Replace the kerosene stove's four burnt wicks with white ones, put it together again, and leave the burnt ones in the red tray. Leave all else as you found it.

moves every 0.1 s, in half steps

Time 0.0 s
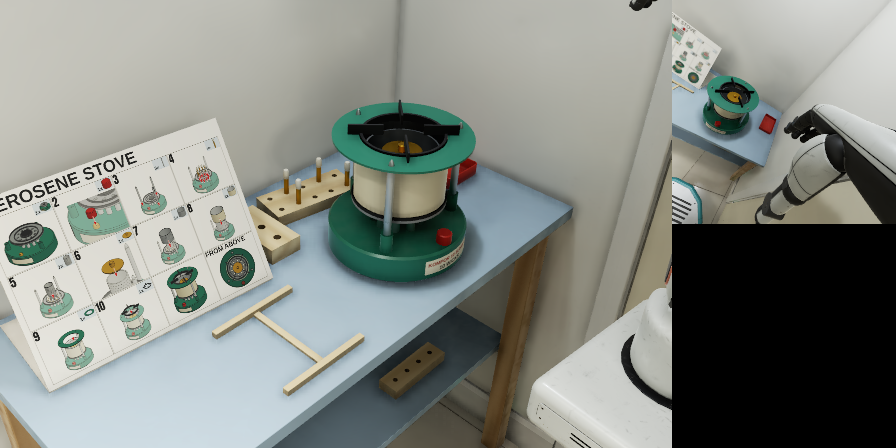C535 R634597524501600500437500578136t521485675i530648677m506649678r482650673l460647646e614564415

hold
hold
Ri501500500m501500500r500485502l500497502
Ri503500500m502500500r501441491l502469509
Rm503500500r502416458l509424494
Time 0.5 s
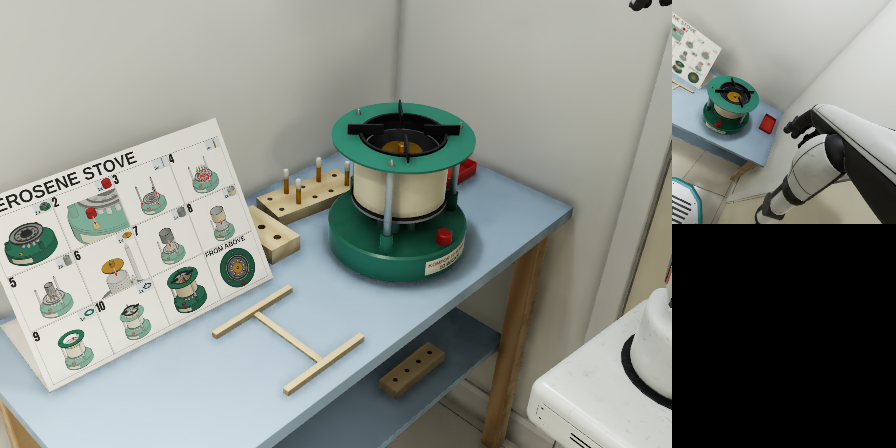C535 R634597524501600500437500578136t521485675i532648677m507649678r483610671l461628653e614564415

Ri503501500r503428424l511413455
Rr501466433l506444432
Rr501493464l502483451
Rr501500491l501500480
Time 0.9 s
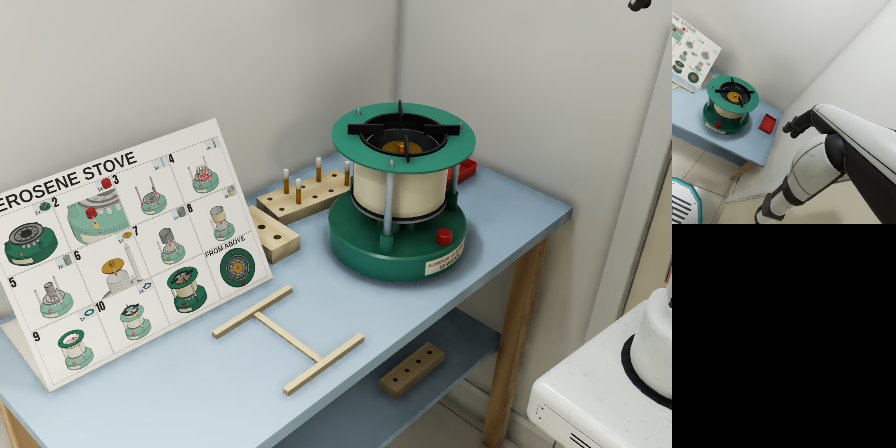C535 R634597524501600500437500578136t521484675i534648677m509649678r485557597l469554592e614564415

Ri500499500r501500497l501501493
R488508514503494499500t500506502i500494501m500494500l501501494
R469520536504488500500t500511502i500489501m500488500
R451532553505480498500t500511501i500492499m500488500
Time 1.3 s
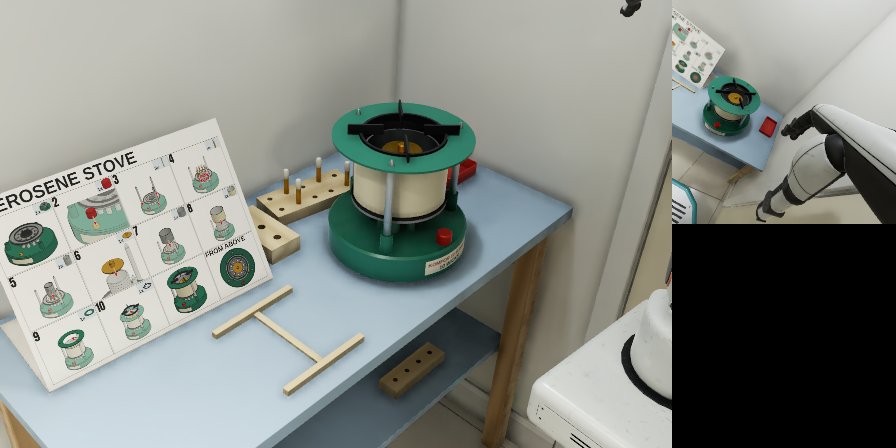C535 R631599528501600501434500575130t522489677i534639680m509643678r486557594l470555585e616564416

R434536562508476498500t500511500i500496498m500488500
R424540563510474499500t500509499i500495498m500488500
R419540561510474499500t500511500i500490500m500488500
R417538555512476500500t500512500i500488500m500488500
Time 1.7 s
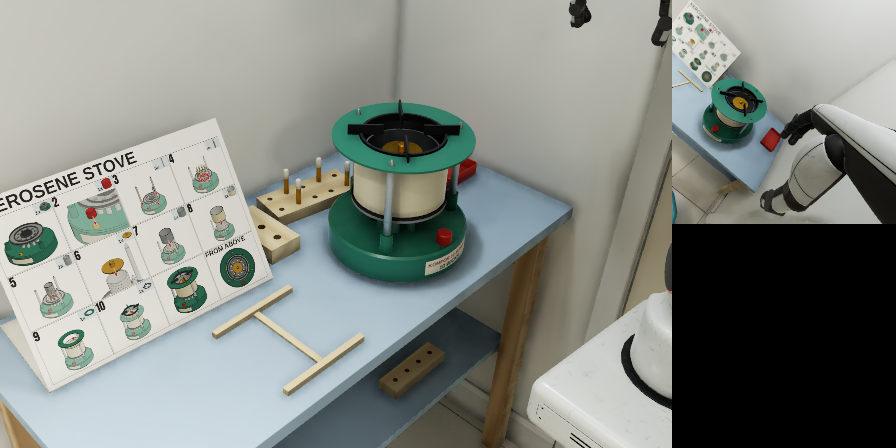C535 R616607542503600506420499561104t522503677i533630678m509627678r486557594l470555585e623562423

R414536549511476501500t500512500i500487500m500488500
R410536544511474501500t500511500i500488500m500488500
R406538542511476501500t500510500i500488500m500488500
R405536537511476501500t500510500i500488500m500488500
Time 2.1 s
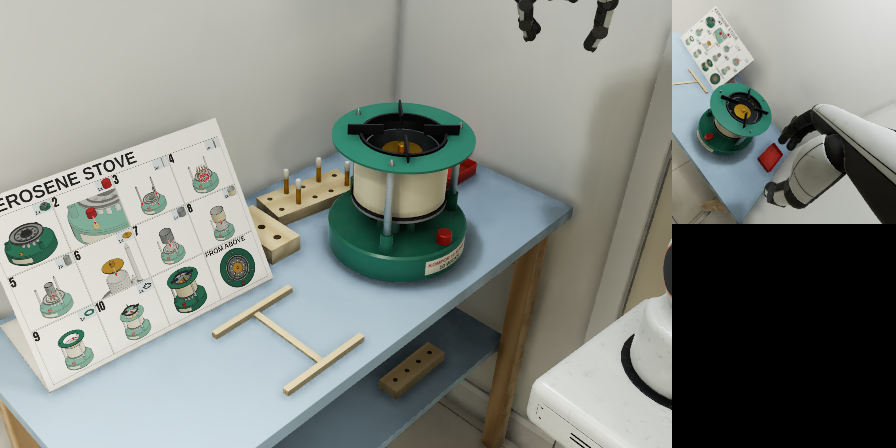C535 R594617553502599513410497543071t522519677i533612678m509611678r486557594l470555585e626561431

R402536533511476501500t500510500i500488500m500488500
R403534527511478501500t500509500i500488500m500488500
R402536521511478501500t500509500i500488500m500488500
R401536514510478503500t500510500i500488500m500488500
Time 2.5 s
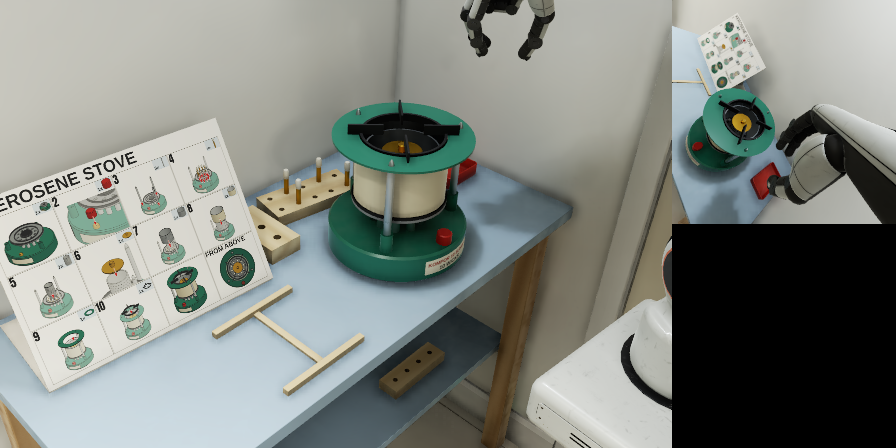C535 R575624559501598518404496528048t522529677i533599678m509597678r486557594l470555585e626560441

R400538512510478503500t500510500i500488500m500489500
R402538508508478502500t500511500i500495500m500495500
R402540504509478500500t500511500i500495500m500496500
R402542499508480502500t500505499i500496499m500496499r500501499
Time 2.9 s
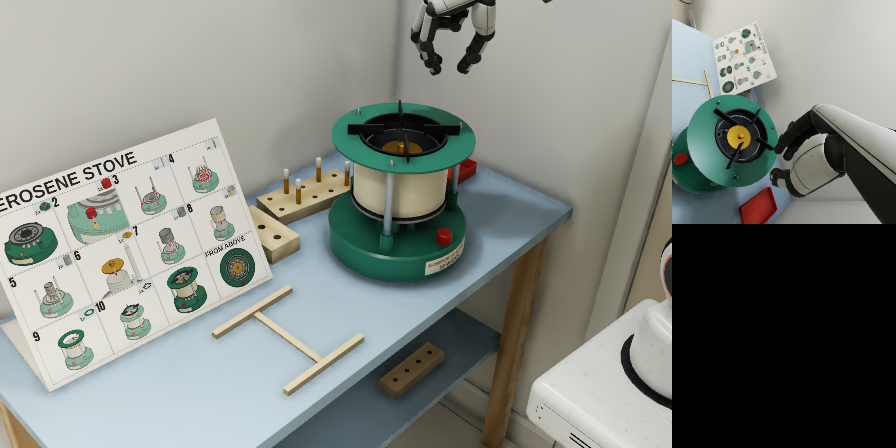C535 R554632561499597523401496512025t522541677i533589678m508588678r486557594l470555585e622561450

R401546494508480502500t502520493i498487496m500488495r500501497l500501497
R419550494508484502500t500503500i500499500m501500500r500501500l500501500
R447552494505488503500t501511497i499496499m500496498r500500499l500500499
R471542495t501518494i499493497m499493497r500501497l501501497
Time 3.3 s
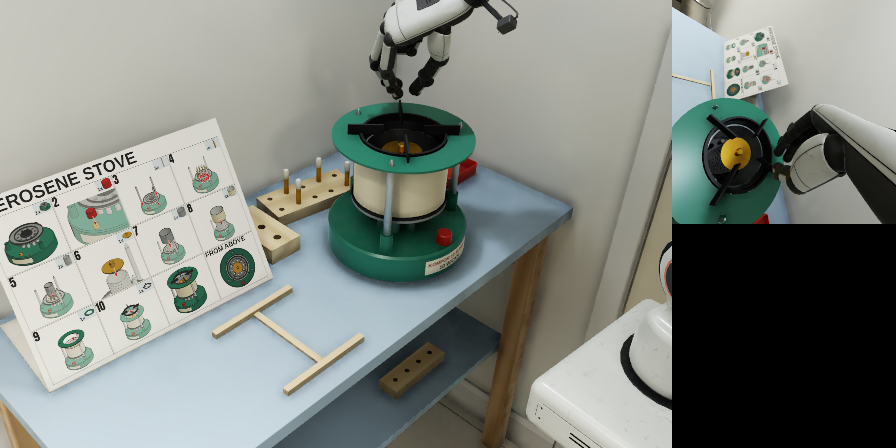C535 R535645560496596527400496499007t523554674i533582677m509581676r486557592l469556583e617563457

Rt499495502i501503501m500503501r500500501l501500501
Rm500507503
Rm501509504l500500502
Rl500500501
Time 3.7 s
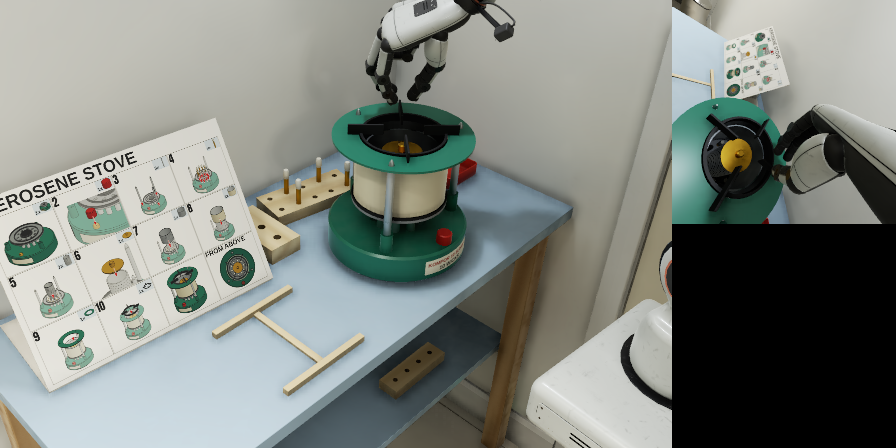C535 R535646560495596527400495499016t521548676i534585678m509585678r486557593l470556584e617563458

Ri500501500
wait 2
R504496497
hold
R503498499
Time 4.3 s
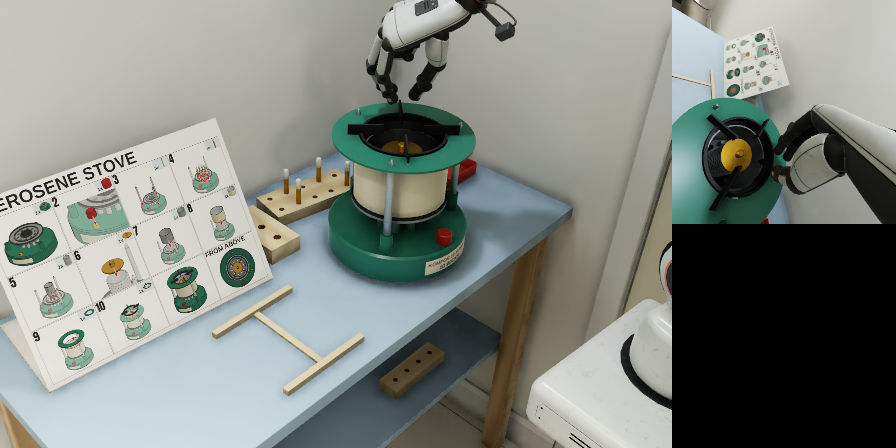C535 R535646560495596527400495499018t521547677i534586678m509586678r486557594l470556585e617563458

hold
hold
R501498498
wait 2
R501500498
R501516498
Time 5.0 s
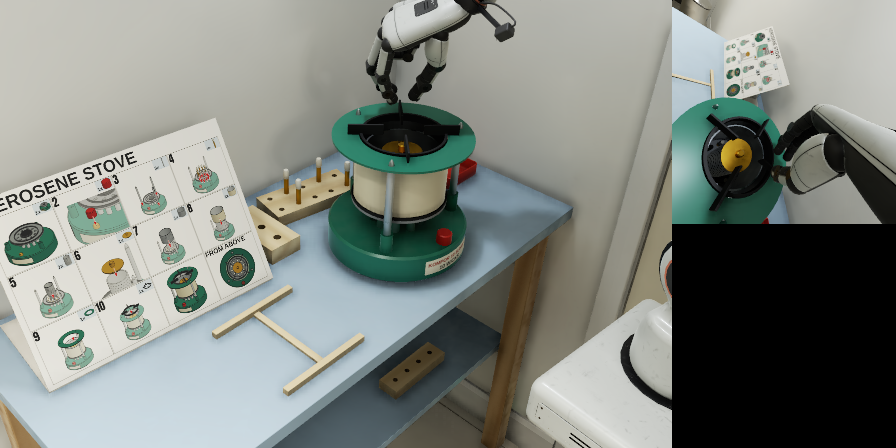C535 R535646560495596527400495499018t521547677i534586678m509586678r486557594l470556585e617563458

R501532498
R501538498
R501534498
R503528499
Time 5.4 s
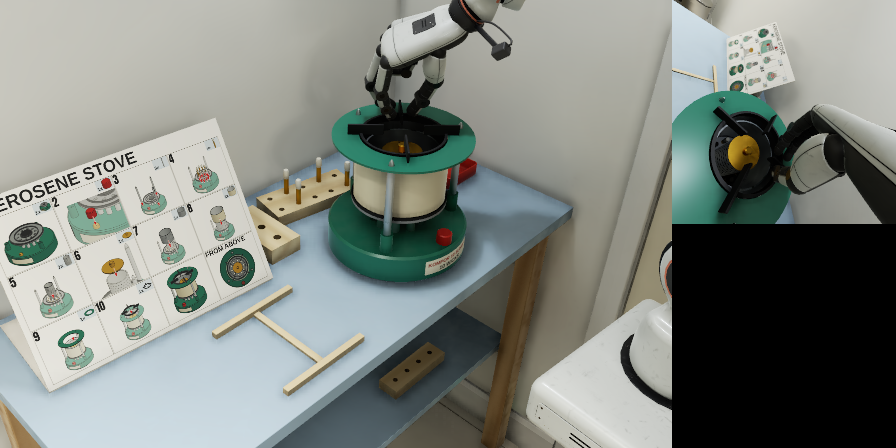C535 R535654560495596527400495499018t521547677i534586678m509586678r486557594l470556585e616563460

R503518499
R503508499
hold
hold
Rt500506500i500496500m500495500
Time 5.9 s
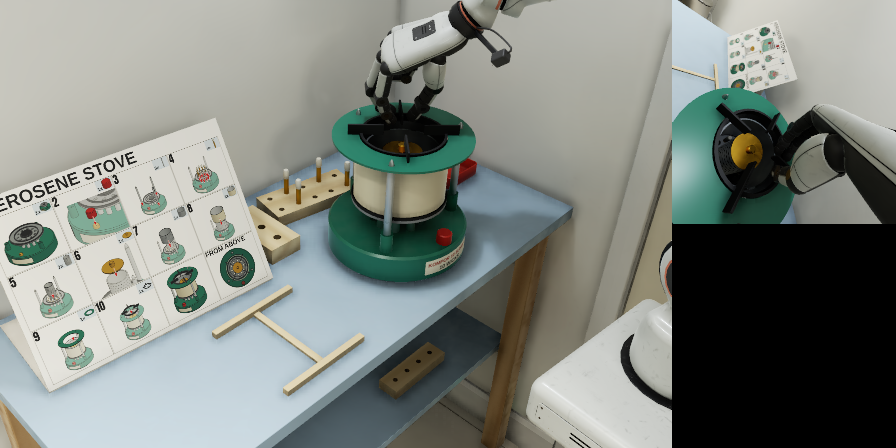C535 R535656560495596527400495499018t521547677i534586678m509586678r486557594l470556585e616563460

hold
Rt500506500i500495500m500495500
Rt500505500i500495500m500495500
Rt500505500i500495500m500495500
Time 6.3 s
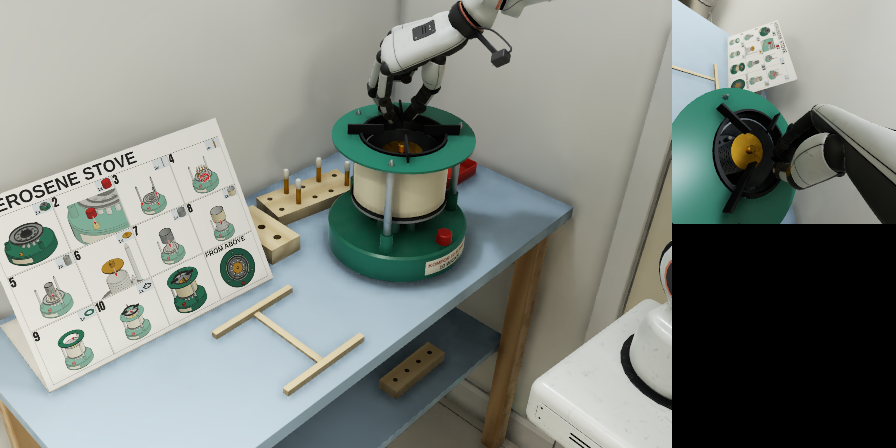C535 R535656560495596527400495499006t521553677i534581678m509580678r486557594l470556585e616563460

Rt500505500i500495500m500495500
Rt500499500i500495500m499500500
Rt500507497i499498499m500497498
Rt502520492i498493496m499491495r500500497l500500497
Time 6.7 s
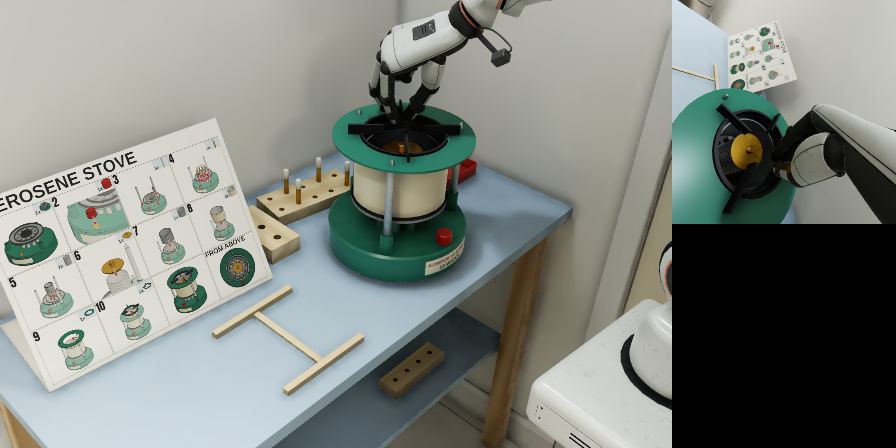C535 R535656560495596527400495499001t521554677i534576678m509577678r486557594l470556585e616563460

Rt504532487i497488494m499486493r500500496l501500496
Rt504533486i497485494m499485492r500500496l501501496
Rr500500496l501501496
R501494498r500500496l501501497
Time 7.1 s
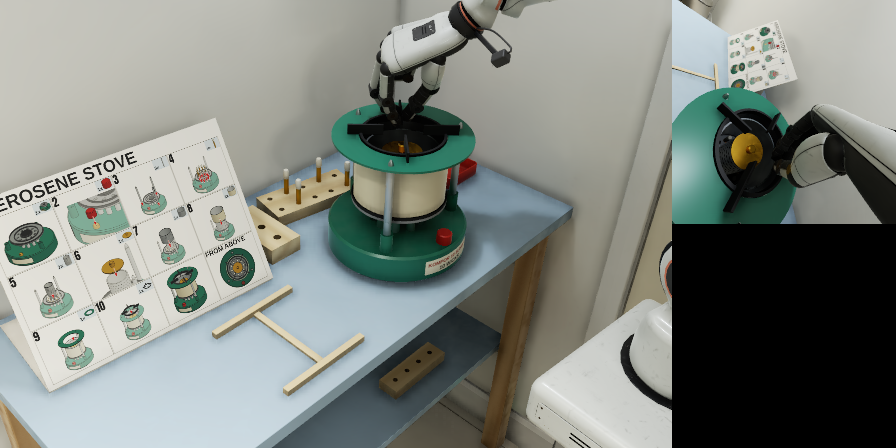C535 R535656560495596527400495499000t522557676i534576678m510576677r486557589l470557580e616563460

R501488498r500501496l501501497
R501478498r500501496l500501497
R501468498
R503462499r499501496l500501497
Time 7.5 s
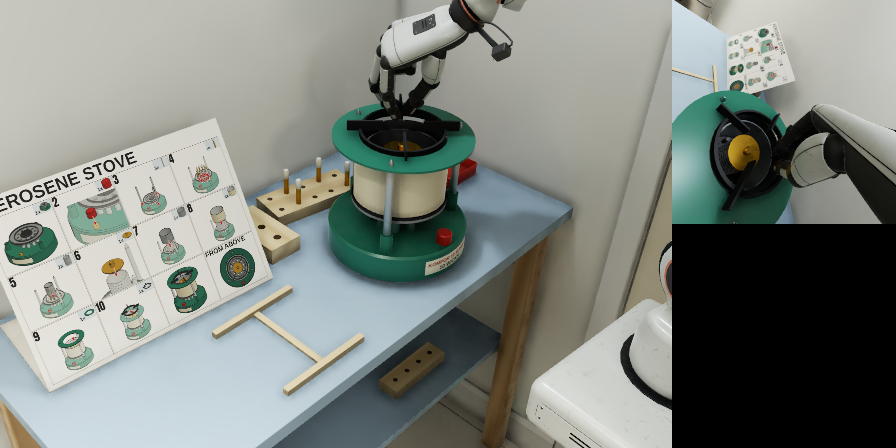C535 R535654560495596528400495499000t522557676i534576678m510576677r486558585l470558576e616563459

R503462499
R501470498500500500500r500501497l500501497
R501482498r500502498
hold
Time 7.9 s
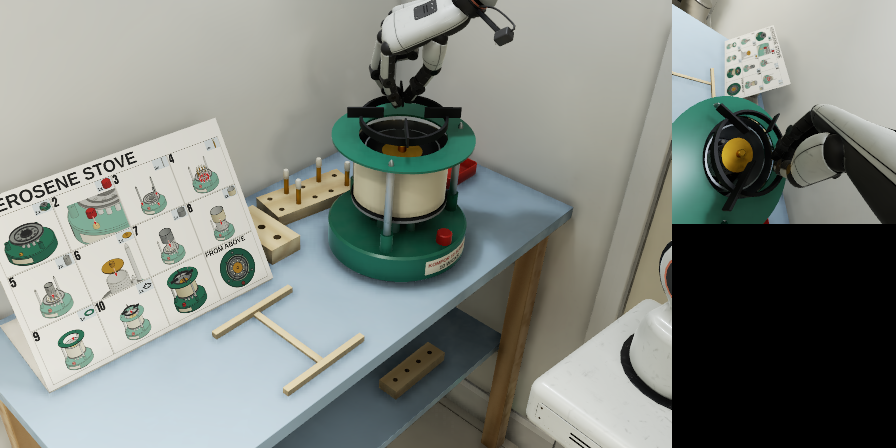C535 R535647560495596528400495499000t522557676i534576678m510576677r486559581l469559573e617563458

hold
Rr499501499
hold
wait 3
R519476506497502501500
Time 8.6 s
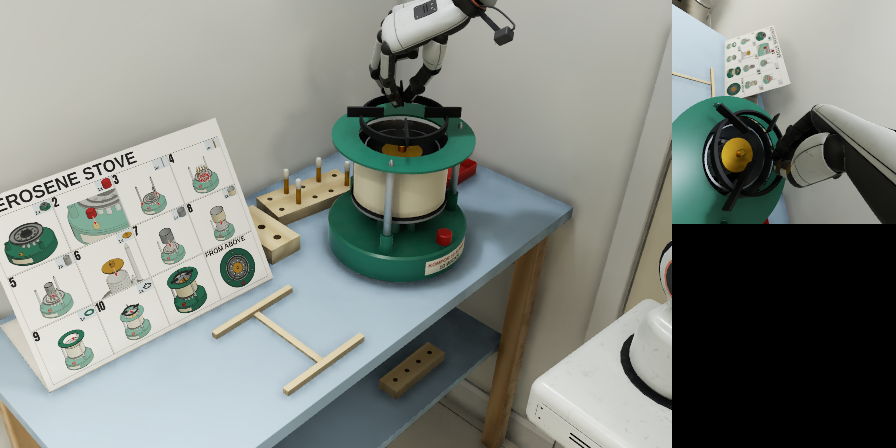C535 R535647560495596528400495499000t522557676i534576678m510576677r485561580l469559572e617563458

R540458515497504501500
R565458527497508501500
R584476534497512501500
R595488543497514501500
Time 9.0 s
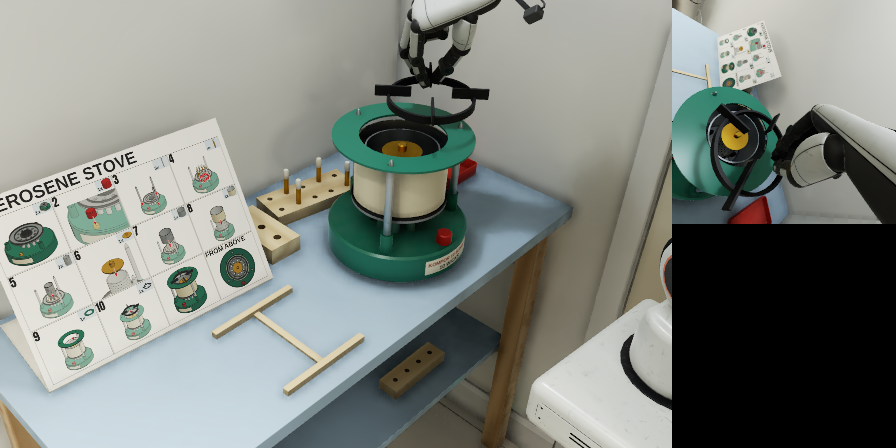C535 R550640567496596527400494506000t522557676i534576678m510576677r485561580l469559572e620562457

R598494542497512501500
R596498541496512500500
R595502543496514500500
R595506543497514501500
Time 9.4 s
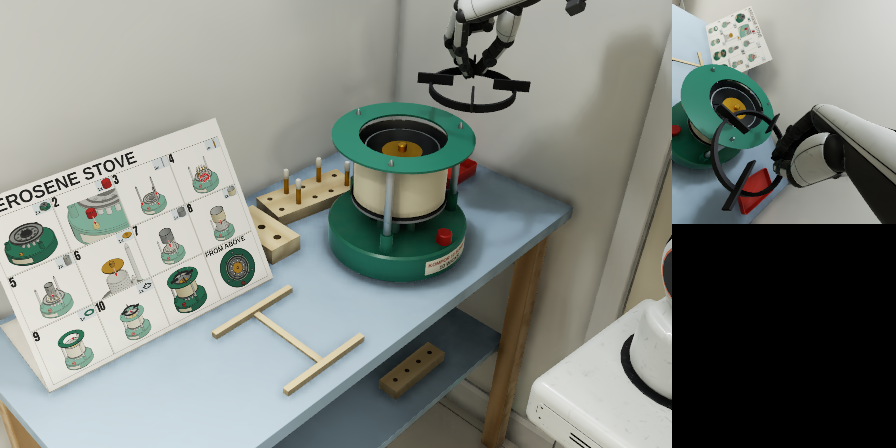C535 R570640576497597525401493516000t522557676i534576678m510576677r485561580l469559572e623562459

R594514540498512499500
R586534538498512499500
R568558530498510499500
R549582520498508499500
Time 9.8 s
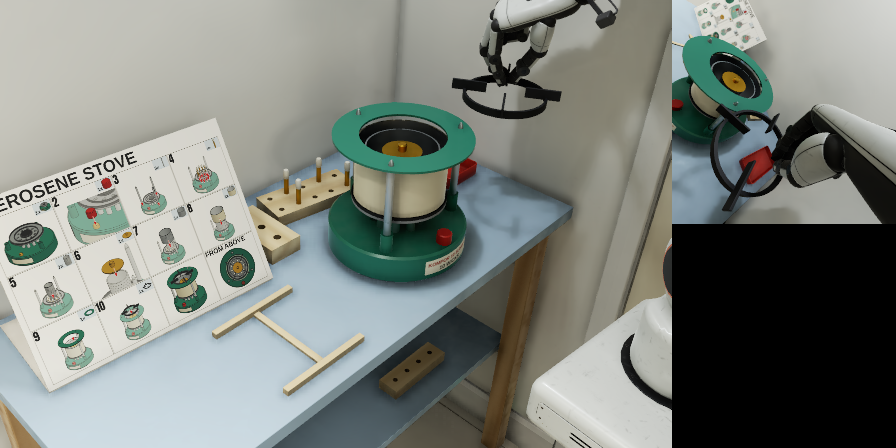C535 R587650584498597524403492523000t522557676i534576678m510576677r485561580l469559572e625564464

R530594512
R513600505
R504600500
R501602498
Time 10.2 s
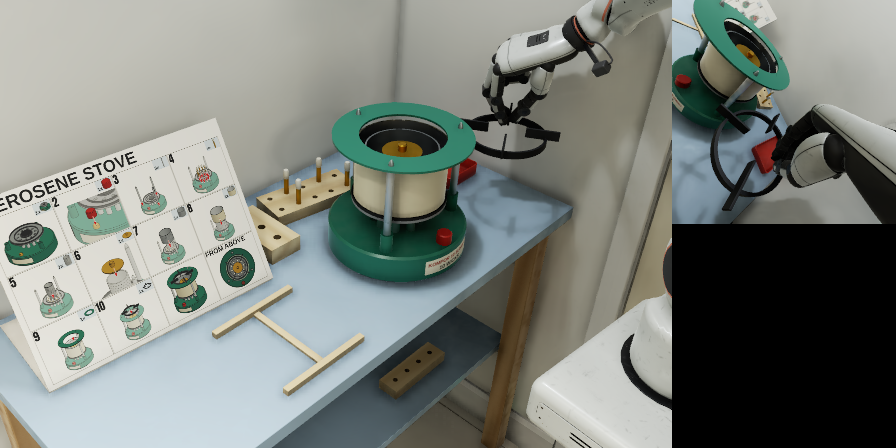C535 R591673585499597524403493524000t522557676i534576678m510576677r485561580l469559572e626567472

R499602497500502500500i496485493m498486493
R497602496
R497600496
R499594497
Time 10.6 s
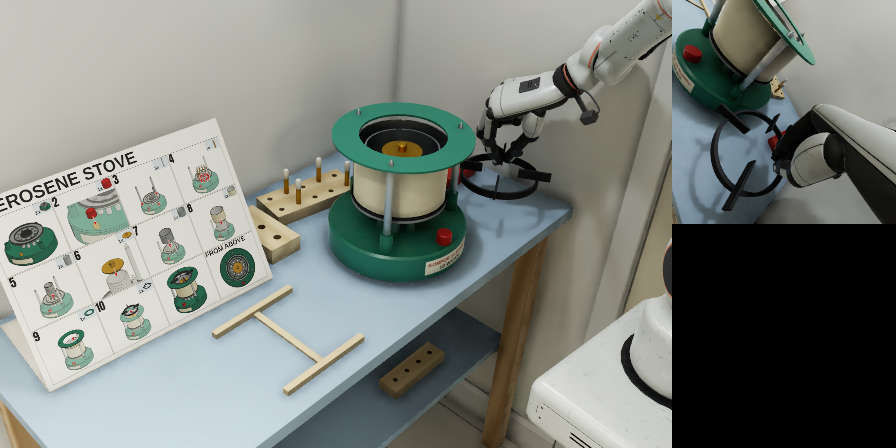C535 R591695585499597524404493525000t522557676i534576677m510576677r485561580l469559572e626571482

R499578497
R499544497
hold
R499494497
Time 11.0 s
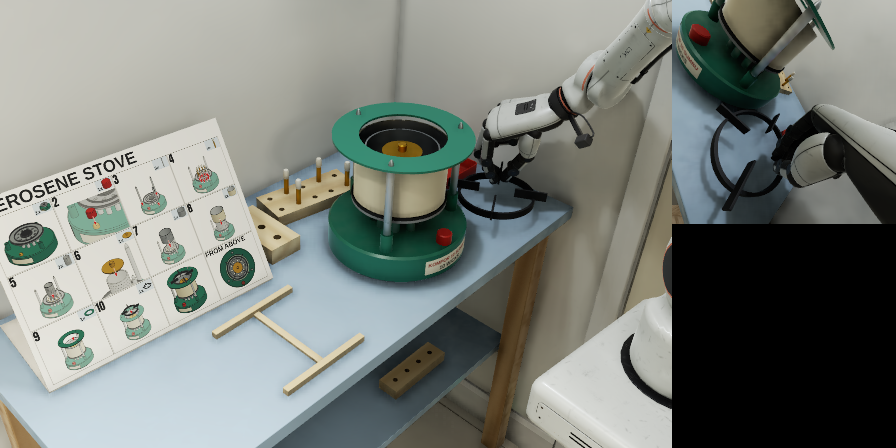C535 R591704585499597524403493525000t522557676i534576677m510576677r485561580l469559572e626575488

hold
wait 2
R499496497
R497496496
hold
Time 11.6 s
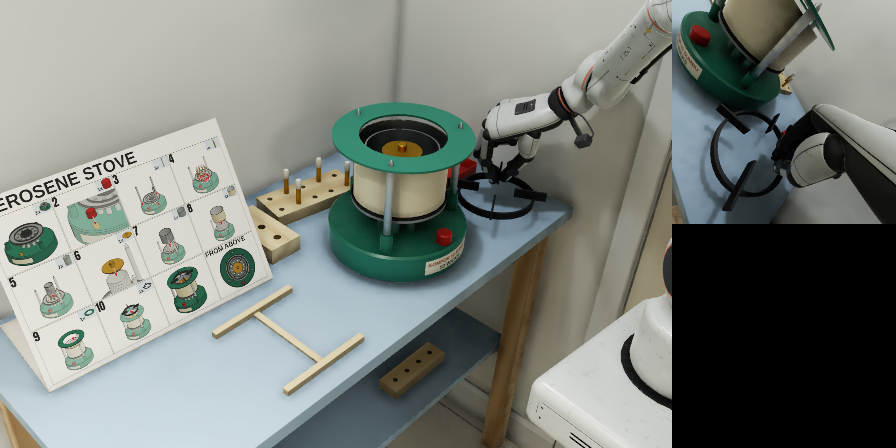C535 R590704585499597524403493525000t522557676i534576677m510576677r485561580l469559572e625575488

hold
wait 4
R501512494
R500526491
R499534493
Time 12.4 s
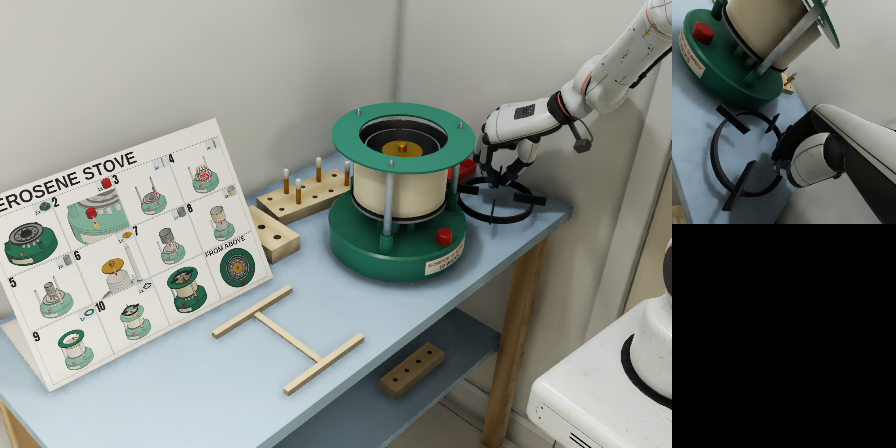C535 R590707584499597524403493525000t522557676i534576677m510576677r485561580l469559572e625576489

R500530496499500502500
R500524496
R501514498
R501504498
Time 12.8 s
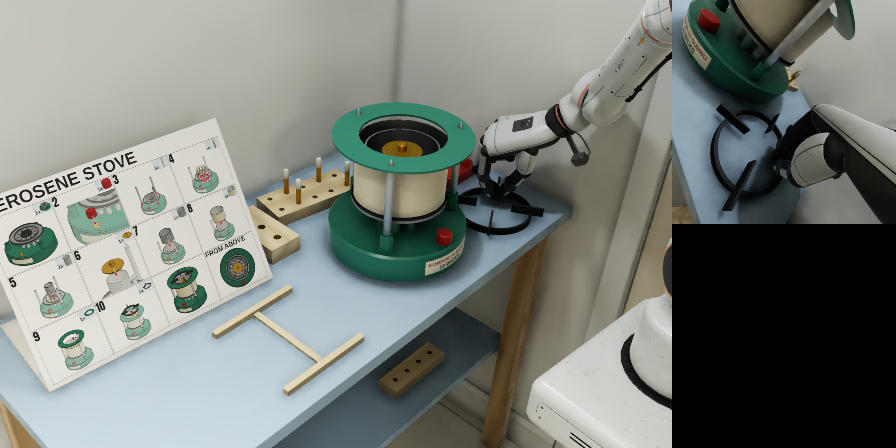C535 R590712584499597524404492525000t522557676i534576677m510576677r485561580l469559572e625578493

hold
Rm498487494
hold
R499502497500500500500t503524491i497488496m498490496
Rt501508498i499496499m499496499
Rt500499500i500501500m501500500
R501504498t500499500m501501500
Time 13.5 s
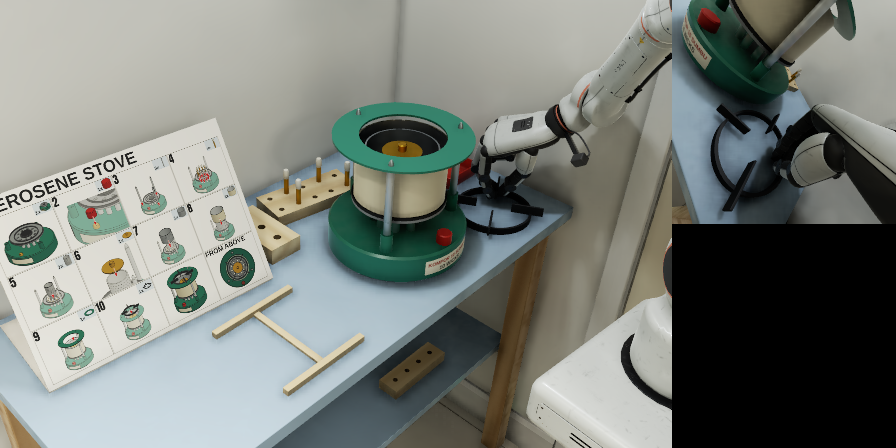C535 R590712584499597524404492525000t522556677i534577678m509576677r485561580l469559572e625578492

Rt500499499i500502499m501502499
Rt500499500i500503500m500503500
Rt500495500i500506500m500507501r500499502l500499502
Rt500492500i500507501m500510502r500498506l500499504
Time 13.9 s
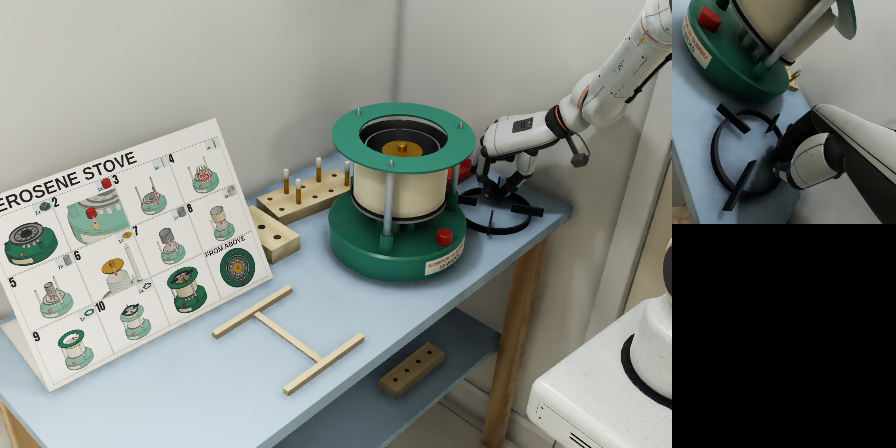C535 R590712584499597524404492525005t522553677i534581677m510578676r485560580l469559573e625578493

Rm499512502r500498505l500498505
Rt500497500m499511503r500498510l501498508
R501498498
R501482498m499506503r500499506l501501504
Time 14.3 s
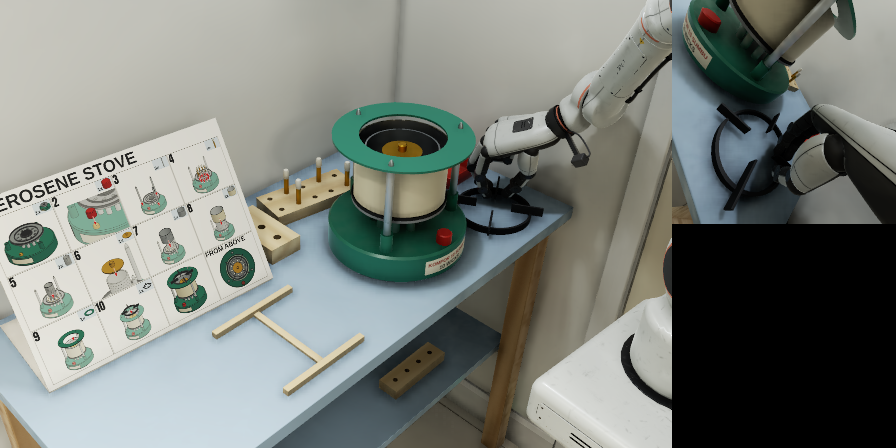C535 R590712584499597524404492525019t521547676i534585678m509588677r486557590l469556581e626578493

R499464497r500500503l501500502
R499450497m500498500
R499448497m501495499l501498502
R501464498r500500501l501499501
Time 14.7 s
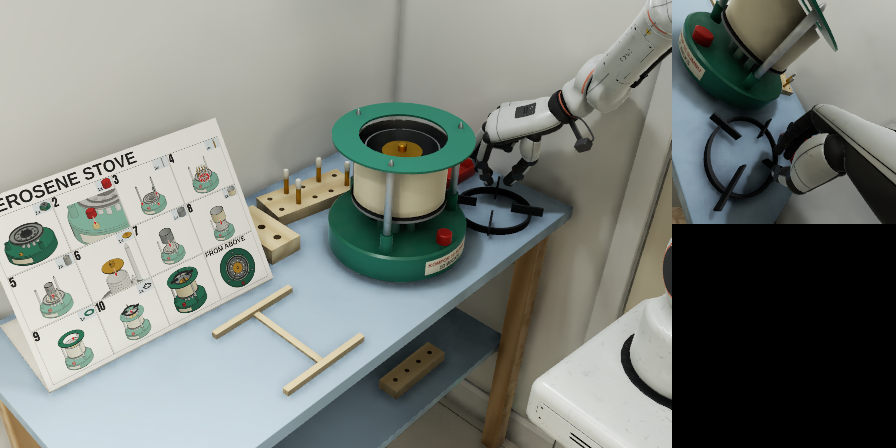C535 R590703584499597524404492525019t522547677i534586678m509589679r486557593l469556583e626574487

Rl501499501
hold
hold
hold
hold
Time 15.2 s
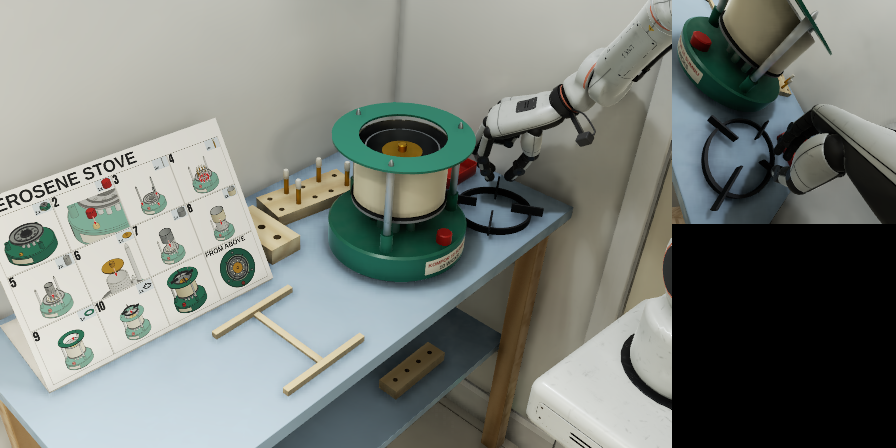C535 R590702584499597524404493525018t522547677i534586678m509587678r486557594l470555584e626574487

Rt500476500i496510499m497481490r500498507l501498493
Rt500468500i496512500r499502511
Rt500471500i496513501m499481490r498502511
Ri498517501m501483487r498504512l500500498
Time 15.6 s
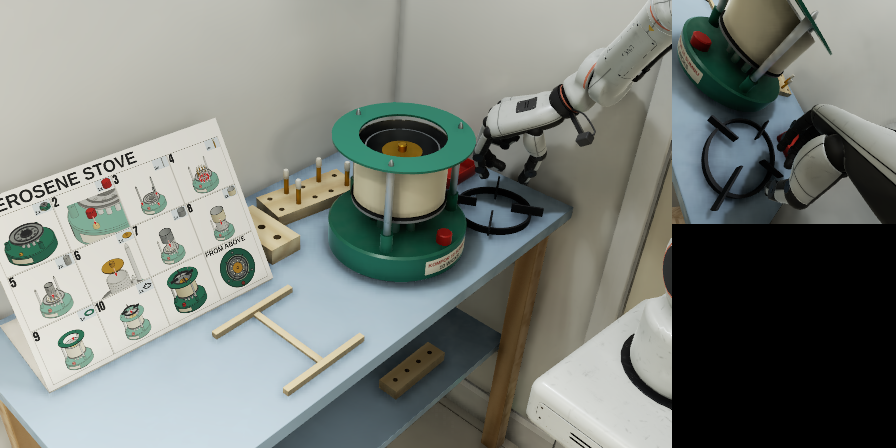C535 R590702584499597524404492525042t521519677i530597678m506568668r485558604l470553578e626574487

Ri499516501m501484487r499505512
Ri500515500m501484486r499505512
Ri501512499m501486485r500507512
Rm500490487r500507511
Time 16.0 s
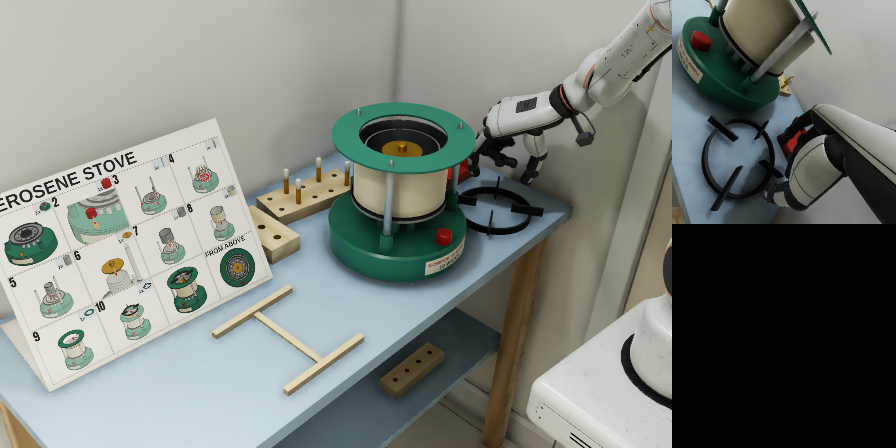C535 R590702584499597524404493525046t521514677i530617678m508545648r484565621l470554577e626574487

Rm500494490r500508511
Rm500498492r499509511
Rm500499493r500510510
Rm500500494r500511510
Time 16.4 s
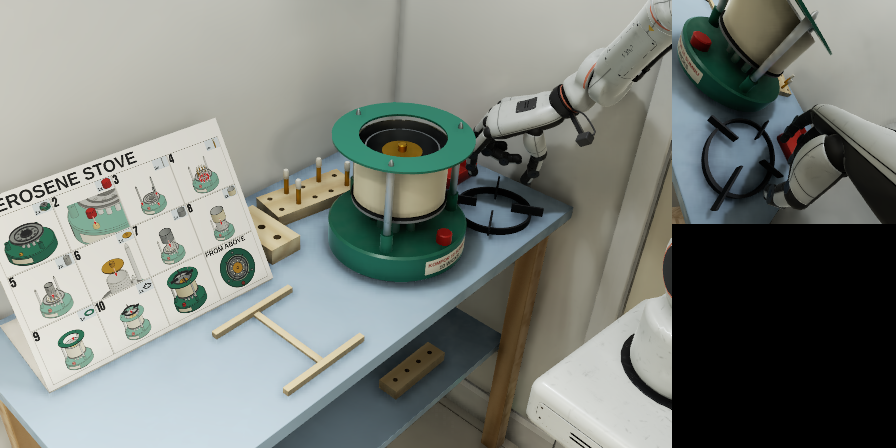C535 R590702584499597524404493525046t521514677i530620678m508542637r483576635l470554577e626574487

R501492498m500500494r500509509
R499464497m500500494r500506507
R497430496500498500500m500501494r500504506
R494404494498498499500m500501494r500503506
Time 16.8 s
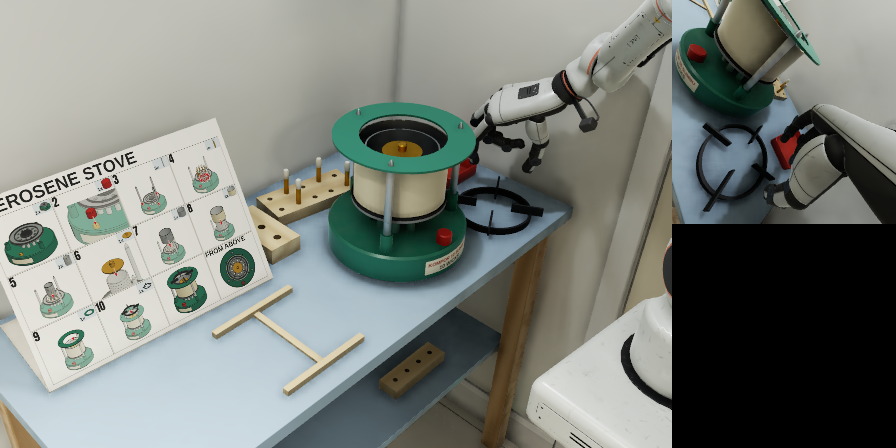C535 R590692584498597524403492524046t521514677i530620678m508542629r483584645l470554577e626571483

R490396490496496498500m500501494r500503506
R484394487496494498500m500501493r500503506
R477398483494492499500m500501494r500503506
R469400478494490499500m500501494r500503505
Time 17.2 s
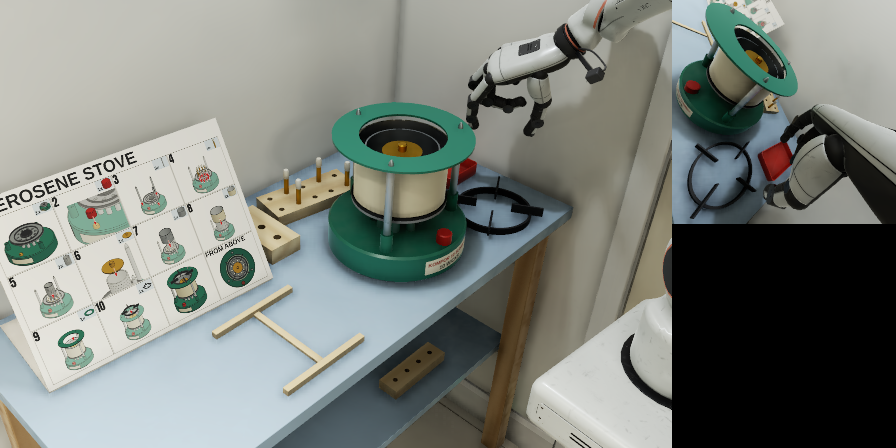C535 R585670581498598522402494520047t521514677i530620678m508544621r483588653l470554577e625566472

R461404472492488498500m500502494r500504505
R449414463489484499500m500502494r500504505
R441424458486480497500m500502494r500504505
R430438453486476497500m500503494r499504505
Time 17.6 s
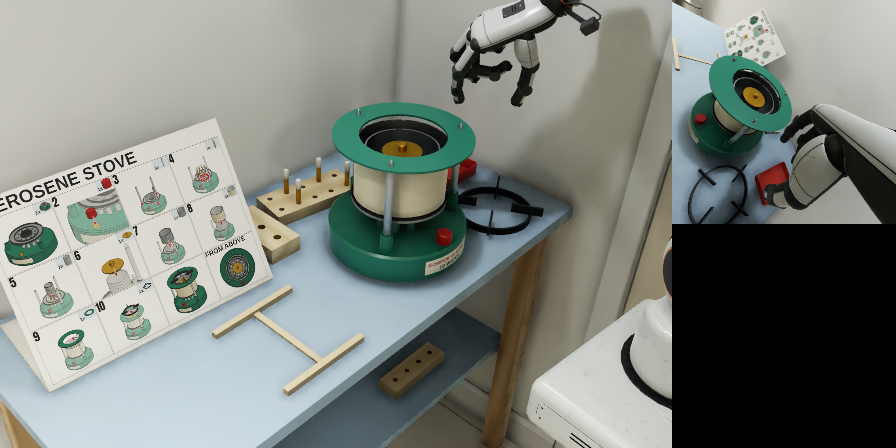C535 R576654574498599515401497510048t521514677i530620678m508546614r483593659l470554577e623565467

R424454447484474496500m500503494r499504505
R417466443483472498500r500505505
R415476442481472497500r500505504
R414482441481472497500r500505504
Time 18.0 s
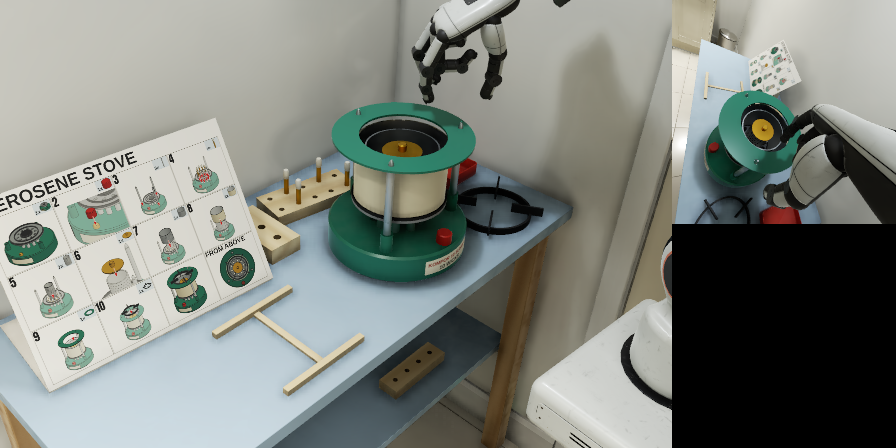C535 R557646560500600503401500487049t521514677i530620678m508549608r483600666l470554577e618566469

R412486440483472498500r500505504
R414494441483472498500r500505504
R415504442483472498500r500505504
R437524457488480498500r500506503
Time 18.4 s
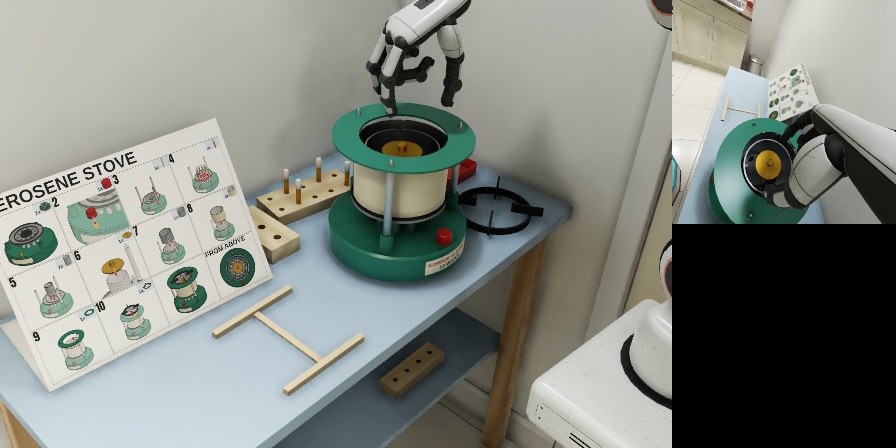C535 R538646548504600492405501468049t521514677i530620678m508549608r483607671l470554577e610569475

R461538472491488500500r500505502
R484528487495494502500
R496512495
hold
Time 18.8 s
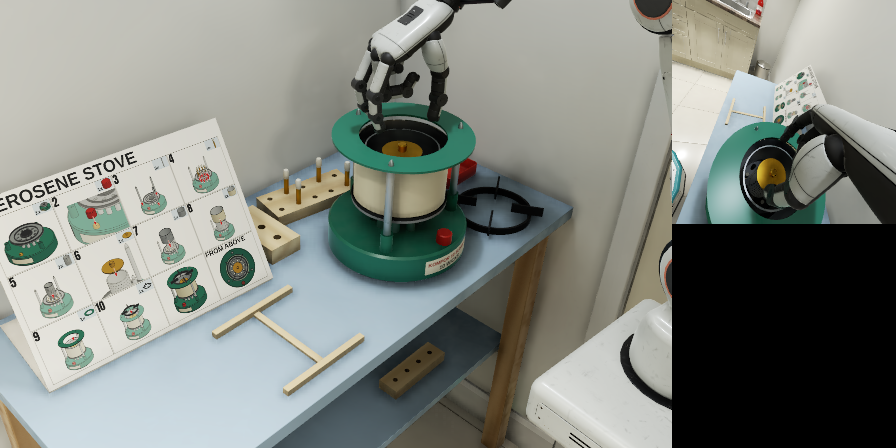C535 R535650545505599489407500464049t521514677i530620678m508549608r483610672l470554577e607571478

hold
hold
hold
R503498499
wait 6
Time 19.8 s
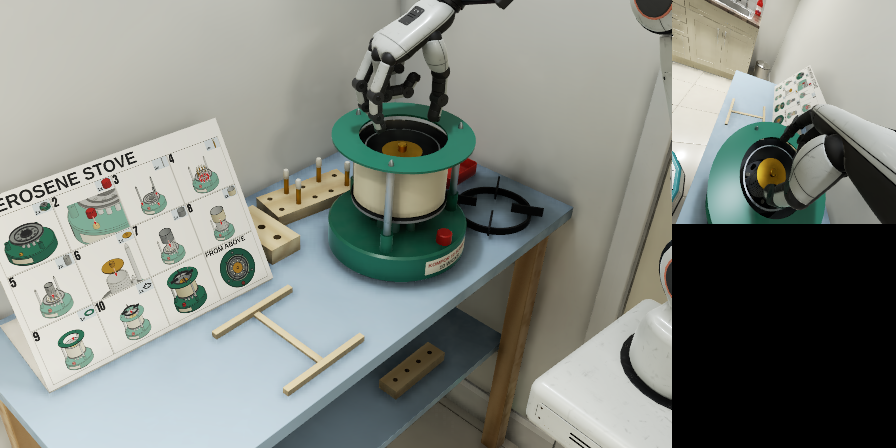C535 R535651545504599489407500464049t521514677i530620678m508549608r483611672l470554577e607571478

R503516499
R503530499
R502536501
R503532499
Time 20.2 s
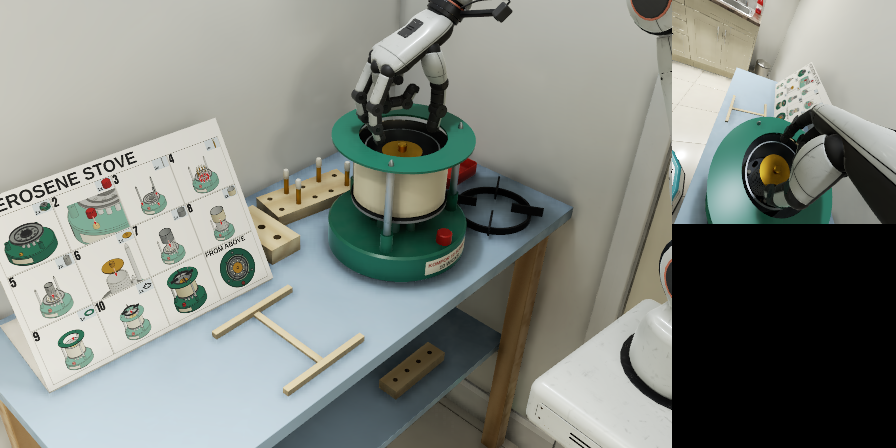C535 R535657546504599489407500464049t521514677i530620678m508549608r483611672l470554577e607572479

R503524499
R501516498
R501506498
hold
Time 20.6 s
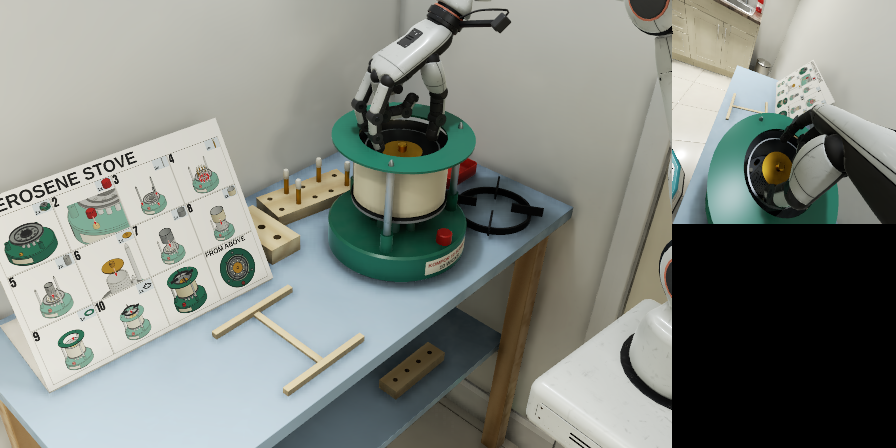C535 R535660545504599489407500464049t521514677i530620678m508549608r483611672l470554577e606572480

hold
Rt500488500i500511500r500511500
Rt502481501i499508501r500521500
Rt502478500i499507501r500521500
Rt501479498i500504501r500518499
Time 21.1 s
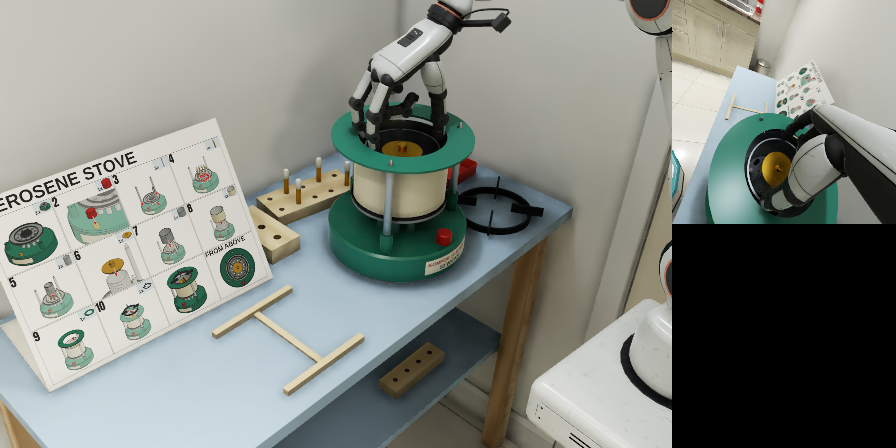C535 R535660545504599489407500464068t521500679i529629679m508549608r483625673l470554577e606572479

Rt502473493i500506500r499521498
Rt505464488i500507500r498522497
Rt509458484i500509499
Rt513458485i500512499r496521497
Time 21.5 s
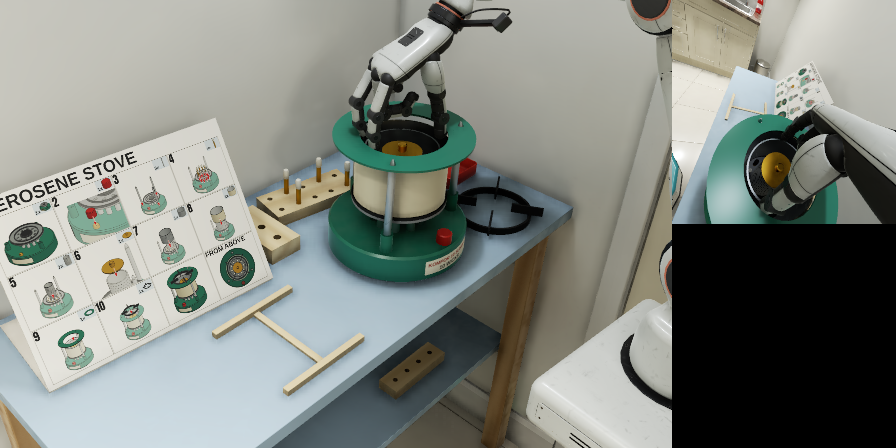C535 R535660545503599489407499464071t520497678i529629680m508549608r485625673l470554577e607572479

Rt516457483i501519497r494521498
Rt516457482i502522495r492521498
hold
hold
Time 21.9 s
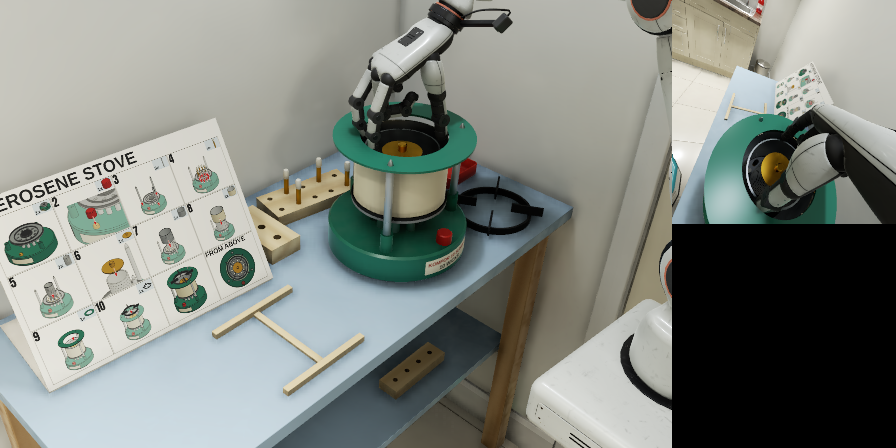C535 R535660545503599490407499463071t527497679i528629680m508549608r484623672l470554577e607572479

R504494497
R504482497
R503474499t510465487i503516497r497521498
R503466499t512463485i505521496
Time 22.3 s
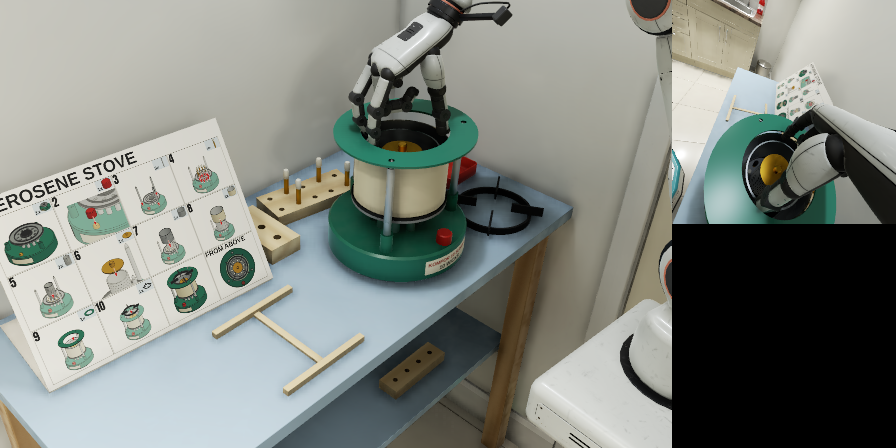C535 R535657545504599489407500463071t527497679i528629680m508549608r484623672l470554577e607572479

R503462499t513461484i506522495r496521498
R503464499t508459484i507522495r494521498
R501476498t501459485r491521498
R501488498t497459485r489521498
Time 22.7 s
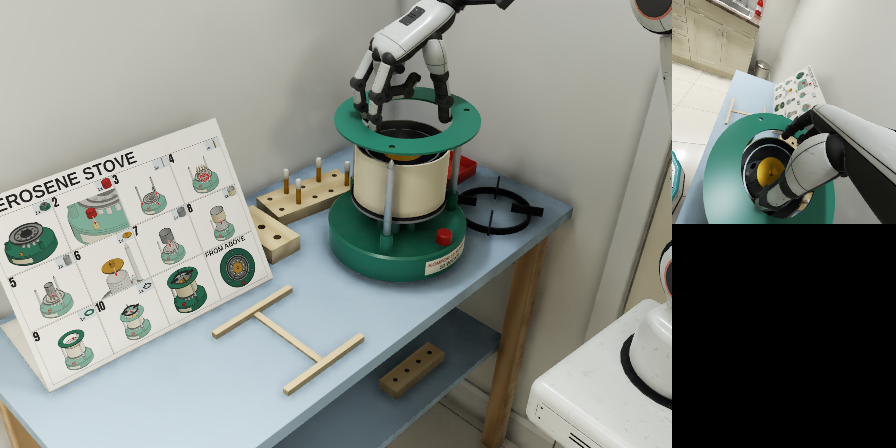C535 R535651545504599489407500464071t530498679i530631680m508549608r485624672l470554577e607571478

hold
hold
hold
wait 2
R491478484
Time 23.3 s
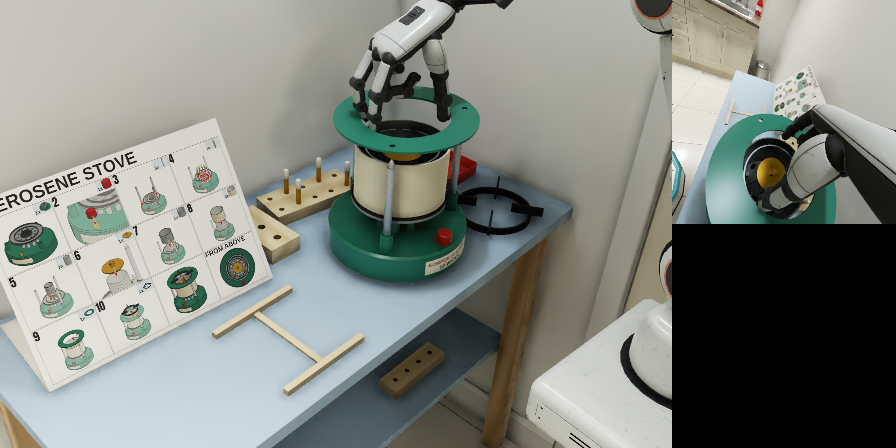C535 R535651545504599489407500464070t525498679i529631680m508549608r484625672l470554577e607571478

R478460465
R460462439
R448478424
R440490415501498503500
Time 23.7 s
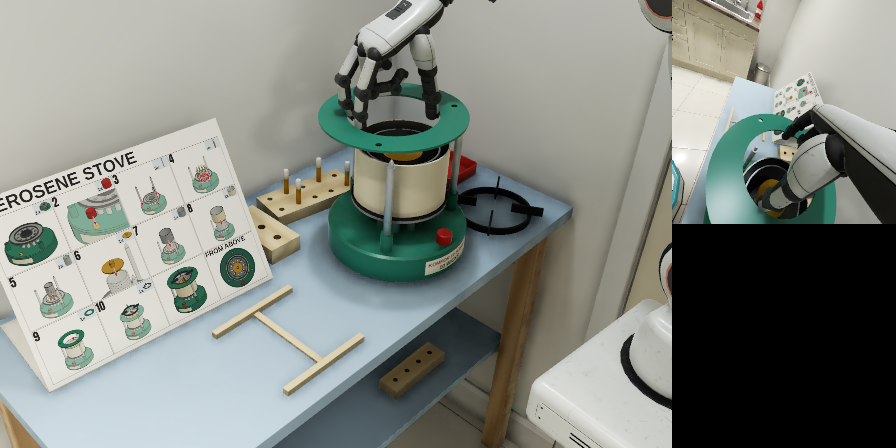C535 R527645534504599489407500464070t525498679i529631680m508549608r484625672l470554577e607568471

R438494414
R440498415
R440500415
R441504416500500504500
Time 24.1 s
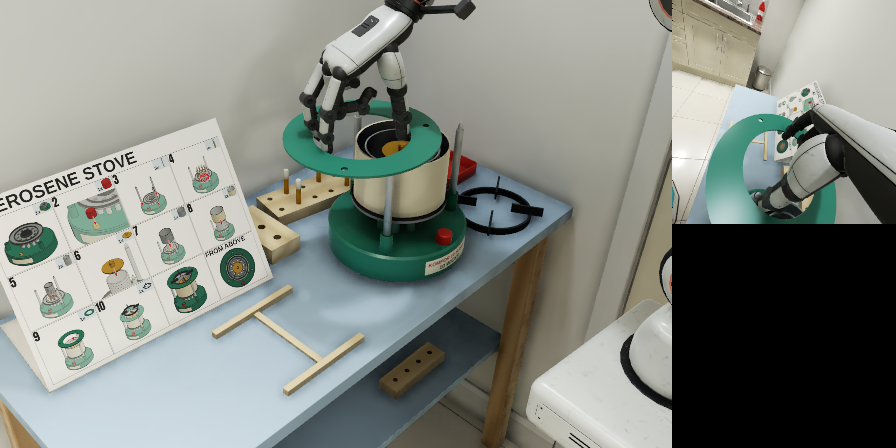C535 R513645516504599490407500463070t525498679i529631680m508549608r484625672l470554577e607565462

R441510416
R443520416
R446530420500500504500
R448546424
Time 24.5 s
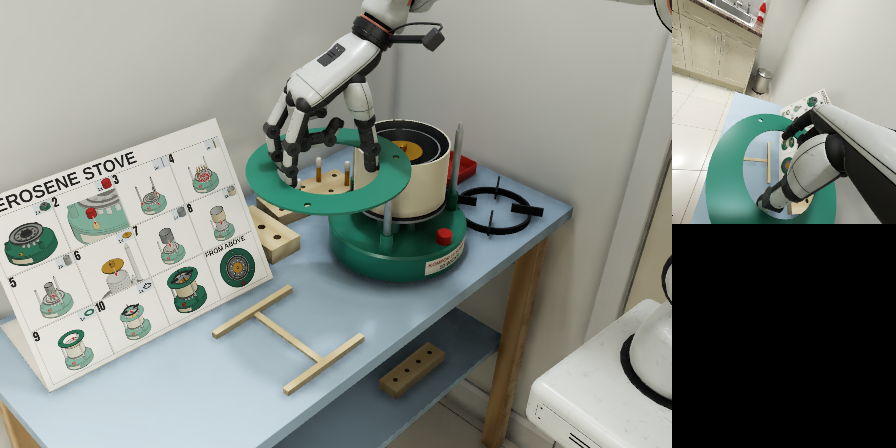C535 R500650498503599490407499463070t525498679i529631680m508549608r484625672l470554577e605565457

R454558434
R459572441500498504500
R465580451
R474590461
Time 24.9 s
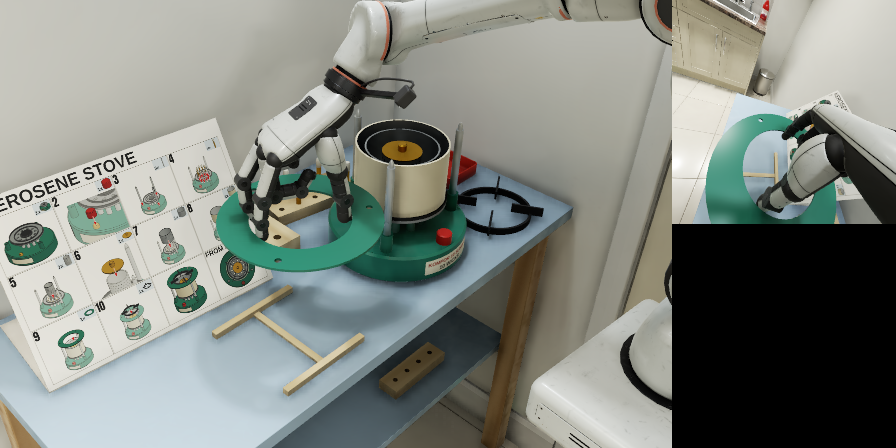C535 R491663486502600490407498462070t525498679i529631680m508549608r484625672l470554577e600566456

R480594471
R485598478
R491598484
R494600490
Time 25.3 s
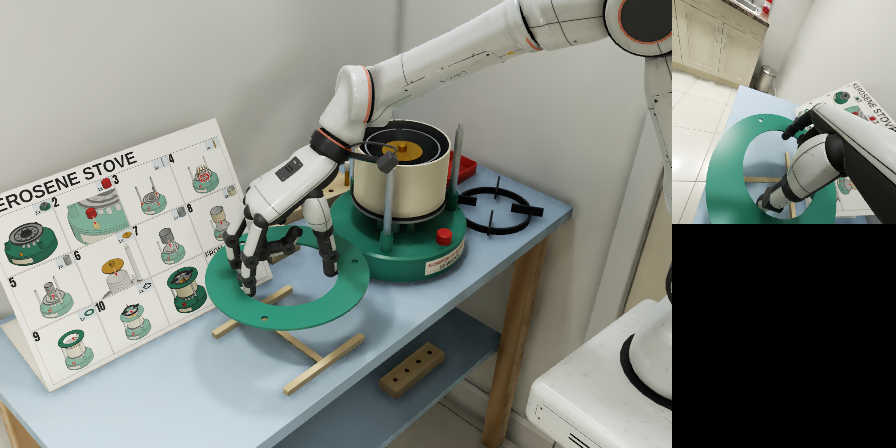C535 R486687479502599490408498462070t525498679i529631680m508549608r484625672l470554577e591570459

R497600494
R499594497
R502574501
R504540502
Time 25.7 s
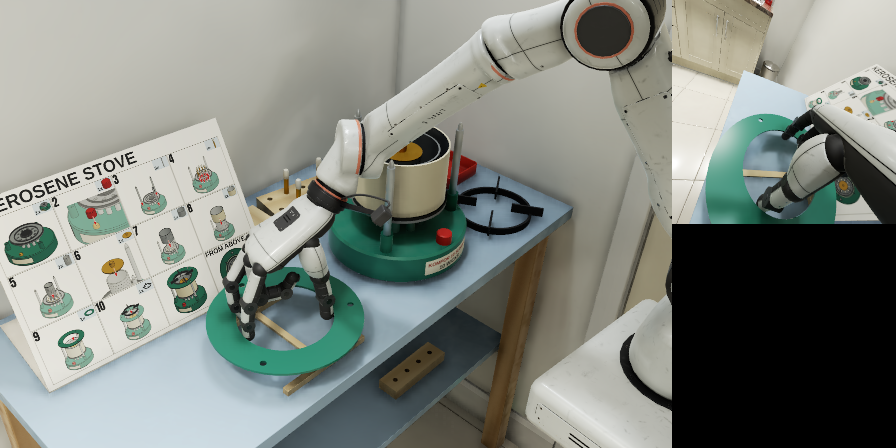C535 R485706478502599490408498462070t525498679i529631680m508549608r484625672l470554577e582576464

R504512502
hold
hold
hold
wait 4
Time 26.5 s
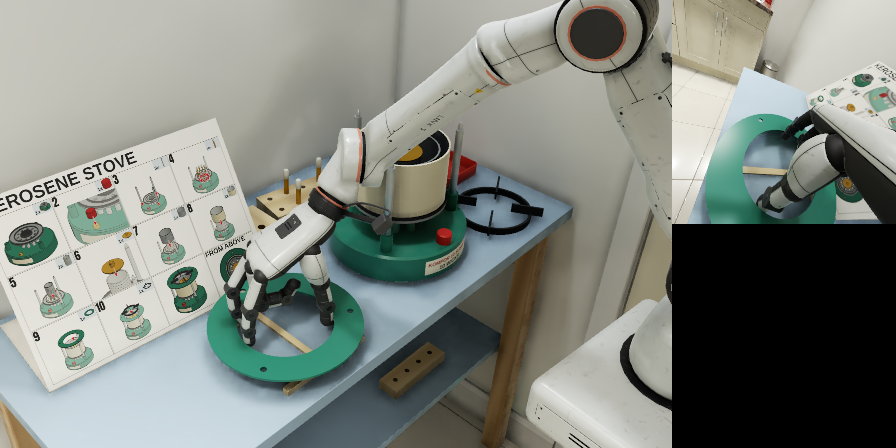C535 R485708478501600490408497462070t525498679i529631680m508549608r484625672l470554577e581577464

R504514500
R507528499499500502500
R507528499
R504516500
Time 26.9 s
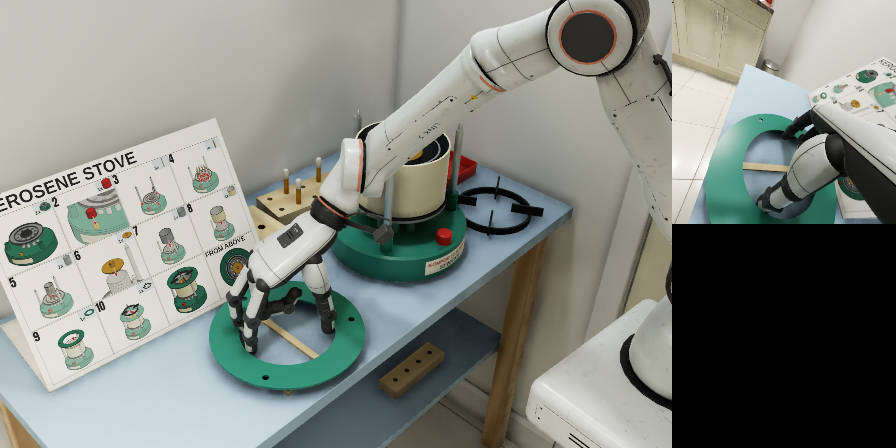C535 R486713478501599490408497462070t525498679i529631680m508549608r484625672l470554577e579579466

hold
R504502500
hold
hold
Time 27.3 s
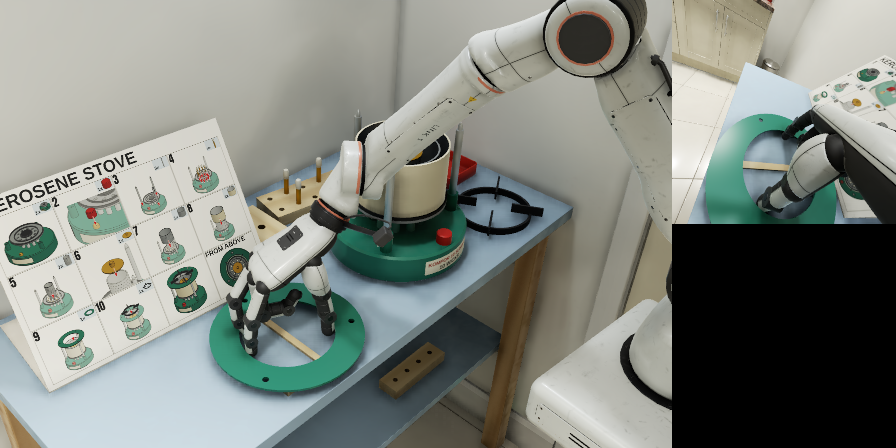C535 R486714478501599490407497462070t525498679i529631680m508549608r484625672l470554577e579579466

Rt496498498i505505498m499532553r499452478l500502507
Rt496503498i505499498m501571570r502431430
Rt496506498i503499498r505438423
Rt497507499i501494499m502546520
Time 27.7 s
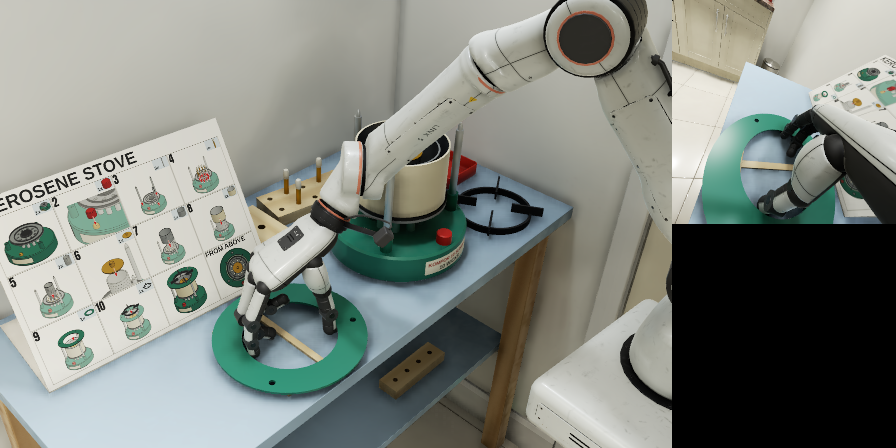C535 R486714478501599490407497462100t523497677i533629678m508608676r485558611l470555584e579579466

Rt498510500i500491500
Rt499514500i500496500
R501500498t499508501i500501500
Rt501521501i499491500m500491499r500500498l500500499
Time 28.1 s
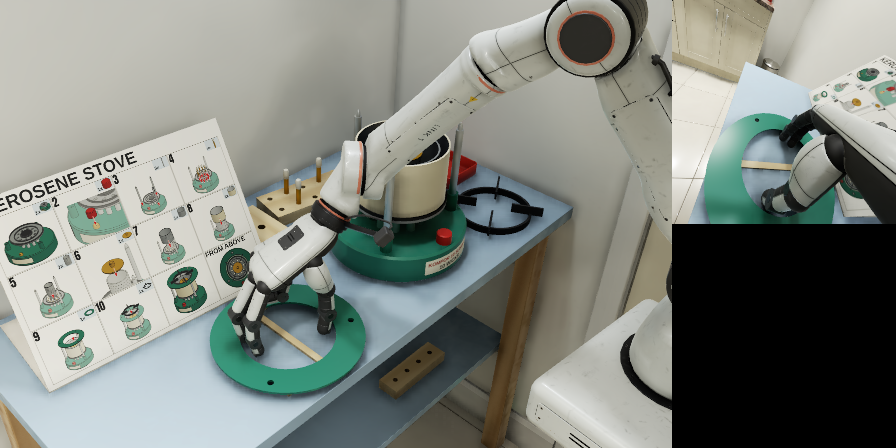C535 R486714478501599490407497462093t521507676i534623678m509620678r486557594l470556584e579579466

Rt502539497i499479499m500481497r500500496l500500496
R503502499t503553491i498473497m499476494r500500496l501500496
Rt499493499i501507500m500509501r500500501l500500502
Rl500500503
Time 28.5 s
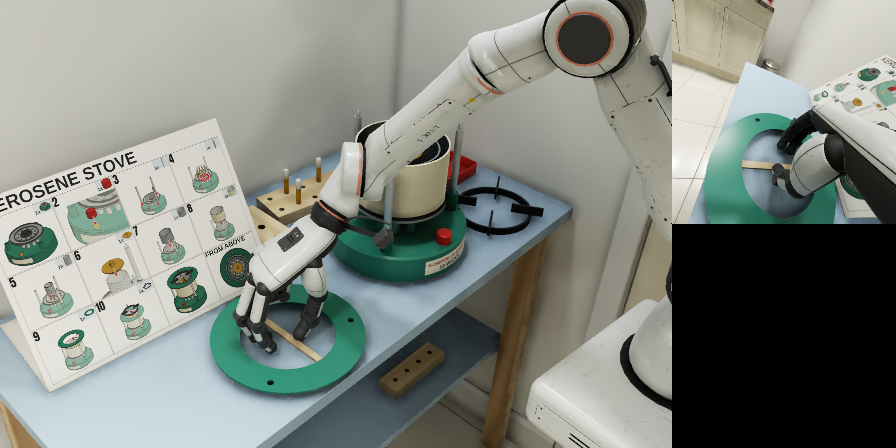C535 R486714478501599490408497462030t523548672i532600677m508599674r486557590l470556581e579579466

Rt498461504
Rt499478501r500500501
Rt500487500l501500501
Rt500491500
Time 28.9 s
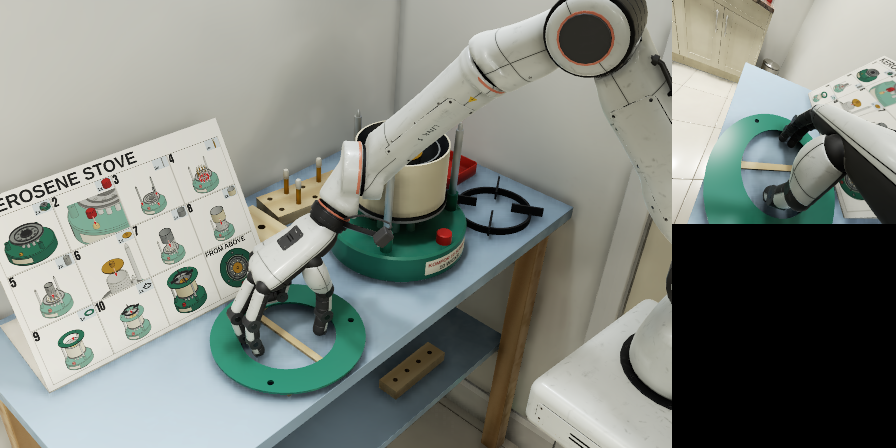C535 R486714478501599490407497462087t521512677i534620678m509620678r486557594l469556584e579579466

hold
Rt501497500
Rt501499500
Rt501500500
Rt501501500
Rt501502500
Rt501503500
R503490499t501504500
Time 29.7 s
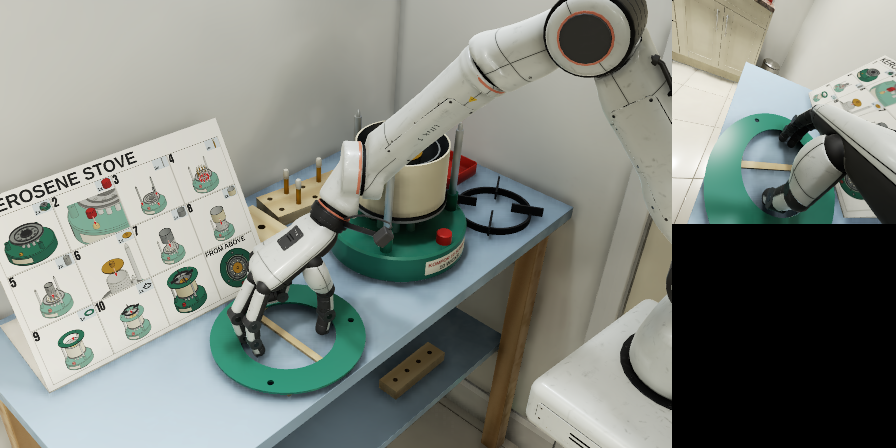C535 R486714478501600490408497462091t521508676i534620678m509620678r486557594l470556585e579579466

R503468499t501505500
R504438500t500503500
R505412503
R506398510
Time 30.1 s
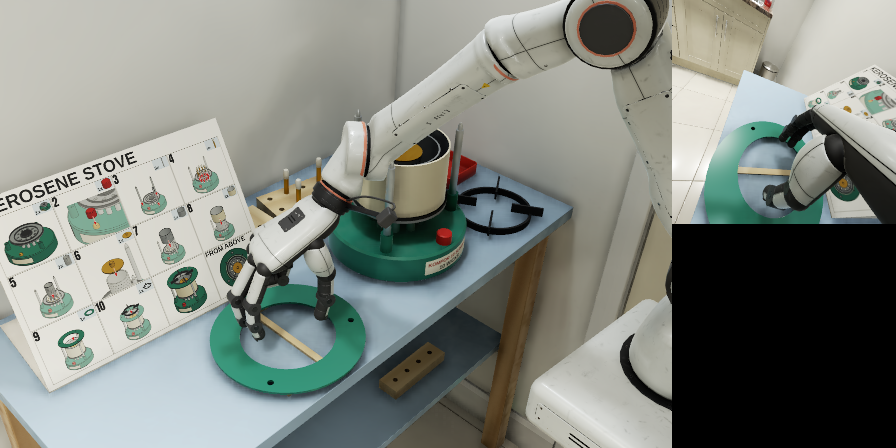C535 R486705478500599490408496462087t522512676i534620678m509620678r486557594l470556585e585574463

R509396521500498500500
R514400533501496498500
R519404545501494498500
R525412555501492498500
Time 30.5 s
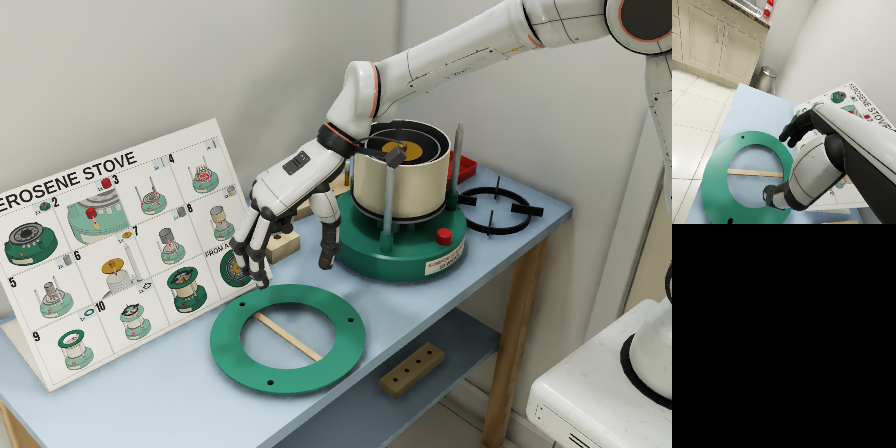C535 R489681485500600491409496460087t522512676i534620678m509620678r486557594l470556585e594569460

R529420564503492499500
R534430571503490499500
R540440577503490499500
R546448582503490499500
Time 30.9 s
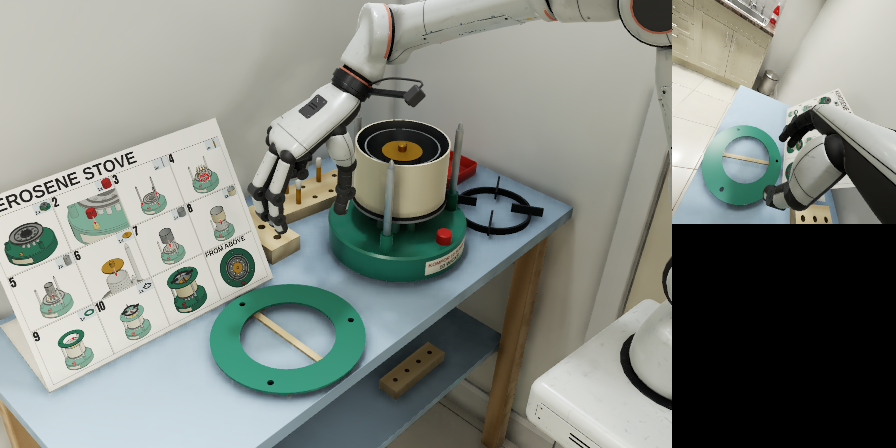C535 R495666499500600493411496454087t522512676i534620678m509620678r486557594l470556585e598568463

R551454582503488499500
R555460583503488499500
R558468582504488497500
R562472582504488497500
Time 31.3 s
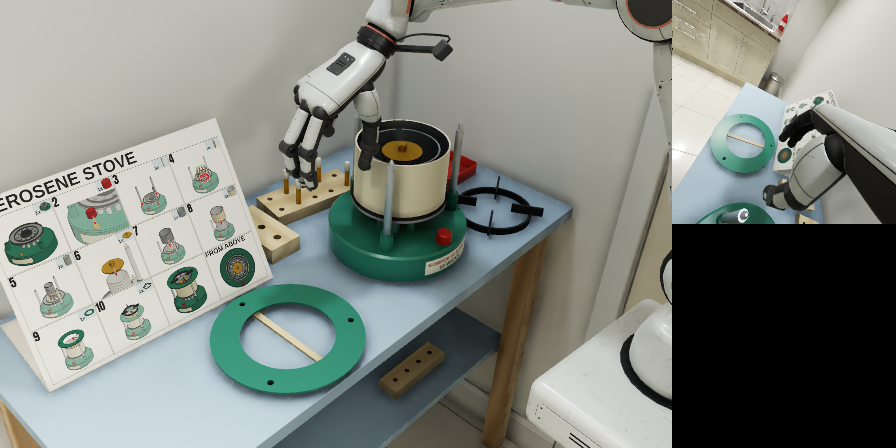C535 R506657517499600495416497446087t522512676i534620678m509620678r486557594l470556585e600569469

R567472582504488497500
R571474578504488497500
R572478573505488498500
R574482573505488498500
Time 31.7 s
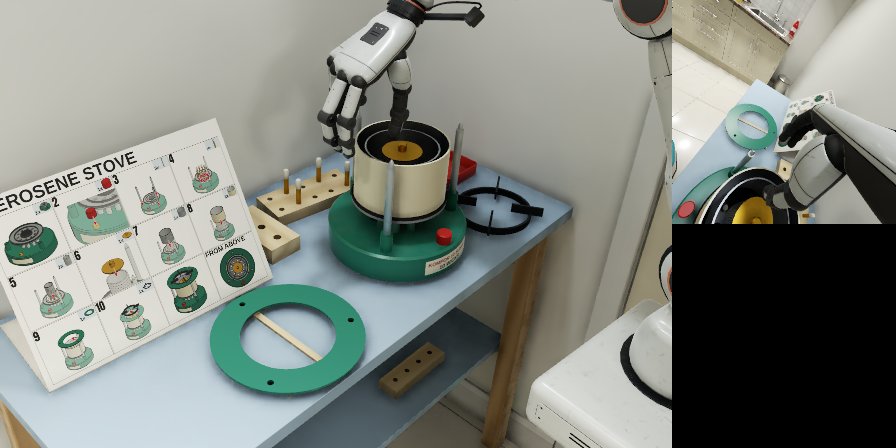C535 R519653532499600497420498440087t522512676i534620678m509620678r486557594l470556585e602572475

R580488571504488497500
R570504559501490498500
R554526543501492498500
R530530521502494496500
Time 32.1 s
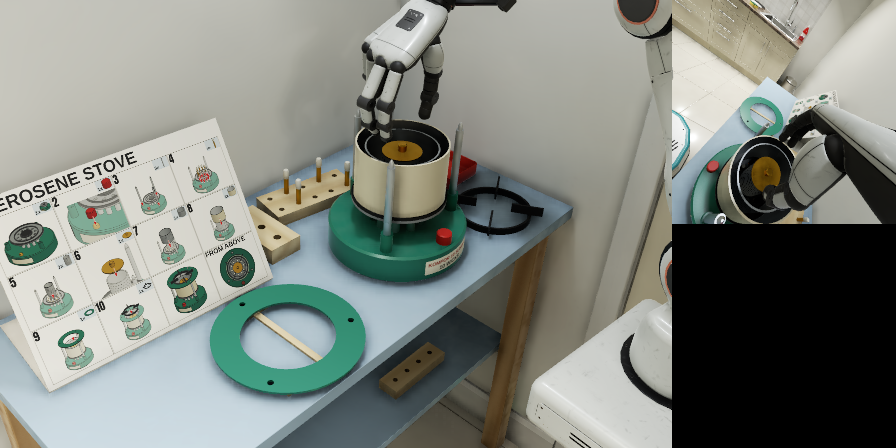C535 R535653546499600499426498433087t522512676i534620678m509620678r486557594l470556585e604575482

R514518508
hold
hold
hold
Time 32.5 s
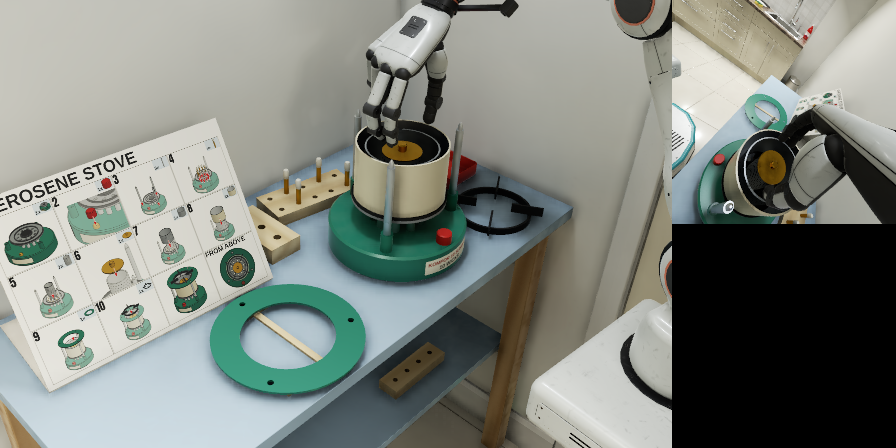C535 R536655547500600500427500432086t522512676i534620678m509620678r486557594l470556585e604575483

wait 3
Rt499498500i500504499m500501500
Rt499483500i499521495m500512498r499501507l500499502
Rt497461494i498537488m499534491r497515539l501499521
Rt498449483i497554474m498547482r493564563l495529557
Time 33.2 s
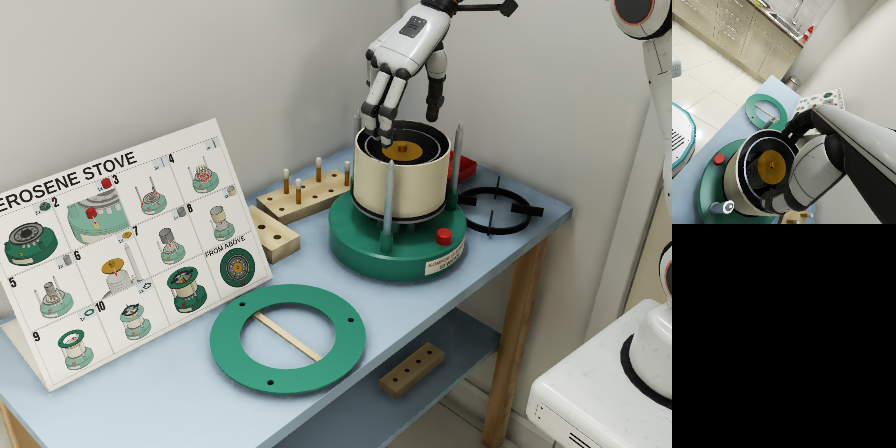C535 R536655548500600500427500432120t520495676i533640674m509634676r485558606l470554590e604575483

Rt501456477i496540477m497550474r492613546l488590554
Rt500472479i498524483r495604514l484618513
Rt501487486i499510491m499516488r503561490l490595474
Rm499506495r505522491l499538475
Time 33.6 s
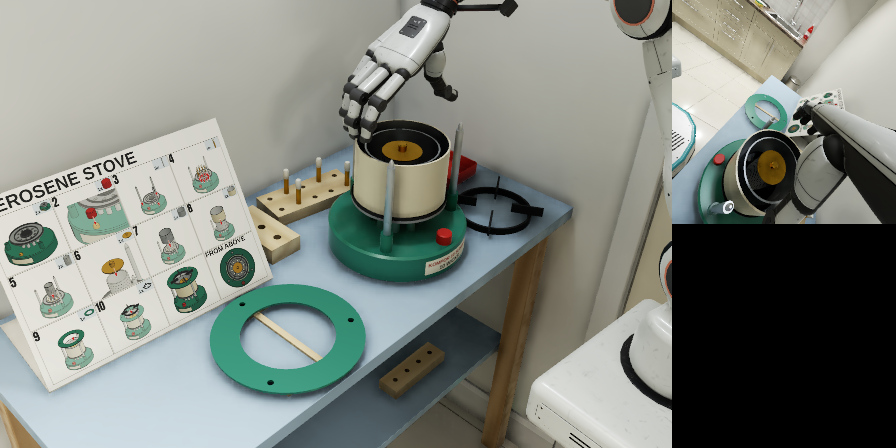C535 R536655547500600500427500432136t520449652i530681649m506683650r479673651l455667630e604575483

Rt501498497i500503498r504513492l501511487
R503508499t501506503i500495506m500495506r501501503l504494507
R502526501t501509509i500489512m500488512r500491510l503492509
R502540501t500512512i500488512m500488512l503492509
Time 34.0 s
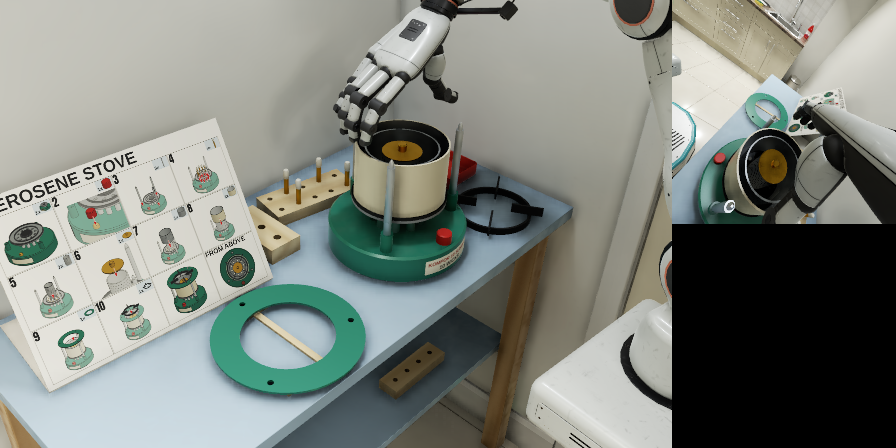C535 R536658548501600500427500432136t521453653i530679653m506680654r482679651l458671626e603576484

R501544498t500508509i500497503m500499502r500497503l500499501
R502536496t500510506i500495502m500498501r500498502l500499501
R501524498t500498499i500498502m500498502r500498502
R503514499t500501500i500497504m500495505
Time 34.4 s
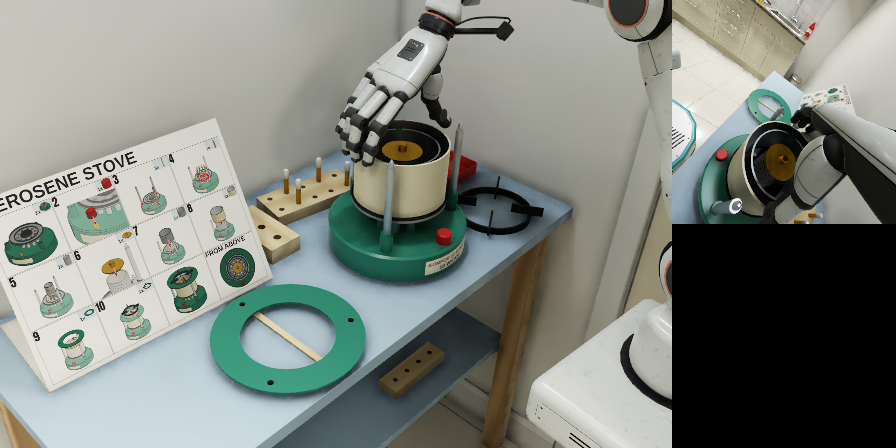C535 R536666548501600500427500432136t522463663i530672659m506674660r482672657l459668629e603577485

Ri500499503m500496504
Rt500508505i500496502m500497501
Rt500524511i500488505m500493502
Rt500499500i500499500m500499500
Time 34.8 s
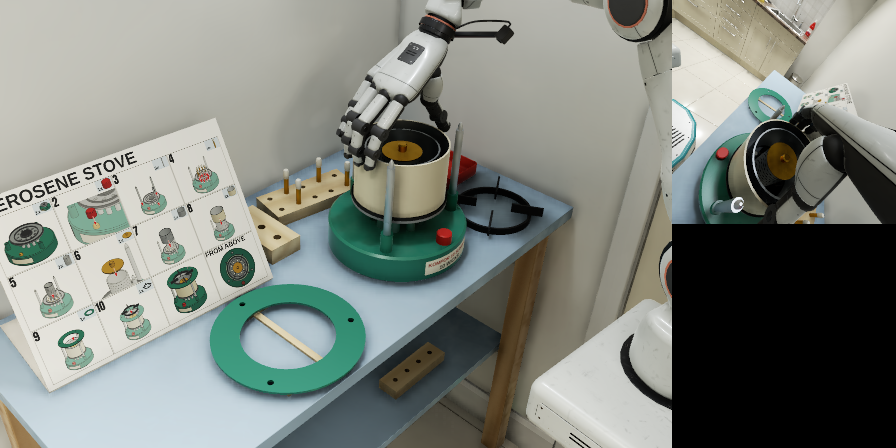C535 R537667548500600500427500432136t521470667i530667663m506669663r482671658l459667630e603577485

Rt500500499i500497502m500498501r500495504l501494505
Rt501512504i500490504m500495501
Rt502540511i499477508m500487504r500494505l500494506
Rt502541511i499477508m500487505r500496503l500497503
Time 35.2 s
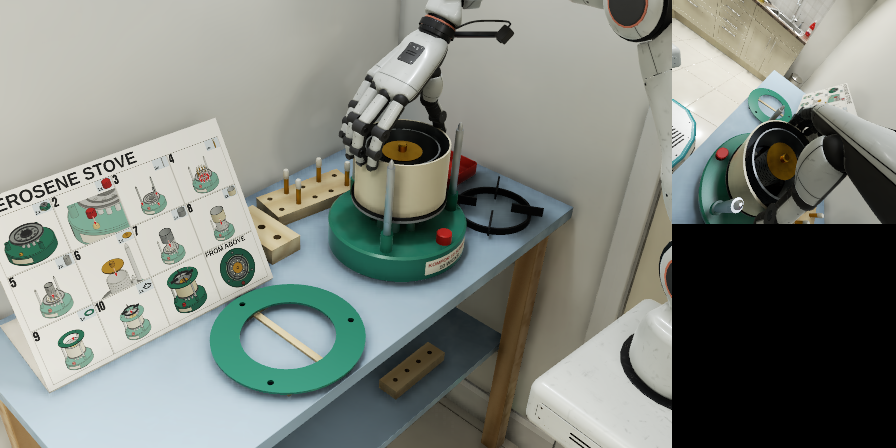C535 R537667548500600500427500432136t522478670i530662665m506663665r482666662l460662635e603577485

Rt502536508i499477508r500496503l500497503
Rt502535507i499476508m500488504
R501490498t502536506i499473509m500486505r500497502l500497502
R501468498t501535505i499472509m500485505r500497502l500497502
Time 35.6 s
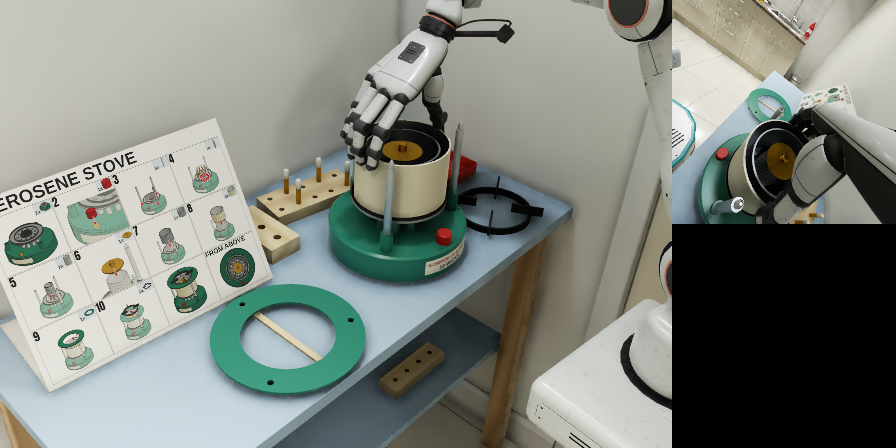C535 R537666548500600500427500432136t523482671i530663666m505663667r483662665l460658638e603577485

R501436498i499472509
R501408498t499537506
R501392498
R501388498t499539506i499475507m501489503
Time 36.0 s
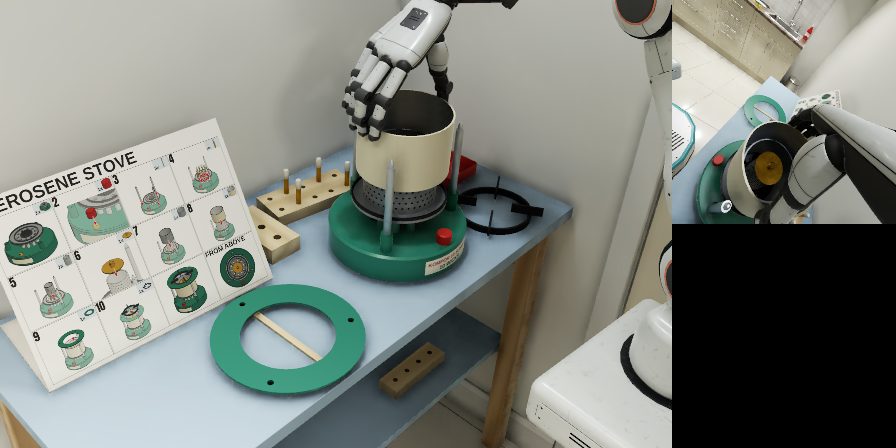C535 R536649548500600500427500432136t522480671i530661668m505661668r483659667l460656639e604575483

R497392489
R487402474
R469420453
R452448433500498500500
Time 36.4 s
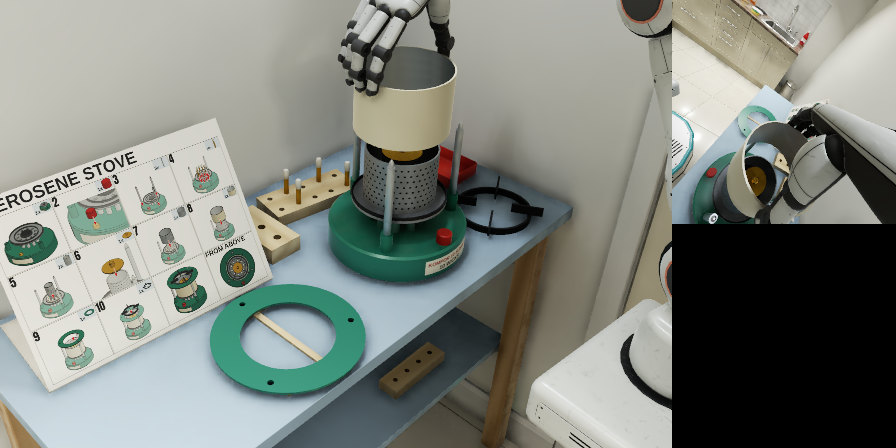C535 R533628543500600500427500432136t522480671i530661668m506661669r483659667l460656639e604573479

R440474417
R437492411
R439506412
R442514414
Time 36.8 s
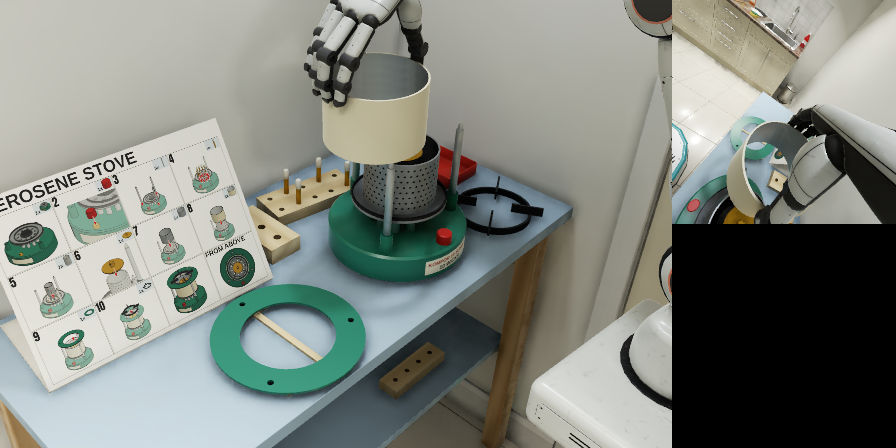C535 R521626527501600501427501431136t522480671i530661668m506661669r483659667l460656639e603569470

R441520413498498504500
R440524415
R441532416
R444540419
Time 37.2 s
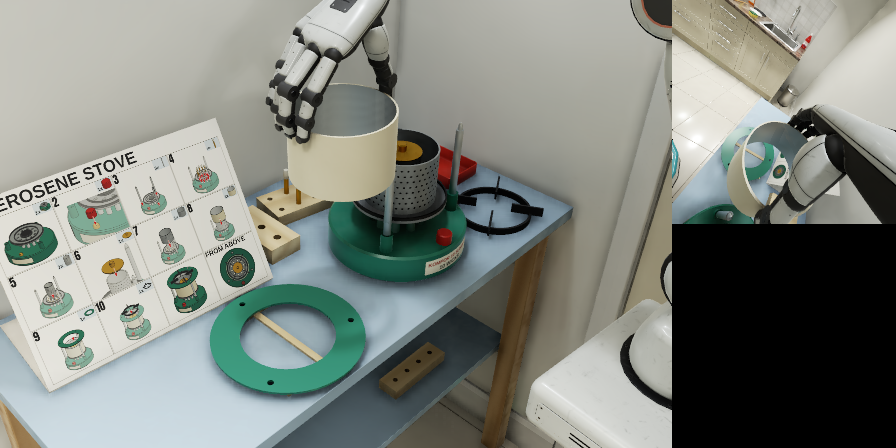C535 R506632506501600500428501431136t522480671i530661668m506661669r483659667l460656639e602567463

R446548423
R451556427499498502500
R456568435
R461578442
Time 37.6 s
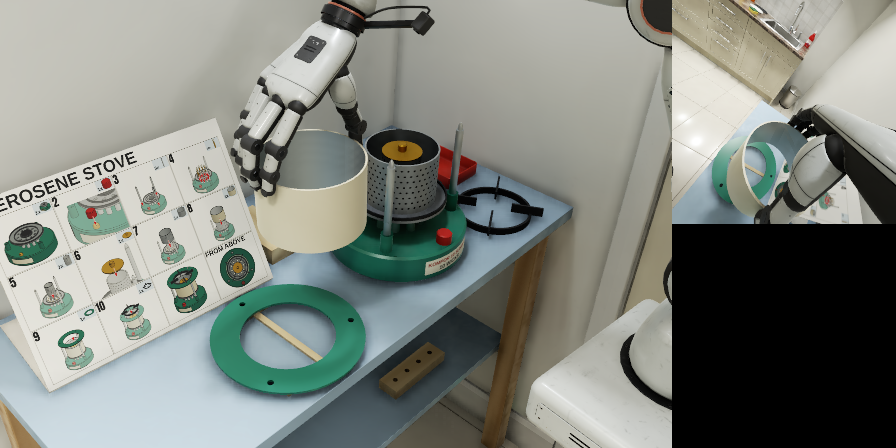C535 R495645491502600500429502430136t522480671i530661668m506662669r483659667l460656639e598567459

R467586452
R473594462
R481602472
R488604480t500540506m501489502
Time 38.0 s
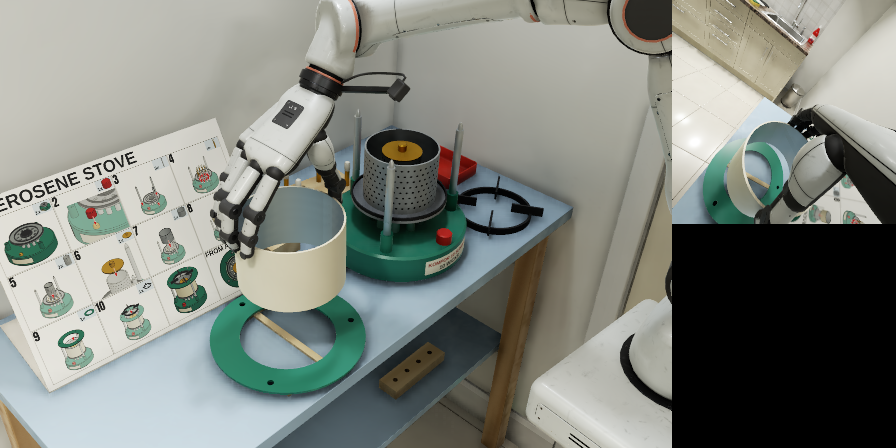C535 R489662482502600500429501430136t522480671i530661668m506662669r483659667l460656639e592569459

R495598488500500504500
R498588495
R503560499
R504528502
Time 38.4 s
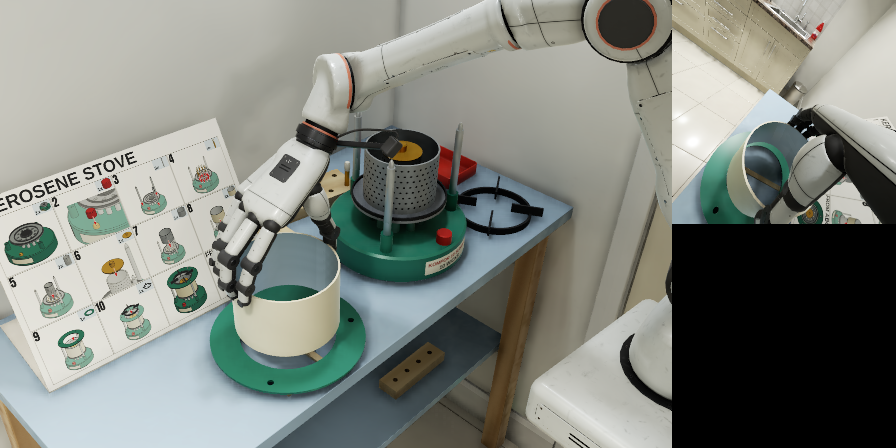C535 R487683480501600500429500430136t522480671i531661668m506662668r483659667l460656639e587572462

hold
hold
hold
hold
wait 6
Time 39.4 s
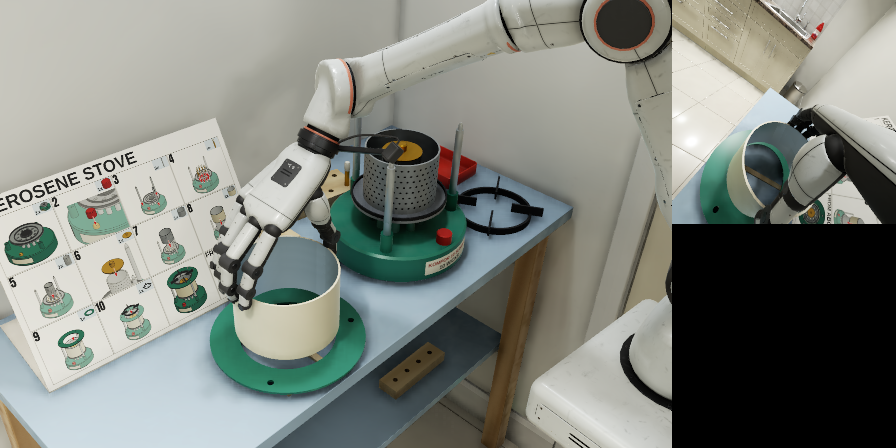C535 R487684480500600500429500430136t522480671i531661668m506661668r483659667l460656639e587573462

R505512498497500501500
R506528497495500502500
R505530498t501540506i498474507m500490502
R504516500
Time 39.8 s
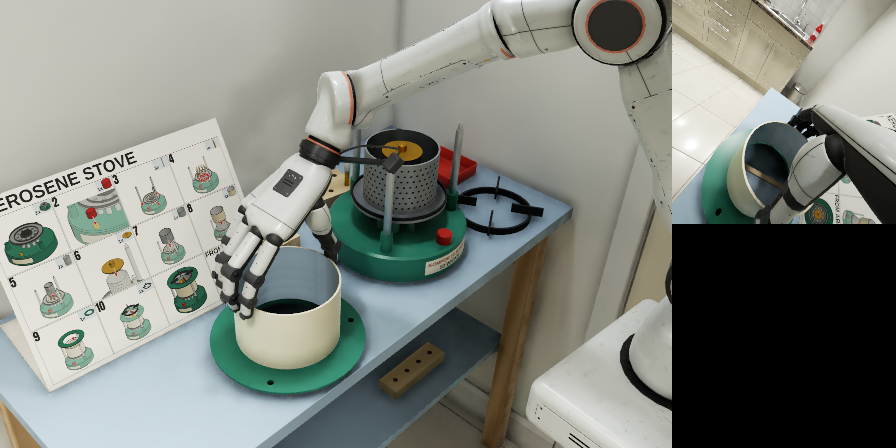C535 R487689480500600497429498430136t522480671i531661668m506662668r483659667l460656639e585574463

hold
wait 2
R503500499t506535506i499480506m500493501
Rt498510503i500494503m500498501
R503500499t499499500i500501500m500501500r500501500l500501500
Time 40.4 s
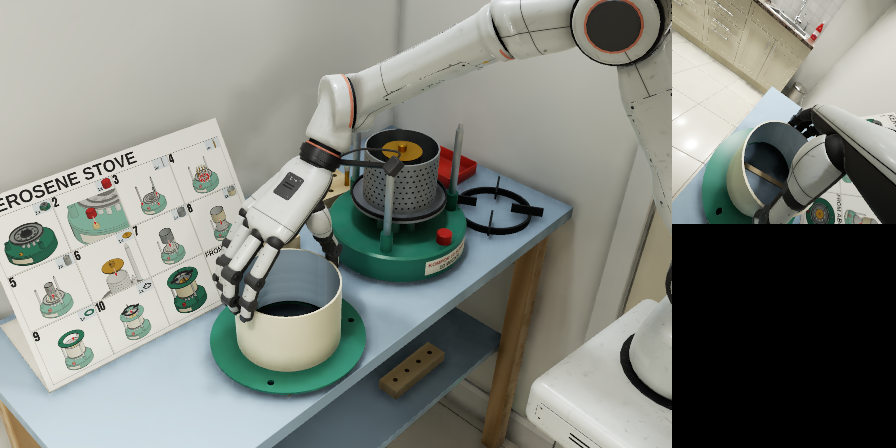C535 R487690480500600498429498430136t523479671i530662668m506662668r483659667l460656639e585574463

Rt498498499i500501499m500501499r500502499l500502499
Rt497499499i500501498m500502498r500503498l500502498
Rt505498499i500502498m500502498r500503497l500503498
Rt502494497i500506495m500506495r500507494l501505496
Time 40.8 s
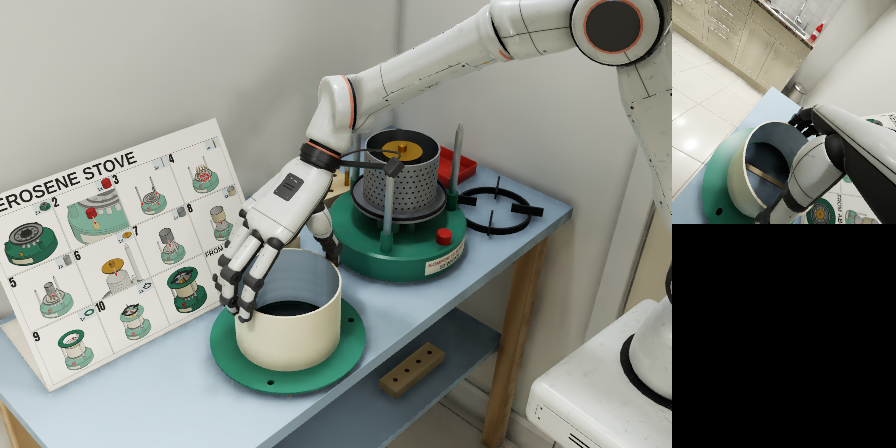C535 R487690480499600498429498430136t523476670i531665666m506665666r482662665l461657639e585574464

Rt501487493i499507494m500506496r500509493l500507494
Rt500488494i499505496m500504498l500506494
Rt496492496i500501500l499505495
Rt498497498
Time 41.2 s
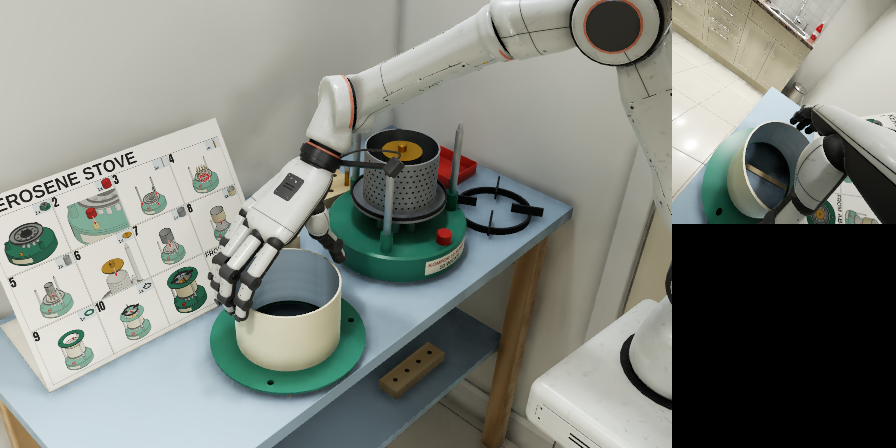C535 R487690480499600498429498430136t522464664i530670662m506670663r482671658l460665631e585574464

hold
hold
R503476499t500506503i500495504m500495504r500494505l500497503
R504450502t500512507i500490508m500490508r500489509l500492507
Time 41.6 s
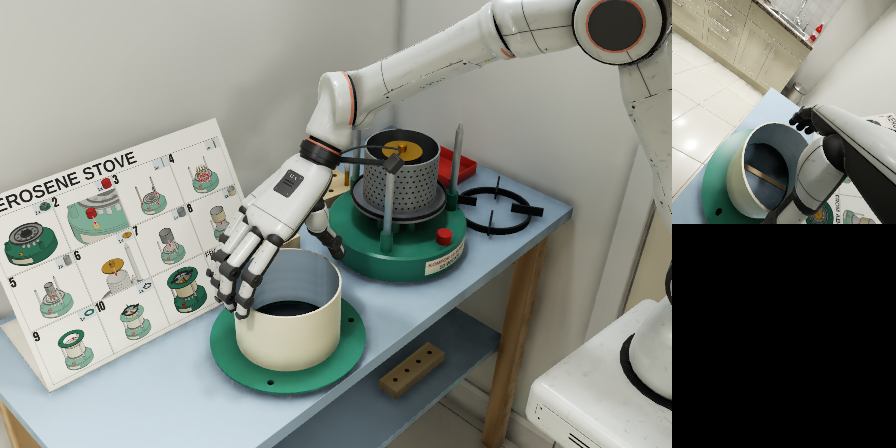C535 R487687480499600498429498430136t521466664i530667664m506667666r482668661l460665632e586574463

R508426514t500512507i500488509m500489509r500488509l500491508
R516420534i500488508m500489508r500489507l500491507
R525430559i500494504m500495504l500492506
R533444577t500501501i500496502m500496502l500496503
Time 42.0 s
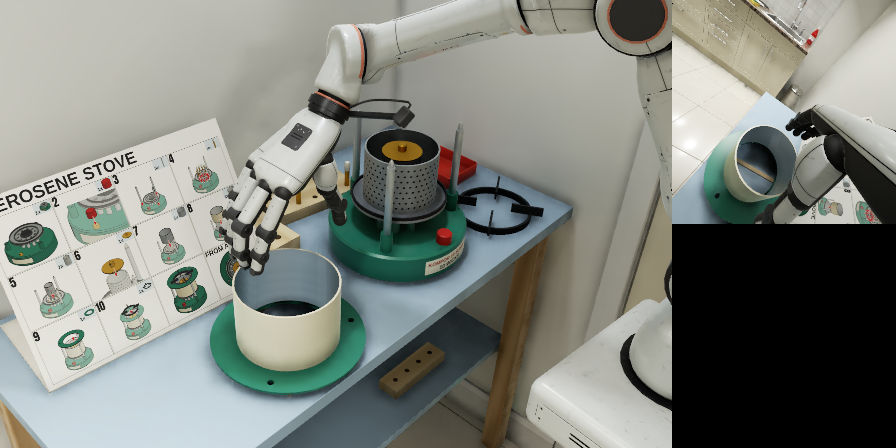C535 R490673486499600498429498430136t521476670i530655673m506656674r482656669l460655640e591571463

R542456587t500501501l500497502
R545460588501502498500t500507501i499492503m500495501
R550464589t500501501i500500501m500499501
R553466586t500507502i500498500m500498500
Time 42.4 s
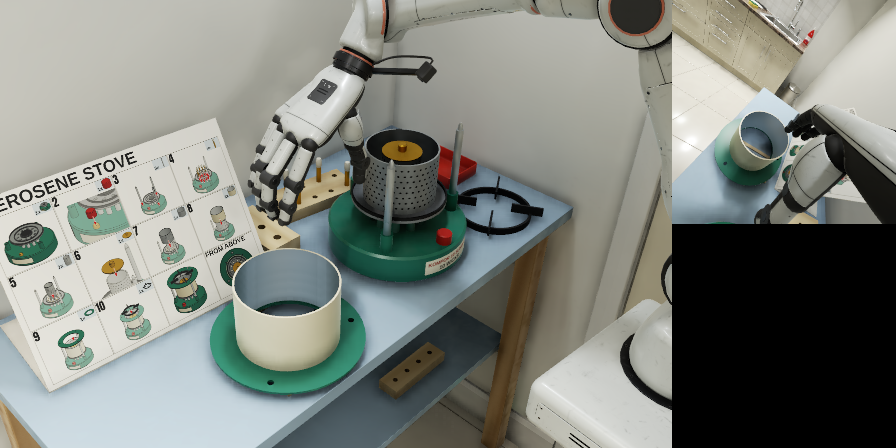C535 R499665505498600498428497431136t521481672i530650675m506652675r482655670l460652642e594571468

R558470586t500517505i500494502m500496501
R560470583502502496500t500499500i500501500m500501500
R564472583t500494499i500504499
R566472579
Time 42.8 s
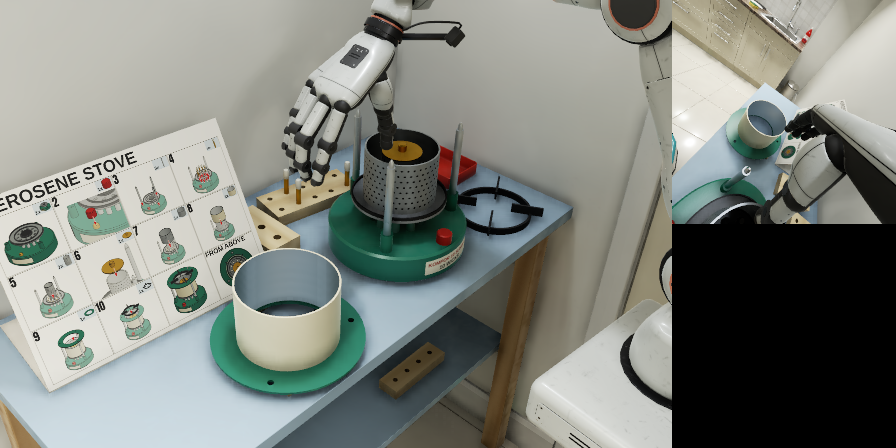C535 R511658523499600498428498431136t521483674i530651675m506653676r482655670l460652642e598572474

R570476577
R573478574504502497500
R577484572
R577490567
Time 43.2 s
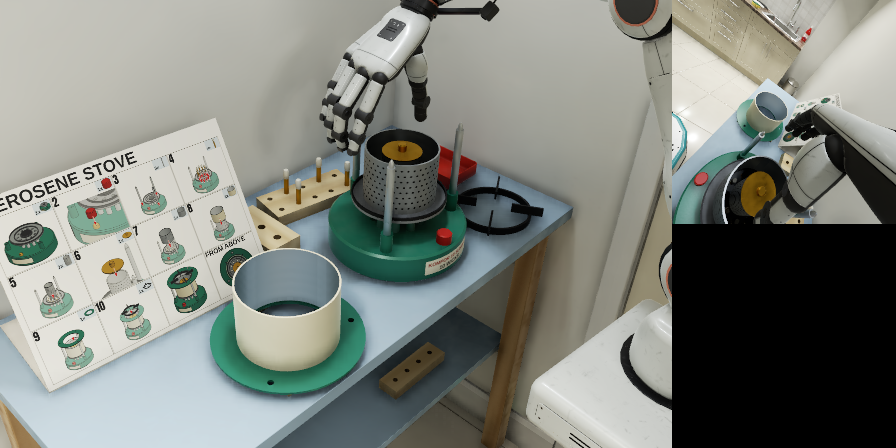C535 R528653541499600500427499432136t521480673i530653674m506654676r482655670l460652642e602573479

R561512551
R542532532
R520526513
hold
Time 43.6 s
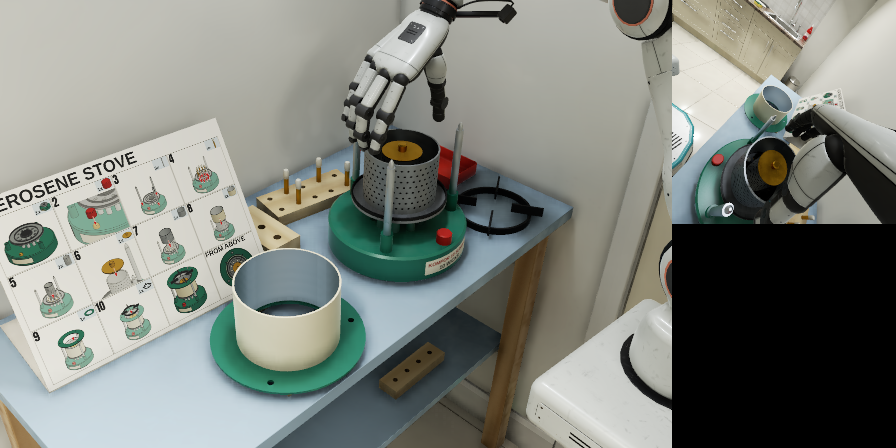C535 R536658547499600499427499432136t521480673i530653674m506654676r482655670l460652642e604575484

R503498499
hold
hold
R501500498
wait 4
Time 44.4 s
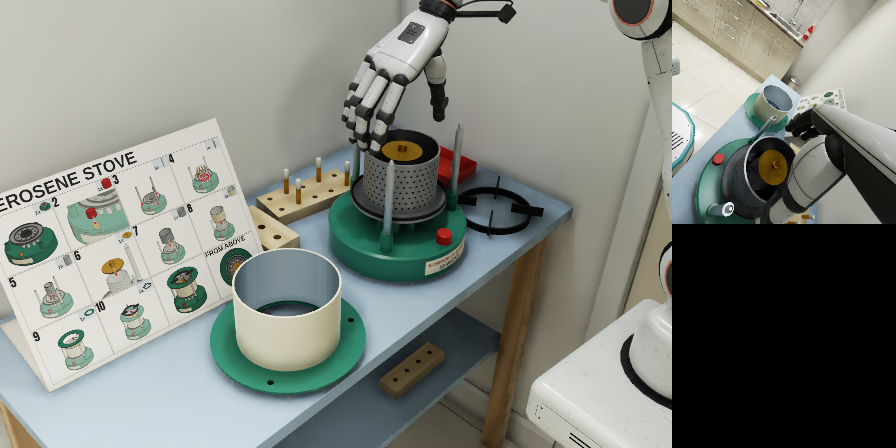C535 R536658547500600500427500432136t521480673i530653674m506654676r482655670l460652642e603575484

R501516498
R499532497
R499540497
R499536497
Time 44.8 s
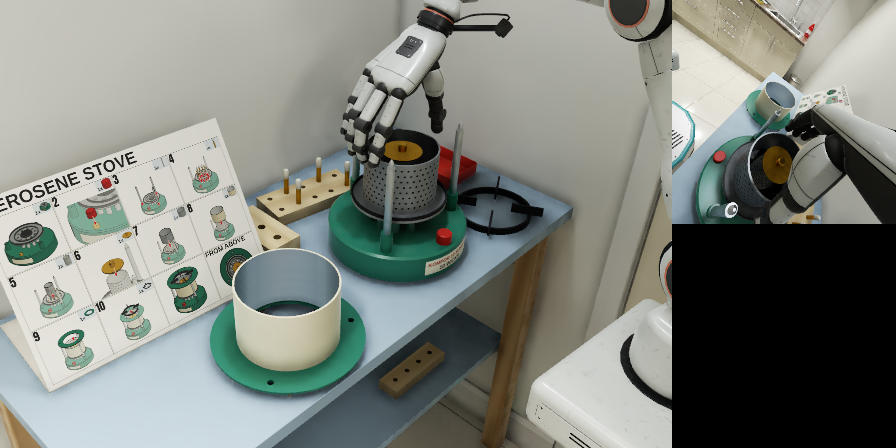C535 R535664547500600500427500432136t521480673i530653674m506654676r482655670l460652642e603576485

R501528498
R503516499
R503506499
hold
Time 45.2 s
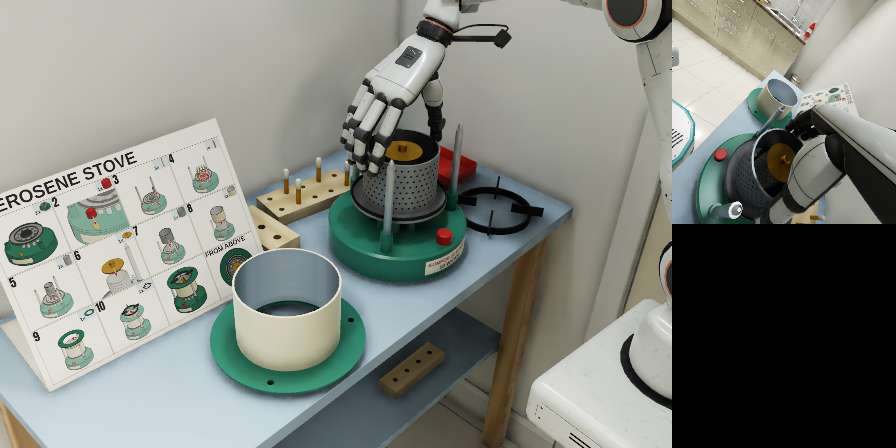C535 R535668547500600500427500432136t521480673i530653674m506654676r482655670l460652642e602577485

hold
Rt500504502i500497502m500497502r500498501l500497503
Rt500509504i500492504m500491503r500492503l501493505
Rt500513504i500486504m500487502r500489503l501490506
Rt500512502i500487502m500488501r500490502l501491505
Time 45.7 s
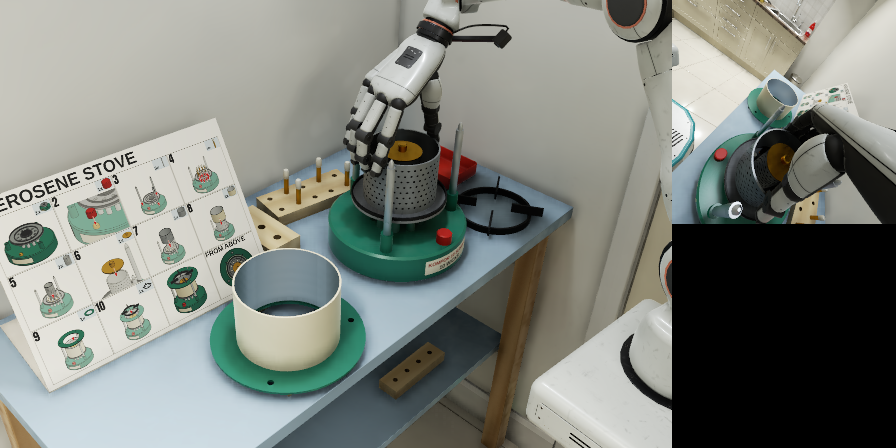C535 R535668547500600500427500432136t521487676i530644678m506643678r483646673l461644648e602577485

Rt500504501i500499501m500499500r500492500
Rt500522505i500492502m500499500
Rt501544507i499481505m500493501
Rt502559503i499468505m500485501
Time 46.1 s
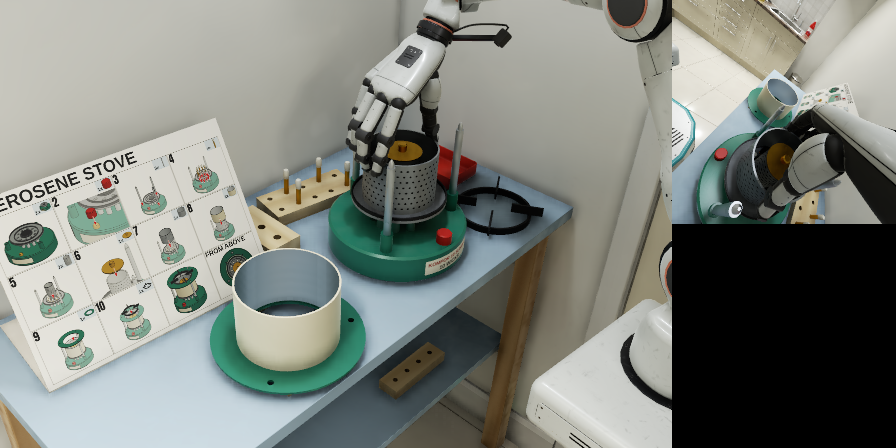C535 R536668547500600500427500432133t521491677i530646677m506645678r483640672l461640649e602577485

R501498498m500484501
R499482497i498464505m500482501
R499458497i498464505
R499424497
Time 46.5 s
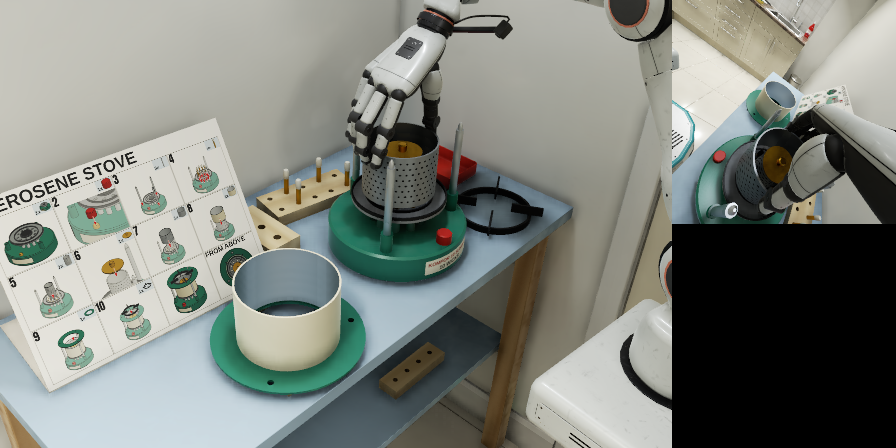C535 R535664547500600500427500432128t522496678i530646677m505645678r483640672l461640649e603576484

R501404498
R499396497
R489396494
R459416482
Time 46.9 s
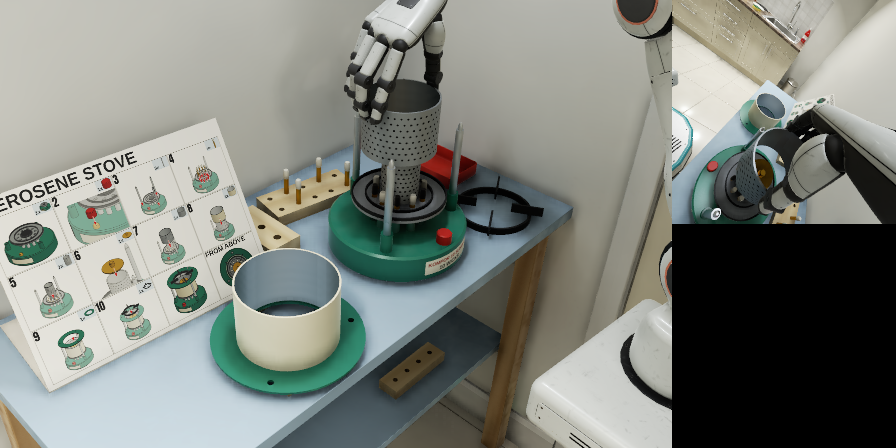C535 R534643547499600500427500432128t522496678i530646677m505645678r483640672l461640649e604574482

R428448470t501550500i499464505m501481500
R407474458
R405490453
R408502447
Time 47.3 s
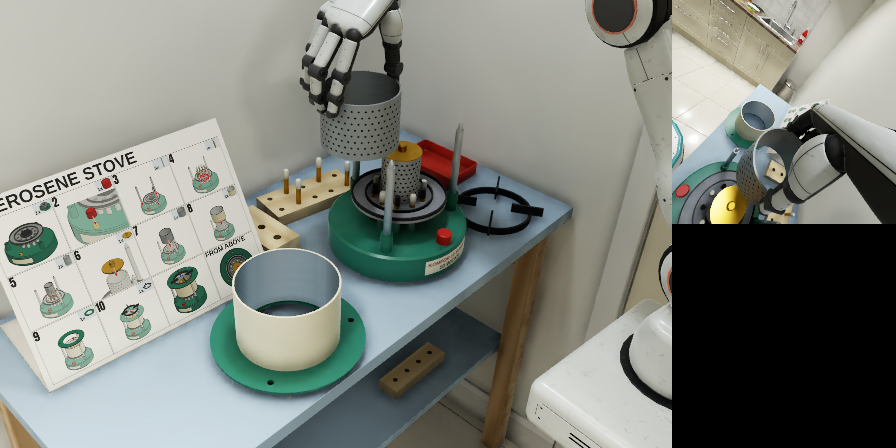C535 R514636537501600500427501432127t521496678i530646678m506644678r483640672l461640649e596577482

R409508446501498503500
R409512441
R414516437
R417516434
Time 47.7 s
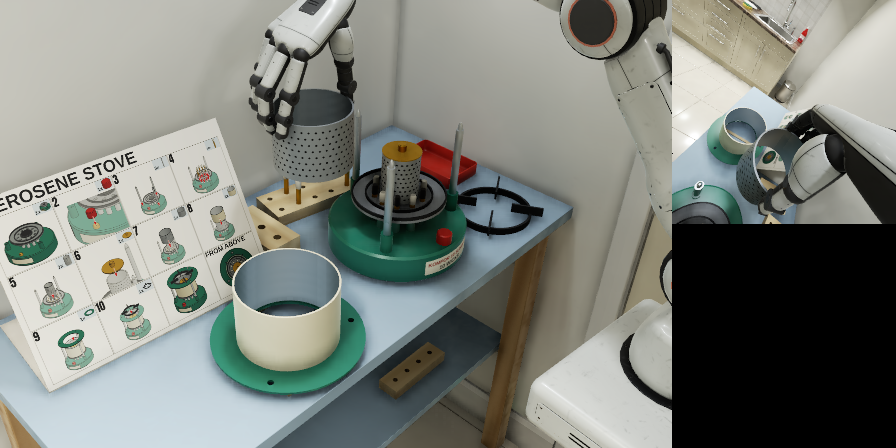C535 R496639527501600500427501431127t521496678i531646678m506644678r483640672l461640649e588579479

R418518433
R420520429
R424522427
R429522422500498504500
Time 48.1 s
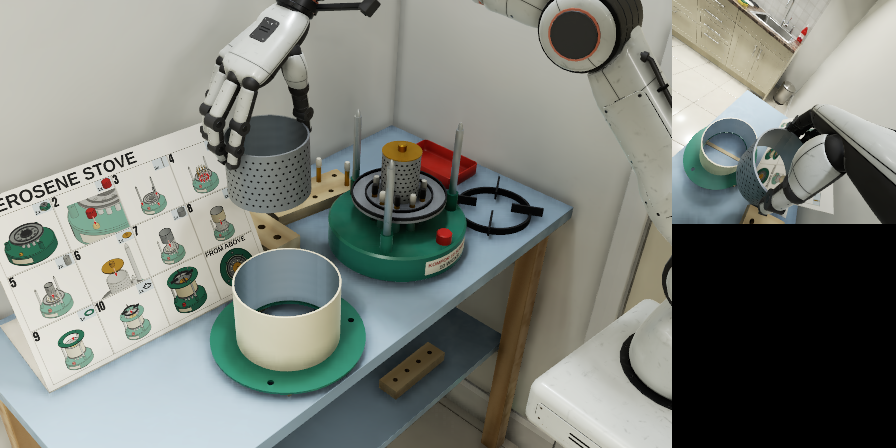C535 R477644509501600500428501431127t521496678i531646678m506644678r483640672l461640649e580582475

R431522421
R434524421t502549501i498464505m500482501
R437528420
R440530417
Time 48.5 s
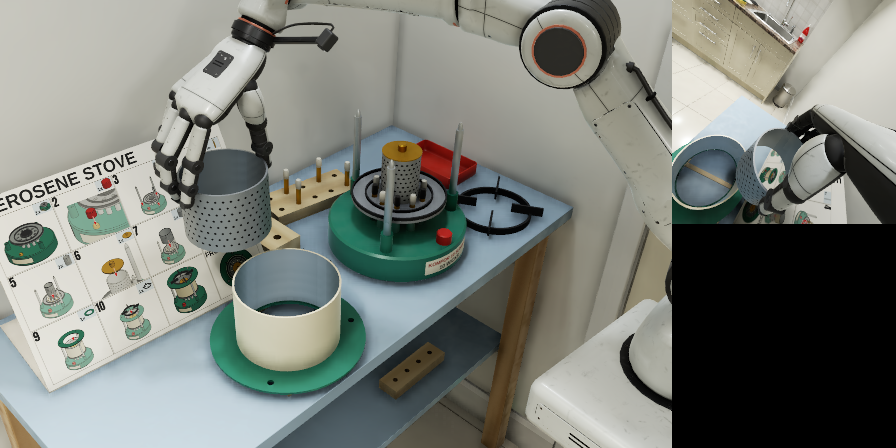C535 R464649494501600500428501431128t521496678i530646678m506644678r483640672l461640649e573584470

R446532416
R449538413
R453540415499498502500
R457544417
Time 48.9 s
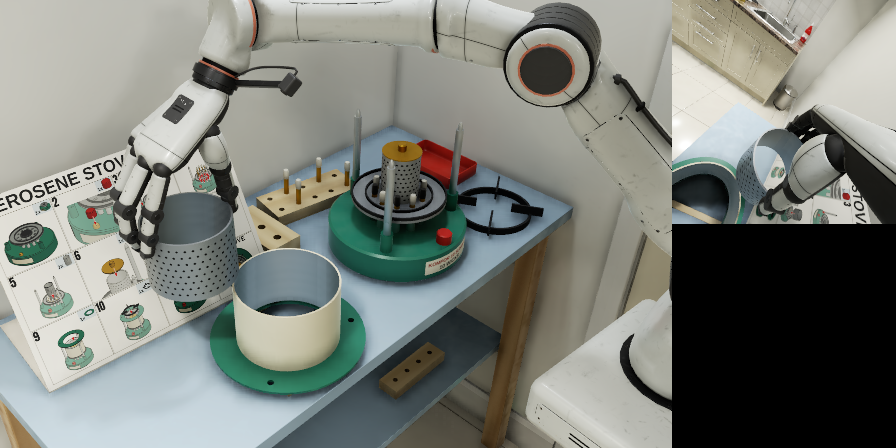C535 R452657476501600500428501430128t521496678i530645678m505644678r483640672l461640649e567587464

R456552417
R463560418500500504500
R468568425
R475578436
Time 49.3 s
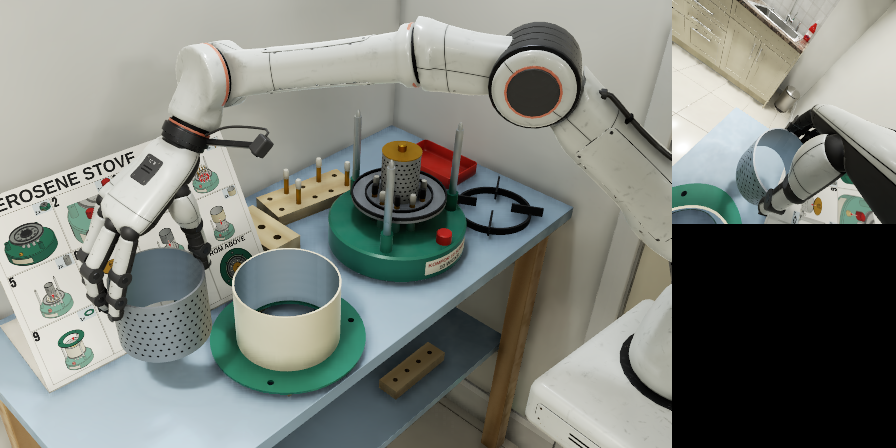C535 R442672457501600500429500430128t521496678i530646678m505644678r483640672l461640649e562591458

R482588449
R491584470
R498572487
R502542496
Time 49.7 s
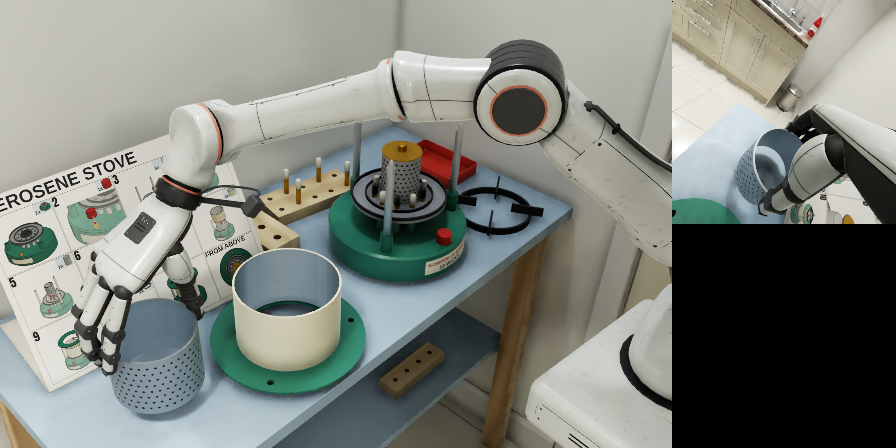C535 R440689451500600500429500430128t521496678i530645678m505644678r483640672l461640649e557595456

R503514499
hold
hold
hold
Rt503548502i498463505m501482501
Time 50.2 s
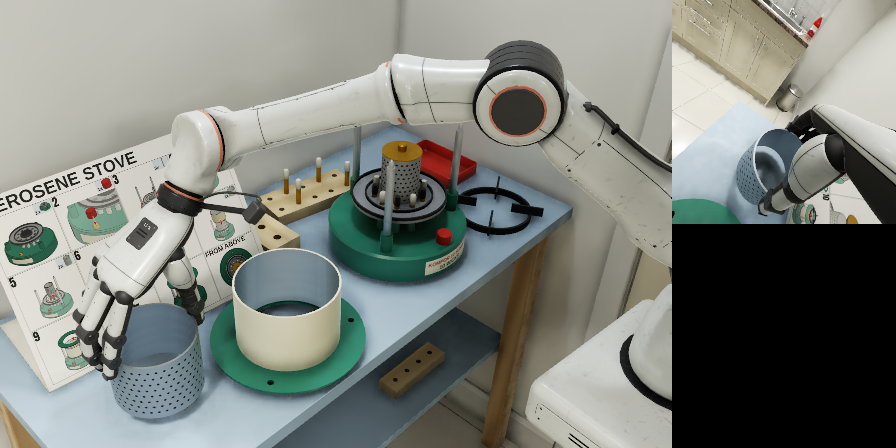C535 R440690451500600500429500430128t521496678i530645678m505644678r483640672l461640649e557596456

hold
hold
R505512503499500502500
R507526504498500504500
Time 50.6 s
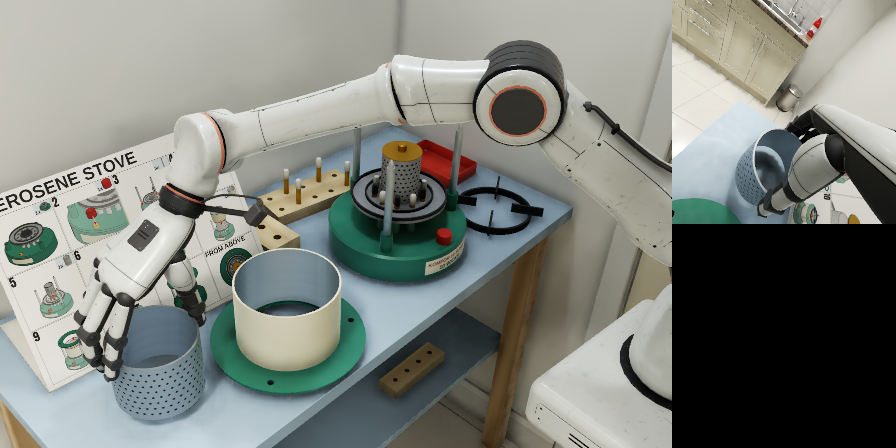C535 R440691451499600500429499430128t521494678i530645678m506643679r483640672l461640649e557596456

R505526503
R504514500
R503506499
hold
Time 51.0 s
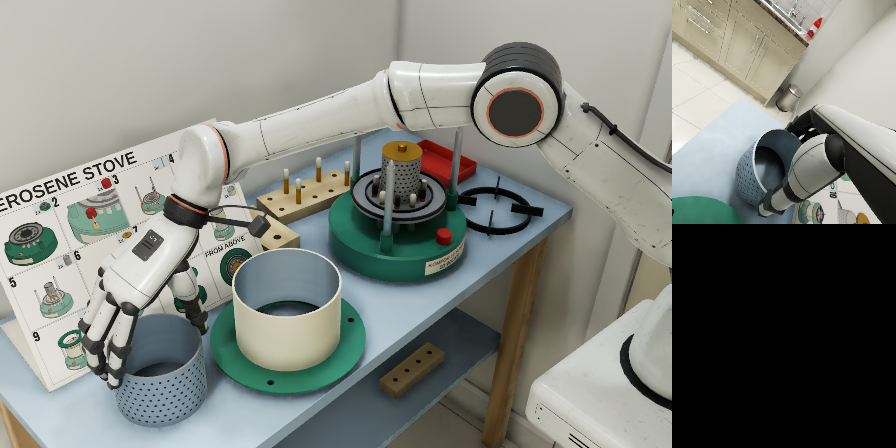C535 R441696451498600499429498430128t522494678i530644678m506643679r483640672l461640649e557596456

hold
hold
Rt501525504i499482504m501492501
Rt501500500i500499500m500499500
Rt500499500i500501500m500501500r500501500l500501500
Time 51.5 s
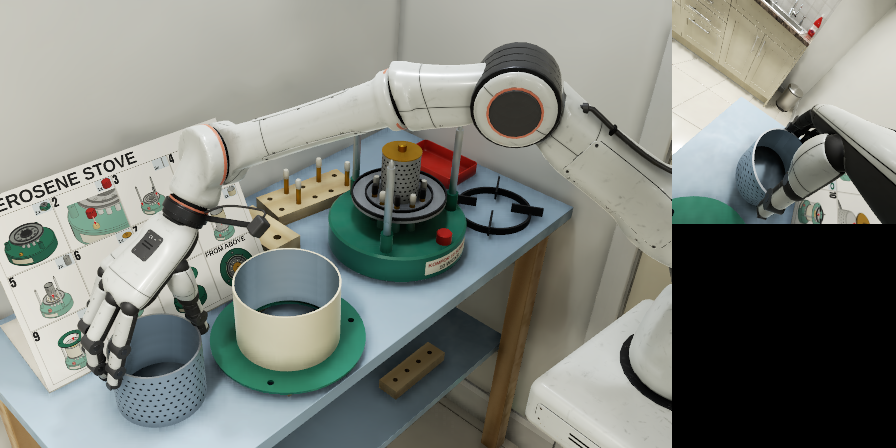C535 R441696451498600499429498430132t522491677i530646677m506644679r483640672l461640649e557597456

Ri500501500m500502500r500502500l500502499
Rt500501500i500501500m500502500r500503500l500502499
Rt500499500i499500500m500502500r500504500l500503498
Rt500491496i500505497m500508497r500512498l500509495
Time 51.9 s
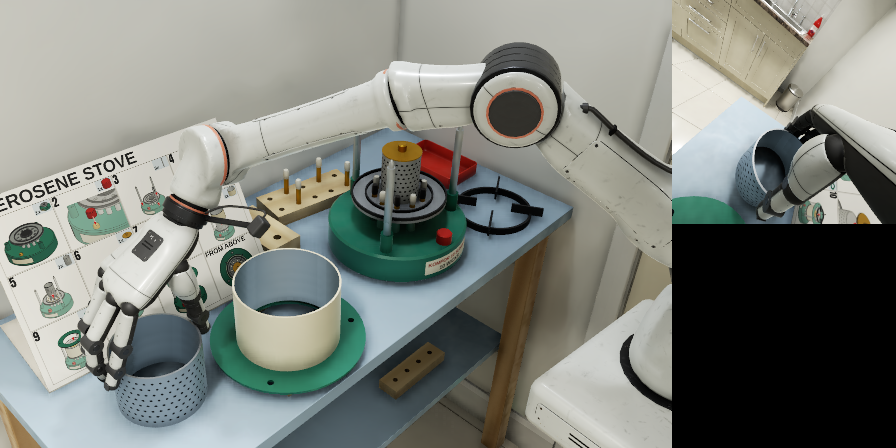C535 R441696451498600499429498430136t522490677i530649677m506647679r482644672l461641649e556597456

Rt500487494i500507496r500512497l499510494
Rt500489495i500507495m500506497r500509498l499509495
Rt500495498i500508495l499505497
Ri500504497l499504497
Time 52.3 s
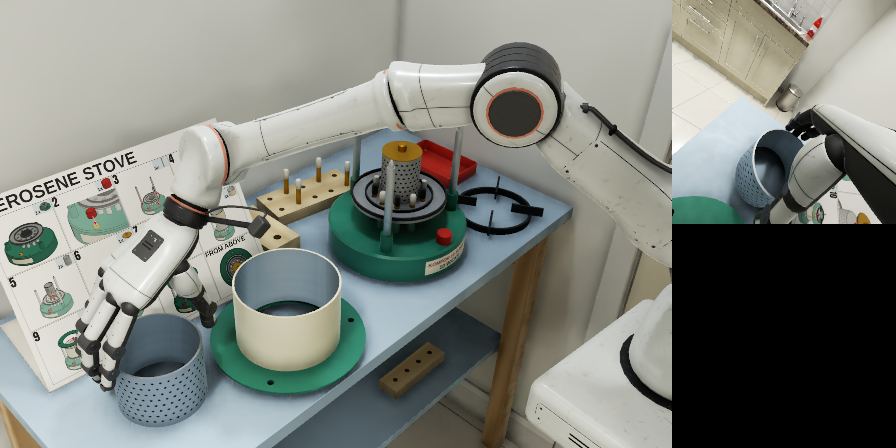C535 R441696451498600499429498430136t522478672i530656672m506654675r482655670l460651644e557597456

Rt500501501i500500501l500502499
R502488501i500497502
R503470499l500503498
R503452499l500501499
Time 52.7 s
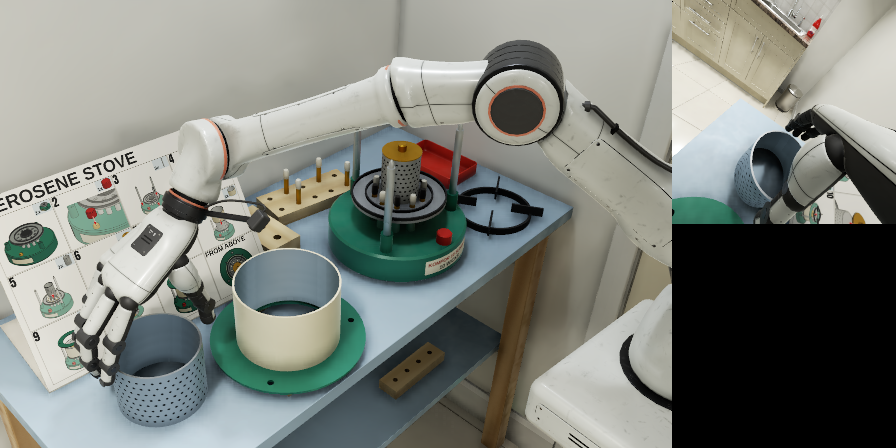C535 R441692451498600499429498430136t522479673i530654674m506654675r482655670l460652643e557596456

R503442499
R504454500
R504478502
R502494501
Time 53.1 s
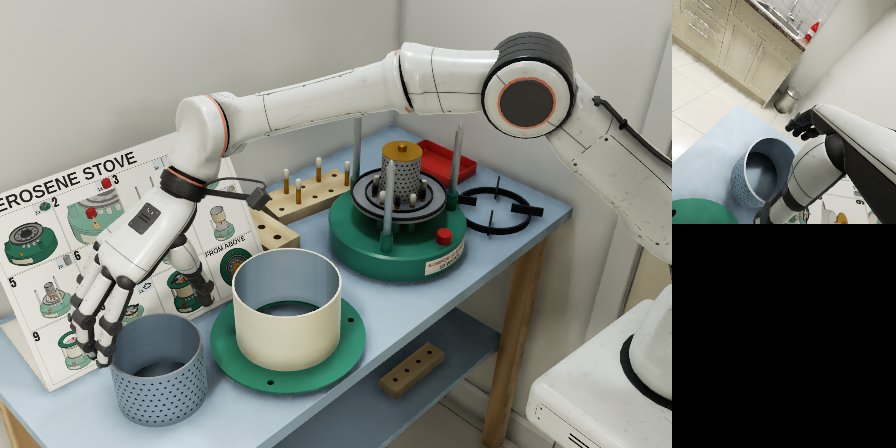C535 R441685452498600499429498430136t522479673i530654674m506654675r482655670l460652642e559593456

hold
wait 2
Rt500501500i501499501m501499500r500488502l500498502
Rt500503501i502497502m502498501r500453497l501474509
Rt500504502i503495502m503496502r502412465l507423498
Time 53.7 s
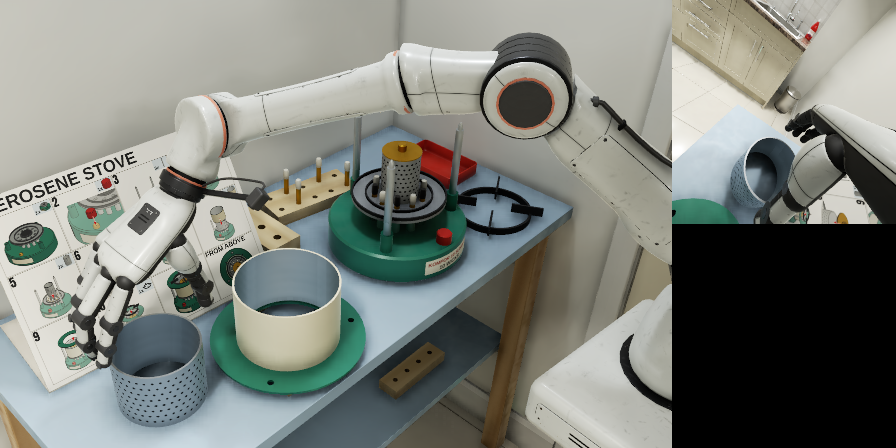C535 R441685452498600499429498430136t522480673i531653675m506653675r482638672l460646646e559593456

Rt500504502i503496502m502496502r503418432l510407461
Rr505454431l509435438
Rr503489458l504480449
Rr500499486l501500475
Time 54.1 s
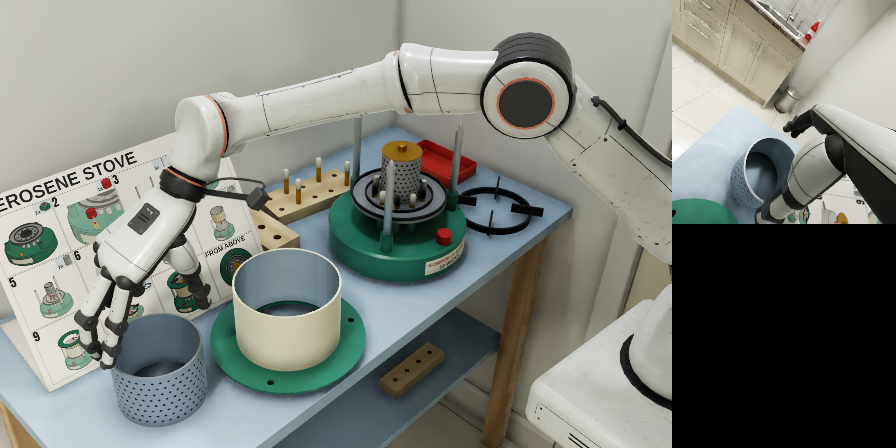C535 R441685452498600499429498430136t522484675i534649677m508649677r486557598l470554594e559593456

hold
Rr500500498l501500495
Rt500505502i500499501m501497501
R509484516500502500500t500513502i500493501m501492501r500501499
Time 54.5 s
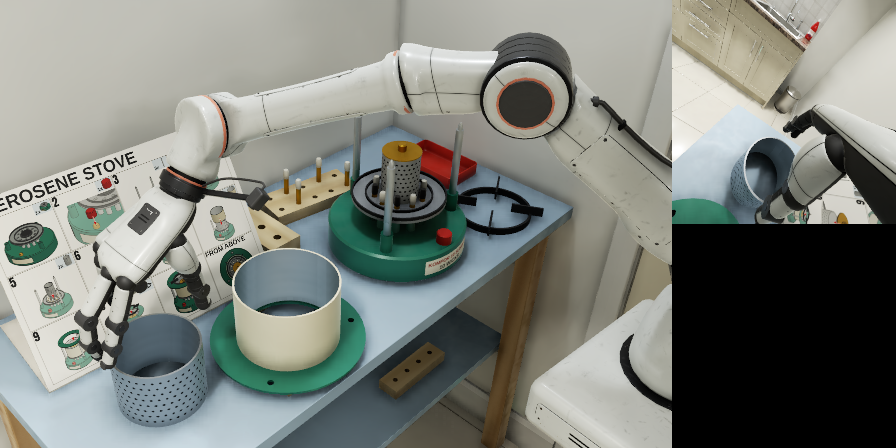C535 R441685452498600499429498430136t522485675i534649677m509649677r486557594l470555585e559593456

R519466540500506500500t500517501i500488501m500487500
R530454566500512500500t500511500i500489500m500488500
R539458583500516500500m500488500
R547466589500518500500i500494499m500488500
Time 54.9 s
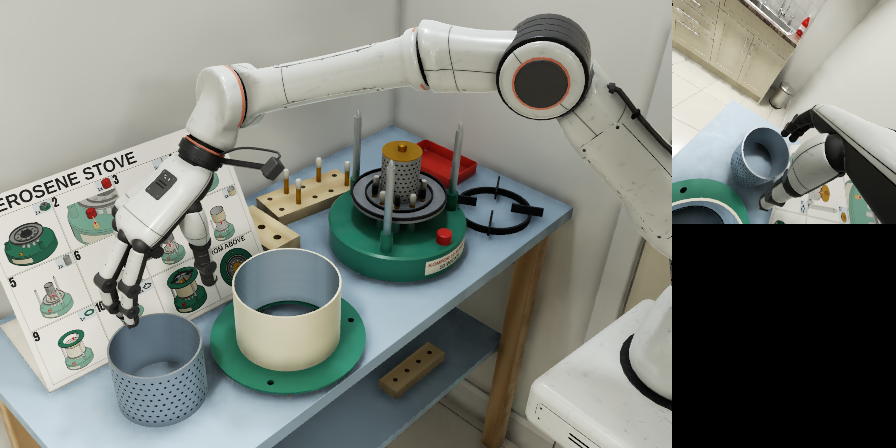C535 R446677464498600499423498436111t522502679i534635678m509634678r486557594l470555585e565588459

R551468594501518498500t500501498i500489500m500488500
R553470591501518498500t500507499i500488500m500495500
R556472590501518498500t500511500i500495500m500495500
R559474587501518498500t500504500i500496500
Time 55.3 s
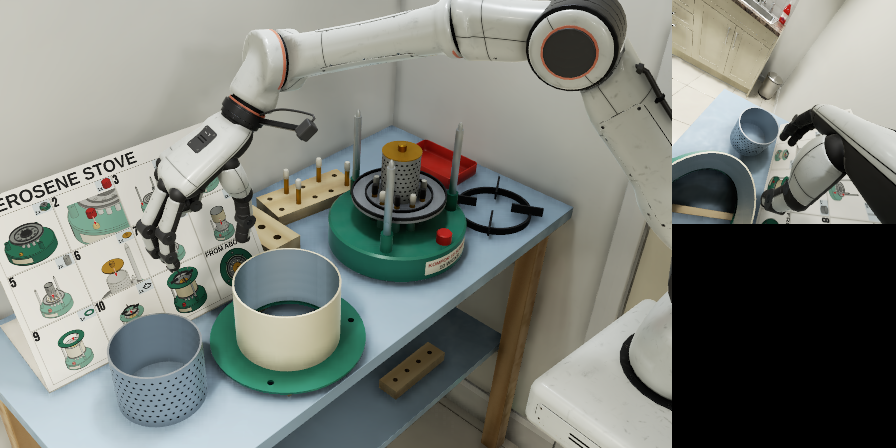C535 R457671484498600499415498447095t522507677i534623678m509624678r486557594l470555585e574581464

R563474589501520498500t500507501i500495500m500493500r500500499l500500499
R566474584501520498500t499500500i501500500m500499500r499500500l501500500
R569474583501518498500t500503500i500499500m500499500r499500500
R571476578501518498500i500501500m500503500
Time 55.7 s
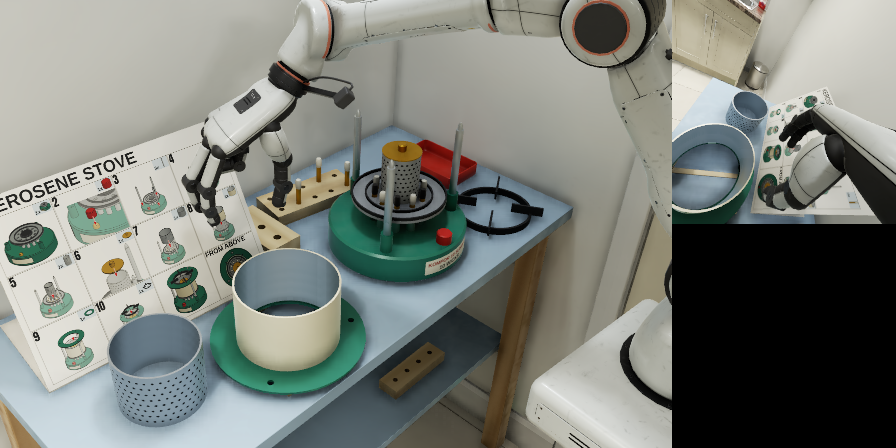C535 R471666503497600500408498460089t521510677i534622678m509620678r485557594l470555585e585576467

R572478576499520497500
R576476573499520497500m500501500r501500500
R581476572502520496500
R583478568502520496500
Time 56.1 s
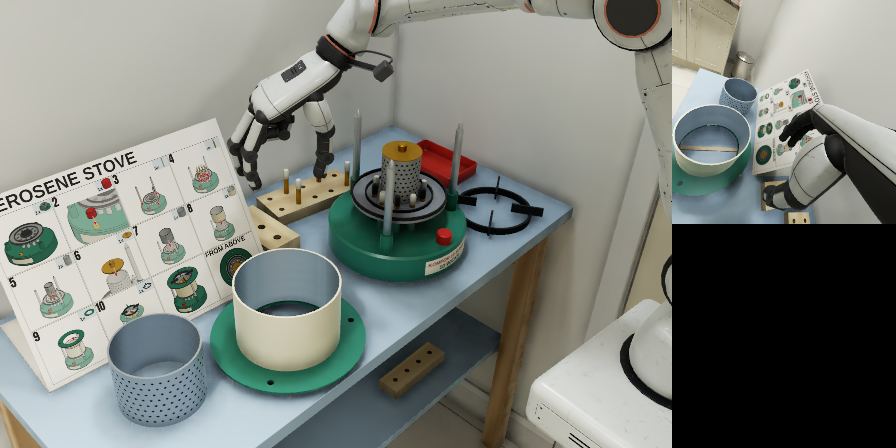C535 R487661520498600500403498475088t522512677i534621678m509621678r486557594l470555585e595571467

R584478564501520498500
R589480562501520498500
R589480558499520497500
R595480556500520496500
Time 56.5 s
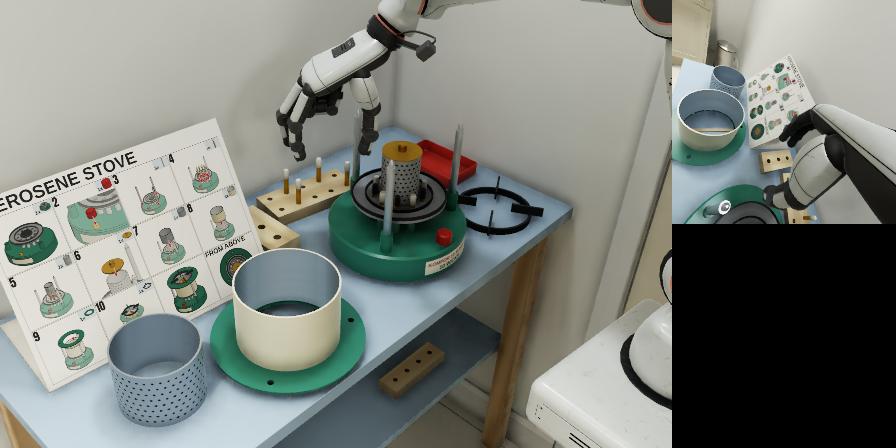C535 R506657533498600500401498490088t522512677i534621678m509621678r486557594l470555585e604567466

R597482553502520496500
R599486547502522496500
R599492545499522497500
R582508533499518497500
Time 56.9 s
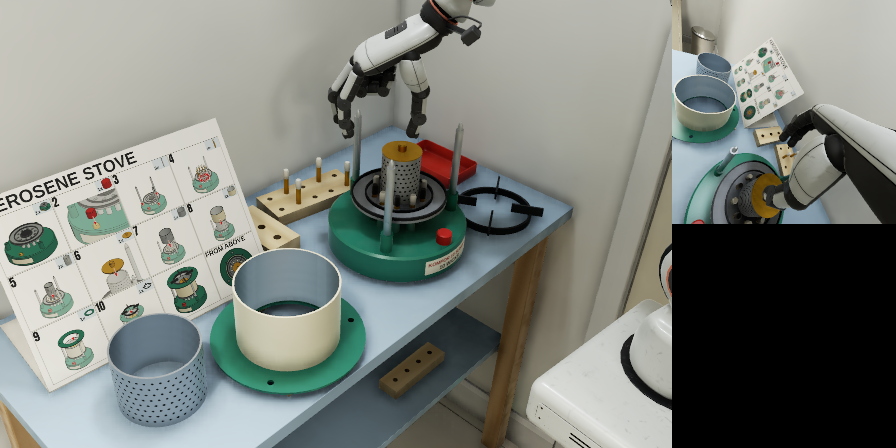C535 R527654544499600500400499507088t522512677i534621678m509621678r486557594l470555585e613564462

R561526522502514496500
R534526512
R514512503501502498500
R503502499
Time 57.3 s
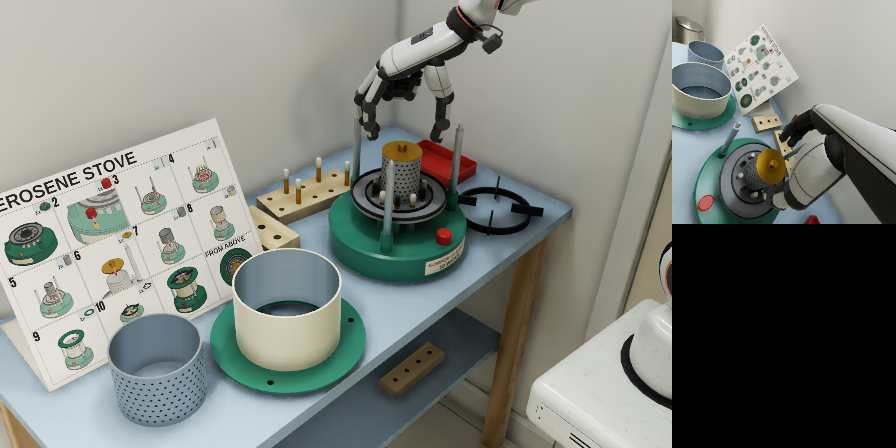C535 R535658548499600500401499513088t522512677i534621678m509621678r486557594l470555585e615564461

hold
hold
hold
hold
R499498497
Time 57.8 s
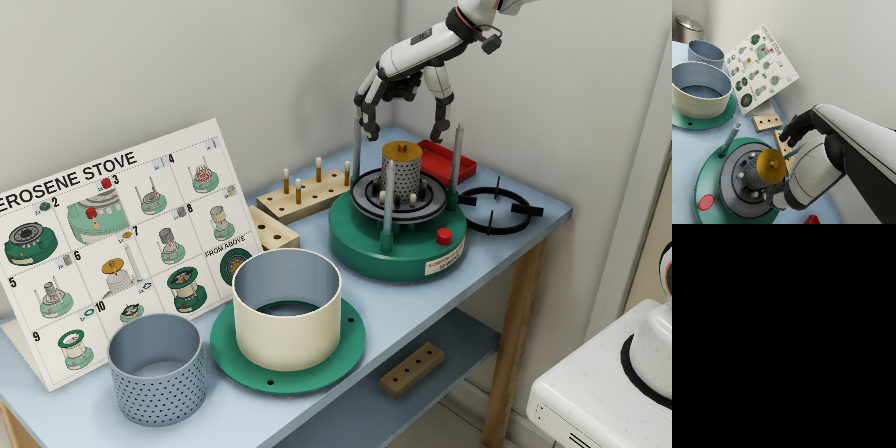C535 R535659548500600500401500513088t522512677i534621678m509621678r486557594l470555585e615564461

hold
hold
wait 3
R501520498
R501540498
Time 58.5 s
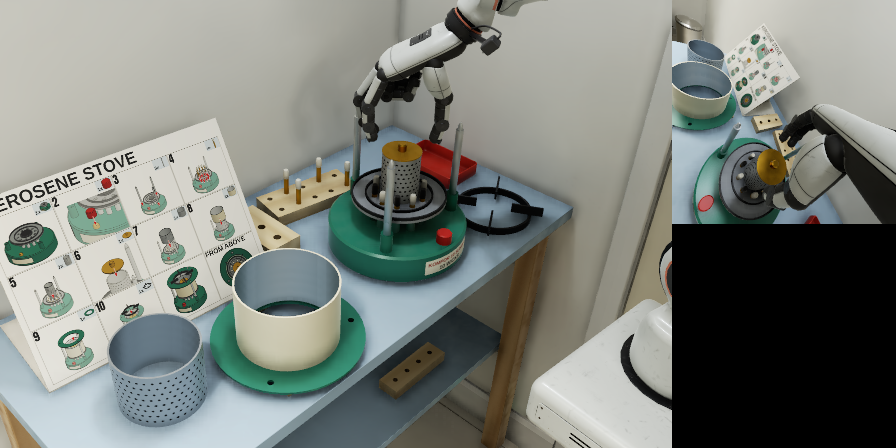C535 R535660547500600500401500513088t522512677i534621678m509621678r486557594l470555585e615564461

R503548499
R502544501
R503534499
R501522498
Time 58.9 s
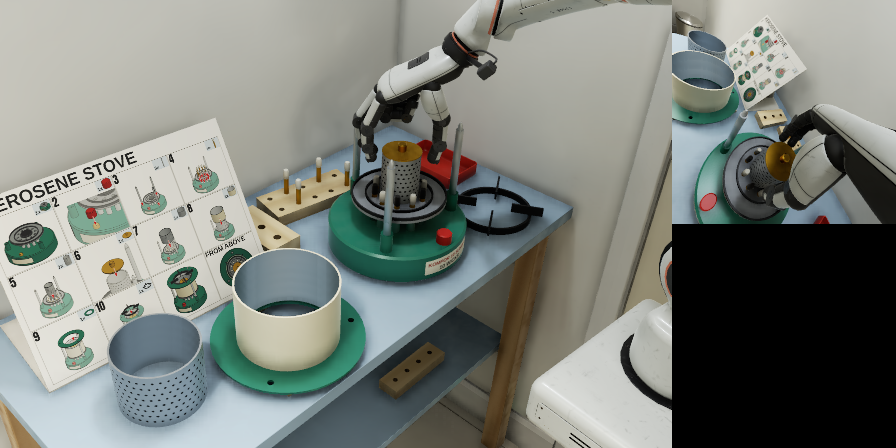C535 R535670547500600500401500513088t522512677i534621678m509621678r486557594l470555585e613565464

R501510498
hold
hold
hold
Rt500505500i500495500m500494500
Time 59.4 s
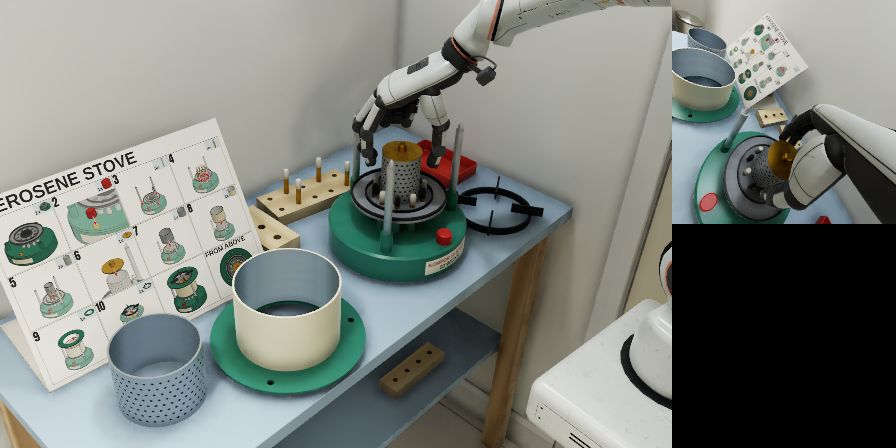C535 R535671547500600500401500513088t522512677i534621678m509621678r486557594l470555585e613565465

Rt500510500i500489500m500489500
Rt500511500i500488500m500488500
Rt500511500i500489500m500489500
Rt500508500i500495500m500495500
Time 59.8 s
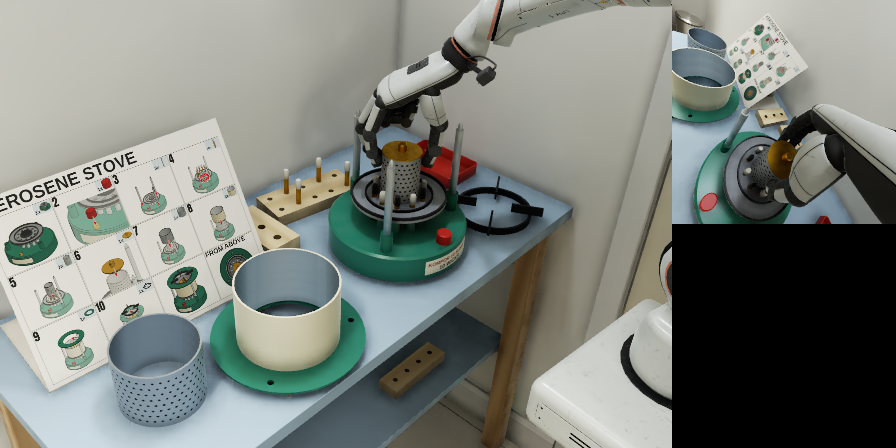C535 R535671547500600500401500513066t522522677i534609678m509609678r486557594l470555585e613565465

Rt500498500i500499500m500499500
Rt501518497i499491498m500492497r499500498l500500498
Rt502537491i498481496m499482494r500500496l500500496
Rt504551485i497475494m499476492r500500496l501500496
Rt504546487i498477495m499478493r500500496l501501496
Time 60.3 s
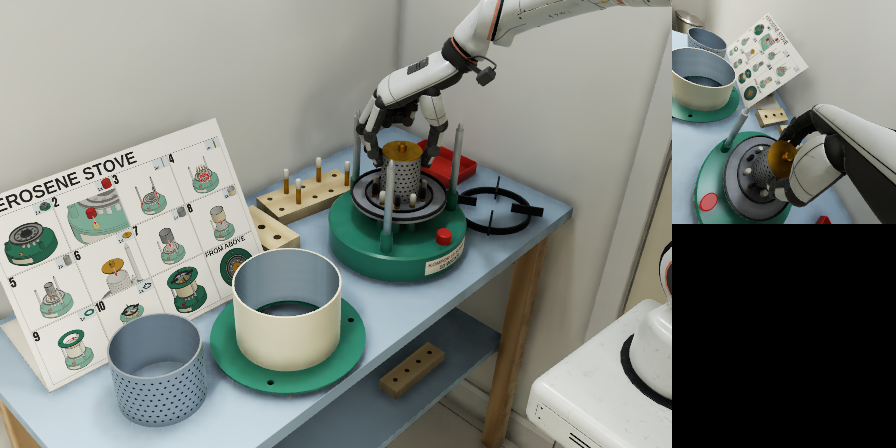C535 R535671547500600500401500513061t522525676i534607678m508607677r486557590l470555581e613565465

R503488499t504544488i498476495m500477494r500500496l501501496
R503472499t503539490i498478496m500479494r500500496
R496452495t502533493i498481497m500482496r500501496l500501497
R487434491t501526495i498485498m500486497r500501496l500501497
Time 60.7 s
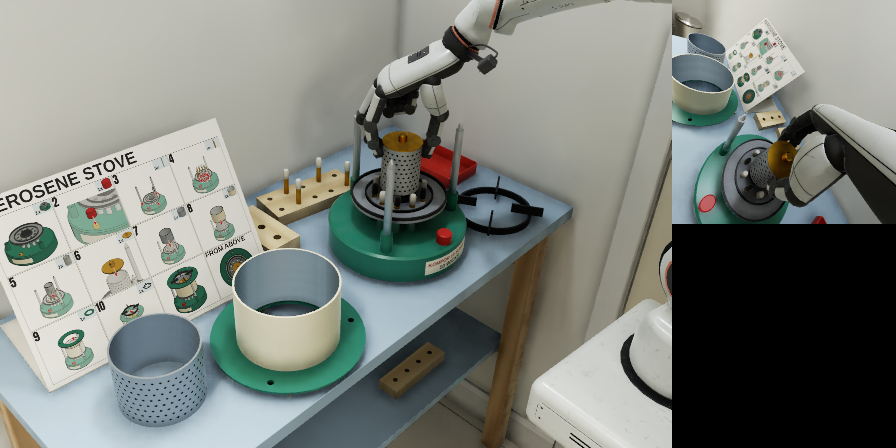C535 R534665547500600500401500513061t522524677i534607678m509607678r486557585l470557577e614564463

R464440478t501519497i499489499m500489498r499501496l500501497
R435470465t501514498i499491499m500491498r499501496l500501497
R416502454498500499500t501511498i499493499m500493498l500501497
R409518450t501511499i499494499m500494499r500502498l500501498
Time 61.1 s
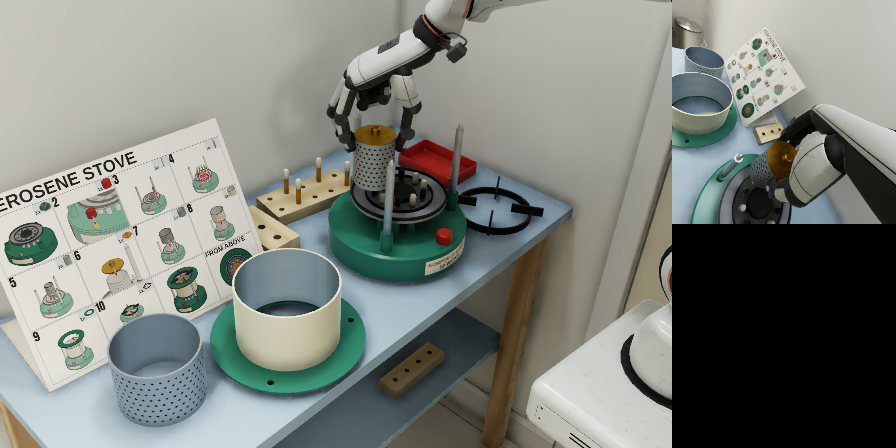C535 R519660539501600500401501513063t522523677i534607678m509607678r486558581l469558573e612564461

R414526453t501515498i499492499m500492498l500501499
R416534454t501523496i499489498m500489497r500502499
R421548457t502527495i498487498m500487497r499502499
R432560463t502527495
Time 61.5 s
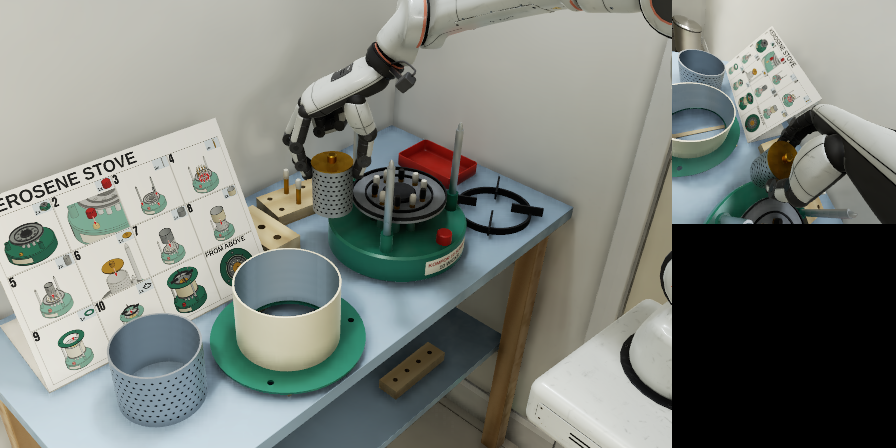C535 R503667531501600500401501513062t522523677i534606678m509606678r486560580l469559572e604566463

R442576468
R460586478t502525496m500488497
R475590487499500502500t501524496i499488498
R489582494
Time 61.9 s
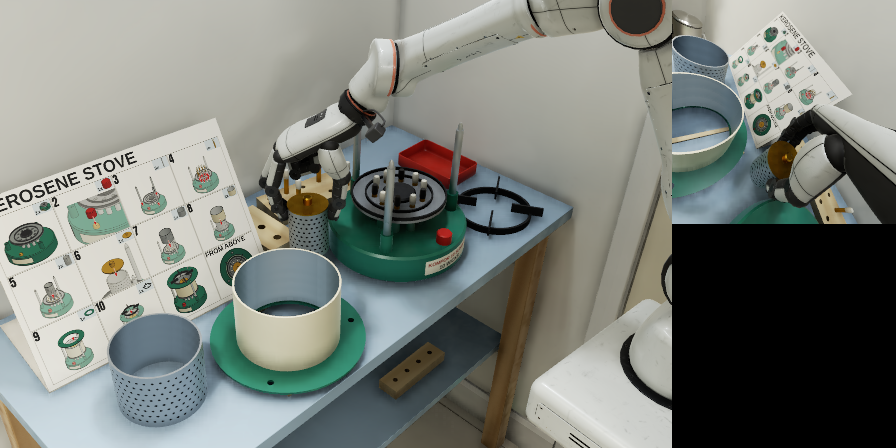C535 R493688525502600499401502513062t522523677i534606678m509606678r485561580l469559572e594571467

R498558499t501522497i499489498m500489497
R504522500
hold
Rt502522497
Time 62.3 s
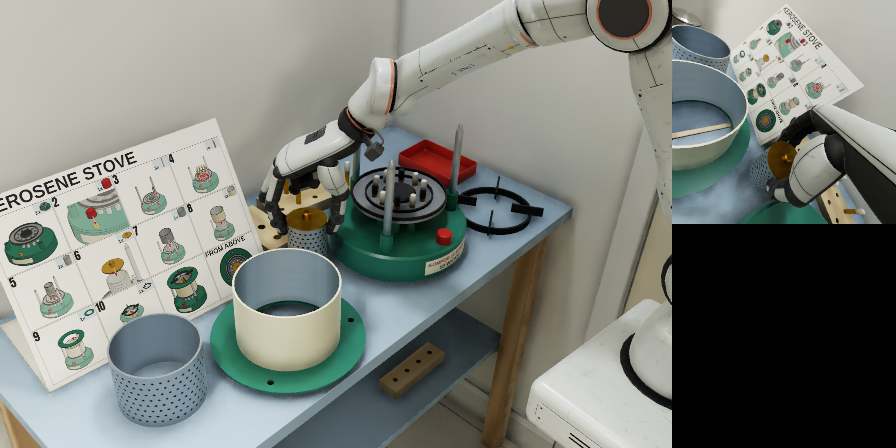C535 R493693525501600499401501513062t522523677i534606678m509606678r485561580l469559572e592573469

hold
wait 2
R504498502
hold
Rt501521496i498490498m500490497
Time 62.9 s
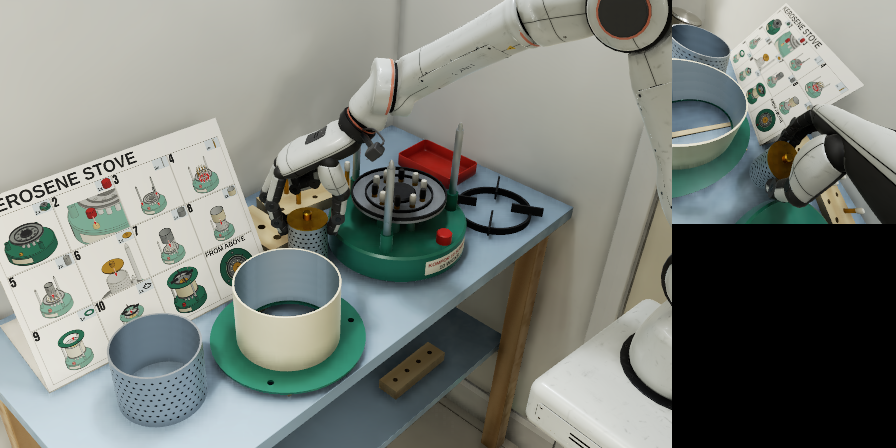C535 R493693526501600499401501513062t522523677i534606678m509606678r485561580l469559572e592573470

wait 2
Rt502525496i499488498m500489497
Rt502528495i499487498m499487497
Rt502529495i499486498
hold
Rt502527495
Rt502526496i498487498
R501500498t501524496i498488498m500488497
R500516500t501523497m500489497
R498530499502500501500t501522497i499489498
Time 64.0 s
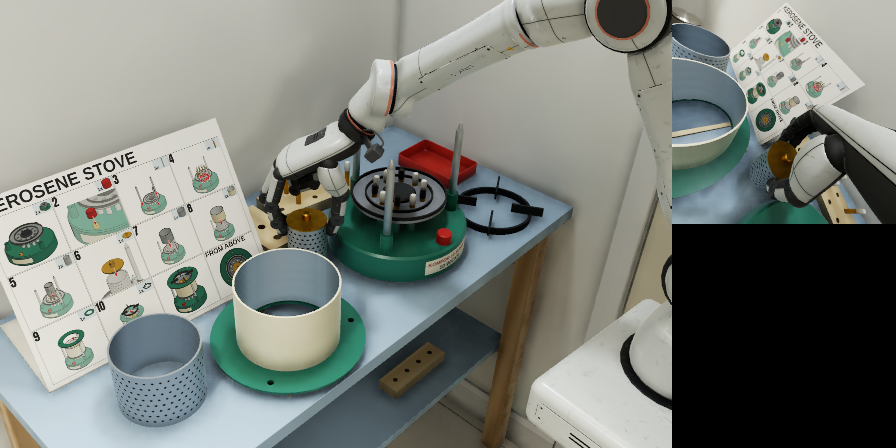C535 R493695526501600499401501513062t522523677i534606678m508606678r485561580l469559572e591573470

R498530499
R501518498m500490497
R503506499t501521496
Rt501523496
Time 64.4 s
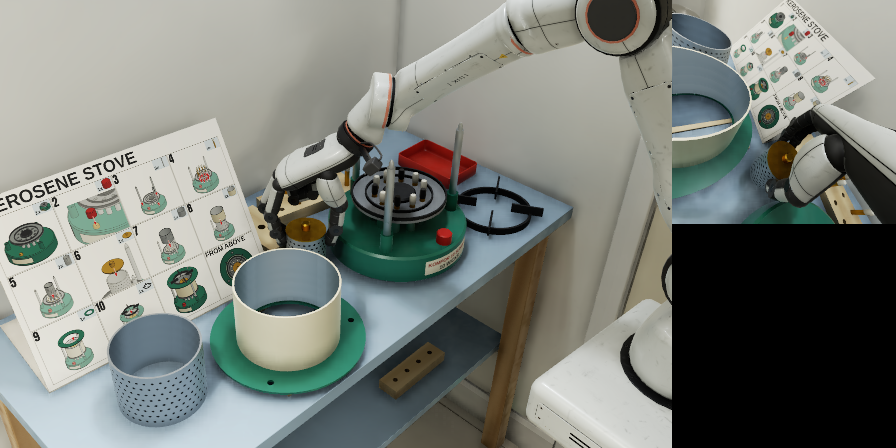C535 R492699526500600500401500513062t522523677i534606678m508606678r485561580l469559572e589575471

Rt501524496m500490497
Rt501527495i498488498m500489497
R503504499t501521497i499491499m500491498
Rt500507500i500497500m500497500
Rt500499500i500501500m500501500
Rt500499500i500501500m500501500
Rt500498500i500502500m500502500
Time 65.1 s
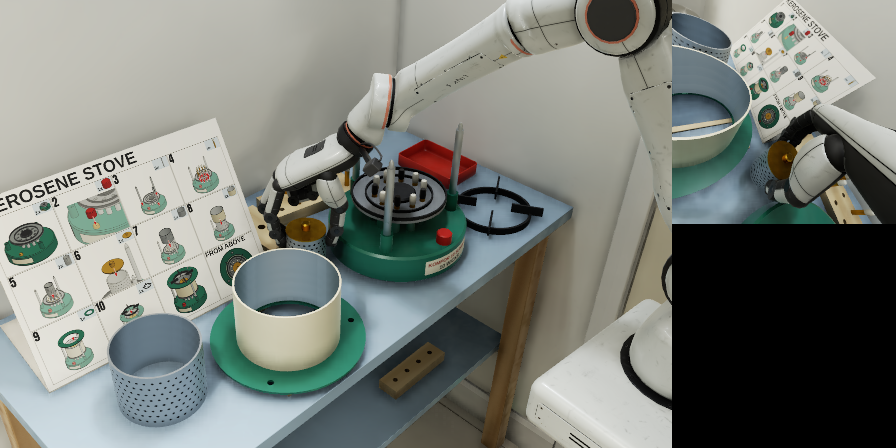C535 R492699526500600500401500513065t522521677i534607678m508607678r485561580l469559572e589575472

Rt500498500i500502500m500502500
Rt500495500i500507500m500507500r500499502l500499502
R503496499t500491500i500512500m500512500r501496505l500500504
Ri500511500m500511500r500497509l500499505
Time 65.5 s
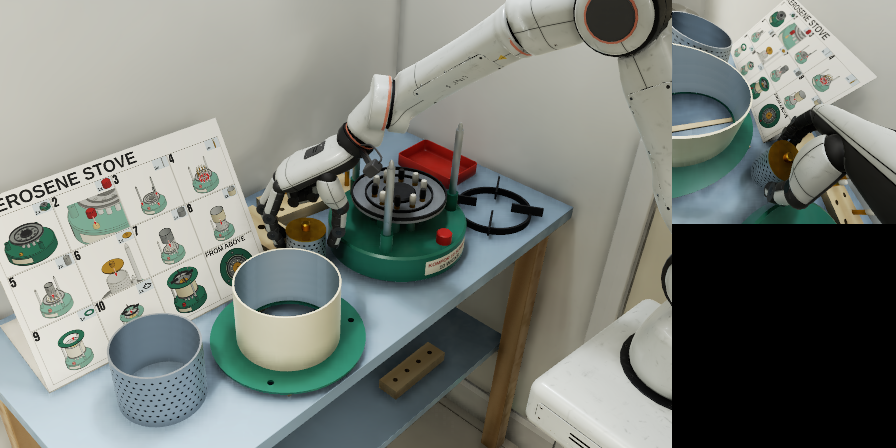C535 R492700525500600500401500513077t522516677i534614678m509614678r486559582l468559574e589575472

Rt500496500r500499506l501497508
Rr500500504l501498505
Rr500500503
R503494499r500500503l501500502
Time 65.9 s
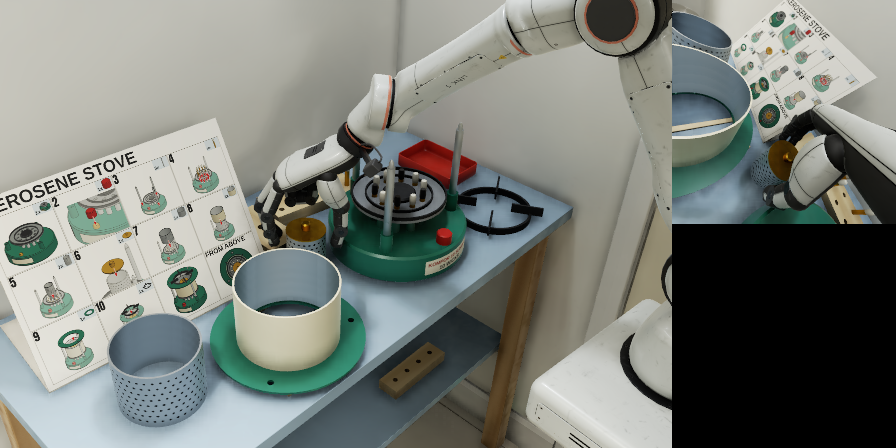C535 R492700525500600500401500513088t522512677i534621678m509621678r486557588l469556581e589575472

R503476499r500500503l501500502
R503456499r500500503
R503440499r500500503l500499502
R503438499
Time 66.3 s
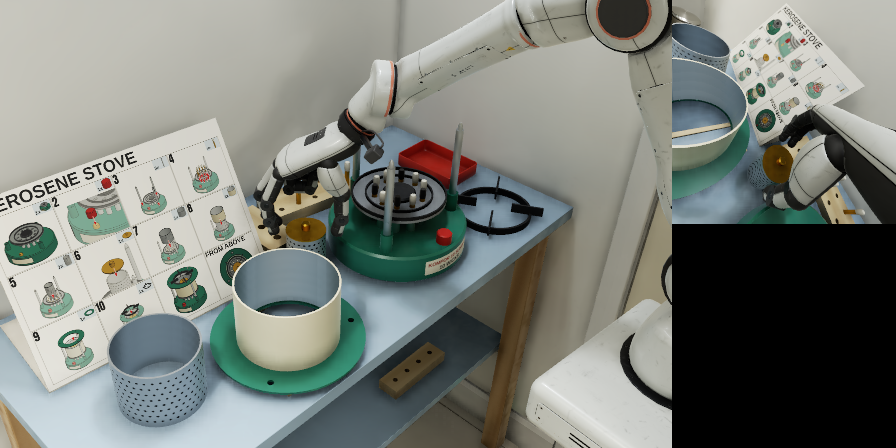C535 R492692525500600500401500513088t522512677i534621678m509621678r486557593l470556583e592572469

R502460501r500500501
R502486501l501500501
R503500499
hold
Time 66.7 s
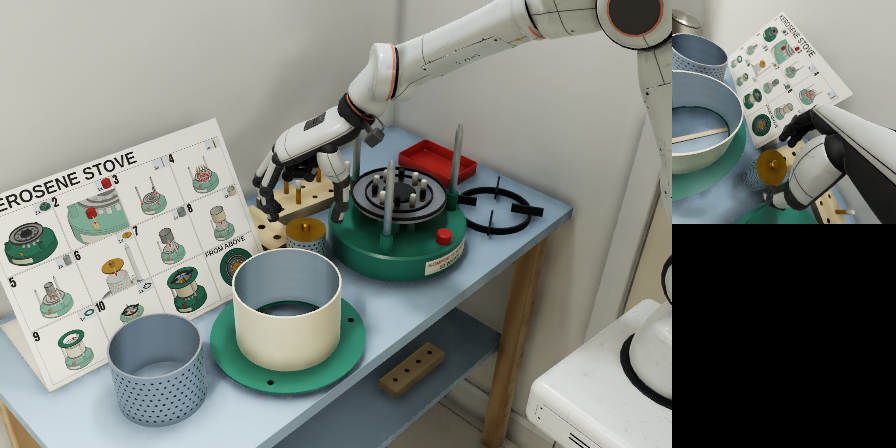C535 R492687526500600500401500513088t522512677i534621678m509621678r486557594l470555585e594571468

hold
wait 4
Rt509521500i496483500m497485500
Rt508533501i497487502m495490504
Rt507530500i498487501m498479495
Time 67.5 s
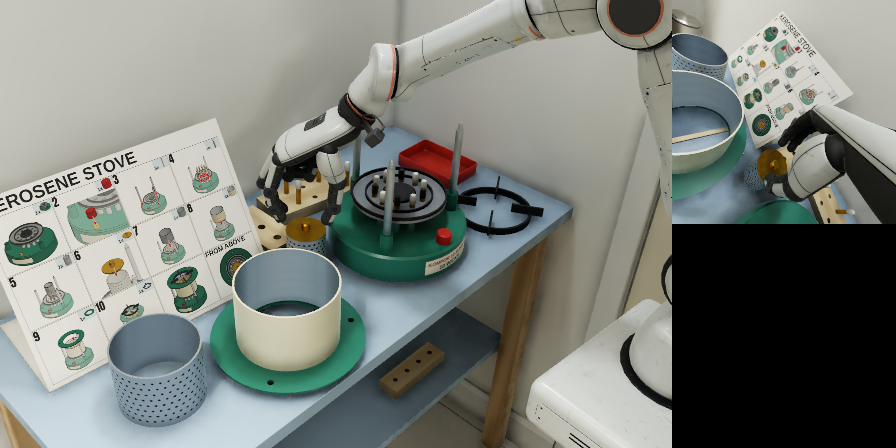C535 R492687526500600500401500513053t529535678i531608679m505610680r486557594l470556585e594571468

Ri499486500m501480494
Ri499484499m502480494
Rt500502500i499486499m501481492
Rm500482491
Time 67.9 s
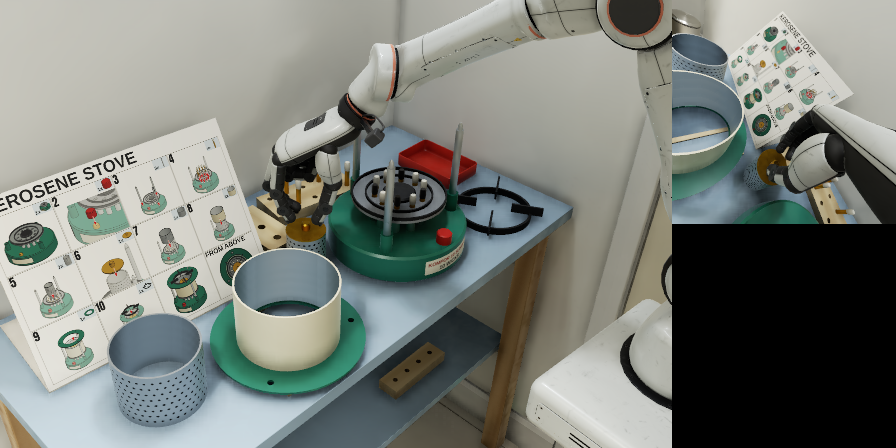C535 R492687526500600500401500513021t530545677i530591679m507584670r486557594l470556585e594571468

Ri500497499m500482490
Rm500483489
Rm501484488
Rm501485487
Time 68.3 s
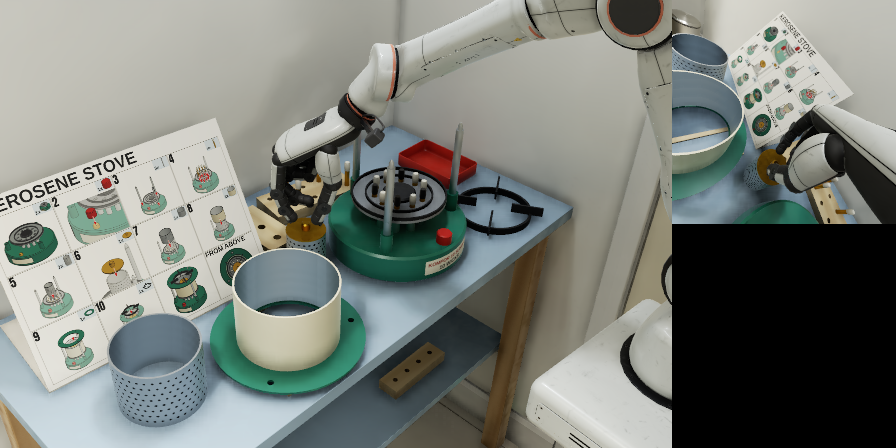C535 R492687526500600500401500513009t530546677i530589678m507562655r486557594l470556585e594571468

Rm502486486
R504494500m500487486
R514470508500494500500m500489485
R527444517500488500500m500491486
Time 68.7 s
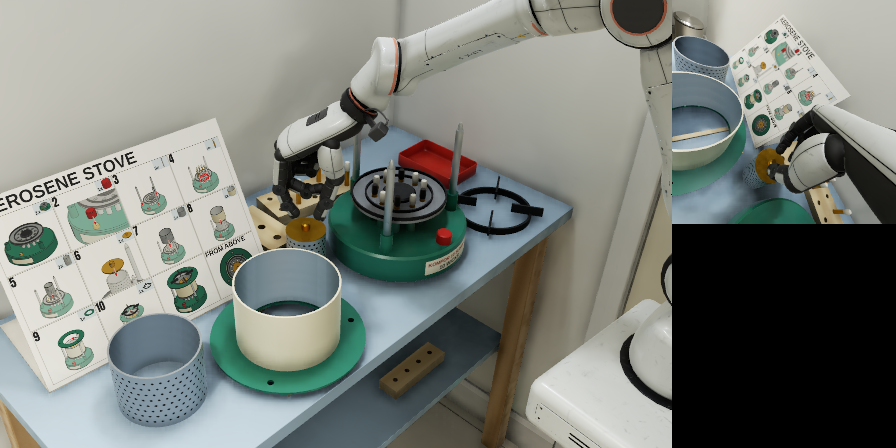C535 R493685526500600500401500511001t530546677i530590678m508547639r486557594l470556585e595571467

R551434537499478502500m500495489
R572440551500468500500m500498491
R584450559500464500500m500500493
R584460559498462499500m500501494
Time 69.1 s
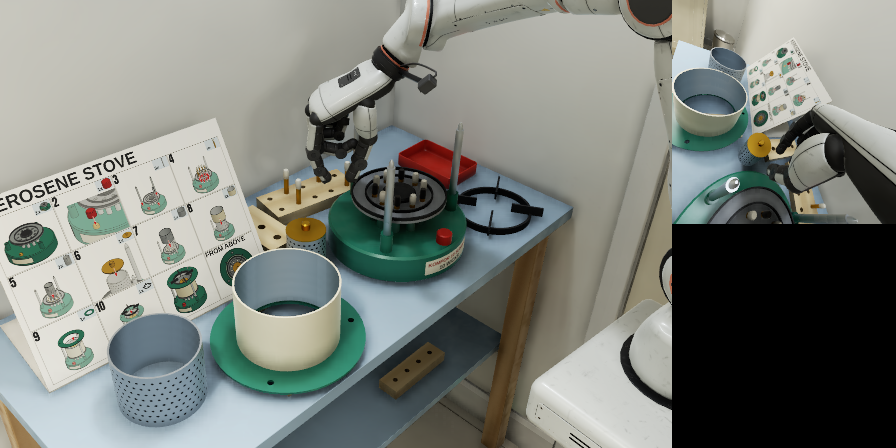C535 R509671537499600501401499487000t530546677i530590678m508542625r486557594l470556585e601569470

R586472560498462499500m500502494
R583488557499464497500m500502494
R557524538499474497500m500502494
R527554517497488496500m500502494
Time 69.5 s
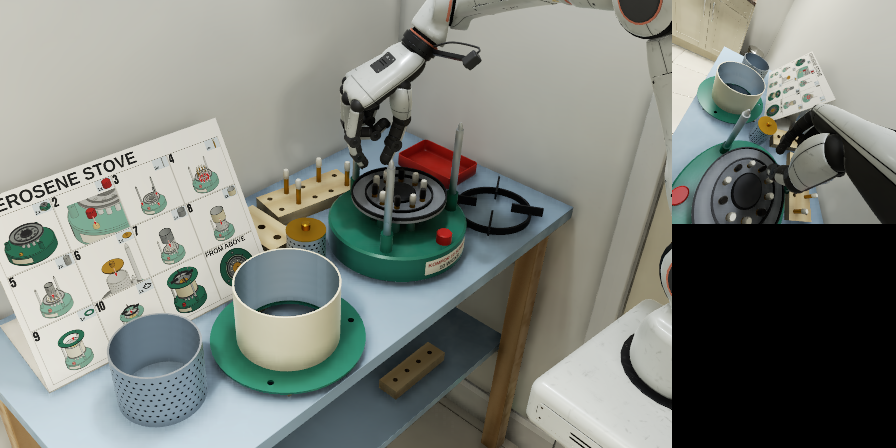C535 R522672547499600501406499466000t530546677i530590678m508545617r486557594l470556585e603573479

R507542504m500502494
R504514500m500502494
Rm500503494
hold
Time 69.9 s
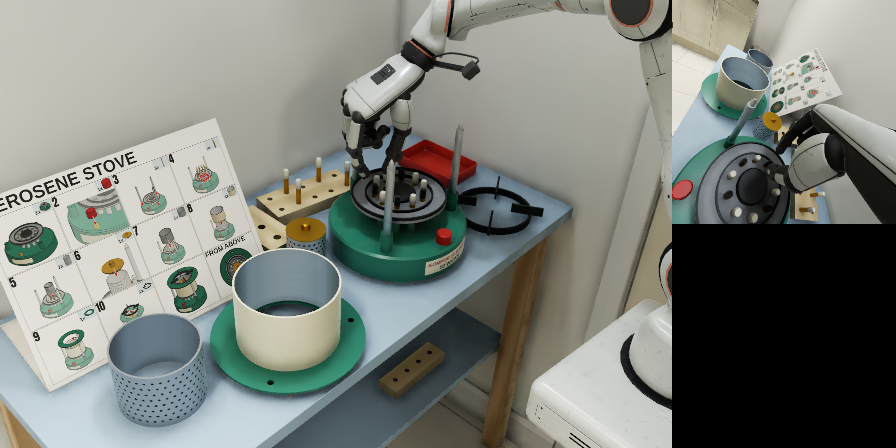C535 R523676548500600500406500465002t530546677i530590678m508548609r486557594l470556585e601575481

hold
hold
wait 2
R501512498
R500524500
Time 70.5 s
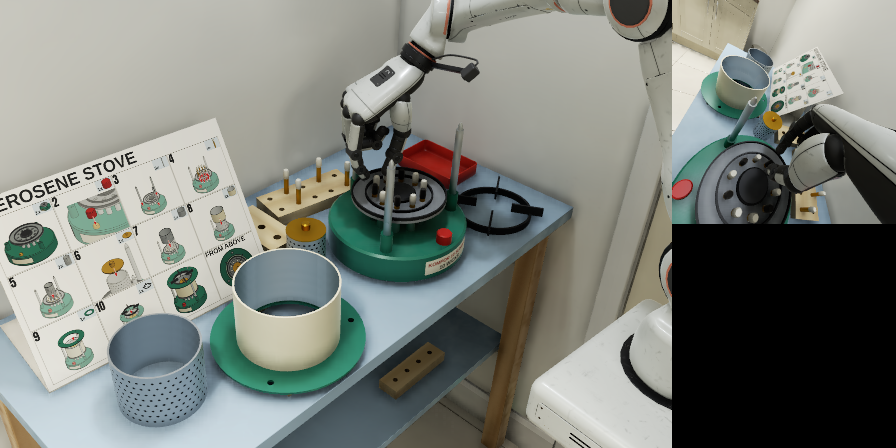C535 R523677548500600500406500465002t530546677i530590678m508549608r486557594l470556585e601575481

R500530500
R501526498
R502522496
R501514498
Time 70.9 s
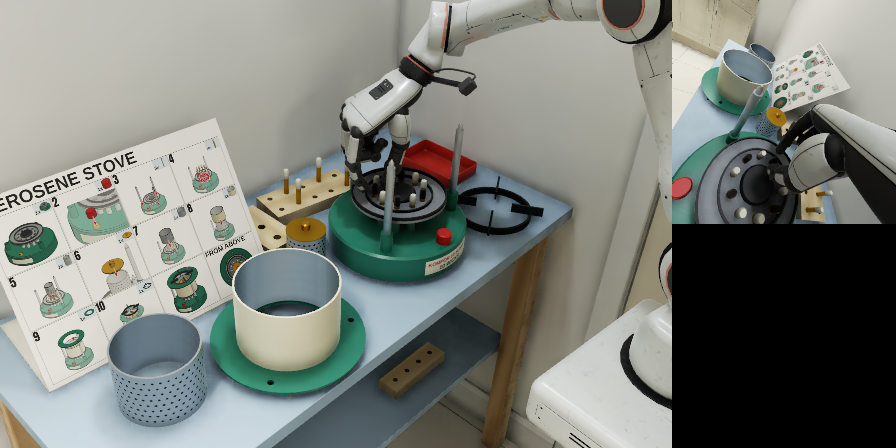C535 R523684548501600500406501465002t530546677i530590678m508549608r486557594l470556585e600576483

hold
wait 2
R503498499
Rt499504500i500497500
Ri501497500
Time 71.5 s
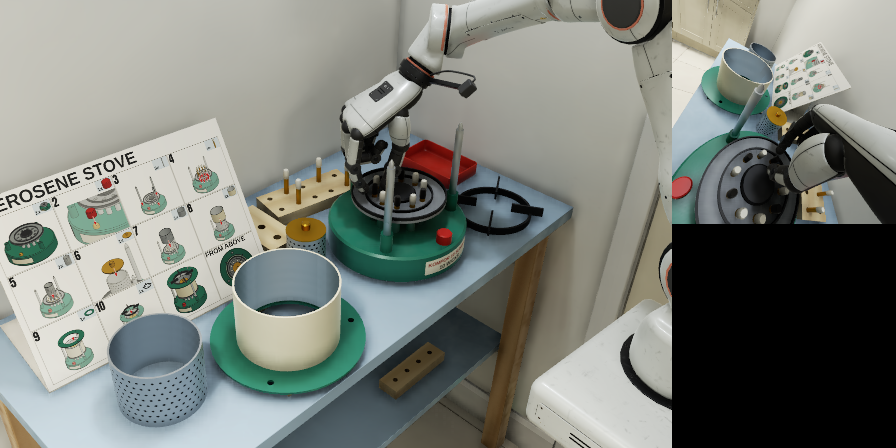C535 R523684548500600500406500465002t530546677i530590678m508549608r486557594l470556585e600577484

Rt499504500
Rt500505500i500497500
Rt500505500
Rt500505500i500497500
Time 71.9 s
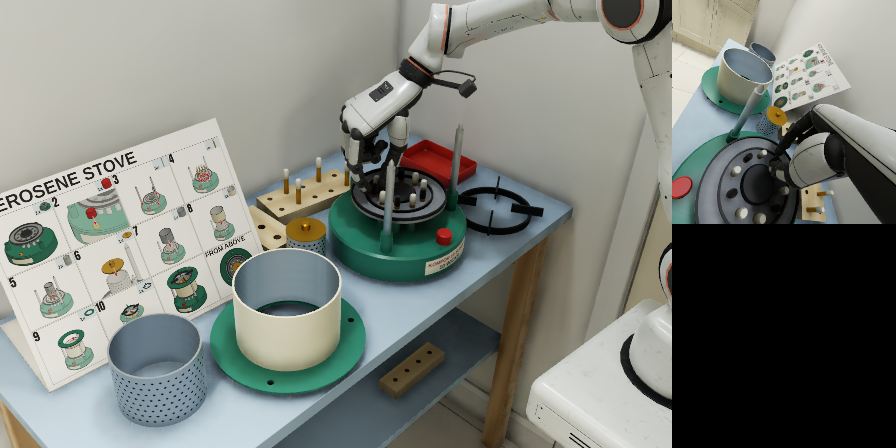C535 R523684548500600500406500465000t529551677i531586678m508549608r486557594l470556585e600577484

Ri500497500
Rt501504499
hold
Rt501503499i499497500
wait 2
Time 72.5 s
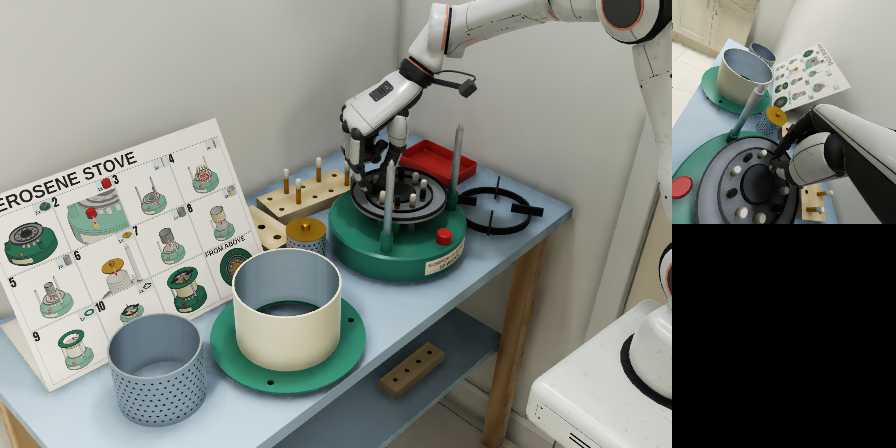C535 R523684548500600500406500465000t530554677i530583679m508549608r486557594l470556585e600577484

hold
hold
R501498498
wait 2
R501476498
R502452496
R502422496
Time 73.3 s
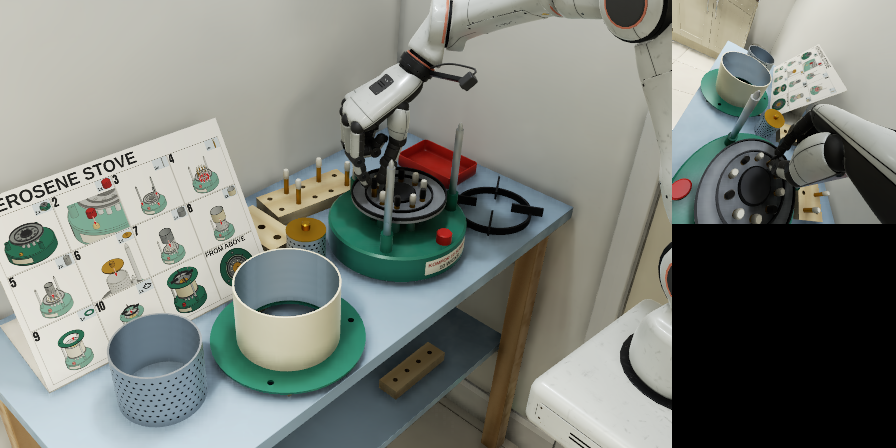C535 R522679547500600500406500465000t530553677i530583679m508549608r486557594l470556585e601575482

R503410499
R507408508500508500500
R515422518501518498500
R522452526504528497500
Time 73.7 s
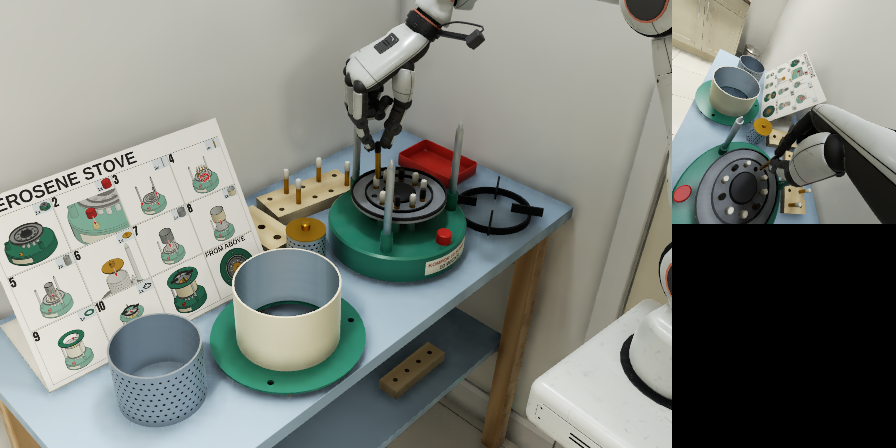C535 R523663549500600501405500469000t530553677i530583679m508549608r486557594l470556585e605571477

R527482531505534496500
R527498533505536496500
R526502535504536497500
R529504534506538497500
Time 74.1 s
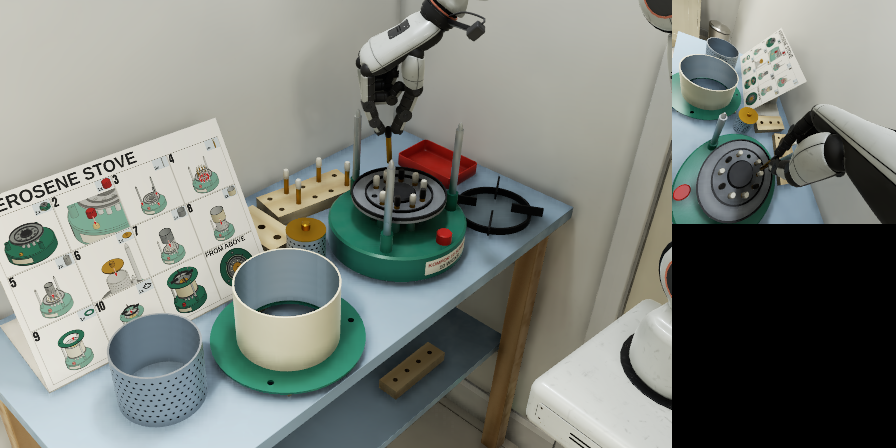C535 R529659557504600503400504498000t530553677i530583679m508549608r486557594l470556585e608569473

R527506533506536497500
R527508533506538497500
R527508533506538497500
R527510533507536495500
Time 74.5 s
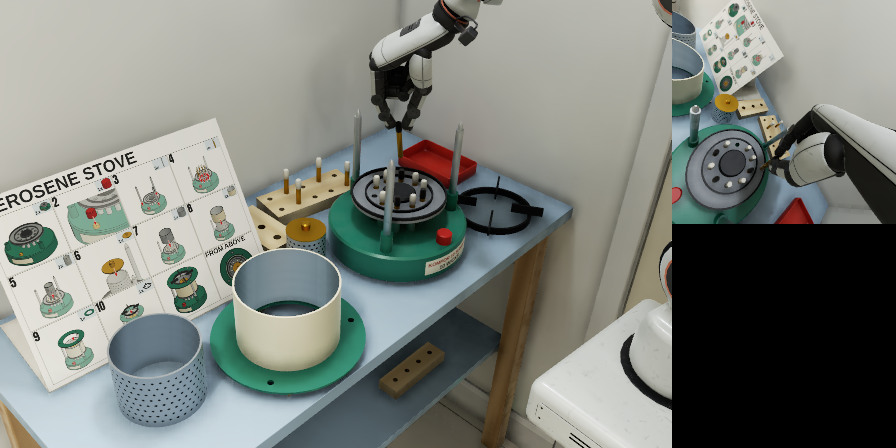C535 R535661565507600504404506526000t530553677i530583679m508549608r486557594l470556585e610567470

R529510534507536495500
R528512536507536495500
R526512535506536497500
R526514535506536497500
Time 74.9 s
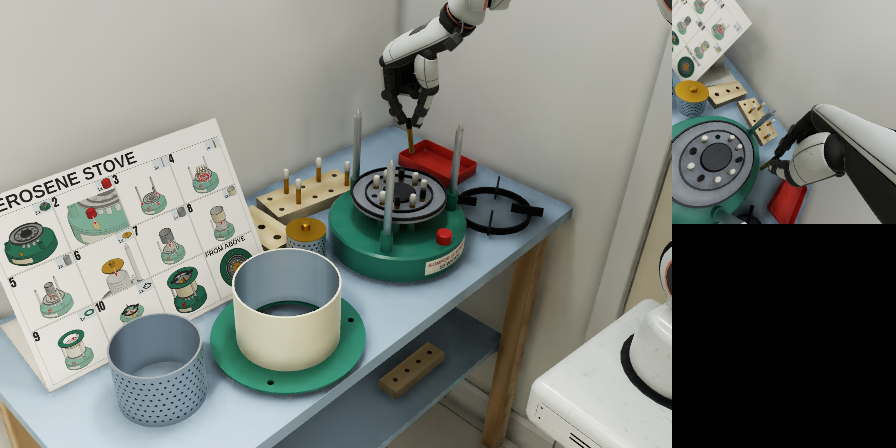C535 R541664573511599505415507552000t530553677i530583679m508549608r486557594l470556585e611567469

R527514533507538495500
R527514533507538495500
R526514535507536495500
R526514535507536495500
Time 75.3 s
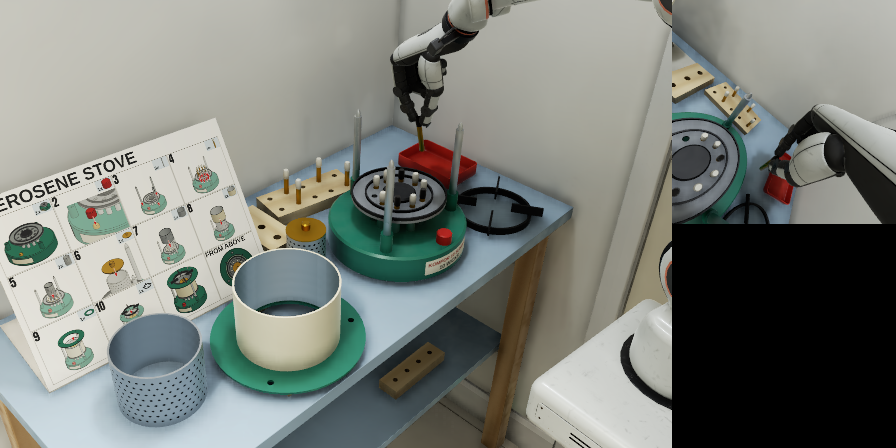C535 R547666580515599505431507572000t530553677i530583679m508549608r486557594l470556585e610567470

R526514535507536495500
R526516535506536494500
R528516536507536492500
R528516536508538493500
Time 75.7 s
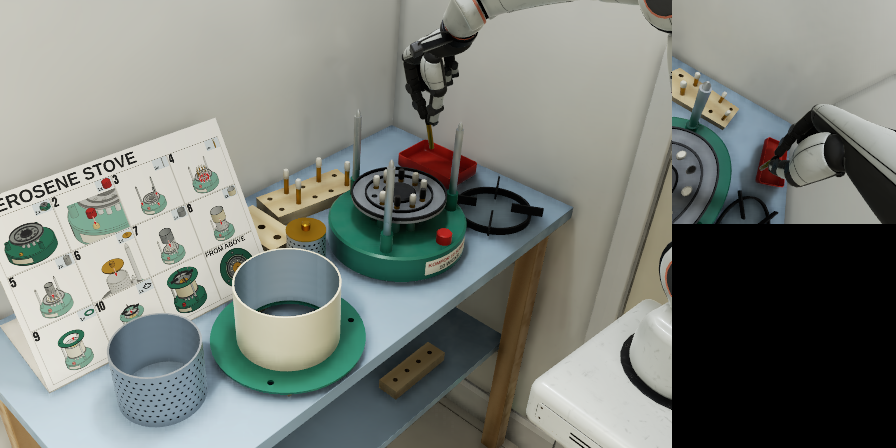C535 R553670589519598503456506590000t530553677i530583679m508549608r486557594l470556585e607569474

R528516536507538495500
R528518536506538494500
R528520536506538494500
R526520535506536494500
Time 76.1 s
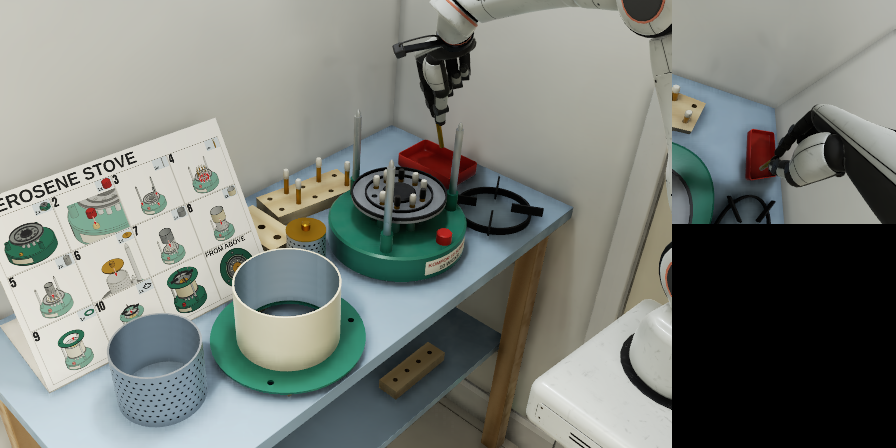C535 R559674596522597500483503599000t530553677i530583679m508549608r486557594l470556585e603573480

R528520536507536492500
R528522536507536492500
R526524535506536494500
R526528535506538494500
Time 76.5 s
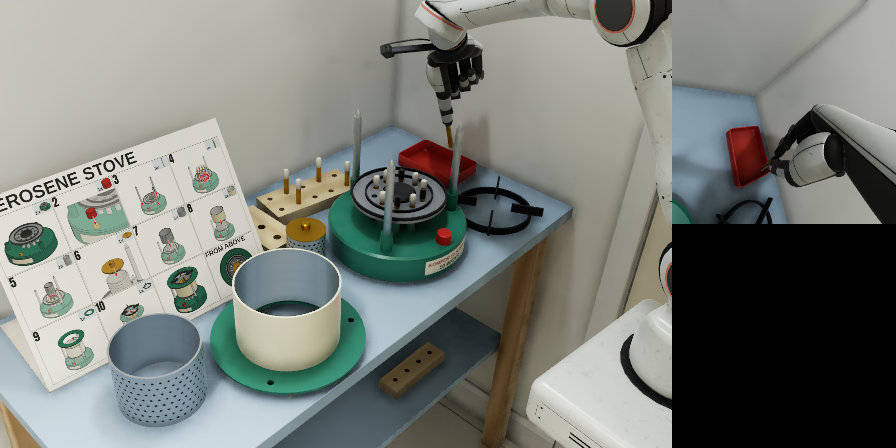C535 R564678603525597498507501600000t530553677i530583679m508549608r486557594l470556585e599580488

R526532535506536494500
R523542529505530496500
R516546520505522496500
R510532510502512496500
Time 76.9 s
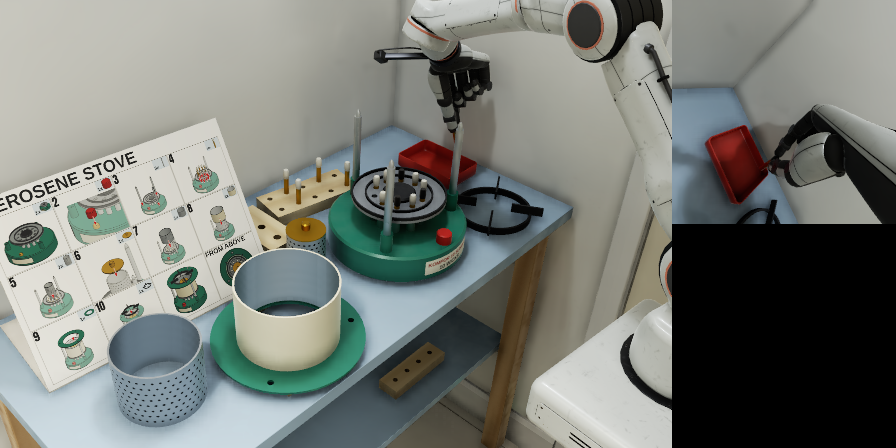C535 R570687611526596494533497594000t530553677i530583679m508549608r486557594l470556585e594589497

hold
hold
hold
hold
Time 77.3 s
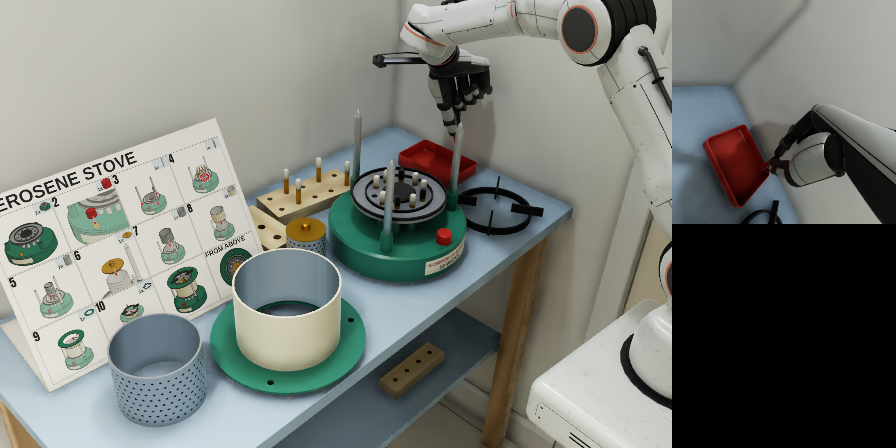C535 R570688611527596494534496594000t530553677i530583679m508549608r486557594l470556585e594590498

hold
hold
R496516507
R494532515501500498500
R495542513
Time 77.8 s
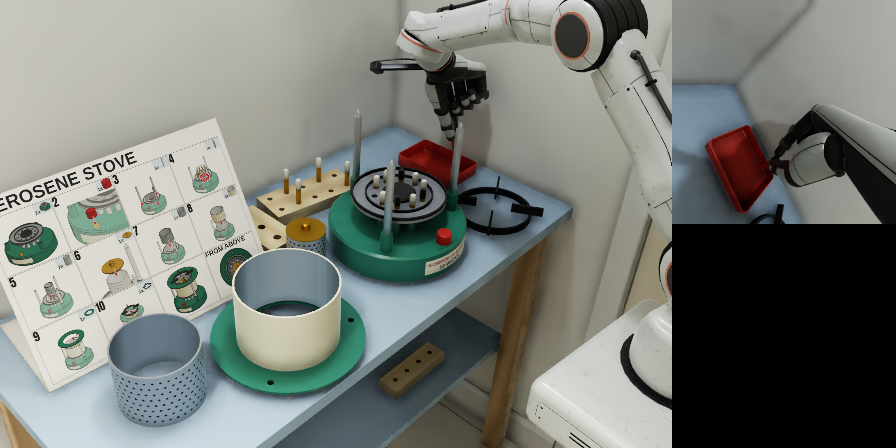C535 R569693614528596494534496594000t530553677i530583679m508549608r486557594l470556585e592593500

R493538508
R487528507
R478522506
R472520510
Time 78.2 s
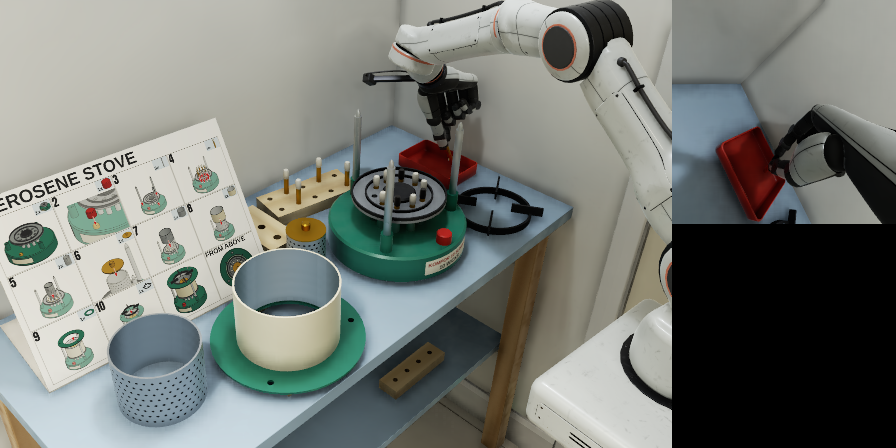C535 R566700615528596494534496594000t530554677i530583679m508549608r486557594l470556585e590599503

R469522511
R472524510
R476526507
R481528506
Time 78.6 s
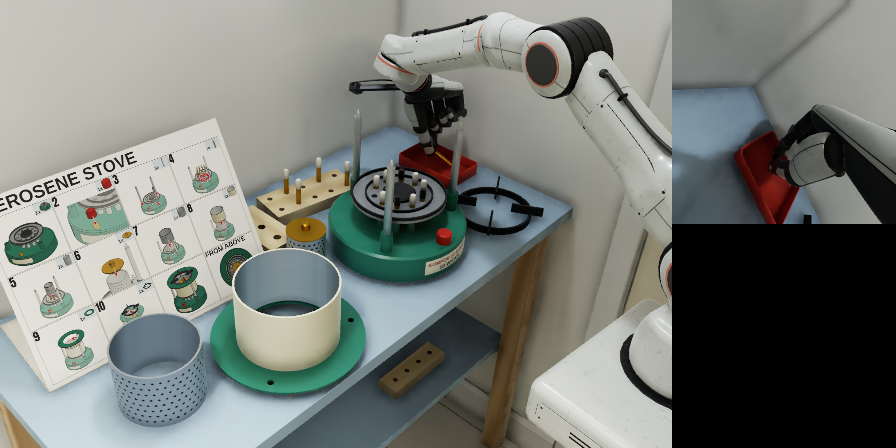C535 R560705617528596494534496594000t530554677i530583679m508549608r486557594l470556585e586606506

R484526505
R492516502t500501500
R498504499t501501499
Rt501502499
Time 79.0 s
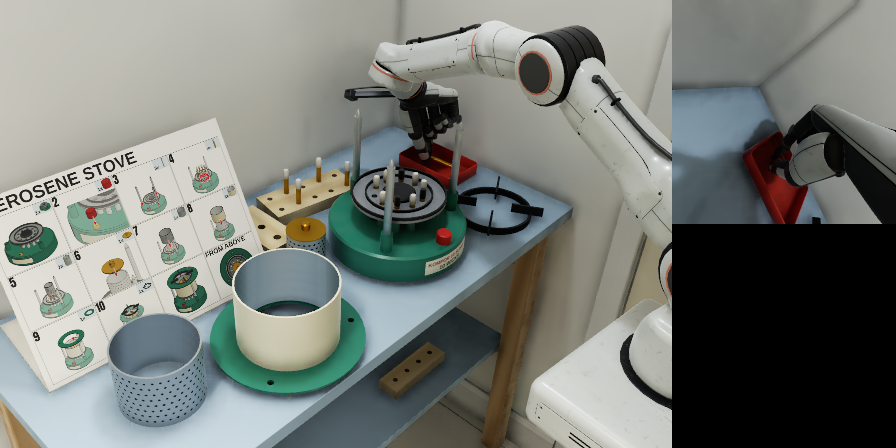C535 R558709618528596494534496594000t530554677i530583679m508549608r486557594l470556585e584610507

hold
Rt503498499i500503500
Ri499503500
Rt503498499
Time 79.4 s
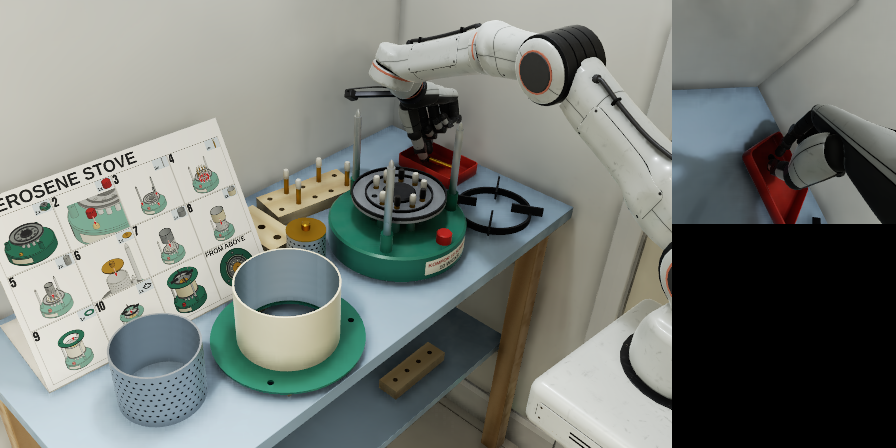C535 R558709618528596494534496594000t533552676i529585679m508549608r486557594l470556585e584609507

Rt500494500i500503500
Rt498493501
Rt497494501i501503500
Ri500503500
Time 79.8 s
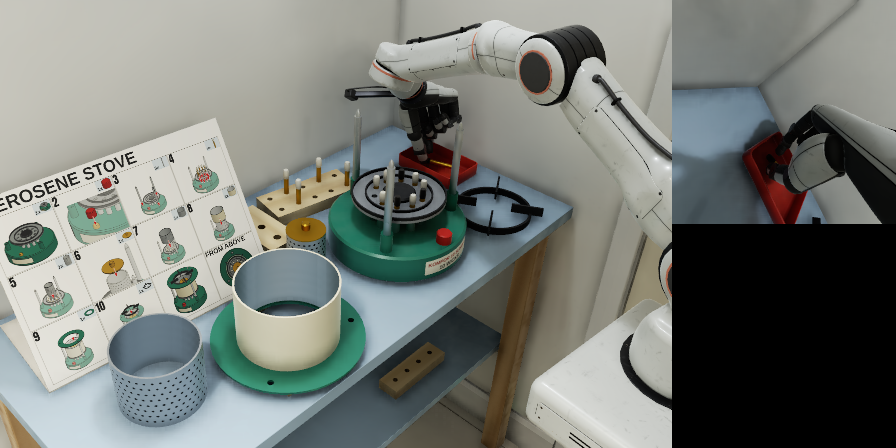C535 R558709618528596494534496594001t531546677i530588679m508549608r486557594l470556585e584609507

Rt498499500
Ri500502500
hold
Ri500500499
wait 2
R501474498
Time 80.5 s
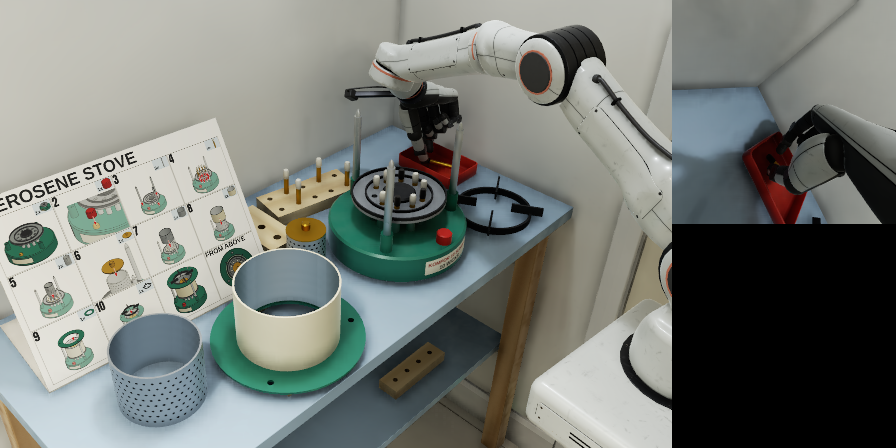C535 R558708618528596494534496594003t530545677i530590678m508549608r486557594l470556585e584609507

R497452501502496501500
R484442509501486503500
R469450515497474505500
R461460517497466505500
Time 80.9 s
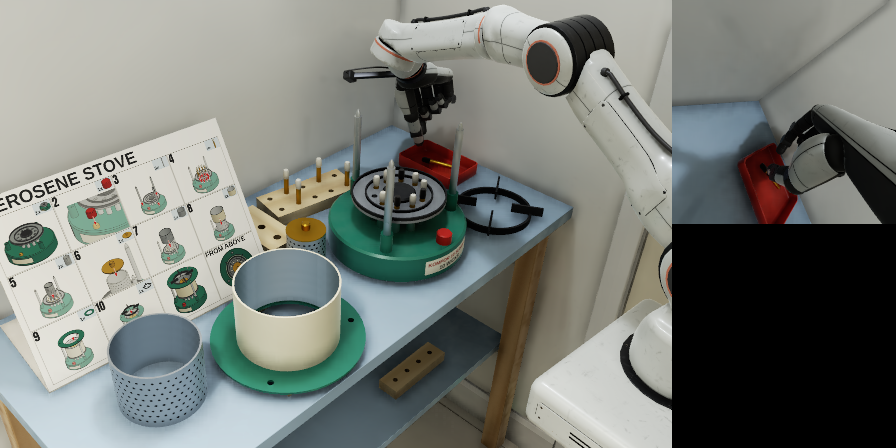C535 R553698621527596497521497598003t530545677i530590678m508549608r486557594l470556585e586605505

R459470516499464506500
R458478514500464509500
R459482512500464509500
R459482507498464508500
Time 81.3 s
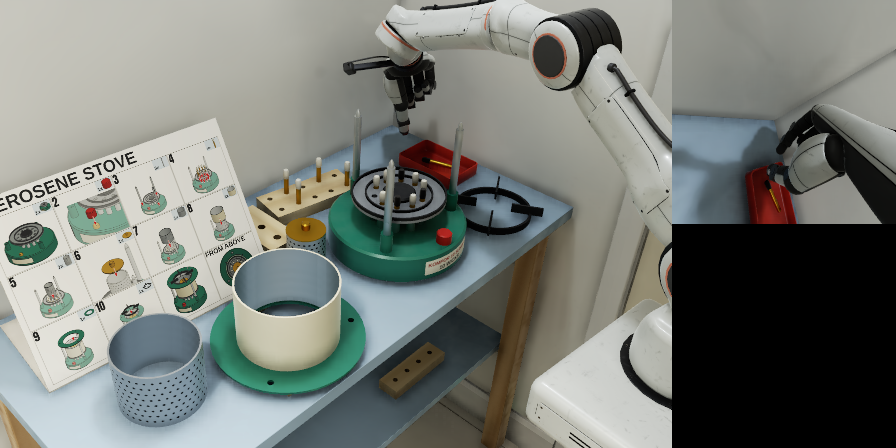C535 R545694624523597502497498600003t530545677i530590678m508549608r486557594l470556585e587602504

R461484504498464508500
R462484502500464509500
R466486500500464509500
R465488497497462510500
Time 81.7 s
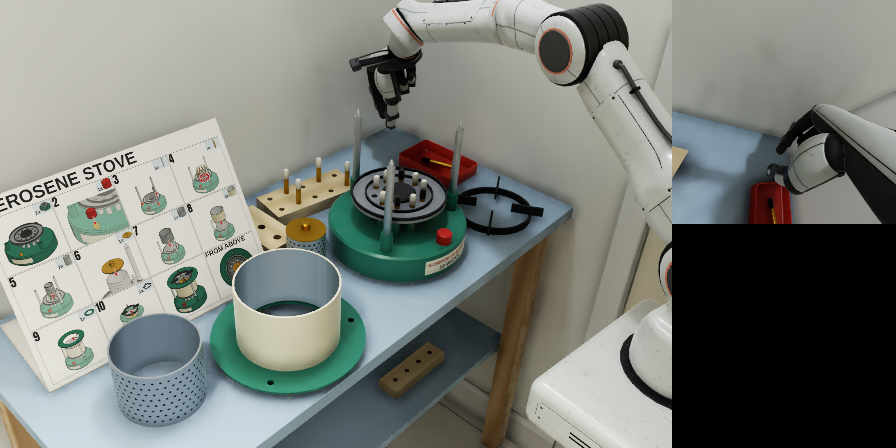C535 R535691625517598507467499594003t530545677i530590678m508549608r486557594l470556585e589600504

R465488492497464510500
R467488489497464510500
R469488485498464508500
R473488483498464508500
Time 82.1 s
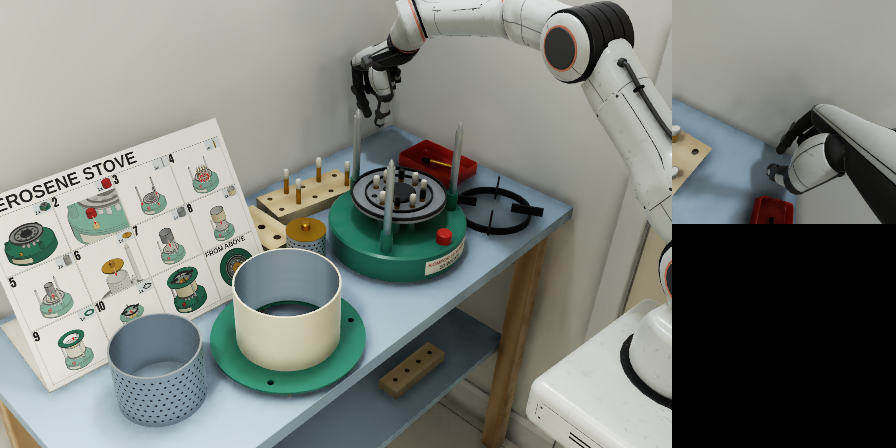C535 R527689623511599508443499582003t530545677i530590678m508549608r486557594l470556585e591600504

R472490480497464510500
R476490478497464510500
R476492473497464510500
R477490471497464510500
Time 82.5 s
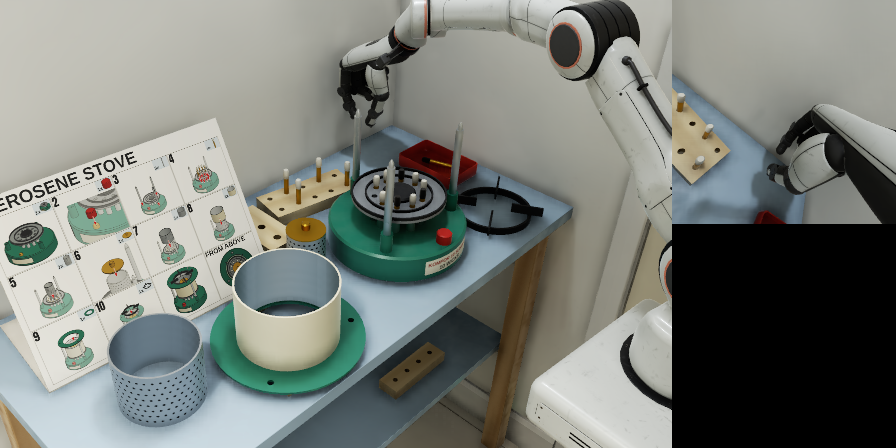C535 R521687618504600509423497564003t530545677i530590678m508549608r486557594l470556585e593599505

R481492469497464510500
R482494465495464509500
R483494464495464509500
R485494460496462507500
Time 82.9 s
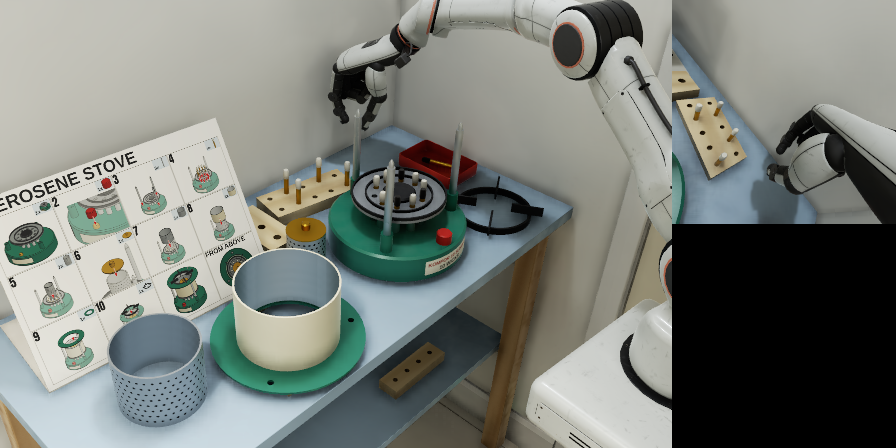C535 R516685611496600508409494541003t530545677i530590678m508549608r486557594l470556585e595599506

R488496459496464507500
R490498456495464509500
R494500453495462509500
R496502450496464507500
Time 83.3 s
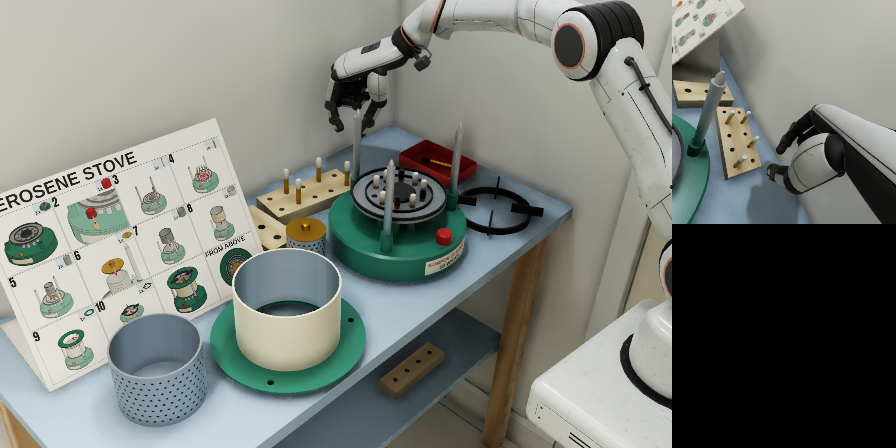C535 R514685601490599505402489515003t530545677i530590678m508549608r486557594l470556585e596600507

R497508448494464506500
R499518456494470506500
R501528469495478504500
R502522480496488503500
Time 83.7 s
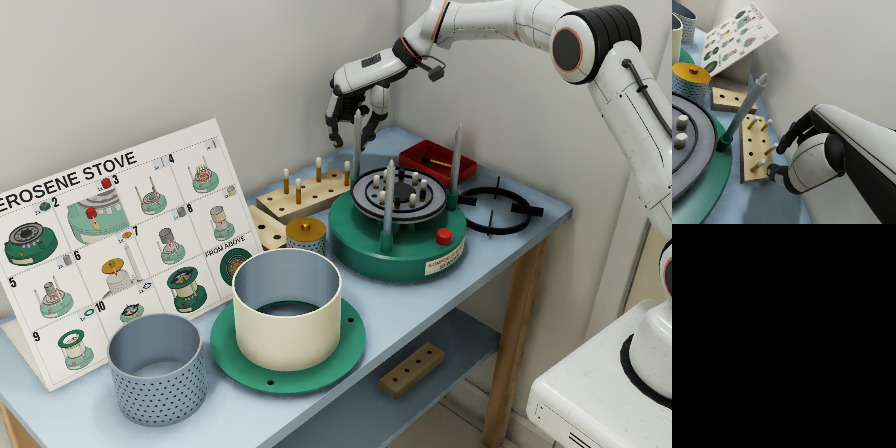C535 R513690593486599501401486495003t530545677i530590678m508549608r486557594l470556585e596602508

hold
R502498496
hold
hold
hold
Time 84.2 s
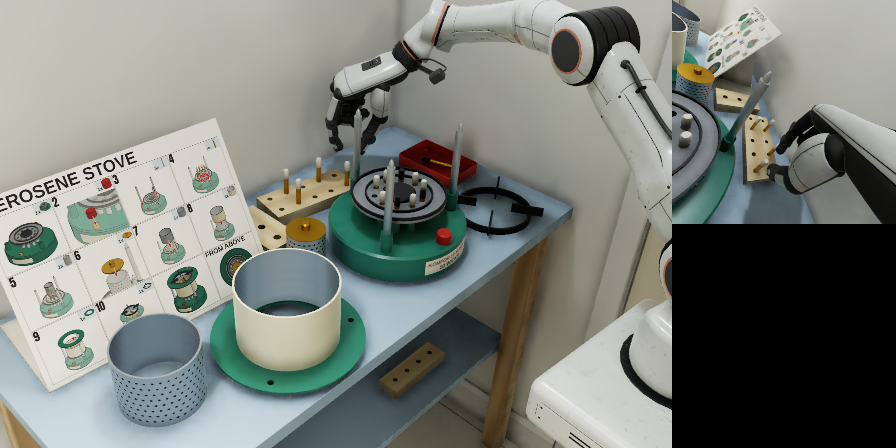C535 R513690593486599500401486495003t530545677i530590678m508549608r486557594l470556585e595603509

hold
hold
R498512492
R495526484
R494534485
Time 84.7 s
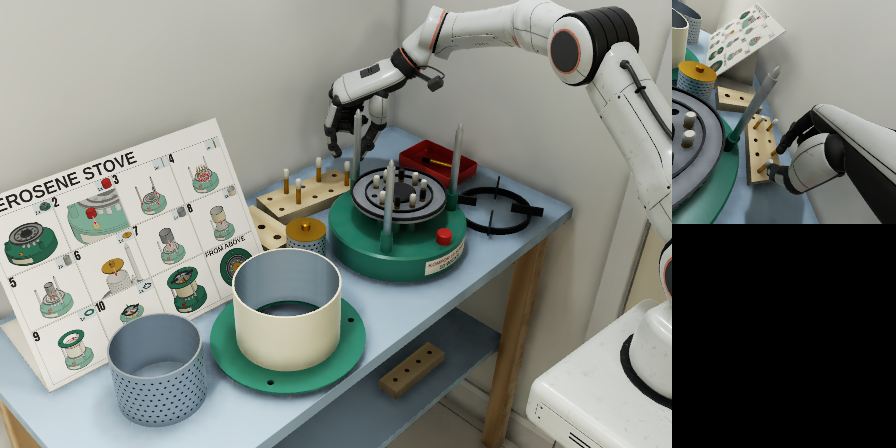C535 R512694591486599499401486495003t530545677i530590678m508549608r486557594l470556585e595603509

R498532492
R499526497
R501518498
hold
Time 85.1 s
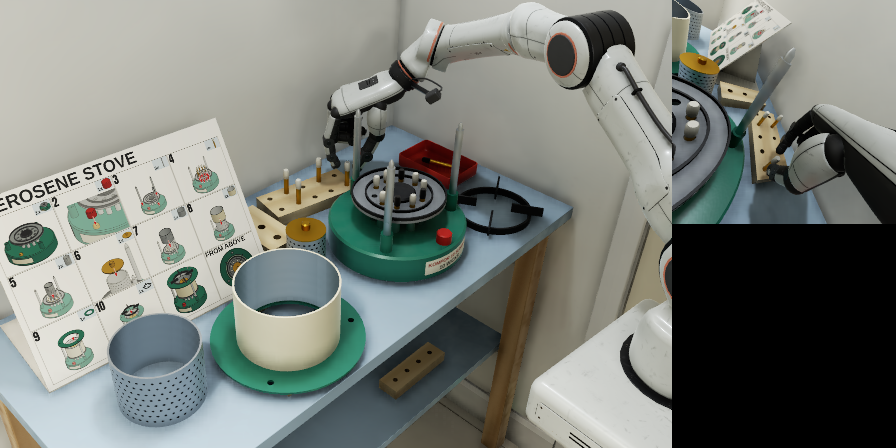C535 R512699590486599499401486495003t530545677i530590678m508549608r486557594l470556585e594604509

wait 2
R501498498
Rt499502501i501497500
hold
Rt499503501
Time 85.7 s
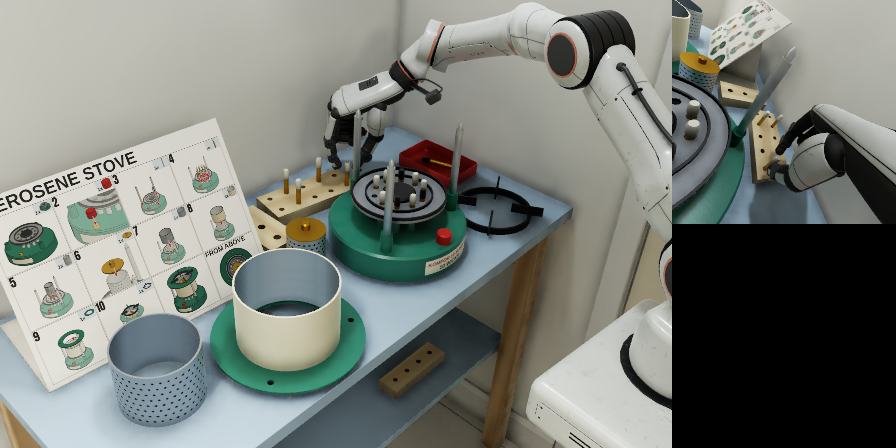C535 R512699590486599500401486495000t529547678i530587678m508549608r486557594l470556585e594604509

Rt500505500i500497500
Rt500506499
Rt500507499i500497500
Ri500497500
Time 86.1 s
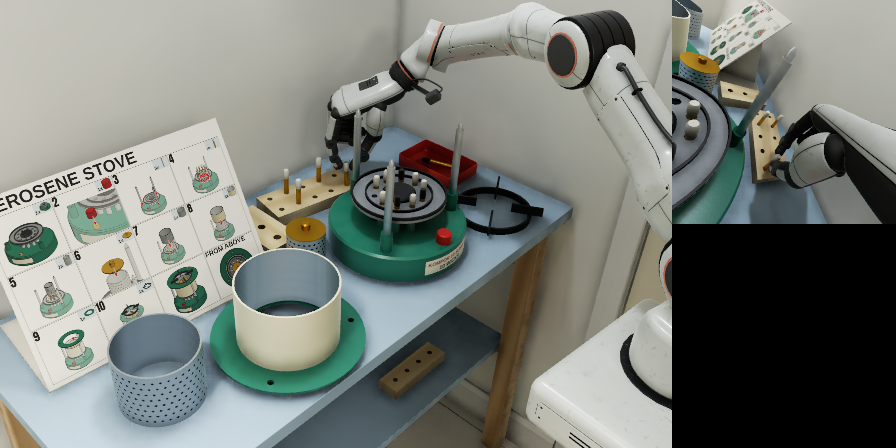C535 R512699590486599500401486495000t529553677i530585678m508549608r486557594l470556585e594604509

hold
Rt501504499
Rt501506499i500497500
Rt502507498
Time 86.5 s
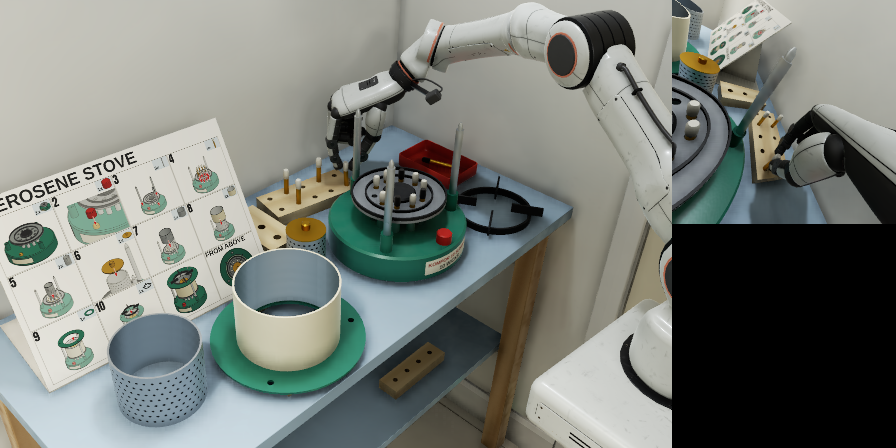C535 R512699590486599500401486495000t530555677i531585679m508549608r486557594l470556585e594604509

Rt502507498
hold
R501494498
R501476498
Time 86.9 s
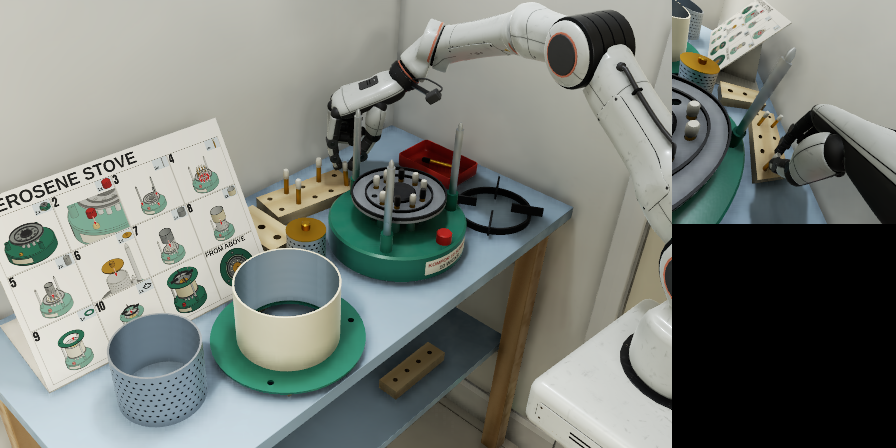C535 R512699590486599499401486495000t531556677i531586679m508549608r486557594l470556585e594604509

R501452498
R496424500500498500500
R487404500499496497500
R477396496500492496500
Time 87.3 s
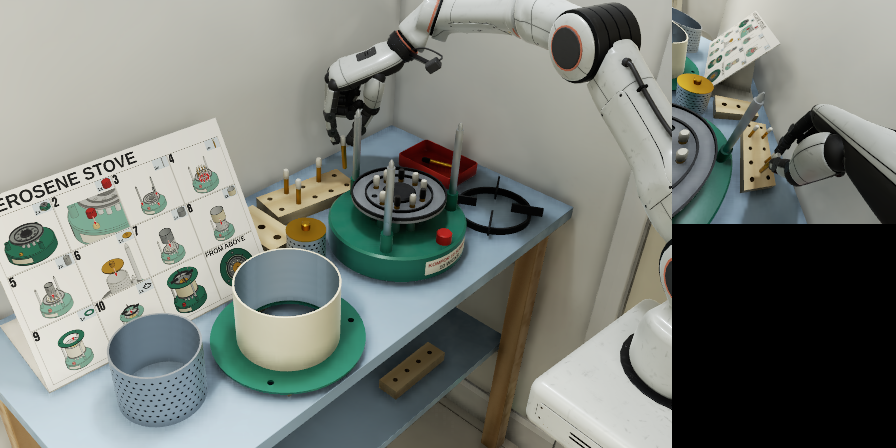C535 R510682591487599500401487493000t531556677i531586679m508549608r486557594l470556585e595601507

R468398492500490496500
R467396484500490496500
R475400475501488494500
R484400462501488494500
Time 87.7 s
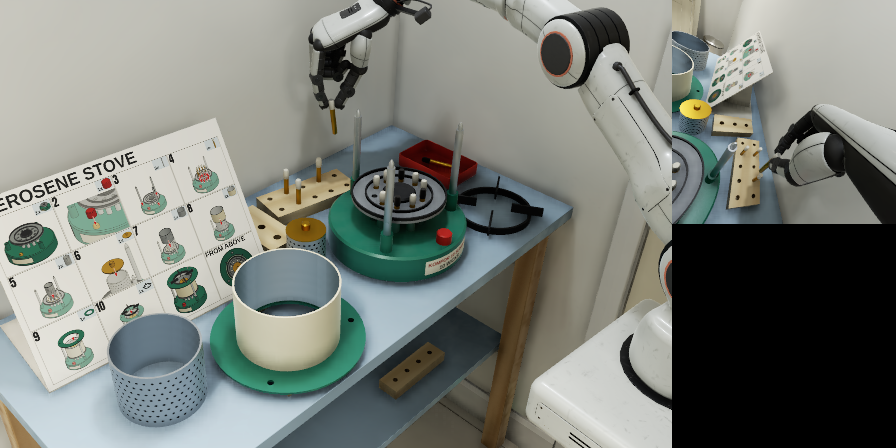C535 R504663588490600500401490486000t531556677i531586679m508549608r486557594l470556585e591603507

R493400451500488496500
R503408440500488496500
R514416432501488494500
R525428420499488493500
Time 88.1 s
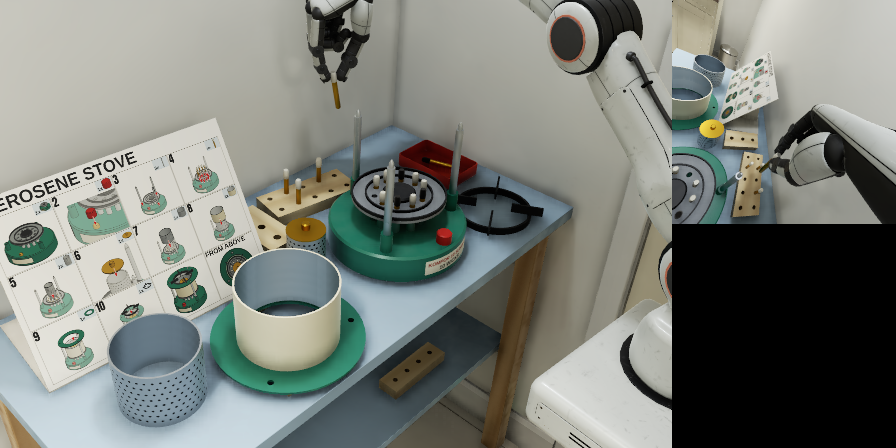C535 R504643576494600500403494477000t531556677i531586679m508549608r486557594l470556585e591594500

R535444412498486495500
R543474409498488495500
R548504412498490495500
R546540420498490495500
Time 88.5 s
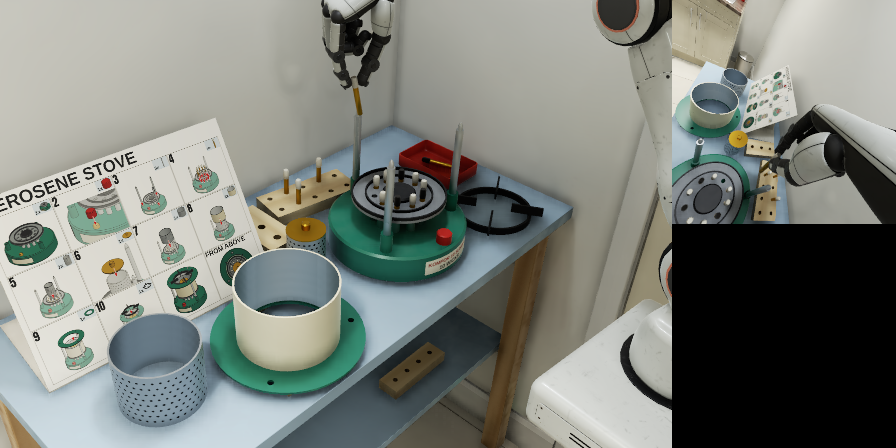C535 R514638555498600501405498468000t531556677i531586679m508549608r486557594l470556585e599577484

R539568437497492496500
R528592456497494496500
R521600470
R511596483
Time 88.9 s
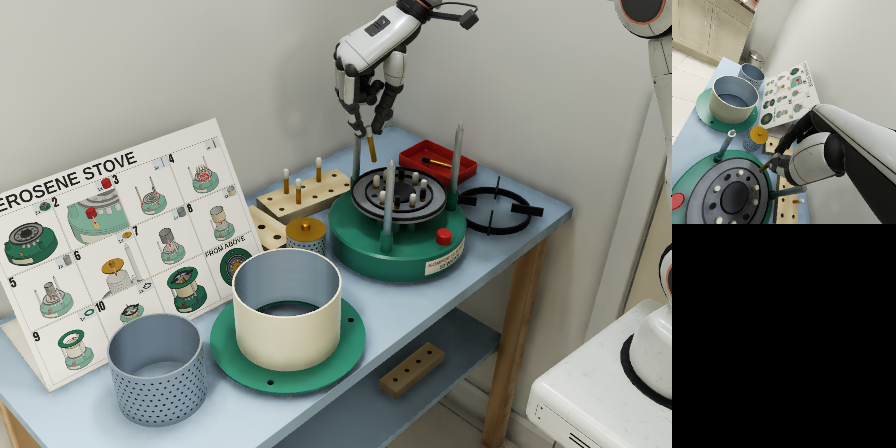C535 R519657547500600500406500465000t531556677i531586679m508549608r486557594l470556585e603572477

R507578492
R505548496
R504516497
hold
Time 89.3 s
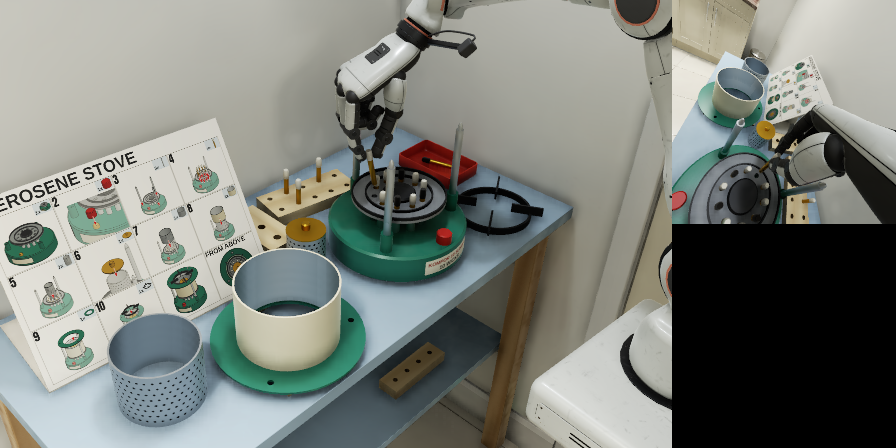C535 R520666546500600500406500465000t531556677i531586679m508549608r486557594l470556585e602573479

hold
hold
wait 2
R506512501
R511526504
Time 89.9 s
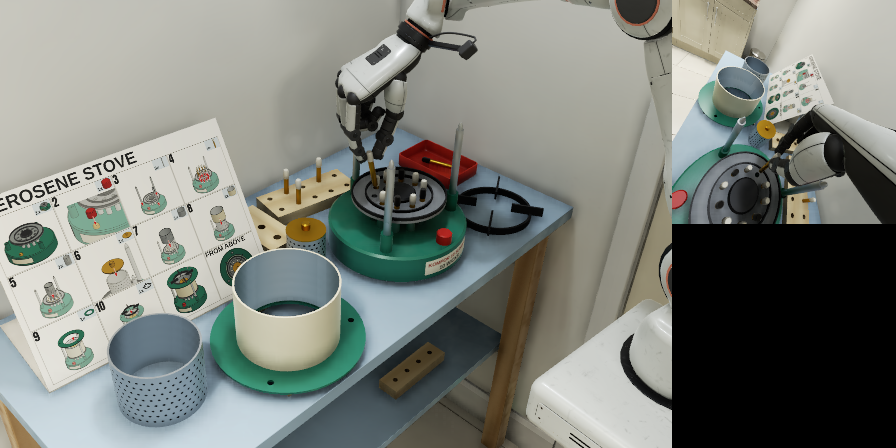C535 R521668546500600500406500465000t531556677i531586679m508549608r486557594l470556585e602573479

R509528505
R501520503
R497514501
R496510500
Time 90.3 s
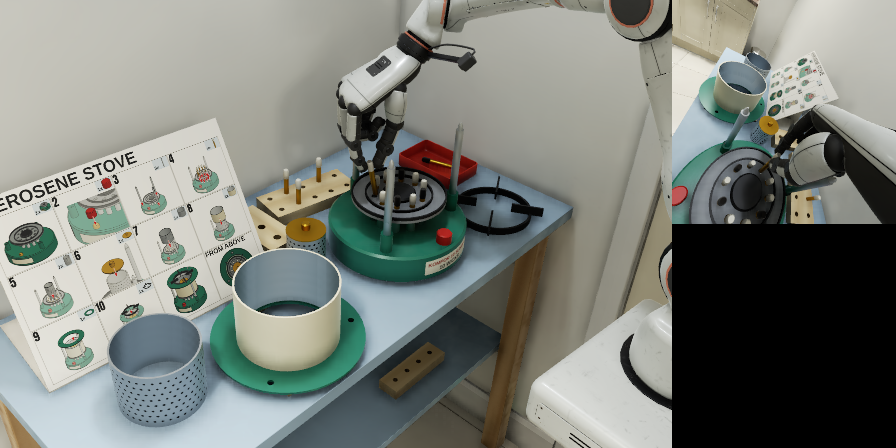C535 R521673547500600500406500465000t531556677i531586679m508549608r486557594l470556585e601574481

R498510499
R500510500
hold
hold
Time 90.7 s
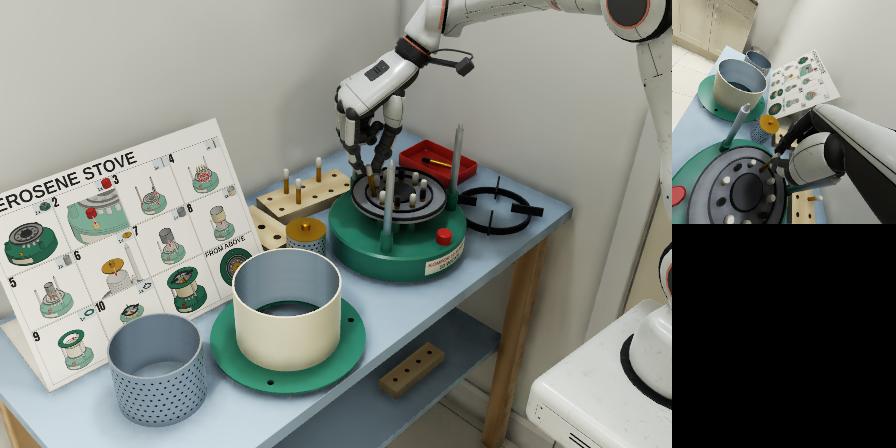C535 R520675547500600500406500465000t531556677i531586679m508549608r486557594l470556585e601575481

hold
hold
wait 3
R511502501
R519506503
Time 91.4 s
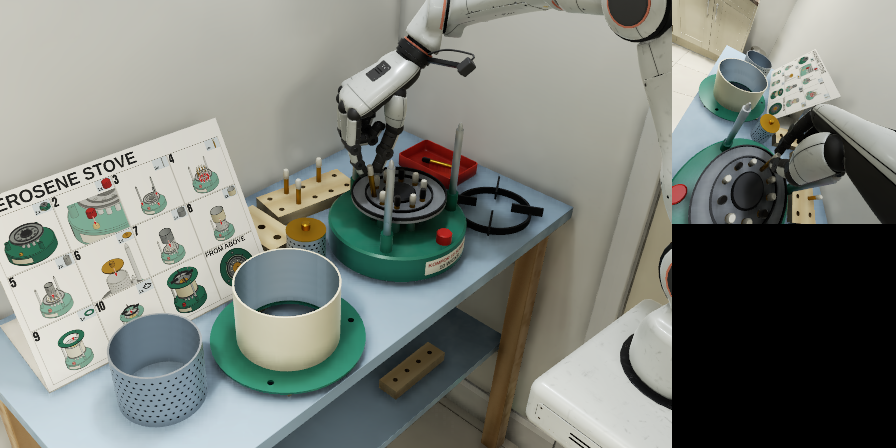C535 R521675548500600500406500465000t531557677i531586679m508549608r486557594l470556585e601575481

R519512503
R512520502
R508530502
R504532500
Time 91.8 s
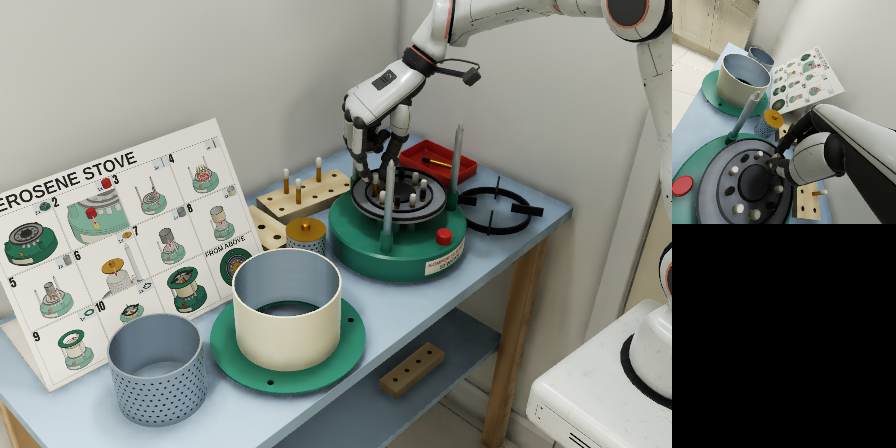C535 R524680548500600500406500465000t531557677i531586679m508549608r486557594l470556585e601576483

R501528498
R501522498
hold
hold
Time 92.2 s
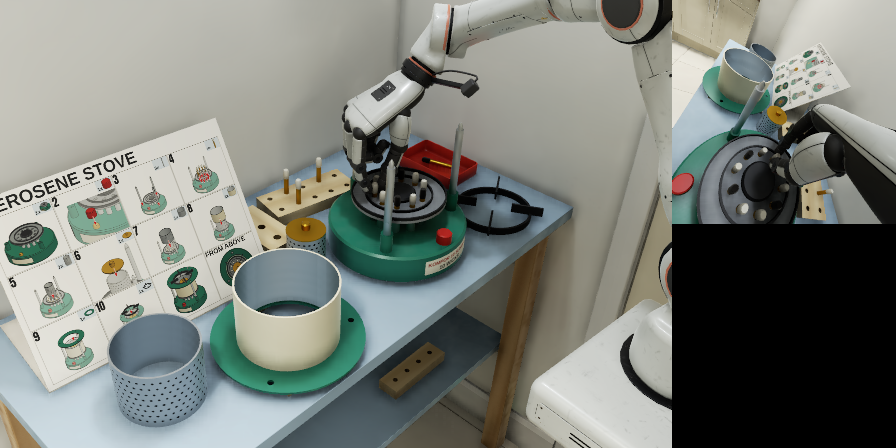C535 R523684548500600500406500465000t531557677i531586679m508549608r486557594l470556585e600577484

R501498498
hold
Rt503496500i500499500
Rt506497499i500499500
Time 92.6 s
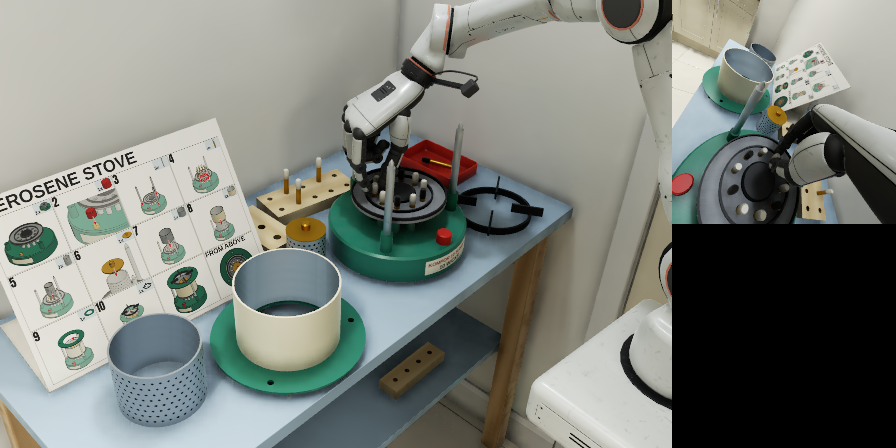C535 R523684548500600500406500465000t533555677i531586679m508549608r486557594l470556585e600577484

Rt506497499i500499500
Rt505497499i500500499
Rt499493501i500501500
Rt496492501
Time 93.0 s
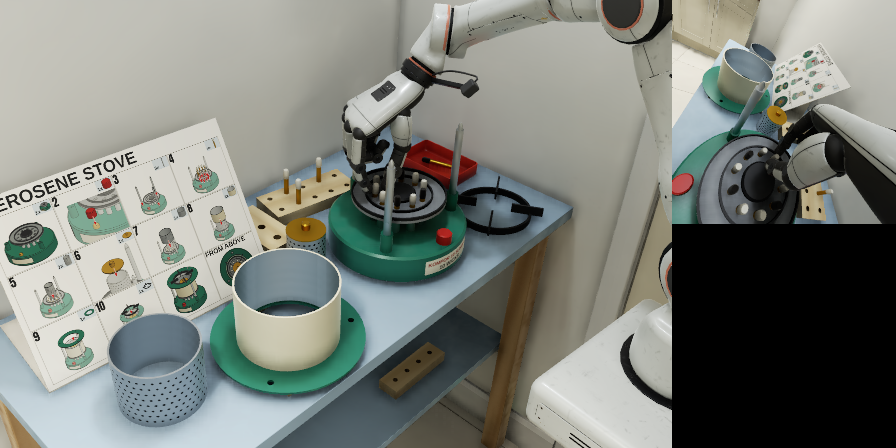C535 R523684548500600500406500465000t537549676i531586679m508549608r486557594l470556585e600577484

hold
Rt496497501i500502500
Rt496499501i499503500
hold
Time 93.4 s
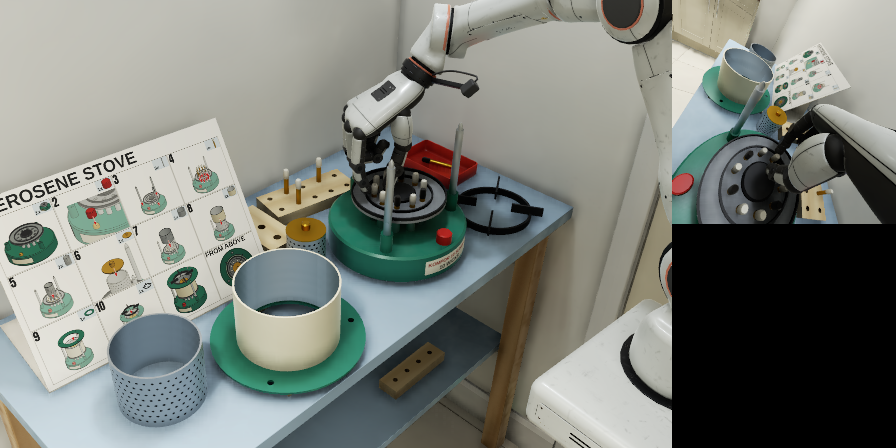C535 R523684548500600500406500465003t532545677i530589679m508549608r486557594l470556585e600577484

R503498499t497501500i499503500
Ri500503500
Rt499501499i500502500
Ri500500499
hold
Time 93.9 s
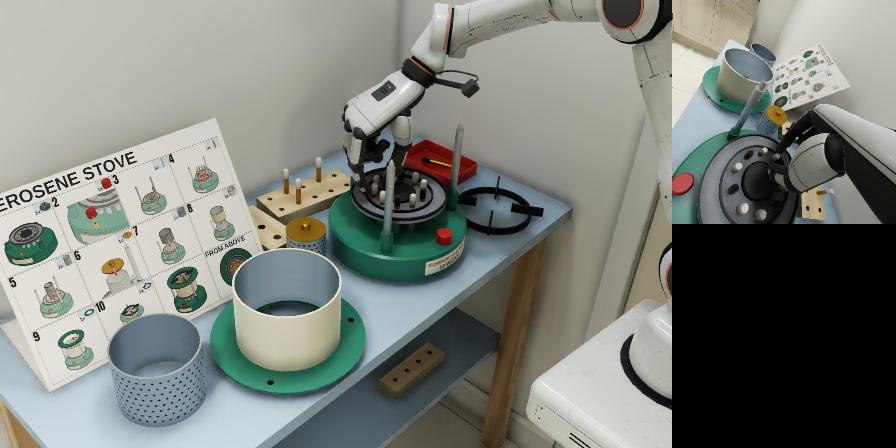C535 R524684548500600500406500465002t530546677i530591679m508549608r486557594l470556585e600577484

R501492498t500499500
R501472498i500499500
R501448498
R505424498
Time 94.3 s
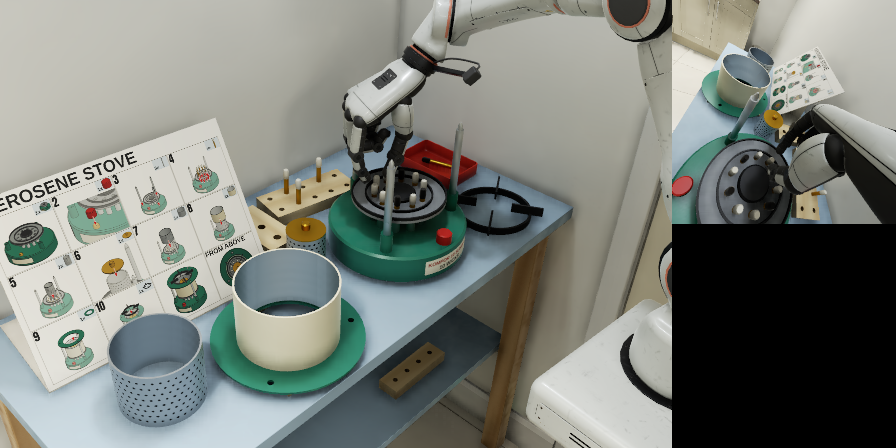C535 R524677548500600500406500465003t530545677i530590679m508549608r486557594l470556585e601575482

R511420497500506500500
R528444495501520503500
R542478491498530504500
R549496493498534504500
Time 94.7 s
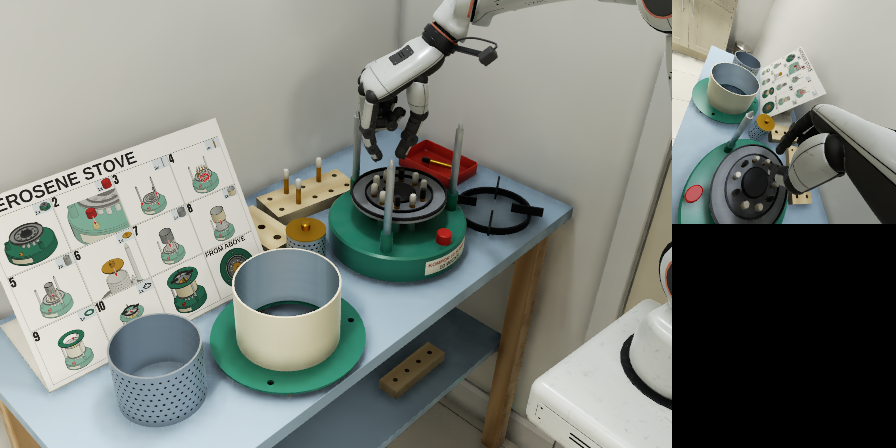C535 R530667547498600500402498480003t530545677i530590679m508549608r486557594l470556585e608569474

R549504493500534504500
R549508490500534504500
R547508489500532504500
R548512492500532504500
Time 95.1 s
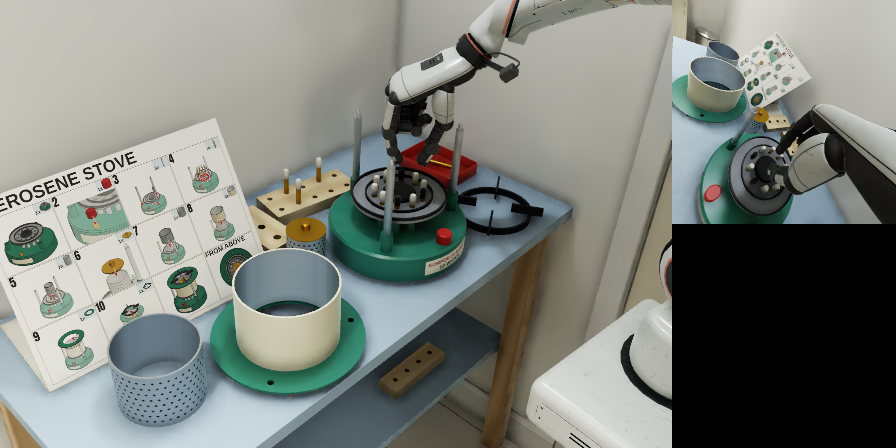C535 R538669546494600500400494503003t530545677i530590679m508549608r486557594l470556585e615564464

R545520493501530503500
R533532493501524503500
R521536495502514501500
R511524497500506500500
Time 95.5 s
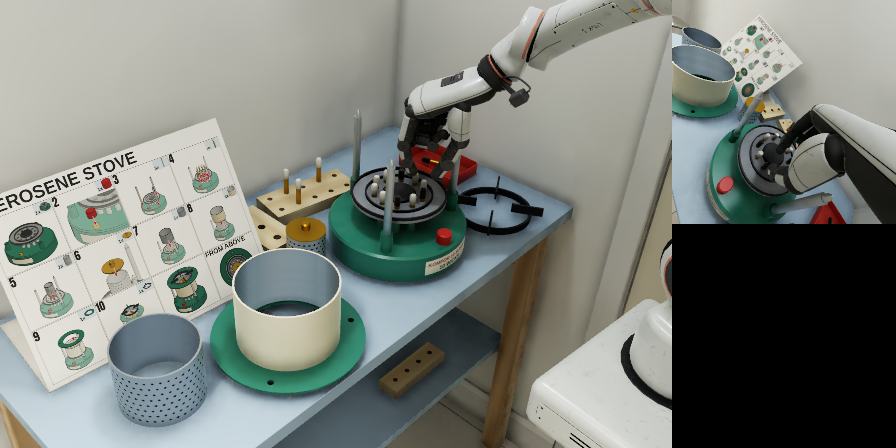C535 R546676544492600502403492521003t530545677i530590679m508549608r486557594l470556585e618563459

hold
hold
R500498500
hold
hold
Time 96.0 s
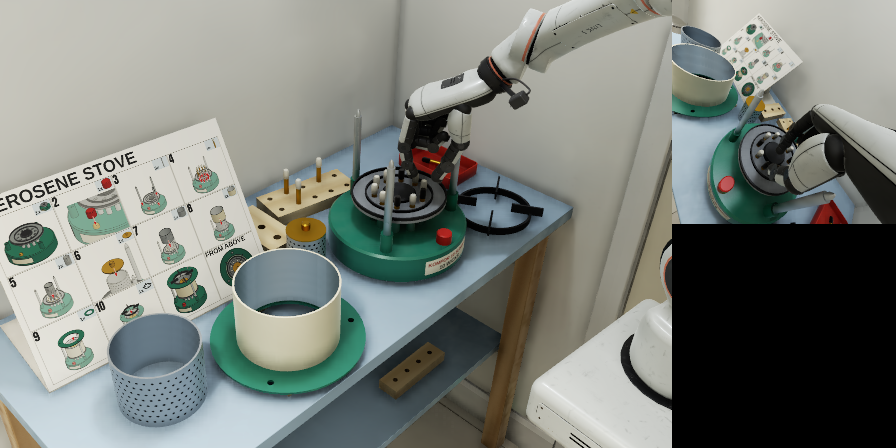C535 R546676545492600502403492521003t530545677i530590679m508549608r486557594l470556585e618563459

R500498500
hold
hold
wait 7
R502512496
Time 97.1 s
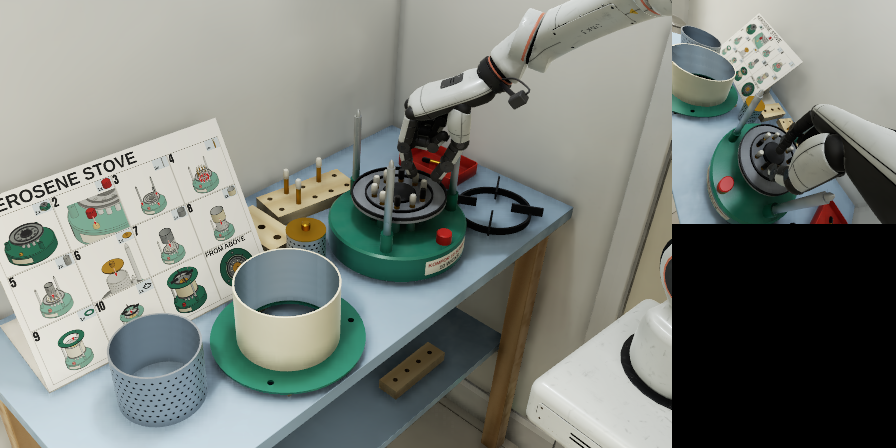C535 R546676545492600502403492521003t530545677i530590679m508549608r486557594l470556585e618563459

R503526495
R503532495
R502528496
R501522498
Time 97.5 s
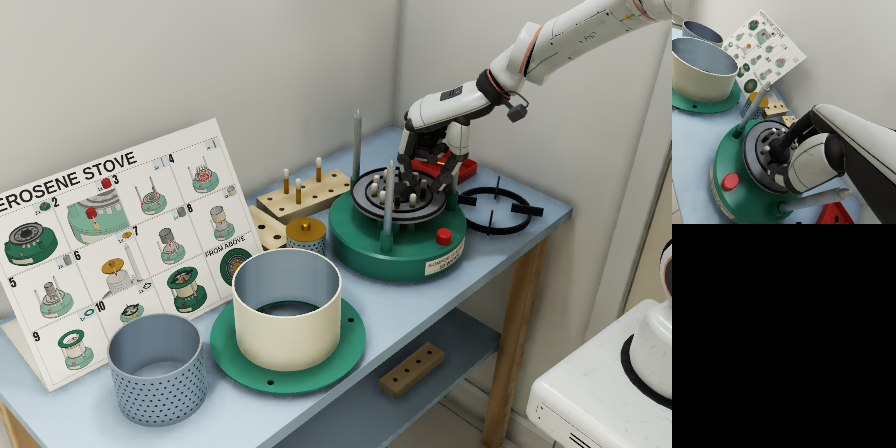C535 R546682544492600501403492521003t530545677i530590679m508549608r486557594l470556585e617564462

R500514500
R501506498
hold
hold
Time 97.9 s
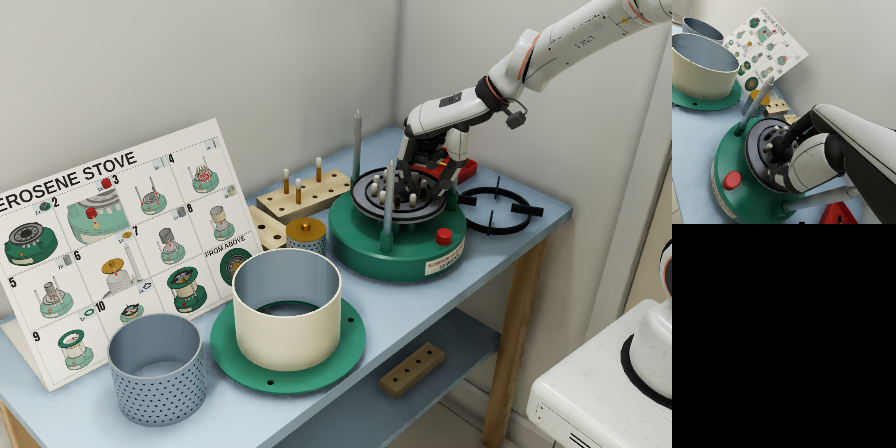C535 R546684544492600502403492521003t530545677i530590679m508549608r486557594l470556585e617564463

hold
Rt499502501i500497500
Ri501497500
Rt499503501
Rt500505500i500497500
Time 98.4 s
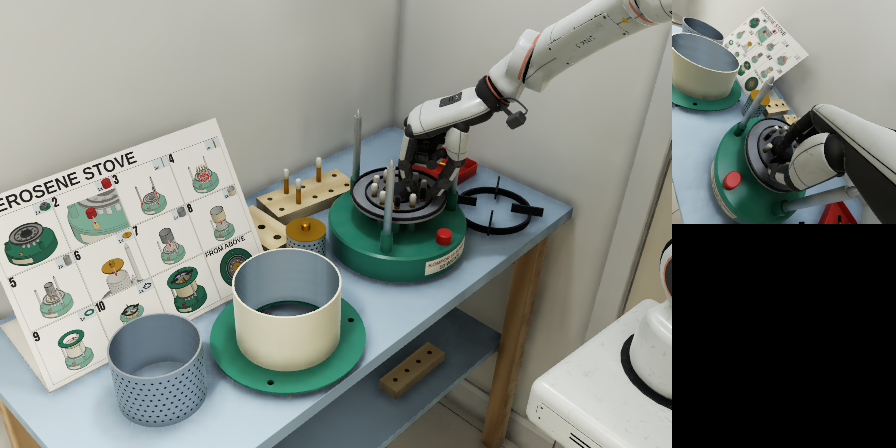C535 R546684544492600502403492521000t529547678i531587679m508549608r486557594l470556585e617564463

Rt501506500
Rt501507499i500497500
Ri500497500
Ri500497500
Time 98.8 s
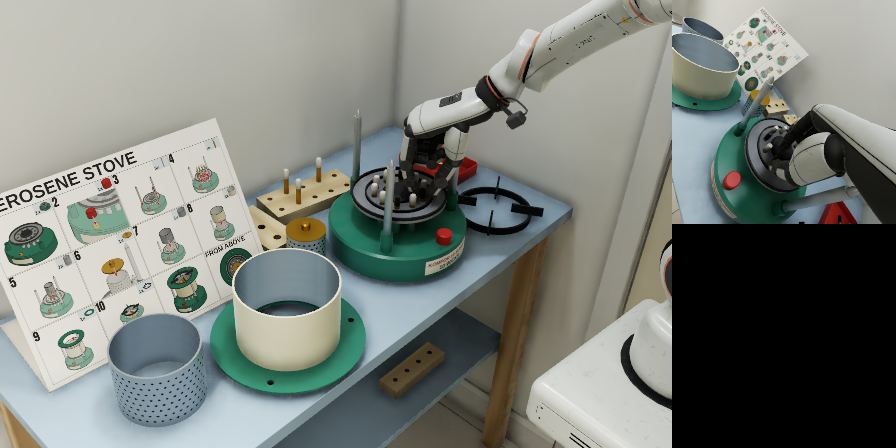C535 R546684544492600502403492521000t530553677i530584679m508549608r486557594l470556585e617564463

Rt501504499
Rt501506498i500496499
Rt502507498
Rt502507498
R500496500t502508498
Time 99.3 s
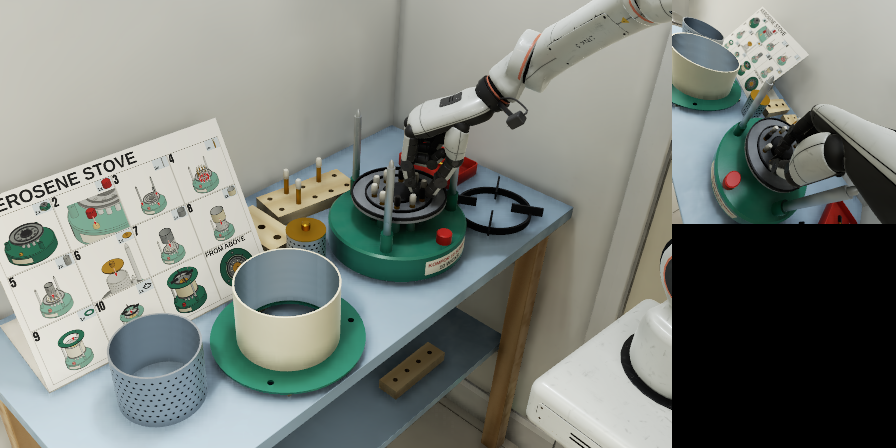C535 R546684544492600502403492521000t530555677i531584679m508549608r486557594l470556585e617564463

R500478500
R501452498
R501424498
R499408502500502500500
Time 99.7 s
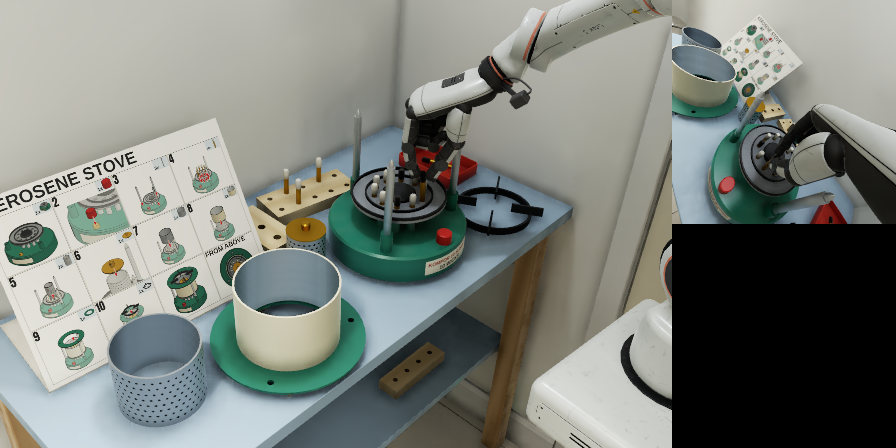C535 R546673544492600502403492522000t531556677i531585679m508549608r486557594l470556585e619563458

R491410520500506500500
R479426543499512502500
R466456570498520504500
R460480590497526505500
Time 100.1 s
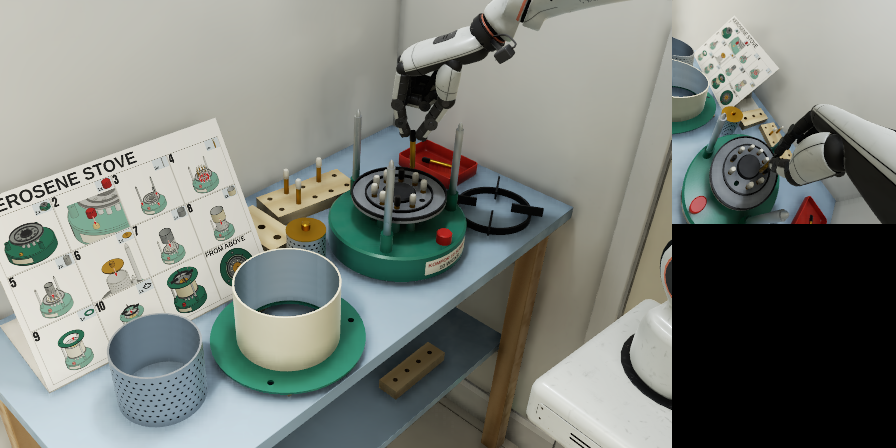C535 R540660556491600502406491533000t531556677i531585679m508549608r486557594l470556585e618563458

R461496597497528505500
R463502601499530506500
R467506603501532507500
R469508602502534508500
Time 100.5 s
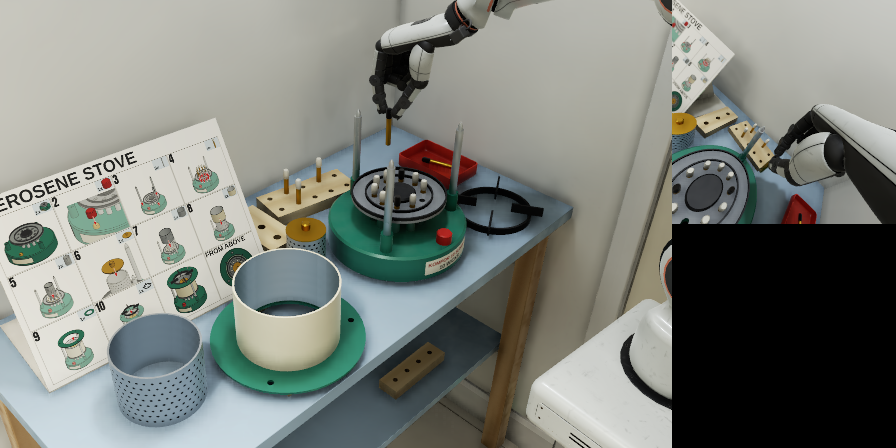C535 R532661577488599501416489553000t531556677i531585679m508549608r486557594l470556585e612568472

R476510598502536508500
R481512597502538508500
R488514589502538508500
R493514583502538505500
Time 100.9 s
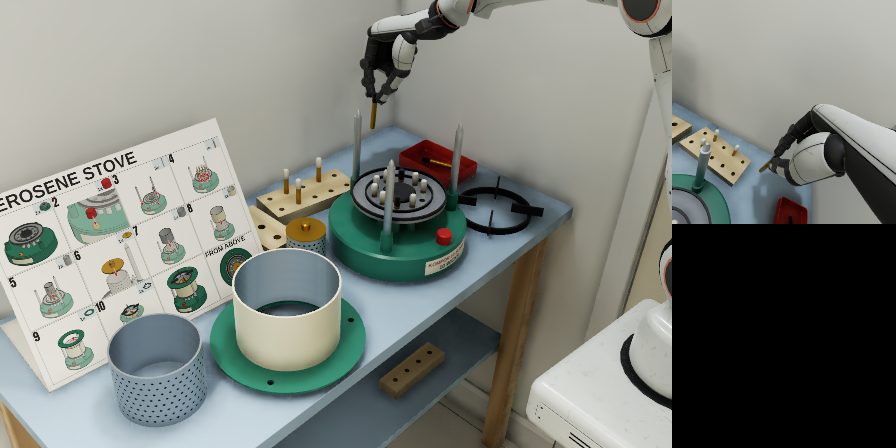C535 R528664598483599504434486574000t531556677i531585679m508549608r486557594l470556585e606575484

R501516573502536505500
R506518567502536508500
R515518561502538508500
R519520556502540505500
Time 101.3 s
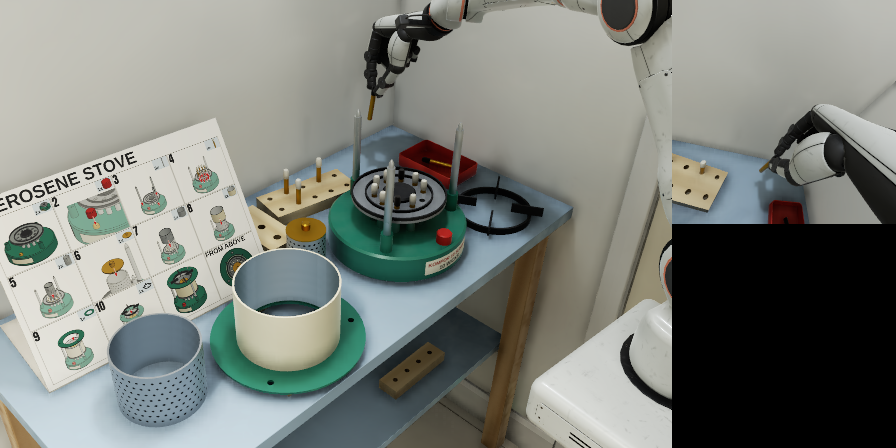C535 R529668613480598507457485589000t531556677i531585679m508549608r486557594l470556585e603580490

R525520546500538504500
R528522536500538504500
R535522528502538505500
R539522521502538505500
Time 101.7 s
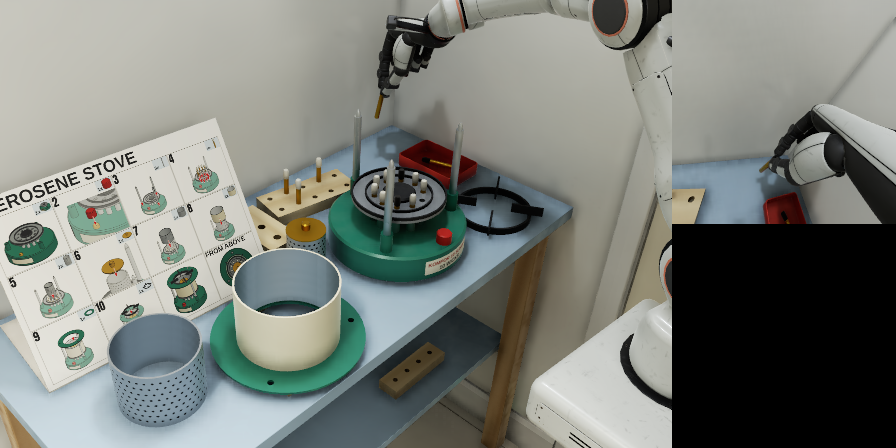C535 R535672621478597512484485598000t531556677i531585679m508549608r486557594l470556585e601583493

R543524512500538504500
R546524503498536504500
R551526494498536504500
R555528487500538504500
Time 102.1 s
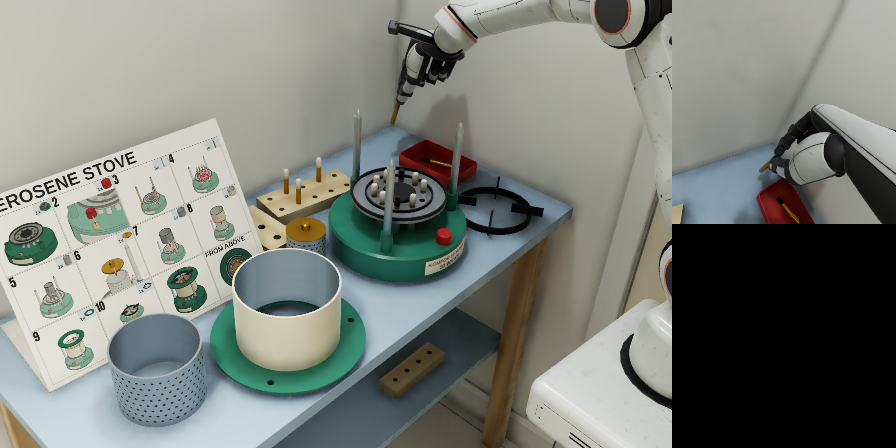C535 R545678621477596516512486598000t531556677i531585679m508549608r486557594l470556585e602582492

R558532477500538504500
R557536470498536504500
R549546470498530504500
R535550474499520502500
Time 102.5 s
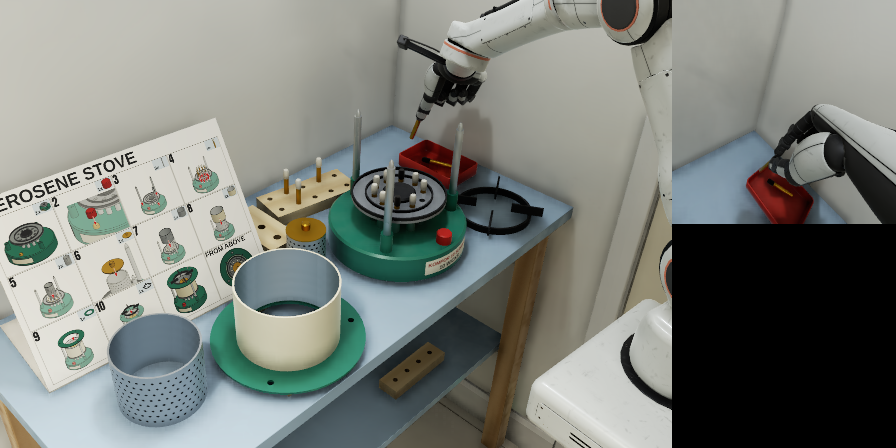C535 R555686616477595521535488593000t531556677i531585679m508549608r486557594l470556585e602580489

R519534483498510499500
hold
R502498496
hold
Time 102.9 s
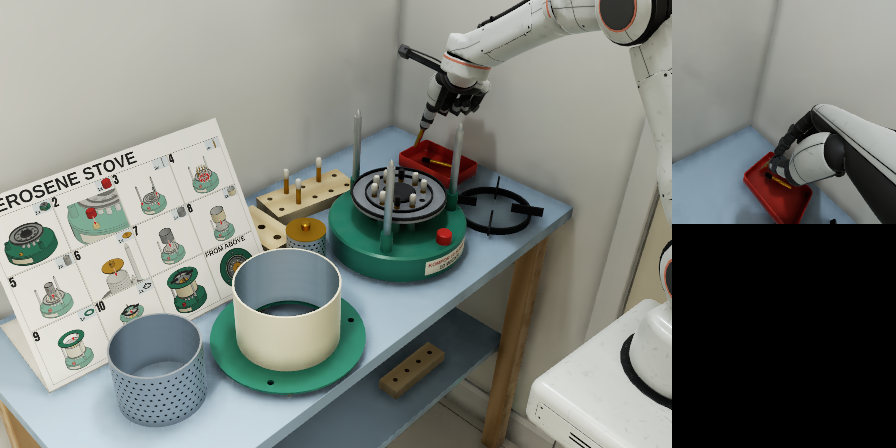C535 R557689615478595521538488592000t531556677i531585679m508549608r486557594l470556585e602580490

hold
hold
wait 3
R504516493502502501500
R505534487506502501500
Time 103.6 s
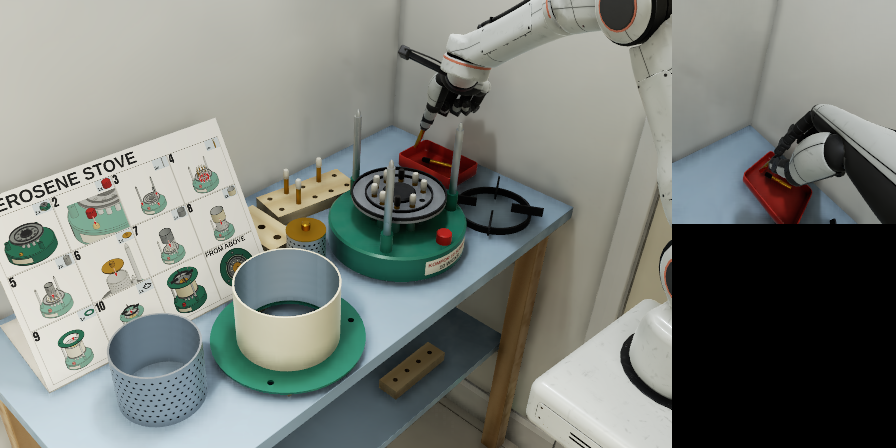C535 R557691615478595521538488592000t531556677i531585679m508549608r486557594l470556585e602580490

R505544487
R505538491
R514532492
R525524488502500501500
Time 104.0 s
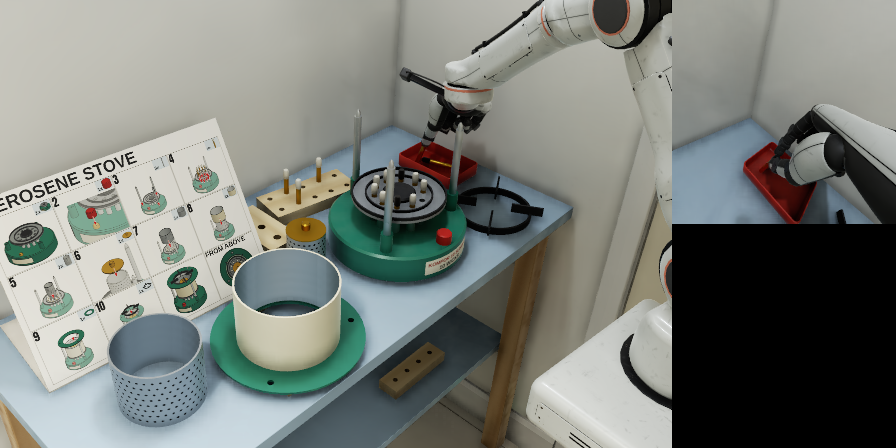C535 R558699613478595523538486591000t531556677i531585679m508549608r486557594l470556585e601582492

R532520488
R533520486
R529524489
R526526489
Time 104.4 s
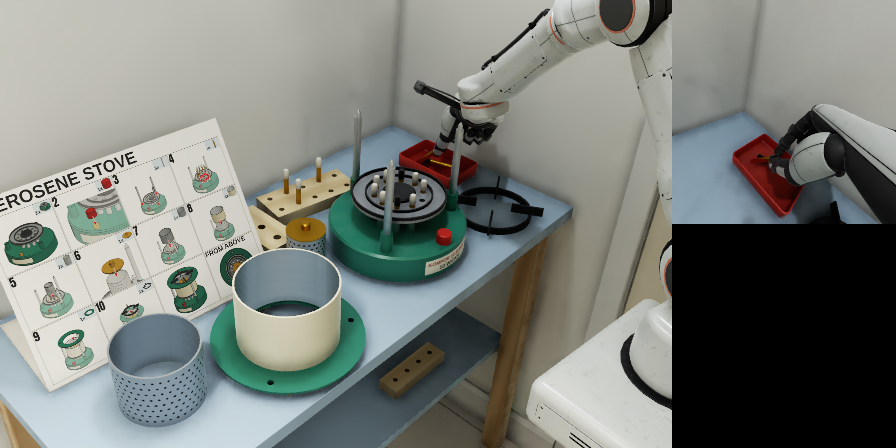C535 R565704610478594524538486591000t532556677i531585679m508549608r486557594l470556585e603581492

R523530492
R517528493
R510518494
hold
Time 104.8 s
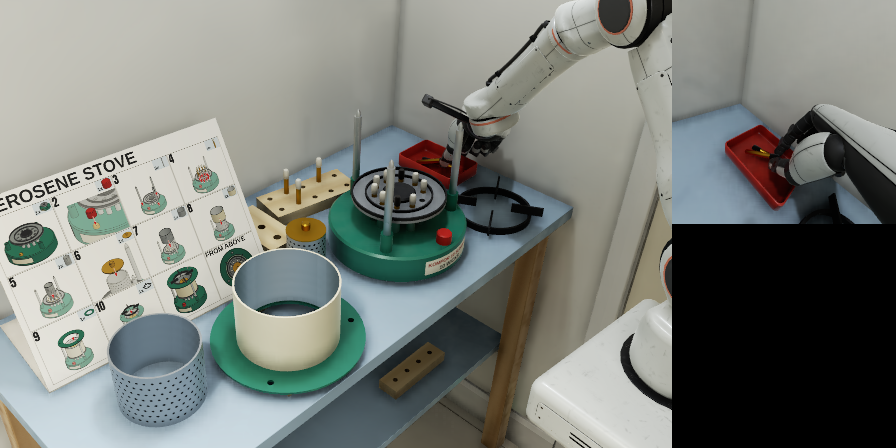C535 R569710609478595524538486591000t532556677i531585679m508549608r486557594l470556585e604583494

hold
hold
Rt504497499i500503500
Rt506497499
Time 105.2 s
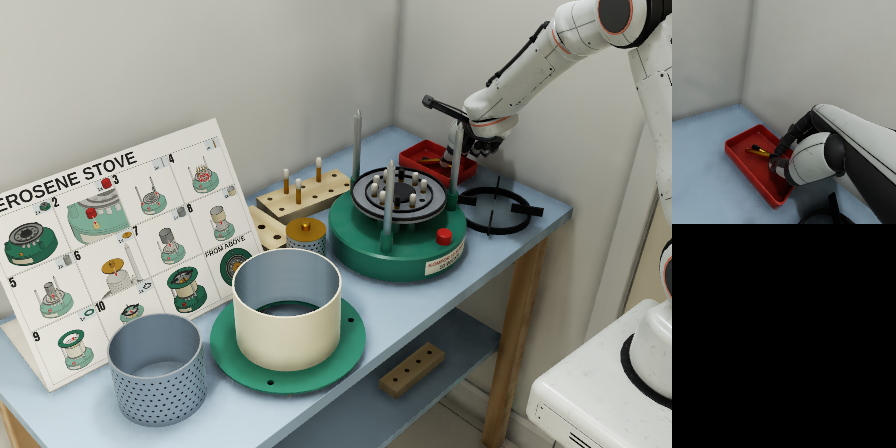C535 R569710609478595524538486591000t534555676i531587680m508549608r486557594l470556585e603583494

Rt507497499
Rt502494500
Rt496493501i499502500
Rt493493501i499503500
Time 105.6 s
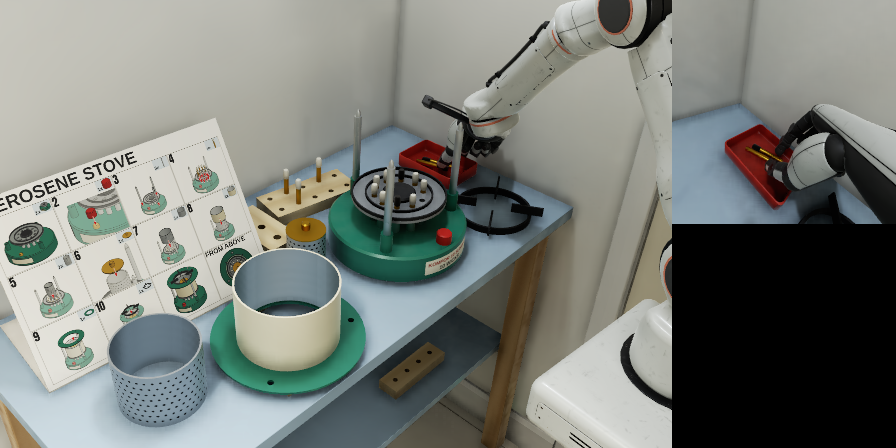C535 R569710609478595524538486591000t535549676i530589679m508549608r486557594l470556585e603583494

Rt494495501
Rt496498501i500503500
hold
Rt499500500i500501500
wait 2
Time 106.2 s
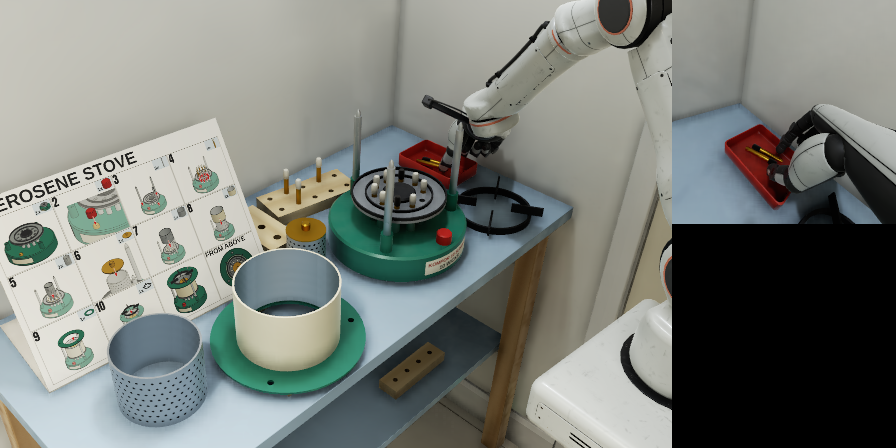C535 R569710609478595524538486591004t530546677i530592679m508549608r486557594l470556585e603583494

R501474498i500499499
R497450501
R473436517499490497500
R445442534499478493500i500499499
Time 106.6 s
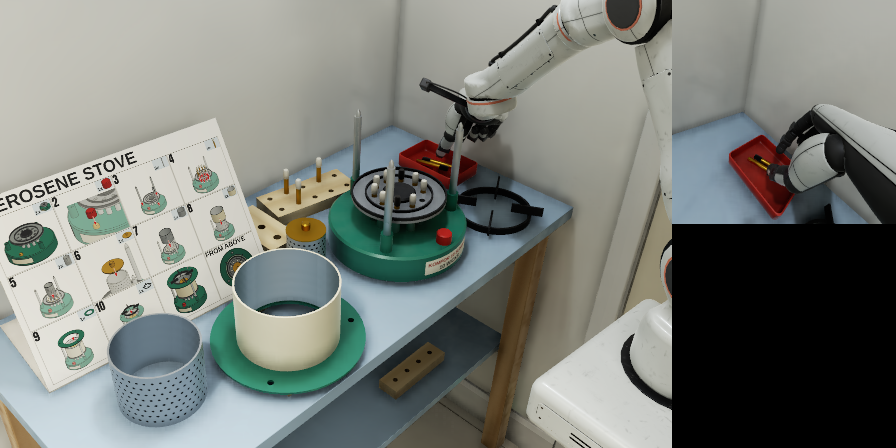C535 R567702610478595523536486592003t530545677i530591678m508549608r486557594l470556585e604580491

R430452541500470491500
R429468534499468493500i500499500
R430474528499470493500
R432476524501472494500
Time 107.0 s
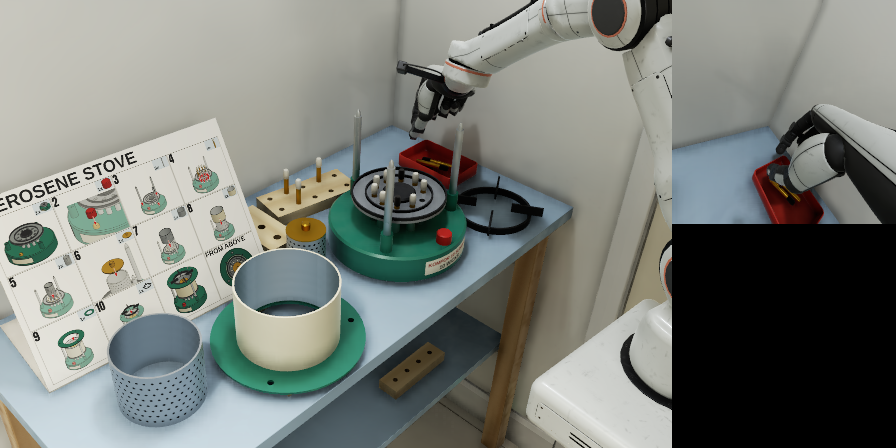C535 R549694618480596517511485598003t530546677i530590678m508549608r486557594l470556585e601583494

R436480517501472494500
R439482512501472494500
R440484506500472496500
R438486500498472495500
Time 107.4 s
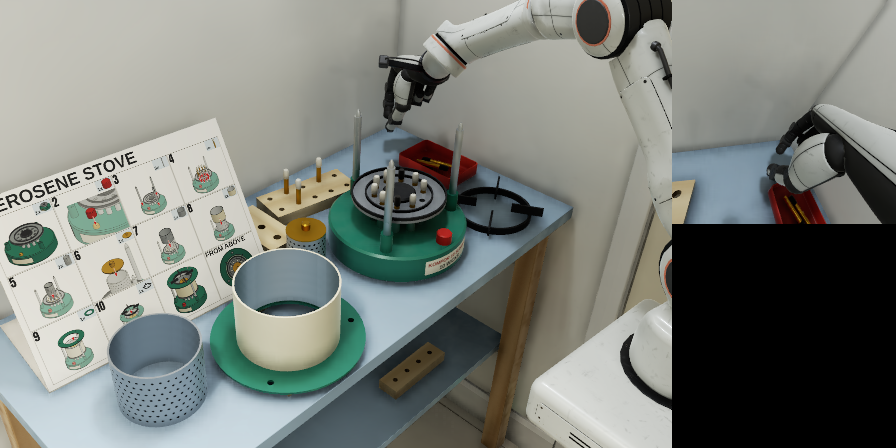C535 R536690621482597513490485598003t530546677i530590678m508549608r486557594l470556585e598587497

R434484496499470493500
R430484487501466494500
R432486479501464494500
R434486471500464491500
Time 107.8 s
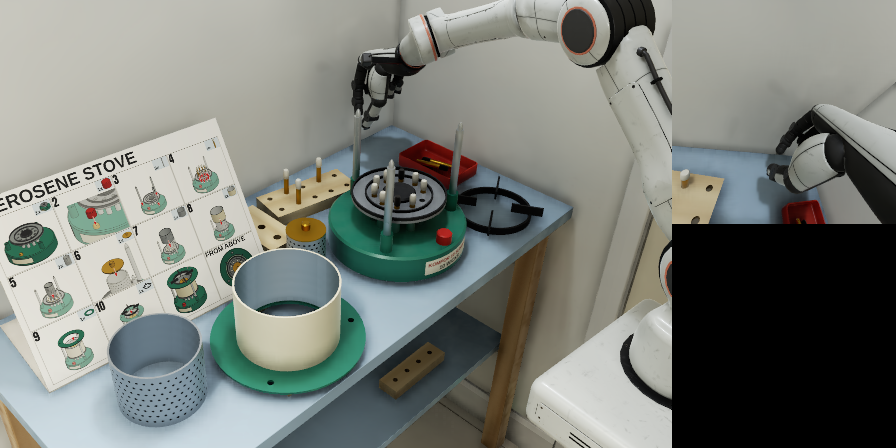C535 R521687618486599509465486593003t530546677i530590678m508549608r486557594l470556585e594591499

R436486463500464491500
R440486456499462493500
R446492448499464493500
R454496443498464492500
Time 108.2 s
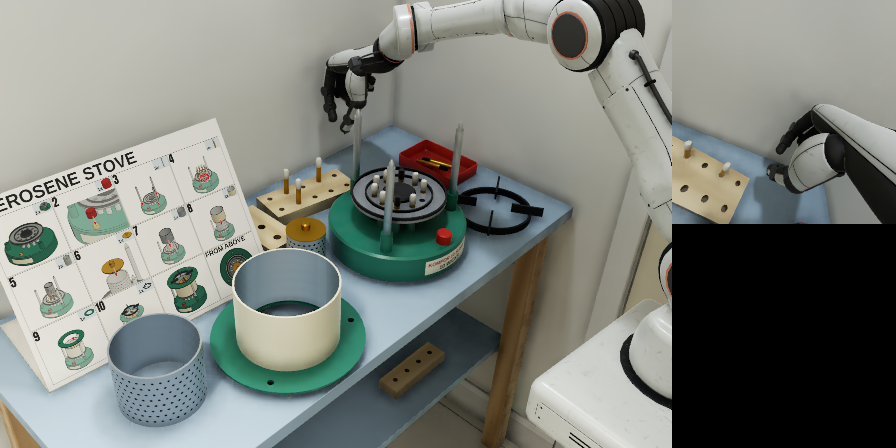C535 R510685610490599506443489581003t530546677i530590678m508549608r486557594l470556585e591592498

R459498434498464492500
R464504432498466492500
R475520441498472495500
R487530457497480496500
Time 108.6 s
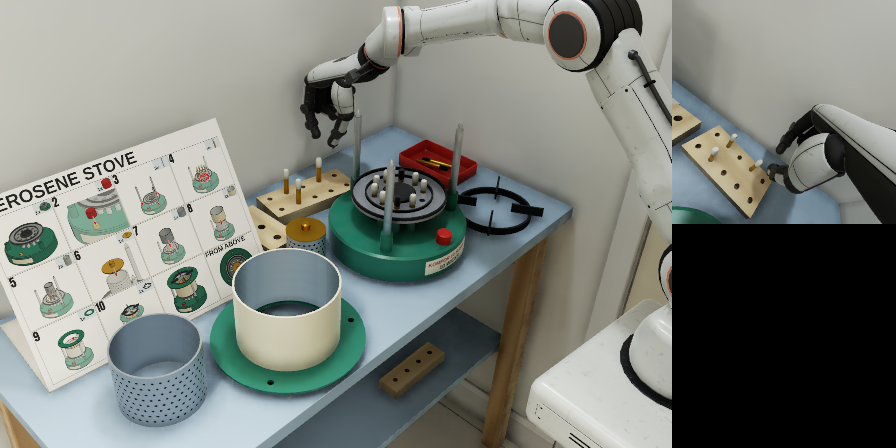C535 R501688595496600504423494564003t530546677i530590678m508549608r486557594l470556585e588591495

R498522478
R501506494498498499500
hold
hold
hold
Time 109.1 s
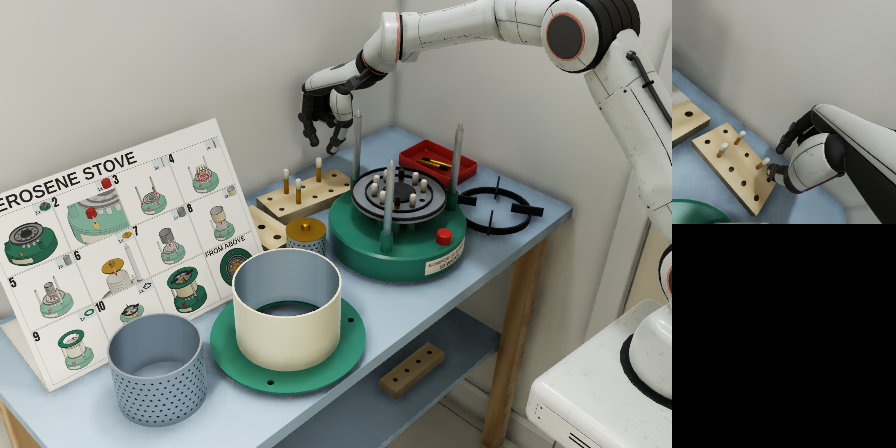C535 R501690594497600503422495562003t530546677i530590678m508549608r486557594l470556585e588591495

hold
hold
R495512497
R489526496
R489534496
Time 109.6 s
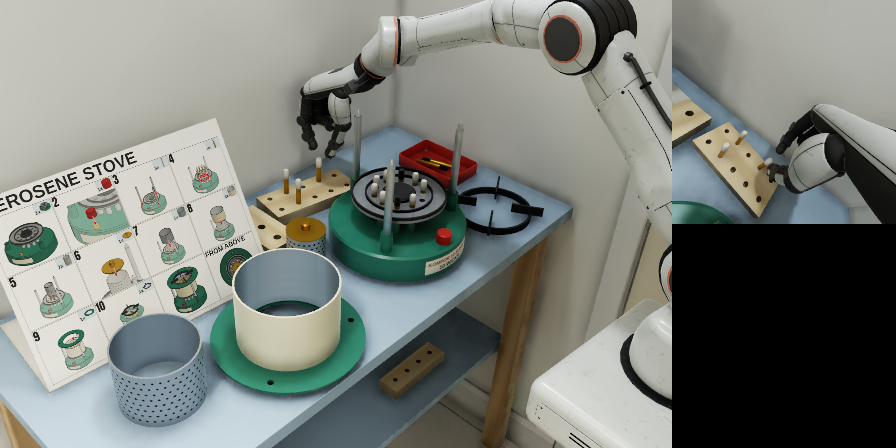C535 R500693593497600503422495562003t530546677i530590678m508549608r486557594l470556585e587593496

R495532497
R501524498
R501516498
R501508498
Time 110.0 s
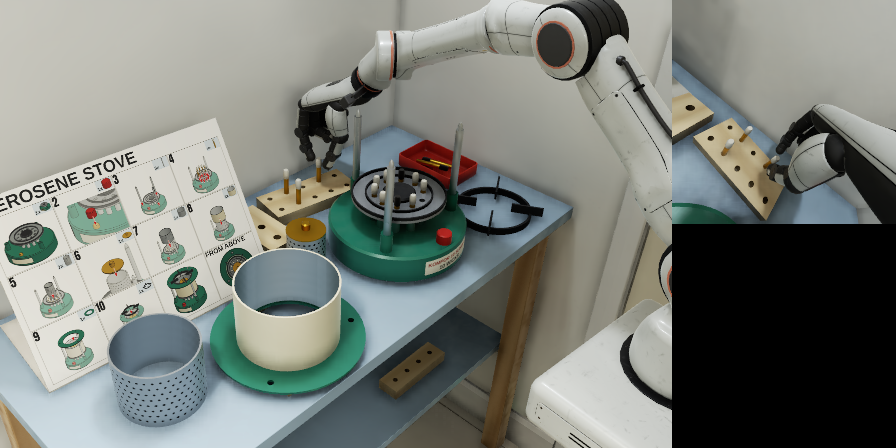C535 R499699593497600503422495562003t530546677i530590678m508549608r486557594l470556585e586595497

R501502498
hold
hold
Rt499503501i501497500
hold
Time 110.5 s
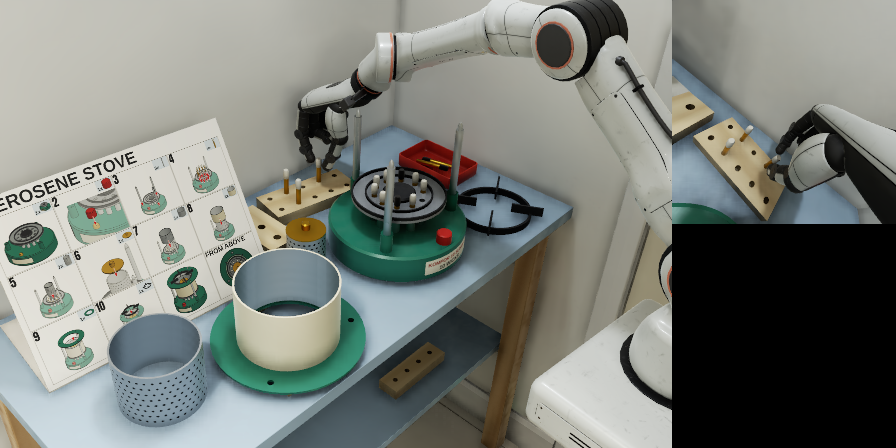C535 R499699593497600503422495562001t530547678i531589678m508549608r486557594l470556585e585595497

Rt499504500
Rt500507499i500497500
Rt500507499
Ri500497500
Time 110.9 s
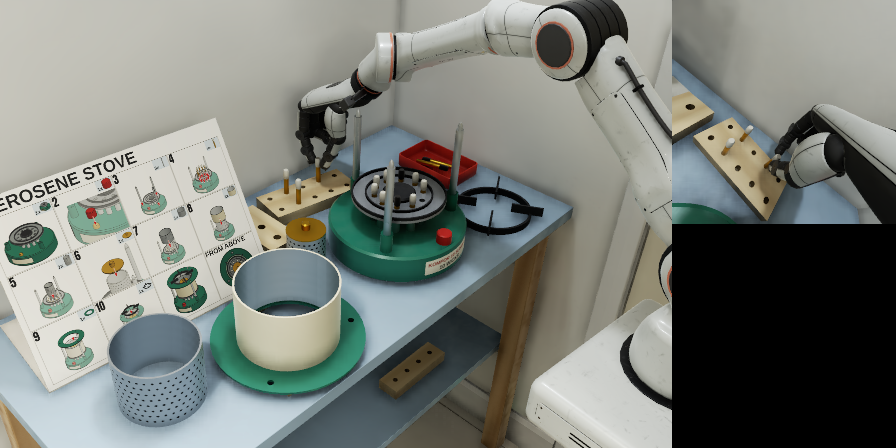C535 R499699593497600503422495562000t529554677i531585678m508549608r486557594l470556585e585595497

Rt500502500i500497500
Rt501503500
Rt501504499i499498500
Rt501505499i499498500
Rt501503499
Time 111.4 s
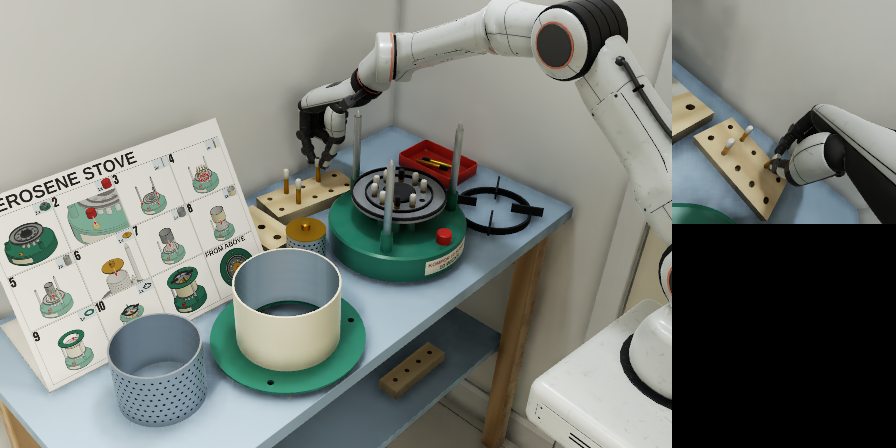C535 R499699593497600503422495562000t530555677i530585679m508549608r486557594l470556585e586595497

Rt501502499i499496499
R503494499t501500500
R503476499
R501450498
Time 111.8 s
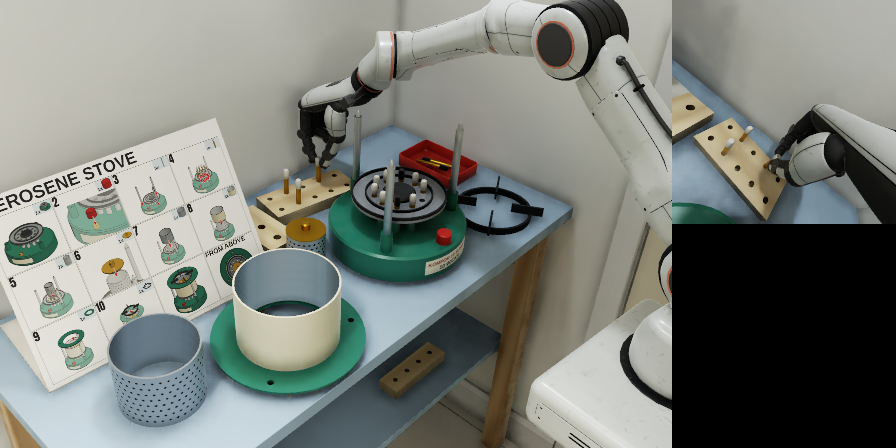C535 R499697593497600503422495562000t531554678i530584679m508549608r486557594l470556585e586594497

R500420500
R501400498500498500500
R503390499
R504386500498496499500
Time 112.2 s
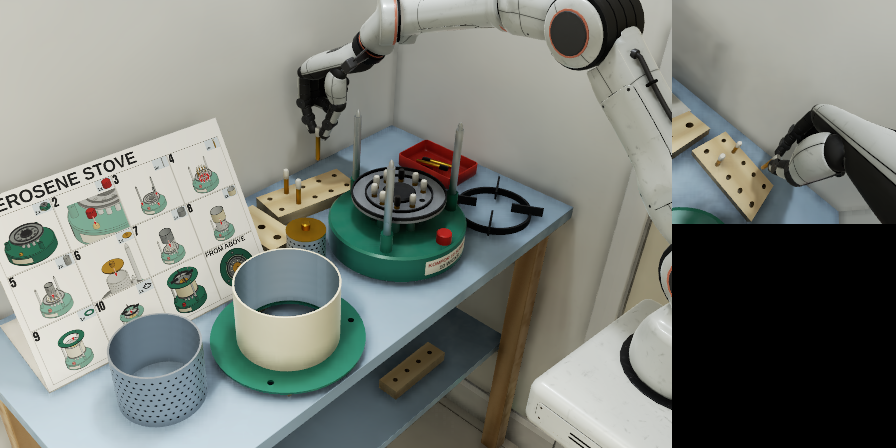C535 R499678593496600504421495561000t531553678i530584679m508549608r486557594l470556585e589589493

R505388498498492499500
R509388496498488499500
R519392485497486496500
R532400474497482496500
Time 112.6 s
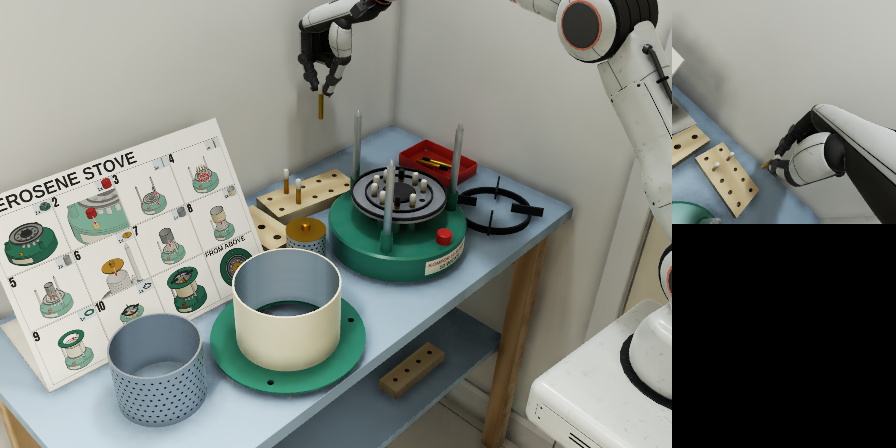C535 R501655592497600503417496555000t531553678i530584679m508549608r486557594l470556585e591585491

R546412457497478496500
R559430441497478496500
R567452427496480495500
R570468422496480495500
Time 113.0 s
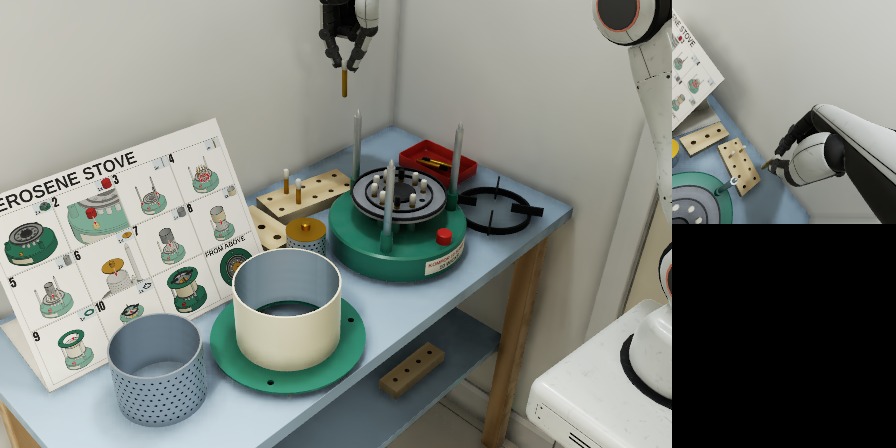C535 R513639580499600502409499542000t531553678i530584679m508549608r486557594l470556585e600576482

R572484419496482495500
R576494416496484495500
R573510417496486495500
R573524417496486495500
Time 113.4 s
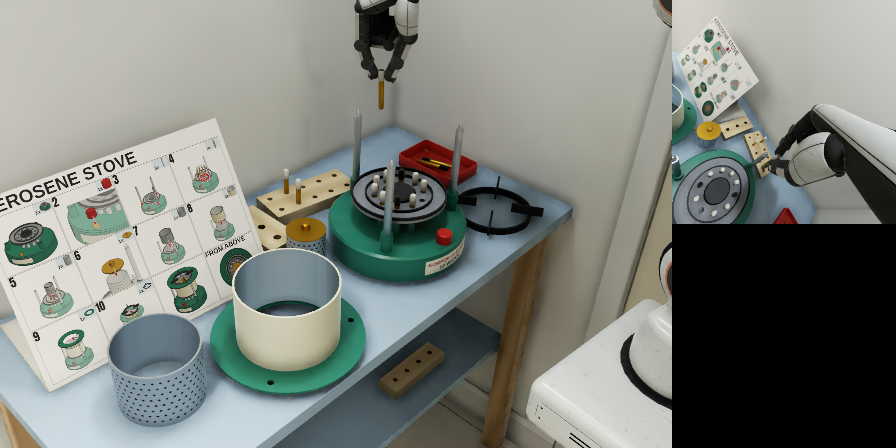C535 R528638563501600501405501531000t531553678i530584679m508549608r486557594l470556585e611566467

R567542423496488495500
R558558431496490495500
R548578442497492496500
R537590457496494498500
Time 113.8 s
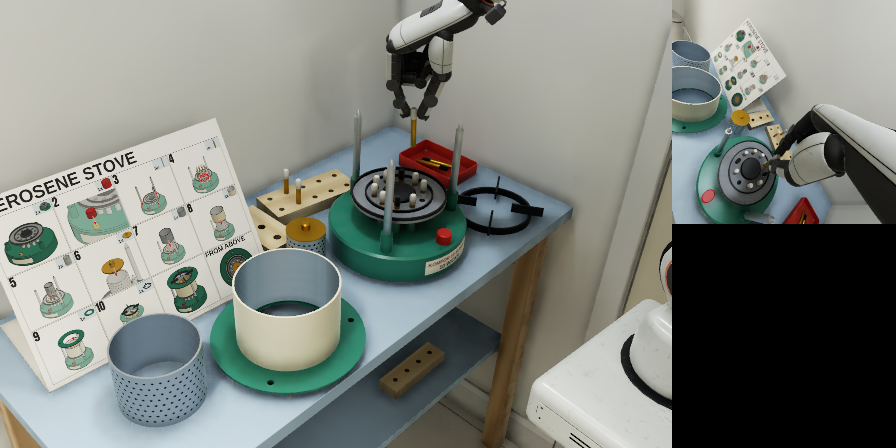C535 R540650548503600501403503523000t531553678i530584679m508549608r486557594l470556585e618562455

R522590476
R510578490
R505546496
R504514497
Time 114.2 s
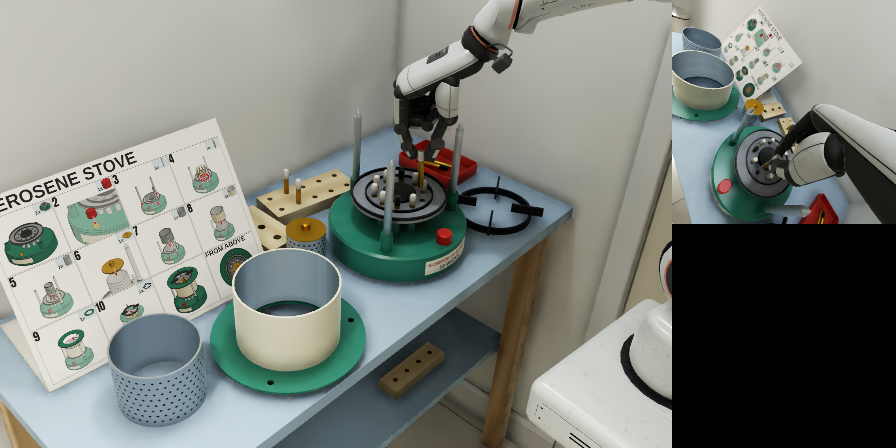C535 R543666544504600499403504522000t531553678i530584679m508549608r486557594l470556585e618562457

hold
hold
hold
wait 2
R506512497
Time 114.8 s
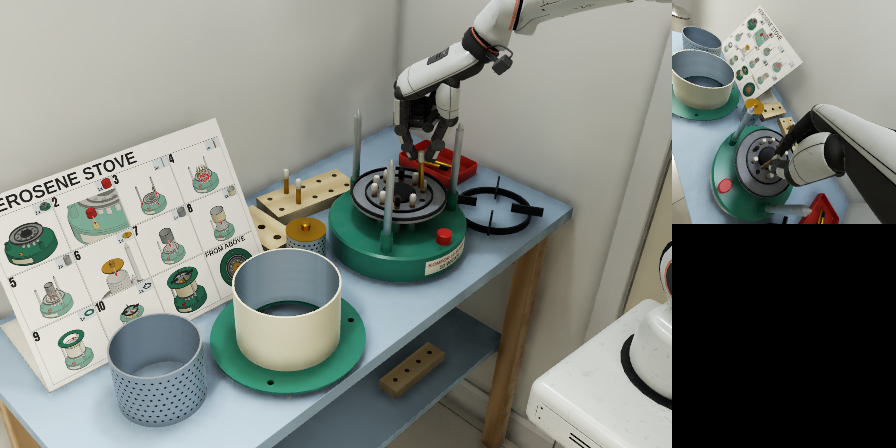C535 R544666544504600499403504522000t531553678i530584679m508549608r486557594l470556585e618562457

R512526495
R511526497
R504518502
R498514504
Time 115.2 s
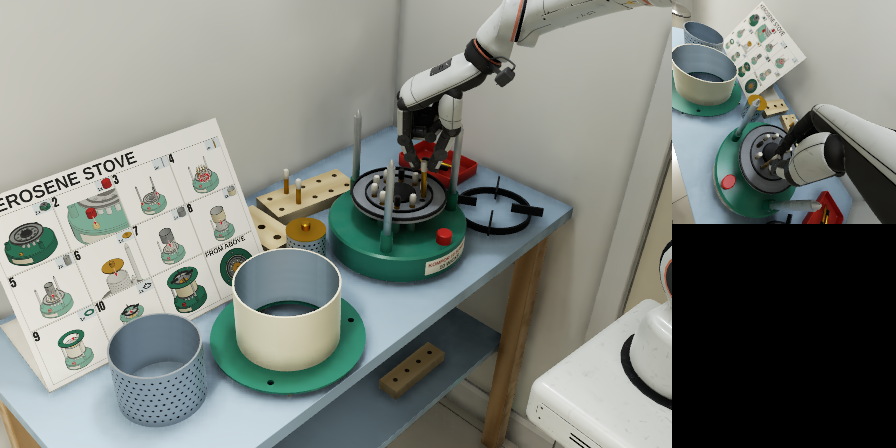C535 R545671544504600499403504522000t531553678i530584679m508549608r486557594l470556585e617563458

R498512504
R499510502
R500510500
R501506498
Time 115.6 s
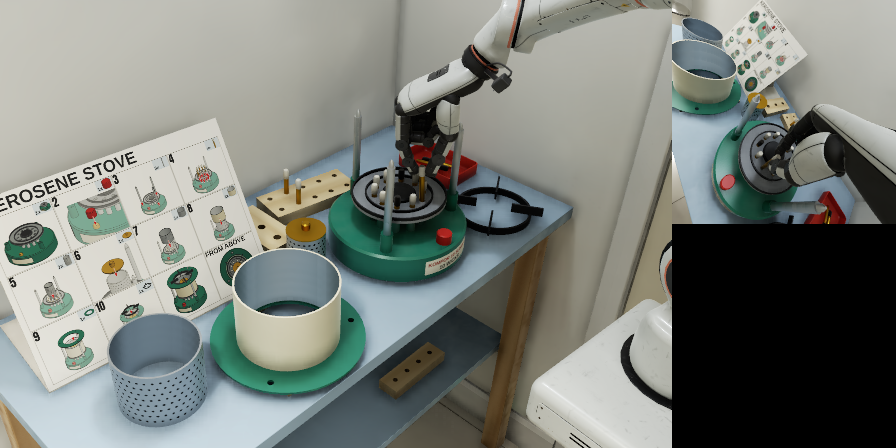C535 R545674545504600499403504522000t531553678i530584679m508549608r486557594l470556585e616563460

hold
hold
hold
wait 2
R506502497504498509500
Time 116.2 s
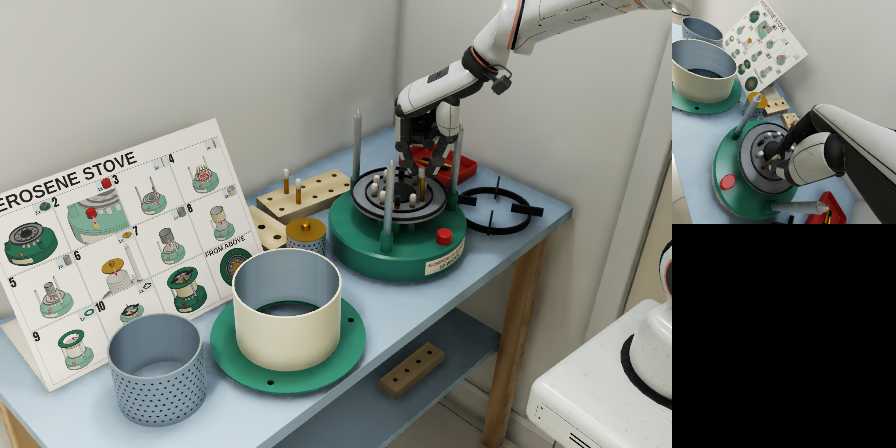C535 R545674545504600499403504522000t531553678i530584679m508549608r486557594l470556585e616563460

R512508495504498518500
R514516496504500518500
R508522498503502511500
R505530498502502505500
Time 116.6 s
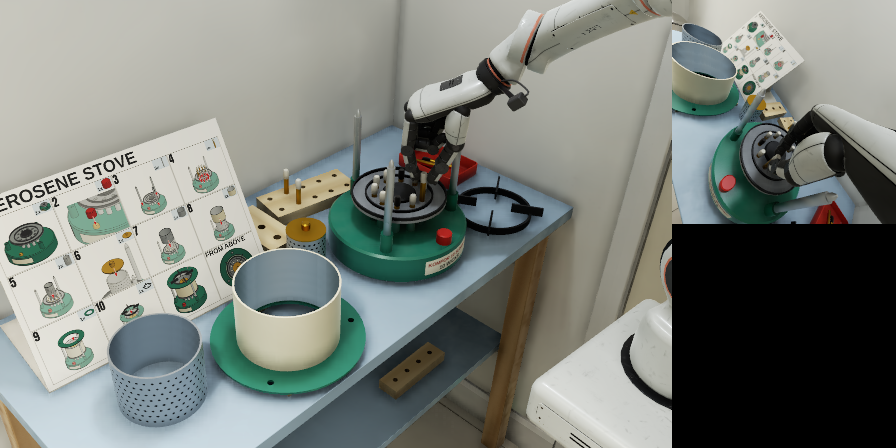C535 R546677544493600502403493521000t531553678i530584679m508549608r486557594l470556585e618563459

R503532499
R503530499
R500520500
hold
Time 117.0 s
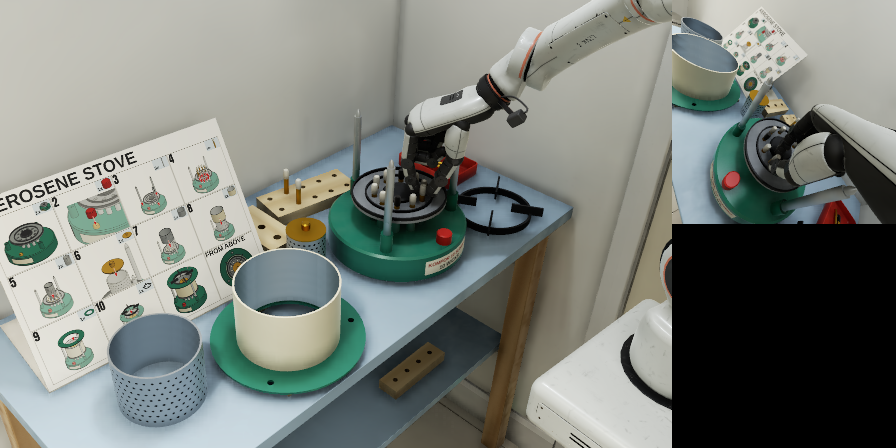C535 R546684544492600502403492522000t531553678i530584679m508549608r486557594l470556585e617564462

R501502498
hold
hold
Rt503496500i500503500
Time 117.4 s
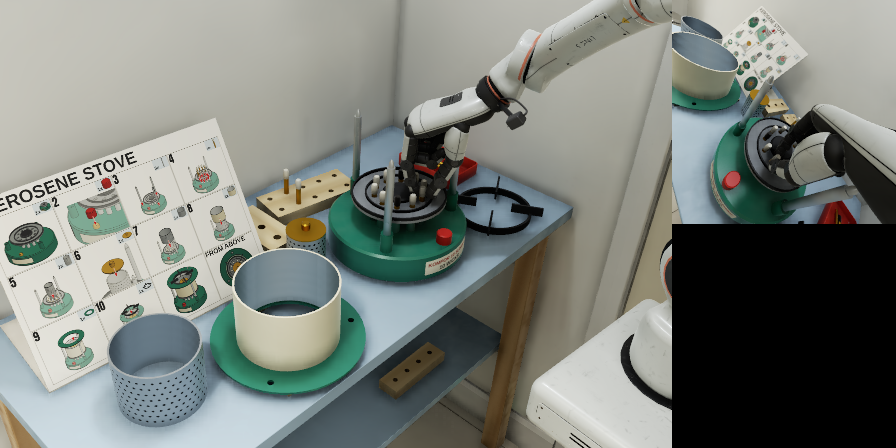C535 R546684544492600502403492522000t531553678i530584679m508549608r486557594l470556585e617564462

Rt506497499
Rt507497499
Rt501496500i500503500
Rt495495500
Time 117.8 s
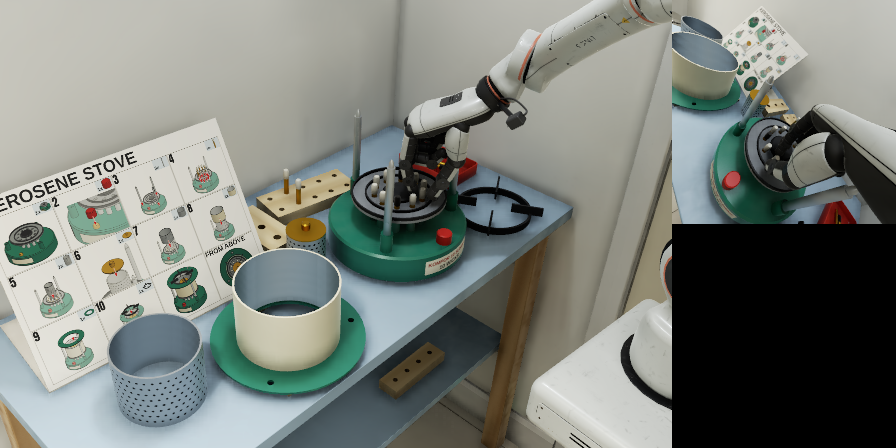C535 R546684544492600502403492522000t537550677i530587679m508549608r486557594l470556585e617564462

Rt493495500i500503500
Rt495497500i500503500
Rt498499500
Rt499500500
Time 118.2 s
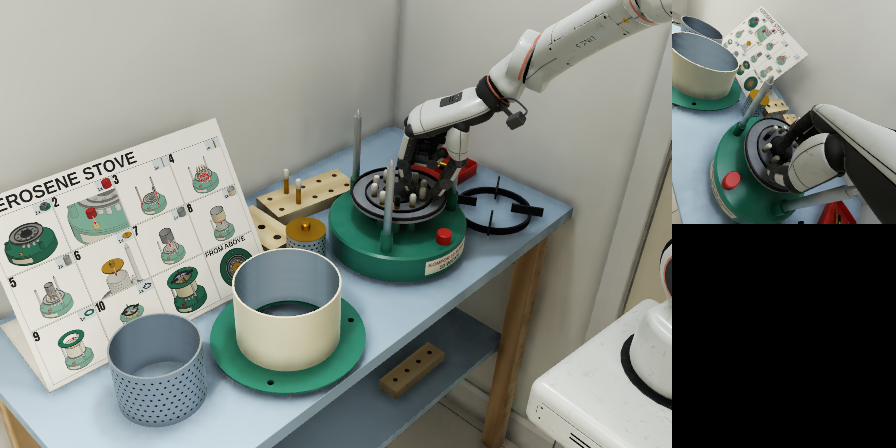C535 R546684544492600502403492522003t530545677i530590678m508549608r486557594l470556585e617564462

Ri500500499
hold
Ri500499499
R501494498
R501474498
R500450500
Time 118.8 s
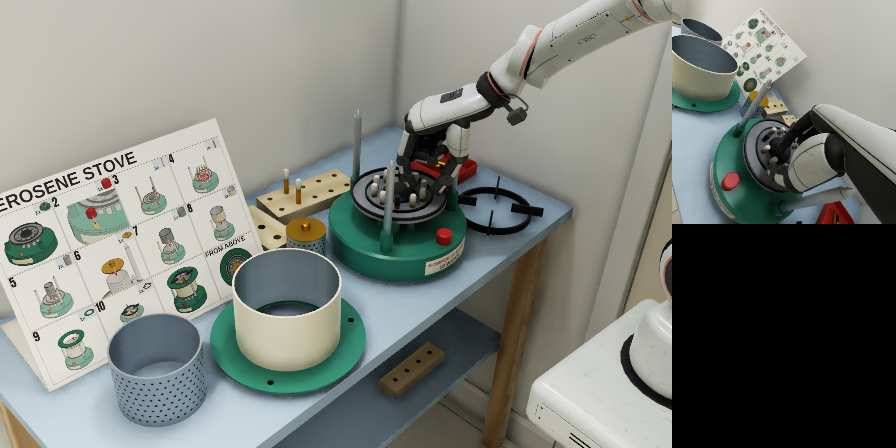C535 R546681544492600502403492522003t530545677i530590678m508549608r486557594l470556585e617563461

R492424510500502500500
R482410520498506499500
R466412534498512499500
R454420548500516500500
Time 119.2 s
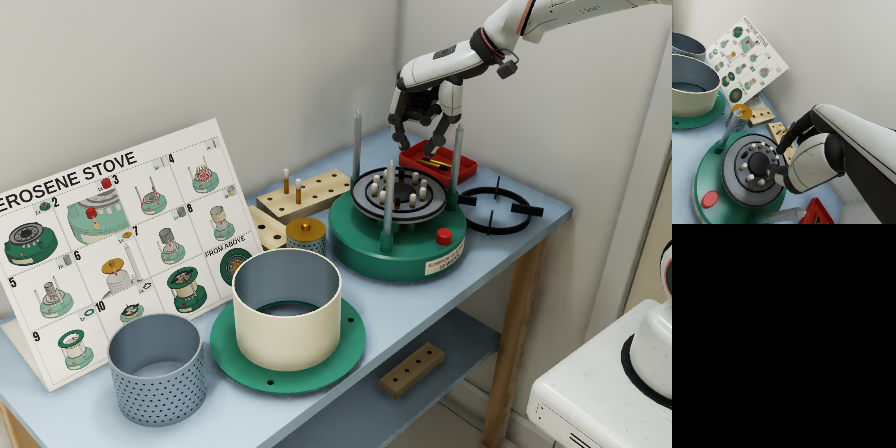C535 R542665549492600502404492527003t530545677i530590678m508549608r486557594l470556585e619562457

R444434556500522500500
R438446559500526500500
R433454559502530501500
R435462553502534501500
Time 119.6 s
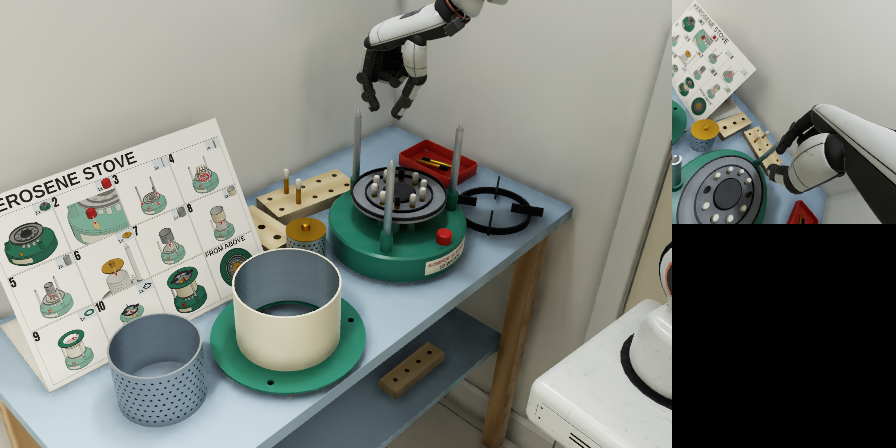C535 R527652563494600503412493547003t530545677i530590678m508549608r486557594l470556585e613564463

R441472541502536501500
R450480529504538502500
R466488513504536502500
R477492496504536502500
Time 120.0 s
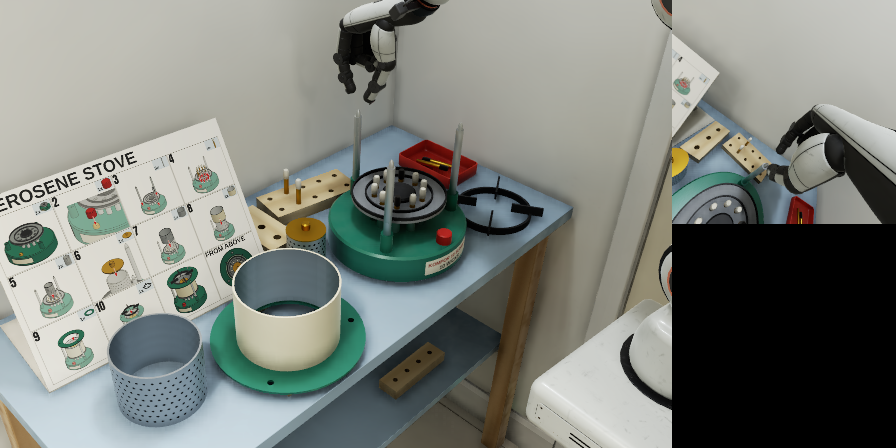C535 R517648569495600504428493569003t530545677i530590678m508549608r486557594l470556585e608566465

R490498481504538500500
R504502468503538499500
R517506452503536499500
R531512439503536499500
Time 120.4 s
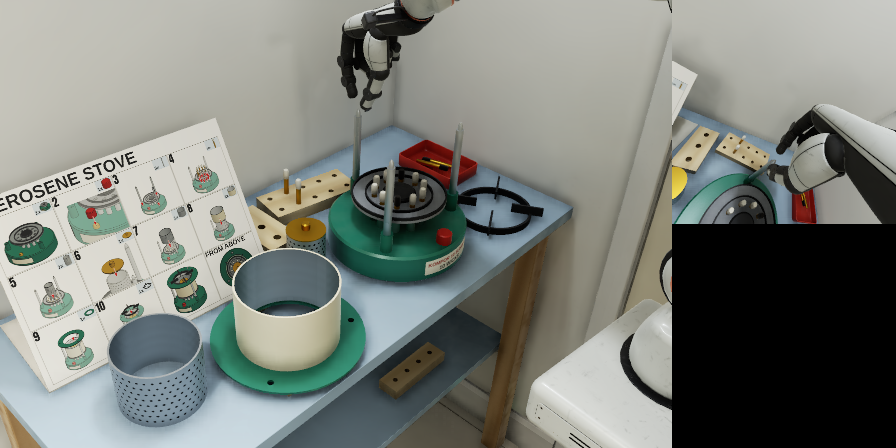C535 R517648563495600506447492585003t530545677i530590678m508549608r486557594l470556585e610564458

R543520425501536498500
R553530420499534497500
R558542420499530497500
R557552424499524497500
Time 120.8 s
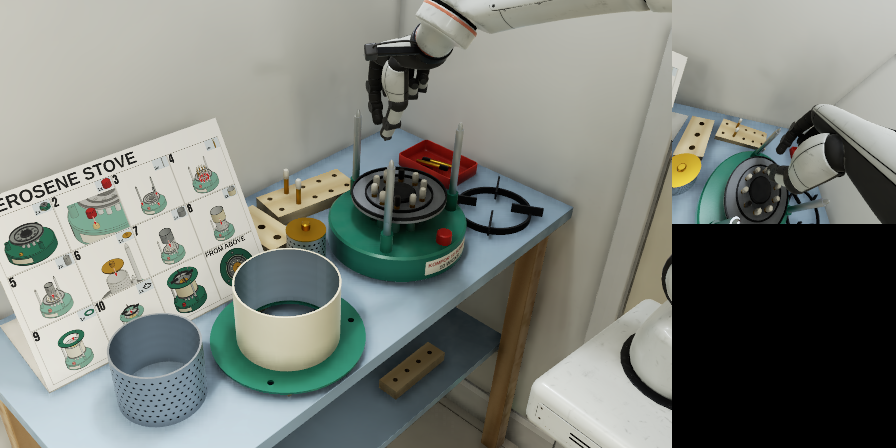C535 R528655545497600509473491596003t530545677i530590678m508549608r486557594l470556585e618561447

R550570434499518497500
R539586450497514496500
R524590472
R509576491
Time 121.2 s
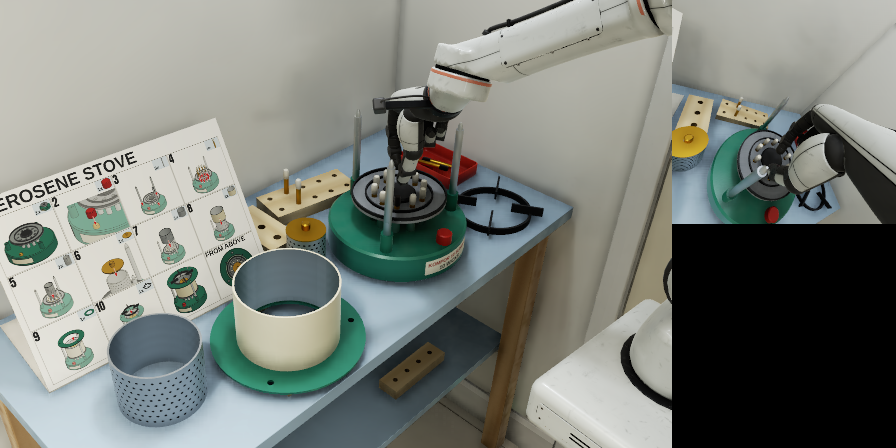C535 R535673536498600508480491598003t530545677i530590678m508549608r486557594l470556585e620561444

R504542497498500499500
R503514499
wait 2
R503498499
hold
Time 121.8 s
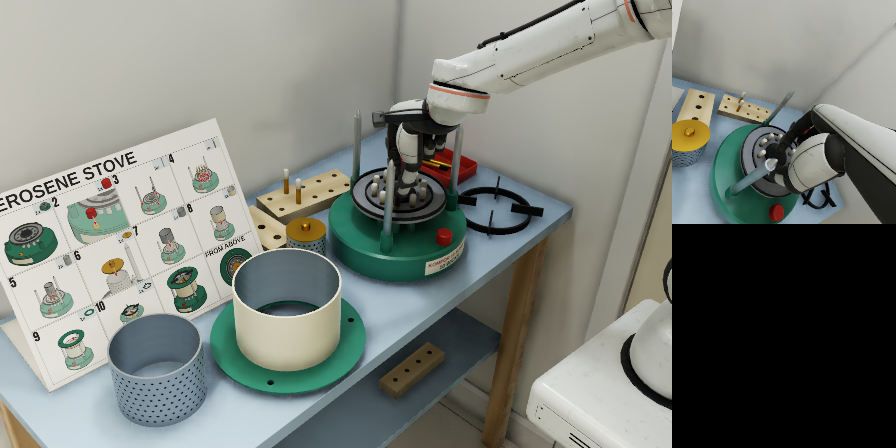C535 R535676536498600508480492598003t530545677i530590678m508549608r486557594l470556585e618561446

hold
hold
R500512500
R500524500
R500530500500498500500
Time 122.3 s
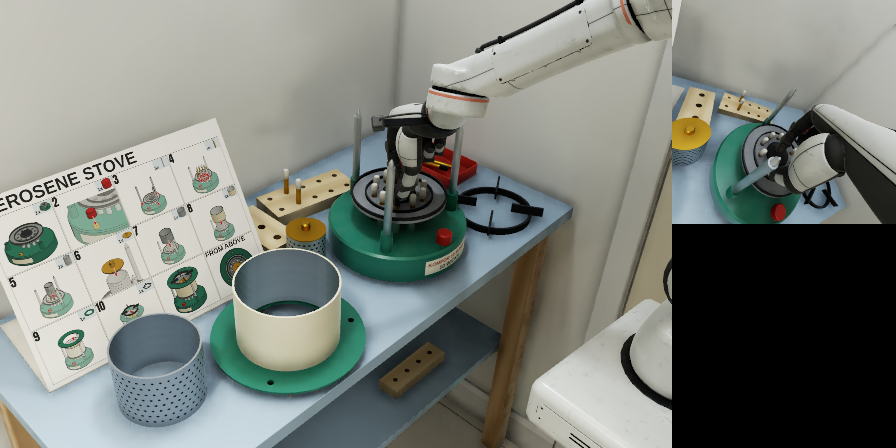C535 R535679536499600508480492598003t530545677i530590678m508549608r486557594l470556585e616561447

R500526500
R503520499
R501514498
hold
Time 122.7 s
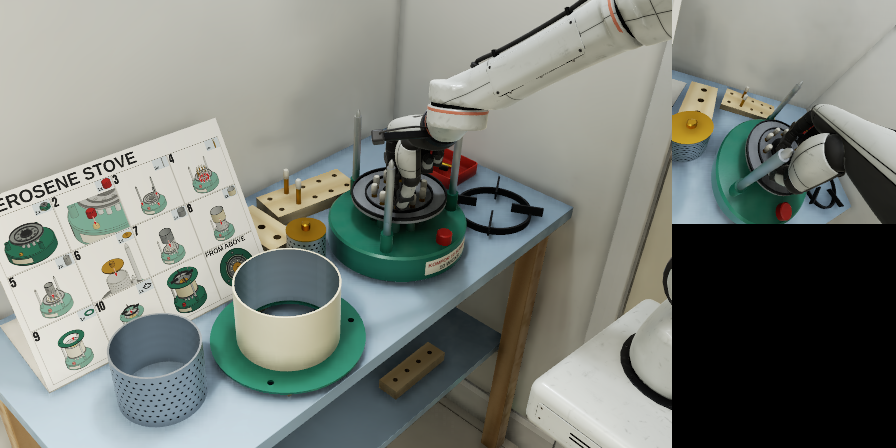C535 R535684536498600508480492598003t530545677i530590678m508549608r486557594l470556585e614562449

R502500501
hold
hold
Rt499503501i501497500
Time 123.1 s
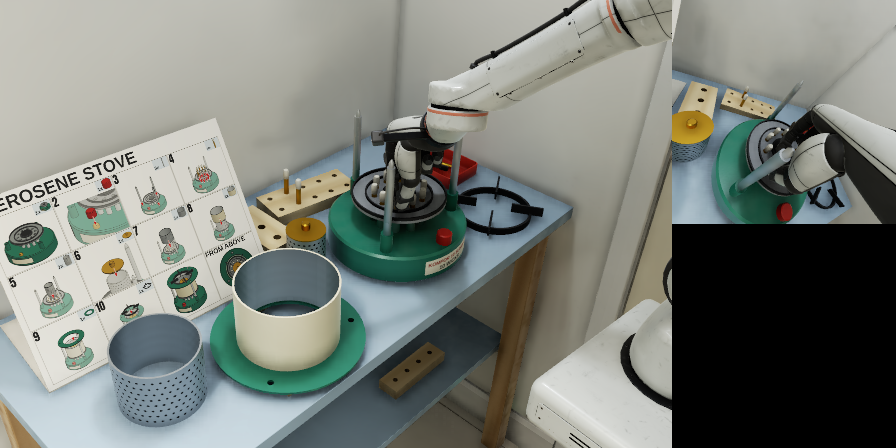C535 R535684536498600508480492598003t530545677i530590678m508549608r486557594l470556585e614562449

hold
Rt499504500
Rt500506499i500497500
Rt500507499
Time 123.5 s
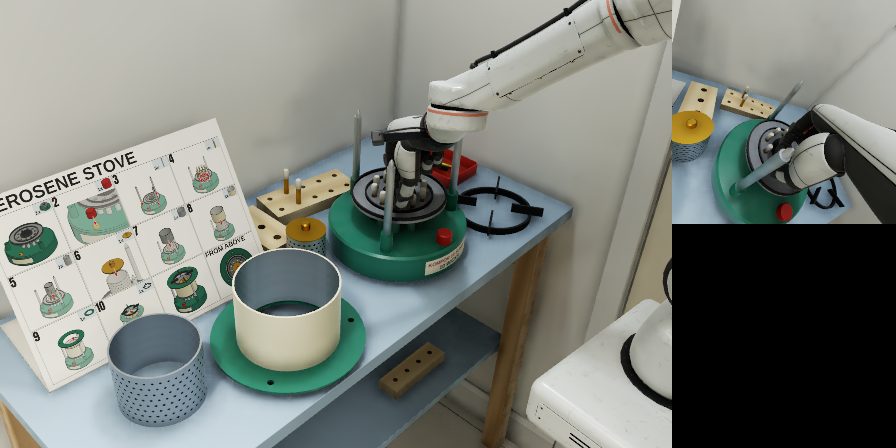C535 R535684536498600508480492598000t529549677i531586678m508549608r486557594l470556585e614562449

Ri500497500
Rt501506499i500497500
Rt502507499
Rt502508498i500497500
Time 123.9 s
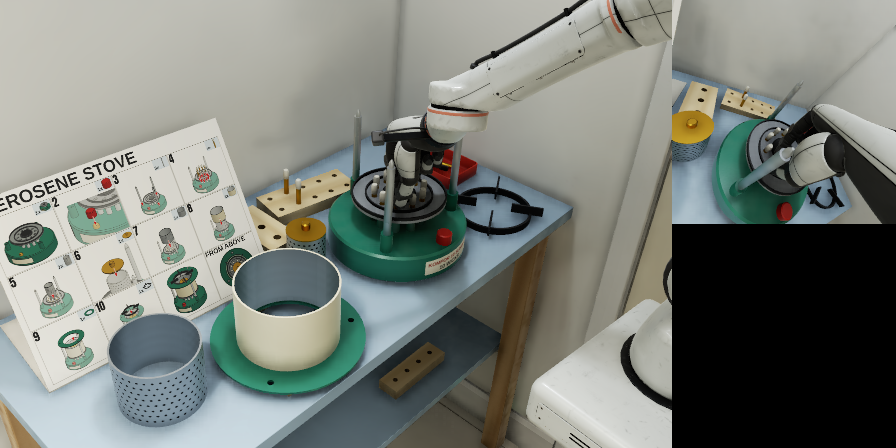C535 R535684536498600508480492598000t530553678i531583678m508549608r486557594l470556585e614562449

Rt502509498
hold
hold
R502478501t501507498i499497500
R502454501t501505499
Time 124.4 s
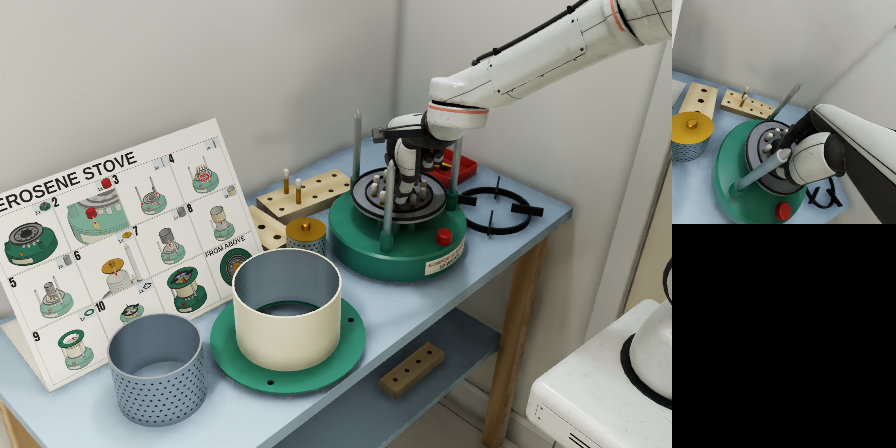C535 R535683536499600508480492598000t530554678i531583679m508549608r486557594l470556585e615561448

R500426500t501504499
R502412501
R508408514499504497500
R517418532500510496500
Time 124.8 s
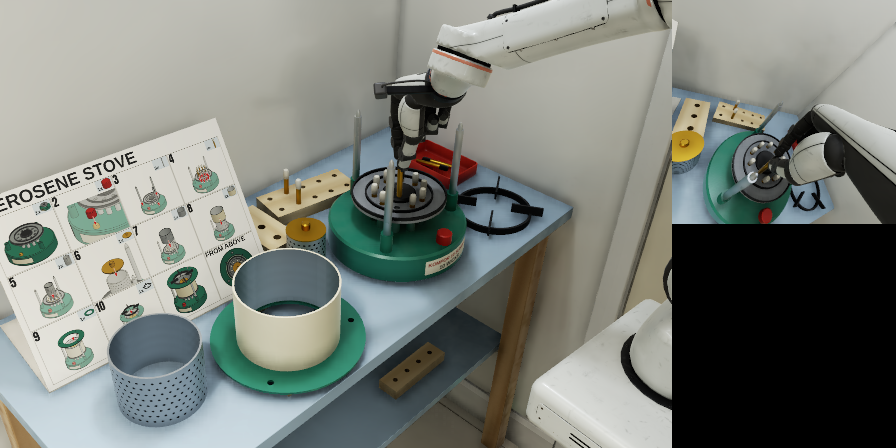C535 R536665537499600508481492598000t531555678i530584679m508549608r486557594l470556585e622560443

R528450561499516493500
R538482585499522490500
R544508595499526490500
R544516595501526489500
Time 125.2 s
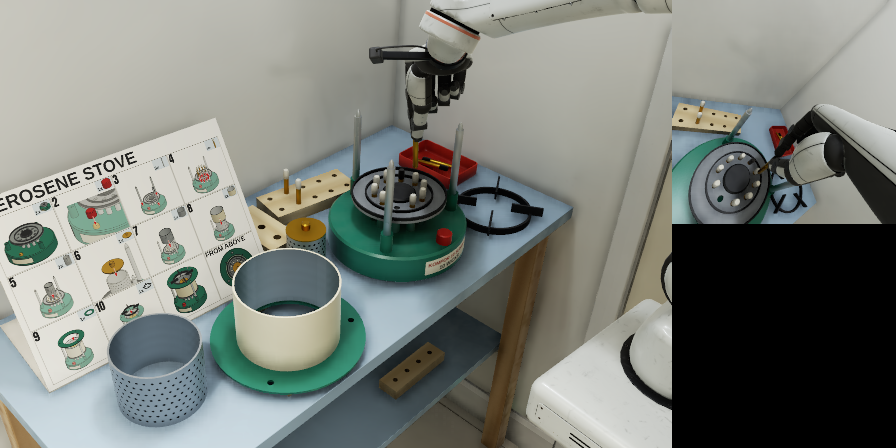C535 R544660556507600506498494600000t531555678i530584679m508549608r486557594l470556585e616561449

R544520595502526488500
R545524593502526488500
R544526595501526489500
R542528594503526490500
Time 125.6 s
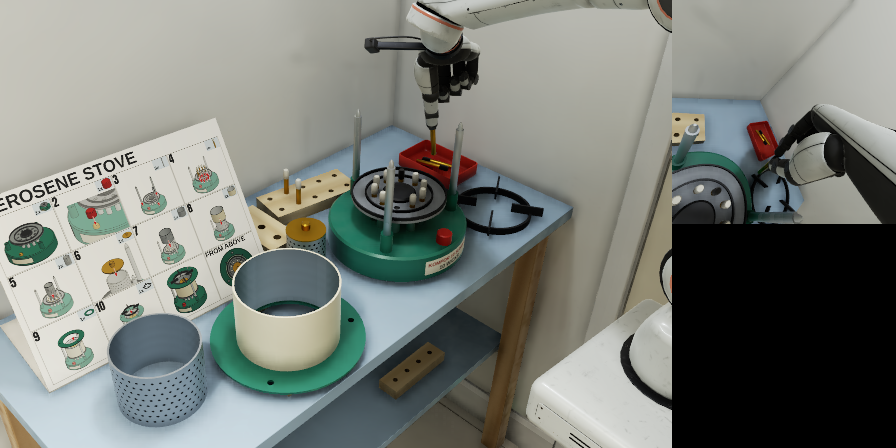C535 R553664573515599504514494599000t531555678i530584679m508549608r486557594l470556585e606566463

R543530592504524489500
R544534590504524489500
R544538590504524489500
R542540587503524490500
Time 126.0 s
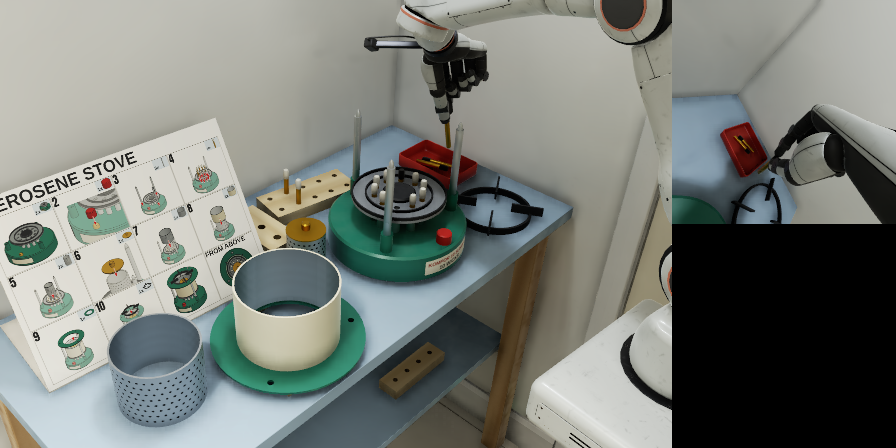C535 R563673595524597500533492594000t531555678i530584679m508549608r486557594l470556585e598575480

R539548583501522489500
R536558579503520490500
R527564556504514493500
R517560532503508495500
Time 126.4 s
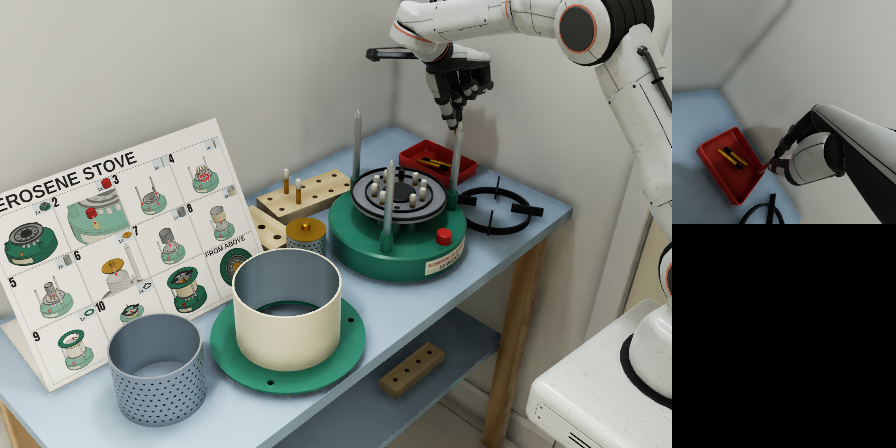C535 R570685609529596496545490589000t531555678i530584679m508549608r486557594l470556585e592589495

R507536513
R503512504503502499500
hold
hold
hold
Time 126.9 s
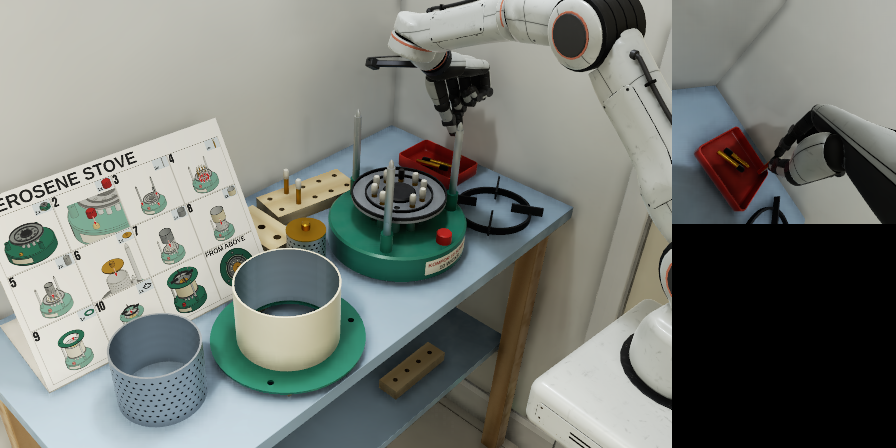C535 R571688610530595497546489588000t531555678i530584679m508549608r486557594l470556585e591592498

hold
hold
R503518495504498497500
R503536490507496495500
R503544490506498494500
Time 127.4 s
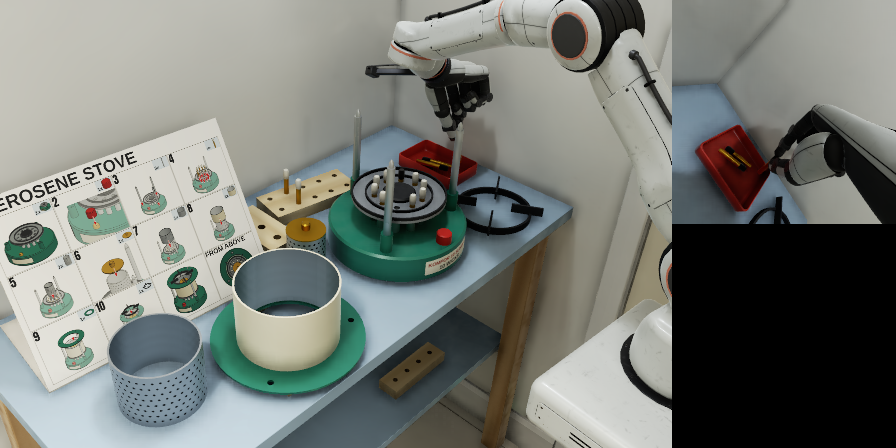C535 R571692610532595500544486588000t531555678i530584679m508549608r486557594l470556585e590592498

R500538496
R492532502
R481524510
R473520512
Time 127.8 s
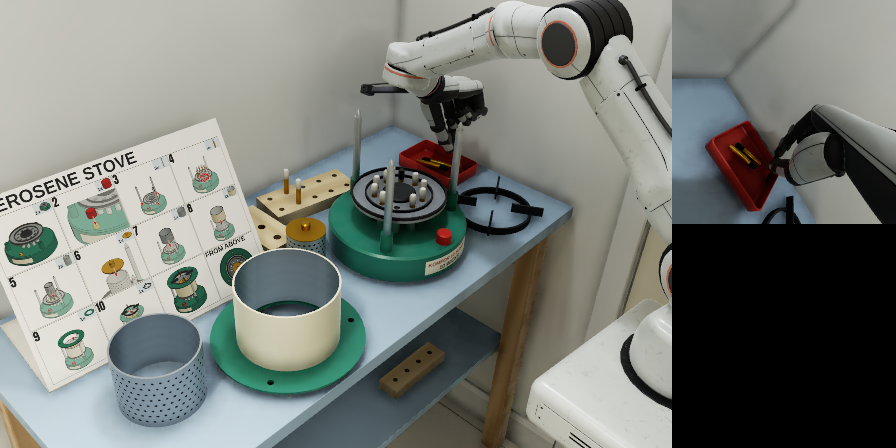C535 R569699610533594501544484588000t531555677i530583679m508549608r486557594l470556585e587597500

R472520514t498499500
R474524513
R477528513
R481528510
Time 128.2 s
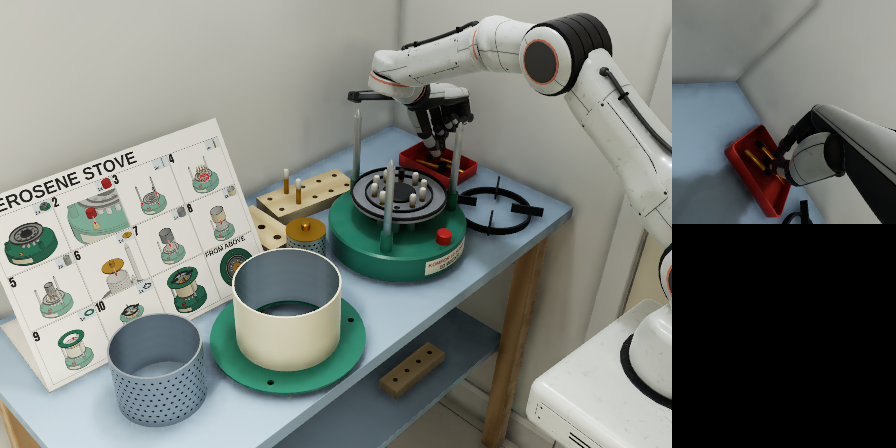C535 R563705614533594500544484588000t530555677i530580678m508549608r486557594l470556585e584605503

R487526507
R494516503
hold
hold
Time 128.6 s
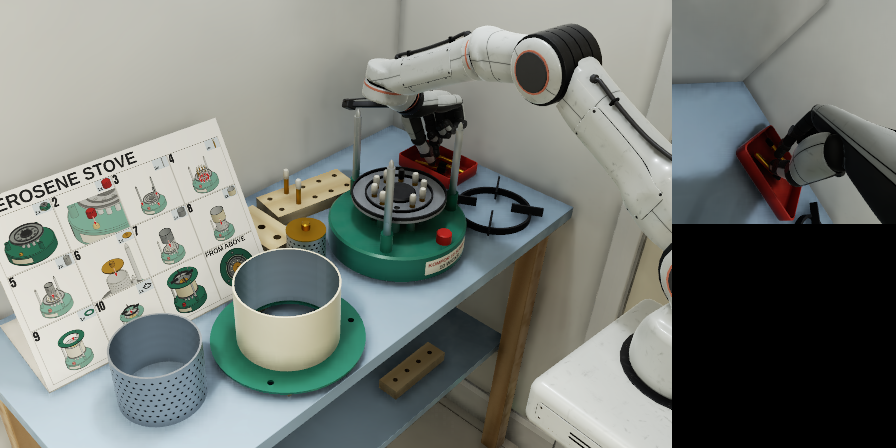C535 R561709615533594500544484588000t529554677i530580678m508549608r486557594l470556585e582608505

hold
hold
Rt501498499i500503500
hold
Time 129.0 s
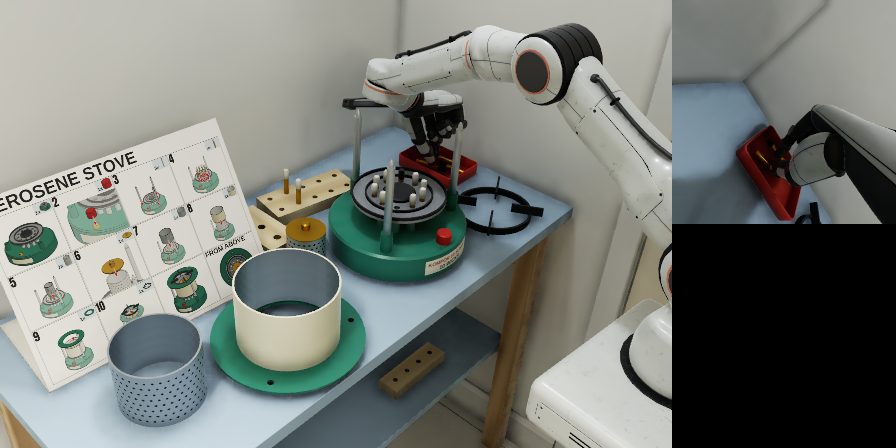C535 R561709615533594501544484588000t529554677i530581678m508549608r486557594l470556585e582608505

Rt501498499
Rt500495500i500503500
Rt500493501
Ri500503500
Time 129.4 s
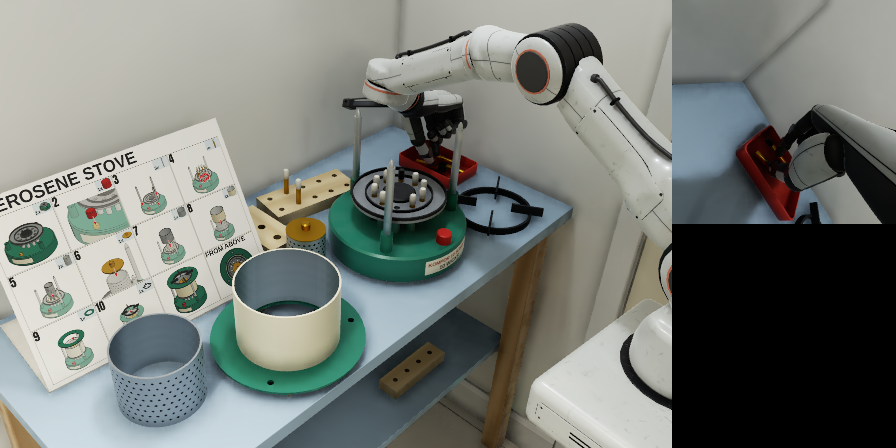C535 R561709615533594501544484588000t530549677i530585678m508549608r486557594l470556585e582608505

Ri500503500
hold
Ri500503500
hold
Ri500502500
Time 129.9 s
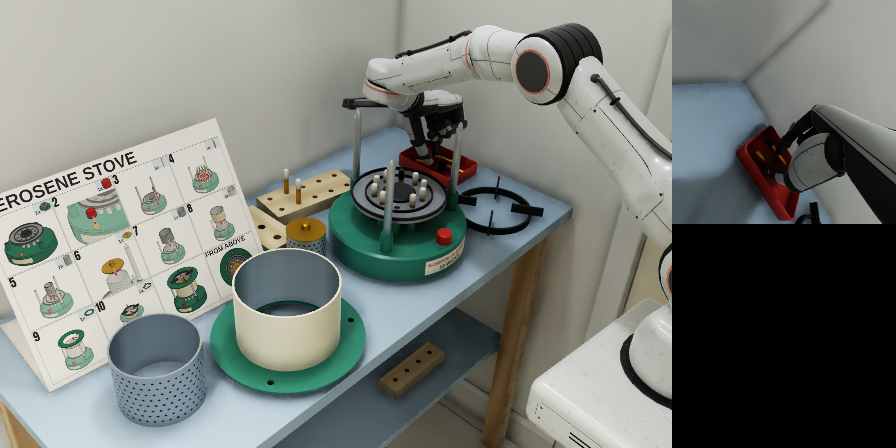C535 R561709615533594501544484588002t530546677i530589678m508549608r486557594l470556585e582608505

hold
R501494498
R501474498
R496450500502498501500
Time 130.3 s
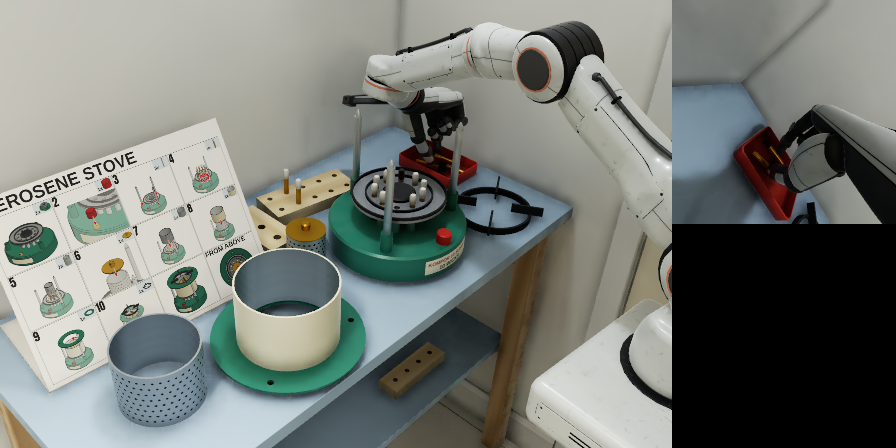C535 R561705615533594501544484588002t530546677i530590678m508549608r486557594l470556585e582607504

R466436509503496504500
R435442515502494505500
R410454515501490507500
R400466507501488507500
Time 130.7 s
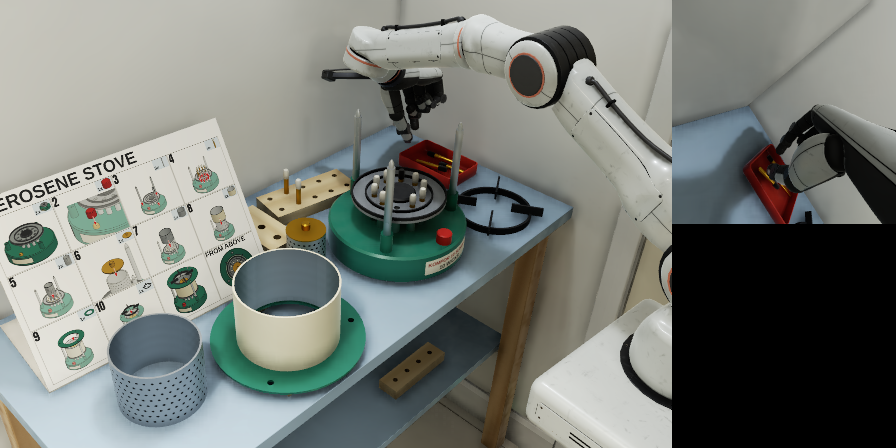C535 R545694618529596504539485591002t530546677i530590678m508549608r486557594l470556585e579608503

R397472496502488508500
R397476485503488511500
R396478473503488511500
R400480461503488511500
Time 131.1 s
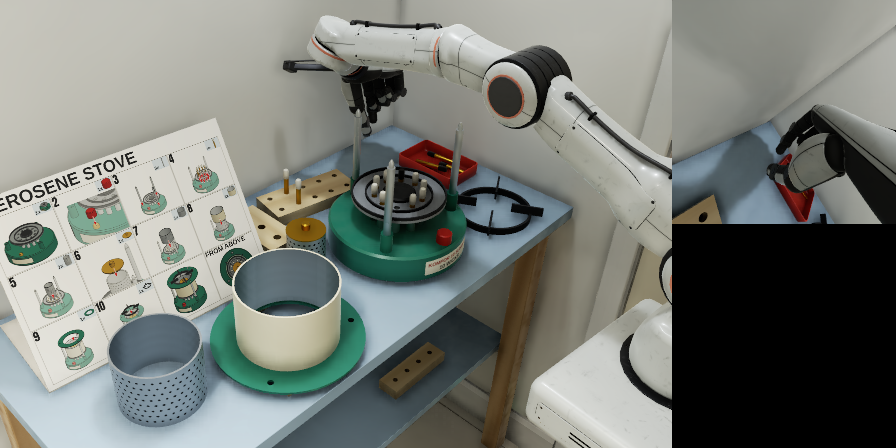C535 R526690615523597507533485593002t530546677i530590678m508549608r486557594l470556585e572615501

R405482448503488511500
R417480439503488511500
R426482427502488513500
R430484416500486512500
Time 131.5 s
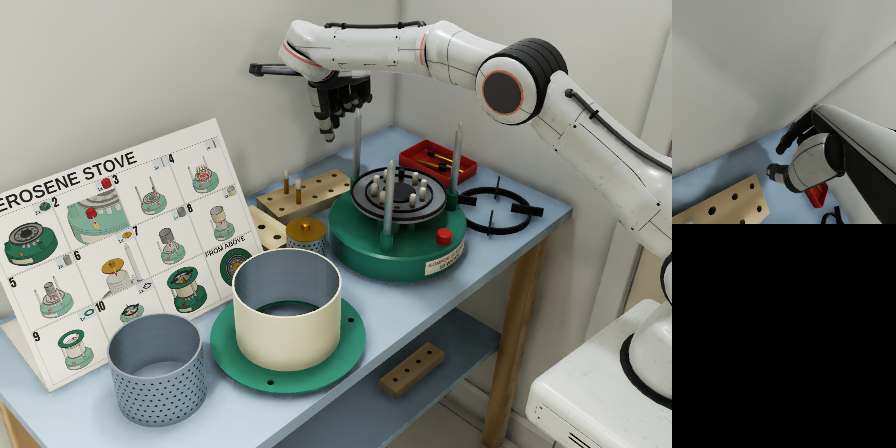C535 R504686600514598511525486596002t530546677i530590678m508549608r486557594l470556585e568610493

R441488408501486510500
R454492404501488510500
R465498397501490510500
R475502400501490510500
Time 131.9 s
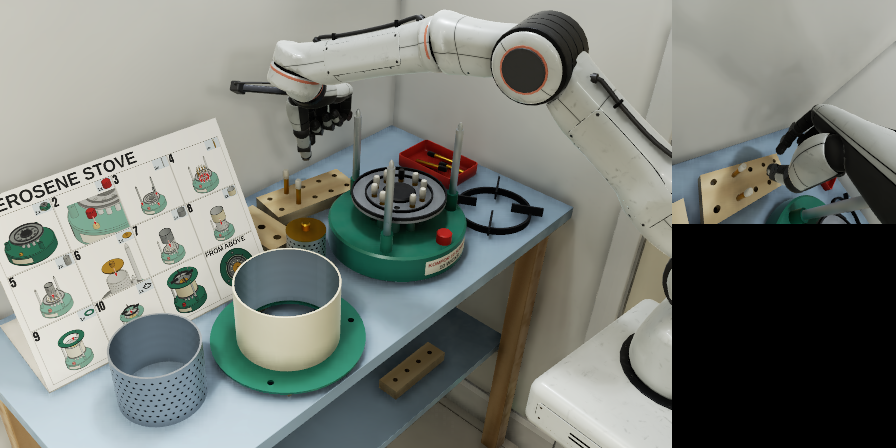C535 R493685579506599514517485597002t530546677i530590678m508549608r486557594l470556585e569596481

R486518417501492507500
R494530440497494505500
R501524469
hold
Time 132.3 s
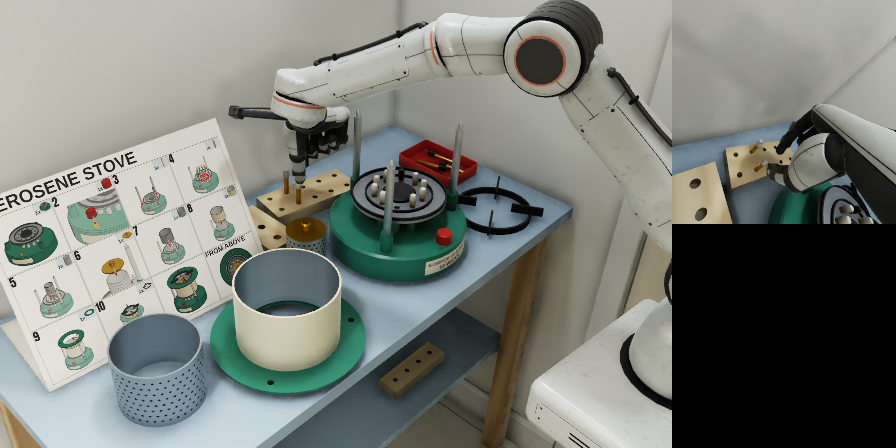C535 R491690568502599514514485598002t530546677i530590678m508549608r486557594l470556585e571590475

hold
R504498502500500500500
hold
R503498499
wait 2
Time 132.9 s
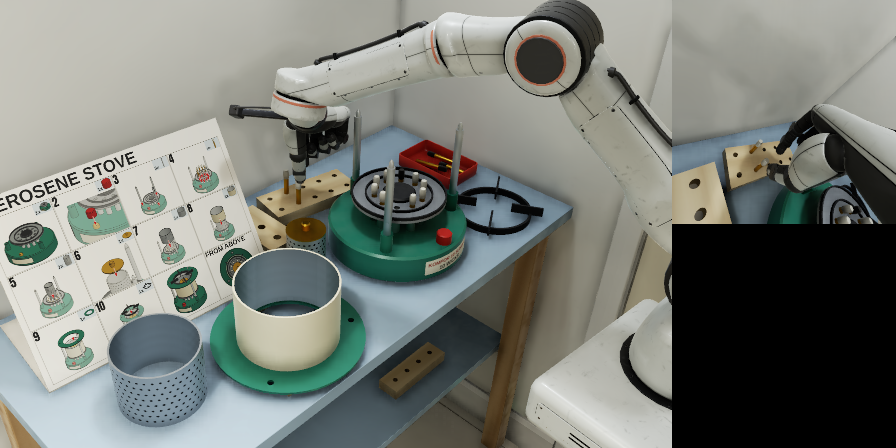C535 R491690568502599514514486598002t530546677i530590678m508549608r486557594l470556585e571590475

hold
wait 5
R494508506
R489520512
R492530511
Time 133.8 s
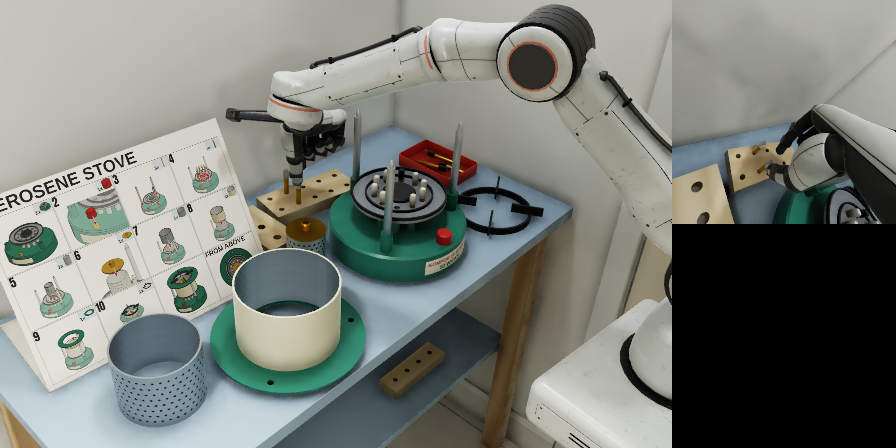C535 R490693570503599514514486598002t530546677i530590678m508549608r486557594l470556585e569592476

R497530505
R500524500
R501516498
R503506499
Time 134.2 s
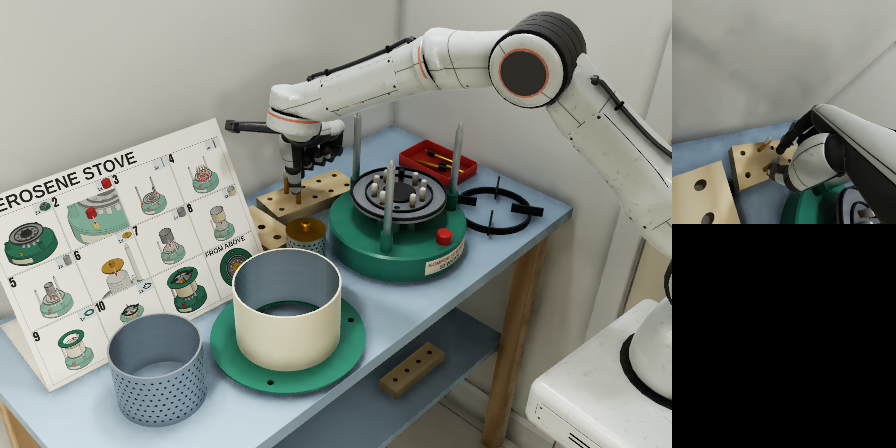C535 R489698570502599514514486598002t530546677i530590678m508549608r486557594l470556585e567595477

hold
hold
R503498499
Rt499504500i501497500
hold
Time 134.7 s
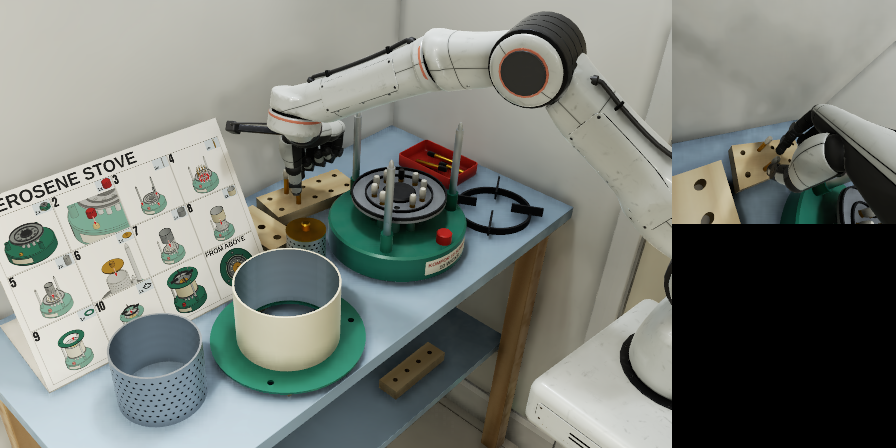C535 R489698570502599514514486598000t530547677i530588678m508549608r486557594l470556585e567595477

Rt499505500
Rt500506500i500497500
Rt500506499
Ri500497500
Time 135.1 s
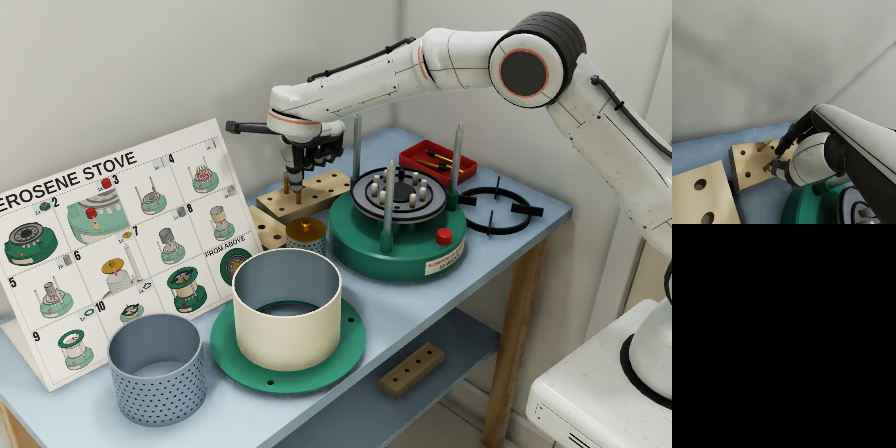C535 R489698570502599514514486598000t529554677i531585679m508549608r486557594l470556585e567595477

hold
Rt501504499
Rt501505499i500497500
Rt501507499
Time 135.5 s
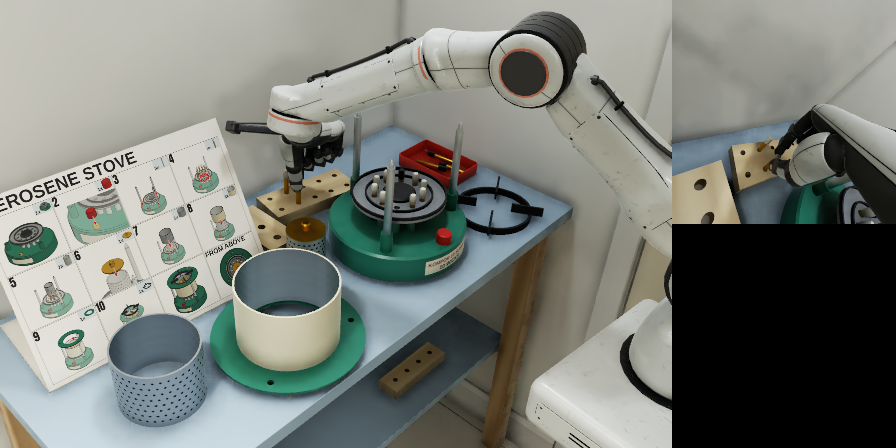C535 R489698570502599514514486598000t530555677i531585679m508549608r486557594l470556585e567595477

Rt501506499
Ri499497499
Rt501503499
R502494501
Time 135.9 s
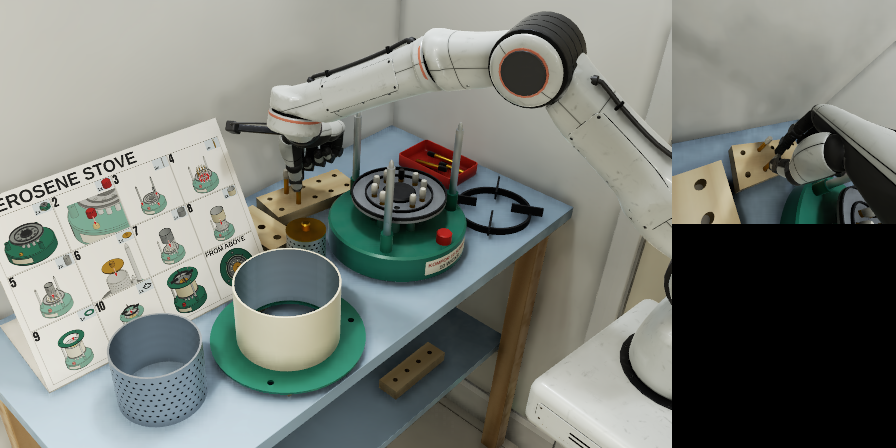C535 R489698570502599514514486598000t530556677i530586679m508549608r486557594l470556585e567595477

R503476499
R503450499
R504422497
R507400495499498502500
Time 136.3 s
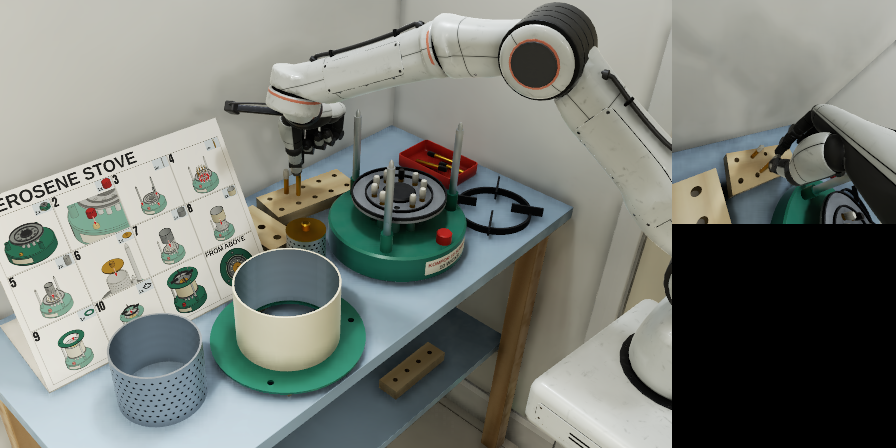C535 R489686570502599514514486598000t531556677i530586679m508549608r486557594l470556585e569591476

R520392488497496501500
R534398480496494498500
R550410466496490500500
R568426455494486499500
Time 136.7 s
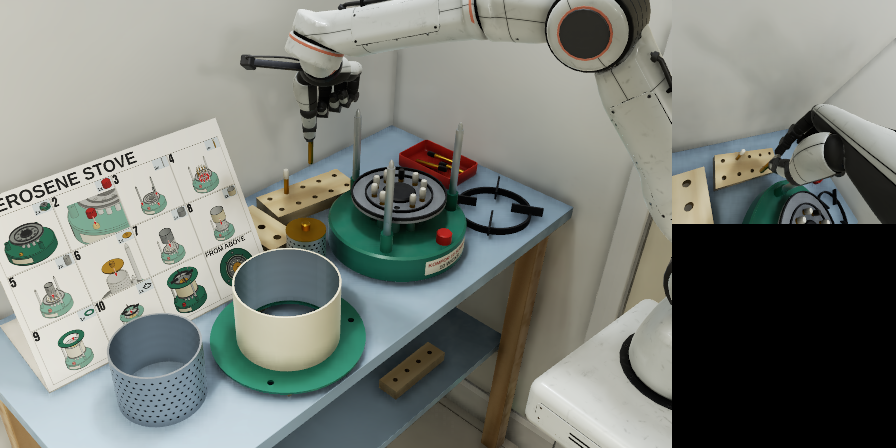C535 R497666564501599512507488599000t531556677i530586679m508549608r486557594l470556585e581579469

R581446448491484500500
R587464445491482500500
R594480440491480500500
R594490437489480499500
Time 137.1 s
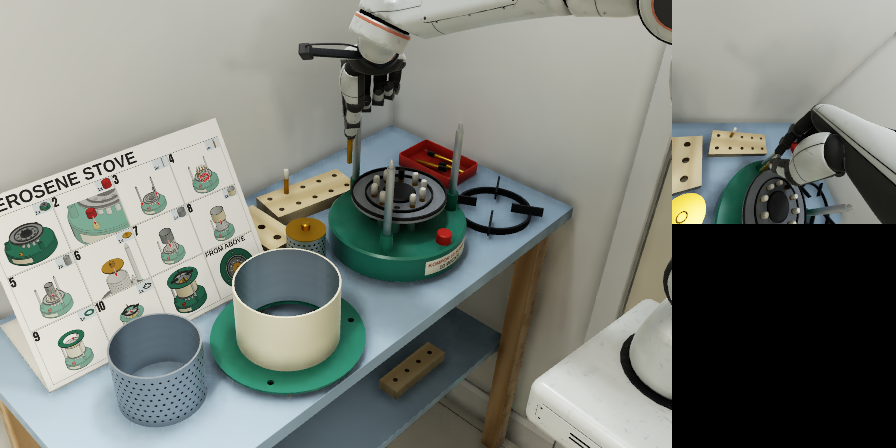C535 R516659551499600507493493600000t531556677i530586679m508549608r486557594l470556585e601566458

R593498439489482499500
R588508443490482497500
R571528454492484498500
R546540470494490499500
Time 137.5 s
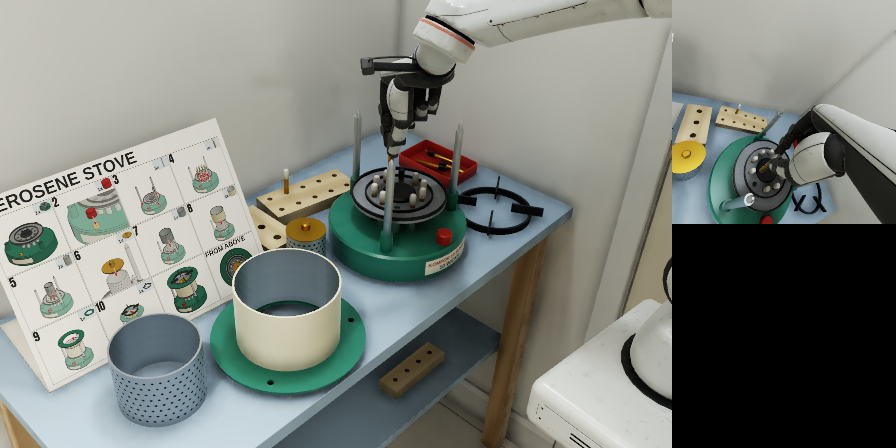C535 R533663540499600502480498598000t531556677i530586679m508549608r486557594l470556585e618561447

R524532486
hold
hold
R501498498
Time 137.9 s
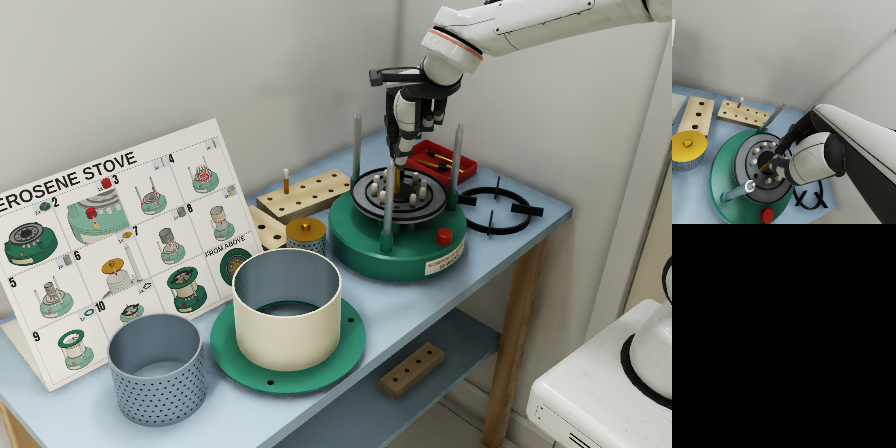C535 R534665539500600500480500598000t531556677i530586679m508549608r486557594l470556585e619561446

hold
hold
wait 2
R502512492
R500526487
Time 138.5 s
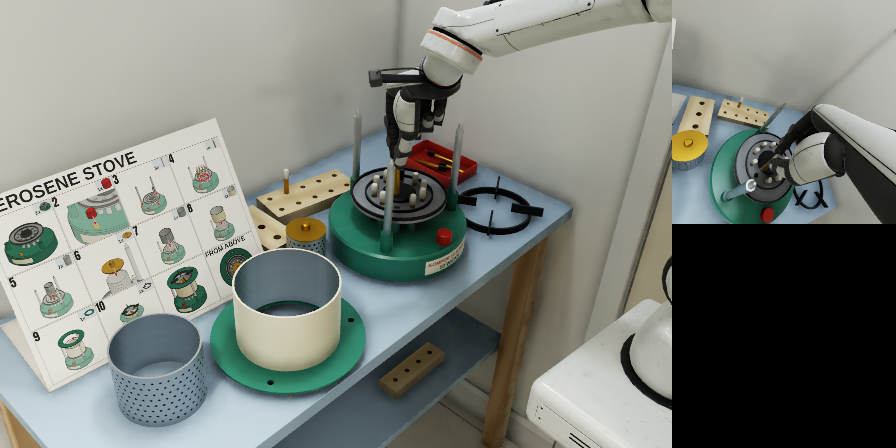C535 R534666538500600500480500598000t531556677i530586679m508549608r486557594l470556585e619561446

R503528490
R504522497
R505516503
R504514505
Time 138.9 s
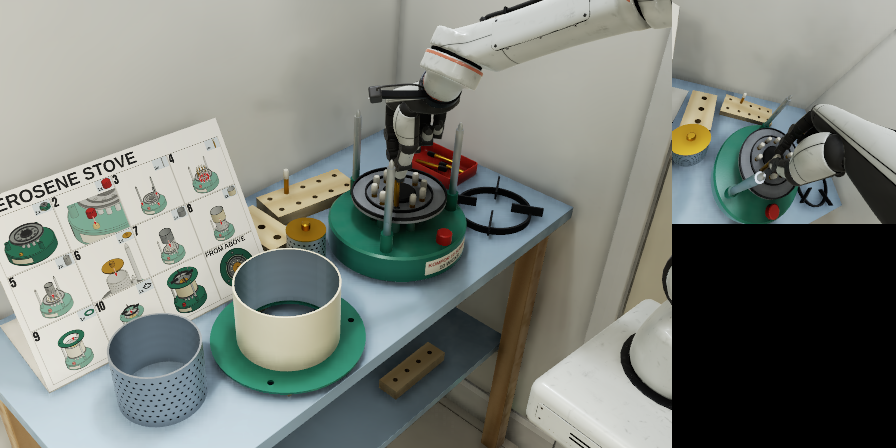C535 R534672537500600500480500598000t531556677i530586679m508549608r486557594l470556585e617561447

R504512505
R504510502
R503506499
hold
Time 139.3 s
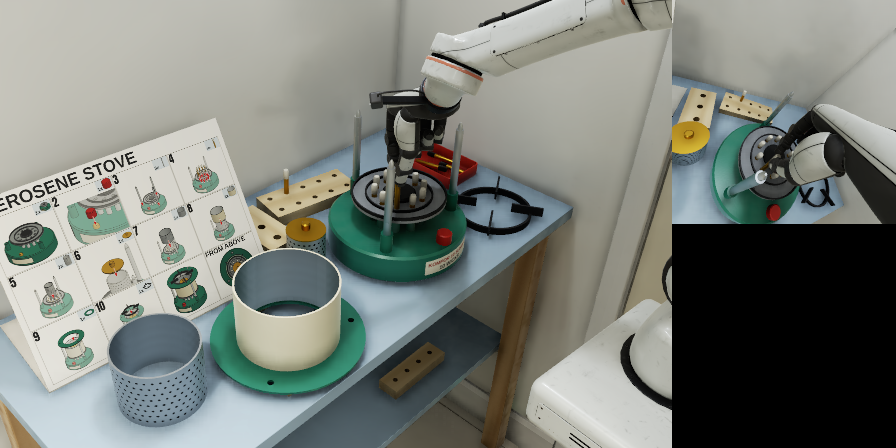C535 R535674538500600500480500598000t531556677i530586679m508549608r486557594l470556585e616561448

hold
hold
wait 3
R505502491506500501500
R505506482512500502500
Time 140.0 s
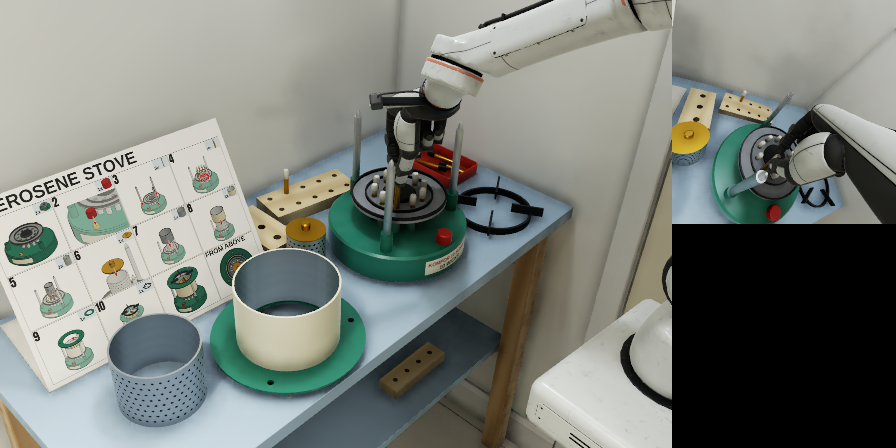C535 R535674537500600502480498598000t531556677i530586679m508549608r486557594l470556585e617561447

R502516483512500502500
R501524489508500502500
R502532496
R503532499
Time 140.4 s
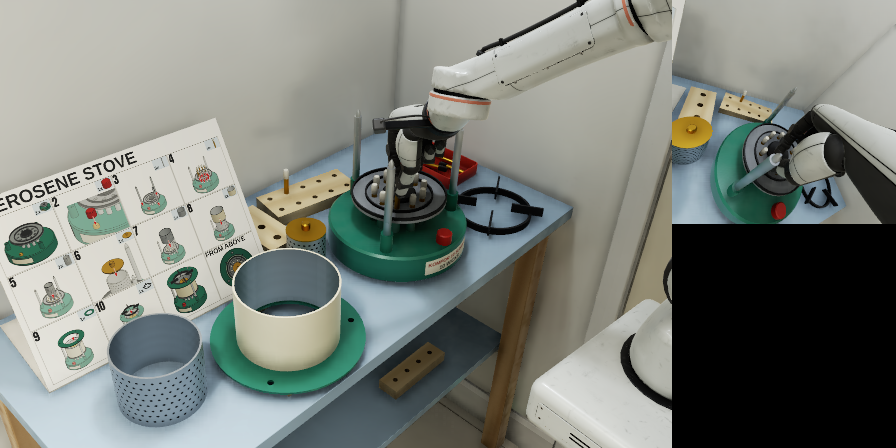C535 R535679535498600508480492598000t531556677i530586679m508549608r486557594l470556585e617561447

R502528501
R503520499
R503510499
hold
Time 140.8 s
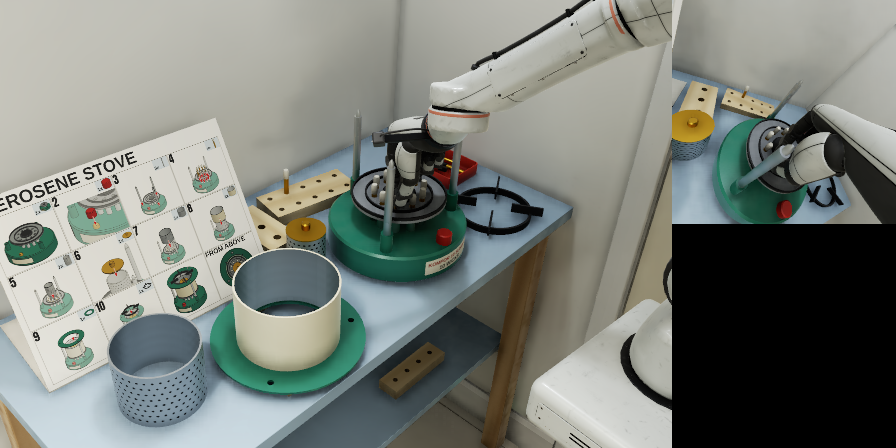C535 R535684535498600508480492598000t531556677i530585679m508549608r486557594l470556585e614561448

hold
Rt503496500i500502500
Rt506497499
Rt507497499i500503500
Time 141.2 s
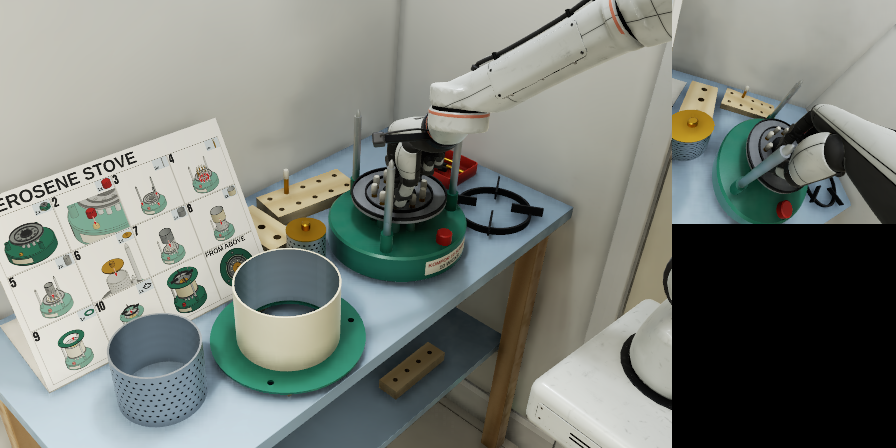C535 R535684535498600508480492598000t532554677i530586679m508549608r486557594l470556585e614561448

Rt501496500
Rt496494501i500503500
Rt494494501
Rt495495501i500502500
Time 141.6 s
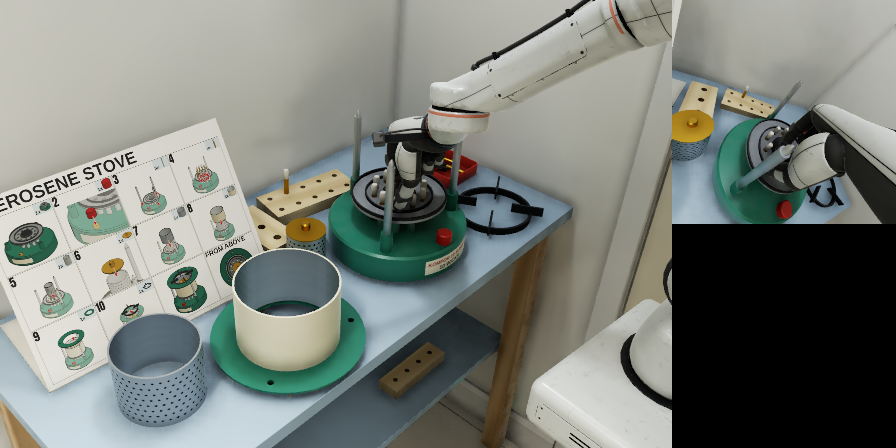C535 R535684535498600508480492598000t533548677i530590679m508549608r486557594l470556585e614561448

hold
Rt498499500
hold
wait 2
R502478501
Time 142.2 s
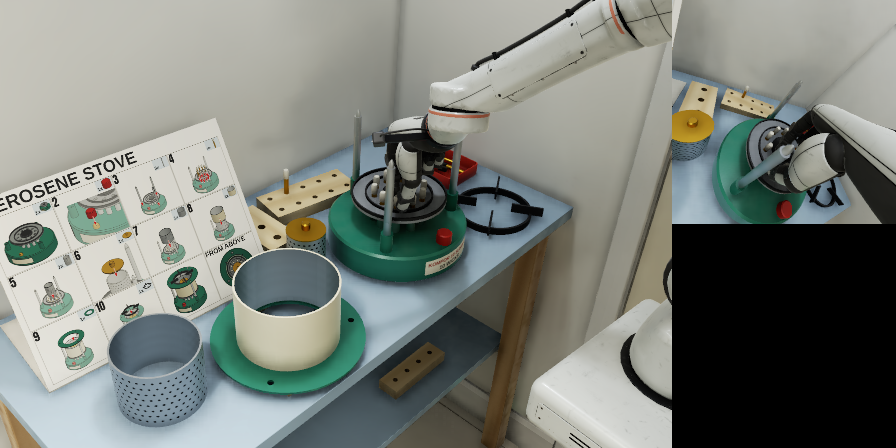C535 R535684535498600508480492598003t530546677i530591679m508549608r486557594l470556585e614561448

R502454501
R502430501
R503420506498502499500
R507442541496512500500
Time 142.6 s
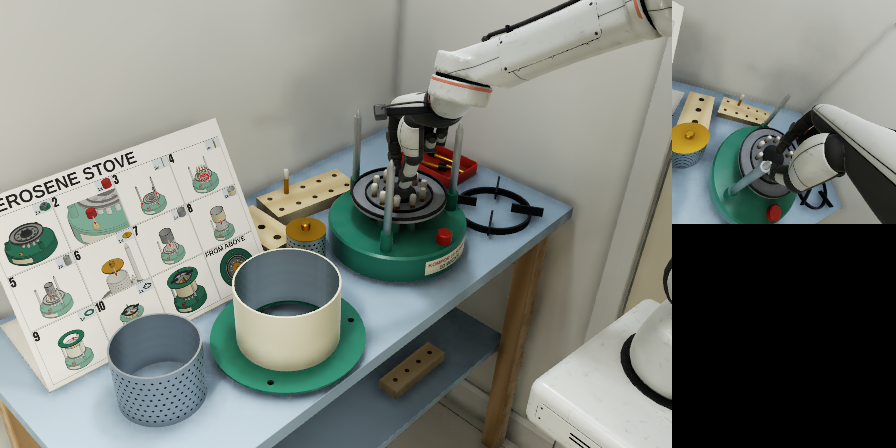C535 R535673536498600508480491598003t530546677i530591679m508549608r486557594l470556585e620561444

R511476576491524500500
R512506595489528499500
R512520591492528498500
R512536566496522500500
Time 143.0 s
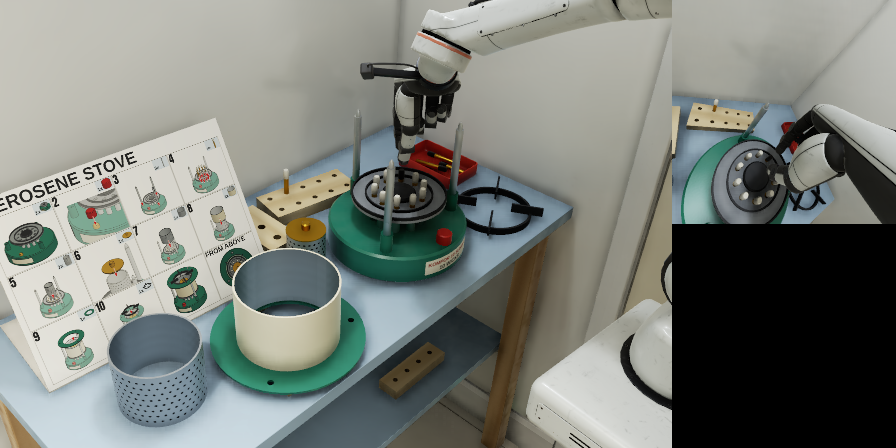C535 R537669551500600502496498600003t530546677i530591679m508549608r486557594l470556585e611563454

R508542539498512499500
R505528516
R503510504503502499500
hold
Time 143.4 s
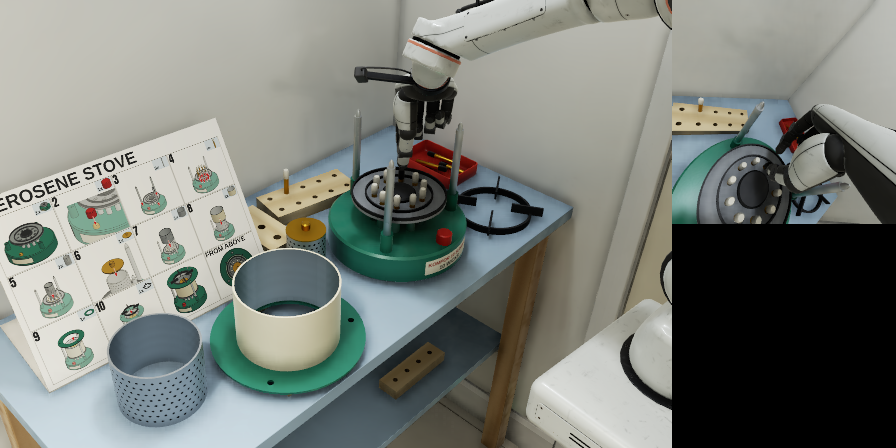C535 R538676559500600500505500600003t530546677i530591679m508549608r486557594l470556585e607565460

R502498496502500501500
R501498498
hold
hold
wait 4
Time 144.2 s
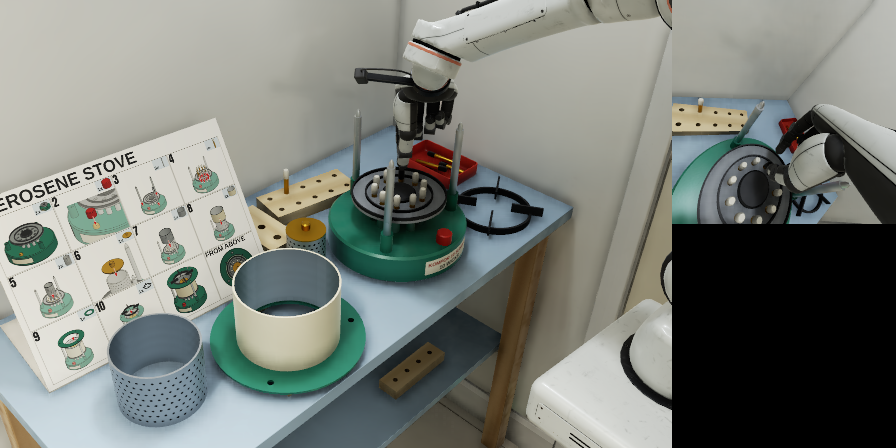C535 R538676558500600500505500600003t530546677i530591679m508549608r486557594l470556585e607565459

R503512499
R503526499
R503530499
R502526501
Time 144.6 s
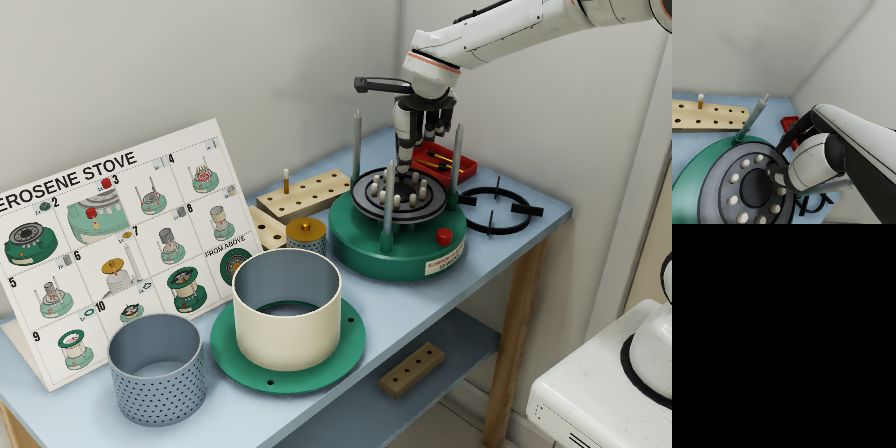C535 R538680558500600500505500600003t530546677i530591679m508549608r486557594l470556585e605565461

R503520499
R503514499
hold
hold
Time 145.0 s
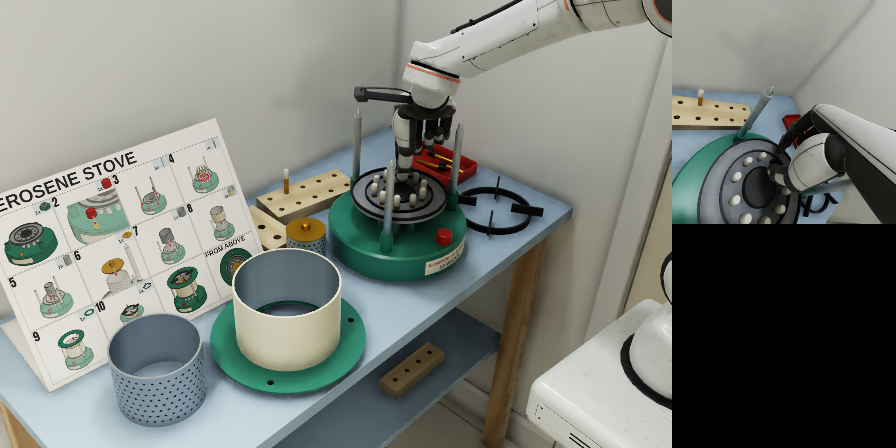C535 R538684559500600500505500600003t530546677i530591679m508549608r486557594l470556585e604566462

R501498498
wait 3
Rt499504500i501497500
hold
Rt499504500
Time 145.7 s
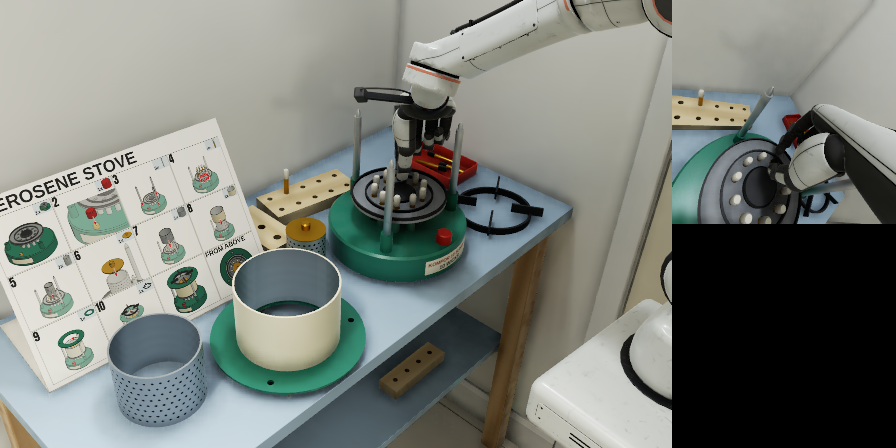C535 R538684558500600500505500600000t529548677i531589679m508549608r486557594l470556585e604566462

Rt500505500i500497500
Rt501506500
Ri499497500
Rt502508498i499496499
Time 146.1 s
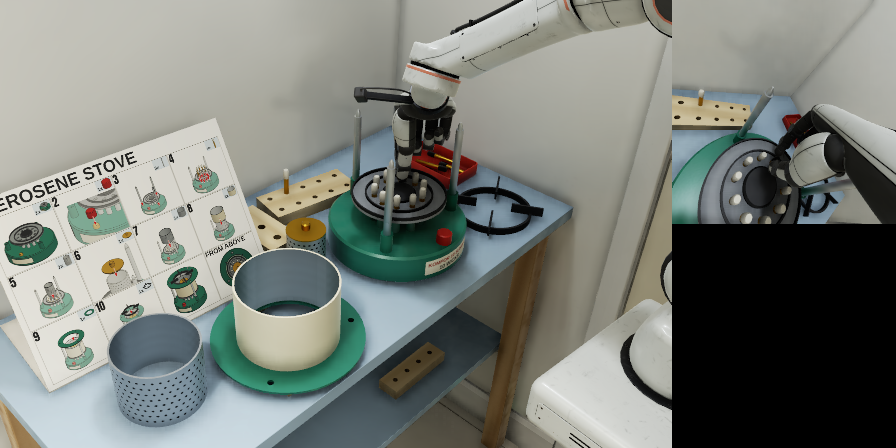C535 R538684558500600500505500600000t529552678i531586679m508549608r486557594l470556585e604566462

Rt502509498i499496499
Ri500495499
hold
Rt501505498
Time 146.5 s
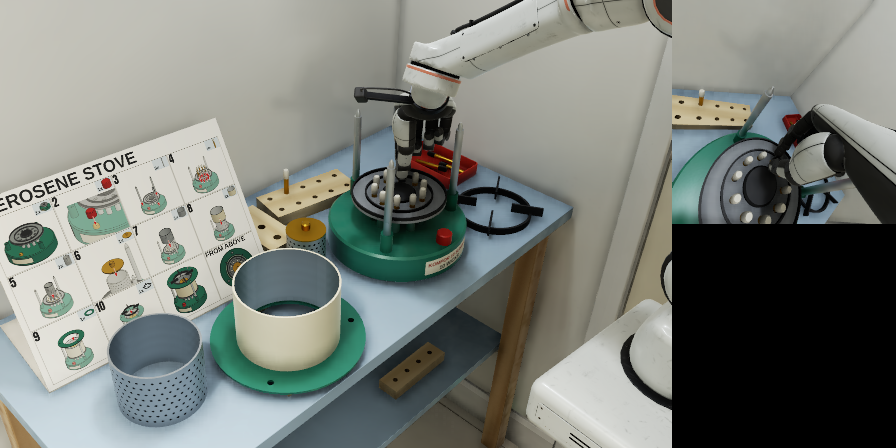C535 R538684558500600500505500600000t530554678i531583679m508549608r486557594l470556585e604566462

Rt501503499
R502496501t501502499
R502478501
R502456501
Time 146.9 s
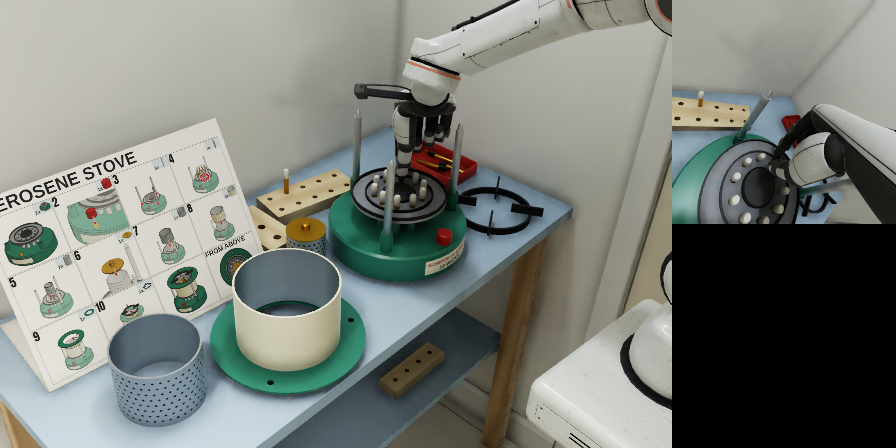C535 R538681558500600500505500600000t531553678i531583679m508549608r486557594l470556585e605566461

R503428499
R502412501
R507410515501504503500
R515426535502510505500
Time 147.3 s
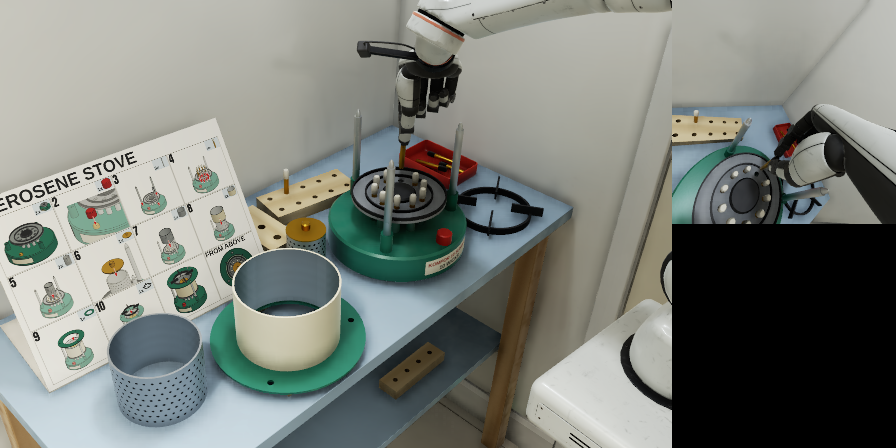C535 R539664561498600501507499600000t531553678i531583679m508549608r486557594l470556585e610564457

R525470562502514508500
R534504584503520511500
R536528593505522512500
R537534595507522513500
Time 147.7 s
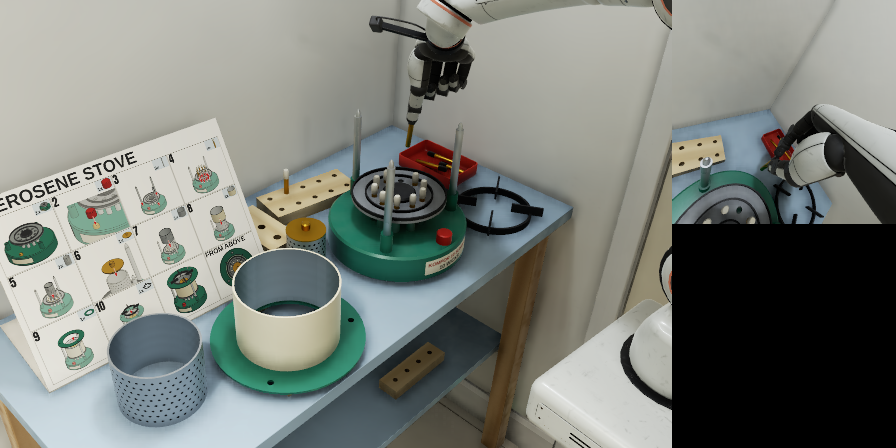C535 R545665579491600504521498598000t531553678i531583679m508549608r486557594l470556585e608566464

R536538593509522512500
R535540590509524512500
R534544587508522511500
R534546587508522511500
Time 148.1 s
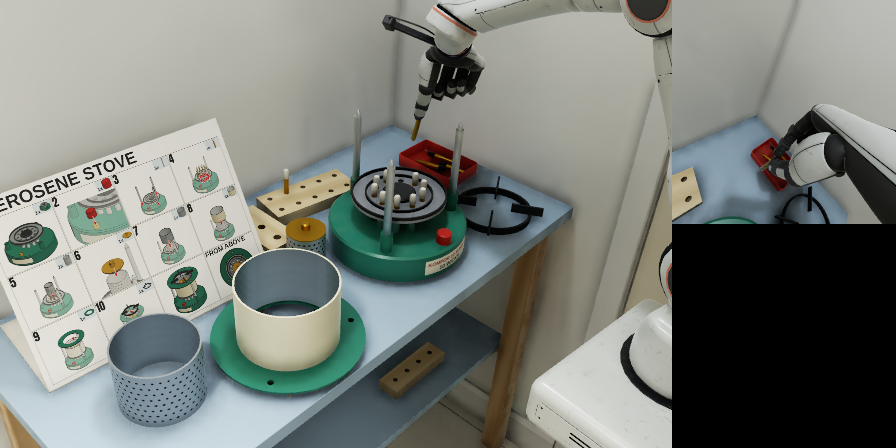C535 R551673597484598509535497594000t531553678i531583679m508549608r486557594l470556585e604571476

R534550584509522512500
R530556578508520511500
R523562558507514508500
R513558534506508506500
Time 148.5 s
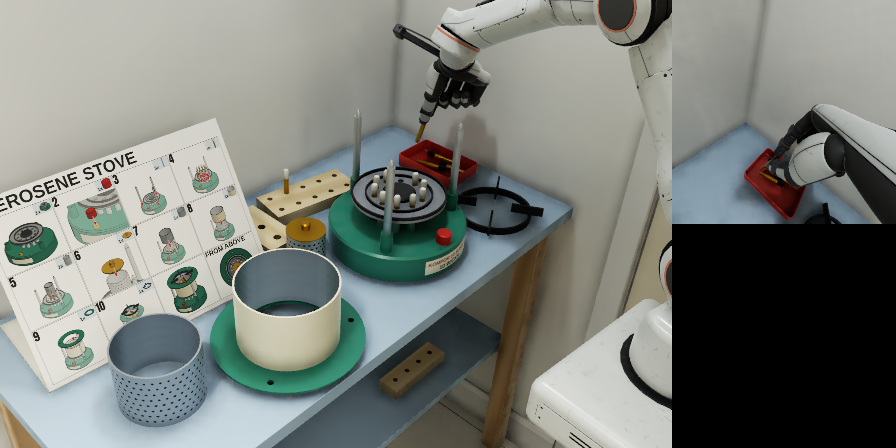C535 R557686614478596515548497588000t531553678i531583679m508549608r486557594l470556585e601580489

R508536514
R504510502
R501498498503502499500
hold
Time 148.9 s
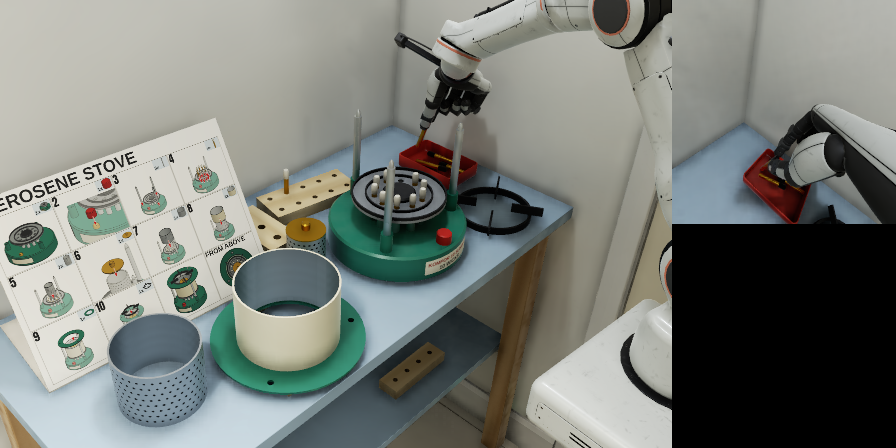C535 R558689615478596517549496587000t531553678i531583679m508549608r486557594l470556585e601582491

hold
hold
hold
R499500497
hold
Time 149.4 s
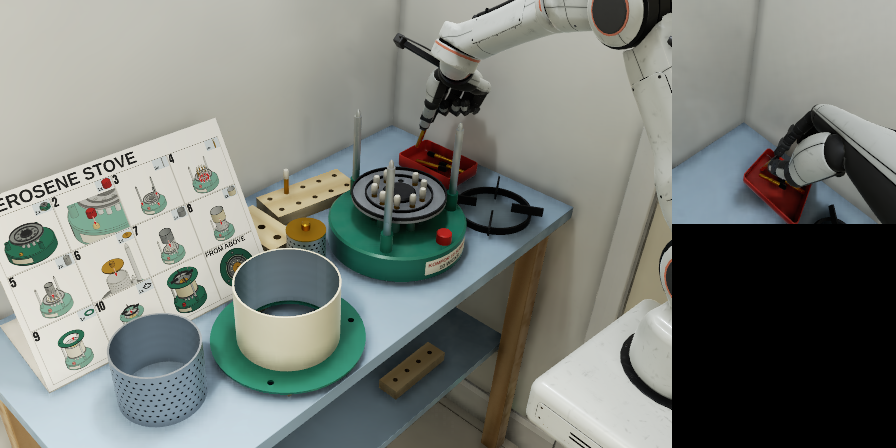C535 R557689615478596517550496587000t531553678i531583679m508549608r486557594l470556585e600582491

R499498497
hold
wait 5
R497516505499500502500
R494534511501500503500
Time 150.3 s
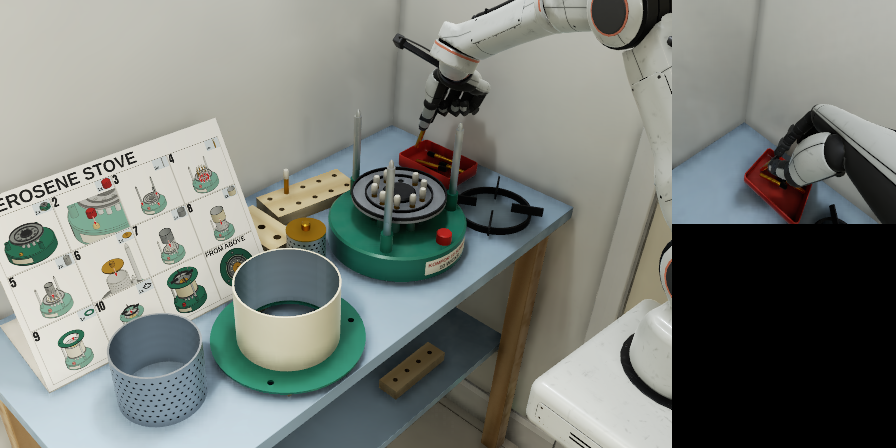C535 R557690616478596517550496587000t531553678i531583679m508549608r486557594l470556585e600582492

R494544511501500503500
R499538506
R511530497
R521524486
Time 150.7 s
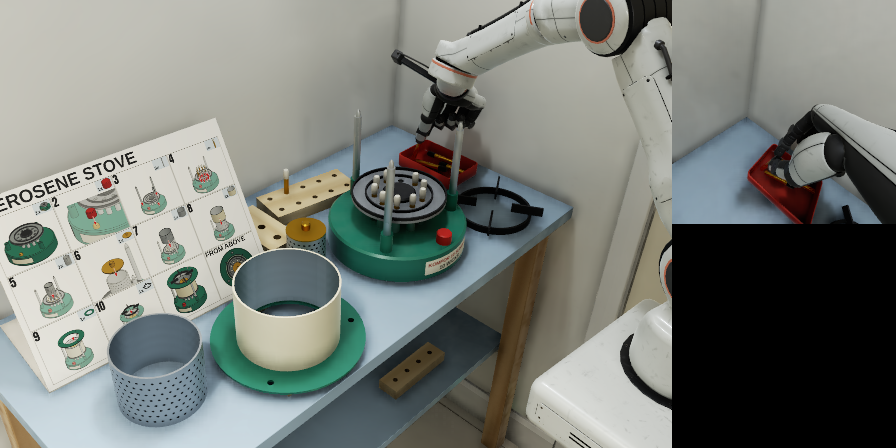C535 R556699617477596517549497587000t531553678i531583679m508549608r486557594l470556585e599586496

R527520483
R530520482
R529524484
R527528485
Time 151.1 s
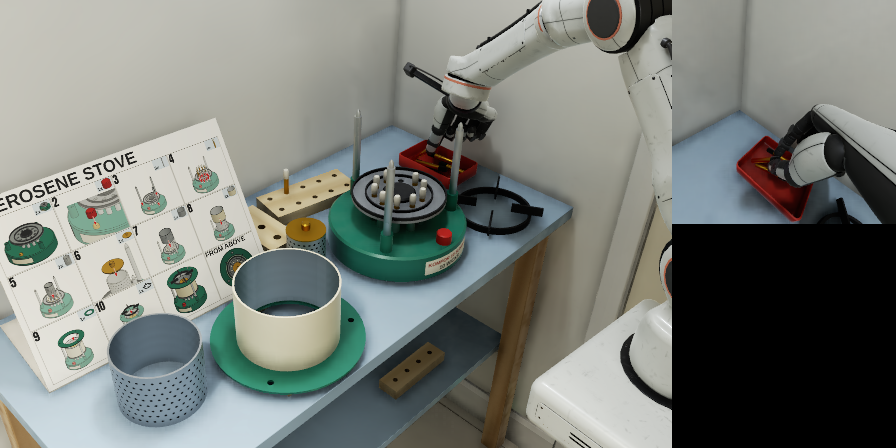C535 R563704614476596517549497587000t531553678i531583679m508549608r486557594l470556585e601585495

R521530486
R516526491
R510516494
hold
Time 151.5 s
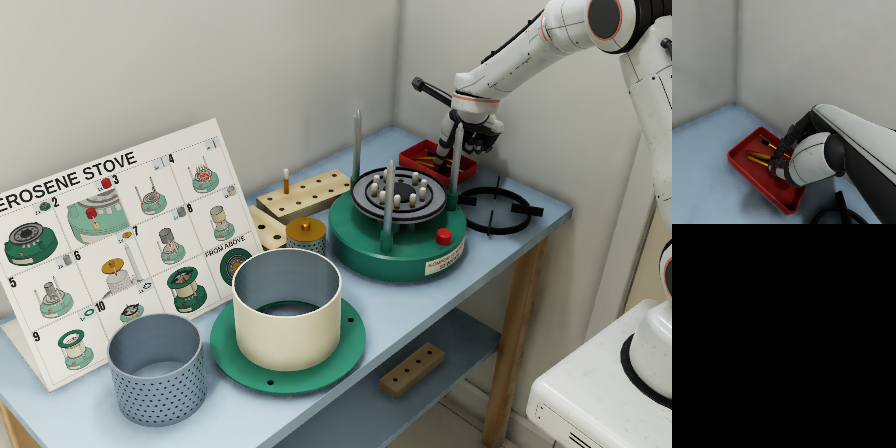C535 R566710612476596517549497587000t531553678i531582679m508549608r486557594l470556585e601585496

hold
Rt503497499i500503500
Rt506497499
Ri499503500
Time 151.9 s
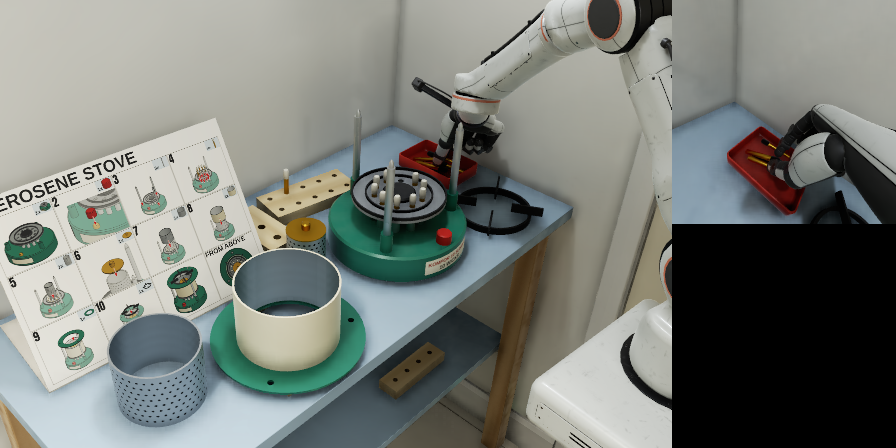C535 R566710612476596517550497587000t534551677i531584679m508549608r486557594l470556585e601585496

Rt500494500i499503500
Rt496495501
Rt495496501i500503500
Rt496499500
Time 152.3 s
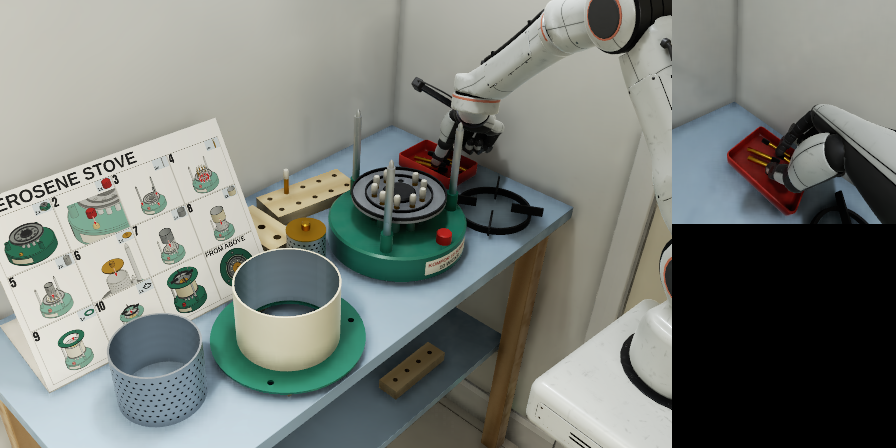C535 R566710612476596517550497587001t533546677i530587679m508549608r486557594l470556585e601585496

Ri500503500
hold
Ri500502500
hold
hold
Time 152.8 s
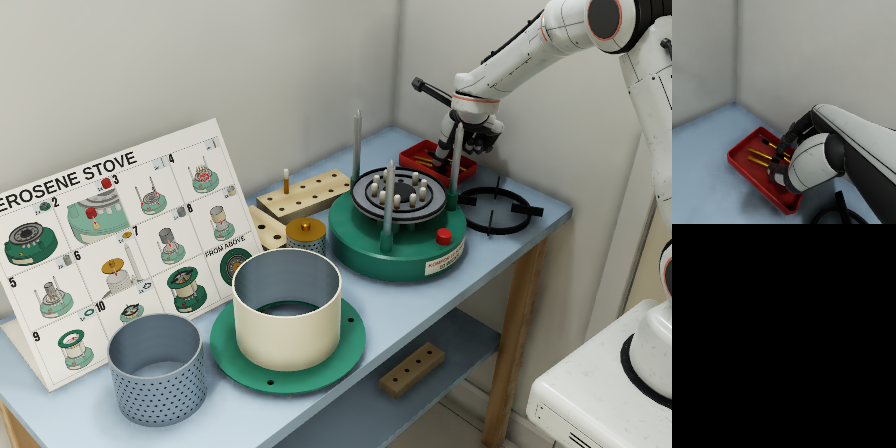C535 R566710612476596517550497587003t530546677i530591679m508549608r486557594l470556585e601585496

R501474498i500499499
R495448497500498500500
R466434484502494496500
R432438470499488493500
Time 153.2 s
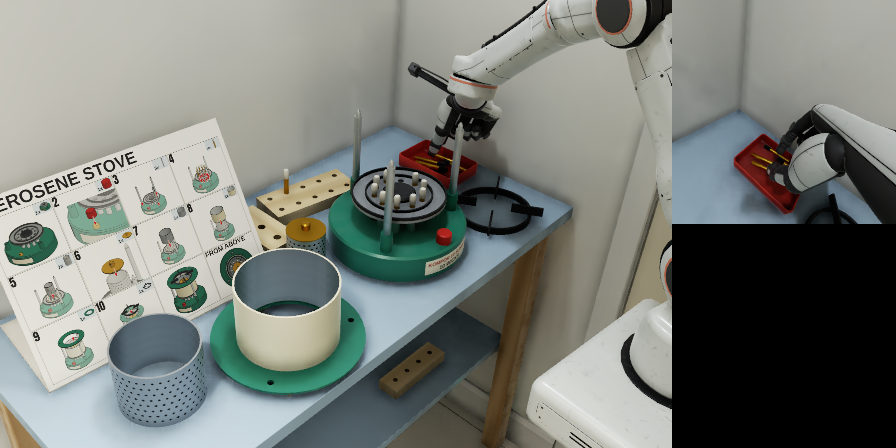C535 R561700610477596517547495588002t530546677i530589678m508549608r486557594l470556585e602582492

R407450461499484490500
R399460459500482488500
R397472455501482489500
R394472456501480489500
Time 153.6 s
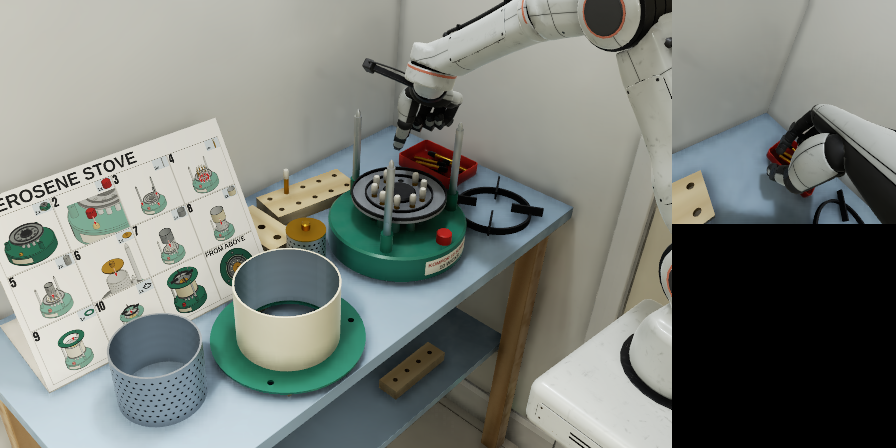C535 R543692602483597515536492593002t530546677i530589678m508549608r486557594l470556585e595580486

R399476456501480489500
R399478456501482489500
R399480456500482488500
R394480456499480490500
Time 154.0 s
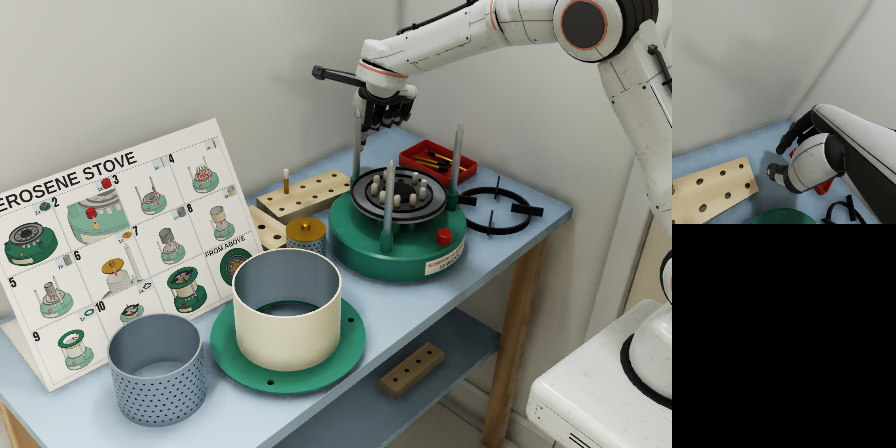C535 R518687592491599514520488597002t530546677i530589678m508549608r486557594l470556585e587582482

R396482457500480491500
R398486458501482489500
R394490456501480489500
R400498457500480491500
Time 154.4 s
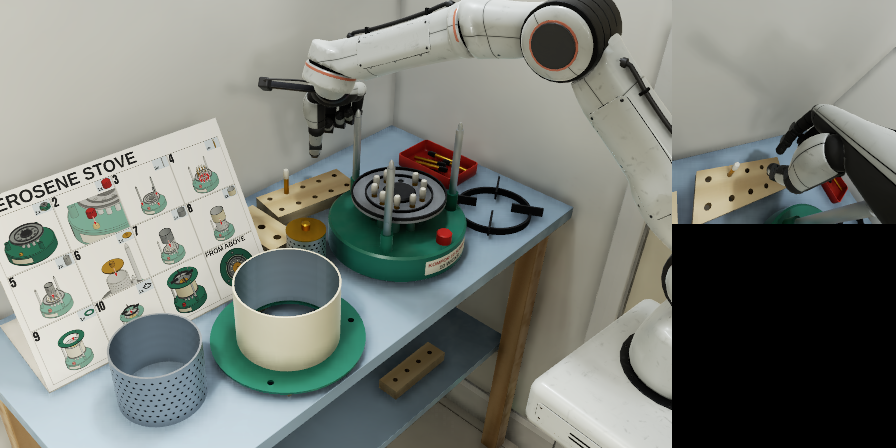C535 R495685582498599514505486599002t530546677i530589678m508549608r486557594l470556585e577587480

R419516465501484494500
R444528476500490496500
R473524487
hold
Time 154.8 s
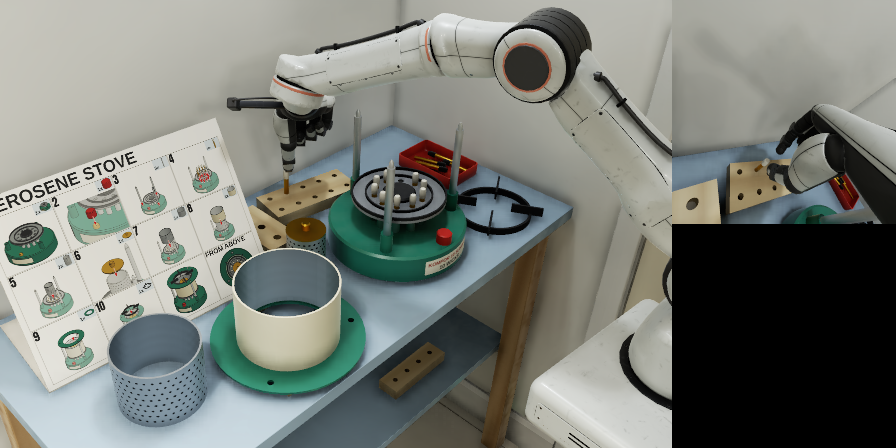C535 R484690578501599514498486599002t530546677i530589678m508549608r486557594l470556585e569594480

R503496499501498503500
hold
hold
R504498502
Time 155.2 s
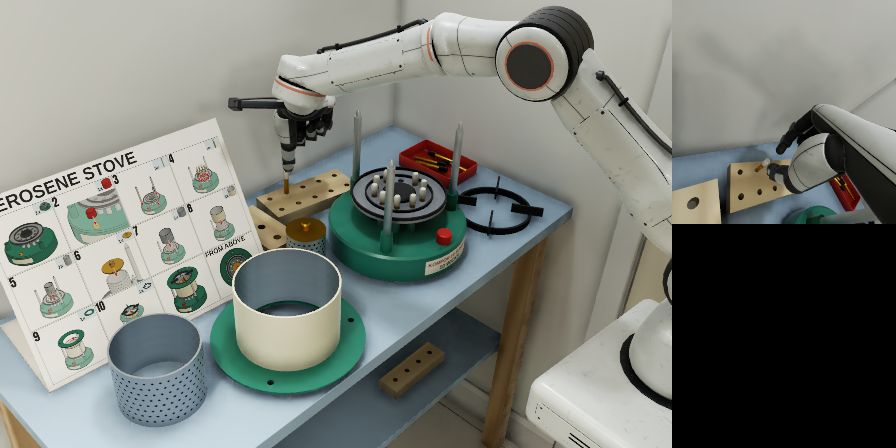C535 R484690578500599514498486599002t530546677i530589678m508549608r486557594l470556585e570594480

hold
R504498502
R505498503
hold
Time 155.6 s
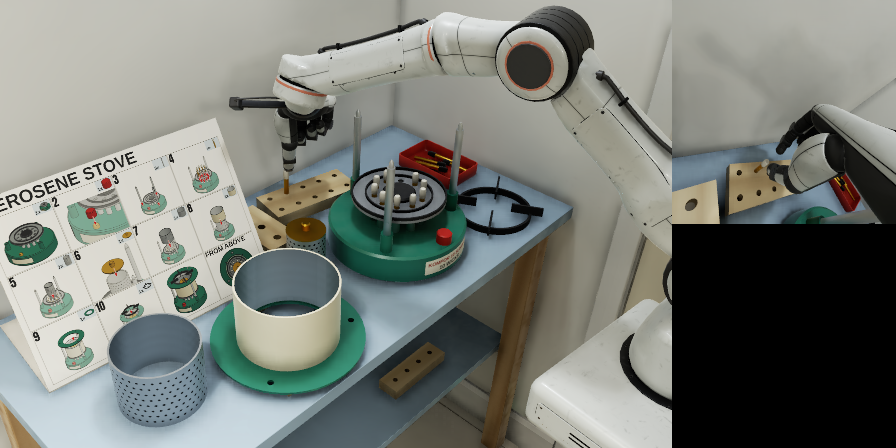C535 R485690578500599514498486599002t530546677i530589678m508549608r486557594l470556585e570594480

hold
R503496499
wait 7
R501498498
hold
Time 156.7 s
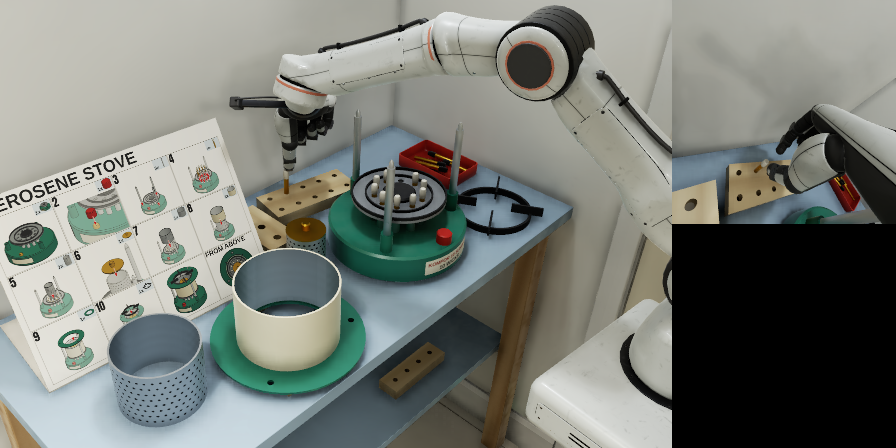C535 R485689578500599514498486599002t530546677i530589678m508549608r486557594l470556585e570594480

hold
R503498499
hold
R503500499
R496510503
R491522509
R491532509
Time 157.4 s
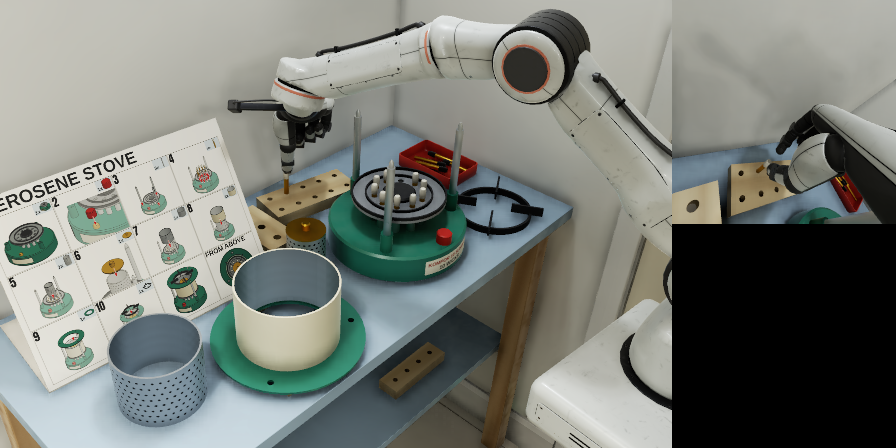C535 R484691579500599514498486599002t530546677i530589678m508549608r486557594l470556585e568596481

R497534505
R502526501
R503518499
hold
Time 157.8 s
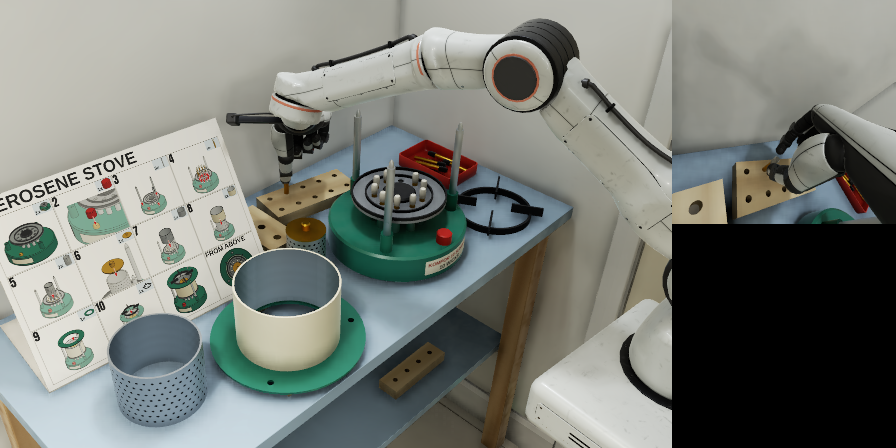C535 R483698580500599514498486599002t530546677i530589678m508549608r486557594l470556585e567599482

hold
hold
R503498499t498503501i501497500
hold
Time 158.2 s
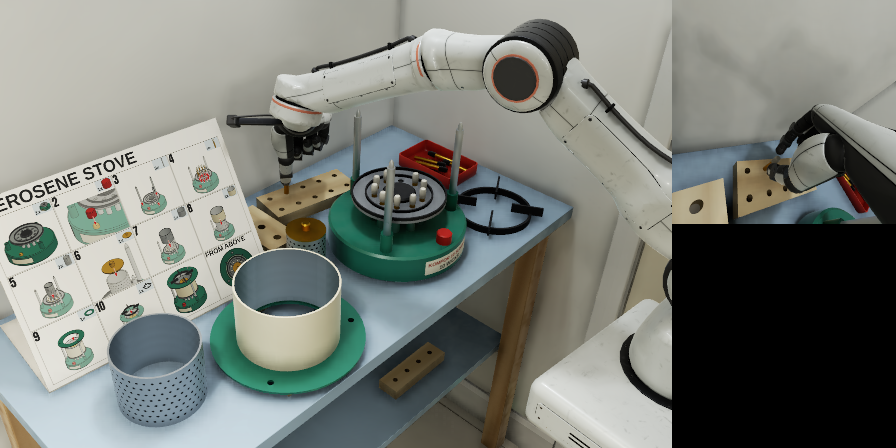C535 R483699580500599514498486599000t529547677i530588678m508549608r486557594l470556585e567599482

Rt499503501
Rt501506499i500497500
Rt501507499
Rt501505499i500497500
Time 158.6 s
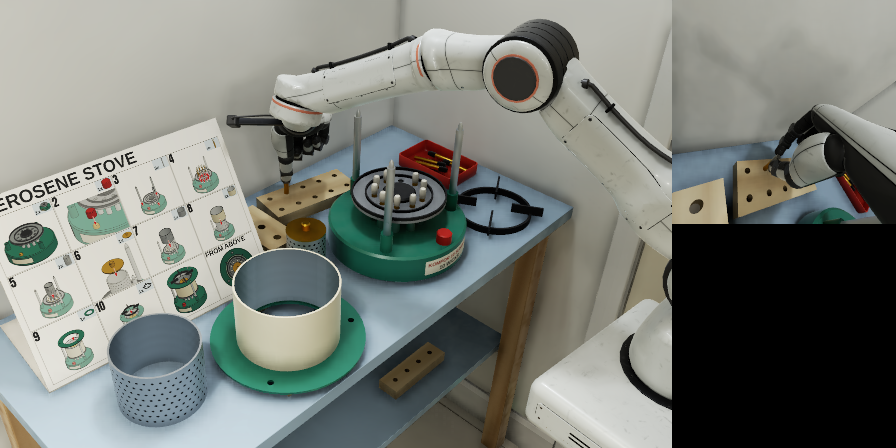C535 R483699580500599514498486599000t530553677i531585678m508549608r486557594l470556585e567599482

Ri500497500
Rt501503500
Rt501505499
Rt502507498
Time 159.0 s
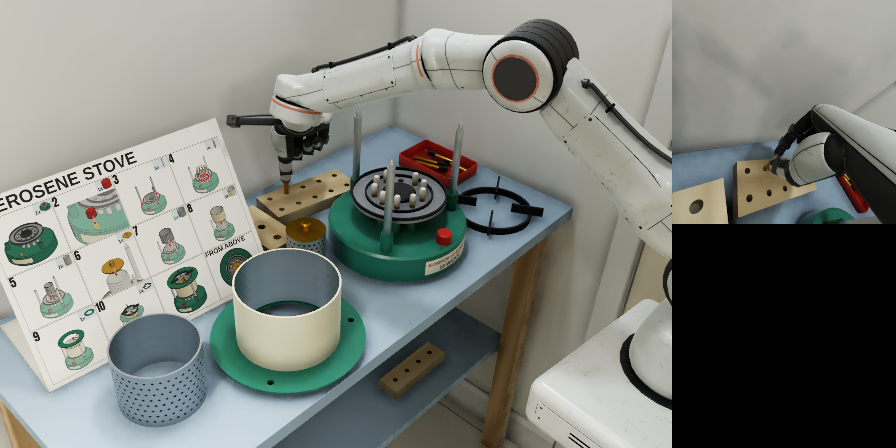C535 R483699580500599514498486599000t530555677i531585679m508549608r486557594l470556585e567599482

Ri499497500
Ri499497500
R503494499
R503476499
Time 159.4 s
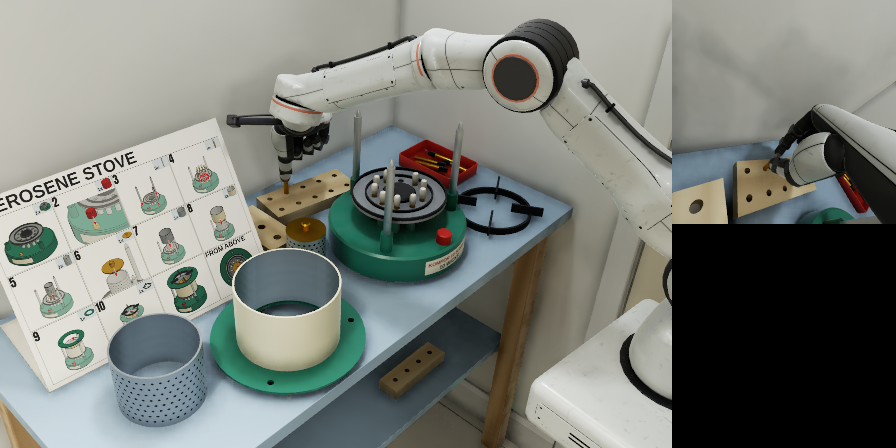C535 R483698580500599514498486599000t531556677i530586680m508549608r486557594l470556585e567599482

R503454499
R503426504
R505408507
R513398518496502500500
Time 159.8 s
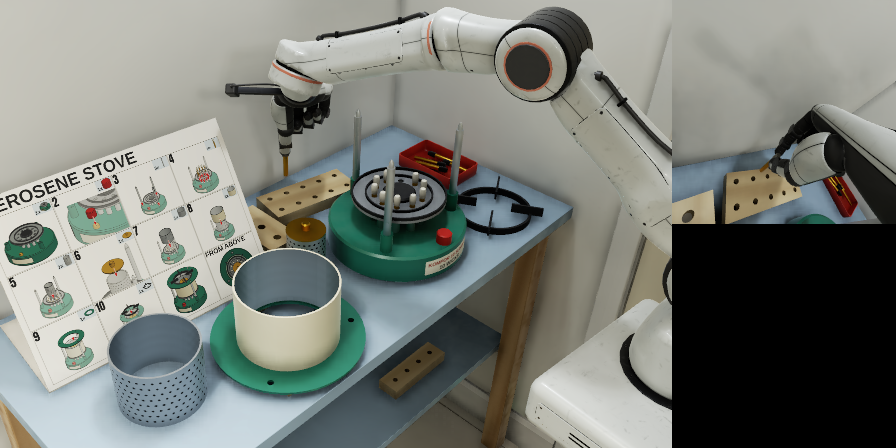C535 R483682581500599514498486599000t531557676i530586680m508549608r486557594l470556585e570594480

R522400526
R535404528494502499500
R545406522493502501500
R558412511495504502500
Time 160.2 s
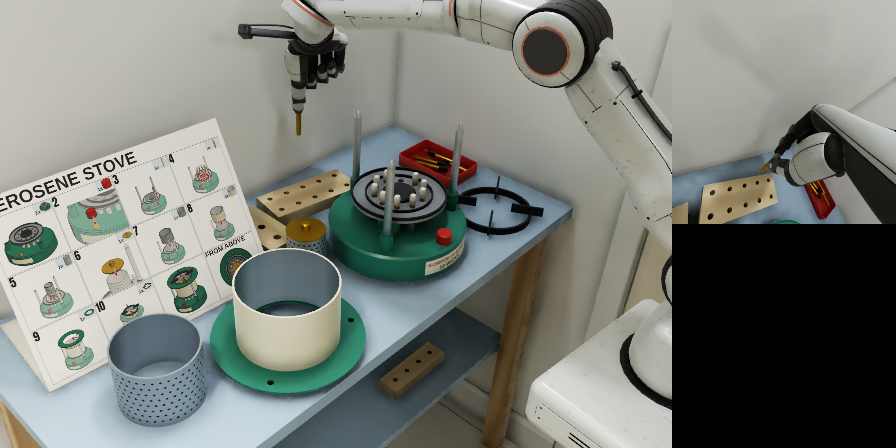C535 R491661586500600510500490600000t531557676i530586680m508549608r486557594l470556585e575590481

R569420499496504500500
R577426488494502499500
R583434477494502499500
R585448465494504499500
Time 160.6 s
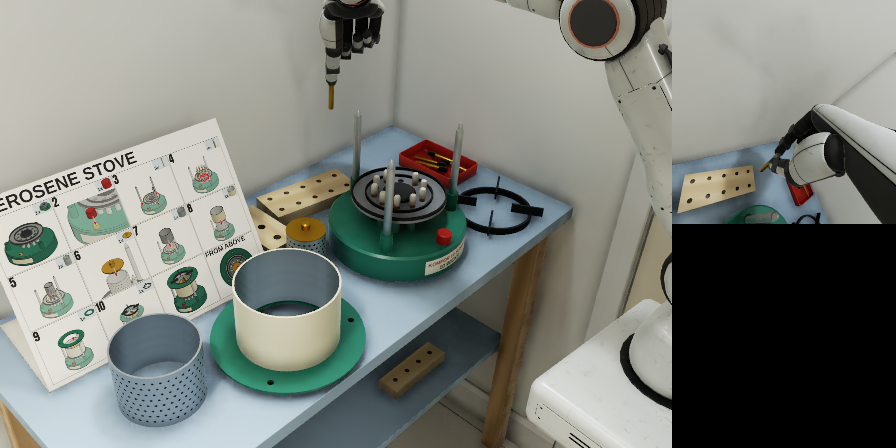C535 R506648584500600507502493600000t531557676i530586680m508549608r486557594l470556585e587578476

R587460454494504499500
R588476448494502499500
R589492442494502499500
R584516441
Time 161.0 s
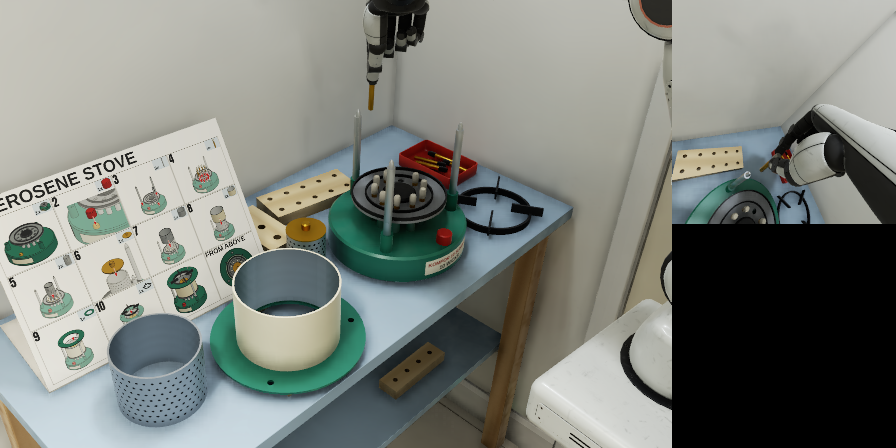C535 R526642571499600503504497600000t531557676i530586680m508549608r486557594l470556585e602567464

R576540444495502497500
R561568451495502497500
R542584464
R523586478
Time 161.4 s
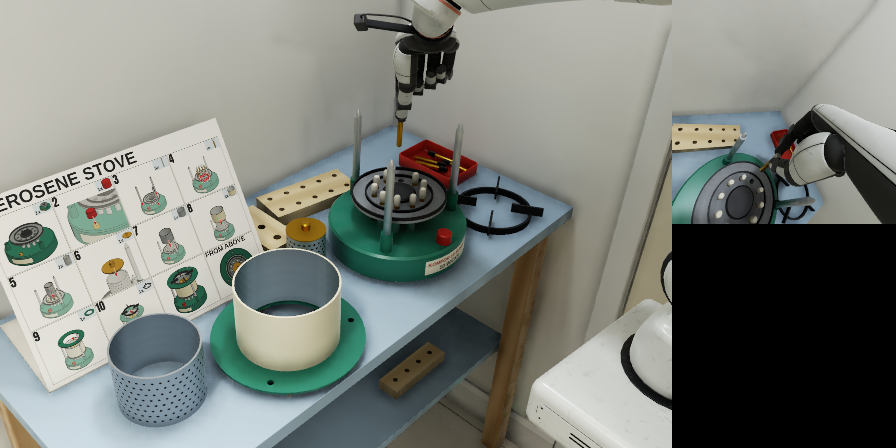C535 R538658562500600501504499600000t531557676i530586680m508549608r486557594l470556585e610563456

R511572492
R504542497
hold
hold
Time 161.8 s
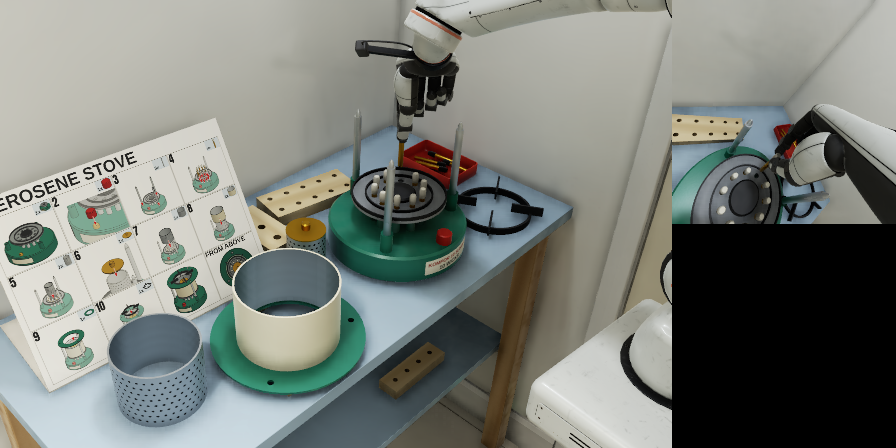C535 R538665561500600501504499600000t531557676i530586680m508549608r486557594l470556585e609564458

hold
R503498499
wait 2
R500514491
R500526487
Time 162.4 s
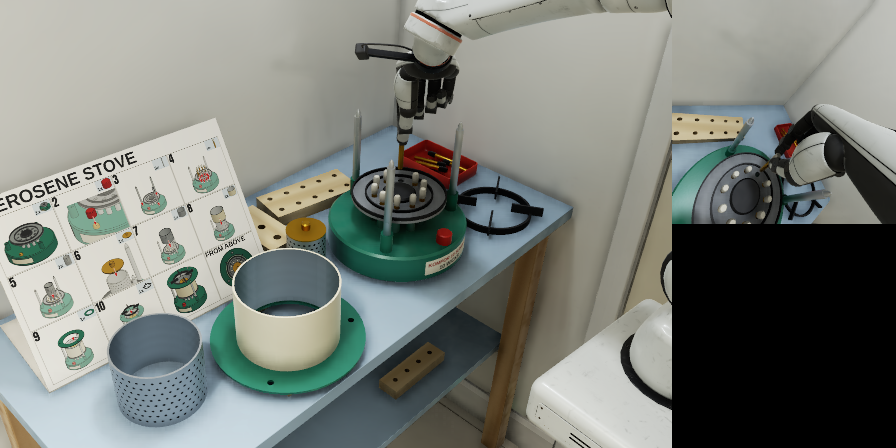C535 R538668560500600500504500600000t531557676i530586680m508549608r486557594l470556585e609564458

R503528490
R504520497
R506516501
R505512503
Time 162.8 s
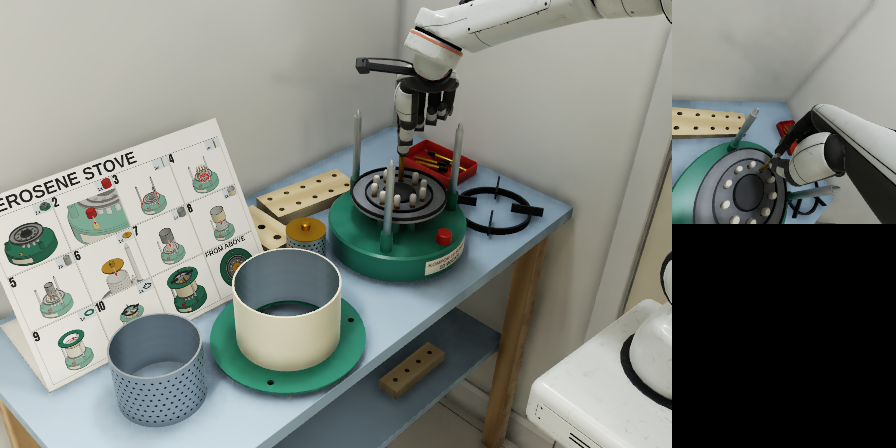C535 R539672560500600500504500600000t531557676i530586680m508549608r486557594l470556585e608564459

R504510502
R502510501
hold
hold
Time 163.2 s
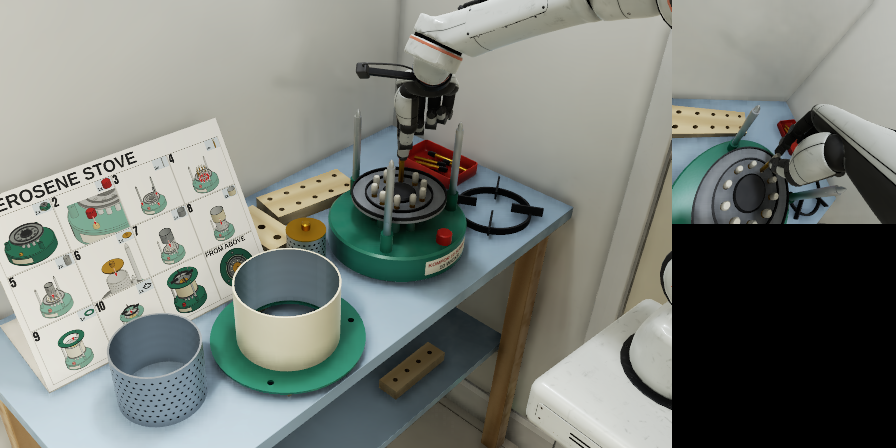C535 R539674560500600500504500600000t531557676i530586680m508549608r486557594l470556585e607565459

R503498499
hold
hold
hold
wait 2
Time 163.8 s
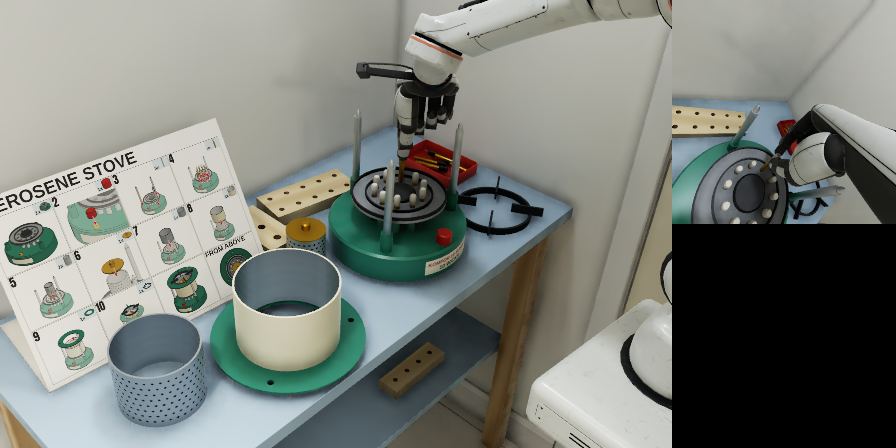C535 R539674560500600500504500600000t531557676i530586680m508549608r486557594l470556585e607565459

R500502491
R500506484
R500514484
R501522489
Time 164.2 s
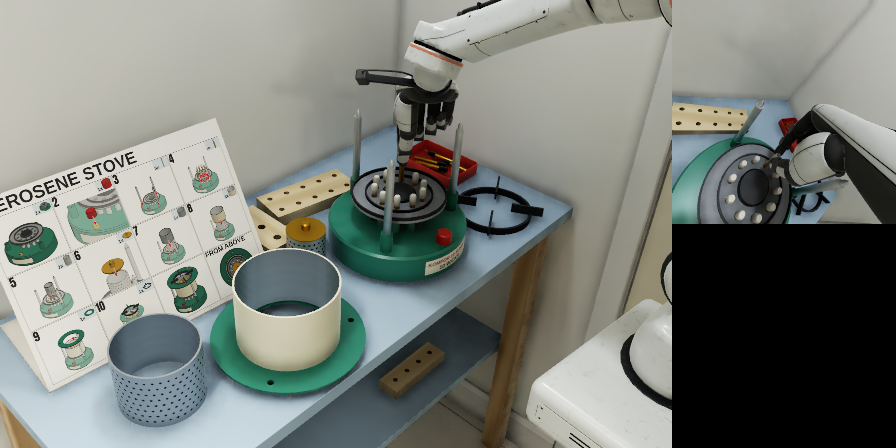C535 R539677558500600501504499600000t531557676i530586680m508549608r486557594l470556585e607564459

R502530496
R503532499
R503526499
R501518498
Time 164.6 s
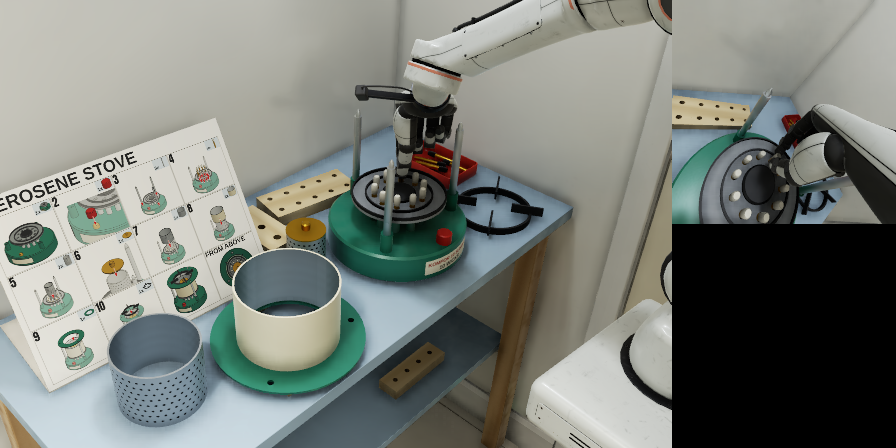C535 R539683557500600500504500600000t531557676i530586680m508549608r486557594l470556585e605565461

R501508498
hold
R503498499
hold
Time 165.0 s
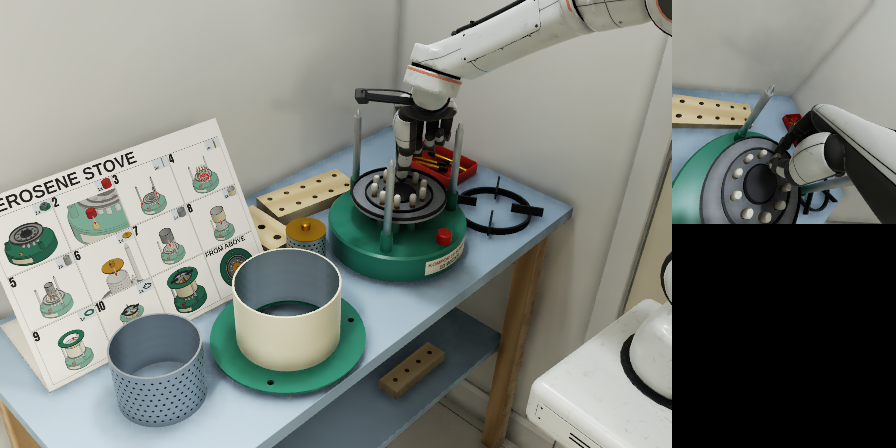C535 R539684557500600500504500600000t531557676i530586680m508549608r486557594l470556585e605566461

Rt503496500i500499500
Rt506497499i500499500
Rt506497499i500501500
Rt504497499i500501500
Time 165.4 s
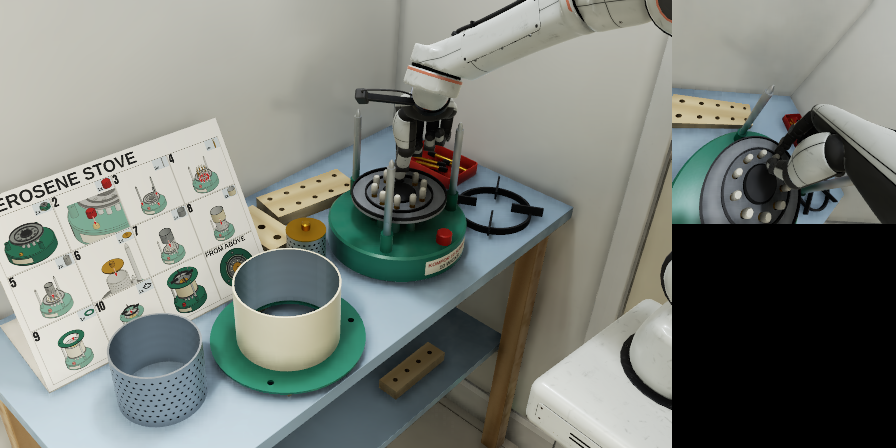C535 R539684557500600500504500600000t537553676i530586680m508549608r486557594l470556585e605566461

Rt498494501
Rt494492501i500503500
Rt493494501
hold
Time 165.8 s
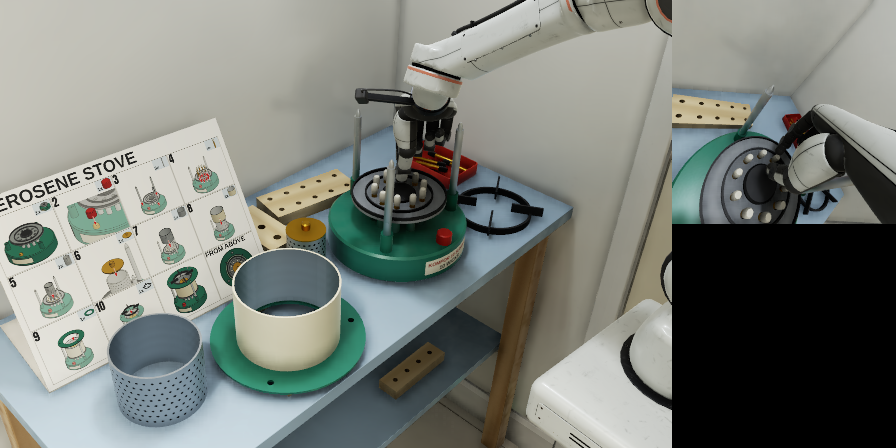C535 R539684557500600500504500600002t532546677i530589680m508549608r486557594l470556585e605566461

Ri500503500
hold
Ri500503500
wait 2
R503474499t491493500i503503498m499520552
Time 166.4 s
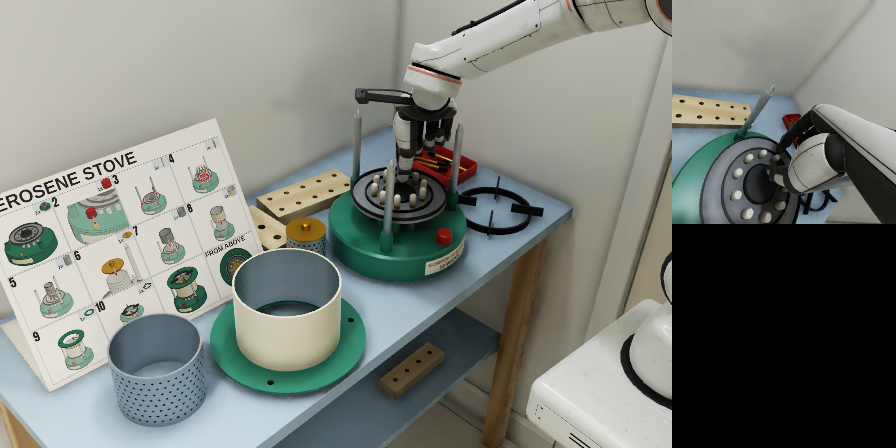C535 R539684557500600500504500600004t531545677i530592680m508549609r486557594l470556585e605566461

R500448500t491487500i503509498m501551569
R494422503500498500500t492482500i503514499m501558559
R485408510498496499500t497482500i501517500m502546522
R464412524498488499500t499482500i501517500m501526504
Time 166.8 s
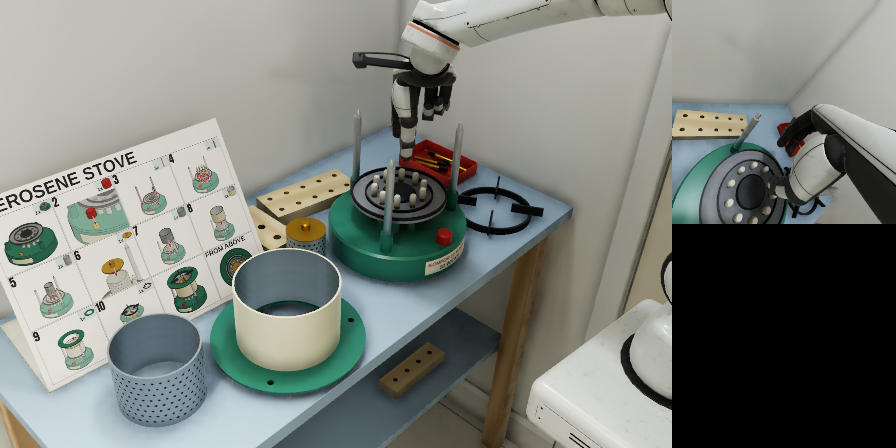C535 R536667559500600500502500600062t521525677i533608678m509607678r486557594l470556585e608564458

R441428536500480500500t500484500i500515500m500517501
R422450542500474500500i500510500m500511500
R412468543499470502500
R408482539499468502500
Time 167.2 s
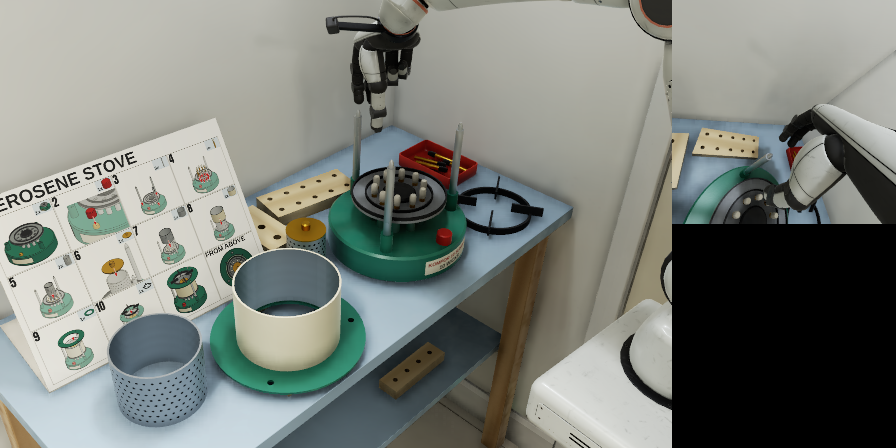C535 R521657567501600500485500599087t521512677i534621678m509621678r486557594l470556585e601567464

R407492533501464503500
R410500524503462504500
R418508512503464504500
R425512500503464504500
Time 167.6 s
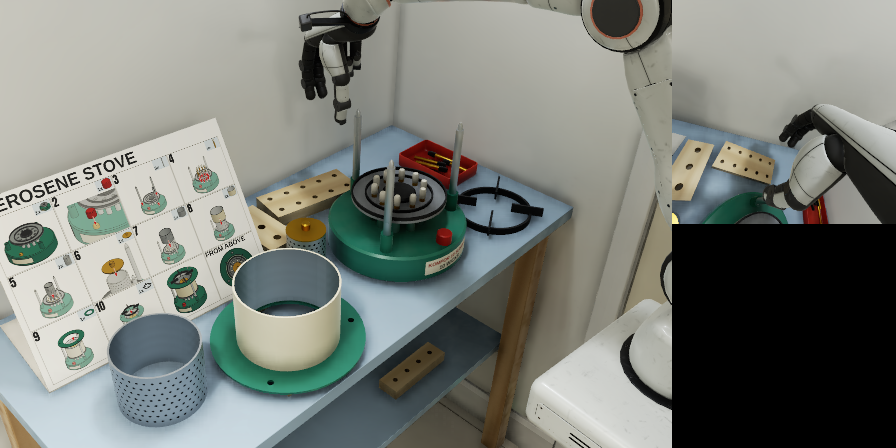C535 R499657573502600500456501590088t521512677i534621678m509621678r486557594l470556585e592574473

R430518491501464503500
R438522480500464504500
R446524470500462504500
R458524461500464504500
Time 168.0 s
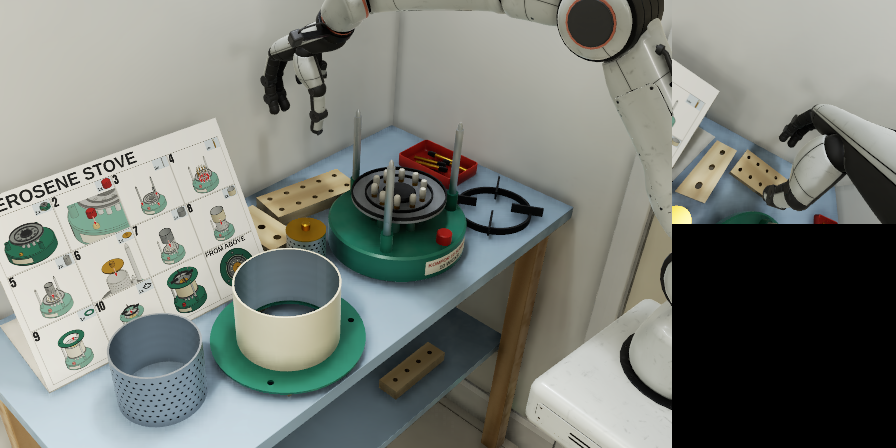C535 R486662568501600500433501574088t521512677i534621678m509621678r486557594l470556585e586579477

R467526452501464503500
R477530442501464503500
R485530435498464504500
R499530427498464504500
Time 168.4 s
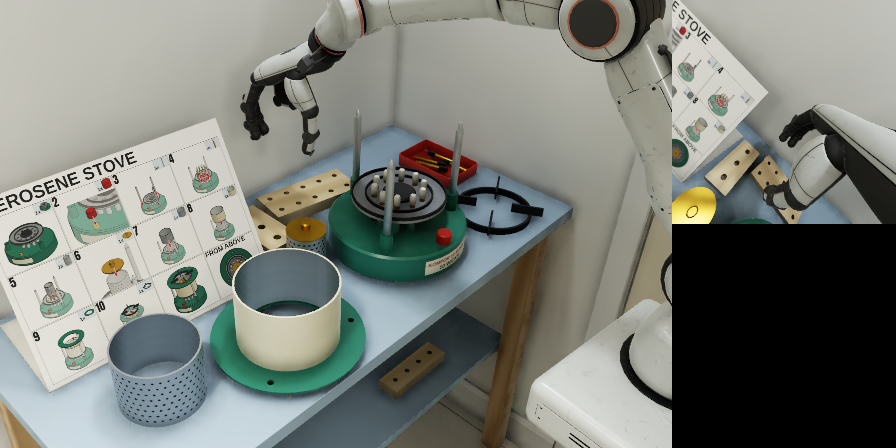C535 R481668555501600501415500553088t521512677i534621678m509621678r486557594l470556585e586578475

R509532421499462502500
R521534416499464502500
R533538411497464501500
R544540410497466501500
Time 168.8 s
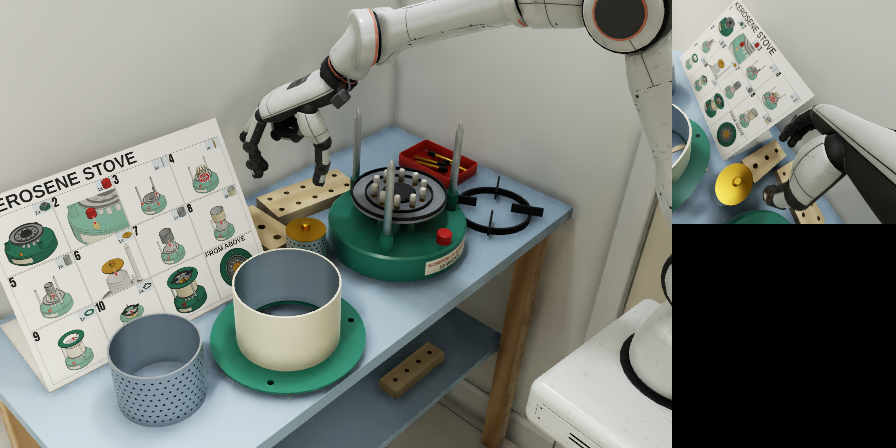C535 R485675540500600502405499531088t521512677i534621678m509621678r486557594l470556585e591573470

R546544416496470500500
R542552432496476498500
R530552457496486498500
R518534480496494498500
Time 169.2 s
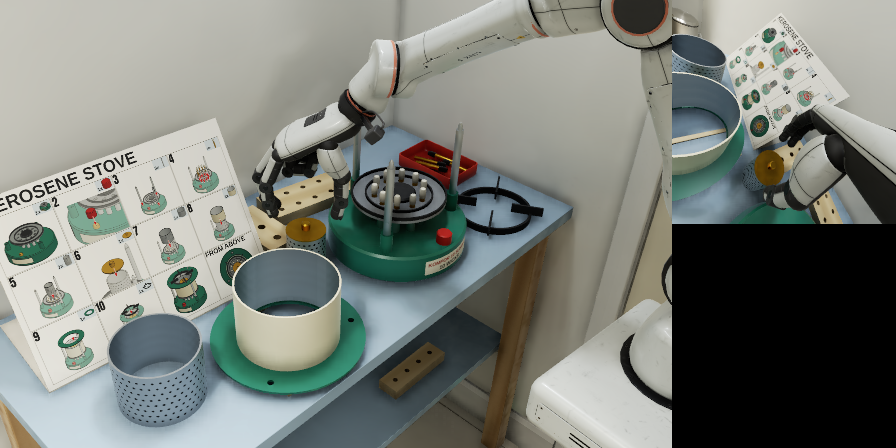C535 R493686525500600501401500513088t521512677i534621678m509621678r486557594l470556585e595571467

R509512491
hold
hold
hold
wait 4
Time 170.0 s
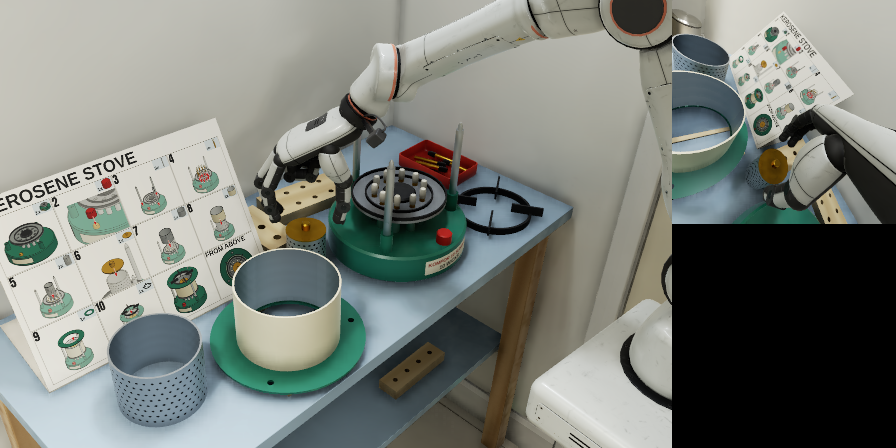C535 R493686525501600500401501513088t521512677i534621678m509621678r486557594l470556585e594571467

R501518503
R500538504
R501548503
R502542501
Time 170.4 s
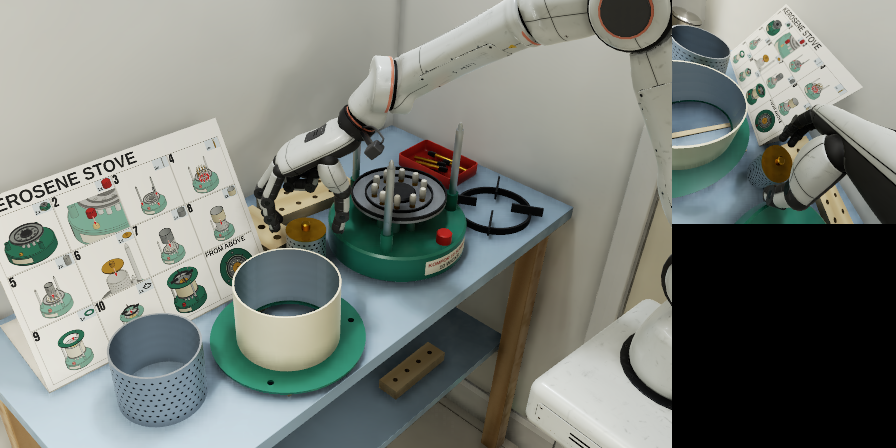C535 R493693526501600500401501513088t521512677i534621678m509621678r486557594l470556585e592573469

R503532499
R503518499501500503500
R503508499
R502502501
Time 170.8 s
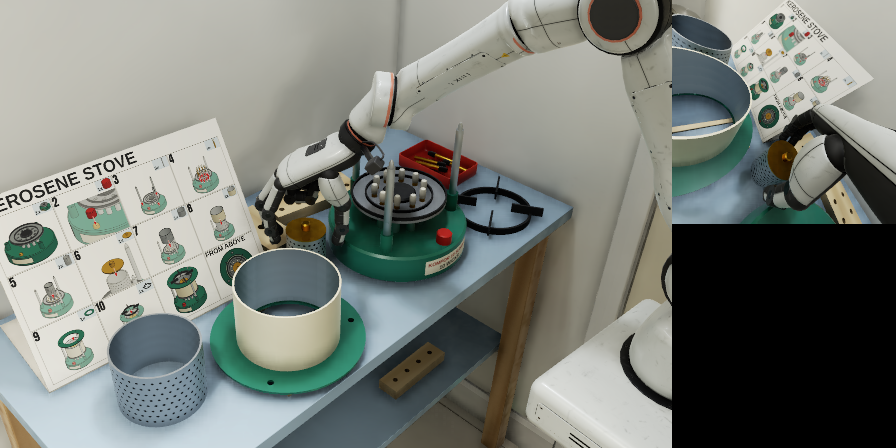C535 R493699525500600500401500513088t521512677i534621678m509621678r486557594l470556585e590574471

hold
hold
Rt500504500i500497500m500497500
Rt500510500i500492500m500492500
Rt500514500i500488500m500488500
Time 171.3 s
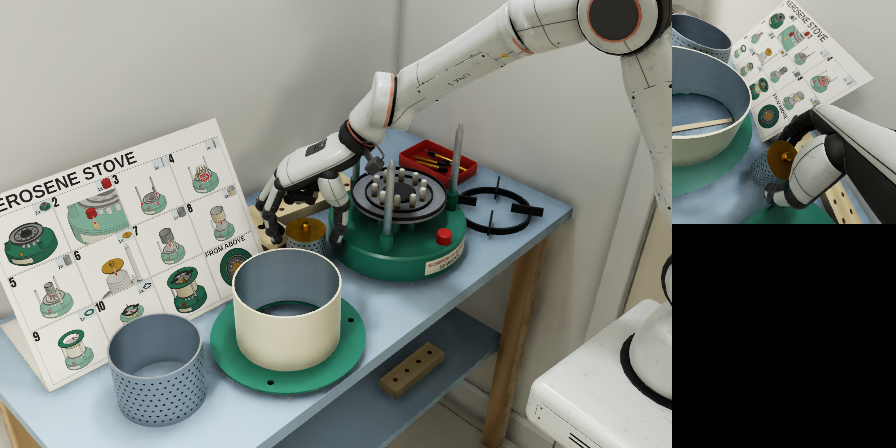C535 R493699526500600500401500513077t521518677i534616678m509616678r486557594l470556585e590574471

Ri500488500m500488500
Rt500503500i500498500m500498500l500500499
Rt501519497i499492499m500493498r500500497l500500497
Rt503539490i498483497m500484495r500500496l501500496
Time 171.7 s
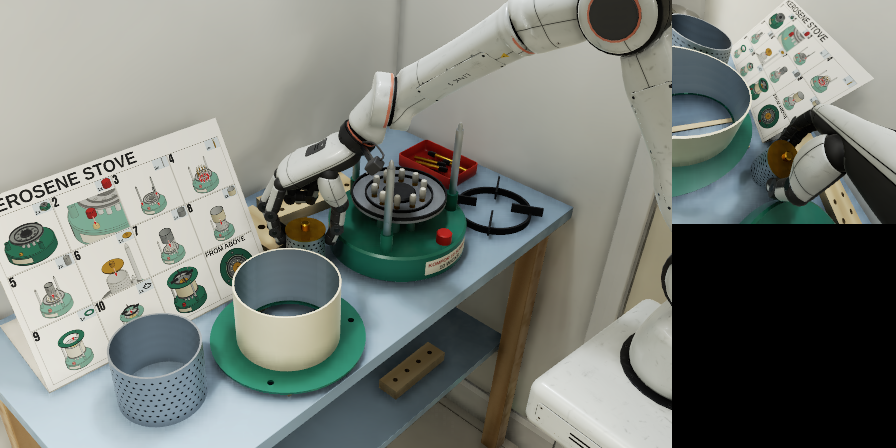C535 R493699526500600500401500513063t521526677i534610678m509610677r486557592l470556583e590574471

Rt504550485i498475495m499477493r500500496
R503494499t504547486r500500496l501501496
R503480499t504547485i497471494m499474492r500500496
R503462499t504542488i497474495m500476494r500501496l501501497
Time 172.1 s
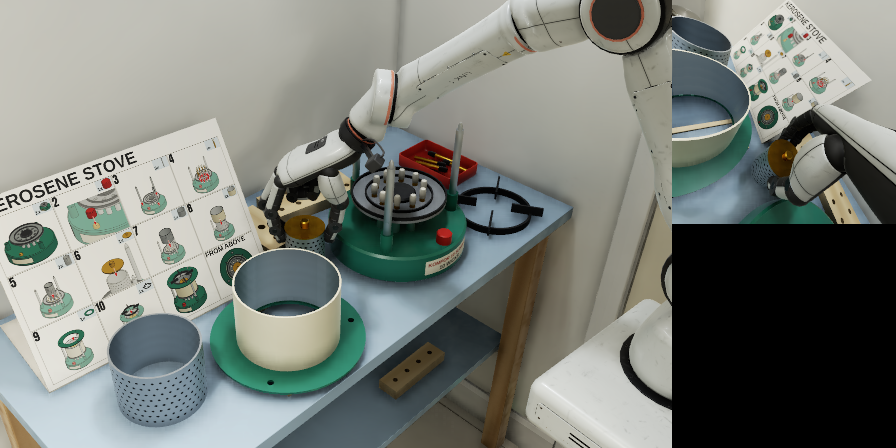C535 R493696526500600500401500513061t521527676i534609678m508609677r486557587l470557579e590574471

R504438500t503537490i498478496m500480495r500501496l500501497
R508418502t503530493i498482497m500484496r500501496l500501497
R520404509t502524495i499486498m500488497r499501496l500501497
R534406516t501518497i499489499m500491498r499501496l500501497
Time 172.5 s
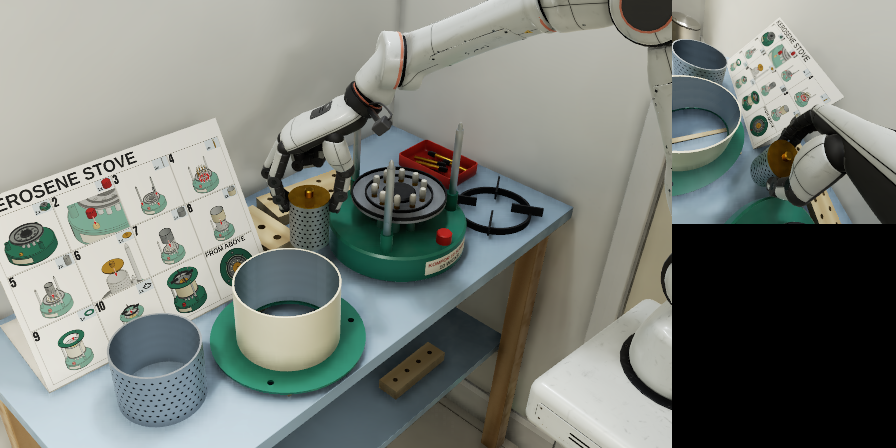C535 R494682526500600500401499513061t522526677i534609678m509608678r486558583l470558575e597570466

R550416525t501515498i499491499m500492499l500501497
R562428532t501515498r500502498l500501498
R575438539t502520497i498489498m500490498
R580448541t502524496i498487498m500489497r500502499
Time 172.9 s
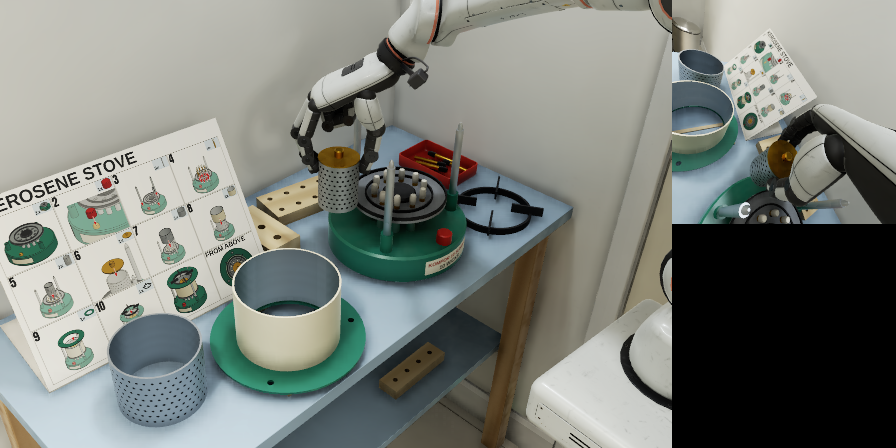C535 R509665534499600500401499513062t521525677i534608678m509608678r486560580l469559573e606566462

R585456544497500496500t502525495m500488497r499502499
R587464545t502526495i499487498
R589474546
R585484544t502526495
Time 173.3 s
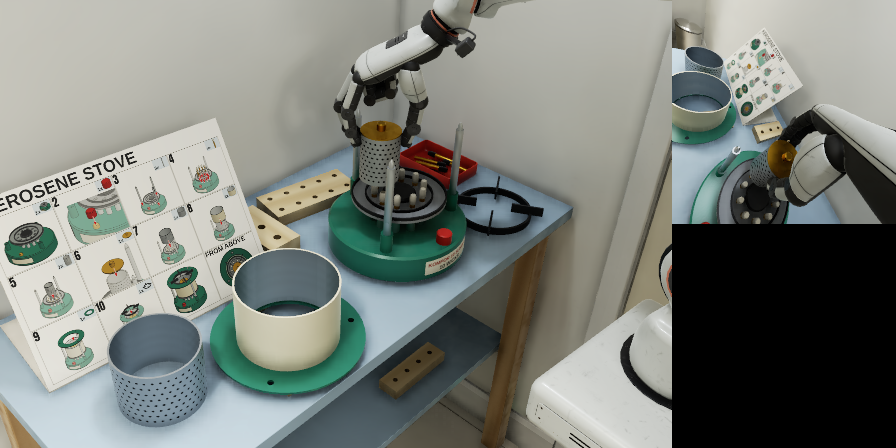C535 R527658544500600500401500513062t521525677i534608678m509608678r485561579l469559572e612564461

R566508534
R540530522
R519528508
R506510501
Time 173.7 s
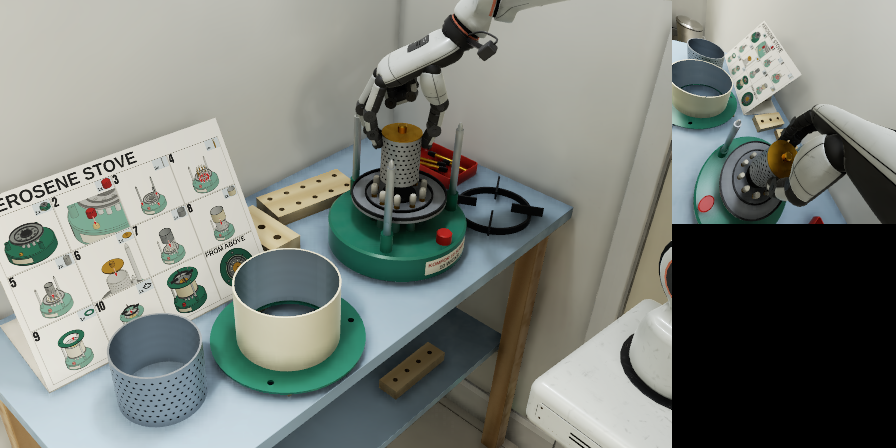C535 R534662548500600499401500513062t521525677i534608678m509608678r485561579l469559572e614564463

hold
hold
hold
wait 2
R503510499
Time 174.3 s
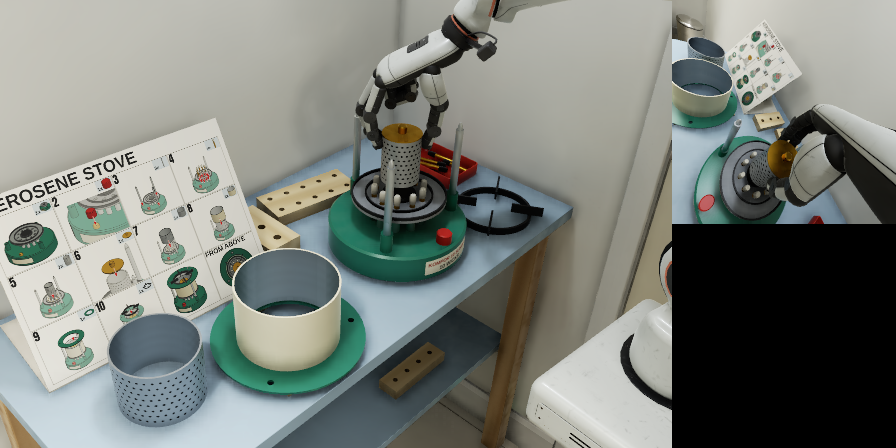C535 R534662548501600499401501513062t521525677i534608678m509608678r485561579l469559572e614564463

R503524499501500498500
R503528499
R501524498
R501518498
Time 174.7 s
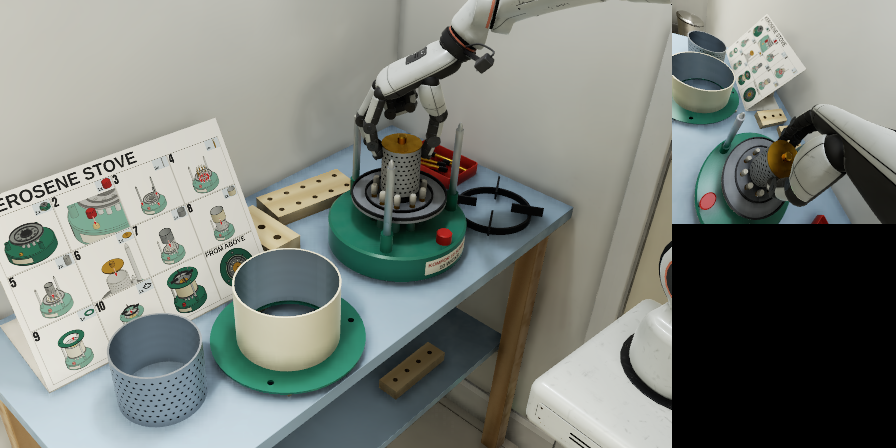C535 R535668548502600499401502513062t521525677i534608678m509608678r485561579l469559572e613565465

R503514499
R503510499
R503508499
R501504498
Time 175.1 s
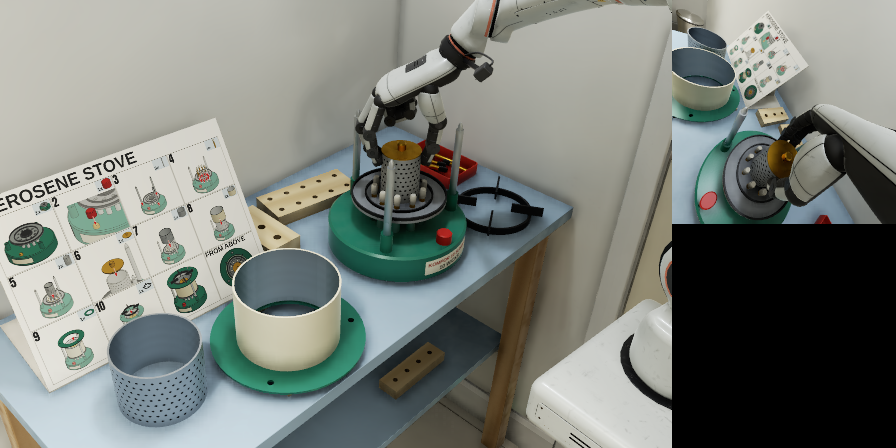C535 R535671548502600499401502513062t522525677i534608678m509608678r485561579l469559572e612565466

hold
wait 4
R501502498t501513498i499493499m500494499
Rt500499500i500499500m500499500
Ri500501500m500501500
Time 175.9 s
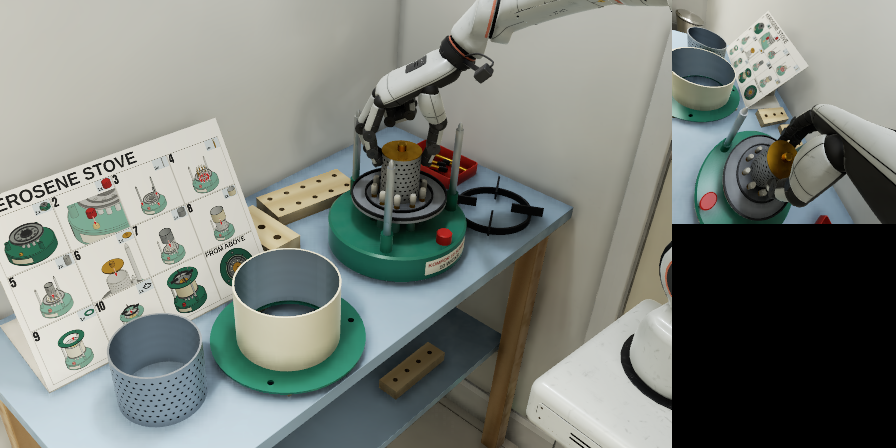C535 R535671548501600500401501513064t521523677i534608678m509608678r485561579l469559572e612565466

Rt500499500i500502500m500502500
Rt500499500i500503500m500503500
Ri500503500m500503500
Rt500492500i500508500m500508500r500498505l501498503
Rt500489500i500510500m500510500l501496505
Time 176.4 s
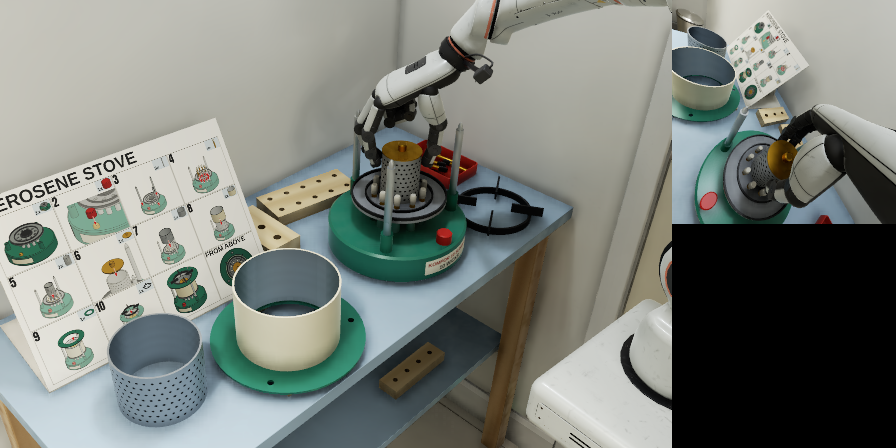C535 R535672548502600499401502513072t521520677i534613678m509613678r485560580l469559573e612565466

Rt500491500r500497510l501497508
Rt500496500r500500506l500499505
Rr500500505l501500503
Rm500501500r500500503l501500502
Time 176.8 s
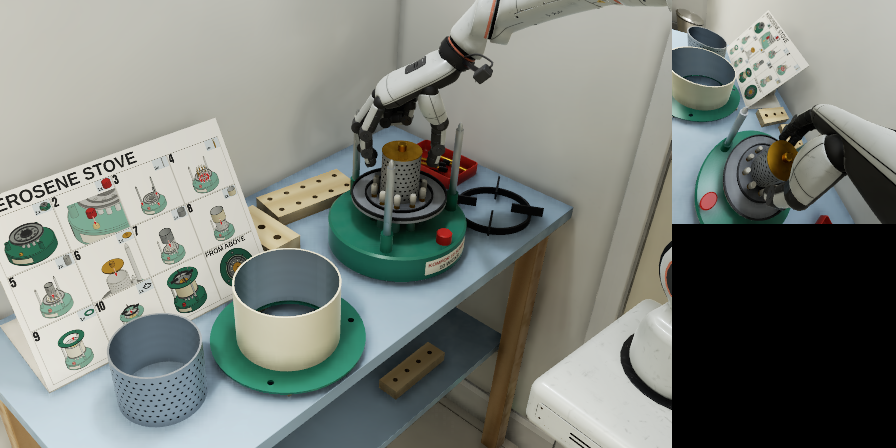C535 R535672548502600499401502513088t521511677i534621678m509620678r486558589l469556580e612565466

R503486499r500500503l501500502
R503466499r500500503l500500503
R501446498r500499502
R501434498l501500502
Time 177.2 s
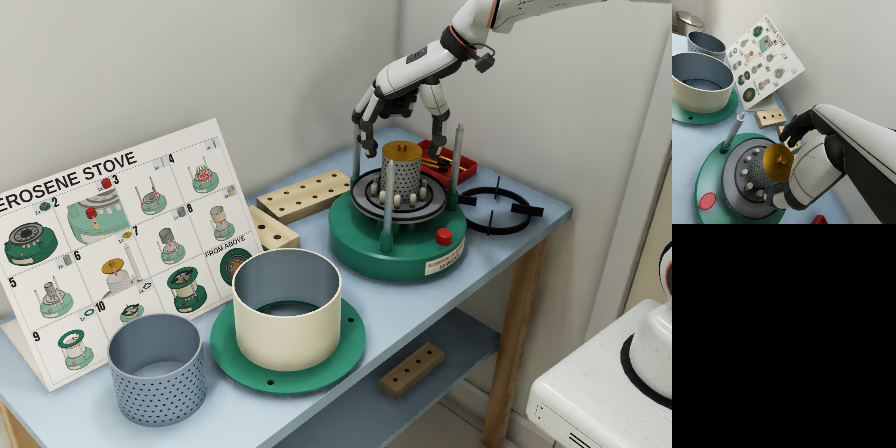C535 R535665548502600500401502513088t521511677i534621678m509621678r486558593l469556583e613565464

R501446498r500499501l501500501
R503474499
hold
hold
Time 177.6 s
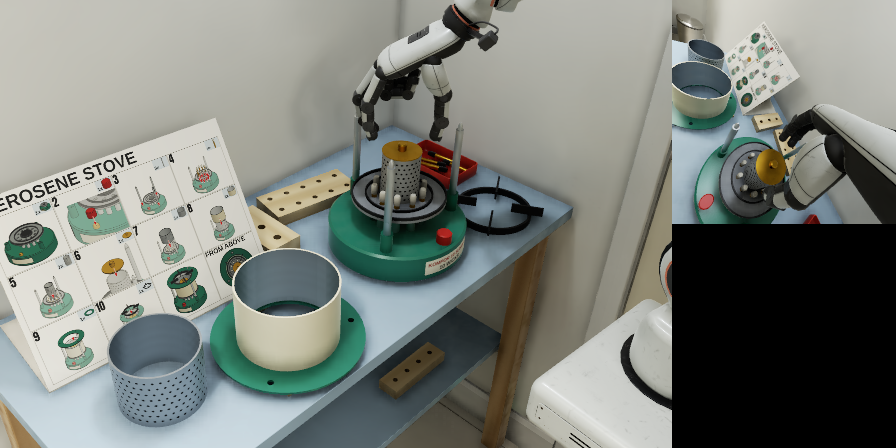C535 R535658548502600500401502513088t521511677i534621678m509621678r486557594l470556584e614564462

R501500498
hold
hold
R499500497
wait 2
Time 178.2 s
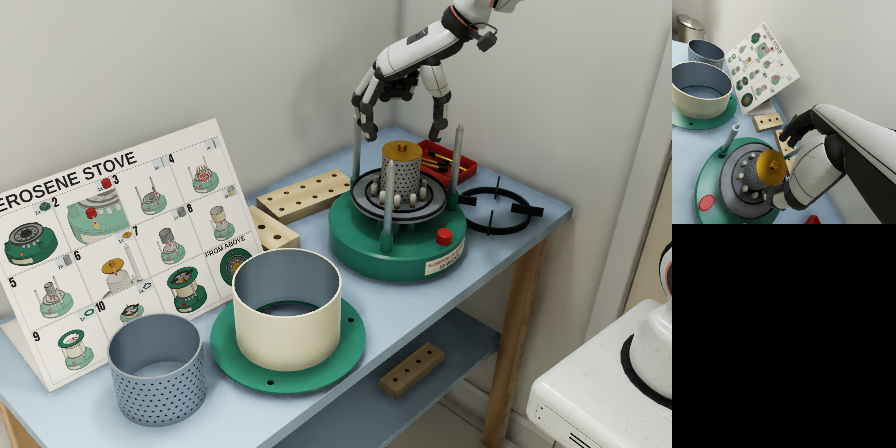C535 R534659548502600499401502513088t521511677i534621678m509621678r486557594l470556584e614564462

hold
Rt500498500i500504499m500501500
Rt500483500i499521495m500512498r500500508l500499502
Rt500460492i498541486m499534490r497515539l501499521
Rt500446478i496548478m498546482r494564563l495529557
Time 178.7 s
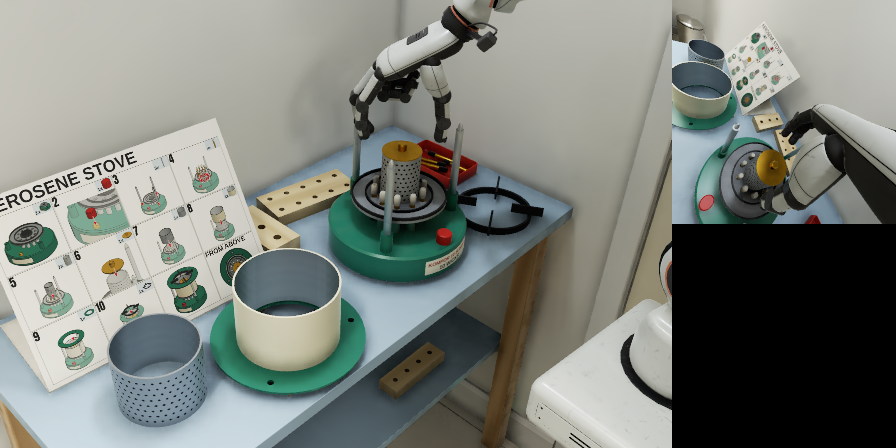C535 R534659548502600499401502513108t521502677i534633675m509628677r486557599l470555586e614564462

Rt499455475i496540476m497549474r492609548l488590554
Rt499474479i498525481r498604514l484618513
Rt500491490i499512490m499516488r503570485l490591480
Rt501496495m499506495r504528486l498540474
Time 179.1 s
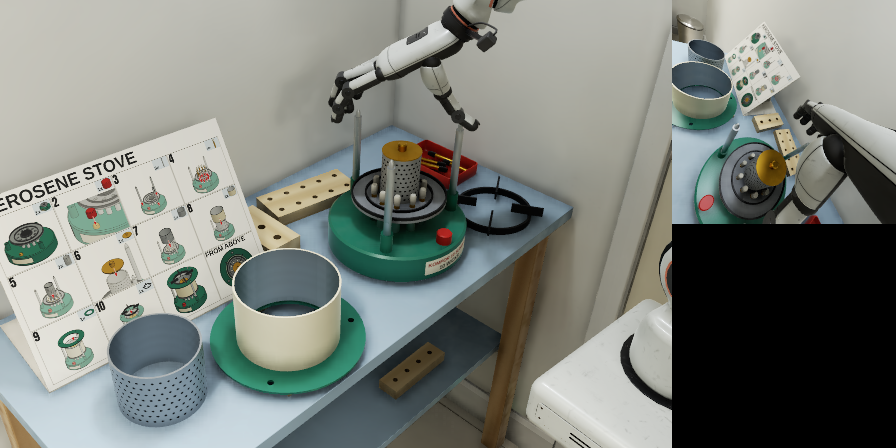C535 R534659548502600499401502513136t521448650i530683648m506683650r480674651l455666630e614564462

Rm500502498r502512492l501511488
R494488490500498500500t500506504i500495507m500495507r500496506l505494507
R479468475500494500500t500510510i500489512m500488513r500490511l504488512
R460460456502488501500t500512511i500488512m500488512r500489512l503487512
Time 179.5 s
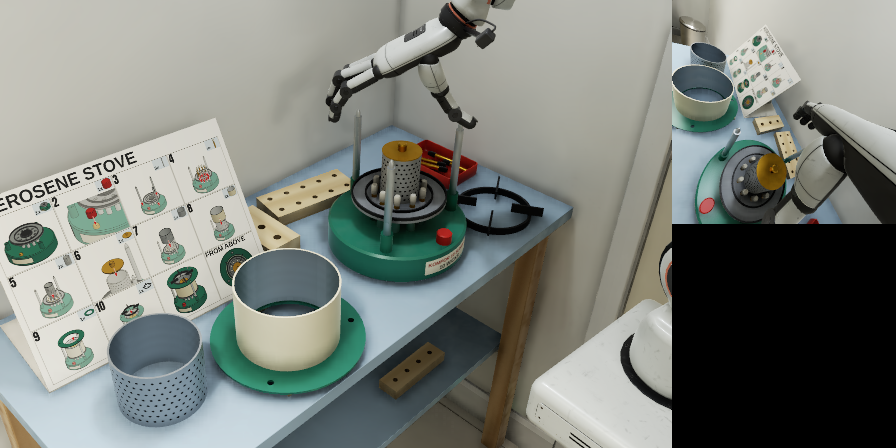C535 R532656545502600499401502511136t521452653i529680653m506680655r482679650l460667630e614564461

R441474436502482501500t500511509i500487512m500487511r500488511l501488510
R430490423500480500500t500511507i500488511m500487511r500488510l499493505
R425502420499480502500t500510507i501488510m500488510r500488510l499495504
R425508420499478502500i500486510m500488509r500488509
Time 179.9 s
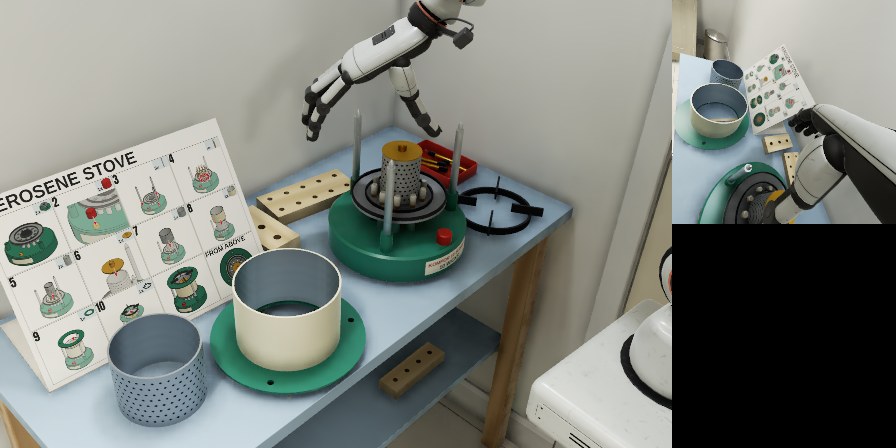C535 R518653531502600501400502497136t521466665i530664668m506663670r482664664l461651643e612563458

R427512421499478502500t500504503i500492505m500494504r500495504
R428514424499480502500t500502501i500493504m500494504r500494503
R428518424498480504500t500504501i500497501m500497501
R429520425498480504500t500508504
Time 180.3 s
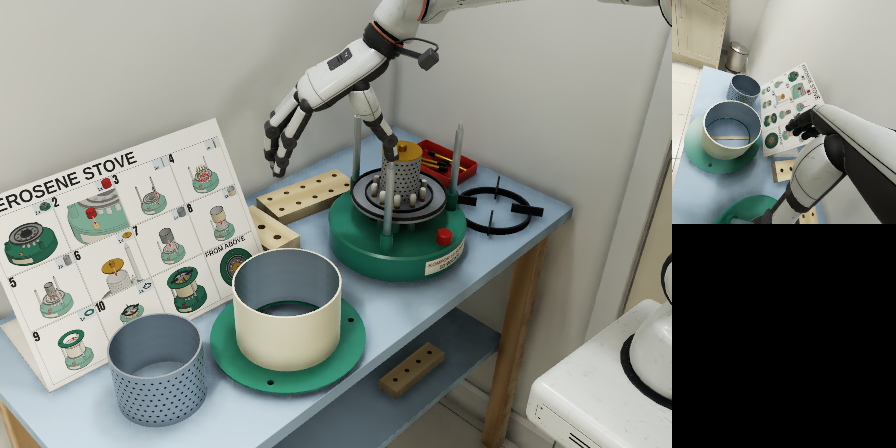C535 R503656516502600501401502483136t521471668i530655674m506656675r482657669l460652643e606565458

R429520422498480504500t500504502m500499500
R429520422499480502500t500504503
R429522425499480502500t500502500i500498500m500499500
R429524425498480504500t500509502i500495502m500497501
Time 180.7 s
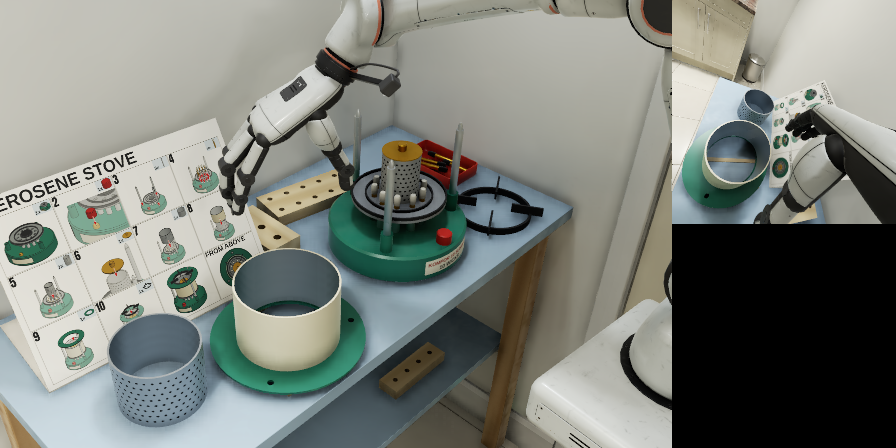C535 R485661497502600501406502466136t521478671i530653674m506654675r482655669l460652643e597567459

R429524425498480504500t500502500i500499500m499500500
R428524427498480504500t500507502i500497501m500498500
R428524427498480504500t500513504i500494502m500497501
R429526425498480504500t500518505i500492503m500495501
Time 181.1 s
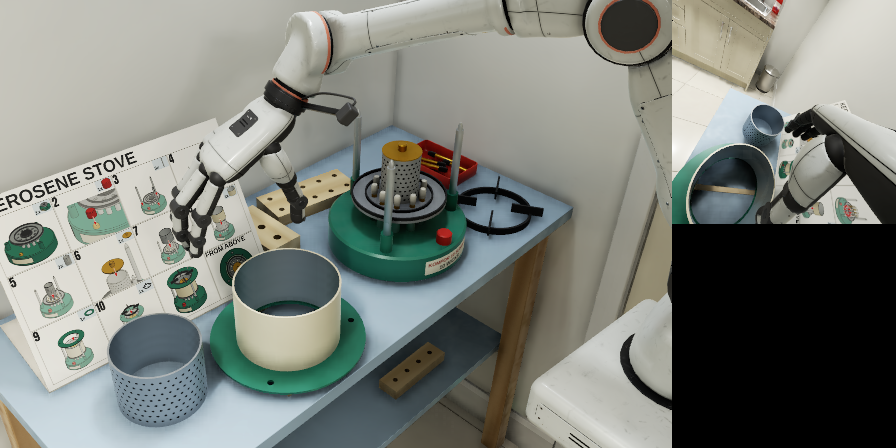C535 R469667481502600500412502452136t521487674i530649676m506652675r482655669l460652643e585573459

R429526425501480503500t500512503i500494502
R431528426501480503500t500486497i500508497m500504499
R431530426498482504500
R432534429498482504500m500505499
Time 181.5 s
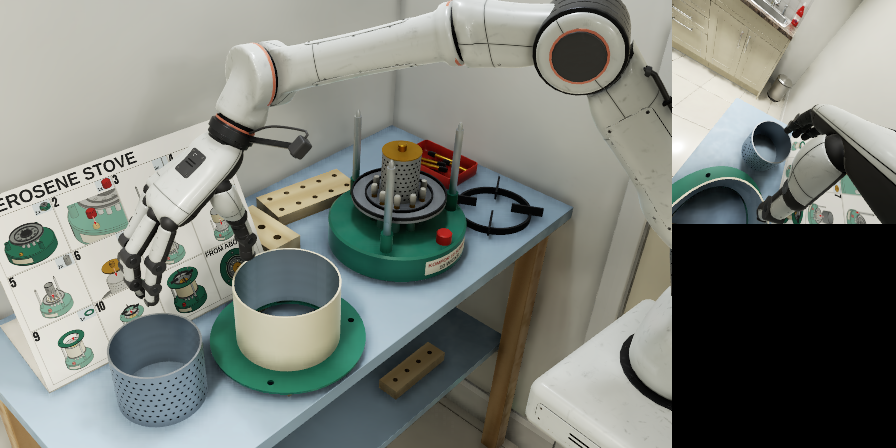C535 R454673465502600501420502440136t521485674i530651675m506652675r482655669l460652643e571582457

R430538428498480504500
R442544439498484504500
R461550458498490504500
R478542477498494504500
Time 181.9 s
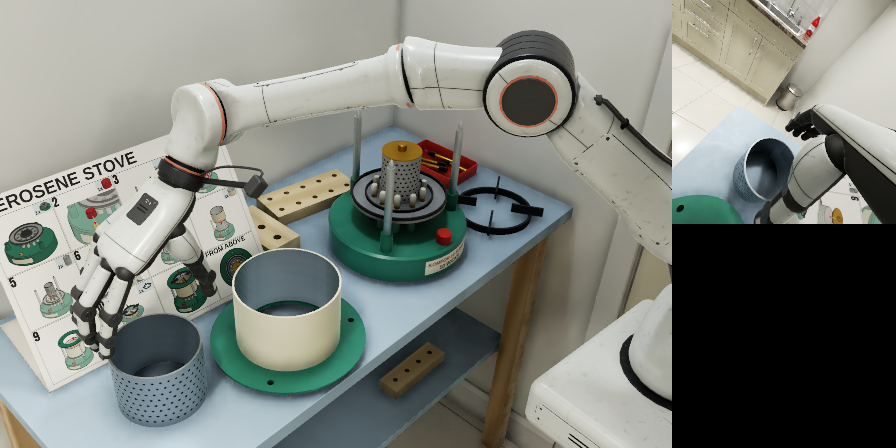C535 R441683452501600501428501430136t521479673i530653674m506654675r482655669l460652643e559594455

R492520493
hold
hold
hold
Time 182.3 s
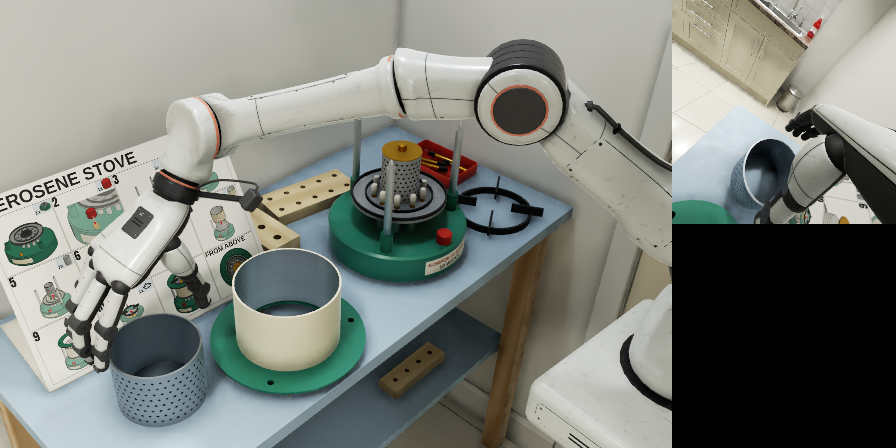C535 R440685451500600500429500430136t521479673i530653674m506654675r482655669l460652643e557595455

hold
hold
R504498502
hold
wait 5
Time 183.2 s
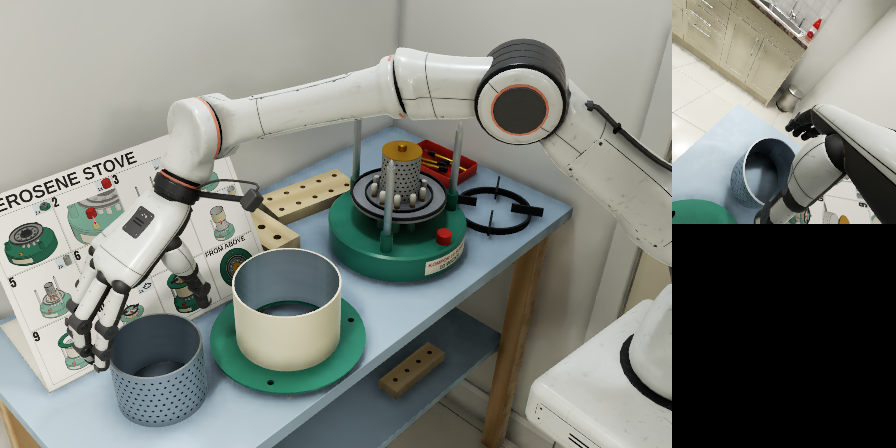C535 R440686451500600500429500430136t521479673i530653674m506654675r482655669l460652643e557595456

R504514500
R505530503
R505540503
R504534502
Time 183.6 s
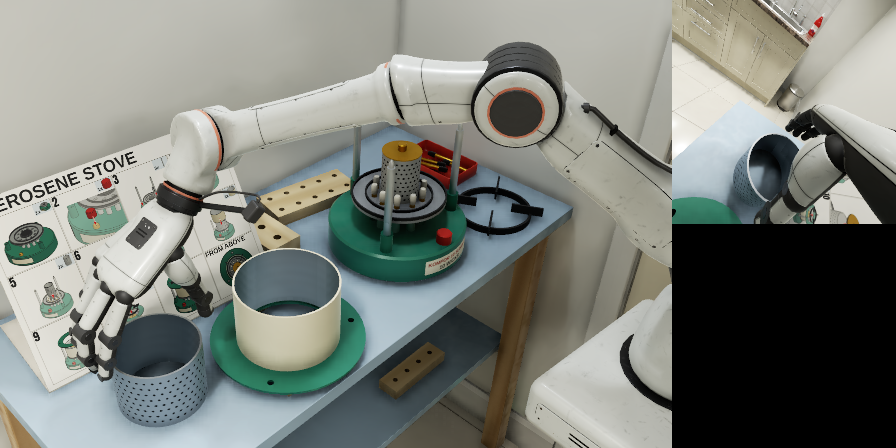C535 R440690451500600500429500430136t521479673i530653674m506654675r482655669l460652643e556597456

R503526499
R503518499
hold
hold
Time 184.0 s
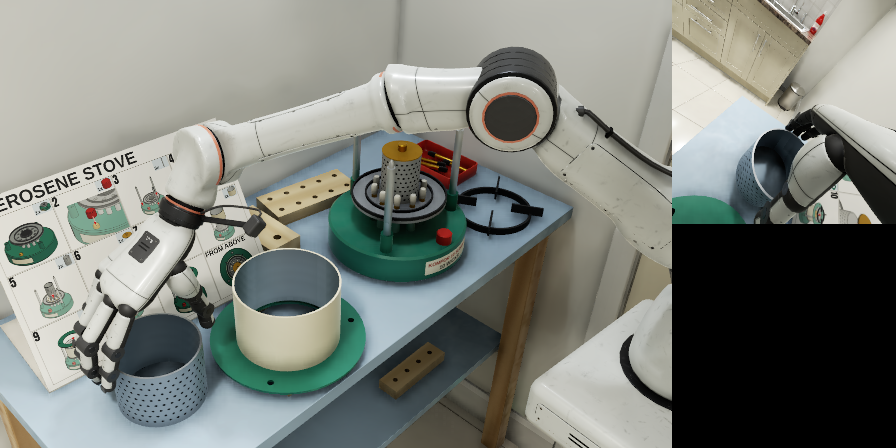C535 R440696451500600500429500430136t521479673i530653674m506654675r482655669l460652643e555598456

hold
hold
Rt500503502i500499501m500498502r500498501l500494504
Rt500509504i500493504m500492503r500492503l500490506
Rt500513504i500489504m500488503r500489503l500488507
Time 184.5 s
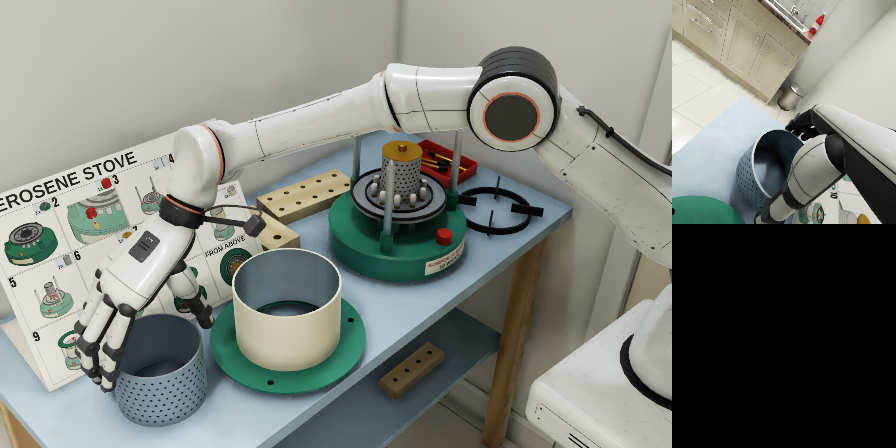C535 R440696451500600500429500430136t521480674i530653674m506653676r482654670l460649645e556598456

Rt500513502i500487503m500488501r500490502
Rt500507501i500493501m500489500r500493501l500497502
Rt500509502i500499500m500501500l500502499
R502494501t500510503i500500501m500499501r500498500l500502499
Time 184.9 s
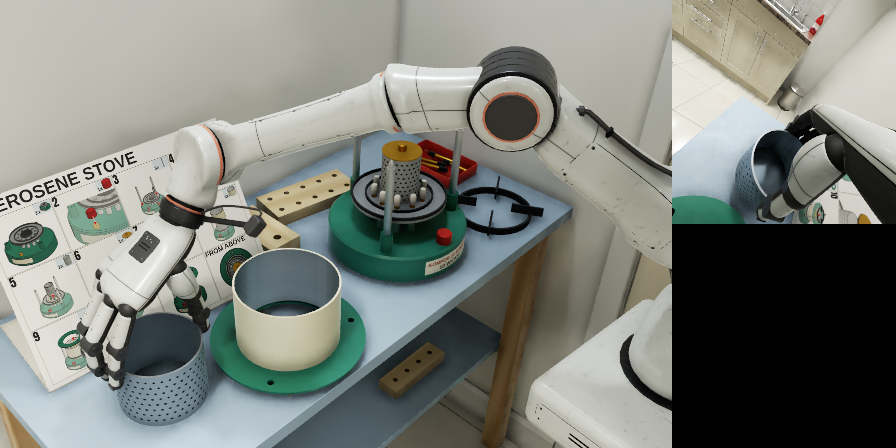C535 R440696451500600500429500430131t521490676i530643678m506641678r482642673l460639650e556598456

R503480499t500514502i500496501m500498500r500495500l500499501
R503460499i500491502m500494500
R504428505t500512501i500489502
R508408514t500513502m500493501
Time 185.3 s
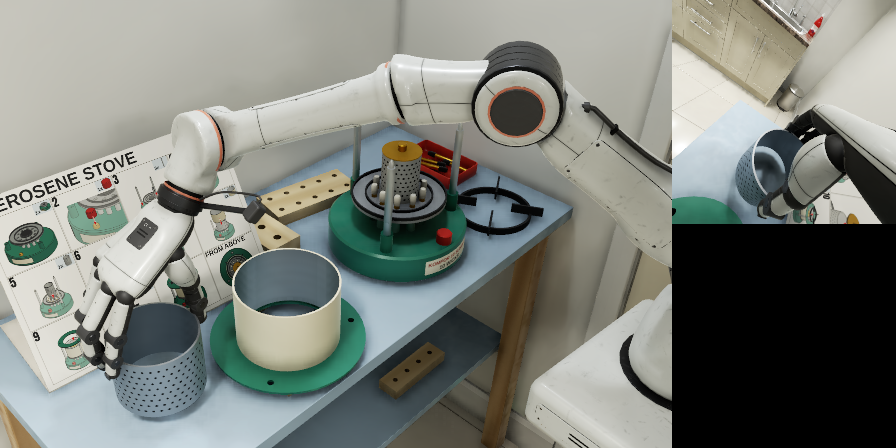C535 R440688452500600500429500430129t521493676i530644678m506642678r483637673l460637651e557595456

R513396530t500514502
R522402544t500516502
R529408559
R533420568t500518502i499491502
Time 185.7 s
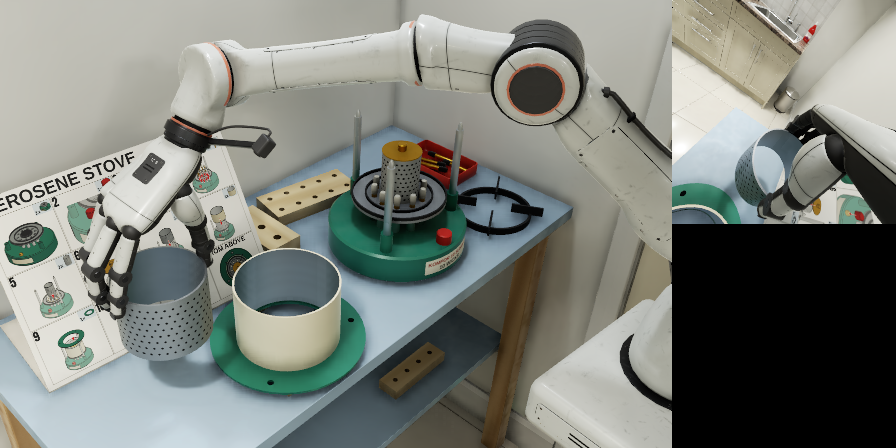C535 R444668460499600500429500430128t521493676i530643678m506642678r482637673l460637651e563590458

R539428578
R544436581t500520502i499489502m500492500
R550444584
R553450586501502498500t500522502i500488502
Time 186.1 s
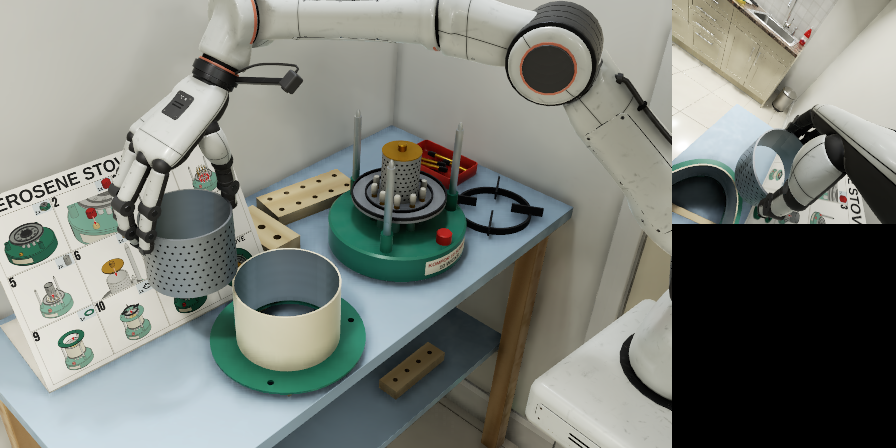C535 R453654478499600500429499430128t521494676i529643678m506642678r482637673l460637651e568586464

R557456588
R560462585t500524503i500488503m500491501
R565464586
R569468583t500526503i500486503m500490501
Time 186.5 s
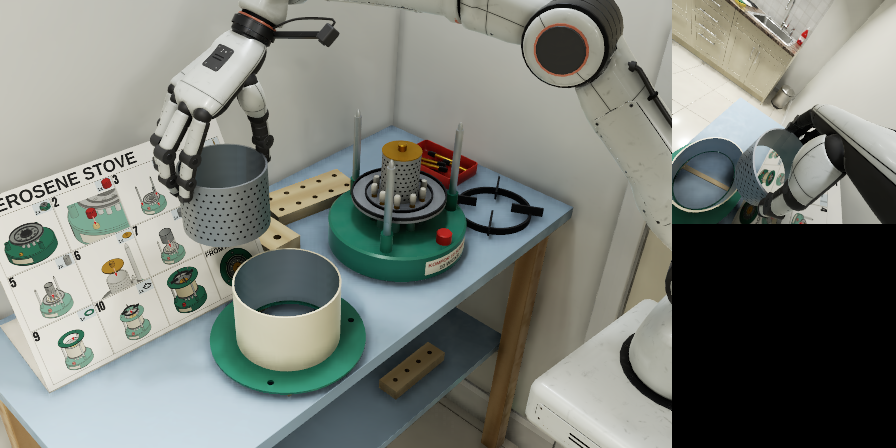C535 R465646496499600500428499430128t521494677i530643678m506643678r482637673l460637651e575583470

R573472583i499485503
R575476580t500527502i499484503m500489500
R579478580t501529502
R581478574t501530502i500484503
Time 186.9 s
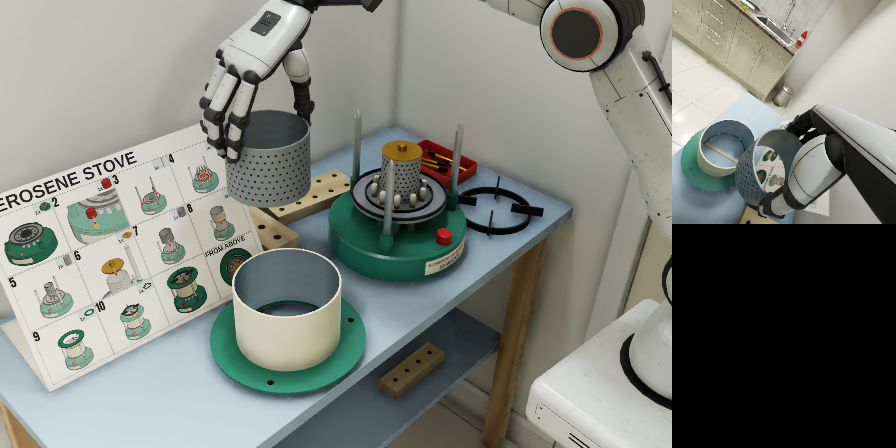C535 R479641511499600500428499430127t521494677i530643678m505642678r482637673l460637651e582581476

R584480571501502498500t501531502i500483503m501488500
R588482569
R590484565t501533502i499482503
R593486564499500497500
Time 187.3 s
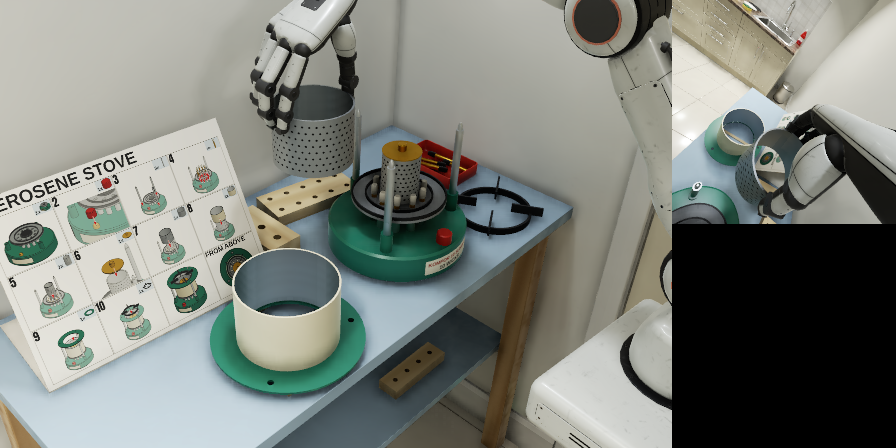C535 R499636528499600500428499431127t521495677i530643678m506643678r482637673l460637651e590578479

R597488560t501535502i499481504m500487501
R598492554
R602498551499502497500t501537502i499480504m500486501
R598508547t501538501i499478503
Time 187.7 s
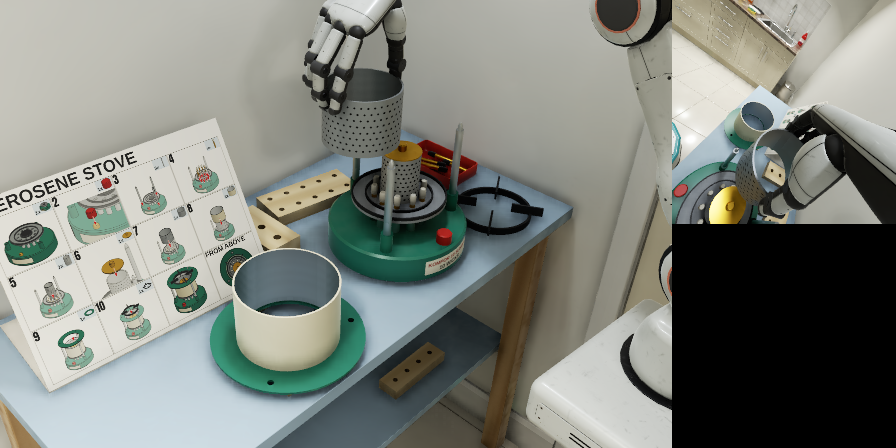C535 R519635540499600500427499431127t521495677i530644678m506643678r482637673l460637651e598576481

R594528540
R581552531t501540501i499478503m500485500
R551580519
R519596506t501542501i499477504m500484501
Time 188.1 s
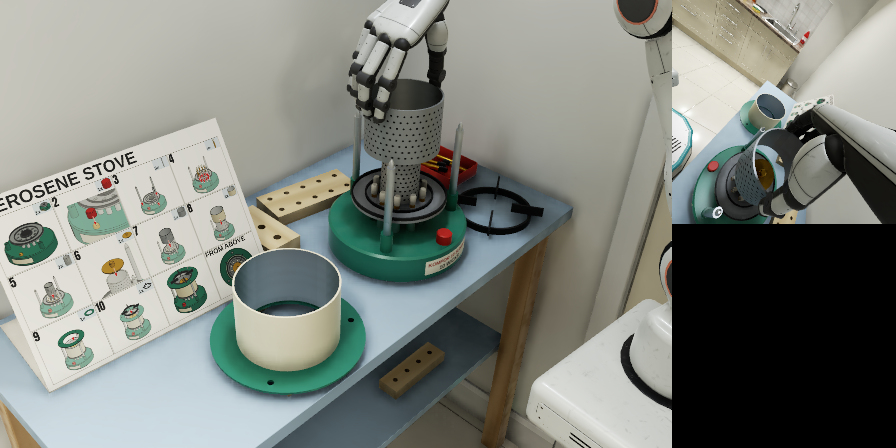C535 R535645547499600499427499432126t521495677i530643678m506643678r482637673l460637651e604575483

R504600500t501543501
R501582498t501544500i499476503
R502546496t501545500i499474504m500483500
R503514499t501546500r500499500
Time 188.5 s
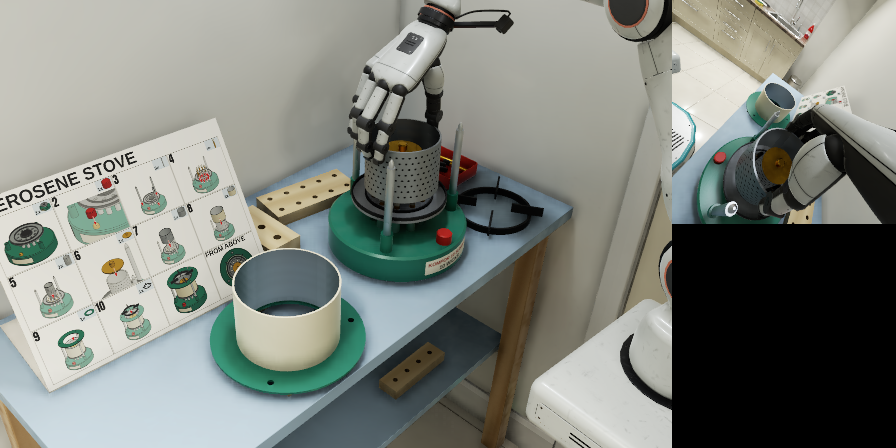C535 R536663547500600499427499432126t521496677i530643678m506643678r482637673l460637651e603576485

Rt501547500i499474504m500482501r500494501
R501496498t501548499i499472504
hold
Rt501550499i499471504m501481500
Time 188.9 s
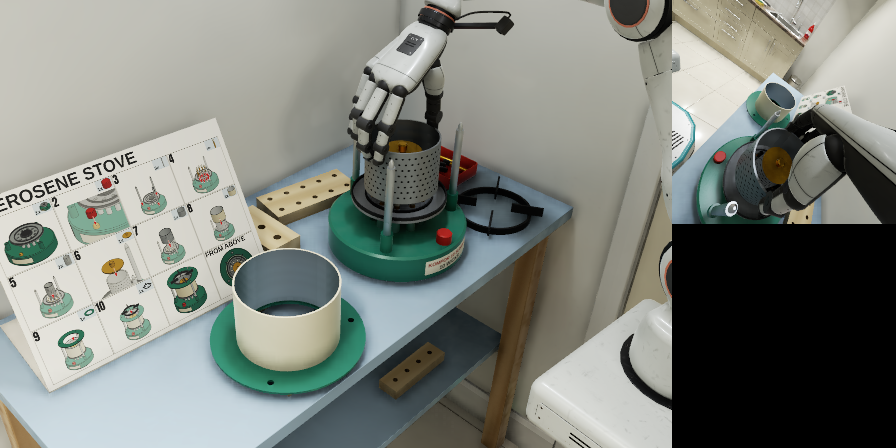C535 R536663547500600499427500432126t521496677i530643678m506643678r482636673l460637651e603576485

Rt501551499
Rt501552498i499470504m501480500
Rt502553498m500480500r501495500
Rt502554498i499469504
Rt502555497m500479500r501494500
Rt501556497i499468504
hold
Rr501496500
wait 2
R502508496504500502500
R504518497506500506500
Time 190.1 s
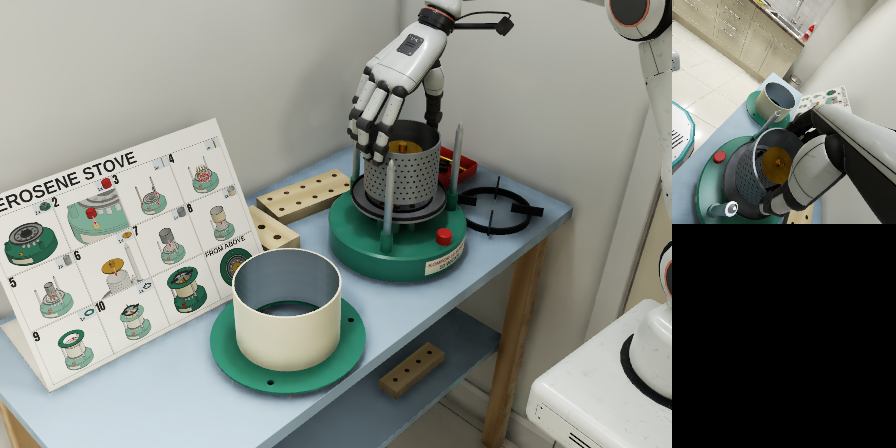C535 R536664547500600500427500432126t522496677i530643678m506643678r482636673l460637651e603576484

R504518497
R503514499
R501512498
R501510498
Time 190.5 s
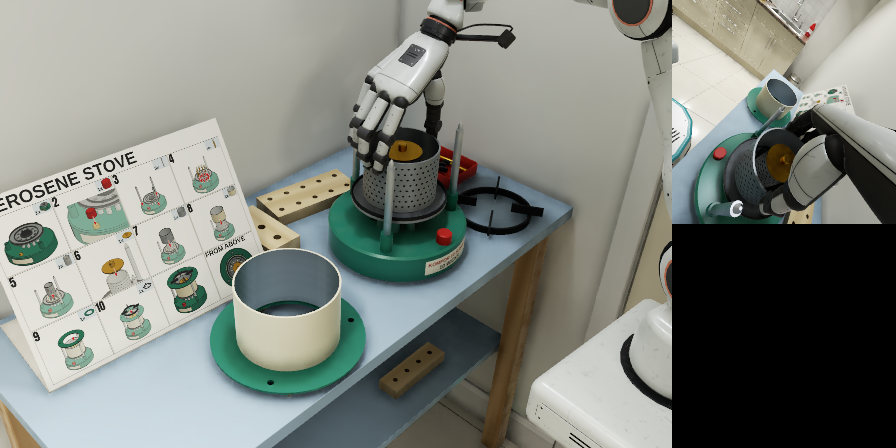C535 R536667547498600502427500432126t522496677i530643678m506643678r482636673l460637651e603576484

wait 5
Rt500555497
hold
hold
R503500499t500528502i499484503m500489501r501498500
Rt501500500i500500501m500500501r500499500
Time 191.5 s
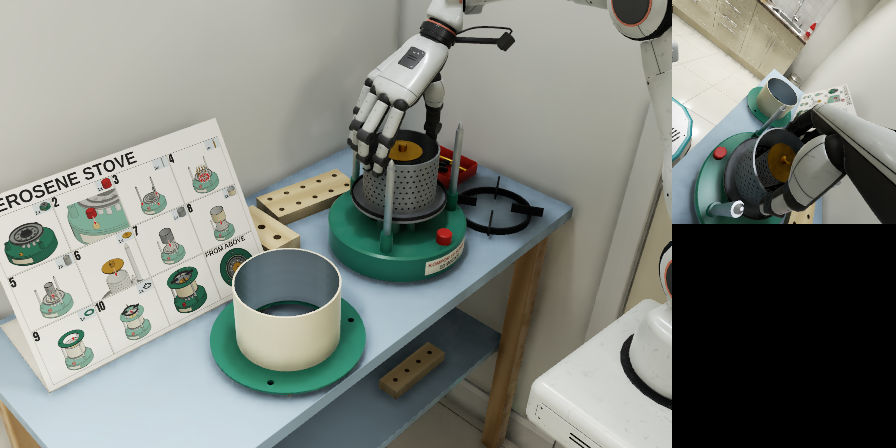C535 R536668547498600502427500432126t521496677i530643678m506643678r482636673l460637651e603576484

Rt500499500i500501500m500501500r500501500l500501500
Rt500499500i500501500m500502500r500502500l500502499
Rt500500501i500501500m500502500r500503500l500502499
Rt500499501m500503500r500503500l500503499
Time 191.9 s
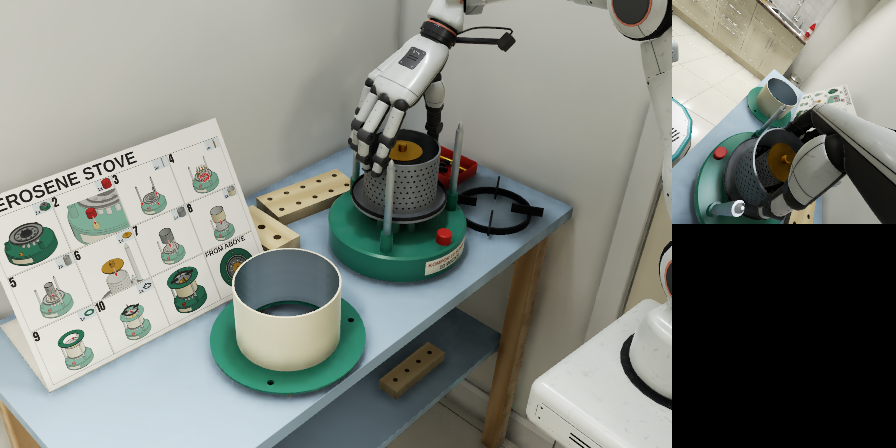C535 R536669547498600502427499432134t522491677i530648677m506645678r482638673l461637651e603576484

Rt500491499i500506498m500508498r500511500l499510494
Rt500486495i500509495m500510495r500516497l500511494
Rt500485494i500510494m500507497l500510494
Rt500495498i500510494m500502499l500506496
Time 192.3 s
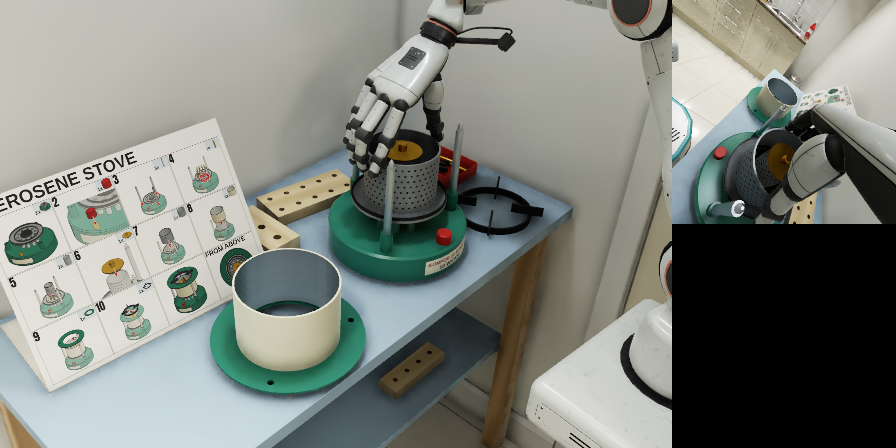C535 R536669547498600502427500431136t522476672i530656674m506655675r482654670l460649644e603576484

Rt500501500i500503497l500503498
Ri500497501
Ri500495503
hold
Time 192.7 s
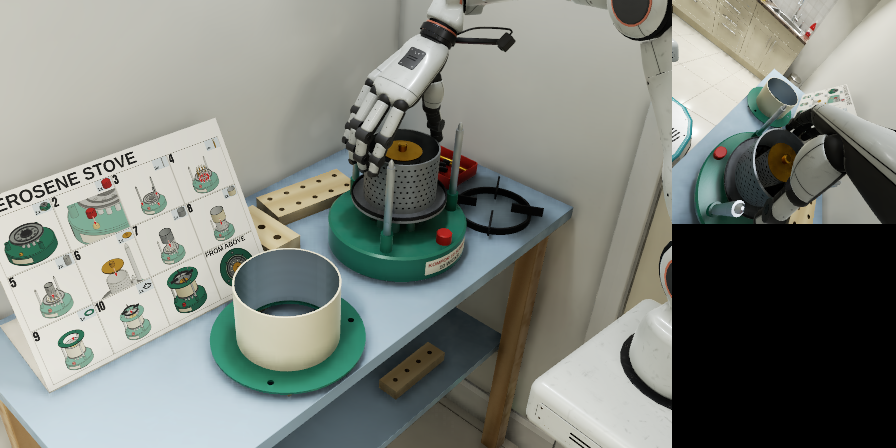C535 R536669547498600502427500431136t522480673i530655673m506654675r482655670l460652643e603576484

Ri500498501
hold
hold
hold
R501476498t500494496i500506496m500506496r500506496l500506496
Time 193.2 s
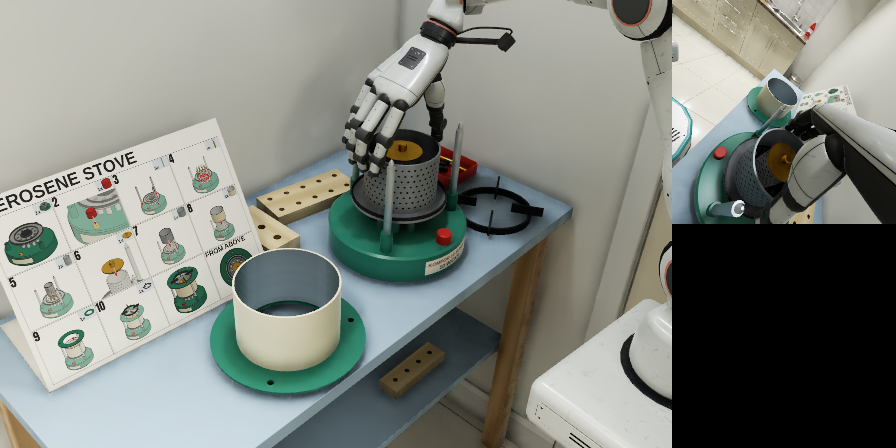C535 R536669547498600502427500432136t522479672i530653674m506654675r482655670l460651643e603576484

R497452496t500490493i500512492m500512492r500511493l500511491
R484438484t501484491i500515489m500514489r501509493l500514488
R465444467t502488493m500511492r500511492
R444464449t499493496
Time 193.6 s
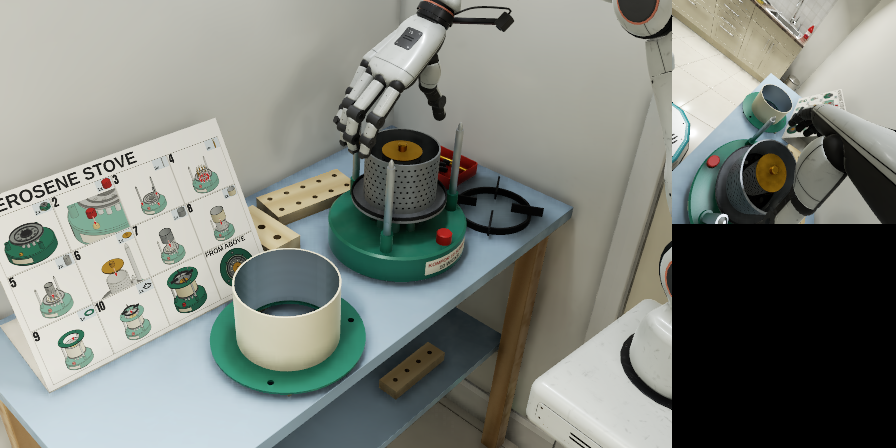C535 R532658544498600502427500432136t523464664i530668664m506668665r483666662l461662635e603574481

R431490435
R429508429498498499500
R431512426498498499500
R435516423
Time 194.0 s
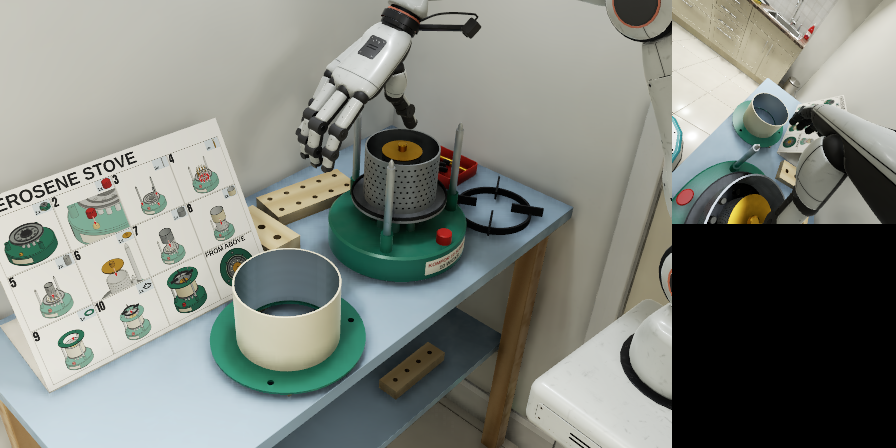C535 R517658529500600501428501431136t521462663i530669662m506670664r482671658l461663634e599572475

R439516419
R442518418499498502500
R445518417
R450522416
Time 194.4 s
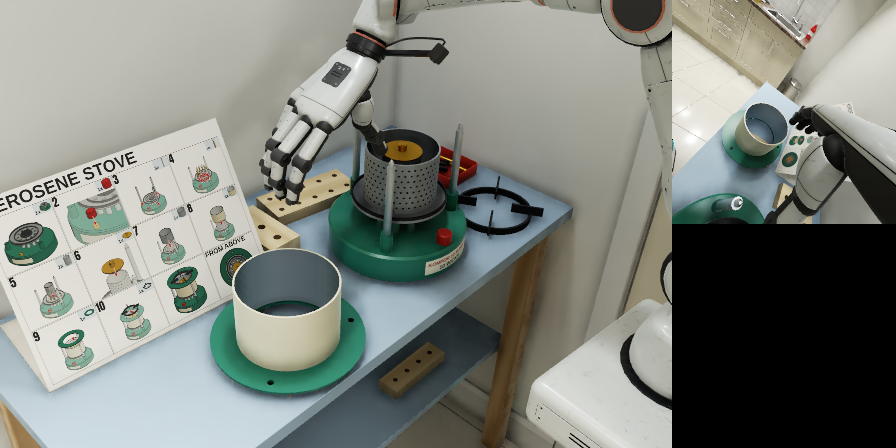C535 R503662512500600501428501430136t521462663i530669662m506670664r482671658l461663634e596571469

R452524412
R457526412499498502500
R459528412
R464532412
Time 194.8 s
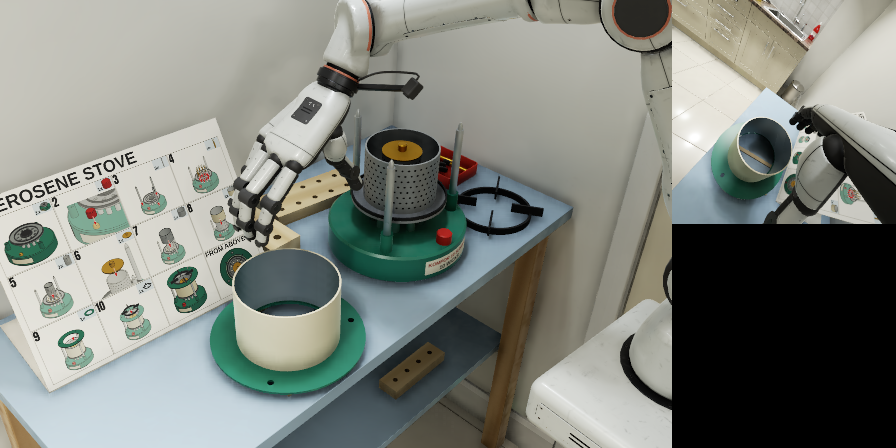C535 R493668493501600501429502430136t521462663i530669662m506670664r482671658l461663634e593570463

R468538416496500503500
R479548438
R489552462
R500532484
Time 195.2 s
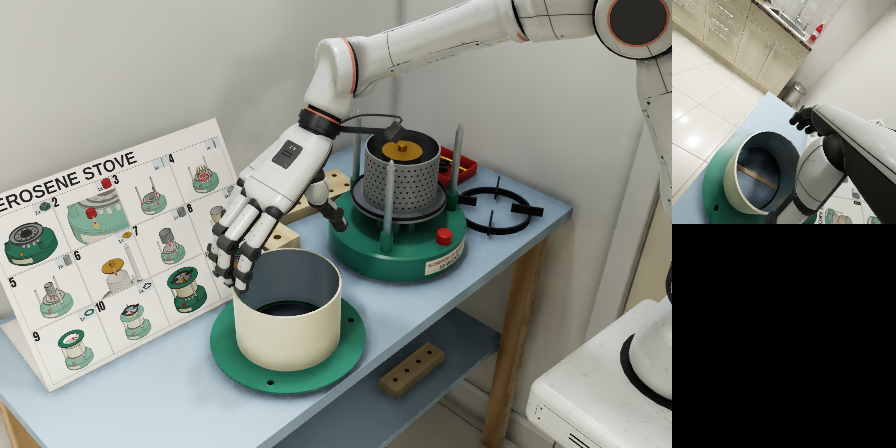C535 R488678479501600500429501430136t521462663i530669662m506670664r482671658l461663634e589571460

hold
hold
R502500501
hold
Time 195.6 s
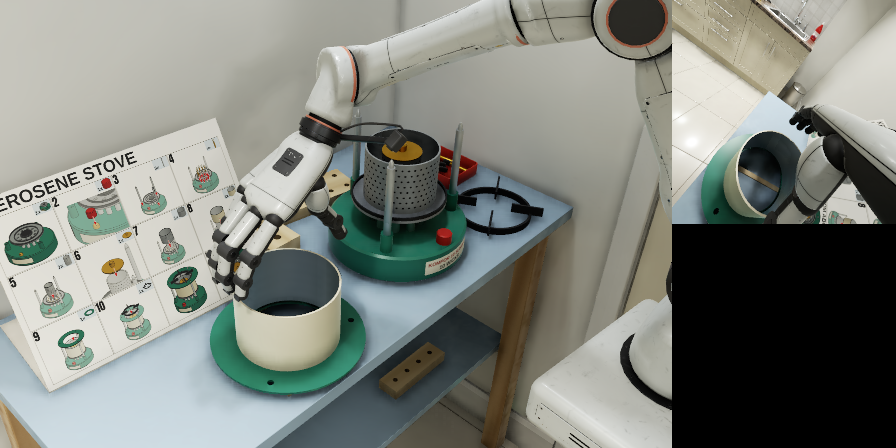C535 R488679479500600500429500430136t521462663i530669662m506670664r482671658l461663634e589571460

hold
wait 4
R504496500
hold
hold
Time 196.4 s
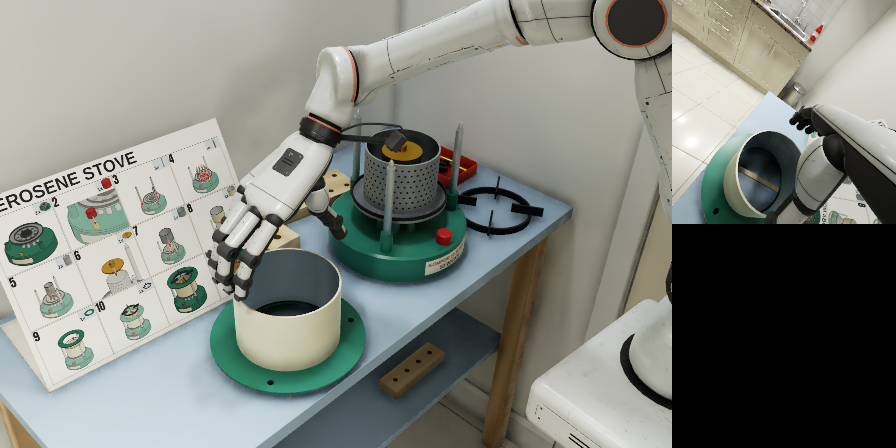C535 R488679479500600500429500430136t521462663i530669662m506670664r482671658l461663634e589571460

hold
R504516502
R504534505
R504542505
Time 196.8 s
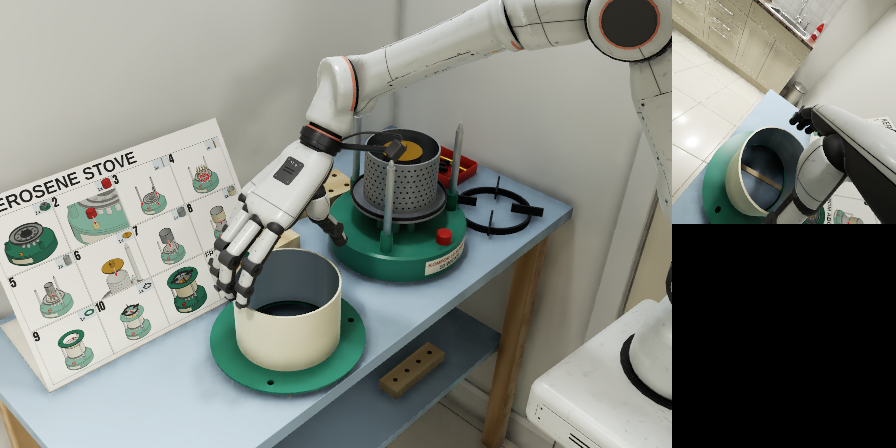C535 R488684480500600500429500430136t521462663i530669662m506670664r482671658l461663634e588572461

R503538504
R504530500
R503518499
R503506499
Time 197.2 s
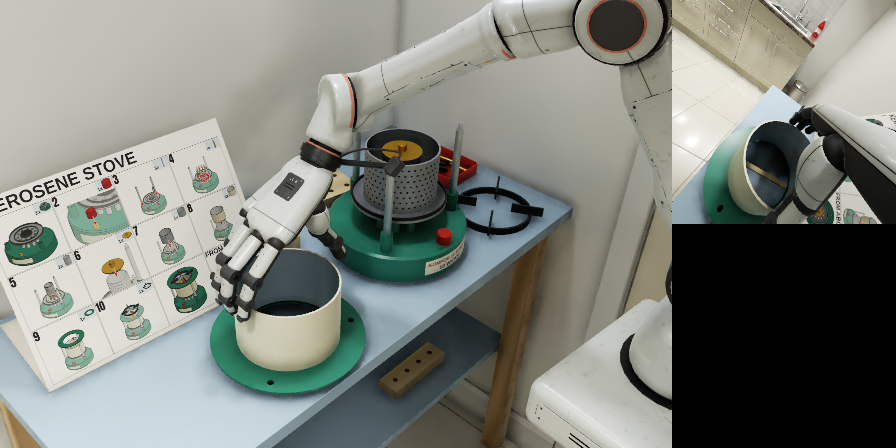C535 R488690480500600500429500430136t521462663i530669662m506670664r482671658l461663634e585574463

hold
hold
hold
Rt500506503i500495504m500494505r500494505l499493506
Rt500512507i500490509m500489509r500488509l499487510
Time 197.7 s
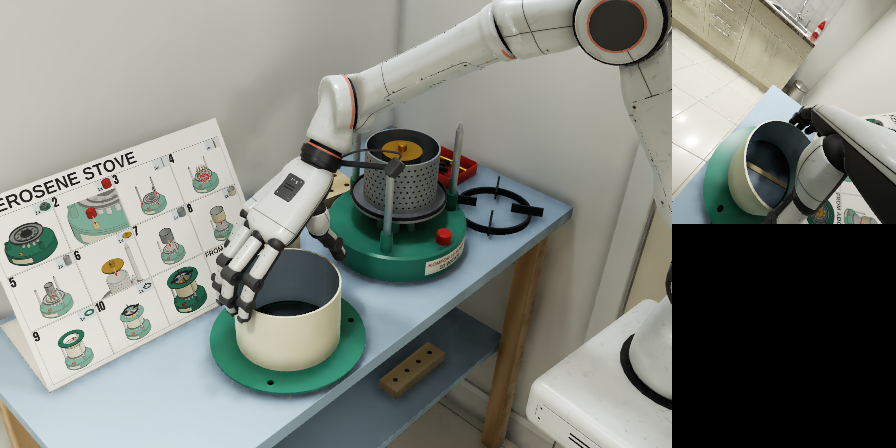C535 R488690480500600500429500430136t521465664i530667664m506668666r482668661l461659638e585574463

Rt500512507i500489509m500488509r500487509
Rt500508505i500496503m500491506r500487508l500495504
Rt500502501i500500498m500500499r500495503
Rt501510502i499488504m500495500r500497502
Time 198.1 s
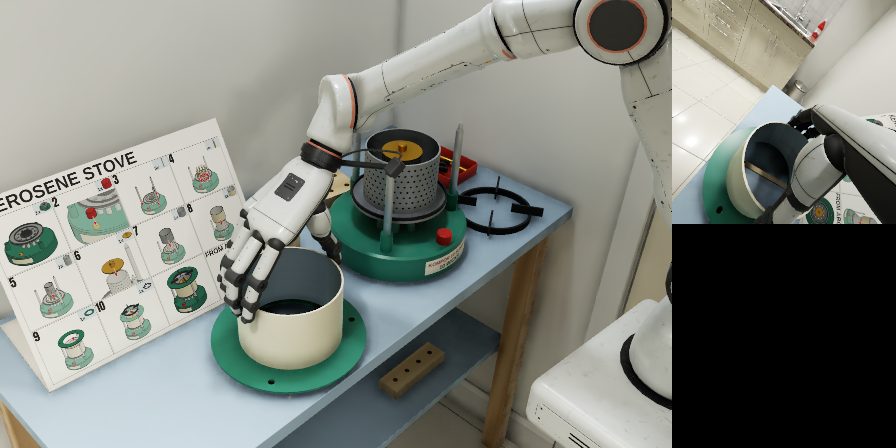C535 R488690480500600500429500430136t521473669i530662669m506660673r482655670l460650644e586574463

Rt501527506i499477508m500489501
Rt502543508i499469509m500483503
R502488501
R503472499t500546506i499465510m501479505r500496502l500498501
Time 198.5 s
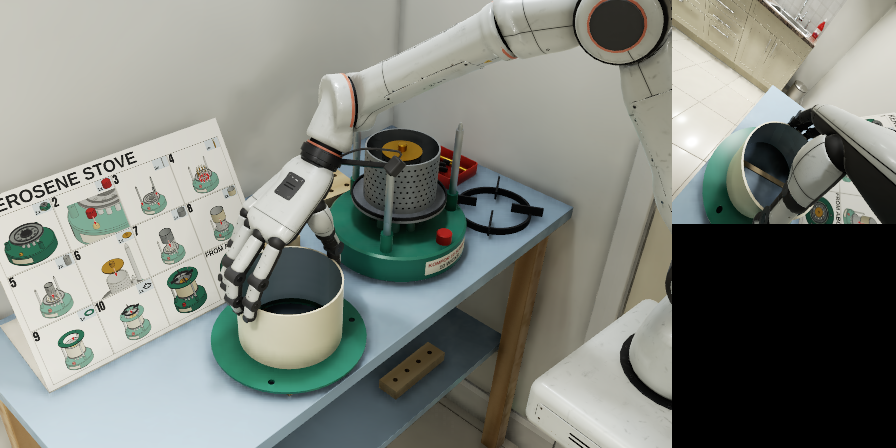C535 R488689480500600500429500430136t523477671i530659671m505659672r482654670l460649645e586574463

R504442500r500494503l500497502
R505412503i499464510r500492502
R507396508t498545505i498462510r501491502
R513392514501500498500
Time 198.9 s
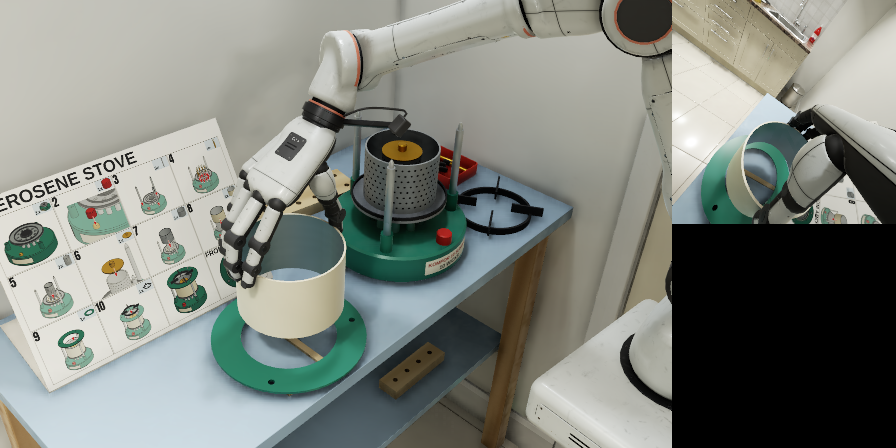C535 R489671481499600500429500430136t524479672i531661671m505659673r482653671l461646646e591570460

R520392522t497544504r501493502
R524394531t496541504i499462510
R532398542t495538504i499465510m501479503
R538404551t494534504i499466510
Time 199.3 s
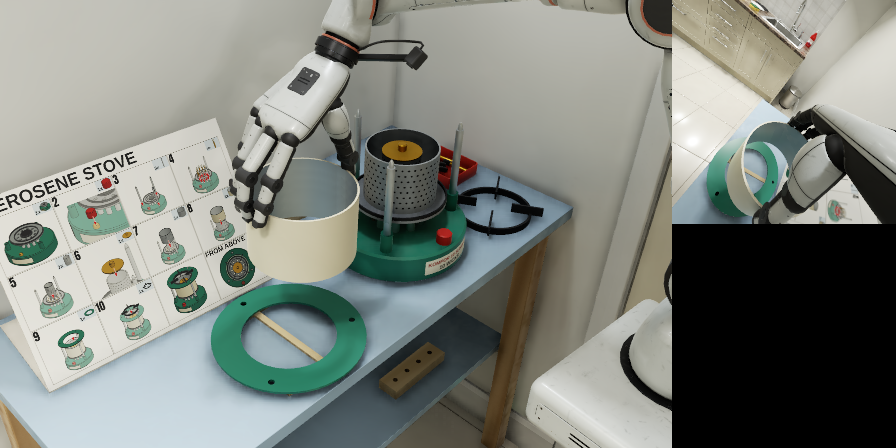C535 R494649489500600501429500430136t524479672i531662670m505660673r482654671l460646646e598567458

R545412559t494531503i499467509m501480503
R550420566t493529503i499468509
R554434573498502499500t493527503m501481503
R557442579t493526503
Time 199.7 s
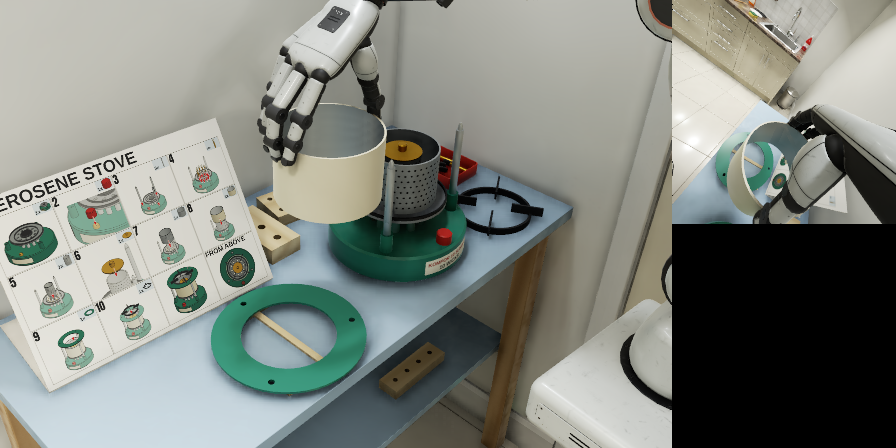C535 R504634503499600500428499430136t523479672i531662671m506660673r482654671l460646646e602566460

R561450584i498468510
R563458585t494527503i498468509r501492502
R566466588501502498500t495529503i498467509
R567472589
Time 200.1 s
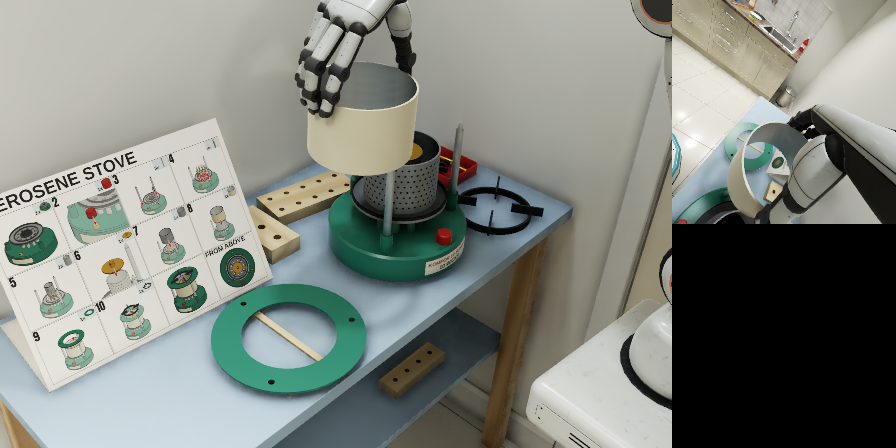C535 R517625521499600500428499431136t521479672i531662671m506660673r482654671l460646646e603568467

R566482588
R566490591t495530504i498466510m501480504r501491502
R566510588499502497500t495531504i498465510m501480503
R561536581
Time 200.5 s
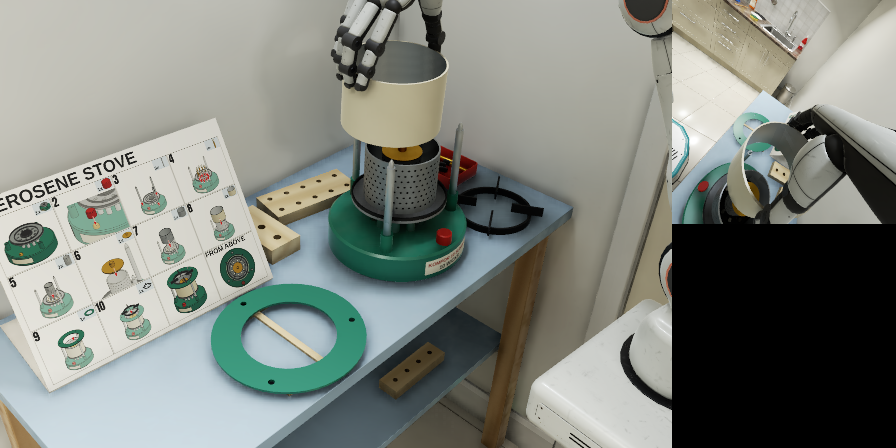C535 R531626540499600499427498431136t521479672i531662671m506660674r482654671l460646646e604572477

R547564564t495530504
R529588539
R515604518t495529503i498466509m501481503r502492502
R508610507
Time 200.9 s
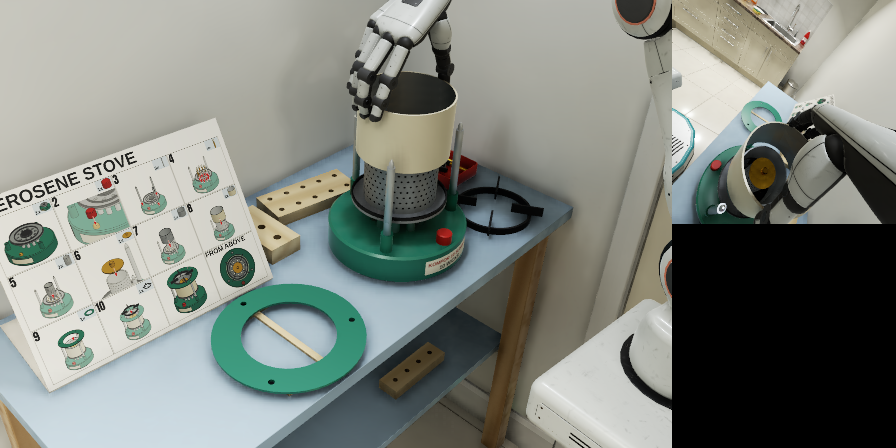C535 R537646548500600499427499431136t521479672i531661671m506660674r482654671l460646646e604575483

R502600501t495528503i498467509
R501590498
R501562498
R503528499
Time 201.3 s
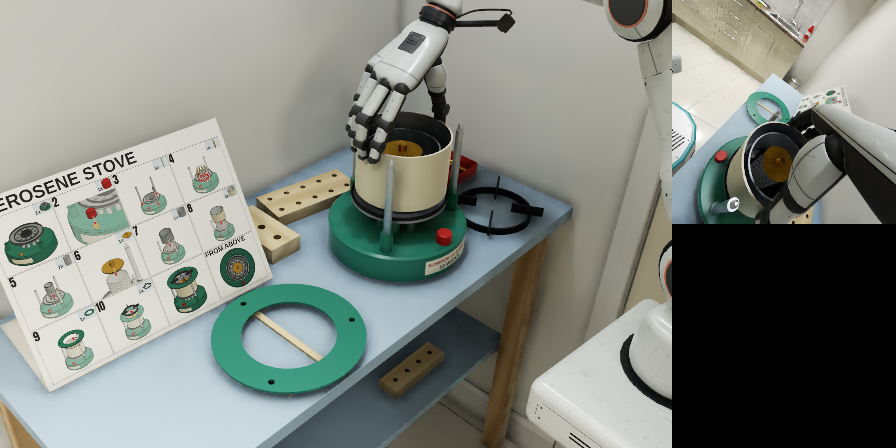C535 R536662548500600499427499431136t521479672i531661671m506660674r483654671l460646646e603577485

hold
hold
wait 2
R499496497
Ri497466509r501491503
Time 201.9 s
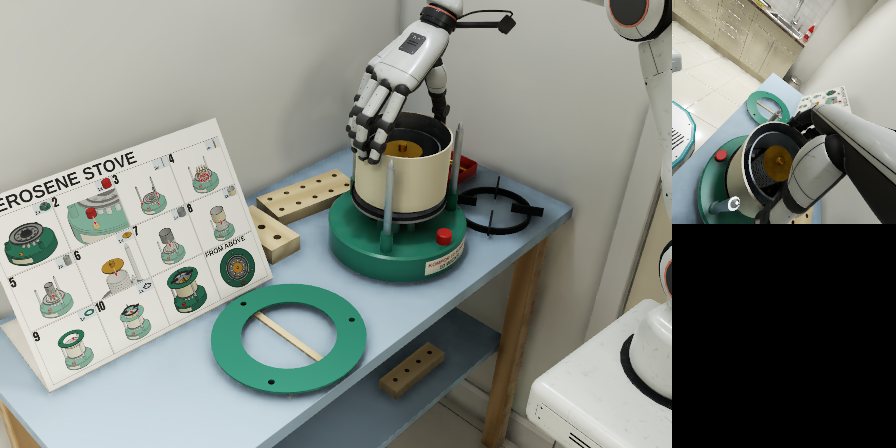C535 R536663548500600499427499431136t521479672i531661671m506660674r483654671l460646646e603576485

hold
hold
Rt495527503r502489503
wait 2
R501502498496502503500
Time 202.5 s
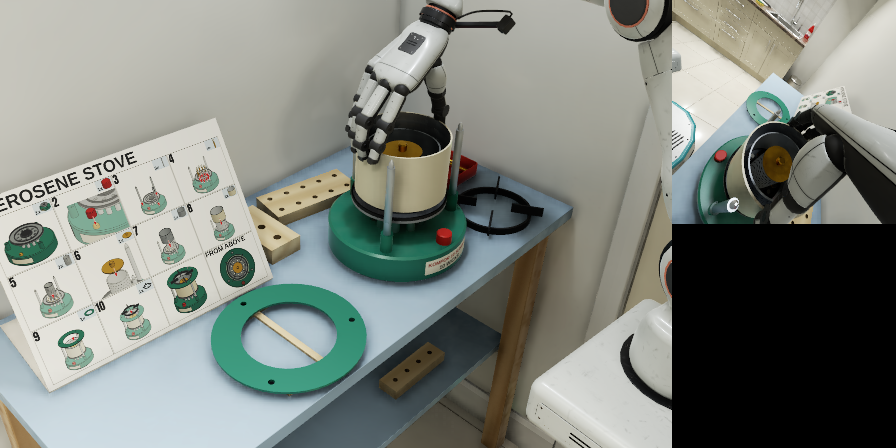C535 R536663548500600499427499431136t521478672i531661671m506660674r482653672l460646646e603576485

R499506497495502504500
R501508498495500504500
R501506498
R504504500
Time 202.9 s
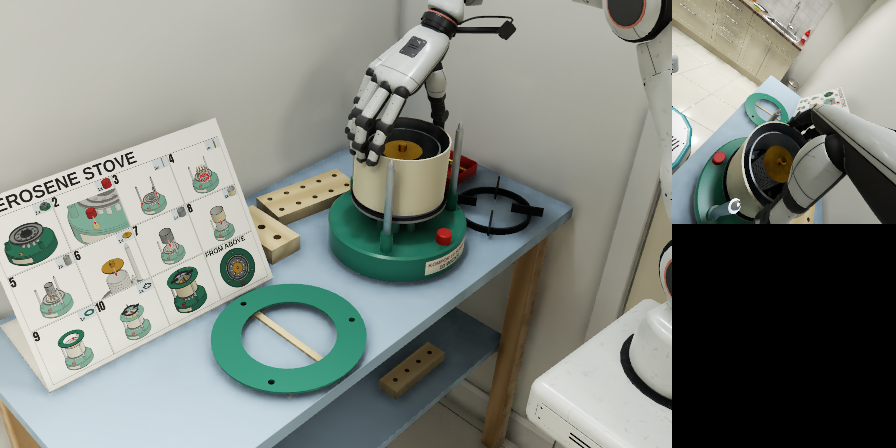C535 R536665548497600496427495432136t521478672i531661671m506660674r482653672l460646646e603577487

R504500500501500498500
R503500499504500497500
R496500495505500496500
R497502494
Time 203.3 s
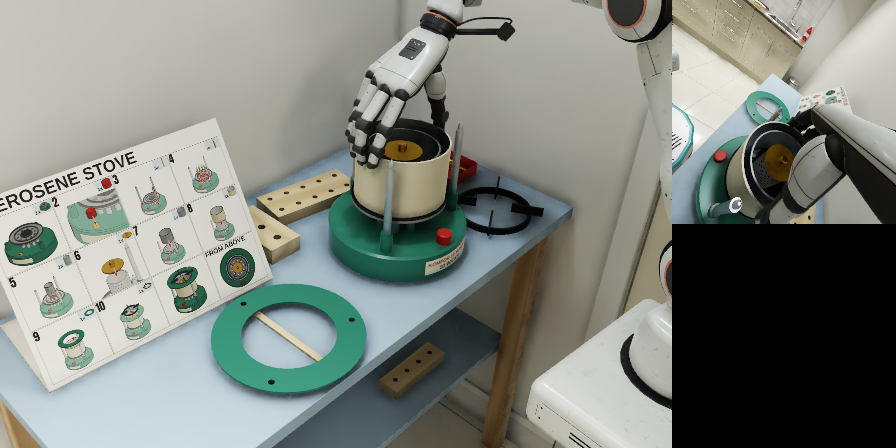C535 R536665548499600497427497432136t521478672i531661671m506660674r482653672l460646646e603577486

R500504496
Rt494526503i497465509m501482503r502488503
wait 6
R501500498t499513503i499483506m501491502r501494502
Rt500501500i500500501m500500501r500500501
Rt500499499i500501499m500501499r500501499l500501500
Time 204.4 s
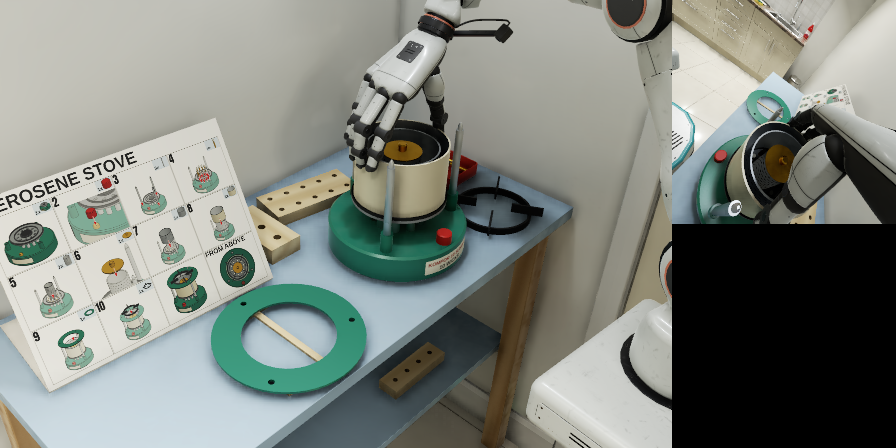C535 R536666547500600498427499432136t522477671i531663671m506660674r482654672l460646646e603577486

Rt499499499i500501499m500501499r500501499l500502499
Rt499498499i500500499m500502498r500502498l500503498
Rt499498498i500502498m500502497r500503498l500504498
Rt499493494i499506494m500507493r500510492l501507495
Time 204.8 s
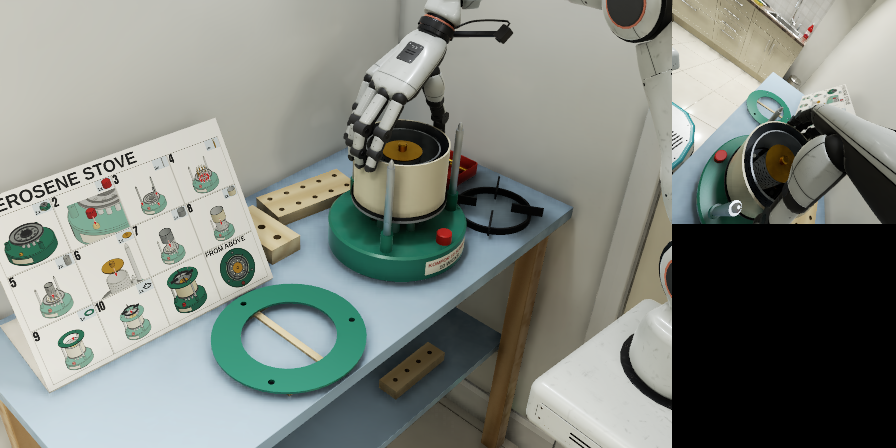C535 R536666547500600498427499432136t521475670i531664669m506663672r482657670l461647646e603577486

Rt504486491i499508491m500509491r500514489l501514490
Rt501489494i499505494m500507494
Rt499493497m500503497r500507494l499511491
Ri500499501r500502498l498508493
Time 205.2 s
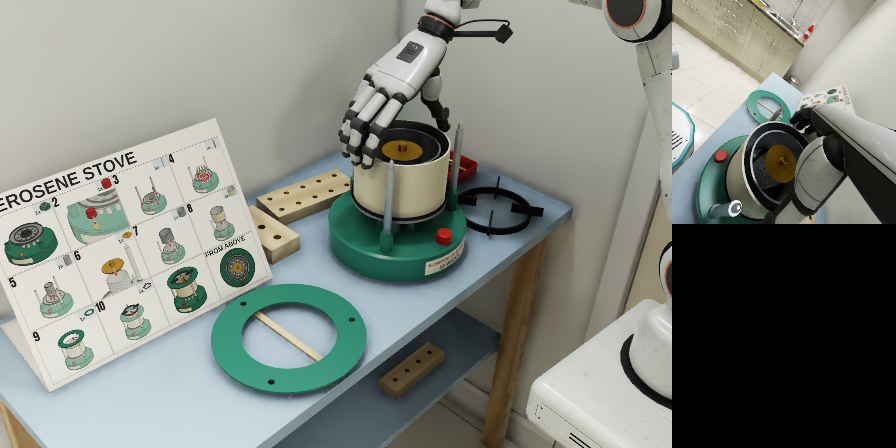C535 R536666547500600498427499432136t524465664i530671661m506671664r482670659l462661636e603577486

Rm500499500
R503488499
R503470499l500501499
R501450498
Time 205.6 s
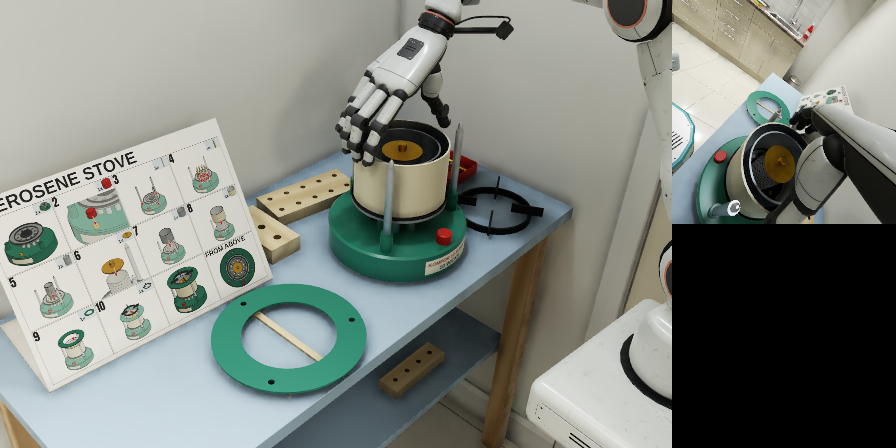C535 R536664547500600498427499432136t521462663i530670662m506670664r482671658l460667630e603577485

R501440498
R501448498
hold
R501496498
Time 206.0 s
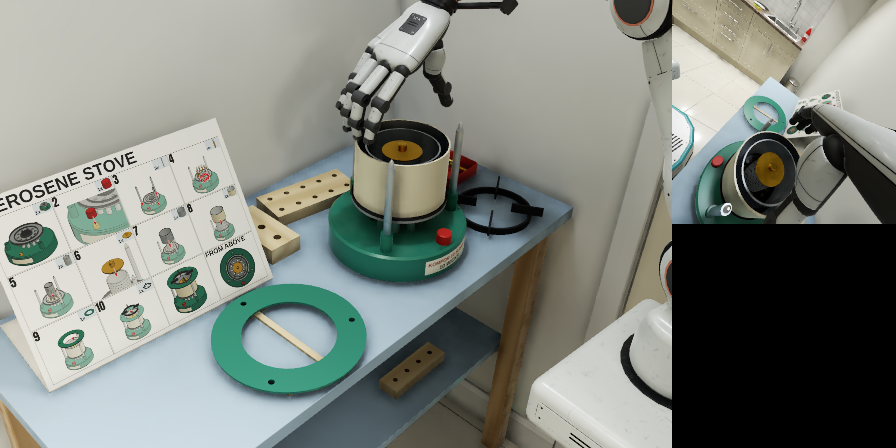C535 R536654547499600499427499432136t521462663i530670662m506670664r482671658l460667630e604575484

hold
hold
hold
Rt503498500i501492506m500493507r499493507l494495505
Rt507508507i501488507m499488507r499485508l498489510
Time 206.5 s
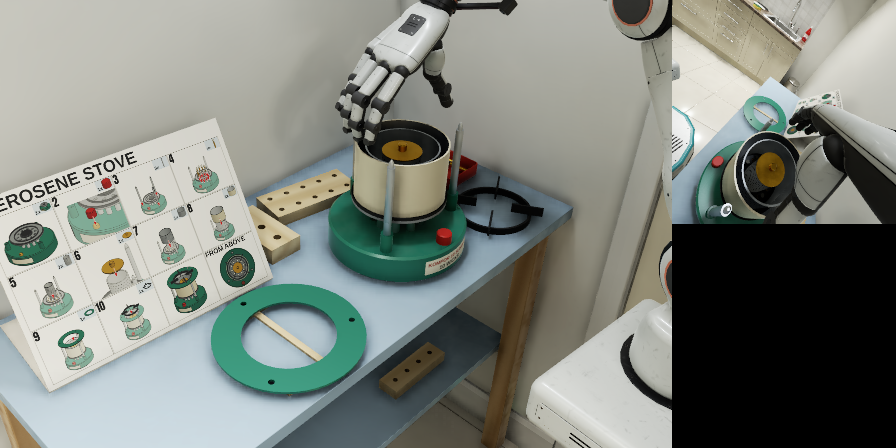C535 R536655547500600498427499432136t523461663i531666665m506667667r482668662l457665633e603576484

Rt508522512i501481507m499484506r498479507l496489509
Rt497523511i500479507m498485506r499479506l497483512
Rt491525507i499481505m498479502r500479504l494482511
Rt491517504i499485505m500479502r501480503l494481510
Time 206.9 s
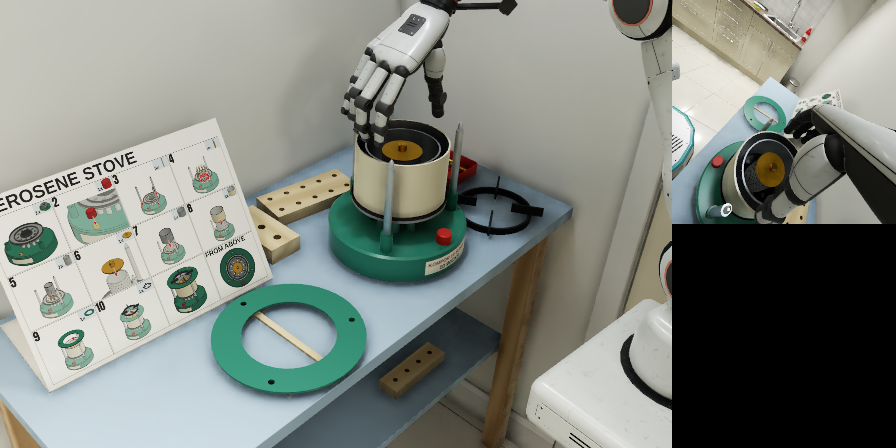C535 R536655547500600498427499432132t520489676i531641674m504643673r481640669l451643648e603576484

Rt496512502i499484504m501479501r501481502l496480508
Rt500507501i500485503m502479499r501484502l497480507
Rt502510500i500485502m501480498r501485502l499480505
Rt503515500i500491501m501480497r501486502l503481504
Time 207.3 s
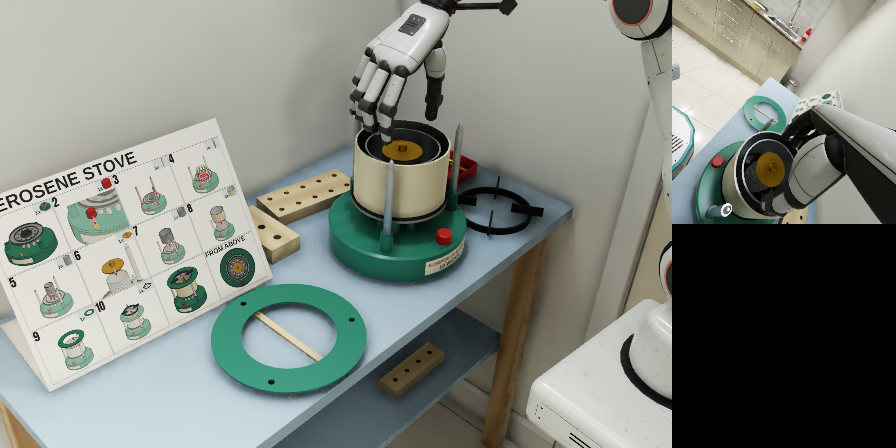C535 R536655547500600498427499432096t520503677i530623678m505617672r482619672l448618656e603576484

Rt502514499m501481495r500489501l506482502
Rm501481494l507483501
R499496497m500482493r500498500l507483500
R484486484500502500500t500501500m500483492l507483498
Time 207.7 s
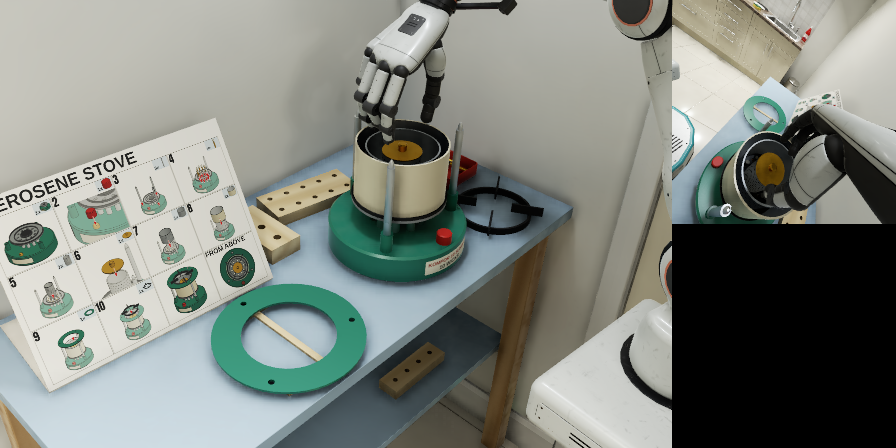C535 R536654547500600498427499432073t521514676i530620678m506596666r482610673l455598658e603576484

R463478468498506499500m500483491l507483497
R442484448498508499500m501484490l507483496
R433500436499510497500m501485489l507484495
R428510427496512498500m501486488l506484494
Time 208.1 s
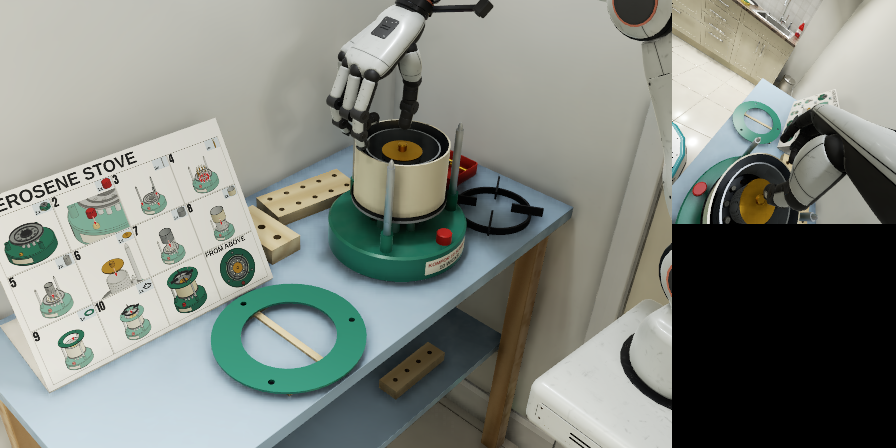C535 R522653535502600497422499437061t521514677i530620678m507572651r482610673l465574652e601573479

R429514425496512498500m500487488l506484493
R436516426497512501500m500488487l506485492
R437520420497512501500m500489487l506486491
R440522417497512501500m500490486l505486490
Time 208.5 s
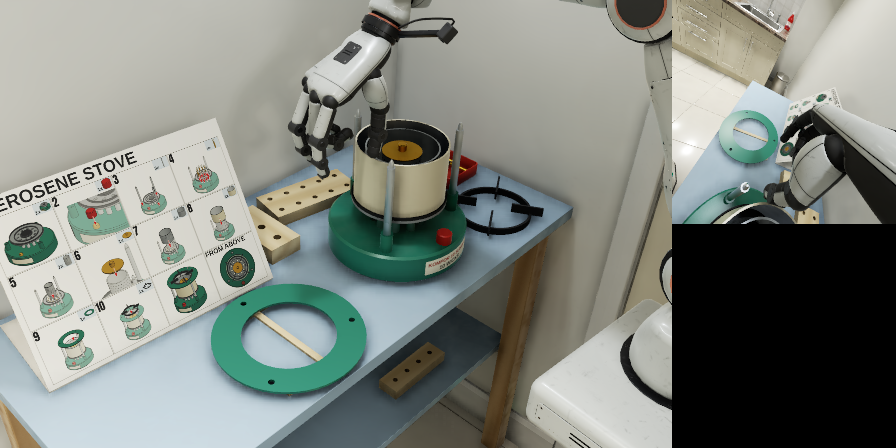C535 R508657519504600494417500445053t521515677i530620678m507557635r482610673l473555642e598571472

R445524417497512501500m501492486l505487489
R449530418499512502500m501493486l504490490
R454534418499512502500m501494486l502494492
R458542418497512501500m500496488l501497494
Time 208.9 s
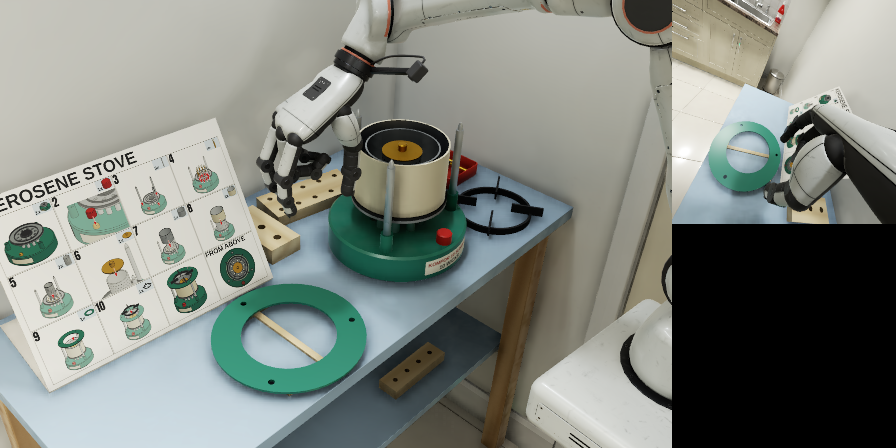C535 R497664501505600492412500452048t521515677i530620678m508548617r482610673l477542630e597569465

R464548421497510501500m500499490l501498494
R468558425497510501500m500501493l501498494
R472568430497510501500l501498494
R478578440499508502500l500498494
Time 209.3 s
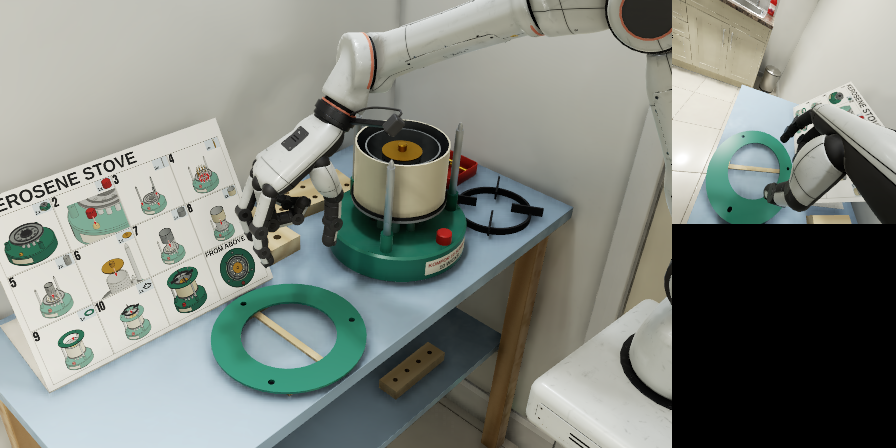C535 R489678485505599490409501459049t521515677i530620678m508548608r482610673l478540622e594569461

R483586447499506502500l500499494
R490594460499504502500l500499495
R494594474499504502500l500500495
R499588486l500500495
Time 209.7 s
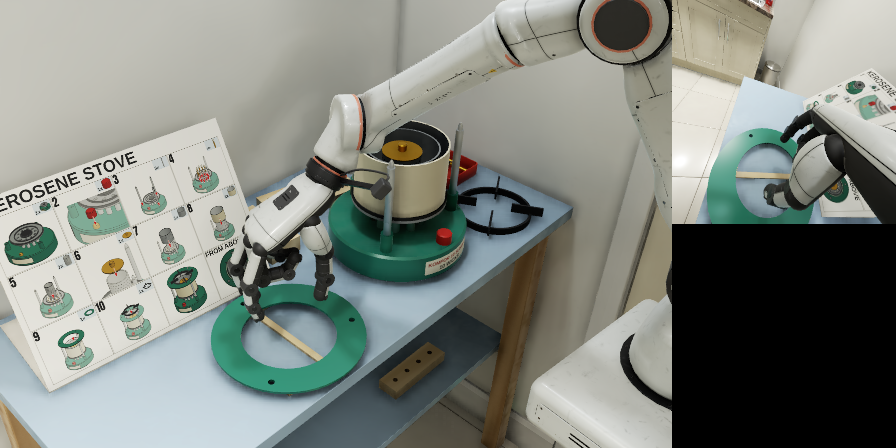C535 R487695478506599489408501462049t521514676i530620678m508548608r482610673l478539616e586573462

R503570495l500500495
R504540500l500500494
R504514502l500500494
Rl500500494
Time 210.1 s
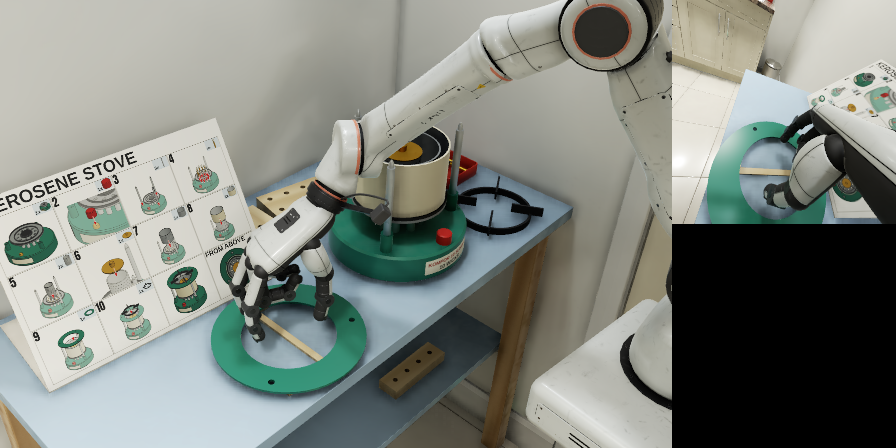C535 R487705477505599489408500462049t521514676i530620678m508548608r482610673l478539607e582576464

Rl500500494
Rl499501495
Rl499501495
Rl499501495
Rl499501495
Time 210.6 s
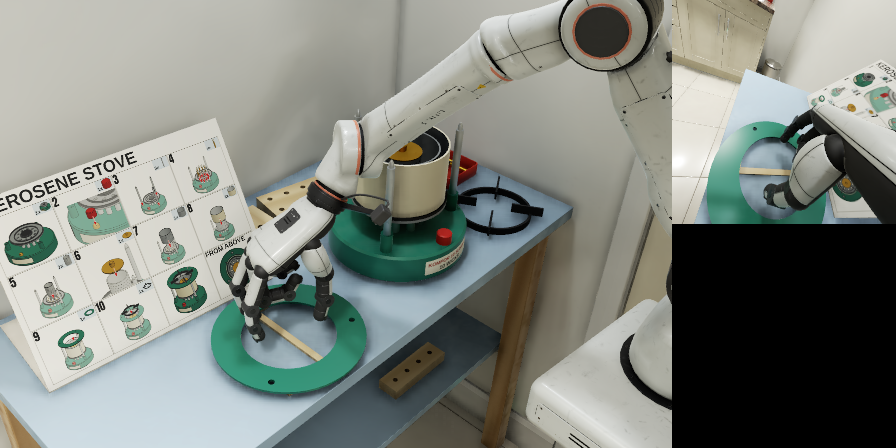C535 R487705477505599489408500462049t521514676i530620678m508548608r482610673l477540600e582576464

Rl499502495
Rl499502495
Rl499502495
R503500499l499502495
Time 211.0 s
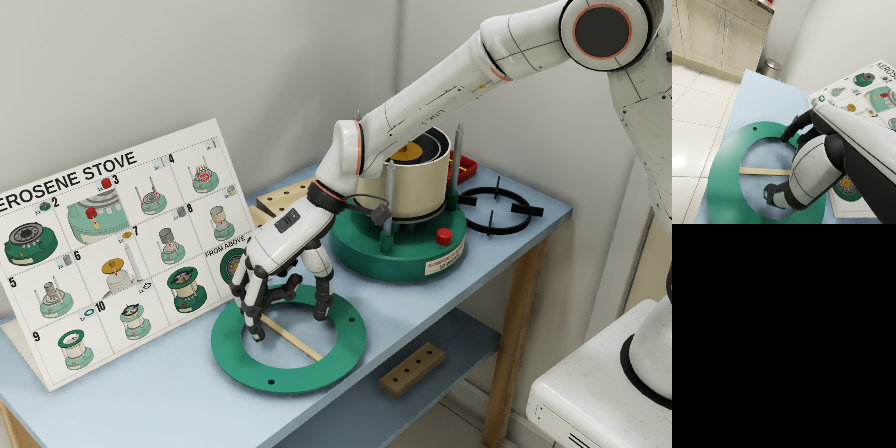C535 R487705477505599489408500462049t521514676i530620678m508548608r482610673l476542593e582576464

R503514499l499502495
R504528500l499502496
R504532500l499503496
R504530500l499503496
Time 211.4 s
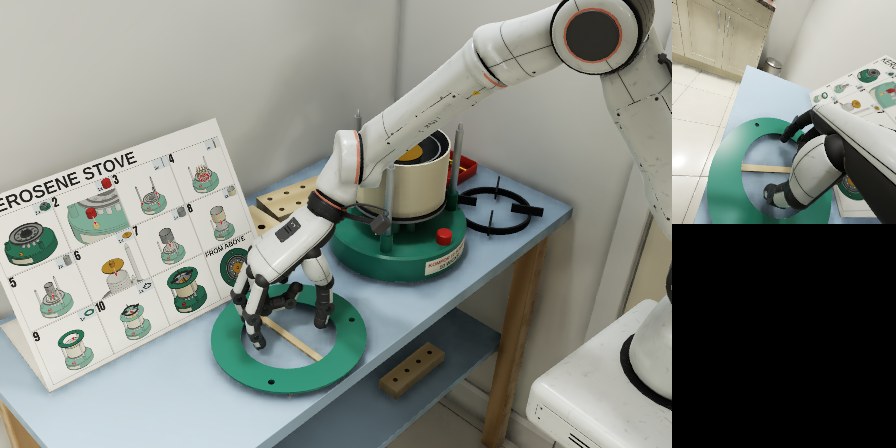C535 R487711477505599489408500462049t521514676i530620678m508548608r482610673l474545587e580578465

R502522501l499503496
R502514501l499503496
Rl499503496
Rl499503496
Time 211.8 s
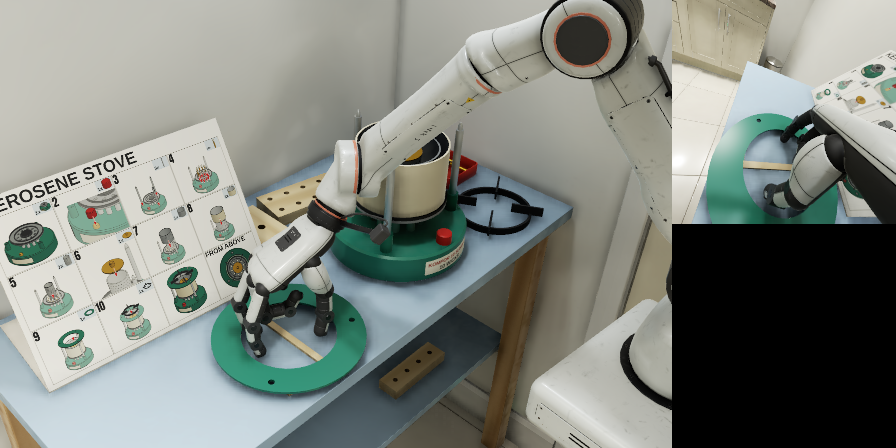C535 R487714478505599489408500462049t521515676i530620678m508548608r482610673l473549582e578579466

R503502499l498503497
Rl498503497
Rt501487500i500512500r500511500
Rt506481501i499508500r500521500
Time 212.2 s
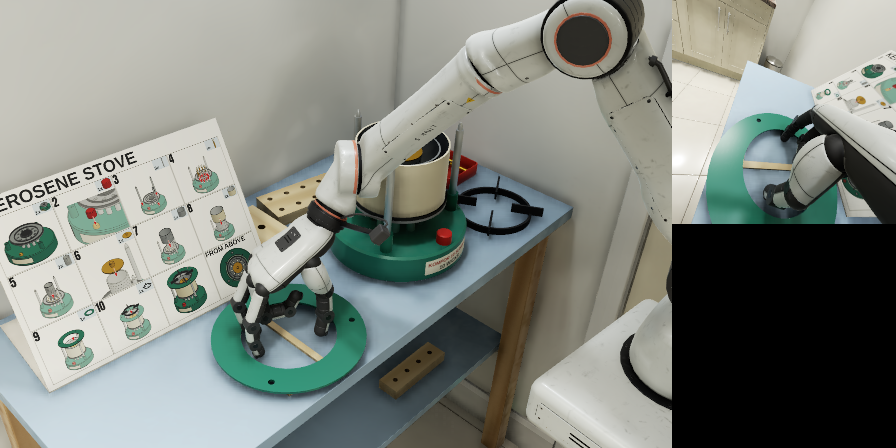C535 R487714478505599490408501462051t522514677i530623678m508548608r482612673l470553578e578579466

Rt512480501i499507501r502521500
Rt513485500i499504501r503521499
Rt507481497i500504501r502522498
Rt503472492i500507500r500522498
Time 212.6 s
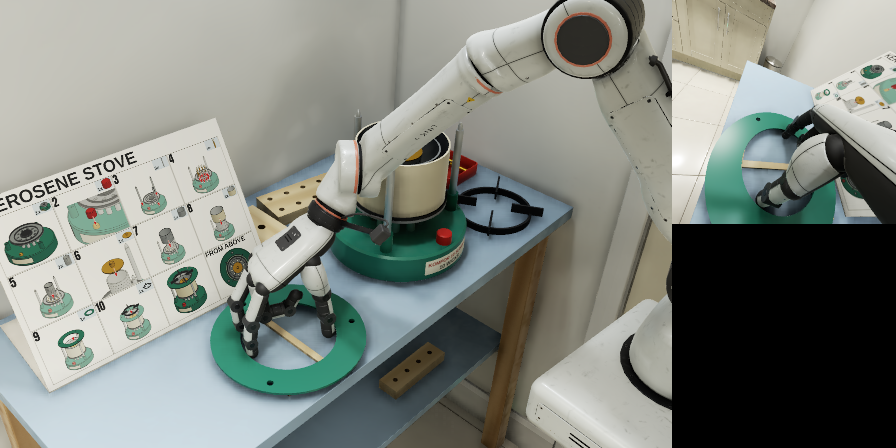C535 R487714478504599490408500462067t528502680i529633679m508548608r487625673l470553577e578579466

Rt499458484i501507499r495521498
Rt501454483i501510499r491521498
Rt499457484i501514497r488521498
Rt496458483i503520495r488521498
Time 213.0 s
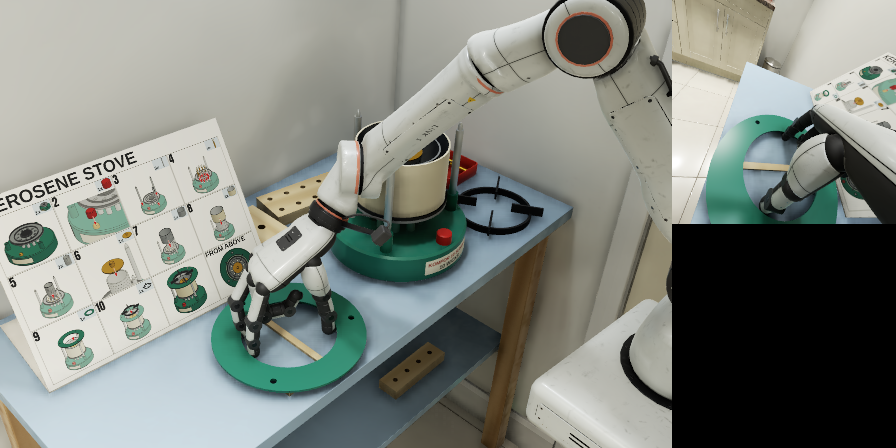C535 R487714477503599489407499462069t519498678i527628681m508548608r484624673l470553577e578579466

hold
hold
hold
R504486500t522466490i504516498r501522497
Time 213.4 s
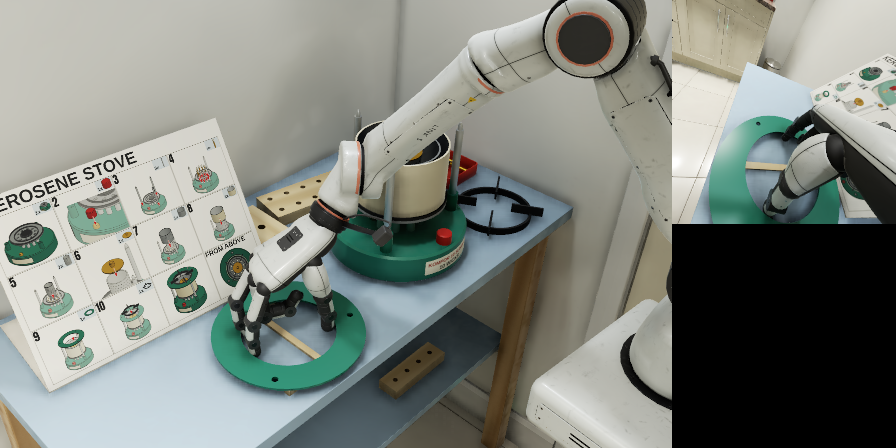C535 R487714477503599490408499462069t514497677i527627680m508548608r482624674l470553577e578579466

R504464500i507520496r502522497
R503434499t522465489i508521496r504522497
R503410499t523463486i506522495r501522497
R505394503t524460483i502522495r496522498
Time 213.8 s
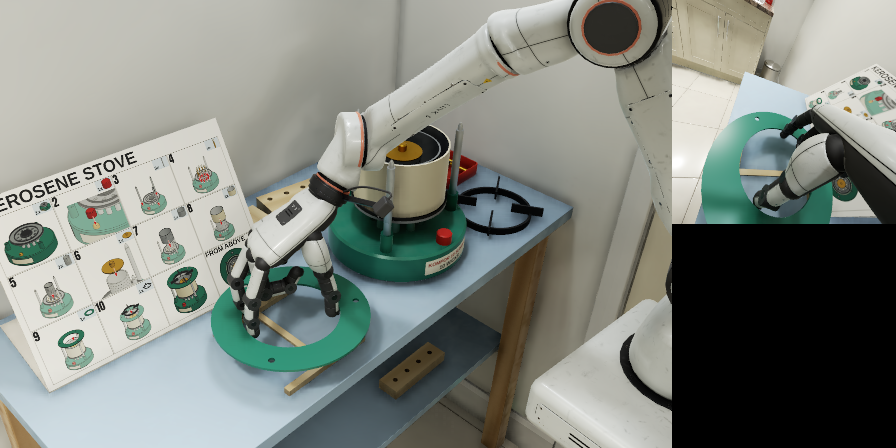C535 R487699478504599489408500462068t535501679i534632680m508548608r488623673l470553577e584574463

R508390507t522457481i496522494r489521498
R511388513
R515392518
R519392524
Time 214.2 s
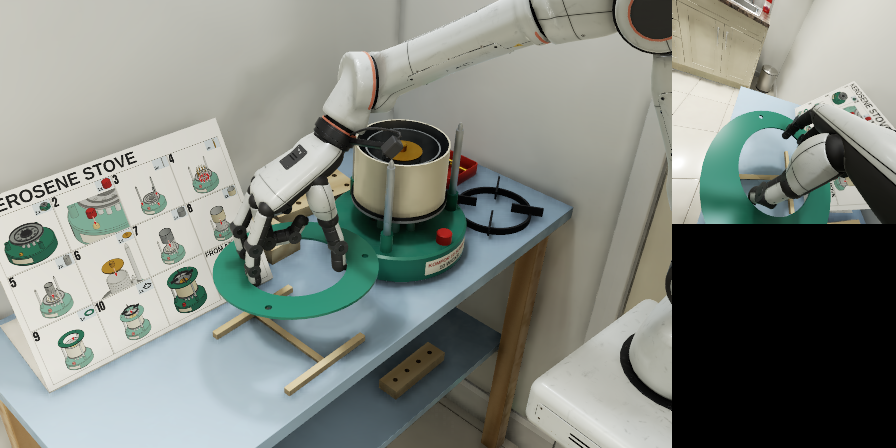C535 R489679480504599489407500462067t542502678i529632679m508548608r484620673l470553577e594568458

R524398531
R531400540
R538408548
R544418558498502499500
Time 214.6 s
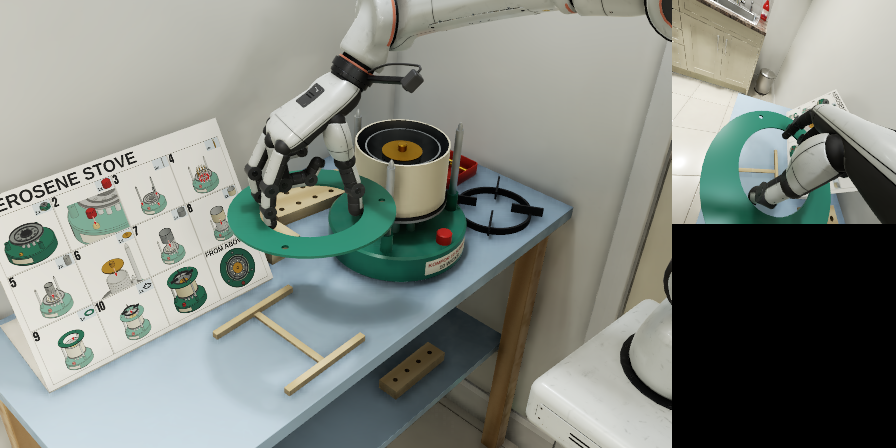C535 R496657490504599489407500462067t542502678i529632679m508548608r484620673l470553577e602565456

R548430567
R553446574501502498500
R560458583
R563472585
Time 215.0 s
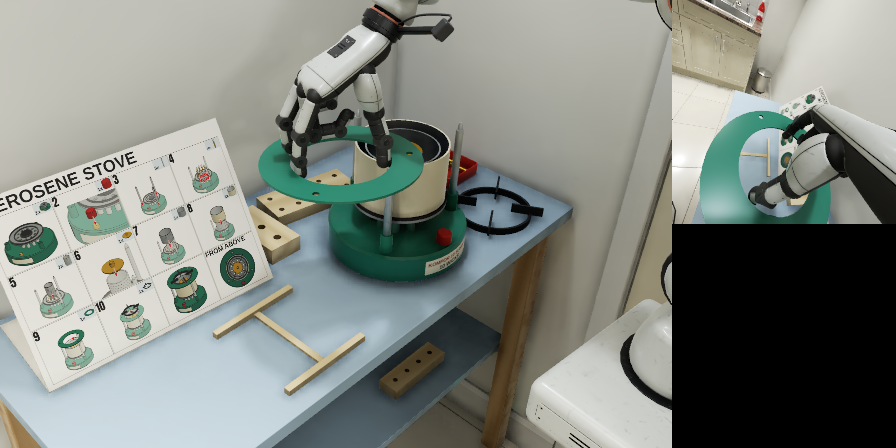C535 R507646506504599489407500464067t542502678i529632679m508548608r484620673l470553577e606565458

R562482586498502499500
R562488586
R562492586501502498500
R564496587
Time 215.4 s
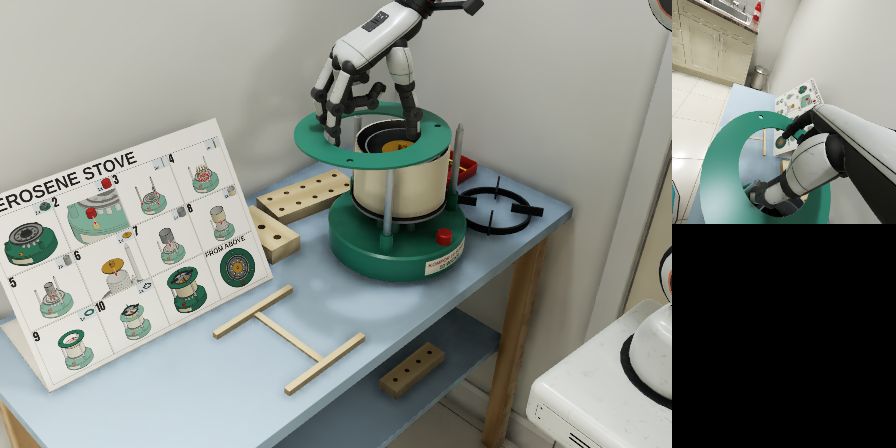C535 R520645525504599489406499465067t542502678i529632679m508548608r484620673l470553577e607566465

R566500588501502498500
R563506585
R560514583501502498500
R543532560
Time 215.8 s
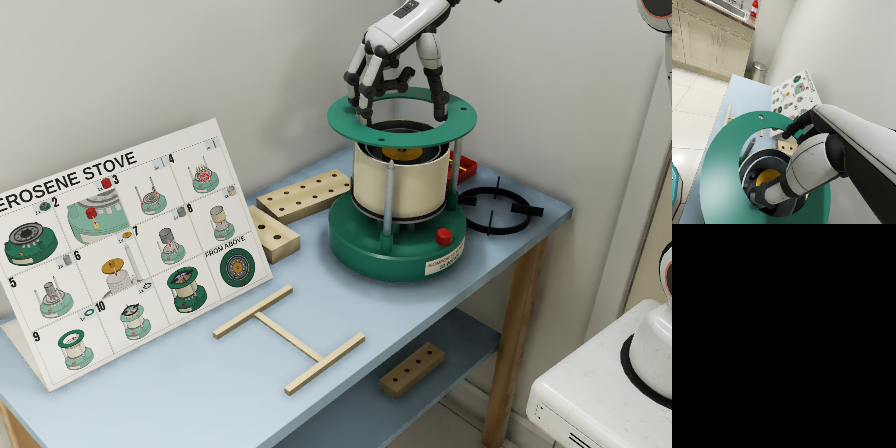C535 R533647543503599488406499467067t542502678i529632679m508548608r484620673l470553577e608570475

R524546531
R510534510
R504508502
hold
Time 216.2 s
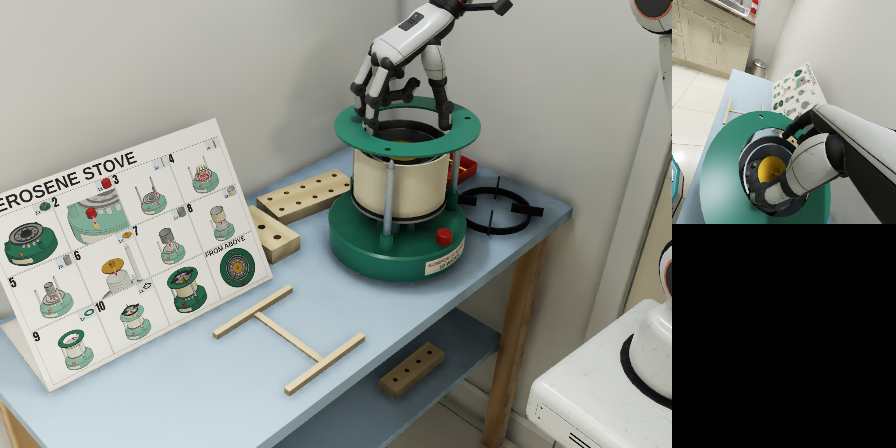C535 R535653546504599488406500467067t542502678i529632679m508548608r484620673l470553577e607571478

R501496498
hold
hold
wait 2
R502500501505494503500
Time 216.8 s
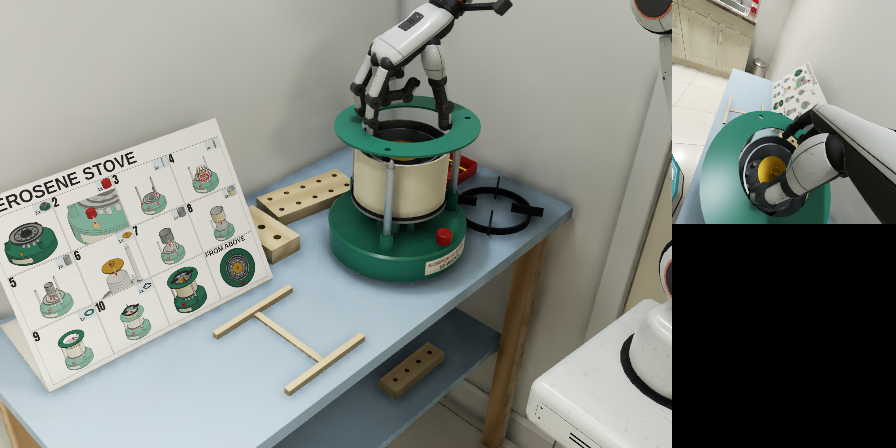C535 R535653546504599489406500466067t542502678i529632679m508548608r484620673l470553577e607571478

R500504504508486507500
R498508504508484507500
R500510504506486506500
R499510502
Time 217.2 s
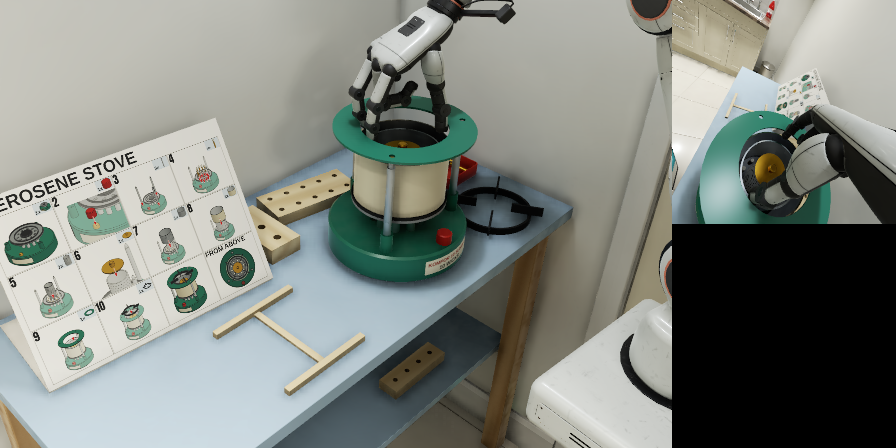C535 R534655547501600494410498457067t542502678i529632679m508548608r484620673l470553577e607572479

R502512501502498501500
R501512498
R501510498
R501508498
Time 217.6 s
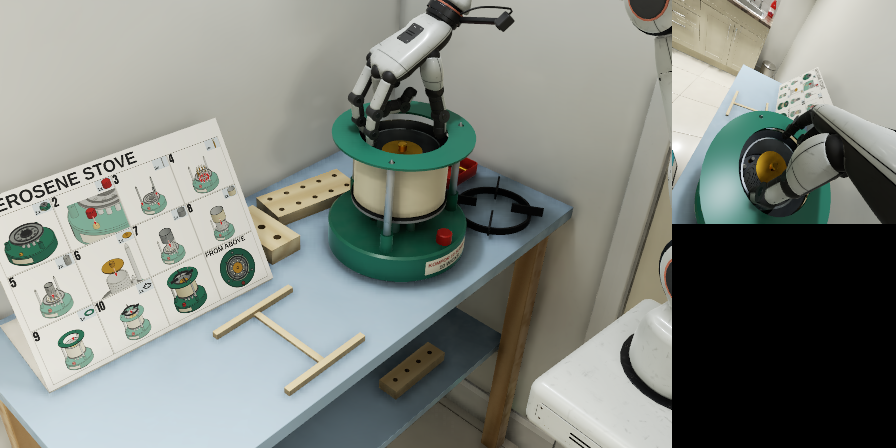C535 R534659547500600495410498456067t542502678i529632679m508548608r484620673l470553577e606572480

R503508499
R503504499
hold
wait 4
Rt480483497i501499499m498532553r498501499l502496535
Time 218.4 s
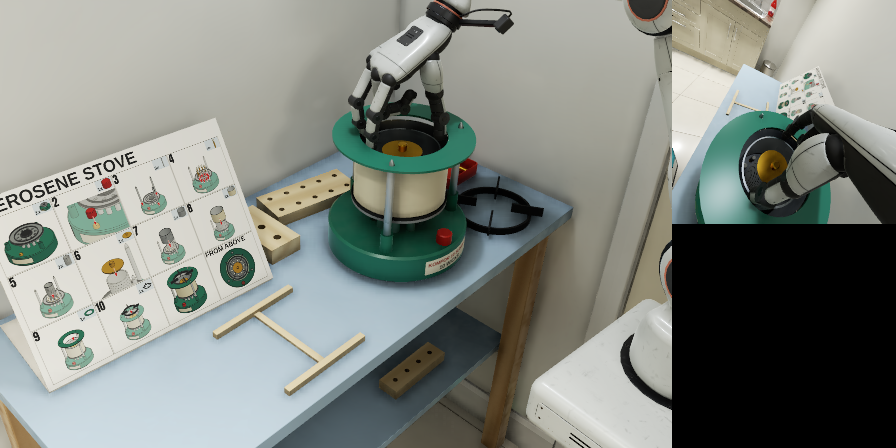C535 R534660547501600495410498456067t542502678i529632679m508548608r484619673l470553577e606573480

Rt479489498i501493499m497572570l497524570
Rt482491498i501492499l489574572
Rt493498498i501491499m499546520
Ri500495500
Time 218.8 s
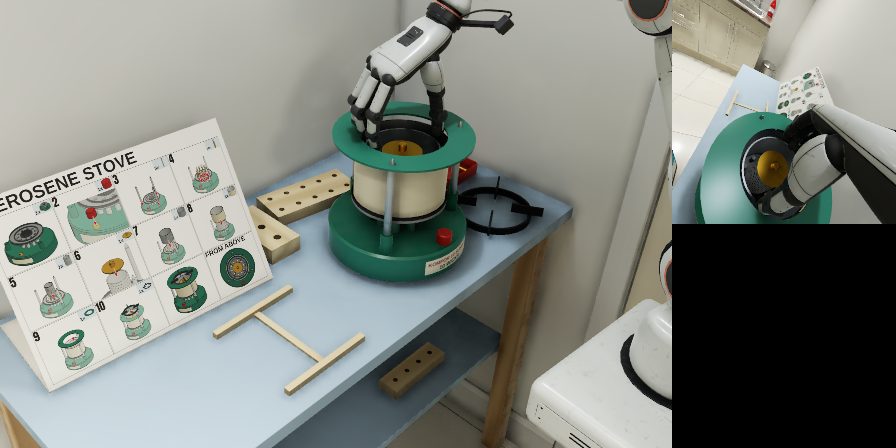C535 R534660547500600495410498456104t523496677i530623678m505618678r482619672l462612657e606573480

Rt498504499i500497500
Rt499509499l500502499
Rt499512500
R501500498t500513500
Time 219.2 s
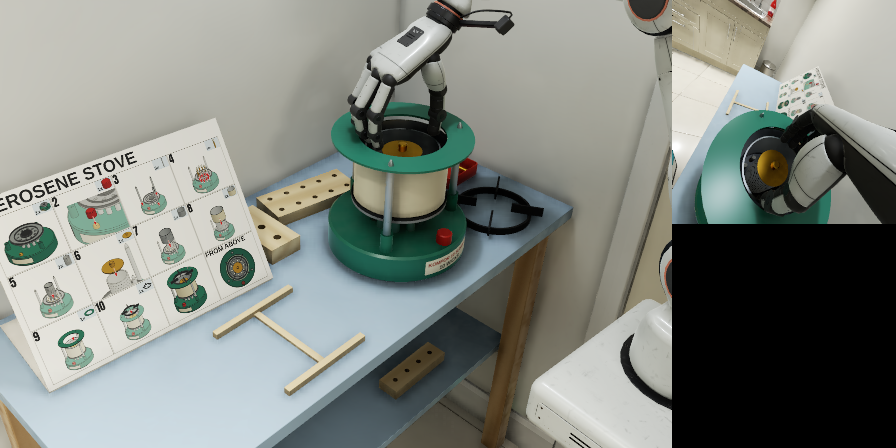C535 R534660548500600495410498456095t522504676i530620678m506620678r482620672l461623655e606573480

Rt500519501i500490500m500495500
Rt502536497i500480499m500490499
Rt499500500i500502500m500501500
R501488498t499489500
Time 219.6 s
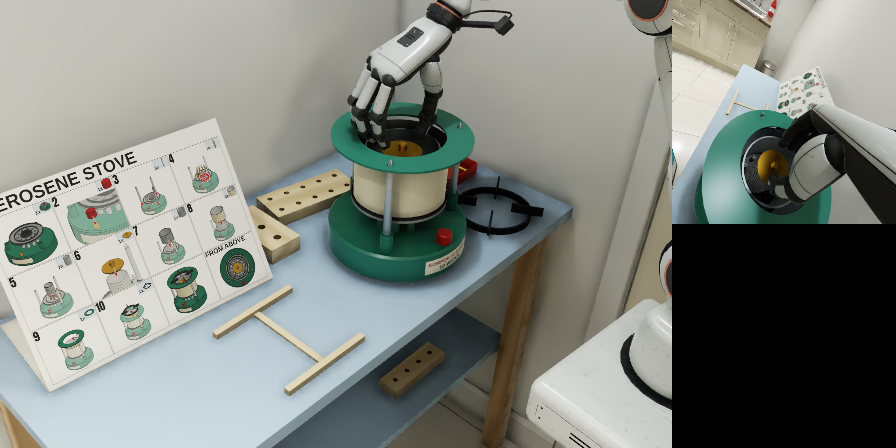C535 R534660547500600495410498456058t522531676i530607677m506613677r482620672l461624655e606573480

R501472498
R501456498i500504500
R504448497
R503458499
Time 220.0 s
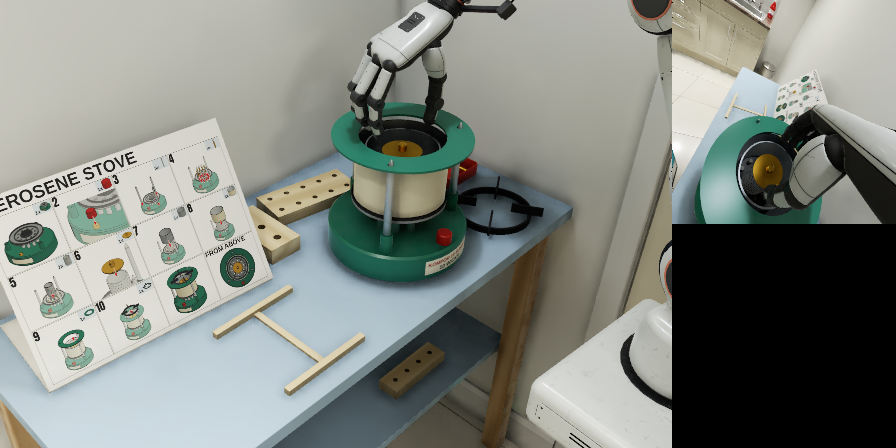C535 R534652547500600495410498456086t521513677i530620678m506620678r482620672l461624655e607572479

R501478498
R501496498
hold
hold
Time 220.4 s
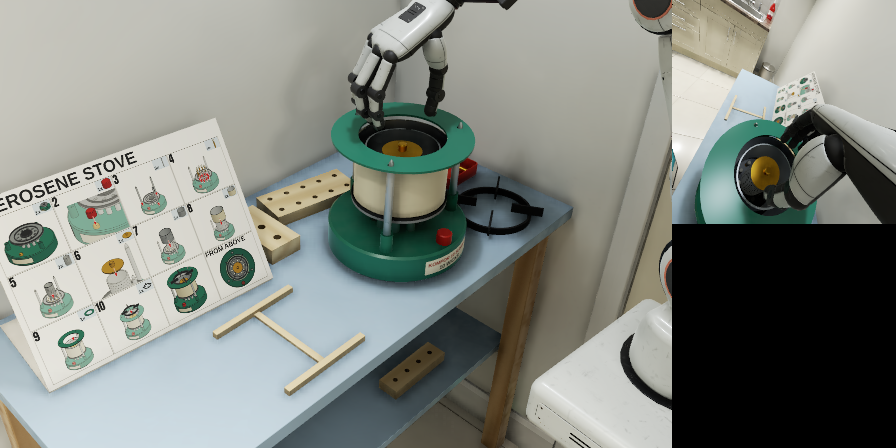C535 R534650547500600495410498456086t521513677i530620678m506620678r482620672l461624655e607572478

hold
hold
R501498498
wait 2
Ri500501500
Rt500493501i501508502m501505501r500491499l501498500
Rt500483500i502518501m501514501r501462485l504474500
Rt501476499i503520500m502523501r503439451l508442481
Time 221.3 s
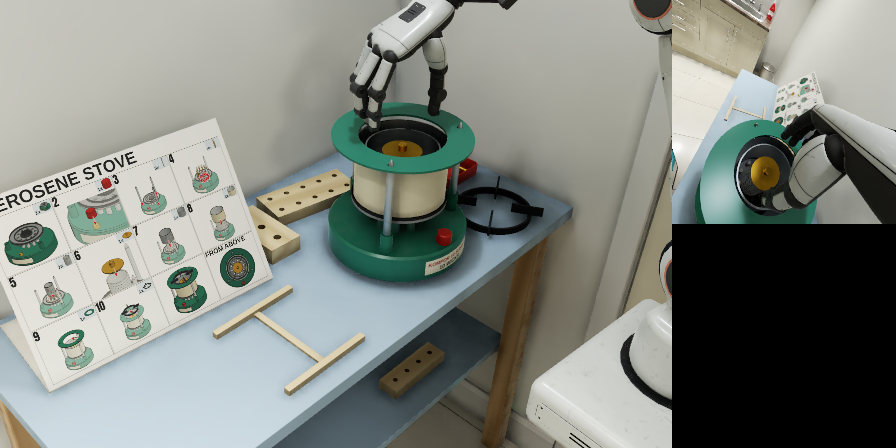C535 R534650547500600495410498456101t521505678i531630680m506625679r482607669l462617656e607572478

Rt501479498i503518498m503523500r504449429l508435447
Rm502516499r502477440l505461434
Ri501506499r501497470l501489452
Rl499503481
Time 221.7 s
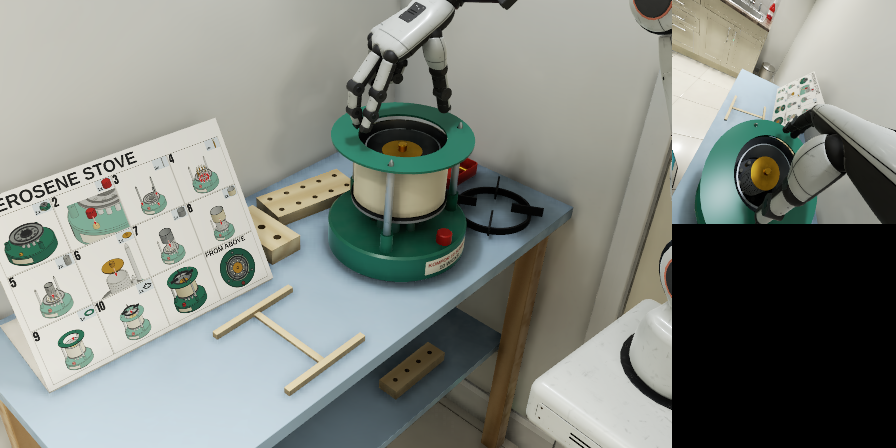C535 R534650547500600495410498456136t522485675i534648677m509649678r486557596l469554589e607571478

Rr500500498l501501495
Rl501500497
R504498500t500507501i500494501m500498500l501500498
R525498513504508500500t500512501i500488501m500492500r500500499
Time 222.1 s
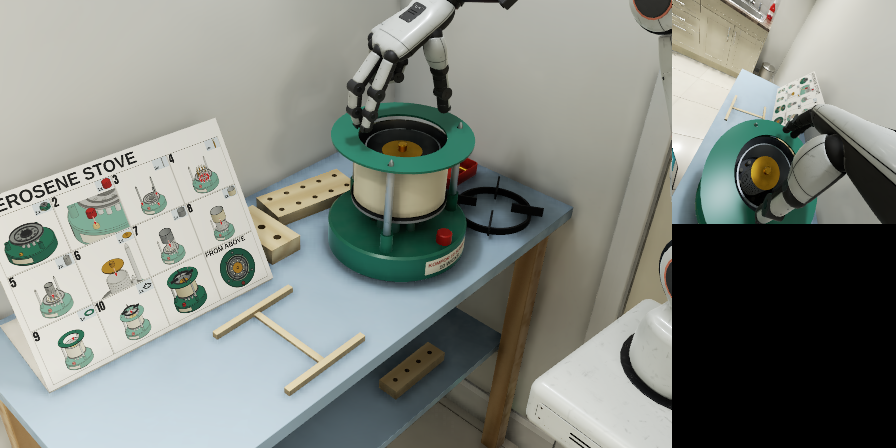C535 R535650548500600496410498456136t522489676i534645677m509648678r486557594l469555585e607572478

R548496529508518502500t499516501i500485501m500488500
R569494540511526504500t499513500i500487500m500488500
R583494548514530503500t499513500i500488500m500488500
R587494550515530501500t500513500i500488500m500488500
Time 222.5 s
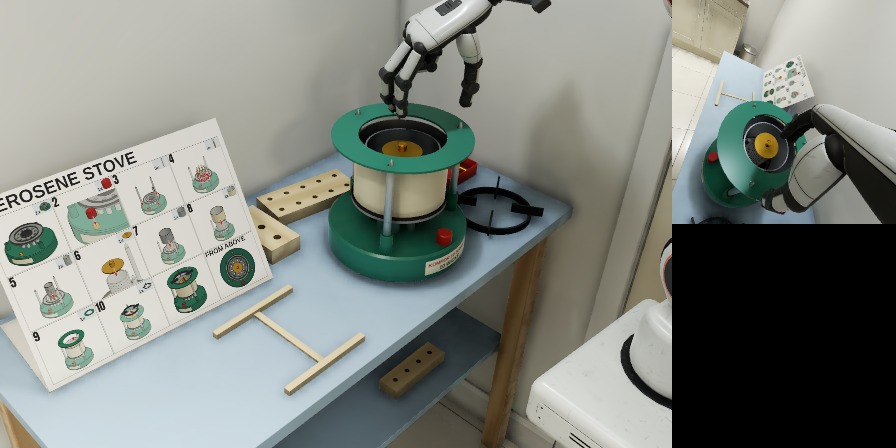C535 R550649558498600504403499475102t521506677i534627678m509633678r486557594l469555585e614568473

R586494551515530501500t500515500i500487500m500488500
R588498552515532501500t500513500i500488500m500488500
R588502552515532501500t500510500i500488500m500488500
R584516551515532501500t500509500i500488500m500488500
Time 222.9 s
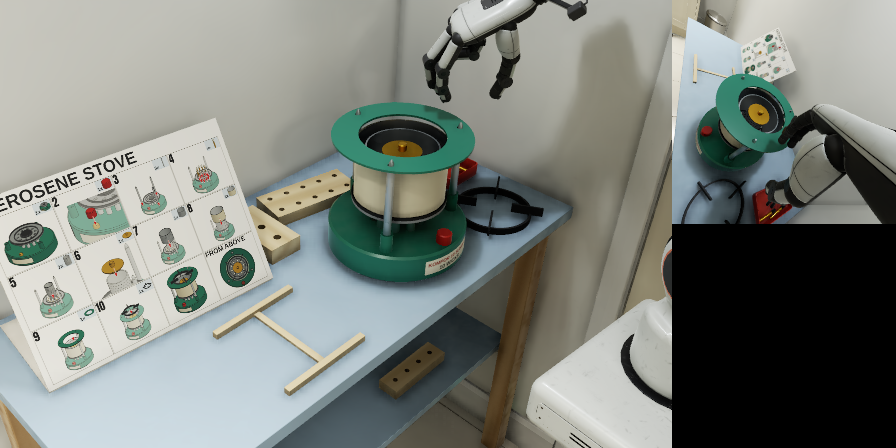C535 R568649570498599515400499499072t521522677i534612678m509617678r486557594l469555585e621565467

R581532549515530501500t500508500i500488500m500488500
R572552544515526501500t500508500i500488500m500488500
R563568539513522500500t500509500i500488500m500488500
R550582530512518500500t500509500i500488500m500488500
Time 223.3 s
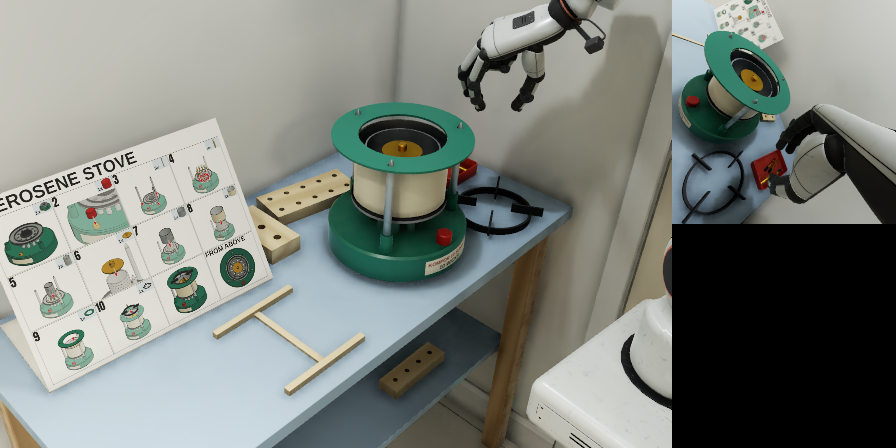C535 R583661580500597524402496517046t521532677i534596678m509602678r486557594l469555585e624564467

R538590523509514500500t500510500i500488500m500488500
R526598514507510499500t500510500i500495500m500488500
R519602511505508498500t500510500i500495500m500494500
R512602507505506498500t500504500i500498500m500495500
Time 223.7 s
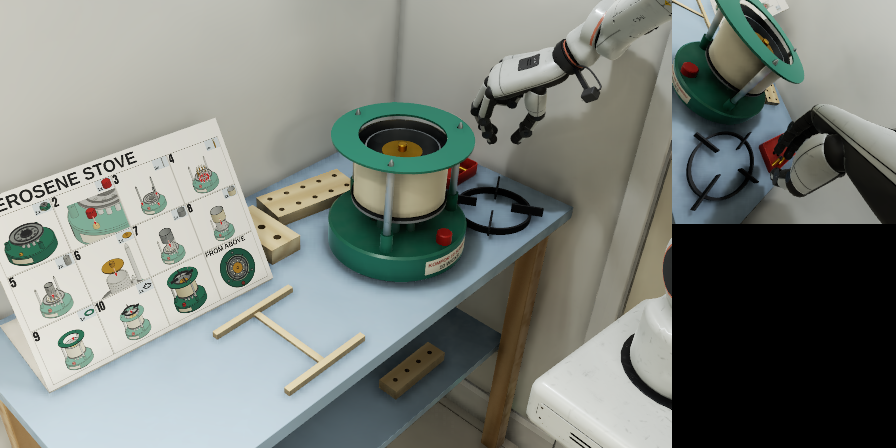C535 R589680583502596527403495524025t521542677i534588678m509590678r486557594l469555585e625567473

R509604505t500504500m500496500
R504590502t500503499i500498499m500497499l501500499
R501576498502500501500t501512497i499494499m500494498r500501497l501501497
R499546497t500501500i500501500m501500500r500501500l501500500
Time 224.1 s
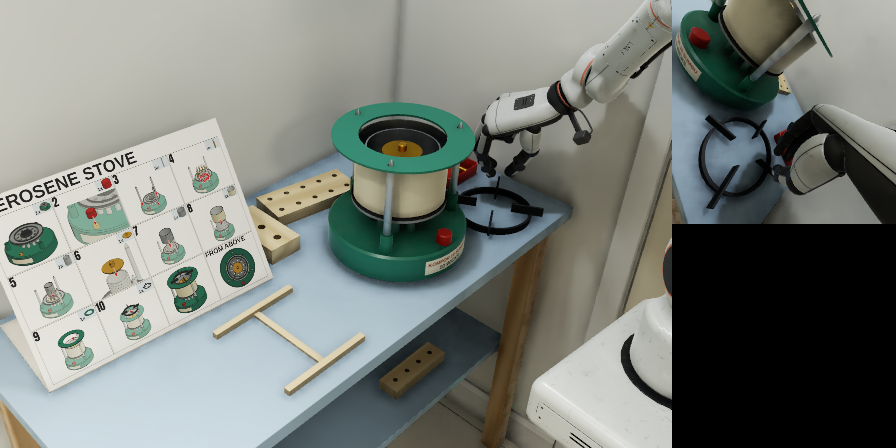C535 R590701584503596528404495526012t522551675i533583677m509584677r486557592l470556583e625572484

Ri500502501r500500501l500500501
R499498497m500502501
hold
hold
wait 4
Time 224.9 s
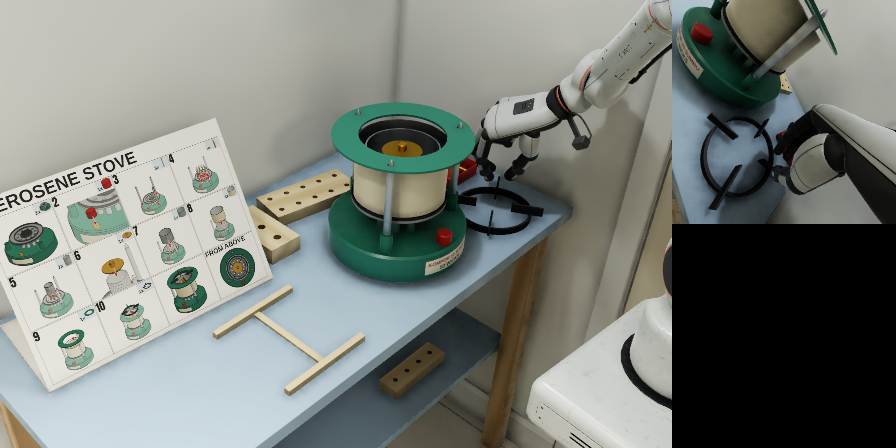C535 R590702584502596528404495526018t521547677i533586678m509586678r486557594l469556585e625573485

R500516500
R498532499
R499540497
R501536498
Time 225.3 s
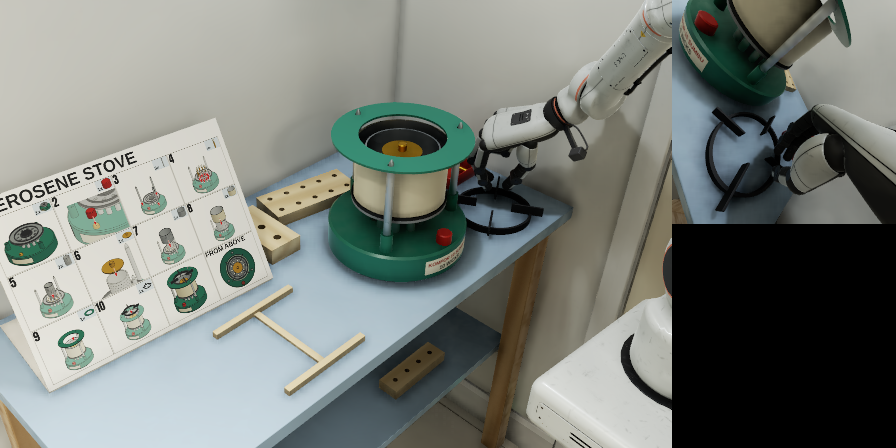C535 R590708584503596528403495526018t521547677i533586678m509586678r486557594l469556585e624575488

R501526498
R501516498
R501506498
R501502498
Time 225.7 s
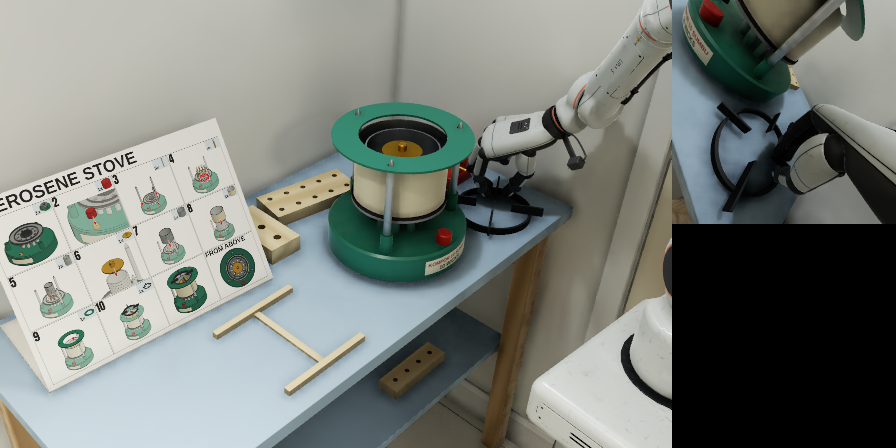C535 R590712584502596528403495526018t521547677i533586678m509586678r486557594l469556585e624577491

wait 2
Rt500506500i500494500m500495500
hold
Ri500493499m500495500
Rt500505500i500493499m500495500
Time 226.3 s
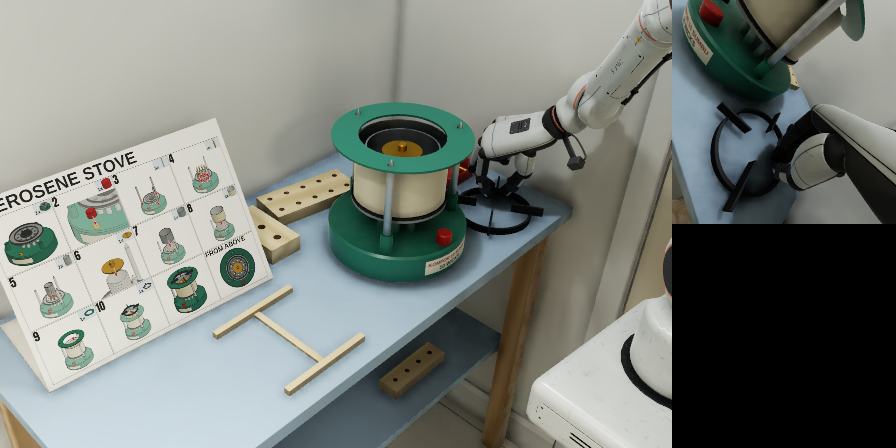C535 R590712584502596528403495526009t521552677i534581678m509582678r486557594l469556585e624577491

Rt500504500i500494500m500495500
Rt500504500m500495500
Rt500500499i500501500m500499500
Rt501512496i498494497m500496498r500500498l501500498
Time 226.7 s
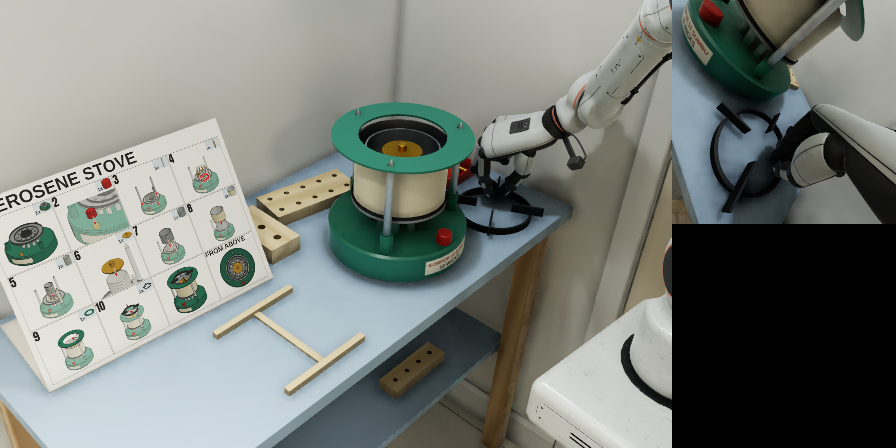C535 R590712584502596528403495526001t521554677i534577679m509577678r486557594l469556585e624576491

Rt503525491i497488495m499491495r500500496l501500496
Rt504534486i496483493m499486492r500500496
Rt504532486r500500496l501501496
Ri496483493m499486493r500500496l501501496
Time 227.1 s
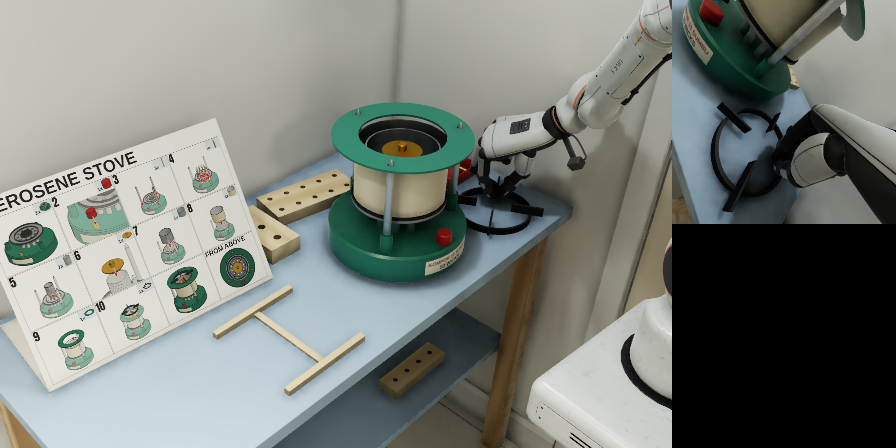C535 R590712584502596528403495526000t521557676i533576678m509576677r486557590l470556581e624577491

R498494499r500501496
R499488497r500501496l500501497
R501478498t504531487r500501496l500501497
R501468498
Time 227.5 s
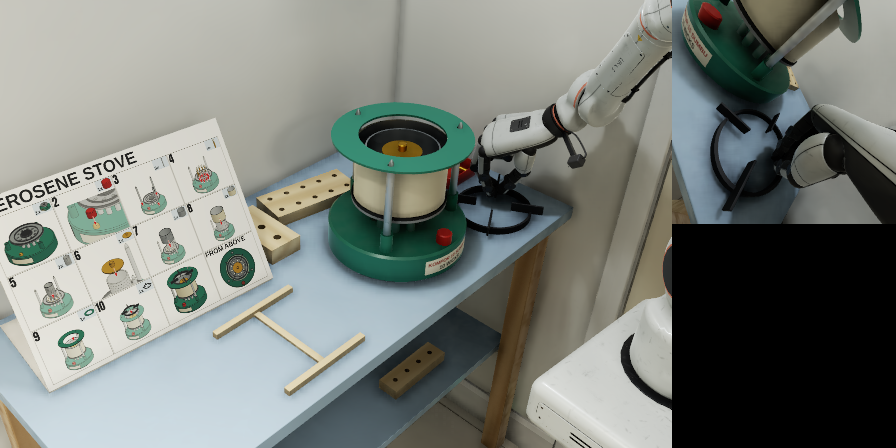C535 R590710584502596528403495526000t521557676i533576678m508576677r486557585l470557576e624576490

R501462498r500501496l500501497
R499462497
R499470497
Rr499502498l500501498
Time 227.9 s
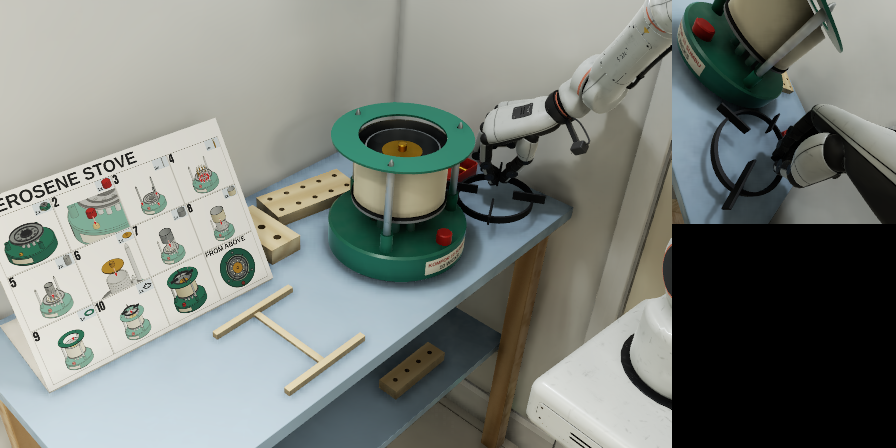C535 R590703584503596529403495526000t521557676i533576678m508576677r486558581l469558574e625573485

R501494498
hold
hold
hold
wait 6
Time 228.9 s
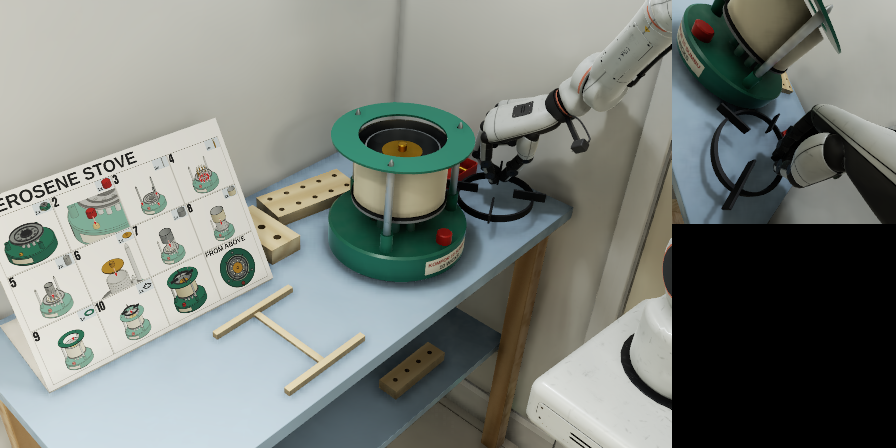C535 R590703584503596529403495526000t521557676i533576678m508576677r486560580l469559572e625573485

R499458497
R500416496
R500390496498500499500
R500390496
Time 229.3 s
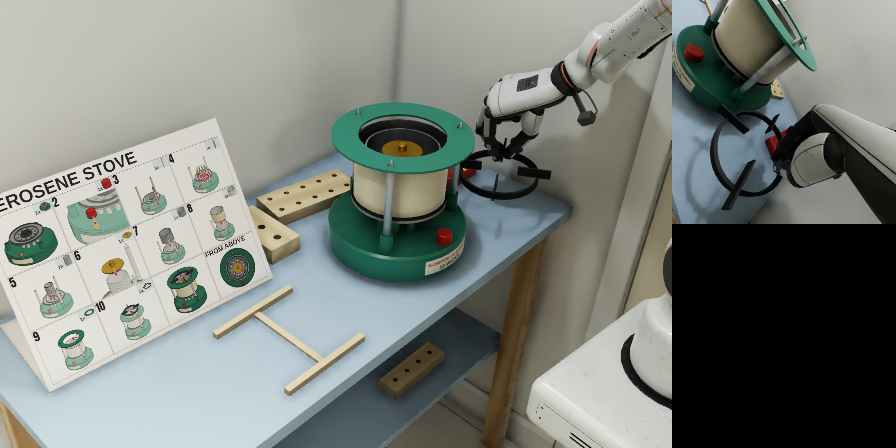C535 R590687584503596529403495526000t521557676i533576678m508576677r486560580l469559572e625569477

R501384498
R501384498t503531487r500502499
R501384498
R499384497
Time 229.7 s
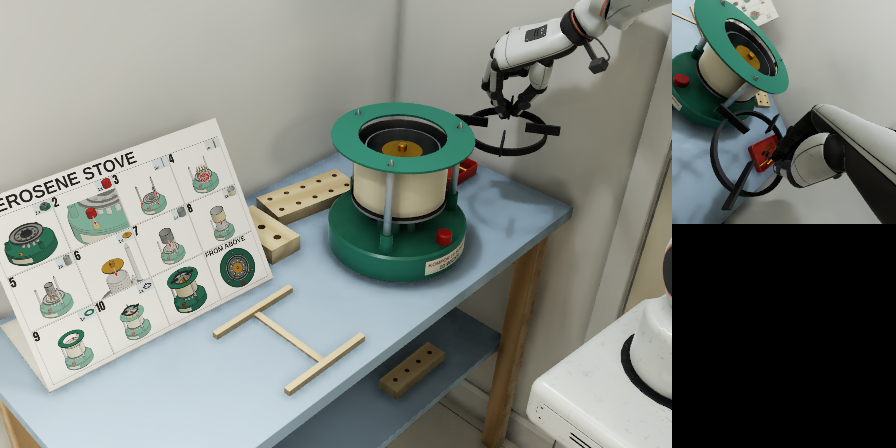C535 R590662584503596529403495526000t521557676i533576678m508576677r486561579l469559572e625565467

R499384497
R496390495
R470408484497496501500
R440430472496490503500
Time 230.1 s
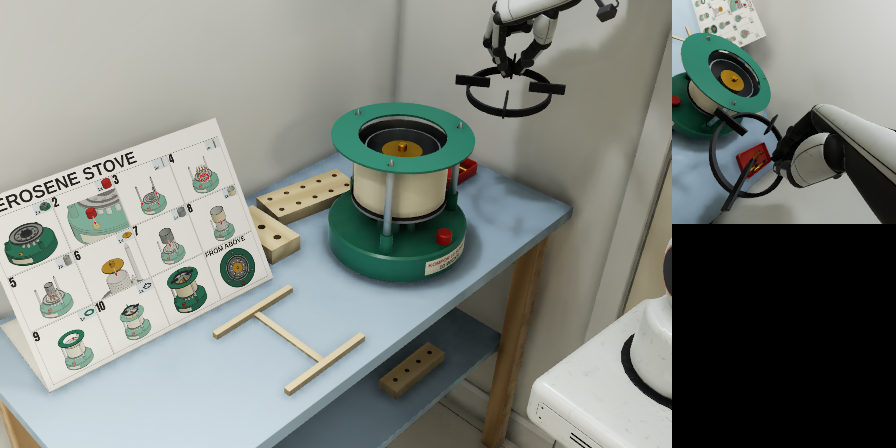C535 R586642582502596528403495524000t521557676i533576678m508576677r486561579l469559572e625563460

R415458460496486503500
R405478457496484503500
R401494455496484503500
R403498456496484503500
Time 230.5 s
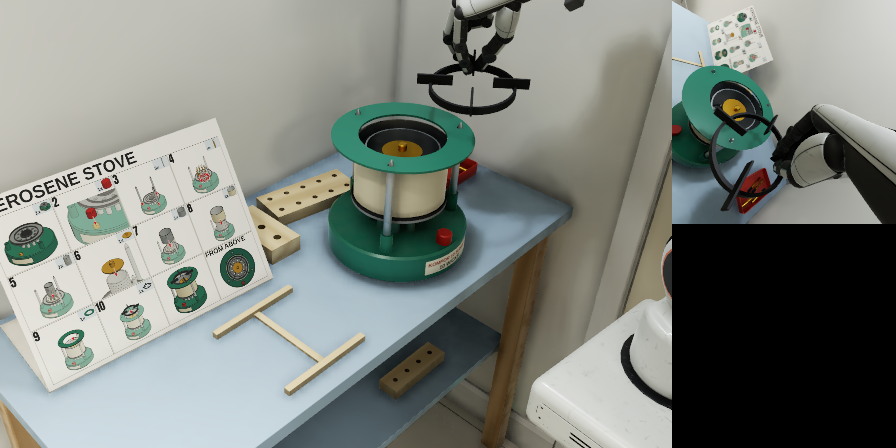C535 R567638574499596526401495514000t521557676i533576678m508576677r486561579l469559572e623562458

R401504455496484503500
R403508456497484505500
R401514455497484505500
R409522457497484505500
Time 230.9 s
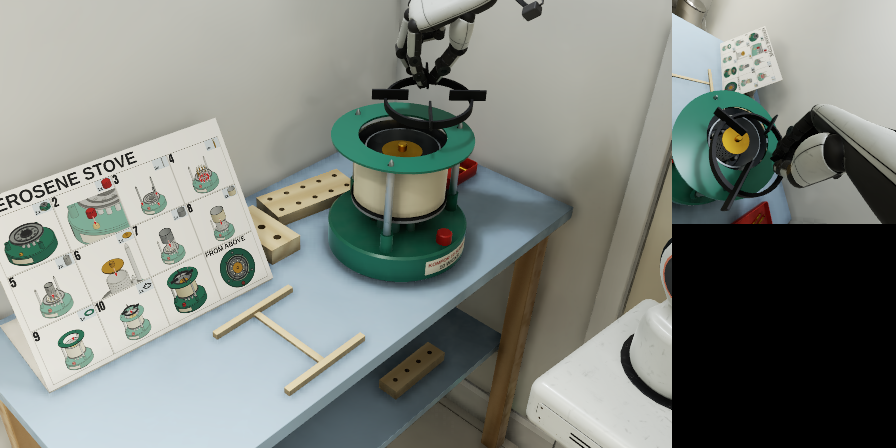C535 R543641564494597524400494501000t521557676i533576678m508576677r486561579l469559572e619563458

R433538468497488505500
R459548480498492504500
R484534491
hold
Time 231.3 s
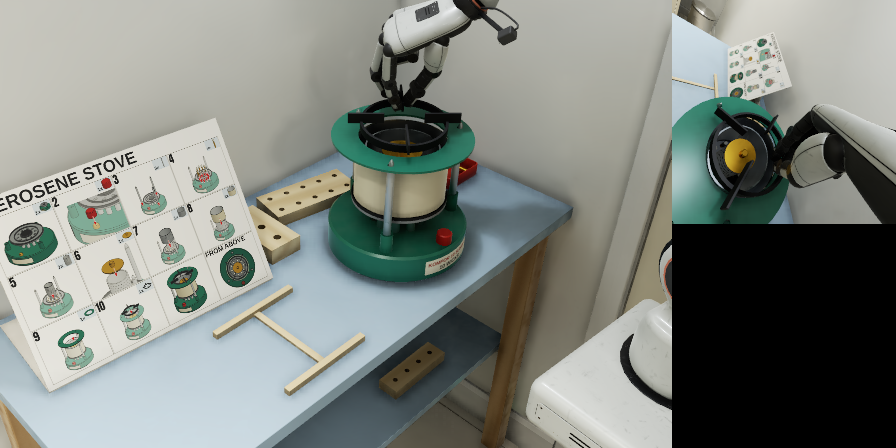C535 R535649560492597523400493496000t521557676i533576678m508576677r486561579l469559572e616564461

hold
R503496499
Rt502531486m499488494
hold
hold
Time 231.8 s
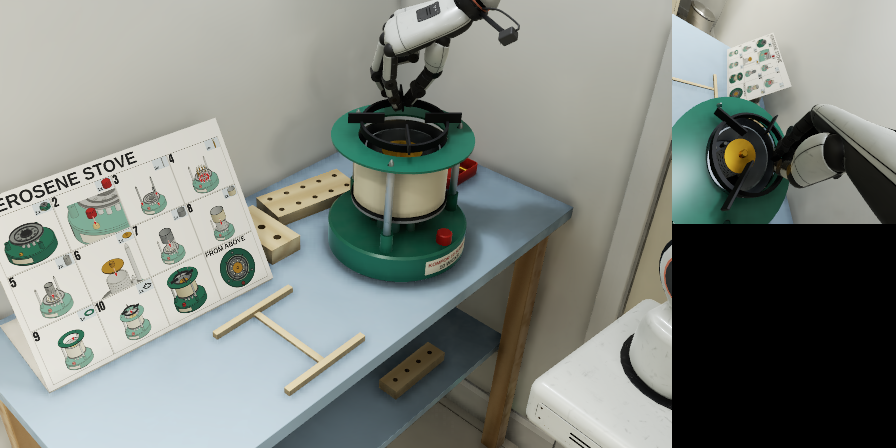C535 R535649560491597523400492496000t521557676i533576678m508576677r486561579l469559572e616563461

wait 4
R503496499
hold
hold
hold
R502508501492500502500
R503518504487500502500
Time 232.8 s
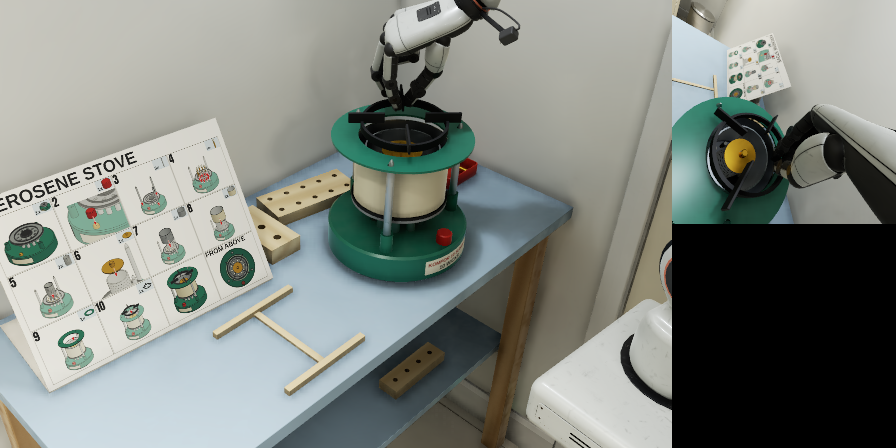C535 R535650560491597521400491496000t521557676i533576678m508576677r486561579l469559572e616564462

R503518504490500501500
R501508498
R501502494
R502500492
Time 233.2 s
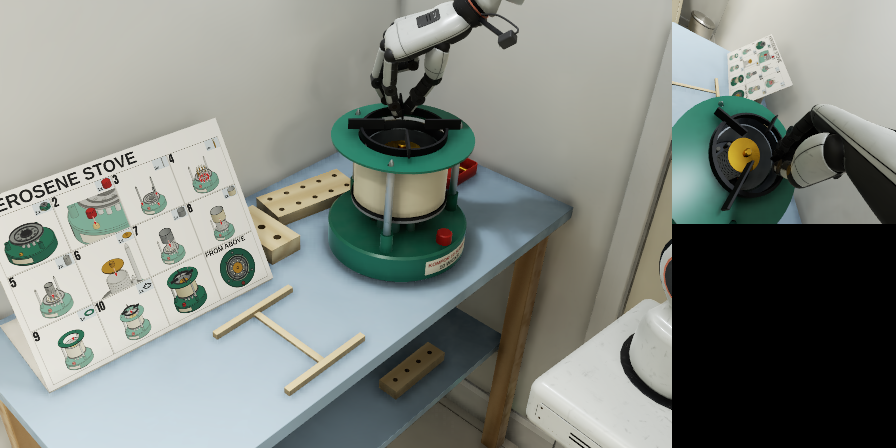C535 R535653560490598517400491497000t521557676i533576678m508576677r486561579l469559572e615565465

R502502496496500500500
R500506500493500501500
R502508501
R502506501
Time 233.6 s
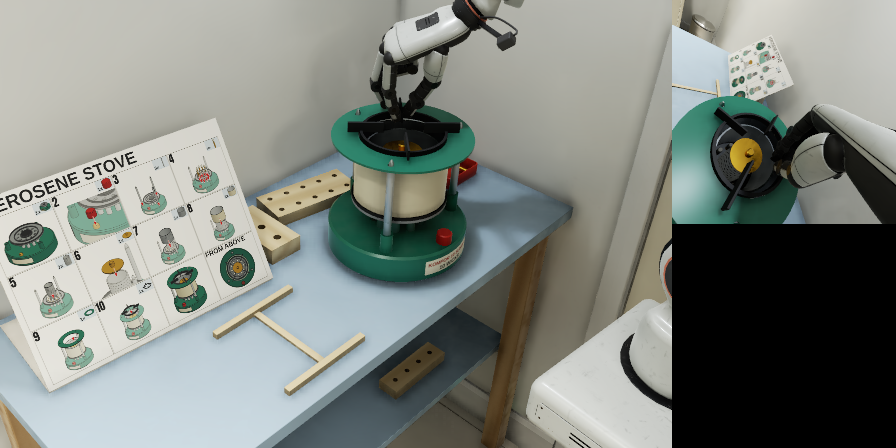C535 R535655560490598514401490497000t521557676i533576678m508576677r486561579l469559572e614565466

hold
hold
hold
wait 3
R503498499t500516495i499491497m500494498
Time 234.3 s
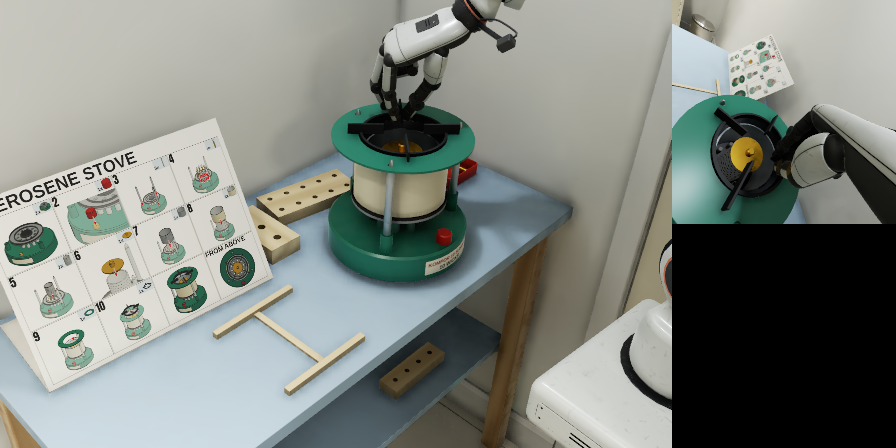C535 R535656560490598515401490497000t521557676i533576678m508576677r486561579l469559572e614565467

Rt501500500i500499500m500499500
Rt500499500i500501500m500501500
Rt500499500i499502500m500502500
Rt500499499i499502499m500502499
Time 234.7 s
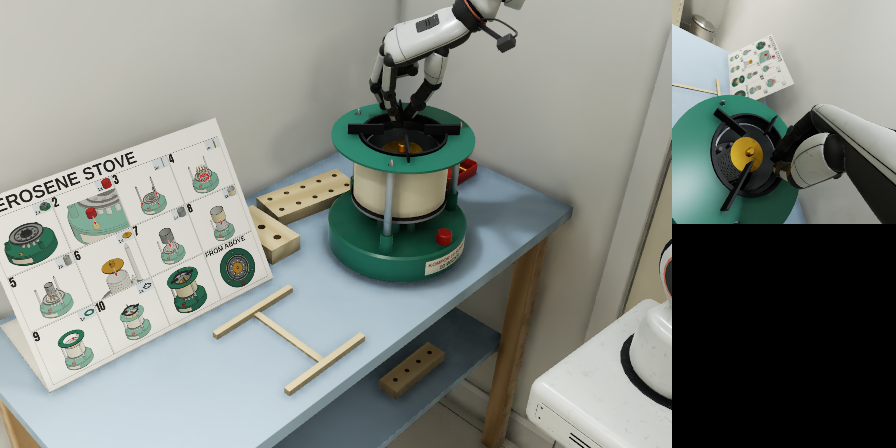C535 R535656560490598514401490497003t521554677i533578678m508578677r486561579l469559572e614565467

Rt500498499i500503499m500503499
Rt500493500i500508500m500508500r500498505l501498505
Ri501507500
Rm501505501r500497510l501497508
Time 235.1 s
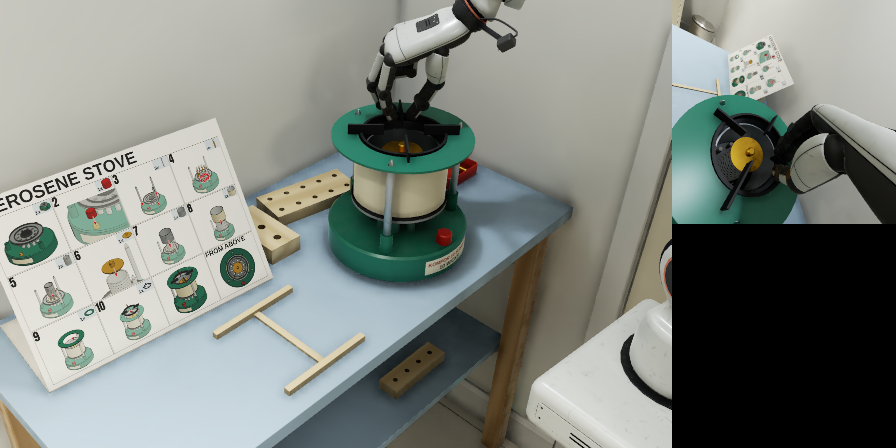C535 R535656561490598514401490497015t521548676i533584678m508585677r486560583l469558576e614565467

Rr500499506l500499505
Rr500500505l500500504
Rr500500503l501500502
Rr500500503l501500502
Rl501500502
Rr500499502l500500502
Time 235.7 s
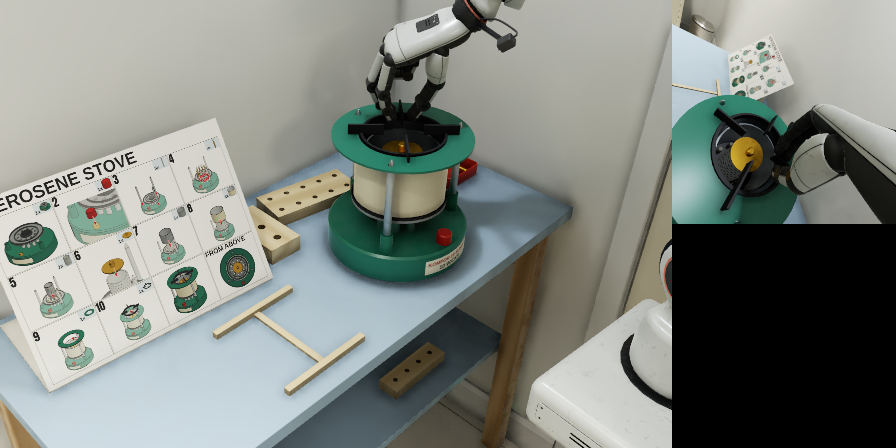C535 R535656560490598514401490497018t521547677i533586678m509586677r486558592l470556582e614565467

R502486496t500494500i500506500m500506500r500499502
R502464496t500488500i500512500m500512500l500499501
R504440493t500484500i500517500m500516500l501499501
R511422483498500499500t500482500i500518500m500518500
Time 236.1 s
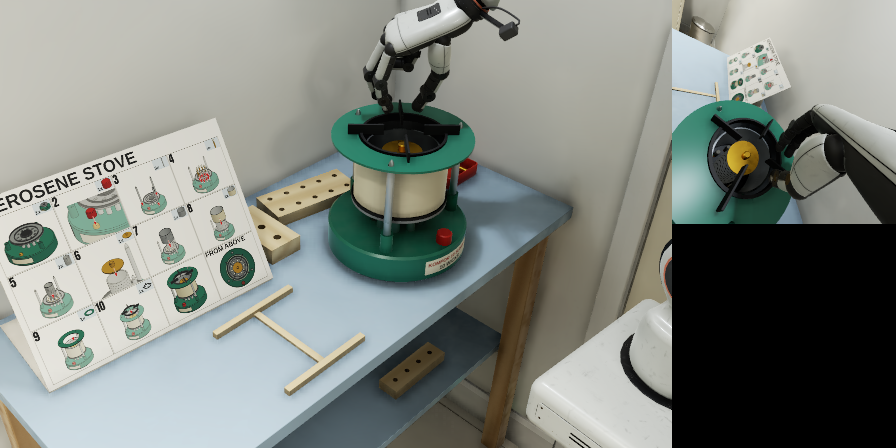C535 R535649560490598514401490497039t521536677i533597678m509597677r486557593l469556584e615565465

R524422465495500497500t500484500i500515500m500515500
R537438440489500496500
R546458425485500494500
R550472420485500494500
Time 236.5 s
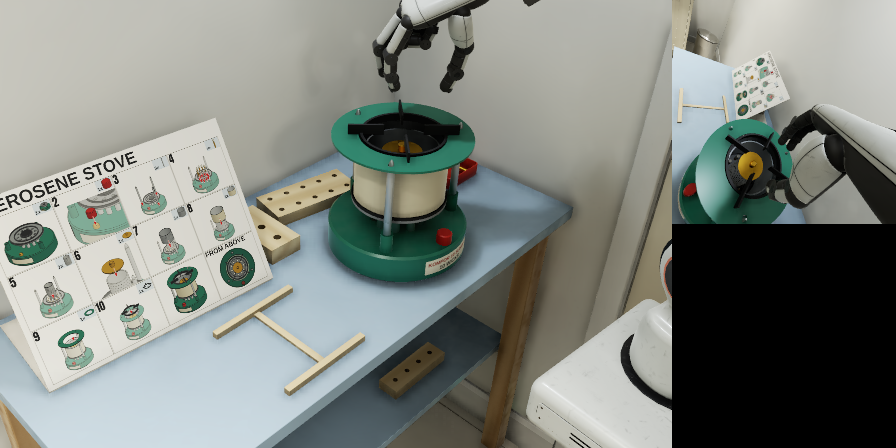C535 R541636551491599510400492497069t521521677i533611678m509611677r486557594l470555585e620562455

R552476417483498493500
R553480415483498493500
R552484417484498491500
R553484415481498492500
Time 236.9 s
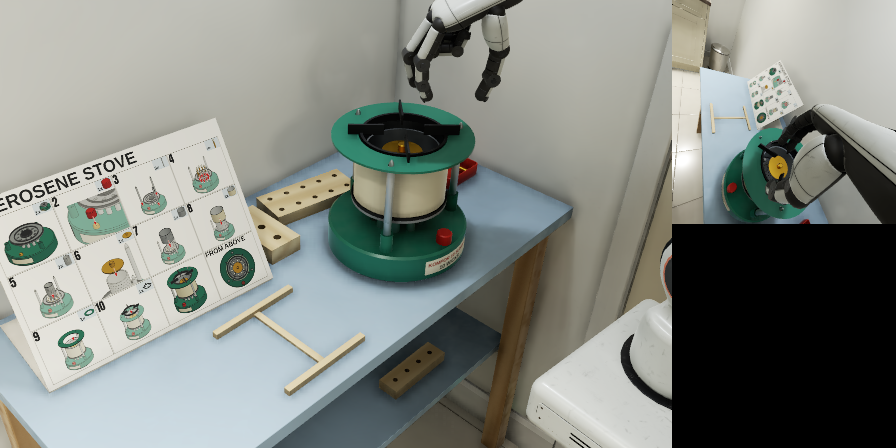C535 R553631530496600499400496497070t521520677i533612678m509612677r486557594l470555585e626560441

R548484421483500493500
R541486433485500494500
R529492455489498494500
R514498478
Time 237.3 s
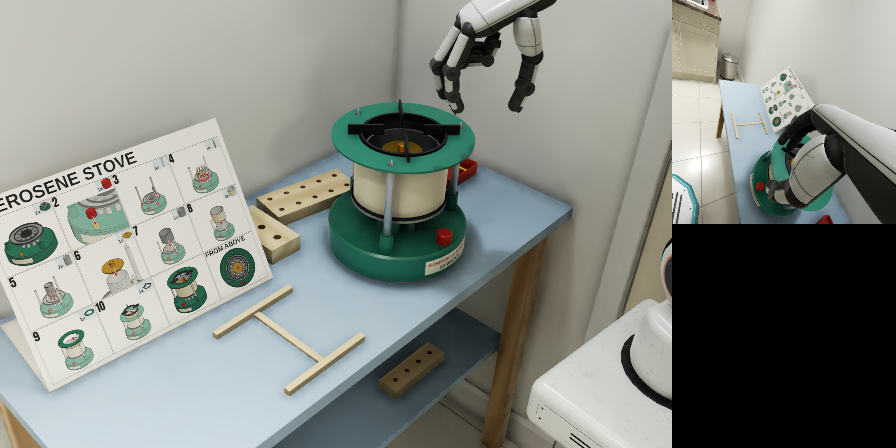C535 R561629517499600491400498498070t521520677i533612678m509612677r486557594l470555585e629561431

hold
R500500500496500498500
hold
hold
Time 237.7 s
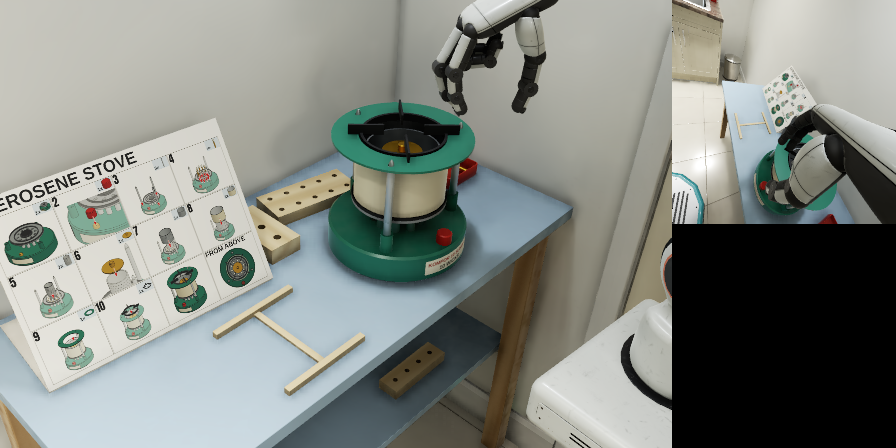C535 R562628515500599489400500497070t521520677i533612678m509612677r486557594l470555585e629561431

hold
R500500500
R499500502
hold
R502500501
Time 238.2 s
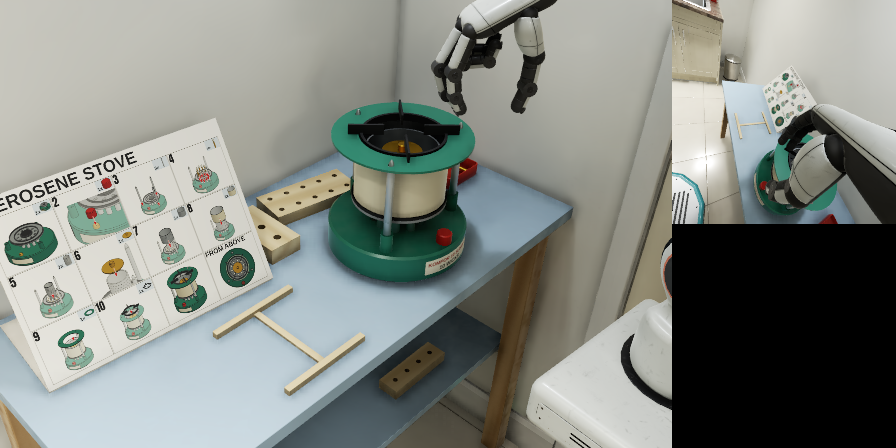C535 R562629515500599488400500497070t521520677i533612678m509612677r486557594l470555585e629561432

hold
hold
hold
hold
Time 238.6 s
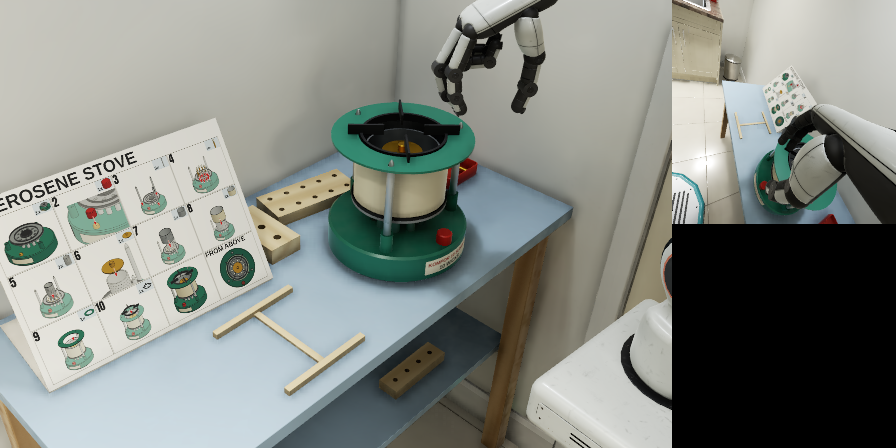C535 R562629516500599488400500497070t521520677i533612678m509612677r486557594l470555585e629561432

hold
hold
hold
hold
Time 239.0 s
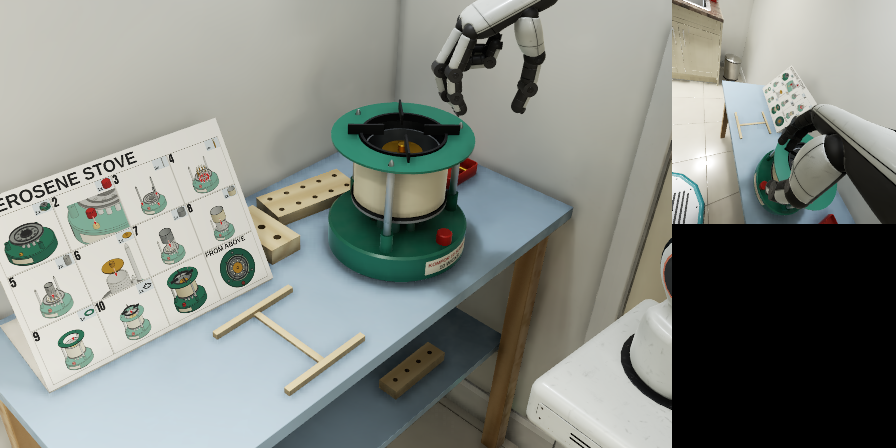C535 R562629516500599488400500497070t521520677i533612678m509612677r486557594l470555585e629561432

done
